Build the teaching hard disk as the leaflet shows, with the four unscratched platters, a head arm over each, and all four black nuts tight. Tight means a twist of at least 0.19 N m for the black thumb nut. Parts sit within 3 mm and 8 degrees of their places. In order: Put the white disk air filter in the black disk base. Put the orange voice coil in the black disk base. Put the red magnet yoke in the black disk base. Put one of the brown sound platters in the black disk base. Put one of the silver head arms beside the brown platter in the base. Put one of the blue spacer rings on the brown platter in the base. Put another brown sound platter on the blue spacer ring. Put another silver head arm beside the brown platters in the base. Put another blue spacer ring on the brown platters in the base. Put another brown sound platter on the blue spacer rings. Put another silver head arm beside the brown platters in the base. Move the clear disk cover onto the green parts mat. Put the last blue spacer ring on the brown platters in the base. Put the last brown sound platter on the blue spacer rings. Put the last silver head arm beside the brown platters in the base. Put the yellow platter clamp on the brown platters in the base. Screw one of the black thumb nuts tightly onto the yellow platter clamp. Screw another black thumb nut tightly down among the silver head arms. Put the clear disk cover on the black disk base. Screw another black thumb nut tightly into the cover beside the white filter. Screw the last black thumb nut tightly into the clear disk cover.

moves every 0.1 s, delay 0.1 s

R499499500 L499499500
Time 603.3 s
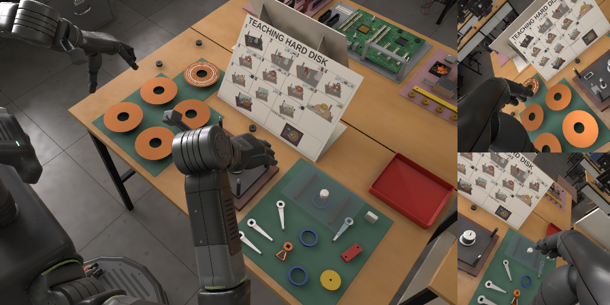C556 R508672352500600500573500569096t515488623i521606624m504606625r487607622l472604602e500664269 L434665414500600500427500431096t515512623i521394624m504394625r487393622l472396602e351644434

B504500501
B514500505
B527501510
B539502514
B548502517
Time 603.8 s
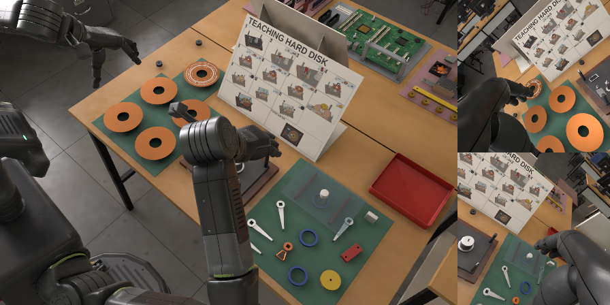C556 R514672362500600500571500571096t515488623i521606624m504606625r487607622l472604602e509665279 L438665422500600500429500429096t515512623i521394624m504394625r487393622l472396602e355644440

B554502519
B555502519
B553502518
B547502517
B539502514
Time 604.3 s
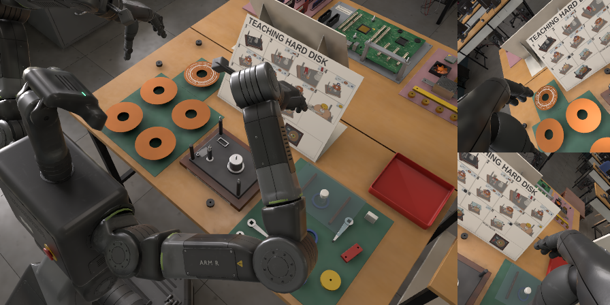C556 R531672393499600500566501575096t515488623i521606624m504606625r487607622l472604602e530664309 L451665447500600500434499425096t515512623i521394624m504394625r487393622l472396602e366644458

B527501510
B513500504
hold
hold
hold
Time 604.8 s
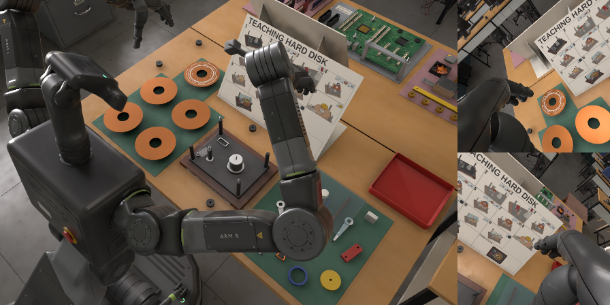C556 R534671399500600500565500576096t515488623i521606624m504606625r487607622l472604602e535664316 L453665452500600500435500424096t515512623i521394624m504394625r487393622l472396602e368644463

R501501503
hold
hold
hold
hold
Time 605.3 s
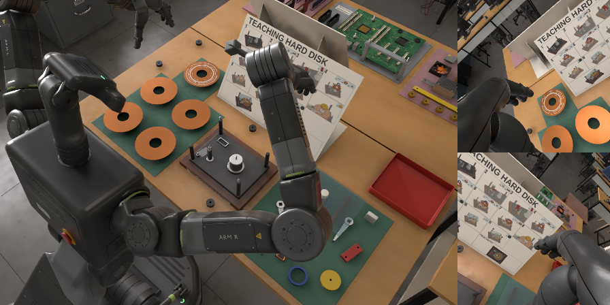C556 R534672400500600500565501576096t515488623i521606624m504606625r487607622l472604602e536664316 L454665453500600500436500424096t515512623i521394624m504394625r487393622l472396602e369644463

hold
hold
hold
L499500500
Re500498499 Le499498500
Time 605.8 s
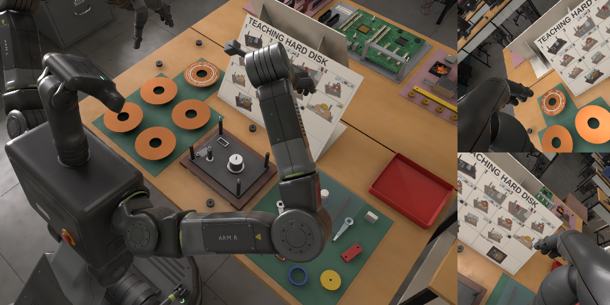C556 R534672400500600500565500576096t515488623i521606624m504606625r487607622l472604602e536664316 L454665453500600500436500424096t515512623i521394624m504394625r487393622l472396602e369644463

R498499499e499496497 Le498495500
R499500500e499494495 Le497493500
Re499492494 Le497491500
Re499490493 L499501500e496489500
Re498489492 Le496487500
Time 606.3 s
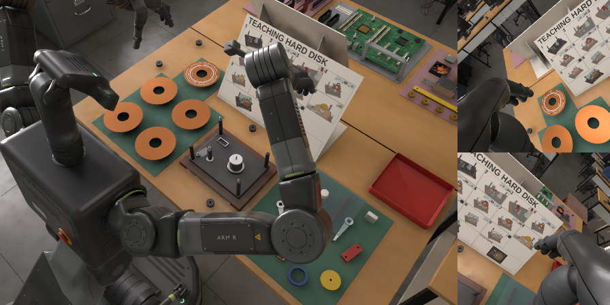C556 R534672400500600500565500576096t515488623i521606624m504606625r487607622l472604602e535661314 L454665453500600500436500424096t515512623i521394624m504394625r487393622l472396602e367640463

Re498487492 Le495486500
Re498486492 Le496485500
Re498485491 Le496484500
Re498485491 Le496483500
Re498484491 Le496483500
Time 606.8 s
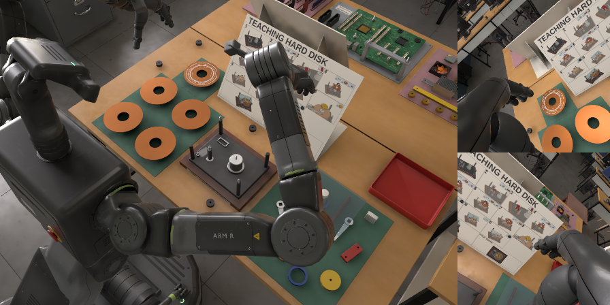C556 R534672400500600500565500576096t515488623i521606624m504606625r487607622l472604602e534654310 L454665453500600500436500424096t515512623i521394624m504394625r487393622l472396602e365633463

Re498484492 Le497483500
R498499499e498484493 Le497483500
Re498484493 L499499499e498483500
Re498484493 Le498483501
Re498483494 Le498484501
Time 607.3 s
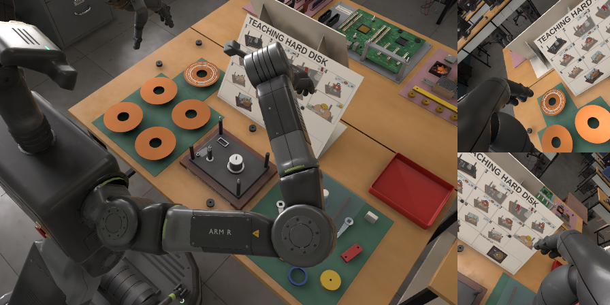C556 R534672400500600500565500576096t515488623i521606624m504606625r487607622l472604602e533646307 L454665453500600500435500424096t515512623i521394624m504394625r487393622l472396602e364624463

R499499500e499485495 Le498485501
R499498500e499487496 L499499500e499487501
Re499489497 Le499489501
Re499491497 Le499491501
Re500493498 L498498500e499493501
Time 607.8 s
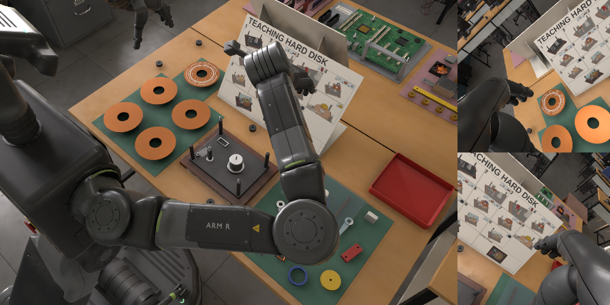C556 R534672400500600500564500576096t515488623i521606624m504606625r487607622l472604602e532640305 L454665453500600500436500424096t515512623i521394624m504394625r487393622l472396602e363618464

Le500495500
hold
hold
hold
hold
hold
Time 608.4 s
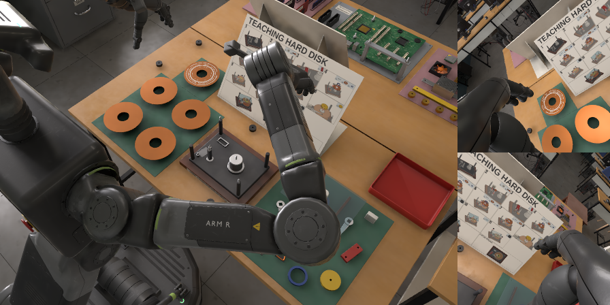C556 R534672400500600500565500576096t515488623i521606624m504606625r487607622l472604602e532639305 L453665453500600500436500424096t515512623i521394624m504394625r487393622l472396602e363617464

Li501500500r500511501l500502501
Li502500500m501500500r500542494l502524507
Li502500500m502500500r502563467l506554496
Lr503551448l507561468
Ll505539455
Ll501511465
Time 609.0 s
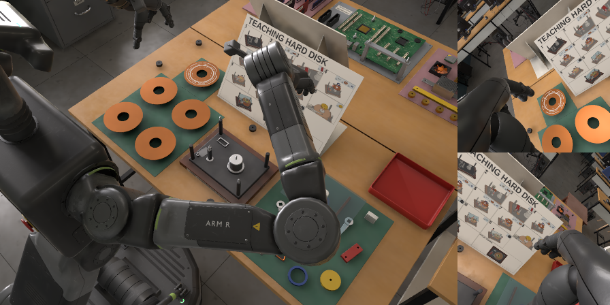C556 R534672400500600500565500576096t515488623i521606624m504606625r487607622l472604602e532639305 L453665453500600500436500424096t515512623i523394624m506394625r490460575l479462577e363617464

Ll500499484
Lr500499495l500499494
Ll501500497
Ri501500500r500489501l500498501
Ri502500500m501500500r500458494l502476507 Lr500500499
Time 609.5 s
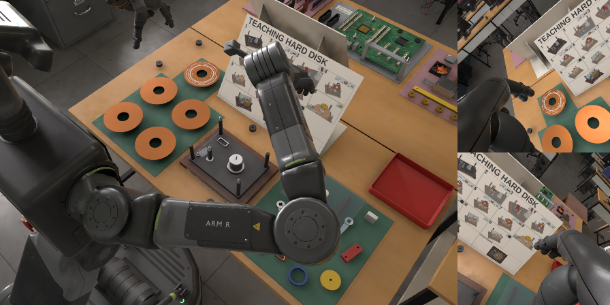C556 R534672400500600500565500576096t515488623i521606624m504606625r487604622l472604603e532639305 L453665453500600500436500424096t515512623i523394624m506394625r490459567l479461560e363617464

Ri502500500m502500500r502437467l506446496
Rm502500500r503449447l507439468
Rr502476457l505461455
Rl501489465
Rr500500496l500501484
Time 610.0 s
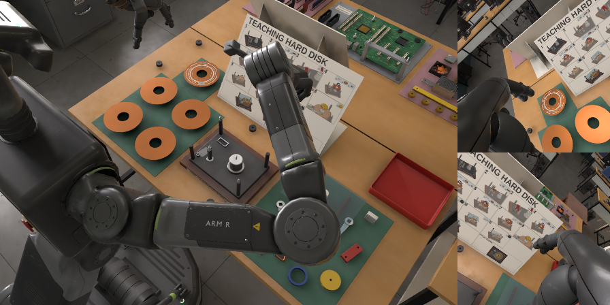C556 R534672400500600500565500576096t515488623i523606624m506606625r490539571l479538566e532639305 L453665453500600500436500424096t515512623i523394624m506394625r490460566l479461560e363617464

Rr500500498l500501494
Rr500501495l501500497
R496500501501500502500
R492502503502499505500
R486504505504498508500
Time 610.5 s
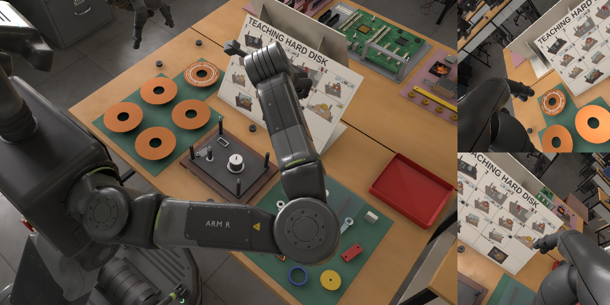C556 R533672401497600501564501577096t515488623i523606624m506606625r490540566l479539560e532639305 L453665453500600500436500424096t515512623i523394624m506394625r490460566l479461560e363617464

R481505507505497512500
R475506509506497516500
R470505511508497520500e500504497
R466504512510498523500
R462499513511499527500
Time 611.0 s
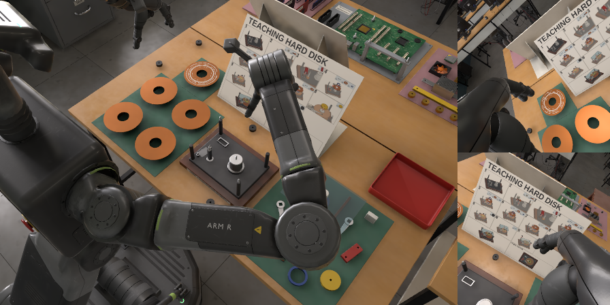C556 R520675406469595512559509580096t515488623i523606624m506606625r490540566l479539560e533642303 L453665453500600500436500424096t515512623i523394624m506394625r490460566l479461560e363617464

R459495513512500531500
R460489513513502535500
R462482513514504539500
R468474513514506542500e499511492
R475467513514509545500
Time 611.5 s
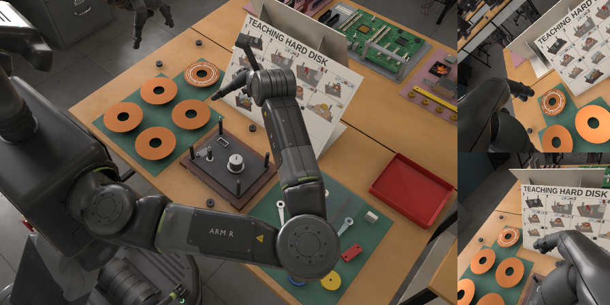C556 R500668413424557531552525581096t515488623i523606624m506606625r490540566l479539560e533649301 L453665453500600500436500424096t515512623i523394624m506394625r490460566l479461560e363617464

R486462513513512547500
R499461512512515550500
R515460511511519553500
R531462510509522557500
R546466508506525562500
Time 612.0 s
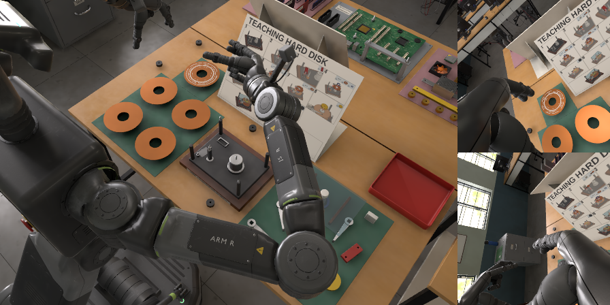C556 R502646420422477559542551575096t515488623i523606624m506606625r490540566l479539560e532656296 L453665453500600500436500424096t515512623i523394624m506394625r490460566l479461560e363617464

R557473507504525568500
R562480505503524573500
R559491503504520574500
R553500500505516572500
R547510497507514570500
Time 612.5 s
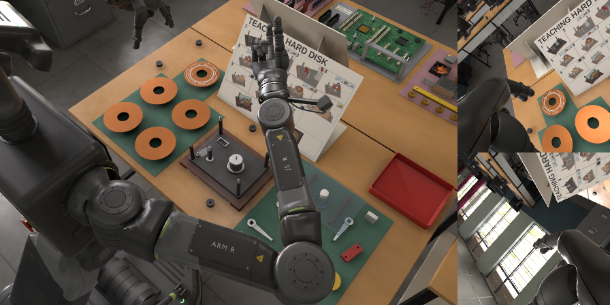C556 R534637423514429569491569572096t515488623i523606624m506606625r490540566l479539560e532662295 L453665453500600500436500424096t515512623i523394624m506394625r490460566l479461560e363617464

R542518494508513568500
R536527491509513567500
R530533489510513565500
R523538487510514562500
R517542486509516560500
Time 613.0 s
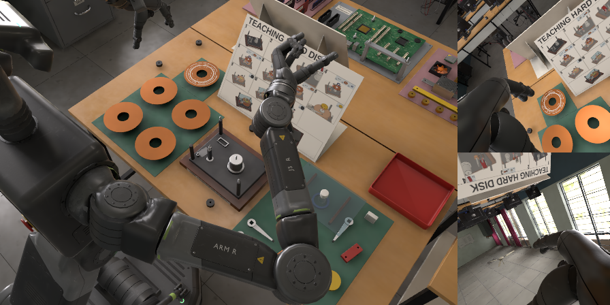C556 R554652417585480549454520587096t515488623i523606624m506606625r490540566l479539560e532668297 L453665453500600500436500424096t515512623i523394624m506394625r490460566l479461560e363617464

R512545483509517559500e498514503
R508547480508519556500e497515500
R504547477507521553500e497513497
R502546474506522551500e496510495
R500544472505523548500e496508492
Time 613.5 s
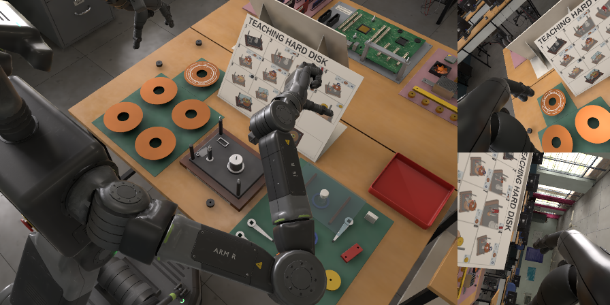C556 R558679406578558523489476596096t515488623i523606624m506606625r490540566l479539560e531674297 L453665453500600500436500424096t515512623i523394624m506394625r490460566l479461560e363617464

R498540470503524544500e495509491 L499499500
R495536469502524540500e495507490
R494531470501523536500e495504489
R493526472500521532500e496501491
R491520476499518528500e496502492
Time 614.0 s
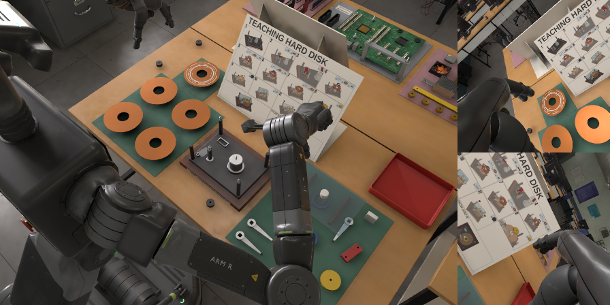C556 R555698391531595505541482589096t515488623i523606624m506606625r490540566l479539560e528677291 L454665453500600500436500424096t515512623i523394624m506394625r490460566l479461560e363617464

R491515480499516523500e497502493
R492511484499513518500e497502495
R493508487498511514500
R494504491499507509500
R496502495499504505500
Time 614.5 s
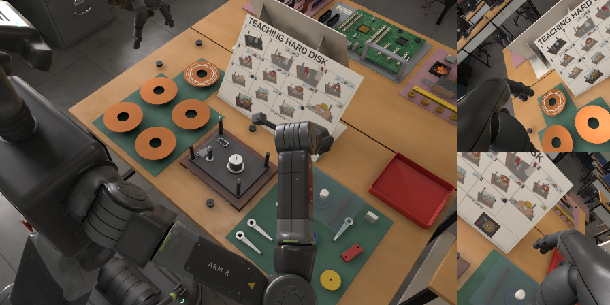C556 R550704383502600500562498579096t515488623i523606624m506606625r490540566l479539560e527677288 L454665453500600500436500424096t515512623i523394624m506394625r490460566l479461560e363617464

hold
R499499500
R499499500500500500500
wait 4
R498498501
hold
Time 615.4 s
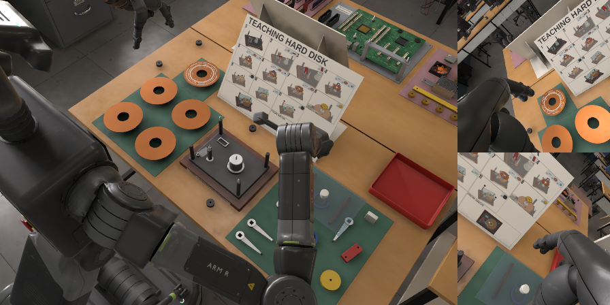C556 R550704383500600500563500578096t515488623i523606624m506606625r490540566l479539560e527677288 L454665453500600500436500424096t515512623i523394624m506394625r490460566l479461560e363617464

hold
hold
R506503497t500503501i500494501m500497500
R515509492t500508501i500489501m500492500
R528517486t500512501i500486501m500488500
R538523482t500512500i501488500m500488500
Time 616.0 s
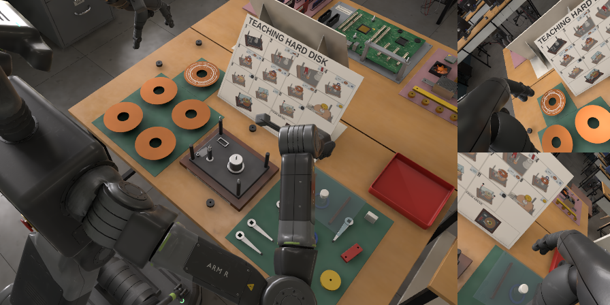C556 R553706381500600500563500578090t515493624i523597625m506601625r490540566l479539560e526676285 L453665453500600500436500424096t515512623i523394624m506394625r490460566l479461560e363617464

R545528480t500511500i501489500m500488500
R547529479t500512500i500489500m500488500
R548530478t500514500i500488500m500488500
R549530477t500512500i500488500m500488500
R548529478t500511500i500495500m500488500
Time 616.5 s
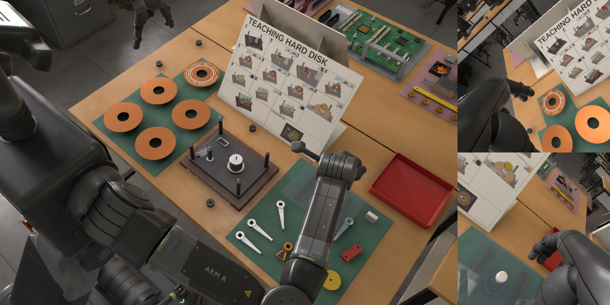C556 R576720371499600500563500578052t515513624i524578626m506581625r490540566l479539560e524677283 L454665453500600500436500424096t515512623i523394624m506394625r490460566l479461560e363617464

R547529478t500508500i500495500m500495500
R545528480t500502500i500497500m500495500
R541526481t500503500
R532519486t500506499i499496499m500495499l500500499
R522513490t500501500i500499500m500499500
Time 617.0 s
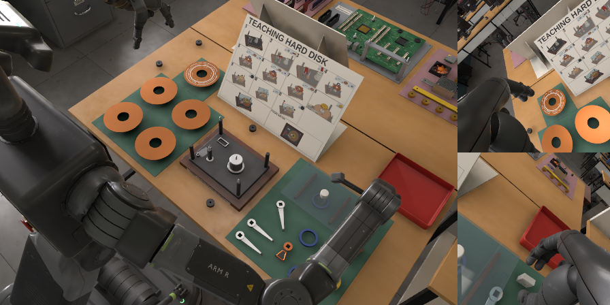C556 R598735360499600500563500578034t515522624i524571626m506571625r490540566l479539560e525684291 L454665453500600500436500424096t515512623i523394624m506394625r490460566l479461560e363617464

R510506495t499500500
R503501498t500498500
hold
hold
hold
R501504504499501500500t500502500i500497500m500497500
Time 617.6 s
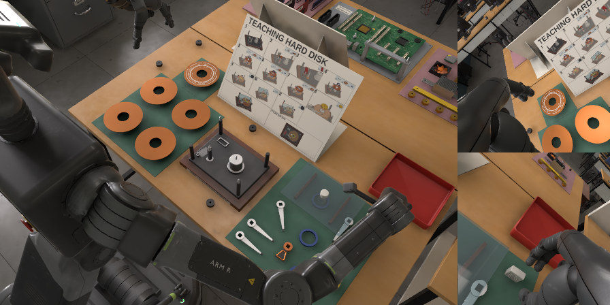C556 R602737358500600500563500578032t515523624i524570626m506570625r490540566l479539559e526686293 L454665453500600500436500424096t515512623i523394624m506394625r490460566l479461560e363617464

R502511508499502500500t500504500i500494500m500495500
R503518511500503500500m500495500
R502520510t500504501i500494500m500495500
R501520506i500494500m500495500
R500517502t500504500i500494500m500495500
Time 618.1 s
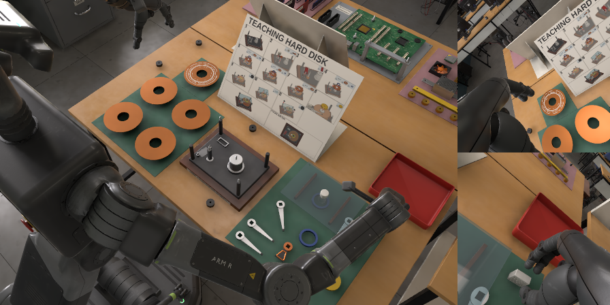C556 R604745362500600500565500576021t515527625i524563626m506564625r490540566l479539559e526690299 L454665453500600500436500424096t515512623i523394624m506394625r490460566l479461560e363617464

R499510500t500506500i500494500m500495500
Rt500506500i500494500m500495500
Rt500505500i500494500m500495500
Rt500501500i500495500m500495500
Rt500507498i499496499m500498499
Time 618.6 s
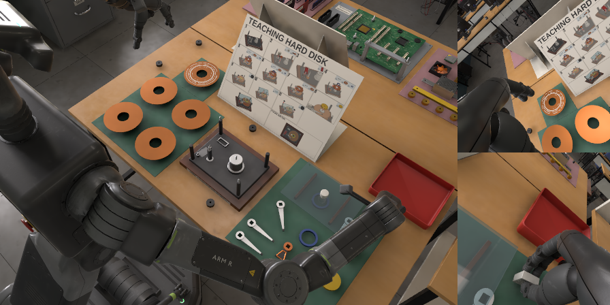C556 R604749362500600500565500576009t515532625i524555626m506558626r490540566l479539559e526691300 L454665453500600500436500424096t515512623i523394624m506394625r490460566l479461560e363617464

Rt501515495i498494497m500496497r500501498l500501498
Rt502523491i497491495m500493495r500500497l501500497
R499493501i497490495m499491495r500500497l501501497
R498483501i497488495m499490495r500500497l501501498
R489474506t503519493r500500497l501500498
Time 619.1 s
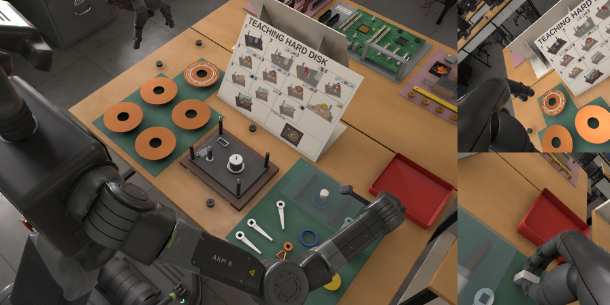C556 R604748362500600500565500576006t515535624i523556626m506558625r490540563l479540556e526690299 L454665453500600500436500424096t515512623i523394624m506394625r490460566l479461560e363617464

R472471515500501500500r500500497l500500498
R456474525r500500497l500500498
R447477530
R444481532500500500500r500501497l500501498
R443483532
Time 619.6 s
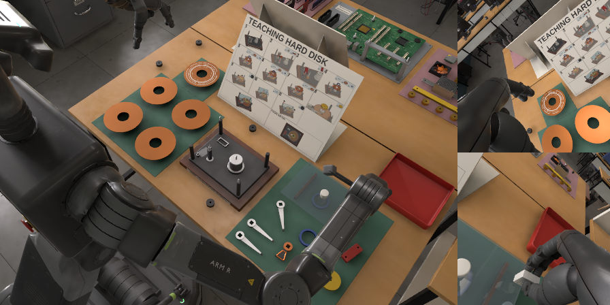C556 R587736372500600500566500575006t515535624i523556626m506557625r490540559l479540553e525686291 L453665453500600500436500424096t515512623i523394624m506394625r490460566l479461560e363617464

R443483533
R443482533r500501499l500501499
R443482533e503506513
R443482533
R444482532t502519493r500501499
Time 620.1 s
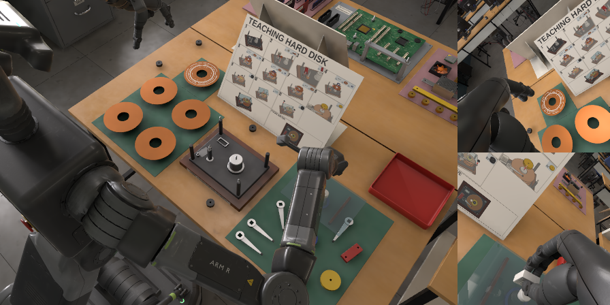C556 R560728388501600500566500575006t515535624i523556626m506557625r490542557l478542551e525689295 L454665453500600500436500424096t515512623i523394624m506394625r490460566l479461560e363617464

R443483532
R443486533
R442490534
R442494533
R442497533
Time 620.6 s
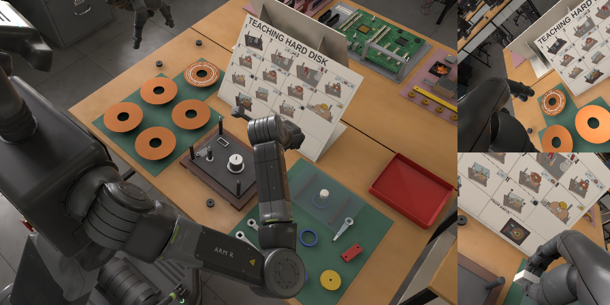C556 R533722404500600500566500575006t515535624i523556626m506557625r490542556l478542551e525698313 L454665453500600500436500424096t515512623i523394624m506394625r490460566l479461560e363617464

R442500533
R441501534
R445505531e483514550
R451512528500501500500e482513542
R464522520
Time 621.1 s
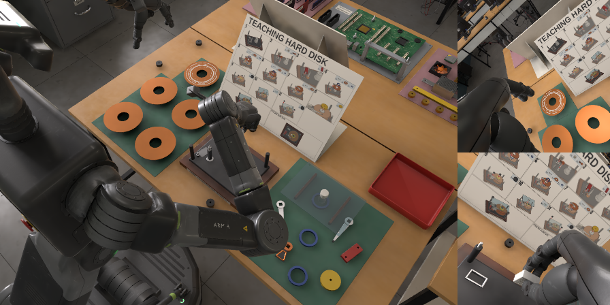C556 R505723420500600499566500575006t515535624i523556626m506557625r490542556l478542551e518706337 L453665453500600500436500424096t515512623i523394624m506394625r490460566l479461560e363617464

R479530510
R492532503
R499529499
R500521499
hold
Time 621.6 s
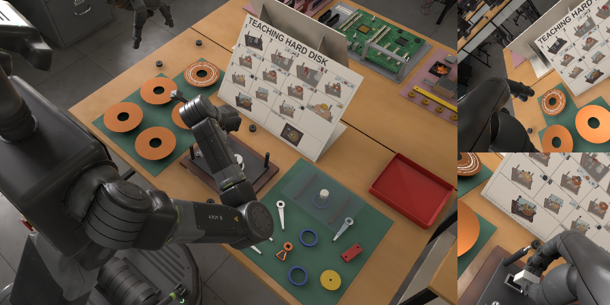C556 R498737425500600499567500574006t515535624i523556626m506557625r490542556l478542551e513712337 L453665453500600500436500424096t515512623i523394624m506394625r490460566l479461560e363617464

R500502499
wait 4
R500499499
hold
R500499499
hold
R500499499
hold
hold
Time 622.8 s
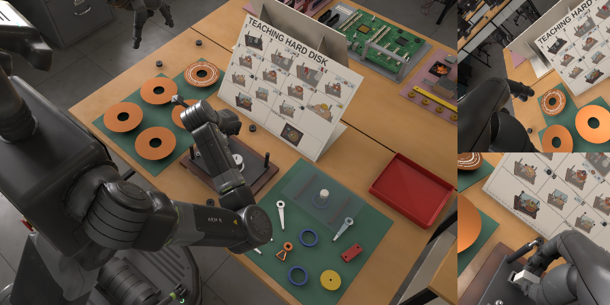C556 R498738424500600500567500575006t515535624i523556626m506557625r490542556l478542551e513712336 L453665453500600500436500424096t515512623i523394624m506394625r490460566l479461560e363617464

R499500499502504499500
R499502500503507498500
R499504500502506499500
R500505500501503499500
R500505499
R499506499
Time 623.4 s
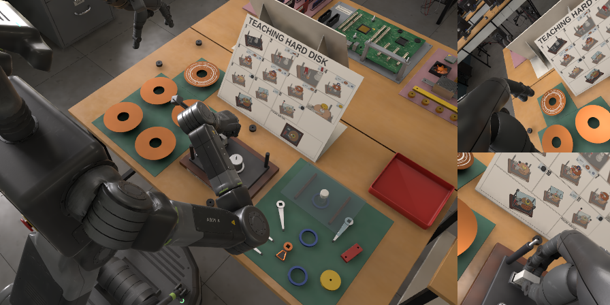C556 R498740425502600502572497570006t515535624i523556626m506557625r490542556l478542551e511714336 L453665453500600500436500424096t515512623i523394624m506394625r490460566l479461560e363617464

R499506499
hold
hold
hold
Rt501513496i499491497m500493497
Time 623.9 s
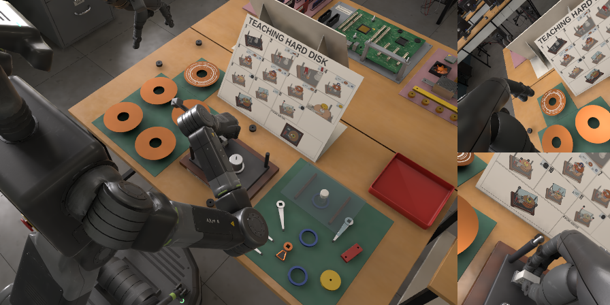C556 R498742425502600502572497570006t515535624i523556626m506557625r490542556l478542551e511715336 L453665453500600500436500424096t515512623i523394624m506394625r490460566l479461560e363617464

Rt500504499i500497499m500498499
Rt500499500i500501500m500501500
Rt500499500m500501500
Rt500498500i499502500m500502500
Rt500498500i499502500m500502500
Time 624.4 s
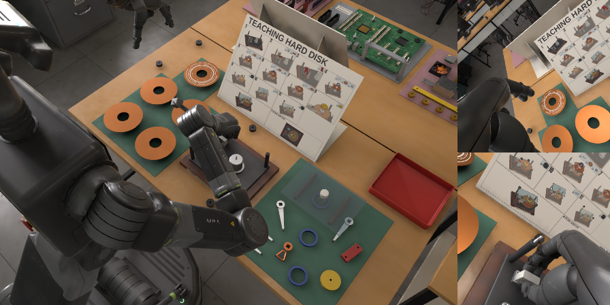C556 R498742425502600502572497570011t515533624i524558626m506559625r490542556l478542551e511715336 L453665453500600500436500424096t515512623i523394624m506394625r490460566l479461560e363617464

Rt500494500i500508500m500506500r500499502l500499501
Rt500489500i500514499m500511500r500499504l501498503
Rt500486500i500516499m500514500l501497504
Rt500491500m500511500r500499506l501499505
hold
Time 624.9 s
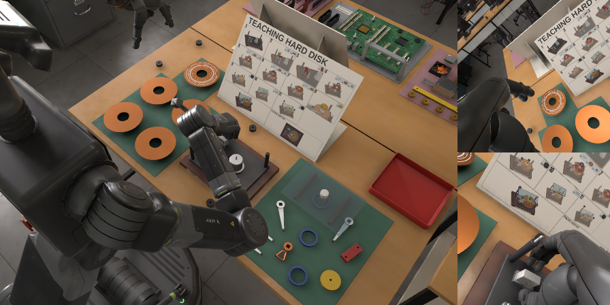C556 R498742425502600502572497570040t514519624i523575625m506574625r490541561l479539555e511715336 L453665453500600500436500424096t515512623i523394624m506394625r490460566l479461560e363617464

Ri501501500r500499504l500500503
hold
Rr500500502l500500502
R500497499
R500488499
R500477499
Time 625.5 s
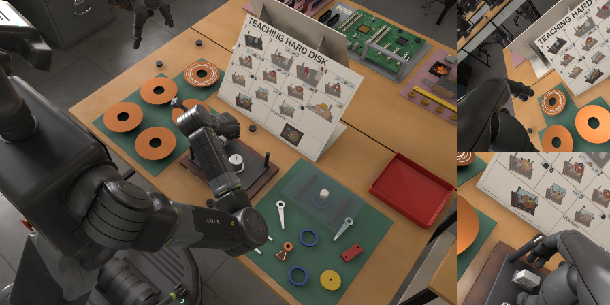C556 R498741425502600502572497570043t514518624i524576625m506576625r490540566l479539559e511714336 L453665453500600500436500424096t515512623i523394624m506394625r490460566l479461560e363617464

R500462498e509486512
R503455494500497501500
R513462478500487501500
R522478462499478500500
R529494449499472500500
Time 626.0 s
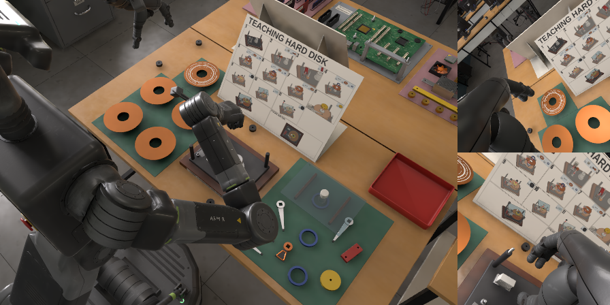C556 R502725418501600502561497580043t514518624i524576625m506576625r490540566l479539559e519707330 L453665454500600500436500424096t515512623i523394624m506394625r490460566l479461560e363617464

R531504446499470500500
R531510444499468501500
R530511446500468501500
R530511447500469501500
R530511448500469500500
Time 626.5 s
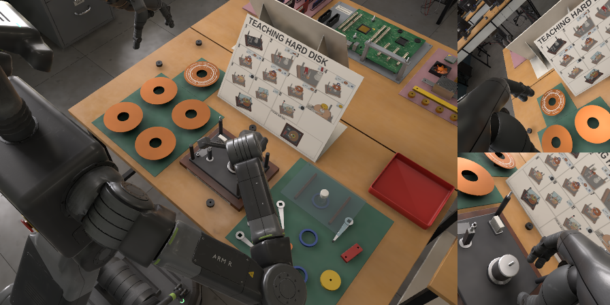C556 R517729391500600501513499599043t514518624i524576625m506576625r490540566l479539559e524686289 L454665453500600500436500424096t515512623i523394624m506394625r490460566l479461560e363617464

R530511449500470500500
R530511451500471500500
R530512451499472500500
R530512451499471500500
R530512450499470500500
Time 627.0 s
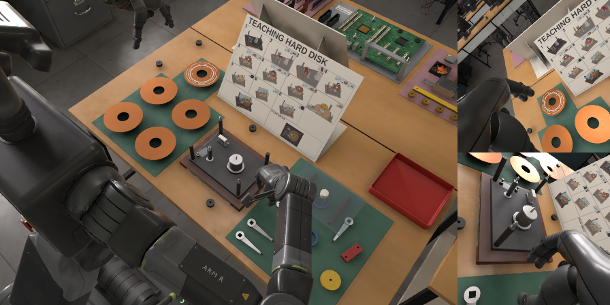C556 R531735367500600500464500593043t514518624i524576625m506576625r490540566l479539559e521666274 L453665453500600500436500424096t515512623i523394624m506394625r490460566l479461560e363617464

R530511449500469500500
R528511451500470500500
R526510454500472500500
R520509463499477500500
R514506473499483500500
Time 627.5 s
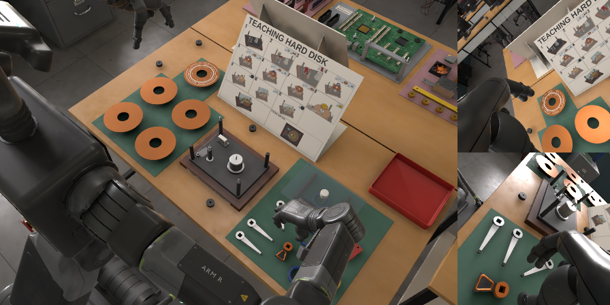C556 R545740344500600501426499568043t514518624i524576625m506576625r490540566l479539559e521666274 L454665453500600500436500424096t515512623i523394624m506394625r490460566l479461560e363617464

R507503485499490500500
R502501494499495500500
R499500499
hold
hold
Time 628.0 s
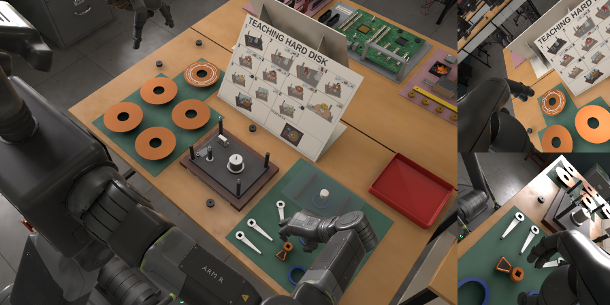C556 R547741340500600501420500560043t514518624i524576625m506576625r490540566l479539559e521667274 L453665453500600500436500424096t515512623i523394624m506394625r490460566l479461560e363617464

hold
hold
R499499502
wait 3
R496505502500501500500t501504500i500496500m500496500
R492512503500502500500t501505500m500495500
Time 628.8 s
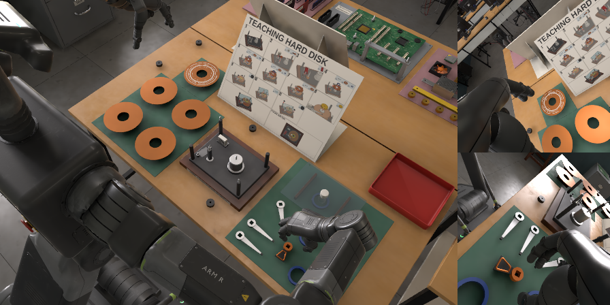C556 R547742340500600501421500561041t515519624i524575625m506575625r490540566l479539559e521668274 L453665453500600500436500424096t515512623i523394624m506394625r490460566l479461560e363617464

R490519504499502500500i500496500m500495500
R491521504t500504500i500496500m500495500
R494520503500501500500t500504500i500496500m500495500
R497517501i500496500m500495500
R498510500t500504500i500496500m500495500
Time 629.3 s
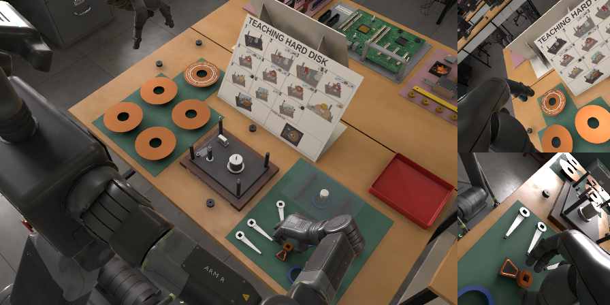C556 R543751342500600500422500563027t515525624i524568625m506567625r490540566l479539559e521672275 L454665453500600500436500424096t515512623i523394624m506394625r490460566l479461560e363617464

R499504500t500504500i500496500m500495500
Rt500504500i500496500m500495500
Rt500505500i500496500m500495500
Rt500505500i500496500m500495500
Rt500501499i500496500m500500499
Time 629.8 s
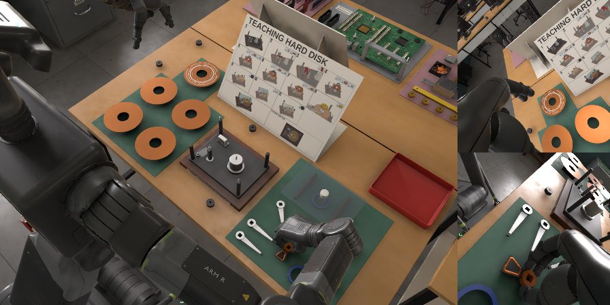C556 R543752341500600500422500563019t515528625i524562625m506561626r490540566l479539559e521673275 L453665453500600500436500424096t515512623i523394624m506394625r490460566l479461560e363617464

R499500501t500501499i500495500m500500499
Rt500506499i499499500m500497499
Rt501515497i499496498m500493498r500500498l500500499
Rt502522494i498493497m500490496r500500497l500500497
Rt502524493i498491497m499490496l501500497
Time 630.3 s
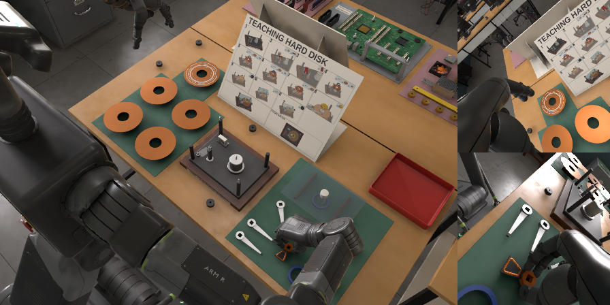C556 R543752341500600500422500563016t515529625i524560625m507560625r490540564l479539558e521673275 L454665453500600500436500424096t515512623i523394624m506394625r490460566l479461560e363617464

Rr500500497
Rt502522493m499490496r500500497l501501498
Rl500500498
R499498501r500500497l500500498
R498491502500501500500l500500498
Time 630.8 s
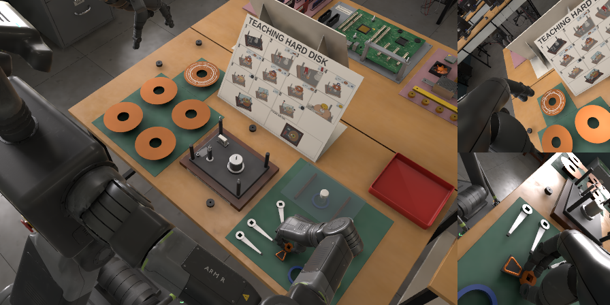C556 R543752341500600500422500563015t516530625i523561625m506560626r491540560l479540555e521673275 L453665453500600500436500424096t515512623i523394624m506394625r490460566l479461560e363617464

R495481505500504500500t501521493m500489495r499501497l500501498
R487472515500511500500
R478468527500519500500
R470466536500526500500r500501499l500501498
R467465539500530500500
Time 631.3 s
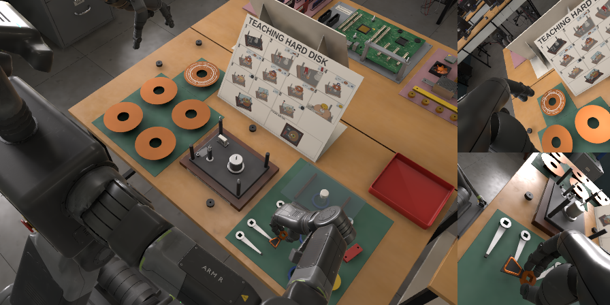C556 R536740350501600499438501579015t515530625i523561625m506560626r490541557l478541552e520662272 L453665453500600500436500424096t515512623i523394624m506394625r490460566l479461560e363617464

R467467539500530500500
R468468538501529500500r500501499
R470470537501528500500
R470473535501527500500
R470477536501527500500
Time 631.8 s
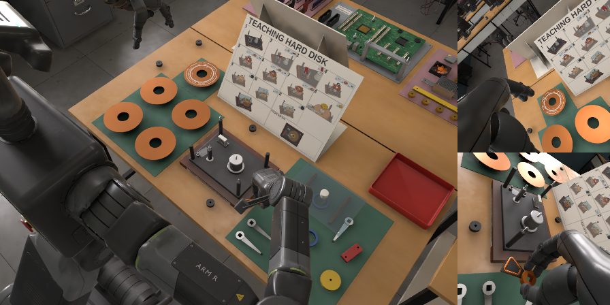C556 R522726368501600499481501598015t515530625i523561625m506560626r490542556l478542551e520658271 L453665453500600500436500424096t515512623i523394624m506394625r490460566l479461560e363617464

R469484537500528501500e510544519
R470490538500529500500e511562533
R468496542500532500500e510578554
R465500546501535500500e503586577
R462502549500538500500
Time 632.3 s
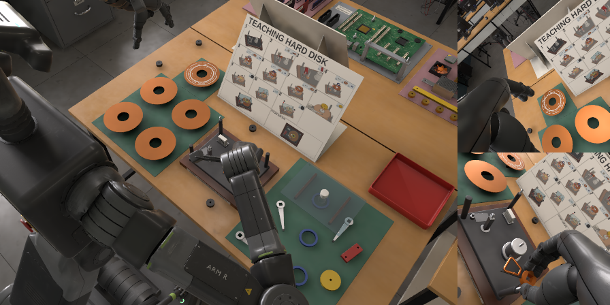C556 R506722387499600499531501595015t515530625i523561625m506560626r490542556l478542551e524689291 L453665453500600500436500424096t515512623i523394624m506394625r490460566l479461560e363617464

R461502549500538499500
R461504547500536499500
R463507543499533499500e474529595
R473512530499524500500e482510564
R485515516499513499500e490503530
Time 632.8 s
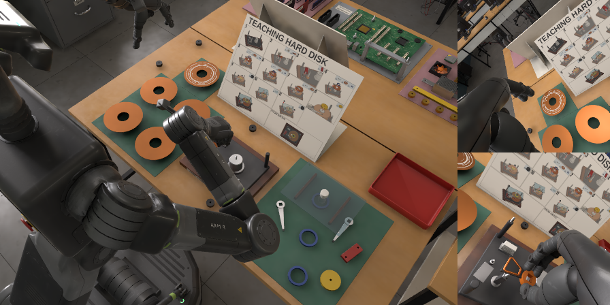C556 R489725409499600500576501565015t515530625i523561625m506560626r490542556l478542551e515710336 L453665454500600500436500424096t515512623i523394624m506394625r490460566l479461560e363617464

R495513504
hold
hold
hold
hold
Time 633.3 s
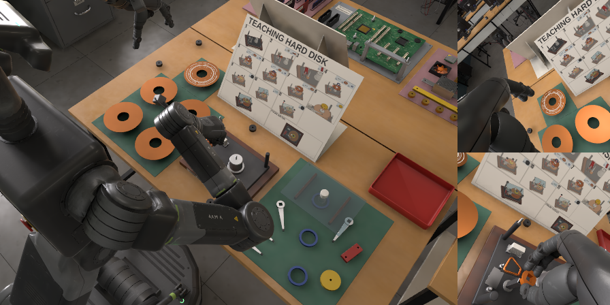C556 R488728410500600499579500562015t515530625i523561625m506560626r490542556l478542551e514711338 L453665453500600500436500424096t515512623i523394624m506394625r490460566l479461560e363617464

hold
hold
R500499498
hold
hold
R500500499
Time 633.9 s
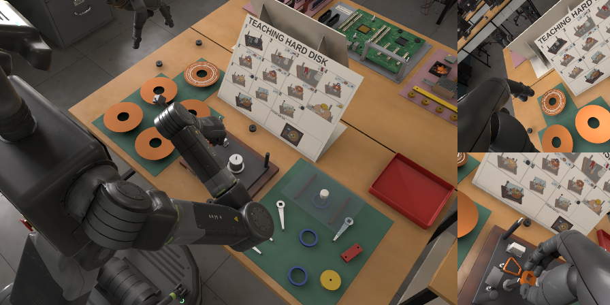C556 R488728410500600499579501562015t515530625i523561625m506560626r490542556l478542551e514711338 L453665453500600500436500424096t515512623i523394624m506394625r490460566l479461560e363617464

Rt500520493m499488494r500501500
hold
hold
R500502500501497500500
R500504500502494499500
R500506499502493499500
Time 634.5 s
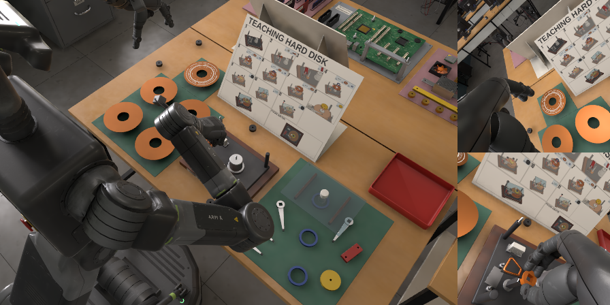C556 R488729410500600500577500564015t515530625i523560625m505560625r490543556l478542551e514711336 L453665453500600500436500424096t515512623i523394624m506394625r490460566l479461560e363617464

R500505499
R500505499
R500505500
R500506500
R500506499
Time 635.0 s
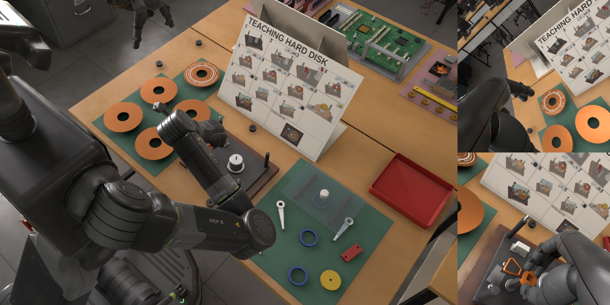C556 R488732410501600501574499567015t515530625i523560625m505560625r490543556l478542551e514711333 L453665453500600500436500424096t515512623i523394624m506394625r490460566l479461560e363617464

R500506499
R500505499
R500506499
R500506499
R500506499
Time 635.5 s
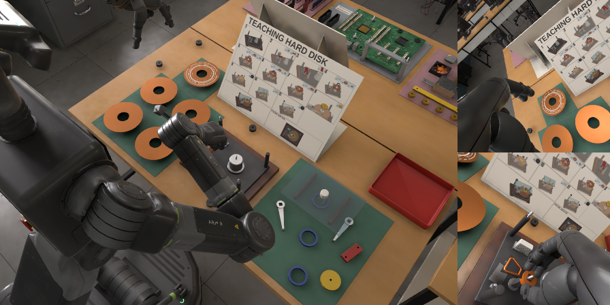C556 R488735410501600501574499567015t515530624i523560625m505560625r490543556l478542551e514712331 L453665453500600500436500424096t515512623i523394624m506394625r490460566l479461560e363617464

R500506499
R500506499
R500506499
R500506499
R500505499
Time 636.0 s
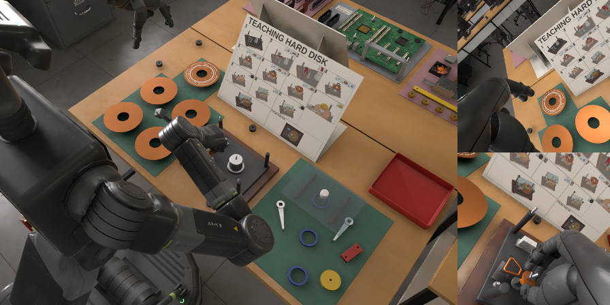C556 R488738410501600501574499567015t515530624i523560625m505560625r490543556l478542551e513713330 L453665453500600500436500424096t515512623i523394624m506394625r490460566l479461560e363617464

R500505499
R500506499
R500506499
R500506499
R500506499
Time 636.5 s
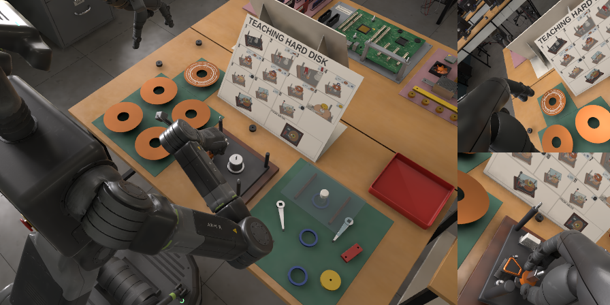C556 R488741410501600501574499567015t515530624i523560625m505560625r490543556l478542551e513714329 L453665453500600500436500424096t515512623i523394624m506394625r490460566l479461560e363617464

R500506499
R500505499
R500505499
R500506499e501499499
R500505499
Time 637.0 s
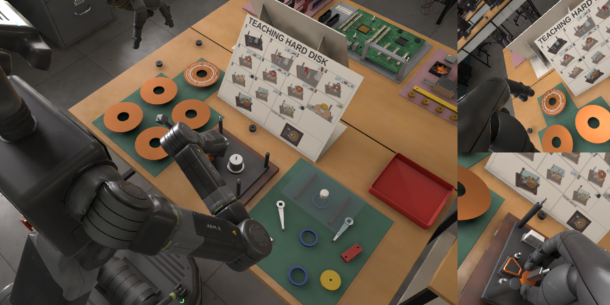C556 R488744410501600501574499567015t515530624i523560625m505560625r490543556l478542551e512714328 L453665453500600500436500424096t515512623i523394624m506394625r490460566l479461560e363617464

hold
hold
R500499499
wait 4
Rt500519494
hold
hold
Rt500515496i499493498m500491496
R500500499t500505499i500498499m500497499
Rt500499500i500501500m500501500
R500501499t500499500i500501500m500501500
Rt500498500i500502500m500502500
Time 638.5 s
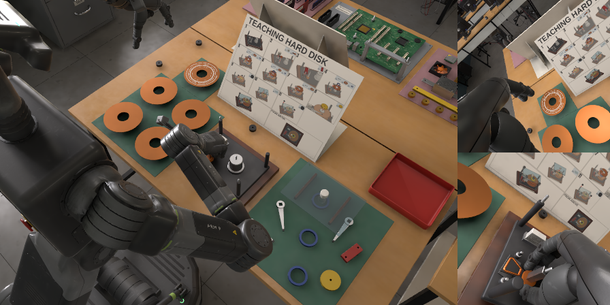C556 R489745410501600501574499567018t515528625i524562626m505561625r490543556l478542551e513714327 L453665453500600500436500424096t515512623i523394624m506394625r490460566l479461560e363617464

Rt500498500i500502500m500502500
Rt500495500i500506500m500507500r500499501l500499501
Rt500489500i500511500m500512500r500500503
Rt500485499i500512500m501513500r500499504l501498505
Rt500486499
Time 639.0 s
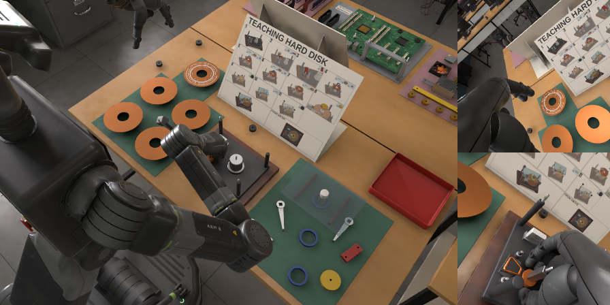C556 R489746410501600501574499567039t515519625i524573626m506573626r490542559l478540553e513714327 L453665453500600500436500424096t515512623i523394624m506394625r490460566l479461560e363617464

Rr500497504l500499503
Rt500501500r500498504l500500502
R500497500t500505501
R499489500r500500502l500500502
R500479499t500503500r500500502
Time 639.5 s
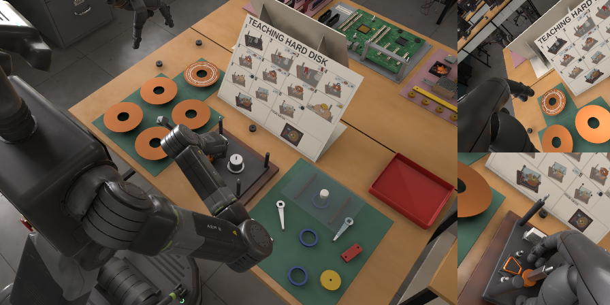C556 R489744410501600501574499567046t515515625i524577626m506577626r490540564l478539557e513714328 L453665453500600500436500424096t515512623i523394624m506394625r490460566l479461560e363617464

R504465496500498500500l500500502
R511456492500496500500r500500502
R524459481500490500500
R536469471499485500500l501500501e530464450
R545478463499481500500e530452427
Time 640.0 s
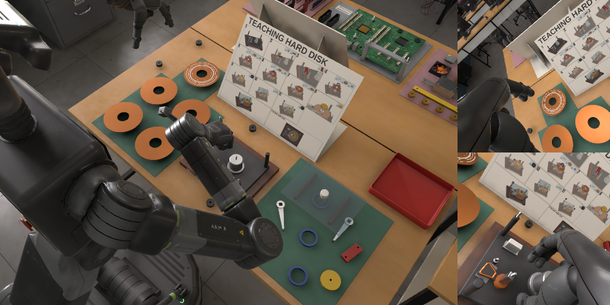C556 R497728404501600501565499576045t515516624i524577626m506577626r490540566l478539559e521705321 L453665454500600500436500424096t515512623i523394624m506394625r490460566l479461560e363617464

R547482461500480500500
R548489460500479501500
R547495461500479501500
R547503462500480501500
R547508462500480500500
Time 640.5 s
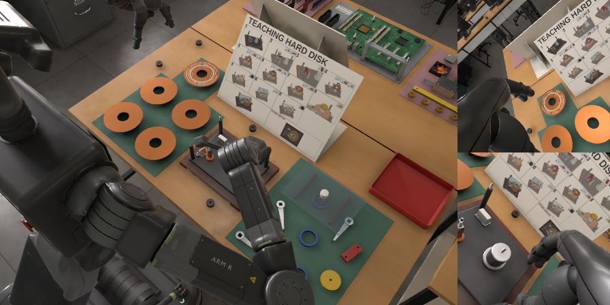C556 R520724384500600500536500593045t515516624i524577626m506577626r490540566l479539559e525676284 L453665453500600500436500424096t515512623i523394624m506394625r490460566l479461560e363617464

R548512462500480500500
R548512463500480500500
R548512463500480500500
R548512464500480500500
R546512464500480500500
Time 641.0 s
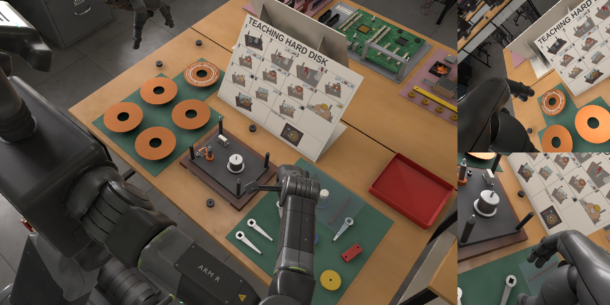C556 R543730366500600500503500600045t515516624i524577626m506577626r490540566l479539559e520659272 L453665453500600500436500424096t515512623i523394624m506394625r490460566l479461560e363617464

R546512463500479500500
R546512463500479500500
R546512464500479500500
R547511464500479499500
R547512463500479499500
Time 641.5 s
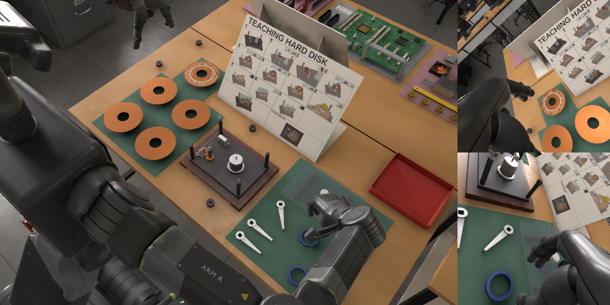C556 R566736347499600500469500595045t515516624i524577626m506577626r490540566l479539559e522668276 L454665453500600500436500424096t515512623i523394624m506394625r490460566l479461560e363617464

R544511465500480499500
R539511468499482500500
R531508475498486500500
R523506482498489499500
R513502489498493499500
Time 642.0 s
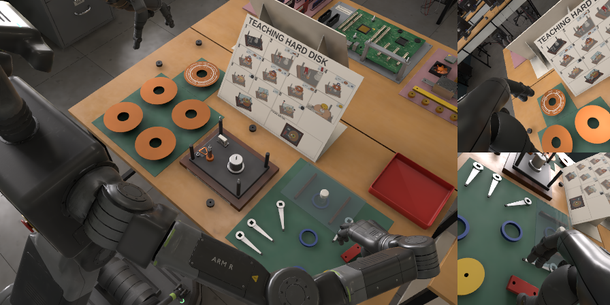C556 R584741333499600501445499584045t515516624i524577626m506577626r490540566l479539559e529680295 L454665453500600500436500424096t515512623i523394624m506394625r490460566l479461560e363617464

R505500495
hold
hold
hold
hold
hold
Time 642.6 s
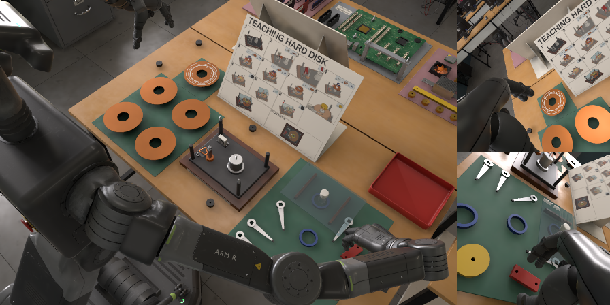C556 R586741332500600499443500582045t515516624i524577626m506577626r490540566l479539559e530680299 L454665453500600500436500424096t515512623i523394624m506394625r490460566l479461560e363617464

R499498501
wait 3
R495504504t500504500i500496500m500496500
R492511506t500505500i500494500m500495500
R490518507m500495500
R492520507501501500500t500504500i500494500m500495500e497506498
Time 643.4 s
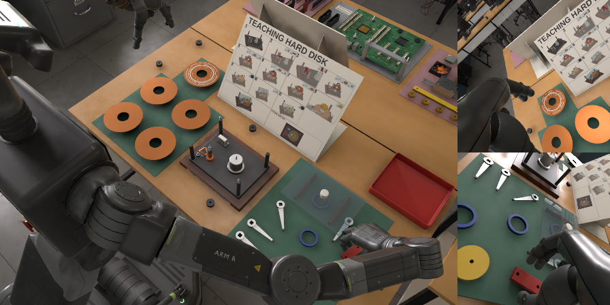C556 R584745334500600499443501582036t515521624i524571626m506572626r490540566l479539559e529682298 L454665453500600500436500424096t515512623i523394624m506394625r490460566l479461560e363617464

R494520505t500503500i500494500m500495500
R497517502t500503500i500494500m500495500
R498510500t500504500i500494500m500494500
Ri500494500m500494500
Rt500504500i500499500m500494500
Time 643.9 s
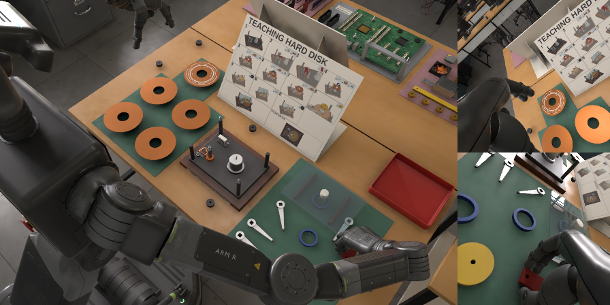C556 R582752335500600500443500582023t515525624i524564626m506564626r490540566l479539559e529684299 L454665453500600500436500424096t515512623i523394624m506394625r490460566l479461560e363617464

Rt500504500m500494499
Rt500505499i499496499m500497499r500500499
Rt501515496i499490497m499492496r500500497l500500498
Rt502525491i498485495m499488493
R499494501t503527490i498486495m499486493r500500497l501500497
R498484501t503528490i497485495r500500497
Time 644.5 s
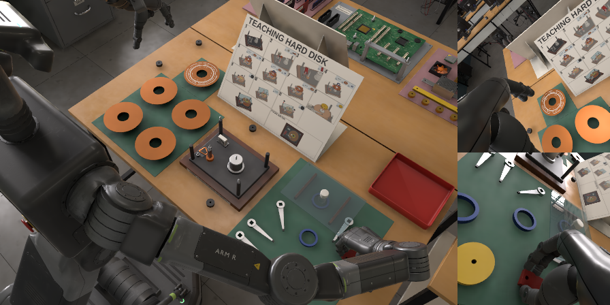C556 R582752335500600500443500582018t515528624i524561625m506562625r490540564l479539558e529684299 L454665453500600500436500424096t515512623i523394624m506394625r490460566l479461560e363617464

R491476507r500500497l501500498
R477474517r500500497l500500498
R463477527500499499500r500500497l500500498
R453481534
R449484537r499501497l500501498
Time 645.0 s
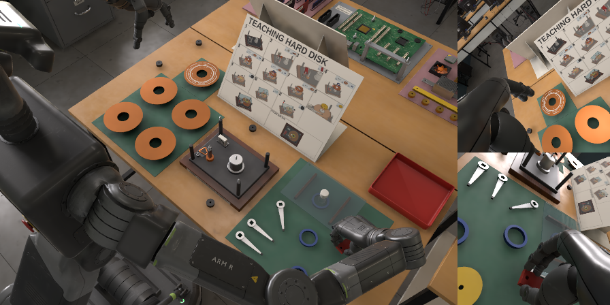C556 R573743342501600500443501582018t515528624i523561626m506561625r491540560l479539554e525677285 L454665453500600500436500424096t515512623i523394624m506394625r490460566l479461560e363617464

R449486538501499501500
R449487538
R450487538t502527490r500501499l500501498
R450487537e501495500
R449487538501499500500e502499504
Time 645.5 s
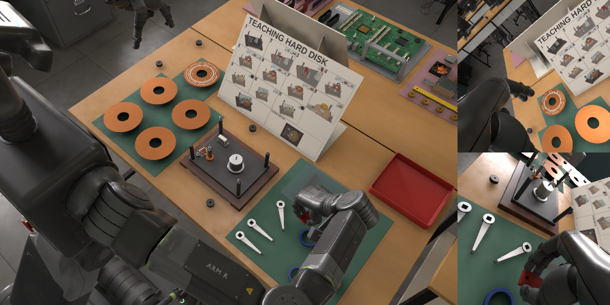C556 R549737360500600500442500581018t515528624i523561626m506561625r490541557l478541552e524673281 L454665453500600500436500424096t515512623i523394624m506394625r490460566l479461560e363617464

R450486537r500502499e503504508
R449486538e504510513
R450486537500499500500e505513516
R450487538e506517521
R450487538e507518528
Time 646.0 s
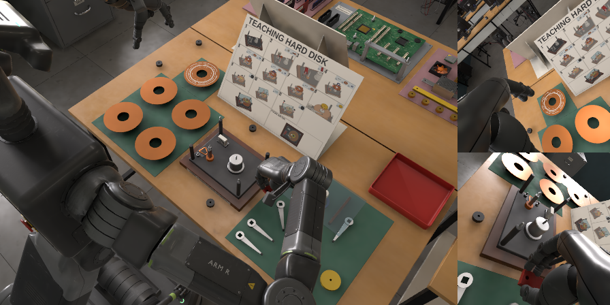C556 R525731378500600500441500580018t515528624i523561626m506561625r490543556l478541551e526678287 L454665453500600500436500424096t515512623i523394624m506394625r490460566l479461560e363617464

R450488538501499501500
R450489537
R449492537
R449494537500499500500
R449495538
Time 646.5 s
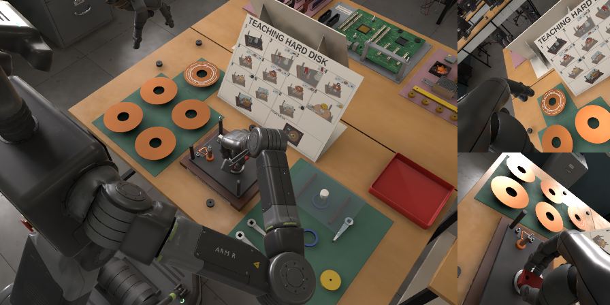C556 R501727397500600500440500580018t515528624i523561626m506561625r490543556l478541551e528689306 L454665453500600500436500424096t515512623i523394624m506394625r490460566l479461560e363617464

R452498536
R455505533
R465515524
R480525514501499500500
R493529504m500487495
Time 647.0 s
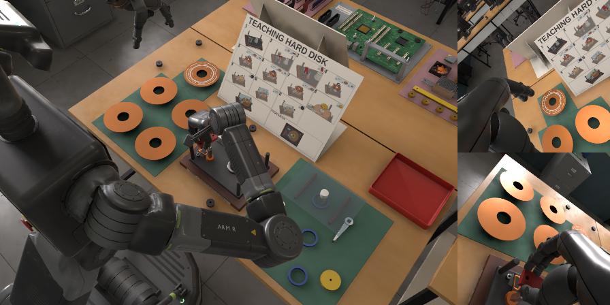C556 R480730413500600500439500579018t515528624i523561626m506561625r490543556l478541551e525698325 L453665453500600500436500424096t515512623i523394624m506394625r490460566l479461560e363617464

R499528500
R500519499
R499509499
hold
hold
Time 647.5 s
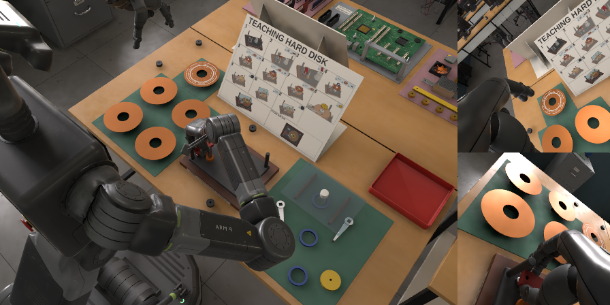C556 R480740413499600500438499579018t515528624i523561626m507562626r490543556l478541551e523702324 L453665453500600500436500424096t515512623i523394624m506394625r490460566l479461560e363617464

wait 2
R500499499
hold
R501500498
hold
R500499499
hold
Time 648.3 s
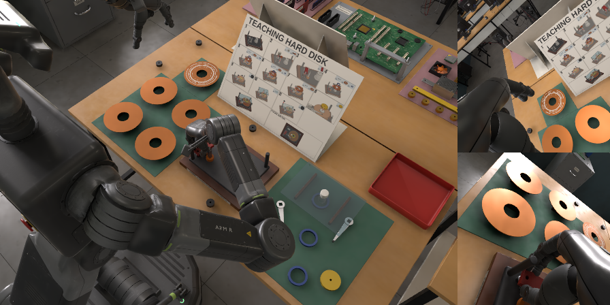C556 R480740413499600500438499579018t515528624i523561626m507562626r490543556l478541551e523702323 L453665453500600500436500424096t515512623i523394624m506394625r490460566l479461560e363617464

hold
R499499500
R499501501
R499503501
R499504501
R499505500
R499505499
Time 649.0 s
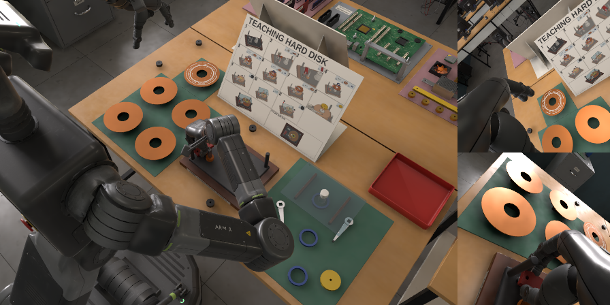C556 R480742414500600500438499579018t515528624i523561626m507561626r490543556l478541551e522702324 L453665453500600500436500424096t515512623i523394624m506394625r490460566l479461560e363617464

R500506499
hold
hold
Rt503525492i499486495m499488495 L500508497500505500500t500499500i501503501m500501500
R500499500t501511497i500494498m499494498 L501519496500511500500t500494501i501510501m500507500
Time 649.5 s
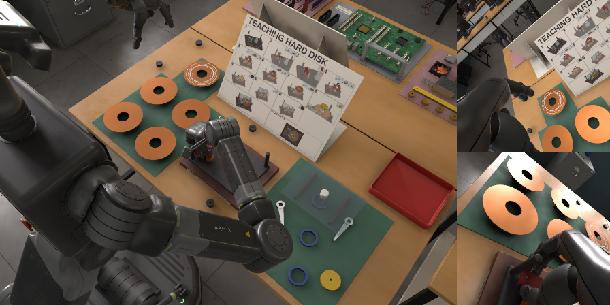C556 R480743413499600501438499579018t515528624i523561626m507562626r490543556l478541551e522703323 L453666453500600500434500425096t515512623i523395624m506394625r490460566l479461560e363617464

R500490499t500499500i499500500m501500500 L502534493500519500500t500488501i500515501m500512500
R499478499i499501500m500501500 L502544491500526501500t500486501i500512500m500512500
R498460499t500499500i499502500m500501500 L502552489501531501500t500488500i500511500m500512500e492532513
R494451499500499500500t500496500i500506500m500506500r500499502l500499501 L502555489501533500500t500489500i500511500m500512500e493533511
R476457499499497500500t500494500i500509500m500509500r500499504l500499503 L502558488500534500500t500487500i500512500m500512500e495533510
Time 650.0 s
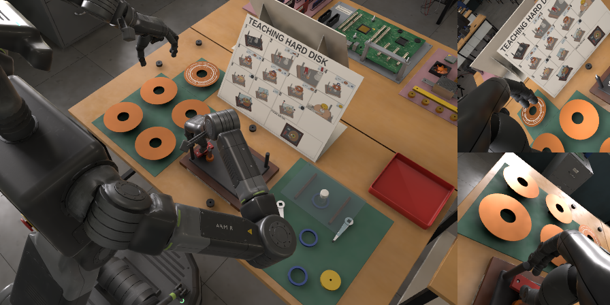C556 R479731413500600501438499579023t515526624i523564626m507564626r490542556l478541551e525698326 L455688449498600501409499459066t515494624i524415626m506412625r490460566l479461560e360631470

R457474499498496501500t500496500r500499503l501497504 L502559488500534500500t500487500i500510500m500512500e499533509
R443495499498494501500r500499506l501499505 L502559488500534500500t500490500i500505500m500506500
R440511499498494501500 L502558488501534499500t500497500i500503500m500505500
R439522498498494501500r500499505l500500502 L503558489501534499500t500498500m500503500
R440525498499495501500t500501500r500500502l500500502 L503559488501534499500t500495499i500505499m500504499r500500499l500500499
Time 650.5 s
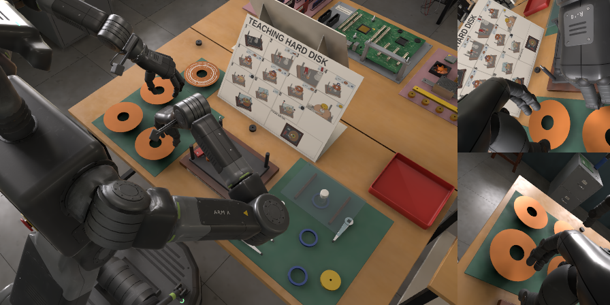C556 R454729413499600497431501573034t515522624i523571626m507571626r490541564l479539557e519703340 L456716444499600503401498515043t515482624i524425626m506424625r490460566l479461560e363646474

R443526498499495501500r500500502 L503556489500532500500t500499500i500501500m500502500r499500500e523525503
R448524498499495501500l500500502 L503550489501529500500
R459518498499496501500 L502538492501523499500
R471513498500497500500 L501527494501516499500
R485506499 L501512496500509499500r501500500
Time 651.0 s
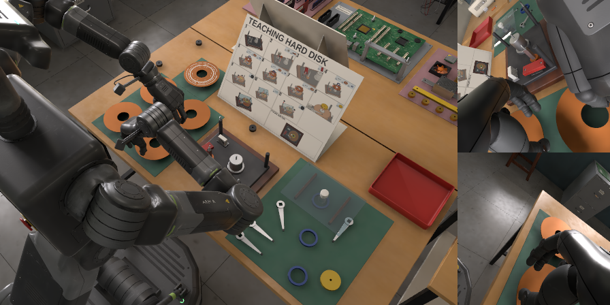C556 R431739413498600495426502568033t515523624i523571626m507571626r490541566l478539559e507712350 L457739440500600504417498556040t515481624i524426626m506426625r489460566l479461559e371658475

L501503497
R500499498500500501500
L500499499
hold
hold
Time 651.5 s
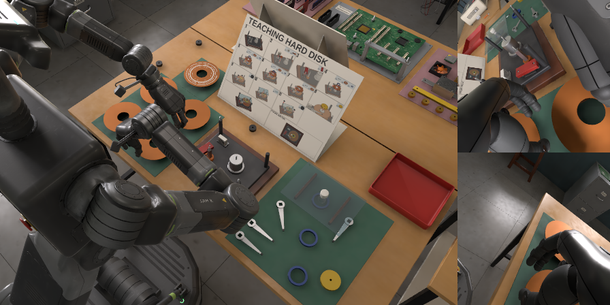C556 R430740413497600495426501567033t515523624i523571626m507571626r490541566l478539559e506713350 L457740439501600503419499558040t515481624i524426626m506426625r490460566l479461559e372659475

hold
hold
L500498499
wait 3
R500505500 L500505499
R500511500 L500512500
R500518501 L500518500
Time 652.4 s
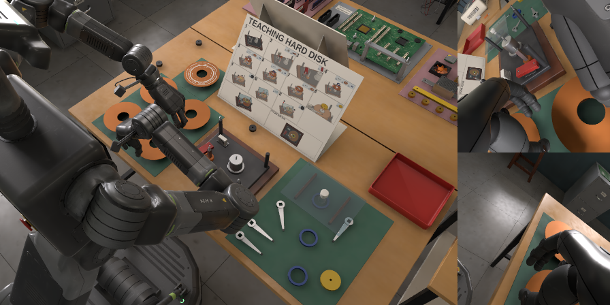C556 R430741413497600495426501567033t515523624i523571626m507571626r490541566l478539559e505714349 L457741439501600503419499558040t515481624i524426626m506426625r490460566l479461559e372660474

R500520501 L500520499501500500500e506507500
R500519500 L499519499
R500515499 L499515498
R501507499 L498508497
L497503495
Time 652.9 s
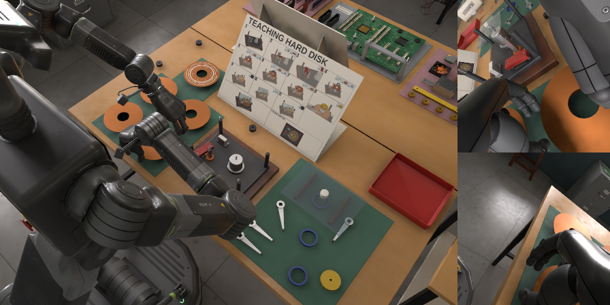C556 R430750414497600495426501567033t515523624i523571626m507571626r490541566l478539559e504716347 L457750439501600504419498558040t515481624i524426626m506426625r490460566l479461559e374664474

L496500495
R500499500 L497499496
R502499501
R503499502
R504499503
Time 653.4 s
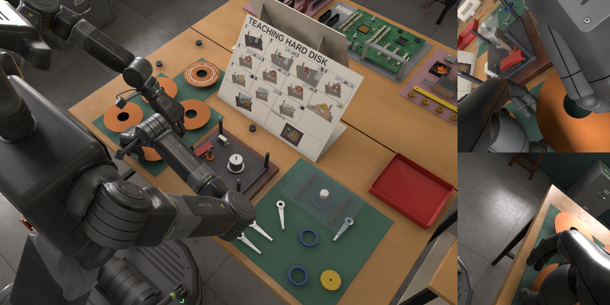C556 R430750414497600495426501567033t515523624i523571626m507571626r490541566l478539559e505716347 L456750438501600504419498558040t515481624i524426626m506426625r490460566l479461559e374664474

R504499502
R503499501
Rt498500500 L499499498
Lt501499500
Rt497500500
Rt496500500m499499499
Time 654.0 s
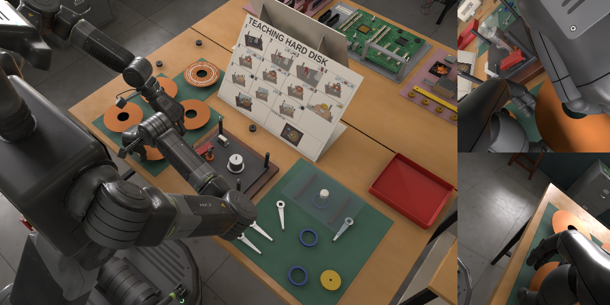C556 R432750415497600495426501567033t517523624i523571626m507571626r490541566l478539559e505716347 L456750438501600504419498558041t514481624i523425626m506426625r490460566l479461559e374664474

R500495500 L500495498
R500488500 L500488498
R500477500t496500501i501500500 L499477498i501500499
R501467499t495500500 L499467498t502499500
R501458499 L499458498e493477500
R501452500 L500452498i500501500e491474500
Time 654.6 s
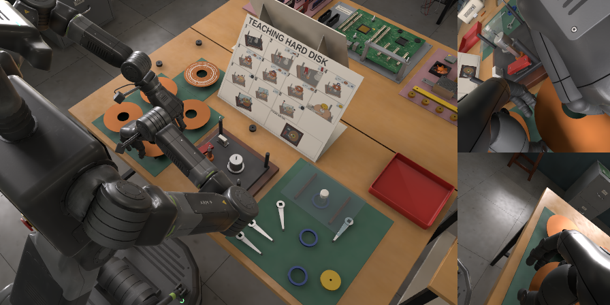C556 R432741415497600495426501567033t516522625i524571626m506571625r490541566l478539559e507712351 L456741438501600504419498558041t514481624i524425625m506426625r490460566l479461559e371658475

R506451498e511477519 L505452496i500502500e497474499
R515454493500499500500 L513456493500499501500t502498500
R529464488500498500500m501499500 L526465488500498501500
R541479484500496500500 L537479484500497501500
R548491481500496500500t496501499 L544491482500497500500
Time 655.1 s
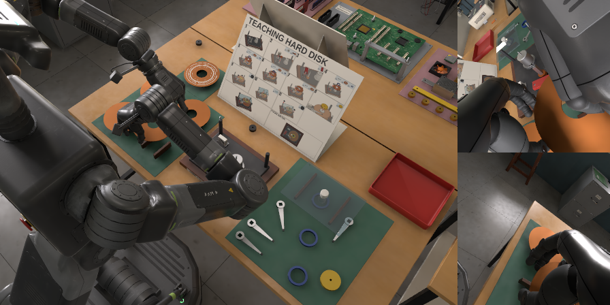C556 R439721412498600495425501566033t515522625i524571626m506571625r490541566l478539559e515702351 L462721436500600504418498557040t514481624i524425625m506426625r490460566l479461559e377648474

R550497480500496500500 L547497481500496500500t503498500i501502501e549496491
R550499480500496500500 L546499481500496500500e547497489
R550499480500496500500m499500500 L546499481500496499500e547497486
R550498481500496499500t495501500 L545499481500497499500i500503500e545501484
R550499481499496499500 L545499481500497499500i500503499e544503482
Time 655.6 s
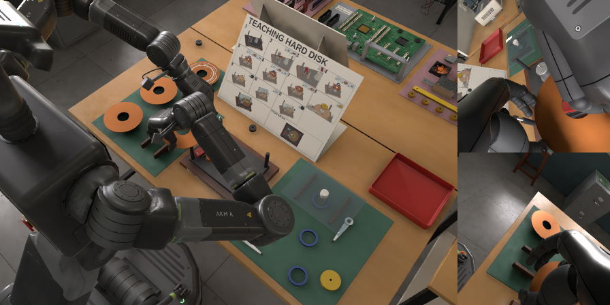C556 R463720402498600496421501561033t515523624i524571626m506570625r490541566l478539559e526696329 L485720428500600504414497551041t515481625i524425626m506426625r490460566l479461559e400647468

R550499481499496500500 L546499482500496499500e544503479
R549500481500496500500 L546500481500496499500e542504477
R549499482501496499500 L545500482500496499500
R547502482501496499500t495500499 L543503482499496500500t502498499
R541509484502496498500 L537509484498497500500
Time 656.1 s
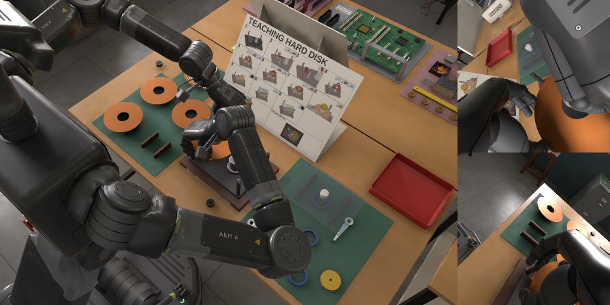C556 R487721393499600496417501556032t515523625i524571626m506571625r490541566l478539559e529689311 L507721420499600504411497546040t515481625i524426625m506426625r490460566l479461559e419650457

R530519488504497497500m501500500 L527517488497498500500
R517527493506498496500t496500500 L516523493497499500500
R507530497507499495500 L507526496496499501500t502497500e509523491
R501528499507499495500 L501524498496500501500e506521494
R499523499506500495500m499500500 L499521499496500500500e502519497
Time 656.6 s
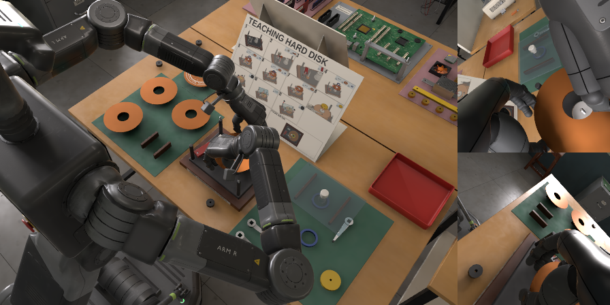C556 R498732388504600504416501554033t515523624i524571626m507571625r490541566l478539559e527689300 L517730416497600499410498543040t515481624i524426625m506426625r490460566l479461559e426660451

R498515500504500497500 L499515498
R499507500 Lt502498501
R499501501
Li500501500
hold
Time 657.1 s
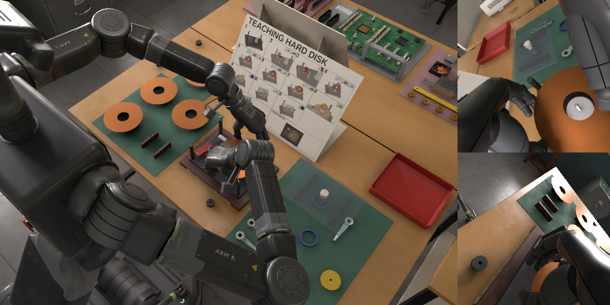C556 R498737388507599508416502554033t514523624i524571626m506571625r490541566l478539559e526690298 L518735416497600496410499543040t515481625i524426625m506426625r490460566l479461559e426664451

L498500499
R498499501499499501500 L497503499498500502500
R497501502498499502500t497501500 L496506499497500503500
R497502502498500502500 L497507499t502498499
R498501502m501500500 L498505499
R499500502499500501500t497500499 L499503499499500501500e500512498
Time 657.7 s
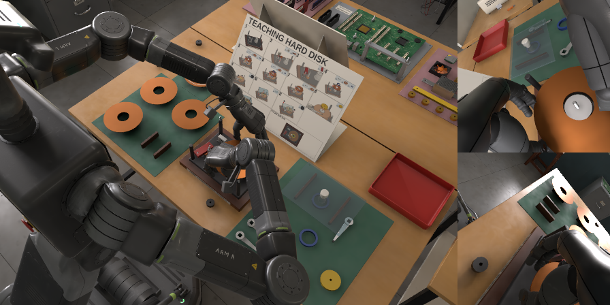C556 R497738389505600506416501554033t515523625i524571626m506571625r490541566l478539559e526691300 L517737416494600494410498543040t515480625i524426625m506426625r490460566l479461559e426667450

R499499502498500502500 L500503500498500501500
R499498502497500503500 L500505500496500502500
R499498502496500503500m499500500 L499505500495500503500e502516494
R499498501496499502500 L498504499
hold
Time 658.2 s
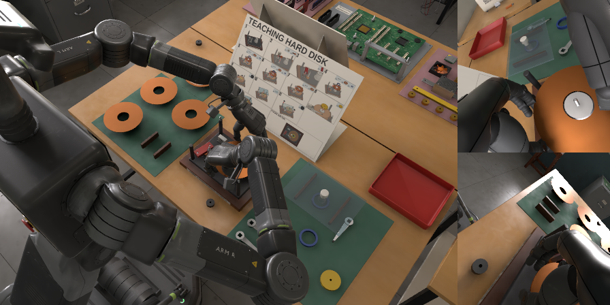C556 R497739389501600501416500554033t515522624i524571626m507571625r490541566l478539559e526692302 L517739416491599489410496543039t515480624i524426625m506426625r490460566l479461559e426673449

L499500498
Rt498501500 Lt502499500
hold
hold
R499505501501500500500 L499505499
R499511501 L498510498t502499501
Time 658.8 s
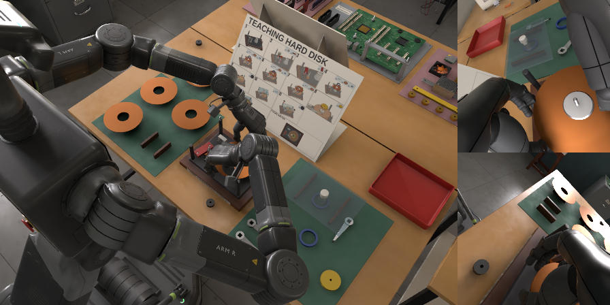C556 R497739389501600500415501553033t515523624i524571626m506571625r490541566l478539559e526692303 L517740416490599488410496543039t515480624i524426625m506426625r490460566l479461559e426674449

R499515501 L498514498e500516495
R499513500 L499514499t503499501i500501500e500517494
R498507499 L500509500e500514495
R496502498 L500504501e500509496
R495499497 L501500503t502499499e501507496
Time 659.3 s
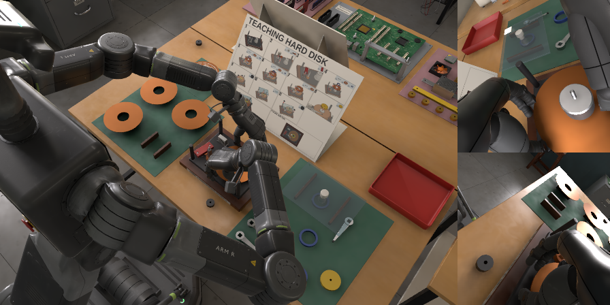C556 R497744389501600501415500553033t514523624i524571626m506571625r490541566l478539559e525694302 L517745417490599488410496543040t516481625i524426625m506426625r490460566l479461559e426680447

R495499496 L501500504i500499500e501506496
L501499503i500499500e501505497
R497499498t501500501 Lt499500500
Rt502500501 Lt498501500
Rt502500500
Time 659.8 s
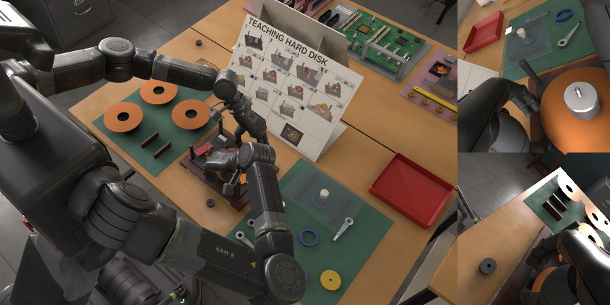C556 R496744388501600501415500553033t514523625i524571626m506571625r490541566l478539559e525694301 L518746418490599488410496543039t516480624i524426625m506426625r490460566l479461559e426682446

R499499500
hold
hold
R498499501 L498499500
hold
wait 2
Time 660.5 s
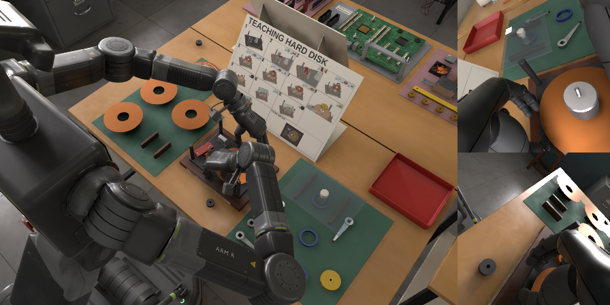C556 R496744388501600501415500553033t515523624i524571626m506571625r490541566l478539559e525694301 L518746418491599488410496543040t515481624i524426625m506426625r490460566l479461559e426682446

R498498499 L499498501
R498496499 L499496501
R498489499 L499488501
R499479500 L496478501501501499500
R499465499500499499500 L487466506
R500454497500496499500 L477458512501501499500
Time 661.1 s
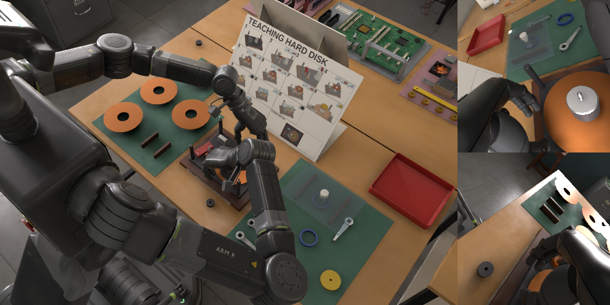C556 R496737387501600501415500553033t515523624i524571626m506571625r490541566l478539559e526692301 L517738419491599489410497544040t515481624i524426625m506426625r490460566l479461559e424678450

R504453488500486500500 L466455517501502499500e471474532
R509461478500474500500 L459458520502503499500e464473533
R514476470499465500500 L452469523502503499500e457479532
R516491466499461500500 L447482526502503499500e451489529
R516506465499459501500 L443493529502503499500e445495526
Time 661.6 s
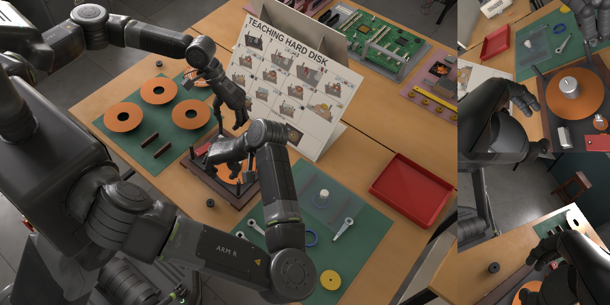C556 R501722377501600502401501513033t515523624i524571626m506571625r490541566l478539559e529685302 L497722429493600493412497547040t515481624i524426625m506426625r490460566l479461559e405667466

R516518465499459501500 L442500529502503499500
R516527465498459500500 L443508529502503499500
R515531466498459499500e500500499 L444513528502504499500
R514532467499461500500e502492498 L444517528502504499500
R513529470499465500500e503489497 L445518527502503499500
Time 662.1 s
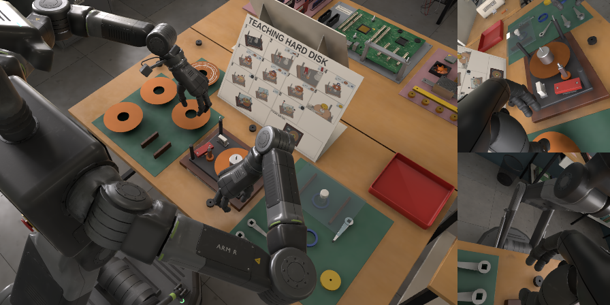C556 R508734361500600501414500448033t515523624i524571626m506571625r490541566l478539559e529684301 L470726443496600497414498552040t515481624i524426625m506426625r490460566l479461559e377669473

R511522476499472500500e502493497 L444518527503503499500
R507515483499480499500e501496498 L444518527503503499500
R503507491500490499500e501496499 L445517527502503499500
L445518528502503498500
L448517526502503498500
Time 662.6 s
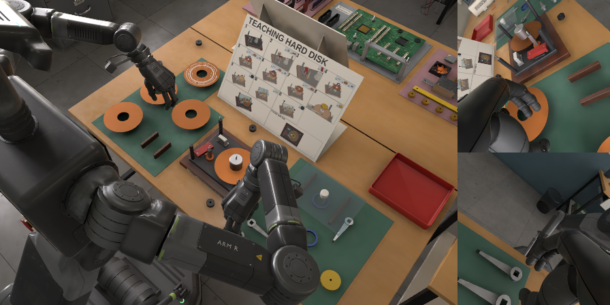C556 R512741353500600501433500426033t515523624i524571626m506571625r490541566l478539559e530681300 L444735457499600502417498556040t515481624i524426625m506426625r490460566l479461559e350671471

L452516524502503499500
L463511519
L474508513501501500500e483495494
L487504507501501500500
L495501503
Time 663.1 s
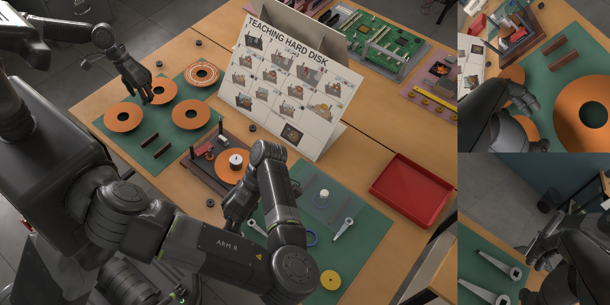C556 R512741353500600501433500426033t515523624i524571626m506571625r490541566l478539559e530681300 L428740466500600504419498558040t515481624i524426625m506426625r490460566l479461559e337670467

hold
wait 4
L501500499
hold
hold
hold
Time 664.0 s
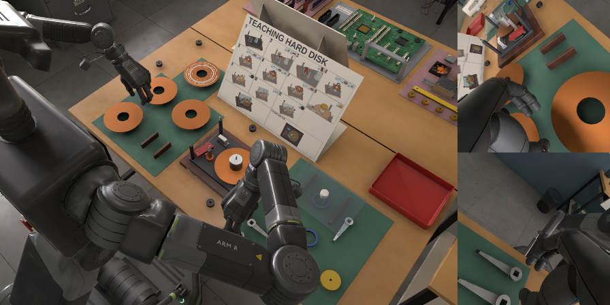C556 R512741353500600500433500426033t515523624i524571626m506571625r490541566l478539559e530681300 L428740466500600504419498558040t515481624i524426625m506426625r490460566l479461559e337670467

R499506496i500498500 L500499500
R497512492t501504499i499496499m500498499
R497519490t500501500i500499500m500498500
R497521491
R498521494i500501500
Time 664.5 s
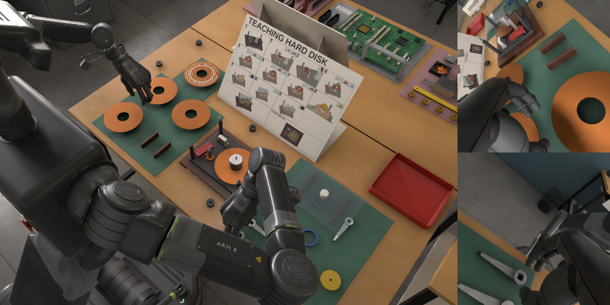C556 R511747350500600500433500426029t515525624i524569626m506569625r490541566l478539559e529683298 L428740466500600504419498558040t515481624i524426625m506426625r490460566l479461559e337670467

R499517498
R500510500
hold
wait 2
Rt500505500i500495500m500495500
hold
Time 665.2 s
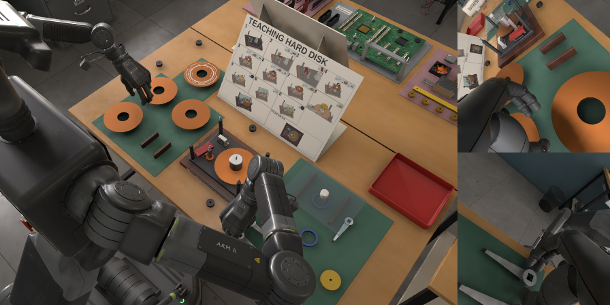C556 R511752350500600500433500426030t515524624i524569625m506569625r490541566l478539559e528684298 L428740466500600504419498558040t515481624i524426625m506426625r490460566l479461559e337670467

Ri500495500m500495500
Rt500504500i500495500m500495500
Rt500504500i500495500m500495500
Rt500499500i500495500m500495500
Rt501506498i499497499m500497498
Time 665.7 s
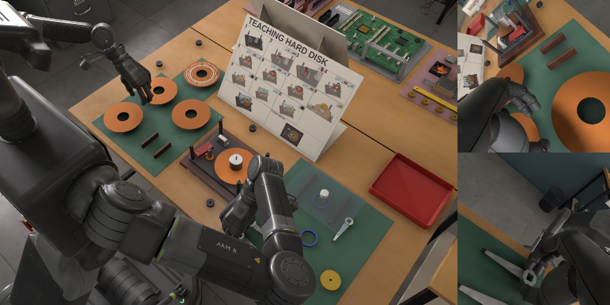C556 R511752350500600500433500426018t515529625i524562626m506562626r490541566l478539559e528684298 L428740466500600504419498558040t515481624i524426625m506426625r490460566l479461559e337670467

R500500500t501515496i499495498m500495497r500500497l501501498
Rt502523493i499493497m500493496
Rt502520494i499492497l501500497
Rt502520494i498490497m500490496r500500497l500500498
Rl500500498
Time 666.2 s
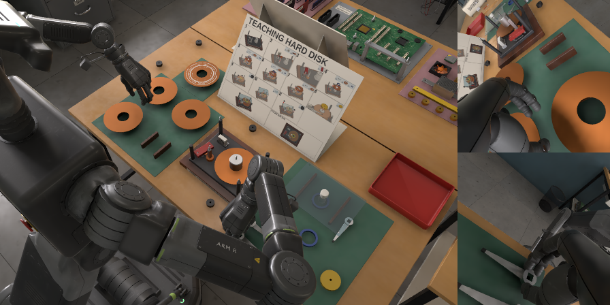C556 R511752350500600500433500426015t515531624i524562625m506561625r490541563l479540557e528684298 L428740466500600504419498558040t515481624i524426625m506426625r490460566l479461559e337670467

Rr500500497l500500498
hold
Rr499500497l500501498
hold
Rm499490496r500501497l500501498
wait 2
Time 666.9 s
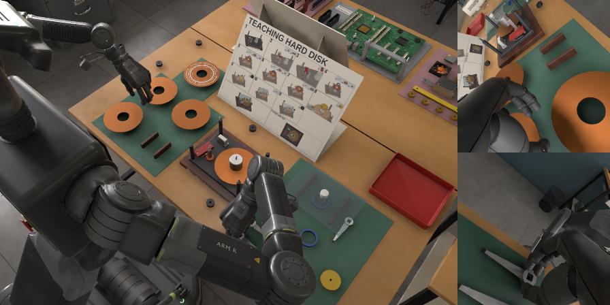C556 R511752350500600500433500426015t515531624i524562626m506561625r490541557l478541552e528684298 L428740466500600504419498558040t515481624i524426625m506426625r490460566l479461559e337670467

Rr499501499l500501499
hold
hold
R500490501
R498479504500501500500
R495465515500502500500
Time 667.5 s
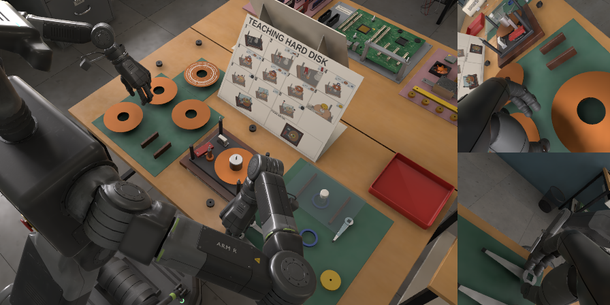C556 R510749350500600500433500426015t515531624i524562626m506561625r490542556l478542551e528683298 L428740466500600504419498558040t515481624i524426625m506426625r490460566l479461559e337670467

R490457526500502500500e508492521
R487453534500502500500e512484532
R485452539500503500500e514476538
R483455544500504500500e512474545
R481462548500504501500e508479550
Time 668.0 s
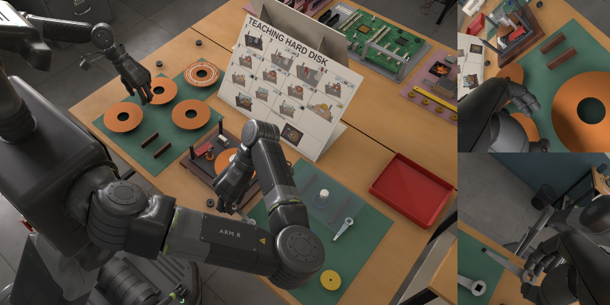C556 R504727366500600501429501429015t515531624i524562626m506561625r490542556l478542551e534675313 L428740466500600504419498558040t515481624i524426625m506426625r490460566l479461559e337670467

R479476553500504501500e502490556
R478489557500505500500e496501560
R477498559500505500500e491505560
R477501559501505500500
R478505557501504500500
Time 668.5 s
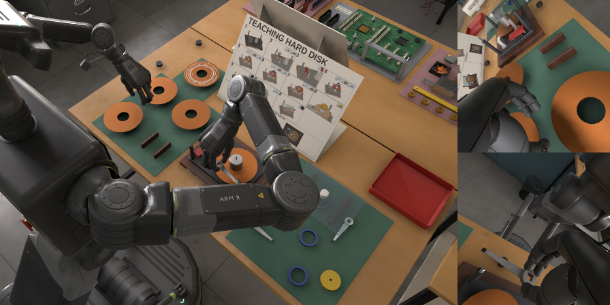C556 R494722394500600500424500435015t515531624i524562626m506561625r490542556l478542551e532674341 L428741466500600504419498558040t515481624i524426625m506426625r490460566l479461559e337670467

R480509551501504500500
R486515534501503500500
R493518517
R498513505
R500505500
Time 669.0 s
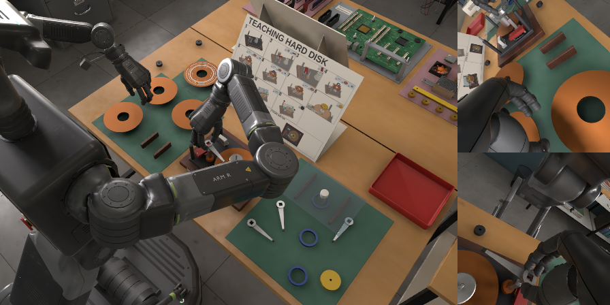C556 R488728410500600500421500438015t515531624i524562626m506561625r490542556l478542551e525678355 L428741466500600504419498558040t515481624i524426625m506426625r490460566l479461559e337670467

hold
hold
hold
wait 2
R501499498
hold
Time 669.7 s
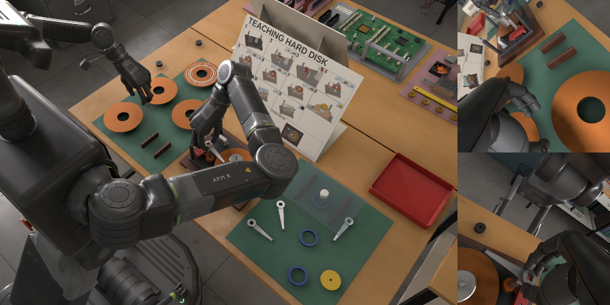C556 R488728410500600500422500438015t515531624i524562626m506561625r490542556l478542551e526678355 L428741466500600504419498558040t515481624i524426625m506426625r490460566l479461559e337670467

hold
R500499498
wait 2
R500500499
R501502499499500499500
R501505499499499498500t501519493m500491496r500501499
R500506499
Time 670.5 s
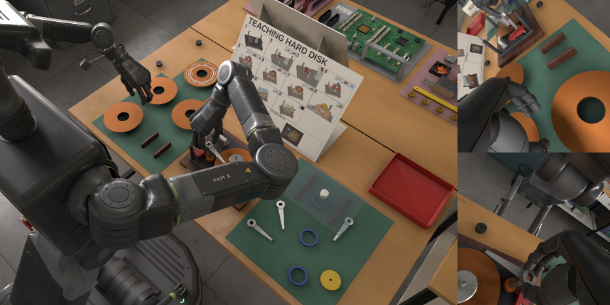C556 R489729410501600499422501438015t515531624i524562626m506561625r490542556l478542551e525678355 L428740466500600504419498558040t515481624i524426625m506426625r490460566l479461559e337670467

R500506499
R500505499
R501505499
R500506498
R500506498e500500501
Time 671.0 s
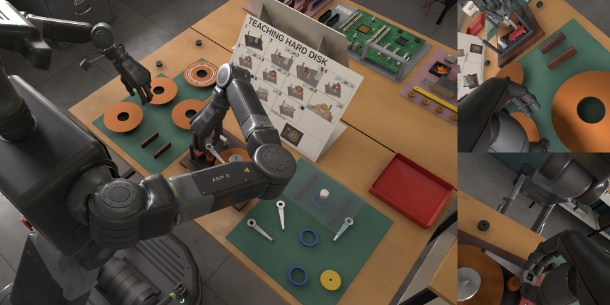C556 R489732410502600499422501437015t515531624i524562626m506561625r490543556l478542551e525680356 L428740466500600504419498558040t515481624i524426625m506426625r490460566l479461559e337670467

R500505499
R501505499
R500506499
R500506498
R500505498
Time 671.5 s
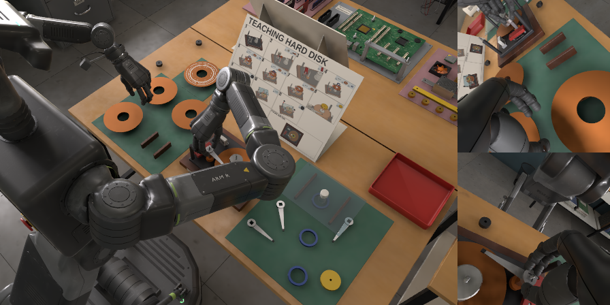C556 R488735410502600499422501437015t515531624i524562626m506561625r490543556l478542551e524681356 L428741466500600504419498558040t515481624i524426625m506426625r490460566l479461559e337670467

R501506498
R501506499
R500506499
R500506499
R500506498500500500500
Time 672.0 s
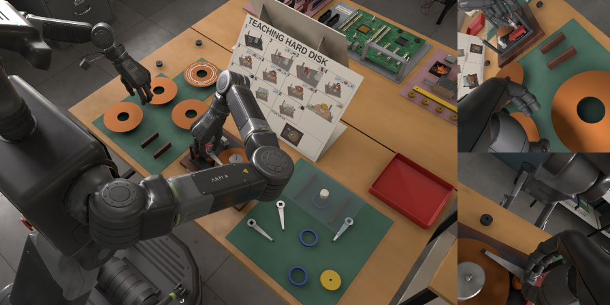C556 R489739410502600499422501437015t515531624i524562626m506562625r490543556l478542551e524682356 L428740466500600504419498558040t515481624i524426625m506426625r490460566l479461559e337670467

R500506498
R500505499
R501505499
R501505498
R500506498
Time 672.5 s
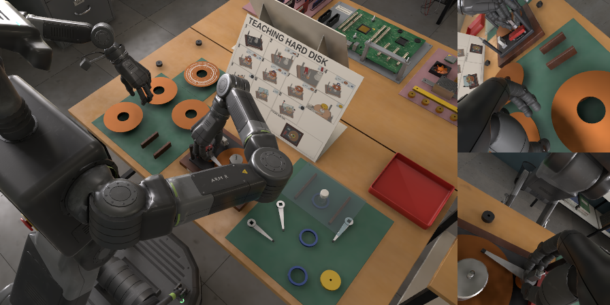C556 R489742410502600499422501437015t515531624i524562626m506562625r490543556l478542551e523684356 L428740466500600504419498558040t515481624i524426625m506426625r490460566l479461559e337670467

hold
R500502499
hold
hold
Rt501513497i499493498m499494498
Rt500503499i500498499m500499499
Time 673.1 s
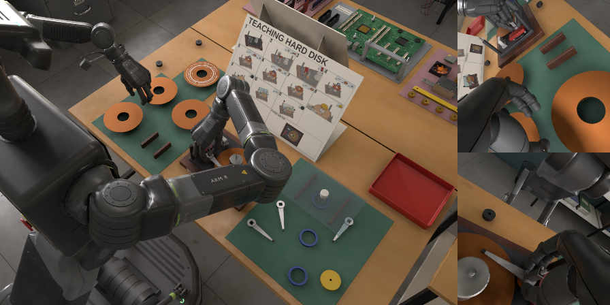C556 R488743410502600499422501437015t515531624i524561626m506561625r490543556l478542551e523684356 L428740466500600504419498558040t515481624i524426625m506426625r490460566l479461559e337670467

Rt500499500i500501500m500501500
Rt500499500i500502500m501502500
Rt500499500i500502500m500502500
Rt500498500i500503500m500502500
Rt500493500i500507500m500507500r500499502l500499501
Rt500488500i500512500m500512500r500498506l500500503
Rt501485500i500515500m500516500r500499504l500499504
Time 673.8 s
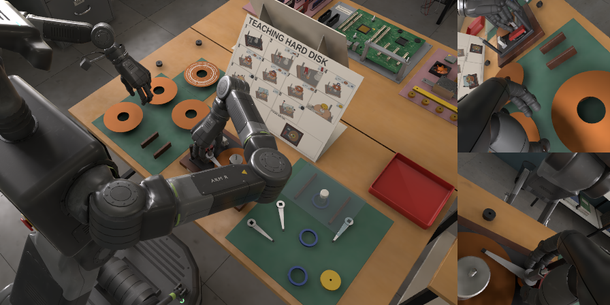C556 R489743410502600499422501437028t514525624i524568626m506568625r490542557l478541552e523684356 L428741466500600504419498558040t515481624i524426625m506426625r490460566l479461559e337670467

Rt501483500i500517500m500517500r500499503
Rt500486500i500514500m500514500r500499505l501497504
Rl501498503
Rr500500504l501499503
Rt500499500
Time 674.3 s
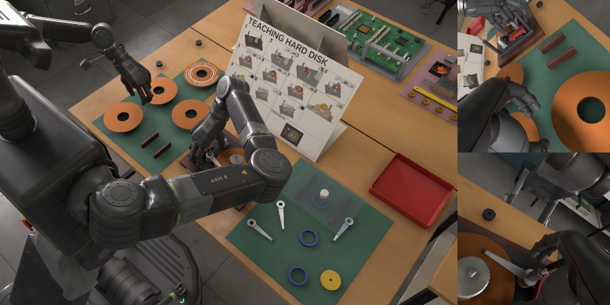C556 R488743410502600499422501437069t515505624i524589626m506589625r490540565l478539558e523684356 L428740466500600504419498558040t515481624i524426625m506426625r490460566l479461559e337670467

R501496498l500500502
R501488498r500500501
R501477498500501500500
R504464496500502500500e508482496
R511458490500504500500
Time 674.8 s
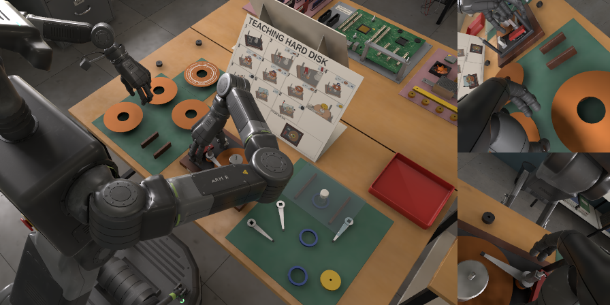C556 R489737410502600499422501438070t515504624i524589626m506589625r490540566l478539560e525681355 L428741466500600504419498558040t515481624i524426625m506426625r490460566l479461559e337670467

R525463478500509500500
R537475468500514501500
R545484462500517501500
R547488460500517501500e515490446
R546491460500517500500e511488446
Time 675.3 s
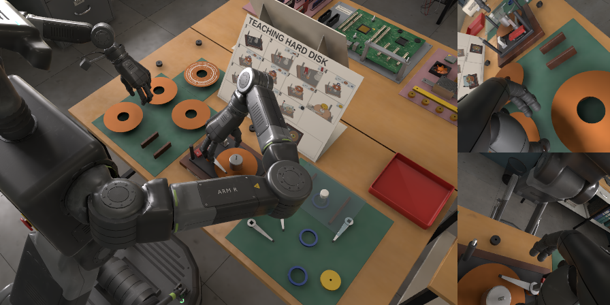C556 R504724397501600499411500454070t515504624i524589626m506589625r490540566l478539560e533674334 L428740466500600504419498558040t515481624i524426625m506426625r490460566l479461559e337670467

R546494460500517500500e507489448
R545502461500517500500e503493451
R545509461500518500500
R545515462500517500500
R545518462500517500500
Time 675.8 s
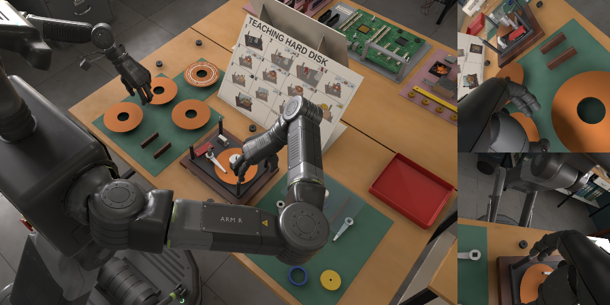C556 R526724378500600499402500482070t515504624i524589626m506589625r490540566l478539560e534671311 L428741466500600504419498558040t515481624i524426625m506426625r490460566l479461559e337670467

R544520463500516500500
R543520463500516500500
R543520463500516499500
R543520463500517499500e496498483
R540518465500516499500e497498488
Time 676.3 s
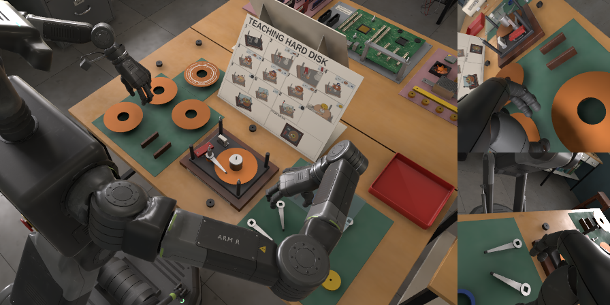C556 R548734360500600500400500510070t515504624i524589626m506589625r490540566l478539560e532671299 L428740466500600504419498558040t515481624i524426625m506426625r490460566l479461559e337670467

R536516470500514499500
R527512477500510499500
R518508485500506500500
R508503492500503500500
hold
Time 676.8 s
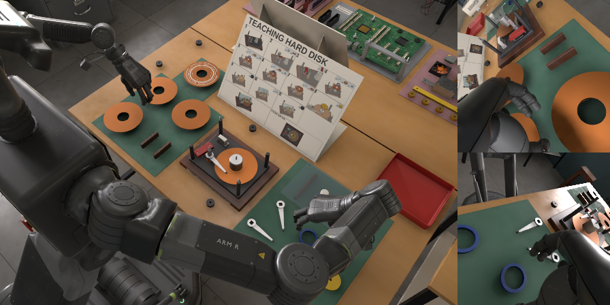C556 R562741348499600500404499528070t515504624i524589626m506589625r490540566l478539560e531672298 L428740466500600504419498558040t515481624i524426625m506426625r490460566l479461559e337670467

hold
hold
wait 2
R499499501
R498499502
hold
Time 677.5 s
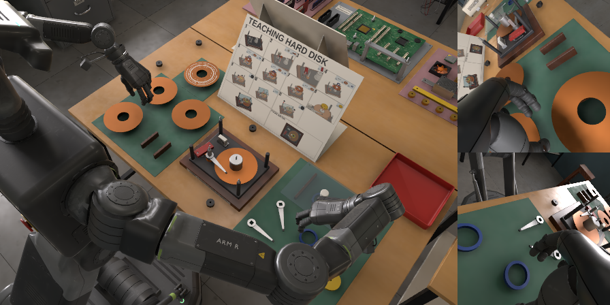C556 R562741348500600500404500529070t515504624i524589626m506589625r490540566l478539560e531672298 L428740466500600504419498558040t515481624i524426625m506426625r490460566l479461559e337670467

hold
hold
R496505500t500504500i500497500m500496500
R492512500t500505500i500496500m500495500
R490519499i500496500m500495500
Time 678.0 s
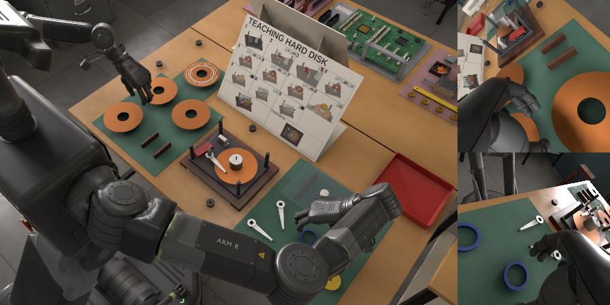C556 R561743348500600500404500528065t515507624i524587626m506586625r490540566l478539560e531673298 L428740466500600504419498558040t515481624i524426625m506426625r490460566l479461559e337670467

R491522499t500504500i500496500m500495500
R494521500t500504500i500496500m500495500
R497518500t500504500i500496500m500495500
R499510500t500504500i500495500m500495500
Rt500504500i500495500m500495500
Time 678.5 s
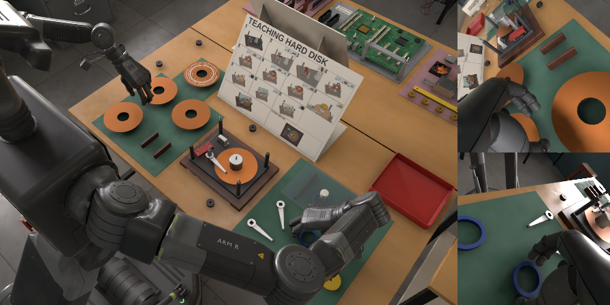C556 R558752348500600500404500529053t515512624i524581626m506579625r490540566l478539560e531676298 L428740466500600504419498558040t515481624i524426625m506426625r490460566l479461559e337670467

R499501500t500504500i500495500m500495500
Rt500504500i500495500m500495500
Rt500504500i500494500m500495500
Rt500505500m500495500
Rt500500499i500494500m500499500
R500501499500500499500t500504499i499498499m500498499
Rt501509499i499496499m500496499r500500498l501501498
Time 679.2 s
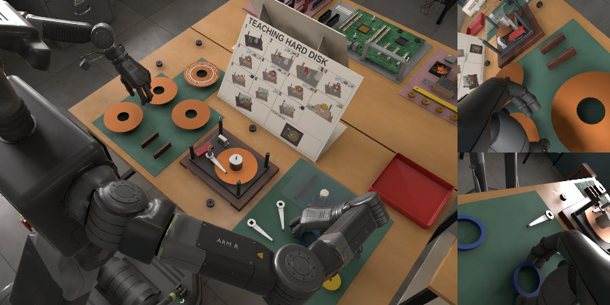C556 R558752348499600500404499528047t515514624i524575626m507576626r490540566l478539560e531676298 L428740466500600504419498558040t515481624i524426625m506426625r490460566l479461559e337670467

R501501499t501514498i499494498m499494498r500500497
Rt501514499i499492499l501501497
Rm500493499r500500497
Ri499491499m500493499r500500497l501500498
Rr500500497l500500498
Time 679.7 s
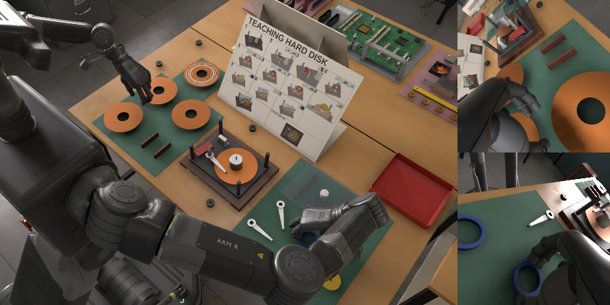C556 R558752348500600500404500528044t515516624i524576625m506575625r490540563l479540557e530676298 L428740466500600504419498558040t515481624i524426625m506426625r490460566l479461559e337670467

Rt500512498r500500497l500500498
hold
Rr500501497l500501498
hold
R500498499
R500494500r500501498l500501498
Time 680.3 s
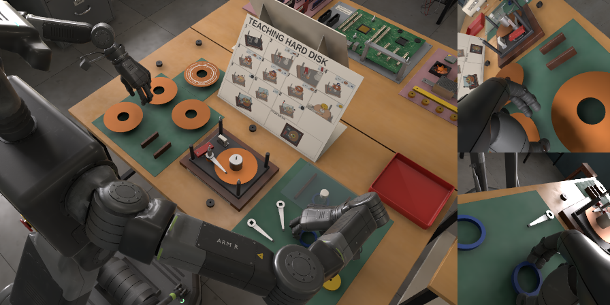C556 R558752348500600500404500528044t515516624i524575625m506575625r490541558l478541553e530676298 L428740466500600504419498558040t515481624i524426625m506426625r490460566l479461559e337670467

R497484503
R491476509
R479473521500501500500t501511498i500493499m500494499r500501499e501488494
R468475534500502500500e501490497
R460476542500502500500t501512498r499501499e502494502
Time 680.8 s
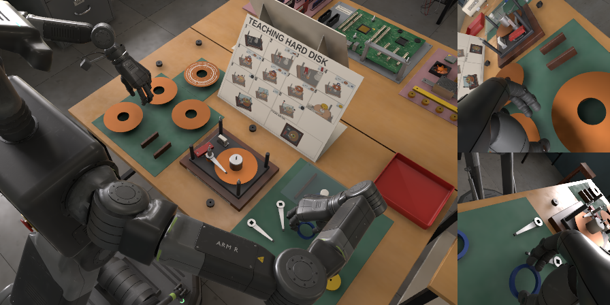C556 R551743355501600500404501530035t515520624i524570625m506570625r490542556l478542551e531672296 L428740466500600504419498558040t515481624i524426625m506426625r490460566l479461559e337670467

R458477544500502501500t501513498i499494499e502497506
R458478544500503501500
R458478544501503500500t501511498i499495499m500497499r500501500
R457479544501502500500t501509498i499496499
R457480544501502500500t501510498
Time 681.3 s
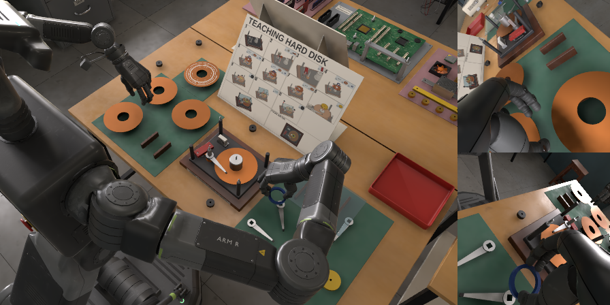C556 R531733377501600500406501533035t515520624i524570625m506570625r490543556l478542551e532672301 L428740466500600504419498558040t515481624i524426625m506426625r490460566l479461559e337670467

R457483545500502501500t501509498e505503528
R457486545500503500500t501509499e505502532
R458491544e504502536
R462498539501502500500
R475507526t501511498i500495499
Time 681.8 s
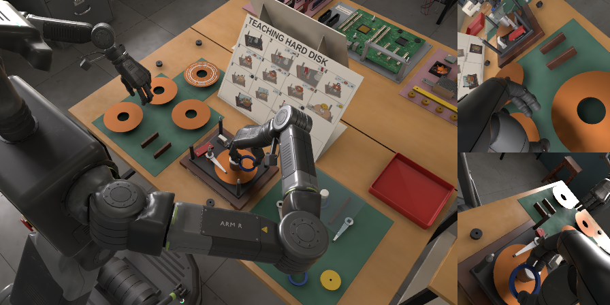C556 R511728399501600500407501537035t515520624i523570625m506570625r490543556l478542551e534674317 L428740466500600504419498558040t515481624i524426625m506426625r490460566l479461559e337670467

R487514512t501510498
R496512502t501512498
Rt501509498i499496499
R500500499
hold
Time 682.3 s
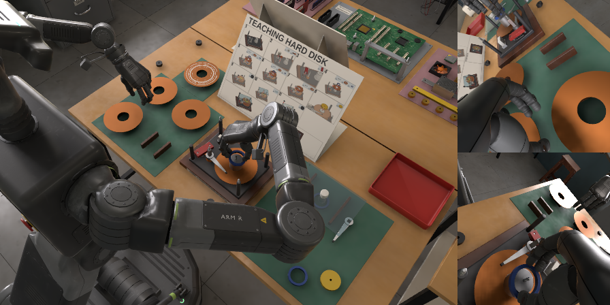C556 R508732402500600500407500537035t515520624i523570625m506570625r490543556l478542551e534676320 L428740466500600504419498558040t515481624i524426625m506426625r490460566l479461559e337670467

Ri500496500m500498500
hold
hold
R501499498
hold
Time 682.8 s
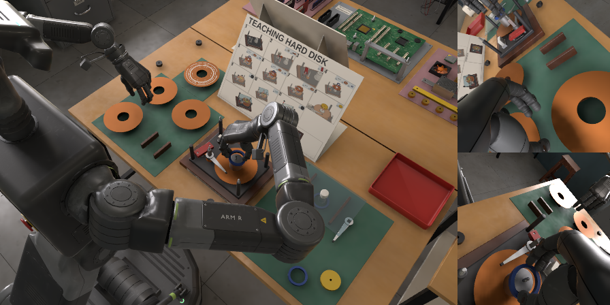C556 R508732402500600500407500537035t515520624i524571626m506571625r490543556l478542551e534676320 L428740466500600504419498558040t515481624i524426625m506426625r490460566l479461559e337670467

hold
hold
R499499499
R497500501500500497500
R495501502500500494500
R494502503501500493500
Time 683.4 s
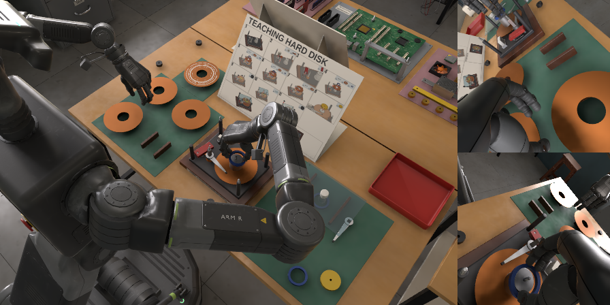C556 R508732402504600500407504537035t515520624i524571626m506571625r490543556l478542551e534676320 L428740466500600504419498558040t515481624i524426625m506426625r490460566l479461559e337670467

R496503501
R498505500
R500506499
R500506499i499495499m500496499
R499506499
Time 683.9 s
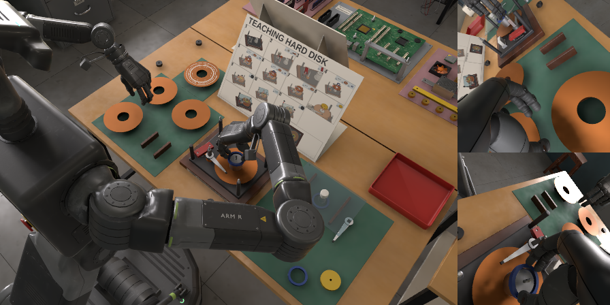C556 R507735403508600501407507537035t515520624i524571626m506570625r490543556l478542551e534677321 L428740466500600504419498558040t515481624i524426625m506426625r490460566l479461559e337670467

R499505499
R500506499
R500499499t500510499i499494499m500497499
Rt500511499
Rt501508499i500496499m500498499r500500501
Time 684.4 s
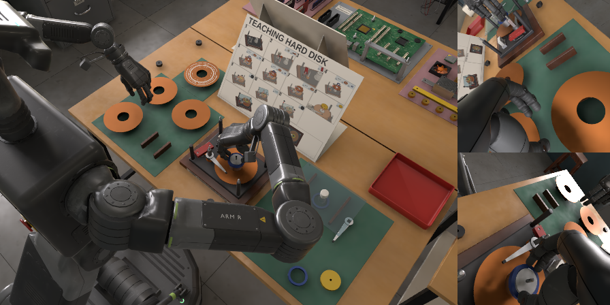C556 R507736403508600501407507537035t515520624i523570626m506569625r490543556l478542551e534677321 L428740466500600504419498558040t515481624i524426625m506426625r490460566l479461559e337670467

Rt501510498i500495499
hold
hold
Rt501509499r500500499
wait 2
R499502499
R499504499
R499506499
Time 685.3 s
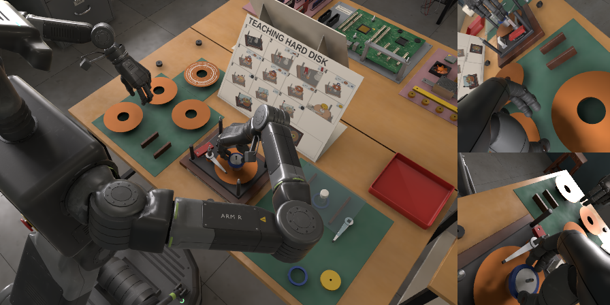C556 R507736403508600501408507537035t515520624i524570626m506569624r490543556l478542551e534677321 L428740466500600504419498558040t515481624i524426625m506426625r490460566l479461559e337670467

R500499499t502512498i499494499m500497500
Rt501507499i499497499m500499500
Rt502507499r500499502l501499501
Rt502508499i499495499l501499502
Rt502510498
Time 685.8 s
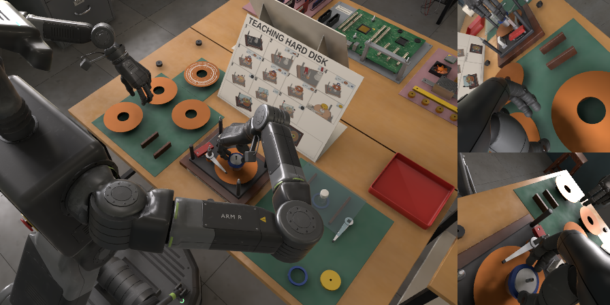C556 R507736403508600501407507537035t515520624i524571625m506569625r490542558l478541552e534677321 L428740466500600504419498558040t515481624i524426625m506426625r490460566l479461559e337670467

Rt502511498i499494499m500497499l500501500
Rt501507499i500496499r500500499l500500499
Rt500501500i500499500m500499500
R499499499t500499500i500501500m500501500
Rt500498500i500502500m500502500
Rt500498500i500503500m500503500r500500501l500500501
Rt500497500i500503500m500504500
Rt501492500i500508500m500509500r500500502l500500502
Rt501490500i500510500m500511501r500498503l500500503
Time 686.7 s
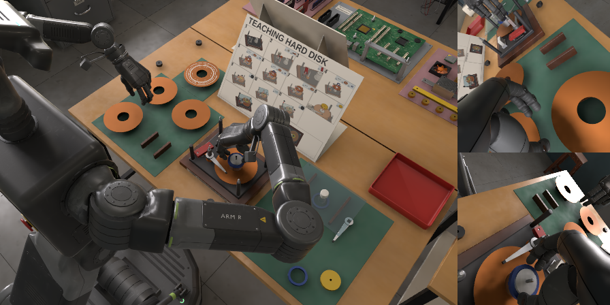C556 R507736403508600501407507537042t514517624i524574626m506573625r490542558l478541553e534677321 L428740466500600504419498558040t515481624i524426625m506426625r490460566l479461559e337670467

Rt500493500r500497504l500500503
Rt500498500r500498504l500500503
Rt500501500r500500502
Rr500500502l500500502
R500497499r500500502
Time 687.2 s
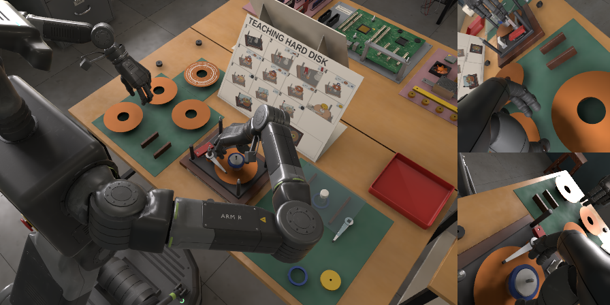C556 R507736403508600501407507537058t515510624i524583626m506583626r490540563l478541557e534677321 L428740466500600504419498558040t515481624i524426625m506426625r490460566l479461559e337670467

R500491499r500500502l501500501
R502484499r500501502l501498502
R507478498500500502500
R511480497499500505500l500499501
R514489496499500506500
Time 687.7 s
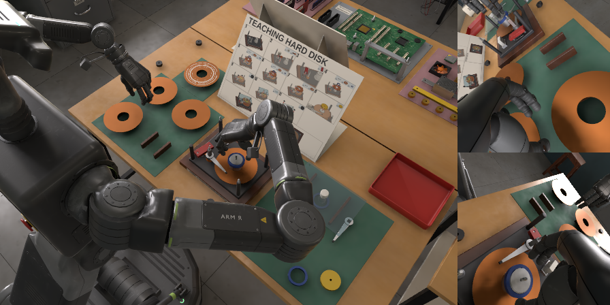C556 R509729402505600501407504537058t515510624i524583626m506583626r490540566l478539559e534675320 L428740466500600504419498558040t515481624i524426625m506426625r490460566l479461559e337670467

R512498497499500505500
R507501498500500503500
hold
R499499499
hold
R499499499500501500500t500502500i500499500m500498500
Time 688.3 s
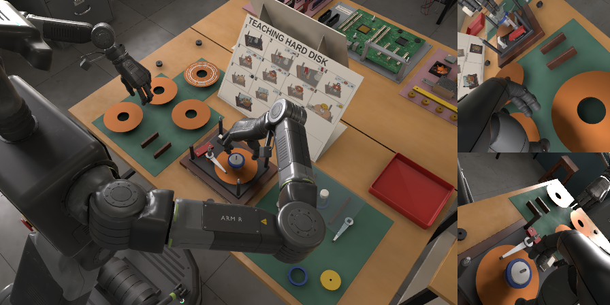C556 R512728402500600500407500537058t515510624i524583626m506583626r490540566l478539559e534675319 L428740466500600504419498558040t515481624i524426625m506426625r490460566l479461559e337670467

R496498499500504500500t500508500i500493500m500492500
R492497499500508500500t500507500i500492500
R484496500500515500500i500498500m500498499l501500500
R477497501500522500500t500499500i500499500m500498500
R473501501500525500500t500503500i500495500m500496500
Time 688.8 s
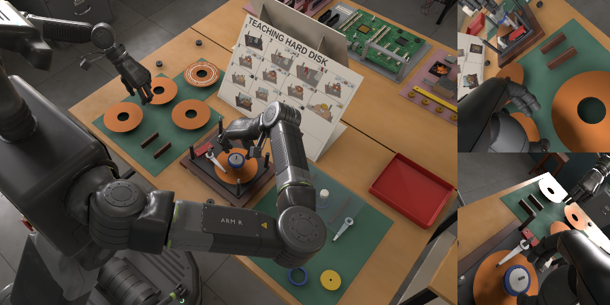C556 R507728402500600500416500554045t515517624i524578626m506577625r490540566l479539559e534675315 L428740466500600504419498558040t515481624i524426625m506426625r490460566l479461559e337670467

R474507500500525500500t500504500e500496485
R482512500500517500500
R491514500m500498500
R498510500501502500500t500506499i499496499m500496499r500500499l500500499
Rt500499500i500499500m500500499r500500501l500500501
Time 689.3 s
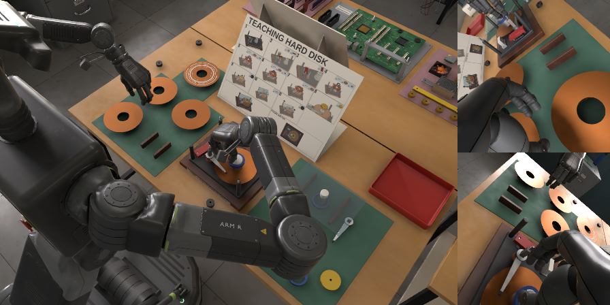C556 R499733403500600500431500573034t515521624i524571625m506571625r490540566l479539559e534675312 L428740466500600504419498558040t515481624i524426625m506426625r490460566l479461559e337670467

R500501499t500501500i500501500m500501500r500500501
Rt500499500i500502500r500500501l500500501
Ri500501500
R500500499
R500502499
R500505499
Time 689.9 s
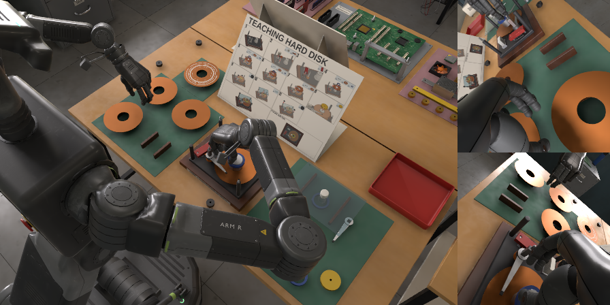C556 R500733402500600500431500573035t515522624i524572625m506572625r490540567l479539560e534676312 L428740466500600504419498558040t515481624i524426625m506426625r490460566l479461559e337670467

R500506500
R499506500
R499505500
R500505499
R501506499t499500501
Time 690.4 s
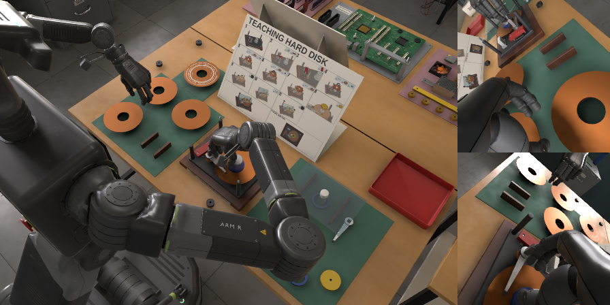C556 R499736402500600500431500573034t516522624i524572625m506572625r490540567l479539560e533677312 L428740466500600504419498558040t515481624i524426625m506426625r490460566l479461559e337670467

R501507499t498500501
R500506500
R500505500
R500505500t497499500
R501506500
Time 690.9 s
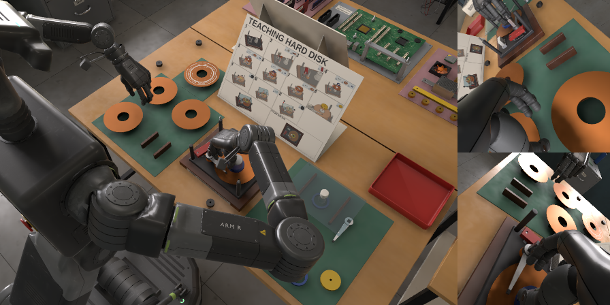C556 R499740402500600500431500573034t516522625i524572625m506572625r490540567l479539560e533678312 L428740466500600504419498558040t515481624i524426625m506426625r490460566l479461559e337670467

Rt497499499
hold
R500500500
hold
Rt497500500
R500497500t496500500
R500491500
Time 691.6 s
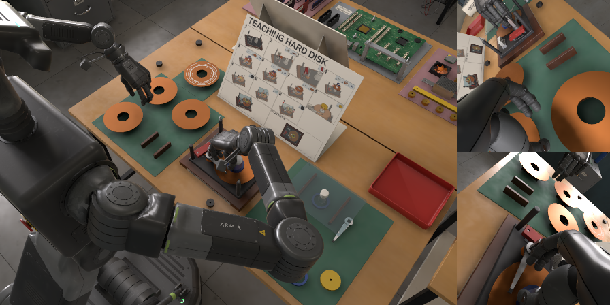C556 R499741402500600500431500573035t515521624i524572625m506572625r490540567l479539560e533679312 L428740466500600504419498558040t515481624i524426625m506426625r490460566l479461559e337670467

R500488500
hold
R501496500
hold
hold
R501492500t496498500i500502500m500503500
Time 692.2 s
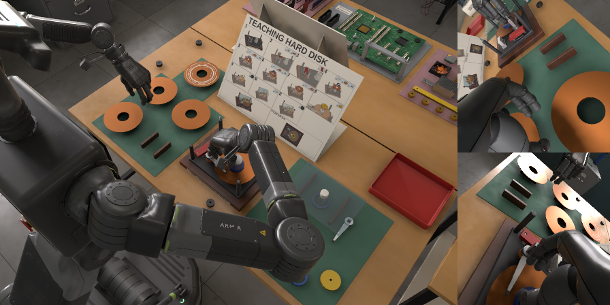C556 R499738402500600500431500573035t515522624i524572625m506572625r490540567l479539560e533678312 L428740466500600504419498558040t515481624i524426625m506426625r490460566l479461559e337670467

R502484500t496492500i500507500m500508500
R506474499t496490500i500507500
R512471498t497490499
R521478495t501497500
R528490493t503501500
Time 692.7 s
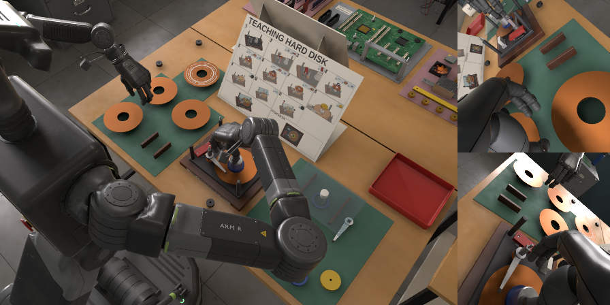C556 R502729402500600500431500573052t512512624i524579625m506579625r490540567l479539560e534674310 L428740466500600504419498558040t515481624i524426625m506426625r490460566l479461559e337670467

R527498494
R518502495
R510502497t501501500
hold
hold
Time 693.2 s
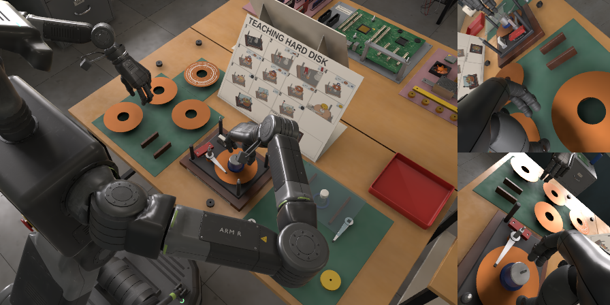C556 R512728400500600500431500573050t515514624i524579625m506580625r490540567l479539560e533674308 L428740466500600504419498558040t515481624i524426625m506426625r490460566l479461559e337670467

hold
R490497503t500506500i500495500m500494500
R480495507t500511500m500490500e502497509
R464494512499499500500t500505500i500495500m500495500
R453494516t500504500i500495500m500495500
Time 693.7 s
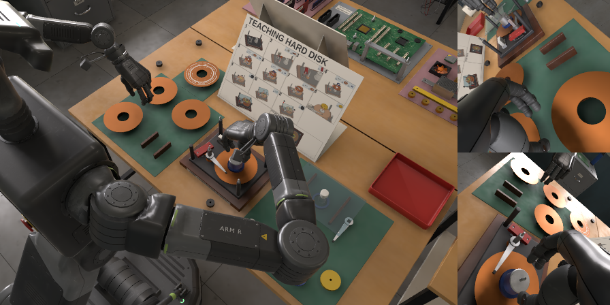C556 R505727402500600500431500572036t515522624i524574625m506572625r490540567l479539560e534673311 L428740466500600504419498558040t515481624i524426625m506426625r490460566l479461559e337670467

R443495519499499501500t500499500i500498500m500499500
R440495520500499501500t500504499m500497499r500500499l500500499
R439496521500499501500t500501500i500498500m500499500
R440497521500499500500t500502500i500498500m500499500e494505548
R440500520499499501500t500506499i500496499m500497499r500500498l500500499e491506550
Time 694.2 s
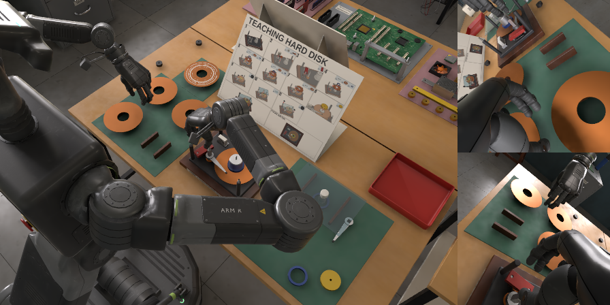C556 R477726413500600498430501571032t515523624i524570625m506570625r490540566l479539559e533677330 L428740466500600504419498558040t515481624i524426625m506426625r490460566l479461559e337670467

R439502520t500501500i500499500m500499500r500500501l501500500e486508553
R439506520500499501500t500505499i500497499m500498499r500500499
R440509520500498500500t500498501i500501501m500502501r500500501l500500501
R441512519
R441513519500499501500
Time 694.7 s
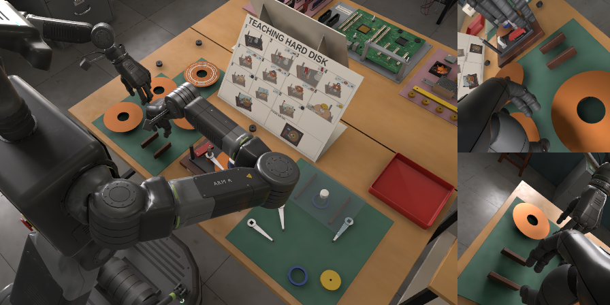C556 R447729423499600496428502569029t515525624i524569626m506569625r490540566l479539559e524682356 L428741466500600504419498558040t515481624i524426625m506426625r490460566l479461559e337670467

R441513519500499501500
R442513519
R442513519500499500500
R442513519500499501500e454510538
R443512519500499501500
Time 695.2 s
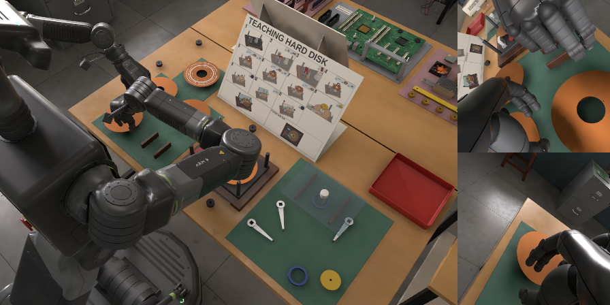C556 R418736433498600495427502568030t515525625i524570626m506570625r490540566l478539560e504690377 L428740466500600504419498558040t515481624i524426625m506426625r490460566l479461559e337670467

R448511517
R459508513501499500500
R472506508
R486503504
R496500501500500501500
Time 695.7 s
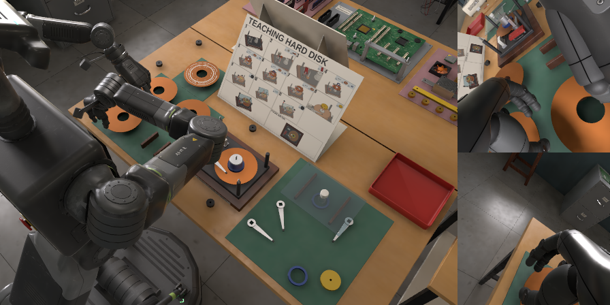C556 R400741440498600495426502567030t515525625i524570626m506570625r490540566l478539560e488692387 L428741466500600504419498558040t515481624i524426625m506426625r490460566l479461559e338670467

R501499499
R501499499
hold
R500502499 L500502499
R500507499e497508497 L500507499
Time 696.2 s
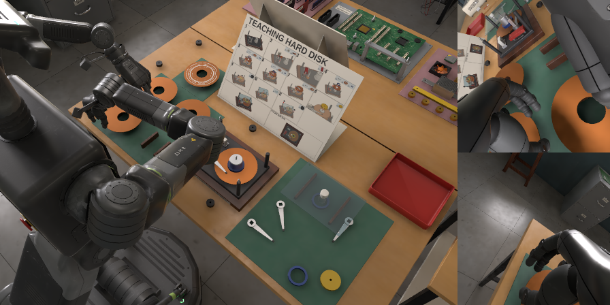C556 R400741440497600495426502567030t515525625i524570626m506570625r490540566l478539560e488693386 L428741466500600504419498558040t515481624i524426625m506426625r490460566l479461559e338670467

R501514500501500500500e494516494 L500514499
R501518500e493520492 L499518499
R501519500 L499519499
R501516499 L499516499
R501511499 L499511498
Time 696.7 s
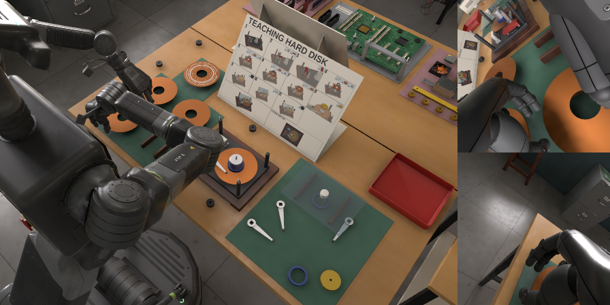C556 R400749440498600495426501567030t515525625i524570626m506570625r490540566l478539560e486700383 L427749466500600504419498558040t515481624i524426625m506426625r490460566l479461559e339673467

L498505496
R500501499 L497500495
L497498495
R501499500 L497499496
R503499502
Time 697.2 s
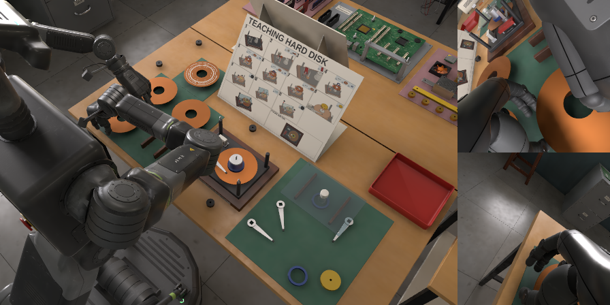C556 R400751440497600496426501567030t515525625i524570626m506570625r490540566l478539560e485701383 L426750465500600504419498558040t515481624i524426625m506426625r490460566l479461559e338674467

R504498503 L500499499
R505498502
R504499501
Rt498500500
R501499500
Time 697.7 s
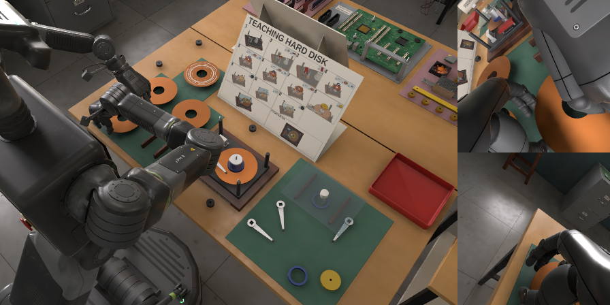C556 R402751441497600495426501567030t517524625i524570626m506570625r490540566l478539560e486700383 L426750465500600504419498558041t514481624i523425625m506426625r490460566l479461559e338674467

Rm500499500
Rt497500500 Lt501499500
R500497500t496500499 L499498498i501501500
R500490499 L499491498
R500481499t496500499 L499482498
R501470499m500499499 L500469498t502499500i500502500
R501460500t496500500 L501459498
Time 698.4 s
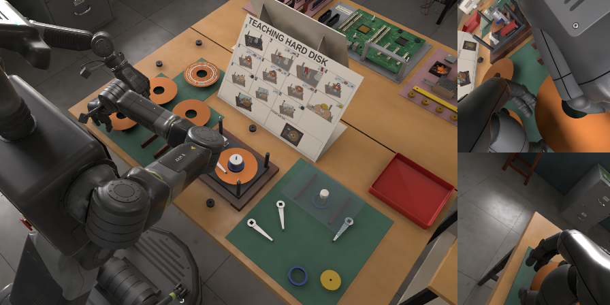C556 R402745441497600496426501567030t516524624i524570626m506569625r490540566l478539560e487698384 L426744465500600504419498558041t514481624i524425626m506426625r490460566l479461559e336672467

R502451500 L501452498
R504448498t495500500e509465513 L502449496e494482500
R515453492500499500500e520460508 L513453491500499500500e504484504
R527461485500498499500e528473496 L525462485
R540476479500498500500e535492482 L537478479499498500500i501502499
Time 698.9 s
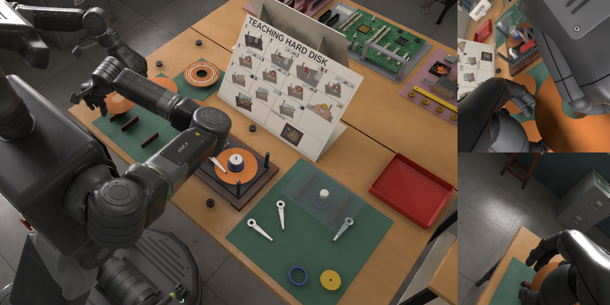C556 R406723439498600496425501567030t515524624i524570626m506569625r490540566l478539560e494684387 L430723463501600505418498557041t514481624i523426626m506426625r490460566l479461559e337664468

R547488475500497500500m500500501 L544489475499498500500t503498500
R551497473 L547497474500498500500
R550499473499497500500 L547499473500498500500
R549499473499497500500 L546500473500498500500
R549499473500497499500t495501500 L546500473500497500500i500501500e548501506
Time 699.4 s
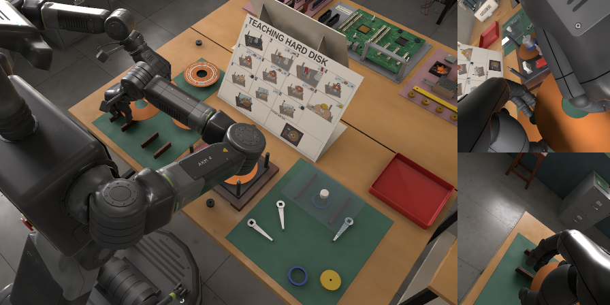C556 R429720426497600496423501564030t515524624i524570626m506569626r490540566l478539560e513685370 L452720451500600504416498554040t515481624i524426625m506426625r490460566l479461559e357666473

R550499473500497499500 L547499473500497499500e548498504
R551499473500497499500m500500499 L547499472500498499500
R550499473500497500500 L547500472500498499500
R549499473500497500500t496501499 L547500472500497500500i500501501
R549499473499497500500 L547499472
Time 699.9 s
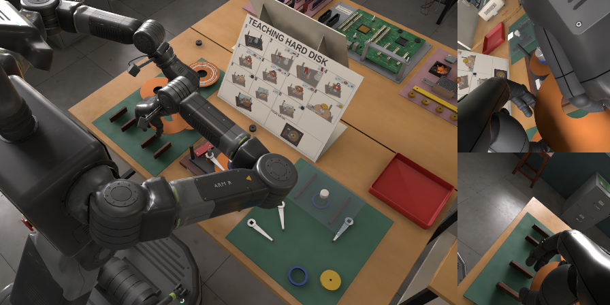C556 R453721413498600496420501560030t515524625i524570626m506570625r490540566l478539560e527683347 L475720439499600504414498550040t515481624i524425625m506426625r490460566l479461559e381666473

R549499474499497500500 L546499472500498499500
R550499473500497500500 L547499473500498499500i501502500e549499486
R549499473500497500500 L546500473500497499500t502498501e548498483
R549499474500497499500 L546499473500497499500i501502499e547498480
R549499474500497499500 L546500472t502497500
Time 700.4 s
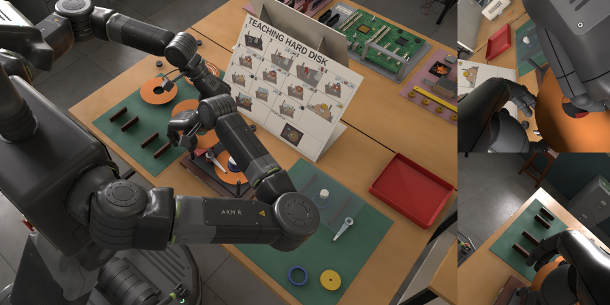C556 R476721400498600496418501557030t515525624i524570626m506570625r490540566l478539560e533679323 L497720427499600504412497547041t515481625i524425626m506426625r490460566l479461559e404666466

R548500474500497499500t496500500 L546501473500498499500i500502499
R545503475501497499500 L543504474499498500500
R537512480503497498500m500499501 L535511479498498500500
R528522485505498496500 L526519484497498500500
R514528492506499495500e496501480 L514525491496499500500
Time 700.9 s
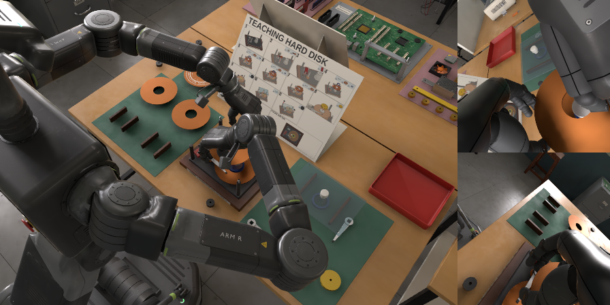C556 R496725389500600500416501554030t515524624i524570626m506569626r490540566l478539560e532676304 L516724417498600502410497544040t515480625i524426625m506426625r490460566l479461559e422669454

R505530496507500495500e496503485 L505527495496500500500
R500527499507499495500m500500499e496505490 L500525498496500500500t502498499
R499522500506499496500e497505493 L499520498497500500500
R499512500 L499511498t502499499i500502500
R499505500
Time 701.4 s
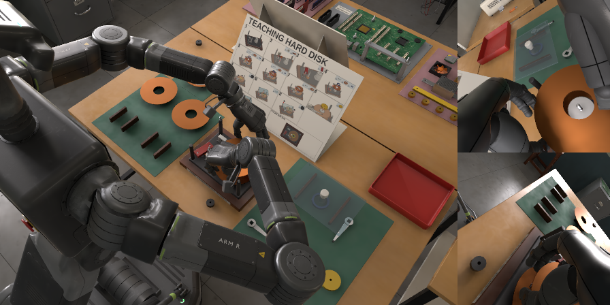C556 R498737388507599509415501553030t515524624i524570626m506569625r490540566l478539560e531678299 L517735416496600497410498543039t515480624i524426625m506426625r490460566l479461559e424677451

Rt497500500
L499500498t501499500
hold
R498500501500500500500 L498502498499500500500t501499501
R496501501499500502500t498500499 L497505498499500502500
R496503502 L497507498
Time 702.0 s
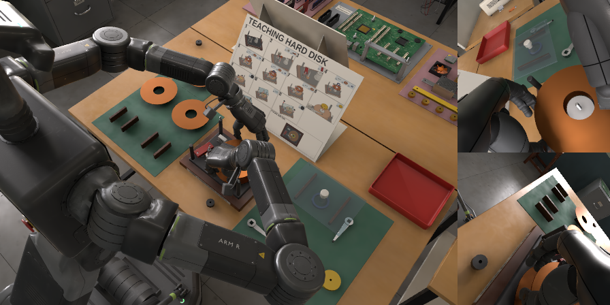C556 R498738388506599508415501553030t514524625i524570626m506570625r490540566l478539560e531678300 L517736416496600496410498543040t515481625i524426625m506426625r490460566l479461559e424677450

R497503502499500502500 L498506498499501501500
R499502502 L499504499t502498500i501501501
R500500502499500501500 L500503500498500501500
R500498502497500502500 L500504499497500502500
R499498502496500503500 L499505499495500503500t502498500
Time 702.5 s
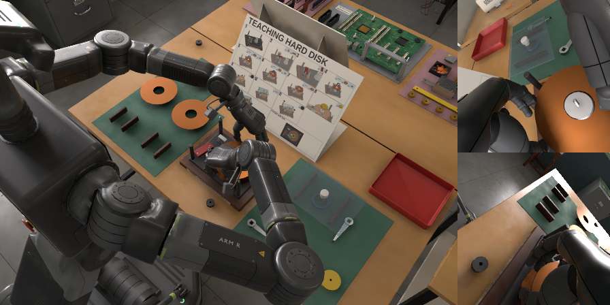C556 R497739389503600506416500554030t515524624i524570626m506570625r490540566l478539560e531679301 L517738416493600493410496543040t515481625i524426626m506426625r490460566l479461559e424679449

R499498501496499503500 L499505498496500502500i500501499
R499498501 L499503498497500501500
Rt498501500 Lt502498499
hold
hold
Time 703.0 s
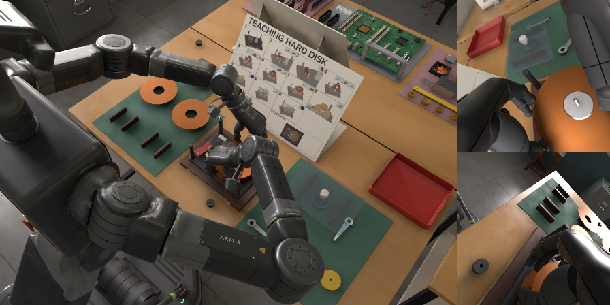C556 R497739389500600502415499553030t515524624i524570626m506570625r490540566l478539560e531679303 L517740416491599489410496543039t515480624i524426625m506426625r490460566l479461559e425681448

Rt497500500
L499500498
R499500501499500501500t497500500 L499504498499500502500
R499502501498500503500 L499507498498500503500i499500500
R499505501498500503500t497501500 L499510498
R499507500 L499509499499500501500e504502495
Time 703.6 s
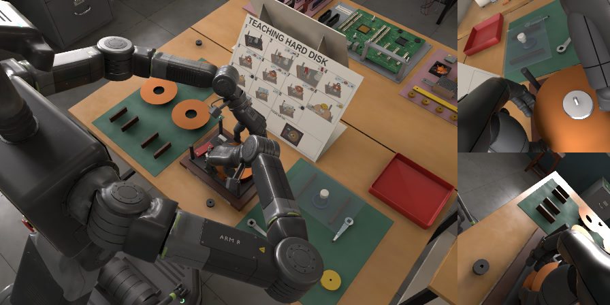C556 R497740389498600500415498553030t515524624i524570626m506569625r490540566l478539560e531680304 L517742416488598488410494543040t515480624i523426625m506426625r490460566l479461559e426682446

R498505499 L500506500t502499501
R497502498t497500500 L501502501
R496499497 L501501502i501501500
R495499496 L502501503t501499500i501500500
Rt500500501 L501500503
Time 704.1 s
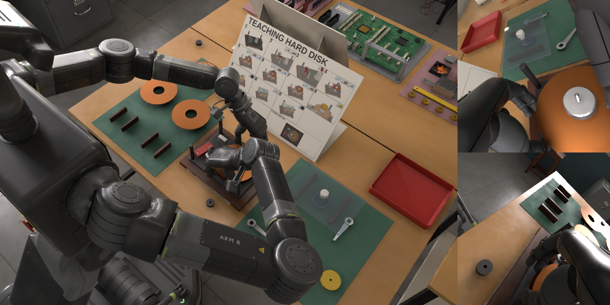C556 R496742388497600500415498553030t512524624i524570626m506569625r490540566l478539560e531681303 L518744417487598487410494544039t516480625i524427625m506426625r490460566l479461559e427682445

Rt502500500
Lt499501500
hold
Rt501500500
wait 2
R498498500 L498498501
hold
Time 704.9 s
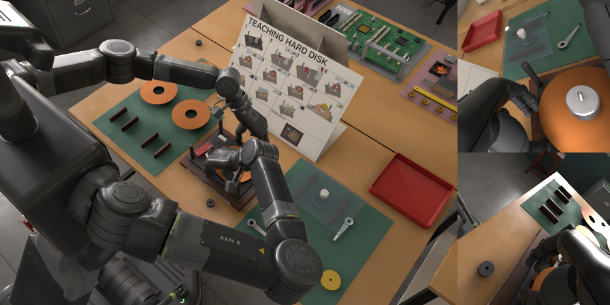C556 R496742387497600500415498553030t515524625i524570626m506569625r490540566l478539560e531680303 L518744418487598488410494543039t515480625i524426625m506426625r490460566l479461559e427682445

hold
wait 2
R498497499 L499496500
R498490499 L499487501
R498479500 L497476503500501500500
R499465500 L489465511501502499500
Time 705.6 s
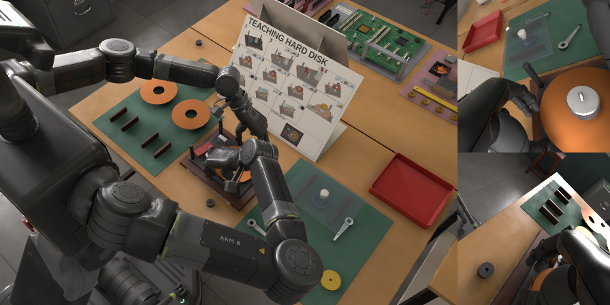C556 R496739387497600500415498553030t515524625i524570626m506569625r490540566l478539560e531679302 L518741418487598488410494543039t515480625i524426625m506426625r490460566l479461559e427680446

R500456498500497500500 L480457521502503499500
R508458490500486500500 L471456533502504498500e473477531
R517467482500474499500 L466462539502505498500e470481530
R524482476500466499500 L462479544502506498500e464490528
R526494473500462499500 L459496547502507498500e462500524
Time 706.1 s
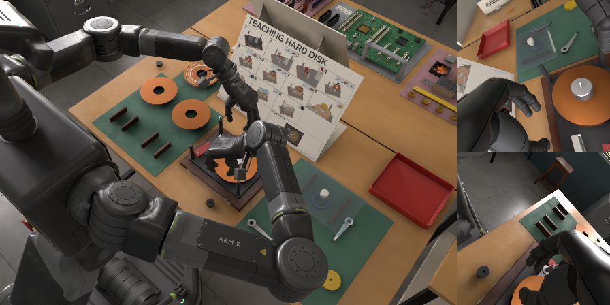C556 R500722383498600501406498533030t515524625i524570626m506569625r490540566l478539560e532673302 L507723432490599492413495549039t515480625i524426625m506426625r490460566l479461559e413671460

R528505471499460500500 L457509550503507498500e460506521
R528512471499459499500 L456514550503507498500e461510517
R527520471500460499500 L457516548502507498500e463510514
R527525472500460499500 L457515548502507498500e465509511
R524531474499464499500 L458515549503507497500e466508509
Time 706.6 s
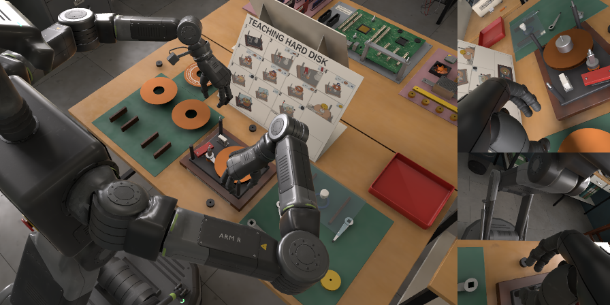C556 R514727369499600501405499469030t515524625i524570626m506569625r490540566l478539560e533675305 L487728456493600497419496558039t515480625i524426625m506426625r490460566l479461559e394675469

R520533478499470499500 L458515549503507497500e469508506
R512531486500481500500 L457516550503507497500e472506505
R504524494500492500500 L457516549502507497500
R499514499 L459515547502506497500
R499505500 L462515542502506498500
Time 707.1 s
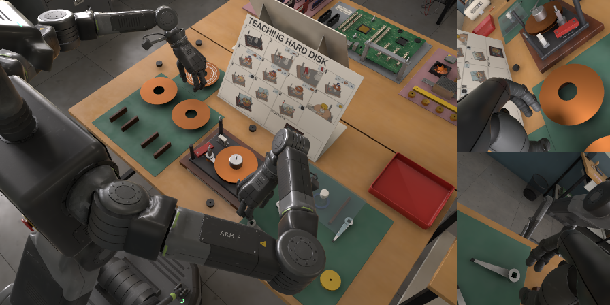C556 R521741362499600500421499438030t515524625i524570626m506569625r490540566l478539560e532679307 L467736480498600502426498567039t515480625i524426625m506426625r490460566l479461559e380679471

L470511534502505498500
L479508524
L489502513501502499500
hold
L499499500
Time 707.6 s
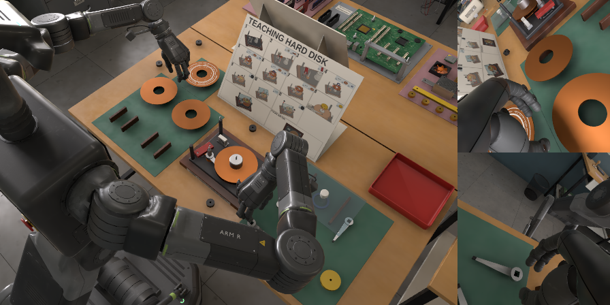C556 R521741362499600500421500438030t515524625i524570626m506569625r490540566l478539560e532679307 L457740493502600504430499572039t515480625i524426625m506426625r490460566l479461559e378680471

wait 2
L499499499
R499500499
R497505496
R495511493
R494517492
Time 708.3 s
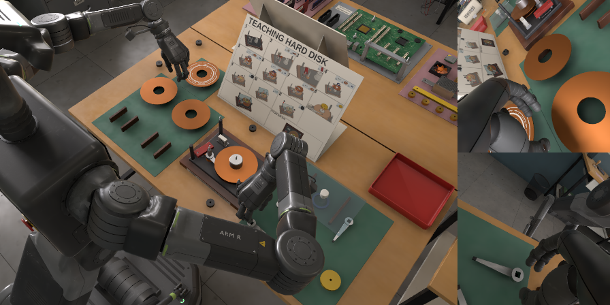C556 R520743361499600500421499438030t515524625i524570626m506569625r490540566l478539560e532679306 L457740493501600504430498572039t515480625i524426625m506426625r490460566l479461559e378680471

R495520493500501499500
R496521495
R498517497
R499510499
hold
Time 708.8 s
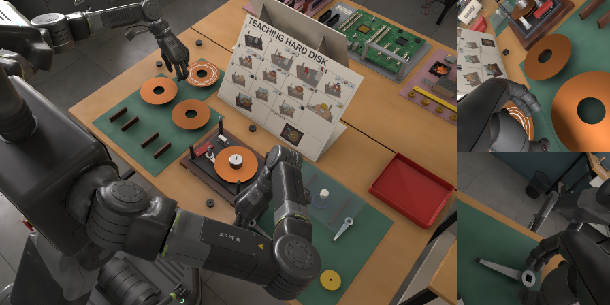C556 R519752359500600500421500439030t515524625i524570626m506569625r490540566l478539560e531682305 L457740493501600504430498572039t515480625i524426625m506426625r490460566l479461559e378680471

hold
Rt500503500i500495500m500498501
Rt500506500i500493500m500496501
Rm500495500
Rt500505500i500491499m500494499
Rt500505500i500492499m500494499
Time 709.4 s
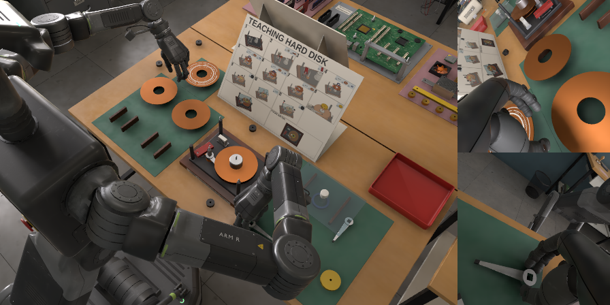C556 R519752359500600500421500439021t515529625i524565626m506565626r490540566l478539560e531682305 L457740493501600504430498572039t515480625i524426625m506426625r490460566l479461559e378680471

Rt500500499i500494499m500499500
Rt501508497i499495498m500497498r500500499l501500499
Rt502516495i498492497m500494497r500500497l501500497
Rt502522492i498490496m499492496
Rt502521493i498489496r500500497l501500497
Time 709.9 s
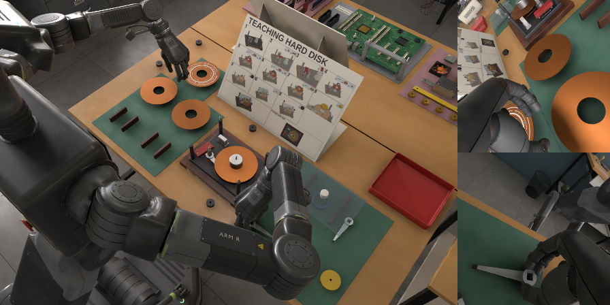C556 R519752359500600500421500439016t515531624i525563626m507562625r490540564l479539558e531682305 L457740493501600504430498572039t515480625i524426625m506426625r490460566l479461559e378680471

Rt502519494r500500497l501500497
Rt503518494i497488496m500492497
Rr500500497l500500498
Rr500500497l500500498
R499494500
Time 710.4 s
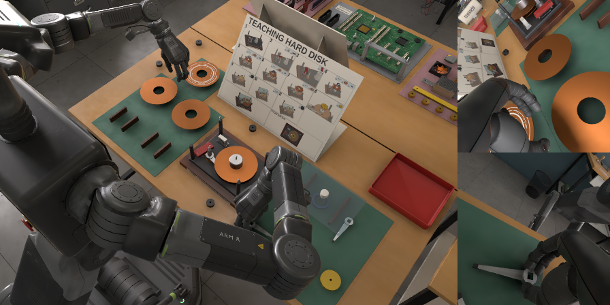C556 R519752359500600500421500439015t515532624i524563626m506562624r491540560l479539554e531682305 L457740493501600504430498572039t515480625i524426625m506426625r490460566l479461559e378680471

R498484501
R495470506r499501498l500501499
R490457514500501500500e505487507
R486449521500502500500e506486514
R483445526500503500500r500501499l500501499e506488520
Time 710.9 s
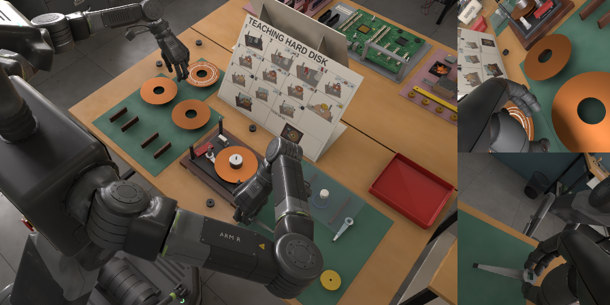C556 R517740362500600500420500440015t515532624i524563626m506562625r490540557l479540552e532678307 L457740493501600504430498572039t515480625i524426625m506426625r490460566l479461559e378680471

R480448531500503500500e506490527
R476455537500503500500e506487537
R472468544500504500500r500502499l500501499e504489545
R468483550500505500500e500496551
R466496553500506501500e495504554
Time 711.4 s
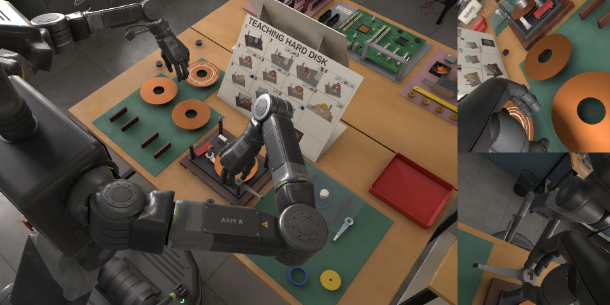C556 R506719380500600500417501444015t515532624i524563626m506562624r490542556l478542551e534673325 L457740493501600504430498572039t515480625i524426625m506426625r490460566l479461559e378680471

R465501555500506501500
R467506553500505500500
R469512549501505500500
R476518537501504500500
R485520522
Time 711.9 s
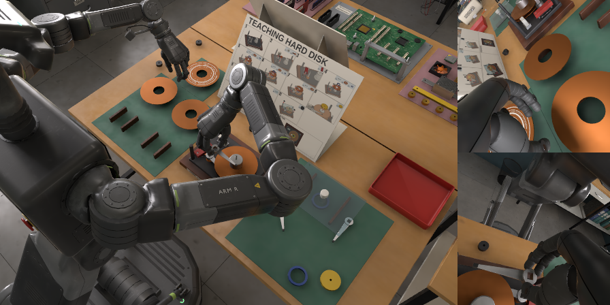C556 R491722406500600499412499452015t515532624i524563626m506562625r490543556l478542550e528678349 L456740493501600504430498572039t515480625i524426625m506426625r490460566l479461559e377680471

R494517508
hold
R500502499
hold
R500500499
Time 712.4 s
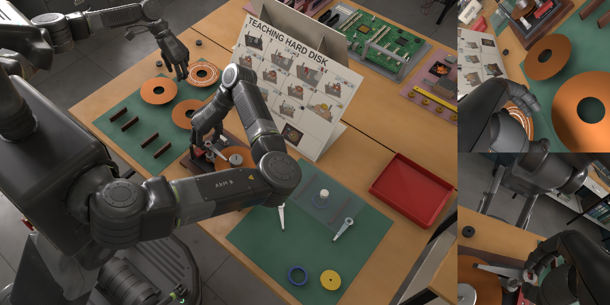C556 R488728410500600500412500453015t515532624i524563626m506562625r490543556l478542550e527680351 L456740493501600504430498572039t515480625i524426625m506426625r490460566l479461559e377680471

hold
hold
R501499498
hold
R501499498
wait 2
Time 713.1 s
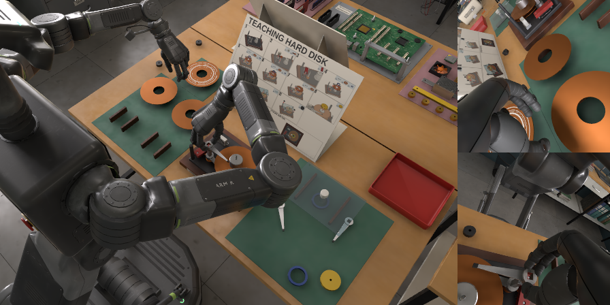C556 R489728410500600500412500453015t515532624i524563626m506562625r490543556l478542550e527680351 L456740493501600504430498572039t515480625i524426625m506426625r490460566l479461559e377680471

hold
R501499500498508499500e501498499
R501499501496514499500
R501499501497512499500
R500499499499505500500
R500499499
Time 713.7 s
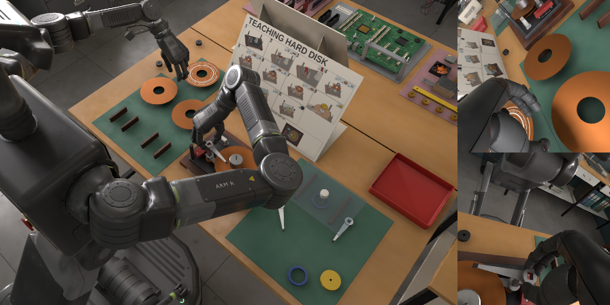C556 R489728410501600496406499465015t515532624i524563626m506562625r490543556l478542550e527680350 L456740493501600504430498572039t515480625i524426625m506426625r490460566l479461559e377680471

hold
hold
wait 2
R499502499
R499504499499500500500
R499506499
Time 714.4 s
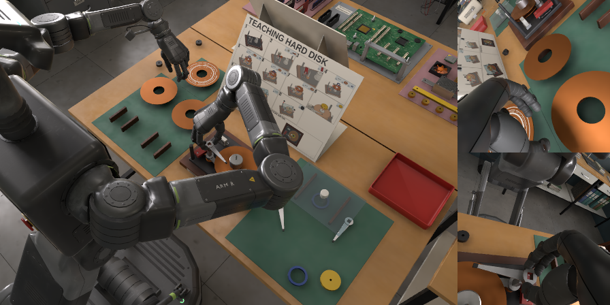C556 R489729410500600496406499465015t515532624i524563626m506562625r490543556l478542550e527680350 L456740493501600504430498572039t515480625i524426625m506426625r490460566l479461559e377680471

R500505499
R500505499
R500505499
R500506499
R500506499
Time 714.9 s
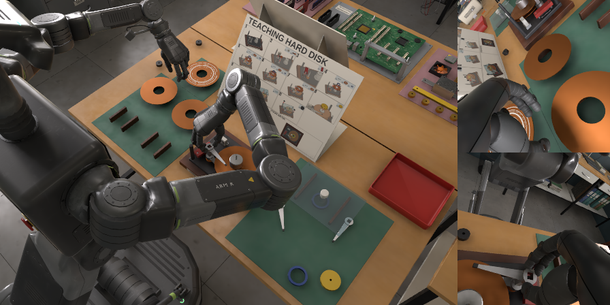C556 R489732410500600495406499465015t515532624i524563626m506562625r490543556l478542550e527682350 L456740493501600504430498572039t515480625i524426625m506426625r490460566l479461559e377680471

R500505499t502518494i498487496m500493498
R500505499
R500506499
R500507498
R500506499
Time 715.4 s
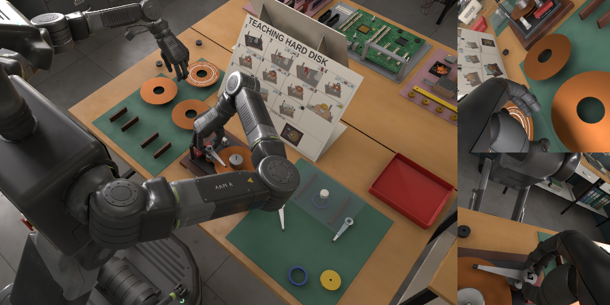C556 R489735410500600495406498465015t514532624i525563626m506562625r490543556l478542550e526683350 L456740493501600504430498572039t515480625i524426625m506426625r490460566l479461559e377680471

R500505499
R500506499
R500506499
R500506499e500499502
R500505499
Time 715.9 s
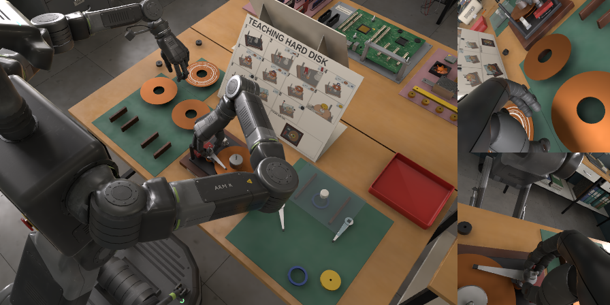C556 R489738410500600495406498465015t514532624i525563626m506562625r490543556l478542550e526684350 L456740493501600504430498572039t515480625i524426625m506426625r490460566l479461559e377680471

R500507498
R500499499
hold
hold
hold
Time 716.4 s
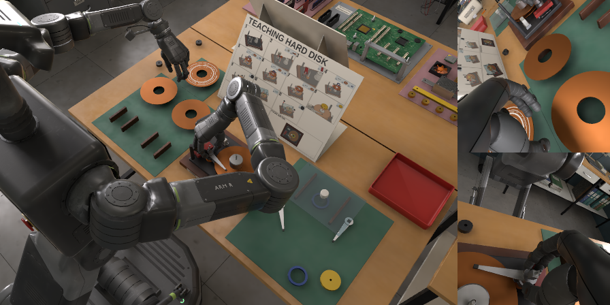C556 R489739410499600496406498465015t514532624i525563626m506562626r490543556l478542550e526684350 L457740493501600504430498572039t515480625i524426625m506426625r490460566l479461559e377680471

hold
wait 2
Rt504517494i497486495m500492496
R500498499
R500500499499500499500
R500503499
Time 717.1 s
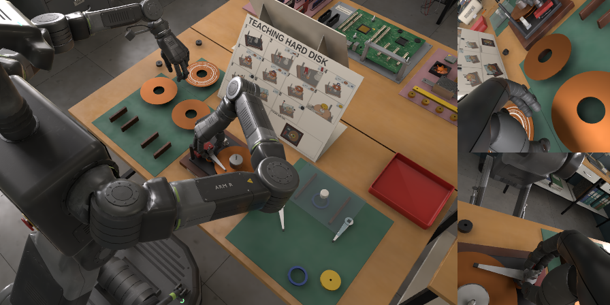C556 R489739410499600496406498465015t515532624i524563626m506562626r490543556l478542550e526684350 L456740493501600504430498572039t515480625i524426625m506426625r490460566l479461559e377680471

R500504499
hold
R500499499500500500500
R500499499500500499500
hold
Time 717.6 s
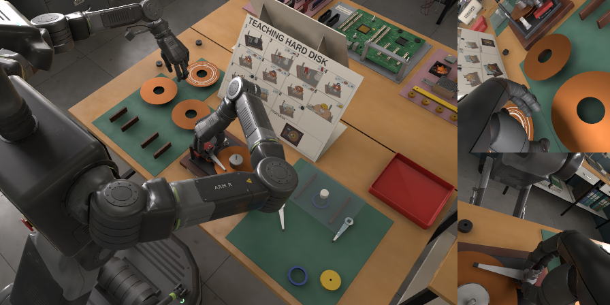C556 R489739410498600495407497464015t515532624i524563626m507562625r490543556l478542550e526684350 L456740493501600504430498572039t515480625i524426625m506426625r490460566l479461559e377680471

hold
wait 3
R500500498500501498500
hold
R500502498
R500505499
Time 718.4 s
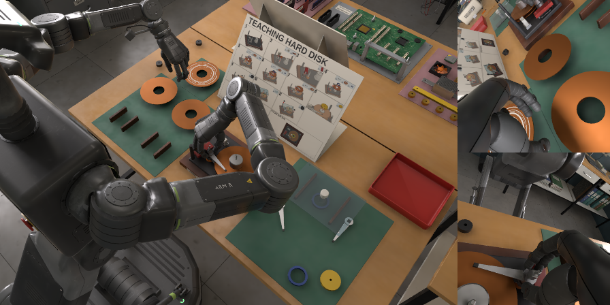C556 R489739410499600496406498465015t515532624i524563626m507562625r490543556l478542550e526684350 L456740493501600504430498572039t515480625i524426625m506426625r490460566l479461559e377680471

R500506499
hold
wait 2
R500499499500500500500
hold
hold
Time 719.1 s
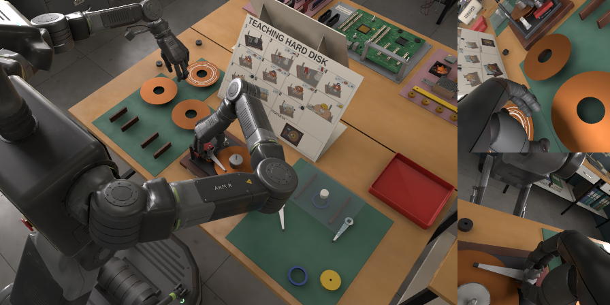C556 R489740410498600496407497464015t515532624i524563626m507562625r490543556l478542550e526685350 L456740493501600504430498572039t515480625i524426625m506426625r490460566l479461559e378680471

hold
R500500499t502511497i498492497m500495497
R500501499499501498500t500502500i500499500m500499500
R500502499t500499500i500501500m500501500
Rt500498500i500501500m500501500
Rt500498500i500501500m500502500
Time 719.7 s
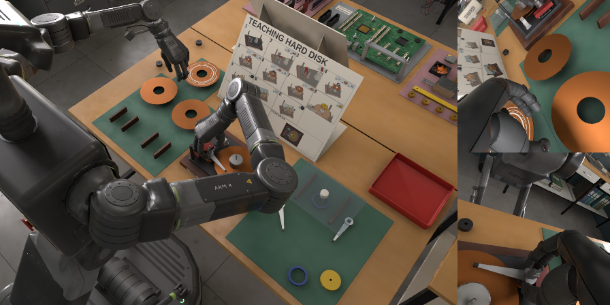C556 R489740410499600496406498465019t515531624i525566626m507564626r490543556l478542550e525685350 L456740493501600504430498572039t515480625i524426625m506426625r490460566l479461559e377680471

Rt500497500i500502500m500502500
Rt500495500i499505499m499506499r500498502l500499502
Rt500495500i499505499m499506499r500499504l500499503
Ri499503499m499506499r500497505l501498506
Rt501496501r500499506l501499503
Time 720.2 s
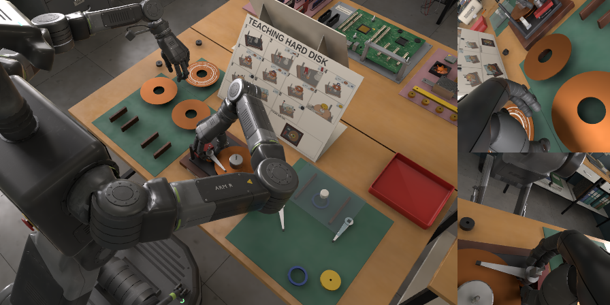C556 R490741410499600496406498465027t513527623i524571625m507568625r490541559l478541554e525685350 L457740493501600504430498572039t515480625i524426625m506426625r490460566l479461559e377680471

R496495498t502496501i500499500m499505500
R496485499t503495501r500501503l500500502
R500473497t503496501r500500502
R506461491500502499500t501499500r500500502
R515459478500505499500t499501500m500499501r500500502l500500502
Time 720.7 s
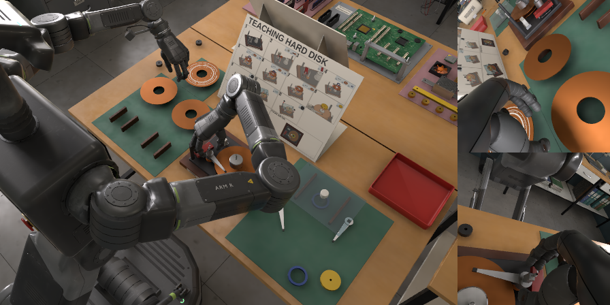C556 R490732409500600495406499466034t516522625i524570625m506573625r490540565l478540557e527682349 L456740493501600504430498572039t515480625i524426625m506426625r490460566l479461559e377680471

R526470463500508500500m500497501e518483456
R534483451501510500500e518486441
R538491446501511501500e513489434
R538494445500511501500l501499501e507491434
R538497445500511500500e502488436
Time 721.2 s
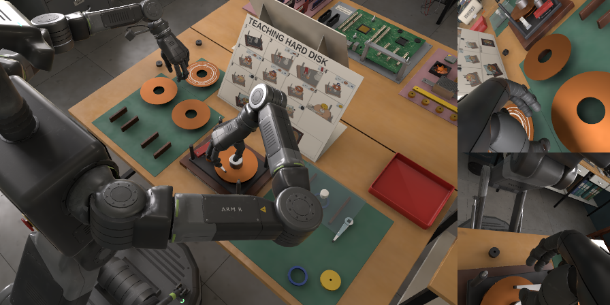C556 R506723387499600497402499481031t515524625i524570625m506570626r490541566l478540559e534675321 L457740493501600504430498572039t515480625i524426625m506426625r490460566l479461559e377680471

R537501447500511500500
R538507447500511500500
R538513447500511500500
R537516448500511499500
R536517449501511499500
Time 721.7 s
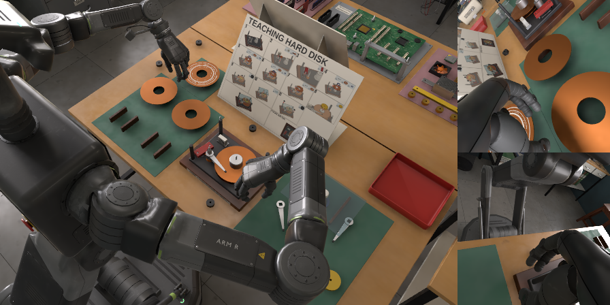C556 R524727361499600498400499500031t515523625i524570625m506570626r490541566l479539560e530670293 L457740493501600504430498572039t515480625i524426625m506426625r490460566l479461559e378680471

R536517448501511499500
R535517448501511500500
R536517448500511499500
R535517450500510499500
R534516452500510499500
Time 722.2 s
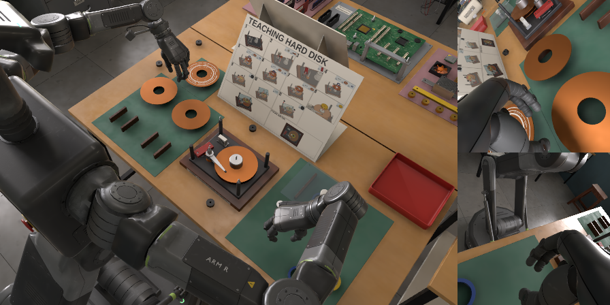C556 R542736336499600500402499518031t515523625i524570625m506570626r490541566l479539560e524664278 L457740493501600504430498572039t515480625i524426625m506426625r490460566l479461559e378680471

R529514457500509499500
R523510467500507499500
R514506478500504499500
R506502490
hold
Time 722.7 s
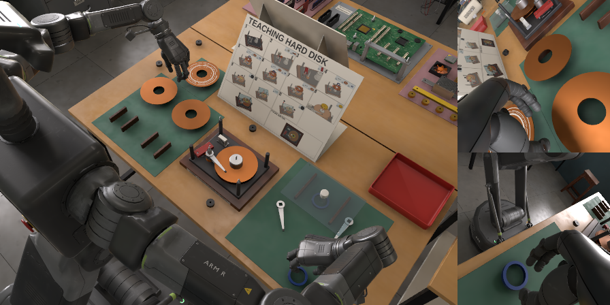C556 R552741321500600500404500528031t515523625i524570625m506570626r490541566l479539560e522663275 L457740493501600504430498572039t515480625i524426625m506426625r490460566l479461559e378680471

hold
hold
hold
R498498501
R498498502
hold
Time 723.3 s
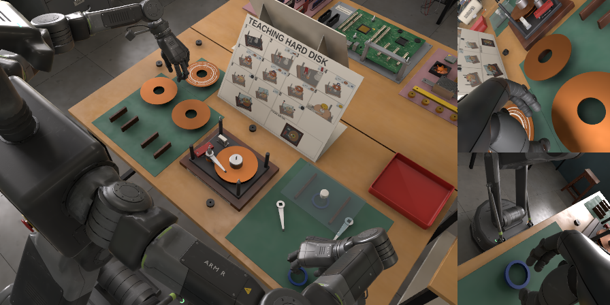C556 R552741322500600500404500528031t515523625i524570625m506570626r490541566l479539560e522663275 L457740493501600504430498572039t515480625i524426625m506426625r490460566l479461559e378680471

R498498501
hold
hold
R495505500t500499500i500501501m500501500
R492512500500501500500t500494500i500507501m500507500
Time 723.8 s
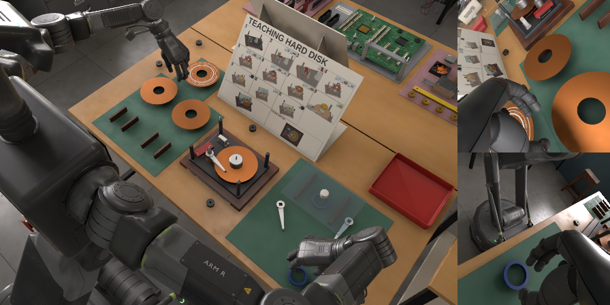C556 R552741322500600500404500528031t515523625i524570625m506570626r490541566l479539560e522663275 L457740493501600504430498572039t515480625i524426625m506426625r490460566l479461559e378680471

R489519500t500488500i500512500m500512500
R490522500t500489500
R493521499
R497517500i500502500
R499510500i500501500
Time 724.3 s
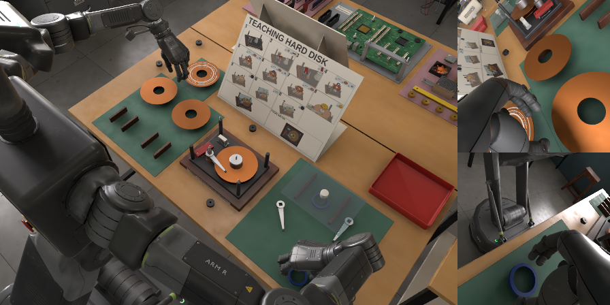C556 R548751322500600500404500529055t515512625i524582625m506582626r490541566l479539560e523665276 L457740493501600504430498572039t515480625i524426625m506426625r490460566l479461559e378680471

R499504500
Rm500501500
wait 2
Rt500505500i500495500m500495500
hold
R499500500500500500500
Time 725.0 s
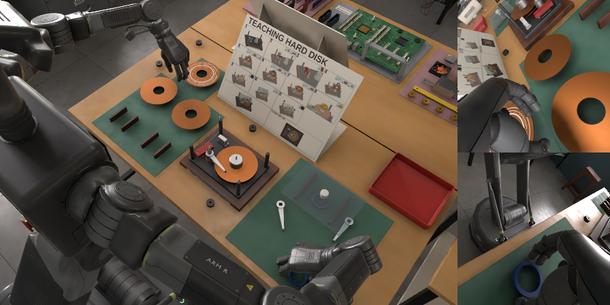C556 R548752322500600500404500529053t515512625i524581625m506580625r490541566l479539560e523666277 L457740493501600504430498572039t515480625i524426625m506426625r490460566l479461559e378680471

Rt500505500i500495500m500495500
Ri500495500m500495500
Ri500495500m500495500
Ri500494500m500495500
Rt501500500m500501500
Ri500494500
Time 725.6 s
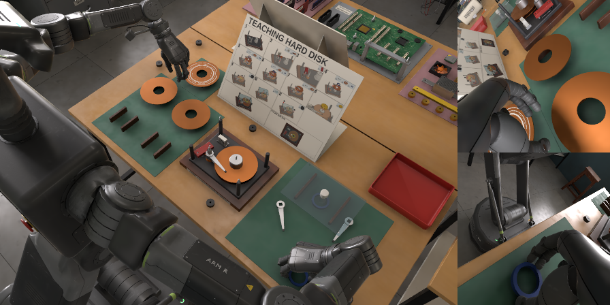C556 R548752322500600500404500529047t515513625i524575626m506574626r490541566l479539560e523666277 L457740493501600504430498572039t515480625i524426625m506426625r490460566l479461559e378680471

Ri500494500
Rt500501500i499493500
Ri499492500
Ri499496499
Rt500507499i499494498m500497499r500500499l500500499
Rt501512499i499492498m500495499r500500497l500500498
Rt501515498i499491498m500494498l501500497
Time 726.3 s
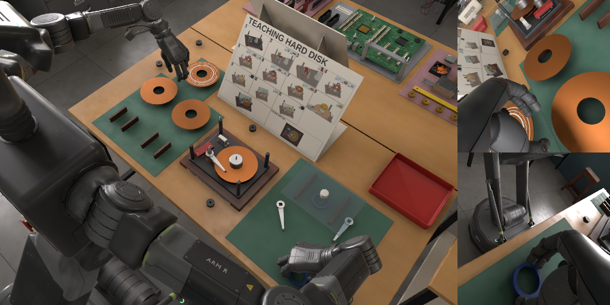C556 R548752322499600500404499529045t515513624i524573626m506574625r490540565l479539559e523666277 L457740493501600504430498572039t515480625i524426625m506426625r490460566l479461559e378680471

Rm500495499r500500497
Ri499490498m500495499r500500497l501500497
Rt501514498
Rm500494499r499500497l500500498
Rr499500497l500500498
hold
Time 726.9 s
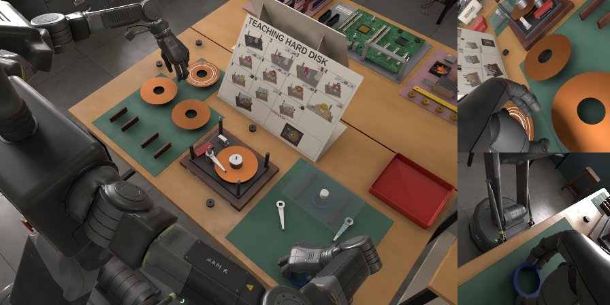C556 R548752322500600500404500529044t515514624i524573626m506573625r490540560l479539555e523666277 L457740493501600504430498572039t515480625i524426625m506426625r490460566l479461559e378680471

R500498499r500501497l500501498
R499493500
R498484503
R494476509r500501499l500501499
R487472523500501500500
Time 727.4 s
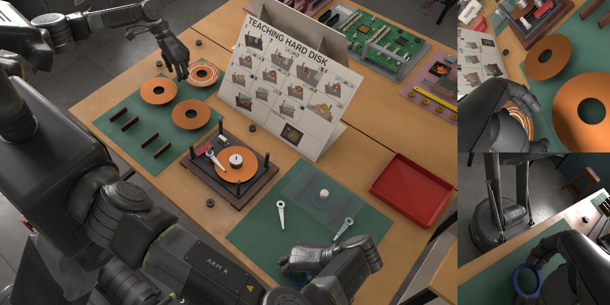C556 R548749323500600500404500529043t515514624i524572625m506573625r490541557l479540552e522664275 L457740493501600504430498572039t515480625i524426625m506426625r490460566l479461559e378680471

R480472537
R476474546500501500500r500501499l500501499
R475475550500502500500
R474475550e508502513
R473475550500502500500
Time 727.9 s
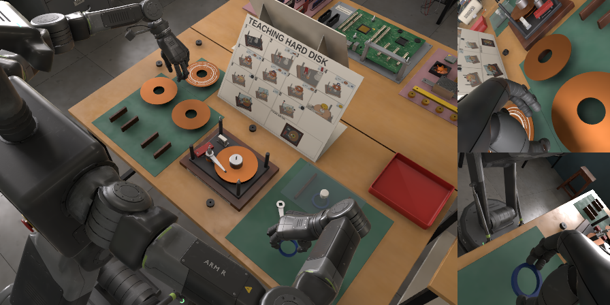C556 R538737342500600500405500531043t515514624i524572625m506573625r490542556l478542551e524665279 L457740493501600504430498572039t515480625i524426625m506426625r490460566l479461559e378680471

R473474550501502500500
R473475549
R474475549501502501500
R474477550
R473482551500502500500
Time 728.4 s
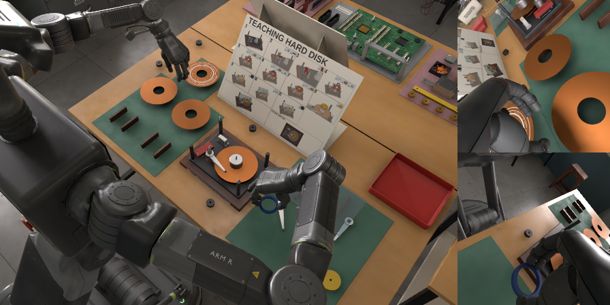C556 R526725367499600500406499534043t515514624i524572625m506573625r490542556l478542551e530668291 L457740493501600504430498572039t515480625i524426625m506426625r490460566l479461559e378680471

R472488553500502500500e512508543
R472498553
R472507552501502500500
R474514548
R477518541501502500500
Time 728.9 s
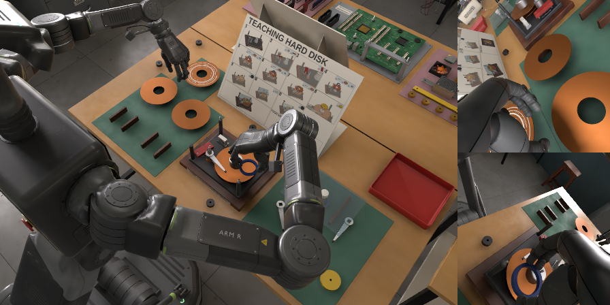C556 R513724392499600500407499537043t515514624i524572625m506573625r490542556l478542551e534674312 L457740493501600504430498572039t515480625i524426625m506426625r490460566l479461559e378680471

R485520527
R492519513
R498512503
hold
hold
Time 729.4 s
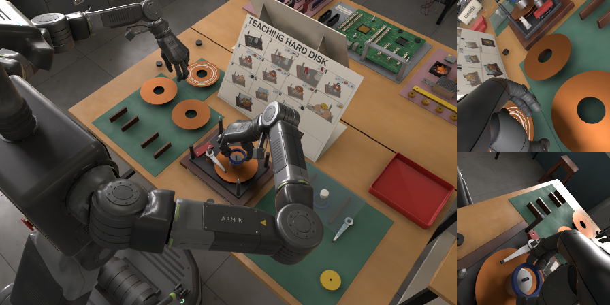C556 R508732402499600500407499538043t515514624i524572625m506573625r490542556l478542551e533678320 L457740493501600504430498572039t515480625i524426625m506426625r490460566l479461559e377680471

hold
R499499499
hold
hold
R500499498
Ri499492499m500494498r499501500
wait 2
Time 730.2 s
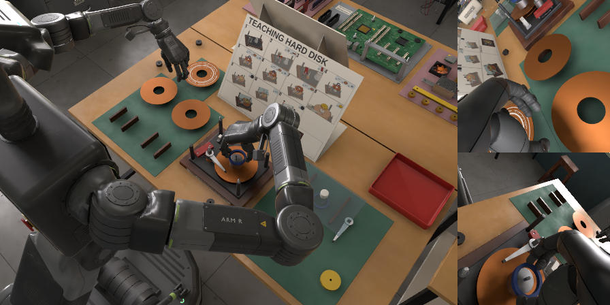C556 R508732402499600500407499538043t515514624i524572626m506573625r490543556l478542551e533678319 L457740493501600504430498572039t515480625i524426625m506426625r490460566l479461559e377680471

R499500499
R497501500500500499500
R496502501500500498500
R496503501
R498504500
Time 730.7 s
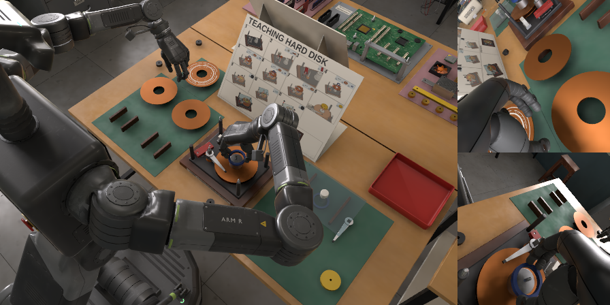C556 R508733402501600500407501538043t515514624i524572626m506573625r489543556l478542551e533679320 L457740493501600504430498572039t515480625i524426625m506426625r490460566l479461559e378680471

R499506499
R499506499
R499505499
R499505499
R499505499
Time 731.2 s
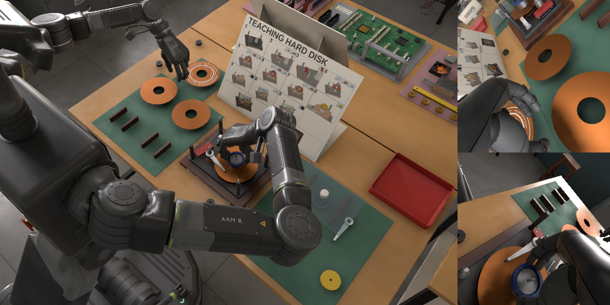C556 R507736402501600500407501538043t515514624i524572626m506573625r489543556l478542551e533680320 L457740493501600504430498572039t515480625i524426625m506426625r490460566l479461559e378680471

R499506499
R500506499
R500506499e500500502
R500505499e500500502
R500498499t501512499i499490498m500494499e500501500
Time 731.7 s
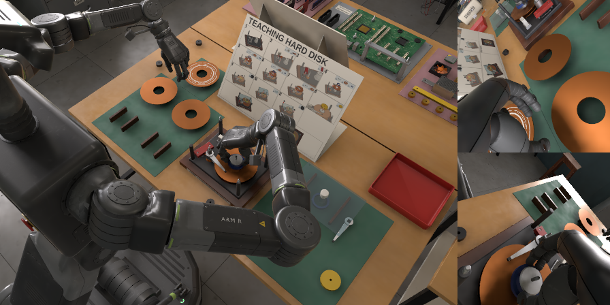C556 R507738402501600500407501538038t515518624i524571626m506572624r489543556l478542551e533680320 L456740493501600504430498572039t515480625i524426625m506426625r490460566l479461559e377680471

R500498499
Ri499491498
hold
hold
hold
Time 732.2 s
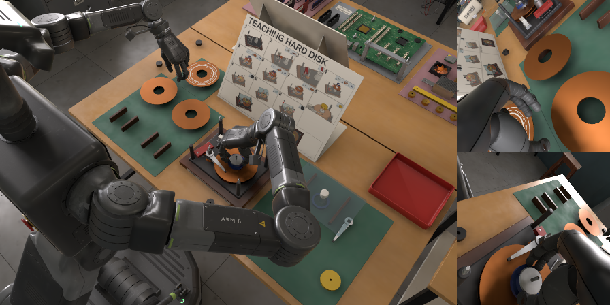C556 R507738402501600500407501538038t515518624i524570626m506572625r489543556l478542551e533681320 L456740493501600504430498572039t515480625i524426625m506426625r490460566l479461559e377680471

Rt500510499i499492499m500495499
R500500499t500508499i499493499m500496499
R499501499t500510498i499492498m500495498
R499504499t501511498i499491498m500494498
R500506499t501512498
R500499499
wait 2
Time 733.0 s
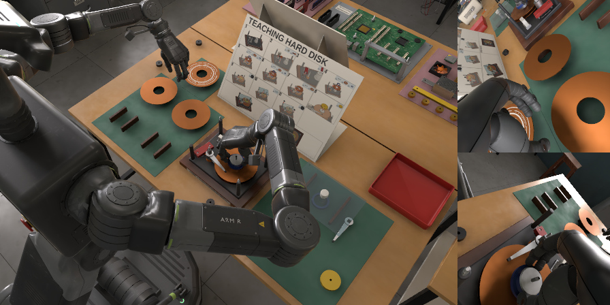C556 R507738402501600500407501538037t515518624i524570626m506571625r489543556l478542551e533681320 L456740493501600504430498572039t515480625i524426625m506426625r490460566l479461559e378680471

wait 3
Rt501510499i499493499m500496499
Rt500504500i499497500m500498500
Rt500499500i500501500m500501500
Rt500499500m500501500
Rt500498500i500502500m500502500
Rt500497500i500502500m500502500
Rt500494500i500506500m500505500r500500501l500500501
Rt500490500i500512499m500509500r500498503l500498504
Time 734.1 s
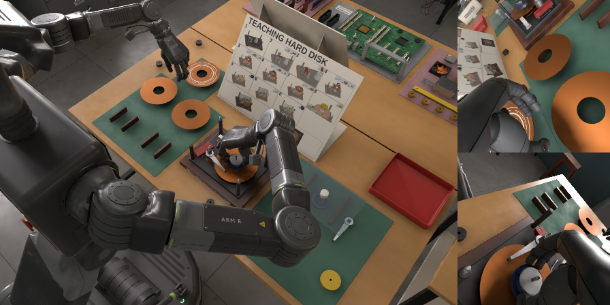C556 R507738402501600500407501538044t515515624i524573626m506574625r489543556l478542551e533681320 L457740493501600504430498572039t515480625i524426625m506426625r490460566l479461559e378680471

Ri499510499r501497504l500499503
R499498500t500497500r500498507l501498505
Rt500502500l501500503
R499492500t500503500m500501500r500500504l500500503
R500484499i500499500r500500502l500500502
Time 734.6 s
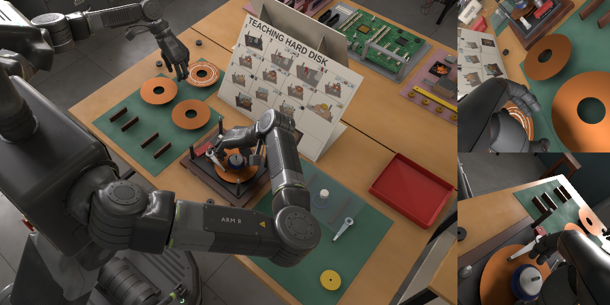C556 R507738402501600500407501538060t515508624i524584625m506583625r490540564l478540557e533681320 L457740493501600504430498572039t515480625i524426625m506426625r490460566l479461559e377680471

R503475499r500500502
R507472498t500501500l501500501
R511479498500500501500l501500501
R512491498
R509499499
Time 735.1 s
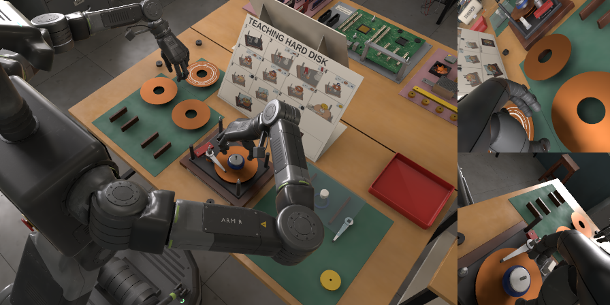C556 R511728402500600501407500538058t515510624i524583625m506583625r490540566l479540559e534678319 L456740493501600504430498572039t515480625i524426625m506426625r490460566l479461559e377680471

Rl500499501
hold
hold
R494498500500493500500t500505500i500495500m500495500
R487496501500486500500t500511500i500489500m500490500
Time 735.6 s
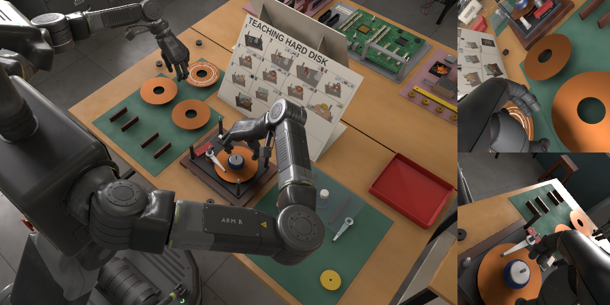C556 R512728402500600500407500537058t515510624i524583625m506583625r490540566l479539560e534678320 L457740493501600504430498572039t515480625i524426625m506426625r490460566l479461559e377680471

R478496503499475500500t500503500i500499500m500499500
R471498503499468500500t500508499i500497499m500497499r500500498l500501498e497501535
R467503504500463500500t500502500i500496500m500496500r501500500l501500500e495503540
R469509503500466500500t500503500i500495500m500495500r500500501e493505537
R479516502500477500500t500502501i500496501m500496501r500500501l500500501
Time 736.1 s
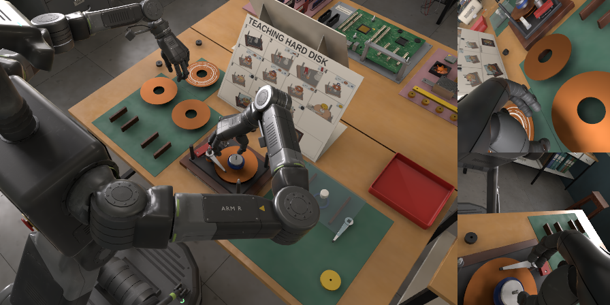C556 R500728403500600500400500491040t515520624i524574625m506575625r490540565l479539559e532679335 L457740493501600504430498572039t515480625i524426625m506426625r490460566l479461559e377681471

R492519500t500503500i500499500m500499500
R499514499500498500500t500509498i500497499m500497499r500500498l500501498
Rt500501500i500499500m500499500r499500500l501500500
Rr500500501
Ri500501501r500500501
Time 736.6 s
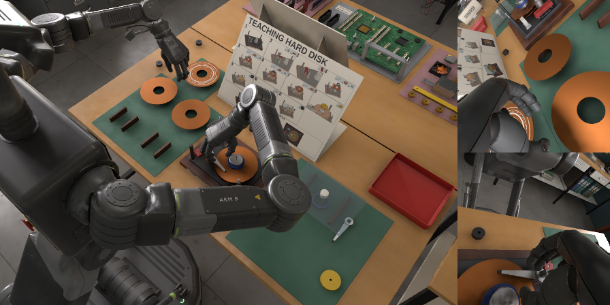C556 R497735404500600500403500477033t515524624i524571625m506572625r490540566l479539559e531682338 L457740493501600504430498572039t515480625i524426625m506426625r490460566l479461559e377680471

Rt500498500
R499500499
R500503499
R500505499
R500506499
R500506499
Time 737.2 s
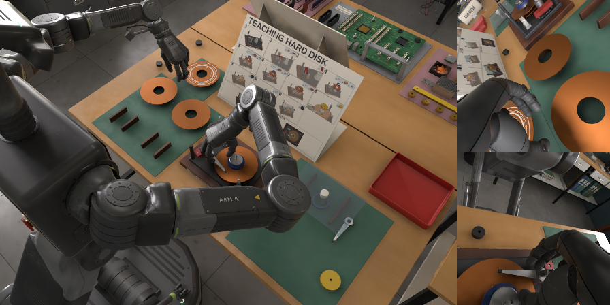C556 R497736404500600500403500477034t514523624i524572626m506572625r490540566l479539559e530683338 L456740493501600504430498572039t515480625i524426625m506426625r490460566l479461559e377680471

R500507498
Rt502498501
R500502498t502497501
Rt503496501
hold
Rt504496501
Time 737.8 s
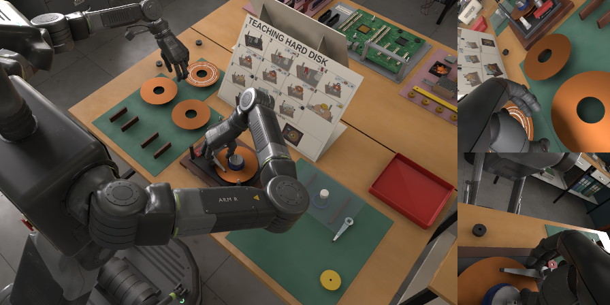C556 R496738404500600500403500477033t513524624i524572626m506572625r490540566l479539559e530683338 L456740493501600504430498572039t515480625i524426625m506426625r490460566l479461559e377680471

R501499499t504495501
R501494498
R501489498t504495501
hold
Rt504495501
R501498499t504495500
hold
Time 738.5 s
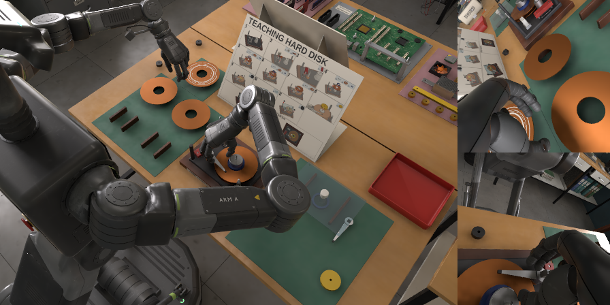C556 R496735404500600500403500477035t516522625i524572626m506572625r490540566l479539559e530683338 L456740493501600504430498572039t515480625i524426625m506426625r490460566l479461559e377680471

Rt503497500i500499500m500499500
R501495498t503491500i500505500m500505500
R501488498t503486500i500508500m500508500
R507481498t503486500m500507500
R515477499t500492500
R525481500t497502500
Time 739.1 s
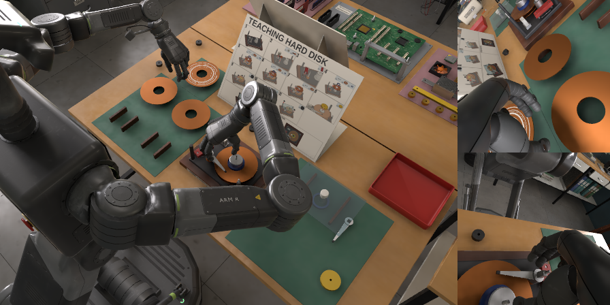C556 R499729404500600500403500477055t518509624i524579626m506579625r490540566l479539559e531680337 L457740493501600504430498572039t515480625i524426625m506426625r490460566l479461559e377680471

R531491500t497505500
R530498500t498505500
R523502500
R513502499e501496502
hold
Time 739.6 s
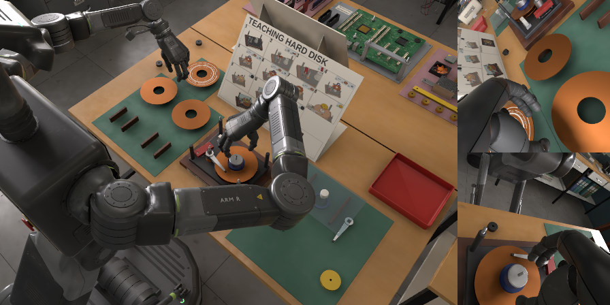C556 R511728404499600500403499477050t515514625i524579626m506579625r490540566l479539559e532678337 L457740493501600504430498572039t515480625i524426625m506426625r490460566l479461559e377680471

R500499499
hold
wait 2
R498499501i500499500m500499500
R492497506500503500500t500506500i500495500m500495500
R483495512500506500500t500510500
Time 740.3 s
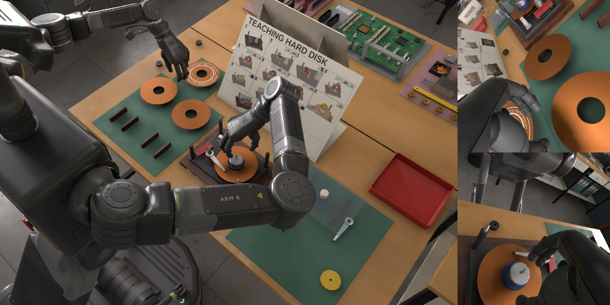C556 R511728405500600500402500478048t515515625i524578626m506578625r490540566l479539559e532677338 L457740493501600504430498572039t515480625i524426625m506426625r490460566l479461559e377680471

R469495522500511499500t500505500i500494500m500495500
R458497531499516499500t500504500i500494500m500495500
R451500537499519500500t500501500i500498500m500499500e490505526
R448503539499520500500t500506499i500497499m500497499r500500499l500500499e488506528
R447507540500520500500t500500499m500499500r500500499l499500500e486507530
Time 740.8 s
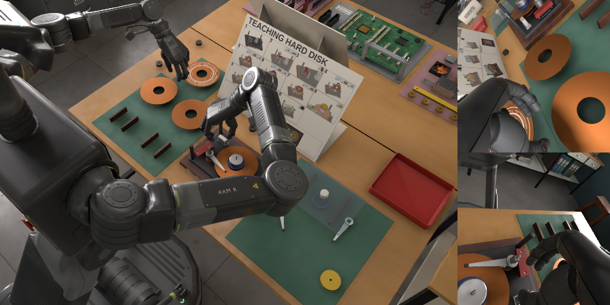C556 R492728420501600498400501503033t515523624i524571626m506572625r490540566l479539559e528680348 L456740493501600504430498572039t515480625i524426625m506426625r490460566l479461559e377680471

R447509539500519500500t500504499i500496499m500497499l500500499
R447509539500520500500t500500501i500499500m500499500r500500501l500500501
R447509540500520500500t500503500r500501500l501500500
R447509540500520500500t500507499i500498500m500497500r500501498l500500498e476506534
R448509540500520500500t500499500i500501500m500500501r500500501l500500501e474503535
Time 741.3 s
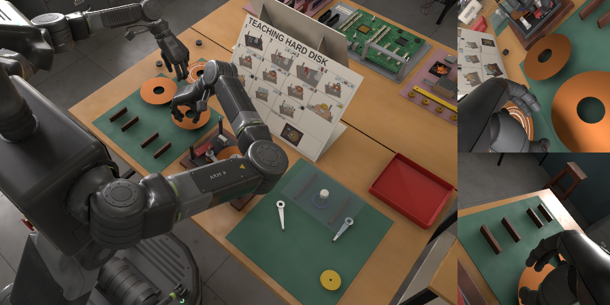C556 R466732440500600496407501536026t515527624i524568625m506569625r490541565l479539559e518684364 L456740493501600504430498572039t515480625i524426625m506426625r490460566l479461559e377680471

R449509539500520500500r500499501l500500501e471502535
R448509539500520500500m500501500e467503535
R448509539501520500500e463502535
R448509539501520500500e459502534
R451509538501519500500e456501532
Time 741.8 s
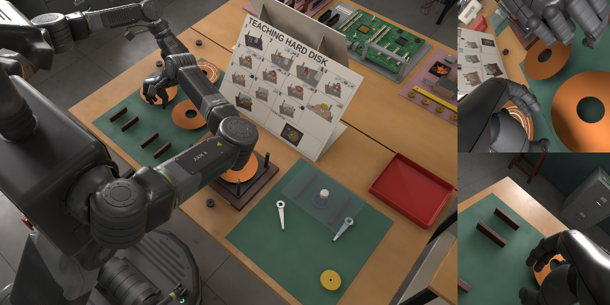C556 R441737460498600495423502564030t515524624i524569625m506569625r490540566l479539560e502684382 L456740493501600504430498572039t515480625i524426625m506426625r490460566l479461559e377680471

R454508535500518500500e454500529
R464506527500514500500e461499522
R475504519501510500500
R489502509501506500500
R496500503
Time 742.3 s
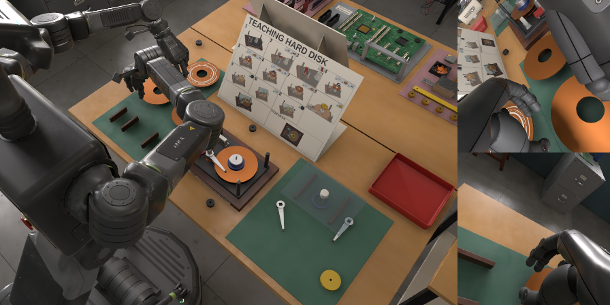C556 R425740472497600495438502579030t515524624i524569625m506569625r490540566l479539560e486684391 L456740493502600504430498572039t515480625i524426625m506426625r490460566l479461559e378680471

hold
hold
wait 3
R501499498
hold
hold
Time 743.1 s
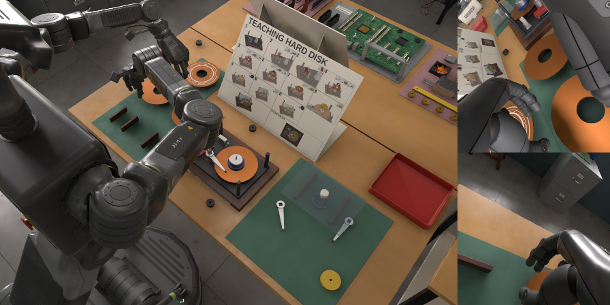C556 R425740472497600495439502579030t515524624i524569625m506569625r490540566l479539560e486684391 L456740493501600504430498572039t515480625i524426625m506426625r490460566l479461559e377680471

hold
R501505499 L500504499
R501511500 L500511499
R500517500 L500517499
R500519500 L500519499
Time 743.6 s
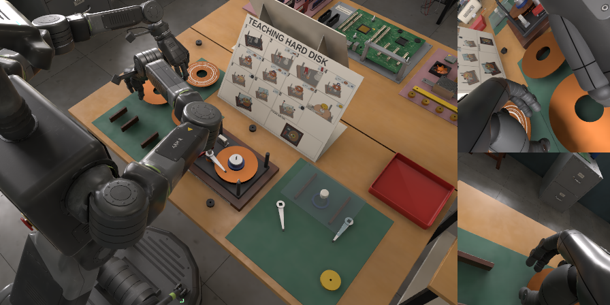C556 R425744473497600495439502579030t515524624i524569625m506569625r490540566l479539560e485686391 L456744493501600504430498572039t515480625i524426625m506426625r490460566l479461559e378682470

R500517499 L500517499
R501513499 L499514498
R500507498 L498507497
L496502496
L496499495
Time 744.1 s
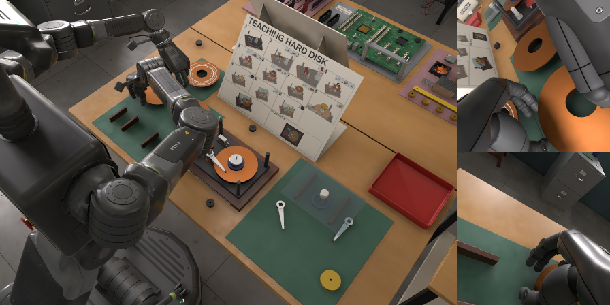C556 R425750473497600495439502579030t515524624i524569625m506569625r490540566l479539560e483690391 L456750493501600504430498572039t515480625i524426625m506426625r490460566l479461559e379685469

R500499499 L496499496
R502499500
R504499501
R505498502
R504498501t499500500
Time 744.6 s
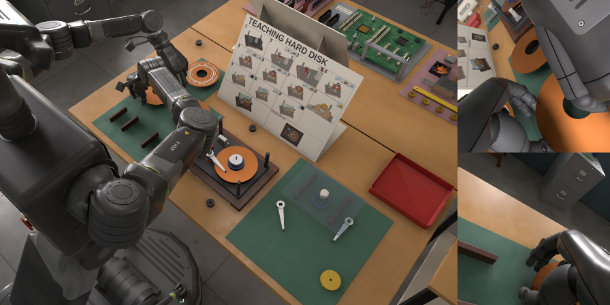C556 R426750473497600495439502579030t516524624i524569625m506569625r490540566l479539560e483690391 L455750492502600504430498572039t515480625i524426625m506426625r490460566l479461559e377685469

R503498500
hold
Rt498500500
hold
Rt497500500 Lt501501499
R502495499 L499494498
R502487499 L499486498
R502475500t497500500 L499475498
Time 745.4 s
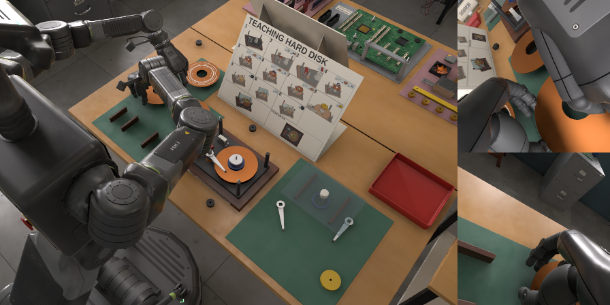C556 R427750474497600495439502579030t516524625i524569625m506570625r490540566l479539560e483689391 L455749492502600504430498572040t514481624i524426625m506426625r490460566l479461559e377684470

R501464499e509480504 L499465498
R502455499t496500500e511475505 L500456498t502500501e493479507
R502449498e511473505 L500449498e493476507
R507450493500499500500e516476500 L504450492500499500500t502499501e496478506
R515455482500498500500e527475493 L512456483500498500500
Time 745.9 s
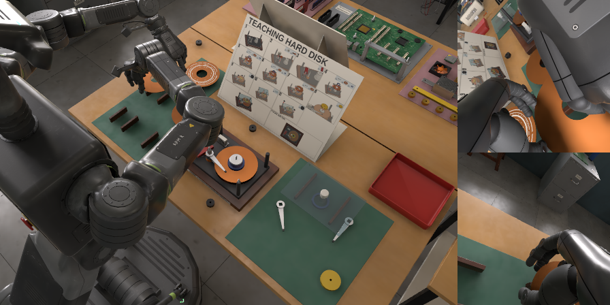C556 R427731473497600496439501579030t515524625i524569625m506570625r490540566l479539560e489678392 L455731492502600504430498572041t514482624i524426625m506426625r490460566l479461559e373675473

R525467471500497500500e537481484 L521468473500497500500t502499500
R533482462500496500500t496501499m500499500e543490475 L528483465500496500500
R537493457500495500500e544499468 L532493460499495500500
R539498455500494500500e542502465 L532498459499495500500
R538499456499494500500m500499500 L532499459500495500500t503499500
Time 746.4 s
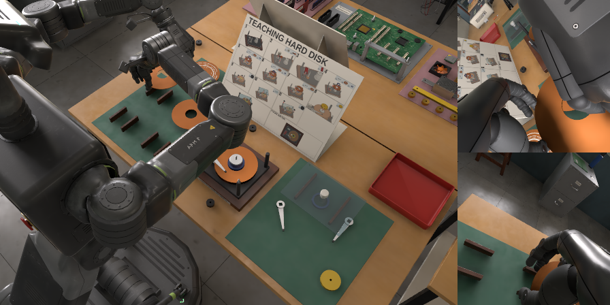C556 R440720458497600496434501575030t515524624i524569625m506570625r490540566l479539560e509674380 L466720479501600504426498567040t514481625i524426625m506426625r490460566l479461559e378672473

R537499456499495500500 L532500458500495500500
R537499456499495500500 L532500458500495500500i500501500
R538499455500494500500 L532499457500495500500
R538499456500494500500m500499500e529499454 L533499458500495500500e526498494
R538499456500495500500 L533499458500495499500e529498493
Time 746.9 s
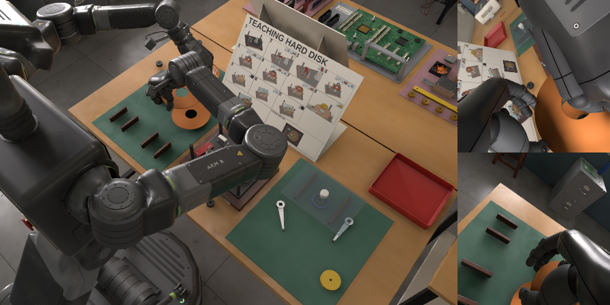C556 R457720437497600496427501569030t515524624i524569625m507569625r490540566l479539560e525675359 L482720460500600504420497560040t515481625i523425625m506426625r490460566l479461559e389673471

R537499456499495500500 L532499458500495499500e529498492
R538499456499495500500 L532499457500495499500e531499490
R537499456499494500500 L532500457500495500500e532497488
R537498456500494500500m499499500 L532499458499495500500
R537498457500494500500 L532499458499495499500
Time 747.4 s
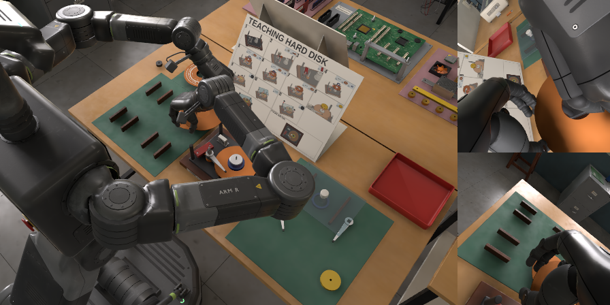C556 R475720416497600495422501562030t515524624i524569625m507569626r490540566l479539560e533674334 L497720441500600505415497553040t515481625i523426625m506426625r490460566l479461559e404671466

R537499457499495499500 L532499458500495499500
R536500458500495499500 L531500458500495499500
R535501458500495499500m500499499 L530501459499495500500i501501500
R531507463502495498500 L526507464498496500500
R524517470504496497500 L521515471497497500500t503499499e524506479
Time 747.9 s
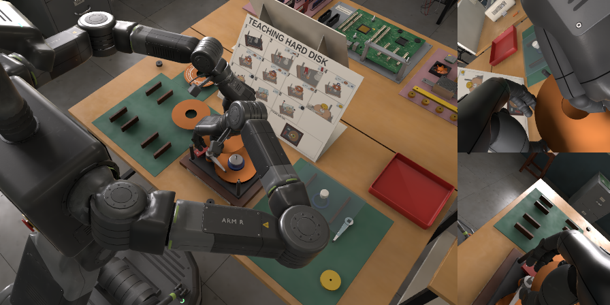C556 R492721395498600496417501556030t515524624i524569625m506569625r490540566l479539560e534672310 L513721422499600504411498546040t515481625i524425625m506426625r490460566l479461559e420672456

R515526481506497496500t497501500 L513523481497498500500
R507530491507498495500 L506526490496499501500
R501530497506499495500 L501526496496500501500t502499500
R499525499506500496500 L499522498496500500500
R498517500504500497500 L498515498
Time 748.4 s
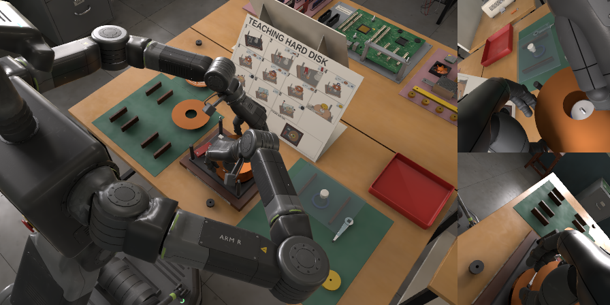C556 R498734388505600505415501553030t515524624i524569625m506569625r490540566l479539560e532675301 L518732416497600498410498543040t516481624i524425625m506426625r490460566l479461559e423678450

Re500499498 L499507497t502499501
R499501500501500499500 L499502497
L499500497499500500500i500502500
hold
Lt501499500
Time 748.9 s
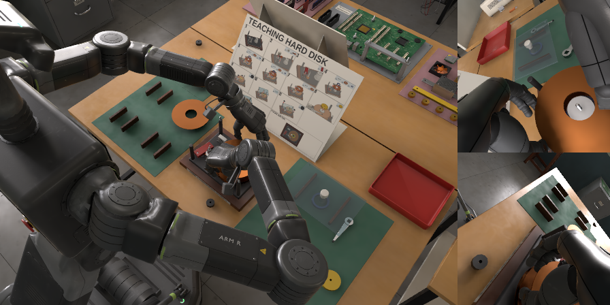C556 R498737388507599508415501553030t515524624i524569625m506569625r490540566l479539560e532674300 L518735416497600497410499543040t516481625i524426626m506426625r490460566l479461559e423680450

R499499501m501500500
R498501501 L498501498
R497504501500500499500 L497503498500501499500
R497504501 L497504498
R498503501m499500500 L498504498
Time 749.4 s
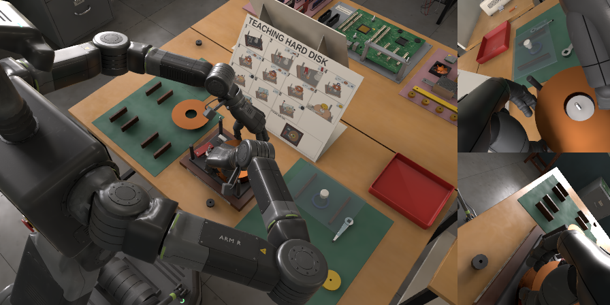C556 R498739388508599508416502553030t515525624i524569625m507569625r490540566l479539560e532675300 L517736416497600496410499543040t515481625i524426626m506426625r490460566l479461559e423680450

R499501501499500501500 L499503499499500500500i500501499
R500499502498500501500 L499503499497500501500i500500499
R500498502497500502500t498500500 L500504499496500502500
R499497502496500503500m500499500 L499505499495500503500
L499504498
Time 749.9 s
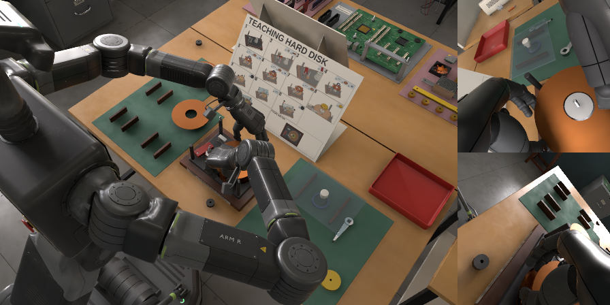C556 R498739389506600505416502554030t514524624i524569625m506570625r490540566l479539560e532676302 L517738416495600493410499543040t515481625i524426625m506426625r490460566l479461559e423682449

L499501498t502499499
R499499500499500500500
Li500501501
Lt502500500
R499498501
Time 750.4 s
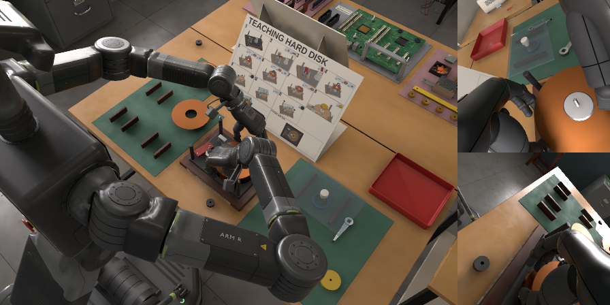C556 R498739389504600503416502554030t515524625i524569625m506569625r490540566l479539560e532676303 L517739416494599491410498543040t515480624i524425625m506426625r490460566l479461559e424683448

R499499501500499501500 L499501498499501501500
R499500501499500503500 L499504498498500503500
R499501500498500504500 L500506499498500503500i501501500
R498500499 L500503500
R496499497 L501501501t502499501
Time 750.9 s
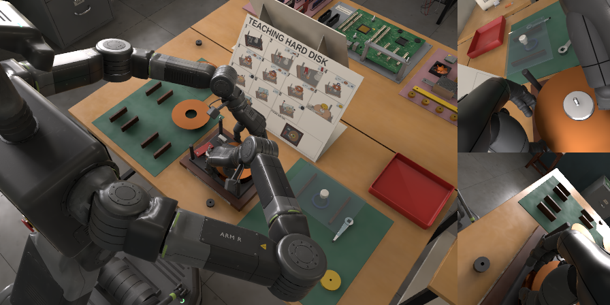C556 R498740389500600501415500553030t515524625i524569625m506569625r490540566l479539560e532677304 L518741416491599489410496543040t515481624i524426626m506426625r490460566l479461559e425683446

R495499496t499500499 L501501503
R495499496 L501500503i500499500
L500500502500500500500
Rt501500500 Lt499501500
Rt501500501m500501500 Li499500500
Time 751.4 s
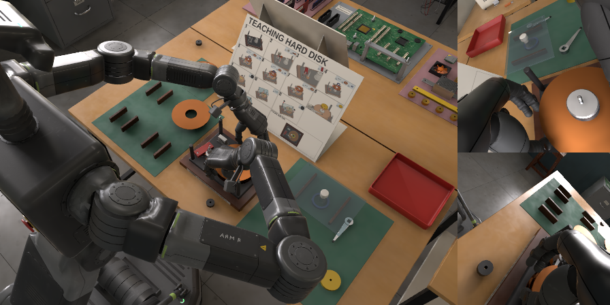C556 R496740387500600501415500553030t514524624i524569625m506569625r490540566l479539560e532676303 L518741417491599489410496544039t517480625i524426626m506426625r490460566l479461559e426684446

L499498500t498501500
hold
hold
hold
R498499501
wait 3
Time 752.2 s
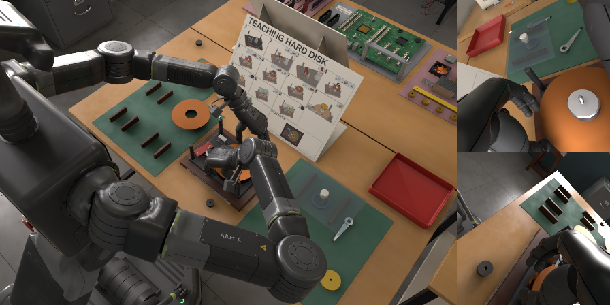C556 R496740387500600501415500553030t514524625i524569625m506570625r490540566l479539560e532676303 L518741417491599489410496543040t515481625i523426626m506426625r490460566l479461559e426684446

R498498499
R498496499 L499497501
R498487499 L499489501
R499476499 L498479503
R502460499500499500500 L491469511501500499500e492482516
R508452497500497500500 L483463522502500499500
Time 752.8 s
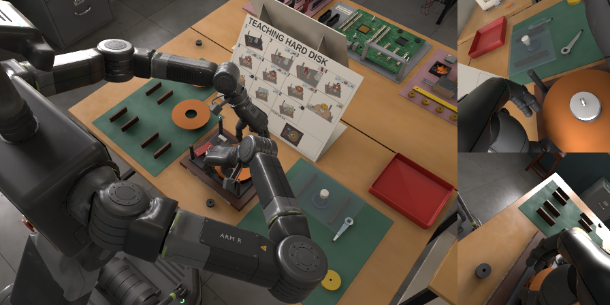C556 R496734387500600501415500553030t514524625i524569625m506570625r490540566l479539560e532674302 L518736418491599489410496543040t515481625i523426626m506426625r490460566l479461559e425680448

R527461493499493500500 L475465533503500499500
R546480488499488500500 L470472540503500498500
R560497484499485500500e500495497 L467489544503500498500
R562508483500484500500e501498503 L466504546504500498500
R558521484499485500500e502503509 L465515546504501498500
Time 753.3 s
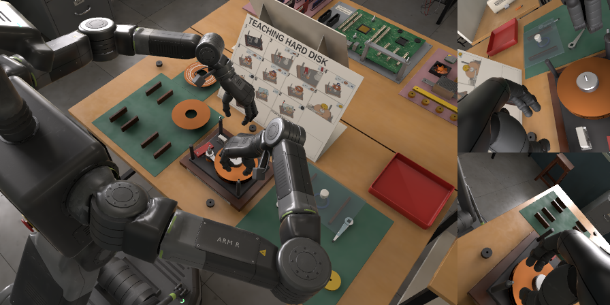C556 R515722382500600501408499539030t514524625i524569625m506570625r490540566l479539560e533669300 L506725436494600494410497543040t515481625i523426626m506426625r490460566l479461559e409675462

R553531485499486500500 L465519547504500498500
R548536487499488499500 L466521546503500498500e465510512
R544536488499489499500 L466521545504500498500e467507510
R534529490499491499500 L467520543504500498500e470507508
R523521492499493499500 L470518539503500498500e473508506
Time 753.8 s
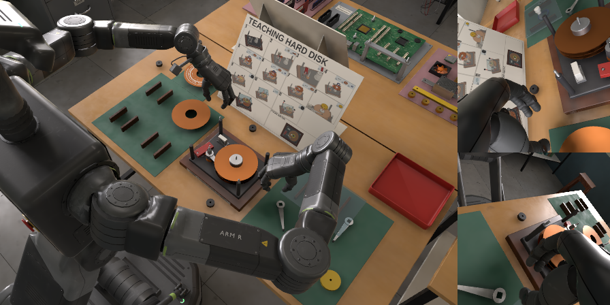C556 R540737375499600500402499519030t514524625i524569625m506570625r490540566l479539560e533674308 L490734459498600501410498543040t515481625i523426626m506426625r490460566l479461559e392680468

R512511496 L477514531502500498500e481506503
R504504498500498499500 L483509521502500499500
L491504510
L496502504501500500500
hold
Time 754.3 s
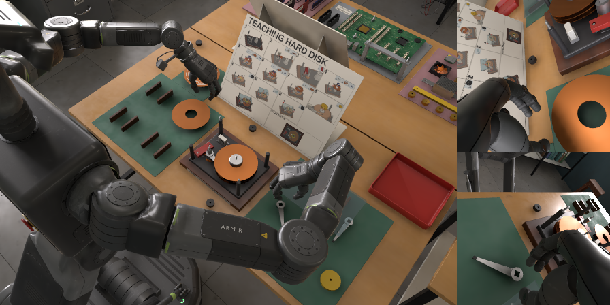C556 R544741374499600500401499513030t514524625i524569625m506570625r490540566l479539560e533675310 L482740470500600504410498543040t515481625i523426626m506426625r490460566l479461559e386682469

L499499500
hold
R497501500
R493507499500501499500
R490512498
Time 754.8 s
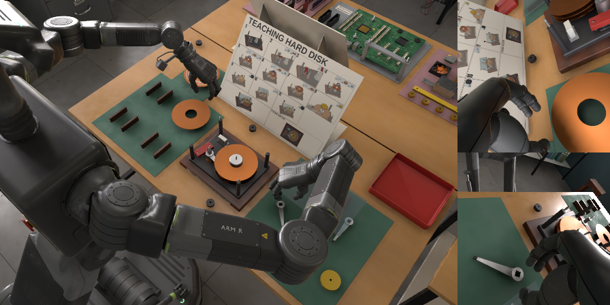C556 R544742374500600500401500514030t514524625i524569625m506570625r490540566l479539560e533676310 L482740471500600504410498543040t515481625i523426626m506426625r490460566l479461559e386682469

R489514498500501500500
R491510499500501500500
hold
R498500500
hold
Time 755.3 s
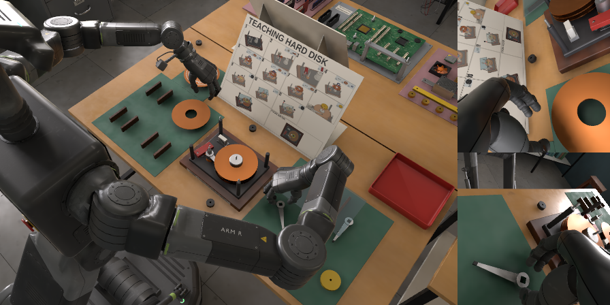C556 R541747373500600500401500515030t514524625i524569625m506570625r490540566l479539560e533677308 L482740471500600504410498543040t515481625i523426626m506426625r490460566l479461559e386682469

hold
R499500500
R498502500
R498504500
R499505500
R499505500
R499505500
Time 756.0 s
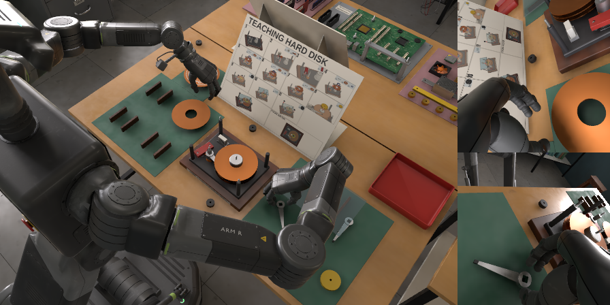C556 R541749373500600500401500515030t514524625i524569625m506570625r490540566l479539560e533678309 L482740471500600504410498543040t515481625i523426626m506426625r490460566l479461559e386682469

R499505499
R499505499
R499505500
R499503500
R499501500
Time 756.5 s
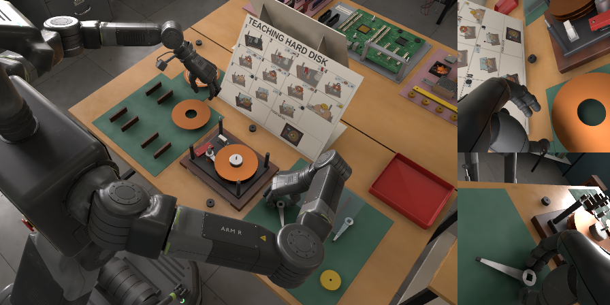C556 R541752373500600500401500515030t514524625i524569625m506570625r490540566l479539560e532680310 L482740471500600504410498543040t515481625i523426626m506426625r490460566l479461559e386682469

hold
Rt501500500
hold
Rt501505500i500497500m500496500
Rt500506500i500496500m500495500
Rm500495500
Rt500506499i500496500m500495500
Rt500506499i500496500m500495500
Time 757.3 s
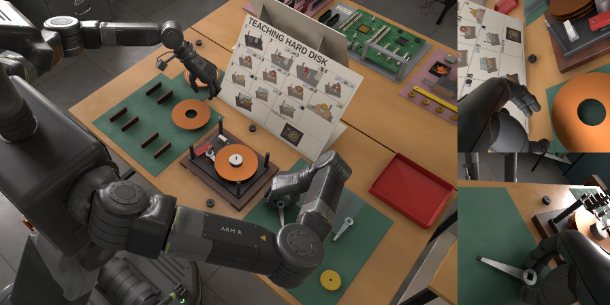C556 R541752373500600500401500515022t515528625i524566625m506565625r490540566l479539560e532679310 L482740471500600504410498543040t515481625i523426626m506426625r490460566l479461559e386682469

Rt500506500m500495500
Rt500501499i500501500m500499499
Rt501509497i499497499m500496498r500500499l500500499
Rt502516494i499494498m500493496r500500497l501500497
Rt502517495i499493498m500492497
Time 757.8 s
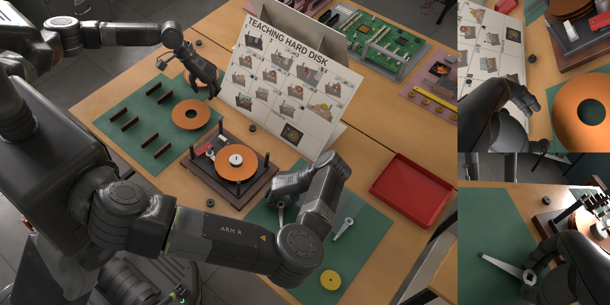C556 R541752373500600500401500515017t515531624i523564625m506563625r490540566l478539559e532680310 L482740471500600504410498543040t515481625i523426626m506426625r490460566l479461559e386682469

Rt501513496r500500497l501501497
Rr500500497l501500497
Rr500500497l500500498
Rt500513496r500500497l500500498
Rt500514496m499492497r500500497l500500498
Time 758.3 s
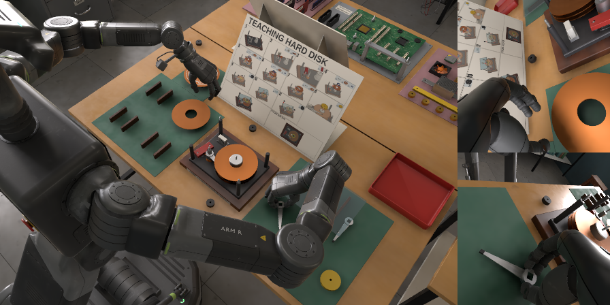C556 R541752373500600500401500515016t516532624i524563625m507562625r490540561l479539555e532680310 L482740471500600504410498543040t515481625i523426626m506426625r490460566l479461559e386682469

Ri499493498l500501498
R498492500t500515496r500501498l500501498
R498482500
R491469506500497500500t501516495i499493498r500501499l500501499
R480460513500494500500r499501499l500501499
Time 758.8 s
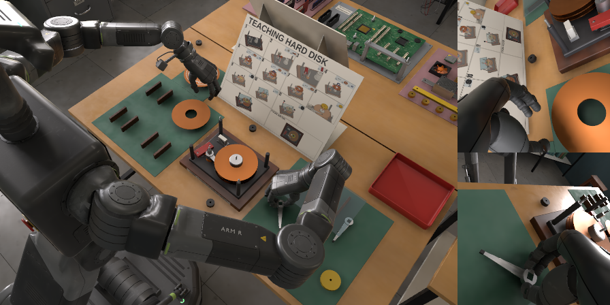C556 R541748373500600500401500515016t515532624i524563625m506562625r490540558l478541552e533678309 L482740471500600504410498543040t515481625i523426626m506426625r490460566l479461559e386682469

R469457520500490500500m500491496
R463456524500487500500t501516494i499492497r500501499e505488516
R458459528500485500500t501517494r500501499e505490525
R456465530500485500500t501518494m499490496e504492532
R452473532500484500500r500502499
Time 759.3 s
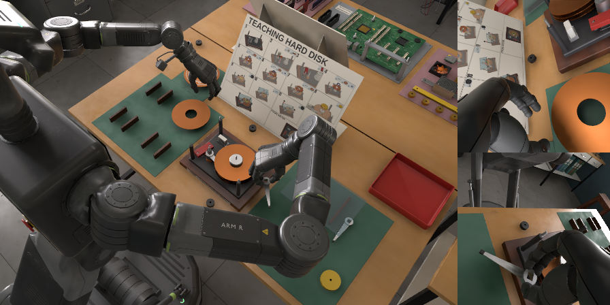C556 R525729385501600500400501495015t515532624i524563625m506562625r490542556l478541551e535673317 L482740471500600504410498543040t515481625i523426626m506426625r490460566l479461559e386682469

R450480533499483500500i498492498
R447488535500482501500
R446494536500482501500
R448502534500483500500e487505554
R452506531500484500500e484504552
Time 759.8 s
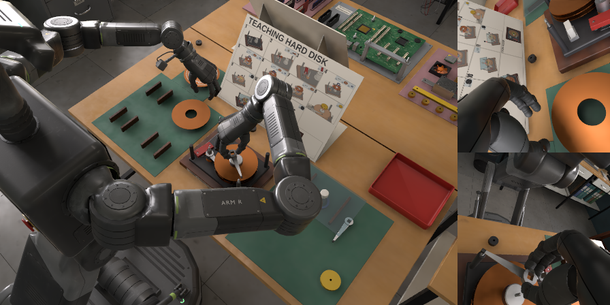C556 R501722402500600500406500467015t515532624i524563625m505562625r490543556l478541551e532675341 L482740471500600504410498543040t515481625i523426626m506426625r490460566l479461559e386682469

R465511523500488500500
R480515513500493500500
R492513504501497500500
hold
R500501499
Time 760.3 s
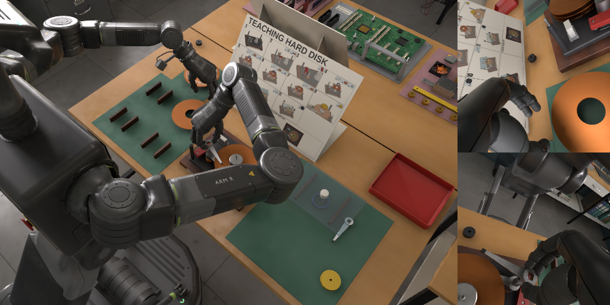C556 R488728410501600500412500453015t515532624i523563625m505562625r490543556l478541551e527677352 L482740471500600504410498543040t515481625i523426626m506426625r490460566l479461559e386682469

hold
hold
R499499500499496501500
R500499500498491501500t500517494
R500499500498489501500
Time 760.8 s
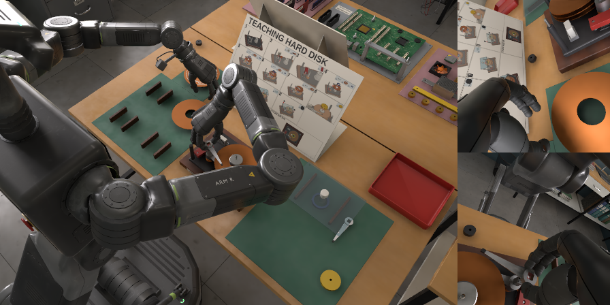C556 R488728410500600499413499450015t515532624i523563625m505562625r490543556l478541551e527677353 L482740471500600504410498543040t515481625i523426626m506426625r490460566l479461559e386682469

R500498500498490501500
R500499500499493500500
hold
R500499499
hold
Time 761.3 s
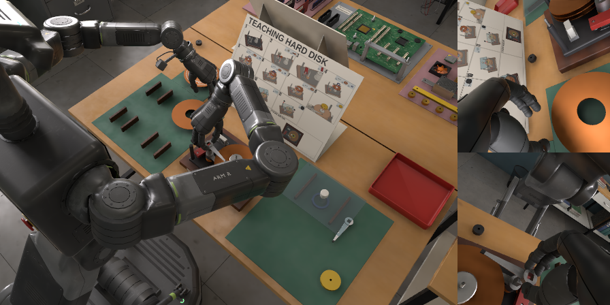C556 R489728410499600497420498440015t515532624i523563625m505562625r490543556l478541551e525677356 L482740471500600504410498543040t515481625i523426626m506426625r490460566l479461559e386682469

hold
hold
hold
R500499498
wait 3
R500500499
R500502499500501501500
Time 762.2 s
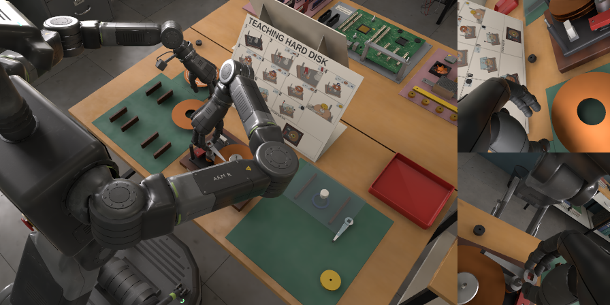C556 R489728410499600497420498440015t515532624i523563625m505562625r490543556l478541551e525677356 L482740471500600504410498543040t515481625i523426626m506426625r490460566l479461559e386682469

R499504499
R499505499500502501500
R499505500500501500500
R500505499
R499505499
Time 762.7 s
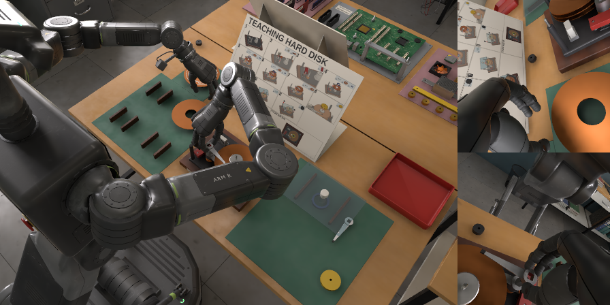C556 R489731410498600497419497442015t515532624i523563625m505562625r490543556l478541551e525679355 L482740471500600504410498543040t515481625i523426626m506426625r490460566l479461559e386682469

R500506499
R500506499
R500506499t499517495i499491497m501490496
R499505499
R499505499
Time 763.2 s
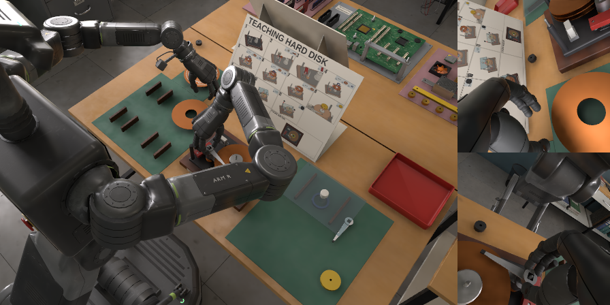C556 R489734410498600497419497442015t514532624i524562625m506562625r490543556l478541551e525680355 L482740471500600504410498543040t515481625i523426626m506426625r490460566l479461559e386682469

R500507499
R500507499
R500507499
R500507499
R500506499t501518494
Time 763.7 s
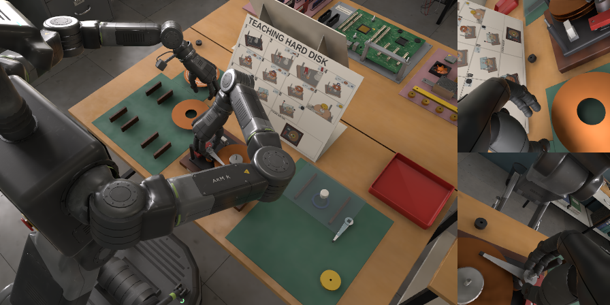C556 R489737410498600497419497442015t514532624i524562625m507562625r490543556l478541551e524682356 L482740471500600504410498543040t515481625i523426626m506426625r490460566l479461559e386682469

R500504499
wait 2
Rt501514496i498494498m499492497
Rt500506499i499498500m500497499
Rt500499500i500501500m500501500
Rt500499500
Rt500498500i500502500m500502500
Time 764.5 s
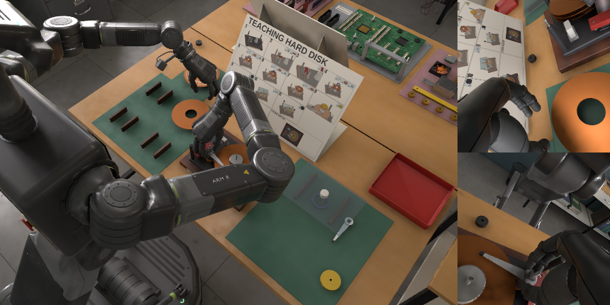C556 R489738410498600497419497442018t514530624i524563625m507564626r490543556l478541551e524682355 L482740471500600504410498543040t515481625i523426626m506426625r490460566l479461559e386682469

Rt500498500i500502500m500502500
Rt500495500i500505500m500506500r500499501l500500501
Rt501495500i500505500r500498504l500500503
Rr500499503l500499503
Rr500498506l501498505
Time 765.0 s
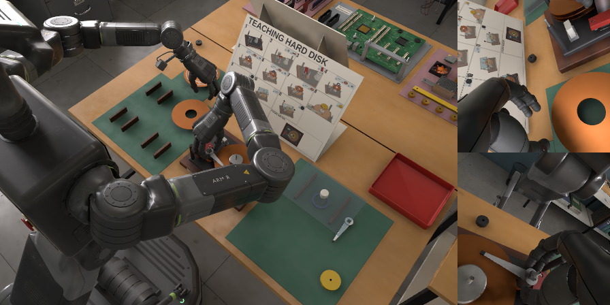C556 R489738410498600497419497442029t514525624i524569625m507570626r490542558l478541553e524682355 L482740471500600504410498543040t515481625i523426626m506426625r490460566l479461559e386682469

R500498499r500499504l500499503
R500490499r500500504l500500503e502493502
R500479499r500500502l500500502e504488501
R499465499r500500502e505483501
R499455499r500500502e505480501
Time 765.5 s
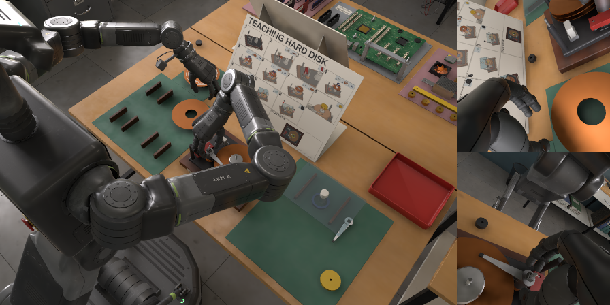C556 R489733410498600497419497442031t515524624i524570625m507570626r490541564l478540558e525679355 L482740471500600504410498543040t515481625i523426626m506426625r490460566l479461559e386682469

R499457499r500500502l501500501
R500468499
R500482499
Rl500499501
hold
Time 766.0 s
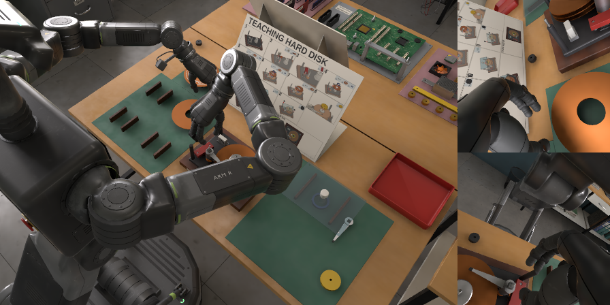C556 R489718410498600497419497442031t515524624i524570625m507570626r490541566l479540559e527673356 L482740471500600504410498543040t515481625i523426626m506426625r490460566l479461559e386682469

hold
Rt501499500i500502501m500499500
Rt500492501i499510502m499493497
Rt500480502i496521502m498481480
Rt500470500i496528500m499475461
Rt501472498i495525497m501482460
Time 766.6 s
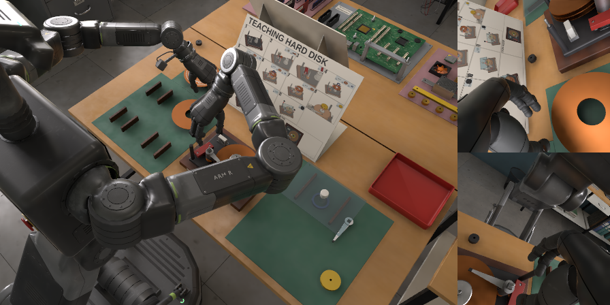C556 R489718410498600497419497442050t515505626i521591627m505550605r490541566l479539560e527673356 L482740471500600504410498543040t515481625i523426626m506426625r490460566l479461559e386682469

Ri494515496m501494471
Rt500493498m501498488
Rm500500494
hold
Ri500503499
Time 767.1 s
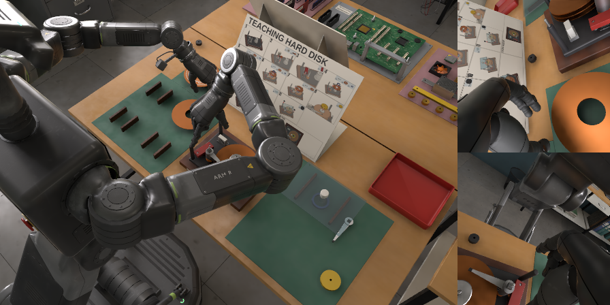C556 R489718410498600497419497442069t515488623i515602625m506543575r490541566l479539560e527673356 L482740471500600504410498543040t515481625i523426626m506426625r490460566l479461559e386682469

R503499498500503500500t500505501i500495501
R510500495500510500500t500511501i500489501
R521502490500519500500t500514500i500489500
R534504484500530500500t500512497i500494499
R543505480500538500500t500511491i500493490e517500446
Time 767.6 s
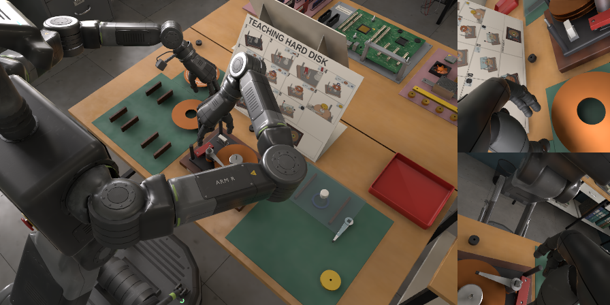C556 R496719407498600497407497462049t515503624i515590625m506543575r490541566l479539560e530674346 L482740471500600504410498543040t515481625i523426626m506426625r490460566l479461559e386682469

R547506478501542499500t501513483i501489483e515497439
R548506478501543499500i501489484e511496438
R548506478501544499500t500504492i500497493e506496441
R549506479500544500500t499501498i500499499
R549505479500544499500t499502500i500498499m500500499r500500499l500500499
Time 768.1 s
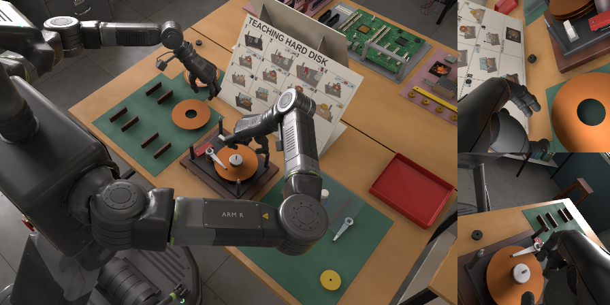C556 R520722397498600499406498533030t516515608i516579610m506543575r490541566l479539560e535672317 L482740471500600504410498543040t515481625i523426626m506426625r490460566l479461559e386682469

R549506478500544499500t500501499i500499498r500499500l501500500
R548506478501544499500t500502500i500499500
R548508479501544499500t501507498i501495498m500500498r500500498l500501499
R548512479500545499500t500501499i500499499m500500501r499500500l500501500
R548515480499544499500m500500501
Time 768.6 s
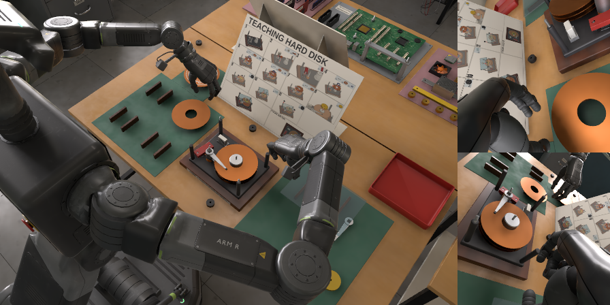C556 R544727386498600501454499589023t516521606i516574607m506543573r490540565l479539559e531669295 L482740470500600504410498543040t515481625i523426626m506426625r490460566l479461559e386682469

R547519480499544499500r500500501l500500501e492492476
R547521480500543499500
R545520480500541498500
R539518483500536499500
R529513488500528499500
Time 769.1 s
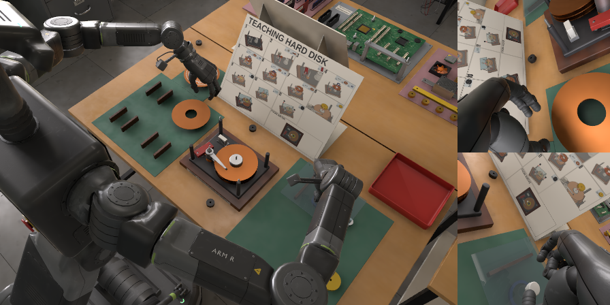C556 R567736376499600501522500598026t516518606i516576607m506543574r490540566l479539560e528667287 L482740470500600504410498543040t515481625i523426626m506426625r490460566l479461559e386682469

R518508492499518499500
R508503496499508499500
hold
hold
R498499501
Rt500501500i500498500
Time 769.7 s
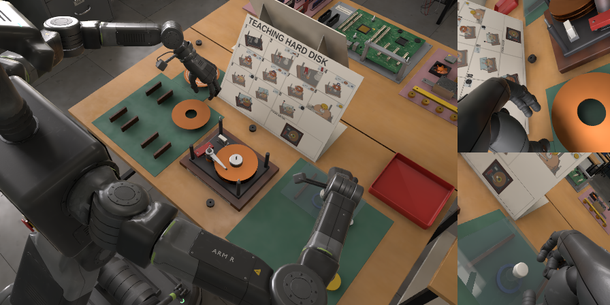C556 R572739374500600500537500593026t516518606i516576607m506543574r490540566l479539560e528667287 L482740471500600504410498543040t515481625i523426626m506426625r490460566l479461559e386682469

R498504504t501504500i501495500
R498510508
R498517511t501504500i501496500
R498520511500501500500i500496500
R499521506i500496500
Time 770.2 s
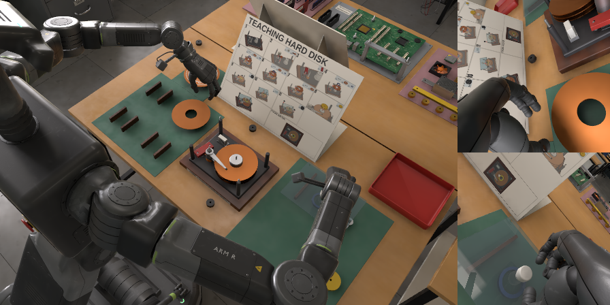C556 R572744377500600500537500593020t517522606i517571607m506543574r490540566l479539560e529670291 L482740471500600504410498543040t515481625i523426626m506426625r490460566l479461559e386682469

R499518502t500502500i500496501
R499510500t500503500i500496501
R498503500t500504500i500495500
Ri501495500
Rt501503500i501495500
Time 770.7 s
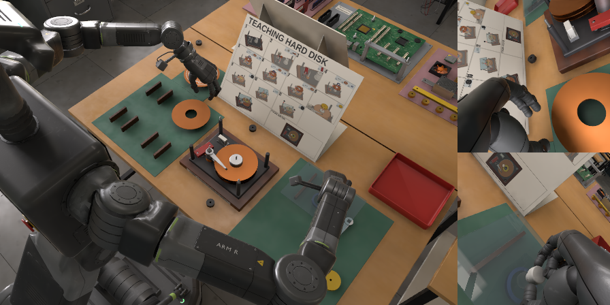C556 R572750379500600500538500593012t517526606i517565608m506543574r490540566l479539560e530673292 L482740470500600504410498543040t515481625i523426626m506426625r490460566l479461559e386682469

Rt500503500i500500499
Rt500500499i500498499
Rt500505497i501493496m500500498r500500498l500500498
Rt501510496i502487494m500500497r500500497
Rt501513495i502486493m500500497l501500497
R498497501m500500497r500500497
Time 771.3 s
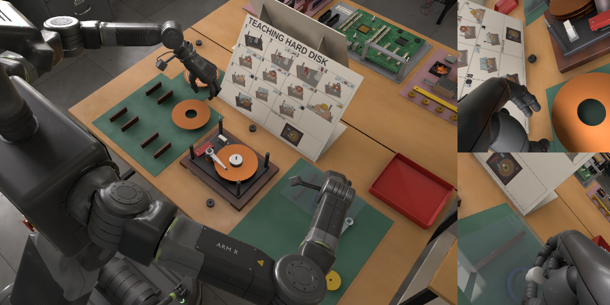C556 R572750378500600500538500593008t517529606i518562607m506543572r490540564l478540558e530673292 L482740471500600504410498543040t515481625i523426626m506426625r490460566l479461559e386682469

Rt501513495i503486493m500500497r500500497l501501498
Rm500500497l500500498
Rm500500497r500500497l500500498
hold
Rt501512494i501485492m500500497r500501497l500501498
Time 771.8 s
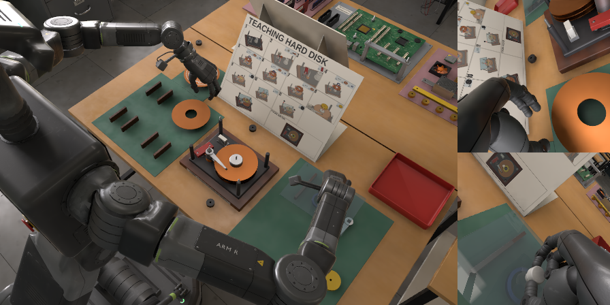C556 R572750379500600500538500593007t517530606i520562608m506543567r490540560l479540554e530672292 L482740471500600504410498543040t515481625i523426626m506426625r490460566l479461559e386682469

R498495499
R497488498m500500497l500501498
R489484493m500501498r499501499l500501498
R476486483
R464493473
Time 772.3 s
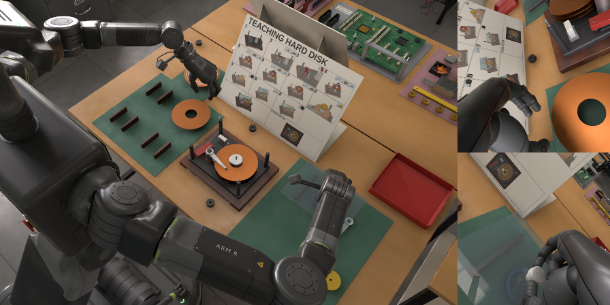C556 R569746377500600500538500593007t518530606i518562608m506544563r490541557l478541552e528670287 L482740471500600504410498543040t515481625i523426626m506426625r490460566l479461559e386682469

R456498467m500501499r500501499
R453500465
R452501465
R453502466
R452502465
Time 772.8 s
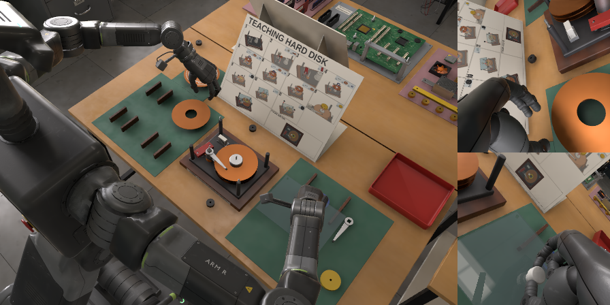C556 R549746361500600500538500592008t518530606i518562608m506545562r490542556l478542551e519660271 L482740470500600504410498543040t515481625i523426626m506426625r490460566l479461559e386682469

R454503466
R458505469e482485480
R467509476
R480513487
R491514495
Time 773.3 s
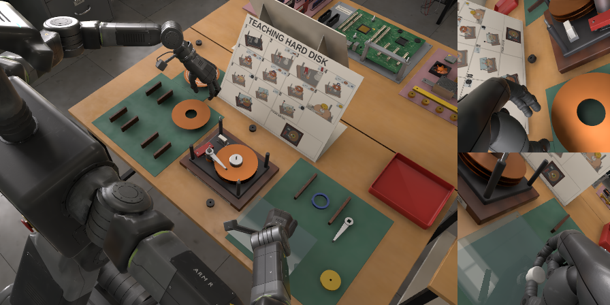C556 R530749347500600500538500592008t518530606i518562608m506545562r490542556l478542551e512654263 L482740470500600504410498543040t515481625i523426626m506426625r490460566l479461559e386682469

hold
hold
hold
R499499500
hold
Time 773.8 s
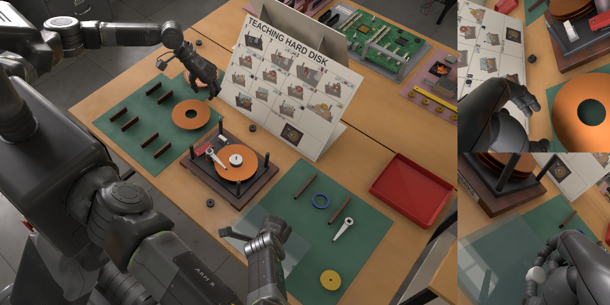C556 R528753346500600500538500593008t518530606i518562608m506545562r490542556l478542551e513655264 L482740470500600504410498543040t515481625i523426626m506426625r490460566l479461559e386682469

R499501500
R499503500
R499504501
R499503501
R499498500
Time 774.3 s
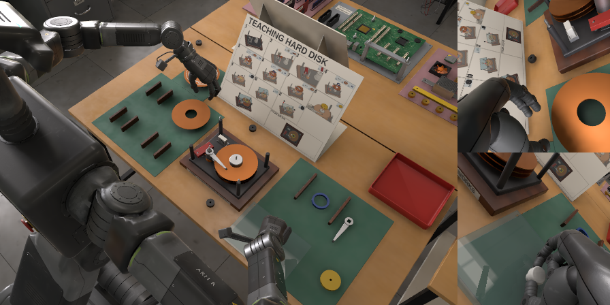C556 R528754346500600500538500592008t518530606i518562608m506545562r490542556l478542551e513655264 L482740470500600504410498543040t515481625i523426626m506426625r490460566l479461559e386682469

hold
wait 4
R499499501t500510495i502488494r500501500
Rt500504498i501495498
Rt500499500i501500500r500499500
Ri500501500r500499500
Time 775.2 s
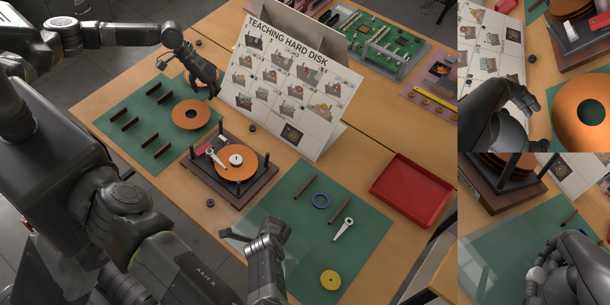C556 R528754346500600500538500593010t518530607i518563609m506545562r490542556l478542551e513655264 L482740470500600504410498543040t515481625i523426626m506426625r490460566l479461559e386682469

Rt500498500i500501500
Rt500497500i499502500
Rt499494501i499506499m500500501r500500501l500500501
Rt499493500i499507499m500499505r500500503l500499504
Rt499497499i499504499m500498507r500499503l500499503
Rt500500499i500501500m500498508r500499507l501498505
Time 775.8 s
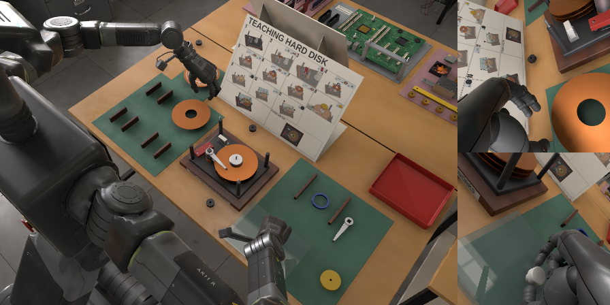C556 R529754346500600500538500593020t517522607i517571608m506544567r490542559l478541554e513655264 L482740470500600504410498543040t515481625i523426626m506426625r490460566l479461559e386682469

R499498500m500500506l500500503
R499493500m500500504l500500503
R499487500t500501500r500500502l500500502
R499480500m500500502r500500502
R499475500
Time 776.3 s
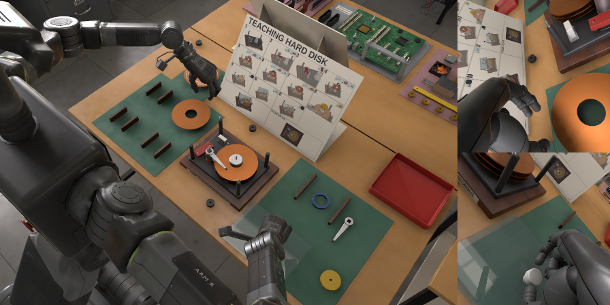C556 R529750346500600500538500592018t517524606i517570608m506543574r490541565l478540558e512653263 L482740470500600504410498543040t515481625i523426626m506426625r490460566l479461559e386682469

R499476500l501500501
R499481501
R499489500l500499501
Rl500499501
hold
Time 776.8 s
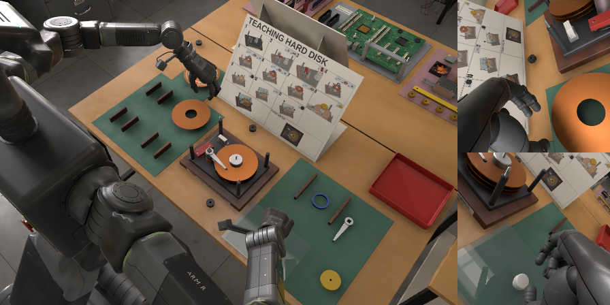C556 R528742346500600500538500593017t517524606i517570608m506543574r490541566l478539560e509649260 L482740470500600504410498543040t515481625i523426626m506426625r490460566l479461559e386682469

R499499501
hold
Rt500499501i500501501
Rt501495508i500507510m500501510
Rt501483516i501520517m499511531
Rt500473516i505529514m499540547
Rt499472509i504524506m500553539
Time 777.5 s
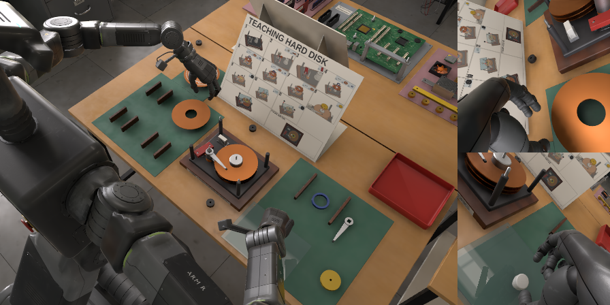C556 R528743346500600500538500593050t518508622i518591625m505555607r490541566l479539560e509649260 L482740470500600504410498543040t515481625i523426626m506426625r490460566l479461559e386682469

Rt499481502i503511501m501549519
Rt498491499i503506499m501528503
Rt498496499i503503499m501513499
hold
hold
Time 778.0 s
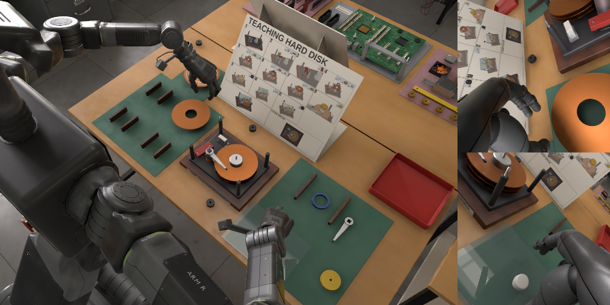C556 R528742346500600500538500593096t515488623i523604625m506606625r490541566l479539560e509649260 L482740470500600504410498543040t515481625i523426626m506426625r490460566l479461559e386682469

R506499505t500505501i500495501m500495500
R515499510500499500500t500511501i500490500m500489500
R526498518500498500500t500515501i500490500m500488500
R535498523500497500500m500488500
R542497529500497499500t500505500m500495500
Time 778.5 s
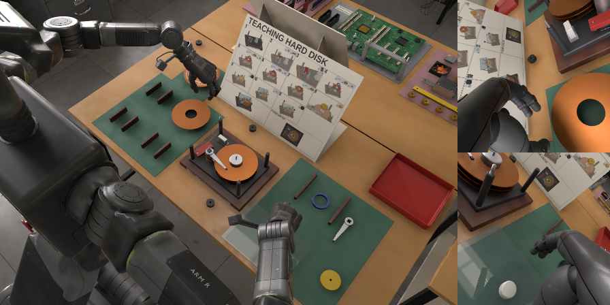C556 R538742352500600500536500593075t515502624i523592626m506593625r490541566l479539560e514653265 L482740470500600504410498543040t515481625i523426626m506426625r490460566l479461559e386682469

R546497531500497499500m500499500
R547496532500497499500t500507500i500497500m500498500r500500499l500500499
R547496532500497500500t500501500i500499500m500498500r500499500
R543497529500497500500t500504500i500499500
R539497527500497499500t500497500i500499500
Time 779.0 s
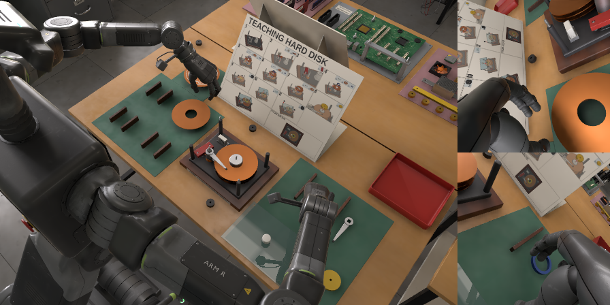C556 R560742367499600500531500595068t515507624i523590626m506589625r490540566l478539559e524665278 L482740471500600504410498543040t515481625i523426626m506426625r490460566l479461559e386682469

R530497520l501500501e512512525
R520497514500499499500
R510498506
R502499502
hold
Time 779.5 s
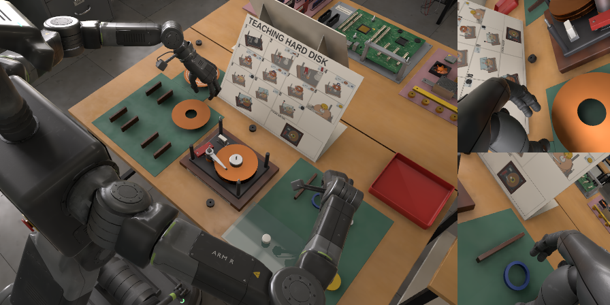C556 R570741373500600500529500596070t515504624i523589626m506589625r490540566l479539560e527669286 L482740471500600504410498543040t515481625i523426626m506426625r490460566l479461559e386682469

hold
hold
R499505503t500505500i500496500m500495500
R500512507501499500500
R500519509i500496500m500495500
R500522508t500504500i500496500m500495500
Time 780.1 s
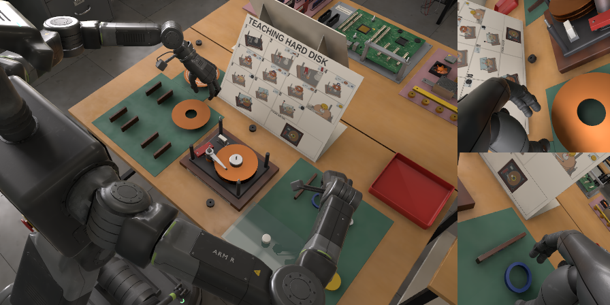C556 R570746375500600500528500596061t515509624i523586626m506585625r490540566l479539560e528672288 L482740471500600504410498543040t515481625i523426626m506426625r490460566l479461559e386682469

R499521505t500504500i500495500m500495500
R498517502t500504500m500495500
R499509500t500504500i500495500m500495500
R499503500500500499500t500504500i500495500m500495500
Ri500495500m500495500
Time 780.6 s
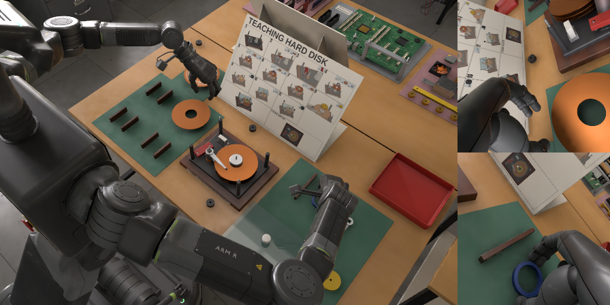C556 R570752377500600501528499596051t515512625i523578626m506578626r490540566l479539560e528675291 L482740470500600504410498543040t515481625i523426626m506426625r490460566l479461559e386681469

Rt500505500i500495500m500495500
Ri500495500m500494500
Ri500495500m500495500
Rt500501500i500499500m500494500
Rt500504499i500498499m500498499
Rt500509499i500496499m500497498r500501498l500501498
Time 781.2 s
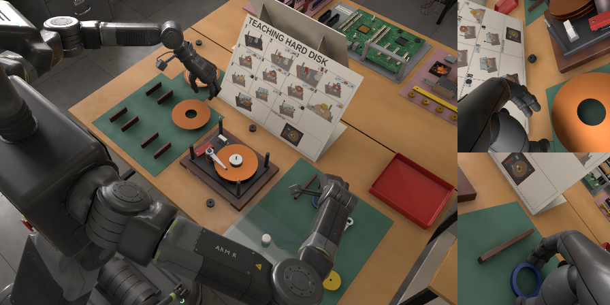C556 R571752377501600501528499596046t515512625i523574626m506573626r490540566l479539560e529675291 L482740471500600504410498543040t515481625i523426626m506426625r490460566l479461559e386682469

R498501498t500515498i500494499m500495498r500500497l500500497
Rt500515498r500500497
Rt501515498i499493499m500494499r500500497l501500497
Ri499492499m500493499r500500497
Rr500500497l501501498
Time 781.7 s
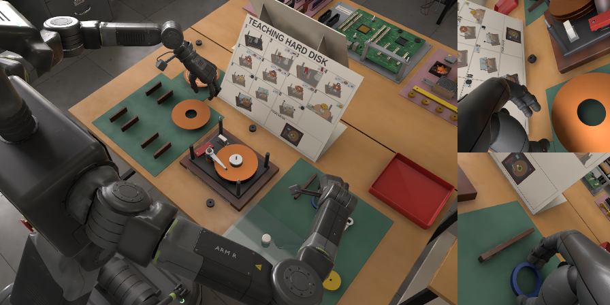C556 R571753377500600501528499596044t515514624i524573625m506572625r490540562l479539556e529675291 L482740470500600504410498543040t515481625i523426626m506426625r490460566l479461559e386682469

Rr500500497l500500498
hold
R498500499r500501497l500500498
R498497499
R498493499
R495484501r499501499l500501499
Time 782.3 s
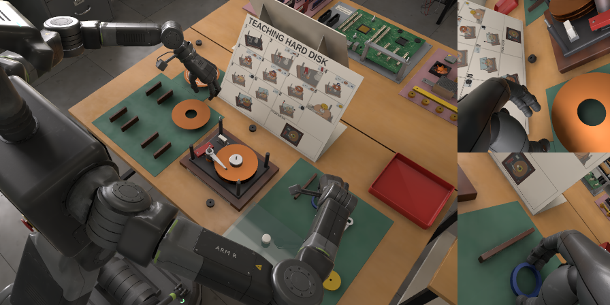C556 R570752376500600500528500596043t515514624i524573626m507572626r491541558l479540553e528675291 L482740471500600504410498543040t515481625i523426626m506426625r490460566l479461559e386682469

R489475504
R476469509500499500500
R463467514r500501499l500501499
R453468518500498500500
R450468520500498500500
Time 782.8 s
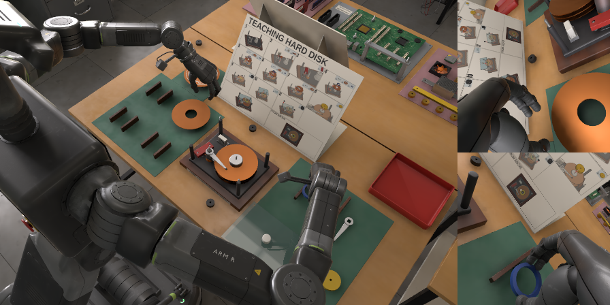C556 R558739382501600500527499596043t515514624i524573626m507572626r490542556l478541551e528670287 L482740471500600504410498543040t515481625i523426626m506426625r490460566l479461559e386681469

R449469520500498500500
R449469520500498500500
R447474521500498500500e505498510
R445481522500498500500
R443490523500498500500
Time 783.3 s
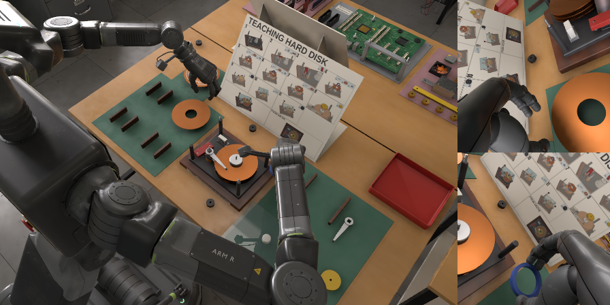C556 R533726392501600501524499597043t515514624i524573626m507572626r490542556l478541551e529669290 L482740470500600504410498543040t515481625i523426626m506426625r490460566l479461559e386682469

R442498522500498501500
R445504521500498501500
R451509519500498500500
R467513513
R483516506500499500500
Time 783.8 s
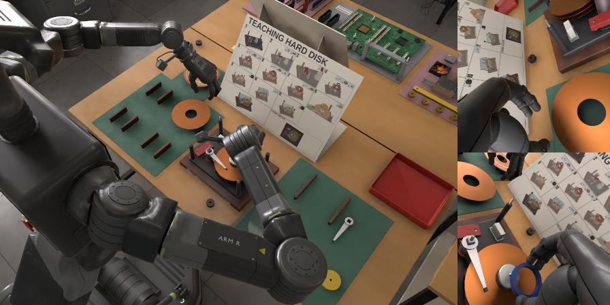C556 R510729402501600501521499598043t515514624i524573626m507572626r490542556l478541551e532677303 L482740471500600504410498543040t515481625i523426626m506426625r490460566l479461559e386682469

R494511501t502515499r500501499
hold
hold
hold
R500499500
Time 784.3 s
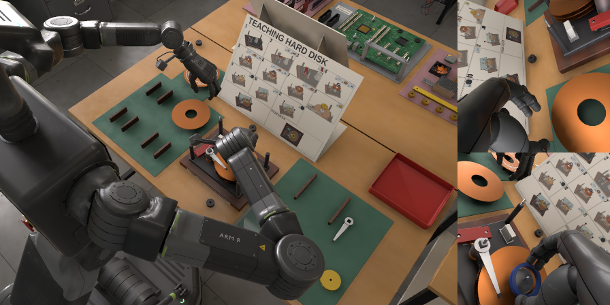C556 R508732402501600501520499598043t516514625i524573626m507572626r490543556l478541551e532679304 L482740471500600504410498543040t515481625i523426626m506426625r490460566l479461559e386682469

R501501501
R501502503499500500500
R500504502
R499504501
R499505500
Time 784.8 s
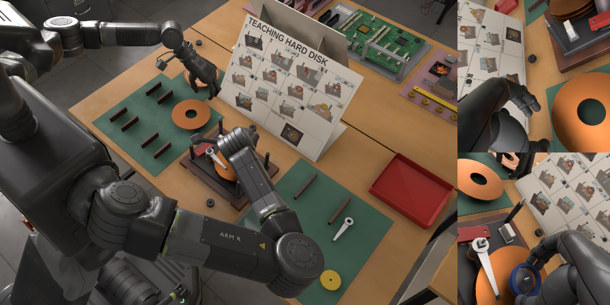C556 R509733403500600500520500598043t516514625i524573626m507572626r490543556l478541551e532679305 L482740471500600504410498543040t515481625i523426626m506426625r490460566l479461559e386682469

R499505500
R499506500
R499506500
R499505500
R499505499
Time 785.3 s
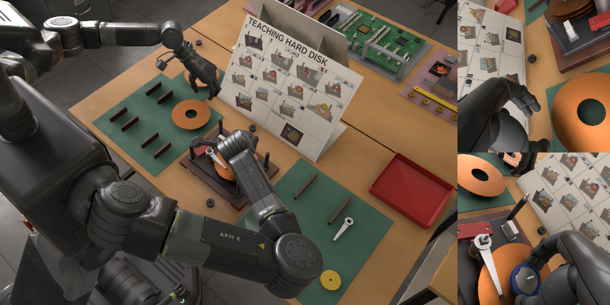C556 R509737403500600500520500598043t516514625i524573626m507572626r490543556l478541551e531681305 L482740471500600504410498543040t515481625i523426626m506426625r490460566l479461559e386682469

R499504499e500499501
R499503499
hold
hold
Rt500511499i499494499m500495499 L499498500
R499499500t500504500i500498500m500498500 L500497500
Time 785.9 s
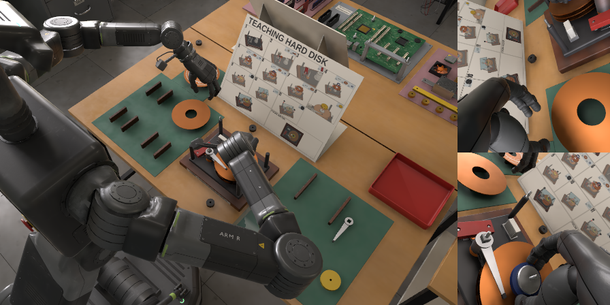C556 R509738403501600500520500598043t516514625i524573626m507572626r490543556l478541551e531680305 L482740471500600504410498543040t515481625i523426626m506426625r490460566l479461559e386682469

R498490500t500499500i500501500m500501500
R494481503500497500500t500499500i500502500
R481475513500488500500t500498500i500502500m500502500 L499498500
R466477524500477501500t500496500i500507500m500508500r500499502l500499501
R455481534500469501500t499495500i500509500m500511500r500499503l500499503
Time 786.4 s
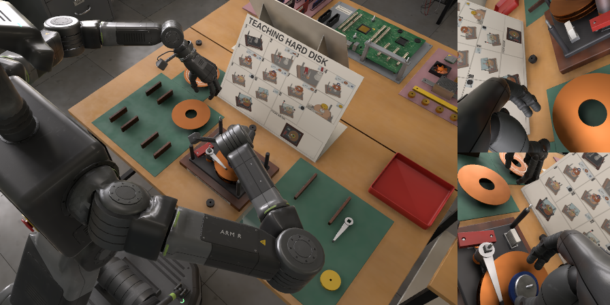C556 R503730407500600500506500600049t516511625i524576626m507575626r490542556l478541551e533679311 L482740471500600504410498543040t515481625i523426626m506426625r490460566l479461559e386681469

R450486537500465502500t499498500r500498507l501497504
R448494538499464502500t499500500r500500505l501499505e498501558
R448502537499464502500m500501500r500499503e493503561
R449512536499465501500t500501500r500500502l500500503e486508562
R450519536500466501500r500500502e479514560
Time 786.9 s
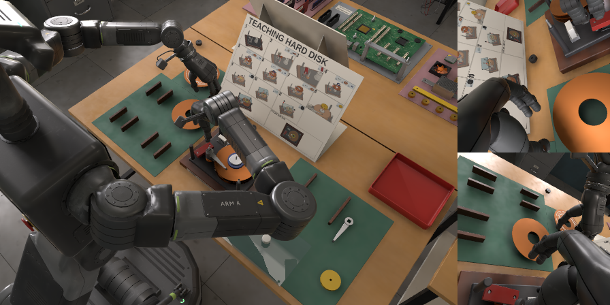C556 R479729426498600497449501586059t515509625i524583626m507584626r490541563l479539557e531681339 L482740471500600504410498543040t515481625i523426626m506426625r490460566l479461559e386681469

R453523534500468501500r500500502l500500502e474515558
R458522530500471501500r500500502
R467517523500477501500
R477511516500484501500r500499501
R488506507500491500500
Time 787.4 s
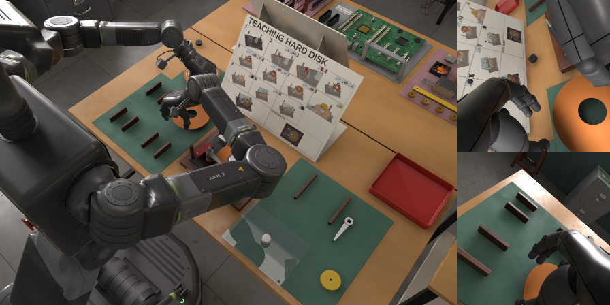C556 R460739440498600495417501556059t515510625i524583626m507584626r490541565l478539559e519687362 L482740471500600504410498543040t515481625i523426626m506426625r490460566l479461559e386681469

hold
hold
hold
hold
hold
R501500499 L500499498
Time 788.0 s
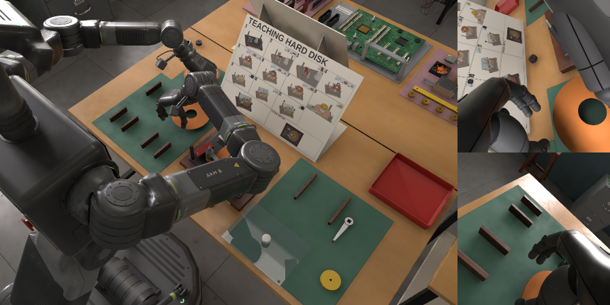C556 R459740440498600495415501553059t515510625i524583626m507584626r490540566l479539559e517687364 L482740471500600504410498543040t515481625i523426626m506426625r490460566l479461559e386681469

hold
hold
hold
R500504499t500501500i500498500m500497500 L500505499
R499511500t500507500i500492500m500491500 L499511500
R499517500t500511500i500488500m500488500 L499518500
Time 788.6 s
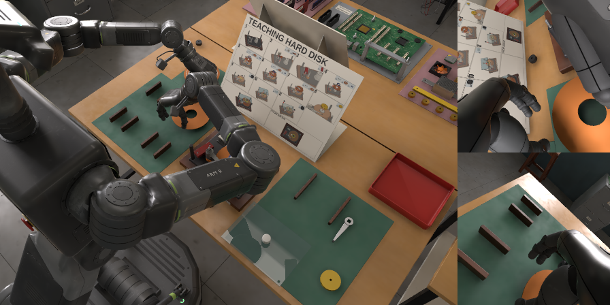C556 R459741440498600495415501553057t515510625i524582626m507582626r490540566l479539559e517688363 L482741471500600504410498543040t515481625i523426626m506426625r490460566l479461559e386682469

R499519500t500511500i500488500m500489500 L499519500
R500518500t500509500i500494500 L499518499
R500514500t500504500i500497500 L499514498
R500508500t500501499i500498499m500498499 L498508496
Rt500501500i500499500m500500499 L497502495
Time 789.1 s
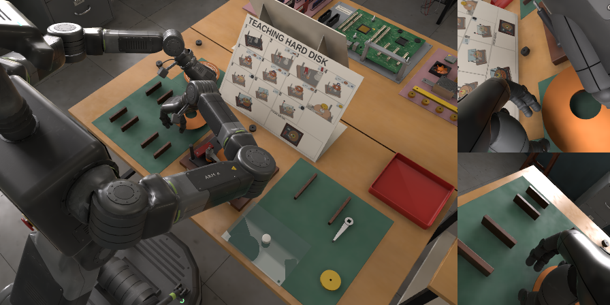C556 R459749441498600495415501553031t515523625i524570626m507570626r490540566l479539559e515692363 L482750471500600504410498543040t515481625i523426626m506426625r490460566l479461559e386687467

Rt500501500 L497499495
L497499495
R502498500
R503498502
R504499503
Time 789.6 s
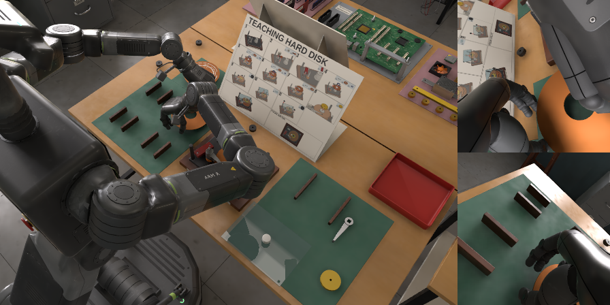C556 R460750441498600495415501553030t515524625i524569626m507570625r490540566l479539559e515692363 L480750469500600504410498543040t515481625i523426626m506426625r490460566l479461559e385687468

R503499503
Rm500499501
hold
Rt498500499m499499500 Lt502500499i501500499
hold
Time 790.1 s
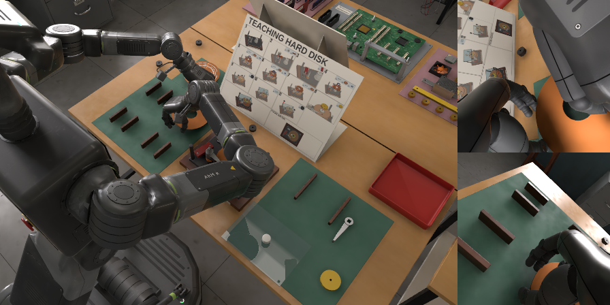C556 R460750442498600495415501553030t516524624i524569626m506570626r490540566l479539559e514692364 L481750470500600504410498543040t514481624i523425625m506426625r490460566l479461559e385687468

hold
Rt497500500m499498500 Li501501500
R500495500m500498500 L499495498
R500488500 L499488498i501500500
R501478500t497500500 L499478498t501495500i500502500m500502499r500500499
R501469500m500499499e507483502 L500469498t501491499i499504500m500505499r500500497l500500498e498484506
R501461500e508479503 L500462498t501490499i499505500l501500497e498480507
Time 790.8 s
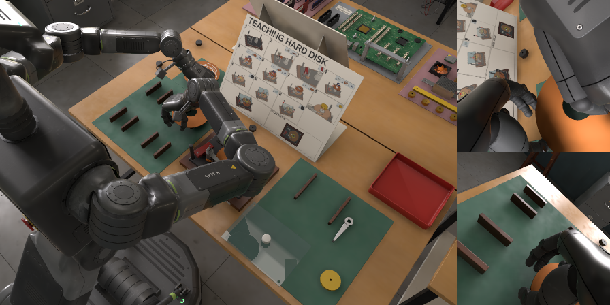C556 R460745442498600495415501553030t516524624i524569626m506569626r490540566l479539559e516689364 L480745470500600504410498543038t514479624i524424625m506427625r491460566l479461559e384683469

R501456499t496500500e508477503 L499457497r500500497e498479507
R502455497e508478501 L500456495t502498500m500499500r500500497l501499497e499480506
R505455494e510478498 L504456492t502502501i501502500e502480505
R511462486t496501500 L510462483t502503501i501501500m500497501r499499498l500499498
R518473475 L517473473t502503501
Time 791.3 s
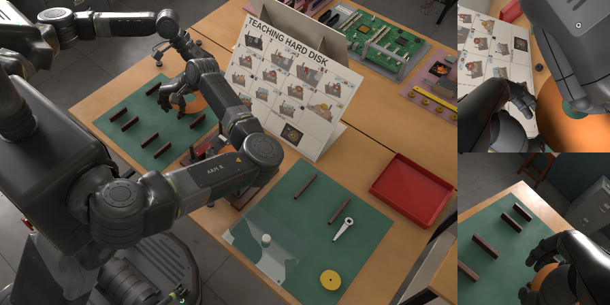C556 R461725441498600495415501553030t516524625i524569626m506569625r490540566l479539559e521679363 L481725468500600504410498543032t514475624i523427625m506429624r491460561l479460555e385674472

R524484467 L522484465m500498500r499499500l500500501
R527492463 L525492461t502502500r500500502l500500502
R527496463 L526496460i501500500
R527498463t496500499 L525499460t501502500r500500502l500501502
R526499463e514496458 L525500461r500500502e528497490
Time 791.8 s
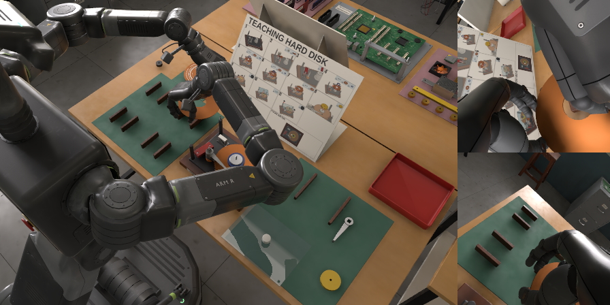C556 R472720425498600495415501553029t515525625i524569626m506569625r490540566l479539559e529678346 L493720453500600504410498543037t514478624i523426626m506427625r490459562l479460556e396672469

R526499463m499500500e513493457 L525499461m500499501l500500502
R526499463e510494457 L525498461
R526499463 L524499461r500500501
R526499463t496500500 L525499460
R526499464m500499500 L525499461
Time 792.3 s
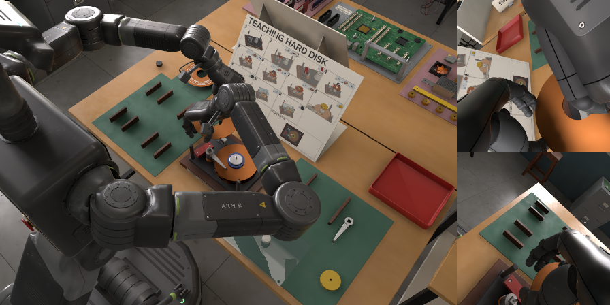C556 R485720407498600495415501553029t515525624i524569626m506570625r490540566l479539559e534676325 L505720435499600504410498543038t514479624i524426626m506426626r490459564l478460558e410671462

R525500465t496499500 L524500462
R524503465501500499500m501499500 L523503463
R520510470502500498500 L519509467498501500500
R515519477504500497500 L514517475497501500500
R509526486506500496500 L508523485496500500500e511512488
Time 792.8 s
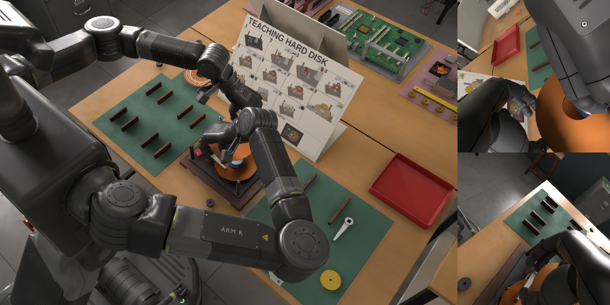C556 R496723391499600497416501554030t515524624i524569626m507569625r490540566l479539559e533674305 L516722418499600503410498543039t514480624i524426626m506426626r490459565l478460558e422673453

R503529493507500495500 L503526493496500501500
R500527498507500495500 L500524498496500501500
R499523500506499496500 L498520499496500501500
R499515500505499497500t496499500e498501495 L498514498
R499507500
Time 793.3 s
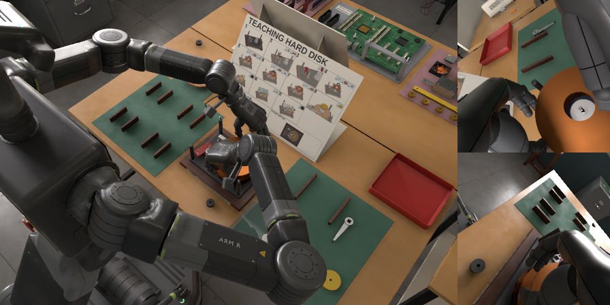C556 R498736388506600507415501553030t515524624i524569626m507569625r490540566l479539559e531677300 L518734416497600497410499543039t514480624i524426626m506426626r490459565l478460558e423679450

hold
Rm499499499
hold
hold
R499501501t497501500m500499500 L498502499499501500500
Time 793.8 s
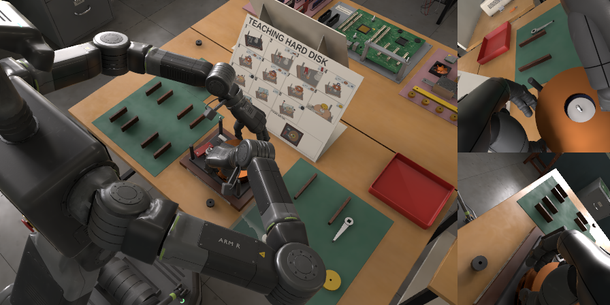C556 R498737388507599509415501553031t514523624i524569626m506569625r490540566l479539559e531676299 L518735416497600497410499543039t514480624i524426626m506426626r490459565l478460558e423680450

R498503501500500501500t498501500 L497504499499501501500
R498504501 L497505499
R499502501m500499500 L498503499
R500501502499500500500t499501500 L499503499499500500500
R500499502498500501500 L500503500498500501500
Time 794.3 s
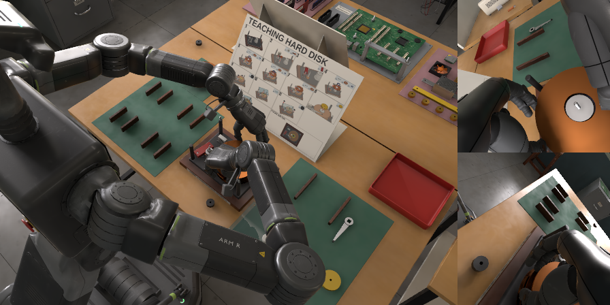C556 R497739388506599509415500553030t514524625i524569626m506569625r490540566l479539559e531677300 L518737416496600496410498543039t514480624i524426626m506426626r490459565l478460558e423681449

R500499502497500502500 L500505500496500502500
R500498502496500503500 L499506499495500503500
R500499501496500502500
Rt499501499 Lt501498500i500502500m500504500
R499500500 L498500498
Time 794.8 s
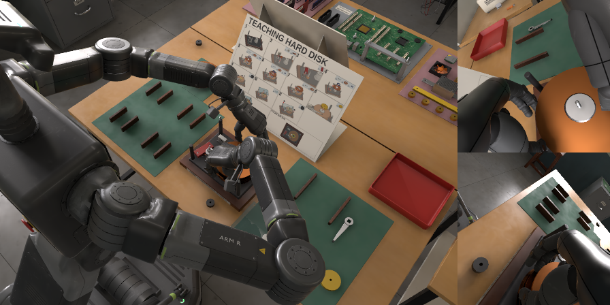C556 R498738389502600503415500553030t515524625i524569626m506569625r490540566l479539559e531678302 L518739416493599491410498543039t514480624i524426626m506426626r490459565l478460558e424683448

Rm500500501
hold
hold
hold
R499501500t499501500m500501500 L499499499
R498501498500500500500 L500499500
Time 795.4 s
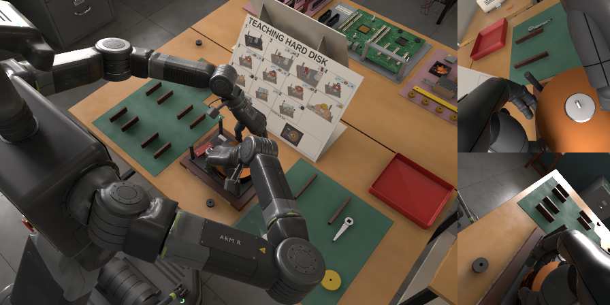C556 R498738389502600503415500553029t515524624i524569626m506569625r490540566l479539559e531678302 L518739416493599491410498543036t513479624i524426626m506430626r490459565l478460558e424683447

R497501497 L500499502
R495500495 L501499504
R495500496m500502501 L501499504501500500500t501499500
Rt501499501 Lt501502500i500499500m500496500r500500501l500500501
Rm500500499 Li500498500
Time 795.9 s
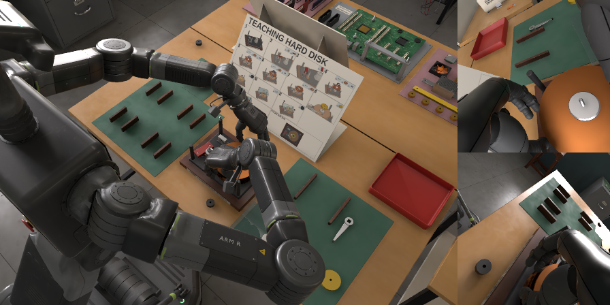C556 R497739387502600503415500553029t514525624i524569626m506570626r490540566l479539559e531678301 L519739417493599491410497543034t515478624i524428626m506430626r490459565l478460558e425683447

Rt501499500m500499499
Rm500499500 Ll501501501
Lt500501500
hold
R498498500
L498498501
hold
R498499500
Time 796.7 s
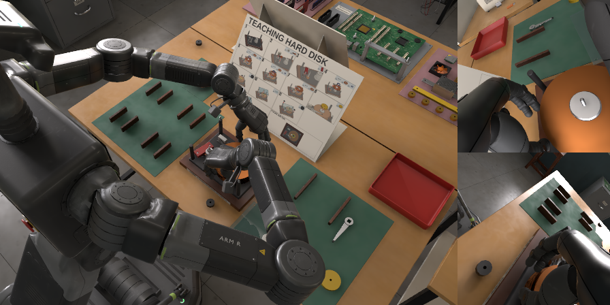C556 R496739387502600503415500553030t515524624i524569626m506569626r490540566l479539559e531678301 L519739418493599492410497543040t515481624i524426626m506426626r490459566l479461560e425682447

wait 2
L499499500
R498496500 L499497501
R498488499 L498488501
R499477499501501499500 L494478502
R503463499500504499500 L478471507
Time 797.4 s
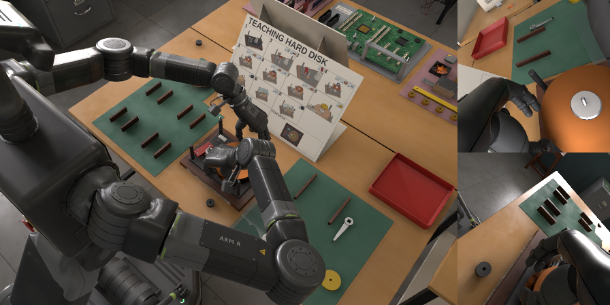C556 R496736387502600504415500553030t515524624i524569626m506569626r490540566l479539559e531676300 L519736418493599491410497543040t515481624i524426626m506426626r490459566l479461560e424681448

R508454498500510500500 L460471513501500499500e465486535
R520463494500523500500 L446474519502500498500e451486541
R529480491500534501500 L440478520502500498500e446488537
R537494488499541501500 L438480521502500499500e443490532
R539500488499543501500 L437481521502500499500e441490527
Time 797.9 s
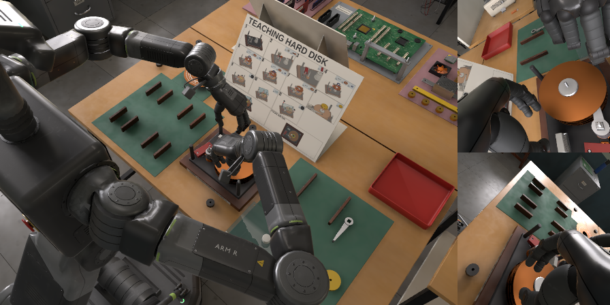C556 R505721385503600503438500579030t515524624i524569626m506569626r490540566l479539559e529667288 L498724426496600494410499543040t515481624i524426626m506426626r490459566l479461560e402675466

R539504488500543500500 L437482521e439490522
R538506489500543500500 L437481522501501499500
R538509489500543500500 L437480522501501499500
R538510489500542500500 L438481521502500499500
R539510489500543500500 L440482520502500499500
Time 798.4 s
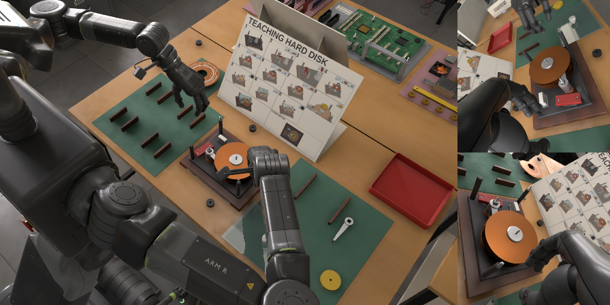C556 R525725379503600499506500600030t515524624i524569626m506569626r490540566l479539559e524663278 L468715436499600498410500543040t515481624i524426626m506426626r490459566l479461560e371670474

R539510489500543500500 L445484518
R539510489500543500500 L456486515501500500500
R539510489500543499500 L469490511501500500500
R540511489500543499500 L483495506
R540511489500543499500 L493498503e493495499
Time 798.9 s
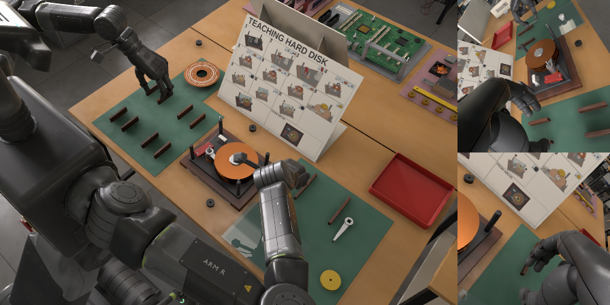C556 R544730373501600498570500571030t515524624i524569626m506569626r490540566l479539559e524665279 L447709444501600501410500543040t515481624i524426626m506426626r490459566l479461560e350667472

R540511490500543500500e510512521
R540511489500544500500
R540510489500543499500
R538510489500543499500
R539510489500543500500
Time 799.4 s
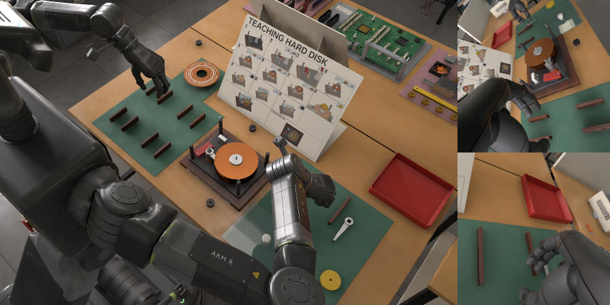C556 R563735367500600499600500507030t515524624i524569626m506569626r490540566l479539559e529671290 L446709444500600500410500543040t515481624i524426626m506426626r490459566l479461560e350666472

R538510489500543500500
R536510490500541500500
R533509491499538499500
R525507493499530500500e504508529
R517504495500521500500
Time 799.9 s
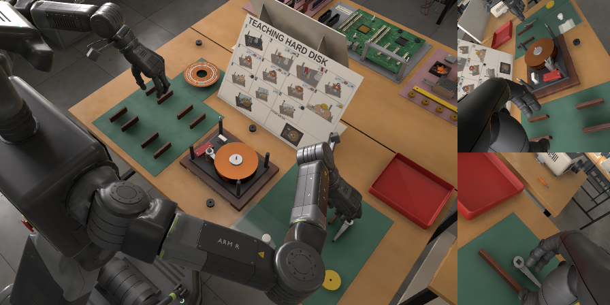C556 R581740362500600500582500443030t515524624i524569626m506569626r490540566l479539559e532679305 L446709444500600500410500543040t515481624i524426626m506426626r490459566l479461560e350666472

R508501497500511499500
R502500498
hold
hold
hold
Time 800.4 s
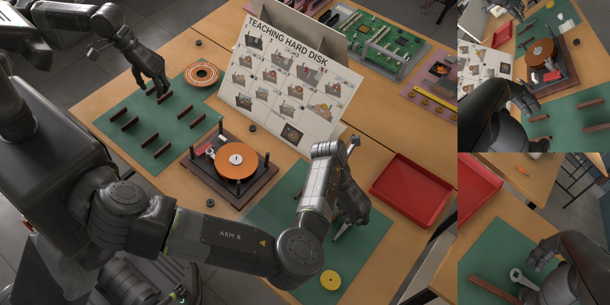C556 R585741361500600500573500432030t515524624i524569626m506569626r490540566l479539559e532679308 L446709444500600500410500543040t515481624i524426626m506426626r490459566l479461560e350666472

R503504499500499500500
R507510498
R509514497500499500500
R508513497500499500500
R505507497
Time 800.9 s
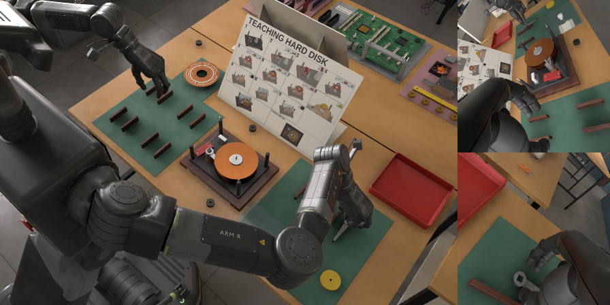C556 R588746360500600500574500433030t515524624i524569626m506569626r490540566l479539559e532681309 L446709444500600500410500543040t515481624i524426626m506426626r490459566l479461560e350666472

R501502499500499500500
hold
hold
hold
R499500499
R499502499
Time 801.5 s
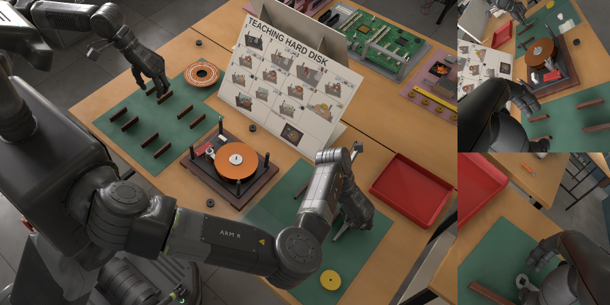C556 R589747360500600500575500433030t515524624i524569626m506569626r490540566l479539559e532681309 L446709444500600500410500543040t515481624i524426626m506426626r490459566l479461560e350666472

R499504500
R499505500
R499505500
R499505500
R499505500
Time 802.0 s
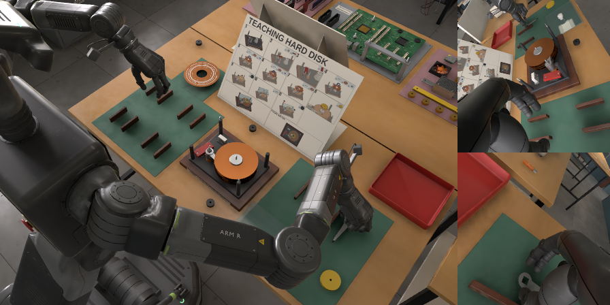C556 R589750360500600500574500433030t515524624i524569626m506569626r490540566l479539559e531682310 L446709444500600500410500543040t515481624i524426626m506426626r490459566l479461560e350666472

R499505500
R499505500
R499503500
hold
hold
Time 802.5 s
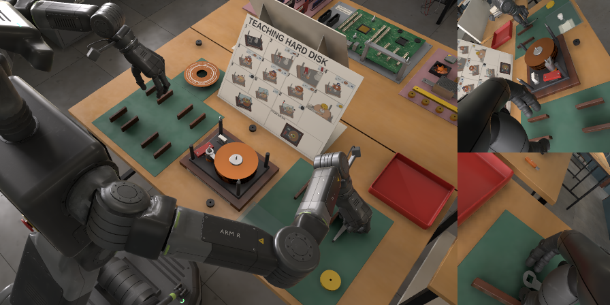C556 R589752360500600500574500433030t515524624i524569626m506569626r490540566l479539559e531683310 L446709444500600500410500543040t515481624i524426626m506426626r490459566l479461560e350666472

Ri500498500m500498500
Rt500504500i500494500m500495500
Rm500495500
Rt500504500i500493499m500494499
Rt500504500i500493499m500494499
Rt500504500i500494500m500495500
Rt500501500i499500500m501500500
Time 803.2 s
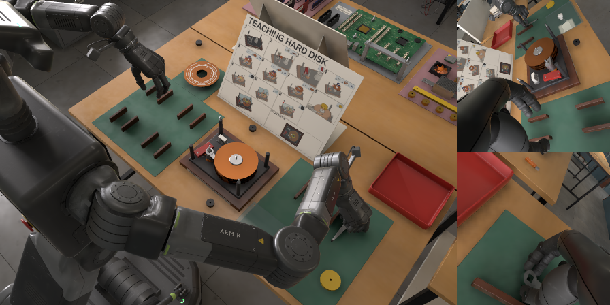C556 R589752360500600500575500433018t515528625i524561626m506561625r490540566l479539559e531683310 L446709444500600500410500543040t515481624i524426626m506426626r490459566l479461560e350666472

Rt501509497i499497498m500497498r500501499l500500499
Rt502516495i498494497m499494497r500500497l501500497
Rt502520494i498491497m499491496
Rt501518494r500500497
Ri499489496m500491496r500500497l500500498
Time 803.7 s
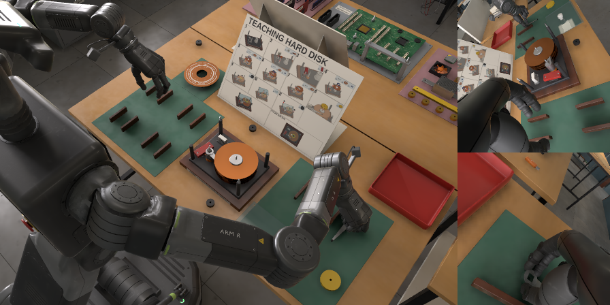C556 R589752360500600500575500433015t515531624i523561625m506561625r491540563l479539556e531683310 L446709444500600500410500543040t515481624i524426626m506426626r490459566l479461560e350666472

Rl500500498
Rr500500497l500501498
hold
Ri498491497r500501497l500501498
R499496500
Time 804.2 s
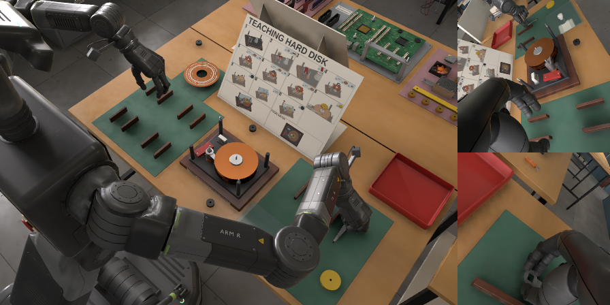C556 R589753360500600500575500433015t515530624i525560625m506561625r491540559l479540553e531683310 L446709444500600500410500543040t515481624i524426626m506426626r490459566l479461560e350666472

R498487500
R491478503500497500500t503518494r499501499l500501498
R475474511500490500500
R459476520500484500500
R447480525500480500500r500501499e500492487
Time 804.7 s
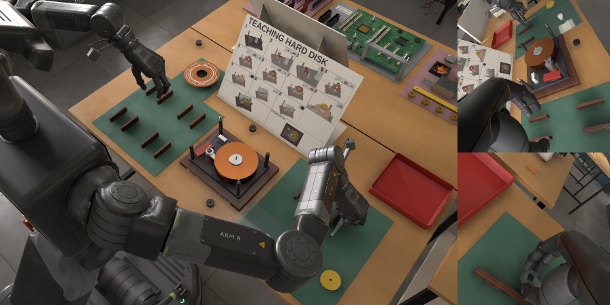C556 R581744364500600500582500442015t515531624i525561625m506561625r490541557l478542551e531680306 L446709444500600500410500543040t515481624i524426626m506426626r490459566l479461560e350666472

R443483527500478500500e501492493
R441484528500477500500
R441483528500477501500
R442484528500477501500
R442484529500477501500
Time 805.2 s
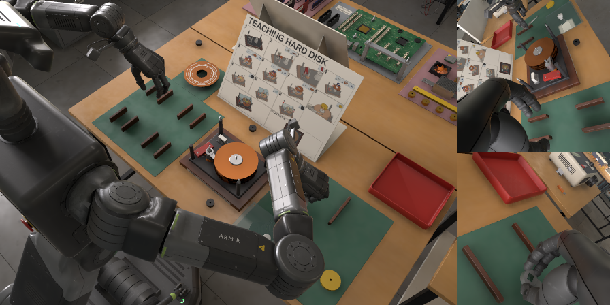C556 R553736377501600500597499476015t515531624i525561625m506561625r490542556l478542551e532679305 L446709444500600500410500543040t515481624i524426626m506426626r490459566l479461560e350666472

R442484529500477500500
R442484529500477500500e502503521
R442484528500477500500e502502526
R442485527500477501500e501504530
R441487528500476501500e500506533
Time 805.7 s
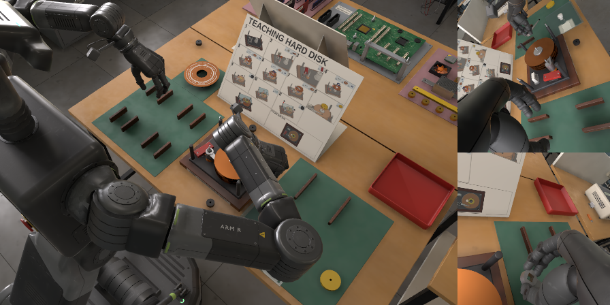C556 R525729392501600500599499515015t515531624i525561625m506561625r490542556l478542551e533681316 L446709444500600500410500543040t515481624i524426626m506426626r490459566l479461560e350666472

R442489528499477500500
R442490529500477500500
R442492528500477500500
R444494526500478501500e491506543
R451498523500480501500e490504538
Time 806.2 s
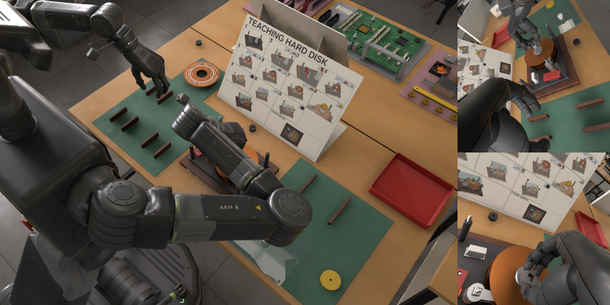C556 R497725405501600500586499551015t515531624i525561625m506561625r490542556l478542551e530685336 L446709444500600500410500543040t515481624i524426626m506426626r490459566l479461560e350666472

R467506515500487500500e492505524
R483512507500493500500 L500499499
R494510501
hold
hold
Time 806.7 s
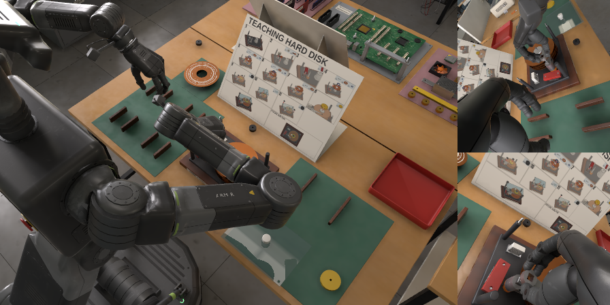C556 R488728410501600499579500562015t515531624i525561625m506561625r490542556l478542551e527687342 L446709444500600500410500543040t515481624i524426626m506426626r490459566l479461560e350666472

hold
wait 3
R501499498
hold
R501499499
hold
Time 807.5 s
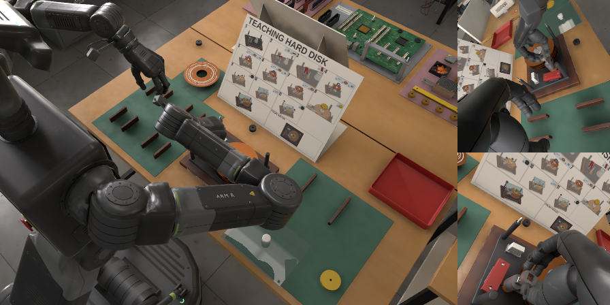C556 R489728410501600500579500562015t515531624i525561625m506561625r490542556l478542551e527687342 L446709444500600500410500543040t515481624i524426626m506426626r490459566l479461560e350666472

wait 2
R500501499500499500500
R499503499500498499500
R499505499499497498500
R499506500
R499506500
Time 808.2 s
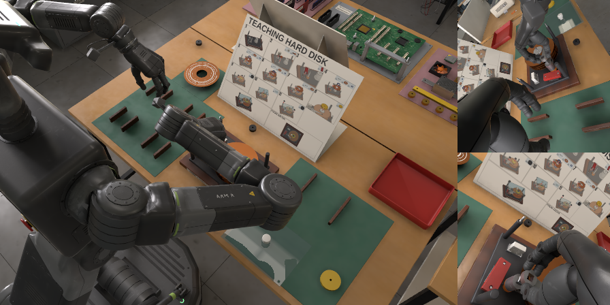C556 R489730410503600499577499564015t515531624i525561625m506561625r490542556l478542551e527688342 L446709444500600500410500543040t515481624i524426626m506426626r490459566l479461560e350666472

R499506499
R499505499
R500505499
R500505499
R500506499
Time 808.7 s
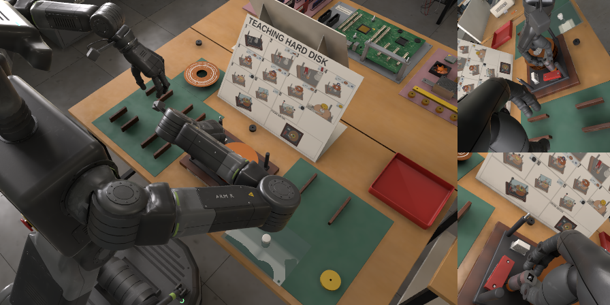C556 R488733410502600498577499564015t515531624i525561625m506561625r490542556l478542551e527689341 L446709444500600500410500543040t515481624i524426626m506426626r490459566l479461560e350666472

R500506499
R500505499
R500503499
hold
R500500499
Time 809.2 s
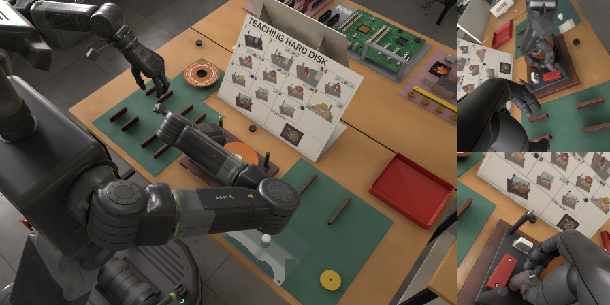C556 R488735410502600499577499564015t515531624i524561625m506561625r490542556l478542551e526690341 L446709444500600500410500543040t515481624i524426626m506426626r490459566l479461560e350666472

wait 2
Rt502512497i498493498m500494498r500501500
Rt500503500i500498500m500498500r500501500
Rt500499500i500501500m500501500r500499500
Rt500499500i500501500m500502500r500499500
Rt500499500i500502500m500502500
Rt500498500i500503500m500503500
Rt500493500i500509500m500507500r500499502l500499501
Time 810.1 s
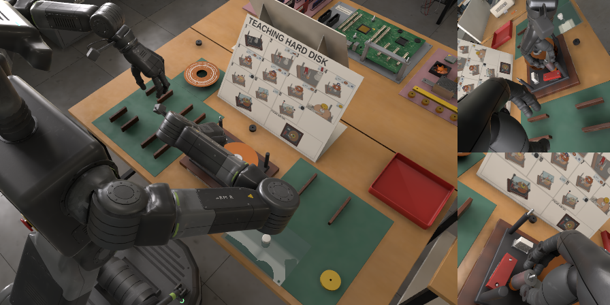C556 R488736410502600499577499564020t515528624i525563625m506564625r490542556l478542551e526690341 L446709444500600500410500543040t515481624i524426626m506426626r490459566l479461560e350666472

Rt500488500i500514500m500513500r500497503l500498505
Rt500484500i499517500m500517500r500499506l501498505
Rt500482500i499517500m500518500l501498504
Ri499513500m500515500r500500503l501500504
Rm499512500r500500502l500500503
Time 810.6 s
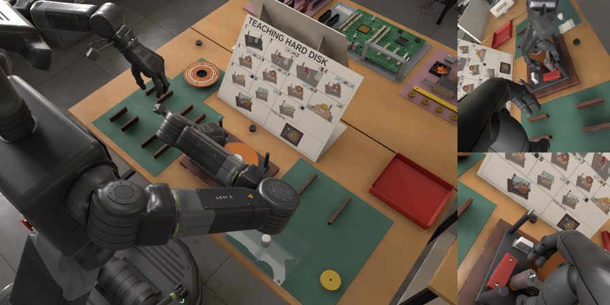C556 R488736410502600499577499564060t515509624i524584626m507584625r490540562l479539556e526690341 L446709444500600500410500543040t515481624i524426626m506426626r490459566l479461560e350666472

Rm499508500r500500502l500500503
Rr500500502
R500496498r500500502
R501488497m499500500
R506480492500499500500m499498500
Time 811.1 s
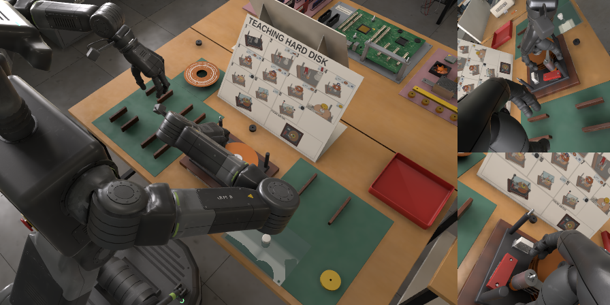C556 R488735410502600499577499564073t515504624i524589625m507594625r490540565l479539560e527690341 L446709444500600500410500543040t515481624i524426626m506426626r490459566l479461560e350666472

R518477479500497500500m499497500e515480472
R530478465500494500500m500497500e520473447
R537481456500493501500m500497500e518470426
R539484452500492501500e509468415
R540487451500491500500m500499500
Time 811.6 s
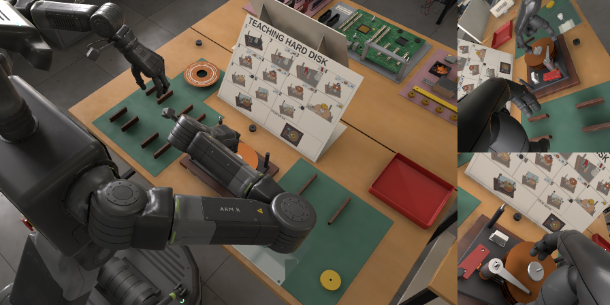C556 R500725396502600499572500570071t515504624i524589625m506591625r490540565l479539560e533678315 L446709444500600500410500543040t515481624i524426626m506426626r490459566l479461560e350666472

R541491451500491500500
R541498452501492501500
R541505451501492501500
R541510451500491500500
R541512452500491500500
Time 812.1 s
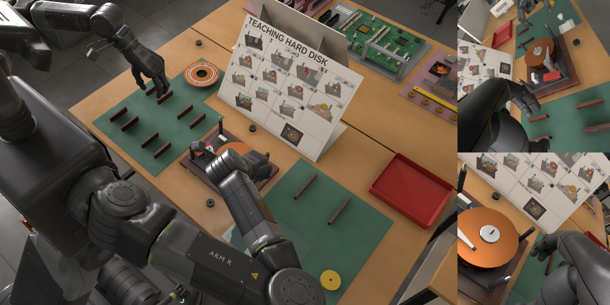C556 R520724373501600500560500580071t515504624i523589625m506590625r490540565l479539560e522661274 L446709444500600500410500543040t515481624i524426626m506426626r490459566l479461560e350666472

R541513453500492500500
R541513453500492501500e469476467
R540514453500491501500e474480475
R540513454501491500500
R538511457501492500500
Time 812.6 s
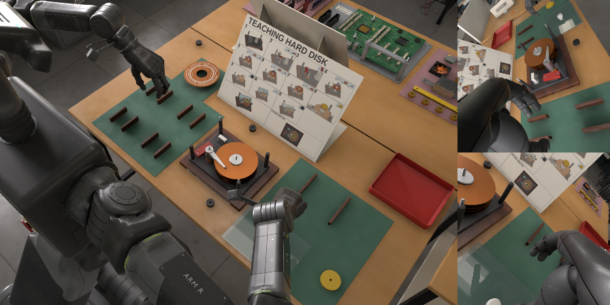C556 R539731349500600500548500588071t515504624i523589625m506590625r490540565l479539560e508649259 L446709444500600500410500543040t515481624i524426626m506426626r490459566l479461560e350666472

R535510461500493500500
R535510461500493500500e494504495
R535511461500492500500e494514493
R535511460500492500500e497518495
R535511459500492500500
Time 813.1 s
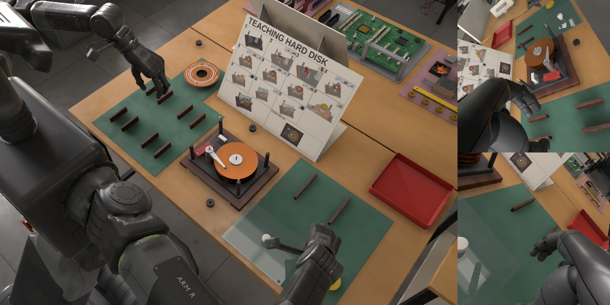C556 R557737329500600500537500593071t515504624i523589625m506590625r490540565l479539560e505650257 L446709444500600500410500543040t515481624i524426626m506426626r490459566l479461560e350666472

R531510464500493500500
R523507474500494500500
R514503485
R506501494
hold
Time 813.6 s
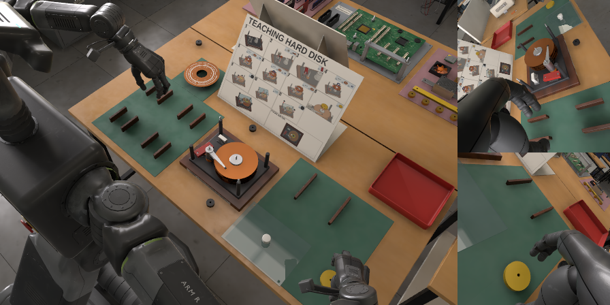C556 R569741315500600501529499596071t515504624i523589625m506590625r490540565l479539560e507655258 L446709444500600500410500543040t515481624i524426626m506426626r490459566l479461560e350666472

hold
R499499500
hold
R499503503t500506500i500495500m500495500
R499509508
R499515511499499499500m500495500
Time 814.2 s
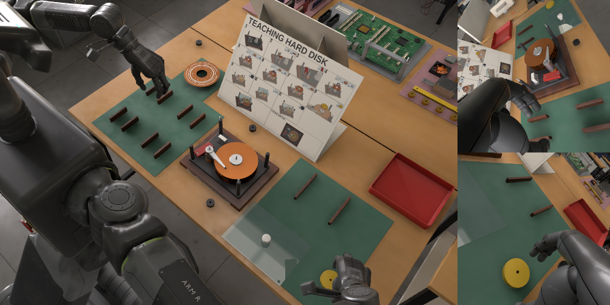C556 R569743315500600500529500596063t515508624i523586625m506586625r490540565l479539560e508655259 L446708444500600500410500543040t515481624i524426626m506426626r490459566l479461560e350666472

R499520513t500505500i500495500m500495500
R499521510t500505500i500495500m500495500
R499520506i500495500m500495500
R500514502t500504500i500495500m500495500
Rt500504500i500495500m500495500
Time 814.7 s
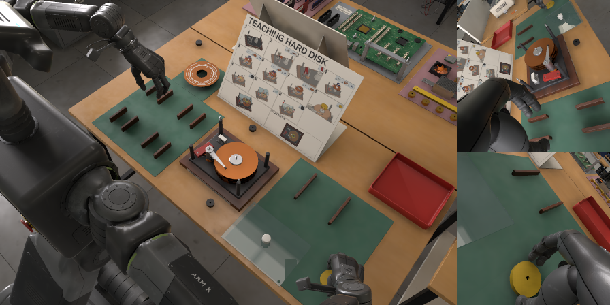C556 R569752319500600500528500596050t515514624i523579625m506579625r490540565l479539560e513657263 L446709444500600500410500543040t515481624i524426626m506426626r490459566l479461560e350666472

R499501501t500504500i500495500m500495500
R499501500t500499500i500499500m500495500
Rt500504500i500498500m500498500
Rt501509499i500496499m500497499r500501498l500501498
Rt501514498i499494499m500495498r500500497l501500497
Rl501500497
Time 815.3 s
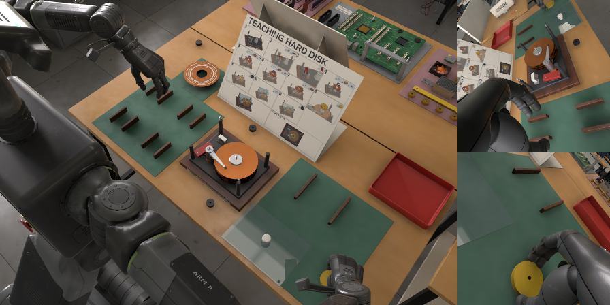C556 R569752319501600500528500596046t515515624i524577625m506576625r490540564l479539559e513657263 L446709444500600500410500543040t515481624i524426626m506426626r490459566l479461560e350666472

Rt501514498i499493499m500494499r500500497l501501497
Rr500500497l501500497
Rl500500498
Rr500500497l500500498
hold
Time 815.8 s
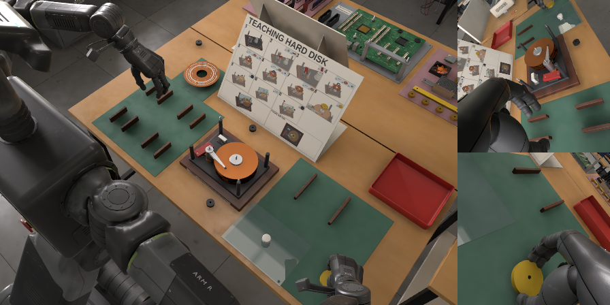C556 R569752319501600500528500596045t515516624i524577625m506576625r491540559l479540554e513657263 L446709444500600500410500543040t515481624i524426626m506426626r490459566l479461560e350666472

Rr499501498l500501498
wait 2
R499498500r500501499l500501499
R499494501
R496485505
R490476512m500493498r500501499l500501499
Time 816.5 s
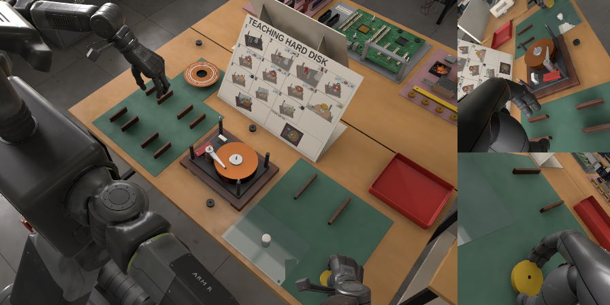C556 R569751319500600500528500596045t515516624i524577625m506576625r490541557l478541552e512657262 L446709444500600500410500543040t515481624i524426626m506426626r490459566l479461560e350666472

R480474527
R469477541500499500500
R464480549500498500500
R462481552
R461482553500498501500
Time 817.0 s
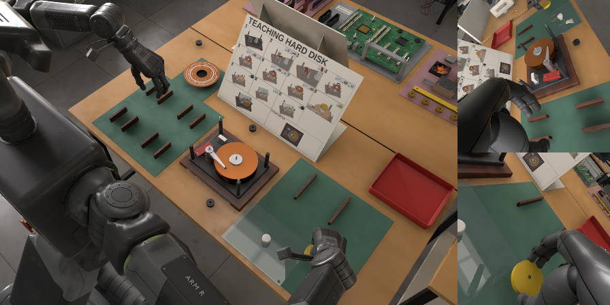C556 R555740338501600499526500596045t515516624i524577625m506576625r490542556l478542551e510653261 L446709444500600500410500543040t515481624i524426626m506426626r490459566l479461560e350666472

R461482553
R461482552500499500500
R462482551500499500500
R462482552
R461482553501499500500
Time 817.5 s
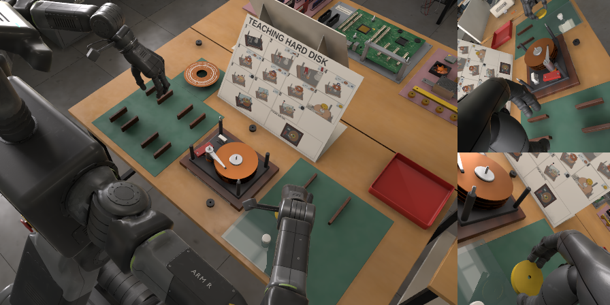C556 R537732363500600499524501597045t515516624i524576625m506576625r490542556l478542551e517657268 L446709444500600500410500543040t515481624i524426626m506426626r490459566l479461560e350666472

R461482552
R462482551500499500500
R462483552500498500500e526516548
R461486552
R462493550
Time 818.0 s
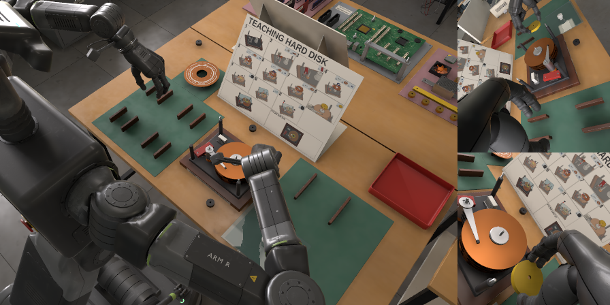C556 R518724388501600500521500598045t515516624i524576625m506576625r490542556l478542551e529665288 L446709444500600500410500543040t515481624i524426626m506426626r490459566l479461560e350666472

R465502546500499500500
R476511532
R487516517
R495512504
R498505500
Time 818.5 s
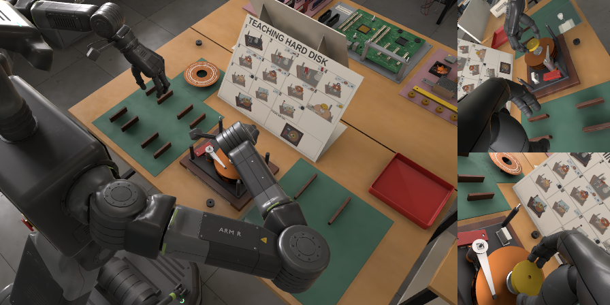C556 R508729402501600499521501598045t515516624i524576625m506576625r490542556l478542551e533672306 L446709444500600500410500543040t515481624i524426626m506426626r490459566l479461560e350666472

hold
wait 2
R500500499
R500501499
R500503499
R500504500
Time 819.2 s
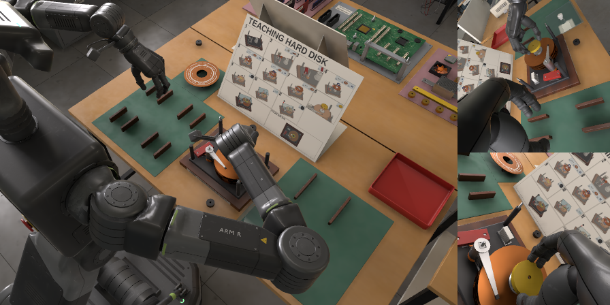C556 R508729402501600500521500598045t515516624i524576625m506576625r490542556l478542551e533673305 L446709444500600500410500543040t515481624i524426626m506426626r490459566l479461560e350666472

R500505500
R500506500
R499506499
R499506499
R499505500
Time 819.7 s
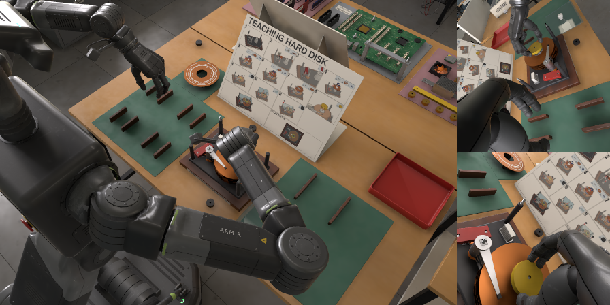C556 R508732402501600499521500598045t515516624i524576625m506576625r490542556l478542551e533674305 L446709444500600500410500543040t515481624i524426626m506426626r490459566l479461560e350666472

R500505500
R499505500
R499506499
hold
hold
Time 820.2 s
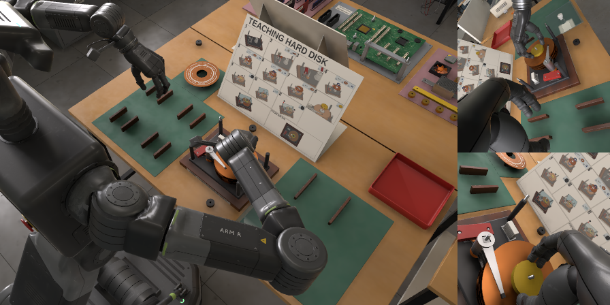C556 R508735402501600500521500598045t515516624i523576625m506576625r490542556l478542551e533675306 L446709444500600500410500543040t515481624i524426626m506426626r490459566l479461560e350666472

R500499500
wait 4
Rt500513498m500494499r499501499
Rt500509499i500496500m500496499r500501500
Rt500502500i500499500m500499500r501500500
Rt500499500i500501500m500501500r500499500
Rt500499500i500502500m500501500
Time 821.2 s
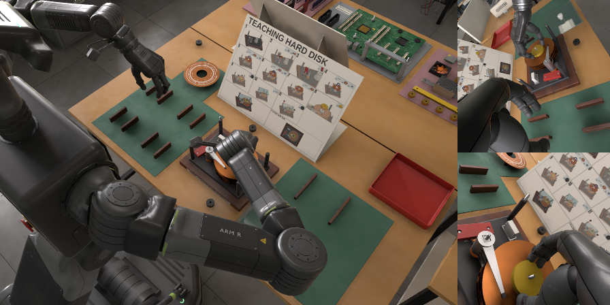C556 R508735402501600500521500598046t515515624i524577625m506576625r491543556l478542551e533675306 L446709444500600500410500543040t515481624i524426626m506426626r490459566l479461560e350666472

Rt500498500i500502500m500502500
Rt500498500i500503500m500503500
Rt500495500i500506500m500506500r500499502l500499501
Rt500496500r500499503l501497503
Rr500499507l501497504
Rm500502500l501499505
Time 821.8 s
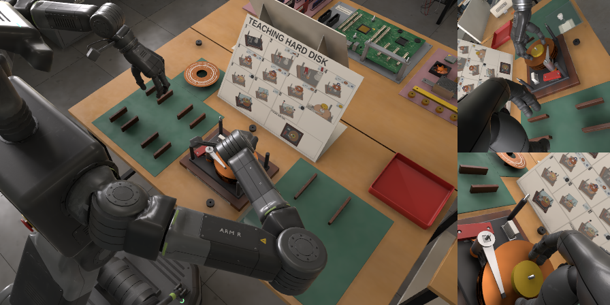C556 R508735402501600500521500598058t515510624i524584625m506583625r490540559l479539554e533675306 L446709444500600500410500543040t515481624i524426626m506426626r490459566l479461560e350666472

R499496499l500500504
R499489499r500500502l500499503
R500478499r500500502l500500502
R500467500r500500502l500500502
R500461500r500500502
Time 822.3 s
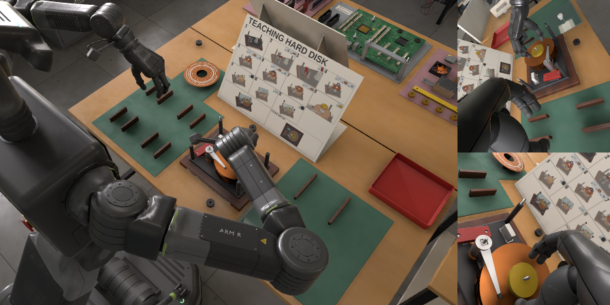C556 R509728402501600500521500598059t515509624i524584625m506584625r490540565l478539559e533673305 L446709444500600500410500543040t515481624i524426626m506426626r490459566l479461560e350666472

R499465500
R499475500
R499487500l501500500
hold
hold
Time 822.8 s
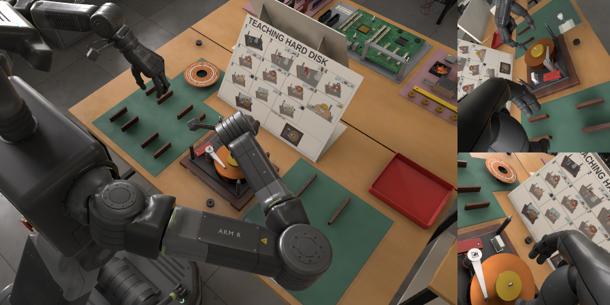C556 R508718402501600500521500598059t515509624i524584625m506584625r490540566l479539559e534669305 L446709444500600500410500543040t515481624i524426626m506426626r490459566l479461560e350666472

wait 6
Rt500497501i498504501m500492498
Rt500490501i496512501m499478487
Rt500483499i494518499m499463466
Rt501483498i494515498m500470457
Rt500488498i495509498m501484465
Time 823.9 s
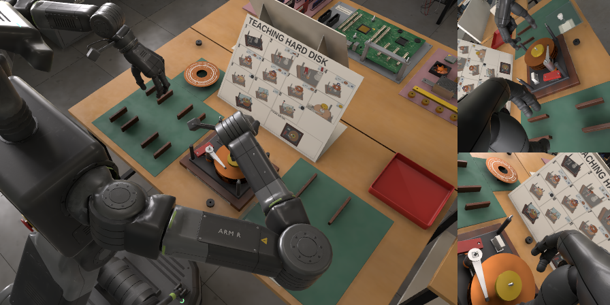C556 R508718402501600500521500598064t515497625i519599626m505552601r490540566l479539559e534669305 L446709444500600500410500543040t515481624i524426626m506426626r490459566l479461560e350666472

Rt500494499i497504499m501496483
Rm501499494
Rm500500498
R498500497500498500500t500503501i500497501
R494503489501492500500t500509502i500491502m500500499
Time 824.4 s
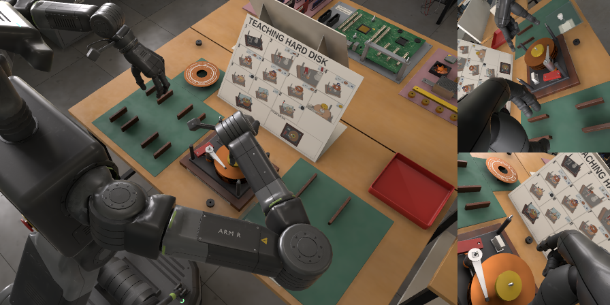C556 R508718402501600500520500598072t515488623i515606624m506544575r490540566l479539559e534669305 L446709444500600500410500543040t515481624i524426626m506426626r490459566l479461560e350666472

R488508479500484500500t500511501i500486501
R482515466500474500500t500512501i500486497
R478523458500468500500t500509497i500489492
R477532454500466500500t500509492i500489484
R477539456500467501500t500511485i501490486
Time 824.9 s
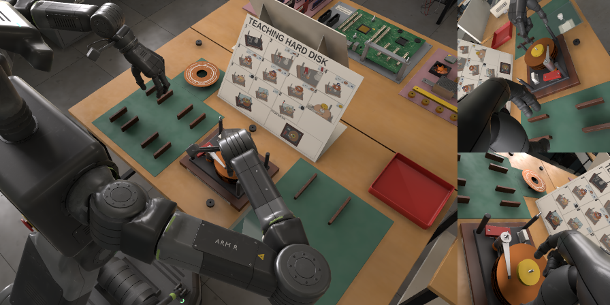C556 R501725389501600500484500599045t515504624i515585620m506544574r490540566l479539559e529667290 L446709444500600500410500543040t515481624i524426626m506426626r490459566l479461560e350666472

R480543463500471501500t501510485i500497493
R484543471500477500500t500505491i500498497
R489535480500484500500t500501498i500500499
R493524487500490500500t499502501i500497499m500500499r500500499l500500499
R497512494500495500500t500500499i500501500m500499500r500500501l500500501
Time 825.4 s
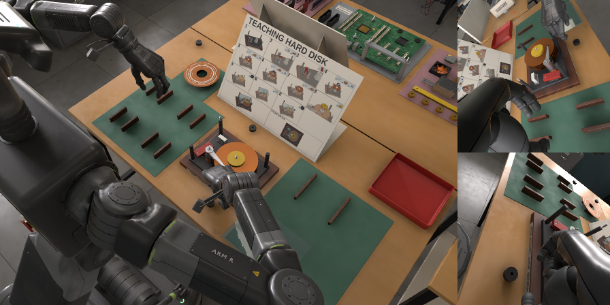C556 R493744374500600500447500585031t516515609i516578608m506544574r490540566l479539559e527669284 L446709444500600500410500543040t515481624i524426626m506426626r490459566l479461560e350666472

Rt500503498i500498499m500500499r500500499l500500499
Rt501501498i500500499m500500501r500500501l500500501
Rt500499500
Rt500500499i500501500
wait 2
R500498501
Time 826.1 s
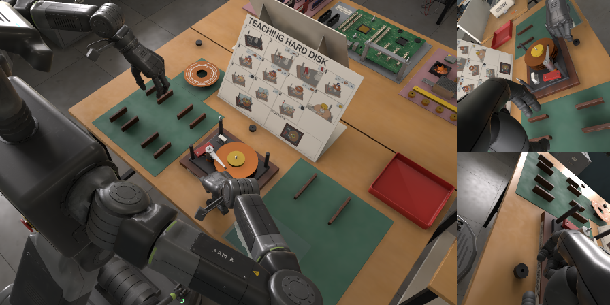C556 R493746373501600500445500583028t516517607i516577607m506544575r490540566l479539560e527670284 L446709444500600500410500543040t515481624i524426626m506426626r490459566l479461560e350666472

hold
hold
hold
R496506502t501504500i500496500
R493512504t501505500e504505511
R491519505i501495500
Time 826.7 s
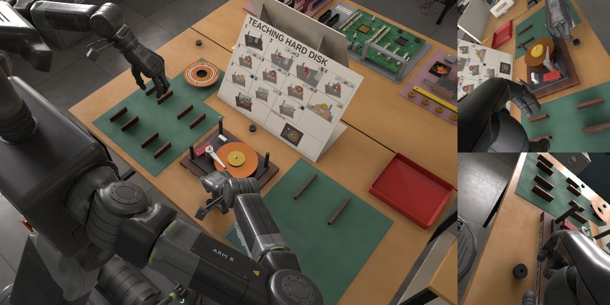C556 R492748373501600500445500583025t516519607i516575607m506544575r490540566l479539560e527671286 L446709444500600500410500543040t515481624i524426626m506426626r490459566l479461560e350666472

R493521506500500500500t500503500i500496501
R495521503t500498500i500499500m500500499r500500499
R498517501t500501499i500497499m500500498r500500498l500500498
R500510500500500500500t500501500i500499500m500500499r500500499l500500499
R499504500t500501500i500497500
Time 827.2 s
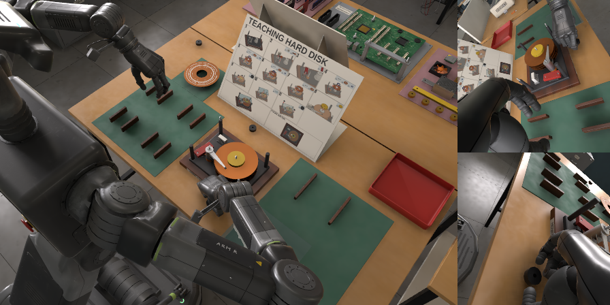C556 R490757375500600500445500583020t516522606i517570607m506544573r490540565l478539559e528675291 L446709444500600500410500543040t515481624i524426626m506426626r490459566l479461560e350666472

Rt500501500i500501500m500500501r500500501l500500501
Ri500501500
R500499500
Rt501505500i501496500
hold
Ri500495500
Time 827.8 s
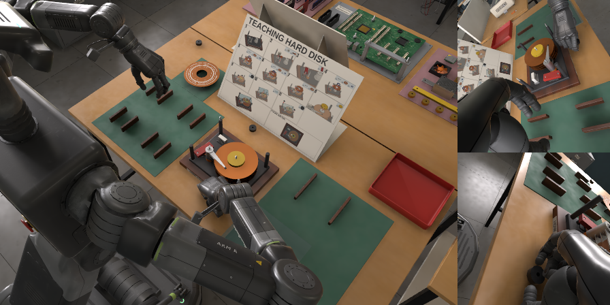C556 R490757375500600500445500583015t517525606i517569607m506544574r490540566l478539560e528675291 L446709444500600500410500543040t515481624i524426626m506426626r490459566l479461560e350666472

Ri500496500
Rt500501500i500496500
Rt500497500i500499500
Rt500502499i501497499m500500499r500500499l501500499
Rt500507497i501493497m500500497r500500497l501500497
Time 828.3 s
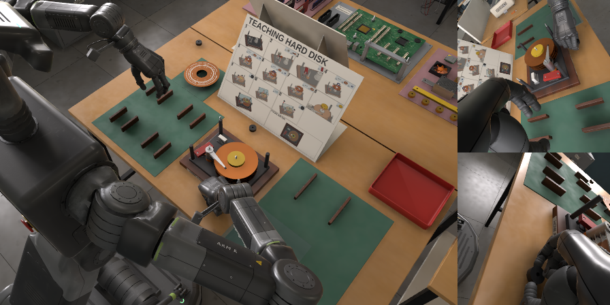C556 R490757375500600500445500583012t517526606i518565608m506544574r490540566l478539560e528675291 L446709444500600500410500543040t515481624i524426626m506426626r490459566l479461560e350666472

Rt501510496i502491495
Rt501508497m500500497r500500497l501500497
Rt501510497i502489496m500500497r500500497l501500497
Rm500500497
Rm500500497r500500497l500500498
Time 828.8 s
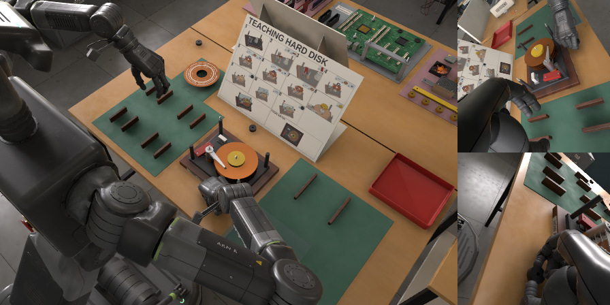C556 R490757375500600500445500583009t518529606i518563607m506544569r490540561l479539555e528675291 L446709444500600500410500543040t515481624i524426626m506426626r490459566l479461560e350666472

Rm500500497r500500497l500500498
hold
R500498500m500500497r500501498l500501498
R500490500
R500479501
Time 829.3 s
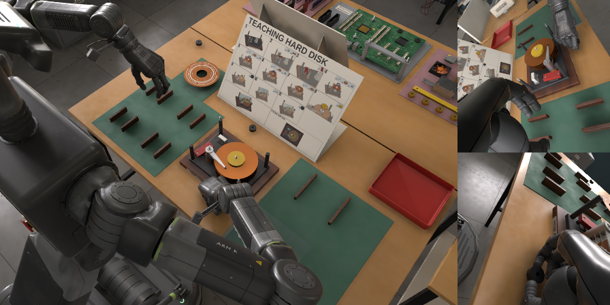C556 R490757375500600500445500583009t518530606i518563608m506544565r491540558l479540552e528675290 L446709444500600500410500543040t515481624i524426626m506426626r490459566l479461560e350666472

R502464505m500501498r499501499l500501499
R506453510500499500500
R512448519500498500500
R518450527499497500500r500501499l500501499
R525459537499497500500
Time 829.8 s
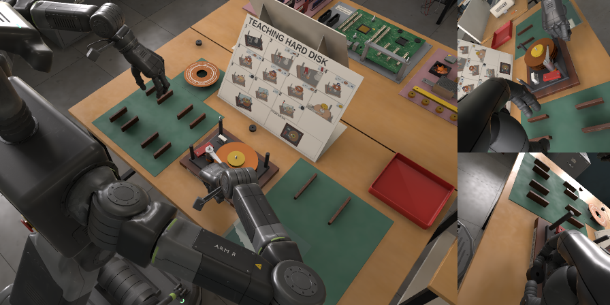C556 R493738380500600500443500582009t518530606i518563608m506545563r490541557l478541551e530669291 L446709444500600500410500543040t515481624i524426626m506426626r490459566l479461560e350666472

R529471543500496500500
R530487546500496500500e511502541
R529499544500497500500
R520511530500498500500
R510515515
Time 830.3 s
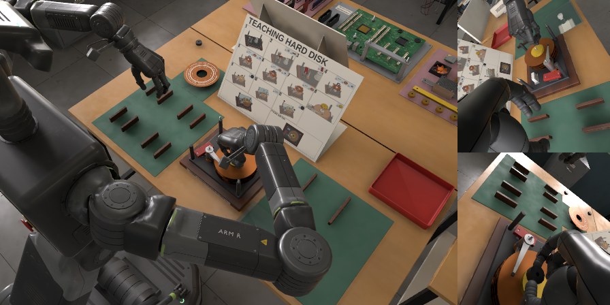C556 R507729400500600499439500579009t518530606i518563608m506545563r490542556l478542550e534670308 L446709444500600500410500543040t515481624i524426626m506426626r490459566l479461560e350666472

R503512504
hold
hold
hold
hold
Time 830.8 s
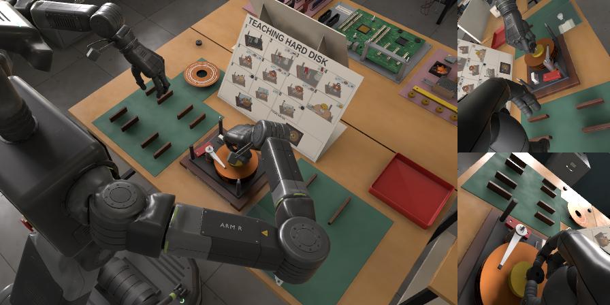C556 R509733402500600500438500579009t518530606i518563608m506545563r490542556l478542550e534672310 L446709444500600500410500543040t515481624i524426626m506426626r490459566l479461560e350666472

hold
R499499499
hold
hold
R499499499
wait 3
R499500500
R499502500
R499504500
R500505499
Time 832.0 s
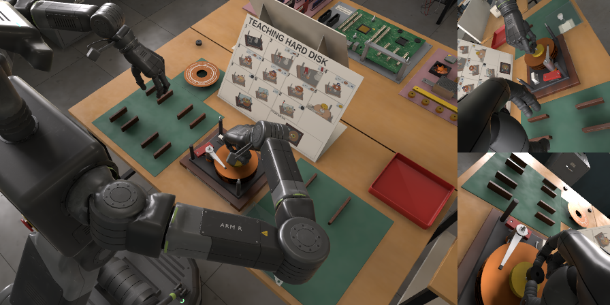C556 R508734402500600500438500579009t518530606i518563608m506545563r490542556l478542550e534672310 L446709444500600500410500543040t515481624i524426626m506426626r490459566l479461560e350666472

R500505499
R500505500
R499504500
R499503500
hold
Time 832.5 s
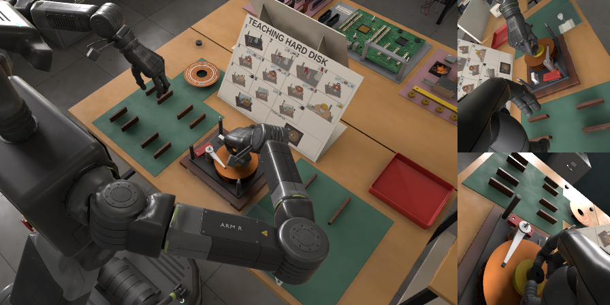C556 R509737402500600500438500579009t518530606i518563608m506545563r490542556l478542550e534673310 L446709444500600500410500543040t515481624i524426626m506426626r490459566l479461560e350666472

hold
R499500500500509500500
R499500499500520500500
R499500499500531500500
R499500499500537500500e497504485
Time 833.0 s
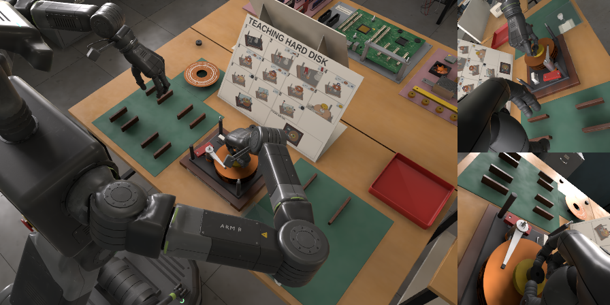C556 R509737402500600500452500588009t518530606i518563608m506545563r490542556l478542550e533673307 L446709444500600500410500543040t515481624i524426626m506426626r490459566l479461560e350666472

R499500499500537500500e495514488
R500500500500533500500
R501499500500524500500
R501499500501512499500
hold
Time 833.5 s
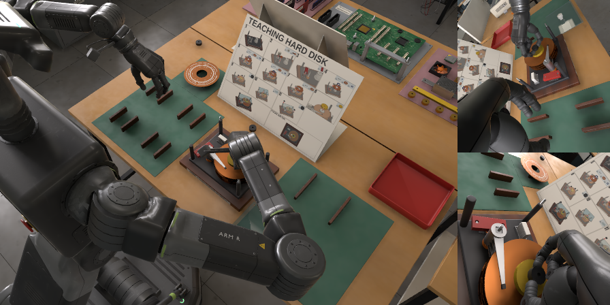C556 R508737402499600500501500600009t517530606i518563607m506545563r490542556l478542550e532677304 L446709444500600500410500543040t515481624i524426626m506426626r490459566l479461560e350666472

Rt501505498i501493497r500501500
Rt501507497i501492496
Rt501506498i501493497
R501499499t500502499i500497499
R499498498t499500500i501500500r500499500
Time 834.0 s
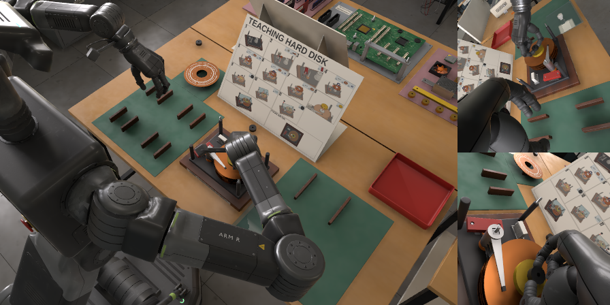C556 R508737402500600501503499600009t518530607i518563608m506545563r490543556l478542550e532677303 L446709444500600500410500543040t515481624i524426626m506426626r490459566l479461560e350666472

R491498491t499499500i500501500
R485499485t499497500i500501500
R491500488499498501500i500500499
R504500495499497500500t500495500i500502499m500500502r500500501l500499501
R514499501500496500500i499504499m500499506r500499502l500499503
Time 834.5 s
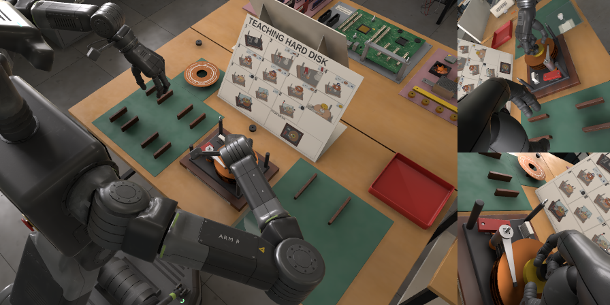C556 R505737399500600500501500600014t517527607i518567608m506545563r490542556l478542550e531677301 L446709444500600500410500543040t515481624i524426626m506426626r490459566l479461560e350666472

R518499501500496500500r500499506l501497504
R521499497500496500500m500500506r500499505l501498505
R519500497500496500500i498497499m500500506
R511500511500495500500i499495498r500500502
R500499527500495500500m500500503r500500502l500500502
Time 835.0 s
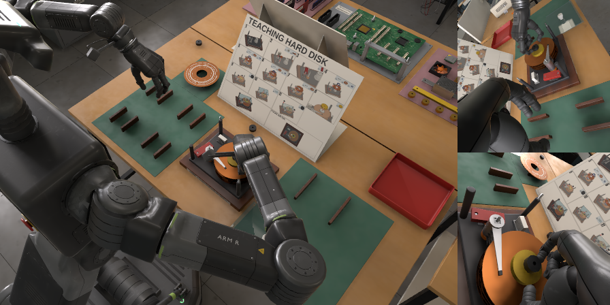C556 R513737399500600500494500600019t517523607i517572608m506544572r490541562l479539556e532675300 L446709444500600500410500543040t515481624i524426626m506426626r490459566l479461560e350666472

R492498524500495500500i500499500
R487499507500496500500r500500502l500500502
R484499496500496500500r500500502
R481499495501495500500t501502499l500500502
R479498500501495500500t503502499r500500501
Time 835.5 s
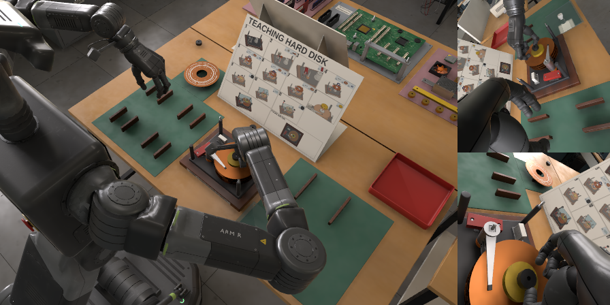C556 R510737405500600499486501599020t514522607i517570607m506544574r490541565l478539559e532677306 L447709444500600500410500543040t515481624i524426626m506426626r490459566l479461560e350666472

R480498501500495500500
R489498488500495500500t503504498
R501499473500495500500
R510500477500496500500t500501500
R512500494500495500500t499499501
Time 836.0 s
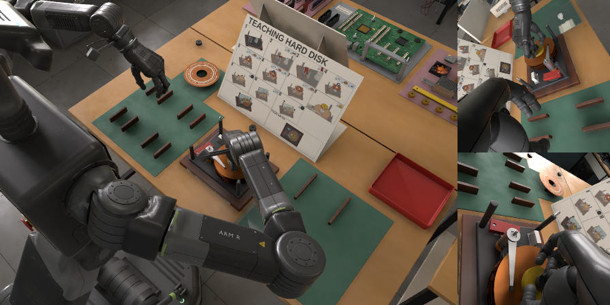C556 R505737399500600500478500598017t518525605i517570607m506544574r490541566l478539560e532675300 L446709445500600500410500543040t515481624i524426626m506426626r490459566l479461560e350666472

R514499505500495500500
R518499507500496500500
R522500503499496500500
R519500502499496500500i500495499
R508500513500496500500
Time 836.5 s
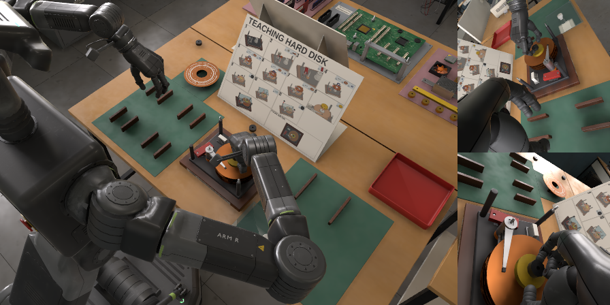C556 R512737400500600500470500595020t517524607i516574608m506544574r490541566l478539560e532675302 L446709445500600500410500543040t515481624i524426626m506426626r490459566l479461560e350666472

R494499526501496500500i500495499
R486499521500495500500i500499500
R485498504500495500500i500501500
R485499493500496500500
R483499491500496500500
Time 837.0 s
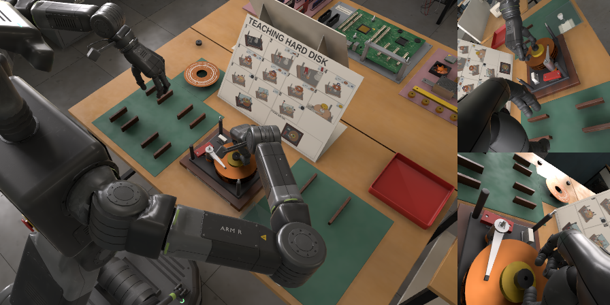C556 R510737406500600500463500593018t514523607i517569607m506544574r490541566l478539560e533677308 L446709445500600500410500543040t515481624i524426626m506426626r490459566l479461560e350666472

R479499494500495500500t504501499e501497500
R479499496500495500500t505502499
R492498487500495500500t504502498
R508499475500496500500t502502499
R516499480500496500500t499500500
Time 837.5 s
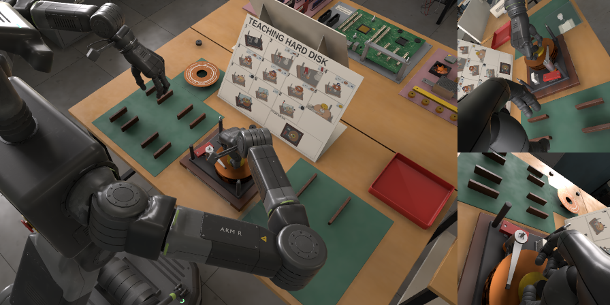C556 R504737401500600500455500590018t518524606i517570607m506544574r490541566l478539560e533675304 L446709445500600500410500543040t515481624i524426626m506426626r490459566l479461560e350666472

R514499496500495500500
R512499508500495500500
R516499511500496500500
R521500509500496499500
R518500507500496500500i499496499
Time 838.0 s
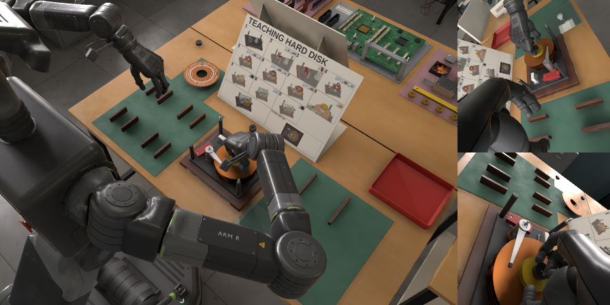C556 R510736400500600500448500586020t517524606i517574608m506544574r490541566l478539560e533675306 L446709444500600500410500543040t515481624i524426626m506426626r490459566l479461560e350666472

R504500515500496500500i500495499
R487499524500496500500i500495499
R481499517500495500500i500499500
R485499500500495500500i500501500
R487499489500495500500
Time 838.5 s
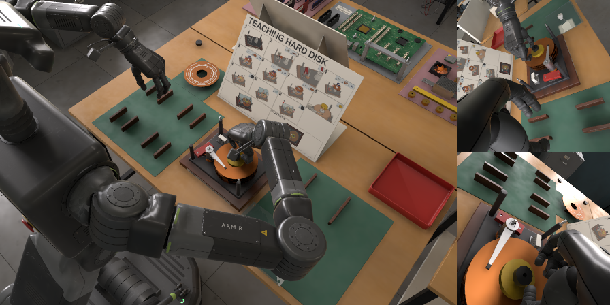C556 R510737407500600500442500581018t515523607i517569608m506544574r490541566l478539560e533677313 L446709444500600500410500543040t515481624i524426626m506426626r490459566l479461560e350666472

R484499486500496500500
R480500489500496500500t506501500
R480500491500495500500t507502499
R495499485500495500500
R514499477500495500500e499491479
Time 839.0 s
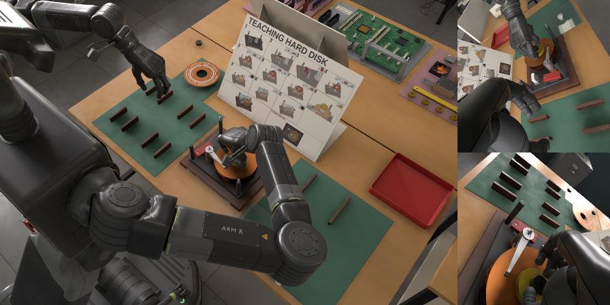C556 R503737402500600500436500576018t518523607i517570608m506544574r490541566l478539560e533677309 L446708444500600500410500543040t515481624i524426626m506426626r490459566l479461560e350666472

R520499485500496500500t499500500
R514499501500496500500t498500500
R510499512500495500500
R513499514500496500500
R517500512500496500500i499498500
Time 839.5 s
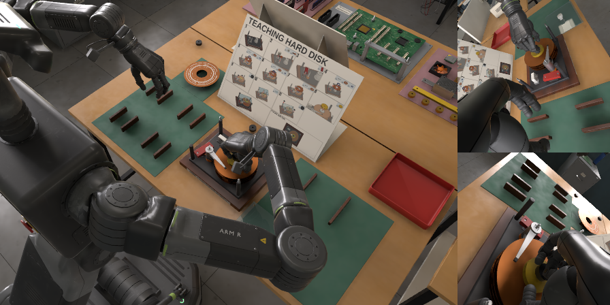C556 R509736400500600500429500571019t517524606i517573608m506544574r490541566l478539560e533676310 L446708444500600500410500543040t515481624i524426626m506426626r490459566l479461560e350666472

R515500510500496500500
R499500515500496500500i500495499
R481499520500496500500i500496499
R477499511500495499500i500499499
R485498496500495499500i500501500
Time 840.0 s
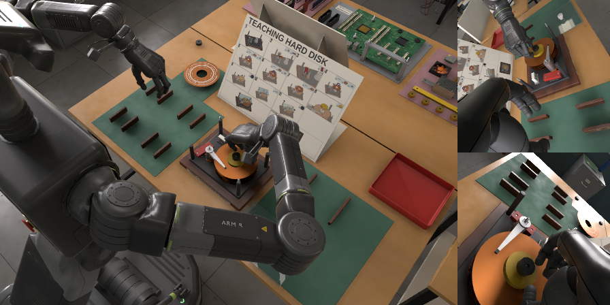C556 R509737407499600500425500566017t517524606i517569608m506544574r490541566l478539560e534678318 L447709444500600500410500543040t515481624i524426626m506426626r490459566l479461560e350666472

R490499486500495500500
R488499484500495501500
R483500485499495501500t506501499
R483500487500496500500t507502499
R499499485500496500500t505503498
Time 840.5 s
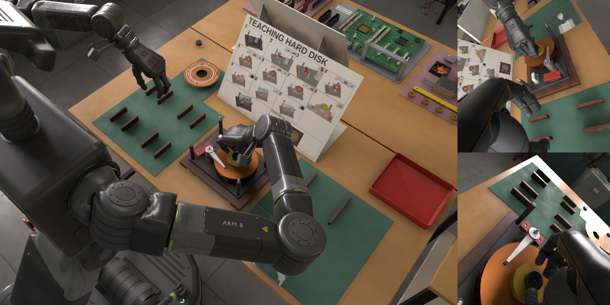C556 R505737402500600500419500559020t517522607i517570608m506544574r490541566l478539560e533678314 L447709444500600500410500543040t515481624i524426626m506426626r490459566l479461560e350666472

R519499482500496500500t502502499e500493485
R523499491500495500500t499500500
R514499504500495500500t498499500
R506500513499495500500
R509499516500496499500t498500500
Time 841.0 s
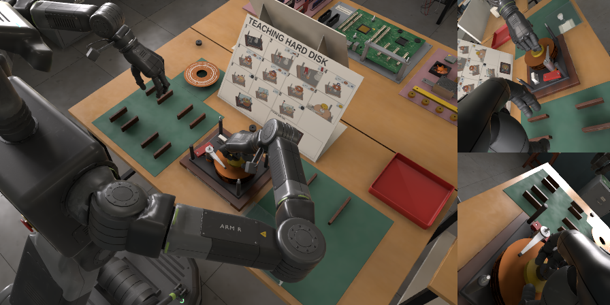C556 R509737398499600500415500552018t518524606i518571607m506544574r490541566l478539560e533677314 L446709444500600500410500543040t515481624i524426626m506426626r490459566l479461560e350666472

R513500516500496500500
R512500514500496500500i499496499
R495499514500496500500i500495499
R477498515500496500500i500496499
R475498505500495500500i500499500
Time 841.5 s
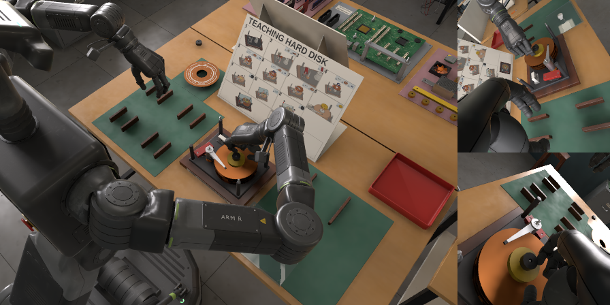C556 R511737406499600500411500546017t516524606i517569608m506544574r490541566l478539560e533679323 L447709444500600500410500543040t515481624i524426626m506426626r490459566l479461560e350666472

R486499493500495499500i500501500
R494499484500495500500
R494500482500496500500t504500500
R493500485t507500500
Rt509501499
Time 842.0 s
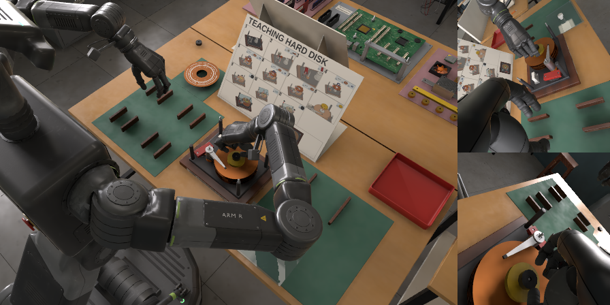C556 R507736403500600500408500539019t512522607i517570607m506544574r490541566l478539560e533679320 L447709445500600500410500543040t515481624i524426626m506426626r490459566l479461560e350666472

Rt506503498
hold
hold
R494499497500498500500t499504499
R492499491500496500500t498504499e501496496
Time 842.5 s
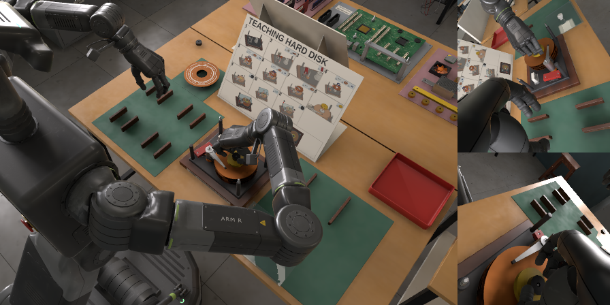C556 R505737402500600500408500539020t521522606i517570607m506544574r490541566l478539560e533679320 L446709444500600500410500543040t515481624i524426626m506426626r490459566l479461560e350666472

R507499487500495500500t497504499
R525499487500495500500
R524499496500496500500t498499500
R511500507500496500500t499498501
R502499515500495500500t499498501
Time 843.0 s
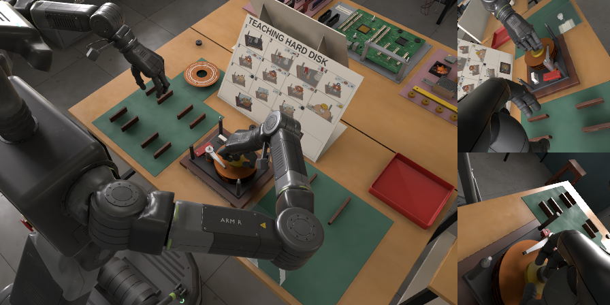C556 R511737398500600500405500531016t518525606i517570607m506544574r490541566l478539560e533678319 L446709444500600500410500543040t515481624i524426626m506426626r490459566l479461560e350666472

R504498519500496500500
R509499519500496499500i499498500
R508500516500496500500i499496499
R492499513500496500500i500495499
R473499509500496500500
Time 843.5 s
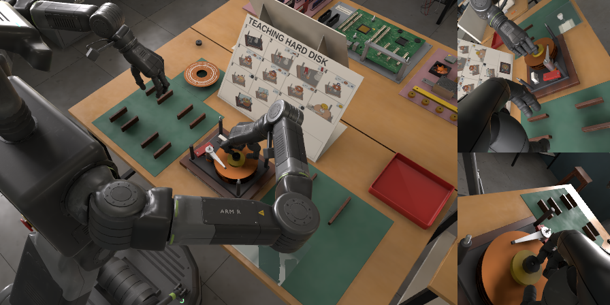C556 R512737406500600500403500524019t517524606i517571608m506544574r490541566l478539560e533679328 L446709445500600500410500543040t515481624i524426626m506426626r490459566l479461560e350666472

R475498499500495499500i500499500
R488499489500495499500i500501500e501497495
R498499483500495500500e502496489
R498500481500495501500e502497487
R493500479500496501500t507501499
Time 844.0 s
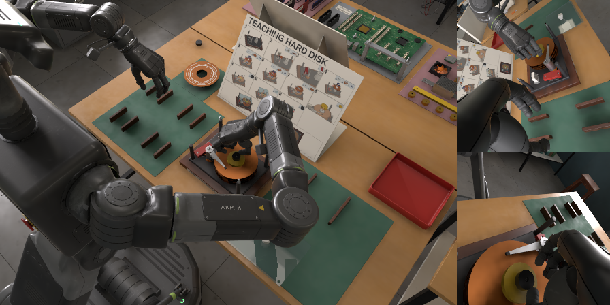C556 R506736405501600500401501516019t511523607i517570607m506544574r490541566l478539560e533679327 L446709445500600500410500543040t515481624i524426626m506426626r490459566l479461560e350666472

R492500480500496501500t508502498
R506499485500495500500t506504498
R525499493500495500500
R524499504499496500500t499500500
R509500512499496500500t498499500
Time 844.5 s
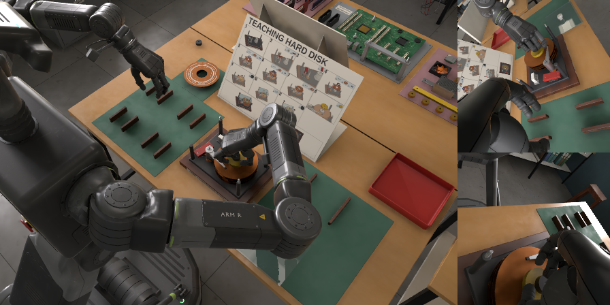C556 R510736398500600500400500508017t520525606i517570607m506544574r490541566l478539560e533679325 L446708444500600500410500543040t515481624i524426626m506426626r490459566l479461560e350666472

R498499516500495500500
R499498519501496499500
R504499520500496499500t499500500
R504500518500496499500
R489500510500496500500i499495499
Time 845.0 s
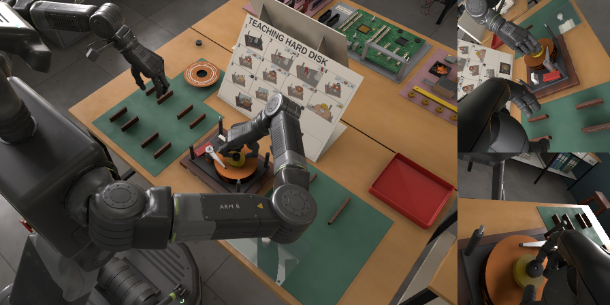C556 R511736405500600500400500500019t517524606i517573608m506544574r490541566l478539560e532679335 L446709444500600500410500543040t515481624i524426626m506426626r490459566l479461560e350666472

R472499501500496500500e499500506
R475499492500495500500i500499500
R491498486500495499500i500501500
R502499483500495500500t501501500
R502500481500495500500
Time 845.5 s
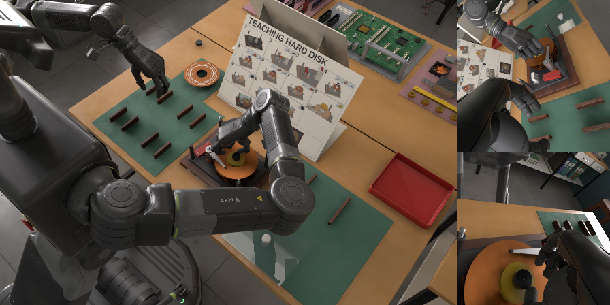C556 R505736405501600500400501492018t512523607i517570608m506544574r490541566l478539560e532679334 L446709445500600500410500543040t515481624i524426626m506426626r490459566l479461560e350666472

R499500478499496501500t508501500
R497500478499496501500
R501501491t511503498
R507500508t507505497
R509499514t503504498
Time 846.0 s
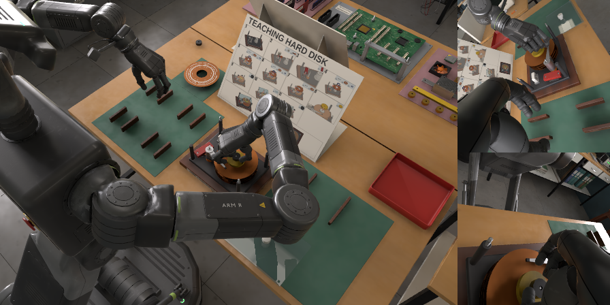C556 R506737399499600500401499485019t519523607i517570608m506544574r490541566l478539560e532679332 L446708444500600500410500543040t515481624i524426626m506426626r490459566l479461560e350666472

Rt499501500
Rt497499500
Rt496498501
hold
hold
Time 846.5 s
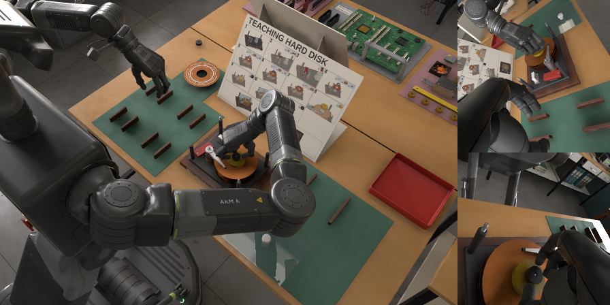C556 R508737402499600500401499486018t518524606i517570608m506544574r490541566l478539560e532679334 L446709444500600500410500543040t515481624i524426626m506426626r490459566l479461560e350666472

R500499499t500502500i500497500
R501500500500500499500t500505500i500495500
hold
Ri500495500
Ri500499500
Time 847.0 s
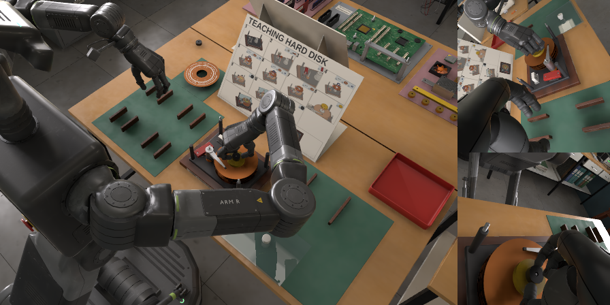C556 R508737402500600500401500486011t517528607i517566608m506544574r490541566l478539560e532679334 L446709444500600500410500543040t515481624i524426626m506426626r490459566l479461560e350666472

Rt500497500
Rt500505497i501493496m500500499r500500499l501500498
R500499499500508500500t502513494i503486493m500500497r500500497
R500499499500522500500t502518492i504482490l501501497e503499480
R500498499501534500500m500500497r500500497
R500499498500539500500t503519492i502481490m500500497r500500497l501500497
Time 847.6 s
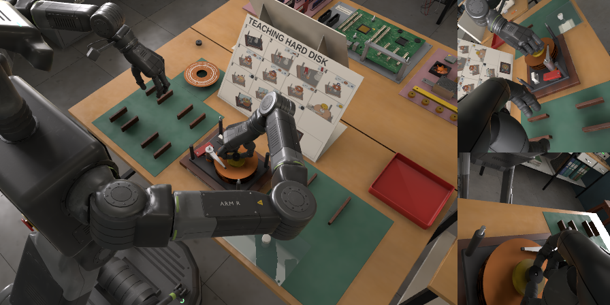C556 R508737403501600500400501504009t516529606i521564607m506544571r490541563l479539557e533679328 L446709445500600500410500543040t515481624i524426626m506426626r490459566l479461560e350666472

R500499497500541500500t504519491m500500497l500500498e503495463
R500499498500541500500m500500497r500500497l500500498
R500499499501541500500m500500497l500500498
R500500499501540500500m500500497r500500497l500501498
R500500499501540500500
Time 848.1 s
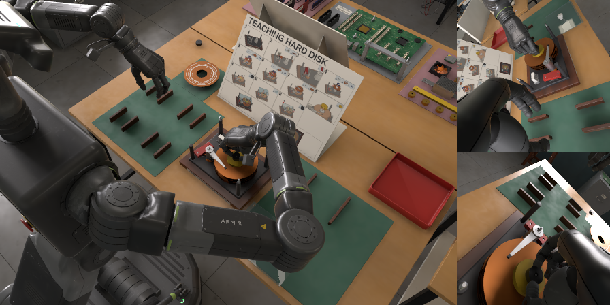C556 R509737402501600499424501565009t515530607i518564608m506544566r491540559l479540554e533677312 L446709444500600500410500543040t515481624i524426626m506426626r490459566l479461560e350666472

R500500499500541500500t505519490m500500497r499501498l500501498
R500500499500541500500
R500500498500541501500
R500500498500541501500m500501499r500501499l500501499
R500500499500541500500
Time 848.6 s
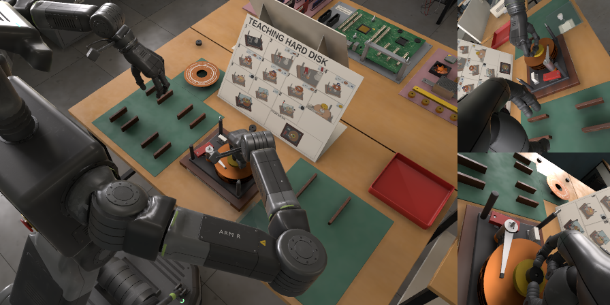C556 R508737402500600499481501598009t514530606i518564608m506544563r490541557l478541552e532676304 L446709444500600500410500543040t515481624i524426626m506426626r490459566l479461560e350666472

R501499499500536500500e498510504
R501499499500527500500
R501499499500519500500t509519490r500501499
R501499499500516499500
R500499499500495500500
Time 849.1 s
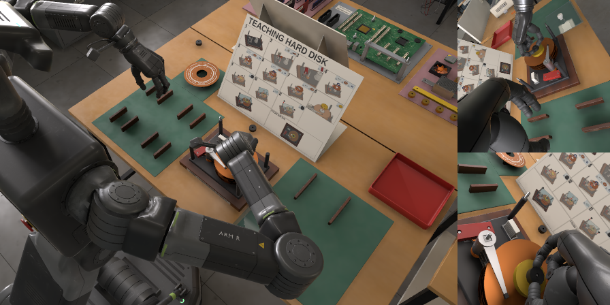C556 R508737402499600500527500596009t512530606i519564608m506545562r490542556l478542551e532680305 L446709444500600500410500543040t515481624i524426626m506426626r490459566l479461560e350666472

hold
hold
hold
hold
R499500499500508500500
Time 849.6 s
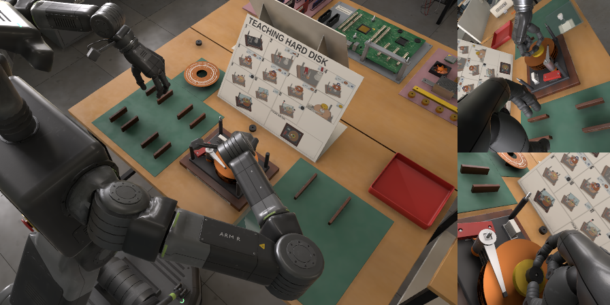C556 R508737402499600500520500598010t514530606i518564608m506545562r490543555l478542551e532679304 L446709444500600500410500543040t515481624i524426626m506426626r490459566l479461560e350666472

R499500499500516499500t508519490
R500499499500521499500
R500499499500521500500
R500499499500494500500
hold
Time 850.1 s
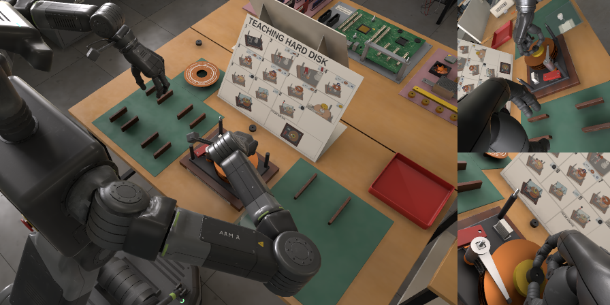C556 R508737402500600500542500591010t513530606i519564608m506545562r490543555l478542551e531682306 L446709444500600500410500543040t515481624i524426626m506426626r490459566l479461560e350666472

hold
hold
hold
R499499499500508500500
R500499499500515500500t508519490
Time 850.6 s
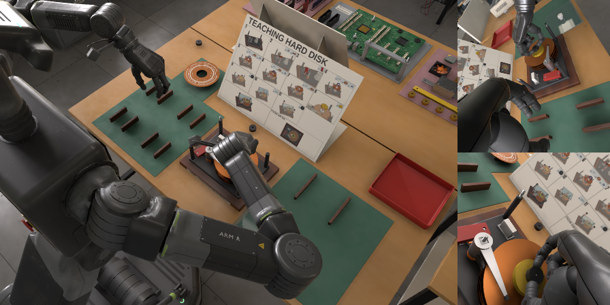C556 R508737402500600500530500595010t516530606i518564608m506545562r490543555l478542551e531681305 L446709444500600500410500543040t515481624i524426626m506426626r490459566l479461560e350666472

R500499499500520500500
R499499499500500500500
hold
hold
hold
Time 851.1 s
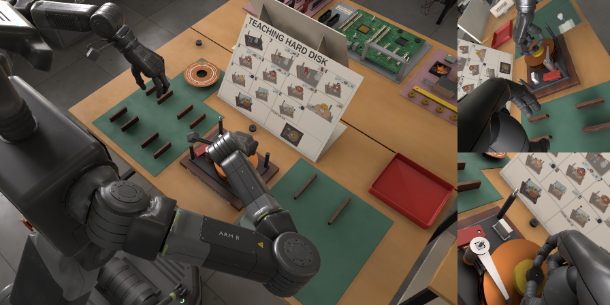C556 R508737402500600501537500593010t518529607i518564608m506545562r490543555l478542551e531682306 L446709444500600500410500543040t515481624i524426626m506426626r490459566l479461560e350666472

hold
R499499499t506519491
Rt503509496i501490496
R500499499t500499500i500499500
Ri500501500
Rt500498500i500502500
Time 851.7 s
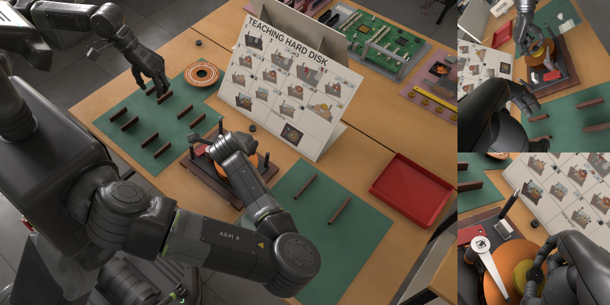C556 R508737402500600500537500593012t518528607i518565609m506545562r490543555l478542551e531682306 L446709444500600500410500543040t515481624i524426626m506426626r490459566l479461560e350666472

Rt500497500i500503500
Rt500496500i500503500
Rt499497500i499504499m500499505r500499502l500499501
Rm500498507r500498506l501498505
Rm500498508r500499505l500499504 Lt500501500i500499500
Ri499500500m500500506r500499507l500499503 Lt500507501i498491501m500509495
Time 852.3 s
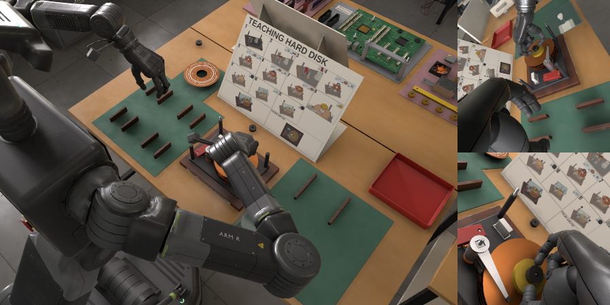C556 R509737402500600500537500593017t517524607i518570608m506543568r490541559l478540554e531682306 L446709444500600500410500543040t515481624i524426626m506426626r490459566l479461560e350666472

Rm500501505l501498503 Lt500519501i496480501m499526477
Rr500499504l501498503 Lt500525500i493475499m500527462
Lt500524498i494479497m501518459
Rr500500501l500500501 Li495488497m501506476
Rl500501501 Lm500501488
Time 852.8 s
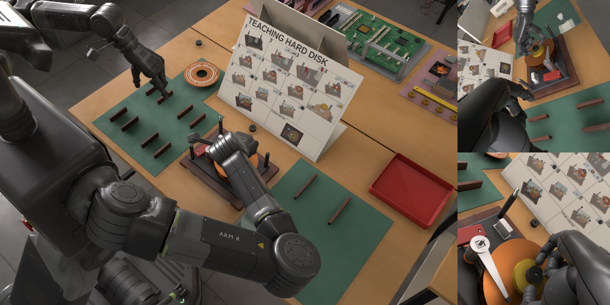C556 R509737402500600500537500593018t517524607i517570608m506544574r490540565l479538558e531682306 L446709444500600500410500543067t515508624i517397625m506455583r490459566l479461560e350666472

Lm500501494
Rl500501501
Rl500500501 L499501504500499500500t500490501i500505501
L497505511500498500500t500485501i500511502
R500494499 L495511523500496500500t500485498i500511501
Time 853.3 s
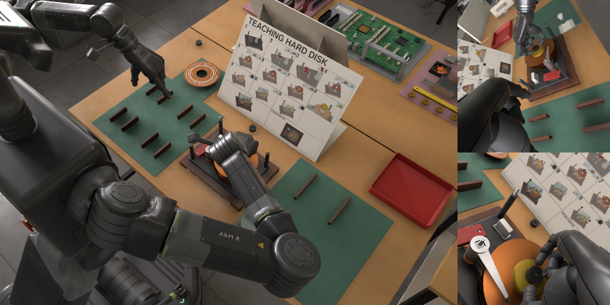C556 R509737402500600500537500593018t517524607i517570608m506544574r490540566l479539559e531682306 L446709445500600500409500542064t515506624i515398625m506457574r490459566l479461560e349666472

R500484498 L493516535500493500500t500489493i500513496
R506475489 L492521544500491500500t501489486i500512490
R515472473 L491523550500490500500t501490485i501513484
R524473457 L491525552500490500500t500495491i501509486
R528476448 L491524552501490500500t500496495i500503493
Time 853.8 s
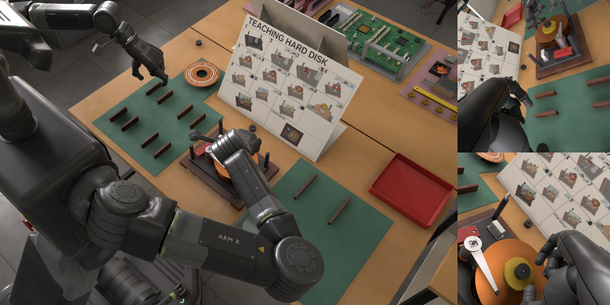C556 R512728396500600500537500593018t517524607i517570608m506544574r490540566l478539559e530674295 L443719465500600499405500531032t516486610i516420612m506457574r490459566l479461560e343669470

R531477445 L490524552501490500500t500498500i500500501
R531478445 L490524552501490500500t500492498i500505500m500500498r500500498l500499498
R531479445 L490525553501490500500t500499500i500502499m501500500r500501500l500500499e504506500
R530479446499500500500 L491525552501490500500t500496499i501506497m500500499r500500499l500500499e507506501
R531479447e460469458 L491526553501490500500t500503500i500498499m500500501r500500501l500500501e511508502
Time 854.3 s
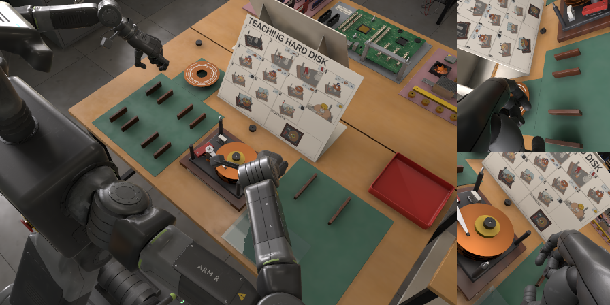C556 R527717369500600501537499593018t517524607i517570608m506544574r490540566l478539559e515654266 L439731490500600500401500514025t516480607i516425608m506457573r490460565l479461559e344673469

R529480450e461475465 L491526553500490500500r500500501e514511502
R525483457e467482474 L492524551500490499500e517511502
R519487467 L492522548501491500500
R511492480 L493519541501492500500i500499500
R505496491 L495514531501494500500
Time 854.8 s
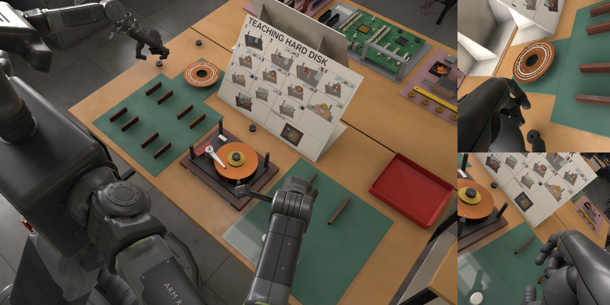C556 R539709348500600500537500593018t517524607i517570608m506544574r490540566l478539559e501645254 L434743515500600500400500498028t516483607i516423607m506457574r490460566l478461559e353678470

R501499498 L497509518
R500499500500500500500 L499503508
hold
hold
hold
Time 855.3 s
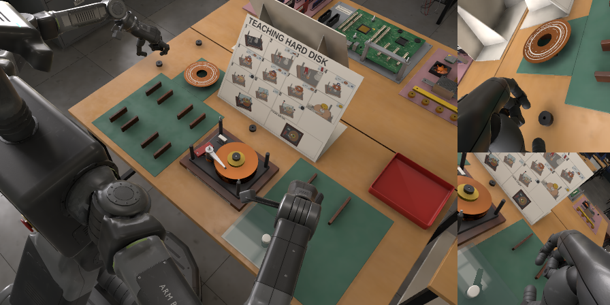C556 R540709347500600500537500593018t517524607i517570608m506544574r490540566l478539559e500645254 L434746521500600500400500494028t516483607i516423607m506457574r490460566l478461559e356680471

hold
hold
R500500501 L500500500
L501500501
R501500501
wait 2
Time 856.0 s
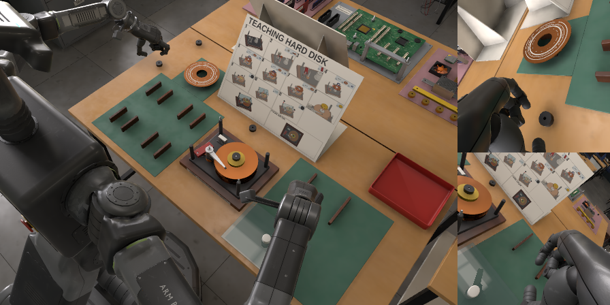C556 R540709347500600500537500593018t517524607i517570608m506544574r490540566l478539559e501645254 L434746522500600500400500494028t516483607i516423607m506457574r490460566l478461559e356680471

hold
L503506499t500496499i500503500
L507512498t501494499i501505500
L509519497
L509521498t500500499i500501500
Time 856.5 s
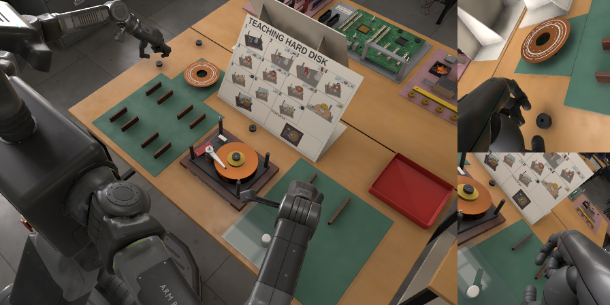C556 R540709347500600500537500593018t517524607i517570608m506544574r490540566l478539559e501645254 L436750521500600500400500494021t517478606i517427608m506457574r490460566l478461559e359682470

L505522499t500495499i500507498m500500498r500500498l500500499
L502518500t500499500i500502500m500500501r500500501l501500500
R499499500 L500510500t500497499i501506498m500500499r500500499l501500499
Lt500502501i499498501m500500501r500500501l500500501
hold
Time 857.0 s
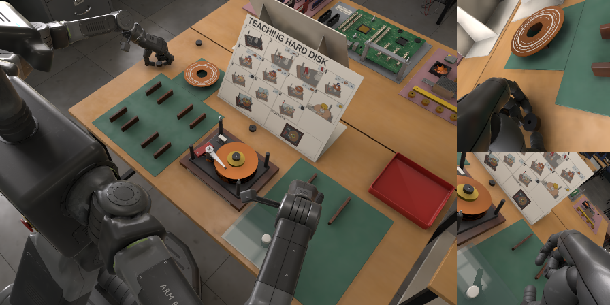C556 R540709347500600500537500593018t517524607i517570608m506544574r490540566l478539559e501645254 L438757521500600500400500494016t516475605i517432606m506457573r490460565l479461559e362686469

Li499497501
hold
Lt501495500i501505500
hold
hold
Li500505500
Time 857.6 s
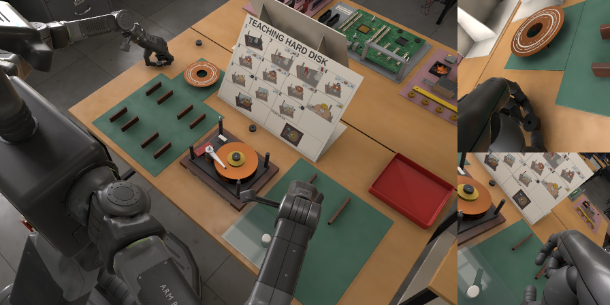C556 R540709347500600500537500593018t517524607i517570608m506544574r490540566l478539559e501645254 L438757521500600500400500494012t517473606i518434607m506457574r490460566l478461560e362686469

Lt500499500i500505500
Lt500502500i499500500
Lt500498498i501503498m500500499r500500499l501500499
Lt500493497i501506497m500500497r500500497l501500497
Lt501490496i502509495
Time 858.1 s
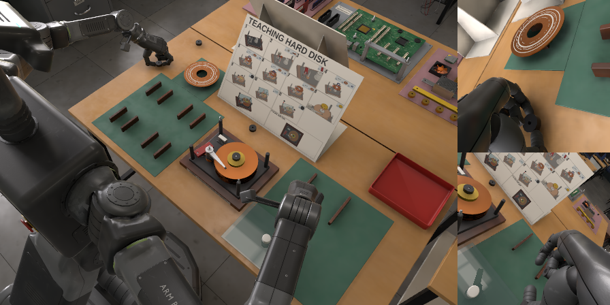C556 R540709347500600500537500593018t517524607i517570608m506544574r490540566l478539559e501645254 L438757521500600500400500494010t517472606i518436607m506457573r490460565l479461559e362686469

Lm500500497r500500497l501500497
Lt501490497i502510496m500500497r500500497l501500498
Lt501492498i501508498m500500497r500500497l500500498
Lt500496499i500505499m500500497r500500497l500500498
Lt500497499m500500497r500500497l500500498
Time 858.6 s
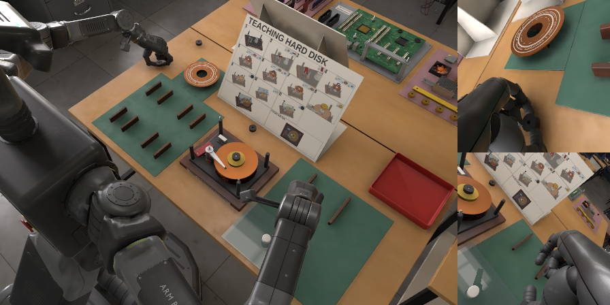C556 R540709347500600500537500593018t517524607i517570608m506544574r490540566l478539559e501645254 L438757521500600500400500494009t518470606i518437608m506457568r490460560l479461555e362686469

Lm500500497l500499498
Lm500500497r500499498l500499498
Ll500499498
Lm500499498r500499498
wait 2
Lm500499499r499498499l500499499
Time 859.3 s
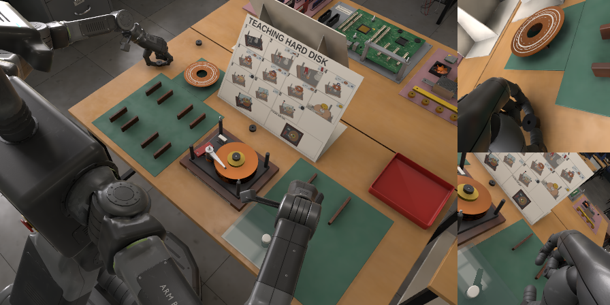C556 R540709347500600500537500593018t517524607i517570608m506544574r490540566l478539559e501645254 L438757521500600500400500494010t518470606i518436608m506455563r490458556l478459551e362686469

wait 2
L501491497
L503483492500501500500
L510479478500503500500
L517482462500506500500e487487503
L523485450499508500500
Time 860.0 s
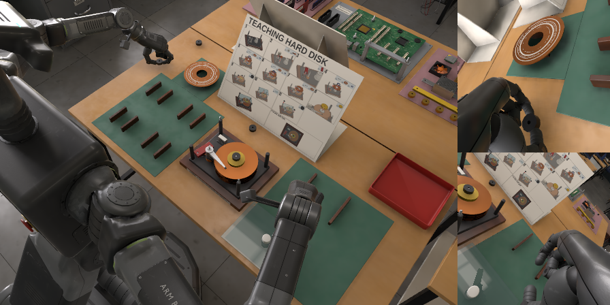C556 R540709347500600500537500593018t517524607i517570608m506544574r490540566l478539559e501645254 L440752515500600501400500497010t518470606i518436608m506455562r490457556l478458551e358682470

L525486446500509500500t500496498i501507497
L526487444500509500500t500495498i501508497
L527486443500509500500t500494497i501509496
L527487443499509500500t500495498i501507497e509494503
L526487444499510500500t500496498i501506497r500499500
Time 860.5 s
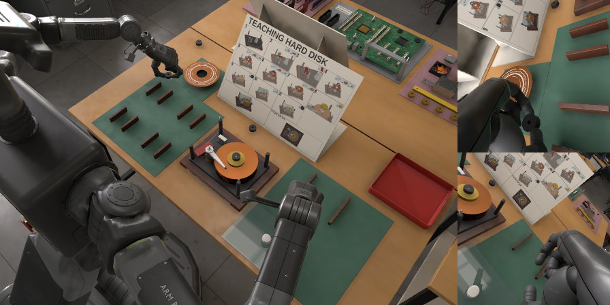C556 R540709347500600500537500593018t517524607i517570608m506544574r490540566l478539559e501645254 L452745488500600501401500511010t518470606i518437608m506455562r490457556l478458551e358679471

L526487444499510500500t500495498i501507497
L526487444500509500500t500497499i501505498
L527487443500509500500
L526487444499509500500t500497498e527498502
L526487444499509500500e531498501
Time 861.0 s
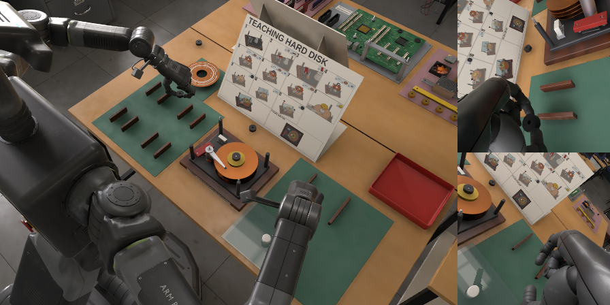C556 R540709347500600500537500593018t517524607i517570608m506544574r490540566l478539559e501645254 L465739460500600501404499527010t518471607i518437608m506455562r490457556l478458551e368678472

L526486445500509499500e534498499
L526486444500509499500e537500497
L525487444500509500500e540500495
L525488444499509500500e542500493
L526487445499509500500
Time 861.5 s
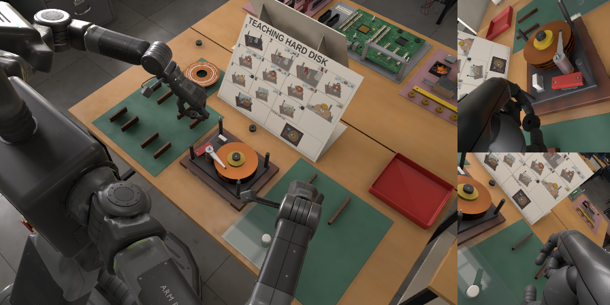C556 R540709347500600500537500593018t517524607i517570608m506544574r490540566l478539559e501645254 L478733433500600501409499541010t518470606i518436608m506455562r490457556l478458551e386678470

L525488447500509500500
L522492453500508499500
L515501466500506499500
L507509482
L501509494
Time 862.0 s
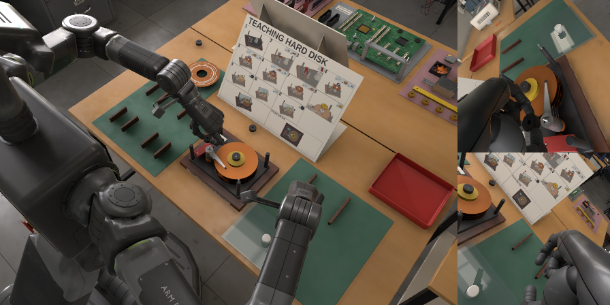C556 R540709346500600500537500593018t517524607i517570608m506544574r490540566l478539559e501645254 L489730411500600501415500552010t518470606i518436608m506455562r490457556l478458551e402679465

hold
L500500501
hold
hold
L499500500
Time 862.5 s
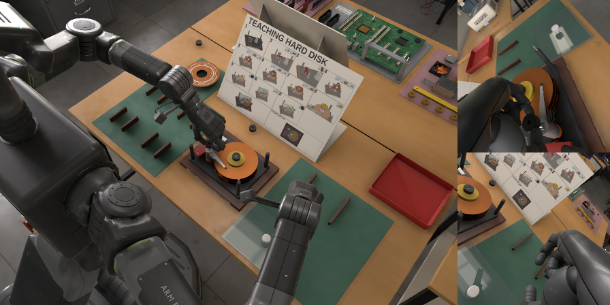C556 R540709347500600500537500593018t517524607i517570608m506544574r490540566l478539559e501645254 L489732410500600500415500552010t518470606i518436608m506455562r490457556l478458551e402680464

L499501500
L499503501
L499505501
L499506501
L499506501
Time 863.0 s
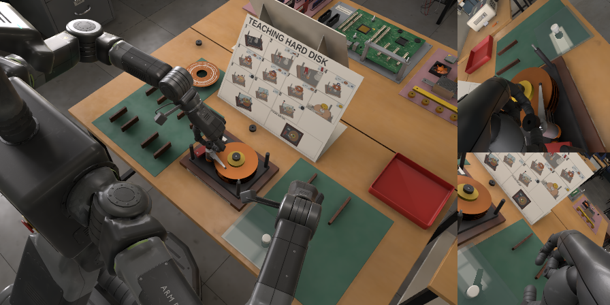C556 R540709347500600500537500593018t517524607i517570608m506544574r490540566l478539559e501645254 L489734410500600500415500552010t518470606i518436608m506455562r490457556l478458551e402681464

L500506501
L500506500
hold
Lt499496498i501507497
Lt499495498i501508497
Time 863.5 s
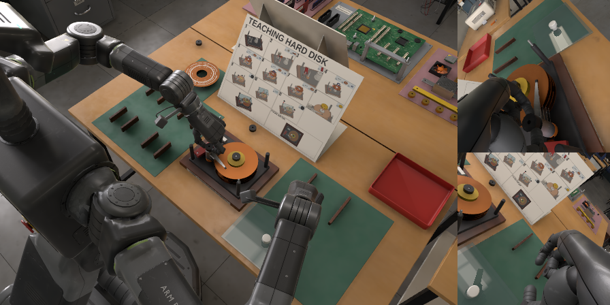C556 R540709347500600500537500593018t517524607i517570608m506544574r490540566l478539559e501645254 L489736410501600500415500552010t518471606i518437607m506455562r490457556l478458551e402682464

Lt499494497i501509496
Lt500492497i502509496
L500500501500505501500t500491496i502510495
L500500501500514501500
L500500501500525500500
L500500501500536500500
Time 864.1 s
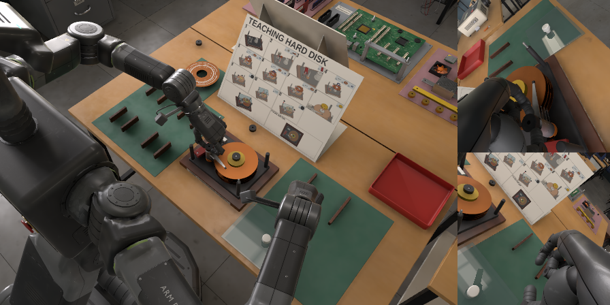C556 R540709347500600500537500593018t517524607i517570608m506544574r490540566l478539559e501645254 L489737410500600501425499566009t518470606i518437607m506455562r490457556l478458551e404682463

L500500501499541500500
L500499501499538500500
L500499501499529500500
L500499501500516500500
hold
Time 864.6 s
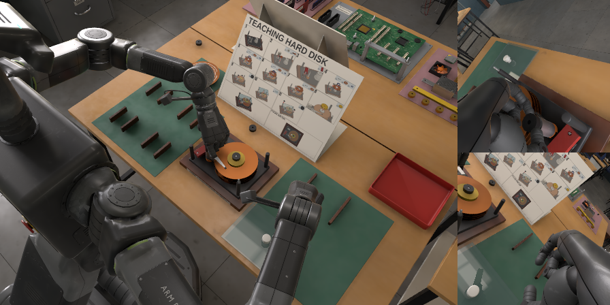C556 R540709347500600500537500593018t517524607i517570608m506544574r490540566l478539559e501645254 L489737410500600500468500595009t519470606i518437607m506455562r490457556l478458551e411683458

hold
Lt499492497
L502498504t500496498i501504498
L507498513t500501500i500500501
L510499521i500499500e506495498
L505499516t499503500i500501499
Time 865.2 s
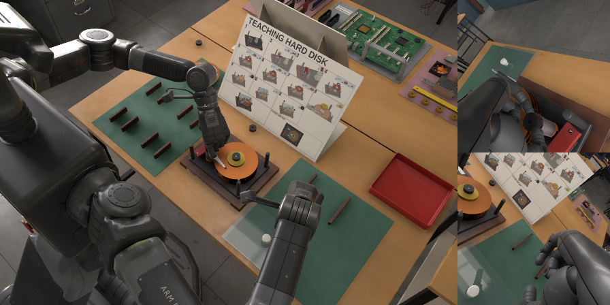C556 R540709346500600500537500593018t517524607i517570608m506544574r490540566l478539559e501645254 L490736411500600500469500595011t519470606i518433609m506455562r490457556l478458551e413683457

L494500504i500501498
L486500495500499500500t499504500i500499499
L481500494t499504500i500498499m500501505r500502503l500501504
L479500499500499500500m500502507r500501503l500501503
L481500500500499500500t499501500i501503498m500501508r500502506l501502506
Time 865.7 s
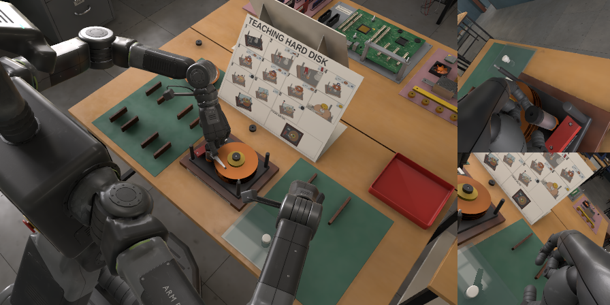C556 R540709347500600500537500593018t517524607i517570608m506544574r490540566l478539559e501645254 L488736412500600500467500595019t518476606i516427609m506456565r490458558l478459553e408683460

L493500487500498500500i501504498m500500506r500501503l500500503
L506500474i500504498m500500505l500500503
L513500479500499500500i500501500r500500502l500500502
L513499497500499500500i500500501
L513499508500498500500r500500502
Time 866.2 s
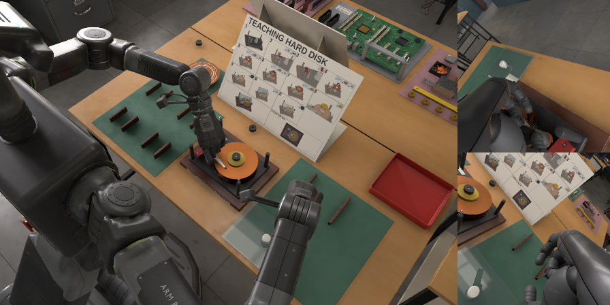C556 R540709347500600500537500593018t517524607i517570608m506544574r490540566l478539559e501645254 L487737406500600501465499594018t519477606i517431607m506457574r490459562l478460558e411683458

L515499509r500500502l501500501
L518499505499499499500t495498499r500500502e512496493
L518499503499499499500t493497499
L506499513500499500500r500501501l500501501
L492499526t497497498r500501501
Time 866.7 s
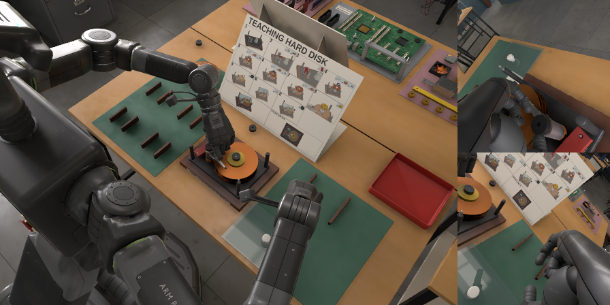C556 R540709347500600500537500593018t517524607i517570608m506544574r490540566l478539559e501645254 L494736409500600500463500593018t516477607i517430608m506457574r490459565l479460559e415682456

L484498522500498500500t501500500
L484499505
L485499493
L484500491500499501500t501501500
L481500495
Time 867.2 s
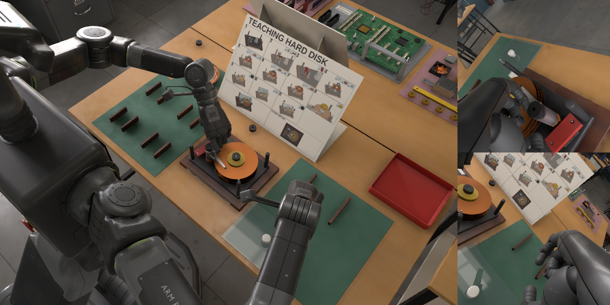C556 R540709347500600500537500593018t517524607i517570608m506544574r490540566l478539559e501645254 L489736413500600500461500592020t516476606i516426609m506457574r490460566l478461560e408683460

L482500497500499500500i501506499
L493500487500499500500i501506498
L507500475500499500500i501505498e516498492
L515500480500499500500i500500499
L515499497500498500500i499499501
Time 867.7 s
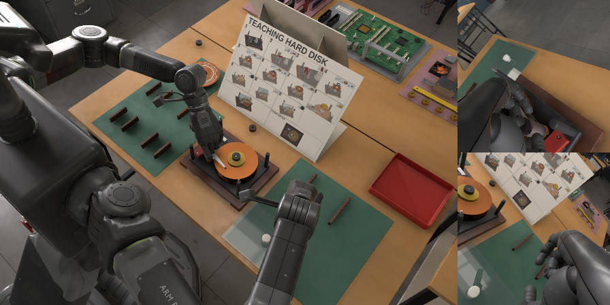C556 R540709347500600500537500593018t517524607i517570608m506544574r490540566l478539559e501645254 L486736406500600500459500591017t517477606i517432607m506457574r490460566l478461560e410683459

L512499509t500499500i499498501
L514499510500499499500
L518499506500499499500t495497499
L518499504t494497499
L506499513499499500500t495496498
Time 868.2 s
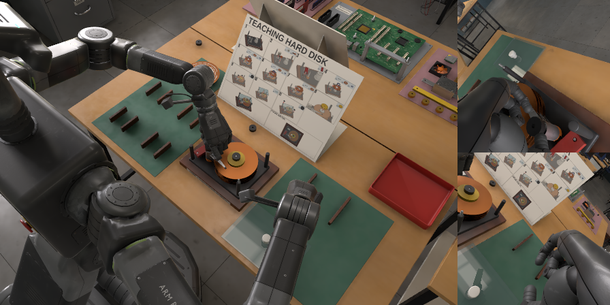C556 R540709347500600500537500593018t517524607i517570608m506544574r490540566l478539559e501645254 L493736409500600500456500590020t518478607i517430608m506457574r490460566l478461560e413683457

L490499525500499500500
L482499521500498500500t501500500
L483498504
L486499492500498500500
L485500490t501501500e492497505
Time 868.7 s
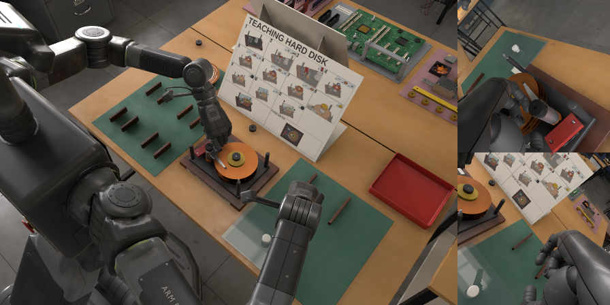C556 R540709347500600500537500593018t517524607i517570608m506544574r490540566l478539559e501645254 L490736414500600500454500589019t516476606i516427609m506457574r490460566l478461560e408683461

L482500494500499500500i501505498
L483500496500499500500i501506498
L495500486
L509500476500499500500i501506498
L516499481500499500500i500501500
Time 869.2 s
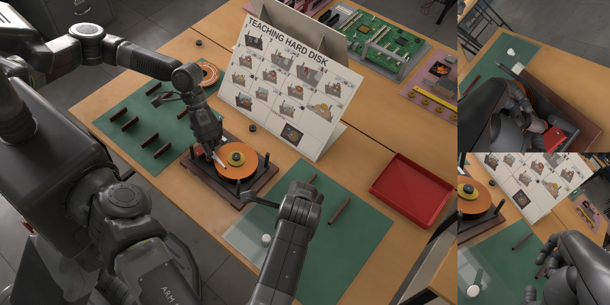C556 R540709347500600500537500593018t517524607i517570608m506544574r490540566l478539559e501645254 L485736409500600500452500588018t517477606i517431607m506457574r490460566l478461560e407683461

L514500499500498500500i500499501
L512499510i500498501
L513499511500499499500
L517499508500499499500t495498499
L518499506t494497499
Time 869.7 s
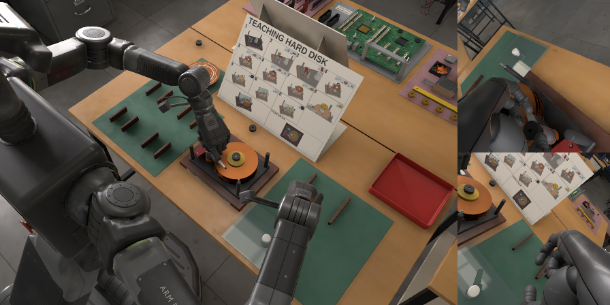C556 R539709347500600500537500593018t517524607i517570608m506544574r490540566l478539559e501645254 L491736409500600500450499587020t521479607i517431608m506457574r490460566l478461560e410683459

L505499514500499500500t494496499
L489499524500498500500t497497499e484496511
L481499519t500499500
L483498503t502501500
L487499491500499500500
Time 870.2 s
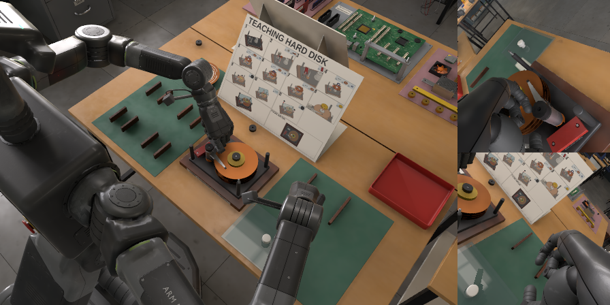C556 R540709347500600500537500593018t517524607i517570608m506544574r490540566l478539559e501645254 L490736415500600500448500585017t515475606i517430608m506457574r490460566l478461560e406682461

L486500489500499501500
L482500492
L483500495500499500500i501505498
L496500486i501506498
L511500476500498500500
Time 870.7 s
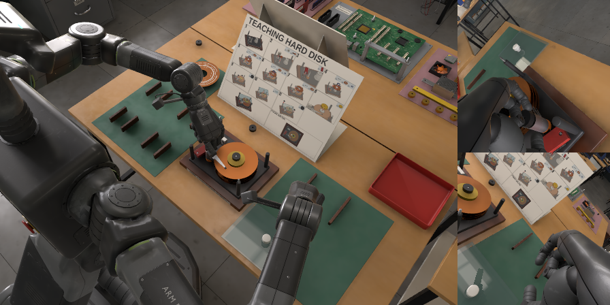C556 R540709346500600500537500593018t517524607i517570608m506544574r490540566l478539559e501645254 L484736411500600500446500584018t516476606i517429607m506457574r490460566l478461560e403682463

L517500482i500501500
L514499500500498500500i499499501
L511499512
L513499513i500499501
L517499509500499499500t495498499i500499500e512497495
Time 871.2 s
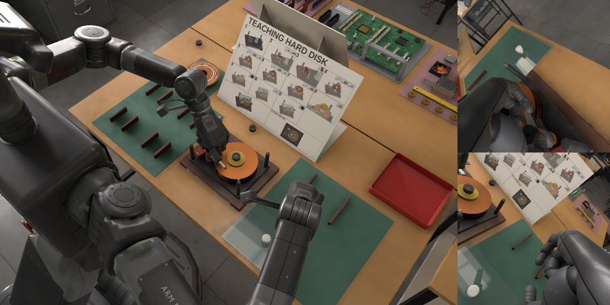C556 R540709347500600500537500593018t517524607i517570608m506544574r490540566l478539559e501645254 L489736407499600500444499583019t521478607i517431608m506457574r490460566l478461560e408683460

L517499506t494497499e512496495
L504499514500499500500t496496499
L487499524500499500500t498497499
L480499518500498500500t501500500
L483499501t502501500
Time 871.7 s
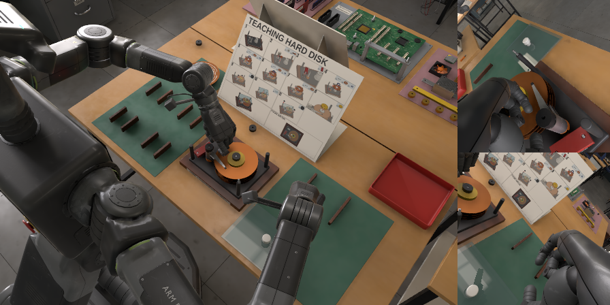C556 R541709346500600500537500593018t517524607i517570608m506544574r490540566l478539559e501646254 L492736415500600500442500582017t515475606i517430608m506457574r490460566l478461560e406682462

L487499490500499500500
L487499488500499500500
L483500491500499500500i501504499
L484500493500499500500i501506498
L497500486500498500500i501506498
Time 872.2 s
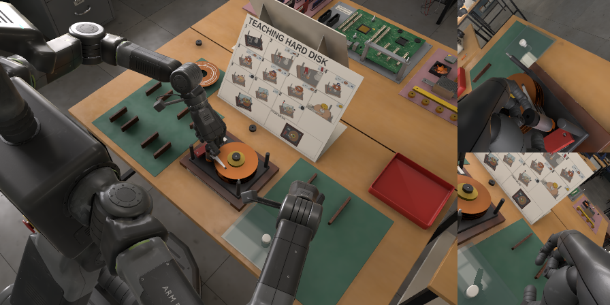C556 R540709346500600500537500593018t517524607i517570608m506544574r490540566l478539559e501646254 L485736411500600500440500580019t517476606i517427608m506457574r490460566l478461560e402682464

L513499477e522498490
L518499484500499500500i500501500e522496490
L514499502500499500500i500499501
L510500512500498500500i500498501
L511500514t496499500
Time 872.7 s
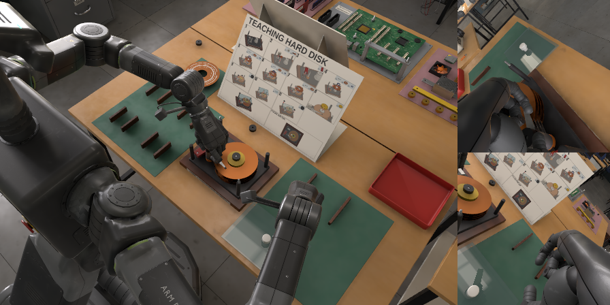C556 R540709346500600500537500593018t517524607i517570608m506544574r490540566l478539559e501645254 L489736406500600500438500579018t522477606i517431607m506457574r490460566l478461560e407681461

L510500511
Lt493498500
Lt492496499
Lt494496498
Lt495496498
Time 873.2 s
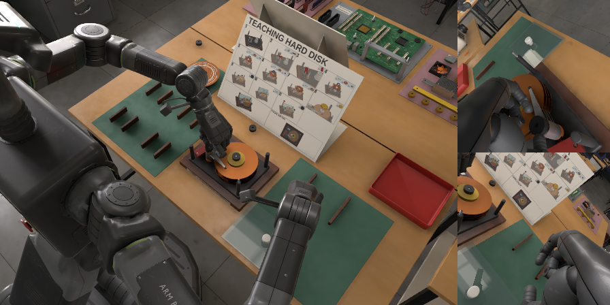C556 R540709347500600500537500593018t517524607i517570608m506544574r490540566l478539559e501645254 L492736410500600501437499578020t516478607i517430608m506457574r490460566l478461560e408681461

Lt498496498
L500498499
L506498501t502496499
L509498504499499500500t503496499
L497498516
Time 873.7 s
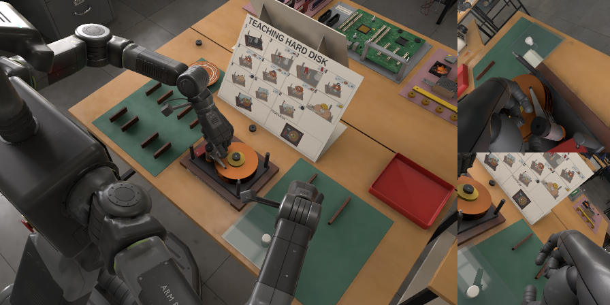C556 R540709347500600500537500593018t517524607i517570608m506544574r490540566l478539559e501645254 L494737410500600500437500578018t513476606i517430608m506457574r490460566l478461560e410682460

L483499524500498500500t503498499
L479500515t502502501
L485499498500498500500
L489499488
L487500487500499500500t500502500
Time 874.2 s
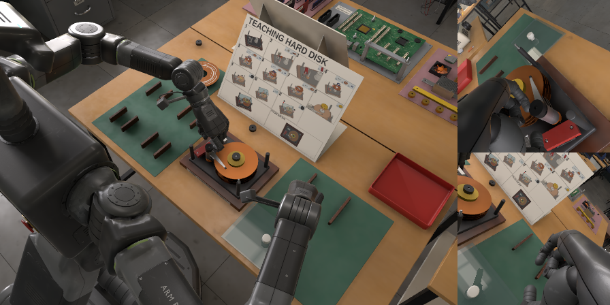C556 R540709347500600500537500593018t517524607i517570608m506544574r490540566l478539559e501645254 L489736414500600500435500576018t517475606i516427609m506457574r490460566l478461560e403682463

L483500490500499500500t500501500i501505499
L485500492i501505498e494497504
L500500484500499500500i501506498
L516500479500499500500
L519500487500499500500i499500500
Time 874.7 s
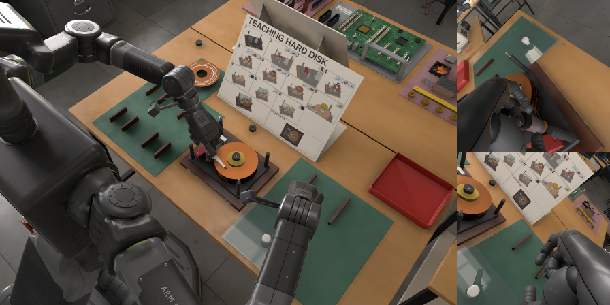C556 R539709347500600500537500593018t517524607i517570608m506544574r490540566l478539559e501646254 L485736408500600500433500575017t517476606i517431607m506457574r490460566l478461560e405682463

L513500504500498500500
L509499513
L511499514i500499501
L516499512500499500500t494498499
L516499510500499500500t493497498
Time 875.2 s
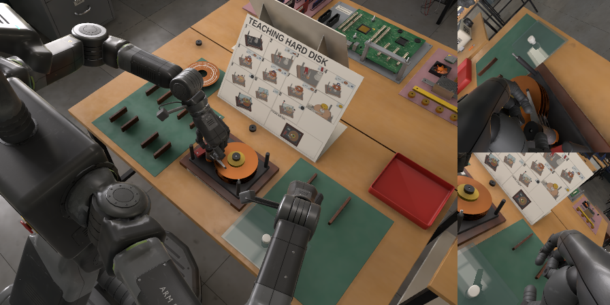C556 R539708347500600500537500593018t517524607i517570608m506544574r490540566l478539559e501646254 L491736409500600500432500573020t521479608i517430608m506457574r490460566l478461560e407682461

L500499516500499500500t494496498
L483499521500499500500t497497498
L478499514500498500500t501500500e478497512
L484499497t503501501e491496505
L490499488500499500500
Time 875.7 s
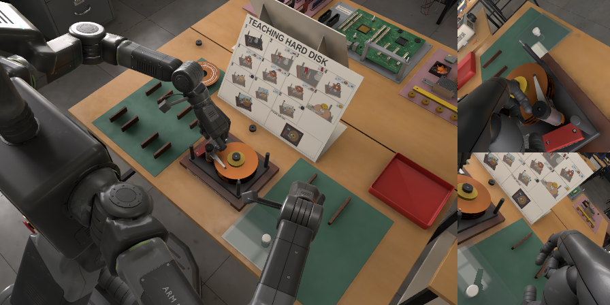C556 R540709347500600500537500593018t517524607i517570608m506544574r490540566l478539559e501645254 L489736415500600500430500571017t515475606i517429608m506457574r490460566l478461560e402681464

L488500486500499500500i500502499
L484500488500499500500i501504498
L485500490500499500500i501505498
L501500484500499500500i501506498
L517499480500499500500i501505498
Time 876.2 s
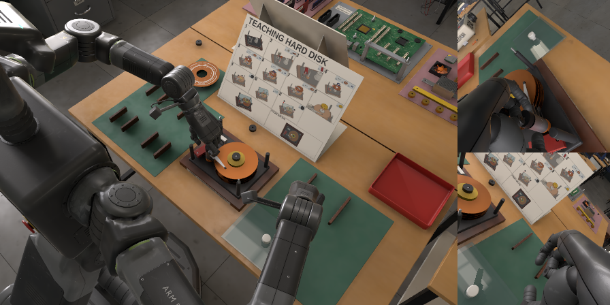C556 R540709347500600500537500593018t517524607i517570608m506544574r490540566l478539559e501645254 L484736410500600501428500570018t517476607i517429608m506457574r490460566l478461560e401681464

L520499488499499500500i500501500
L514499504500498500500i500499501
L509499514
L510499516500499499500
L514499515500499499500t494498499
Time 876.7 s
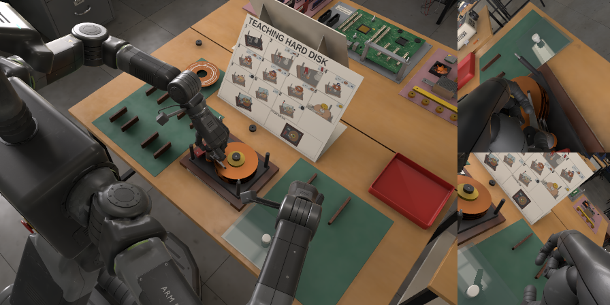C556 R540709346500600500537500593018t517524607i517570608m506544574r490540566l478539559e501645254 L490736407499600500427499568019t523478607i517431608m506457574r490460566l478461560e406682462

L515499511
L502499505500499500500t492496498
L487499500t492495497e489496507
L482499499500500500500t496496497
hold
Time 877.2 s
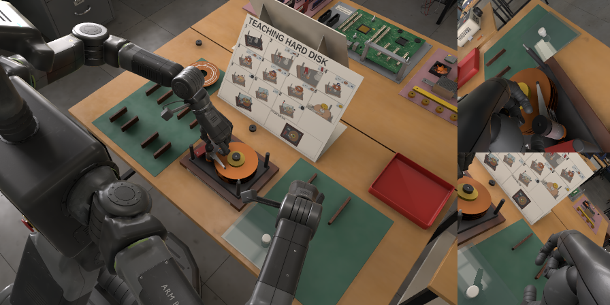C556 R541709347500600500537500593018t517524607i517570608m506544574r490540566l478539559e501645254 L491737410500600500425500567017t514476606i517431608m506457574r490460566l478461560e404681463

L496499500t502500500
Lt504502501
Li500501500
Lt502496501i500505500
L499500501t501496501
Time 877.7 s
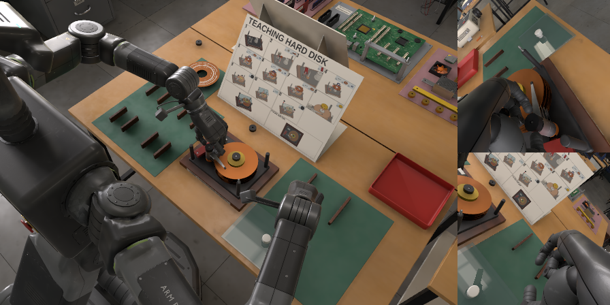C556 R540709347500600500537500593018t517524607i517570608m506544574r490540566l478539559e501645254 L489736410500600500426500567017t517476606i517431608m506457574r490460566l478461560e404681463

Li501505500
Lt500502500i501505500
Lt500502499i500501499
Lt500493497i501508496m500500499r500499498l500500498
Lt502485494i503514492m500500497r500500497l501500497
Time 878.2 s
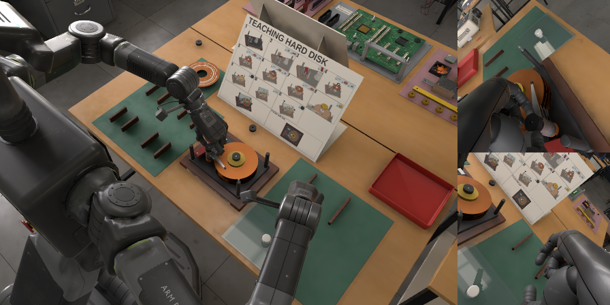C556 R540709347500600500537500593018t517524607i517570608m506544574r490540566l478539559e501645254 L489736410500600500426500567011t517473606i518436608m506457574r490460565l478461559e404681463

Lt502481492i504518489r500500497
Lm500500497r500500497l501499497
L499499500500506500500t501481492i503520489m500500497r500500497
L499499500500515500500t502481491m500500497r500500497l501499498
L500500500500522500500i504520488m500500497r500500497l500500498
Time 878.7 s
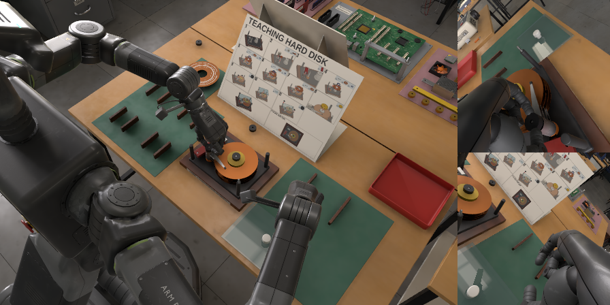C556 R540709347500600500537500593018t517524607i517570608m506544574r490540566l478539559e501645254 L489736410500600500431500573009t518471606i518436608m506457569r490460561l479460555e405681463

L499500500499525500500m500500497l500500498
L498500500499526500500m500500497r500499497l500500498
L498500500500526500500
L498500500500526500500m500499497l500499498
L498500500500526500500
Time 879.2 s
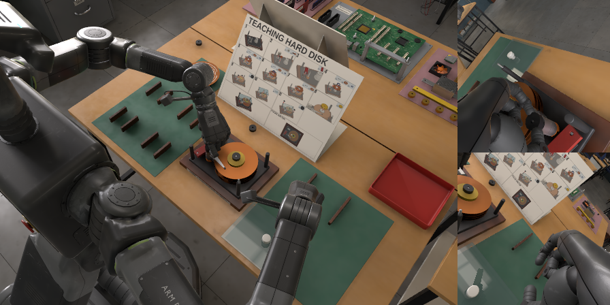C556 R540709347500600500537500593018t517524607i517570608m506544574r490540566l478539559e501645254 L489736410500600500467500594009t519470606i518436608m506456565r490459557l479460552e411683458

L498500500500522500500r499499499
L498500500500516500500
L498500500500511500500
L498500501500509500500m500499500r500498499l500499500e508496496
L498500501500508500500
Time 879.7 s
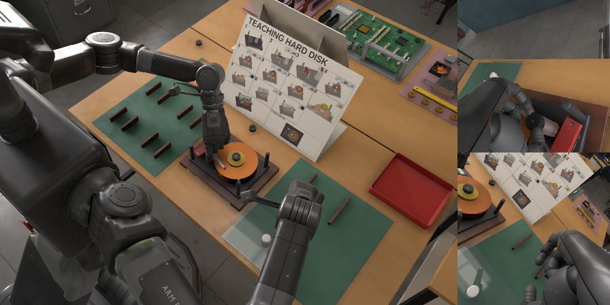C556 R540709347500600500537500593018t517524607i517570608m506544574r490540566l478539559e501645254 L490736410500600499492501600010t520470606i518436609m506455563r490458556l478459551e417683454

L498500501501508500500
L499499500500498500500
hold
hold
hold
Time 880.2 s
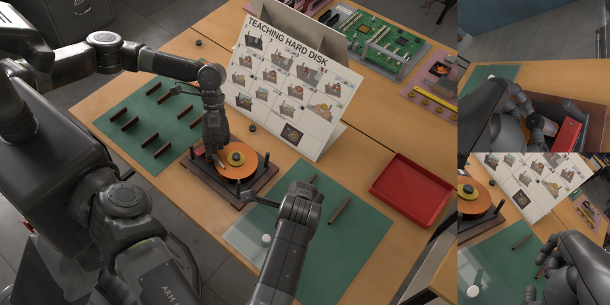C556 R540709347500600500537500593018t517524607i517570608m506544574r490540566l478539559e501645254 L490736410500600500493500600010t519470606i519436609m506455563r490457556l478458551e417682454

hold
L498499501500513500500
L497500501500523499500
L497500501500520500500
L497500501500510500500
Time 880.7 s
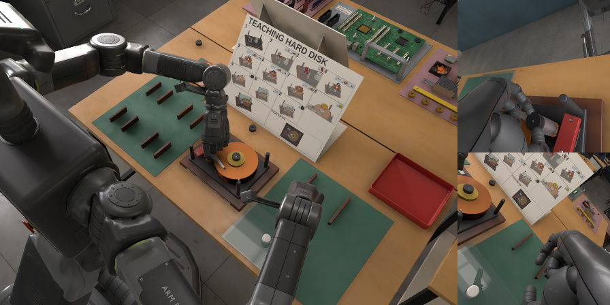C556 R540709347500600500537500593018t517524607i517570608m506544574r490540566l478539559e501645254 L490736410500600499513500599010t520471606i518436609m506455563r490457556l478458551e422682451

Lt498482491i504521487
hold
hold
L497500502501508500500
L497500502501514500500
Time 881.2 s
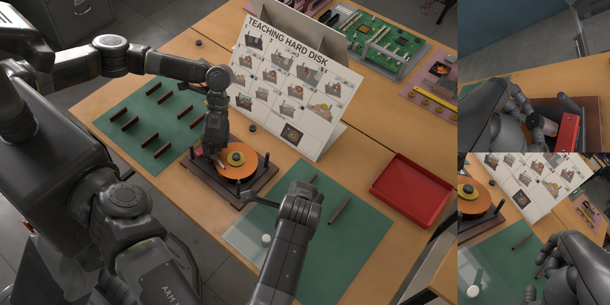C556 R540709347500600500537500593018t517524607i517570608m506544574r490540566l478539559e501645254 L489736410500600500517500598010t520470607i517436609m506455563r490457556l478458551e423682450

L497500502500513500500
hold
hold
hold
L499499501500500500500
hold
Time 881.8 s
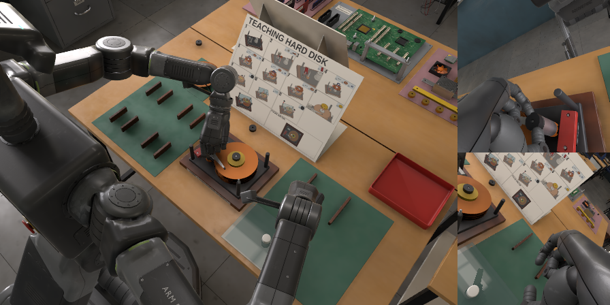C556 R540709347500600500537500593018t517524607i517570608m506544574r490540566l478539559e501645254 L489736410500600499528500596010t520470607i517436609m506455563r490457556l478458551e425681448

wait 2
L499499500500500500500
hold
Lt497482490i504521486
hold
Lt498487494i503516491
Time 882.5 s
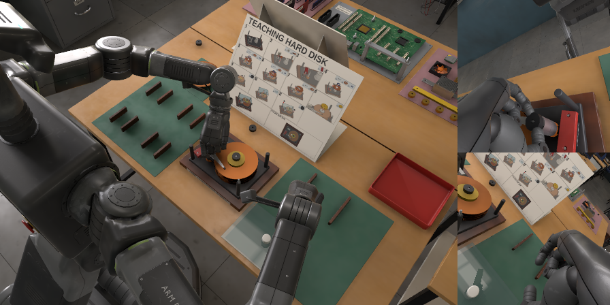C556 R540709347500600500537500593018t517524607i517570608m506544574r490540566l478539559e501645254 L490736410500600500527500596010t519471607i519436609m506455563r490457556l478458551e425681448

Lt499496499i500505498
Lt500501500i499500500
Lt501502500i500498500
Lt501502500i500498500
Lt500503500i500497500
Lt499505500i499494499m500501502r500501502l500501501
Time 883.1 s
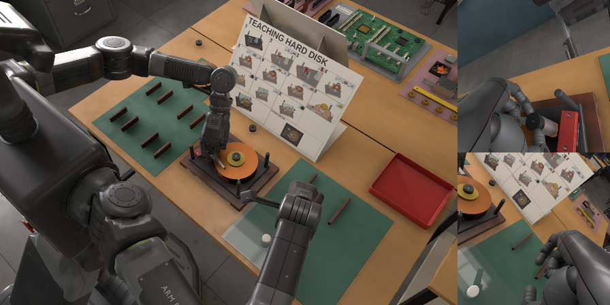C556 R540709347500600500537500593018t517524607i517570608m506544574r490540566l478539559e501645254 L489736410500600499527500596014t520473607i517434609m506455563r490457556l478458551e425681448

Lt498504500i499495499m500502506r500502504l501502503
Lt498501500i500498499m500502507r500504505l501503504
Lm500501507r500501506l501501505
Lm500500505r500500504
Lm500499504r500499503l500501503
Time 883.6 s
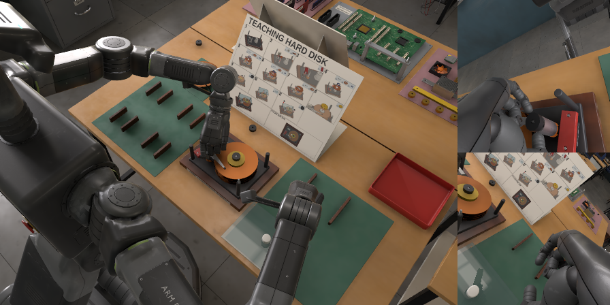C556 R540709347500600500537500593018t517524607i517570608m506544574r490540566l478539559e501645254 L489736410500600499527500596018t517476607i517430608m506457572r490459563l479461557e425681448

Lr500500502l500500502
Lm500500501r500500502l500500502
hold
Lr500501501
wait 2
L499499501500501500500
hold
L499499500501501500500
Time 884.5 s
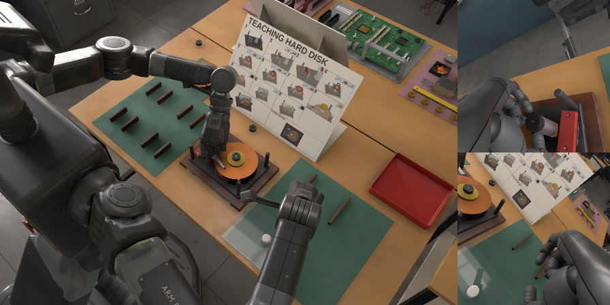C556 R540709347500600500537500593018t517524607i517570608m506544574r490540566l478539559e501645254 L489736410500600499528500596018t517476607i517430608m506457574r490460566l478461559e425681447

hold
hold
R498500501 L498499501i500501500
R496507500t499494500i499506500 L498500502
R494515498 L497498503
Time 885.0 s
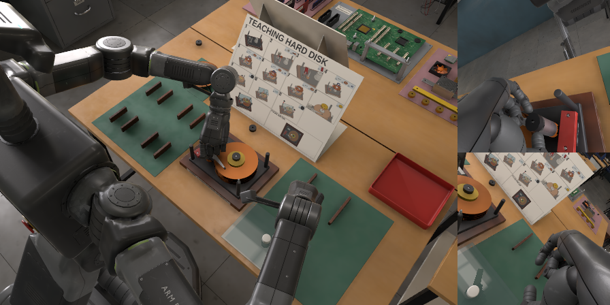C556 R540710347500600500537500593020t517523607i517571608m506544574r490540566l478539559e501645254 L489736410500600500529500596017t517476607i517431608m506457574r490460566l478461559e425681448

R490527496 L497491503
R487536495t500498500 L495482504
R483544494 L485476511
R483547494500501500500 L473474521
R483546494 L463475530499500500500e466489531
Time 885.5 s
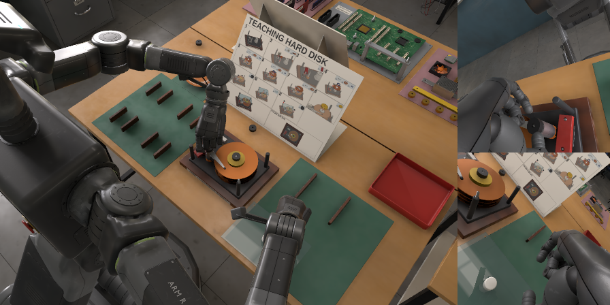C556 R534728344500600500538500593027t516518607i516576608m506544574r490540566l478539559e502645256 L484728414501600501528499596017t517476607i517431608m506457574r490460566l478461559e420678454

R484542495 L457476534e461489531
R487531496 L455477535e459490528
R491521497 L455477535e457490525
R496511498 L455478535e457489522
R498504500 L456478535e458488518
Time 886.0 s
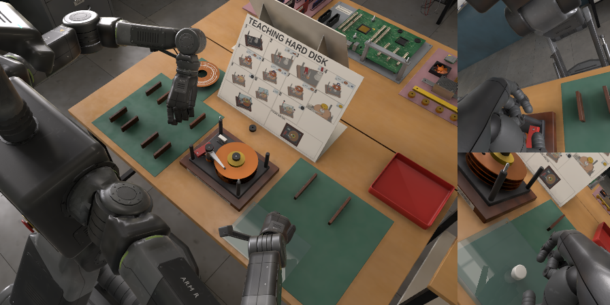C556 R529743342500600500538500593027t516518607i516576608m506544574r490540566l478539559e505649257 L463717431501600500529500596017t517476607i517431608m506457574r490460566l478461559e399673468

L459479533
L462481531
L470486523
L479489516
L489494509
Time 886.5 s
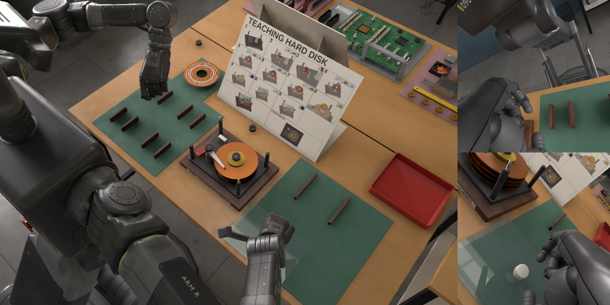C556 R528743342500600500538500593027t516518607i516576608m506544574r490540566l478539559e506649257 L447709444501600500529500596017t517476607i517431608m506457574r490460566l478461559e382670473

hold
hold
hold
hold
hold
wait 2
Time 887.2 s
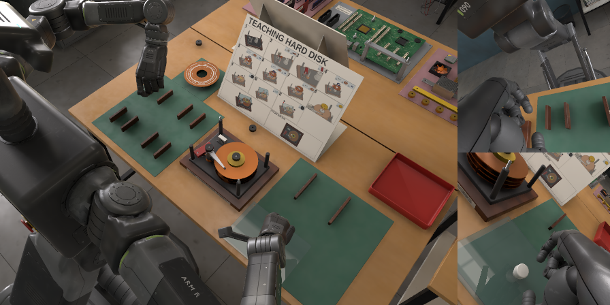C556 R529743342500600500538500593027t516518607i516576608m506544574r490540566l478539559e506649257 L446709444500600500529500596017t517476607i517431608m506457574r490460566l478461559e382669473

hold
R499504505t501505500i501495500
R500511508500499500500
R500518510i501495500
R500521510t500502500i500495500
R499519507i500495500
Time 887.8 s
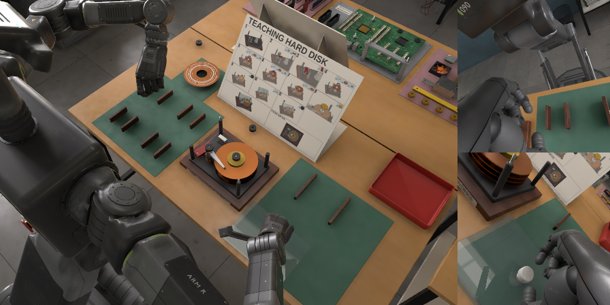C556 R529749345500600500537500593019t517523607i517570608m506544574r490540566l478539559e510654261 L446709444500600500529500596017t517476607i517431608m506457574r490460566l478461559e382669473

R499516503t500499500i501495500
R499509501t500496500i501495500
Ri501495500
R499500500i500495500
Rt500503499i500499499
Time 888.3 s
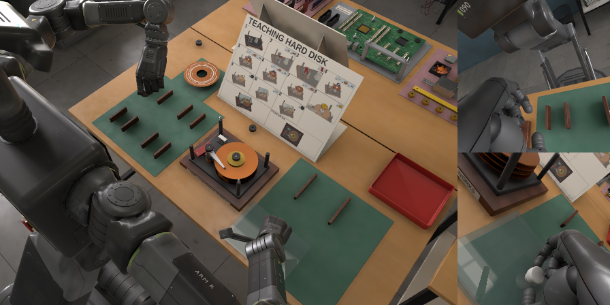C556 R529754346500600500537500593019t517519607i518563608m506544574r490540566l478539559e513656263 L446709444500600500529500596017t517476607i517431608m506457574r490460566l478461559e382669473

Rt500508498i500496497m500500498r500500498l500501499
Rt501512497i502492495m500500497r500500497l501500497
Rt501513496i502489494m500500497l501501497
Rm500500497r500500497
Rt501513496i502487494m500500497r500500497l501500498
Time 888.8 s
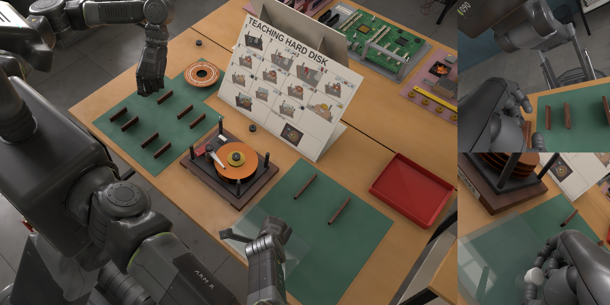C556 R529754346500600500537500593011t517527606i518562607m507544571r490540562l479540556e512656263 L446709444500600500529500596017t517476607i517431608m506457574r490460566l478461559e382669473

Ri503486493m500500497l500500498
Rm500500497r500500497l500500498
Ri503485492m500500497l500500498
R499500502m500500497r500501497l500501498
hold
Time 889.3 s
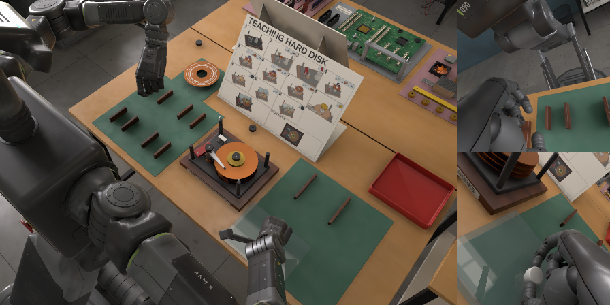C556 R529753345500600500537500593010t518528607i520562608m507544566r491540559l479540553e512656263 L446709444500600500529500596017t517476607i517431608m506457574r490460566l478461559e382669473

Rm500500497l500501498
R499499502m500501498r499501499
R499490502
R499478502
R499461501r500501499l500501499
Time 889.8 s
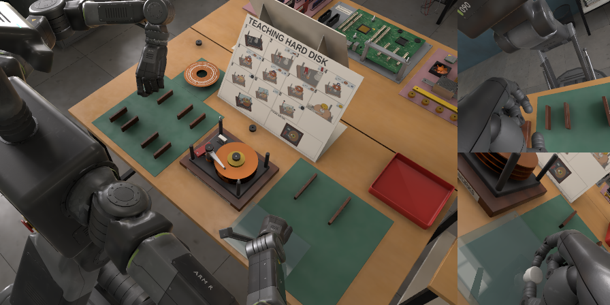C556 R529750346500600500537500593010t518529607i520562609m507545563r490542557l478541551e511655262 L446709445500600500529500596017t517476607i517431608m506457574r490460566l478461559e382669473

R499447501e479481483
R497439505e478483483
R493440513
R486454530
R480472546
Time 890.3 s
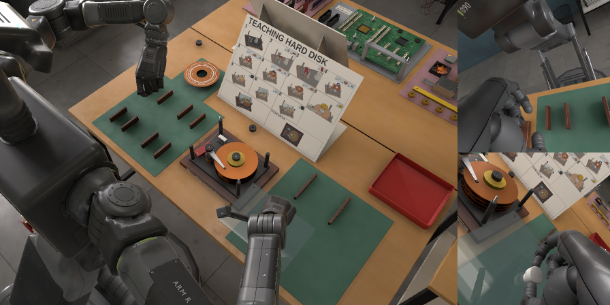C556 R527725351500600500537500593010t518529607i520562609m507545563r490542556l478542551e504649256 L446708444500600500529500596017t517476607i517431608m506457574r490460566l478461559e382669473

R476486558
R475492561
R474495562
R473496561
R473495560
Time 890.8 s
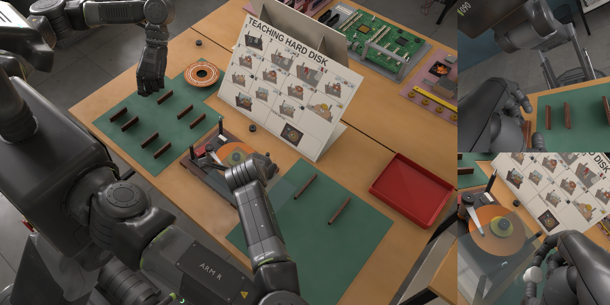C556 R515721379500600500537500593010t518529607i520562609m507545563r490542556l478542551e525663281 L446709445500600500529500596017t517476607i517431608m506457574r490460566l478461559e382669473

R473495559e527523576
R475496558500501499500e521518575
R477499552
R483506536
R490512519501500500500
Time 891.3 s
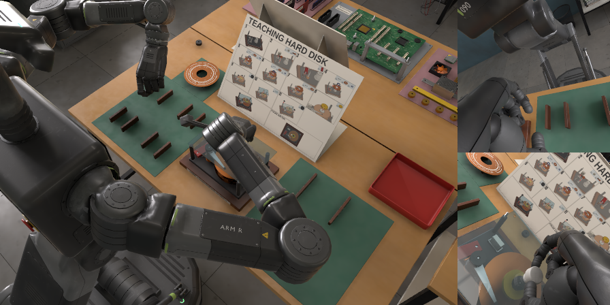C556 R504721405500600499538500593010t518529607i520562609m507545563r490542556l478542551e534673313 L446709445500600500529500596017t517476607i517431608m506457574r490460566l478461559e382669473

R496510505
R498504500
hold
hold
hold
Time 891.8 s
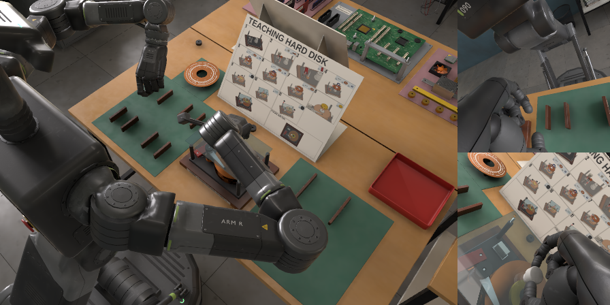C556 R503724407500600500538500593010t518529607i520562609m507545563r490542556l478542551e534675315 L446709445500600500529500596017t517476607i517431608m506457574r490460566l478461559e382669473

hold
hold
R499499498
hold
Rt502510494i501484490r500501500
hold
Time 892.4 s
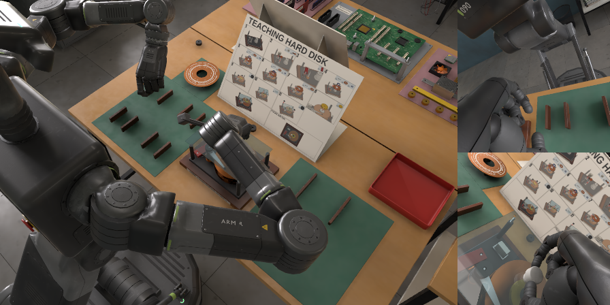C556 R503724407500600500538500593010t518529607i520562609m507545563r490542556l478542551e534675315 L446709445500600500529500596017t517476607i517431608m506457574r490460566l478461559e382669473

hold
hold
R500500500501500500500
R500502500
R500504500
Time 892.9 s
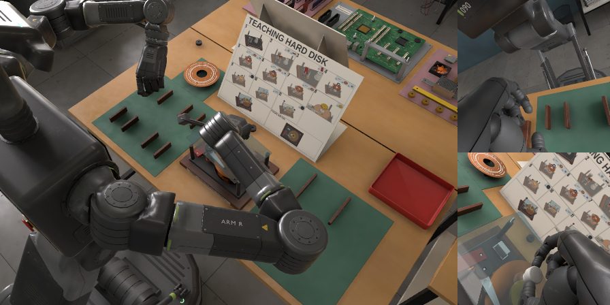C556 R504724407500600501538499593010t520529607i520562609m507545563r490543556l478542551e534675314 L446709445500600500529500596017t517476607i517431608m506457574r490460566l478461559e382669473

R500504500
R499505500
R499507499t499510494i501485491
R499498500
hold
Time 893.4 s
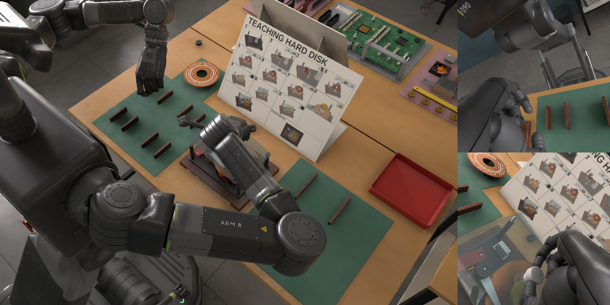C556 R504726407500600501538499593009t519529606i518562608m507545563r490543556l478542551e534676314 L446709445500600500529500596017t517476607i517431608m506457574r490460566l478461559e382669473

R500497500
hold
hold
hold
hold
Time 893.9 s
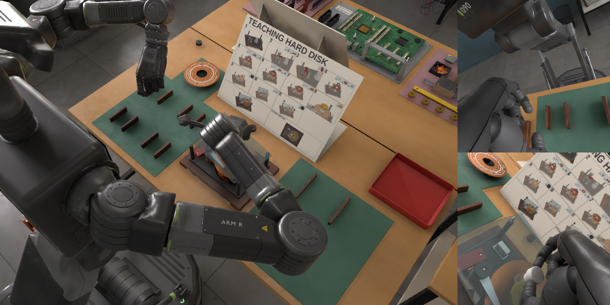C556 R504725407500600501538499593009t520529606i518562608m507545563r490543556l478542551e534676314 L446709445500600500529500596017t517476607i517431608m506457574r490460566l478461559e382669473

R499499499t498509495
R499500499
R499502499
R499504499
R499506499
R499499500
hold
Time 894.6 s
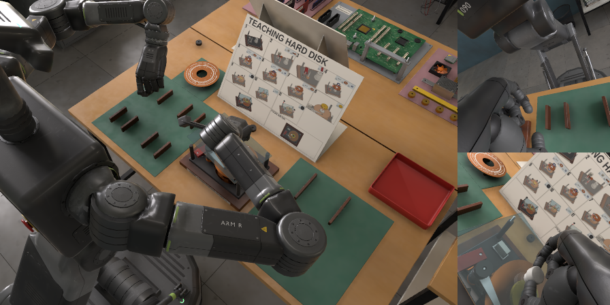C556 R504726407500600502538498592009t519530606i518562608m507545563r490543556l478542551e534676314 L446709445500600500529500596017t517476607i517431608m506457574r490460566l478461559e382669473

hold
R499499499
hold
hold
R499496499
R499495499t497508496
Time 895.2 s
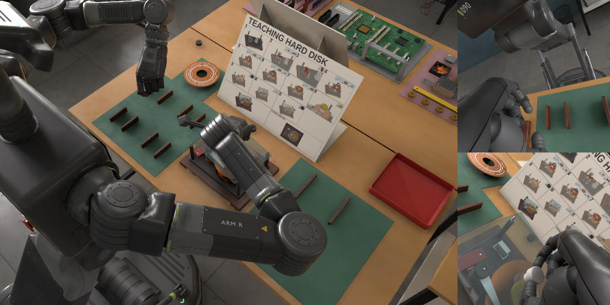C556 R504725407500600501538499593009t519529606i518562608m507545563r490543556l478542551e534676314 L446709445500600500529500596017t517476607i517431608m506457574r490460566l478461559e382669473

R499495500i503484491
hold
hold
hold
R499498500500498500500
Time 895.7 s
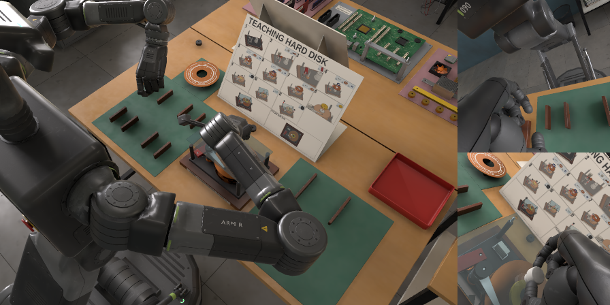C556 R504724407500600501538499593009t517530607i518562609m507545563r490543556l478542551e534675314 L446709445500600500529500596017t517476607i517431608m506457574r490460566l478461559e382669473

R498499500501496501500
R499501500501495502500
R499503499
R499504499i504483490
R499505499
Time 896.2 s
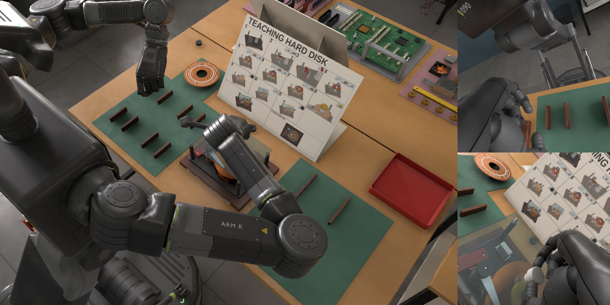C556 R504725407498600502533499594009t517530607i518562609m507545563r490543556l478542551e534675312 L446709445500600500529500596017t517476607i517431608m506457574r490460566l478461559e382669473

R499507500
R499498500
hold
hold
hold
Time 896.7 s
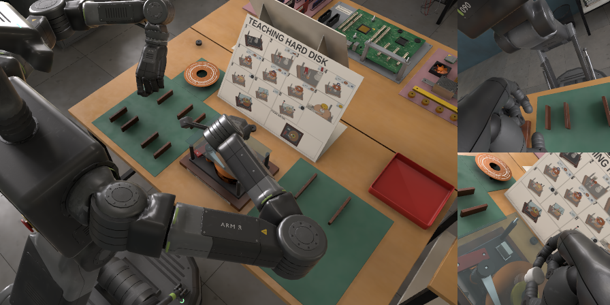C556 R504725407498600502533499594009t517529607i518562608m507545563r490543556l478542551e534676313 L446709445500600500529500596017t517476607i517431608m506457574r490460566l478461559e382669473

hold
hold
R499498499
R499496499
hold
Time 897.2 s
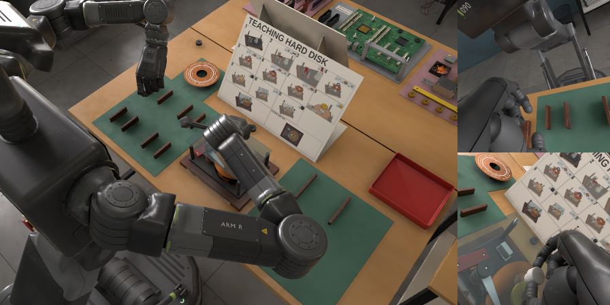C556 R503725407498600502533499594009t517529607i518562609m507545563r490543556l478542551e534675313 L446709445500600500529500596017t517476607i517431608m506457574r490460566l478461559e382669473

hold
hold
hold
R499499500500502500500
R499500500501504500500
R499502500
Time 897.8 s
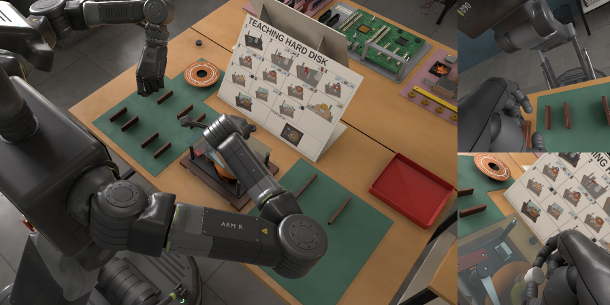C556 R504725407498600502535499594009t516529607i518562609m507545563r490543556l478542551e534676313 L446709445500600500529500596017t517476607i517431608m506457574r490460566l478461559e382669473

R499504499
R499505499
R499506499
R499498500
R499498499
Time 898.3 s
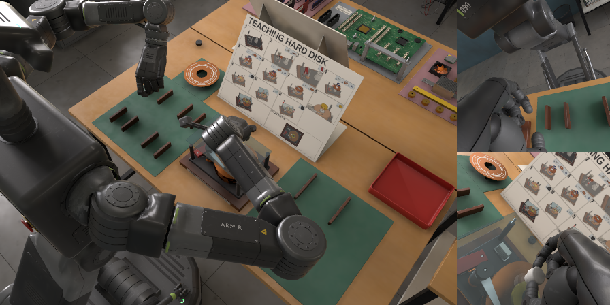C556 R504725407498600503537498593009t516529606i518562608m507545563r490543556l478542551e534676313 L446709445500600500529500596017t517476607i517431608m506457574r490460566l478461559e382669473

hold
hold
hold
hold
R499498499
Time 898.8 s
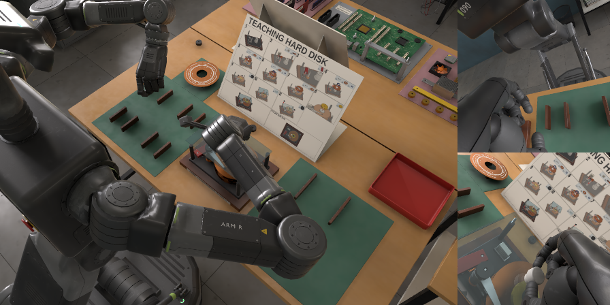C556 R504725407498600503536498593009t516529607i518562609m507545563r490543556l478542551e534676313 L446709445500600500529500596017t517476607i517431608m506457574r490460566l478461559e382669473

R499496499
hold
R499497500
hold
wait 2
R499499500500502501500
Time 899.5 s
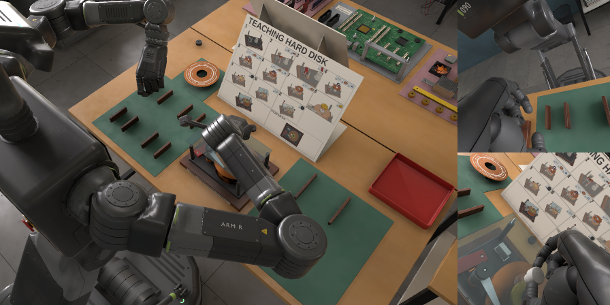C556 R504725407498600503536498593009t516529607i518562609m507545563r490543556l478542551e534676313 L446709445500600500529500596017t517476607i517431608m506457574r490460566l478461559e382669473

R498501500
R499503500
R499505499
R499505499
R499506499
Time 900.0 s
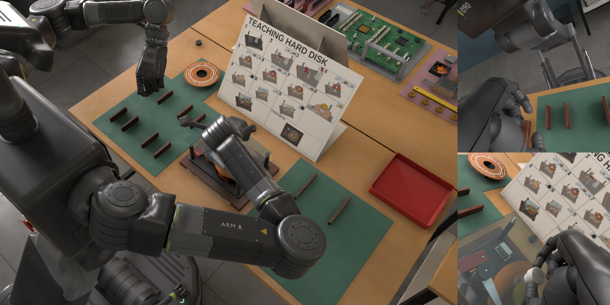C556 R503727407497600503538498592009t516529607i518562608m507545563r490543556l478542551e533677313 L446709445500600500529500596017t517476607i517431608m506457574r490460566l478461559e382669473

R499506500
R499506500
R499498500
hold
hold
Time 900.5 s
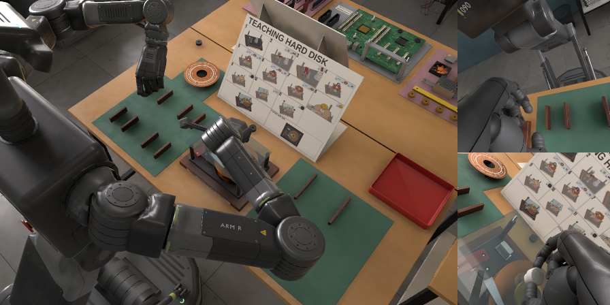C556 R503727407497600503538498592010t517528607i518562608m507545563r490543556l478542551e533677313 L446709445500600500529500596017t517476607i517431608m506457574r490460566l478461559e382669473

hold
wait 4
R499501500
R499503499
R499505499
R499507500
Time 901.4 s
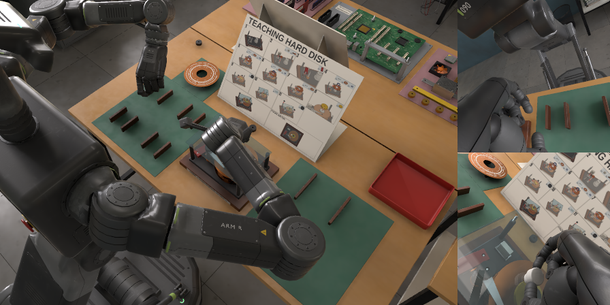C556 R503727407497600504538498592010t517528607i518562608m507545563r490543556l478542551e533678313 L446709445500600500529500596017t517476607i517431608m506457574r490460566l478461559e382669473

R499499500500500500500
R499498500499500500500
hold
hold
hold
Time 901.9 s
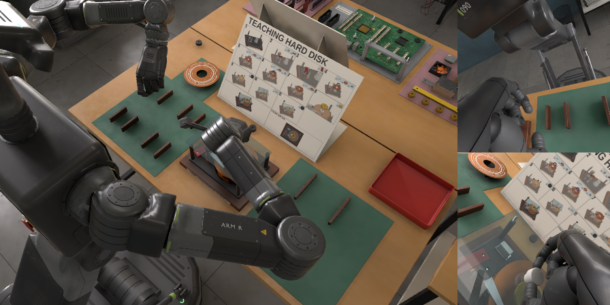C556 R503727407497600503538498592010t517528607i518562608m507545563r490543556l478542551e533678313 L446709445500600500529500596017t517476607i517431608m506457574r490460566l478461559e382669473

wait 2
R499499499
R499500499
R499502499
R499504499
R499506499
R499509499
R499498499
R499498499
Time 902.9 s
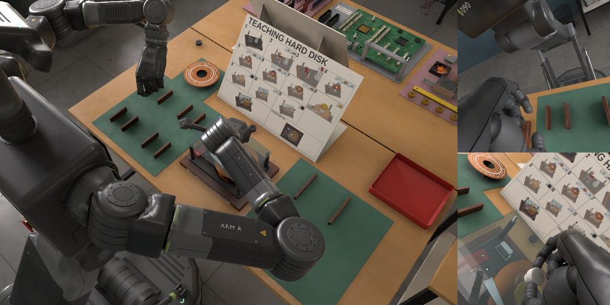C556 R503728407498600504538497592010t517528607i518562607m507545563r490543556l478542551e533678313 L446709444500600500529500596017t517476607i517431608m506457574r490460566l478461559e382669473

hold
hold
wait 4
R499500499
R499503499
R499505499
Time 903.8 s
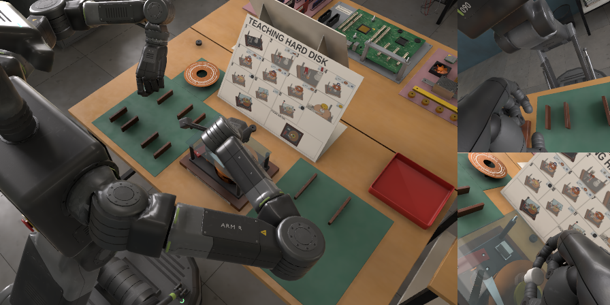C556 R503727407498600504538498592010t517528607i518562608m507545563r490543556l478542551e533678313 L446709445500600500529500596017t517476607i517431608m506457574r490460566l478461559e382669473

R499507499
R499499500500500500500
R499498499499500500500
hold
hold
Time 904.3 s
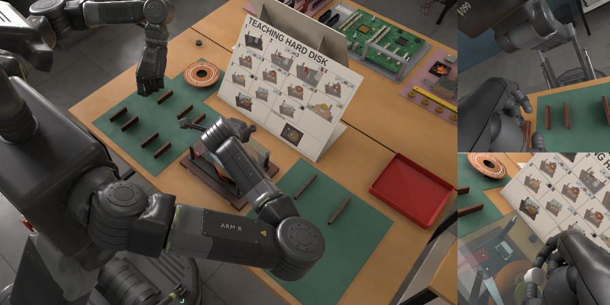C556 R503727407498600503538498592010t517528607i518562608m507545563r490543556l478542551e533678313 L446709445500600500529500596017t517476607i517431608m506457574r490460566l478461559e382669473

hold
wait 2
R499494499
R499490499
hold
R499495499499500501500
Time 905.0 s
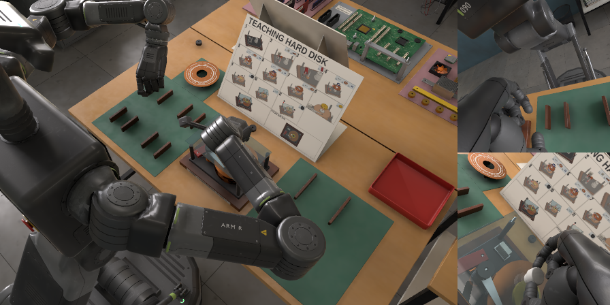C556 R503725407498600503538498592009t517529607i518562609m507545563r490543556l478542551e533677313 L446709445500600500529500596017t517476607i517431608m506457574r490460566l478461559e382669473

hold
R500498500500500500500
hold
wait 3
R499498500500500501500
R499500501500500502500
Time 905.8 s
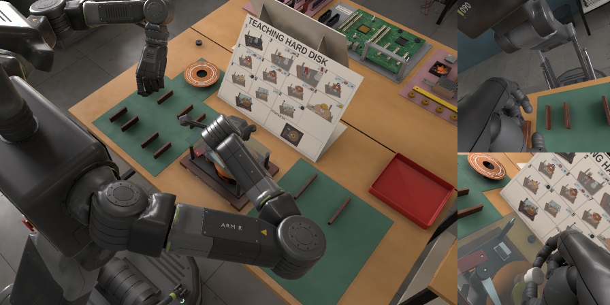C556 R503725407497600503538499592009t517529607i518562609m507545563r490543556l478542551e533677313 L446709445500600500529500596017t517476607i517431608m506457574r490460566l478461559e382669473

R499502501
R499504500
R499505499
R499508499
R499498499
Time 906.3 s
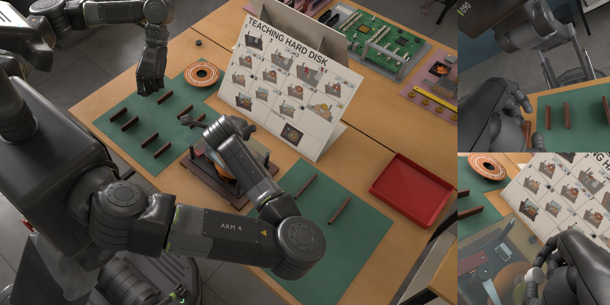C556 R504726407496600504538498592009t516529606i518562608m507545563r490543556l478542551e533678313 L446709445500600500529500596017t517476607i517431608m506457574r490460566l478461559e382669473

hold
R499498500
hold
hold
hold
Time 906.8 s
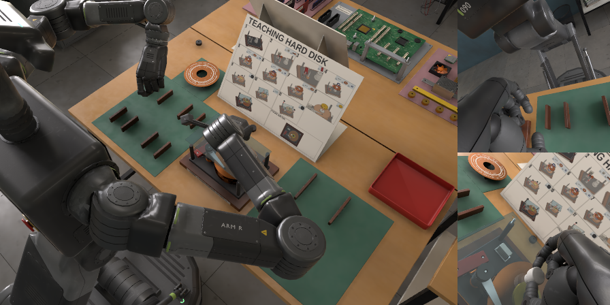C556 R503725407495600503538499592009t516529607i518562609m507545563r490543556l478542551e533677313 L446709445500600500529500596017t517476607i517431608m506457574r490460566l478461559e382669473

R499498499
R499497499
hold
R499497500
hold
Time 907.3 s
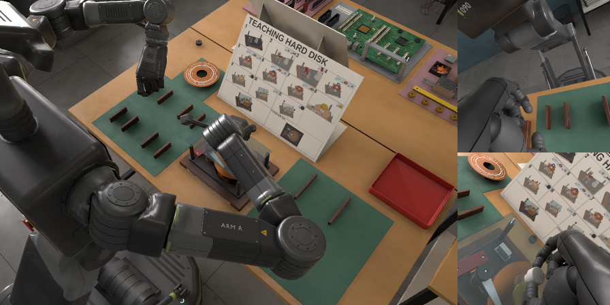C556 R503725407495600503538499592009t516529607i518562609m507545563r490543556l478542551e533677313 L446709445500600500529500596017t517476607i517431608m506457574r490460566l478461559e382669473

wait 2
R499497499500501497500
R498497499501501495500
R498497499502502494500
R498498499503502493500
R498498499503502493500
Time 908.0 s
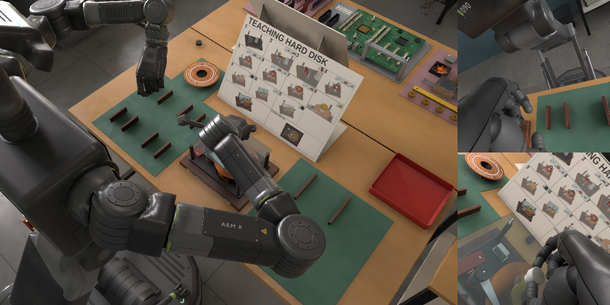C556 R504724407502600504540495592009t516529607i518562609m507545563r490543556l478542551e533678314 L446709445500600500529500596017t517476607i517431608m506457574r490460566l478461559e382669473

R497498499502502494500
hold
Rt501508496i503484488
R499499499500500499500
hold
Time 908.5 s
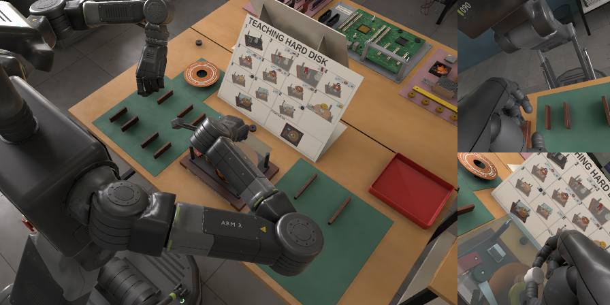C556 R503724407508599507542491590009t516529607i521562609m507545563r490543556l478542551e533679315 L446709445500600500529500596017t517476607i517431608m506457574r490460566l478461559e382669473

hold
R499498500
R499496500
R500492500t503508496i497485489
R499492499
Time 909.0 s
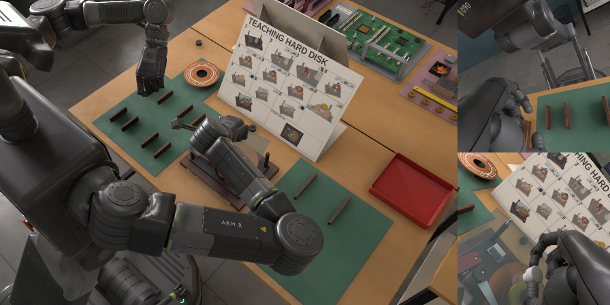C556 R503724407509599507541490591008t516530607i524561608m507545563r490543556l478542551e533679315 L446709445500600500529500596017t517476607i517431608m506457574r490460566l478461559e382669473

R499494499
hold
hold
hold
Rt500506497i501486491
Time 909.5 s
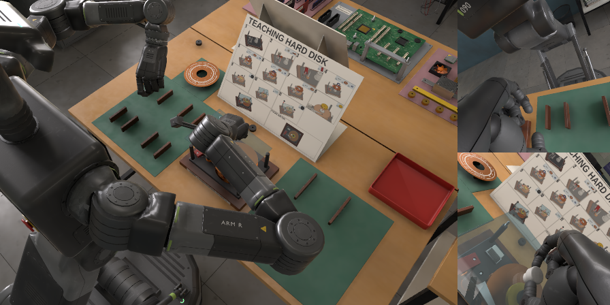C556 R503722407509599507541490591009t518529607i520562608m507545563r490543556l478542551e533679315 L446709445500600500529500596017t517476607i517431608m506457574r490460566l478461559e382669473

Rt500505498i501487492
Rt500503498i501488492
Ri501489493
Rt500503498i500489493
Rt499502498
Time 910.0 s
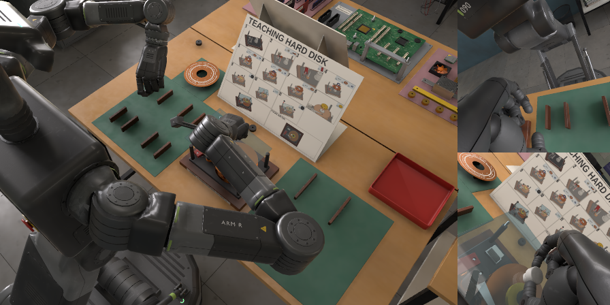C556 R503722407509599507541490591009t519529607i520562608m507545563r490543556l478542551e533679315 L446709445500600500529500596017t517476607i517431608m506457574r490460566l478461559e382669473

Ri500490493
Ri502490494
hold
hold
R499499500500499500500
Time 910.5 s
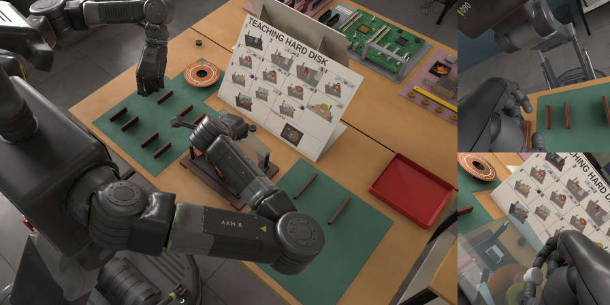C556 R503722407509599507541490591010t519528607i518562608m507545563r490543556l478542551e533679315 L446709445500600500529500596017t517476607i517431608m506457574r490460566l478461559e382669473

hold
R500499500499497501500
R500499500498496501500
R500499500497496501500
R499500500497496500500
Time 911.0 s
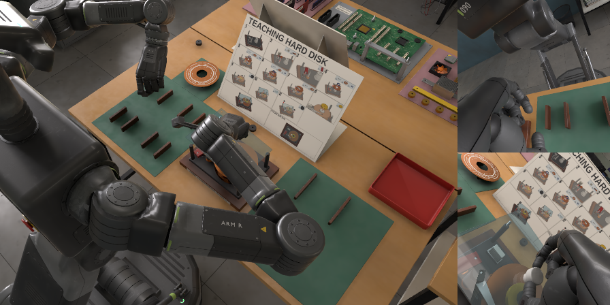C556 R504722407508600505538492592010t519528607i519562608m507545563r490543556l478542551e533678315 L446709445500600500529500596017t517476607i517431608m506457574r490460566l478461559e382669473

R499500500497496500500
R499500500498496500500
R500499500498497500500
R500499499499498500500
hold
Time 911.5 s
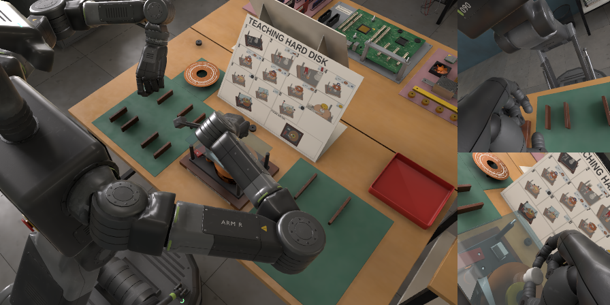C556 R504723407507600501532497595010t519528607i519562608m507545563r490543556l478542551e534677315 L446709445500600500529500596017t517476607i517431608m506457574r490460566l478461559e382669473

R499499499500499500500
hold
Rt498502498
R499498500
hold
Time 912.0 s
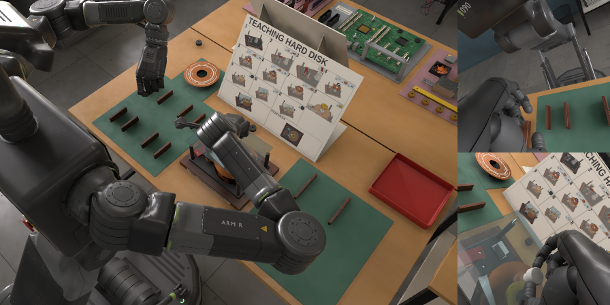C556 R504723407507600501531497595010t518528607i519561608m507545563r490543556l478542551e534677315 L446709445500600500529500596017t517476607i517431608m506457574r490460566l478461559e382669473

hold
R499499500500501500500
hold
R499500499499501499500
R499500499499502498500
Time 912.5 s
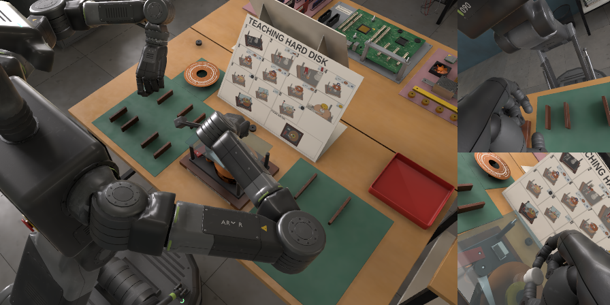C556 R504723407507600501532497595010t518528607i519561608m507545563r490543556l478542551e534677316 L446709445500600500529500596017t517476607i517431608m506457574r490460566l478461559e382669473

R499501500
R499501500499502499500
hold
hold
hold
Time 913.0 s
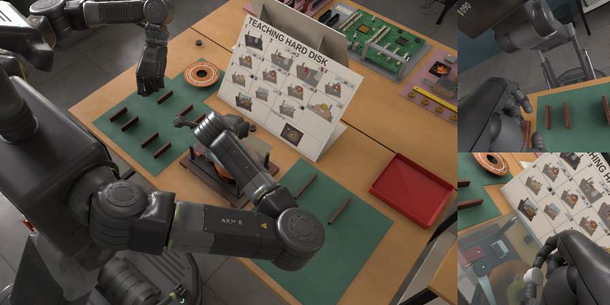C556 R504724407509600499534498594010t518528607i519561608m507545563r490543556l478542551e534678317 L446709445500600500529500596017t517476607i517431608m506457574r490460566l478461559e382669473

hold
R500498500500500499500
R501498500
R501498500
R501499500
hold
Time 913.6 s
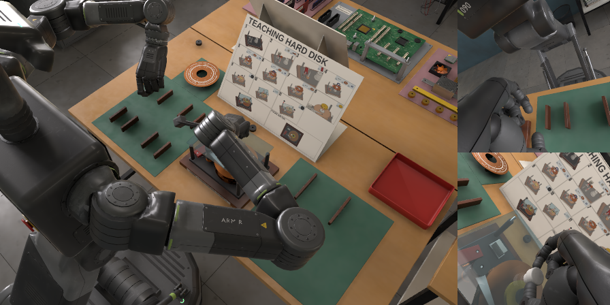C556 R504724407510600499534498594010t518528607i519561608m507545563r490543556l478542551e534678317 L446709445500600500529500596017t517476607i517431608m506457574r490460566l478461559e382669473

R500499500
hold
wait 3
R499499500
R499500500499500500500
R499501500
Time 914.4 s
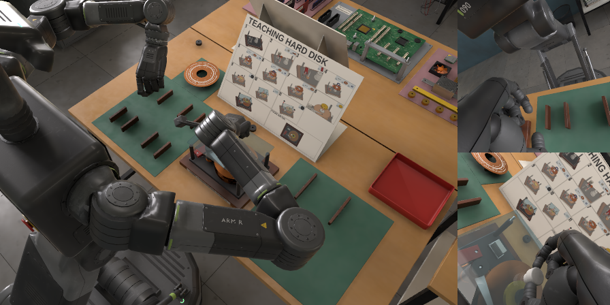C556 R505724408510600499534498594010t518528607i519561608m507545563r490543556l478542551e534678318 L446709445500600500529500596017t517476607i517431608m506457574r490460566l478461559e382669473

hold
R498500499500502500500
R496499499500503500500
R496499498500503499500
R497498499500502499500
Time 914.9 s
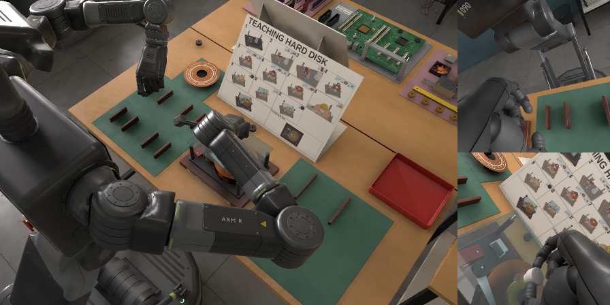C556 R504725407510599498537498593010t518528607i519561608m507545563r490543556l478542551e533679319 L446709445500600500529500596017t517476607i517431608m506457574r490460566l478461559e382669473

hold
hold
Rt498503498i501491495
hold
hold
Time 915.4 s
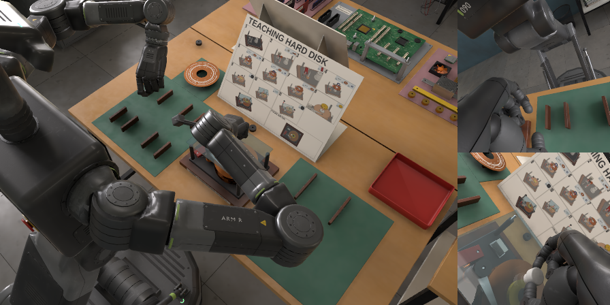C556 R504725407510599498538498593010t517528607i518561608m507545563r490543556l478542551e533679319 L446709445500600500529500596017t517476607i517431608m506457574r490460566l478461559e382669473

R498499499
R498500499500501501500
R498502499501501501500
R499503500
R499505499501500500500
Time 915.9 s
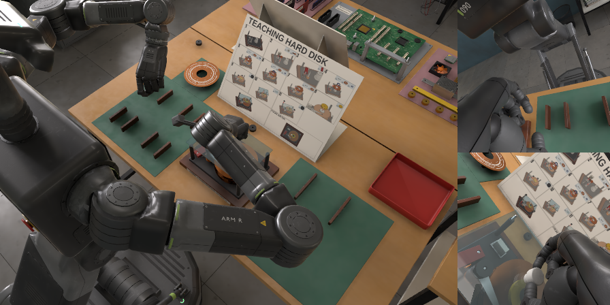C556 R503726407509600498539498592010t517528607i518561608m507545563r490543556l478542551e533679319 L446709445500600500529500596017t517476607i517431608m506457574r490460566l478461559e382669473

R499505499
R499505499501500500500
R500505500
R500504499e500499498
R499502499e501498499
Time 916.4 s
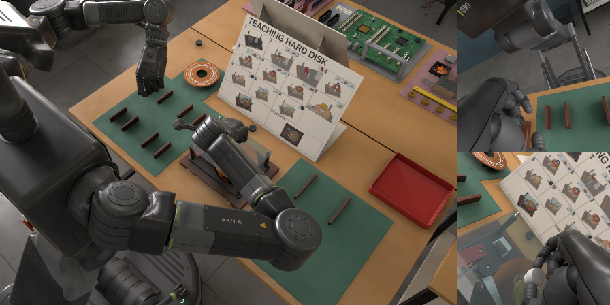C556 R504729407509600499539497592010t517528607i518561608m507545563r490543556l478542551e533681318 L446709445500600500529500596017t517476607i517431608m506457574r490460566l478461559e382669473

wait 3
Rt499502499i501492496
Rt500501499i501497498
Rt500499500i500501500
hold
Rt500498500i500502500
Rt500497500i500502500
Rt499495500i499505500m500500501
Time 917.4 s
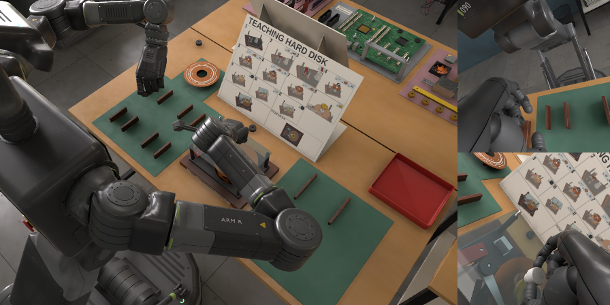C556 R503729407509600499539497592013t517526607i518564608m507545563r490543556l478542551e533680318 L446709445500600500529500596017t517476607i517431608m506457574r490460566l478461559e382669473

Ri499506500m500499505r500500503l500499501
Rt500499500m500500506r500499504l501498505
Rm500500506r500498507l500498504
R499498500t501502499m500500506r500499504l501498506
R500492500r500500503
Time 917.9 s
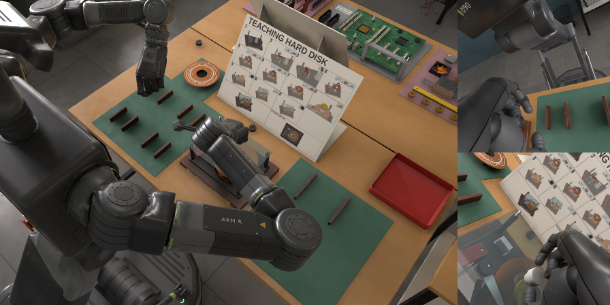C556 R503729407509600499539497592019t516523607i517570608m507544570r490541562l478540555e533680318 L446709445500600500529500596017t517476607i517431608m506457574r490460566l478461559e382669473

R500483502501502500500m500499503r500500502l501500504
R503481509501512500500l500500502
R507486519500524501500m500500501r500500502
R510493527500534502500r500499501
R511498531501539502500r500499501e489510555
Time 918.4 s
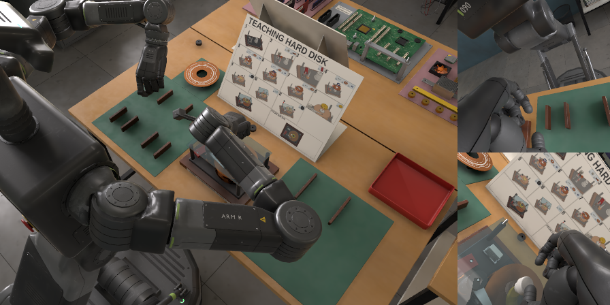C556 R506724412508600498557497582018t517524606i517570608m507544574r490541565l479539559e532681329 L446709445500600500529500596017t517476607i517431608m506457574r490460566l478461559e382669473

R512502531501541502500r500499501e485510556
R512504531501541501500e481510554
R512506530501540501500e477511551
R512508530502540501500e476506549
R512518530502540501500e476498548
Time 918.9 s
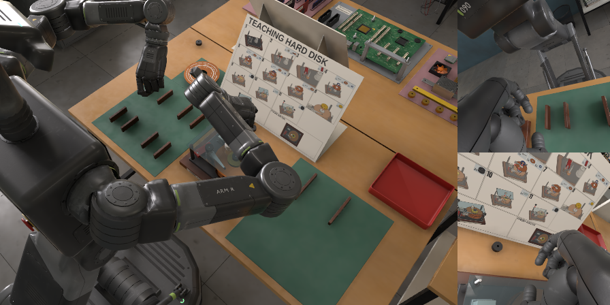C556 R512725427502600497596499528018t517524606i517570608m507544574r490540566l479539559e523686355 L446709445500600500529500596017t517476607i517431608m506457574r490460566l478461559e382669473

R512527530502540500500e473497547
R512535528502537499500e470500543
R510540524502533500500e467503539
R508535518502526500500e470505531
R506525513502519499500e475505523
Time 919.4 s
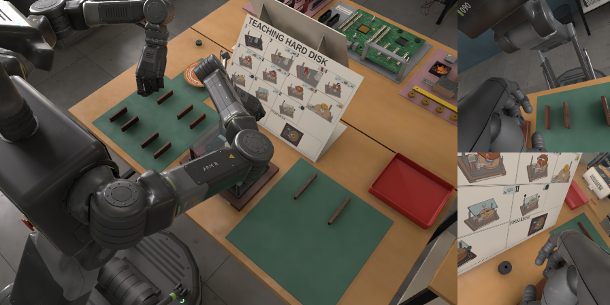C556 R517741441499600498594500467018t517524606i517570608m507544574r490540566l479539559e509686375 L446709445500600500529500596017t517476607i517431608m506457574r490460566l478461559e382669473

R503514506501510499500
R502505502501504500500
R501500499
hold
hold
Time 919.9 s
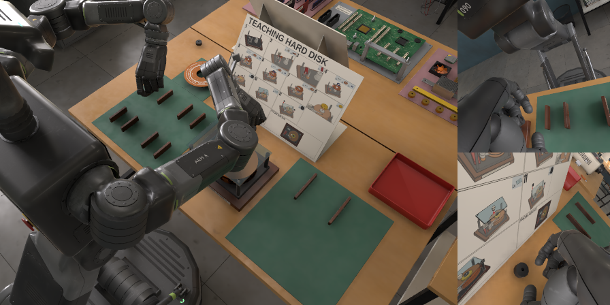C556 R518746444500600500589500455018t517524606i517570608m507544574r490540566l479539559e506687378 L446709445500600500529500596017t517476607i517431608m506457574r490460566l478461559e382669473

hold
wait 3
R505505498t500499500i500501500
R509511497
R511518497
R509520498
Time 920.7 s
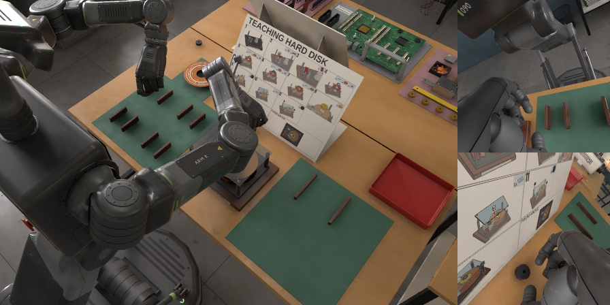C556 R521749443500600500590500455019t517523606i517571608m507544574r490540566l479539559e505688377 L446709445500600500529500596017t517476607i517431608m506457574r490460566l478461559e382669473

R506520498
R502517498
R500510498
hold
hold
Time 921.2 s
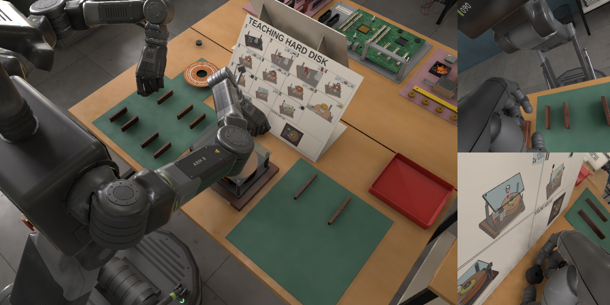C556 R523757443500600500590500456019t517523606i517571608m507544574r490540566l479539559e503691377 L446709445500600500529500596017t517476607i517431608m506457574r490460566l478461559e382669473

R500499499
hold
Rt500505500i500495500
hold
Ri501495500
Ri501495500
Ri501495500
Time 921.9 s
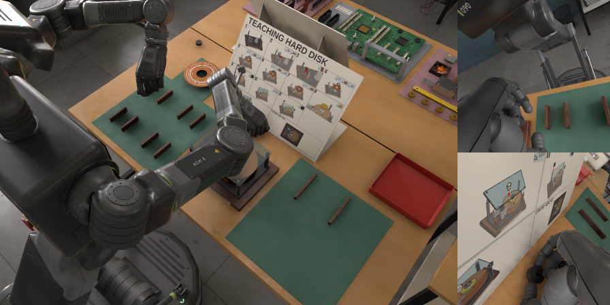C556 R523758443500600500590500455012t517528606i517566608m507544574r490540566l479539559e503691377 L446709445500600500529500596017t517476607i517431608m506457574r490460566l478461559e382669473

Rt500498500i500498499
Rt501503498i501496497m500500498r500500498l500501499
Rt501508496i501493495m500500497r500500497l501500497
Rt501510496i501492496m500500497l501501497
Rt501510497i502490496m500500497r500500497
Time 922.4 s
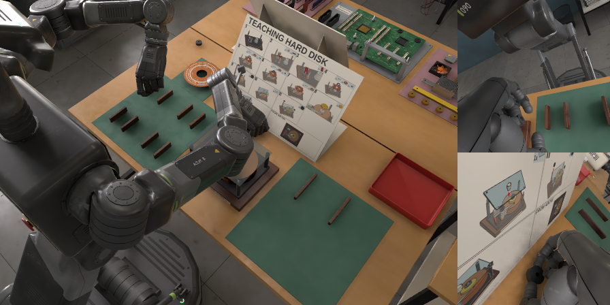C556 R523758443500600500590500455009t518529605i518563607m507544572r490540564l479539557e503691377 L446709445500600500529500596017t517476607i517431608m506457574r490460566l478461559e382669473

Rm500500497r500500497l501500498
Ri502489496m500500497l500500498
Rm500500497r500500497l500500498
R500497499
R500490499m500500497r500501497l500501498
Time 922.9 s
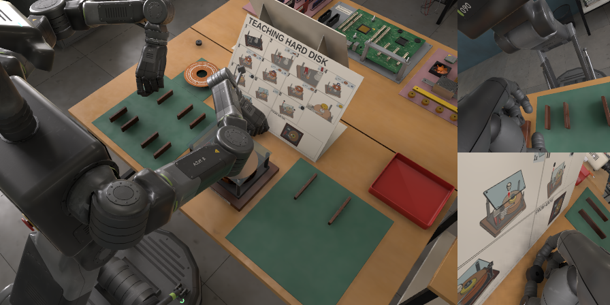C556 R523758443500600500590500455009t518530606i518563608m507544567r491540560l479540554e503691377 L446709445500600500529500596017t517476607i517431608m506457574r490460566l478461559e382669473

R498480498500499499500
R492468496500495500500m500500497l500501498
R484459493500490500500m500501498r499501499e520485489
R478452491500485500500e523480487
R474450489500483500500e524470489
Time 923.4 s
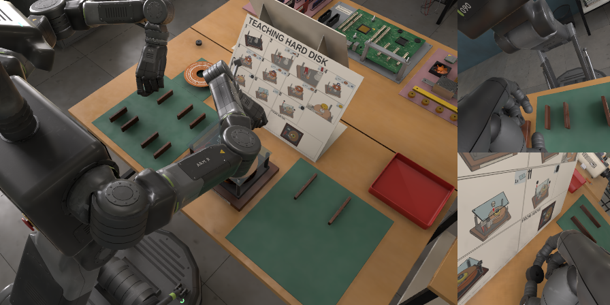C556 R519745442500600500593500463009t518530606i518563608m507545563r490541557l479541552e511686373 L446709445500600500529500596017t517476607i517431608m506457574r490460566l478461559e381669473

R469451488500480500500m500500499r500501499l500501499e523459492
R465455486500477500500e521452493
R461467484499474501500e516454494
R460482484499474501500e510462496
R470498488499480501500e504475499
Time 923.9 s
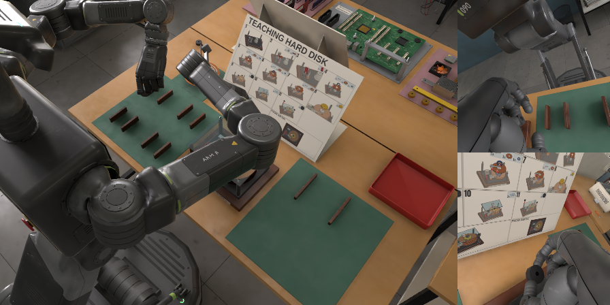C556 R503725436501600501600499500009t518530606i518563608m507545562r490542556l478542551e520666370 L446709445500600500529500596017t517476607i517431608m506457574r490460566l478461559e382669473

R484508493499489501500e500490501
R495509497
hold
hold
hold
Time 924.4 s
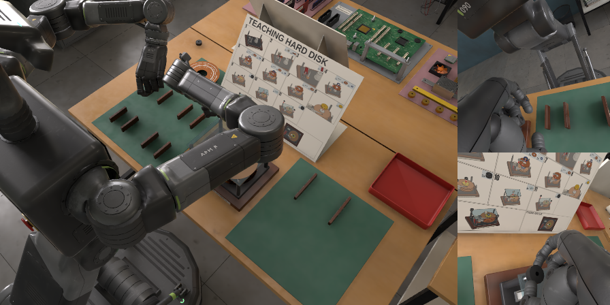C556 R497727434500600500599500514009t518530606i518563608m507545562r490542556l478542551e520664370 L446709445500600500529500596017t517476607i517431608m506457574r490460566l478461559e382669473

R500499499
R500501499
R500502499
R500504499
R500505499
R499505498
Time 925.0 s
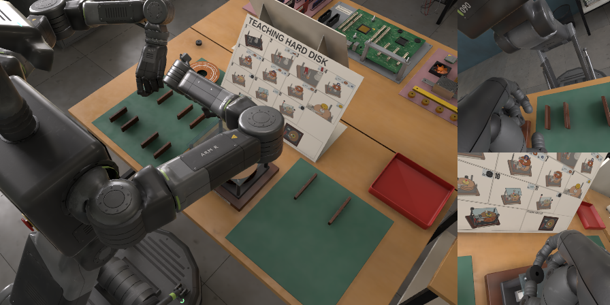C556 R497728434500600500599500514009t518530606i518563608m507545562r490542556l478542551e520665370 L446709445500600500529500596017t517476607i517431608m506457574r490460566l478461559e382669473

R499505498
R499505499
R500504499
hold
hold
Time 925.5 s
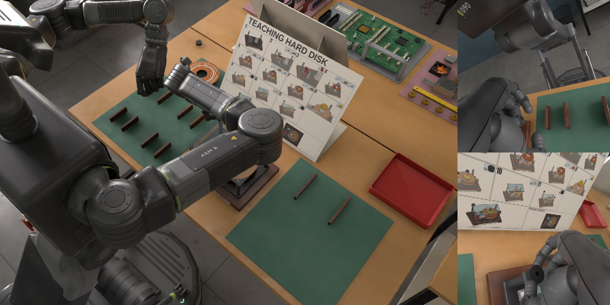C556 R497731434500600500599500514009t518530606i518563608m507545562r490542556l478542551e519666370 L446709445500600500529500596017t517476607i517431608m506457574r490460566l478461559e382669473

R499499499500509500500
R499500499500521500500e489498514
R499500499500535500500e482497522
R499499499500543499500e477492527
R499499499500540499500e479490523
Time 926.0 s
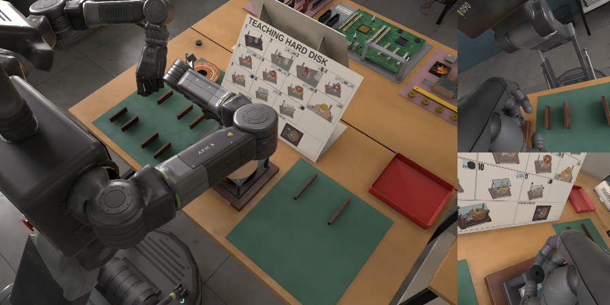C556 R496731434500600500598500481009t518530606i518563608m507545562r490542556l478542551e514665377 L446709445500600500529500596017t517476607i517431608m506457574r490460566l478461559e382669473

R499499500500531500500e483491518
R499499499500518500500
hold
hold
hold
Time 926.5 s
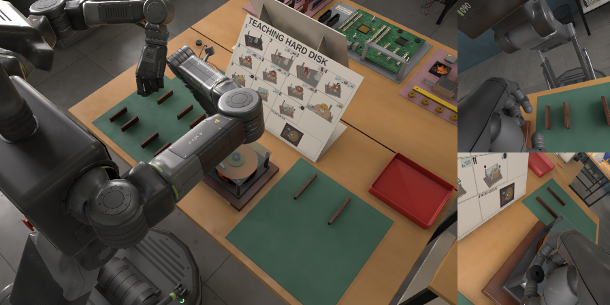C556 R496731434501600500585499447009t518530606i518563608m507545562r490542556l478542551e509663381 L446709445500600500529500596017t517476607i517431608m506457574r490460566l478461559e382669473

R500498500t500505498i501494498
R499497502t500499500i500499500
R497497512i500501500
R495498520t500498500i500501499
R493499513500497501500t500497500i500500499
R494499502500495500500t500497500i500499499
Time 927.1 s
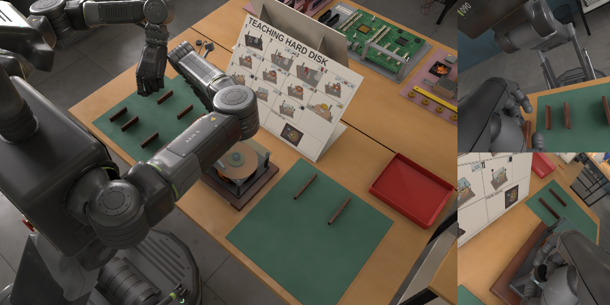C556 R495731439500600500585500448013t517528606i518567608m507545562r490542556l478542551e506663384 L446709445500600500529500596017t517476607i517431608m506457574r490460566l478461559e382669473

R498499495t499496500i499504499m500499504r500500503l500499503
Rt500497500i499504499m500499506r500499504
Rt500498500i499504499m500501507r500497504l501498506
R499499497i499501499m500500506r500499505l500499503
Rm500500505l500500503
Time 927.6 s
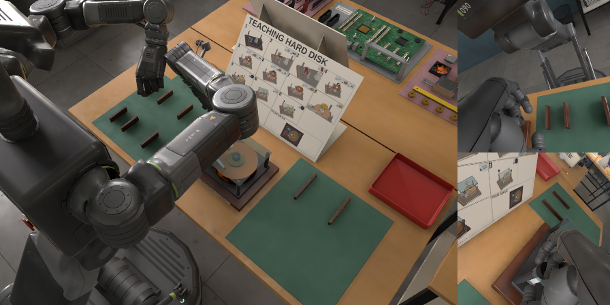C556 R495731438500600500587499451020t517524606i517573608m507545570r490540561l478540556e506663384 L446709445500600500529500596017t517476607i517431608m506457574r490460566l478461559e381669473

Ri499498499m500499504r500500504l500500502
R500499496r500500502
R502499488501500501500i500497500r500500502
R504499483501497501500i500496500l500500501
R503499486500487501500r500500501
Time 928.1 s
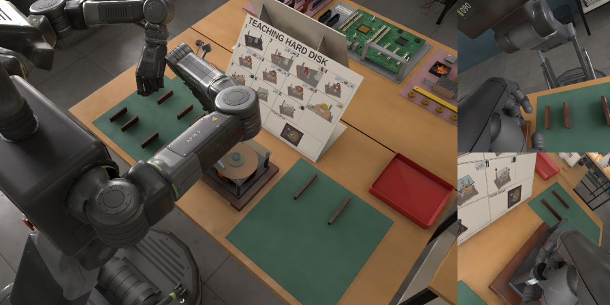C556 R495731435500600500588501452018t517524606i517571607m507544574r490540565l478540558e510663381 L446709445500600500529500596017t517476607i517431608m506457574r490460566l478461559e382669473

R502499494500477500500
R501499498500471500500l501499501e511487490
R499499502500474500500i500501500
R492499509500484500500
R491499511
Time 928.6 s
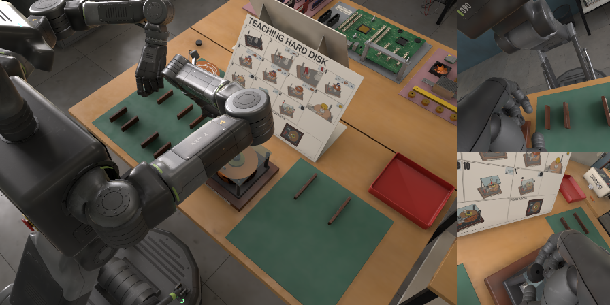C556 R495731435499600500599501487018t517524606i517570607m507544574r490540566l479539560e513658377 L446709445500600500529500596017t517476607i517431608m506457574r490460566l478461559e382670473

R493499507
hold
Ri500497500
hold
Ri500496500
R502499493
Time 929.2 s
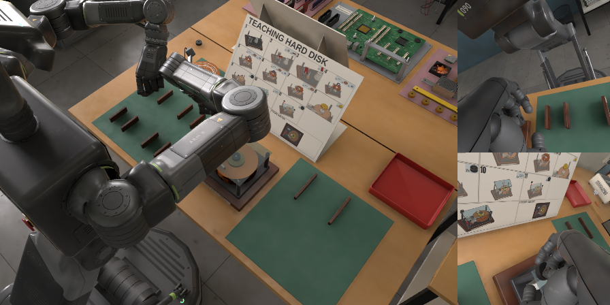C556 R494731437499600500599501488019t517524606i517572608m507544574r490540566l479539560e512659379 L446709445500600500529500596017t517476607i517431608m506457574r490460566l478461559e382669473

R507499487500499499500i500496499
R508499487500492499500
R505499491501482500500
R502499496501474500500e513490485
R501499498500471500500e512489485
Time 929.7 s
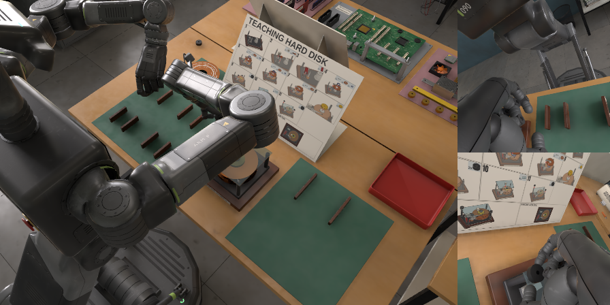C556 R496731434500600500600500509017t517524606i517568607m507544574r490540566l479539560e517657373 L446709445500600500529500596017t517476607i517431608m506457574r490460566l478461559e381670473

R493499503500478500500i500501500
R482499509
R484499506500495500500
R494499497500495500500
R506499487500494500500
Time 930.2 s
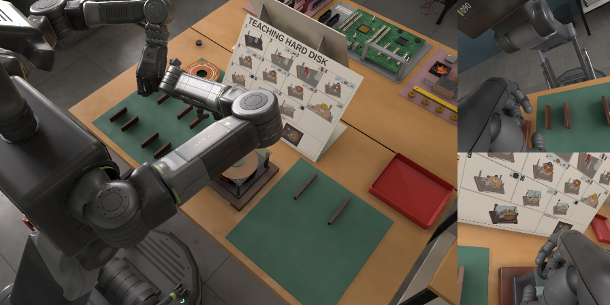C556 R492731436500600500595500531018t517524606i517571608m507544574r490540566l479539560e518655372 L446709445500600499529500596017t517476607i517431608m506457574r490460566l478461559e382669473

R508499482501493500500
R506500479500493500500
R501500479500493500500i500494498
R510499490500493500500i500493498e510494484
R524499505500493500500i501493498e509494485
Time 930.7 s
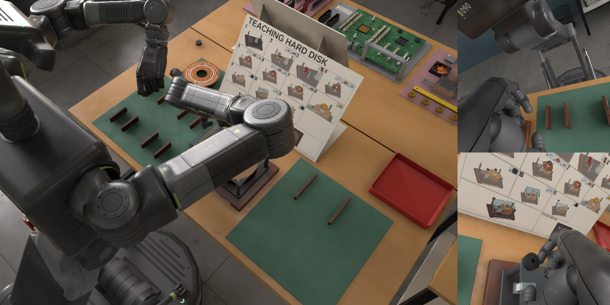C556 R495731428500600500590500543018t517524606i517570607m507544574r490540566l479539560e523653364 L446709445500600500529500596017t517476607i517431608m506457574r490460566l478461559e381669473

R524499515500493500500i500497499
R507501514500493500500i500501500
R493498512501493500500i500503501
R489497513501493500500
R491498516501493500500
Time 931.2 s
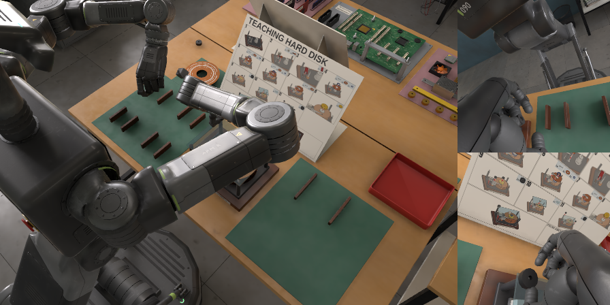C556 R499731434499600500584500554019t514523607i517570607m507544574r490540566l479539560e524653363 L446709444500600500529500596017t517476607i517431608m506457574r490460566l478461559e382669473

R493498519500493500500
R488499507500493500500t503502499
R477499489500493500500t502503499e499496501
R480499479501492500500t500501500
R496498482500492500500t499500500
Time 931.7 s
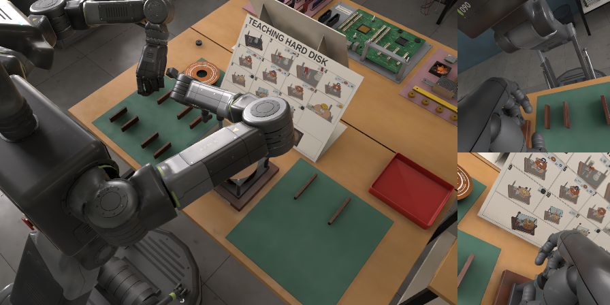C556 R491731435500600500577500564017t518524606i517570608m507544574r490540566l479539560e523652365 L446709445500600499529500596017t517476607i517431608m506457574r490460566l478461559e382669473

R510499487500493500500
R514499487500493500500i499499500
R515500483500494500500
R512500480500493500500i499496499
R514500493500493500500i500494498
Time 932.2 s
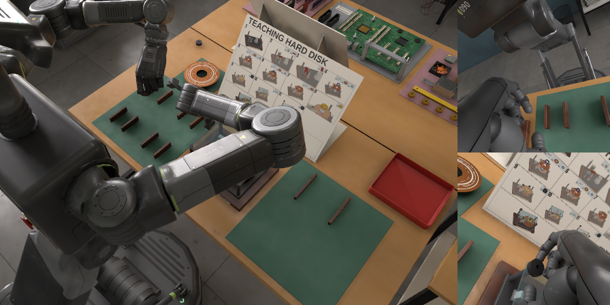C556 R497731430500600500568500573020t517524606i516574609m507544574r490540566l479539560e528651356 L446709445500600499529500596017t517476607i517431608m506457574r490460566l478461559e382669473

R520499514500492500500i500493498e502495495
R515499523500493500500i500498499e498497504
R500499517500493500500i500501500e496498508
R487499508500493500500
R484498507500492500500
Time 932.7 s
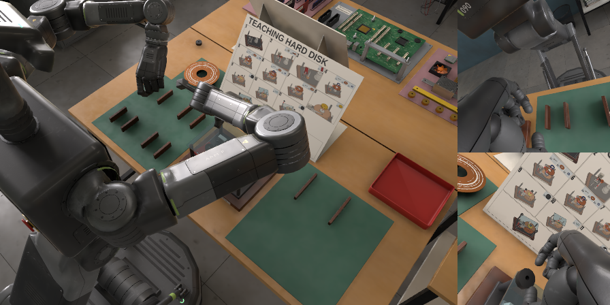C556 R500731435500600500558500581018t514523607i517570607m507544574r490540566l479539560e528650355 L446709445500600500529500596017t517476607i517431608m506457574r490460566l478461559e382670473

R485498511501492500500t504501500
R486498515501492500500
R486499502500493500500t504502499
R483499481500493500500e504498491
R489499473500493500500t500501499e507495485
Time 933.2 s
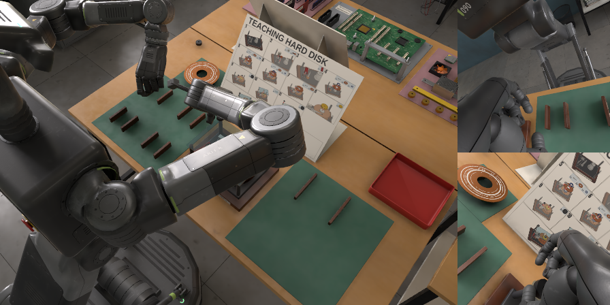C556 R493731436499600500547500588018t519524606i517570607m507544574r490540566l479539560e527650357 L446709445500600499529501596017t517476607i517431608m506457574r490460566l478461559e382669473

R502498481500493500500t499500500e507496484
R513500491500492500500t498500500e506498485
R518499494500493500500e507497482
R522500491500494499500i499499500
R522500487500494500500
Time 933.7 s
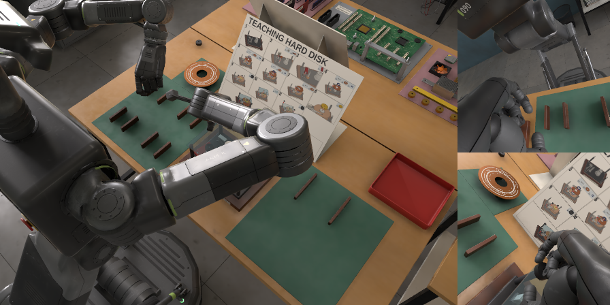C556 R496730431500600500535500594020t517524606i517575608m507544574r490540566l479539560e530648349 L445709446501600499528500596017t517476607i517431608m506457574r490460566l478461559e381669473

R517500499500493501500i499494499
R513499520500493500500i500493499
R504498527500493499500i500497499
R492499516500493500500i500501500
R484499504500492500500
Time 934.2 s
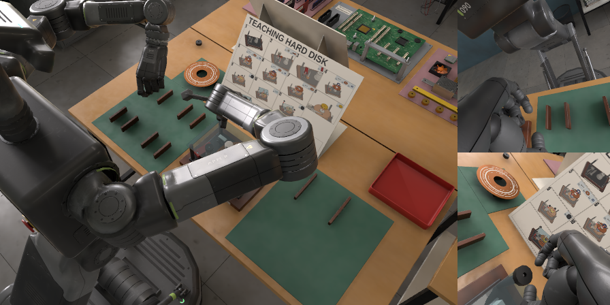C556 R501731436500600500523501597018t514523606i517569607m507544574r490540566l479539560e530647350 L446709445500600500529500596017t517476607i517431608m506457574r490460566l478461559e382669473

R481498501501492500500e497496507
R479499504501492500500t506501500
R479499508500493500500t507501499
R484498497500493500500t505502499
R491499476500493500500
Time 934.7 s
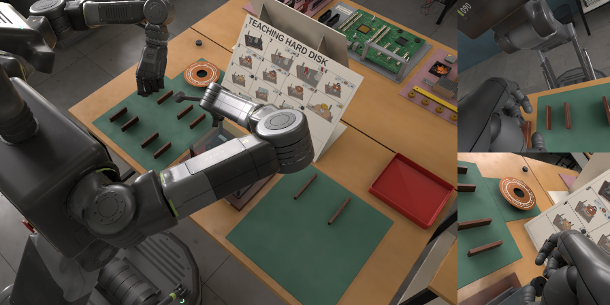C556 R493731437500600500510500599018t519524606i517570608m507544574r490540566l479539560e528646354 L446709445500600500529500596017t517476607i517431608m506457574r490460566l478461559e382670473

R501499471500493500500t499500500
R510499484500492500500t498500500
R515499498500492500500
R518499502500493500500e503498491
R522499500500494500500i499499500e505504487
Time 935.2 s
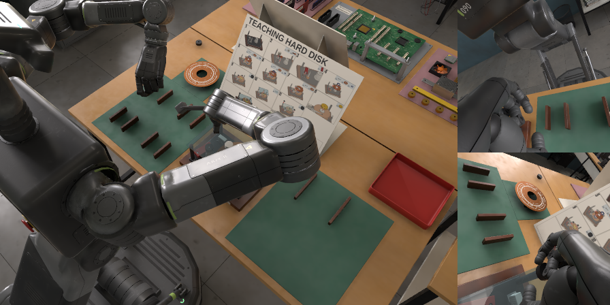C556 R495730431500600500497500600019t517524606i518574609m507544574r490540566l479539560e531644347 L445709445500600500528500596017t517476607i517431608m506457574r490460566l478461559e381669473

R522500495500494500500i499496499e505507485
R514500505500493500500i500495498e501504499
R503500523500493500500i500494498e493501520
R492497527500492500500i500497499e490498527
R487499512500492500500i500500501e494499515
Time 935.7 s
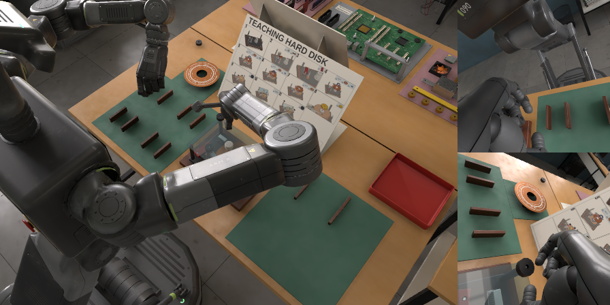C556 R500731437500600500485500599017t517524606i517568607m507544574r490540566l479539560e530646349 L446708444500600500529500596017t517476607i517431608m506457574r490460566l478461559e382669473

R485499497500493500500i500501501e499499502
R482499494501493501500e499500502
R479499496501493501500t505501500i500501500
R477499500500492500500t506502499
R486499491500492500500
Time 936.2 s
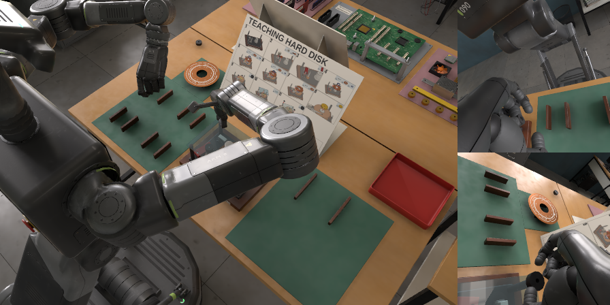C556 R493731436499600500472500596019t517523607i517570608m507544574r490540566l479539560e529645351 L446709444500600500529500596017t517476607i517431608m506457574r490460566l478461559e382669473

R501499475500493500500
R512499474500493500500t499500500e510508472
R514499490500493500500e507512484
R513500504500492500500t498499500
R515500509500492500500
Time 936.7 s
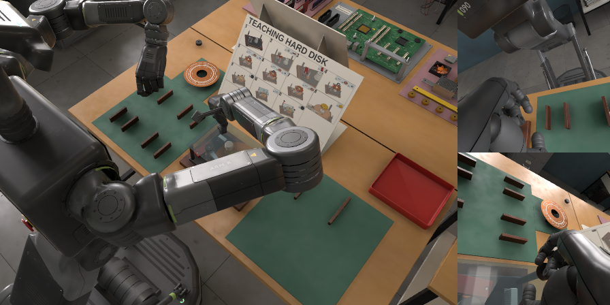C556 R495730430499600500460500592018t518524606i518571608m507544574r490540566l479539560e532648344 L446708444500600500529500596017t517476607i517431608m506457574r490460566l478461559e381669473

R520500507500493500500
R520500503500493500500i499497499
R510500510500493500500i499496499
R493499523500493500500i500495499
R484498525500495500500
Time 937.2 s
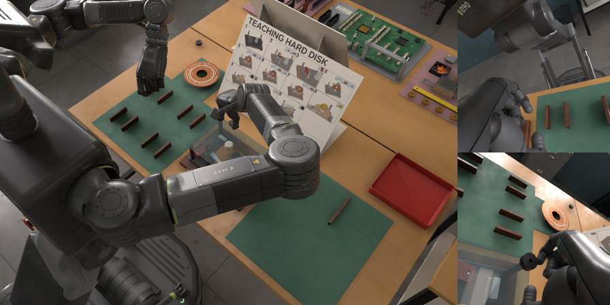C556 R501731436499600500449500586018t517523606i517570608m507544574r490540566l479539560e532655346 L446709445500600500529500596017t517476607i517431608m506457574r490460566l478461559e382669473

R488498515i500500499
Ri500501500
hold
R499499499
R498499497500499500500t502501500
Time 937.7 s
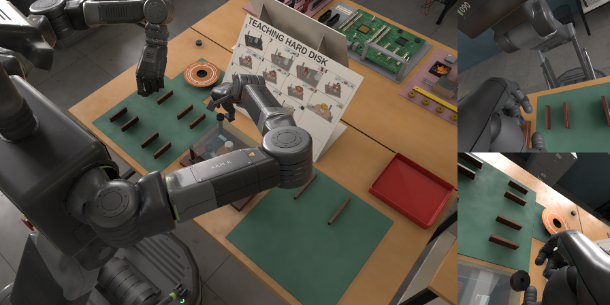C556 R498731440499600500447500585018t516523606i517570608m507544574r490540566l479539560e531656350 L446709445500600500529500596017t517476607i517431608m506457574r490460566l478461559e382669473

R495499493500497500500t502501500
R491499488500494500500
R486499486500493500500t504501500e502499495
R482499486500492500500e501498498
R478500489500492500500t508501500
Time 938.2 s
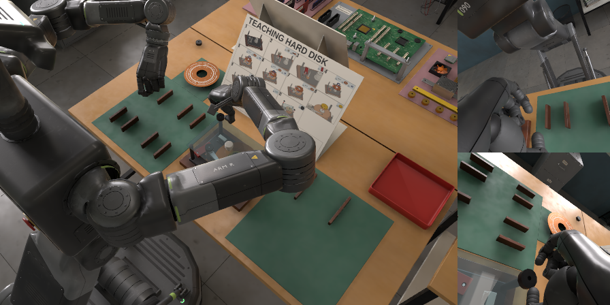C556 R496731436500600500439500580019t514522607i517570608m507544574r490540566l479539560e532656348 L447709445500600500529500596017t517476607i517431608m506457574r490460566l478461559e382669473

R483499491500492500500t507503499
R502499483500493500500
R519500478500493500500t499500500
R520500487500493500500t497499500
R513499504500492500500
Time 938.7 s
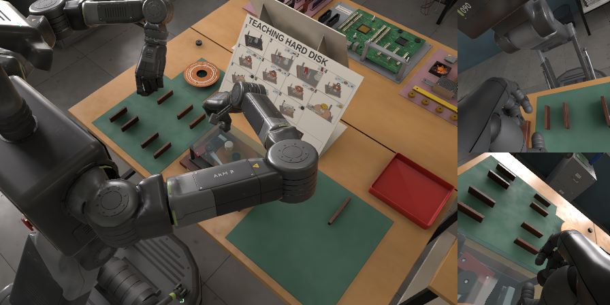C556 R497731429500600500430500571017t519524607i517570608m507544574r490540566l479539560e533659342 L446709445500600500529500596017t517476607i517431608m506457574r490460566l478461559e381669473

R508499513499492500500t498500500
R512499515500493500500t499500500
R517499514500494500500i499498500e495504513
R512500512500493500500
R494499516500493499500i500495499
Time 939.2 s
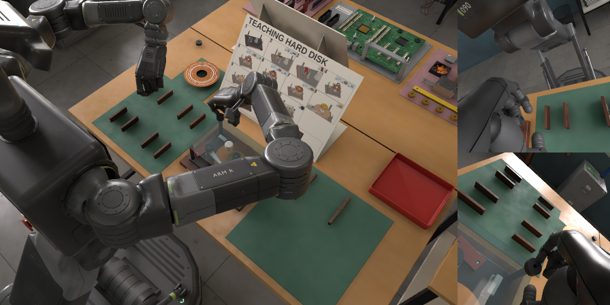C556 R501731435499600500421500561019t517524606i517572608m507544574r490540566l479539560e531662349 L446709445500600499529500596017t517476607i517431608m506457574r490460566l478461559e382669473

R477500516500493499500i500497499
R477498506500493499500i500500499
R488498492500492500500i500501500
R491498484500492501500
R489499482500492501500
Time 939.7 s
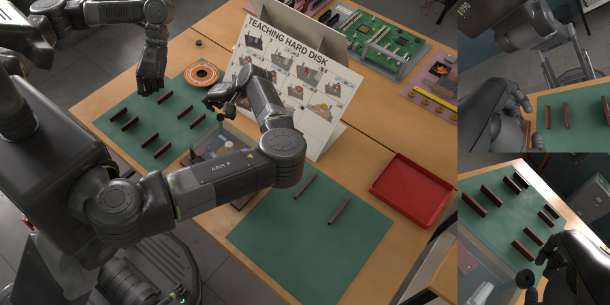C556 R496731437500600500414500551019t513522607i517570607m507544574r490540566l479539560e529664353 L446709445500600500529500596017t517476607i517431608m506457574r490460566l478461559e382669473

R484499483500493500500t505502498e502498497
R488499485500492500500t505503498e502498496
R507499485500492500500e503500493
R525499487500493500500t500501499
R523499498500493500500t499499500
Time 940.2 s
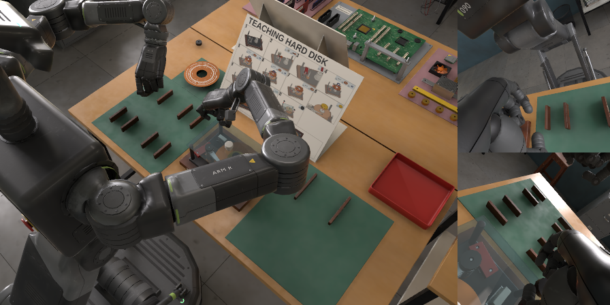C556 R496730430500600500408500539017t519525606i517570608m507544574r490540566l479539560e531664349 L446709445501600500529500596017t517476607i517431608m506457574r490460566l478461559e381669473

R510500509500493500500t498499501
R502499515500492500500
R505499518500493499500
R510499518500493499500i499498500
R506500515500493499500i499496499
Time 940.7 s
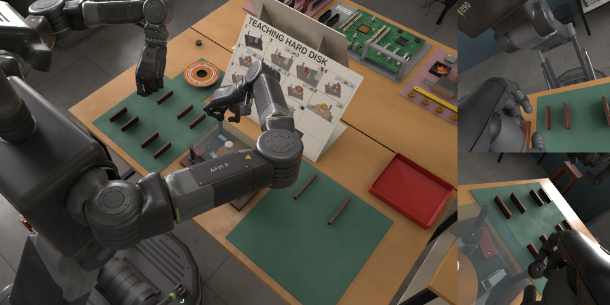C556 R499731436500600499404500527019t517524607i517573608m507544574r490540566l479539560e527666358 L446709445500600500529500596017t517476607i517431608m506457574r490460566l478461559e382669473

R487499512500493500500
R471499506500493500500i500497499e491499516
R476498496500493500500i500499500e497497506
R492498487500493499500i500501500
R498499482500492500500t502502499i500501500
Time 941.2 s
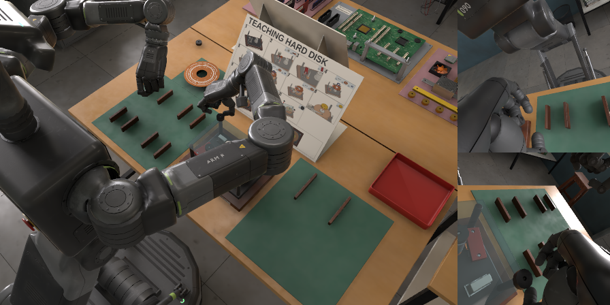C556 R494731438500600500401500515019t512522607i517569607m507544574r490540566l479539560e524666363 L446709445500600500529500596017t517476607i517431608m506457574r490460566l478461559e382669473

R497500480500492500500
R492500478500492501500t507502498
R492499484500493501500t507503498
R500499498t505504497
R512498512
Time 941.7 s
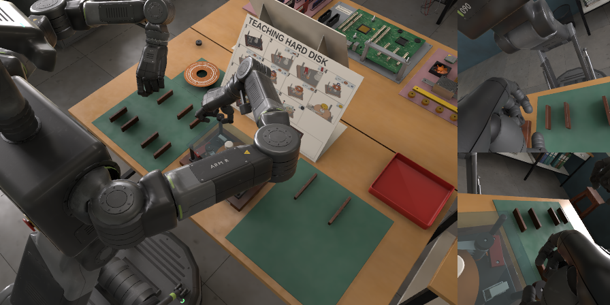C556 R493730431500600500400500503017t519524606i517570607m507544574r490540566l479539560e526666360 L446708444500600500529500596017t517476607i517431608m506457574r490460566l478461559e381669473

R512500512t499500500
Rt497500501
Rt497499501
hold
hold
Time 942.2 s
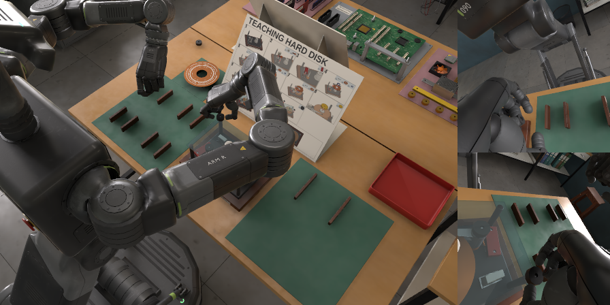C556 R496731434499600500400499503017t517524606i517570607m507544574r490540566l479539560e524667362 L446709445500600500529500596017t517476607i517431608m506457574r490460566l478461559e382669473

hold
R500499500500500499500t500504500i500496500
R501499501i500495500
Rt501504500
Ri501495500
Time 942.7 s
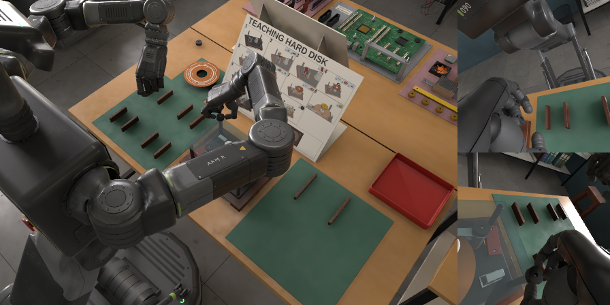C556 R497731435500600500400500504012t517527606i517566608m507544574r490540566l479539560e524667363 L446709445500600500529500596017t517476607i517431608m506457574r490460566l478461559e382669473

Rt500502500i500500501
Rt499498500i500499500
Rt500505497i501493496m500500499r500500499l500500499
R500499499500508500500t501513494i503486492m500500497r500500497l500500497e504496493
R500499499500523500500t502518492i504482490l501500497
R501499499500536500500m500500497r500500497
R501499499501541500500t503519492i504481490m500500497r500500497l501501498e516490469
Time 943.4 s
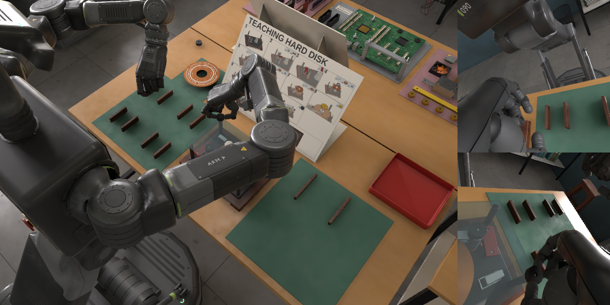C556 R497731435501600499402501522010t516529606i518564607m507544571r490540563l479539557e528665357 L446709445500600500529500596017t517476607i517431608m506457574r490460566l478461559e382670473

R501499499501541500500m500500497l500500498
R501499499500542500500t504519491m500500497r500500497l500500498
R501500499500540500500m500500497r500500497l500500498e507475483
R501500500500537500500
R501500500501533500500m500500497r500501498l500501498e497459502
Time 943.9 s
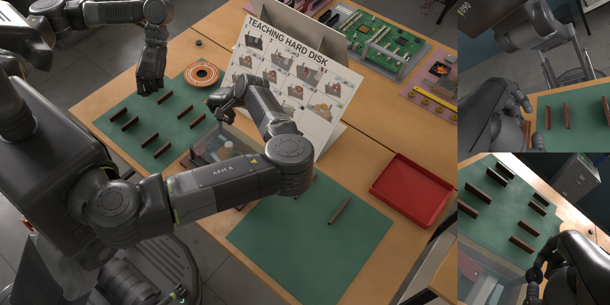C556 R497731434500600499438501578009t514529606i518564608m507544566r490540559l479540554e532655347 L446709445500600500529500596017t517476607i517431608m506457574r490460566l478461559e382669473

R501500499500525500500
R501500500500516500500
R501500500500510500500t507519490m500501498r499501499l500501499
R500499499500500500500
hold
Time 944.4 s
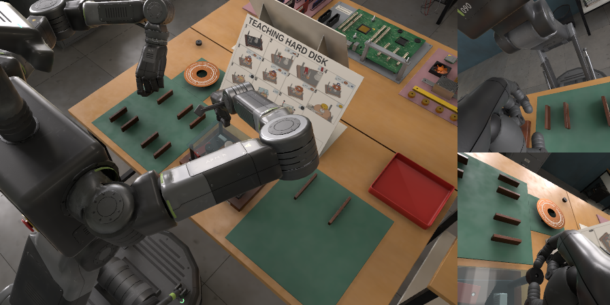C556 R496731434499600500465500594010t513529606i518564608m507544563r490541557l478541552e530645348 L446709445500600500529500596017t517476607i517431608m506457574r490460566l478461559e382670473

Rt508519490r500501499l500501499
hold
hold
Rt507517491i504483490r500501499
R500500499500500499500t503508497i501492497
Rt499500500i499500500r500499500
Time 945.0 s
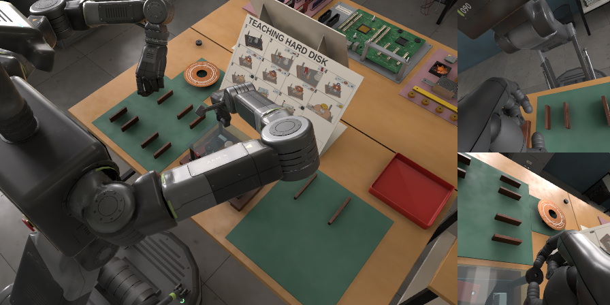C556 R497731435500600500462500592010t516529606i521564608m507545562r490543556l478542551e531645348 L446709445500600500529500596017t517476607i517431608m506457574r490460566l478461559e382670473

Rt497499500i496501500r500499501
Rt499497500i499502500
R500500500t500497500i500502500
Rt500495500i500504500
Rt501497500i499504500m500499505r500500503l500500503
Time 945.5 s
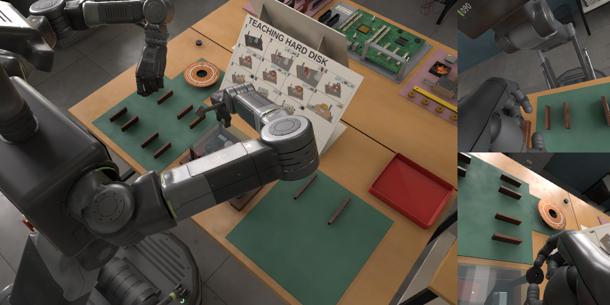C556 R497731434500600499461501592014t513526606i518566608m507545562r490542557l478542551e530645348 L446709445500600500529500596017t517476607i517431608m506457574r490460566l478461559e382670473

Rt502498500m500499506r500499503l500499504
Rt503500500m500500506r500499507l501498506 L496499500500498500500
Ri500500499m500500506l500499503 L488499505500493500500
R499495499m499500506 L476499511500487500500
R500486498r500500502l500500502 L462499517500479500500
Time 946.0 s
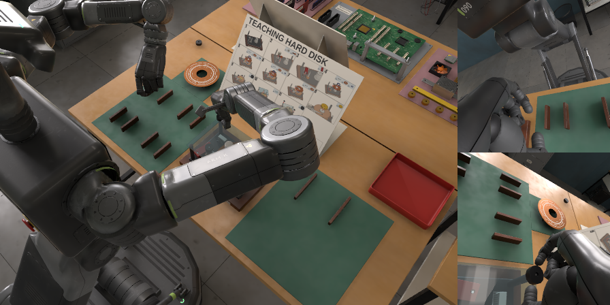C556 R497731434500600499461501592018t516524606i517570608m507544571r490541564l478540556e530645348 L444709446500600500523500597017t517476607i517431608m506457574r490460566l478461559e375670474

R507478493t501500500r500500502 L451499522500473500500
R521476480500501500500m500500501 L444499525500469500500e420493491
R535478468 L442499526500468500500
R544481461501502500500l500499501 L443499525500467500500
R547483458e508507444 L444499525500467500500
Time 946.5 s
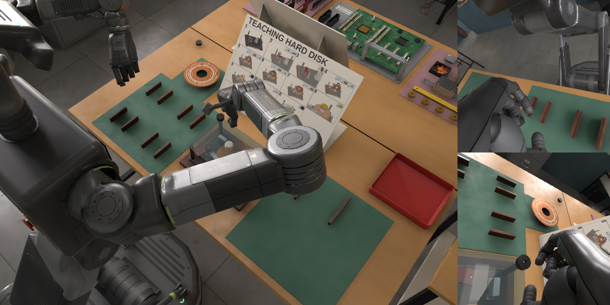C556 R506721426500600500462500593018t517524606i517570607m506544574r490541566l478540558e534644331 L419709458501600500476500597017t517476607i517431608m506457574r490460566l478461559e338667468

R549484458500501500500e504506446 L444499526500467500500
R548484458499501500500l501500501e500505451 L443499527500468500500
R548485458499501500500e498508455 L443500526500468500500
R547484459499501500500e496507459 L442499527500468501500
R545483461500501500500e495506465 L443498526500467501500
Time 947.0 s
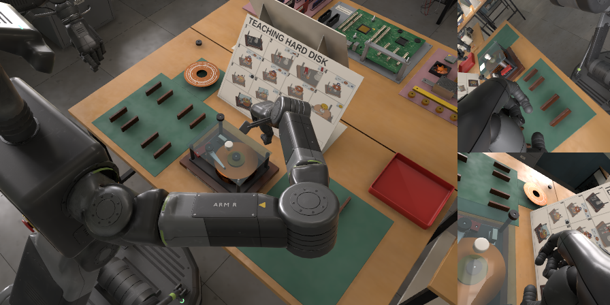C556 R529714406501600500464500593018t517524606i517570607m506544574r490541566l479539560e534648307 L391709471501600500428501570017t517476607i517431608m506457574r490460566l478461559e309658449

R540487465e495506472 L444500526500468500500
R531490473500501500500e495503479 L447499524500470500500
R521493482 L453499523500473500500
R510497492 L465500518500479501500
R504498499499500500500 L477499512501486501500
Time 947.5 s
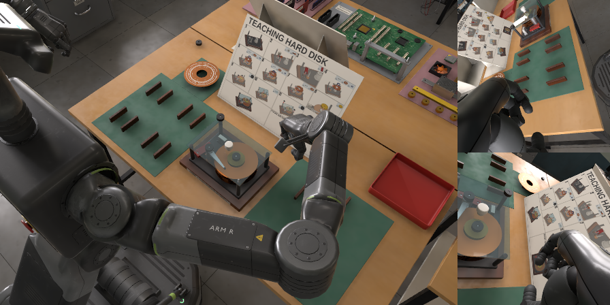C556 R544709392500600501466499594018t517524606i517570607m506544574r490541566l479540560e532649297 L366709483501600500403501526017t517476607i517431608m506457574r490460566l478461559e297650432

L489500506
L497500502500498500500
hold
hold
hold
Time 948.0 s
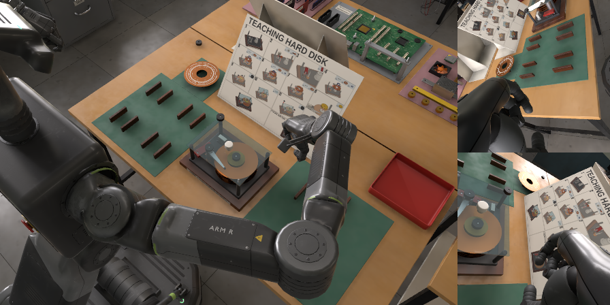C556 R545709392500600500466500594018t517524606i517570607m506544574r490541566l479540560e532649298 L361709485500600500402500518017t517476607i517431608m506457574r490460566l478461559e296650430

hold
hold
R501500501 L502499499
hold
L502499500
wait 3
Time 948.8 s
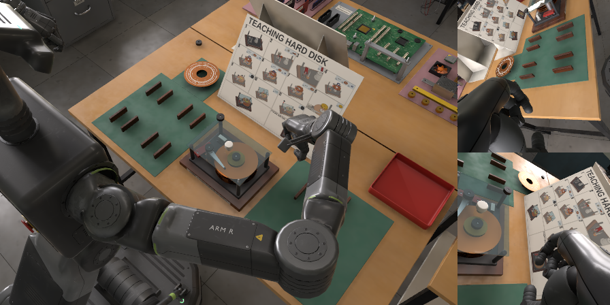C556 R545709392500600500466500594018t517524606i517570607m506544574r490541566l479540560e533649298 L362709485500600500402500518017t517476607i517431608m506457574r490460566l478461559e297650430

B500500494
B499501481
B499501465
B498501452
B498502441
B498502433
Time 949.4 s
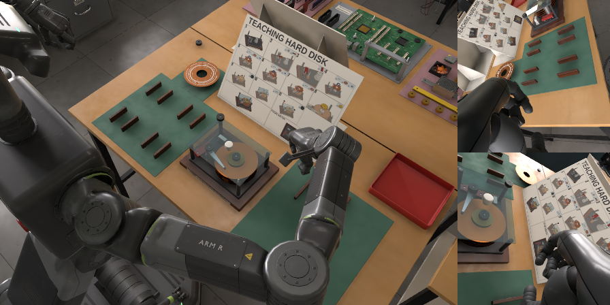C556 R548709376500600500477500597018t517524606i517570607m506544574r490541566l479540560e523649282 L376709490501600500404500529017t517476607i517431608m506457574r490460566l478461559e307650445

R500500500 B498502428
B497502428
B497502432
B498502440
B498502449
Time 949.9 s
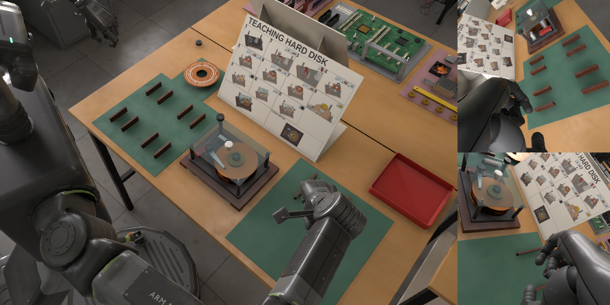C556 R547709340500600500502500600018t517524606i517570607m506544574r490541566l479540560e499649255 L411709493500600500415500552017t517476607i517431608m506457574r490460566l478461559e332650467

B499501463
B499500478
hold
hold
hold
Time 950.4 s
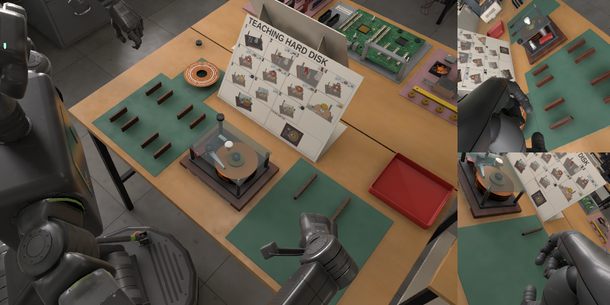C556 R545709326500600500512500599018t517524606i517570607m506544574r490541566l479540560e491649248 L423709492500600500420500560017t517476607i517431608m506457574r490460566l478461559e340650473

hold
L506504506500495500500t500501500i500498500
L513509514500488500500t499507500i499493500
L522517524500479500500t498507500i499492500
L528522532500473500500t499506500
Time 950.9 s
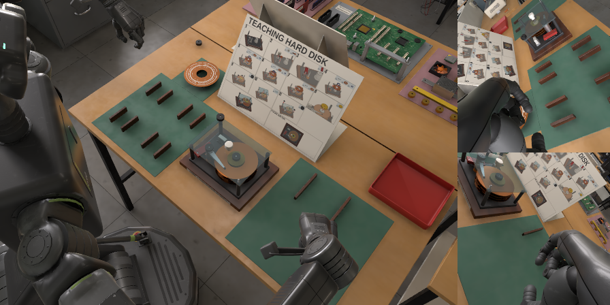C556 R545709327500600500512500599018t517524606i517570607m506544574r490541566l479540560e491649248 L426711496500600500414500552023t517480607i517427608m506457574r490460566l478461559e343650474

L533526538500468500500
L536528541501465500500
L537528541501464500500
L537528541501464500500
L537528541501464500500
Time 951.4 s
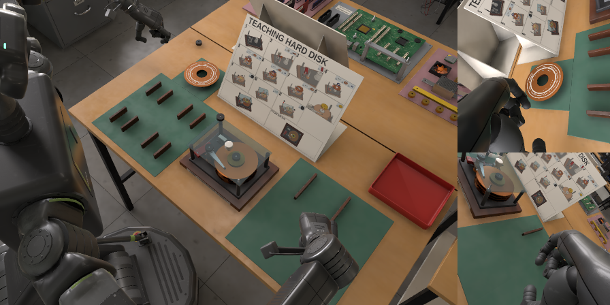C556 R545709327500600500512500599018t517524606i517570607m506544574r490541566l479540560e491649248 L442725514499600499400499499029t516484607i516423608m506457574r490460566l478461559e355657482

L537528541501464499500
L538528542501463499500
L537528542501463500500
L535526540502465500500
L532524537502468500500
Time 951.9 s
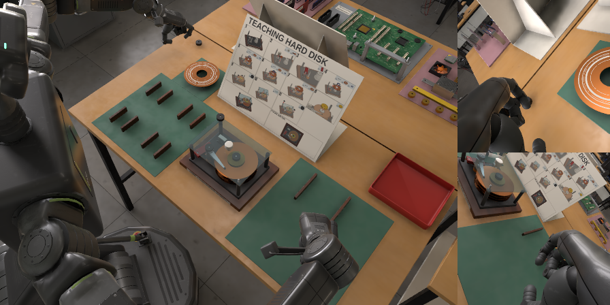C556 R545709327500600500512500599018t517524606i517570607m506544574r490541566l479540560e491649248 L460739534500600498418499443029t516484607i516423608m506457574r490460566l478461559e376670487

L525518528502475500500e544517501
L518512520502482500500
L509505511502490500500
L503501504501496500500
hold
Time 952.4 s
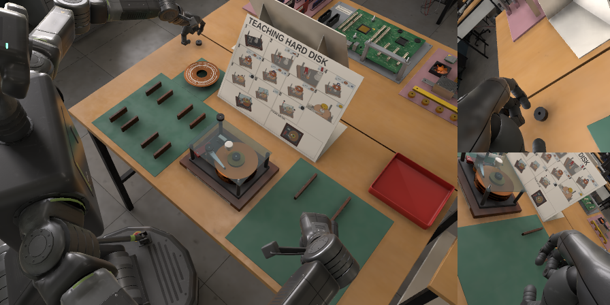C556 R545709327500600500512500599018t517524606i517570607m506544574r490541566l479540560e491649248 L470746545500600500440500420029t516484607i516423608m506457574r490460566l478461559e390675487

hold
hold
hold
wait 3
L502504504t500495500i500505500
L505510509
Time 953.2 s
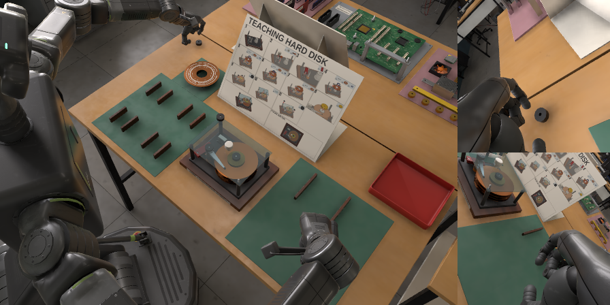C556 R545709327500600500512500599018t517524606i517570607m506544574r490541566l479540560e491649248 L470747546500600500441500419028t516483607i516423608m506457574r490460566l478461559e391675487

L508516512i501505500
L509520512t501497500i501503500
L506521508t500501499i500502499
L502518503t500495498i501507497m500500498r500499499l501500499
L499510500t500499500i500501500m500500501r500500501l501500500
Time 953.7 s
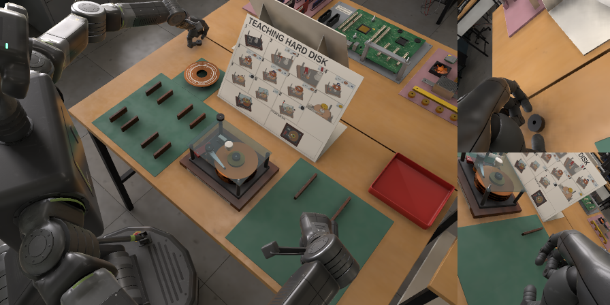C556 R545709327500600500512500599018t517524606i517570607m506544574r490541566l479540560e491649248 L473756550500600500441499420019t516478606i517430607m506457574r490460565l479461559e401682484

Lt500497499i500504499m500500499r500500499
Lt500501501i499497502m500500501r500500501l500500501
hold
hold
Lt501495500i501505500
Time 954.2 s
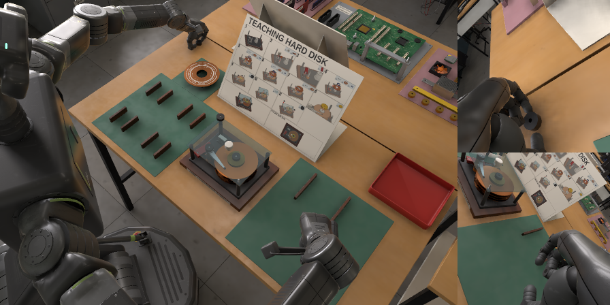C556 R545709327500600500512500599018t517524606i517570607m506544574r490541566l479540560e491649248 L473757550500600500441500419018t516477607i517430608m506457574r490460566l479461560e401682484

hold
Li501505500
Li500505500
Lt500501499i500502499
Lt500497498i501506497m500500498r500500498l500500498
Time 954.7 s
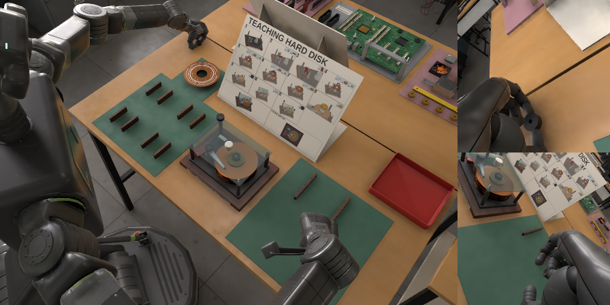C556 R545709327500600500512500599018t517524606i517570607m506544574r490541566l479540560e491649248 L473757550500600500441500420011t517473607i518436608m506457574r490460566l479461560e401682484

Lt501492496i502508495m500500497r500500497
Lt501491497i502509496m500500497l501500497
Lt501490497i502511496m500500497r500500497
Lm500500497r500500497l501499497
Lm500500497r500500497
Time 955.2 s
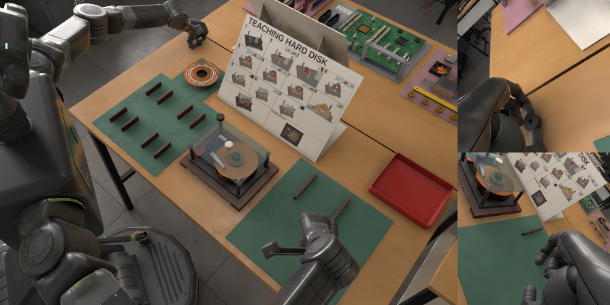C556 R545709327500600500512500599018t517524606i517570607m506544574r490541566l479540560e491649248 L473757550500600500441500419009t518471606i519437608m506457569r490460562l479461556e401682484

Lt501490496m500500497r500500497l500500498
Lm500500497r500500497l500500498
L500497499
L500489497m500500497r500499498l500499498
L502481491
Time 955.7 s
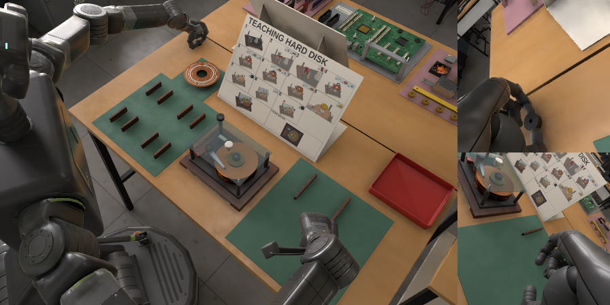C556 R545709327500600500512500599018t517524606i517570607m506544574r490541566l479540560e491649248 L473756550500600500441500420008t518470606i519437608m506457565r490460558l479460553e401682484

L505476475500499500500
L508476457500498500500i501511494m500499499r499499499l500499499
L511477445500497500500
L512478440500497500500e483488503
L513479438m500499499r500499499e490491502
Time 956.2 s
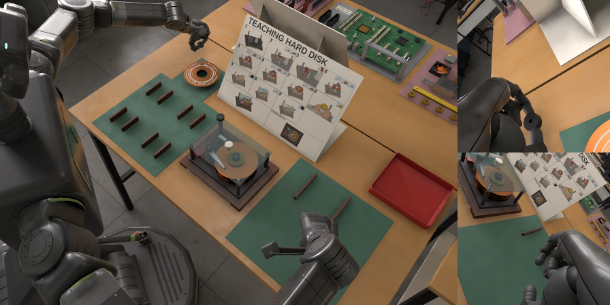C556 R545709327500600500512500599018t517524606i517570607m506544574r490541566l479540560e491649248 L477746530500600501443500418009t518470606i518437608m506456563r490458557l478458551e391675487

L513479438499498500500e496494501
L514479438499497500500e504495501
L514478438499497500500e509498500
L514479438500498501500e514502499
L514479438499498501500e520504498
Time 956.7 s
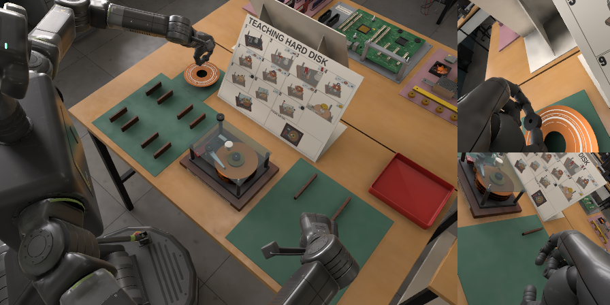C556 R545709327500600500512500599018t517524606i517570607m506544574r490541566l479540560e491649248 L484736501500600501447501415009t518470606i518437608m506455562r490458556l478458551e392674487

L513481438499497501500e524503498
L513482437499497500500e530504496
L514485437500498500500e536506493
L514488436500498501500e541508490
L514491435500498501500e545509487
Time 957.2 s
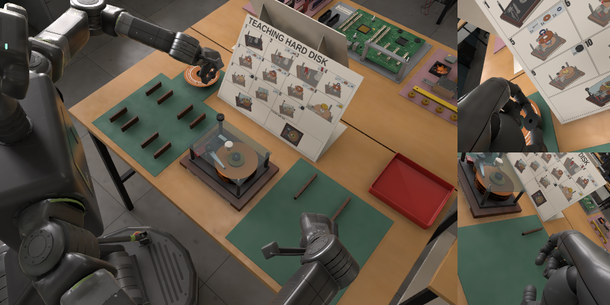C556 R545709327500600500512500599018t517524606i517570607m506544574r490541566l479540560e491649248 L490728471500600501451501413009t518470606i518437608m506455562r490458556l478458551e406676484

L513492436499497501500e547510483
L513492437499497500500e549510478
L513492437500497500500e550509474
L513493436500498500500e552500471
L513494436500498500500e554483470
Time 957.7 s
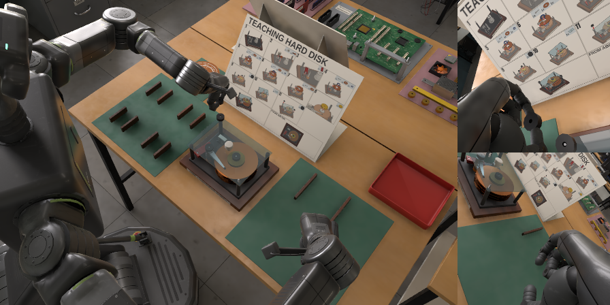C556 R545709327500600500512500599018t517524606i517570607m506544574r490541566l479540560e491649248 L497725439500600500455500411009t518470606i518437608m506455562r490458556l478458551e430680473

L513494436500498500500e555470466
L513494437500497501500e554465460
L513495438499497501500e551461453
L512496437499497500500e546459448
L512497438500497500500e540464444
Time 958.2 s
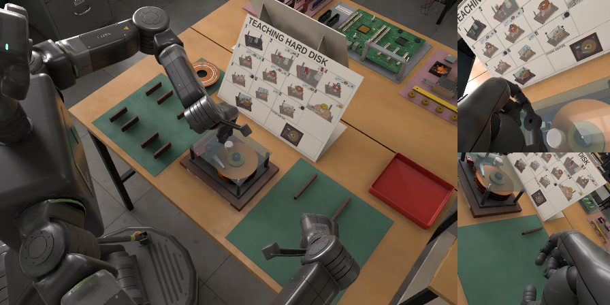C556 R545709326500600500512500599018t517524606i517570607m506544574r490541566l479540560e491649248 L503723408500600500459500409009t518470606i518437608m506455562r490458556l478458551e455663453

L512498438500497500500e534476440
L512500441e526493443
L511502446499498500500t499491496r500499499e519513449
L507508463e511522465
L503514480e505525479
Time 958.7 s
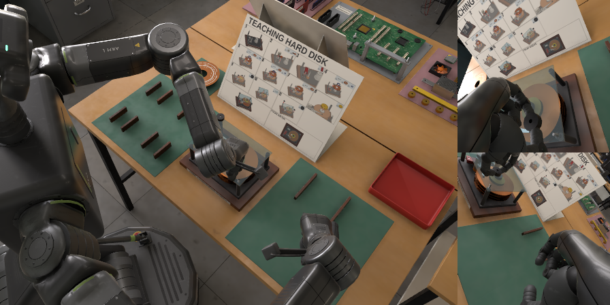C556 R545709326500600500512500599018t517524606i517570607m506544574r490541566l479540560e491649248 L509724381499600500463500407009t517470606i518437608m506455562r490457556l478458551e467662427

L500510494e501515492
hold
hold
hold
hold
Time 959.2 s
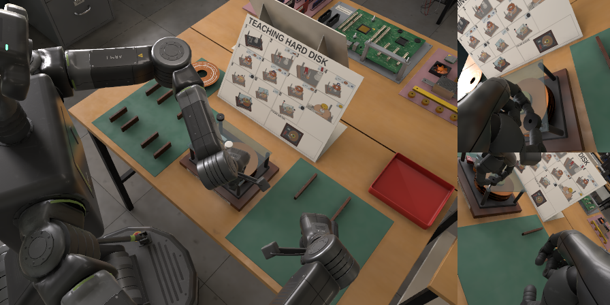C556 R545709326500600500512500599018t517524606i517570607m506544574r490541566l479540560e491649248 L509727379500600500463500407009t517470606i518437608m506455562r490457556l478458551e467665426

hold
hold
L498499501
hold
L498499501
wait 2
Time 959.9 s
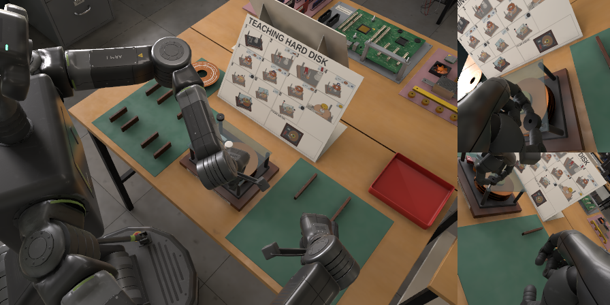C556 R545709326500600500512500599018t517524606i517570607m506544574r490541566l479540560e491649248 L509727379500600500463500407009t517470606i518437608m506455562r490457556l478458551e467665426

L498500501
L498502501
L499504502500500499500
L499505501
L499505501e499509500
L499505500e499511499
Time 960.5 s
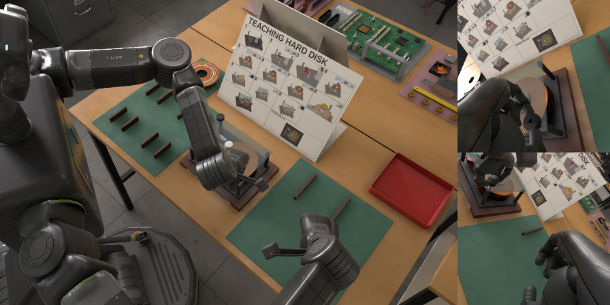C556 R545709326500600500512500599018t517524606i517570607m506544574r490541566l479540560e491649248 L509729380500600500463500407009t517470606i518437608m506455562r490457556l478458551e467667426

L499505501e499512498
L498504501e499510498
hold
hold
hold
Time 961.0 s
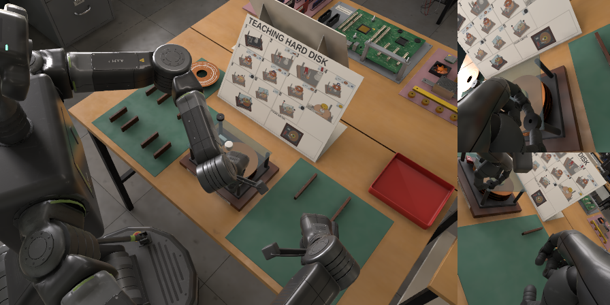C556 R545709326500600500512500599018t517524606i517570607m506544574r490541566l479540560e491649248 L509731380500600500463500407009t517470606i518437608m506455562r490457556l478458551e466671426

L499500501500509500500
L499500501500521500500e496499515
L499500501500535500500
L499500501500545500500
L499499501500550500500
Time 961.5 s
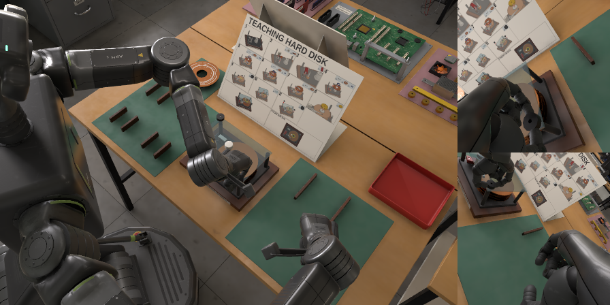C556 R545709326500600500512500599018t517524606i517570607m506544574r490541566l479540560e491649248 L509731380500600500429500429009t517470606i518437607m506455562r490457556l478458551e464669435

L499499501499551500500
L499499501499552500500
L499500501500550500500
L499499501500542499500
L499499501499532499500e487490520
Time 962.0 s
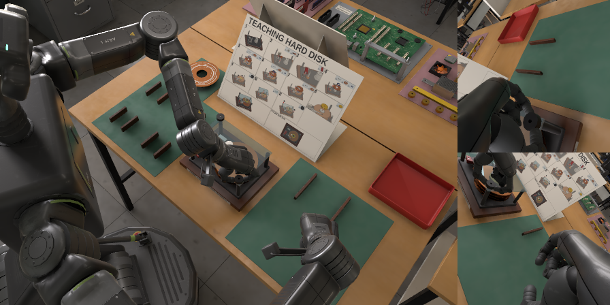C556 R545709326500600500512500599018t517524606i517570607m506544574r490541566l479540560e491649248 L510731380500600501400500503009t517470606i518437608m506455562r490457556l478458551e455664453

L498499501499518500500
L498499501499508500500
hold
hold
Lt501494497i502509496
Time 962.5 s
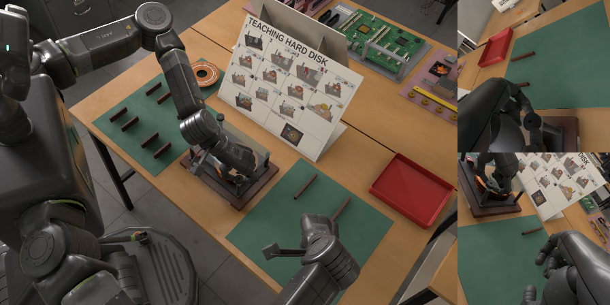C556 R545709326500600500512500599018t517524606i517570607m506544574r490541566l479540560e491649248 L510731380500600500402500520009t517470606i518437608m506455562r490457556l478458551e454662456

L497498502t500498499i500503499
L491498510t500501500i500499500
L486498517t499502500
L488499511500498500500t499503500i500501499
L494499497500497500500t499503500i500502498
L498499485500497500500t500505500i500499498m500501502r500501501l500501501
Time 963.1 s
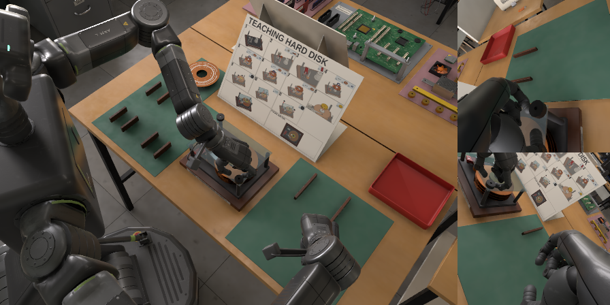C556 R545709327500600500512500599018t517524606i517570607m506544574r490541566l479540560e491649248 L507731384500600500402500518014t517472606i517431609m506455562r490457556l478458551e451662459

L497499480500497500500i500499498m500501506r500501502l500502504
L492499478500498500500r500502506l500501503
L492499481500498500500m500500506r500501504l501501505
L507499488500497500500i501506498m500500506l501501504
L525499495500497500500i501505499r500502503l501501504e511499484
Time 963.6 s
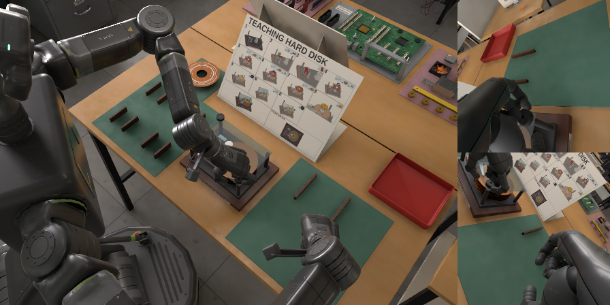C556 R545709326500600500512500599018t517524606i517570607m506544574r490541566l479540560e491649248 L506731376500600500401500514019t517477606i517428607m506456569r490459561l478460556e456664452

L524499504500496500500i500501500m500500504r500502503l500500502e506498491
L509499511500497500500i500500501r500501503l500500502e499498502
L498499515499497500500i500499501r500500502e494499509
L498499519500496499500t498498500
L503498520500496499500r500499501
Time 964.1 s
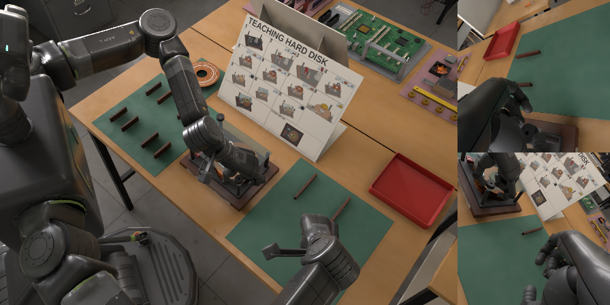C556 R545709326500600500512500599018t517524606i517570607m506544574r490541566l479540560e491649248 L512731378499600500400499508020t520478606i517430608m506456574r490461565l479461560e455663453

L505499519500496499500t496497500r500499501
L490499513500497500500t496497499
L473499505500497500500t498497499
L474499495500497500500t501500500
L490499489500496500500
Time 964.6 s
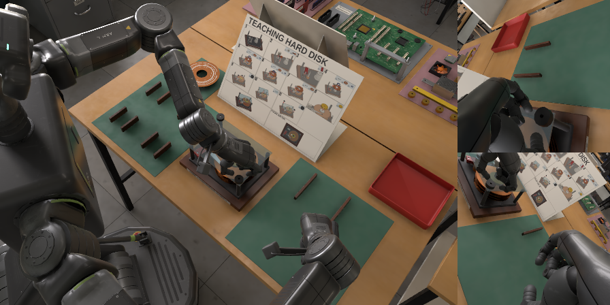C556 R546709327500600500512500599018t517524606i517570607m506544574r490541566l479540560e491649248 L507731384500600500400500502017t515475606i517430608m506456574r490460566l479461560e452664457

L500499484500497500500e512500484
L500499482500497500500
L496499480500498500500
L495499482500497501500i501505499
L510499489500497500500i501507498
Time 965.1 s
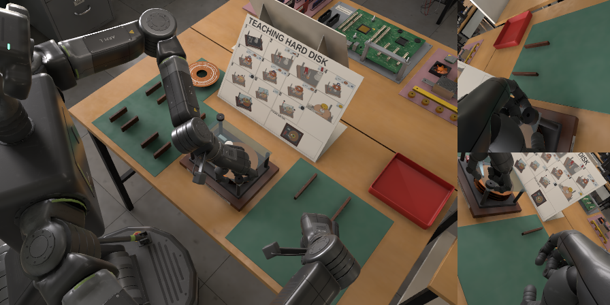C556 R546709326500600500512500599018t517524606i517570607m506544574r490541566l479540560e491649248 L507731377500600500400500496020t517476607i516426609m506456574r490460566l479461560e457665450

L526499499500497500500
L522499508500497500500i500501500
L506499513500497500500i500499501e498497504
L496499516500497499500e494496510
L496499519500496499500i500499500
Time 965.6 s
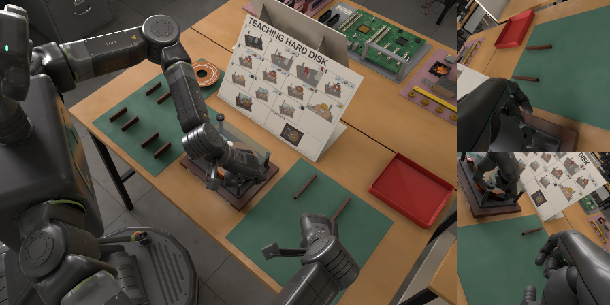C556 R545709326500600500512500599018t517524606i517570607m506544574r490541566l479540560e491649248 L513731378500600500400500491019t520477607i517431608m506456574r490460566l479461560e458665449

L500499520500496500500t496499499
L501500520500496500500t495498498
L488499512500497500500t495497498
L473499501500497500500
L476499491500497500500t501499500
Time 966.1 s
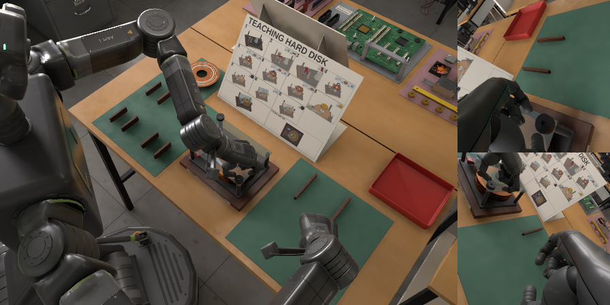C556 R545709327500600500512500599018t517524606i517570607m506544574r490541566l479540560e491649248 L510731385500600500401500485018t515476606i517430608m506456574r490460566l479461560e455665453

L492499487500497500500t502500500e508499489
L503499485500497500500
L503499483500497500500
L499499481500497500500
L498499482500497500500i501505499
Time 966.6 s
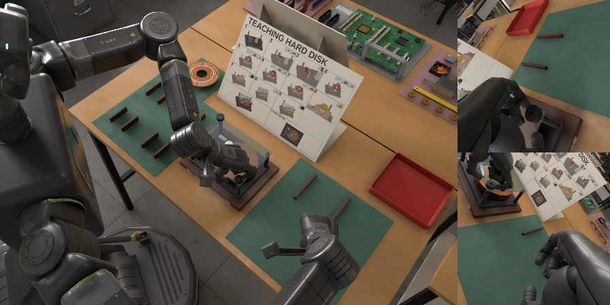C556 R545709327500600500512500599018t517524606i517570607m506544574r490541566l479540560e491649248 L507731379500600500402500479020t517476606i516426609m506456574r490460566l479461560e459666447

L511499491500498500500i501506498
L525499503500497500500i501506498
L521499513500497500500i500501500
L504499514500497500500i500499501
L493499515500497499500e495497510
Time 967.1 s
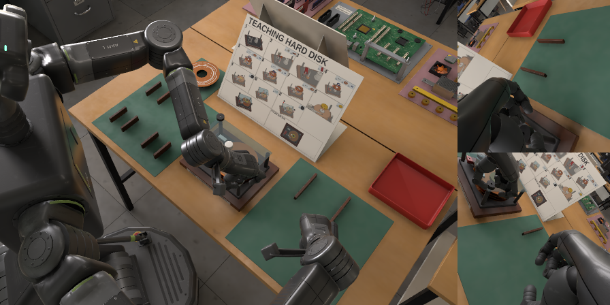C556 R545709326500600500512500599018t517524606i517570607m506544574r490541566l479540560e491649248 L514731377500600500403500475018t518476606i517432607m506456574r490460566l479461560e460667445

L493499518500496499500
L497499520500496500500t496499500
L498499520500496500500t495498500
L487499510500496500500t495497499
L473499496500497500500
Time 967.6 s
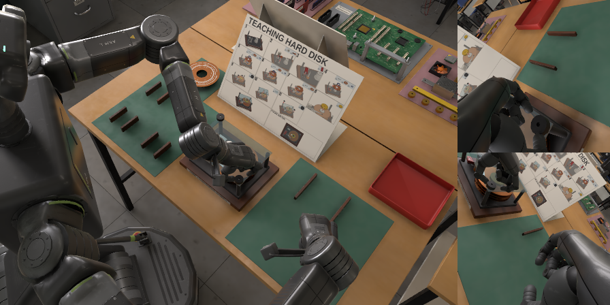C556 R545709326500600500512500599018t517524606i517570607m506544574r490541566l479540560e491649248 L511731385500600500405500469018t516477607i517431608m506456574r490460566l479461560e457666450

L478499487500497500500t500500499
L494499486500497500500t502500500e508500486
L506499486500497500500t502501500
L506499484500498500500i500500499
L502499481500498500500i500503499
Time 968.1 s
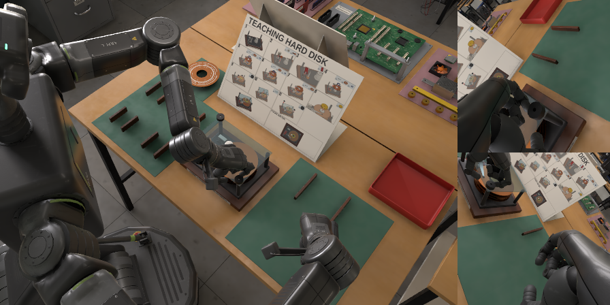C556 R545709327500600500512500599018t517524606i517570607m506544574r490541566l479540560e491649248 L507731380500600500407500463019t517476606i516427609m506456574r490460566l479461560e460667444

L501499482500497500500i501505498
L513499494500497500500i501506498
L525499508500497500500i501506498
L518499517500497500500i500501500e499497503
L501499515500497500500i500499501
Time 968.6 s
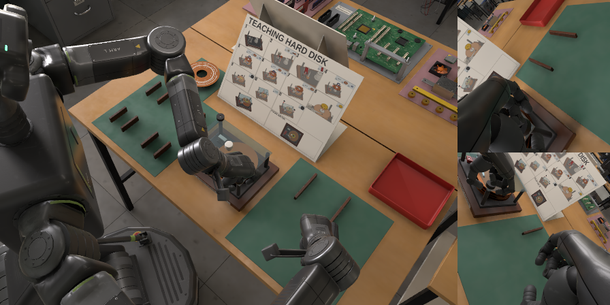C556 R545709326500600500512500599018t517524606i517570607m506544574r490541566l479540560e491649248 L514731377500600500409500459018t517477606i517432607m506456574r490460566l479461560e462668440

L490499514500497499500
L490499516500496499500t497499500
L493499520500496500500
L495499519500496500500t495497499
L485499507500497500500t495496498
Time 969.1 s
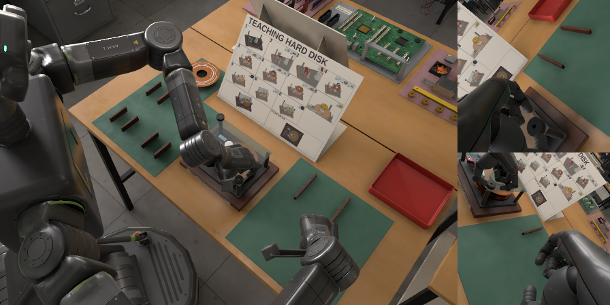C556 R545709326500600500512500599018t517524606i517570607m506544574r490541566l479540560e491649248 L511730383500600500411500454020t519479608i517431608m506456574r490460566l479461560e459668446

L475500491500497500500e503501494
L481500483500497500500t501500500
L498499485501497500500
L507498488500497500500
L508498486499497500500
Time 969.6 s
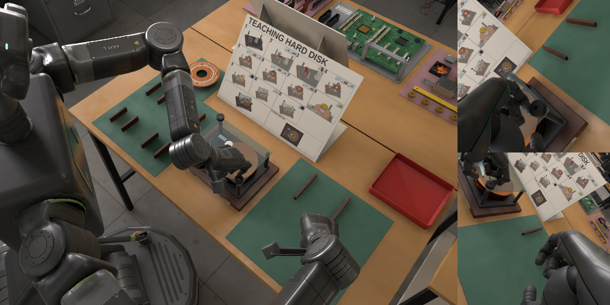C556 R545709326500600500512500599018t517524606i517570607m506544574r490541566l479540560e491649248 L506731380500600501414501448019t516476606i517428608m506456574r490460566l479461560e461669441

L505499483500497500500
L504499483500497500500i501505498
L514499496500498500500
L523499512500497500500i501506498
L516499520500497500500i500501500e498496507
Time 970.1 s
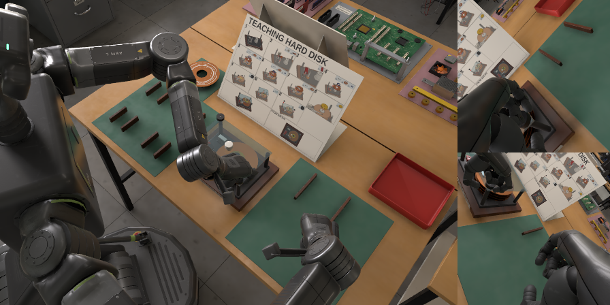C556 R545709326500600500512500599018t517524606i517570607m506544574r490541566l479540560e491649248 L511731375500600500417500444018t517476607i517431607m506456574r490460566l479461560e464670436

L499499516500497500500i500499501
L488499512500497499500
L487499513500496499500
L491499512t495498499
Lt494498499
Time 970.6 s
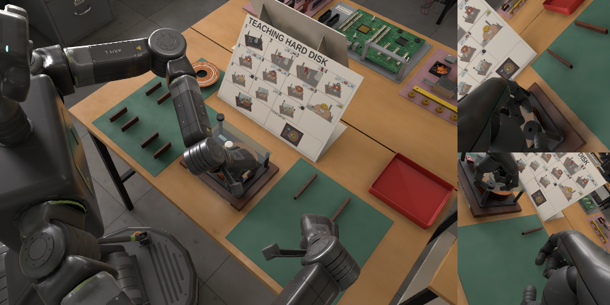C556 R545709326500600500512500599018t517524606i517570607m506544574r490541566l479540560e491649248 L511731381500600500420500440020t520478608i517430608m506456574r490460566l479461560e462669440

Lt495497498
hold
hold
L501499502
L500499505500499500500t500496498
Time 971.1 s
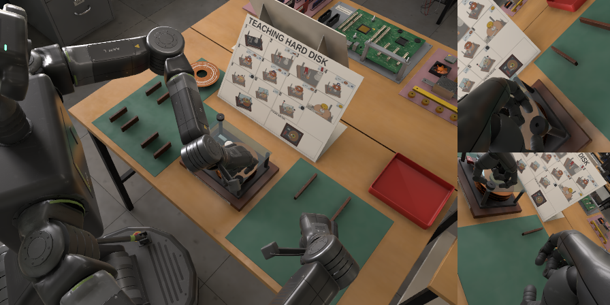C556 R545709326500600500512500599018t517524606i517570607m506544574r490541566l479540560e491649248 L510731382500600500420500440019t515478607i517430608m506456574r490460566l479461560e462669441

L499499512500498500500
L492499509500497500500t501496498
L480499495500496500500t502496498
L477499482500497500500t502500500e506503486
L491499482500497500500t501502501
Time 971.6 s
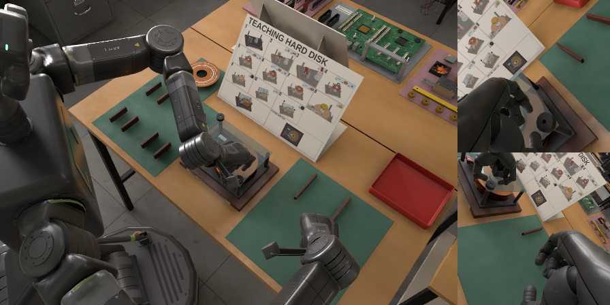C556 R545709327500600500512500599018t517524606i517570607m506544574r490541566l479540560e491649248 L506731383500600500423500436016t516474605i517430608m506456574r490460566l479461560e462671441

L505499487500497500500
L511499490500496500500
L510499486500497500500
L507499483500498500500
L509499490500498500500i501505498e504506487
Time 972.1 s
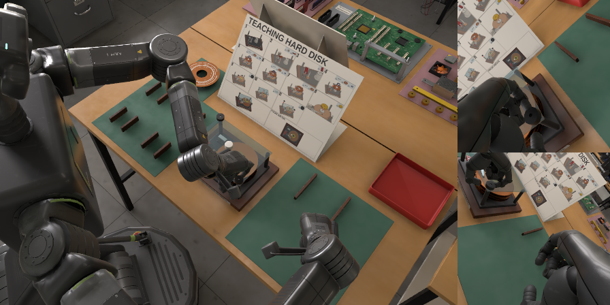C556 R545709327500600500512500599018t517524606i517570607m506544574r490541566l479540560e491649248 L509731377500600500427500432020t516476606i516426609m506456574r490460566l479461560e465671433

L517499508500497500500
L518499521500496500500
L506498520i499500500
L492499513500497500500
L486499511500497499500t499499500i500499501
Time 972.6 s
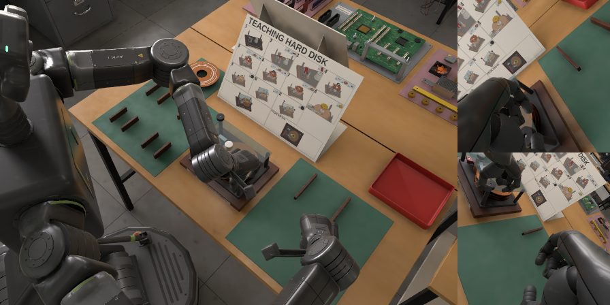C556 R545709326500600500512500599018t517524606i517570607m506544574r490541566l479540560e491649248 L514730380500600500430500429019t519477607i517431607m506456574r490460566l479461560e464672434

L485500513500496500500
L488500518500496500500t495498499
L493500513t494497498
L498500496t495496498
L501500485
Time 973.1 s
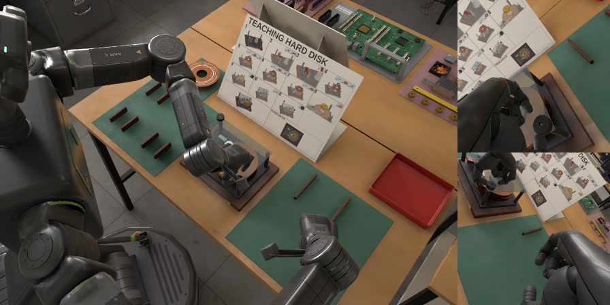C556 R545709327500600500512500599018t517524606i517570607m506544574r490541566l479540560e491649248 L509730384500600500434500425019t516477607i517430608m506456574r490460566l479461560e462674438

L501499484t499497499
hold
Lt502501500
hold
hold
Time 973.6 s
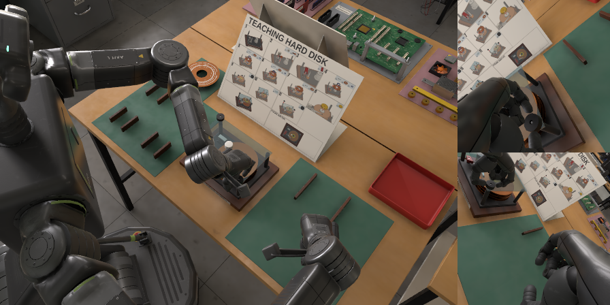C556 R545709326500600500512500599018t517524606i517570607m506544574r490541566l479540560e491649248 L509731380500600500434500425016t515475606i517430608m506456574r490460566l479461560e464674434

Lt501501501
Lt501496501i500505500
L499500500
Lt501496500i501505500
Lt501497500i501505500
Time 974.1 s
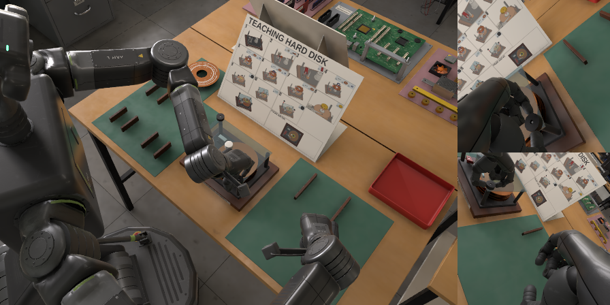C556 R545709326500600500512500599018t517524606i517570607m506544574r490541566l479540560e491649248 L509731380500600500434500425013t517473607i517434608m506456574r490460566l479461560e464674434

Lt500500499i500503499
Lt501492496i502510495m500500497r500500498l500500498
Lt501484492i503516490r500500497l501500497
Lt502482492i504517490m500500497
L498499500500508500500t502481491i504519489m500500497r500500497l501499497e499494504
L498499501500518500500t502480491m500500497r500500497
L499499501500524500500t502481491i504520489m500500497l500500498
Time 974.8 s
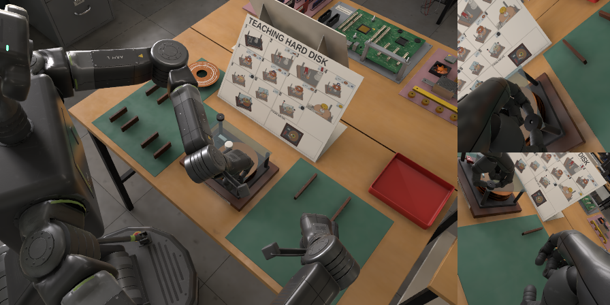C556 R545709326500600500512500599018t517524606i517570607m506544574r490541566l479540560e491649248 L509731380500600500429500429010t518471606i518436608m506456570r490460562l479460556e463672437

L499499500500526500500m500500497r500500497l500500498
L499499500500526499500
L499499500500526499500m500500497r500499497l500499498e492491519
L499500500500526500500
L499500500500526500500m500500497l500499498
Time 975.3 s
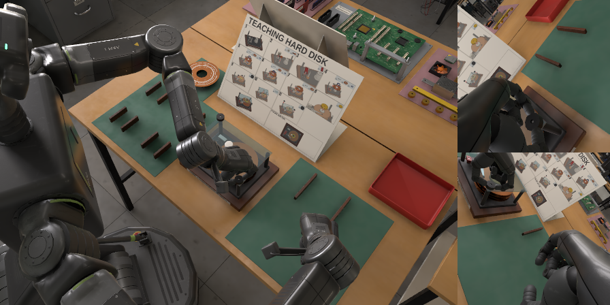C556 R545709327500600500512500599018t517524606i517570607m506544574r490541566l479540560e491649248 L510731380500600500406501465010t519471606i518436608m506456566r491459558l479460553e459669446

L499499499500525500500m500499498r499499499
L499499499500525500500e490493517
L498499499499526500500
L498499499499526500500t499481490i504520488m500500499r500499499l500499499
L498499499499521500500
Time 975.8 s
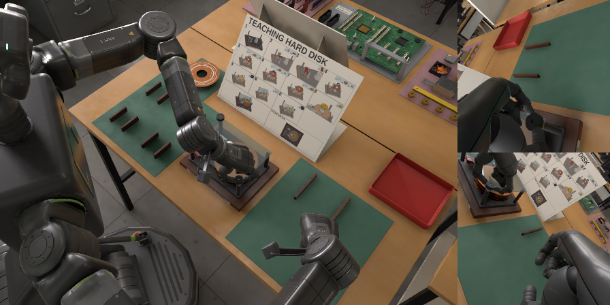C556 R545709327500600500512500599018t517524606i517570607m506544574r490541566l479540560e491649248 L510731380500600500400500507010t520470607i518436608m506455563r490458557l478459551e454666455

L498499499500514500500
L498499499500510500500
L499499500500500500500
hold
hold
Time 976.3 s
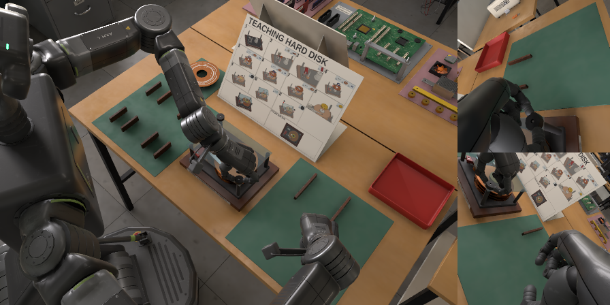C556 R545709326500600500512500599018t517524606i517570607m506544574r490541566l479540560e491649248 L510731380500600500403500523010t520470607i517436608m506455562r490458556l478458551e453665456

hold
hold
L498499500500502500500t498482490i504520487r500499500
L498499500500512500500
L498499499500521500500
L498499499500519500500
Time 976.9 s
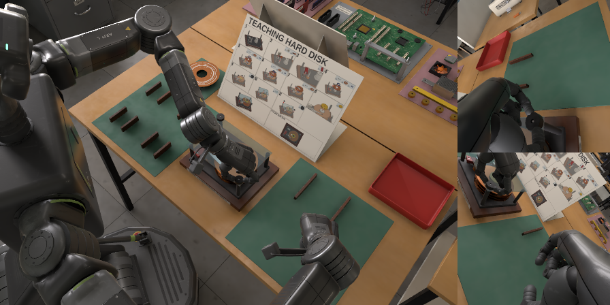C556 R545709326500600500512500599018t517524606i517570607m506544574r490541566l479540560e491649248 L510731380500600500405500530010t520470607i519436609m506455562r490457556l478458551e451664458

hold
hold
hold
hold
L498499499500507500500
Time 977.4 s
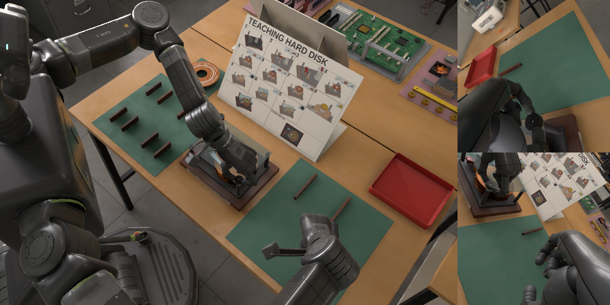C556 R545709326500600500512500599018t517524606i517570607m506544574r490541566l479540560e491649248 L510731380501600500409500542010t520470607i519436609m506455562r490457556l478458551e451664459

L498499499500513501500e500491501
L498499499500512500500
hold
hold
hold
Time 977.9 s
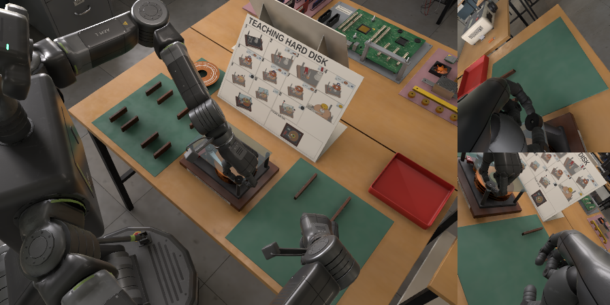C556 R545709326500600500512500599018t517524606i517570607m506544574r490541566l479540560e491649248 L510731380500600500415500553010t520470607i519436609m506455562r490457556l478458551e451662459

Lt498490496i501511494
Lt500500501i500501500
Lt500501500i500499500
Lt500502500i500498500
Lt500503499i500498499
Lt500503500i500498500
Lt498504500i499495500m500501504r500501504l500502503
Li499496500m500501506
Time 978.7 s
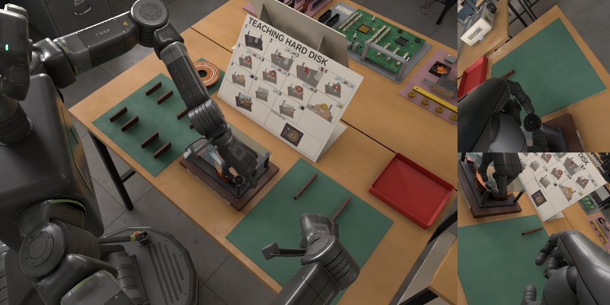C556 R545709326500600500512500599018t517524606i517570607m506544574r490541566l479540560e491649248 L510731379500600500415500553015t520474607i519433609m506455562r490457556l478458551e451662459

Li499498499m500500507r500502507l501502506
L499499501t499500500i499500499m500500506l500500504
Lm500500506r500499503l501500502
Lr500500502l500500502
Lt499500500r500500502
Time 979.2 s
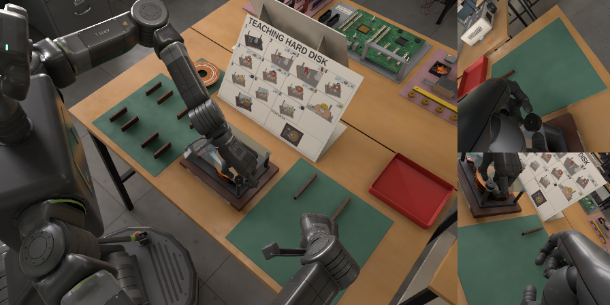C556 R545709326500600500512500599018t517524606i517570607m506544574r490541566l479540560e491649248 L510731380500600500415500553018t518476607i517430608m506456573r490458563l478460557e451662459

hold
Lr500501501l500500501
Li500501500r500501501
Ll501500501
L498497501
L497489502
L494480505500501500500
L482477517500504500500
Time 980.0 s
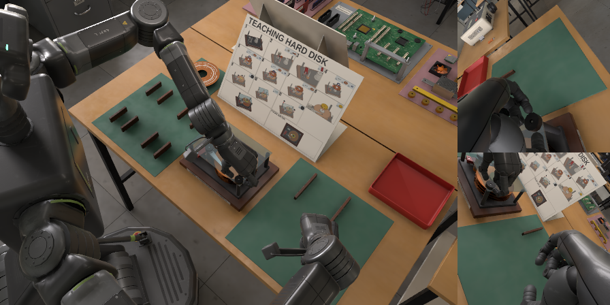C556 R545709326500600500512500599018t517524606i517570607m506544574r490541566l479540560e491649248 L510729380500600500415500553018t517476607i517431608m506456574r490460566l479460559e450660460

L469480531500507500500e469482530
L458485542500509500500e456483538
L454487546499510501500
L452488547500510501500
L453488546500510501500
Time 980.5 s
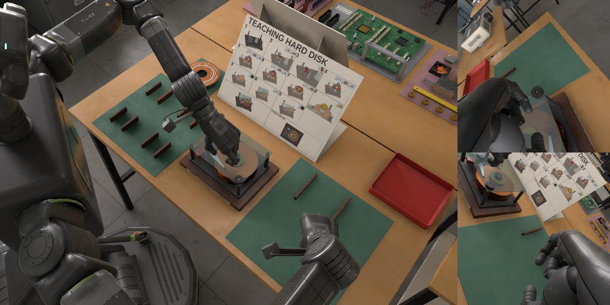C556 R545709327500600500512500599018t517524606i517570607m506544574r490541566l479540560e491649248 L493720397500600500423500563018t517476607i517431608m506456574r490460566l479460559e429653477

L453488545500511500500
L453488546500511501500
L452488546500510501500
L452488547500510501500
L453489546500511501500
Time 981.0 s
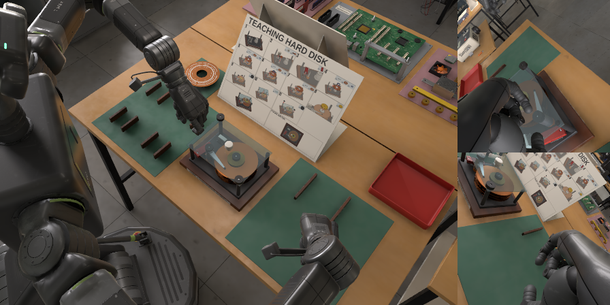C556 R545709326500600500512500599018t517524606i517570607m506544574r490541566l479540560e491649248 L471715419501600500434501575018t517476607i517431608m506456574r490460566l479460559e394653488

L454489546500511501500
L455489544500510501500
L458489541500509501500
L467492532500508501500
L477494523500506501500
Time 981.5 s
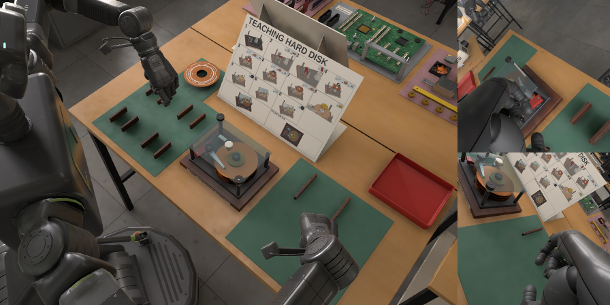C556 R545709327500600500512500599018t517524606i517570607m506544574r490541566l479540560e491649248 L450710440501600500447501585018t517476607i517431608m506456574r490460566l479460559e365657485

L488497513
hold
hold
hold
hold
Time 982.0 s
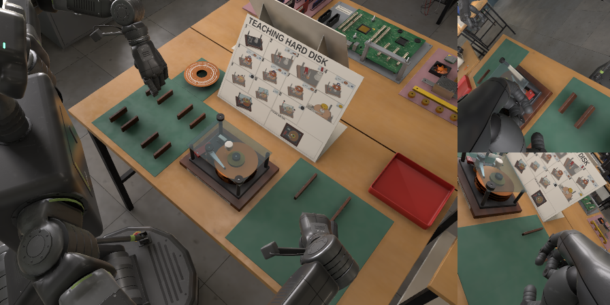C556 R545709327500600500512500599018t517524606i517570607m506544574r490541566l479540560e491649248 L446709444500600500451500587018t517476607i517431608m506456574r490460566l479460559e362658484

hold
hold
L501500500
hold
hold
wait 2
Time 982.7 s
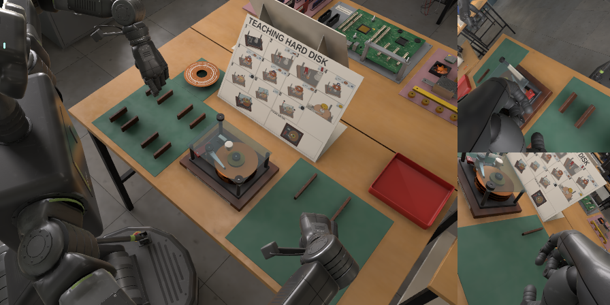C556 R545709327500600500512500599018t517524606i517570607m506544574r490541566l479540560e491649248 L446709444500600500450500587018t517476607i517431608m506456574r490460566l479460559e362658484

hold
hold
hold
hold
hold
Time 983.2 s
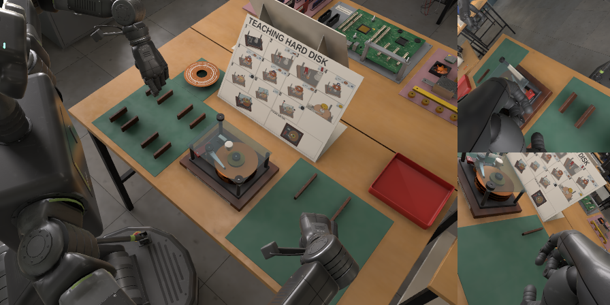C556 R545709327500600500512500599018t517524606i517570607m506544574r490541566l479540560e491649248 L446709444500600500451500587018t517476607i517431608m506456574r490460566l479460559e362658484

done
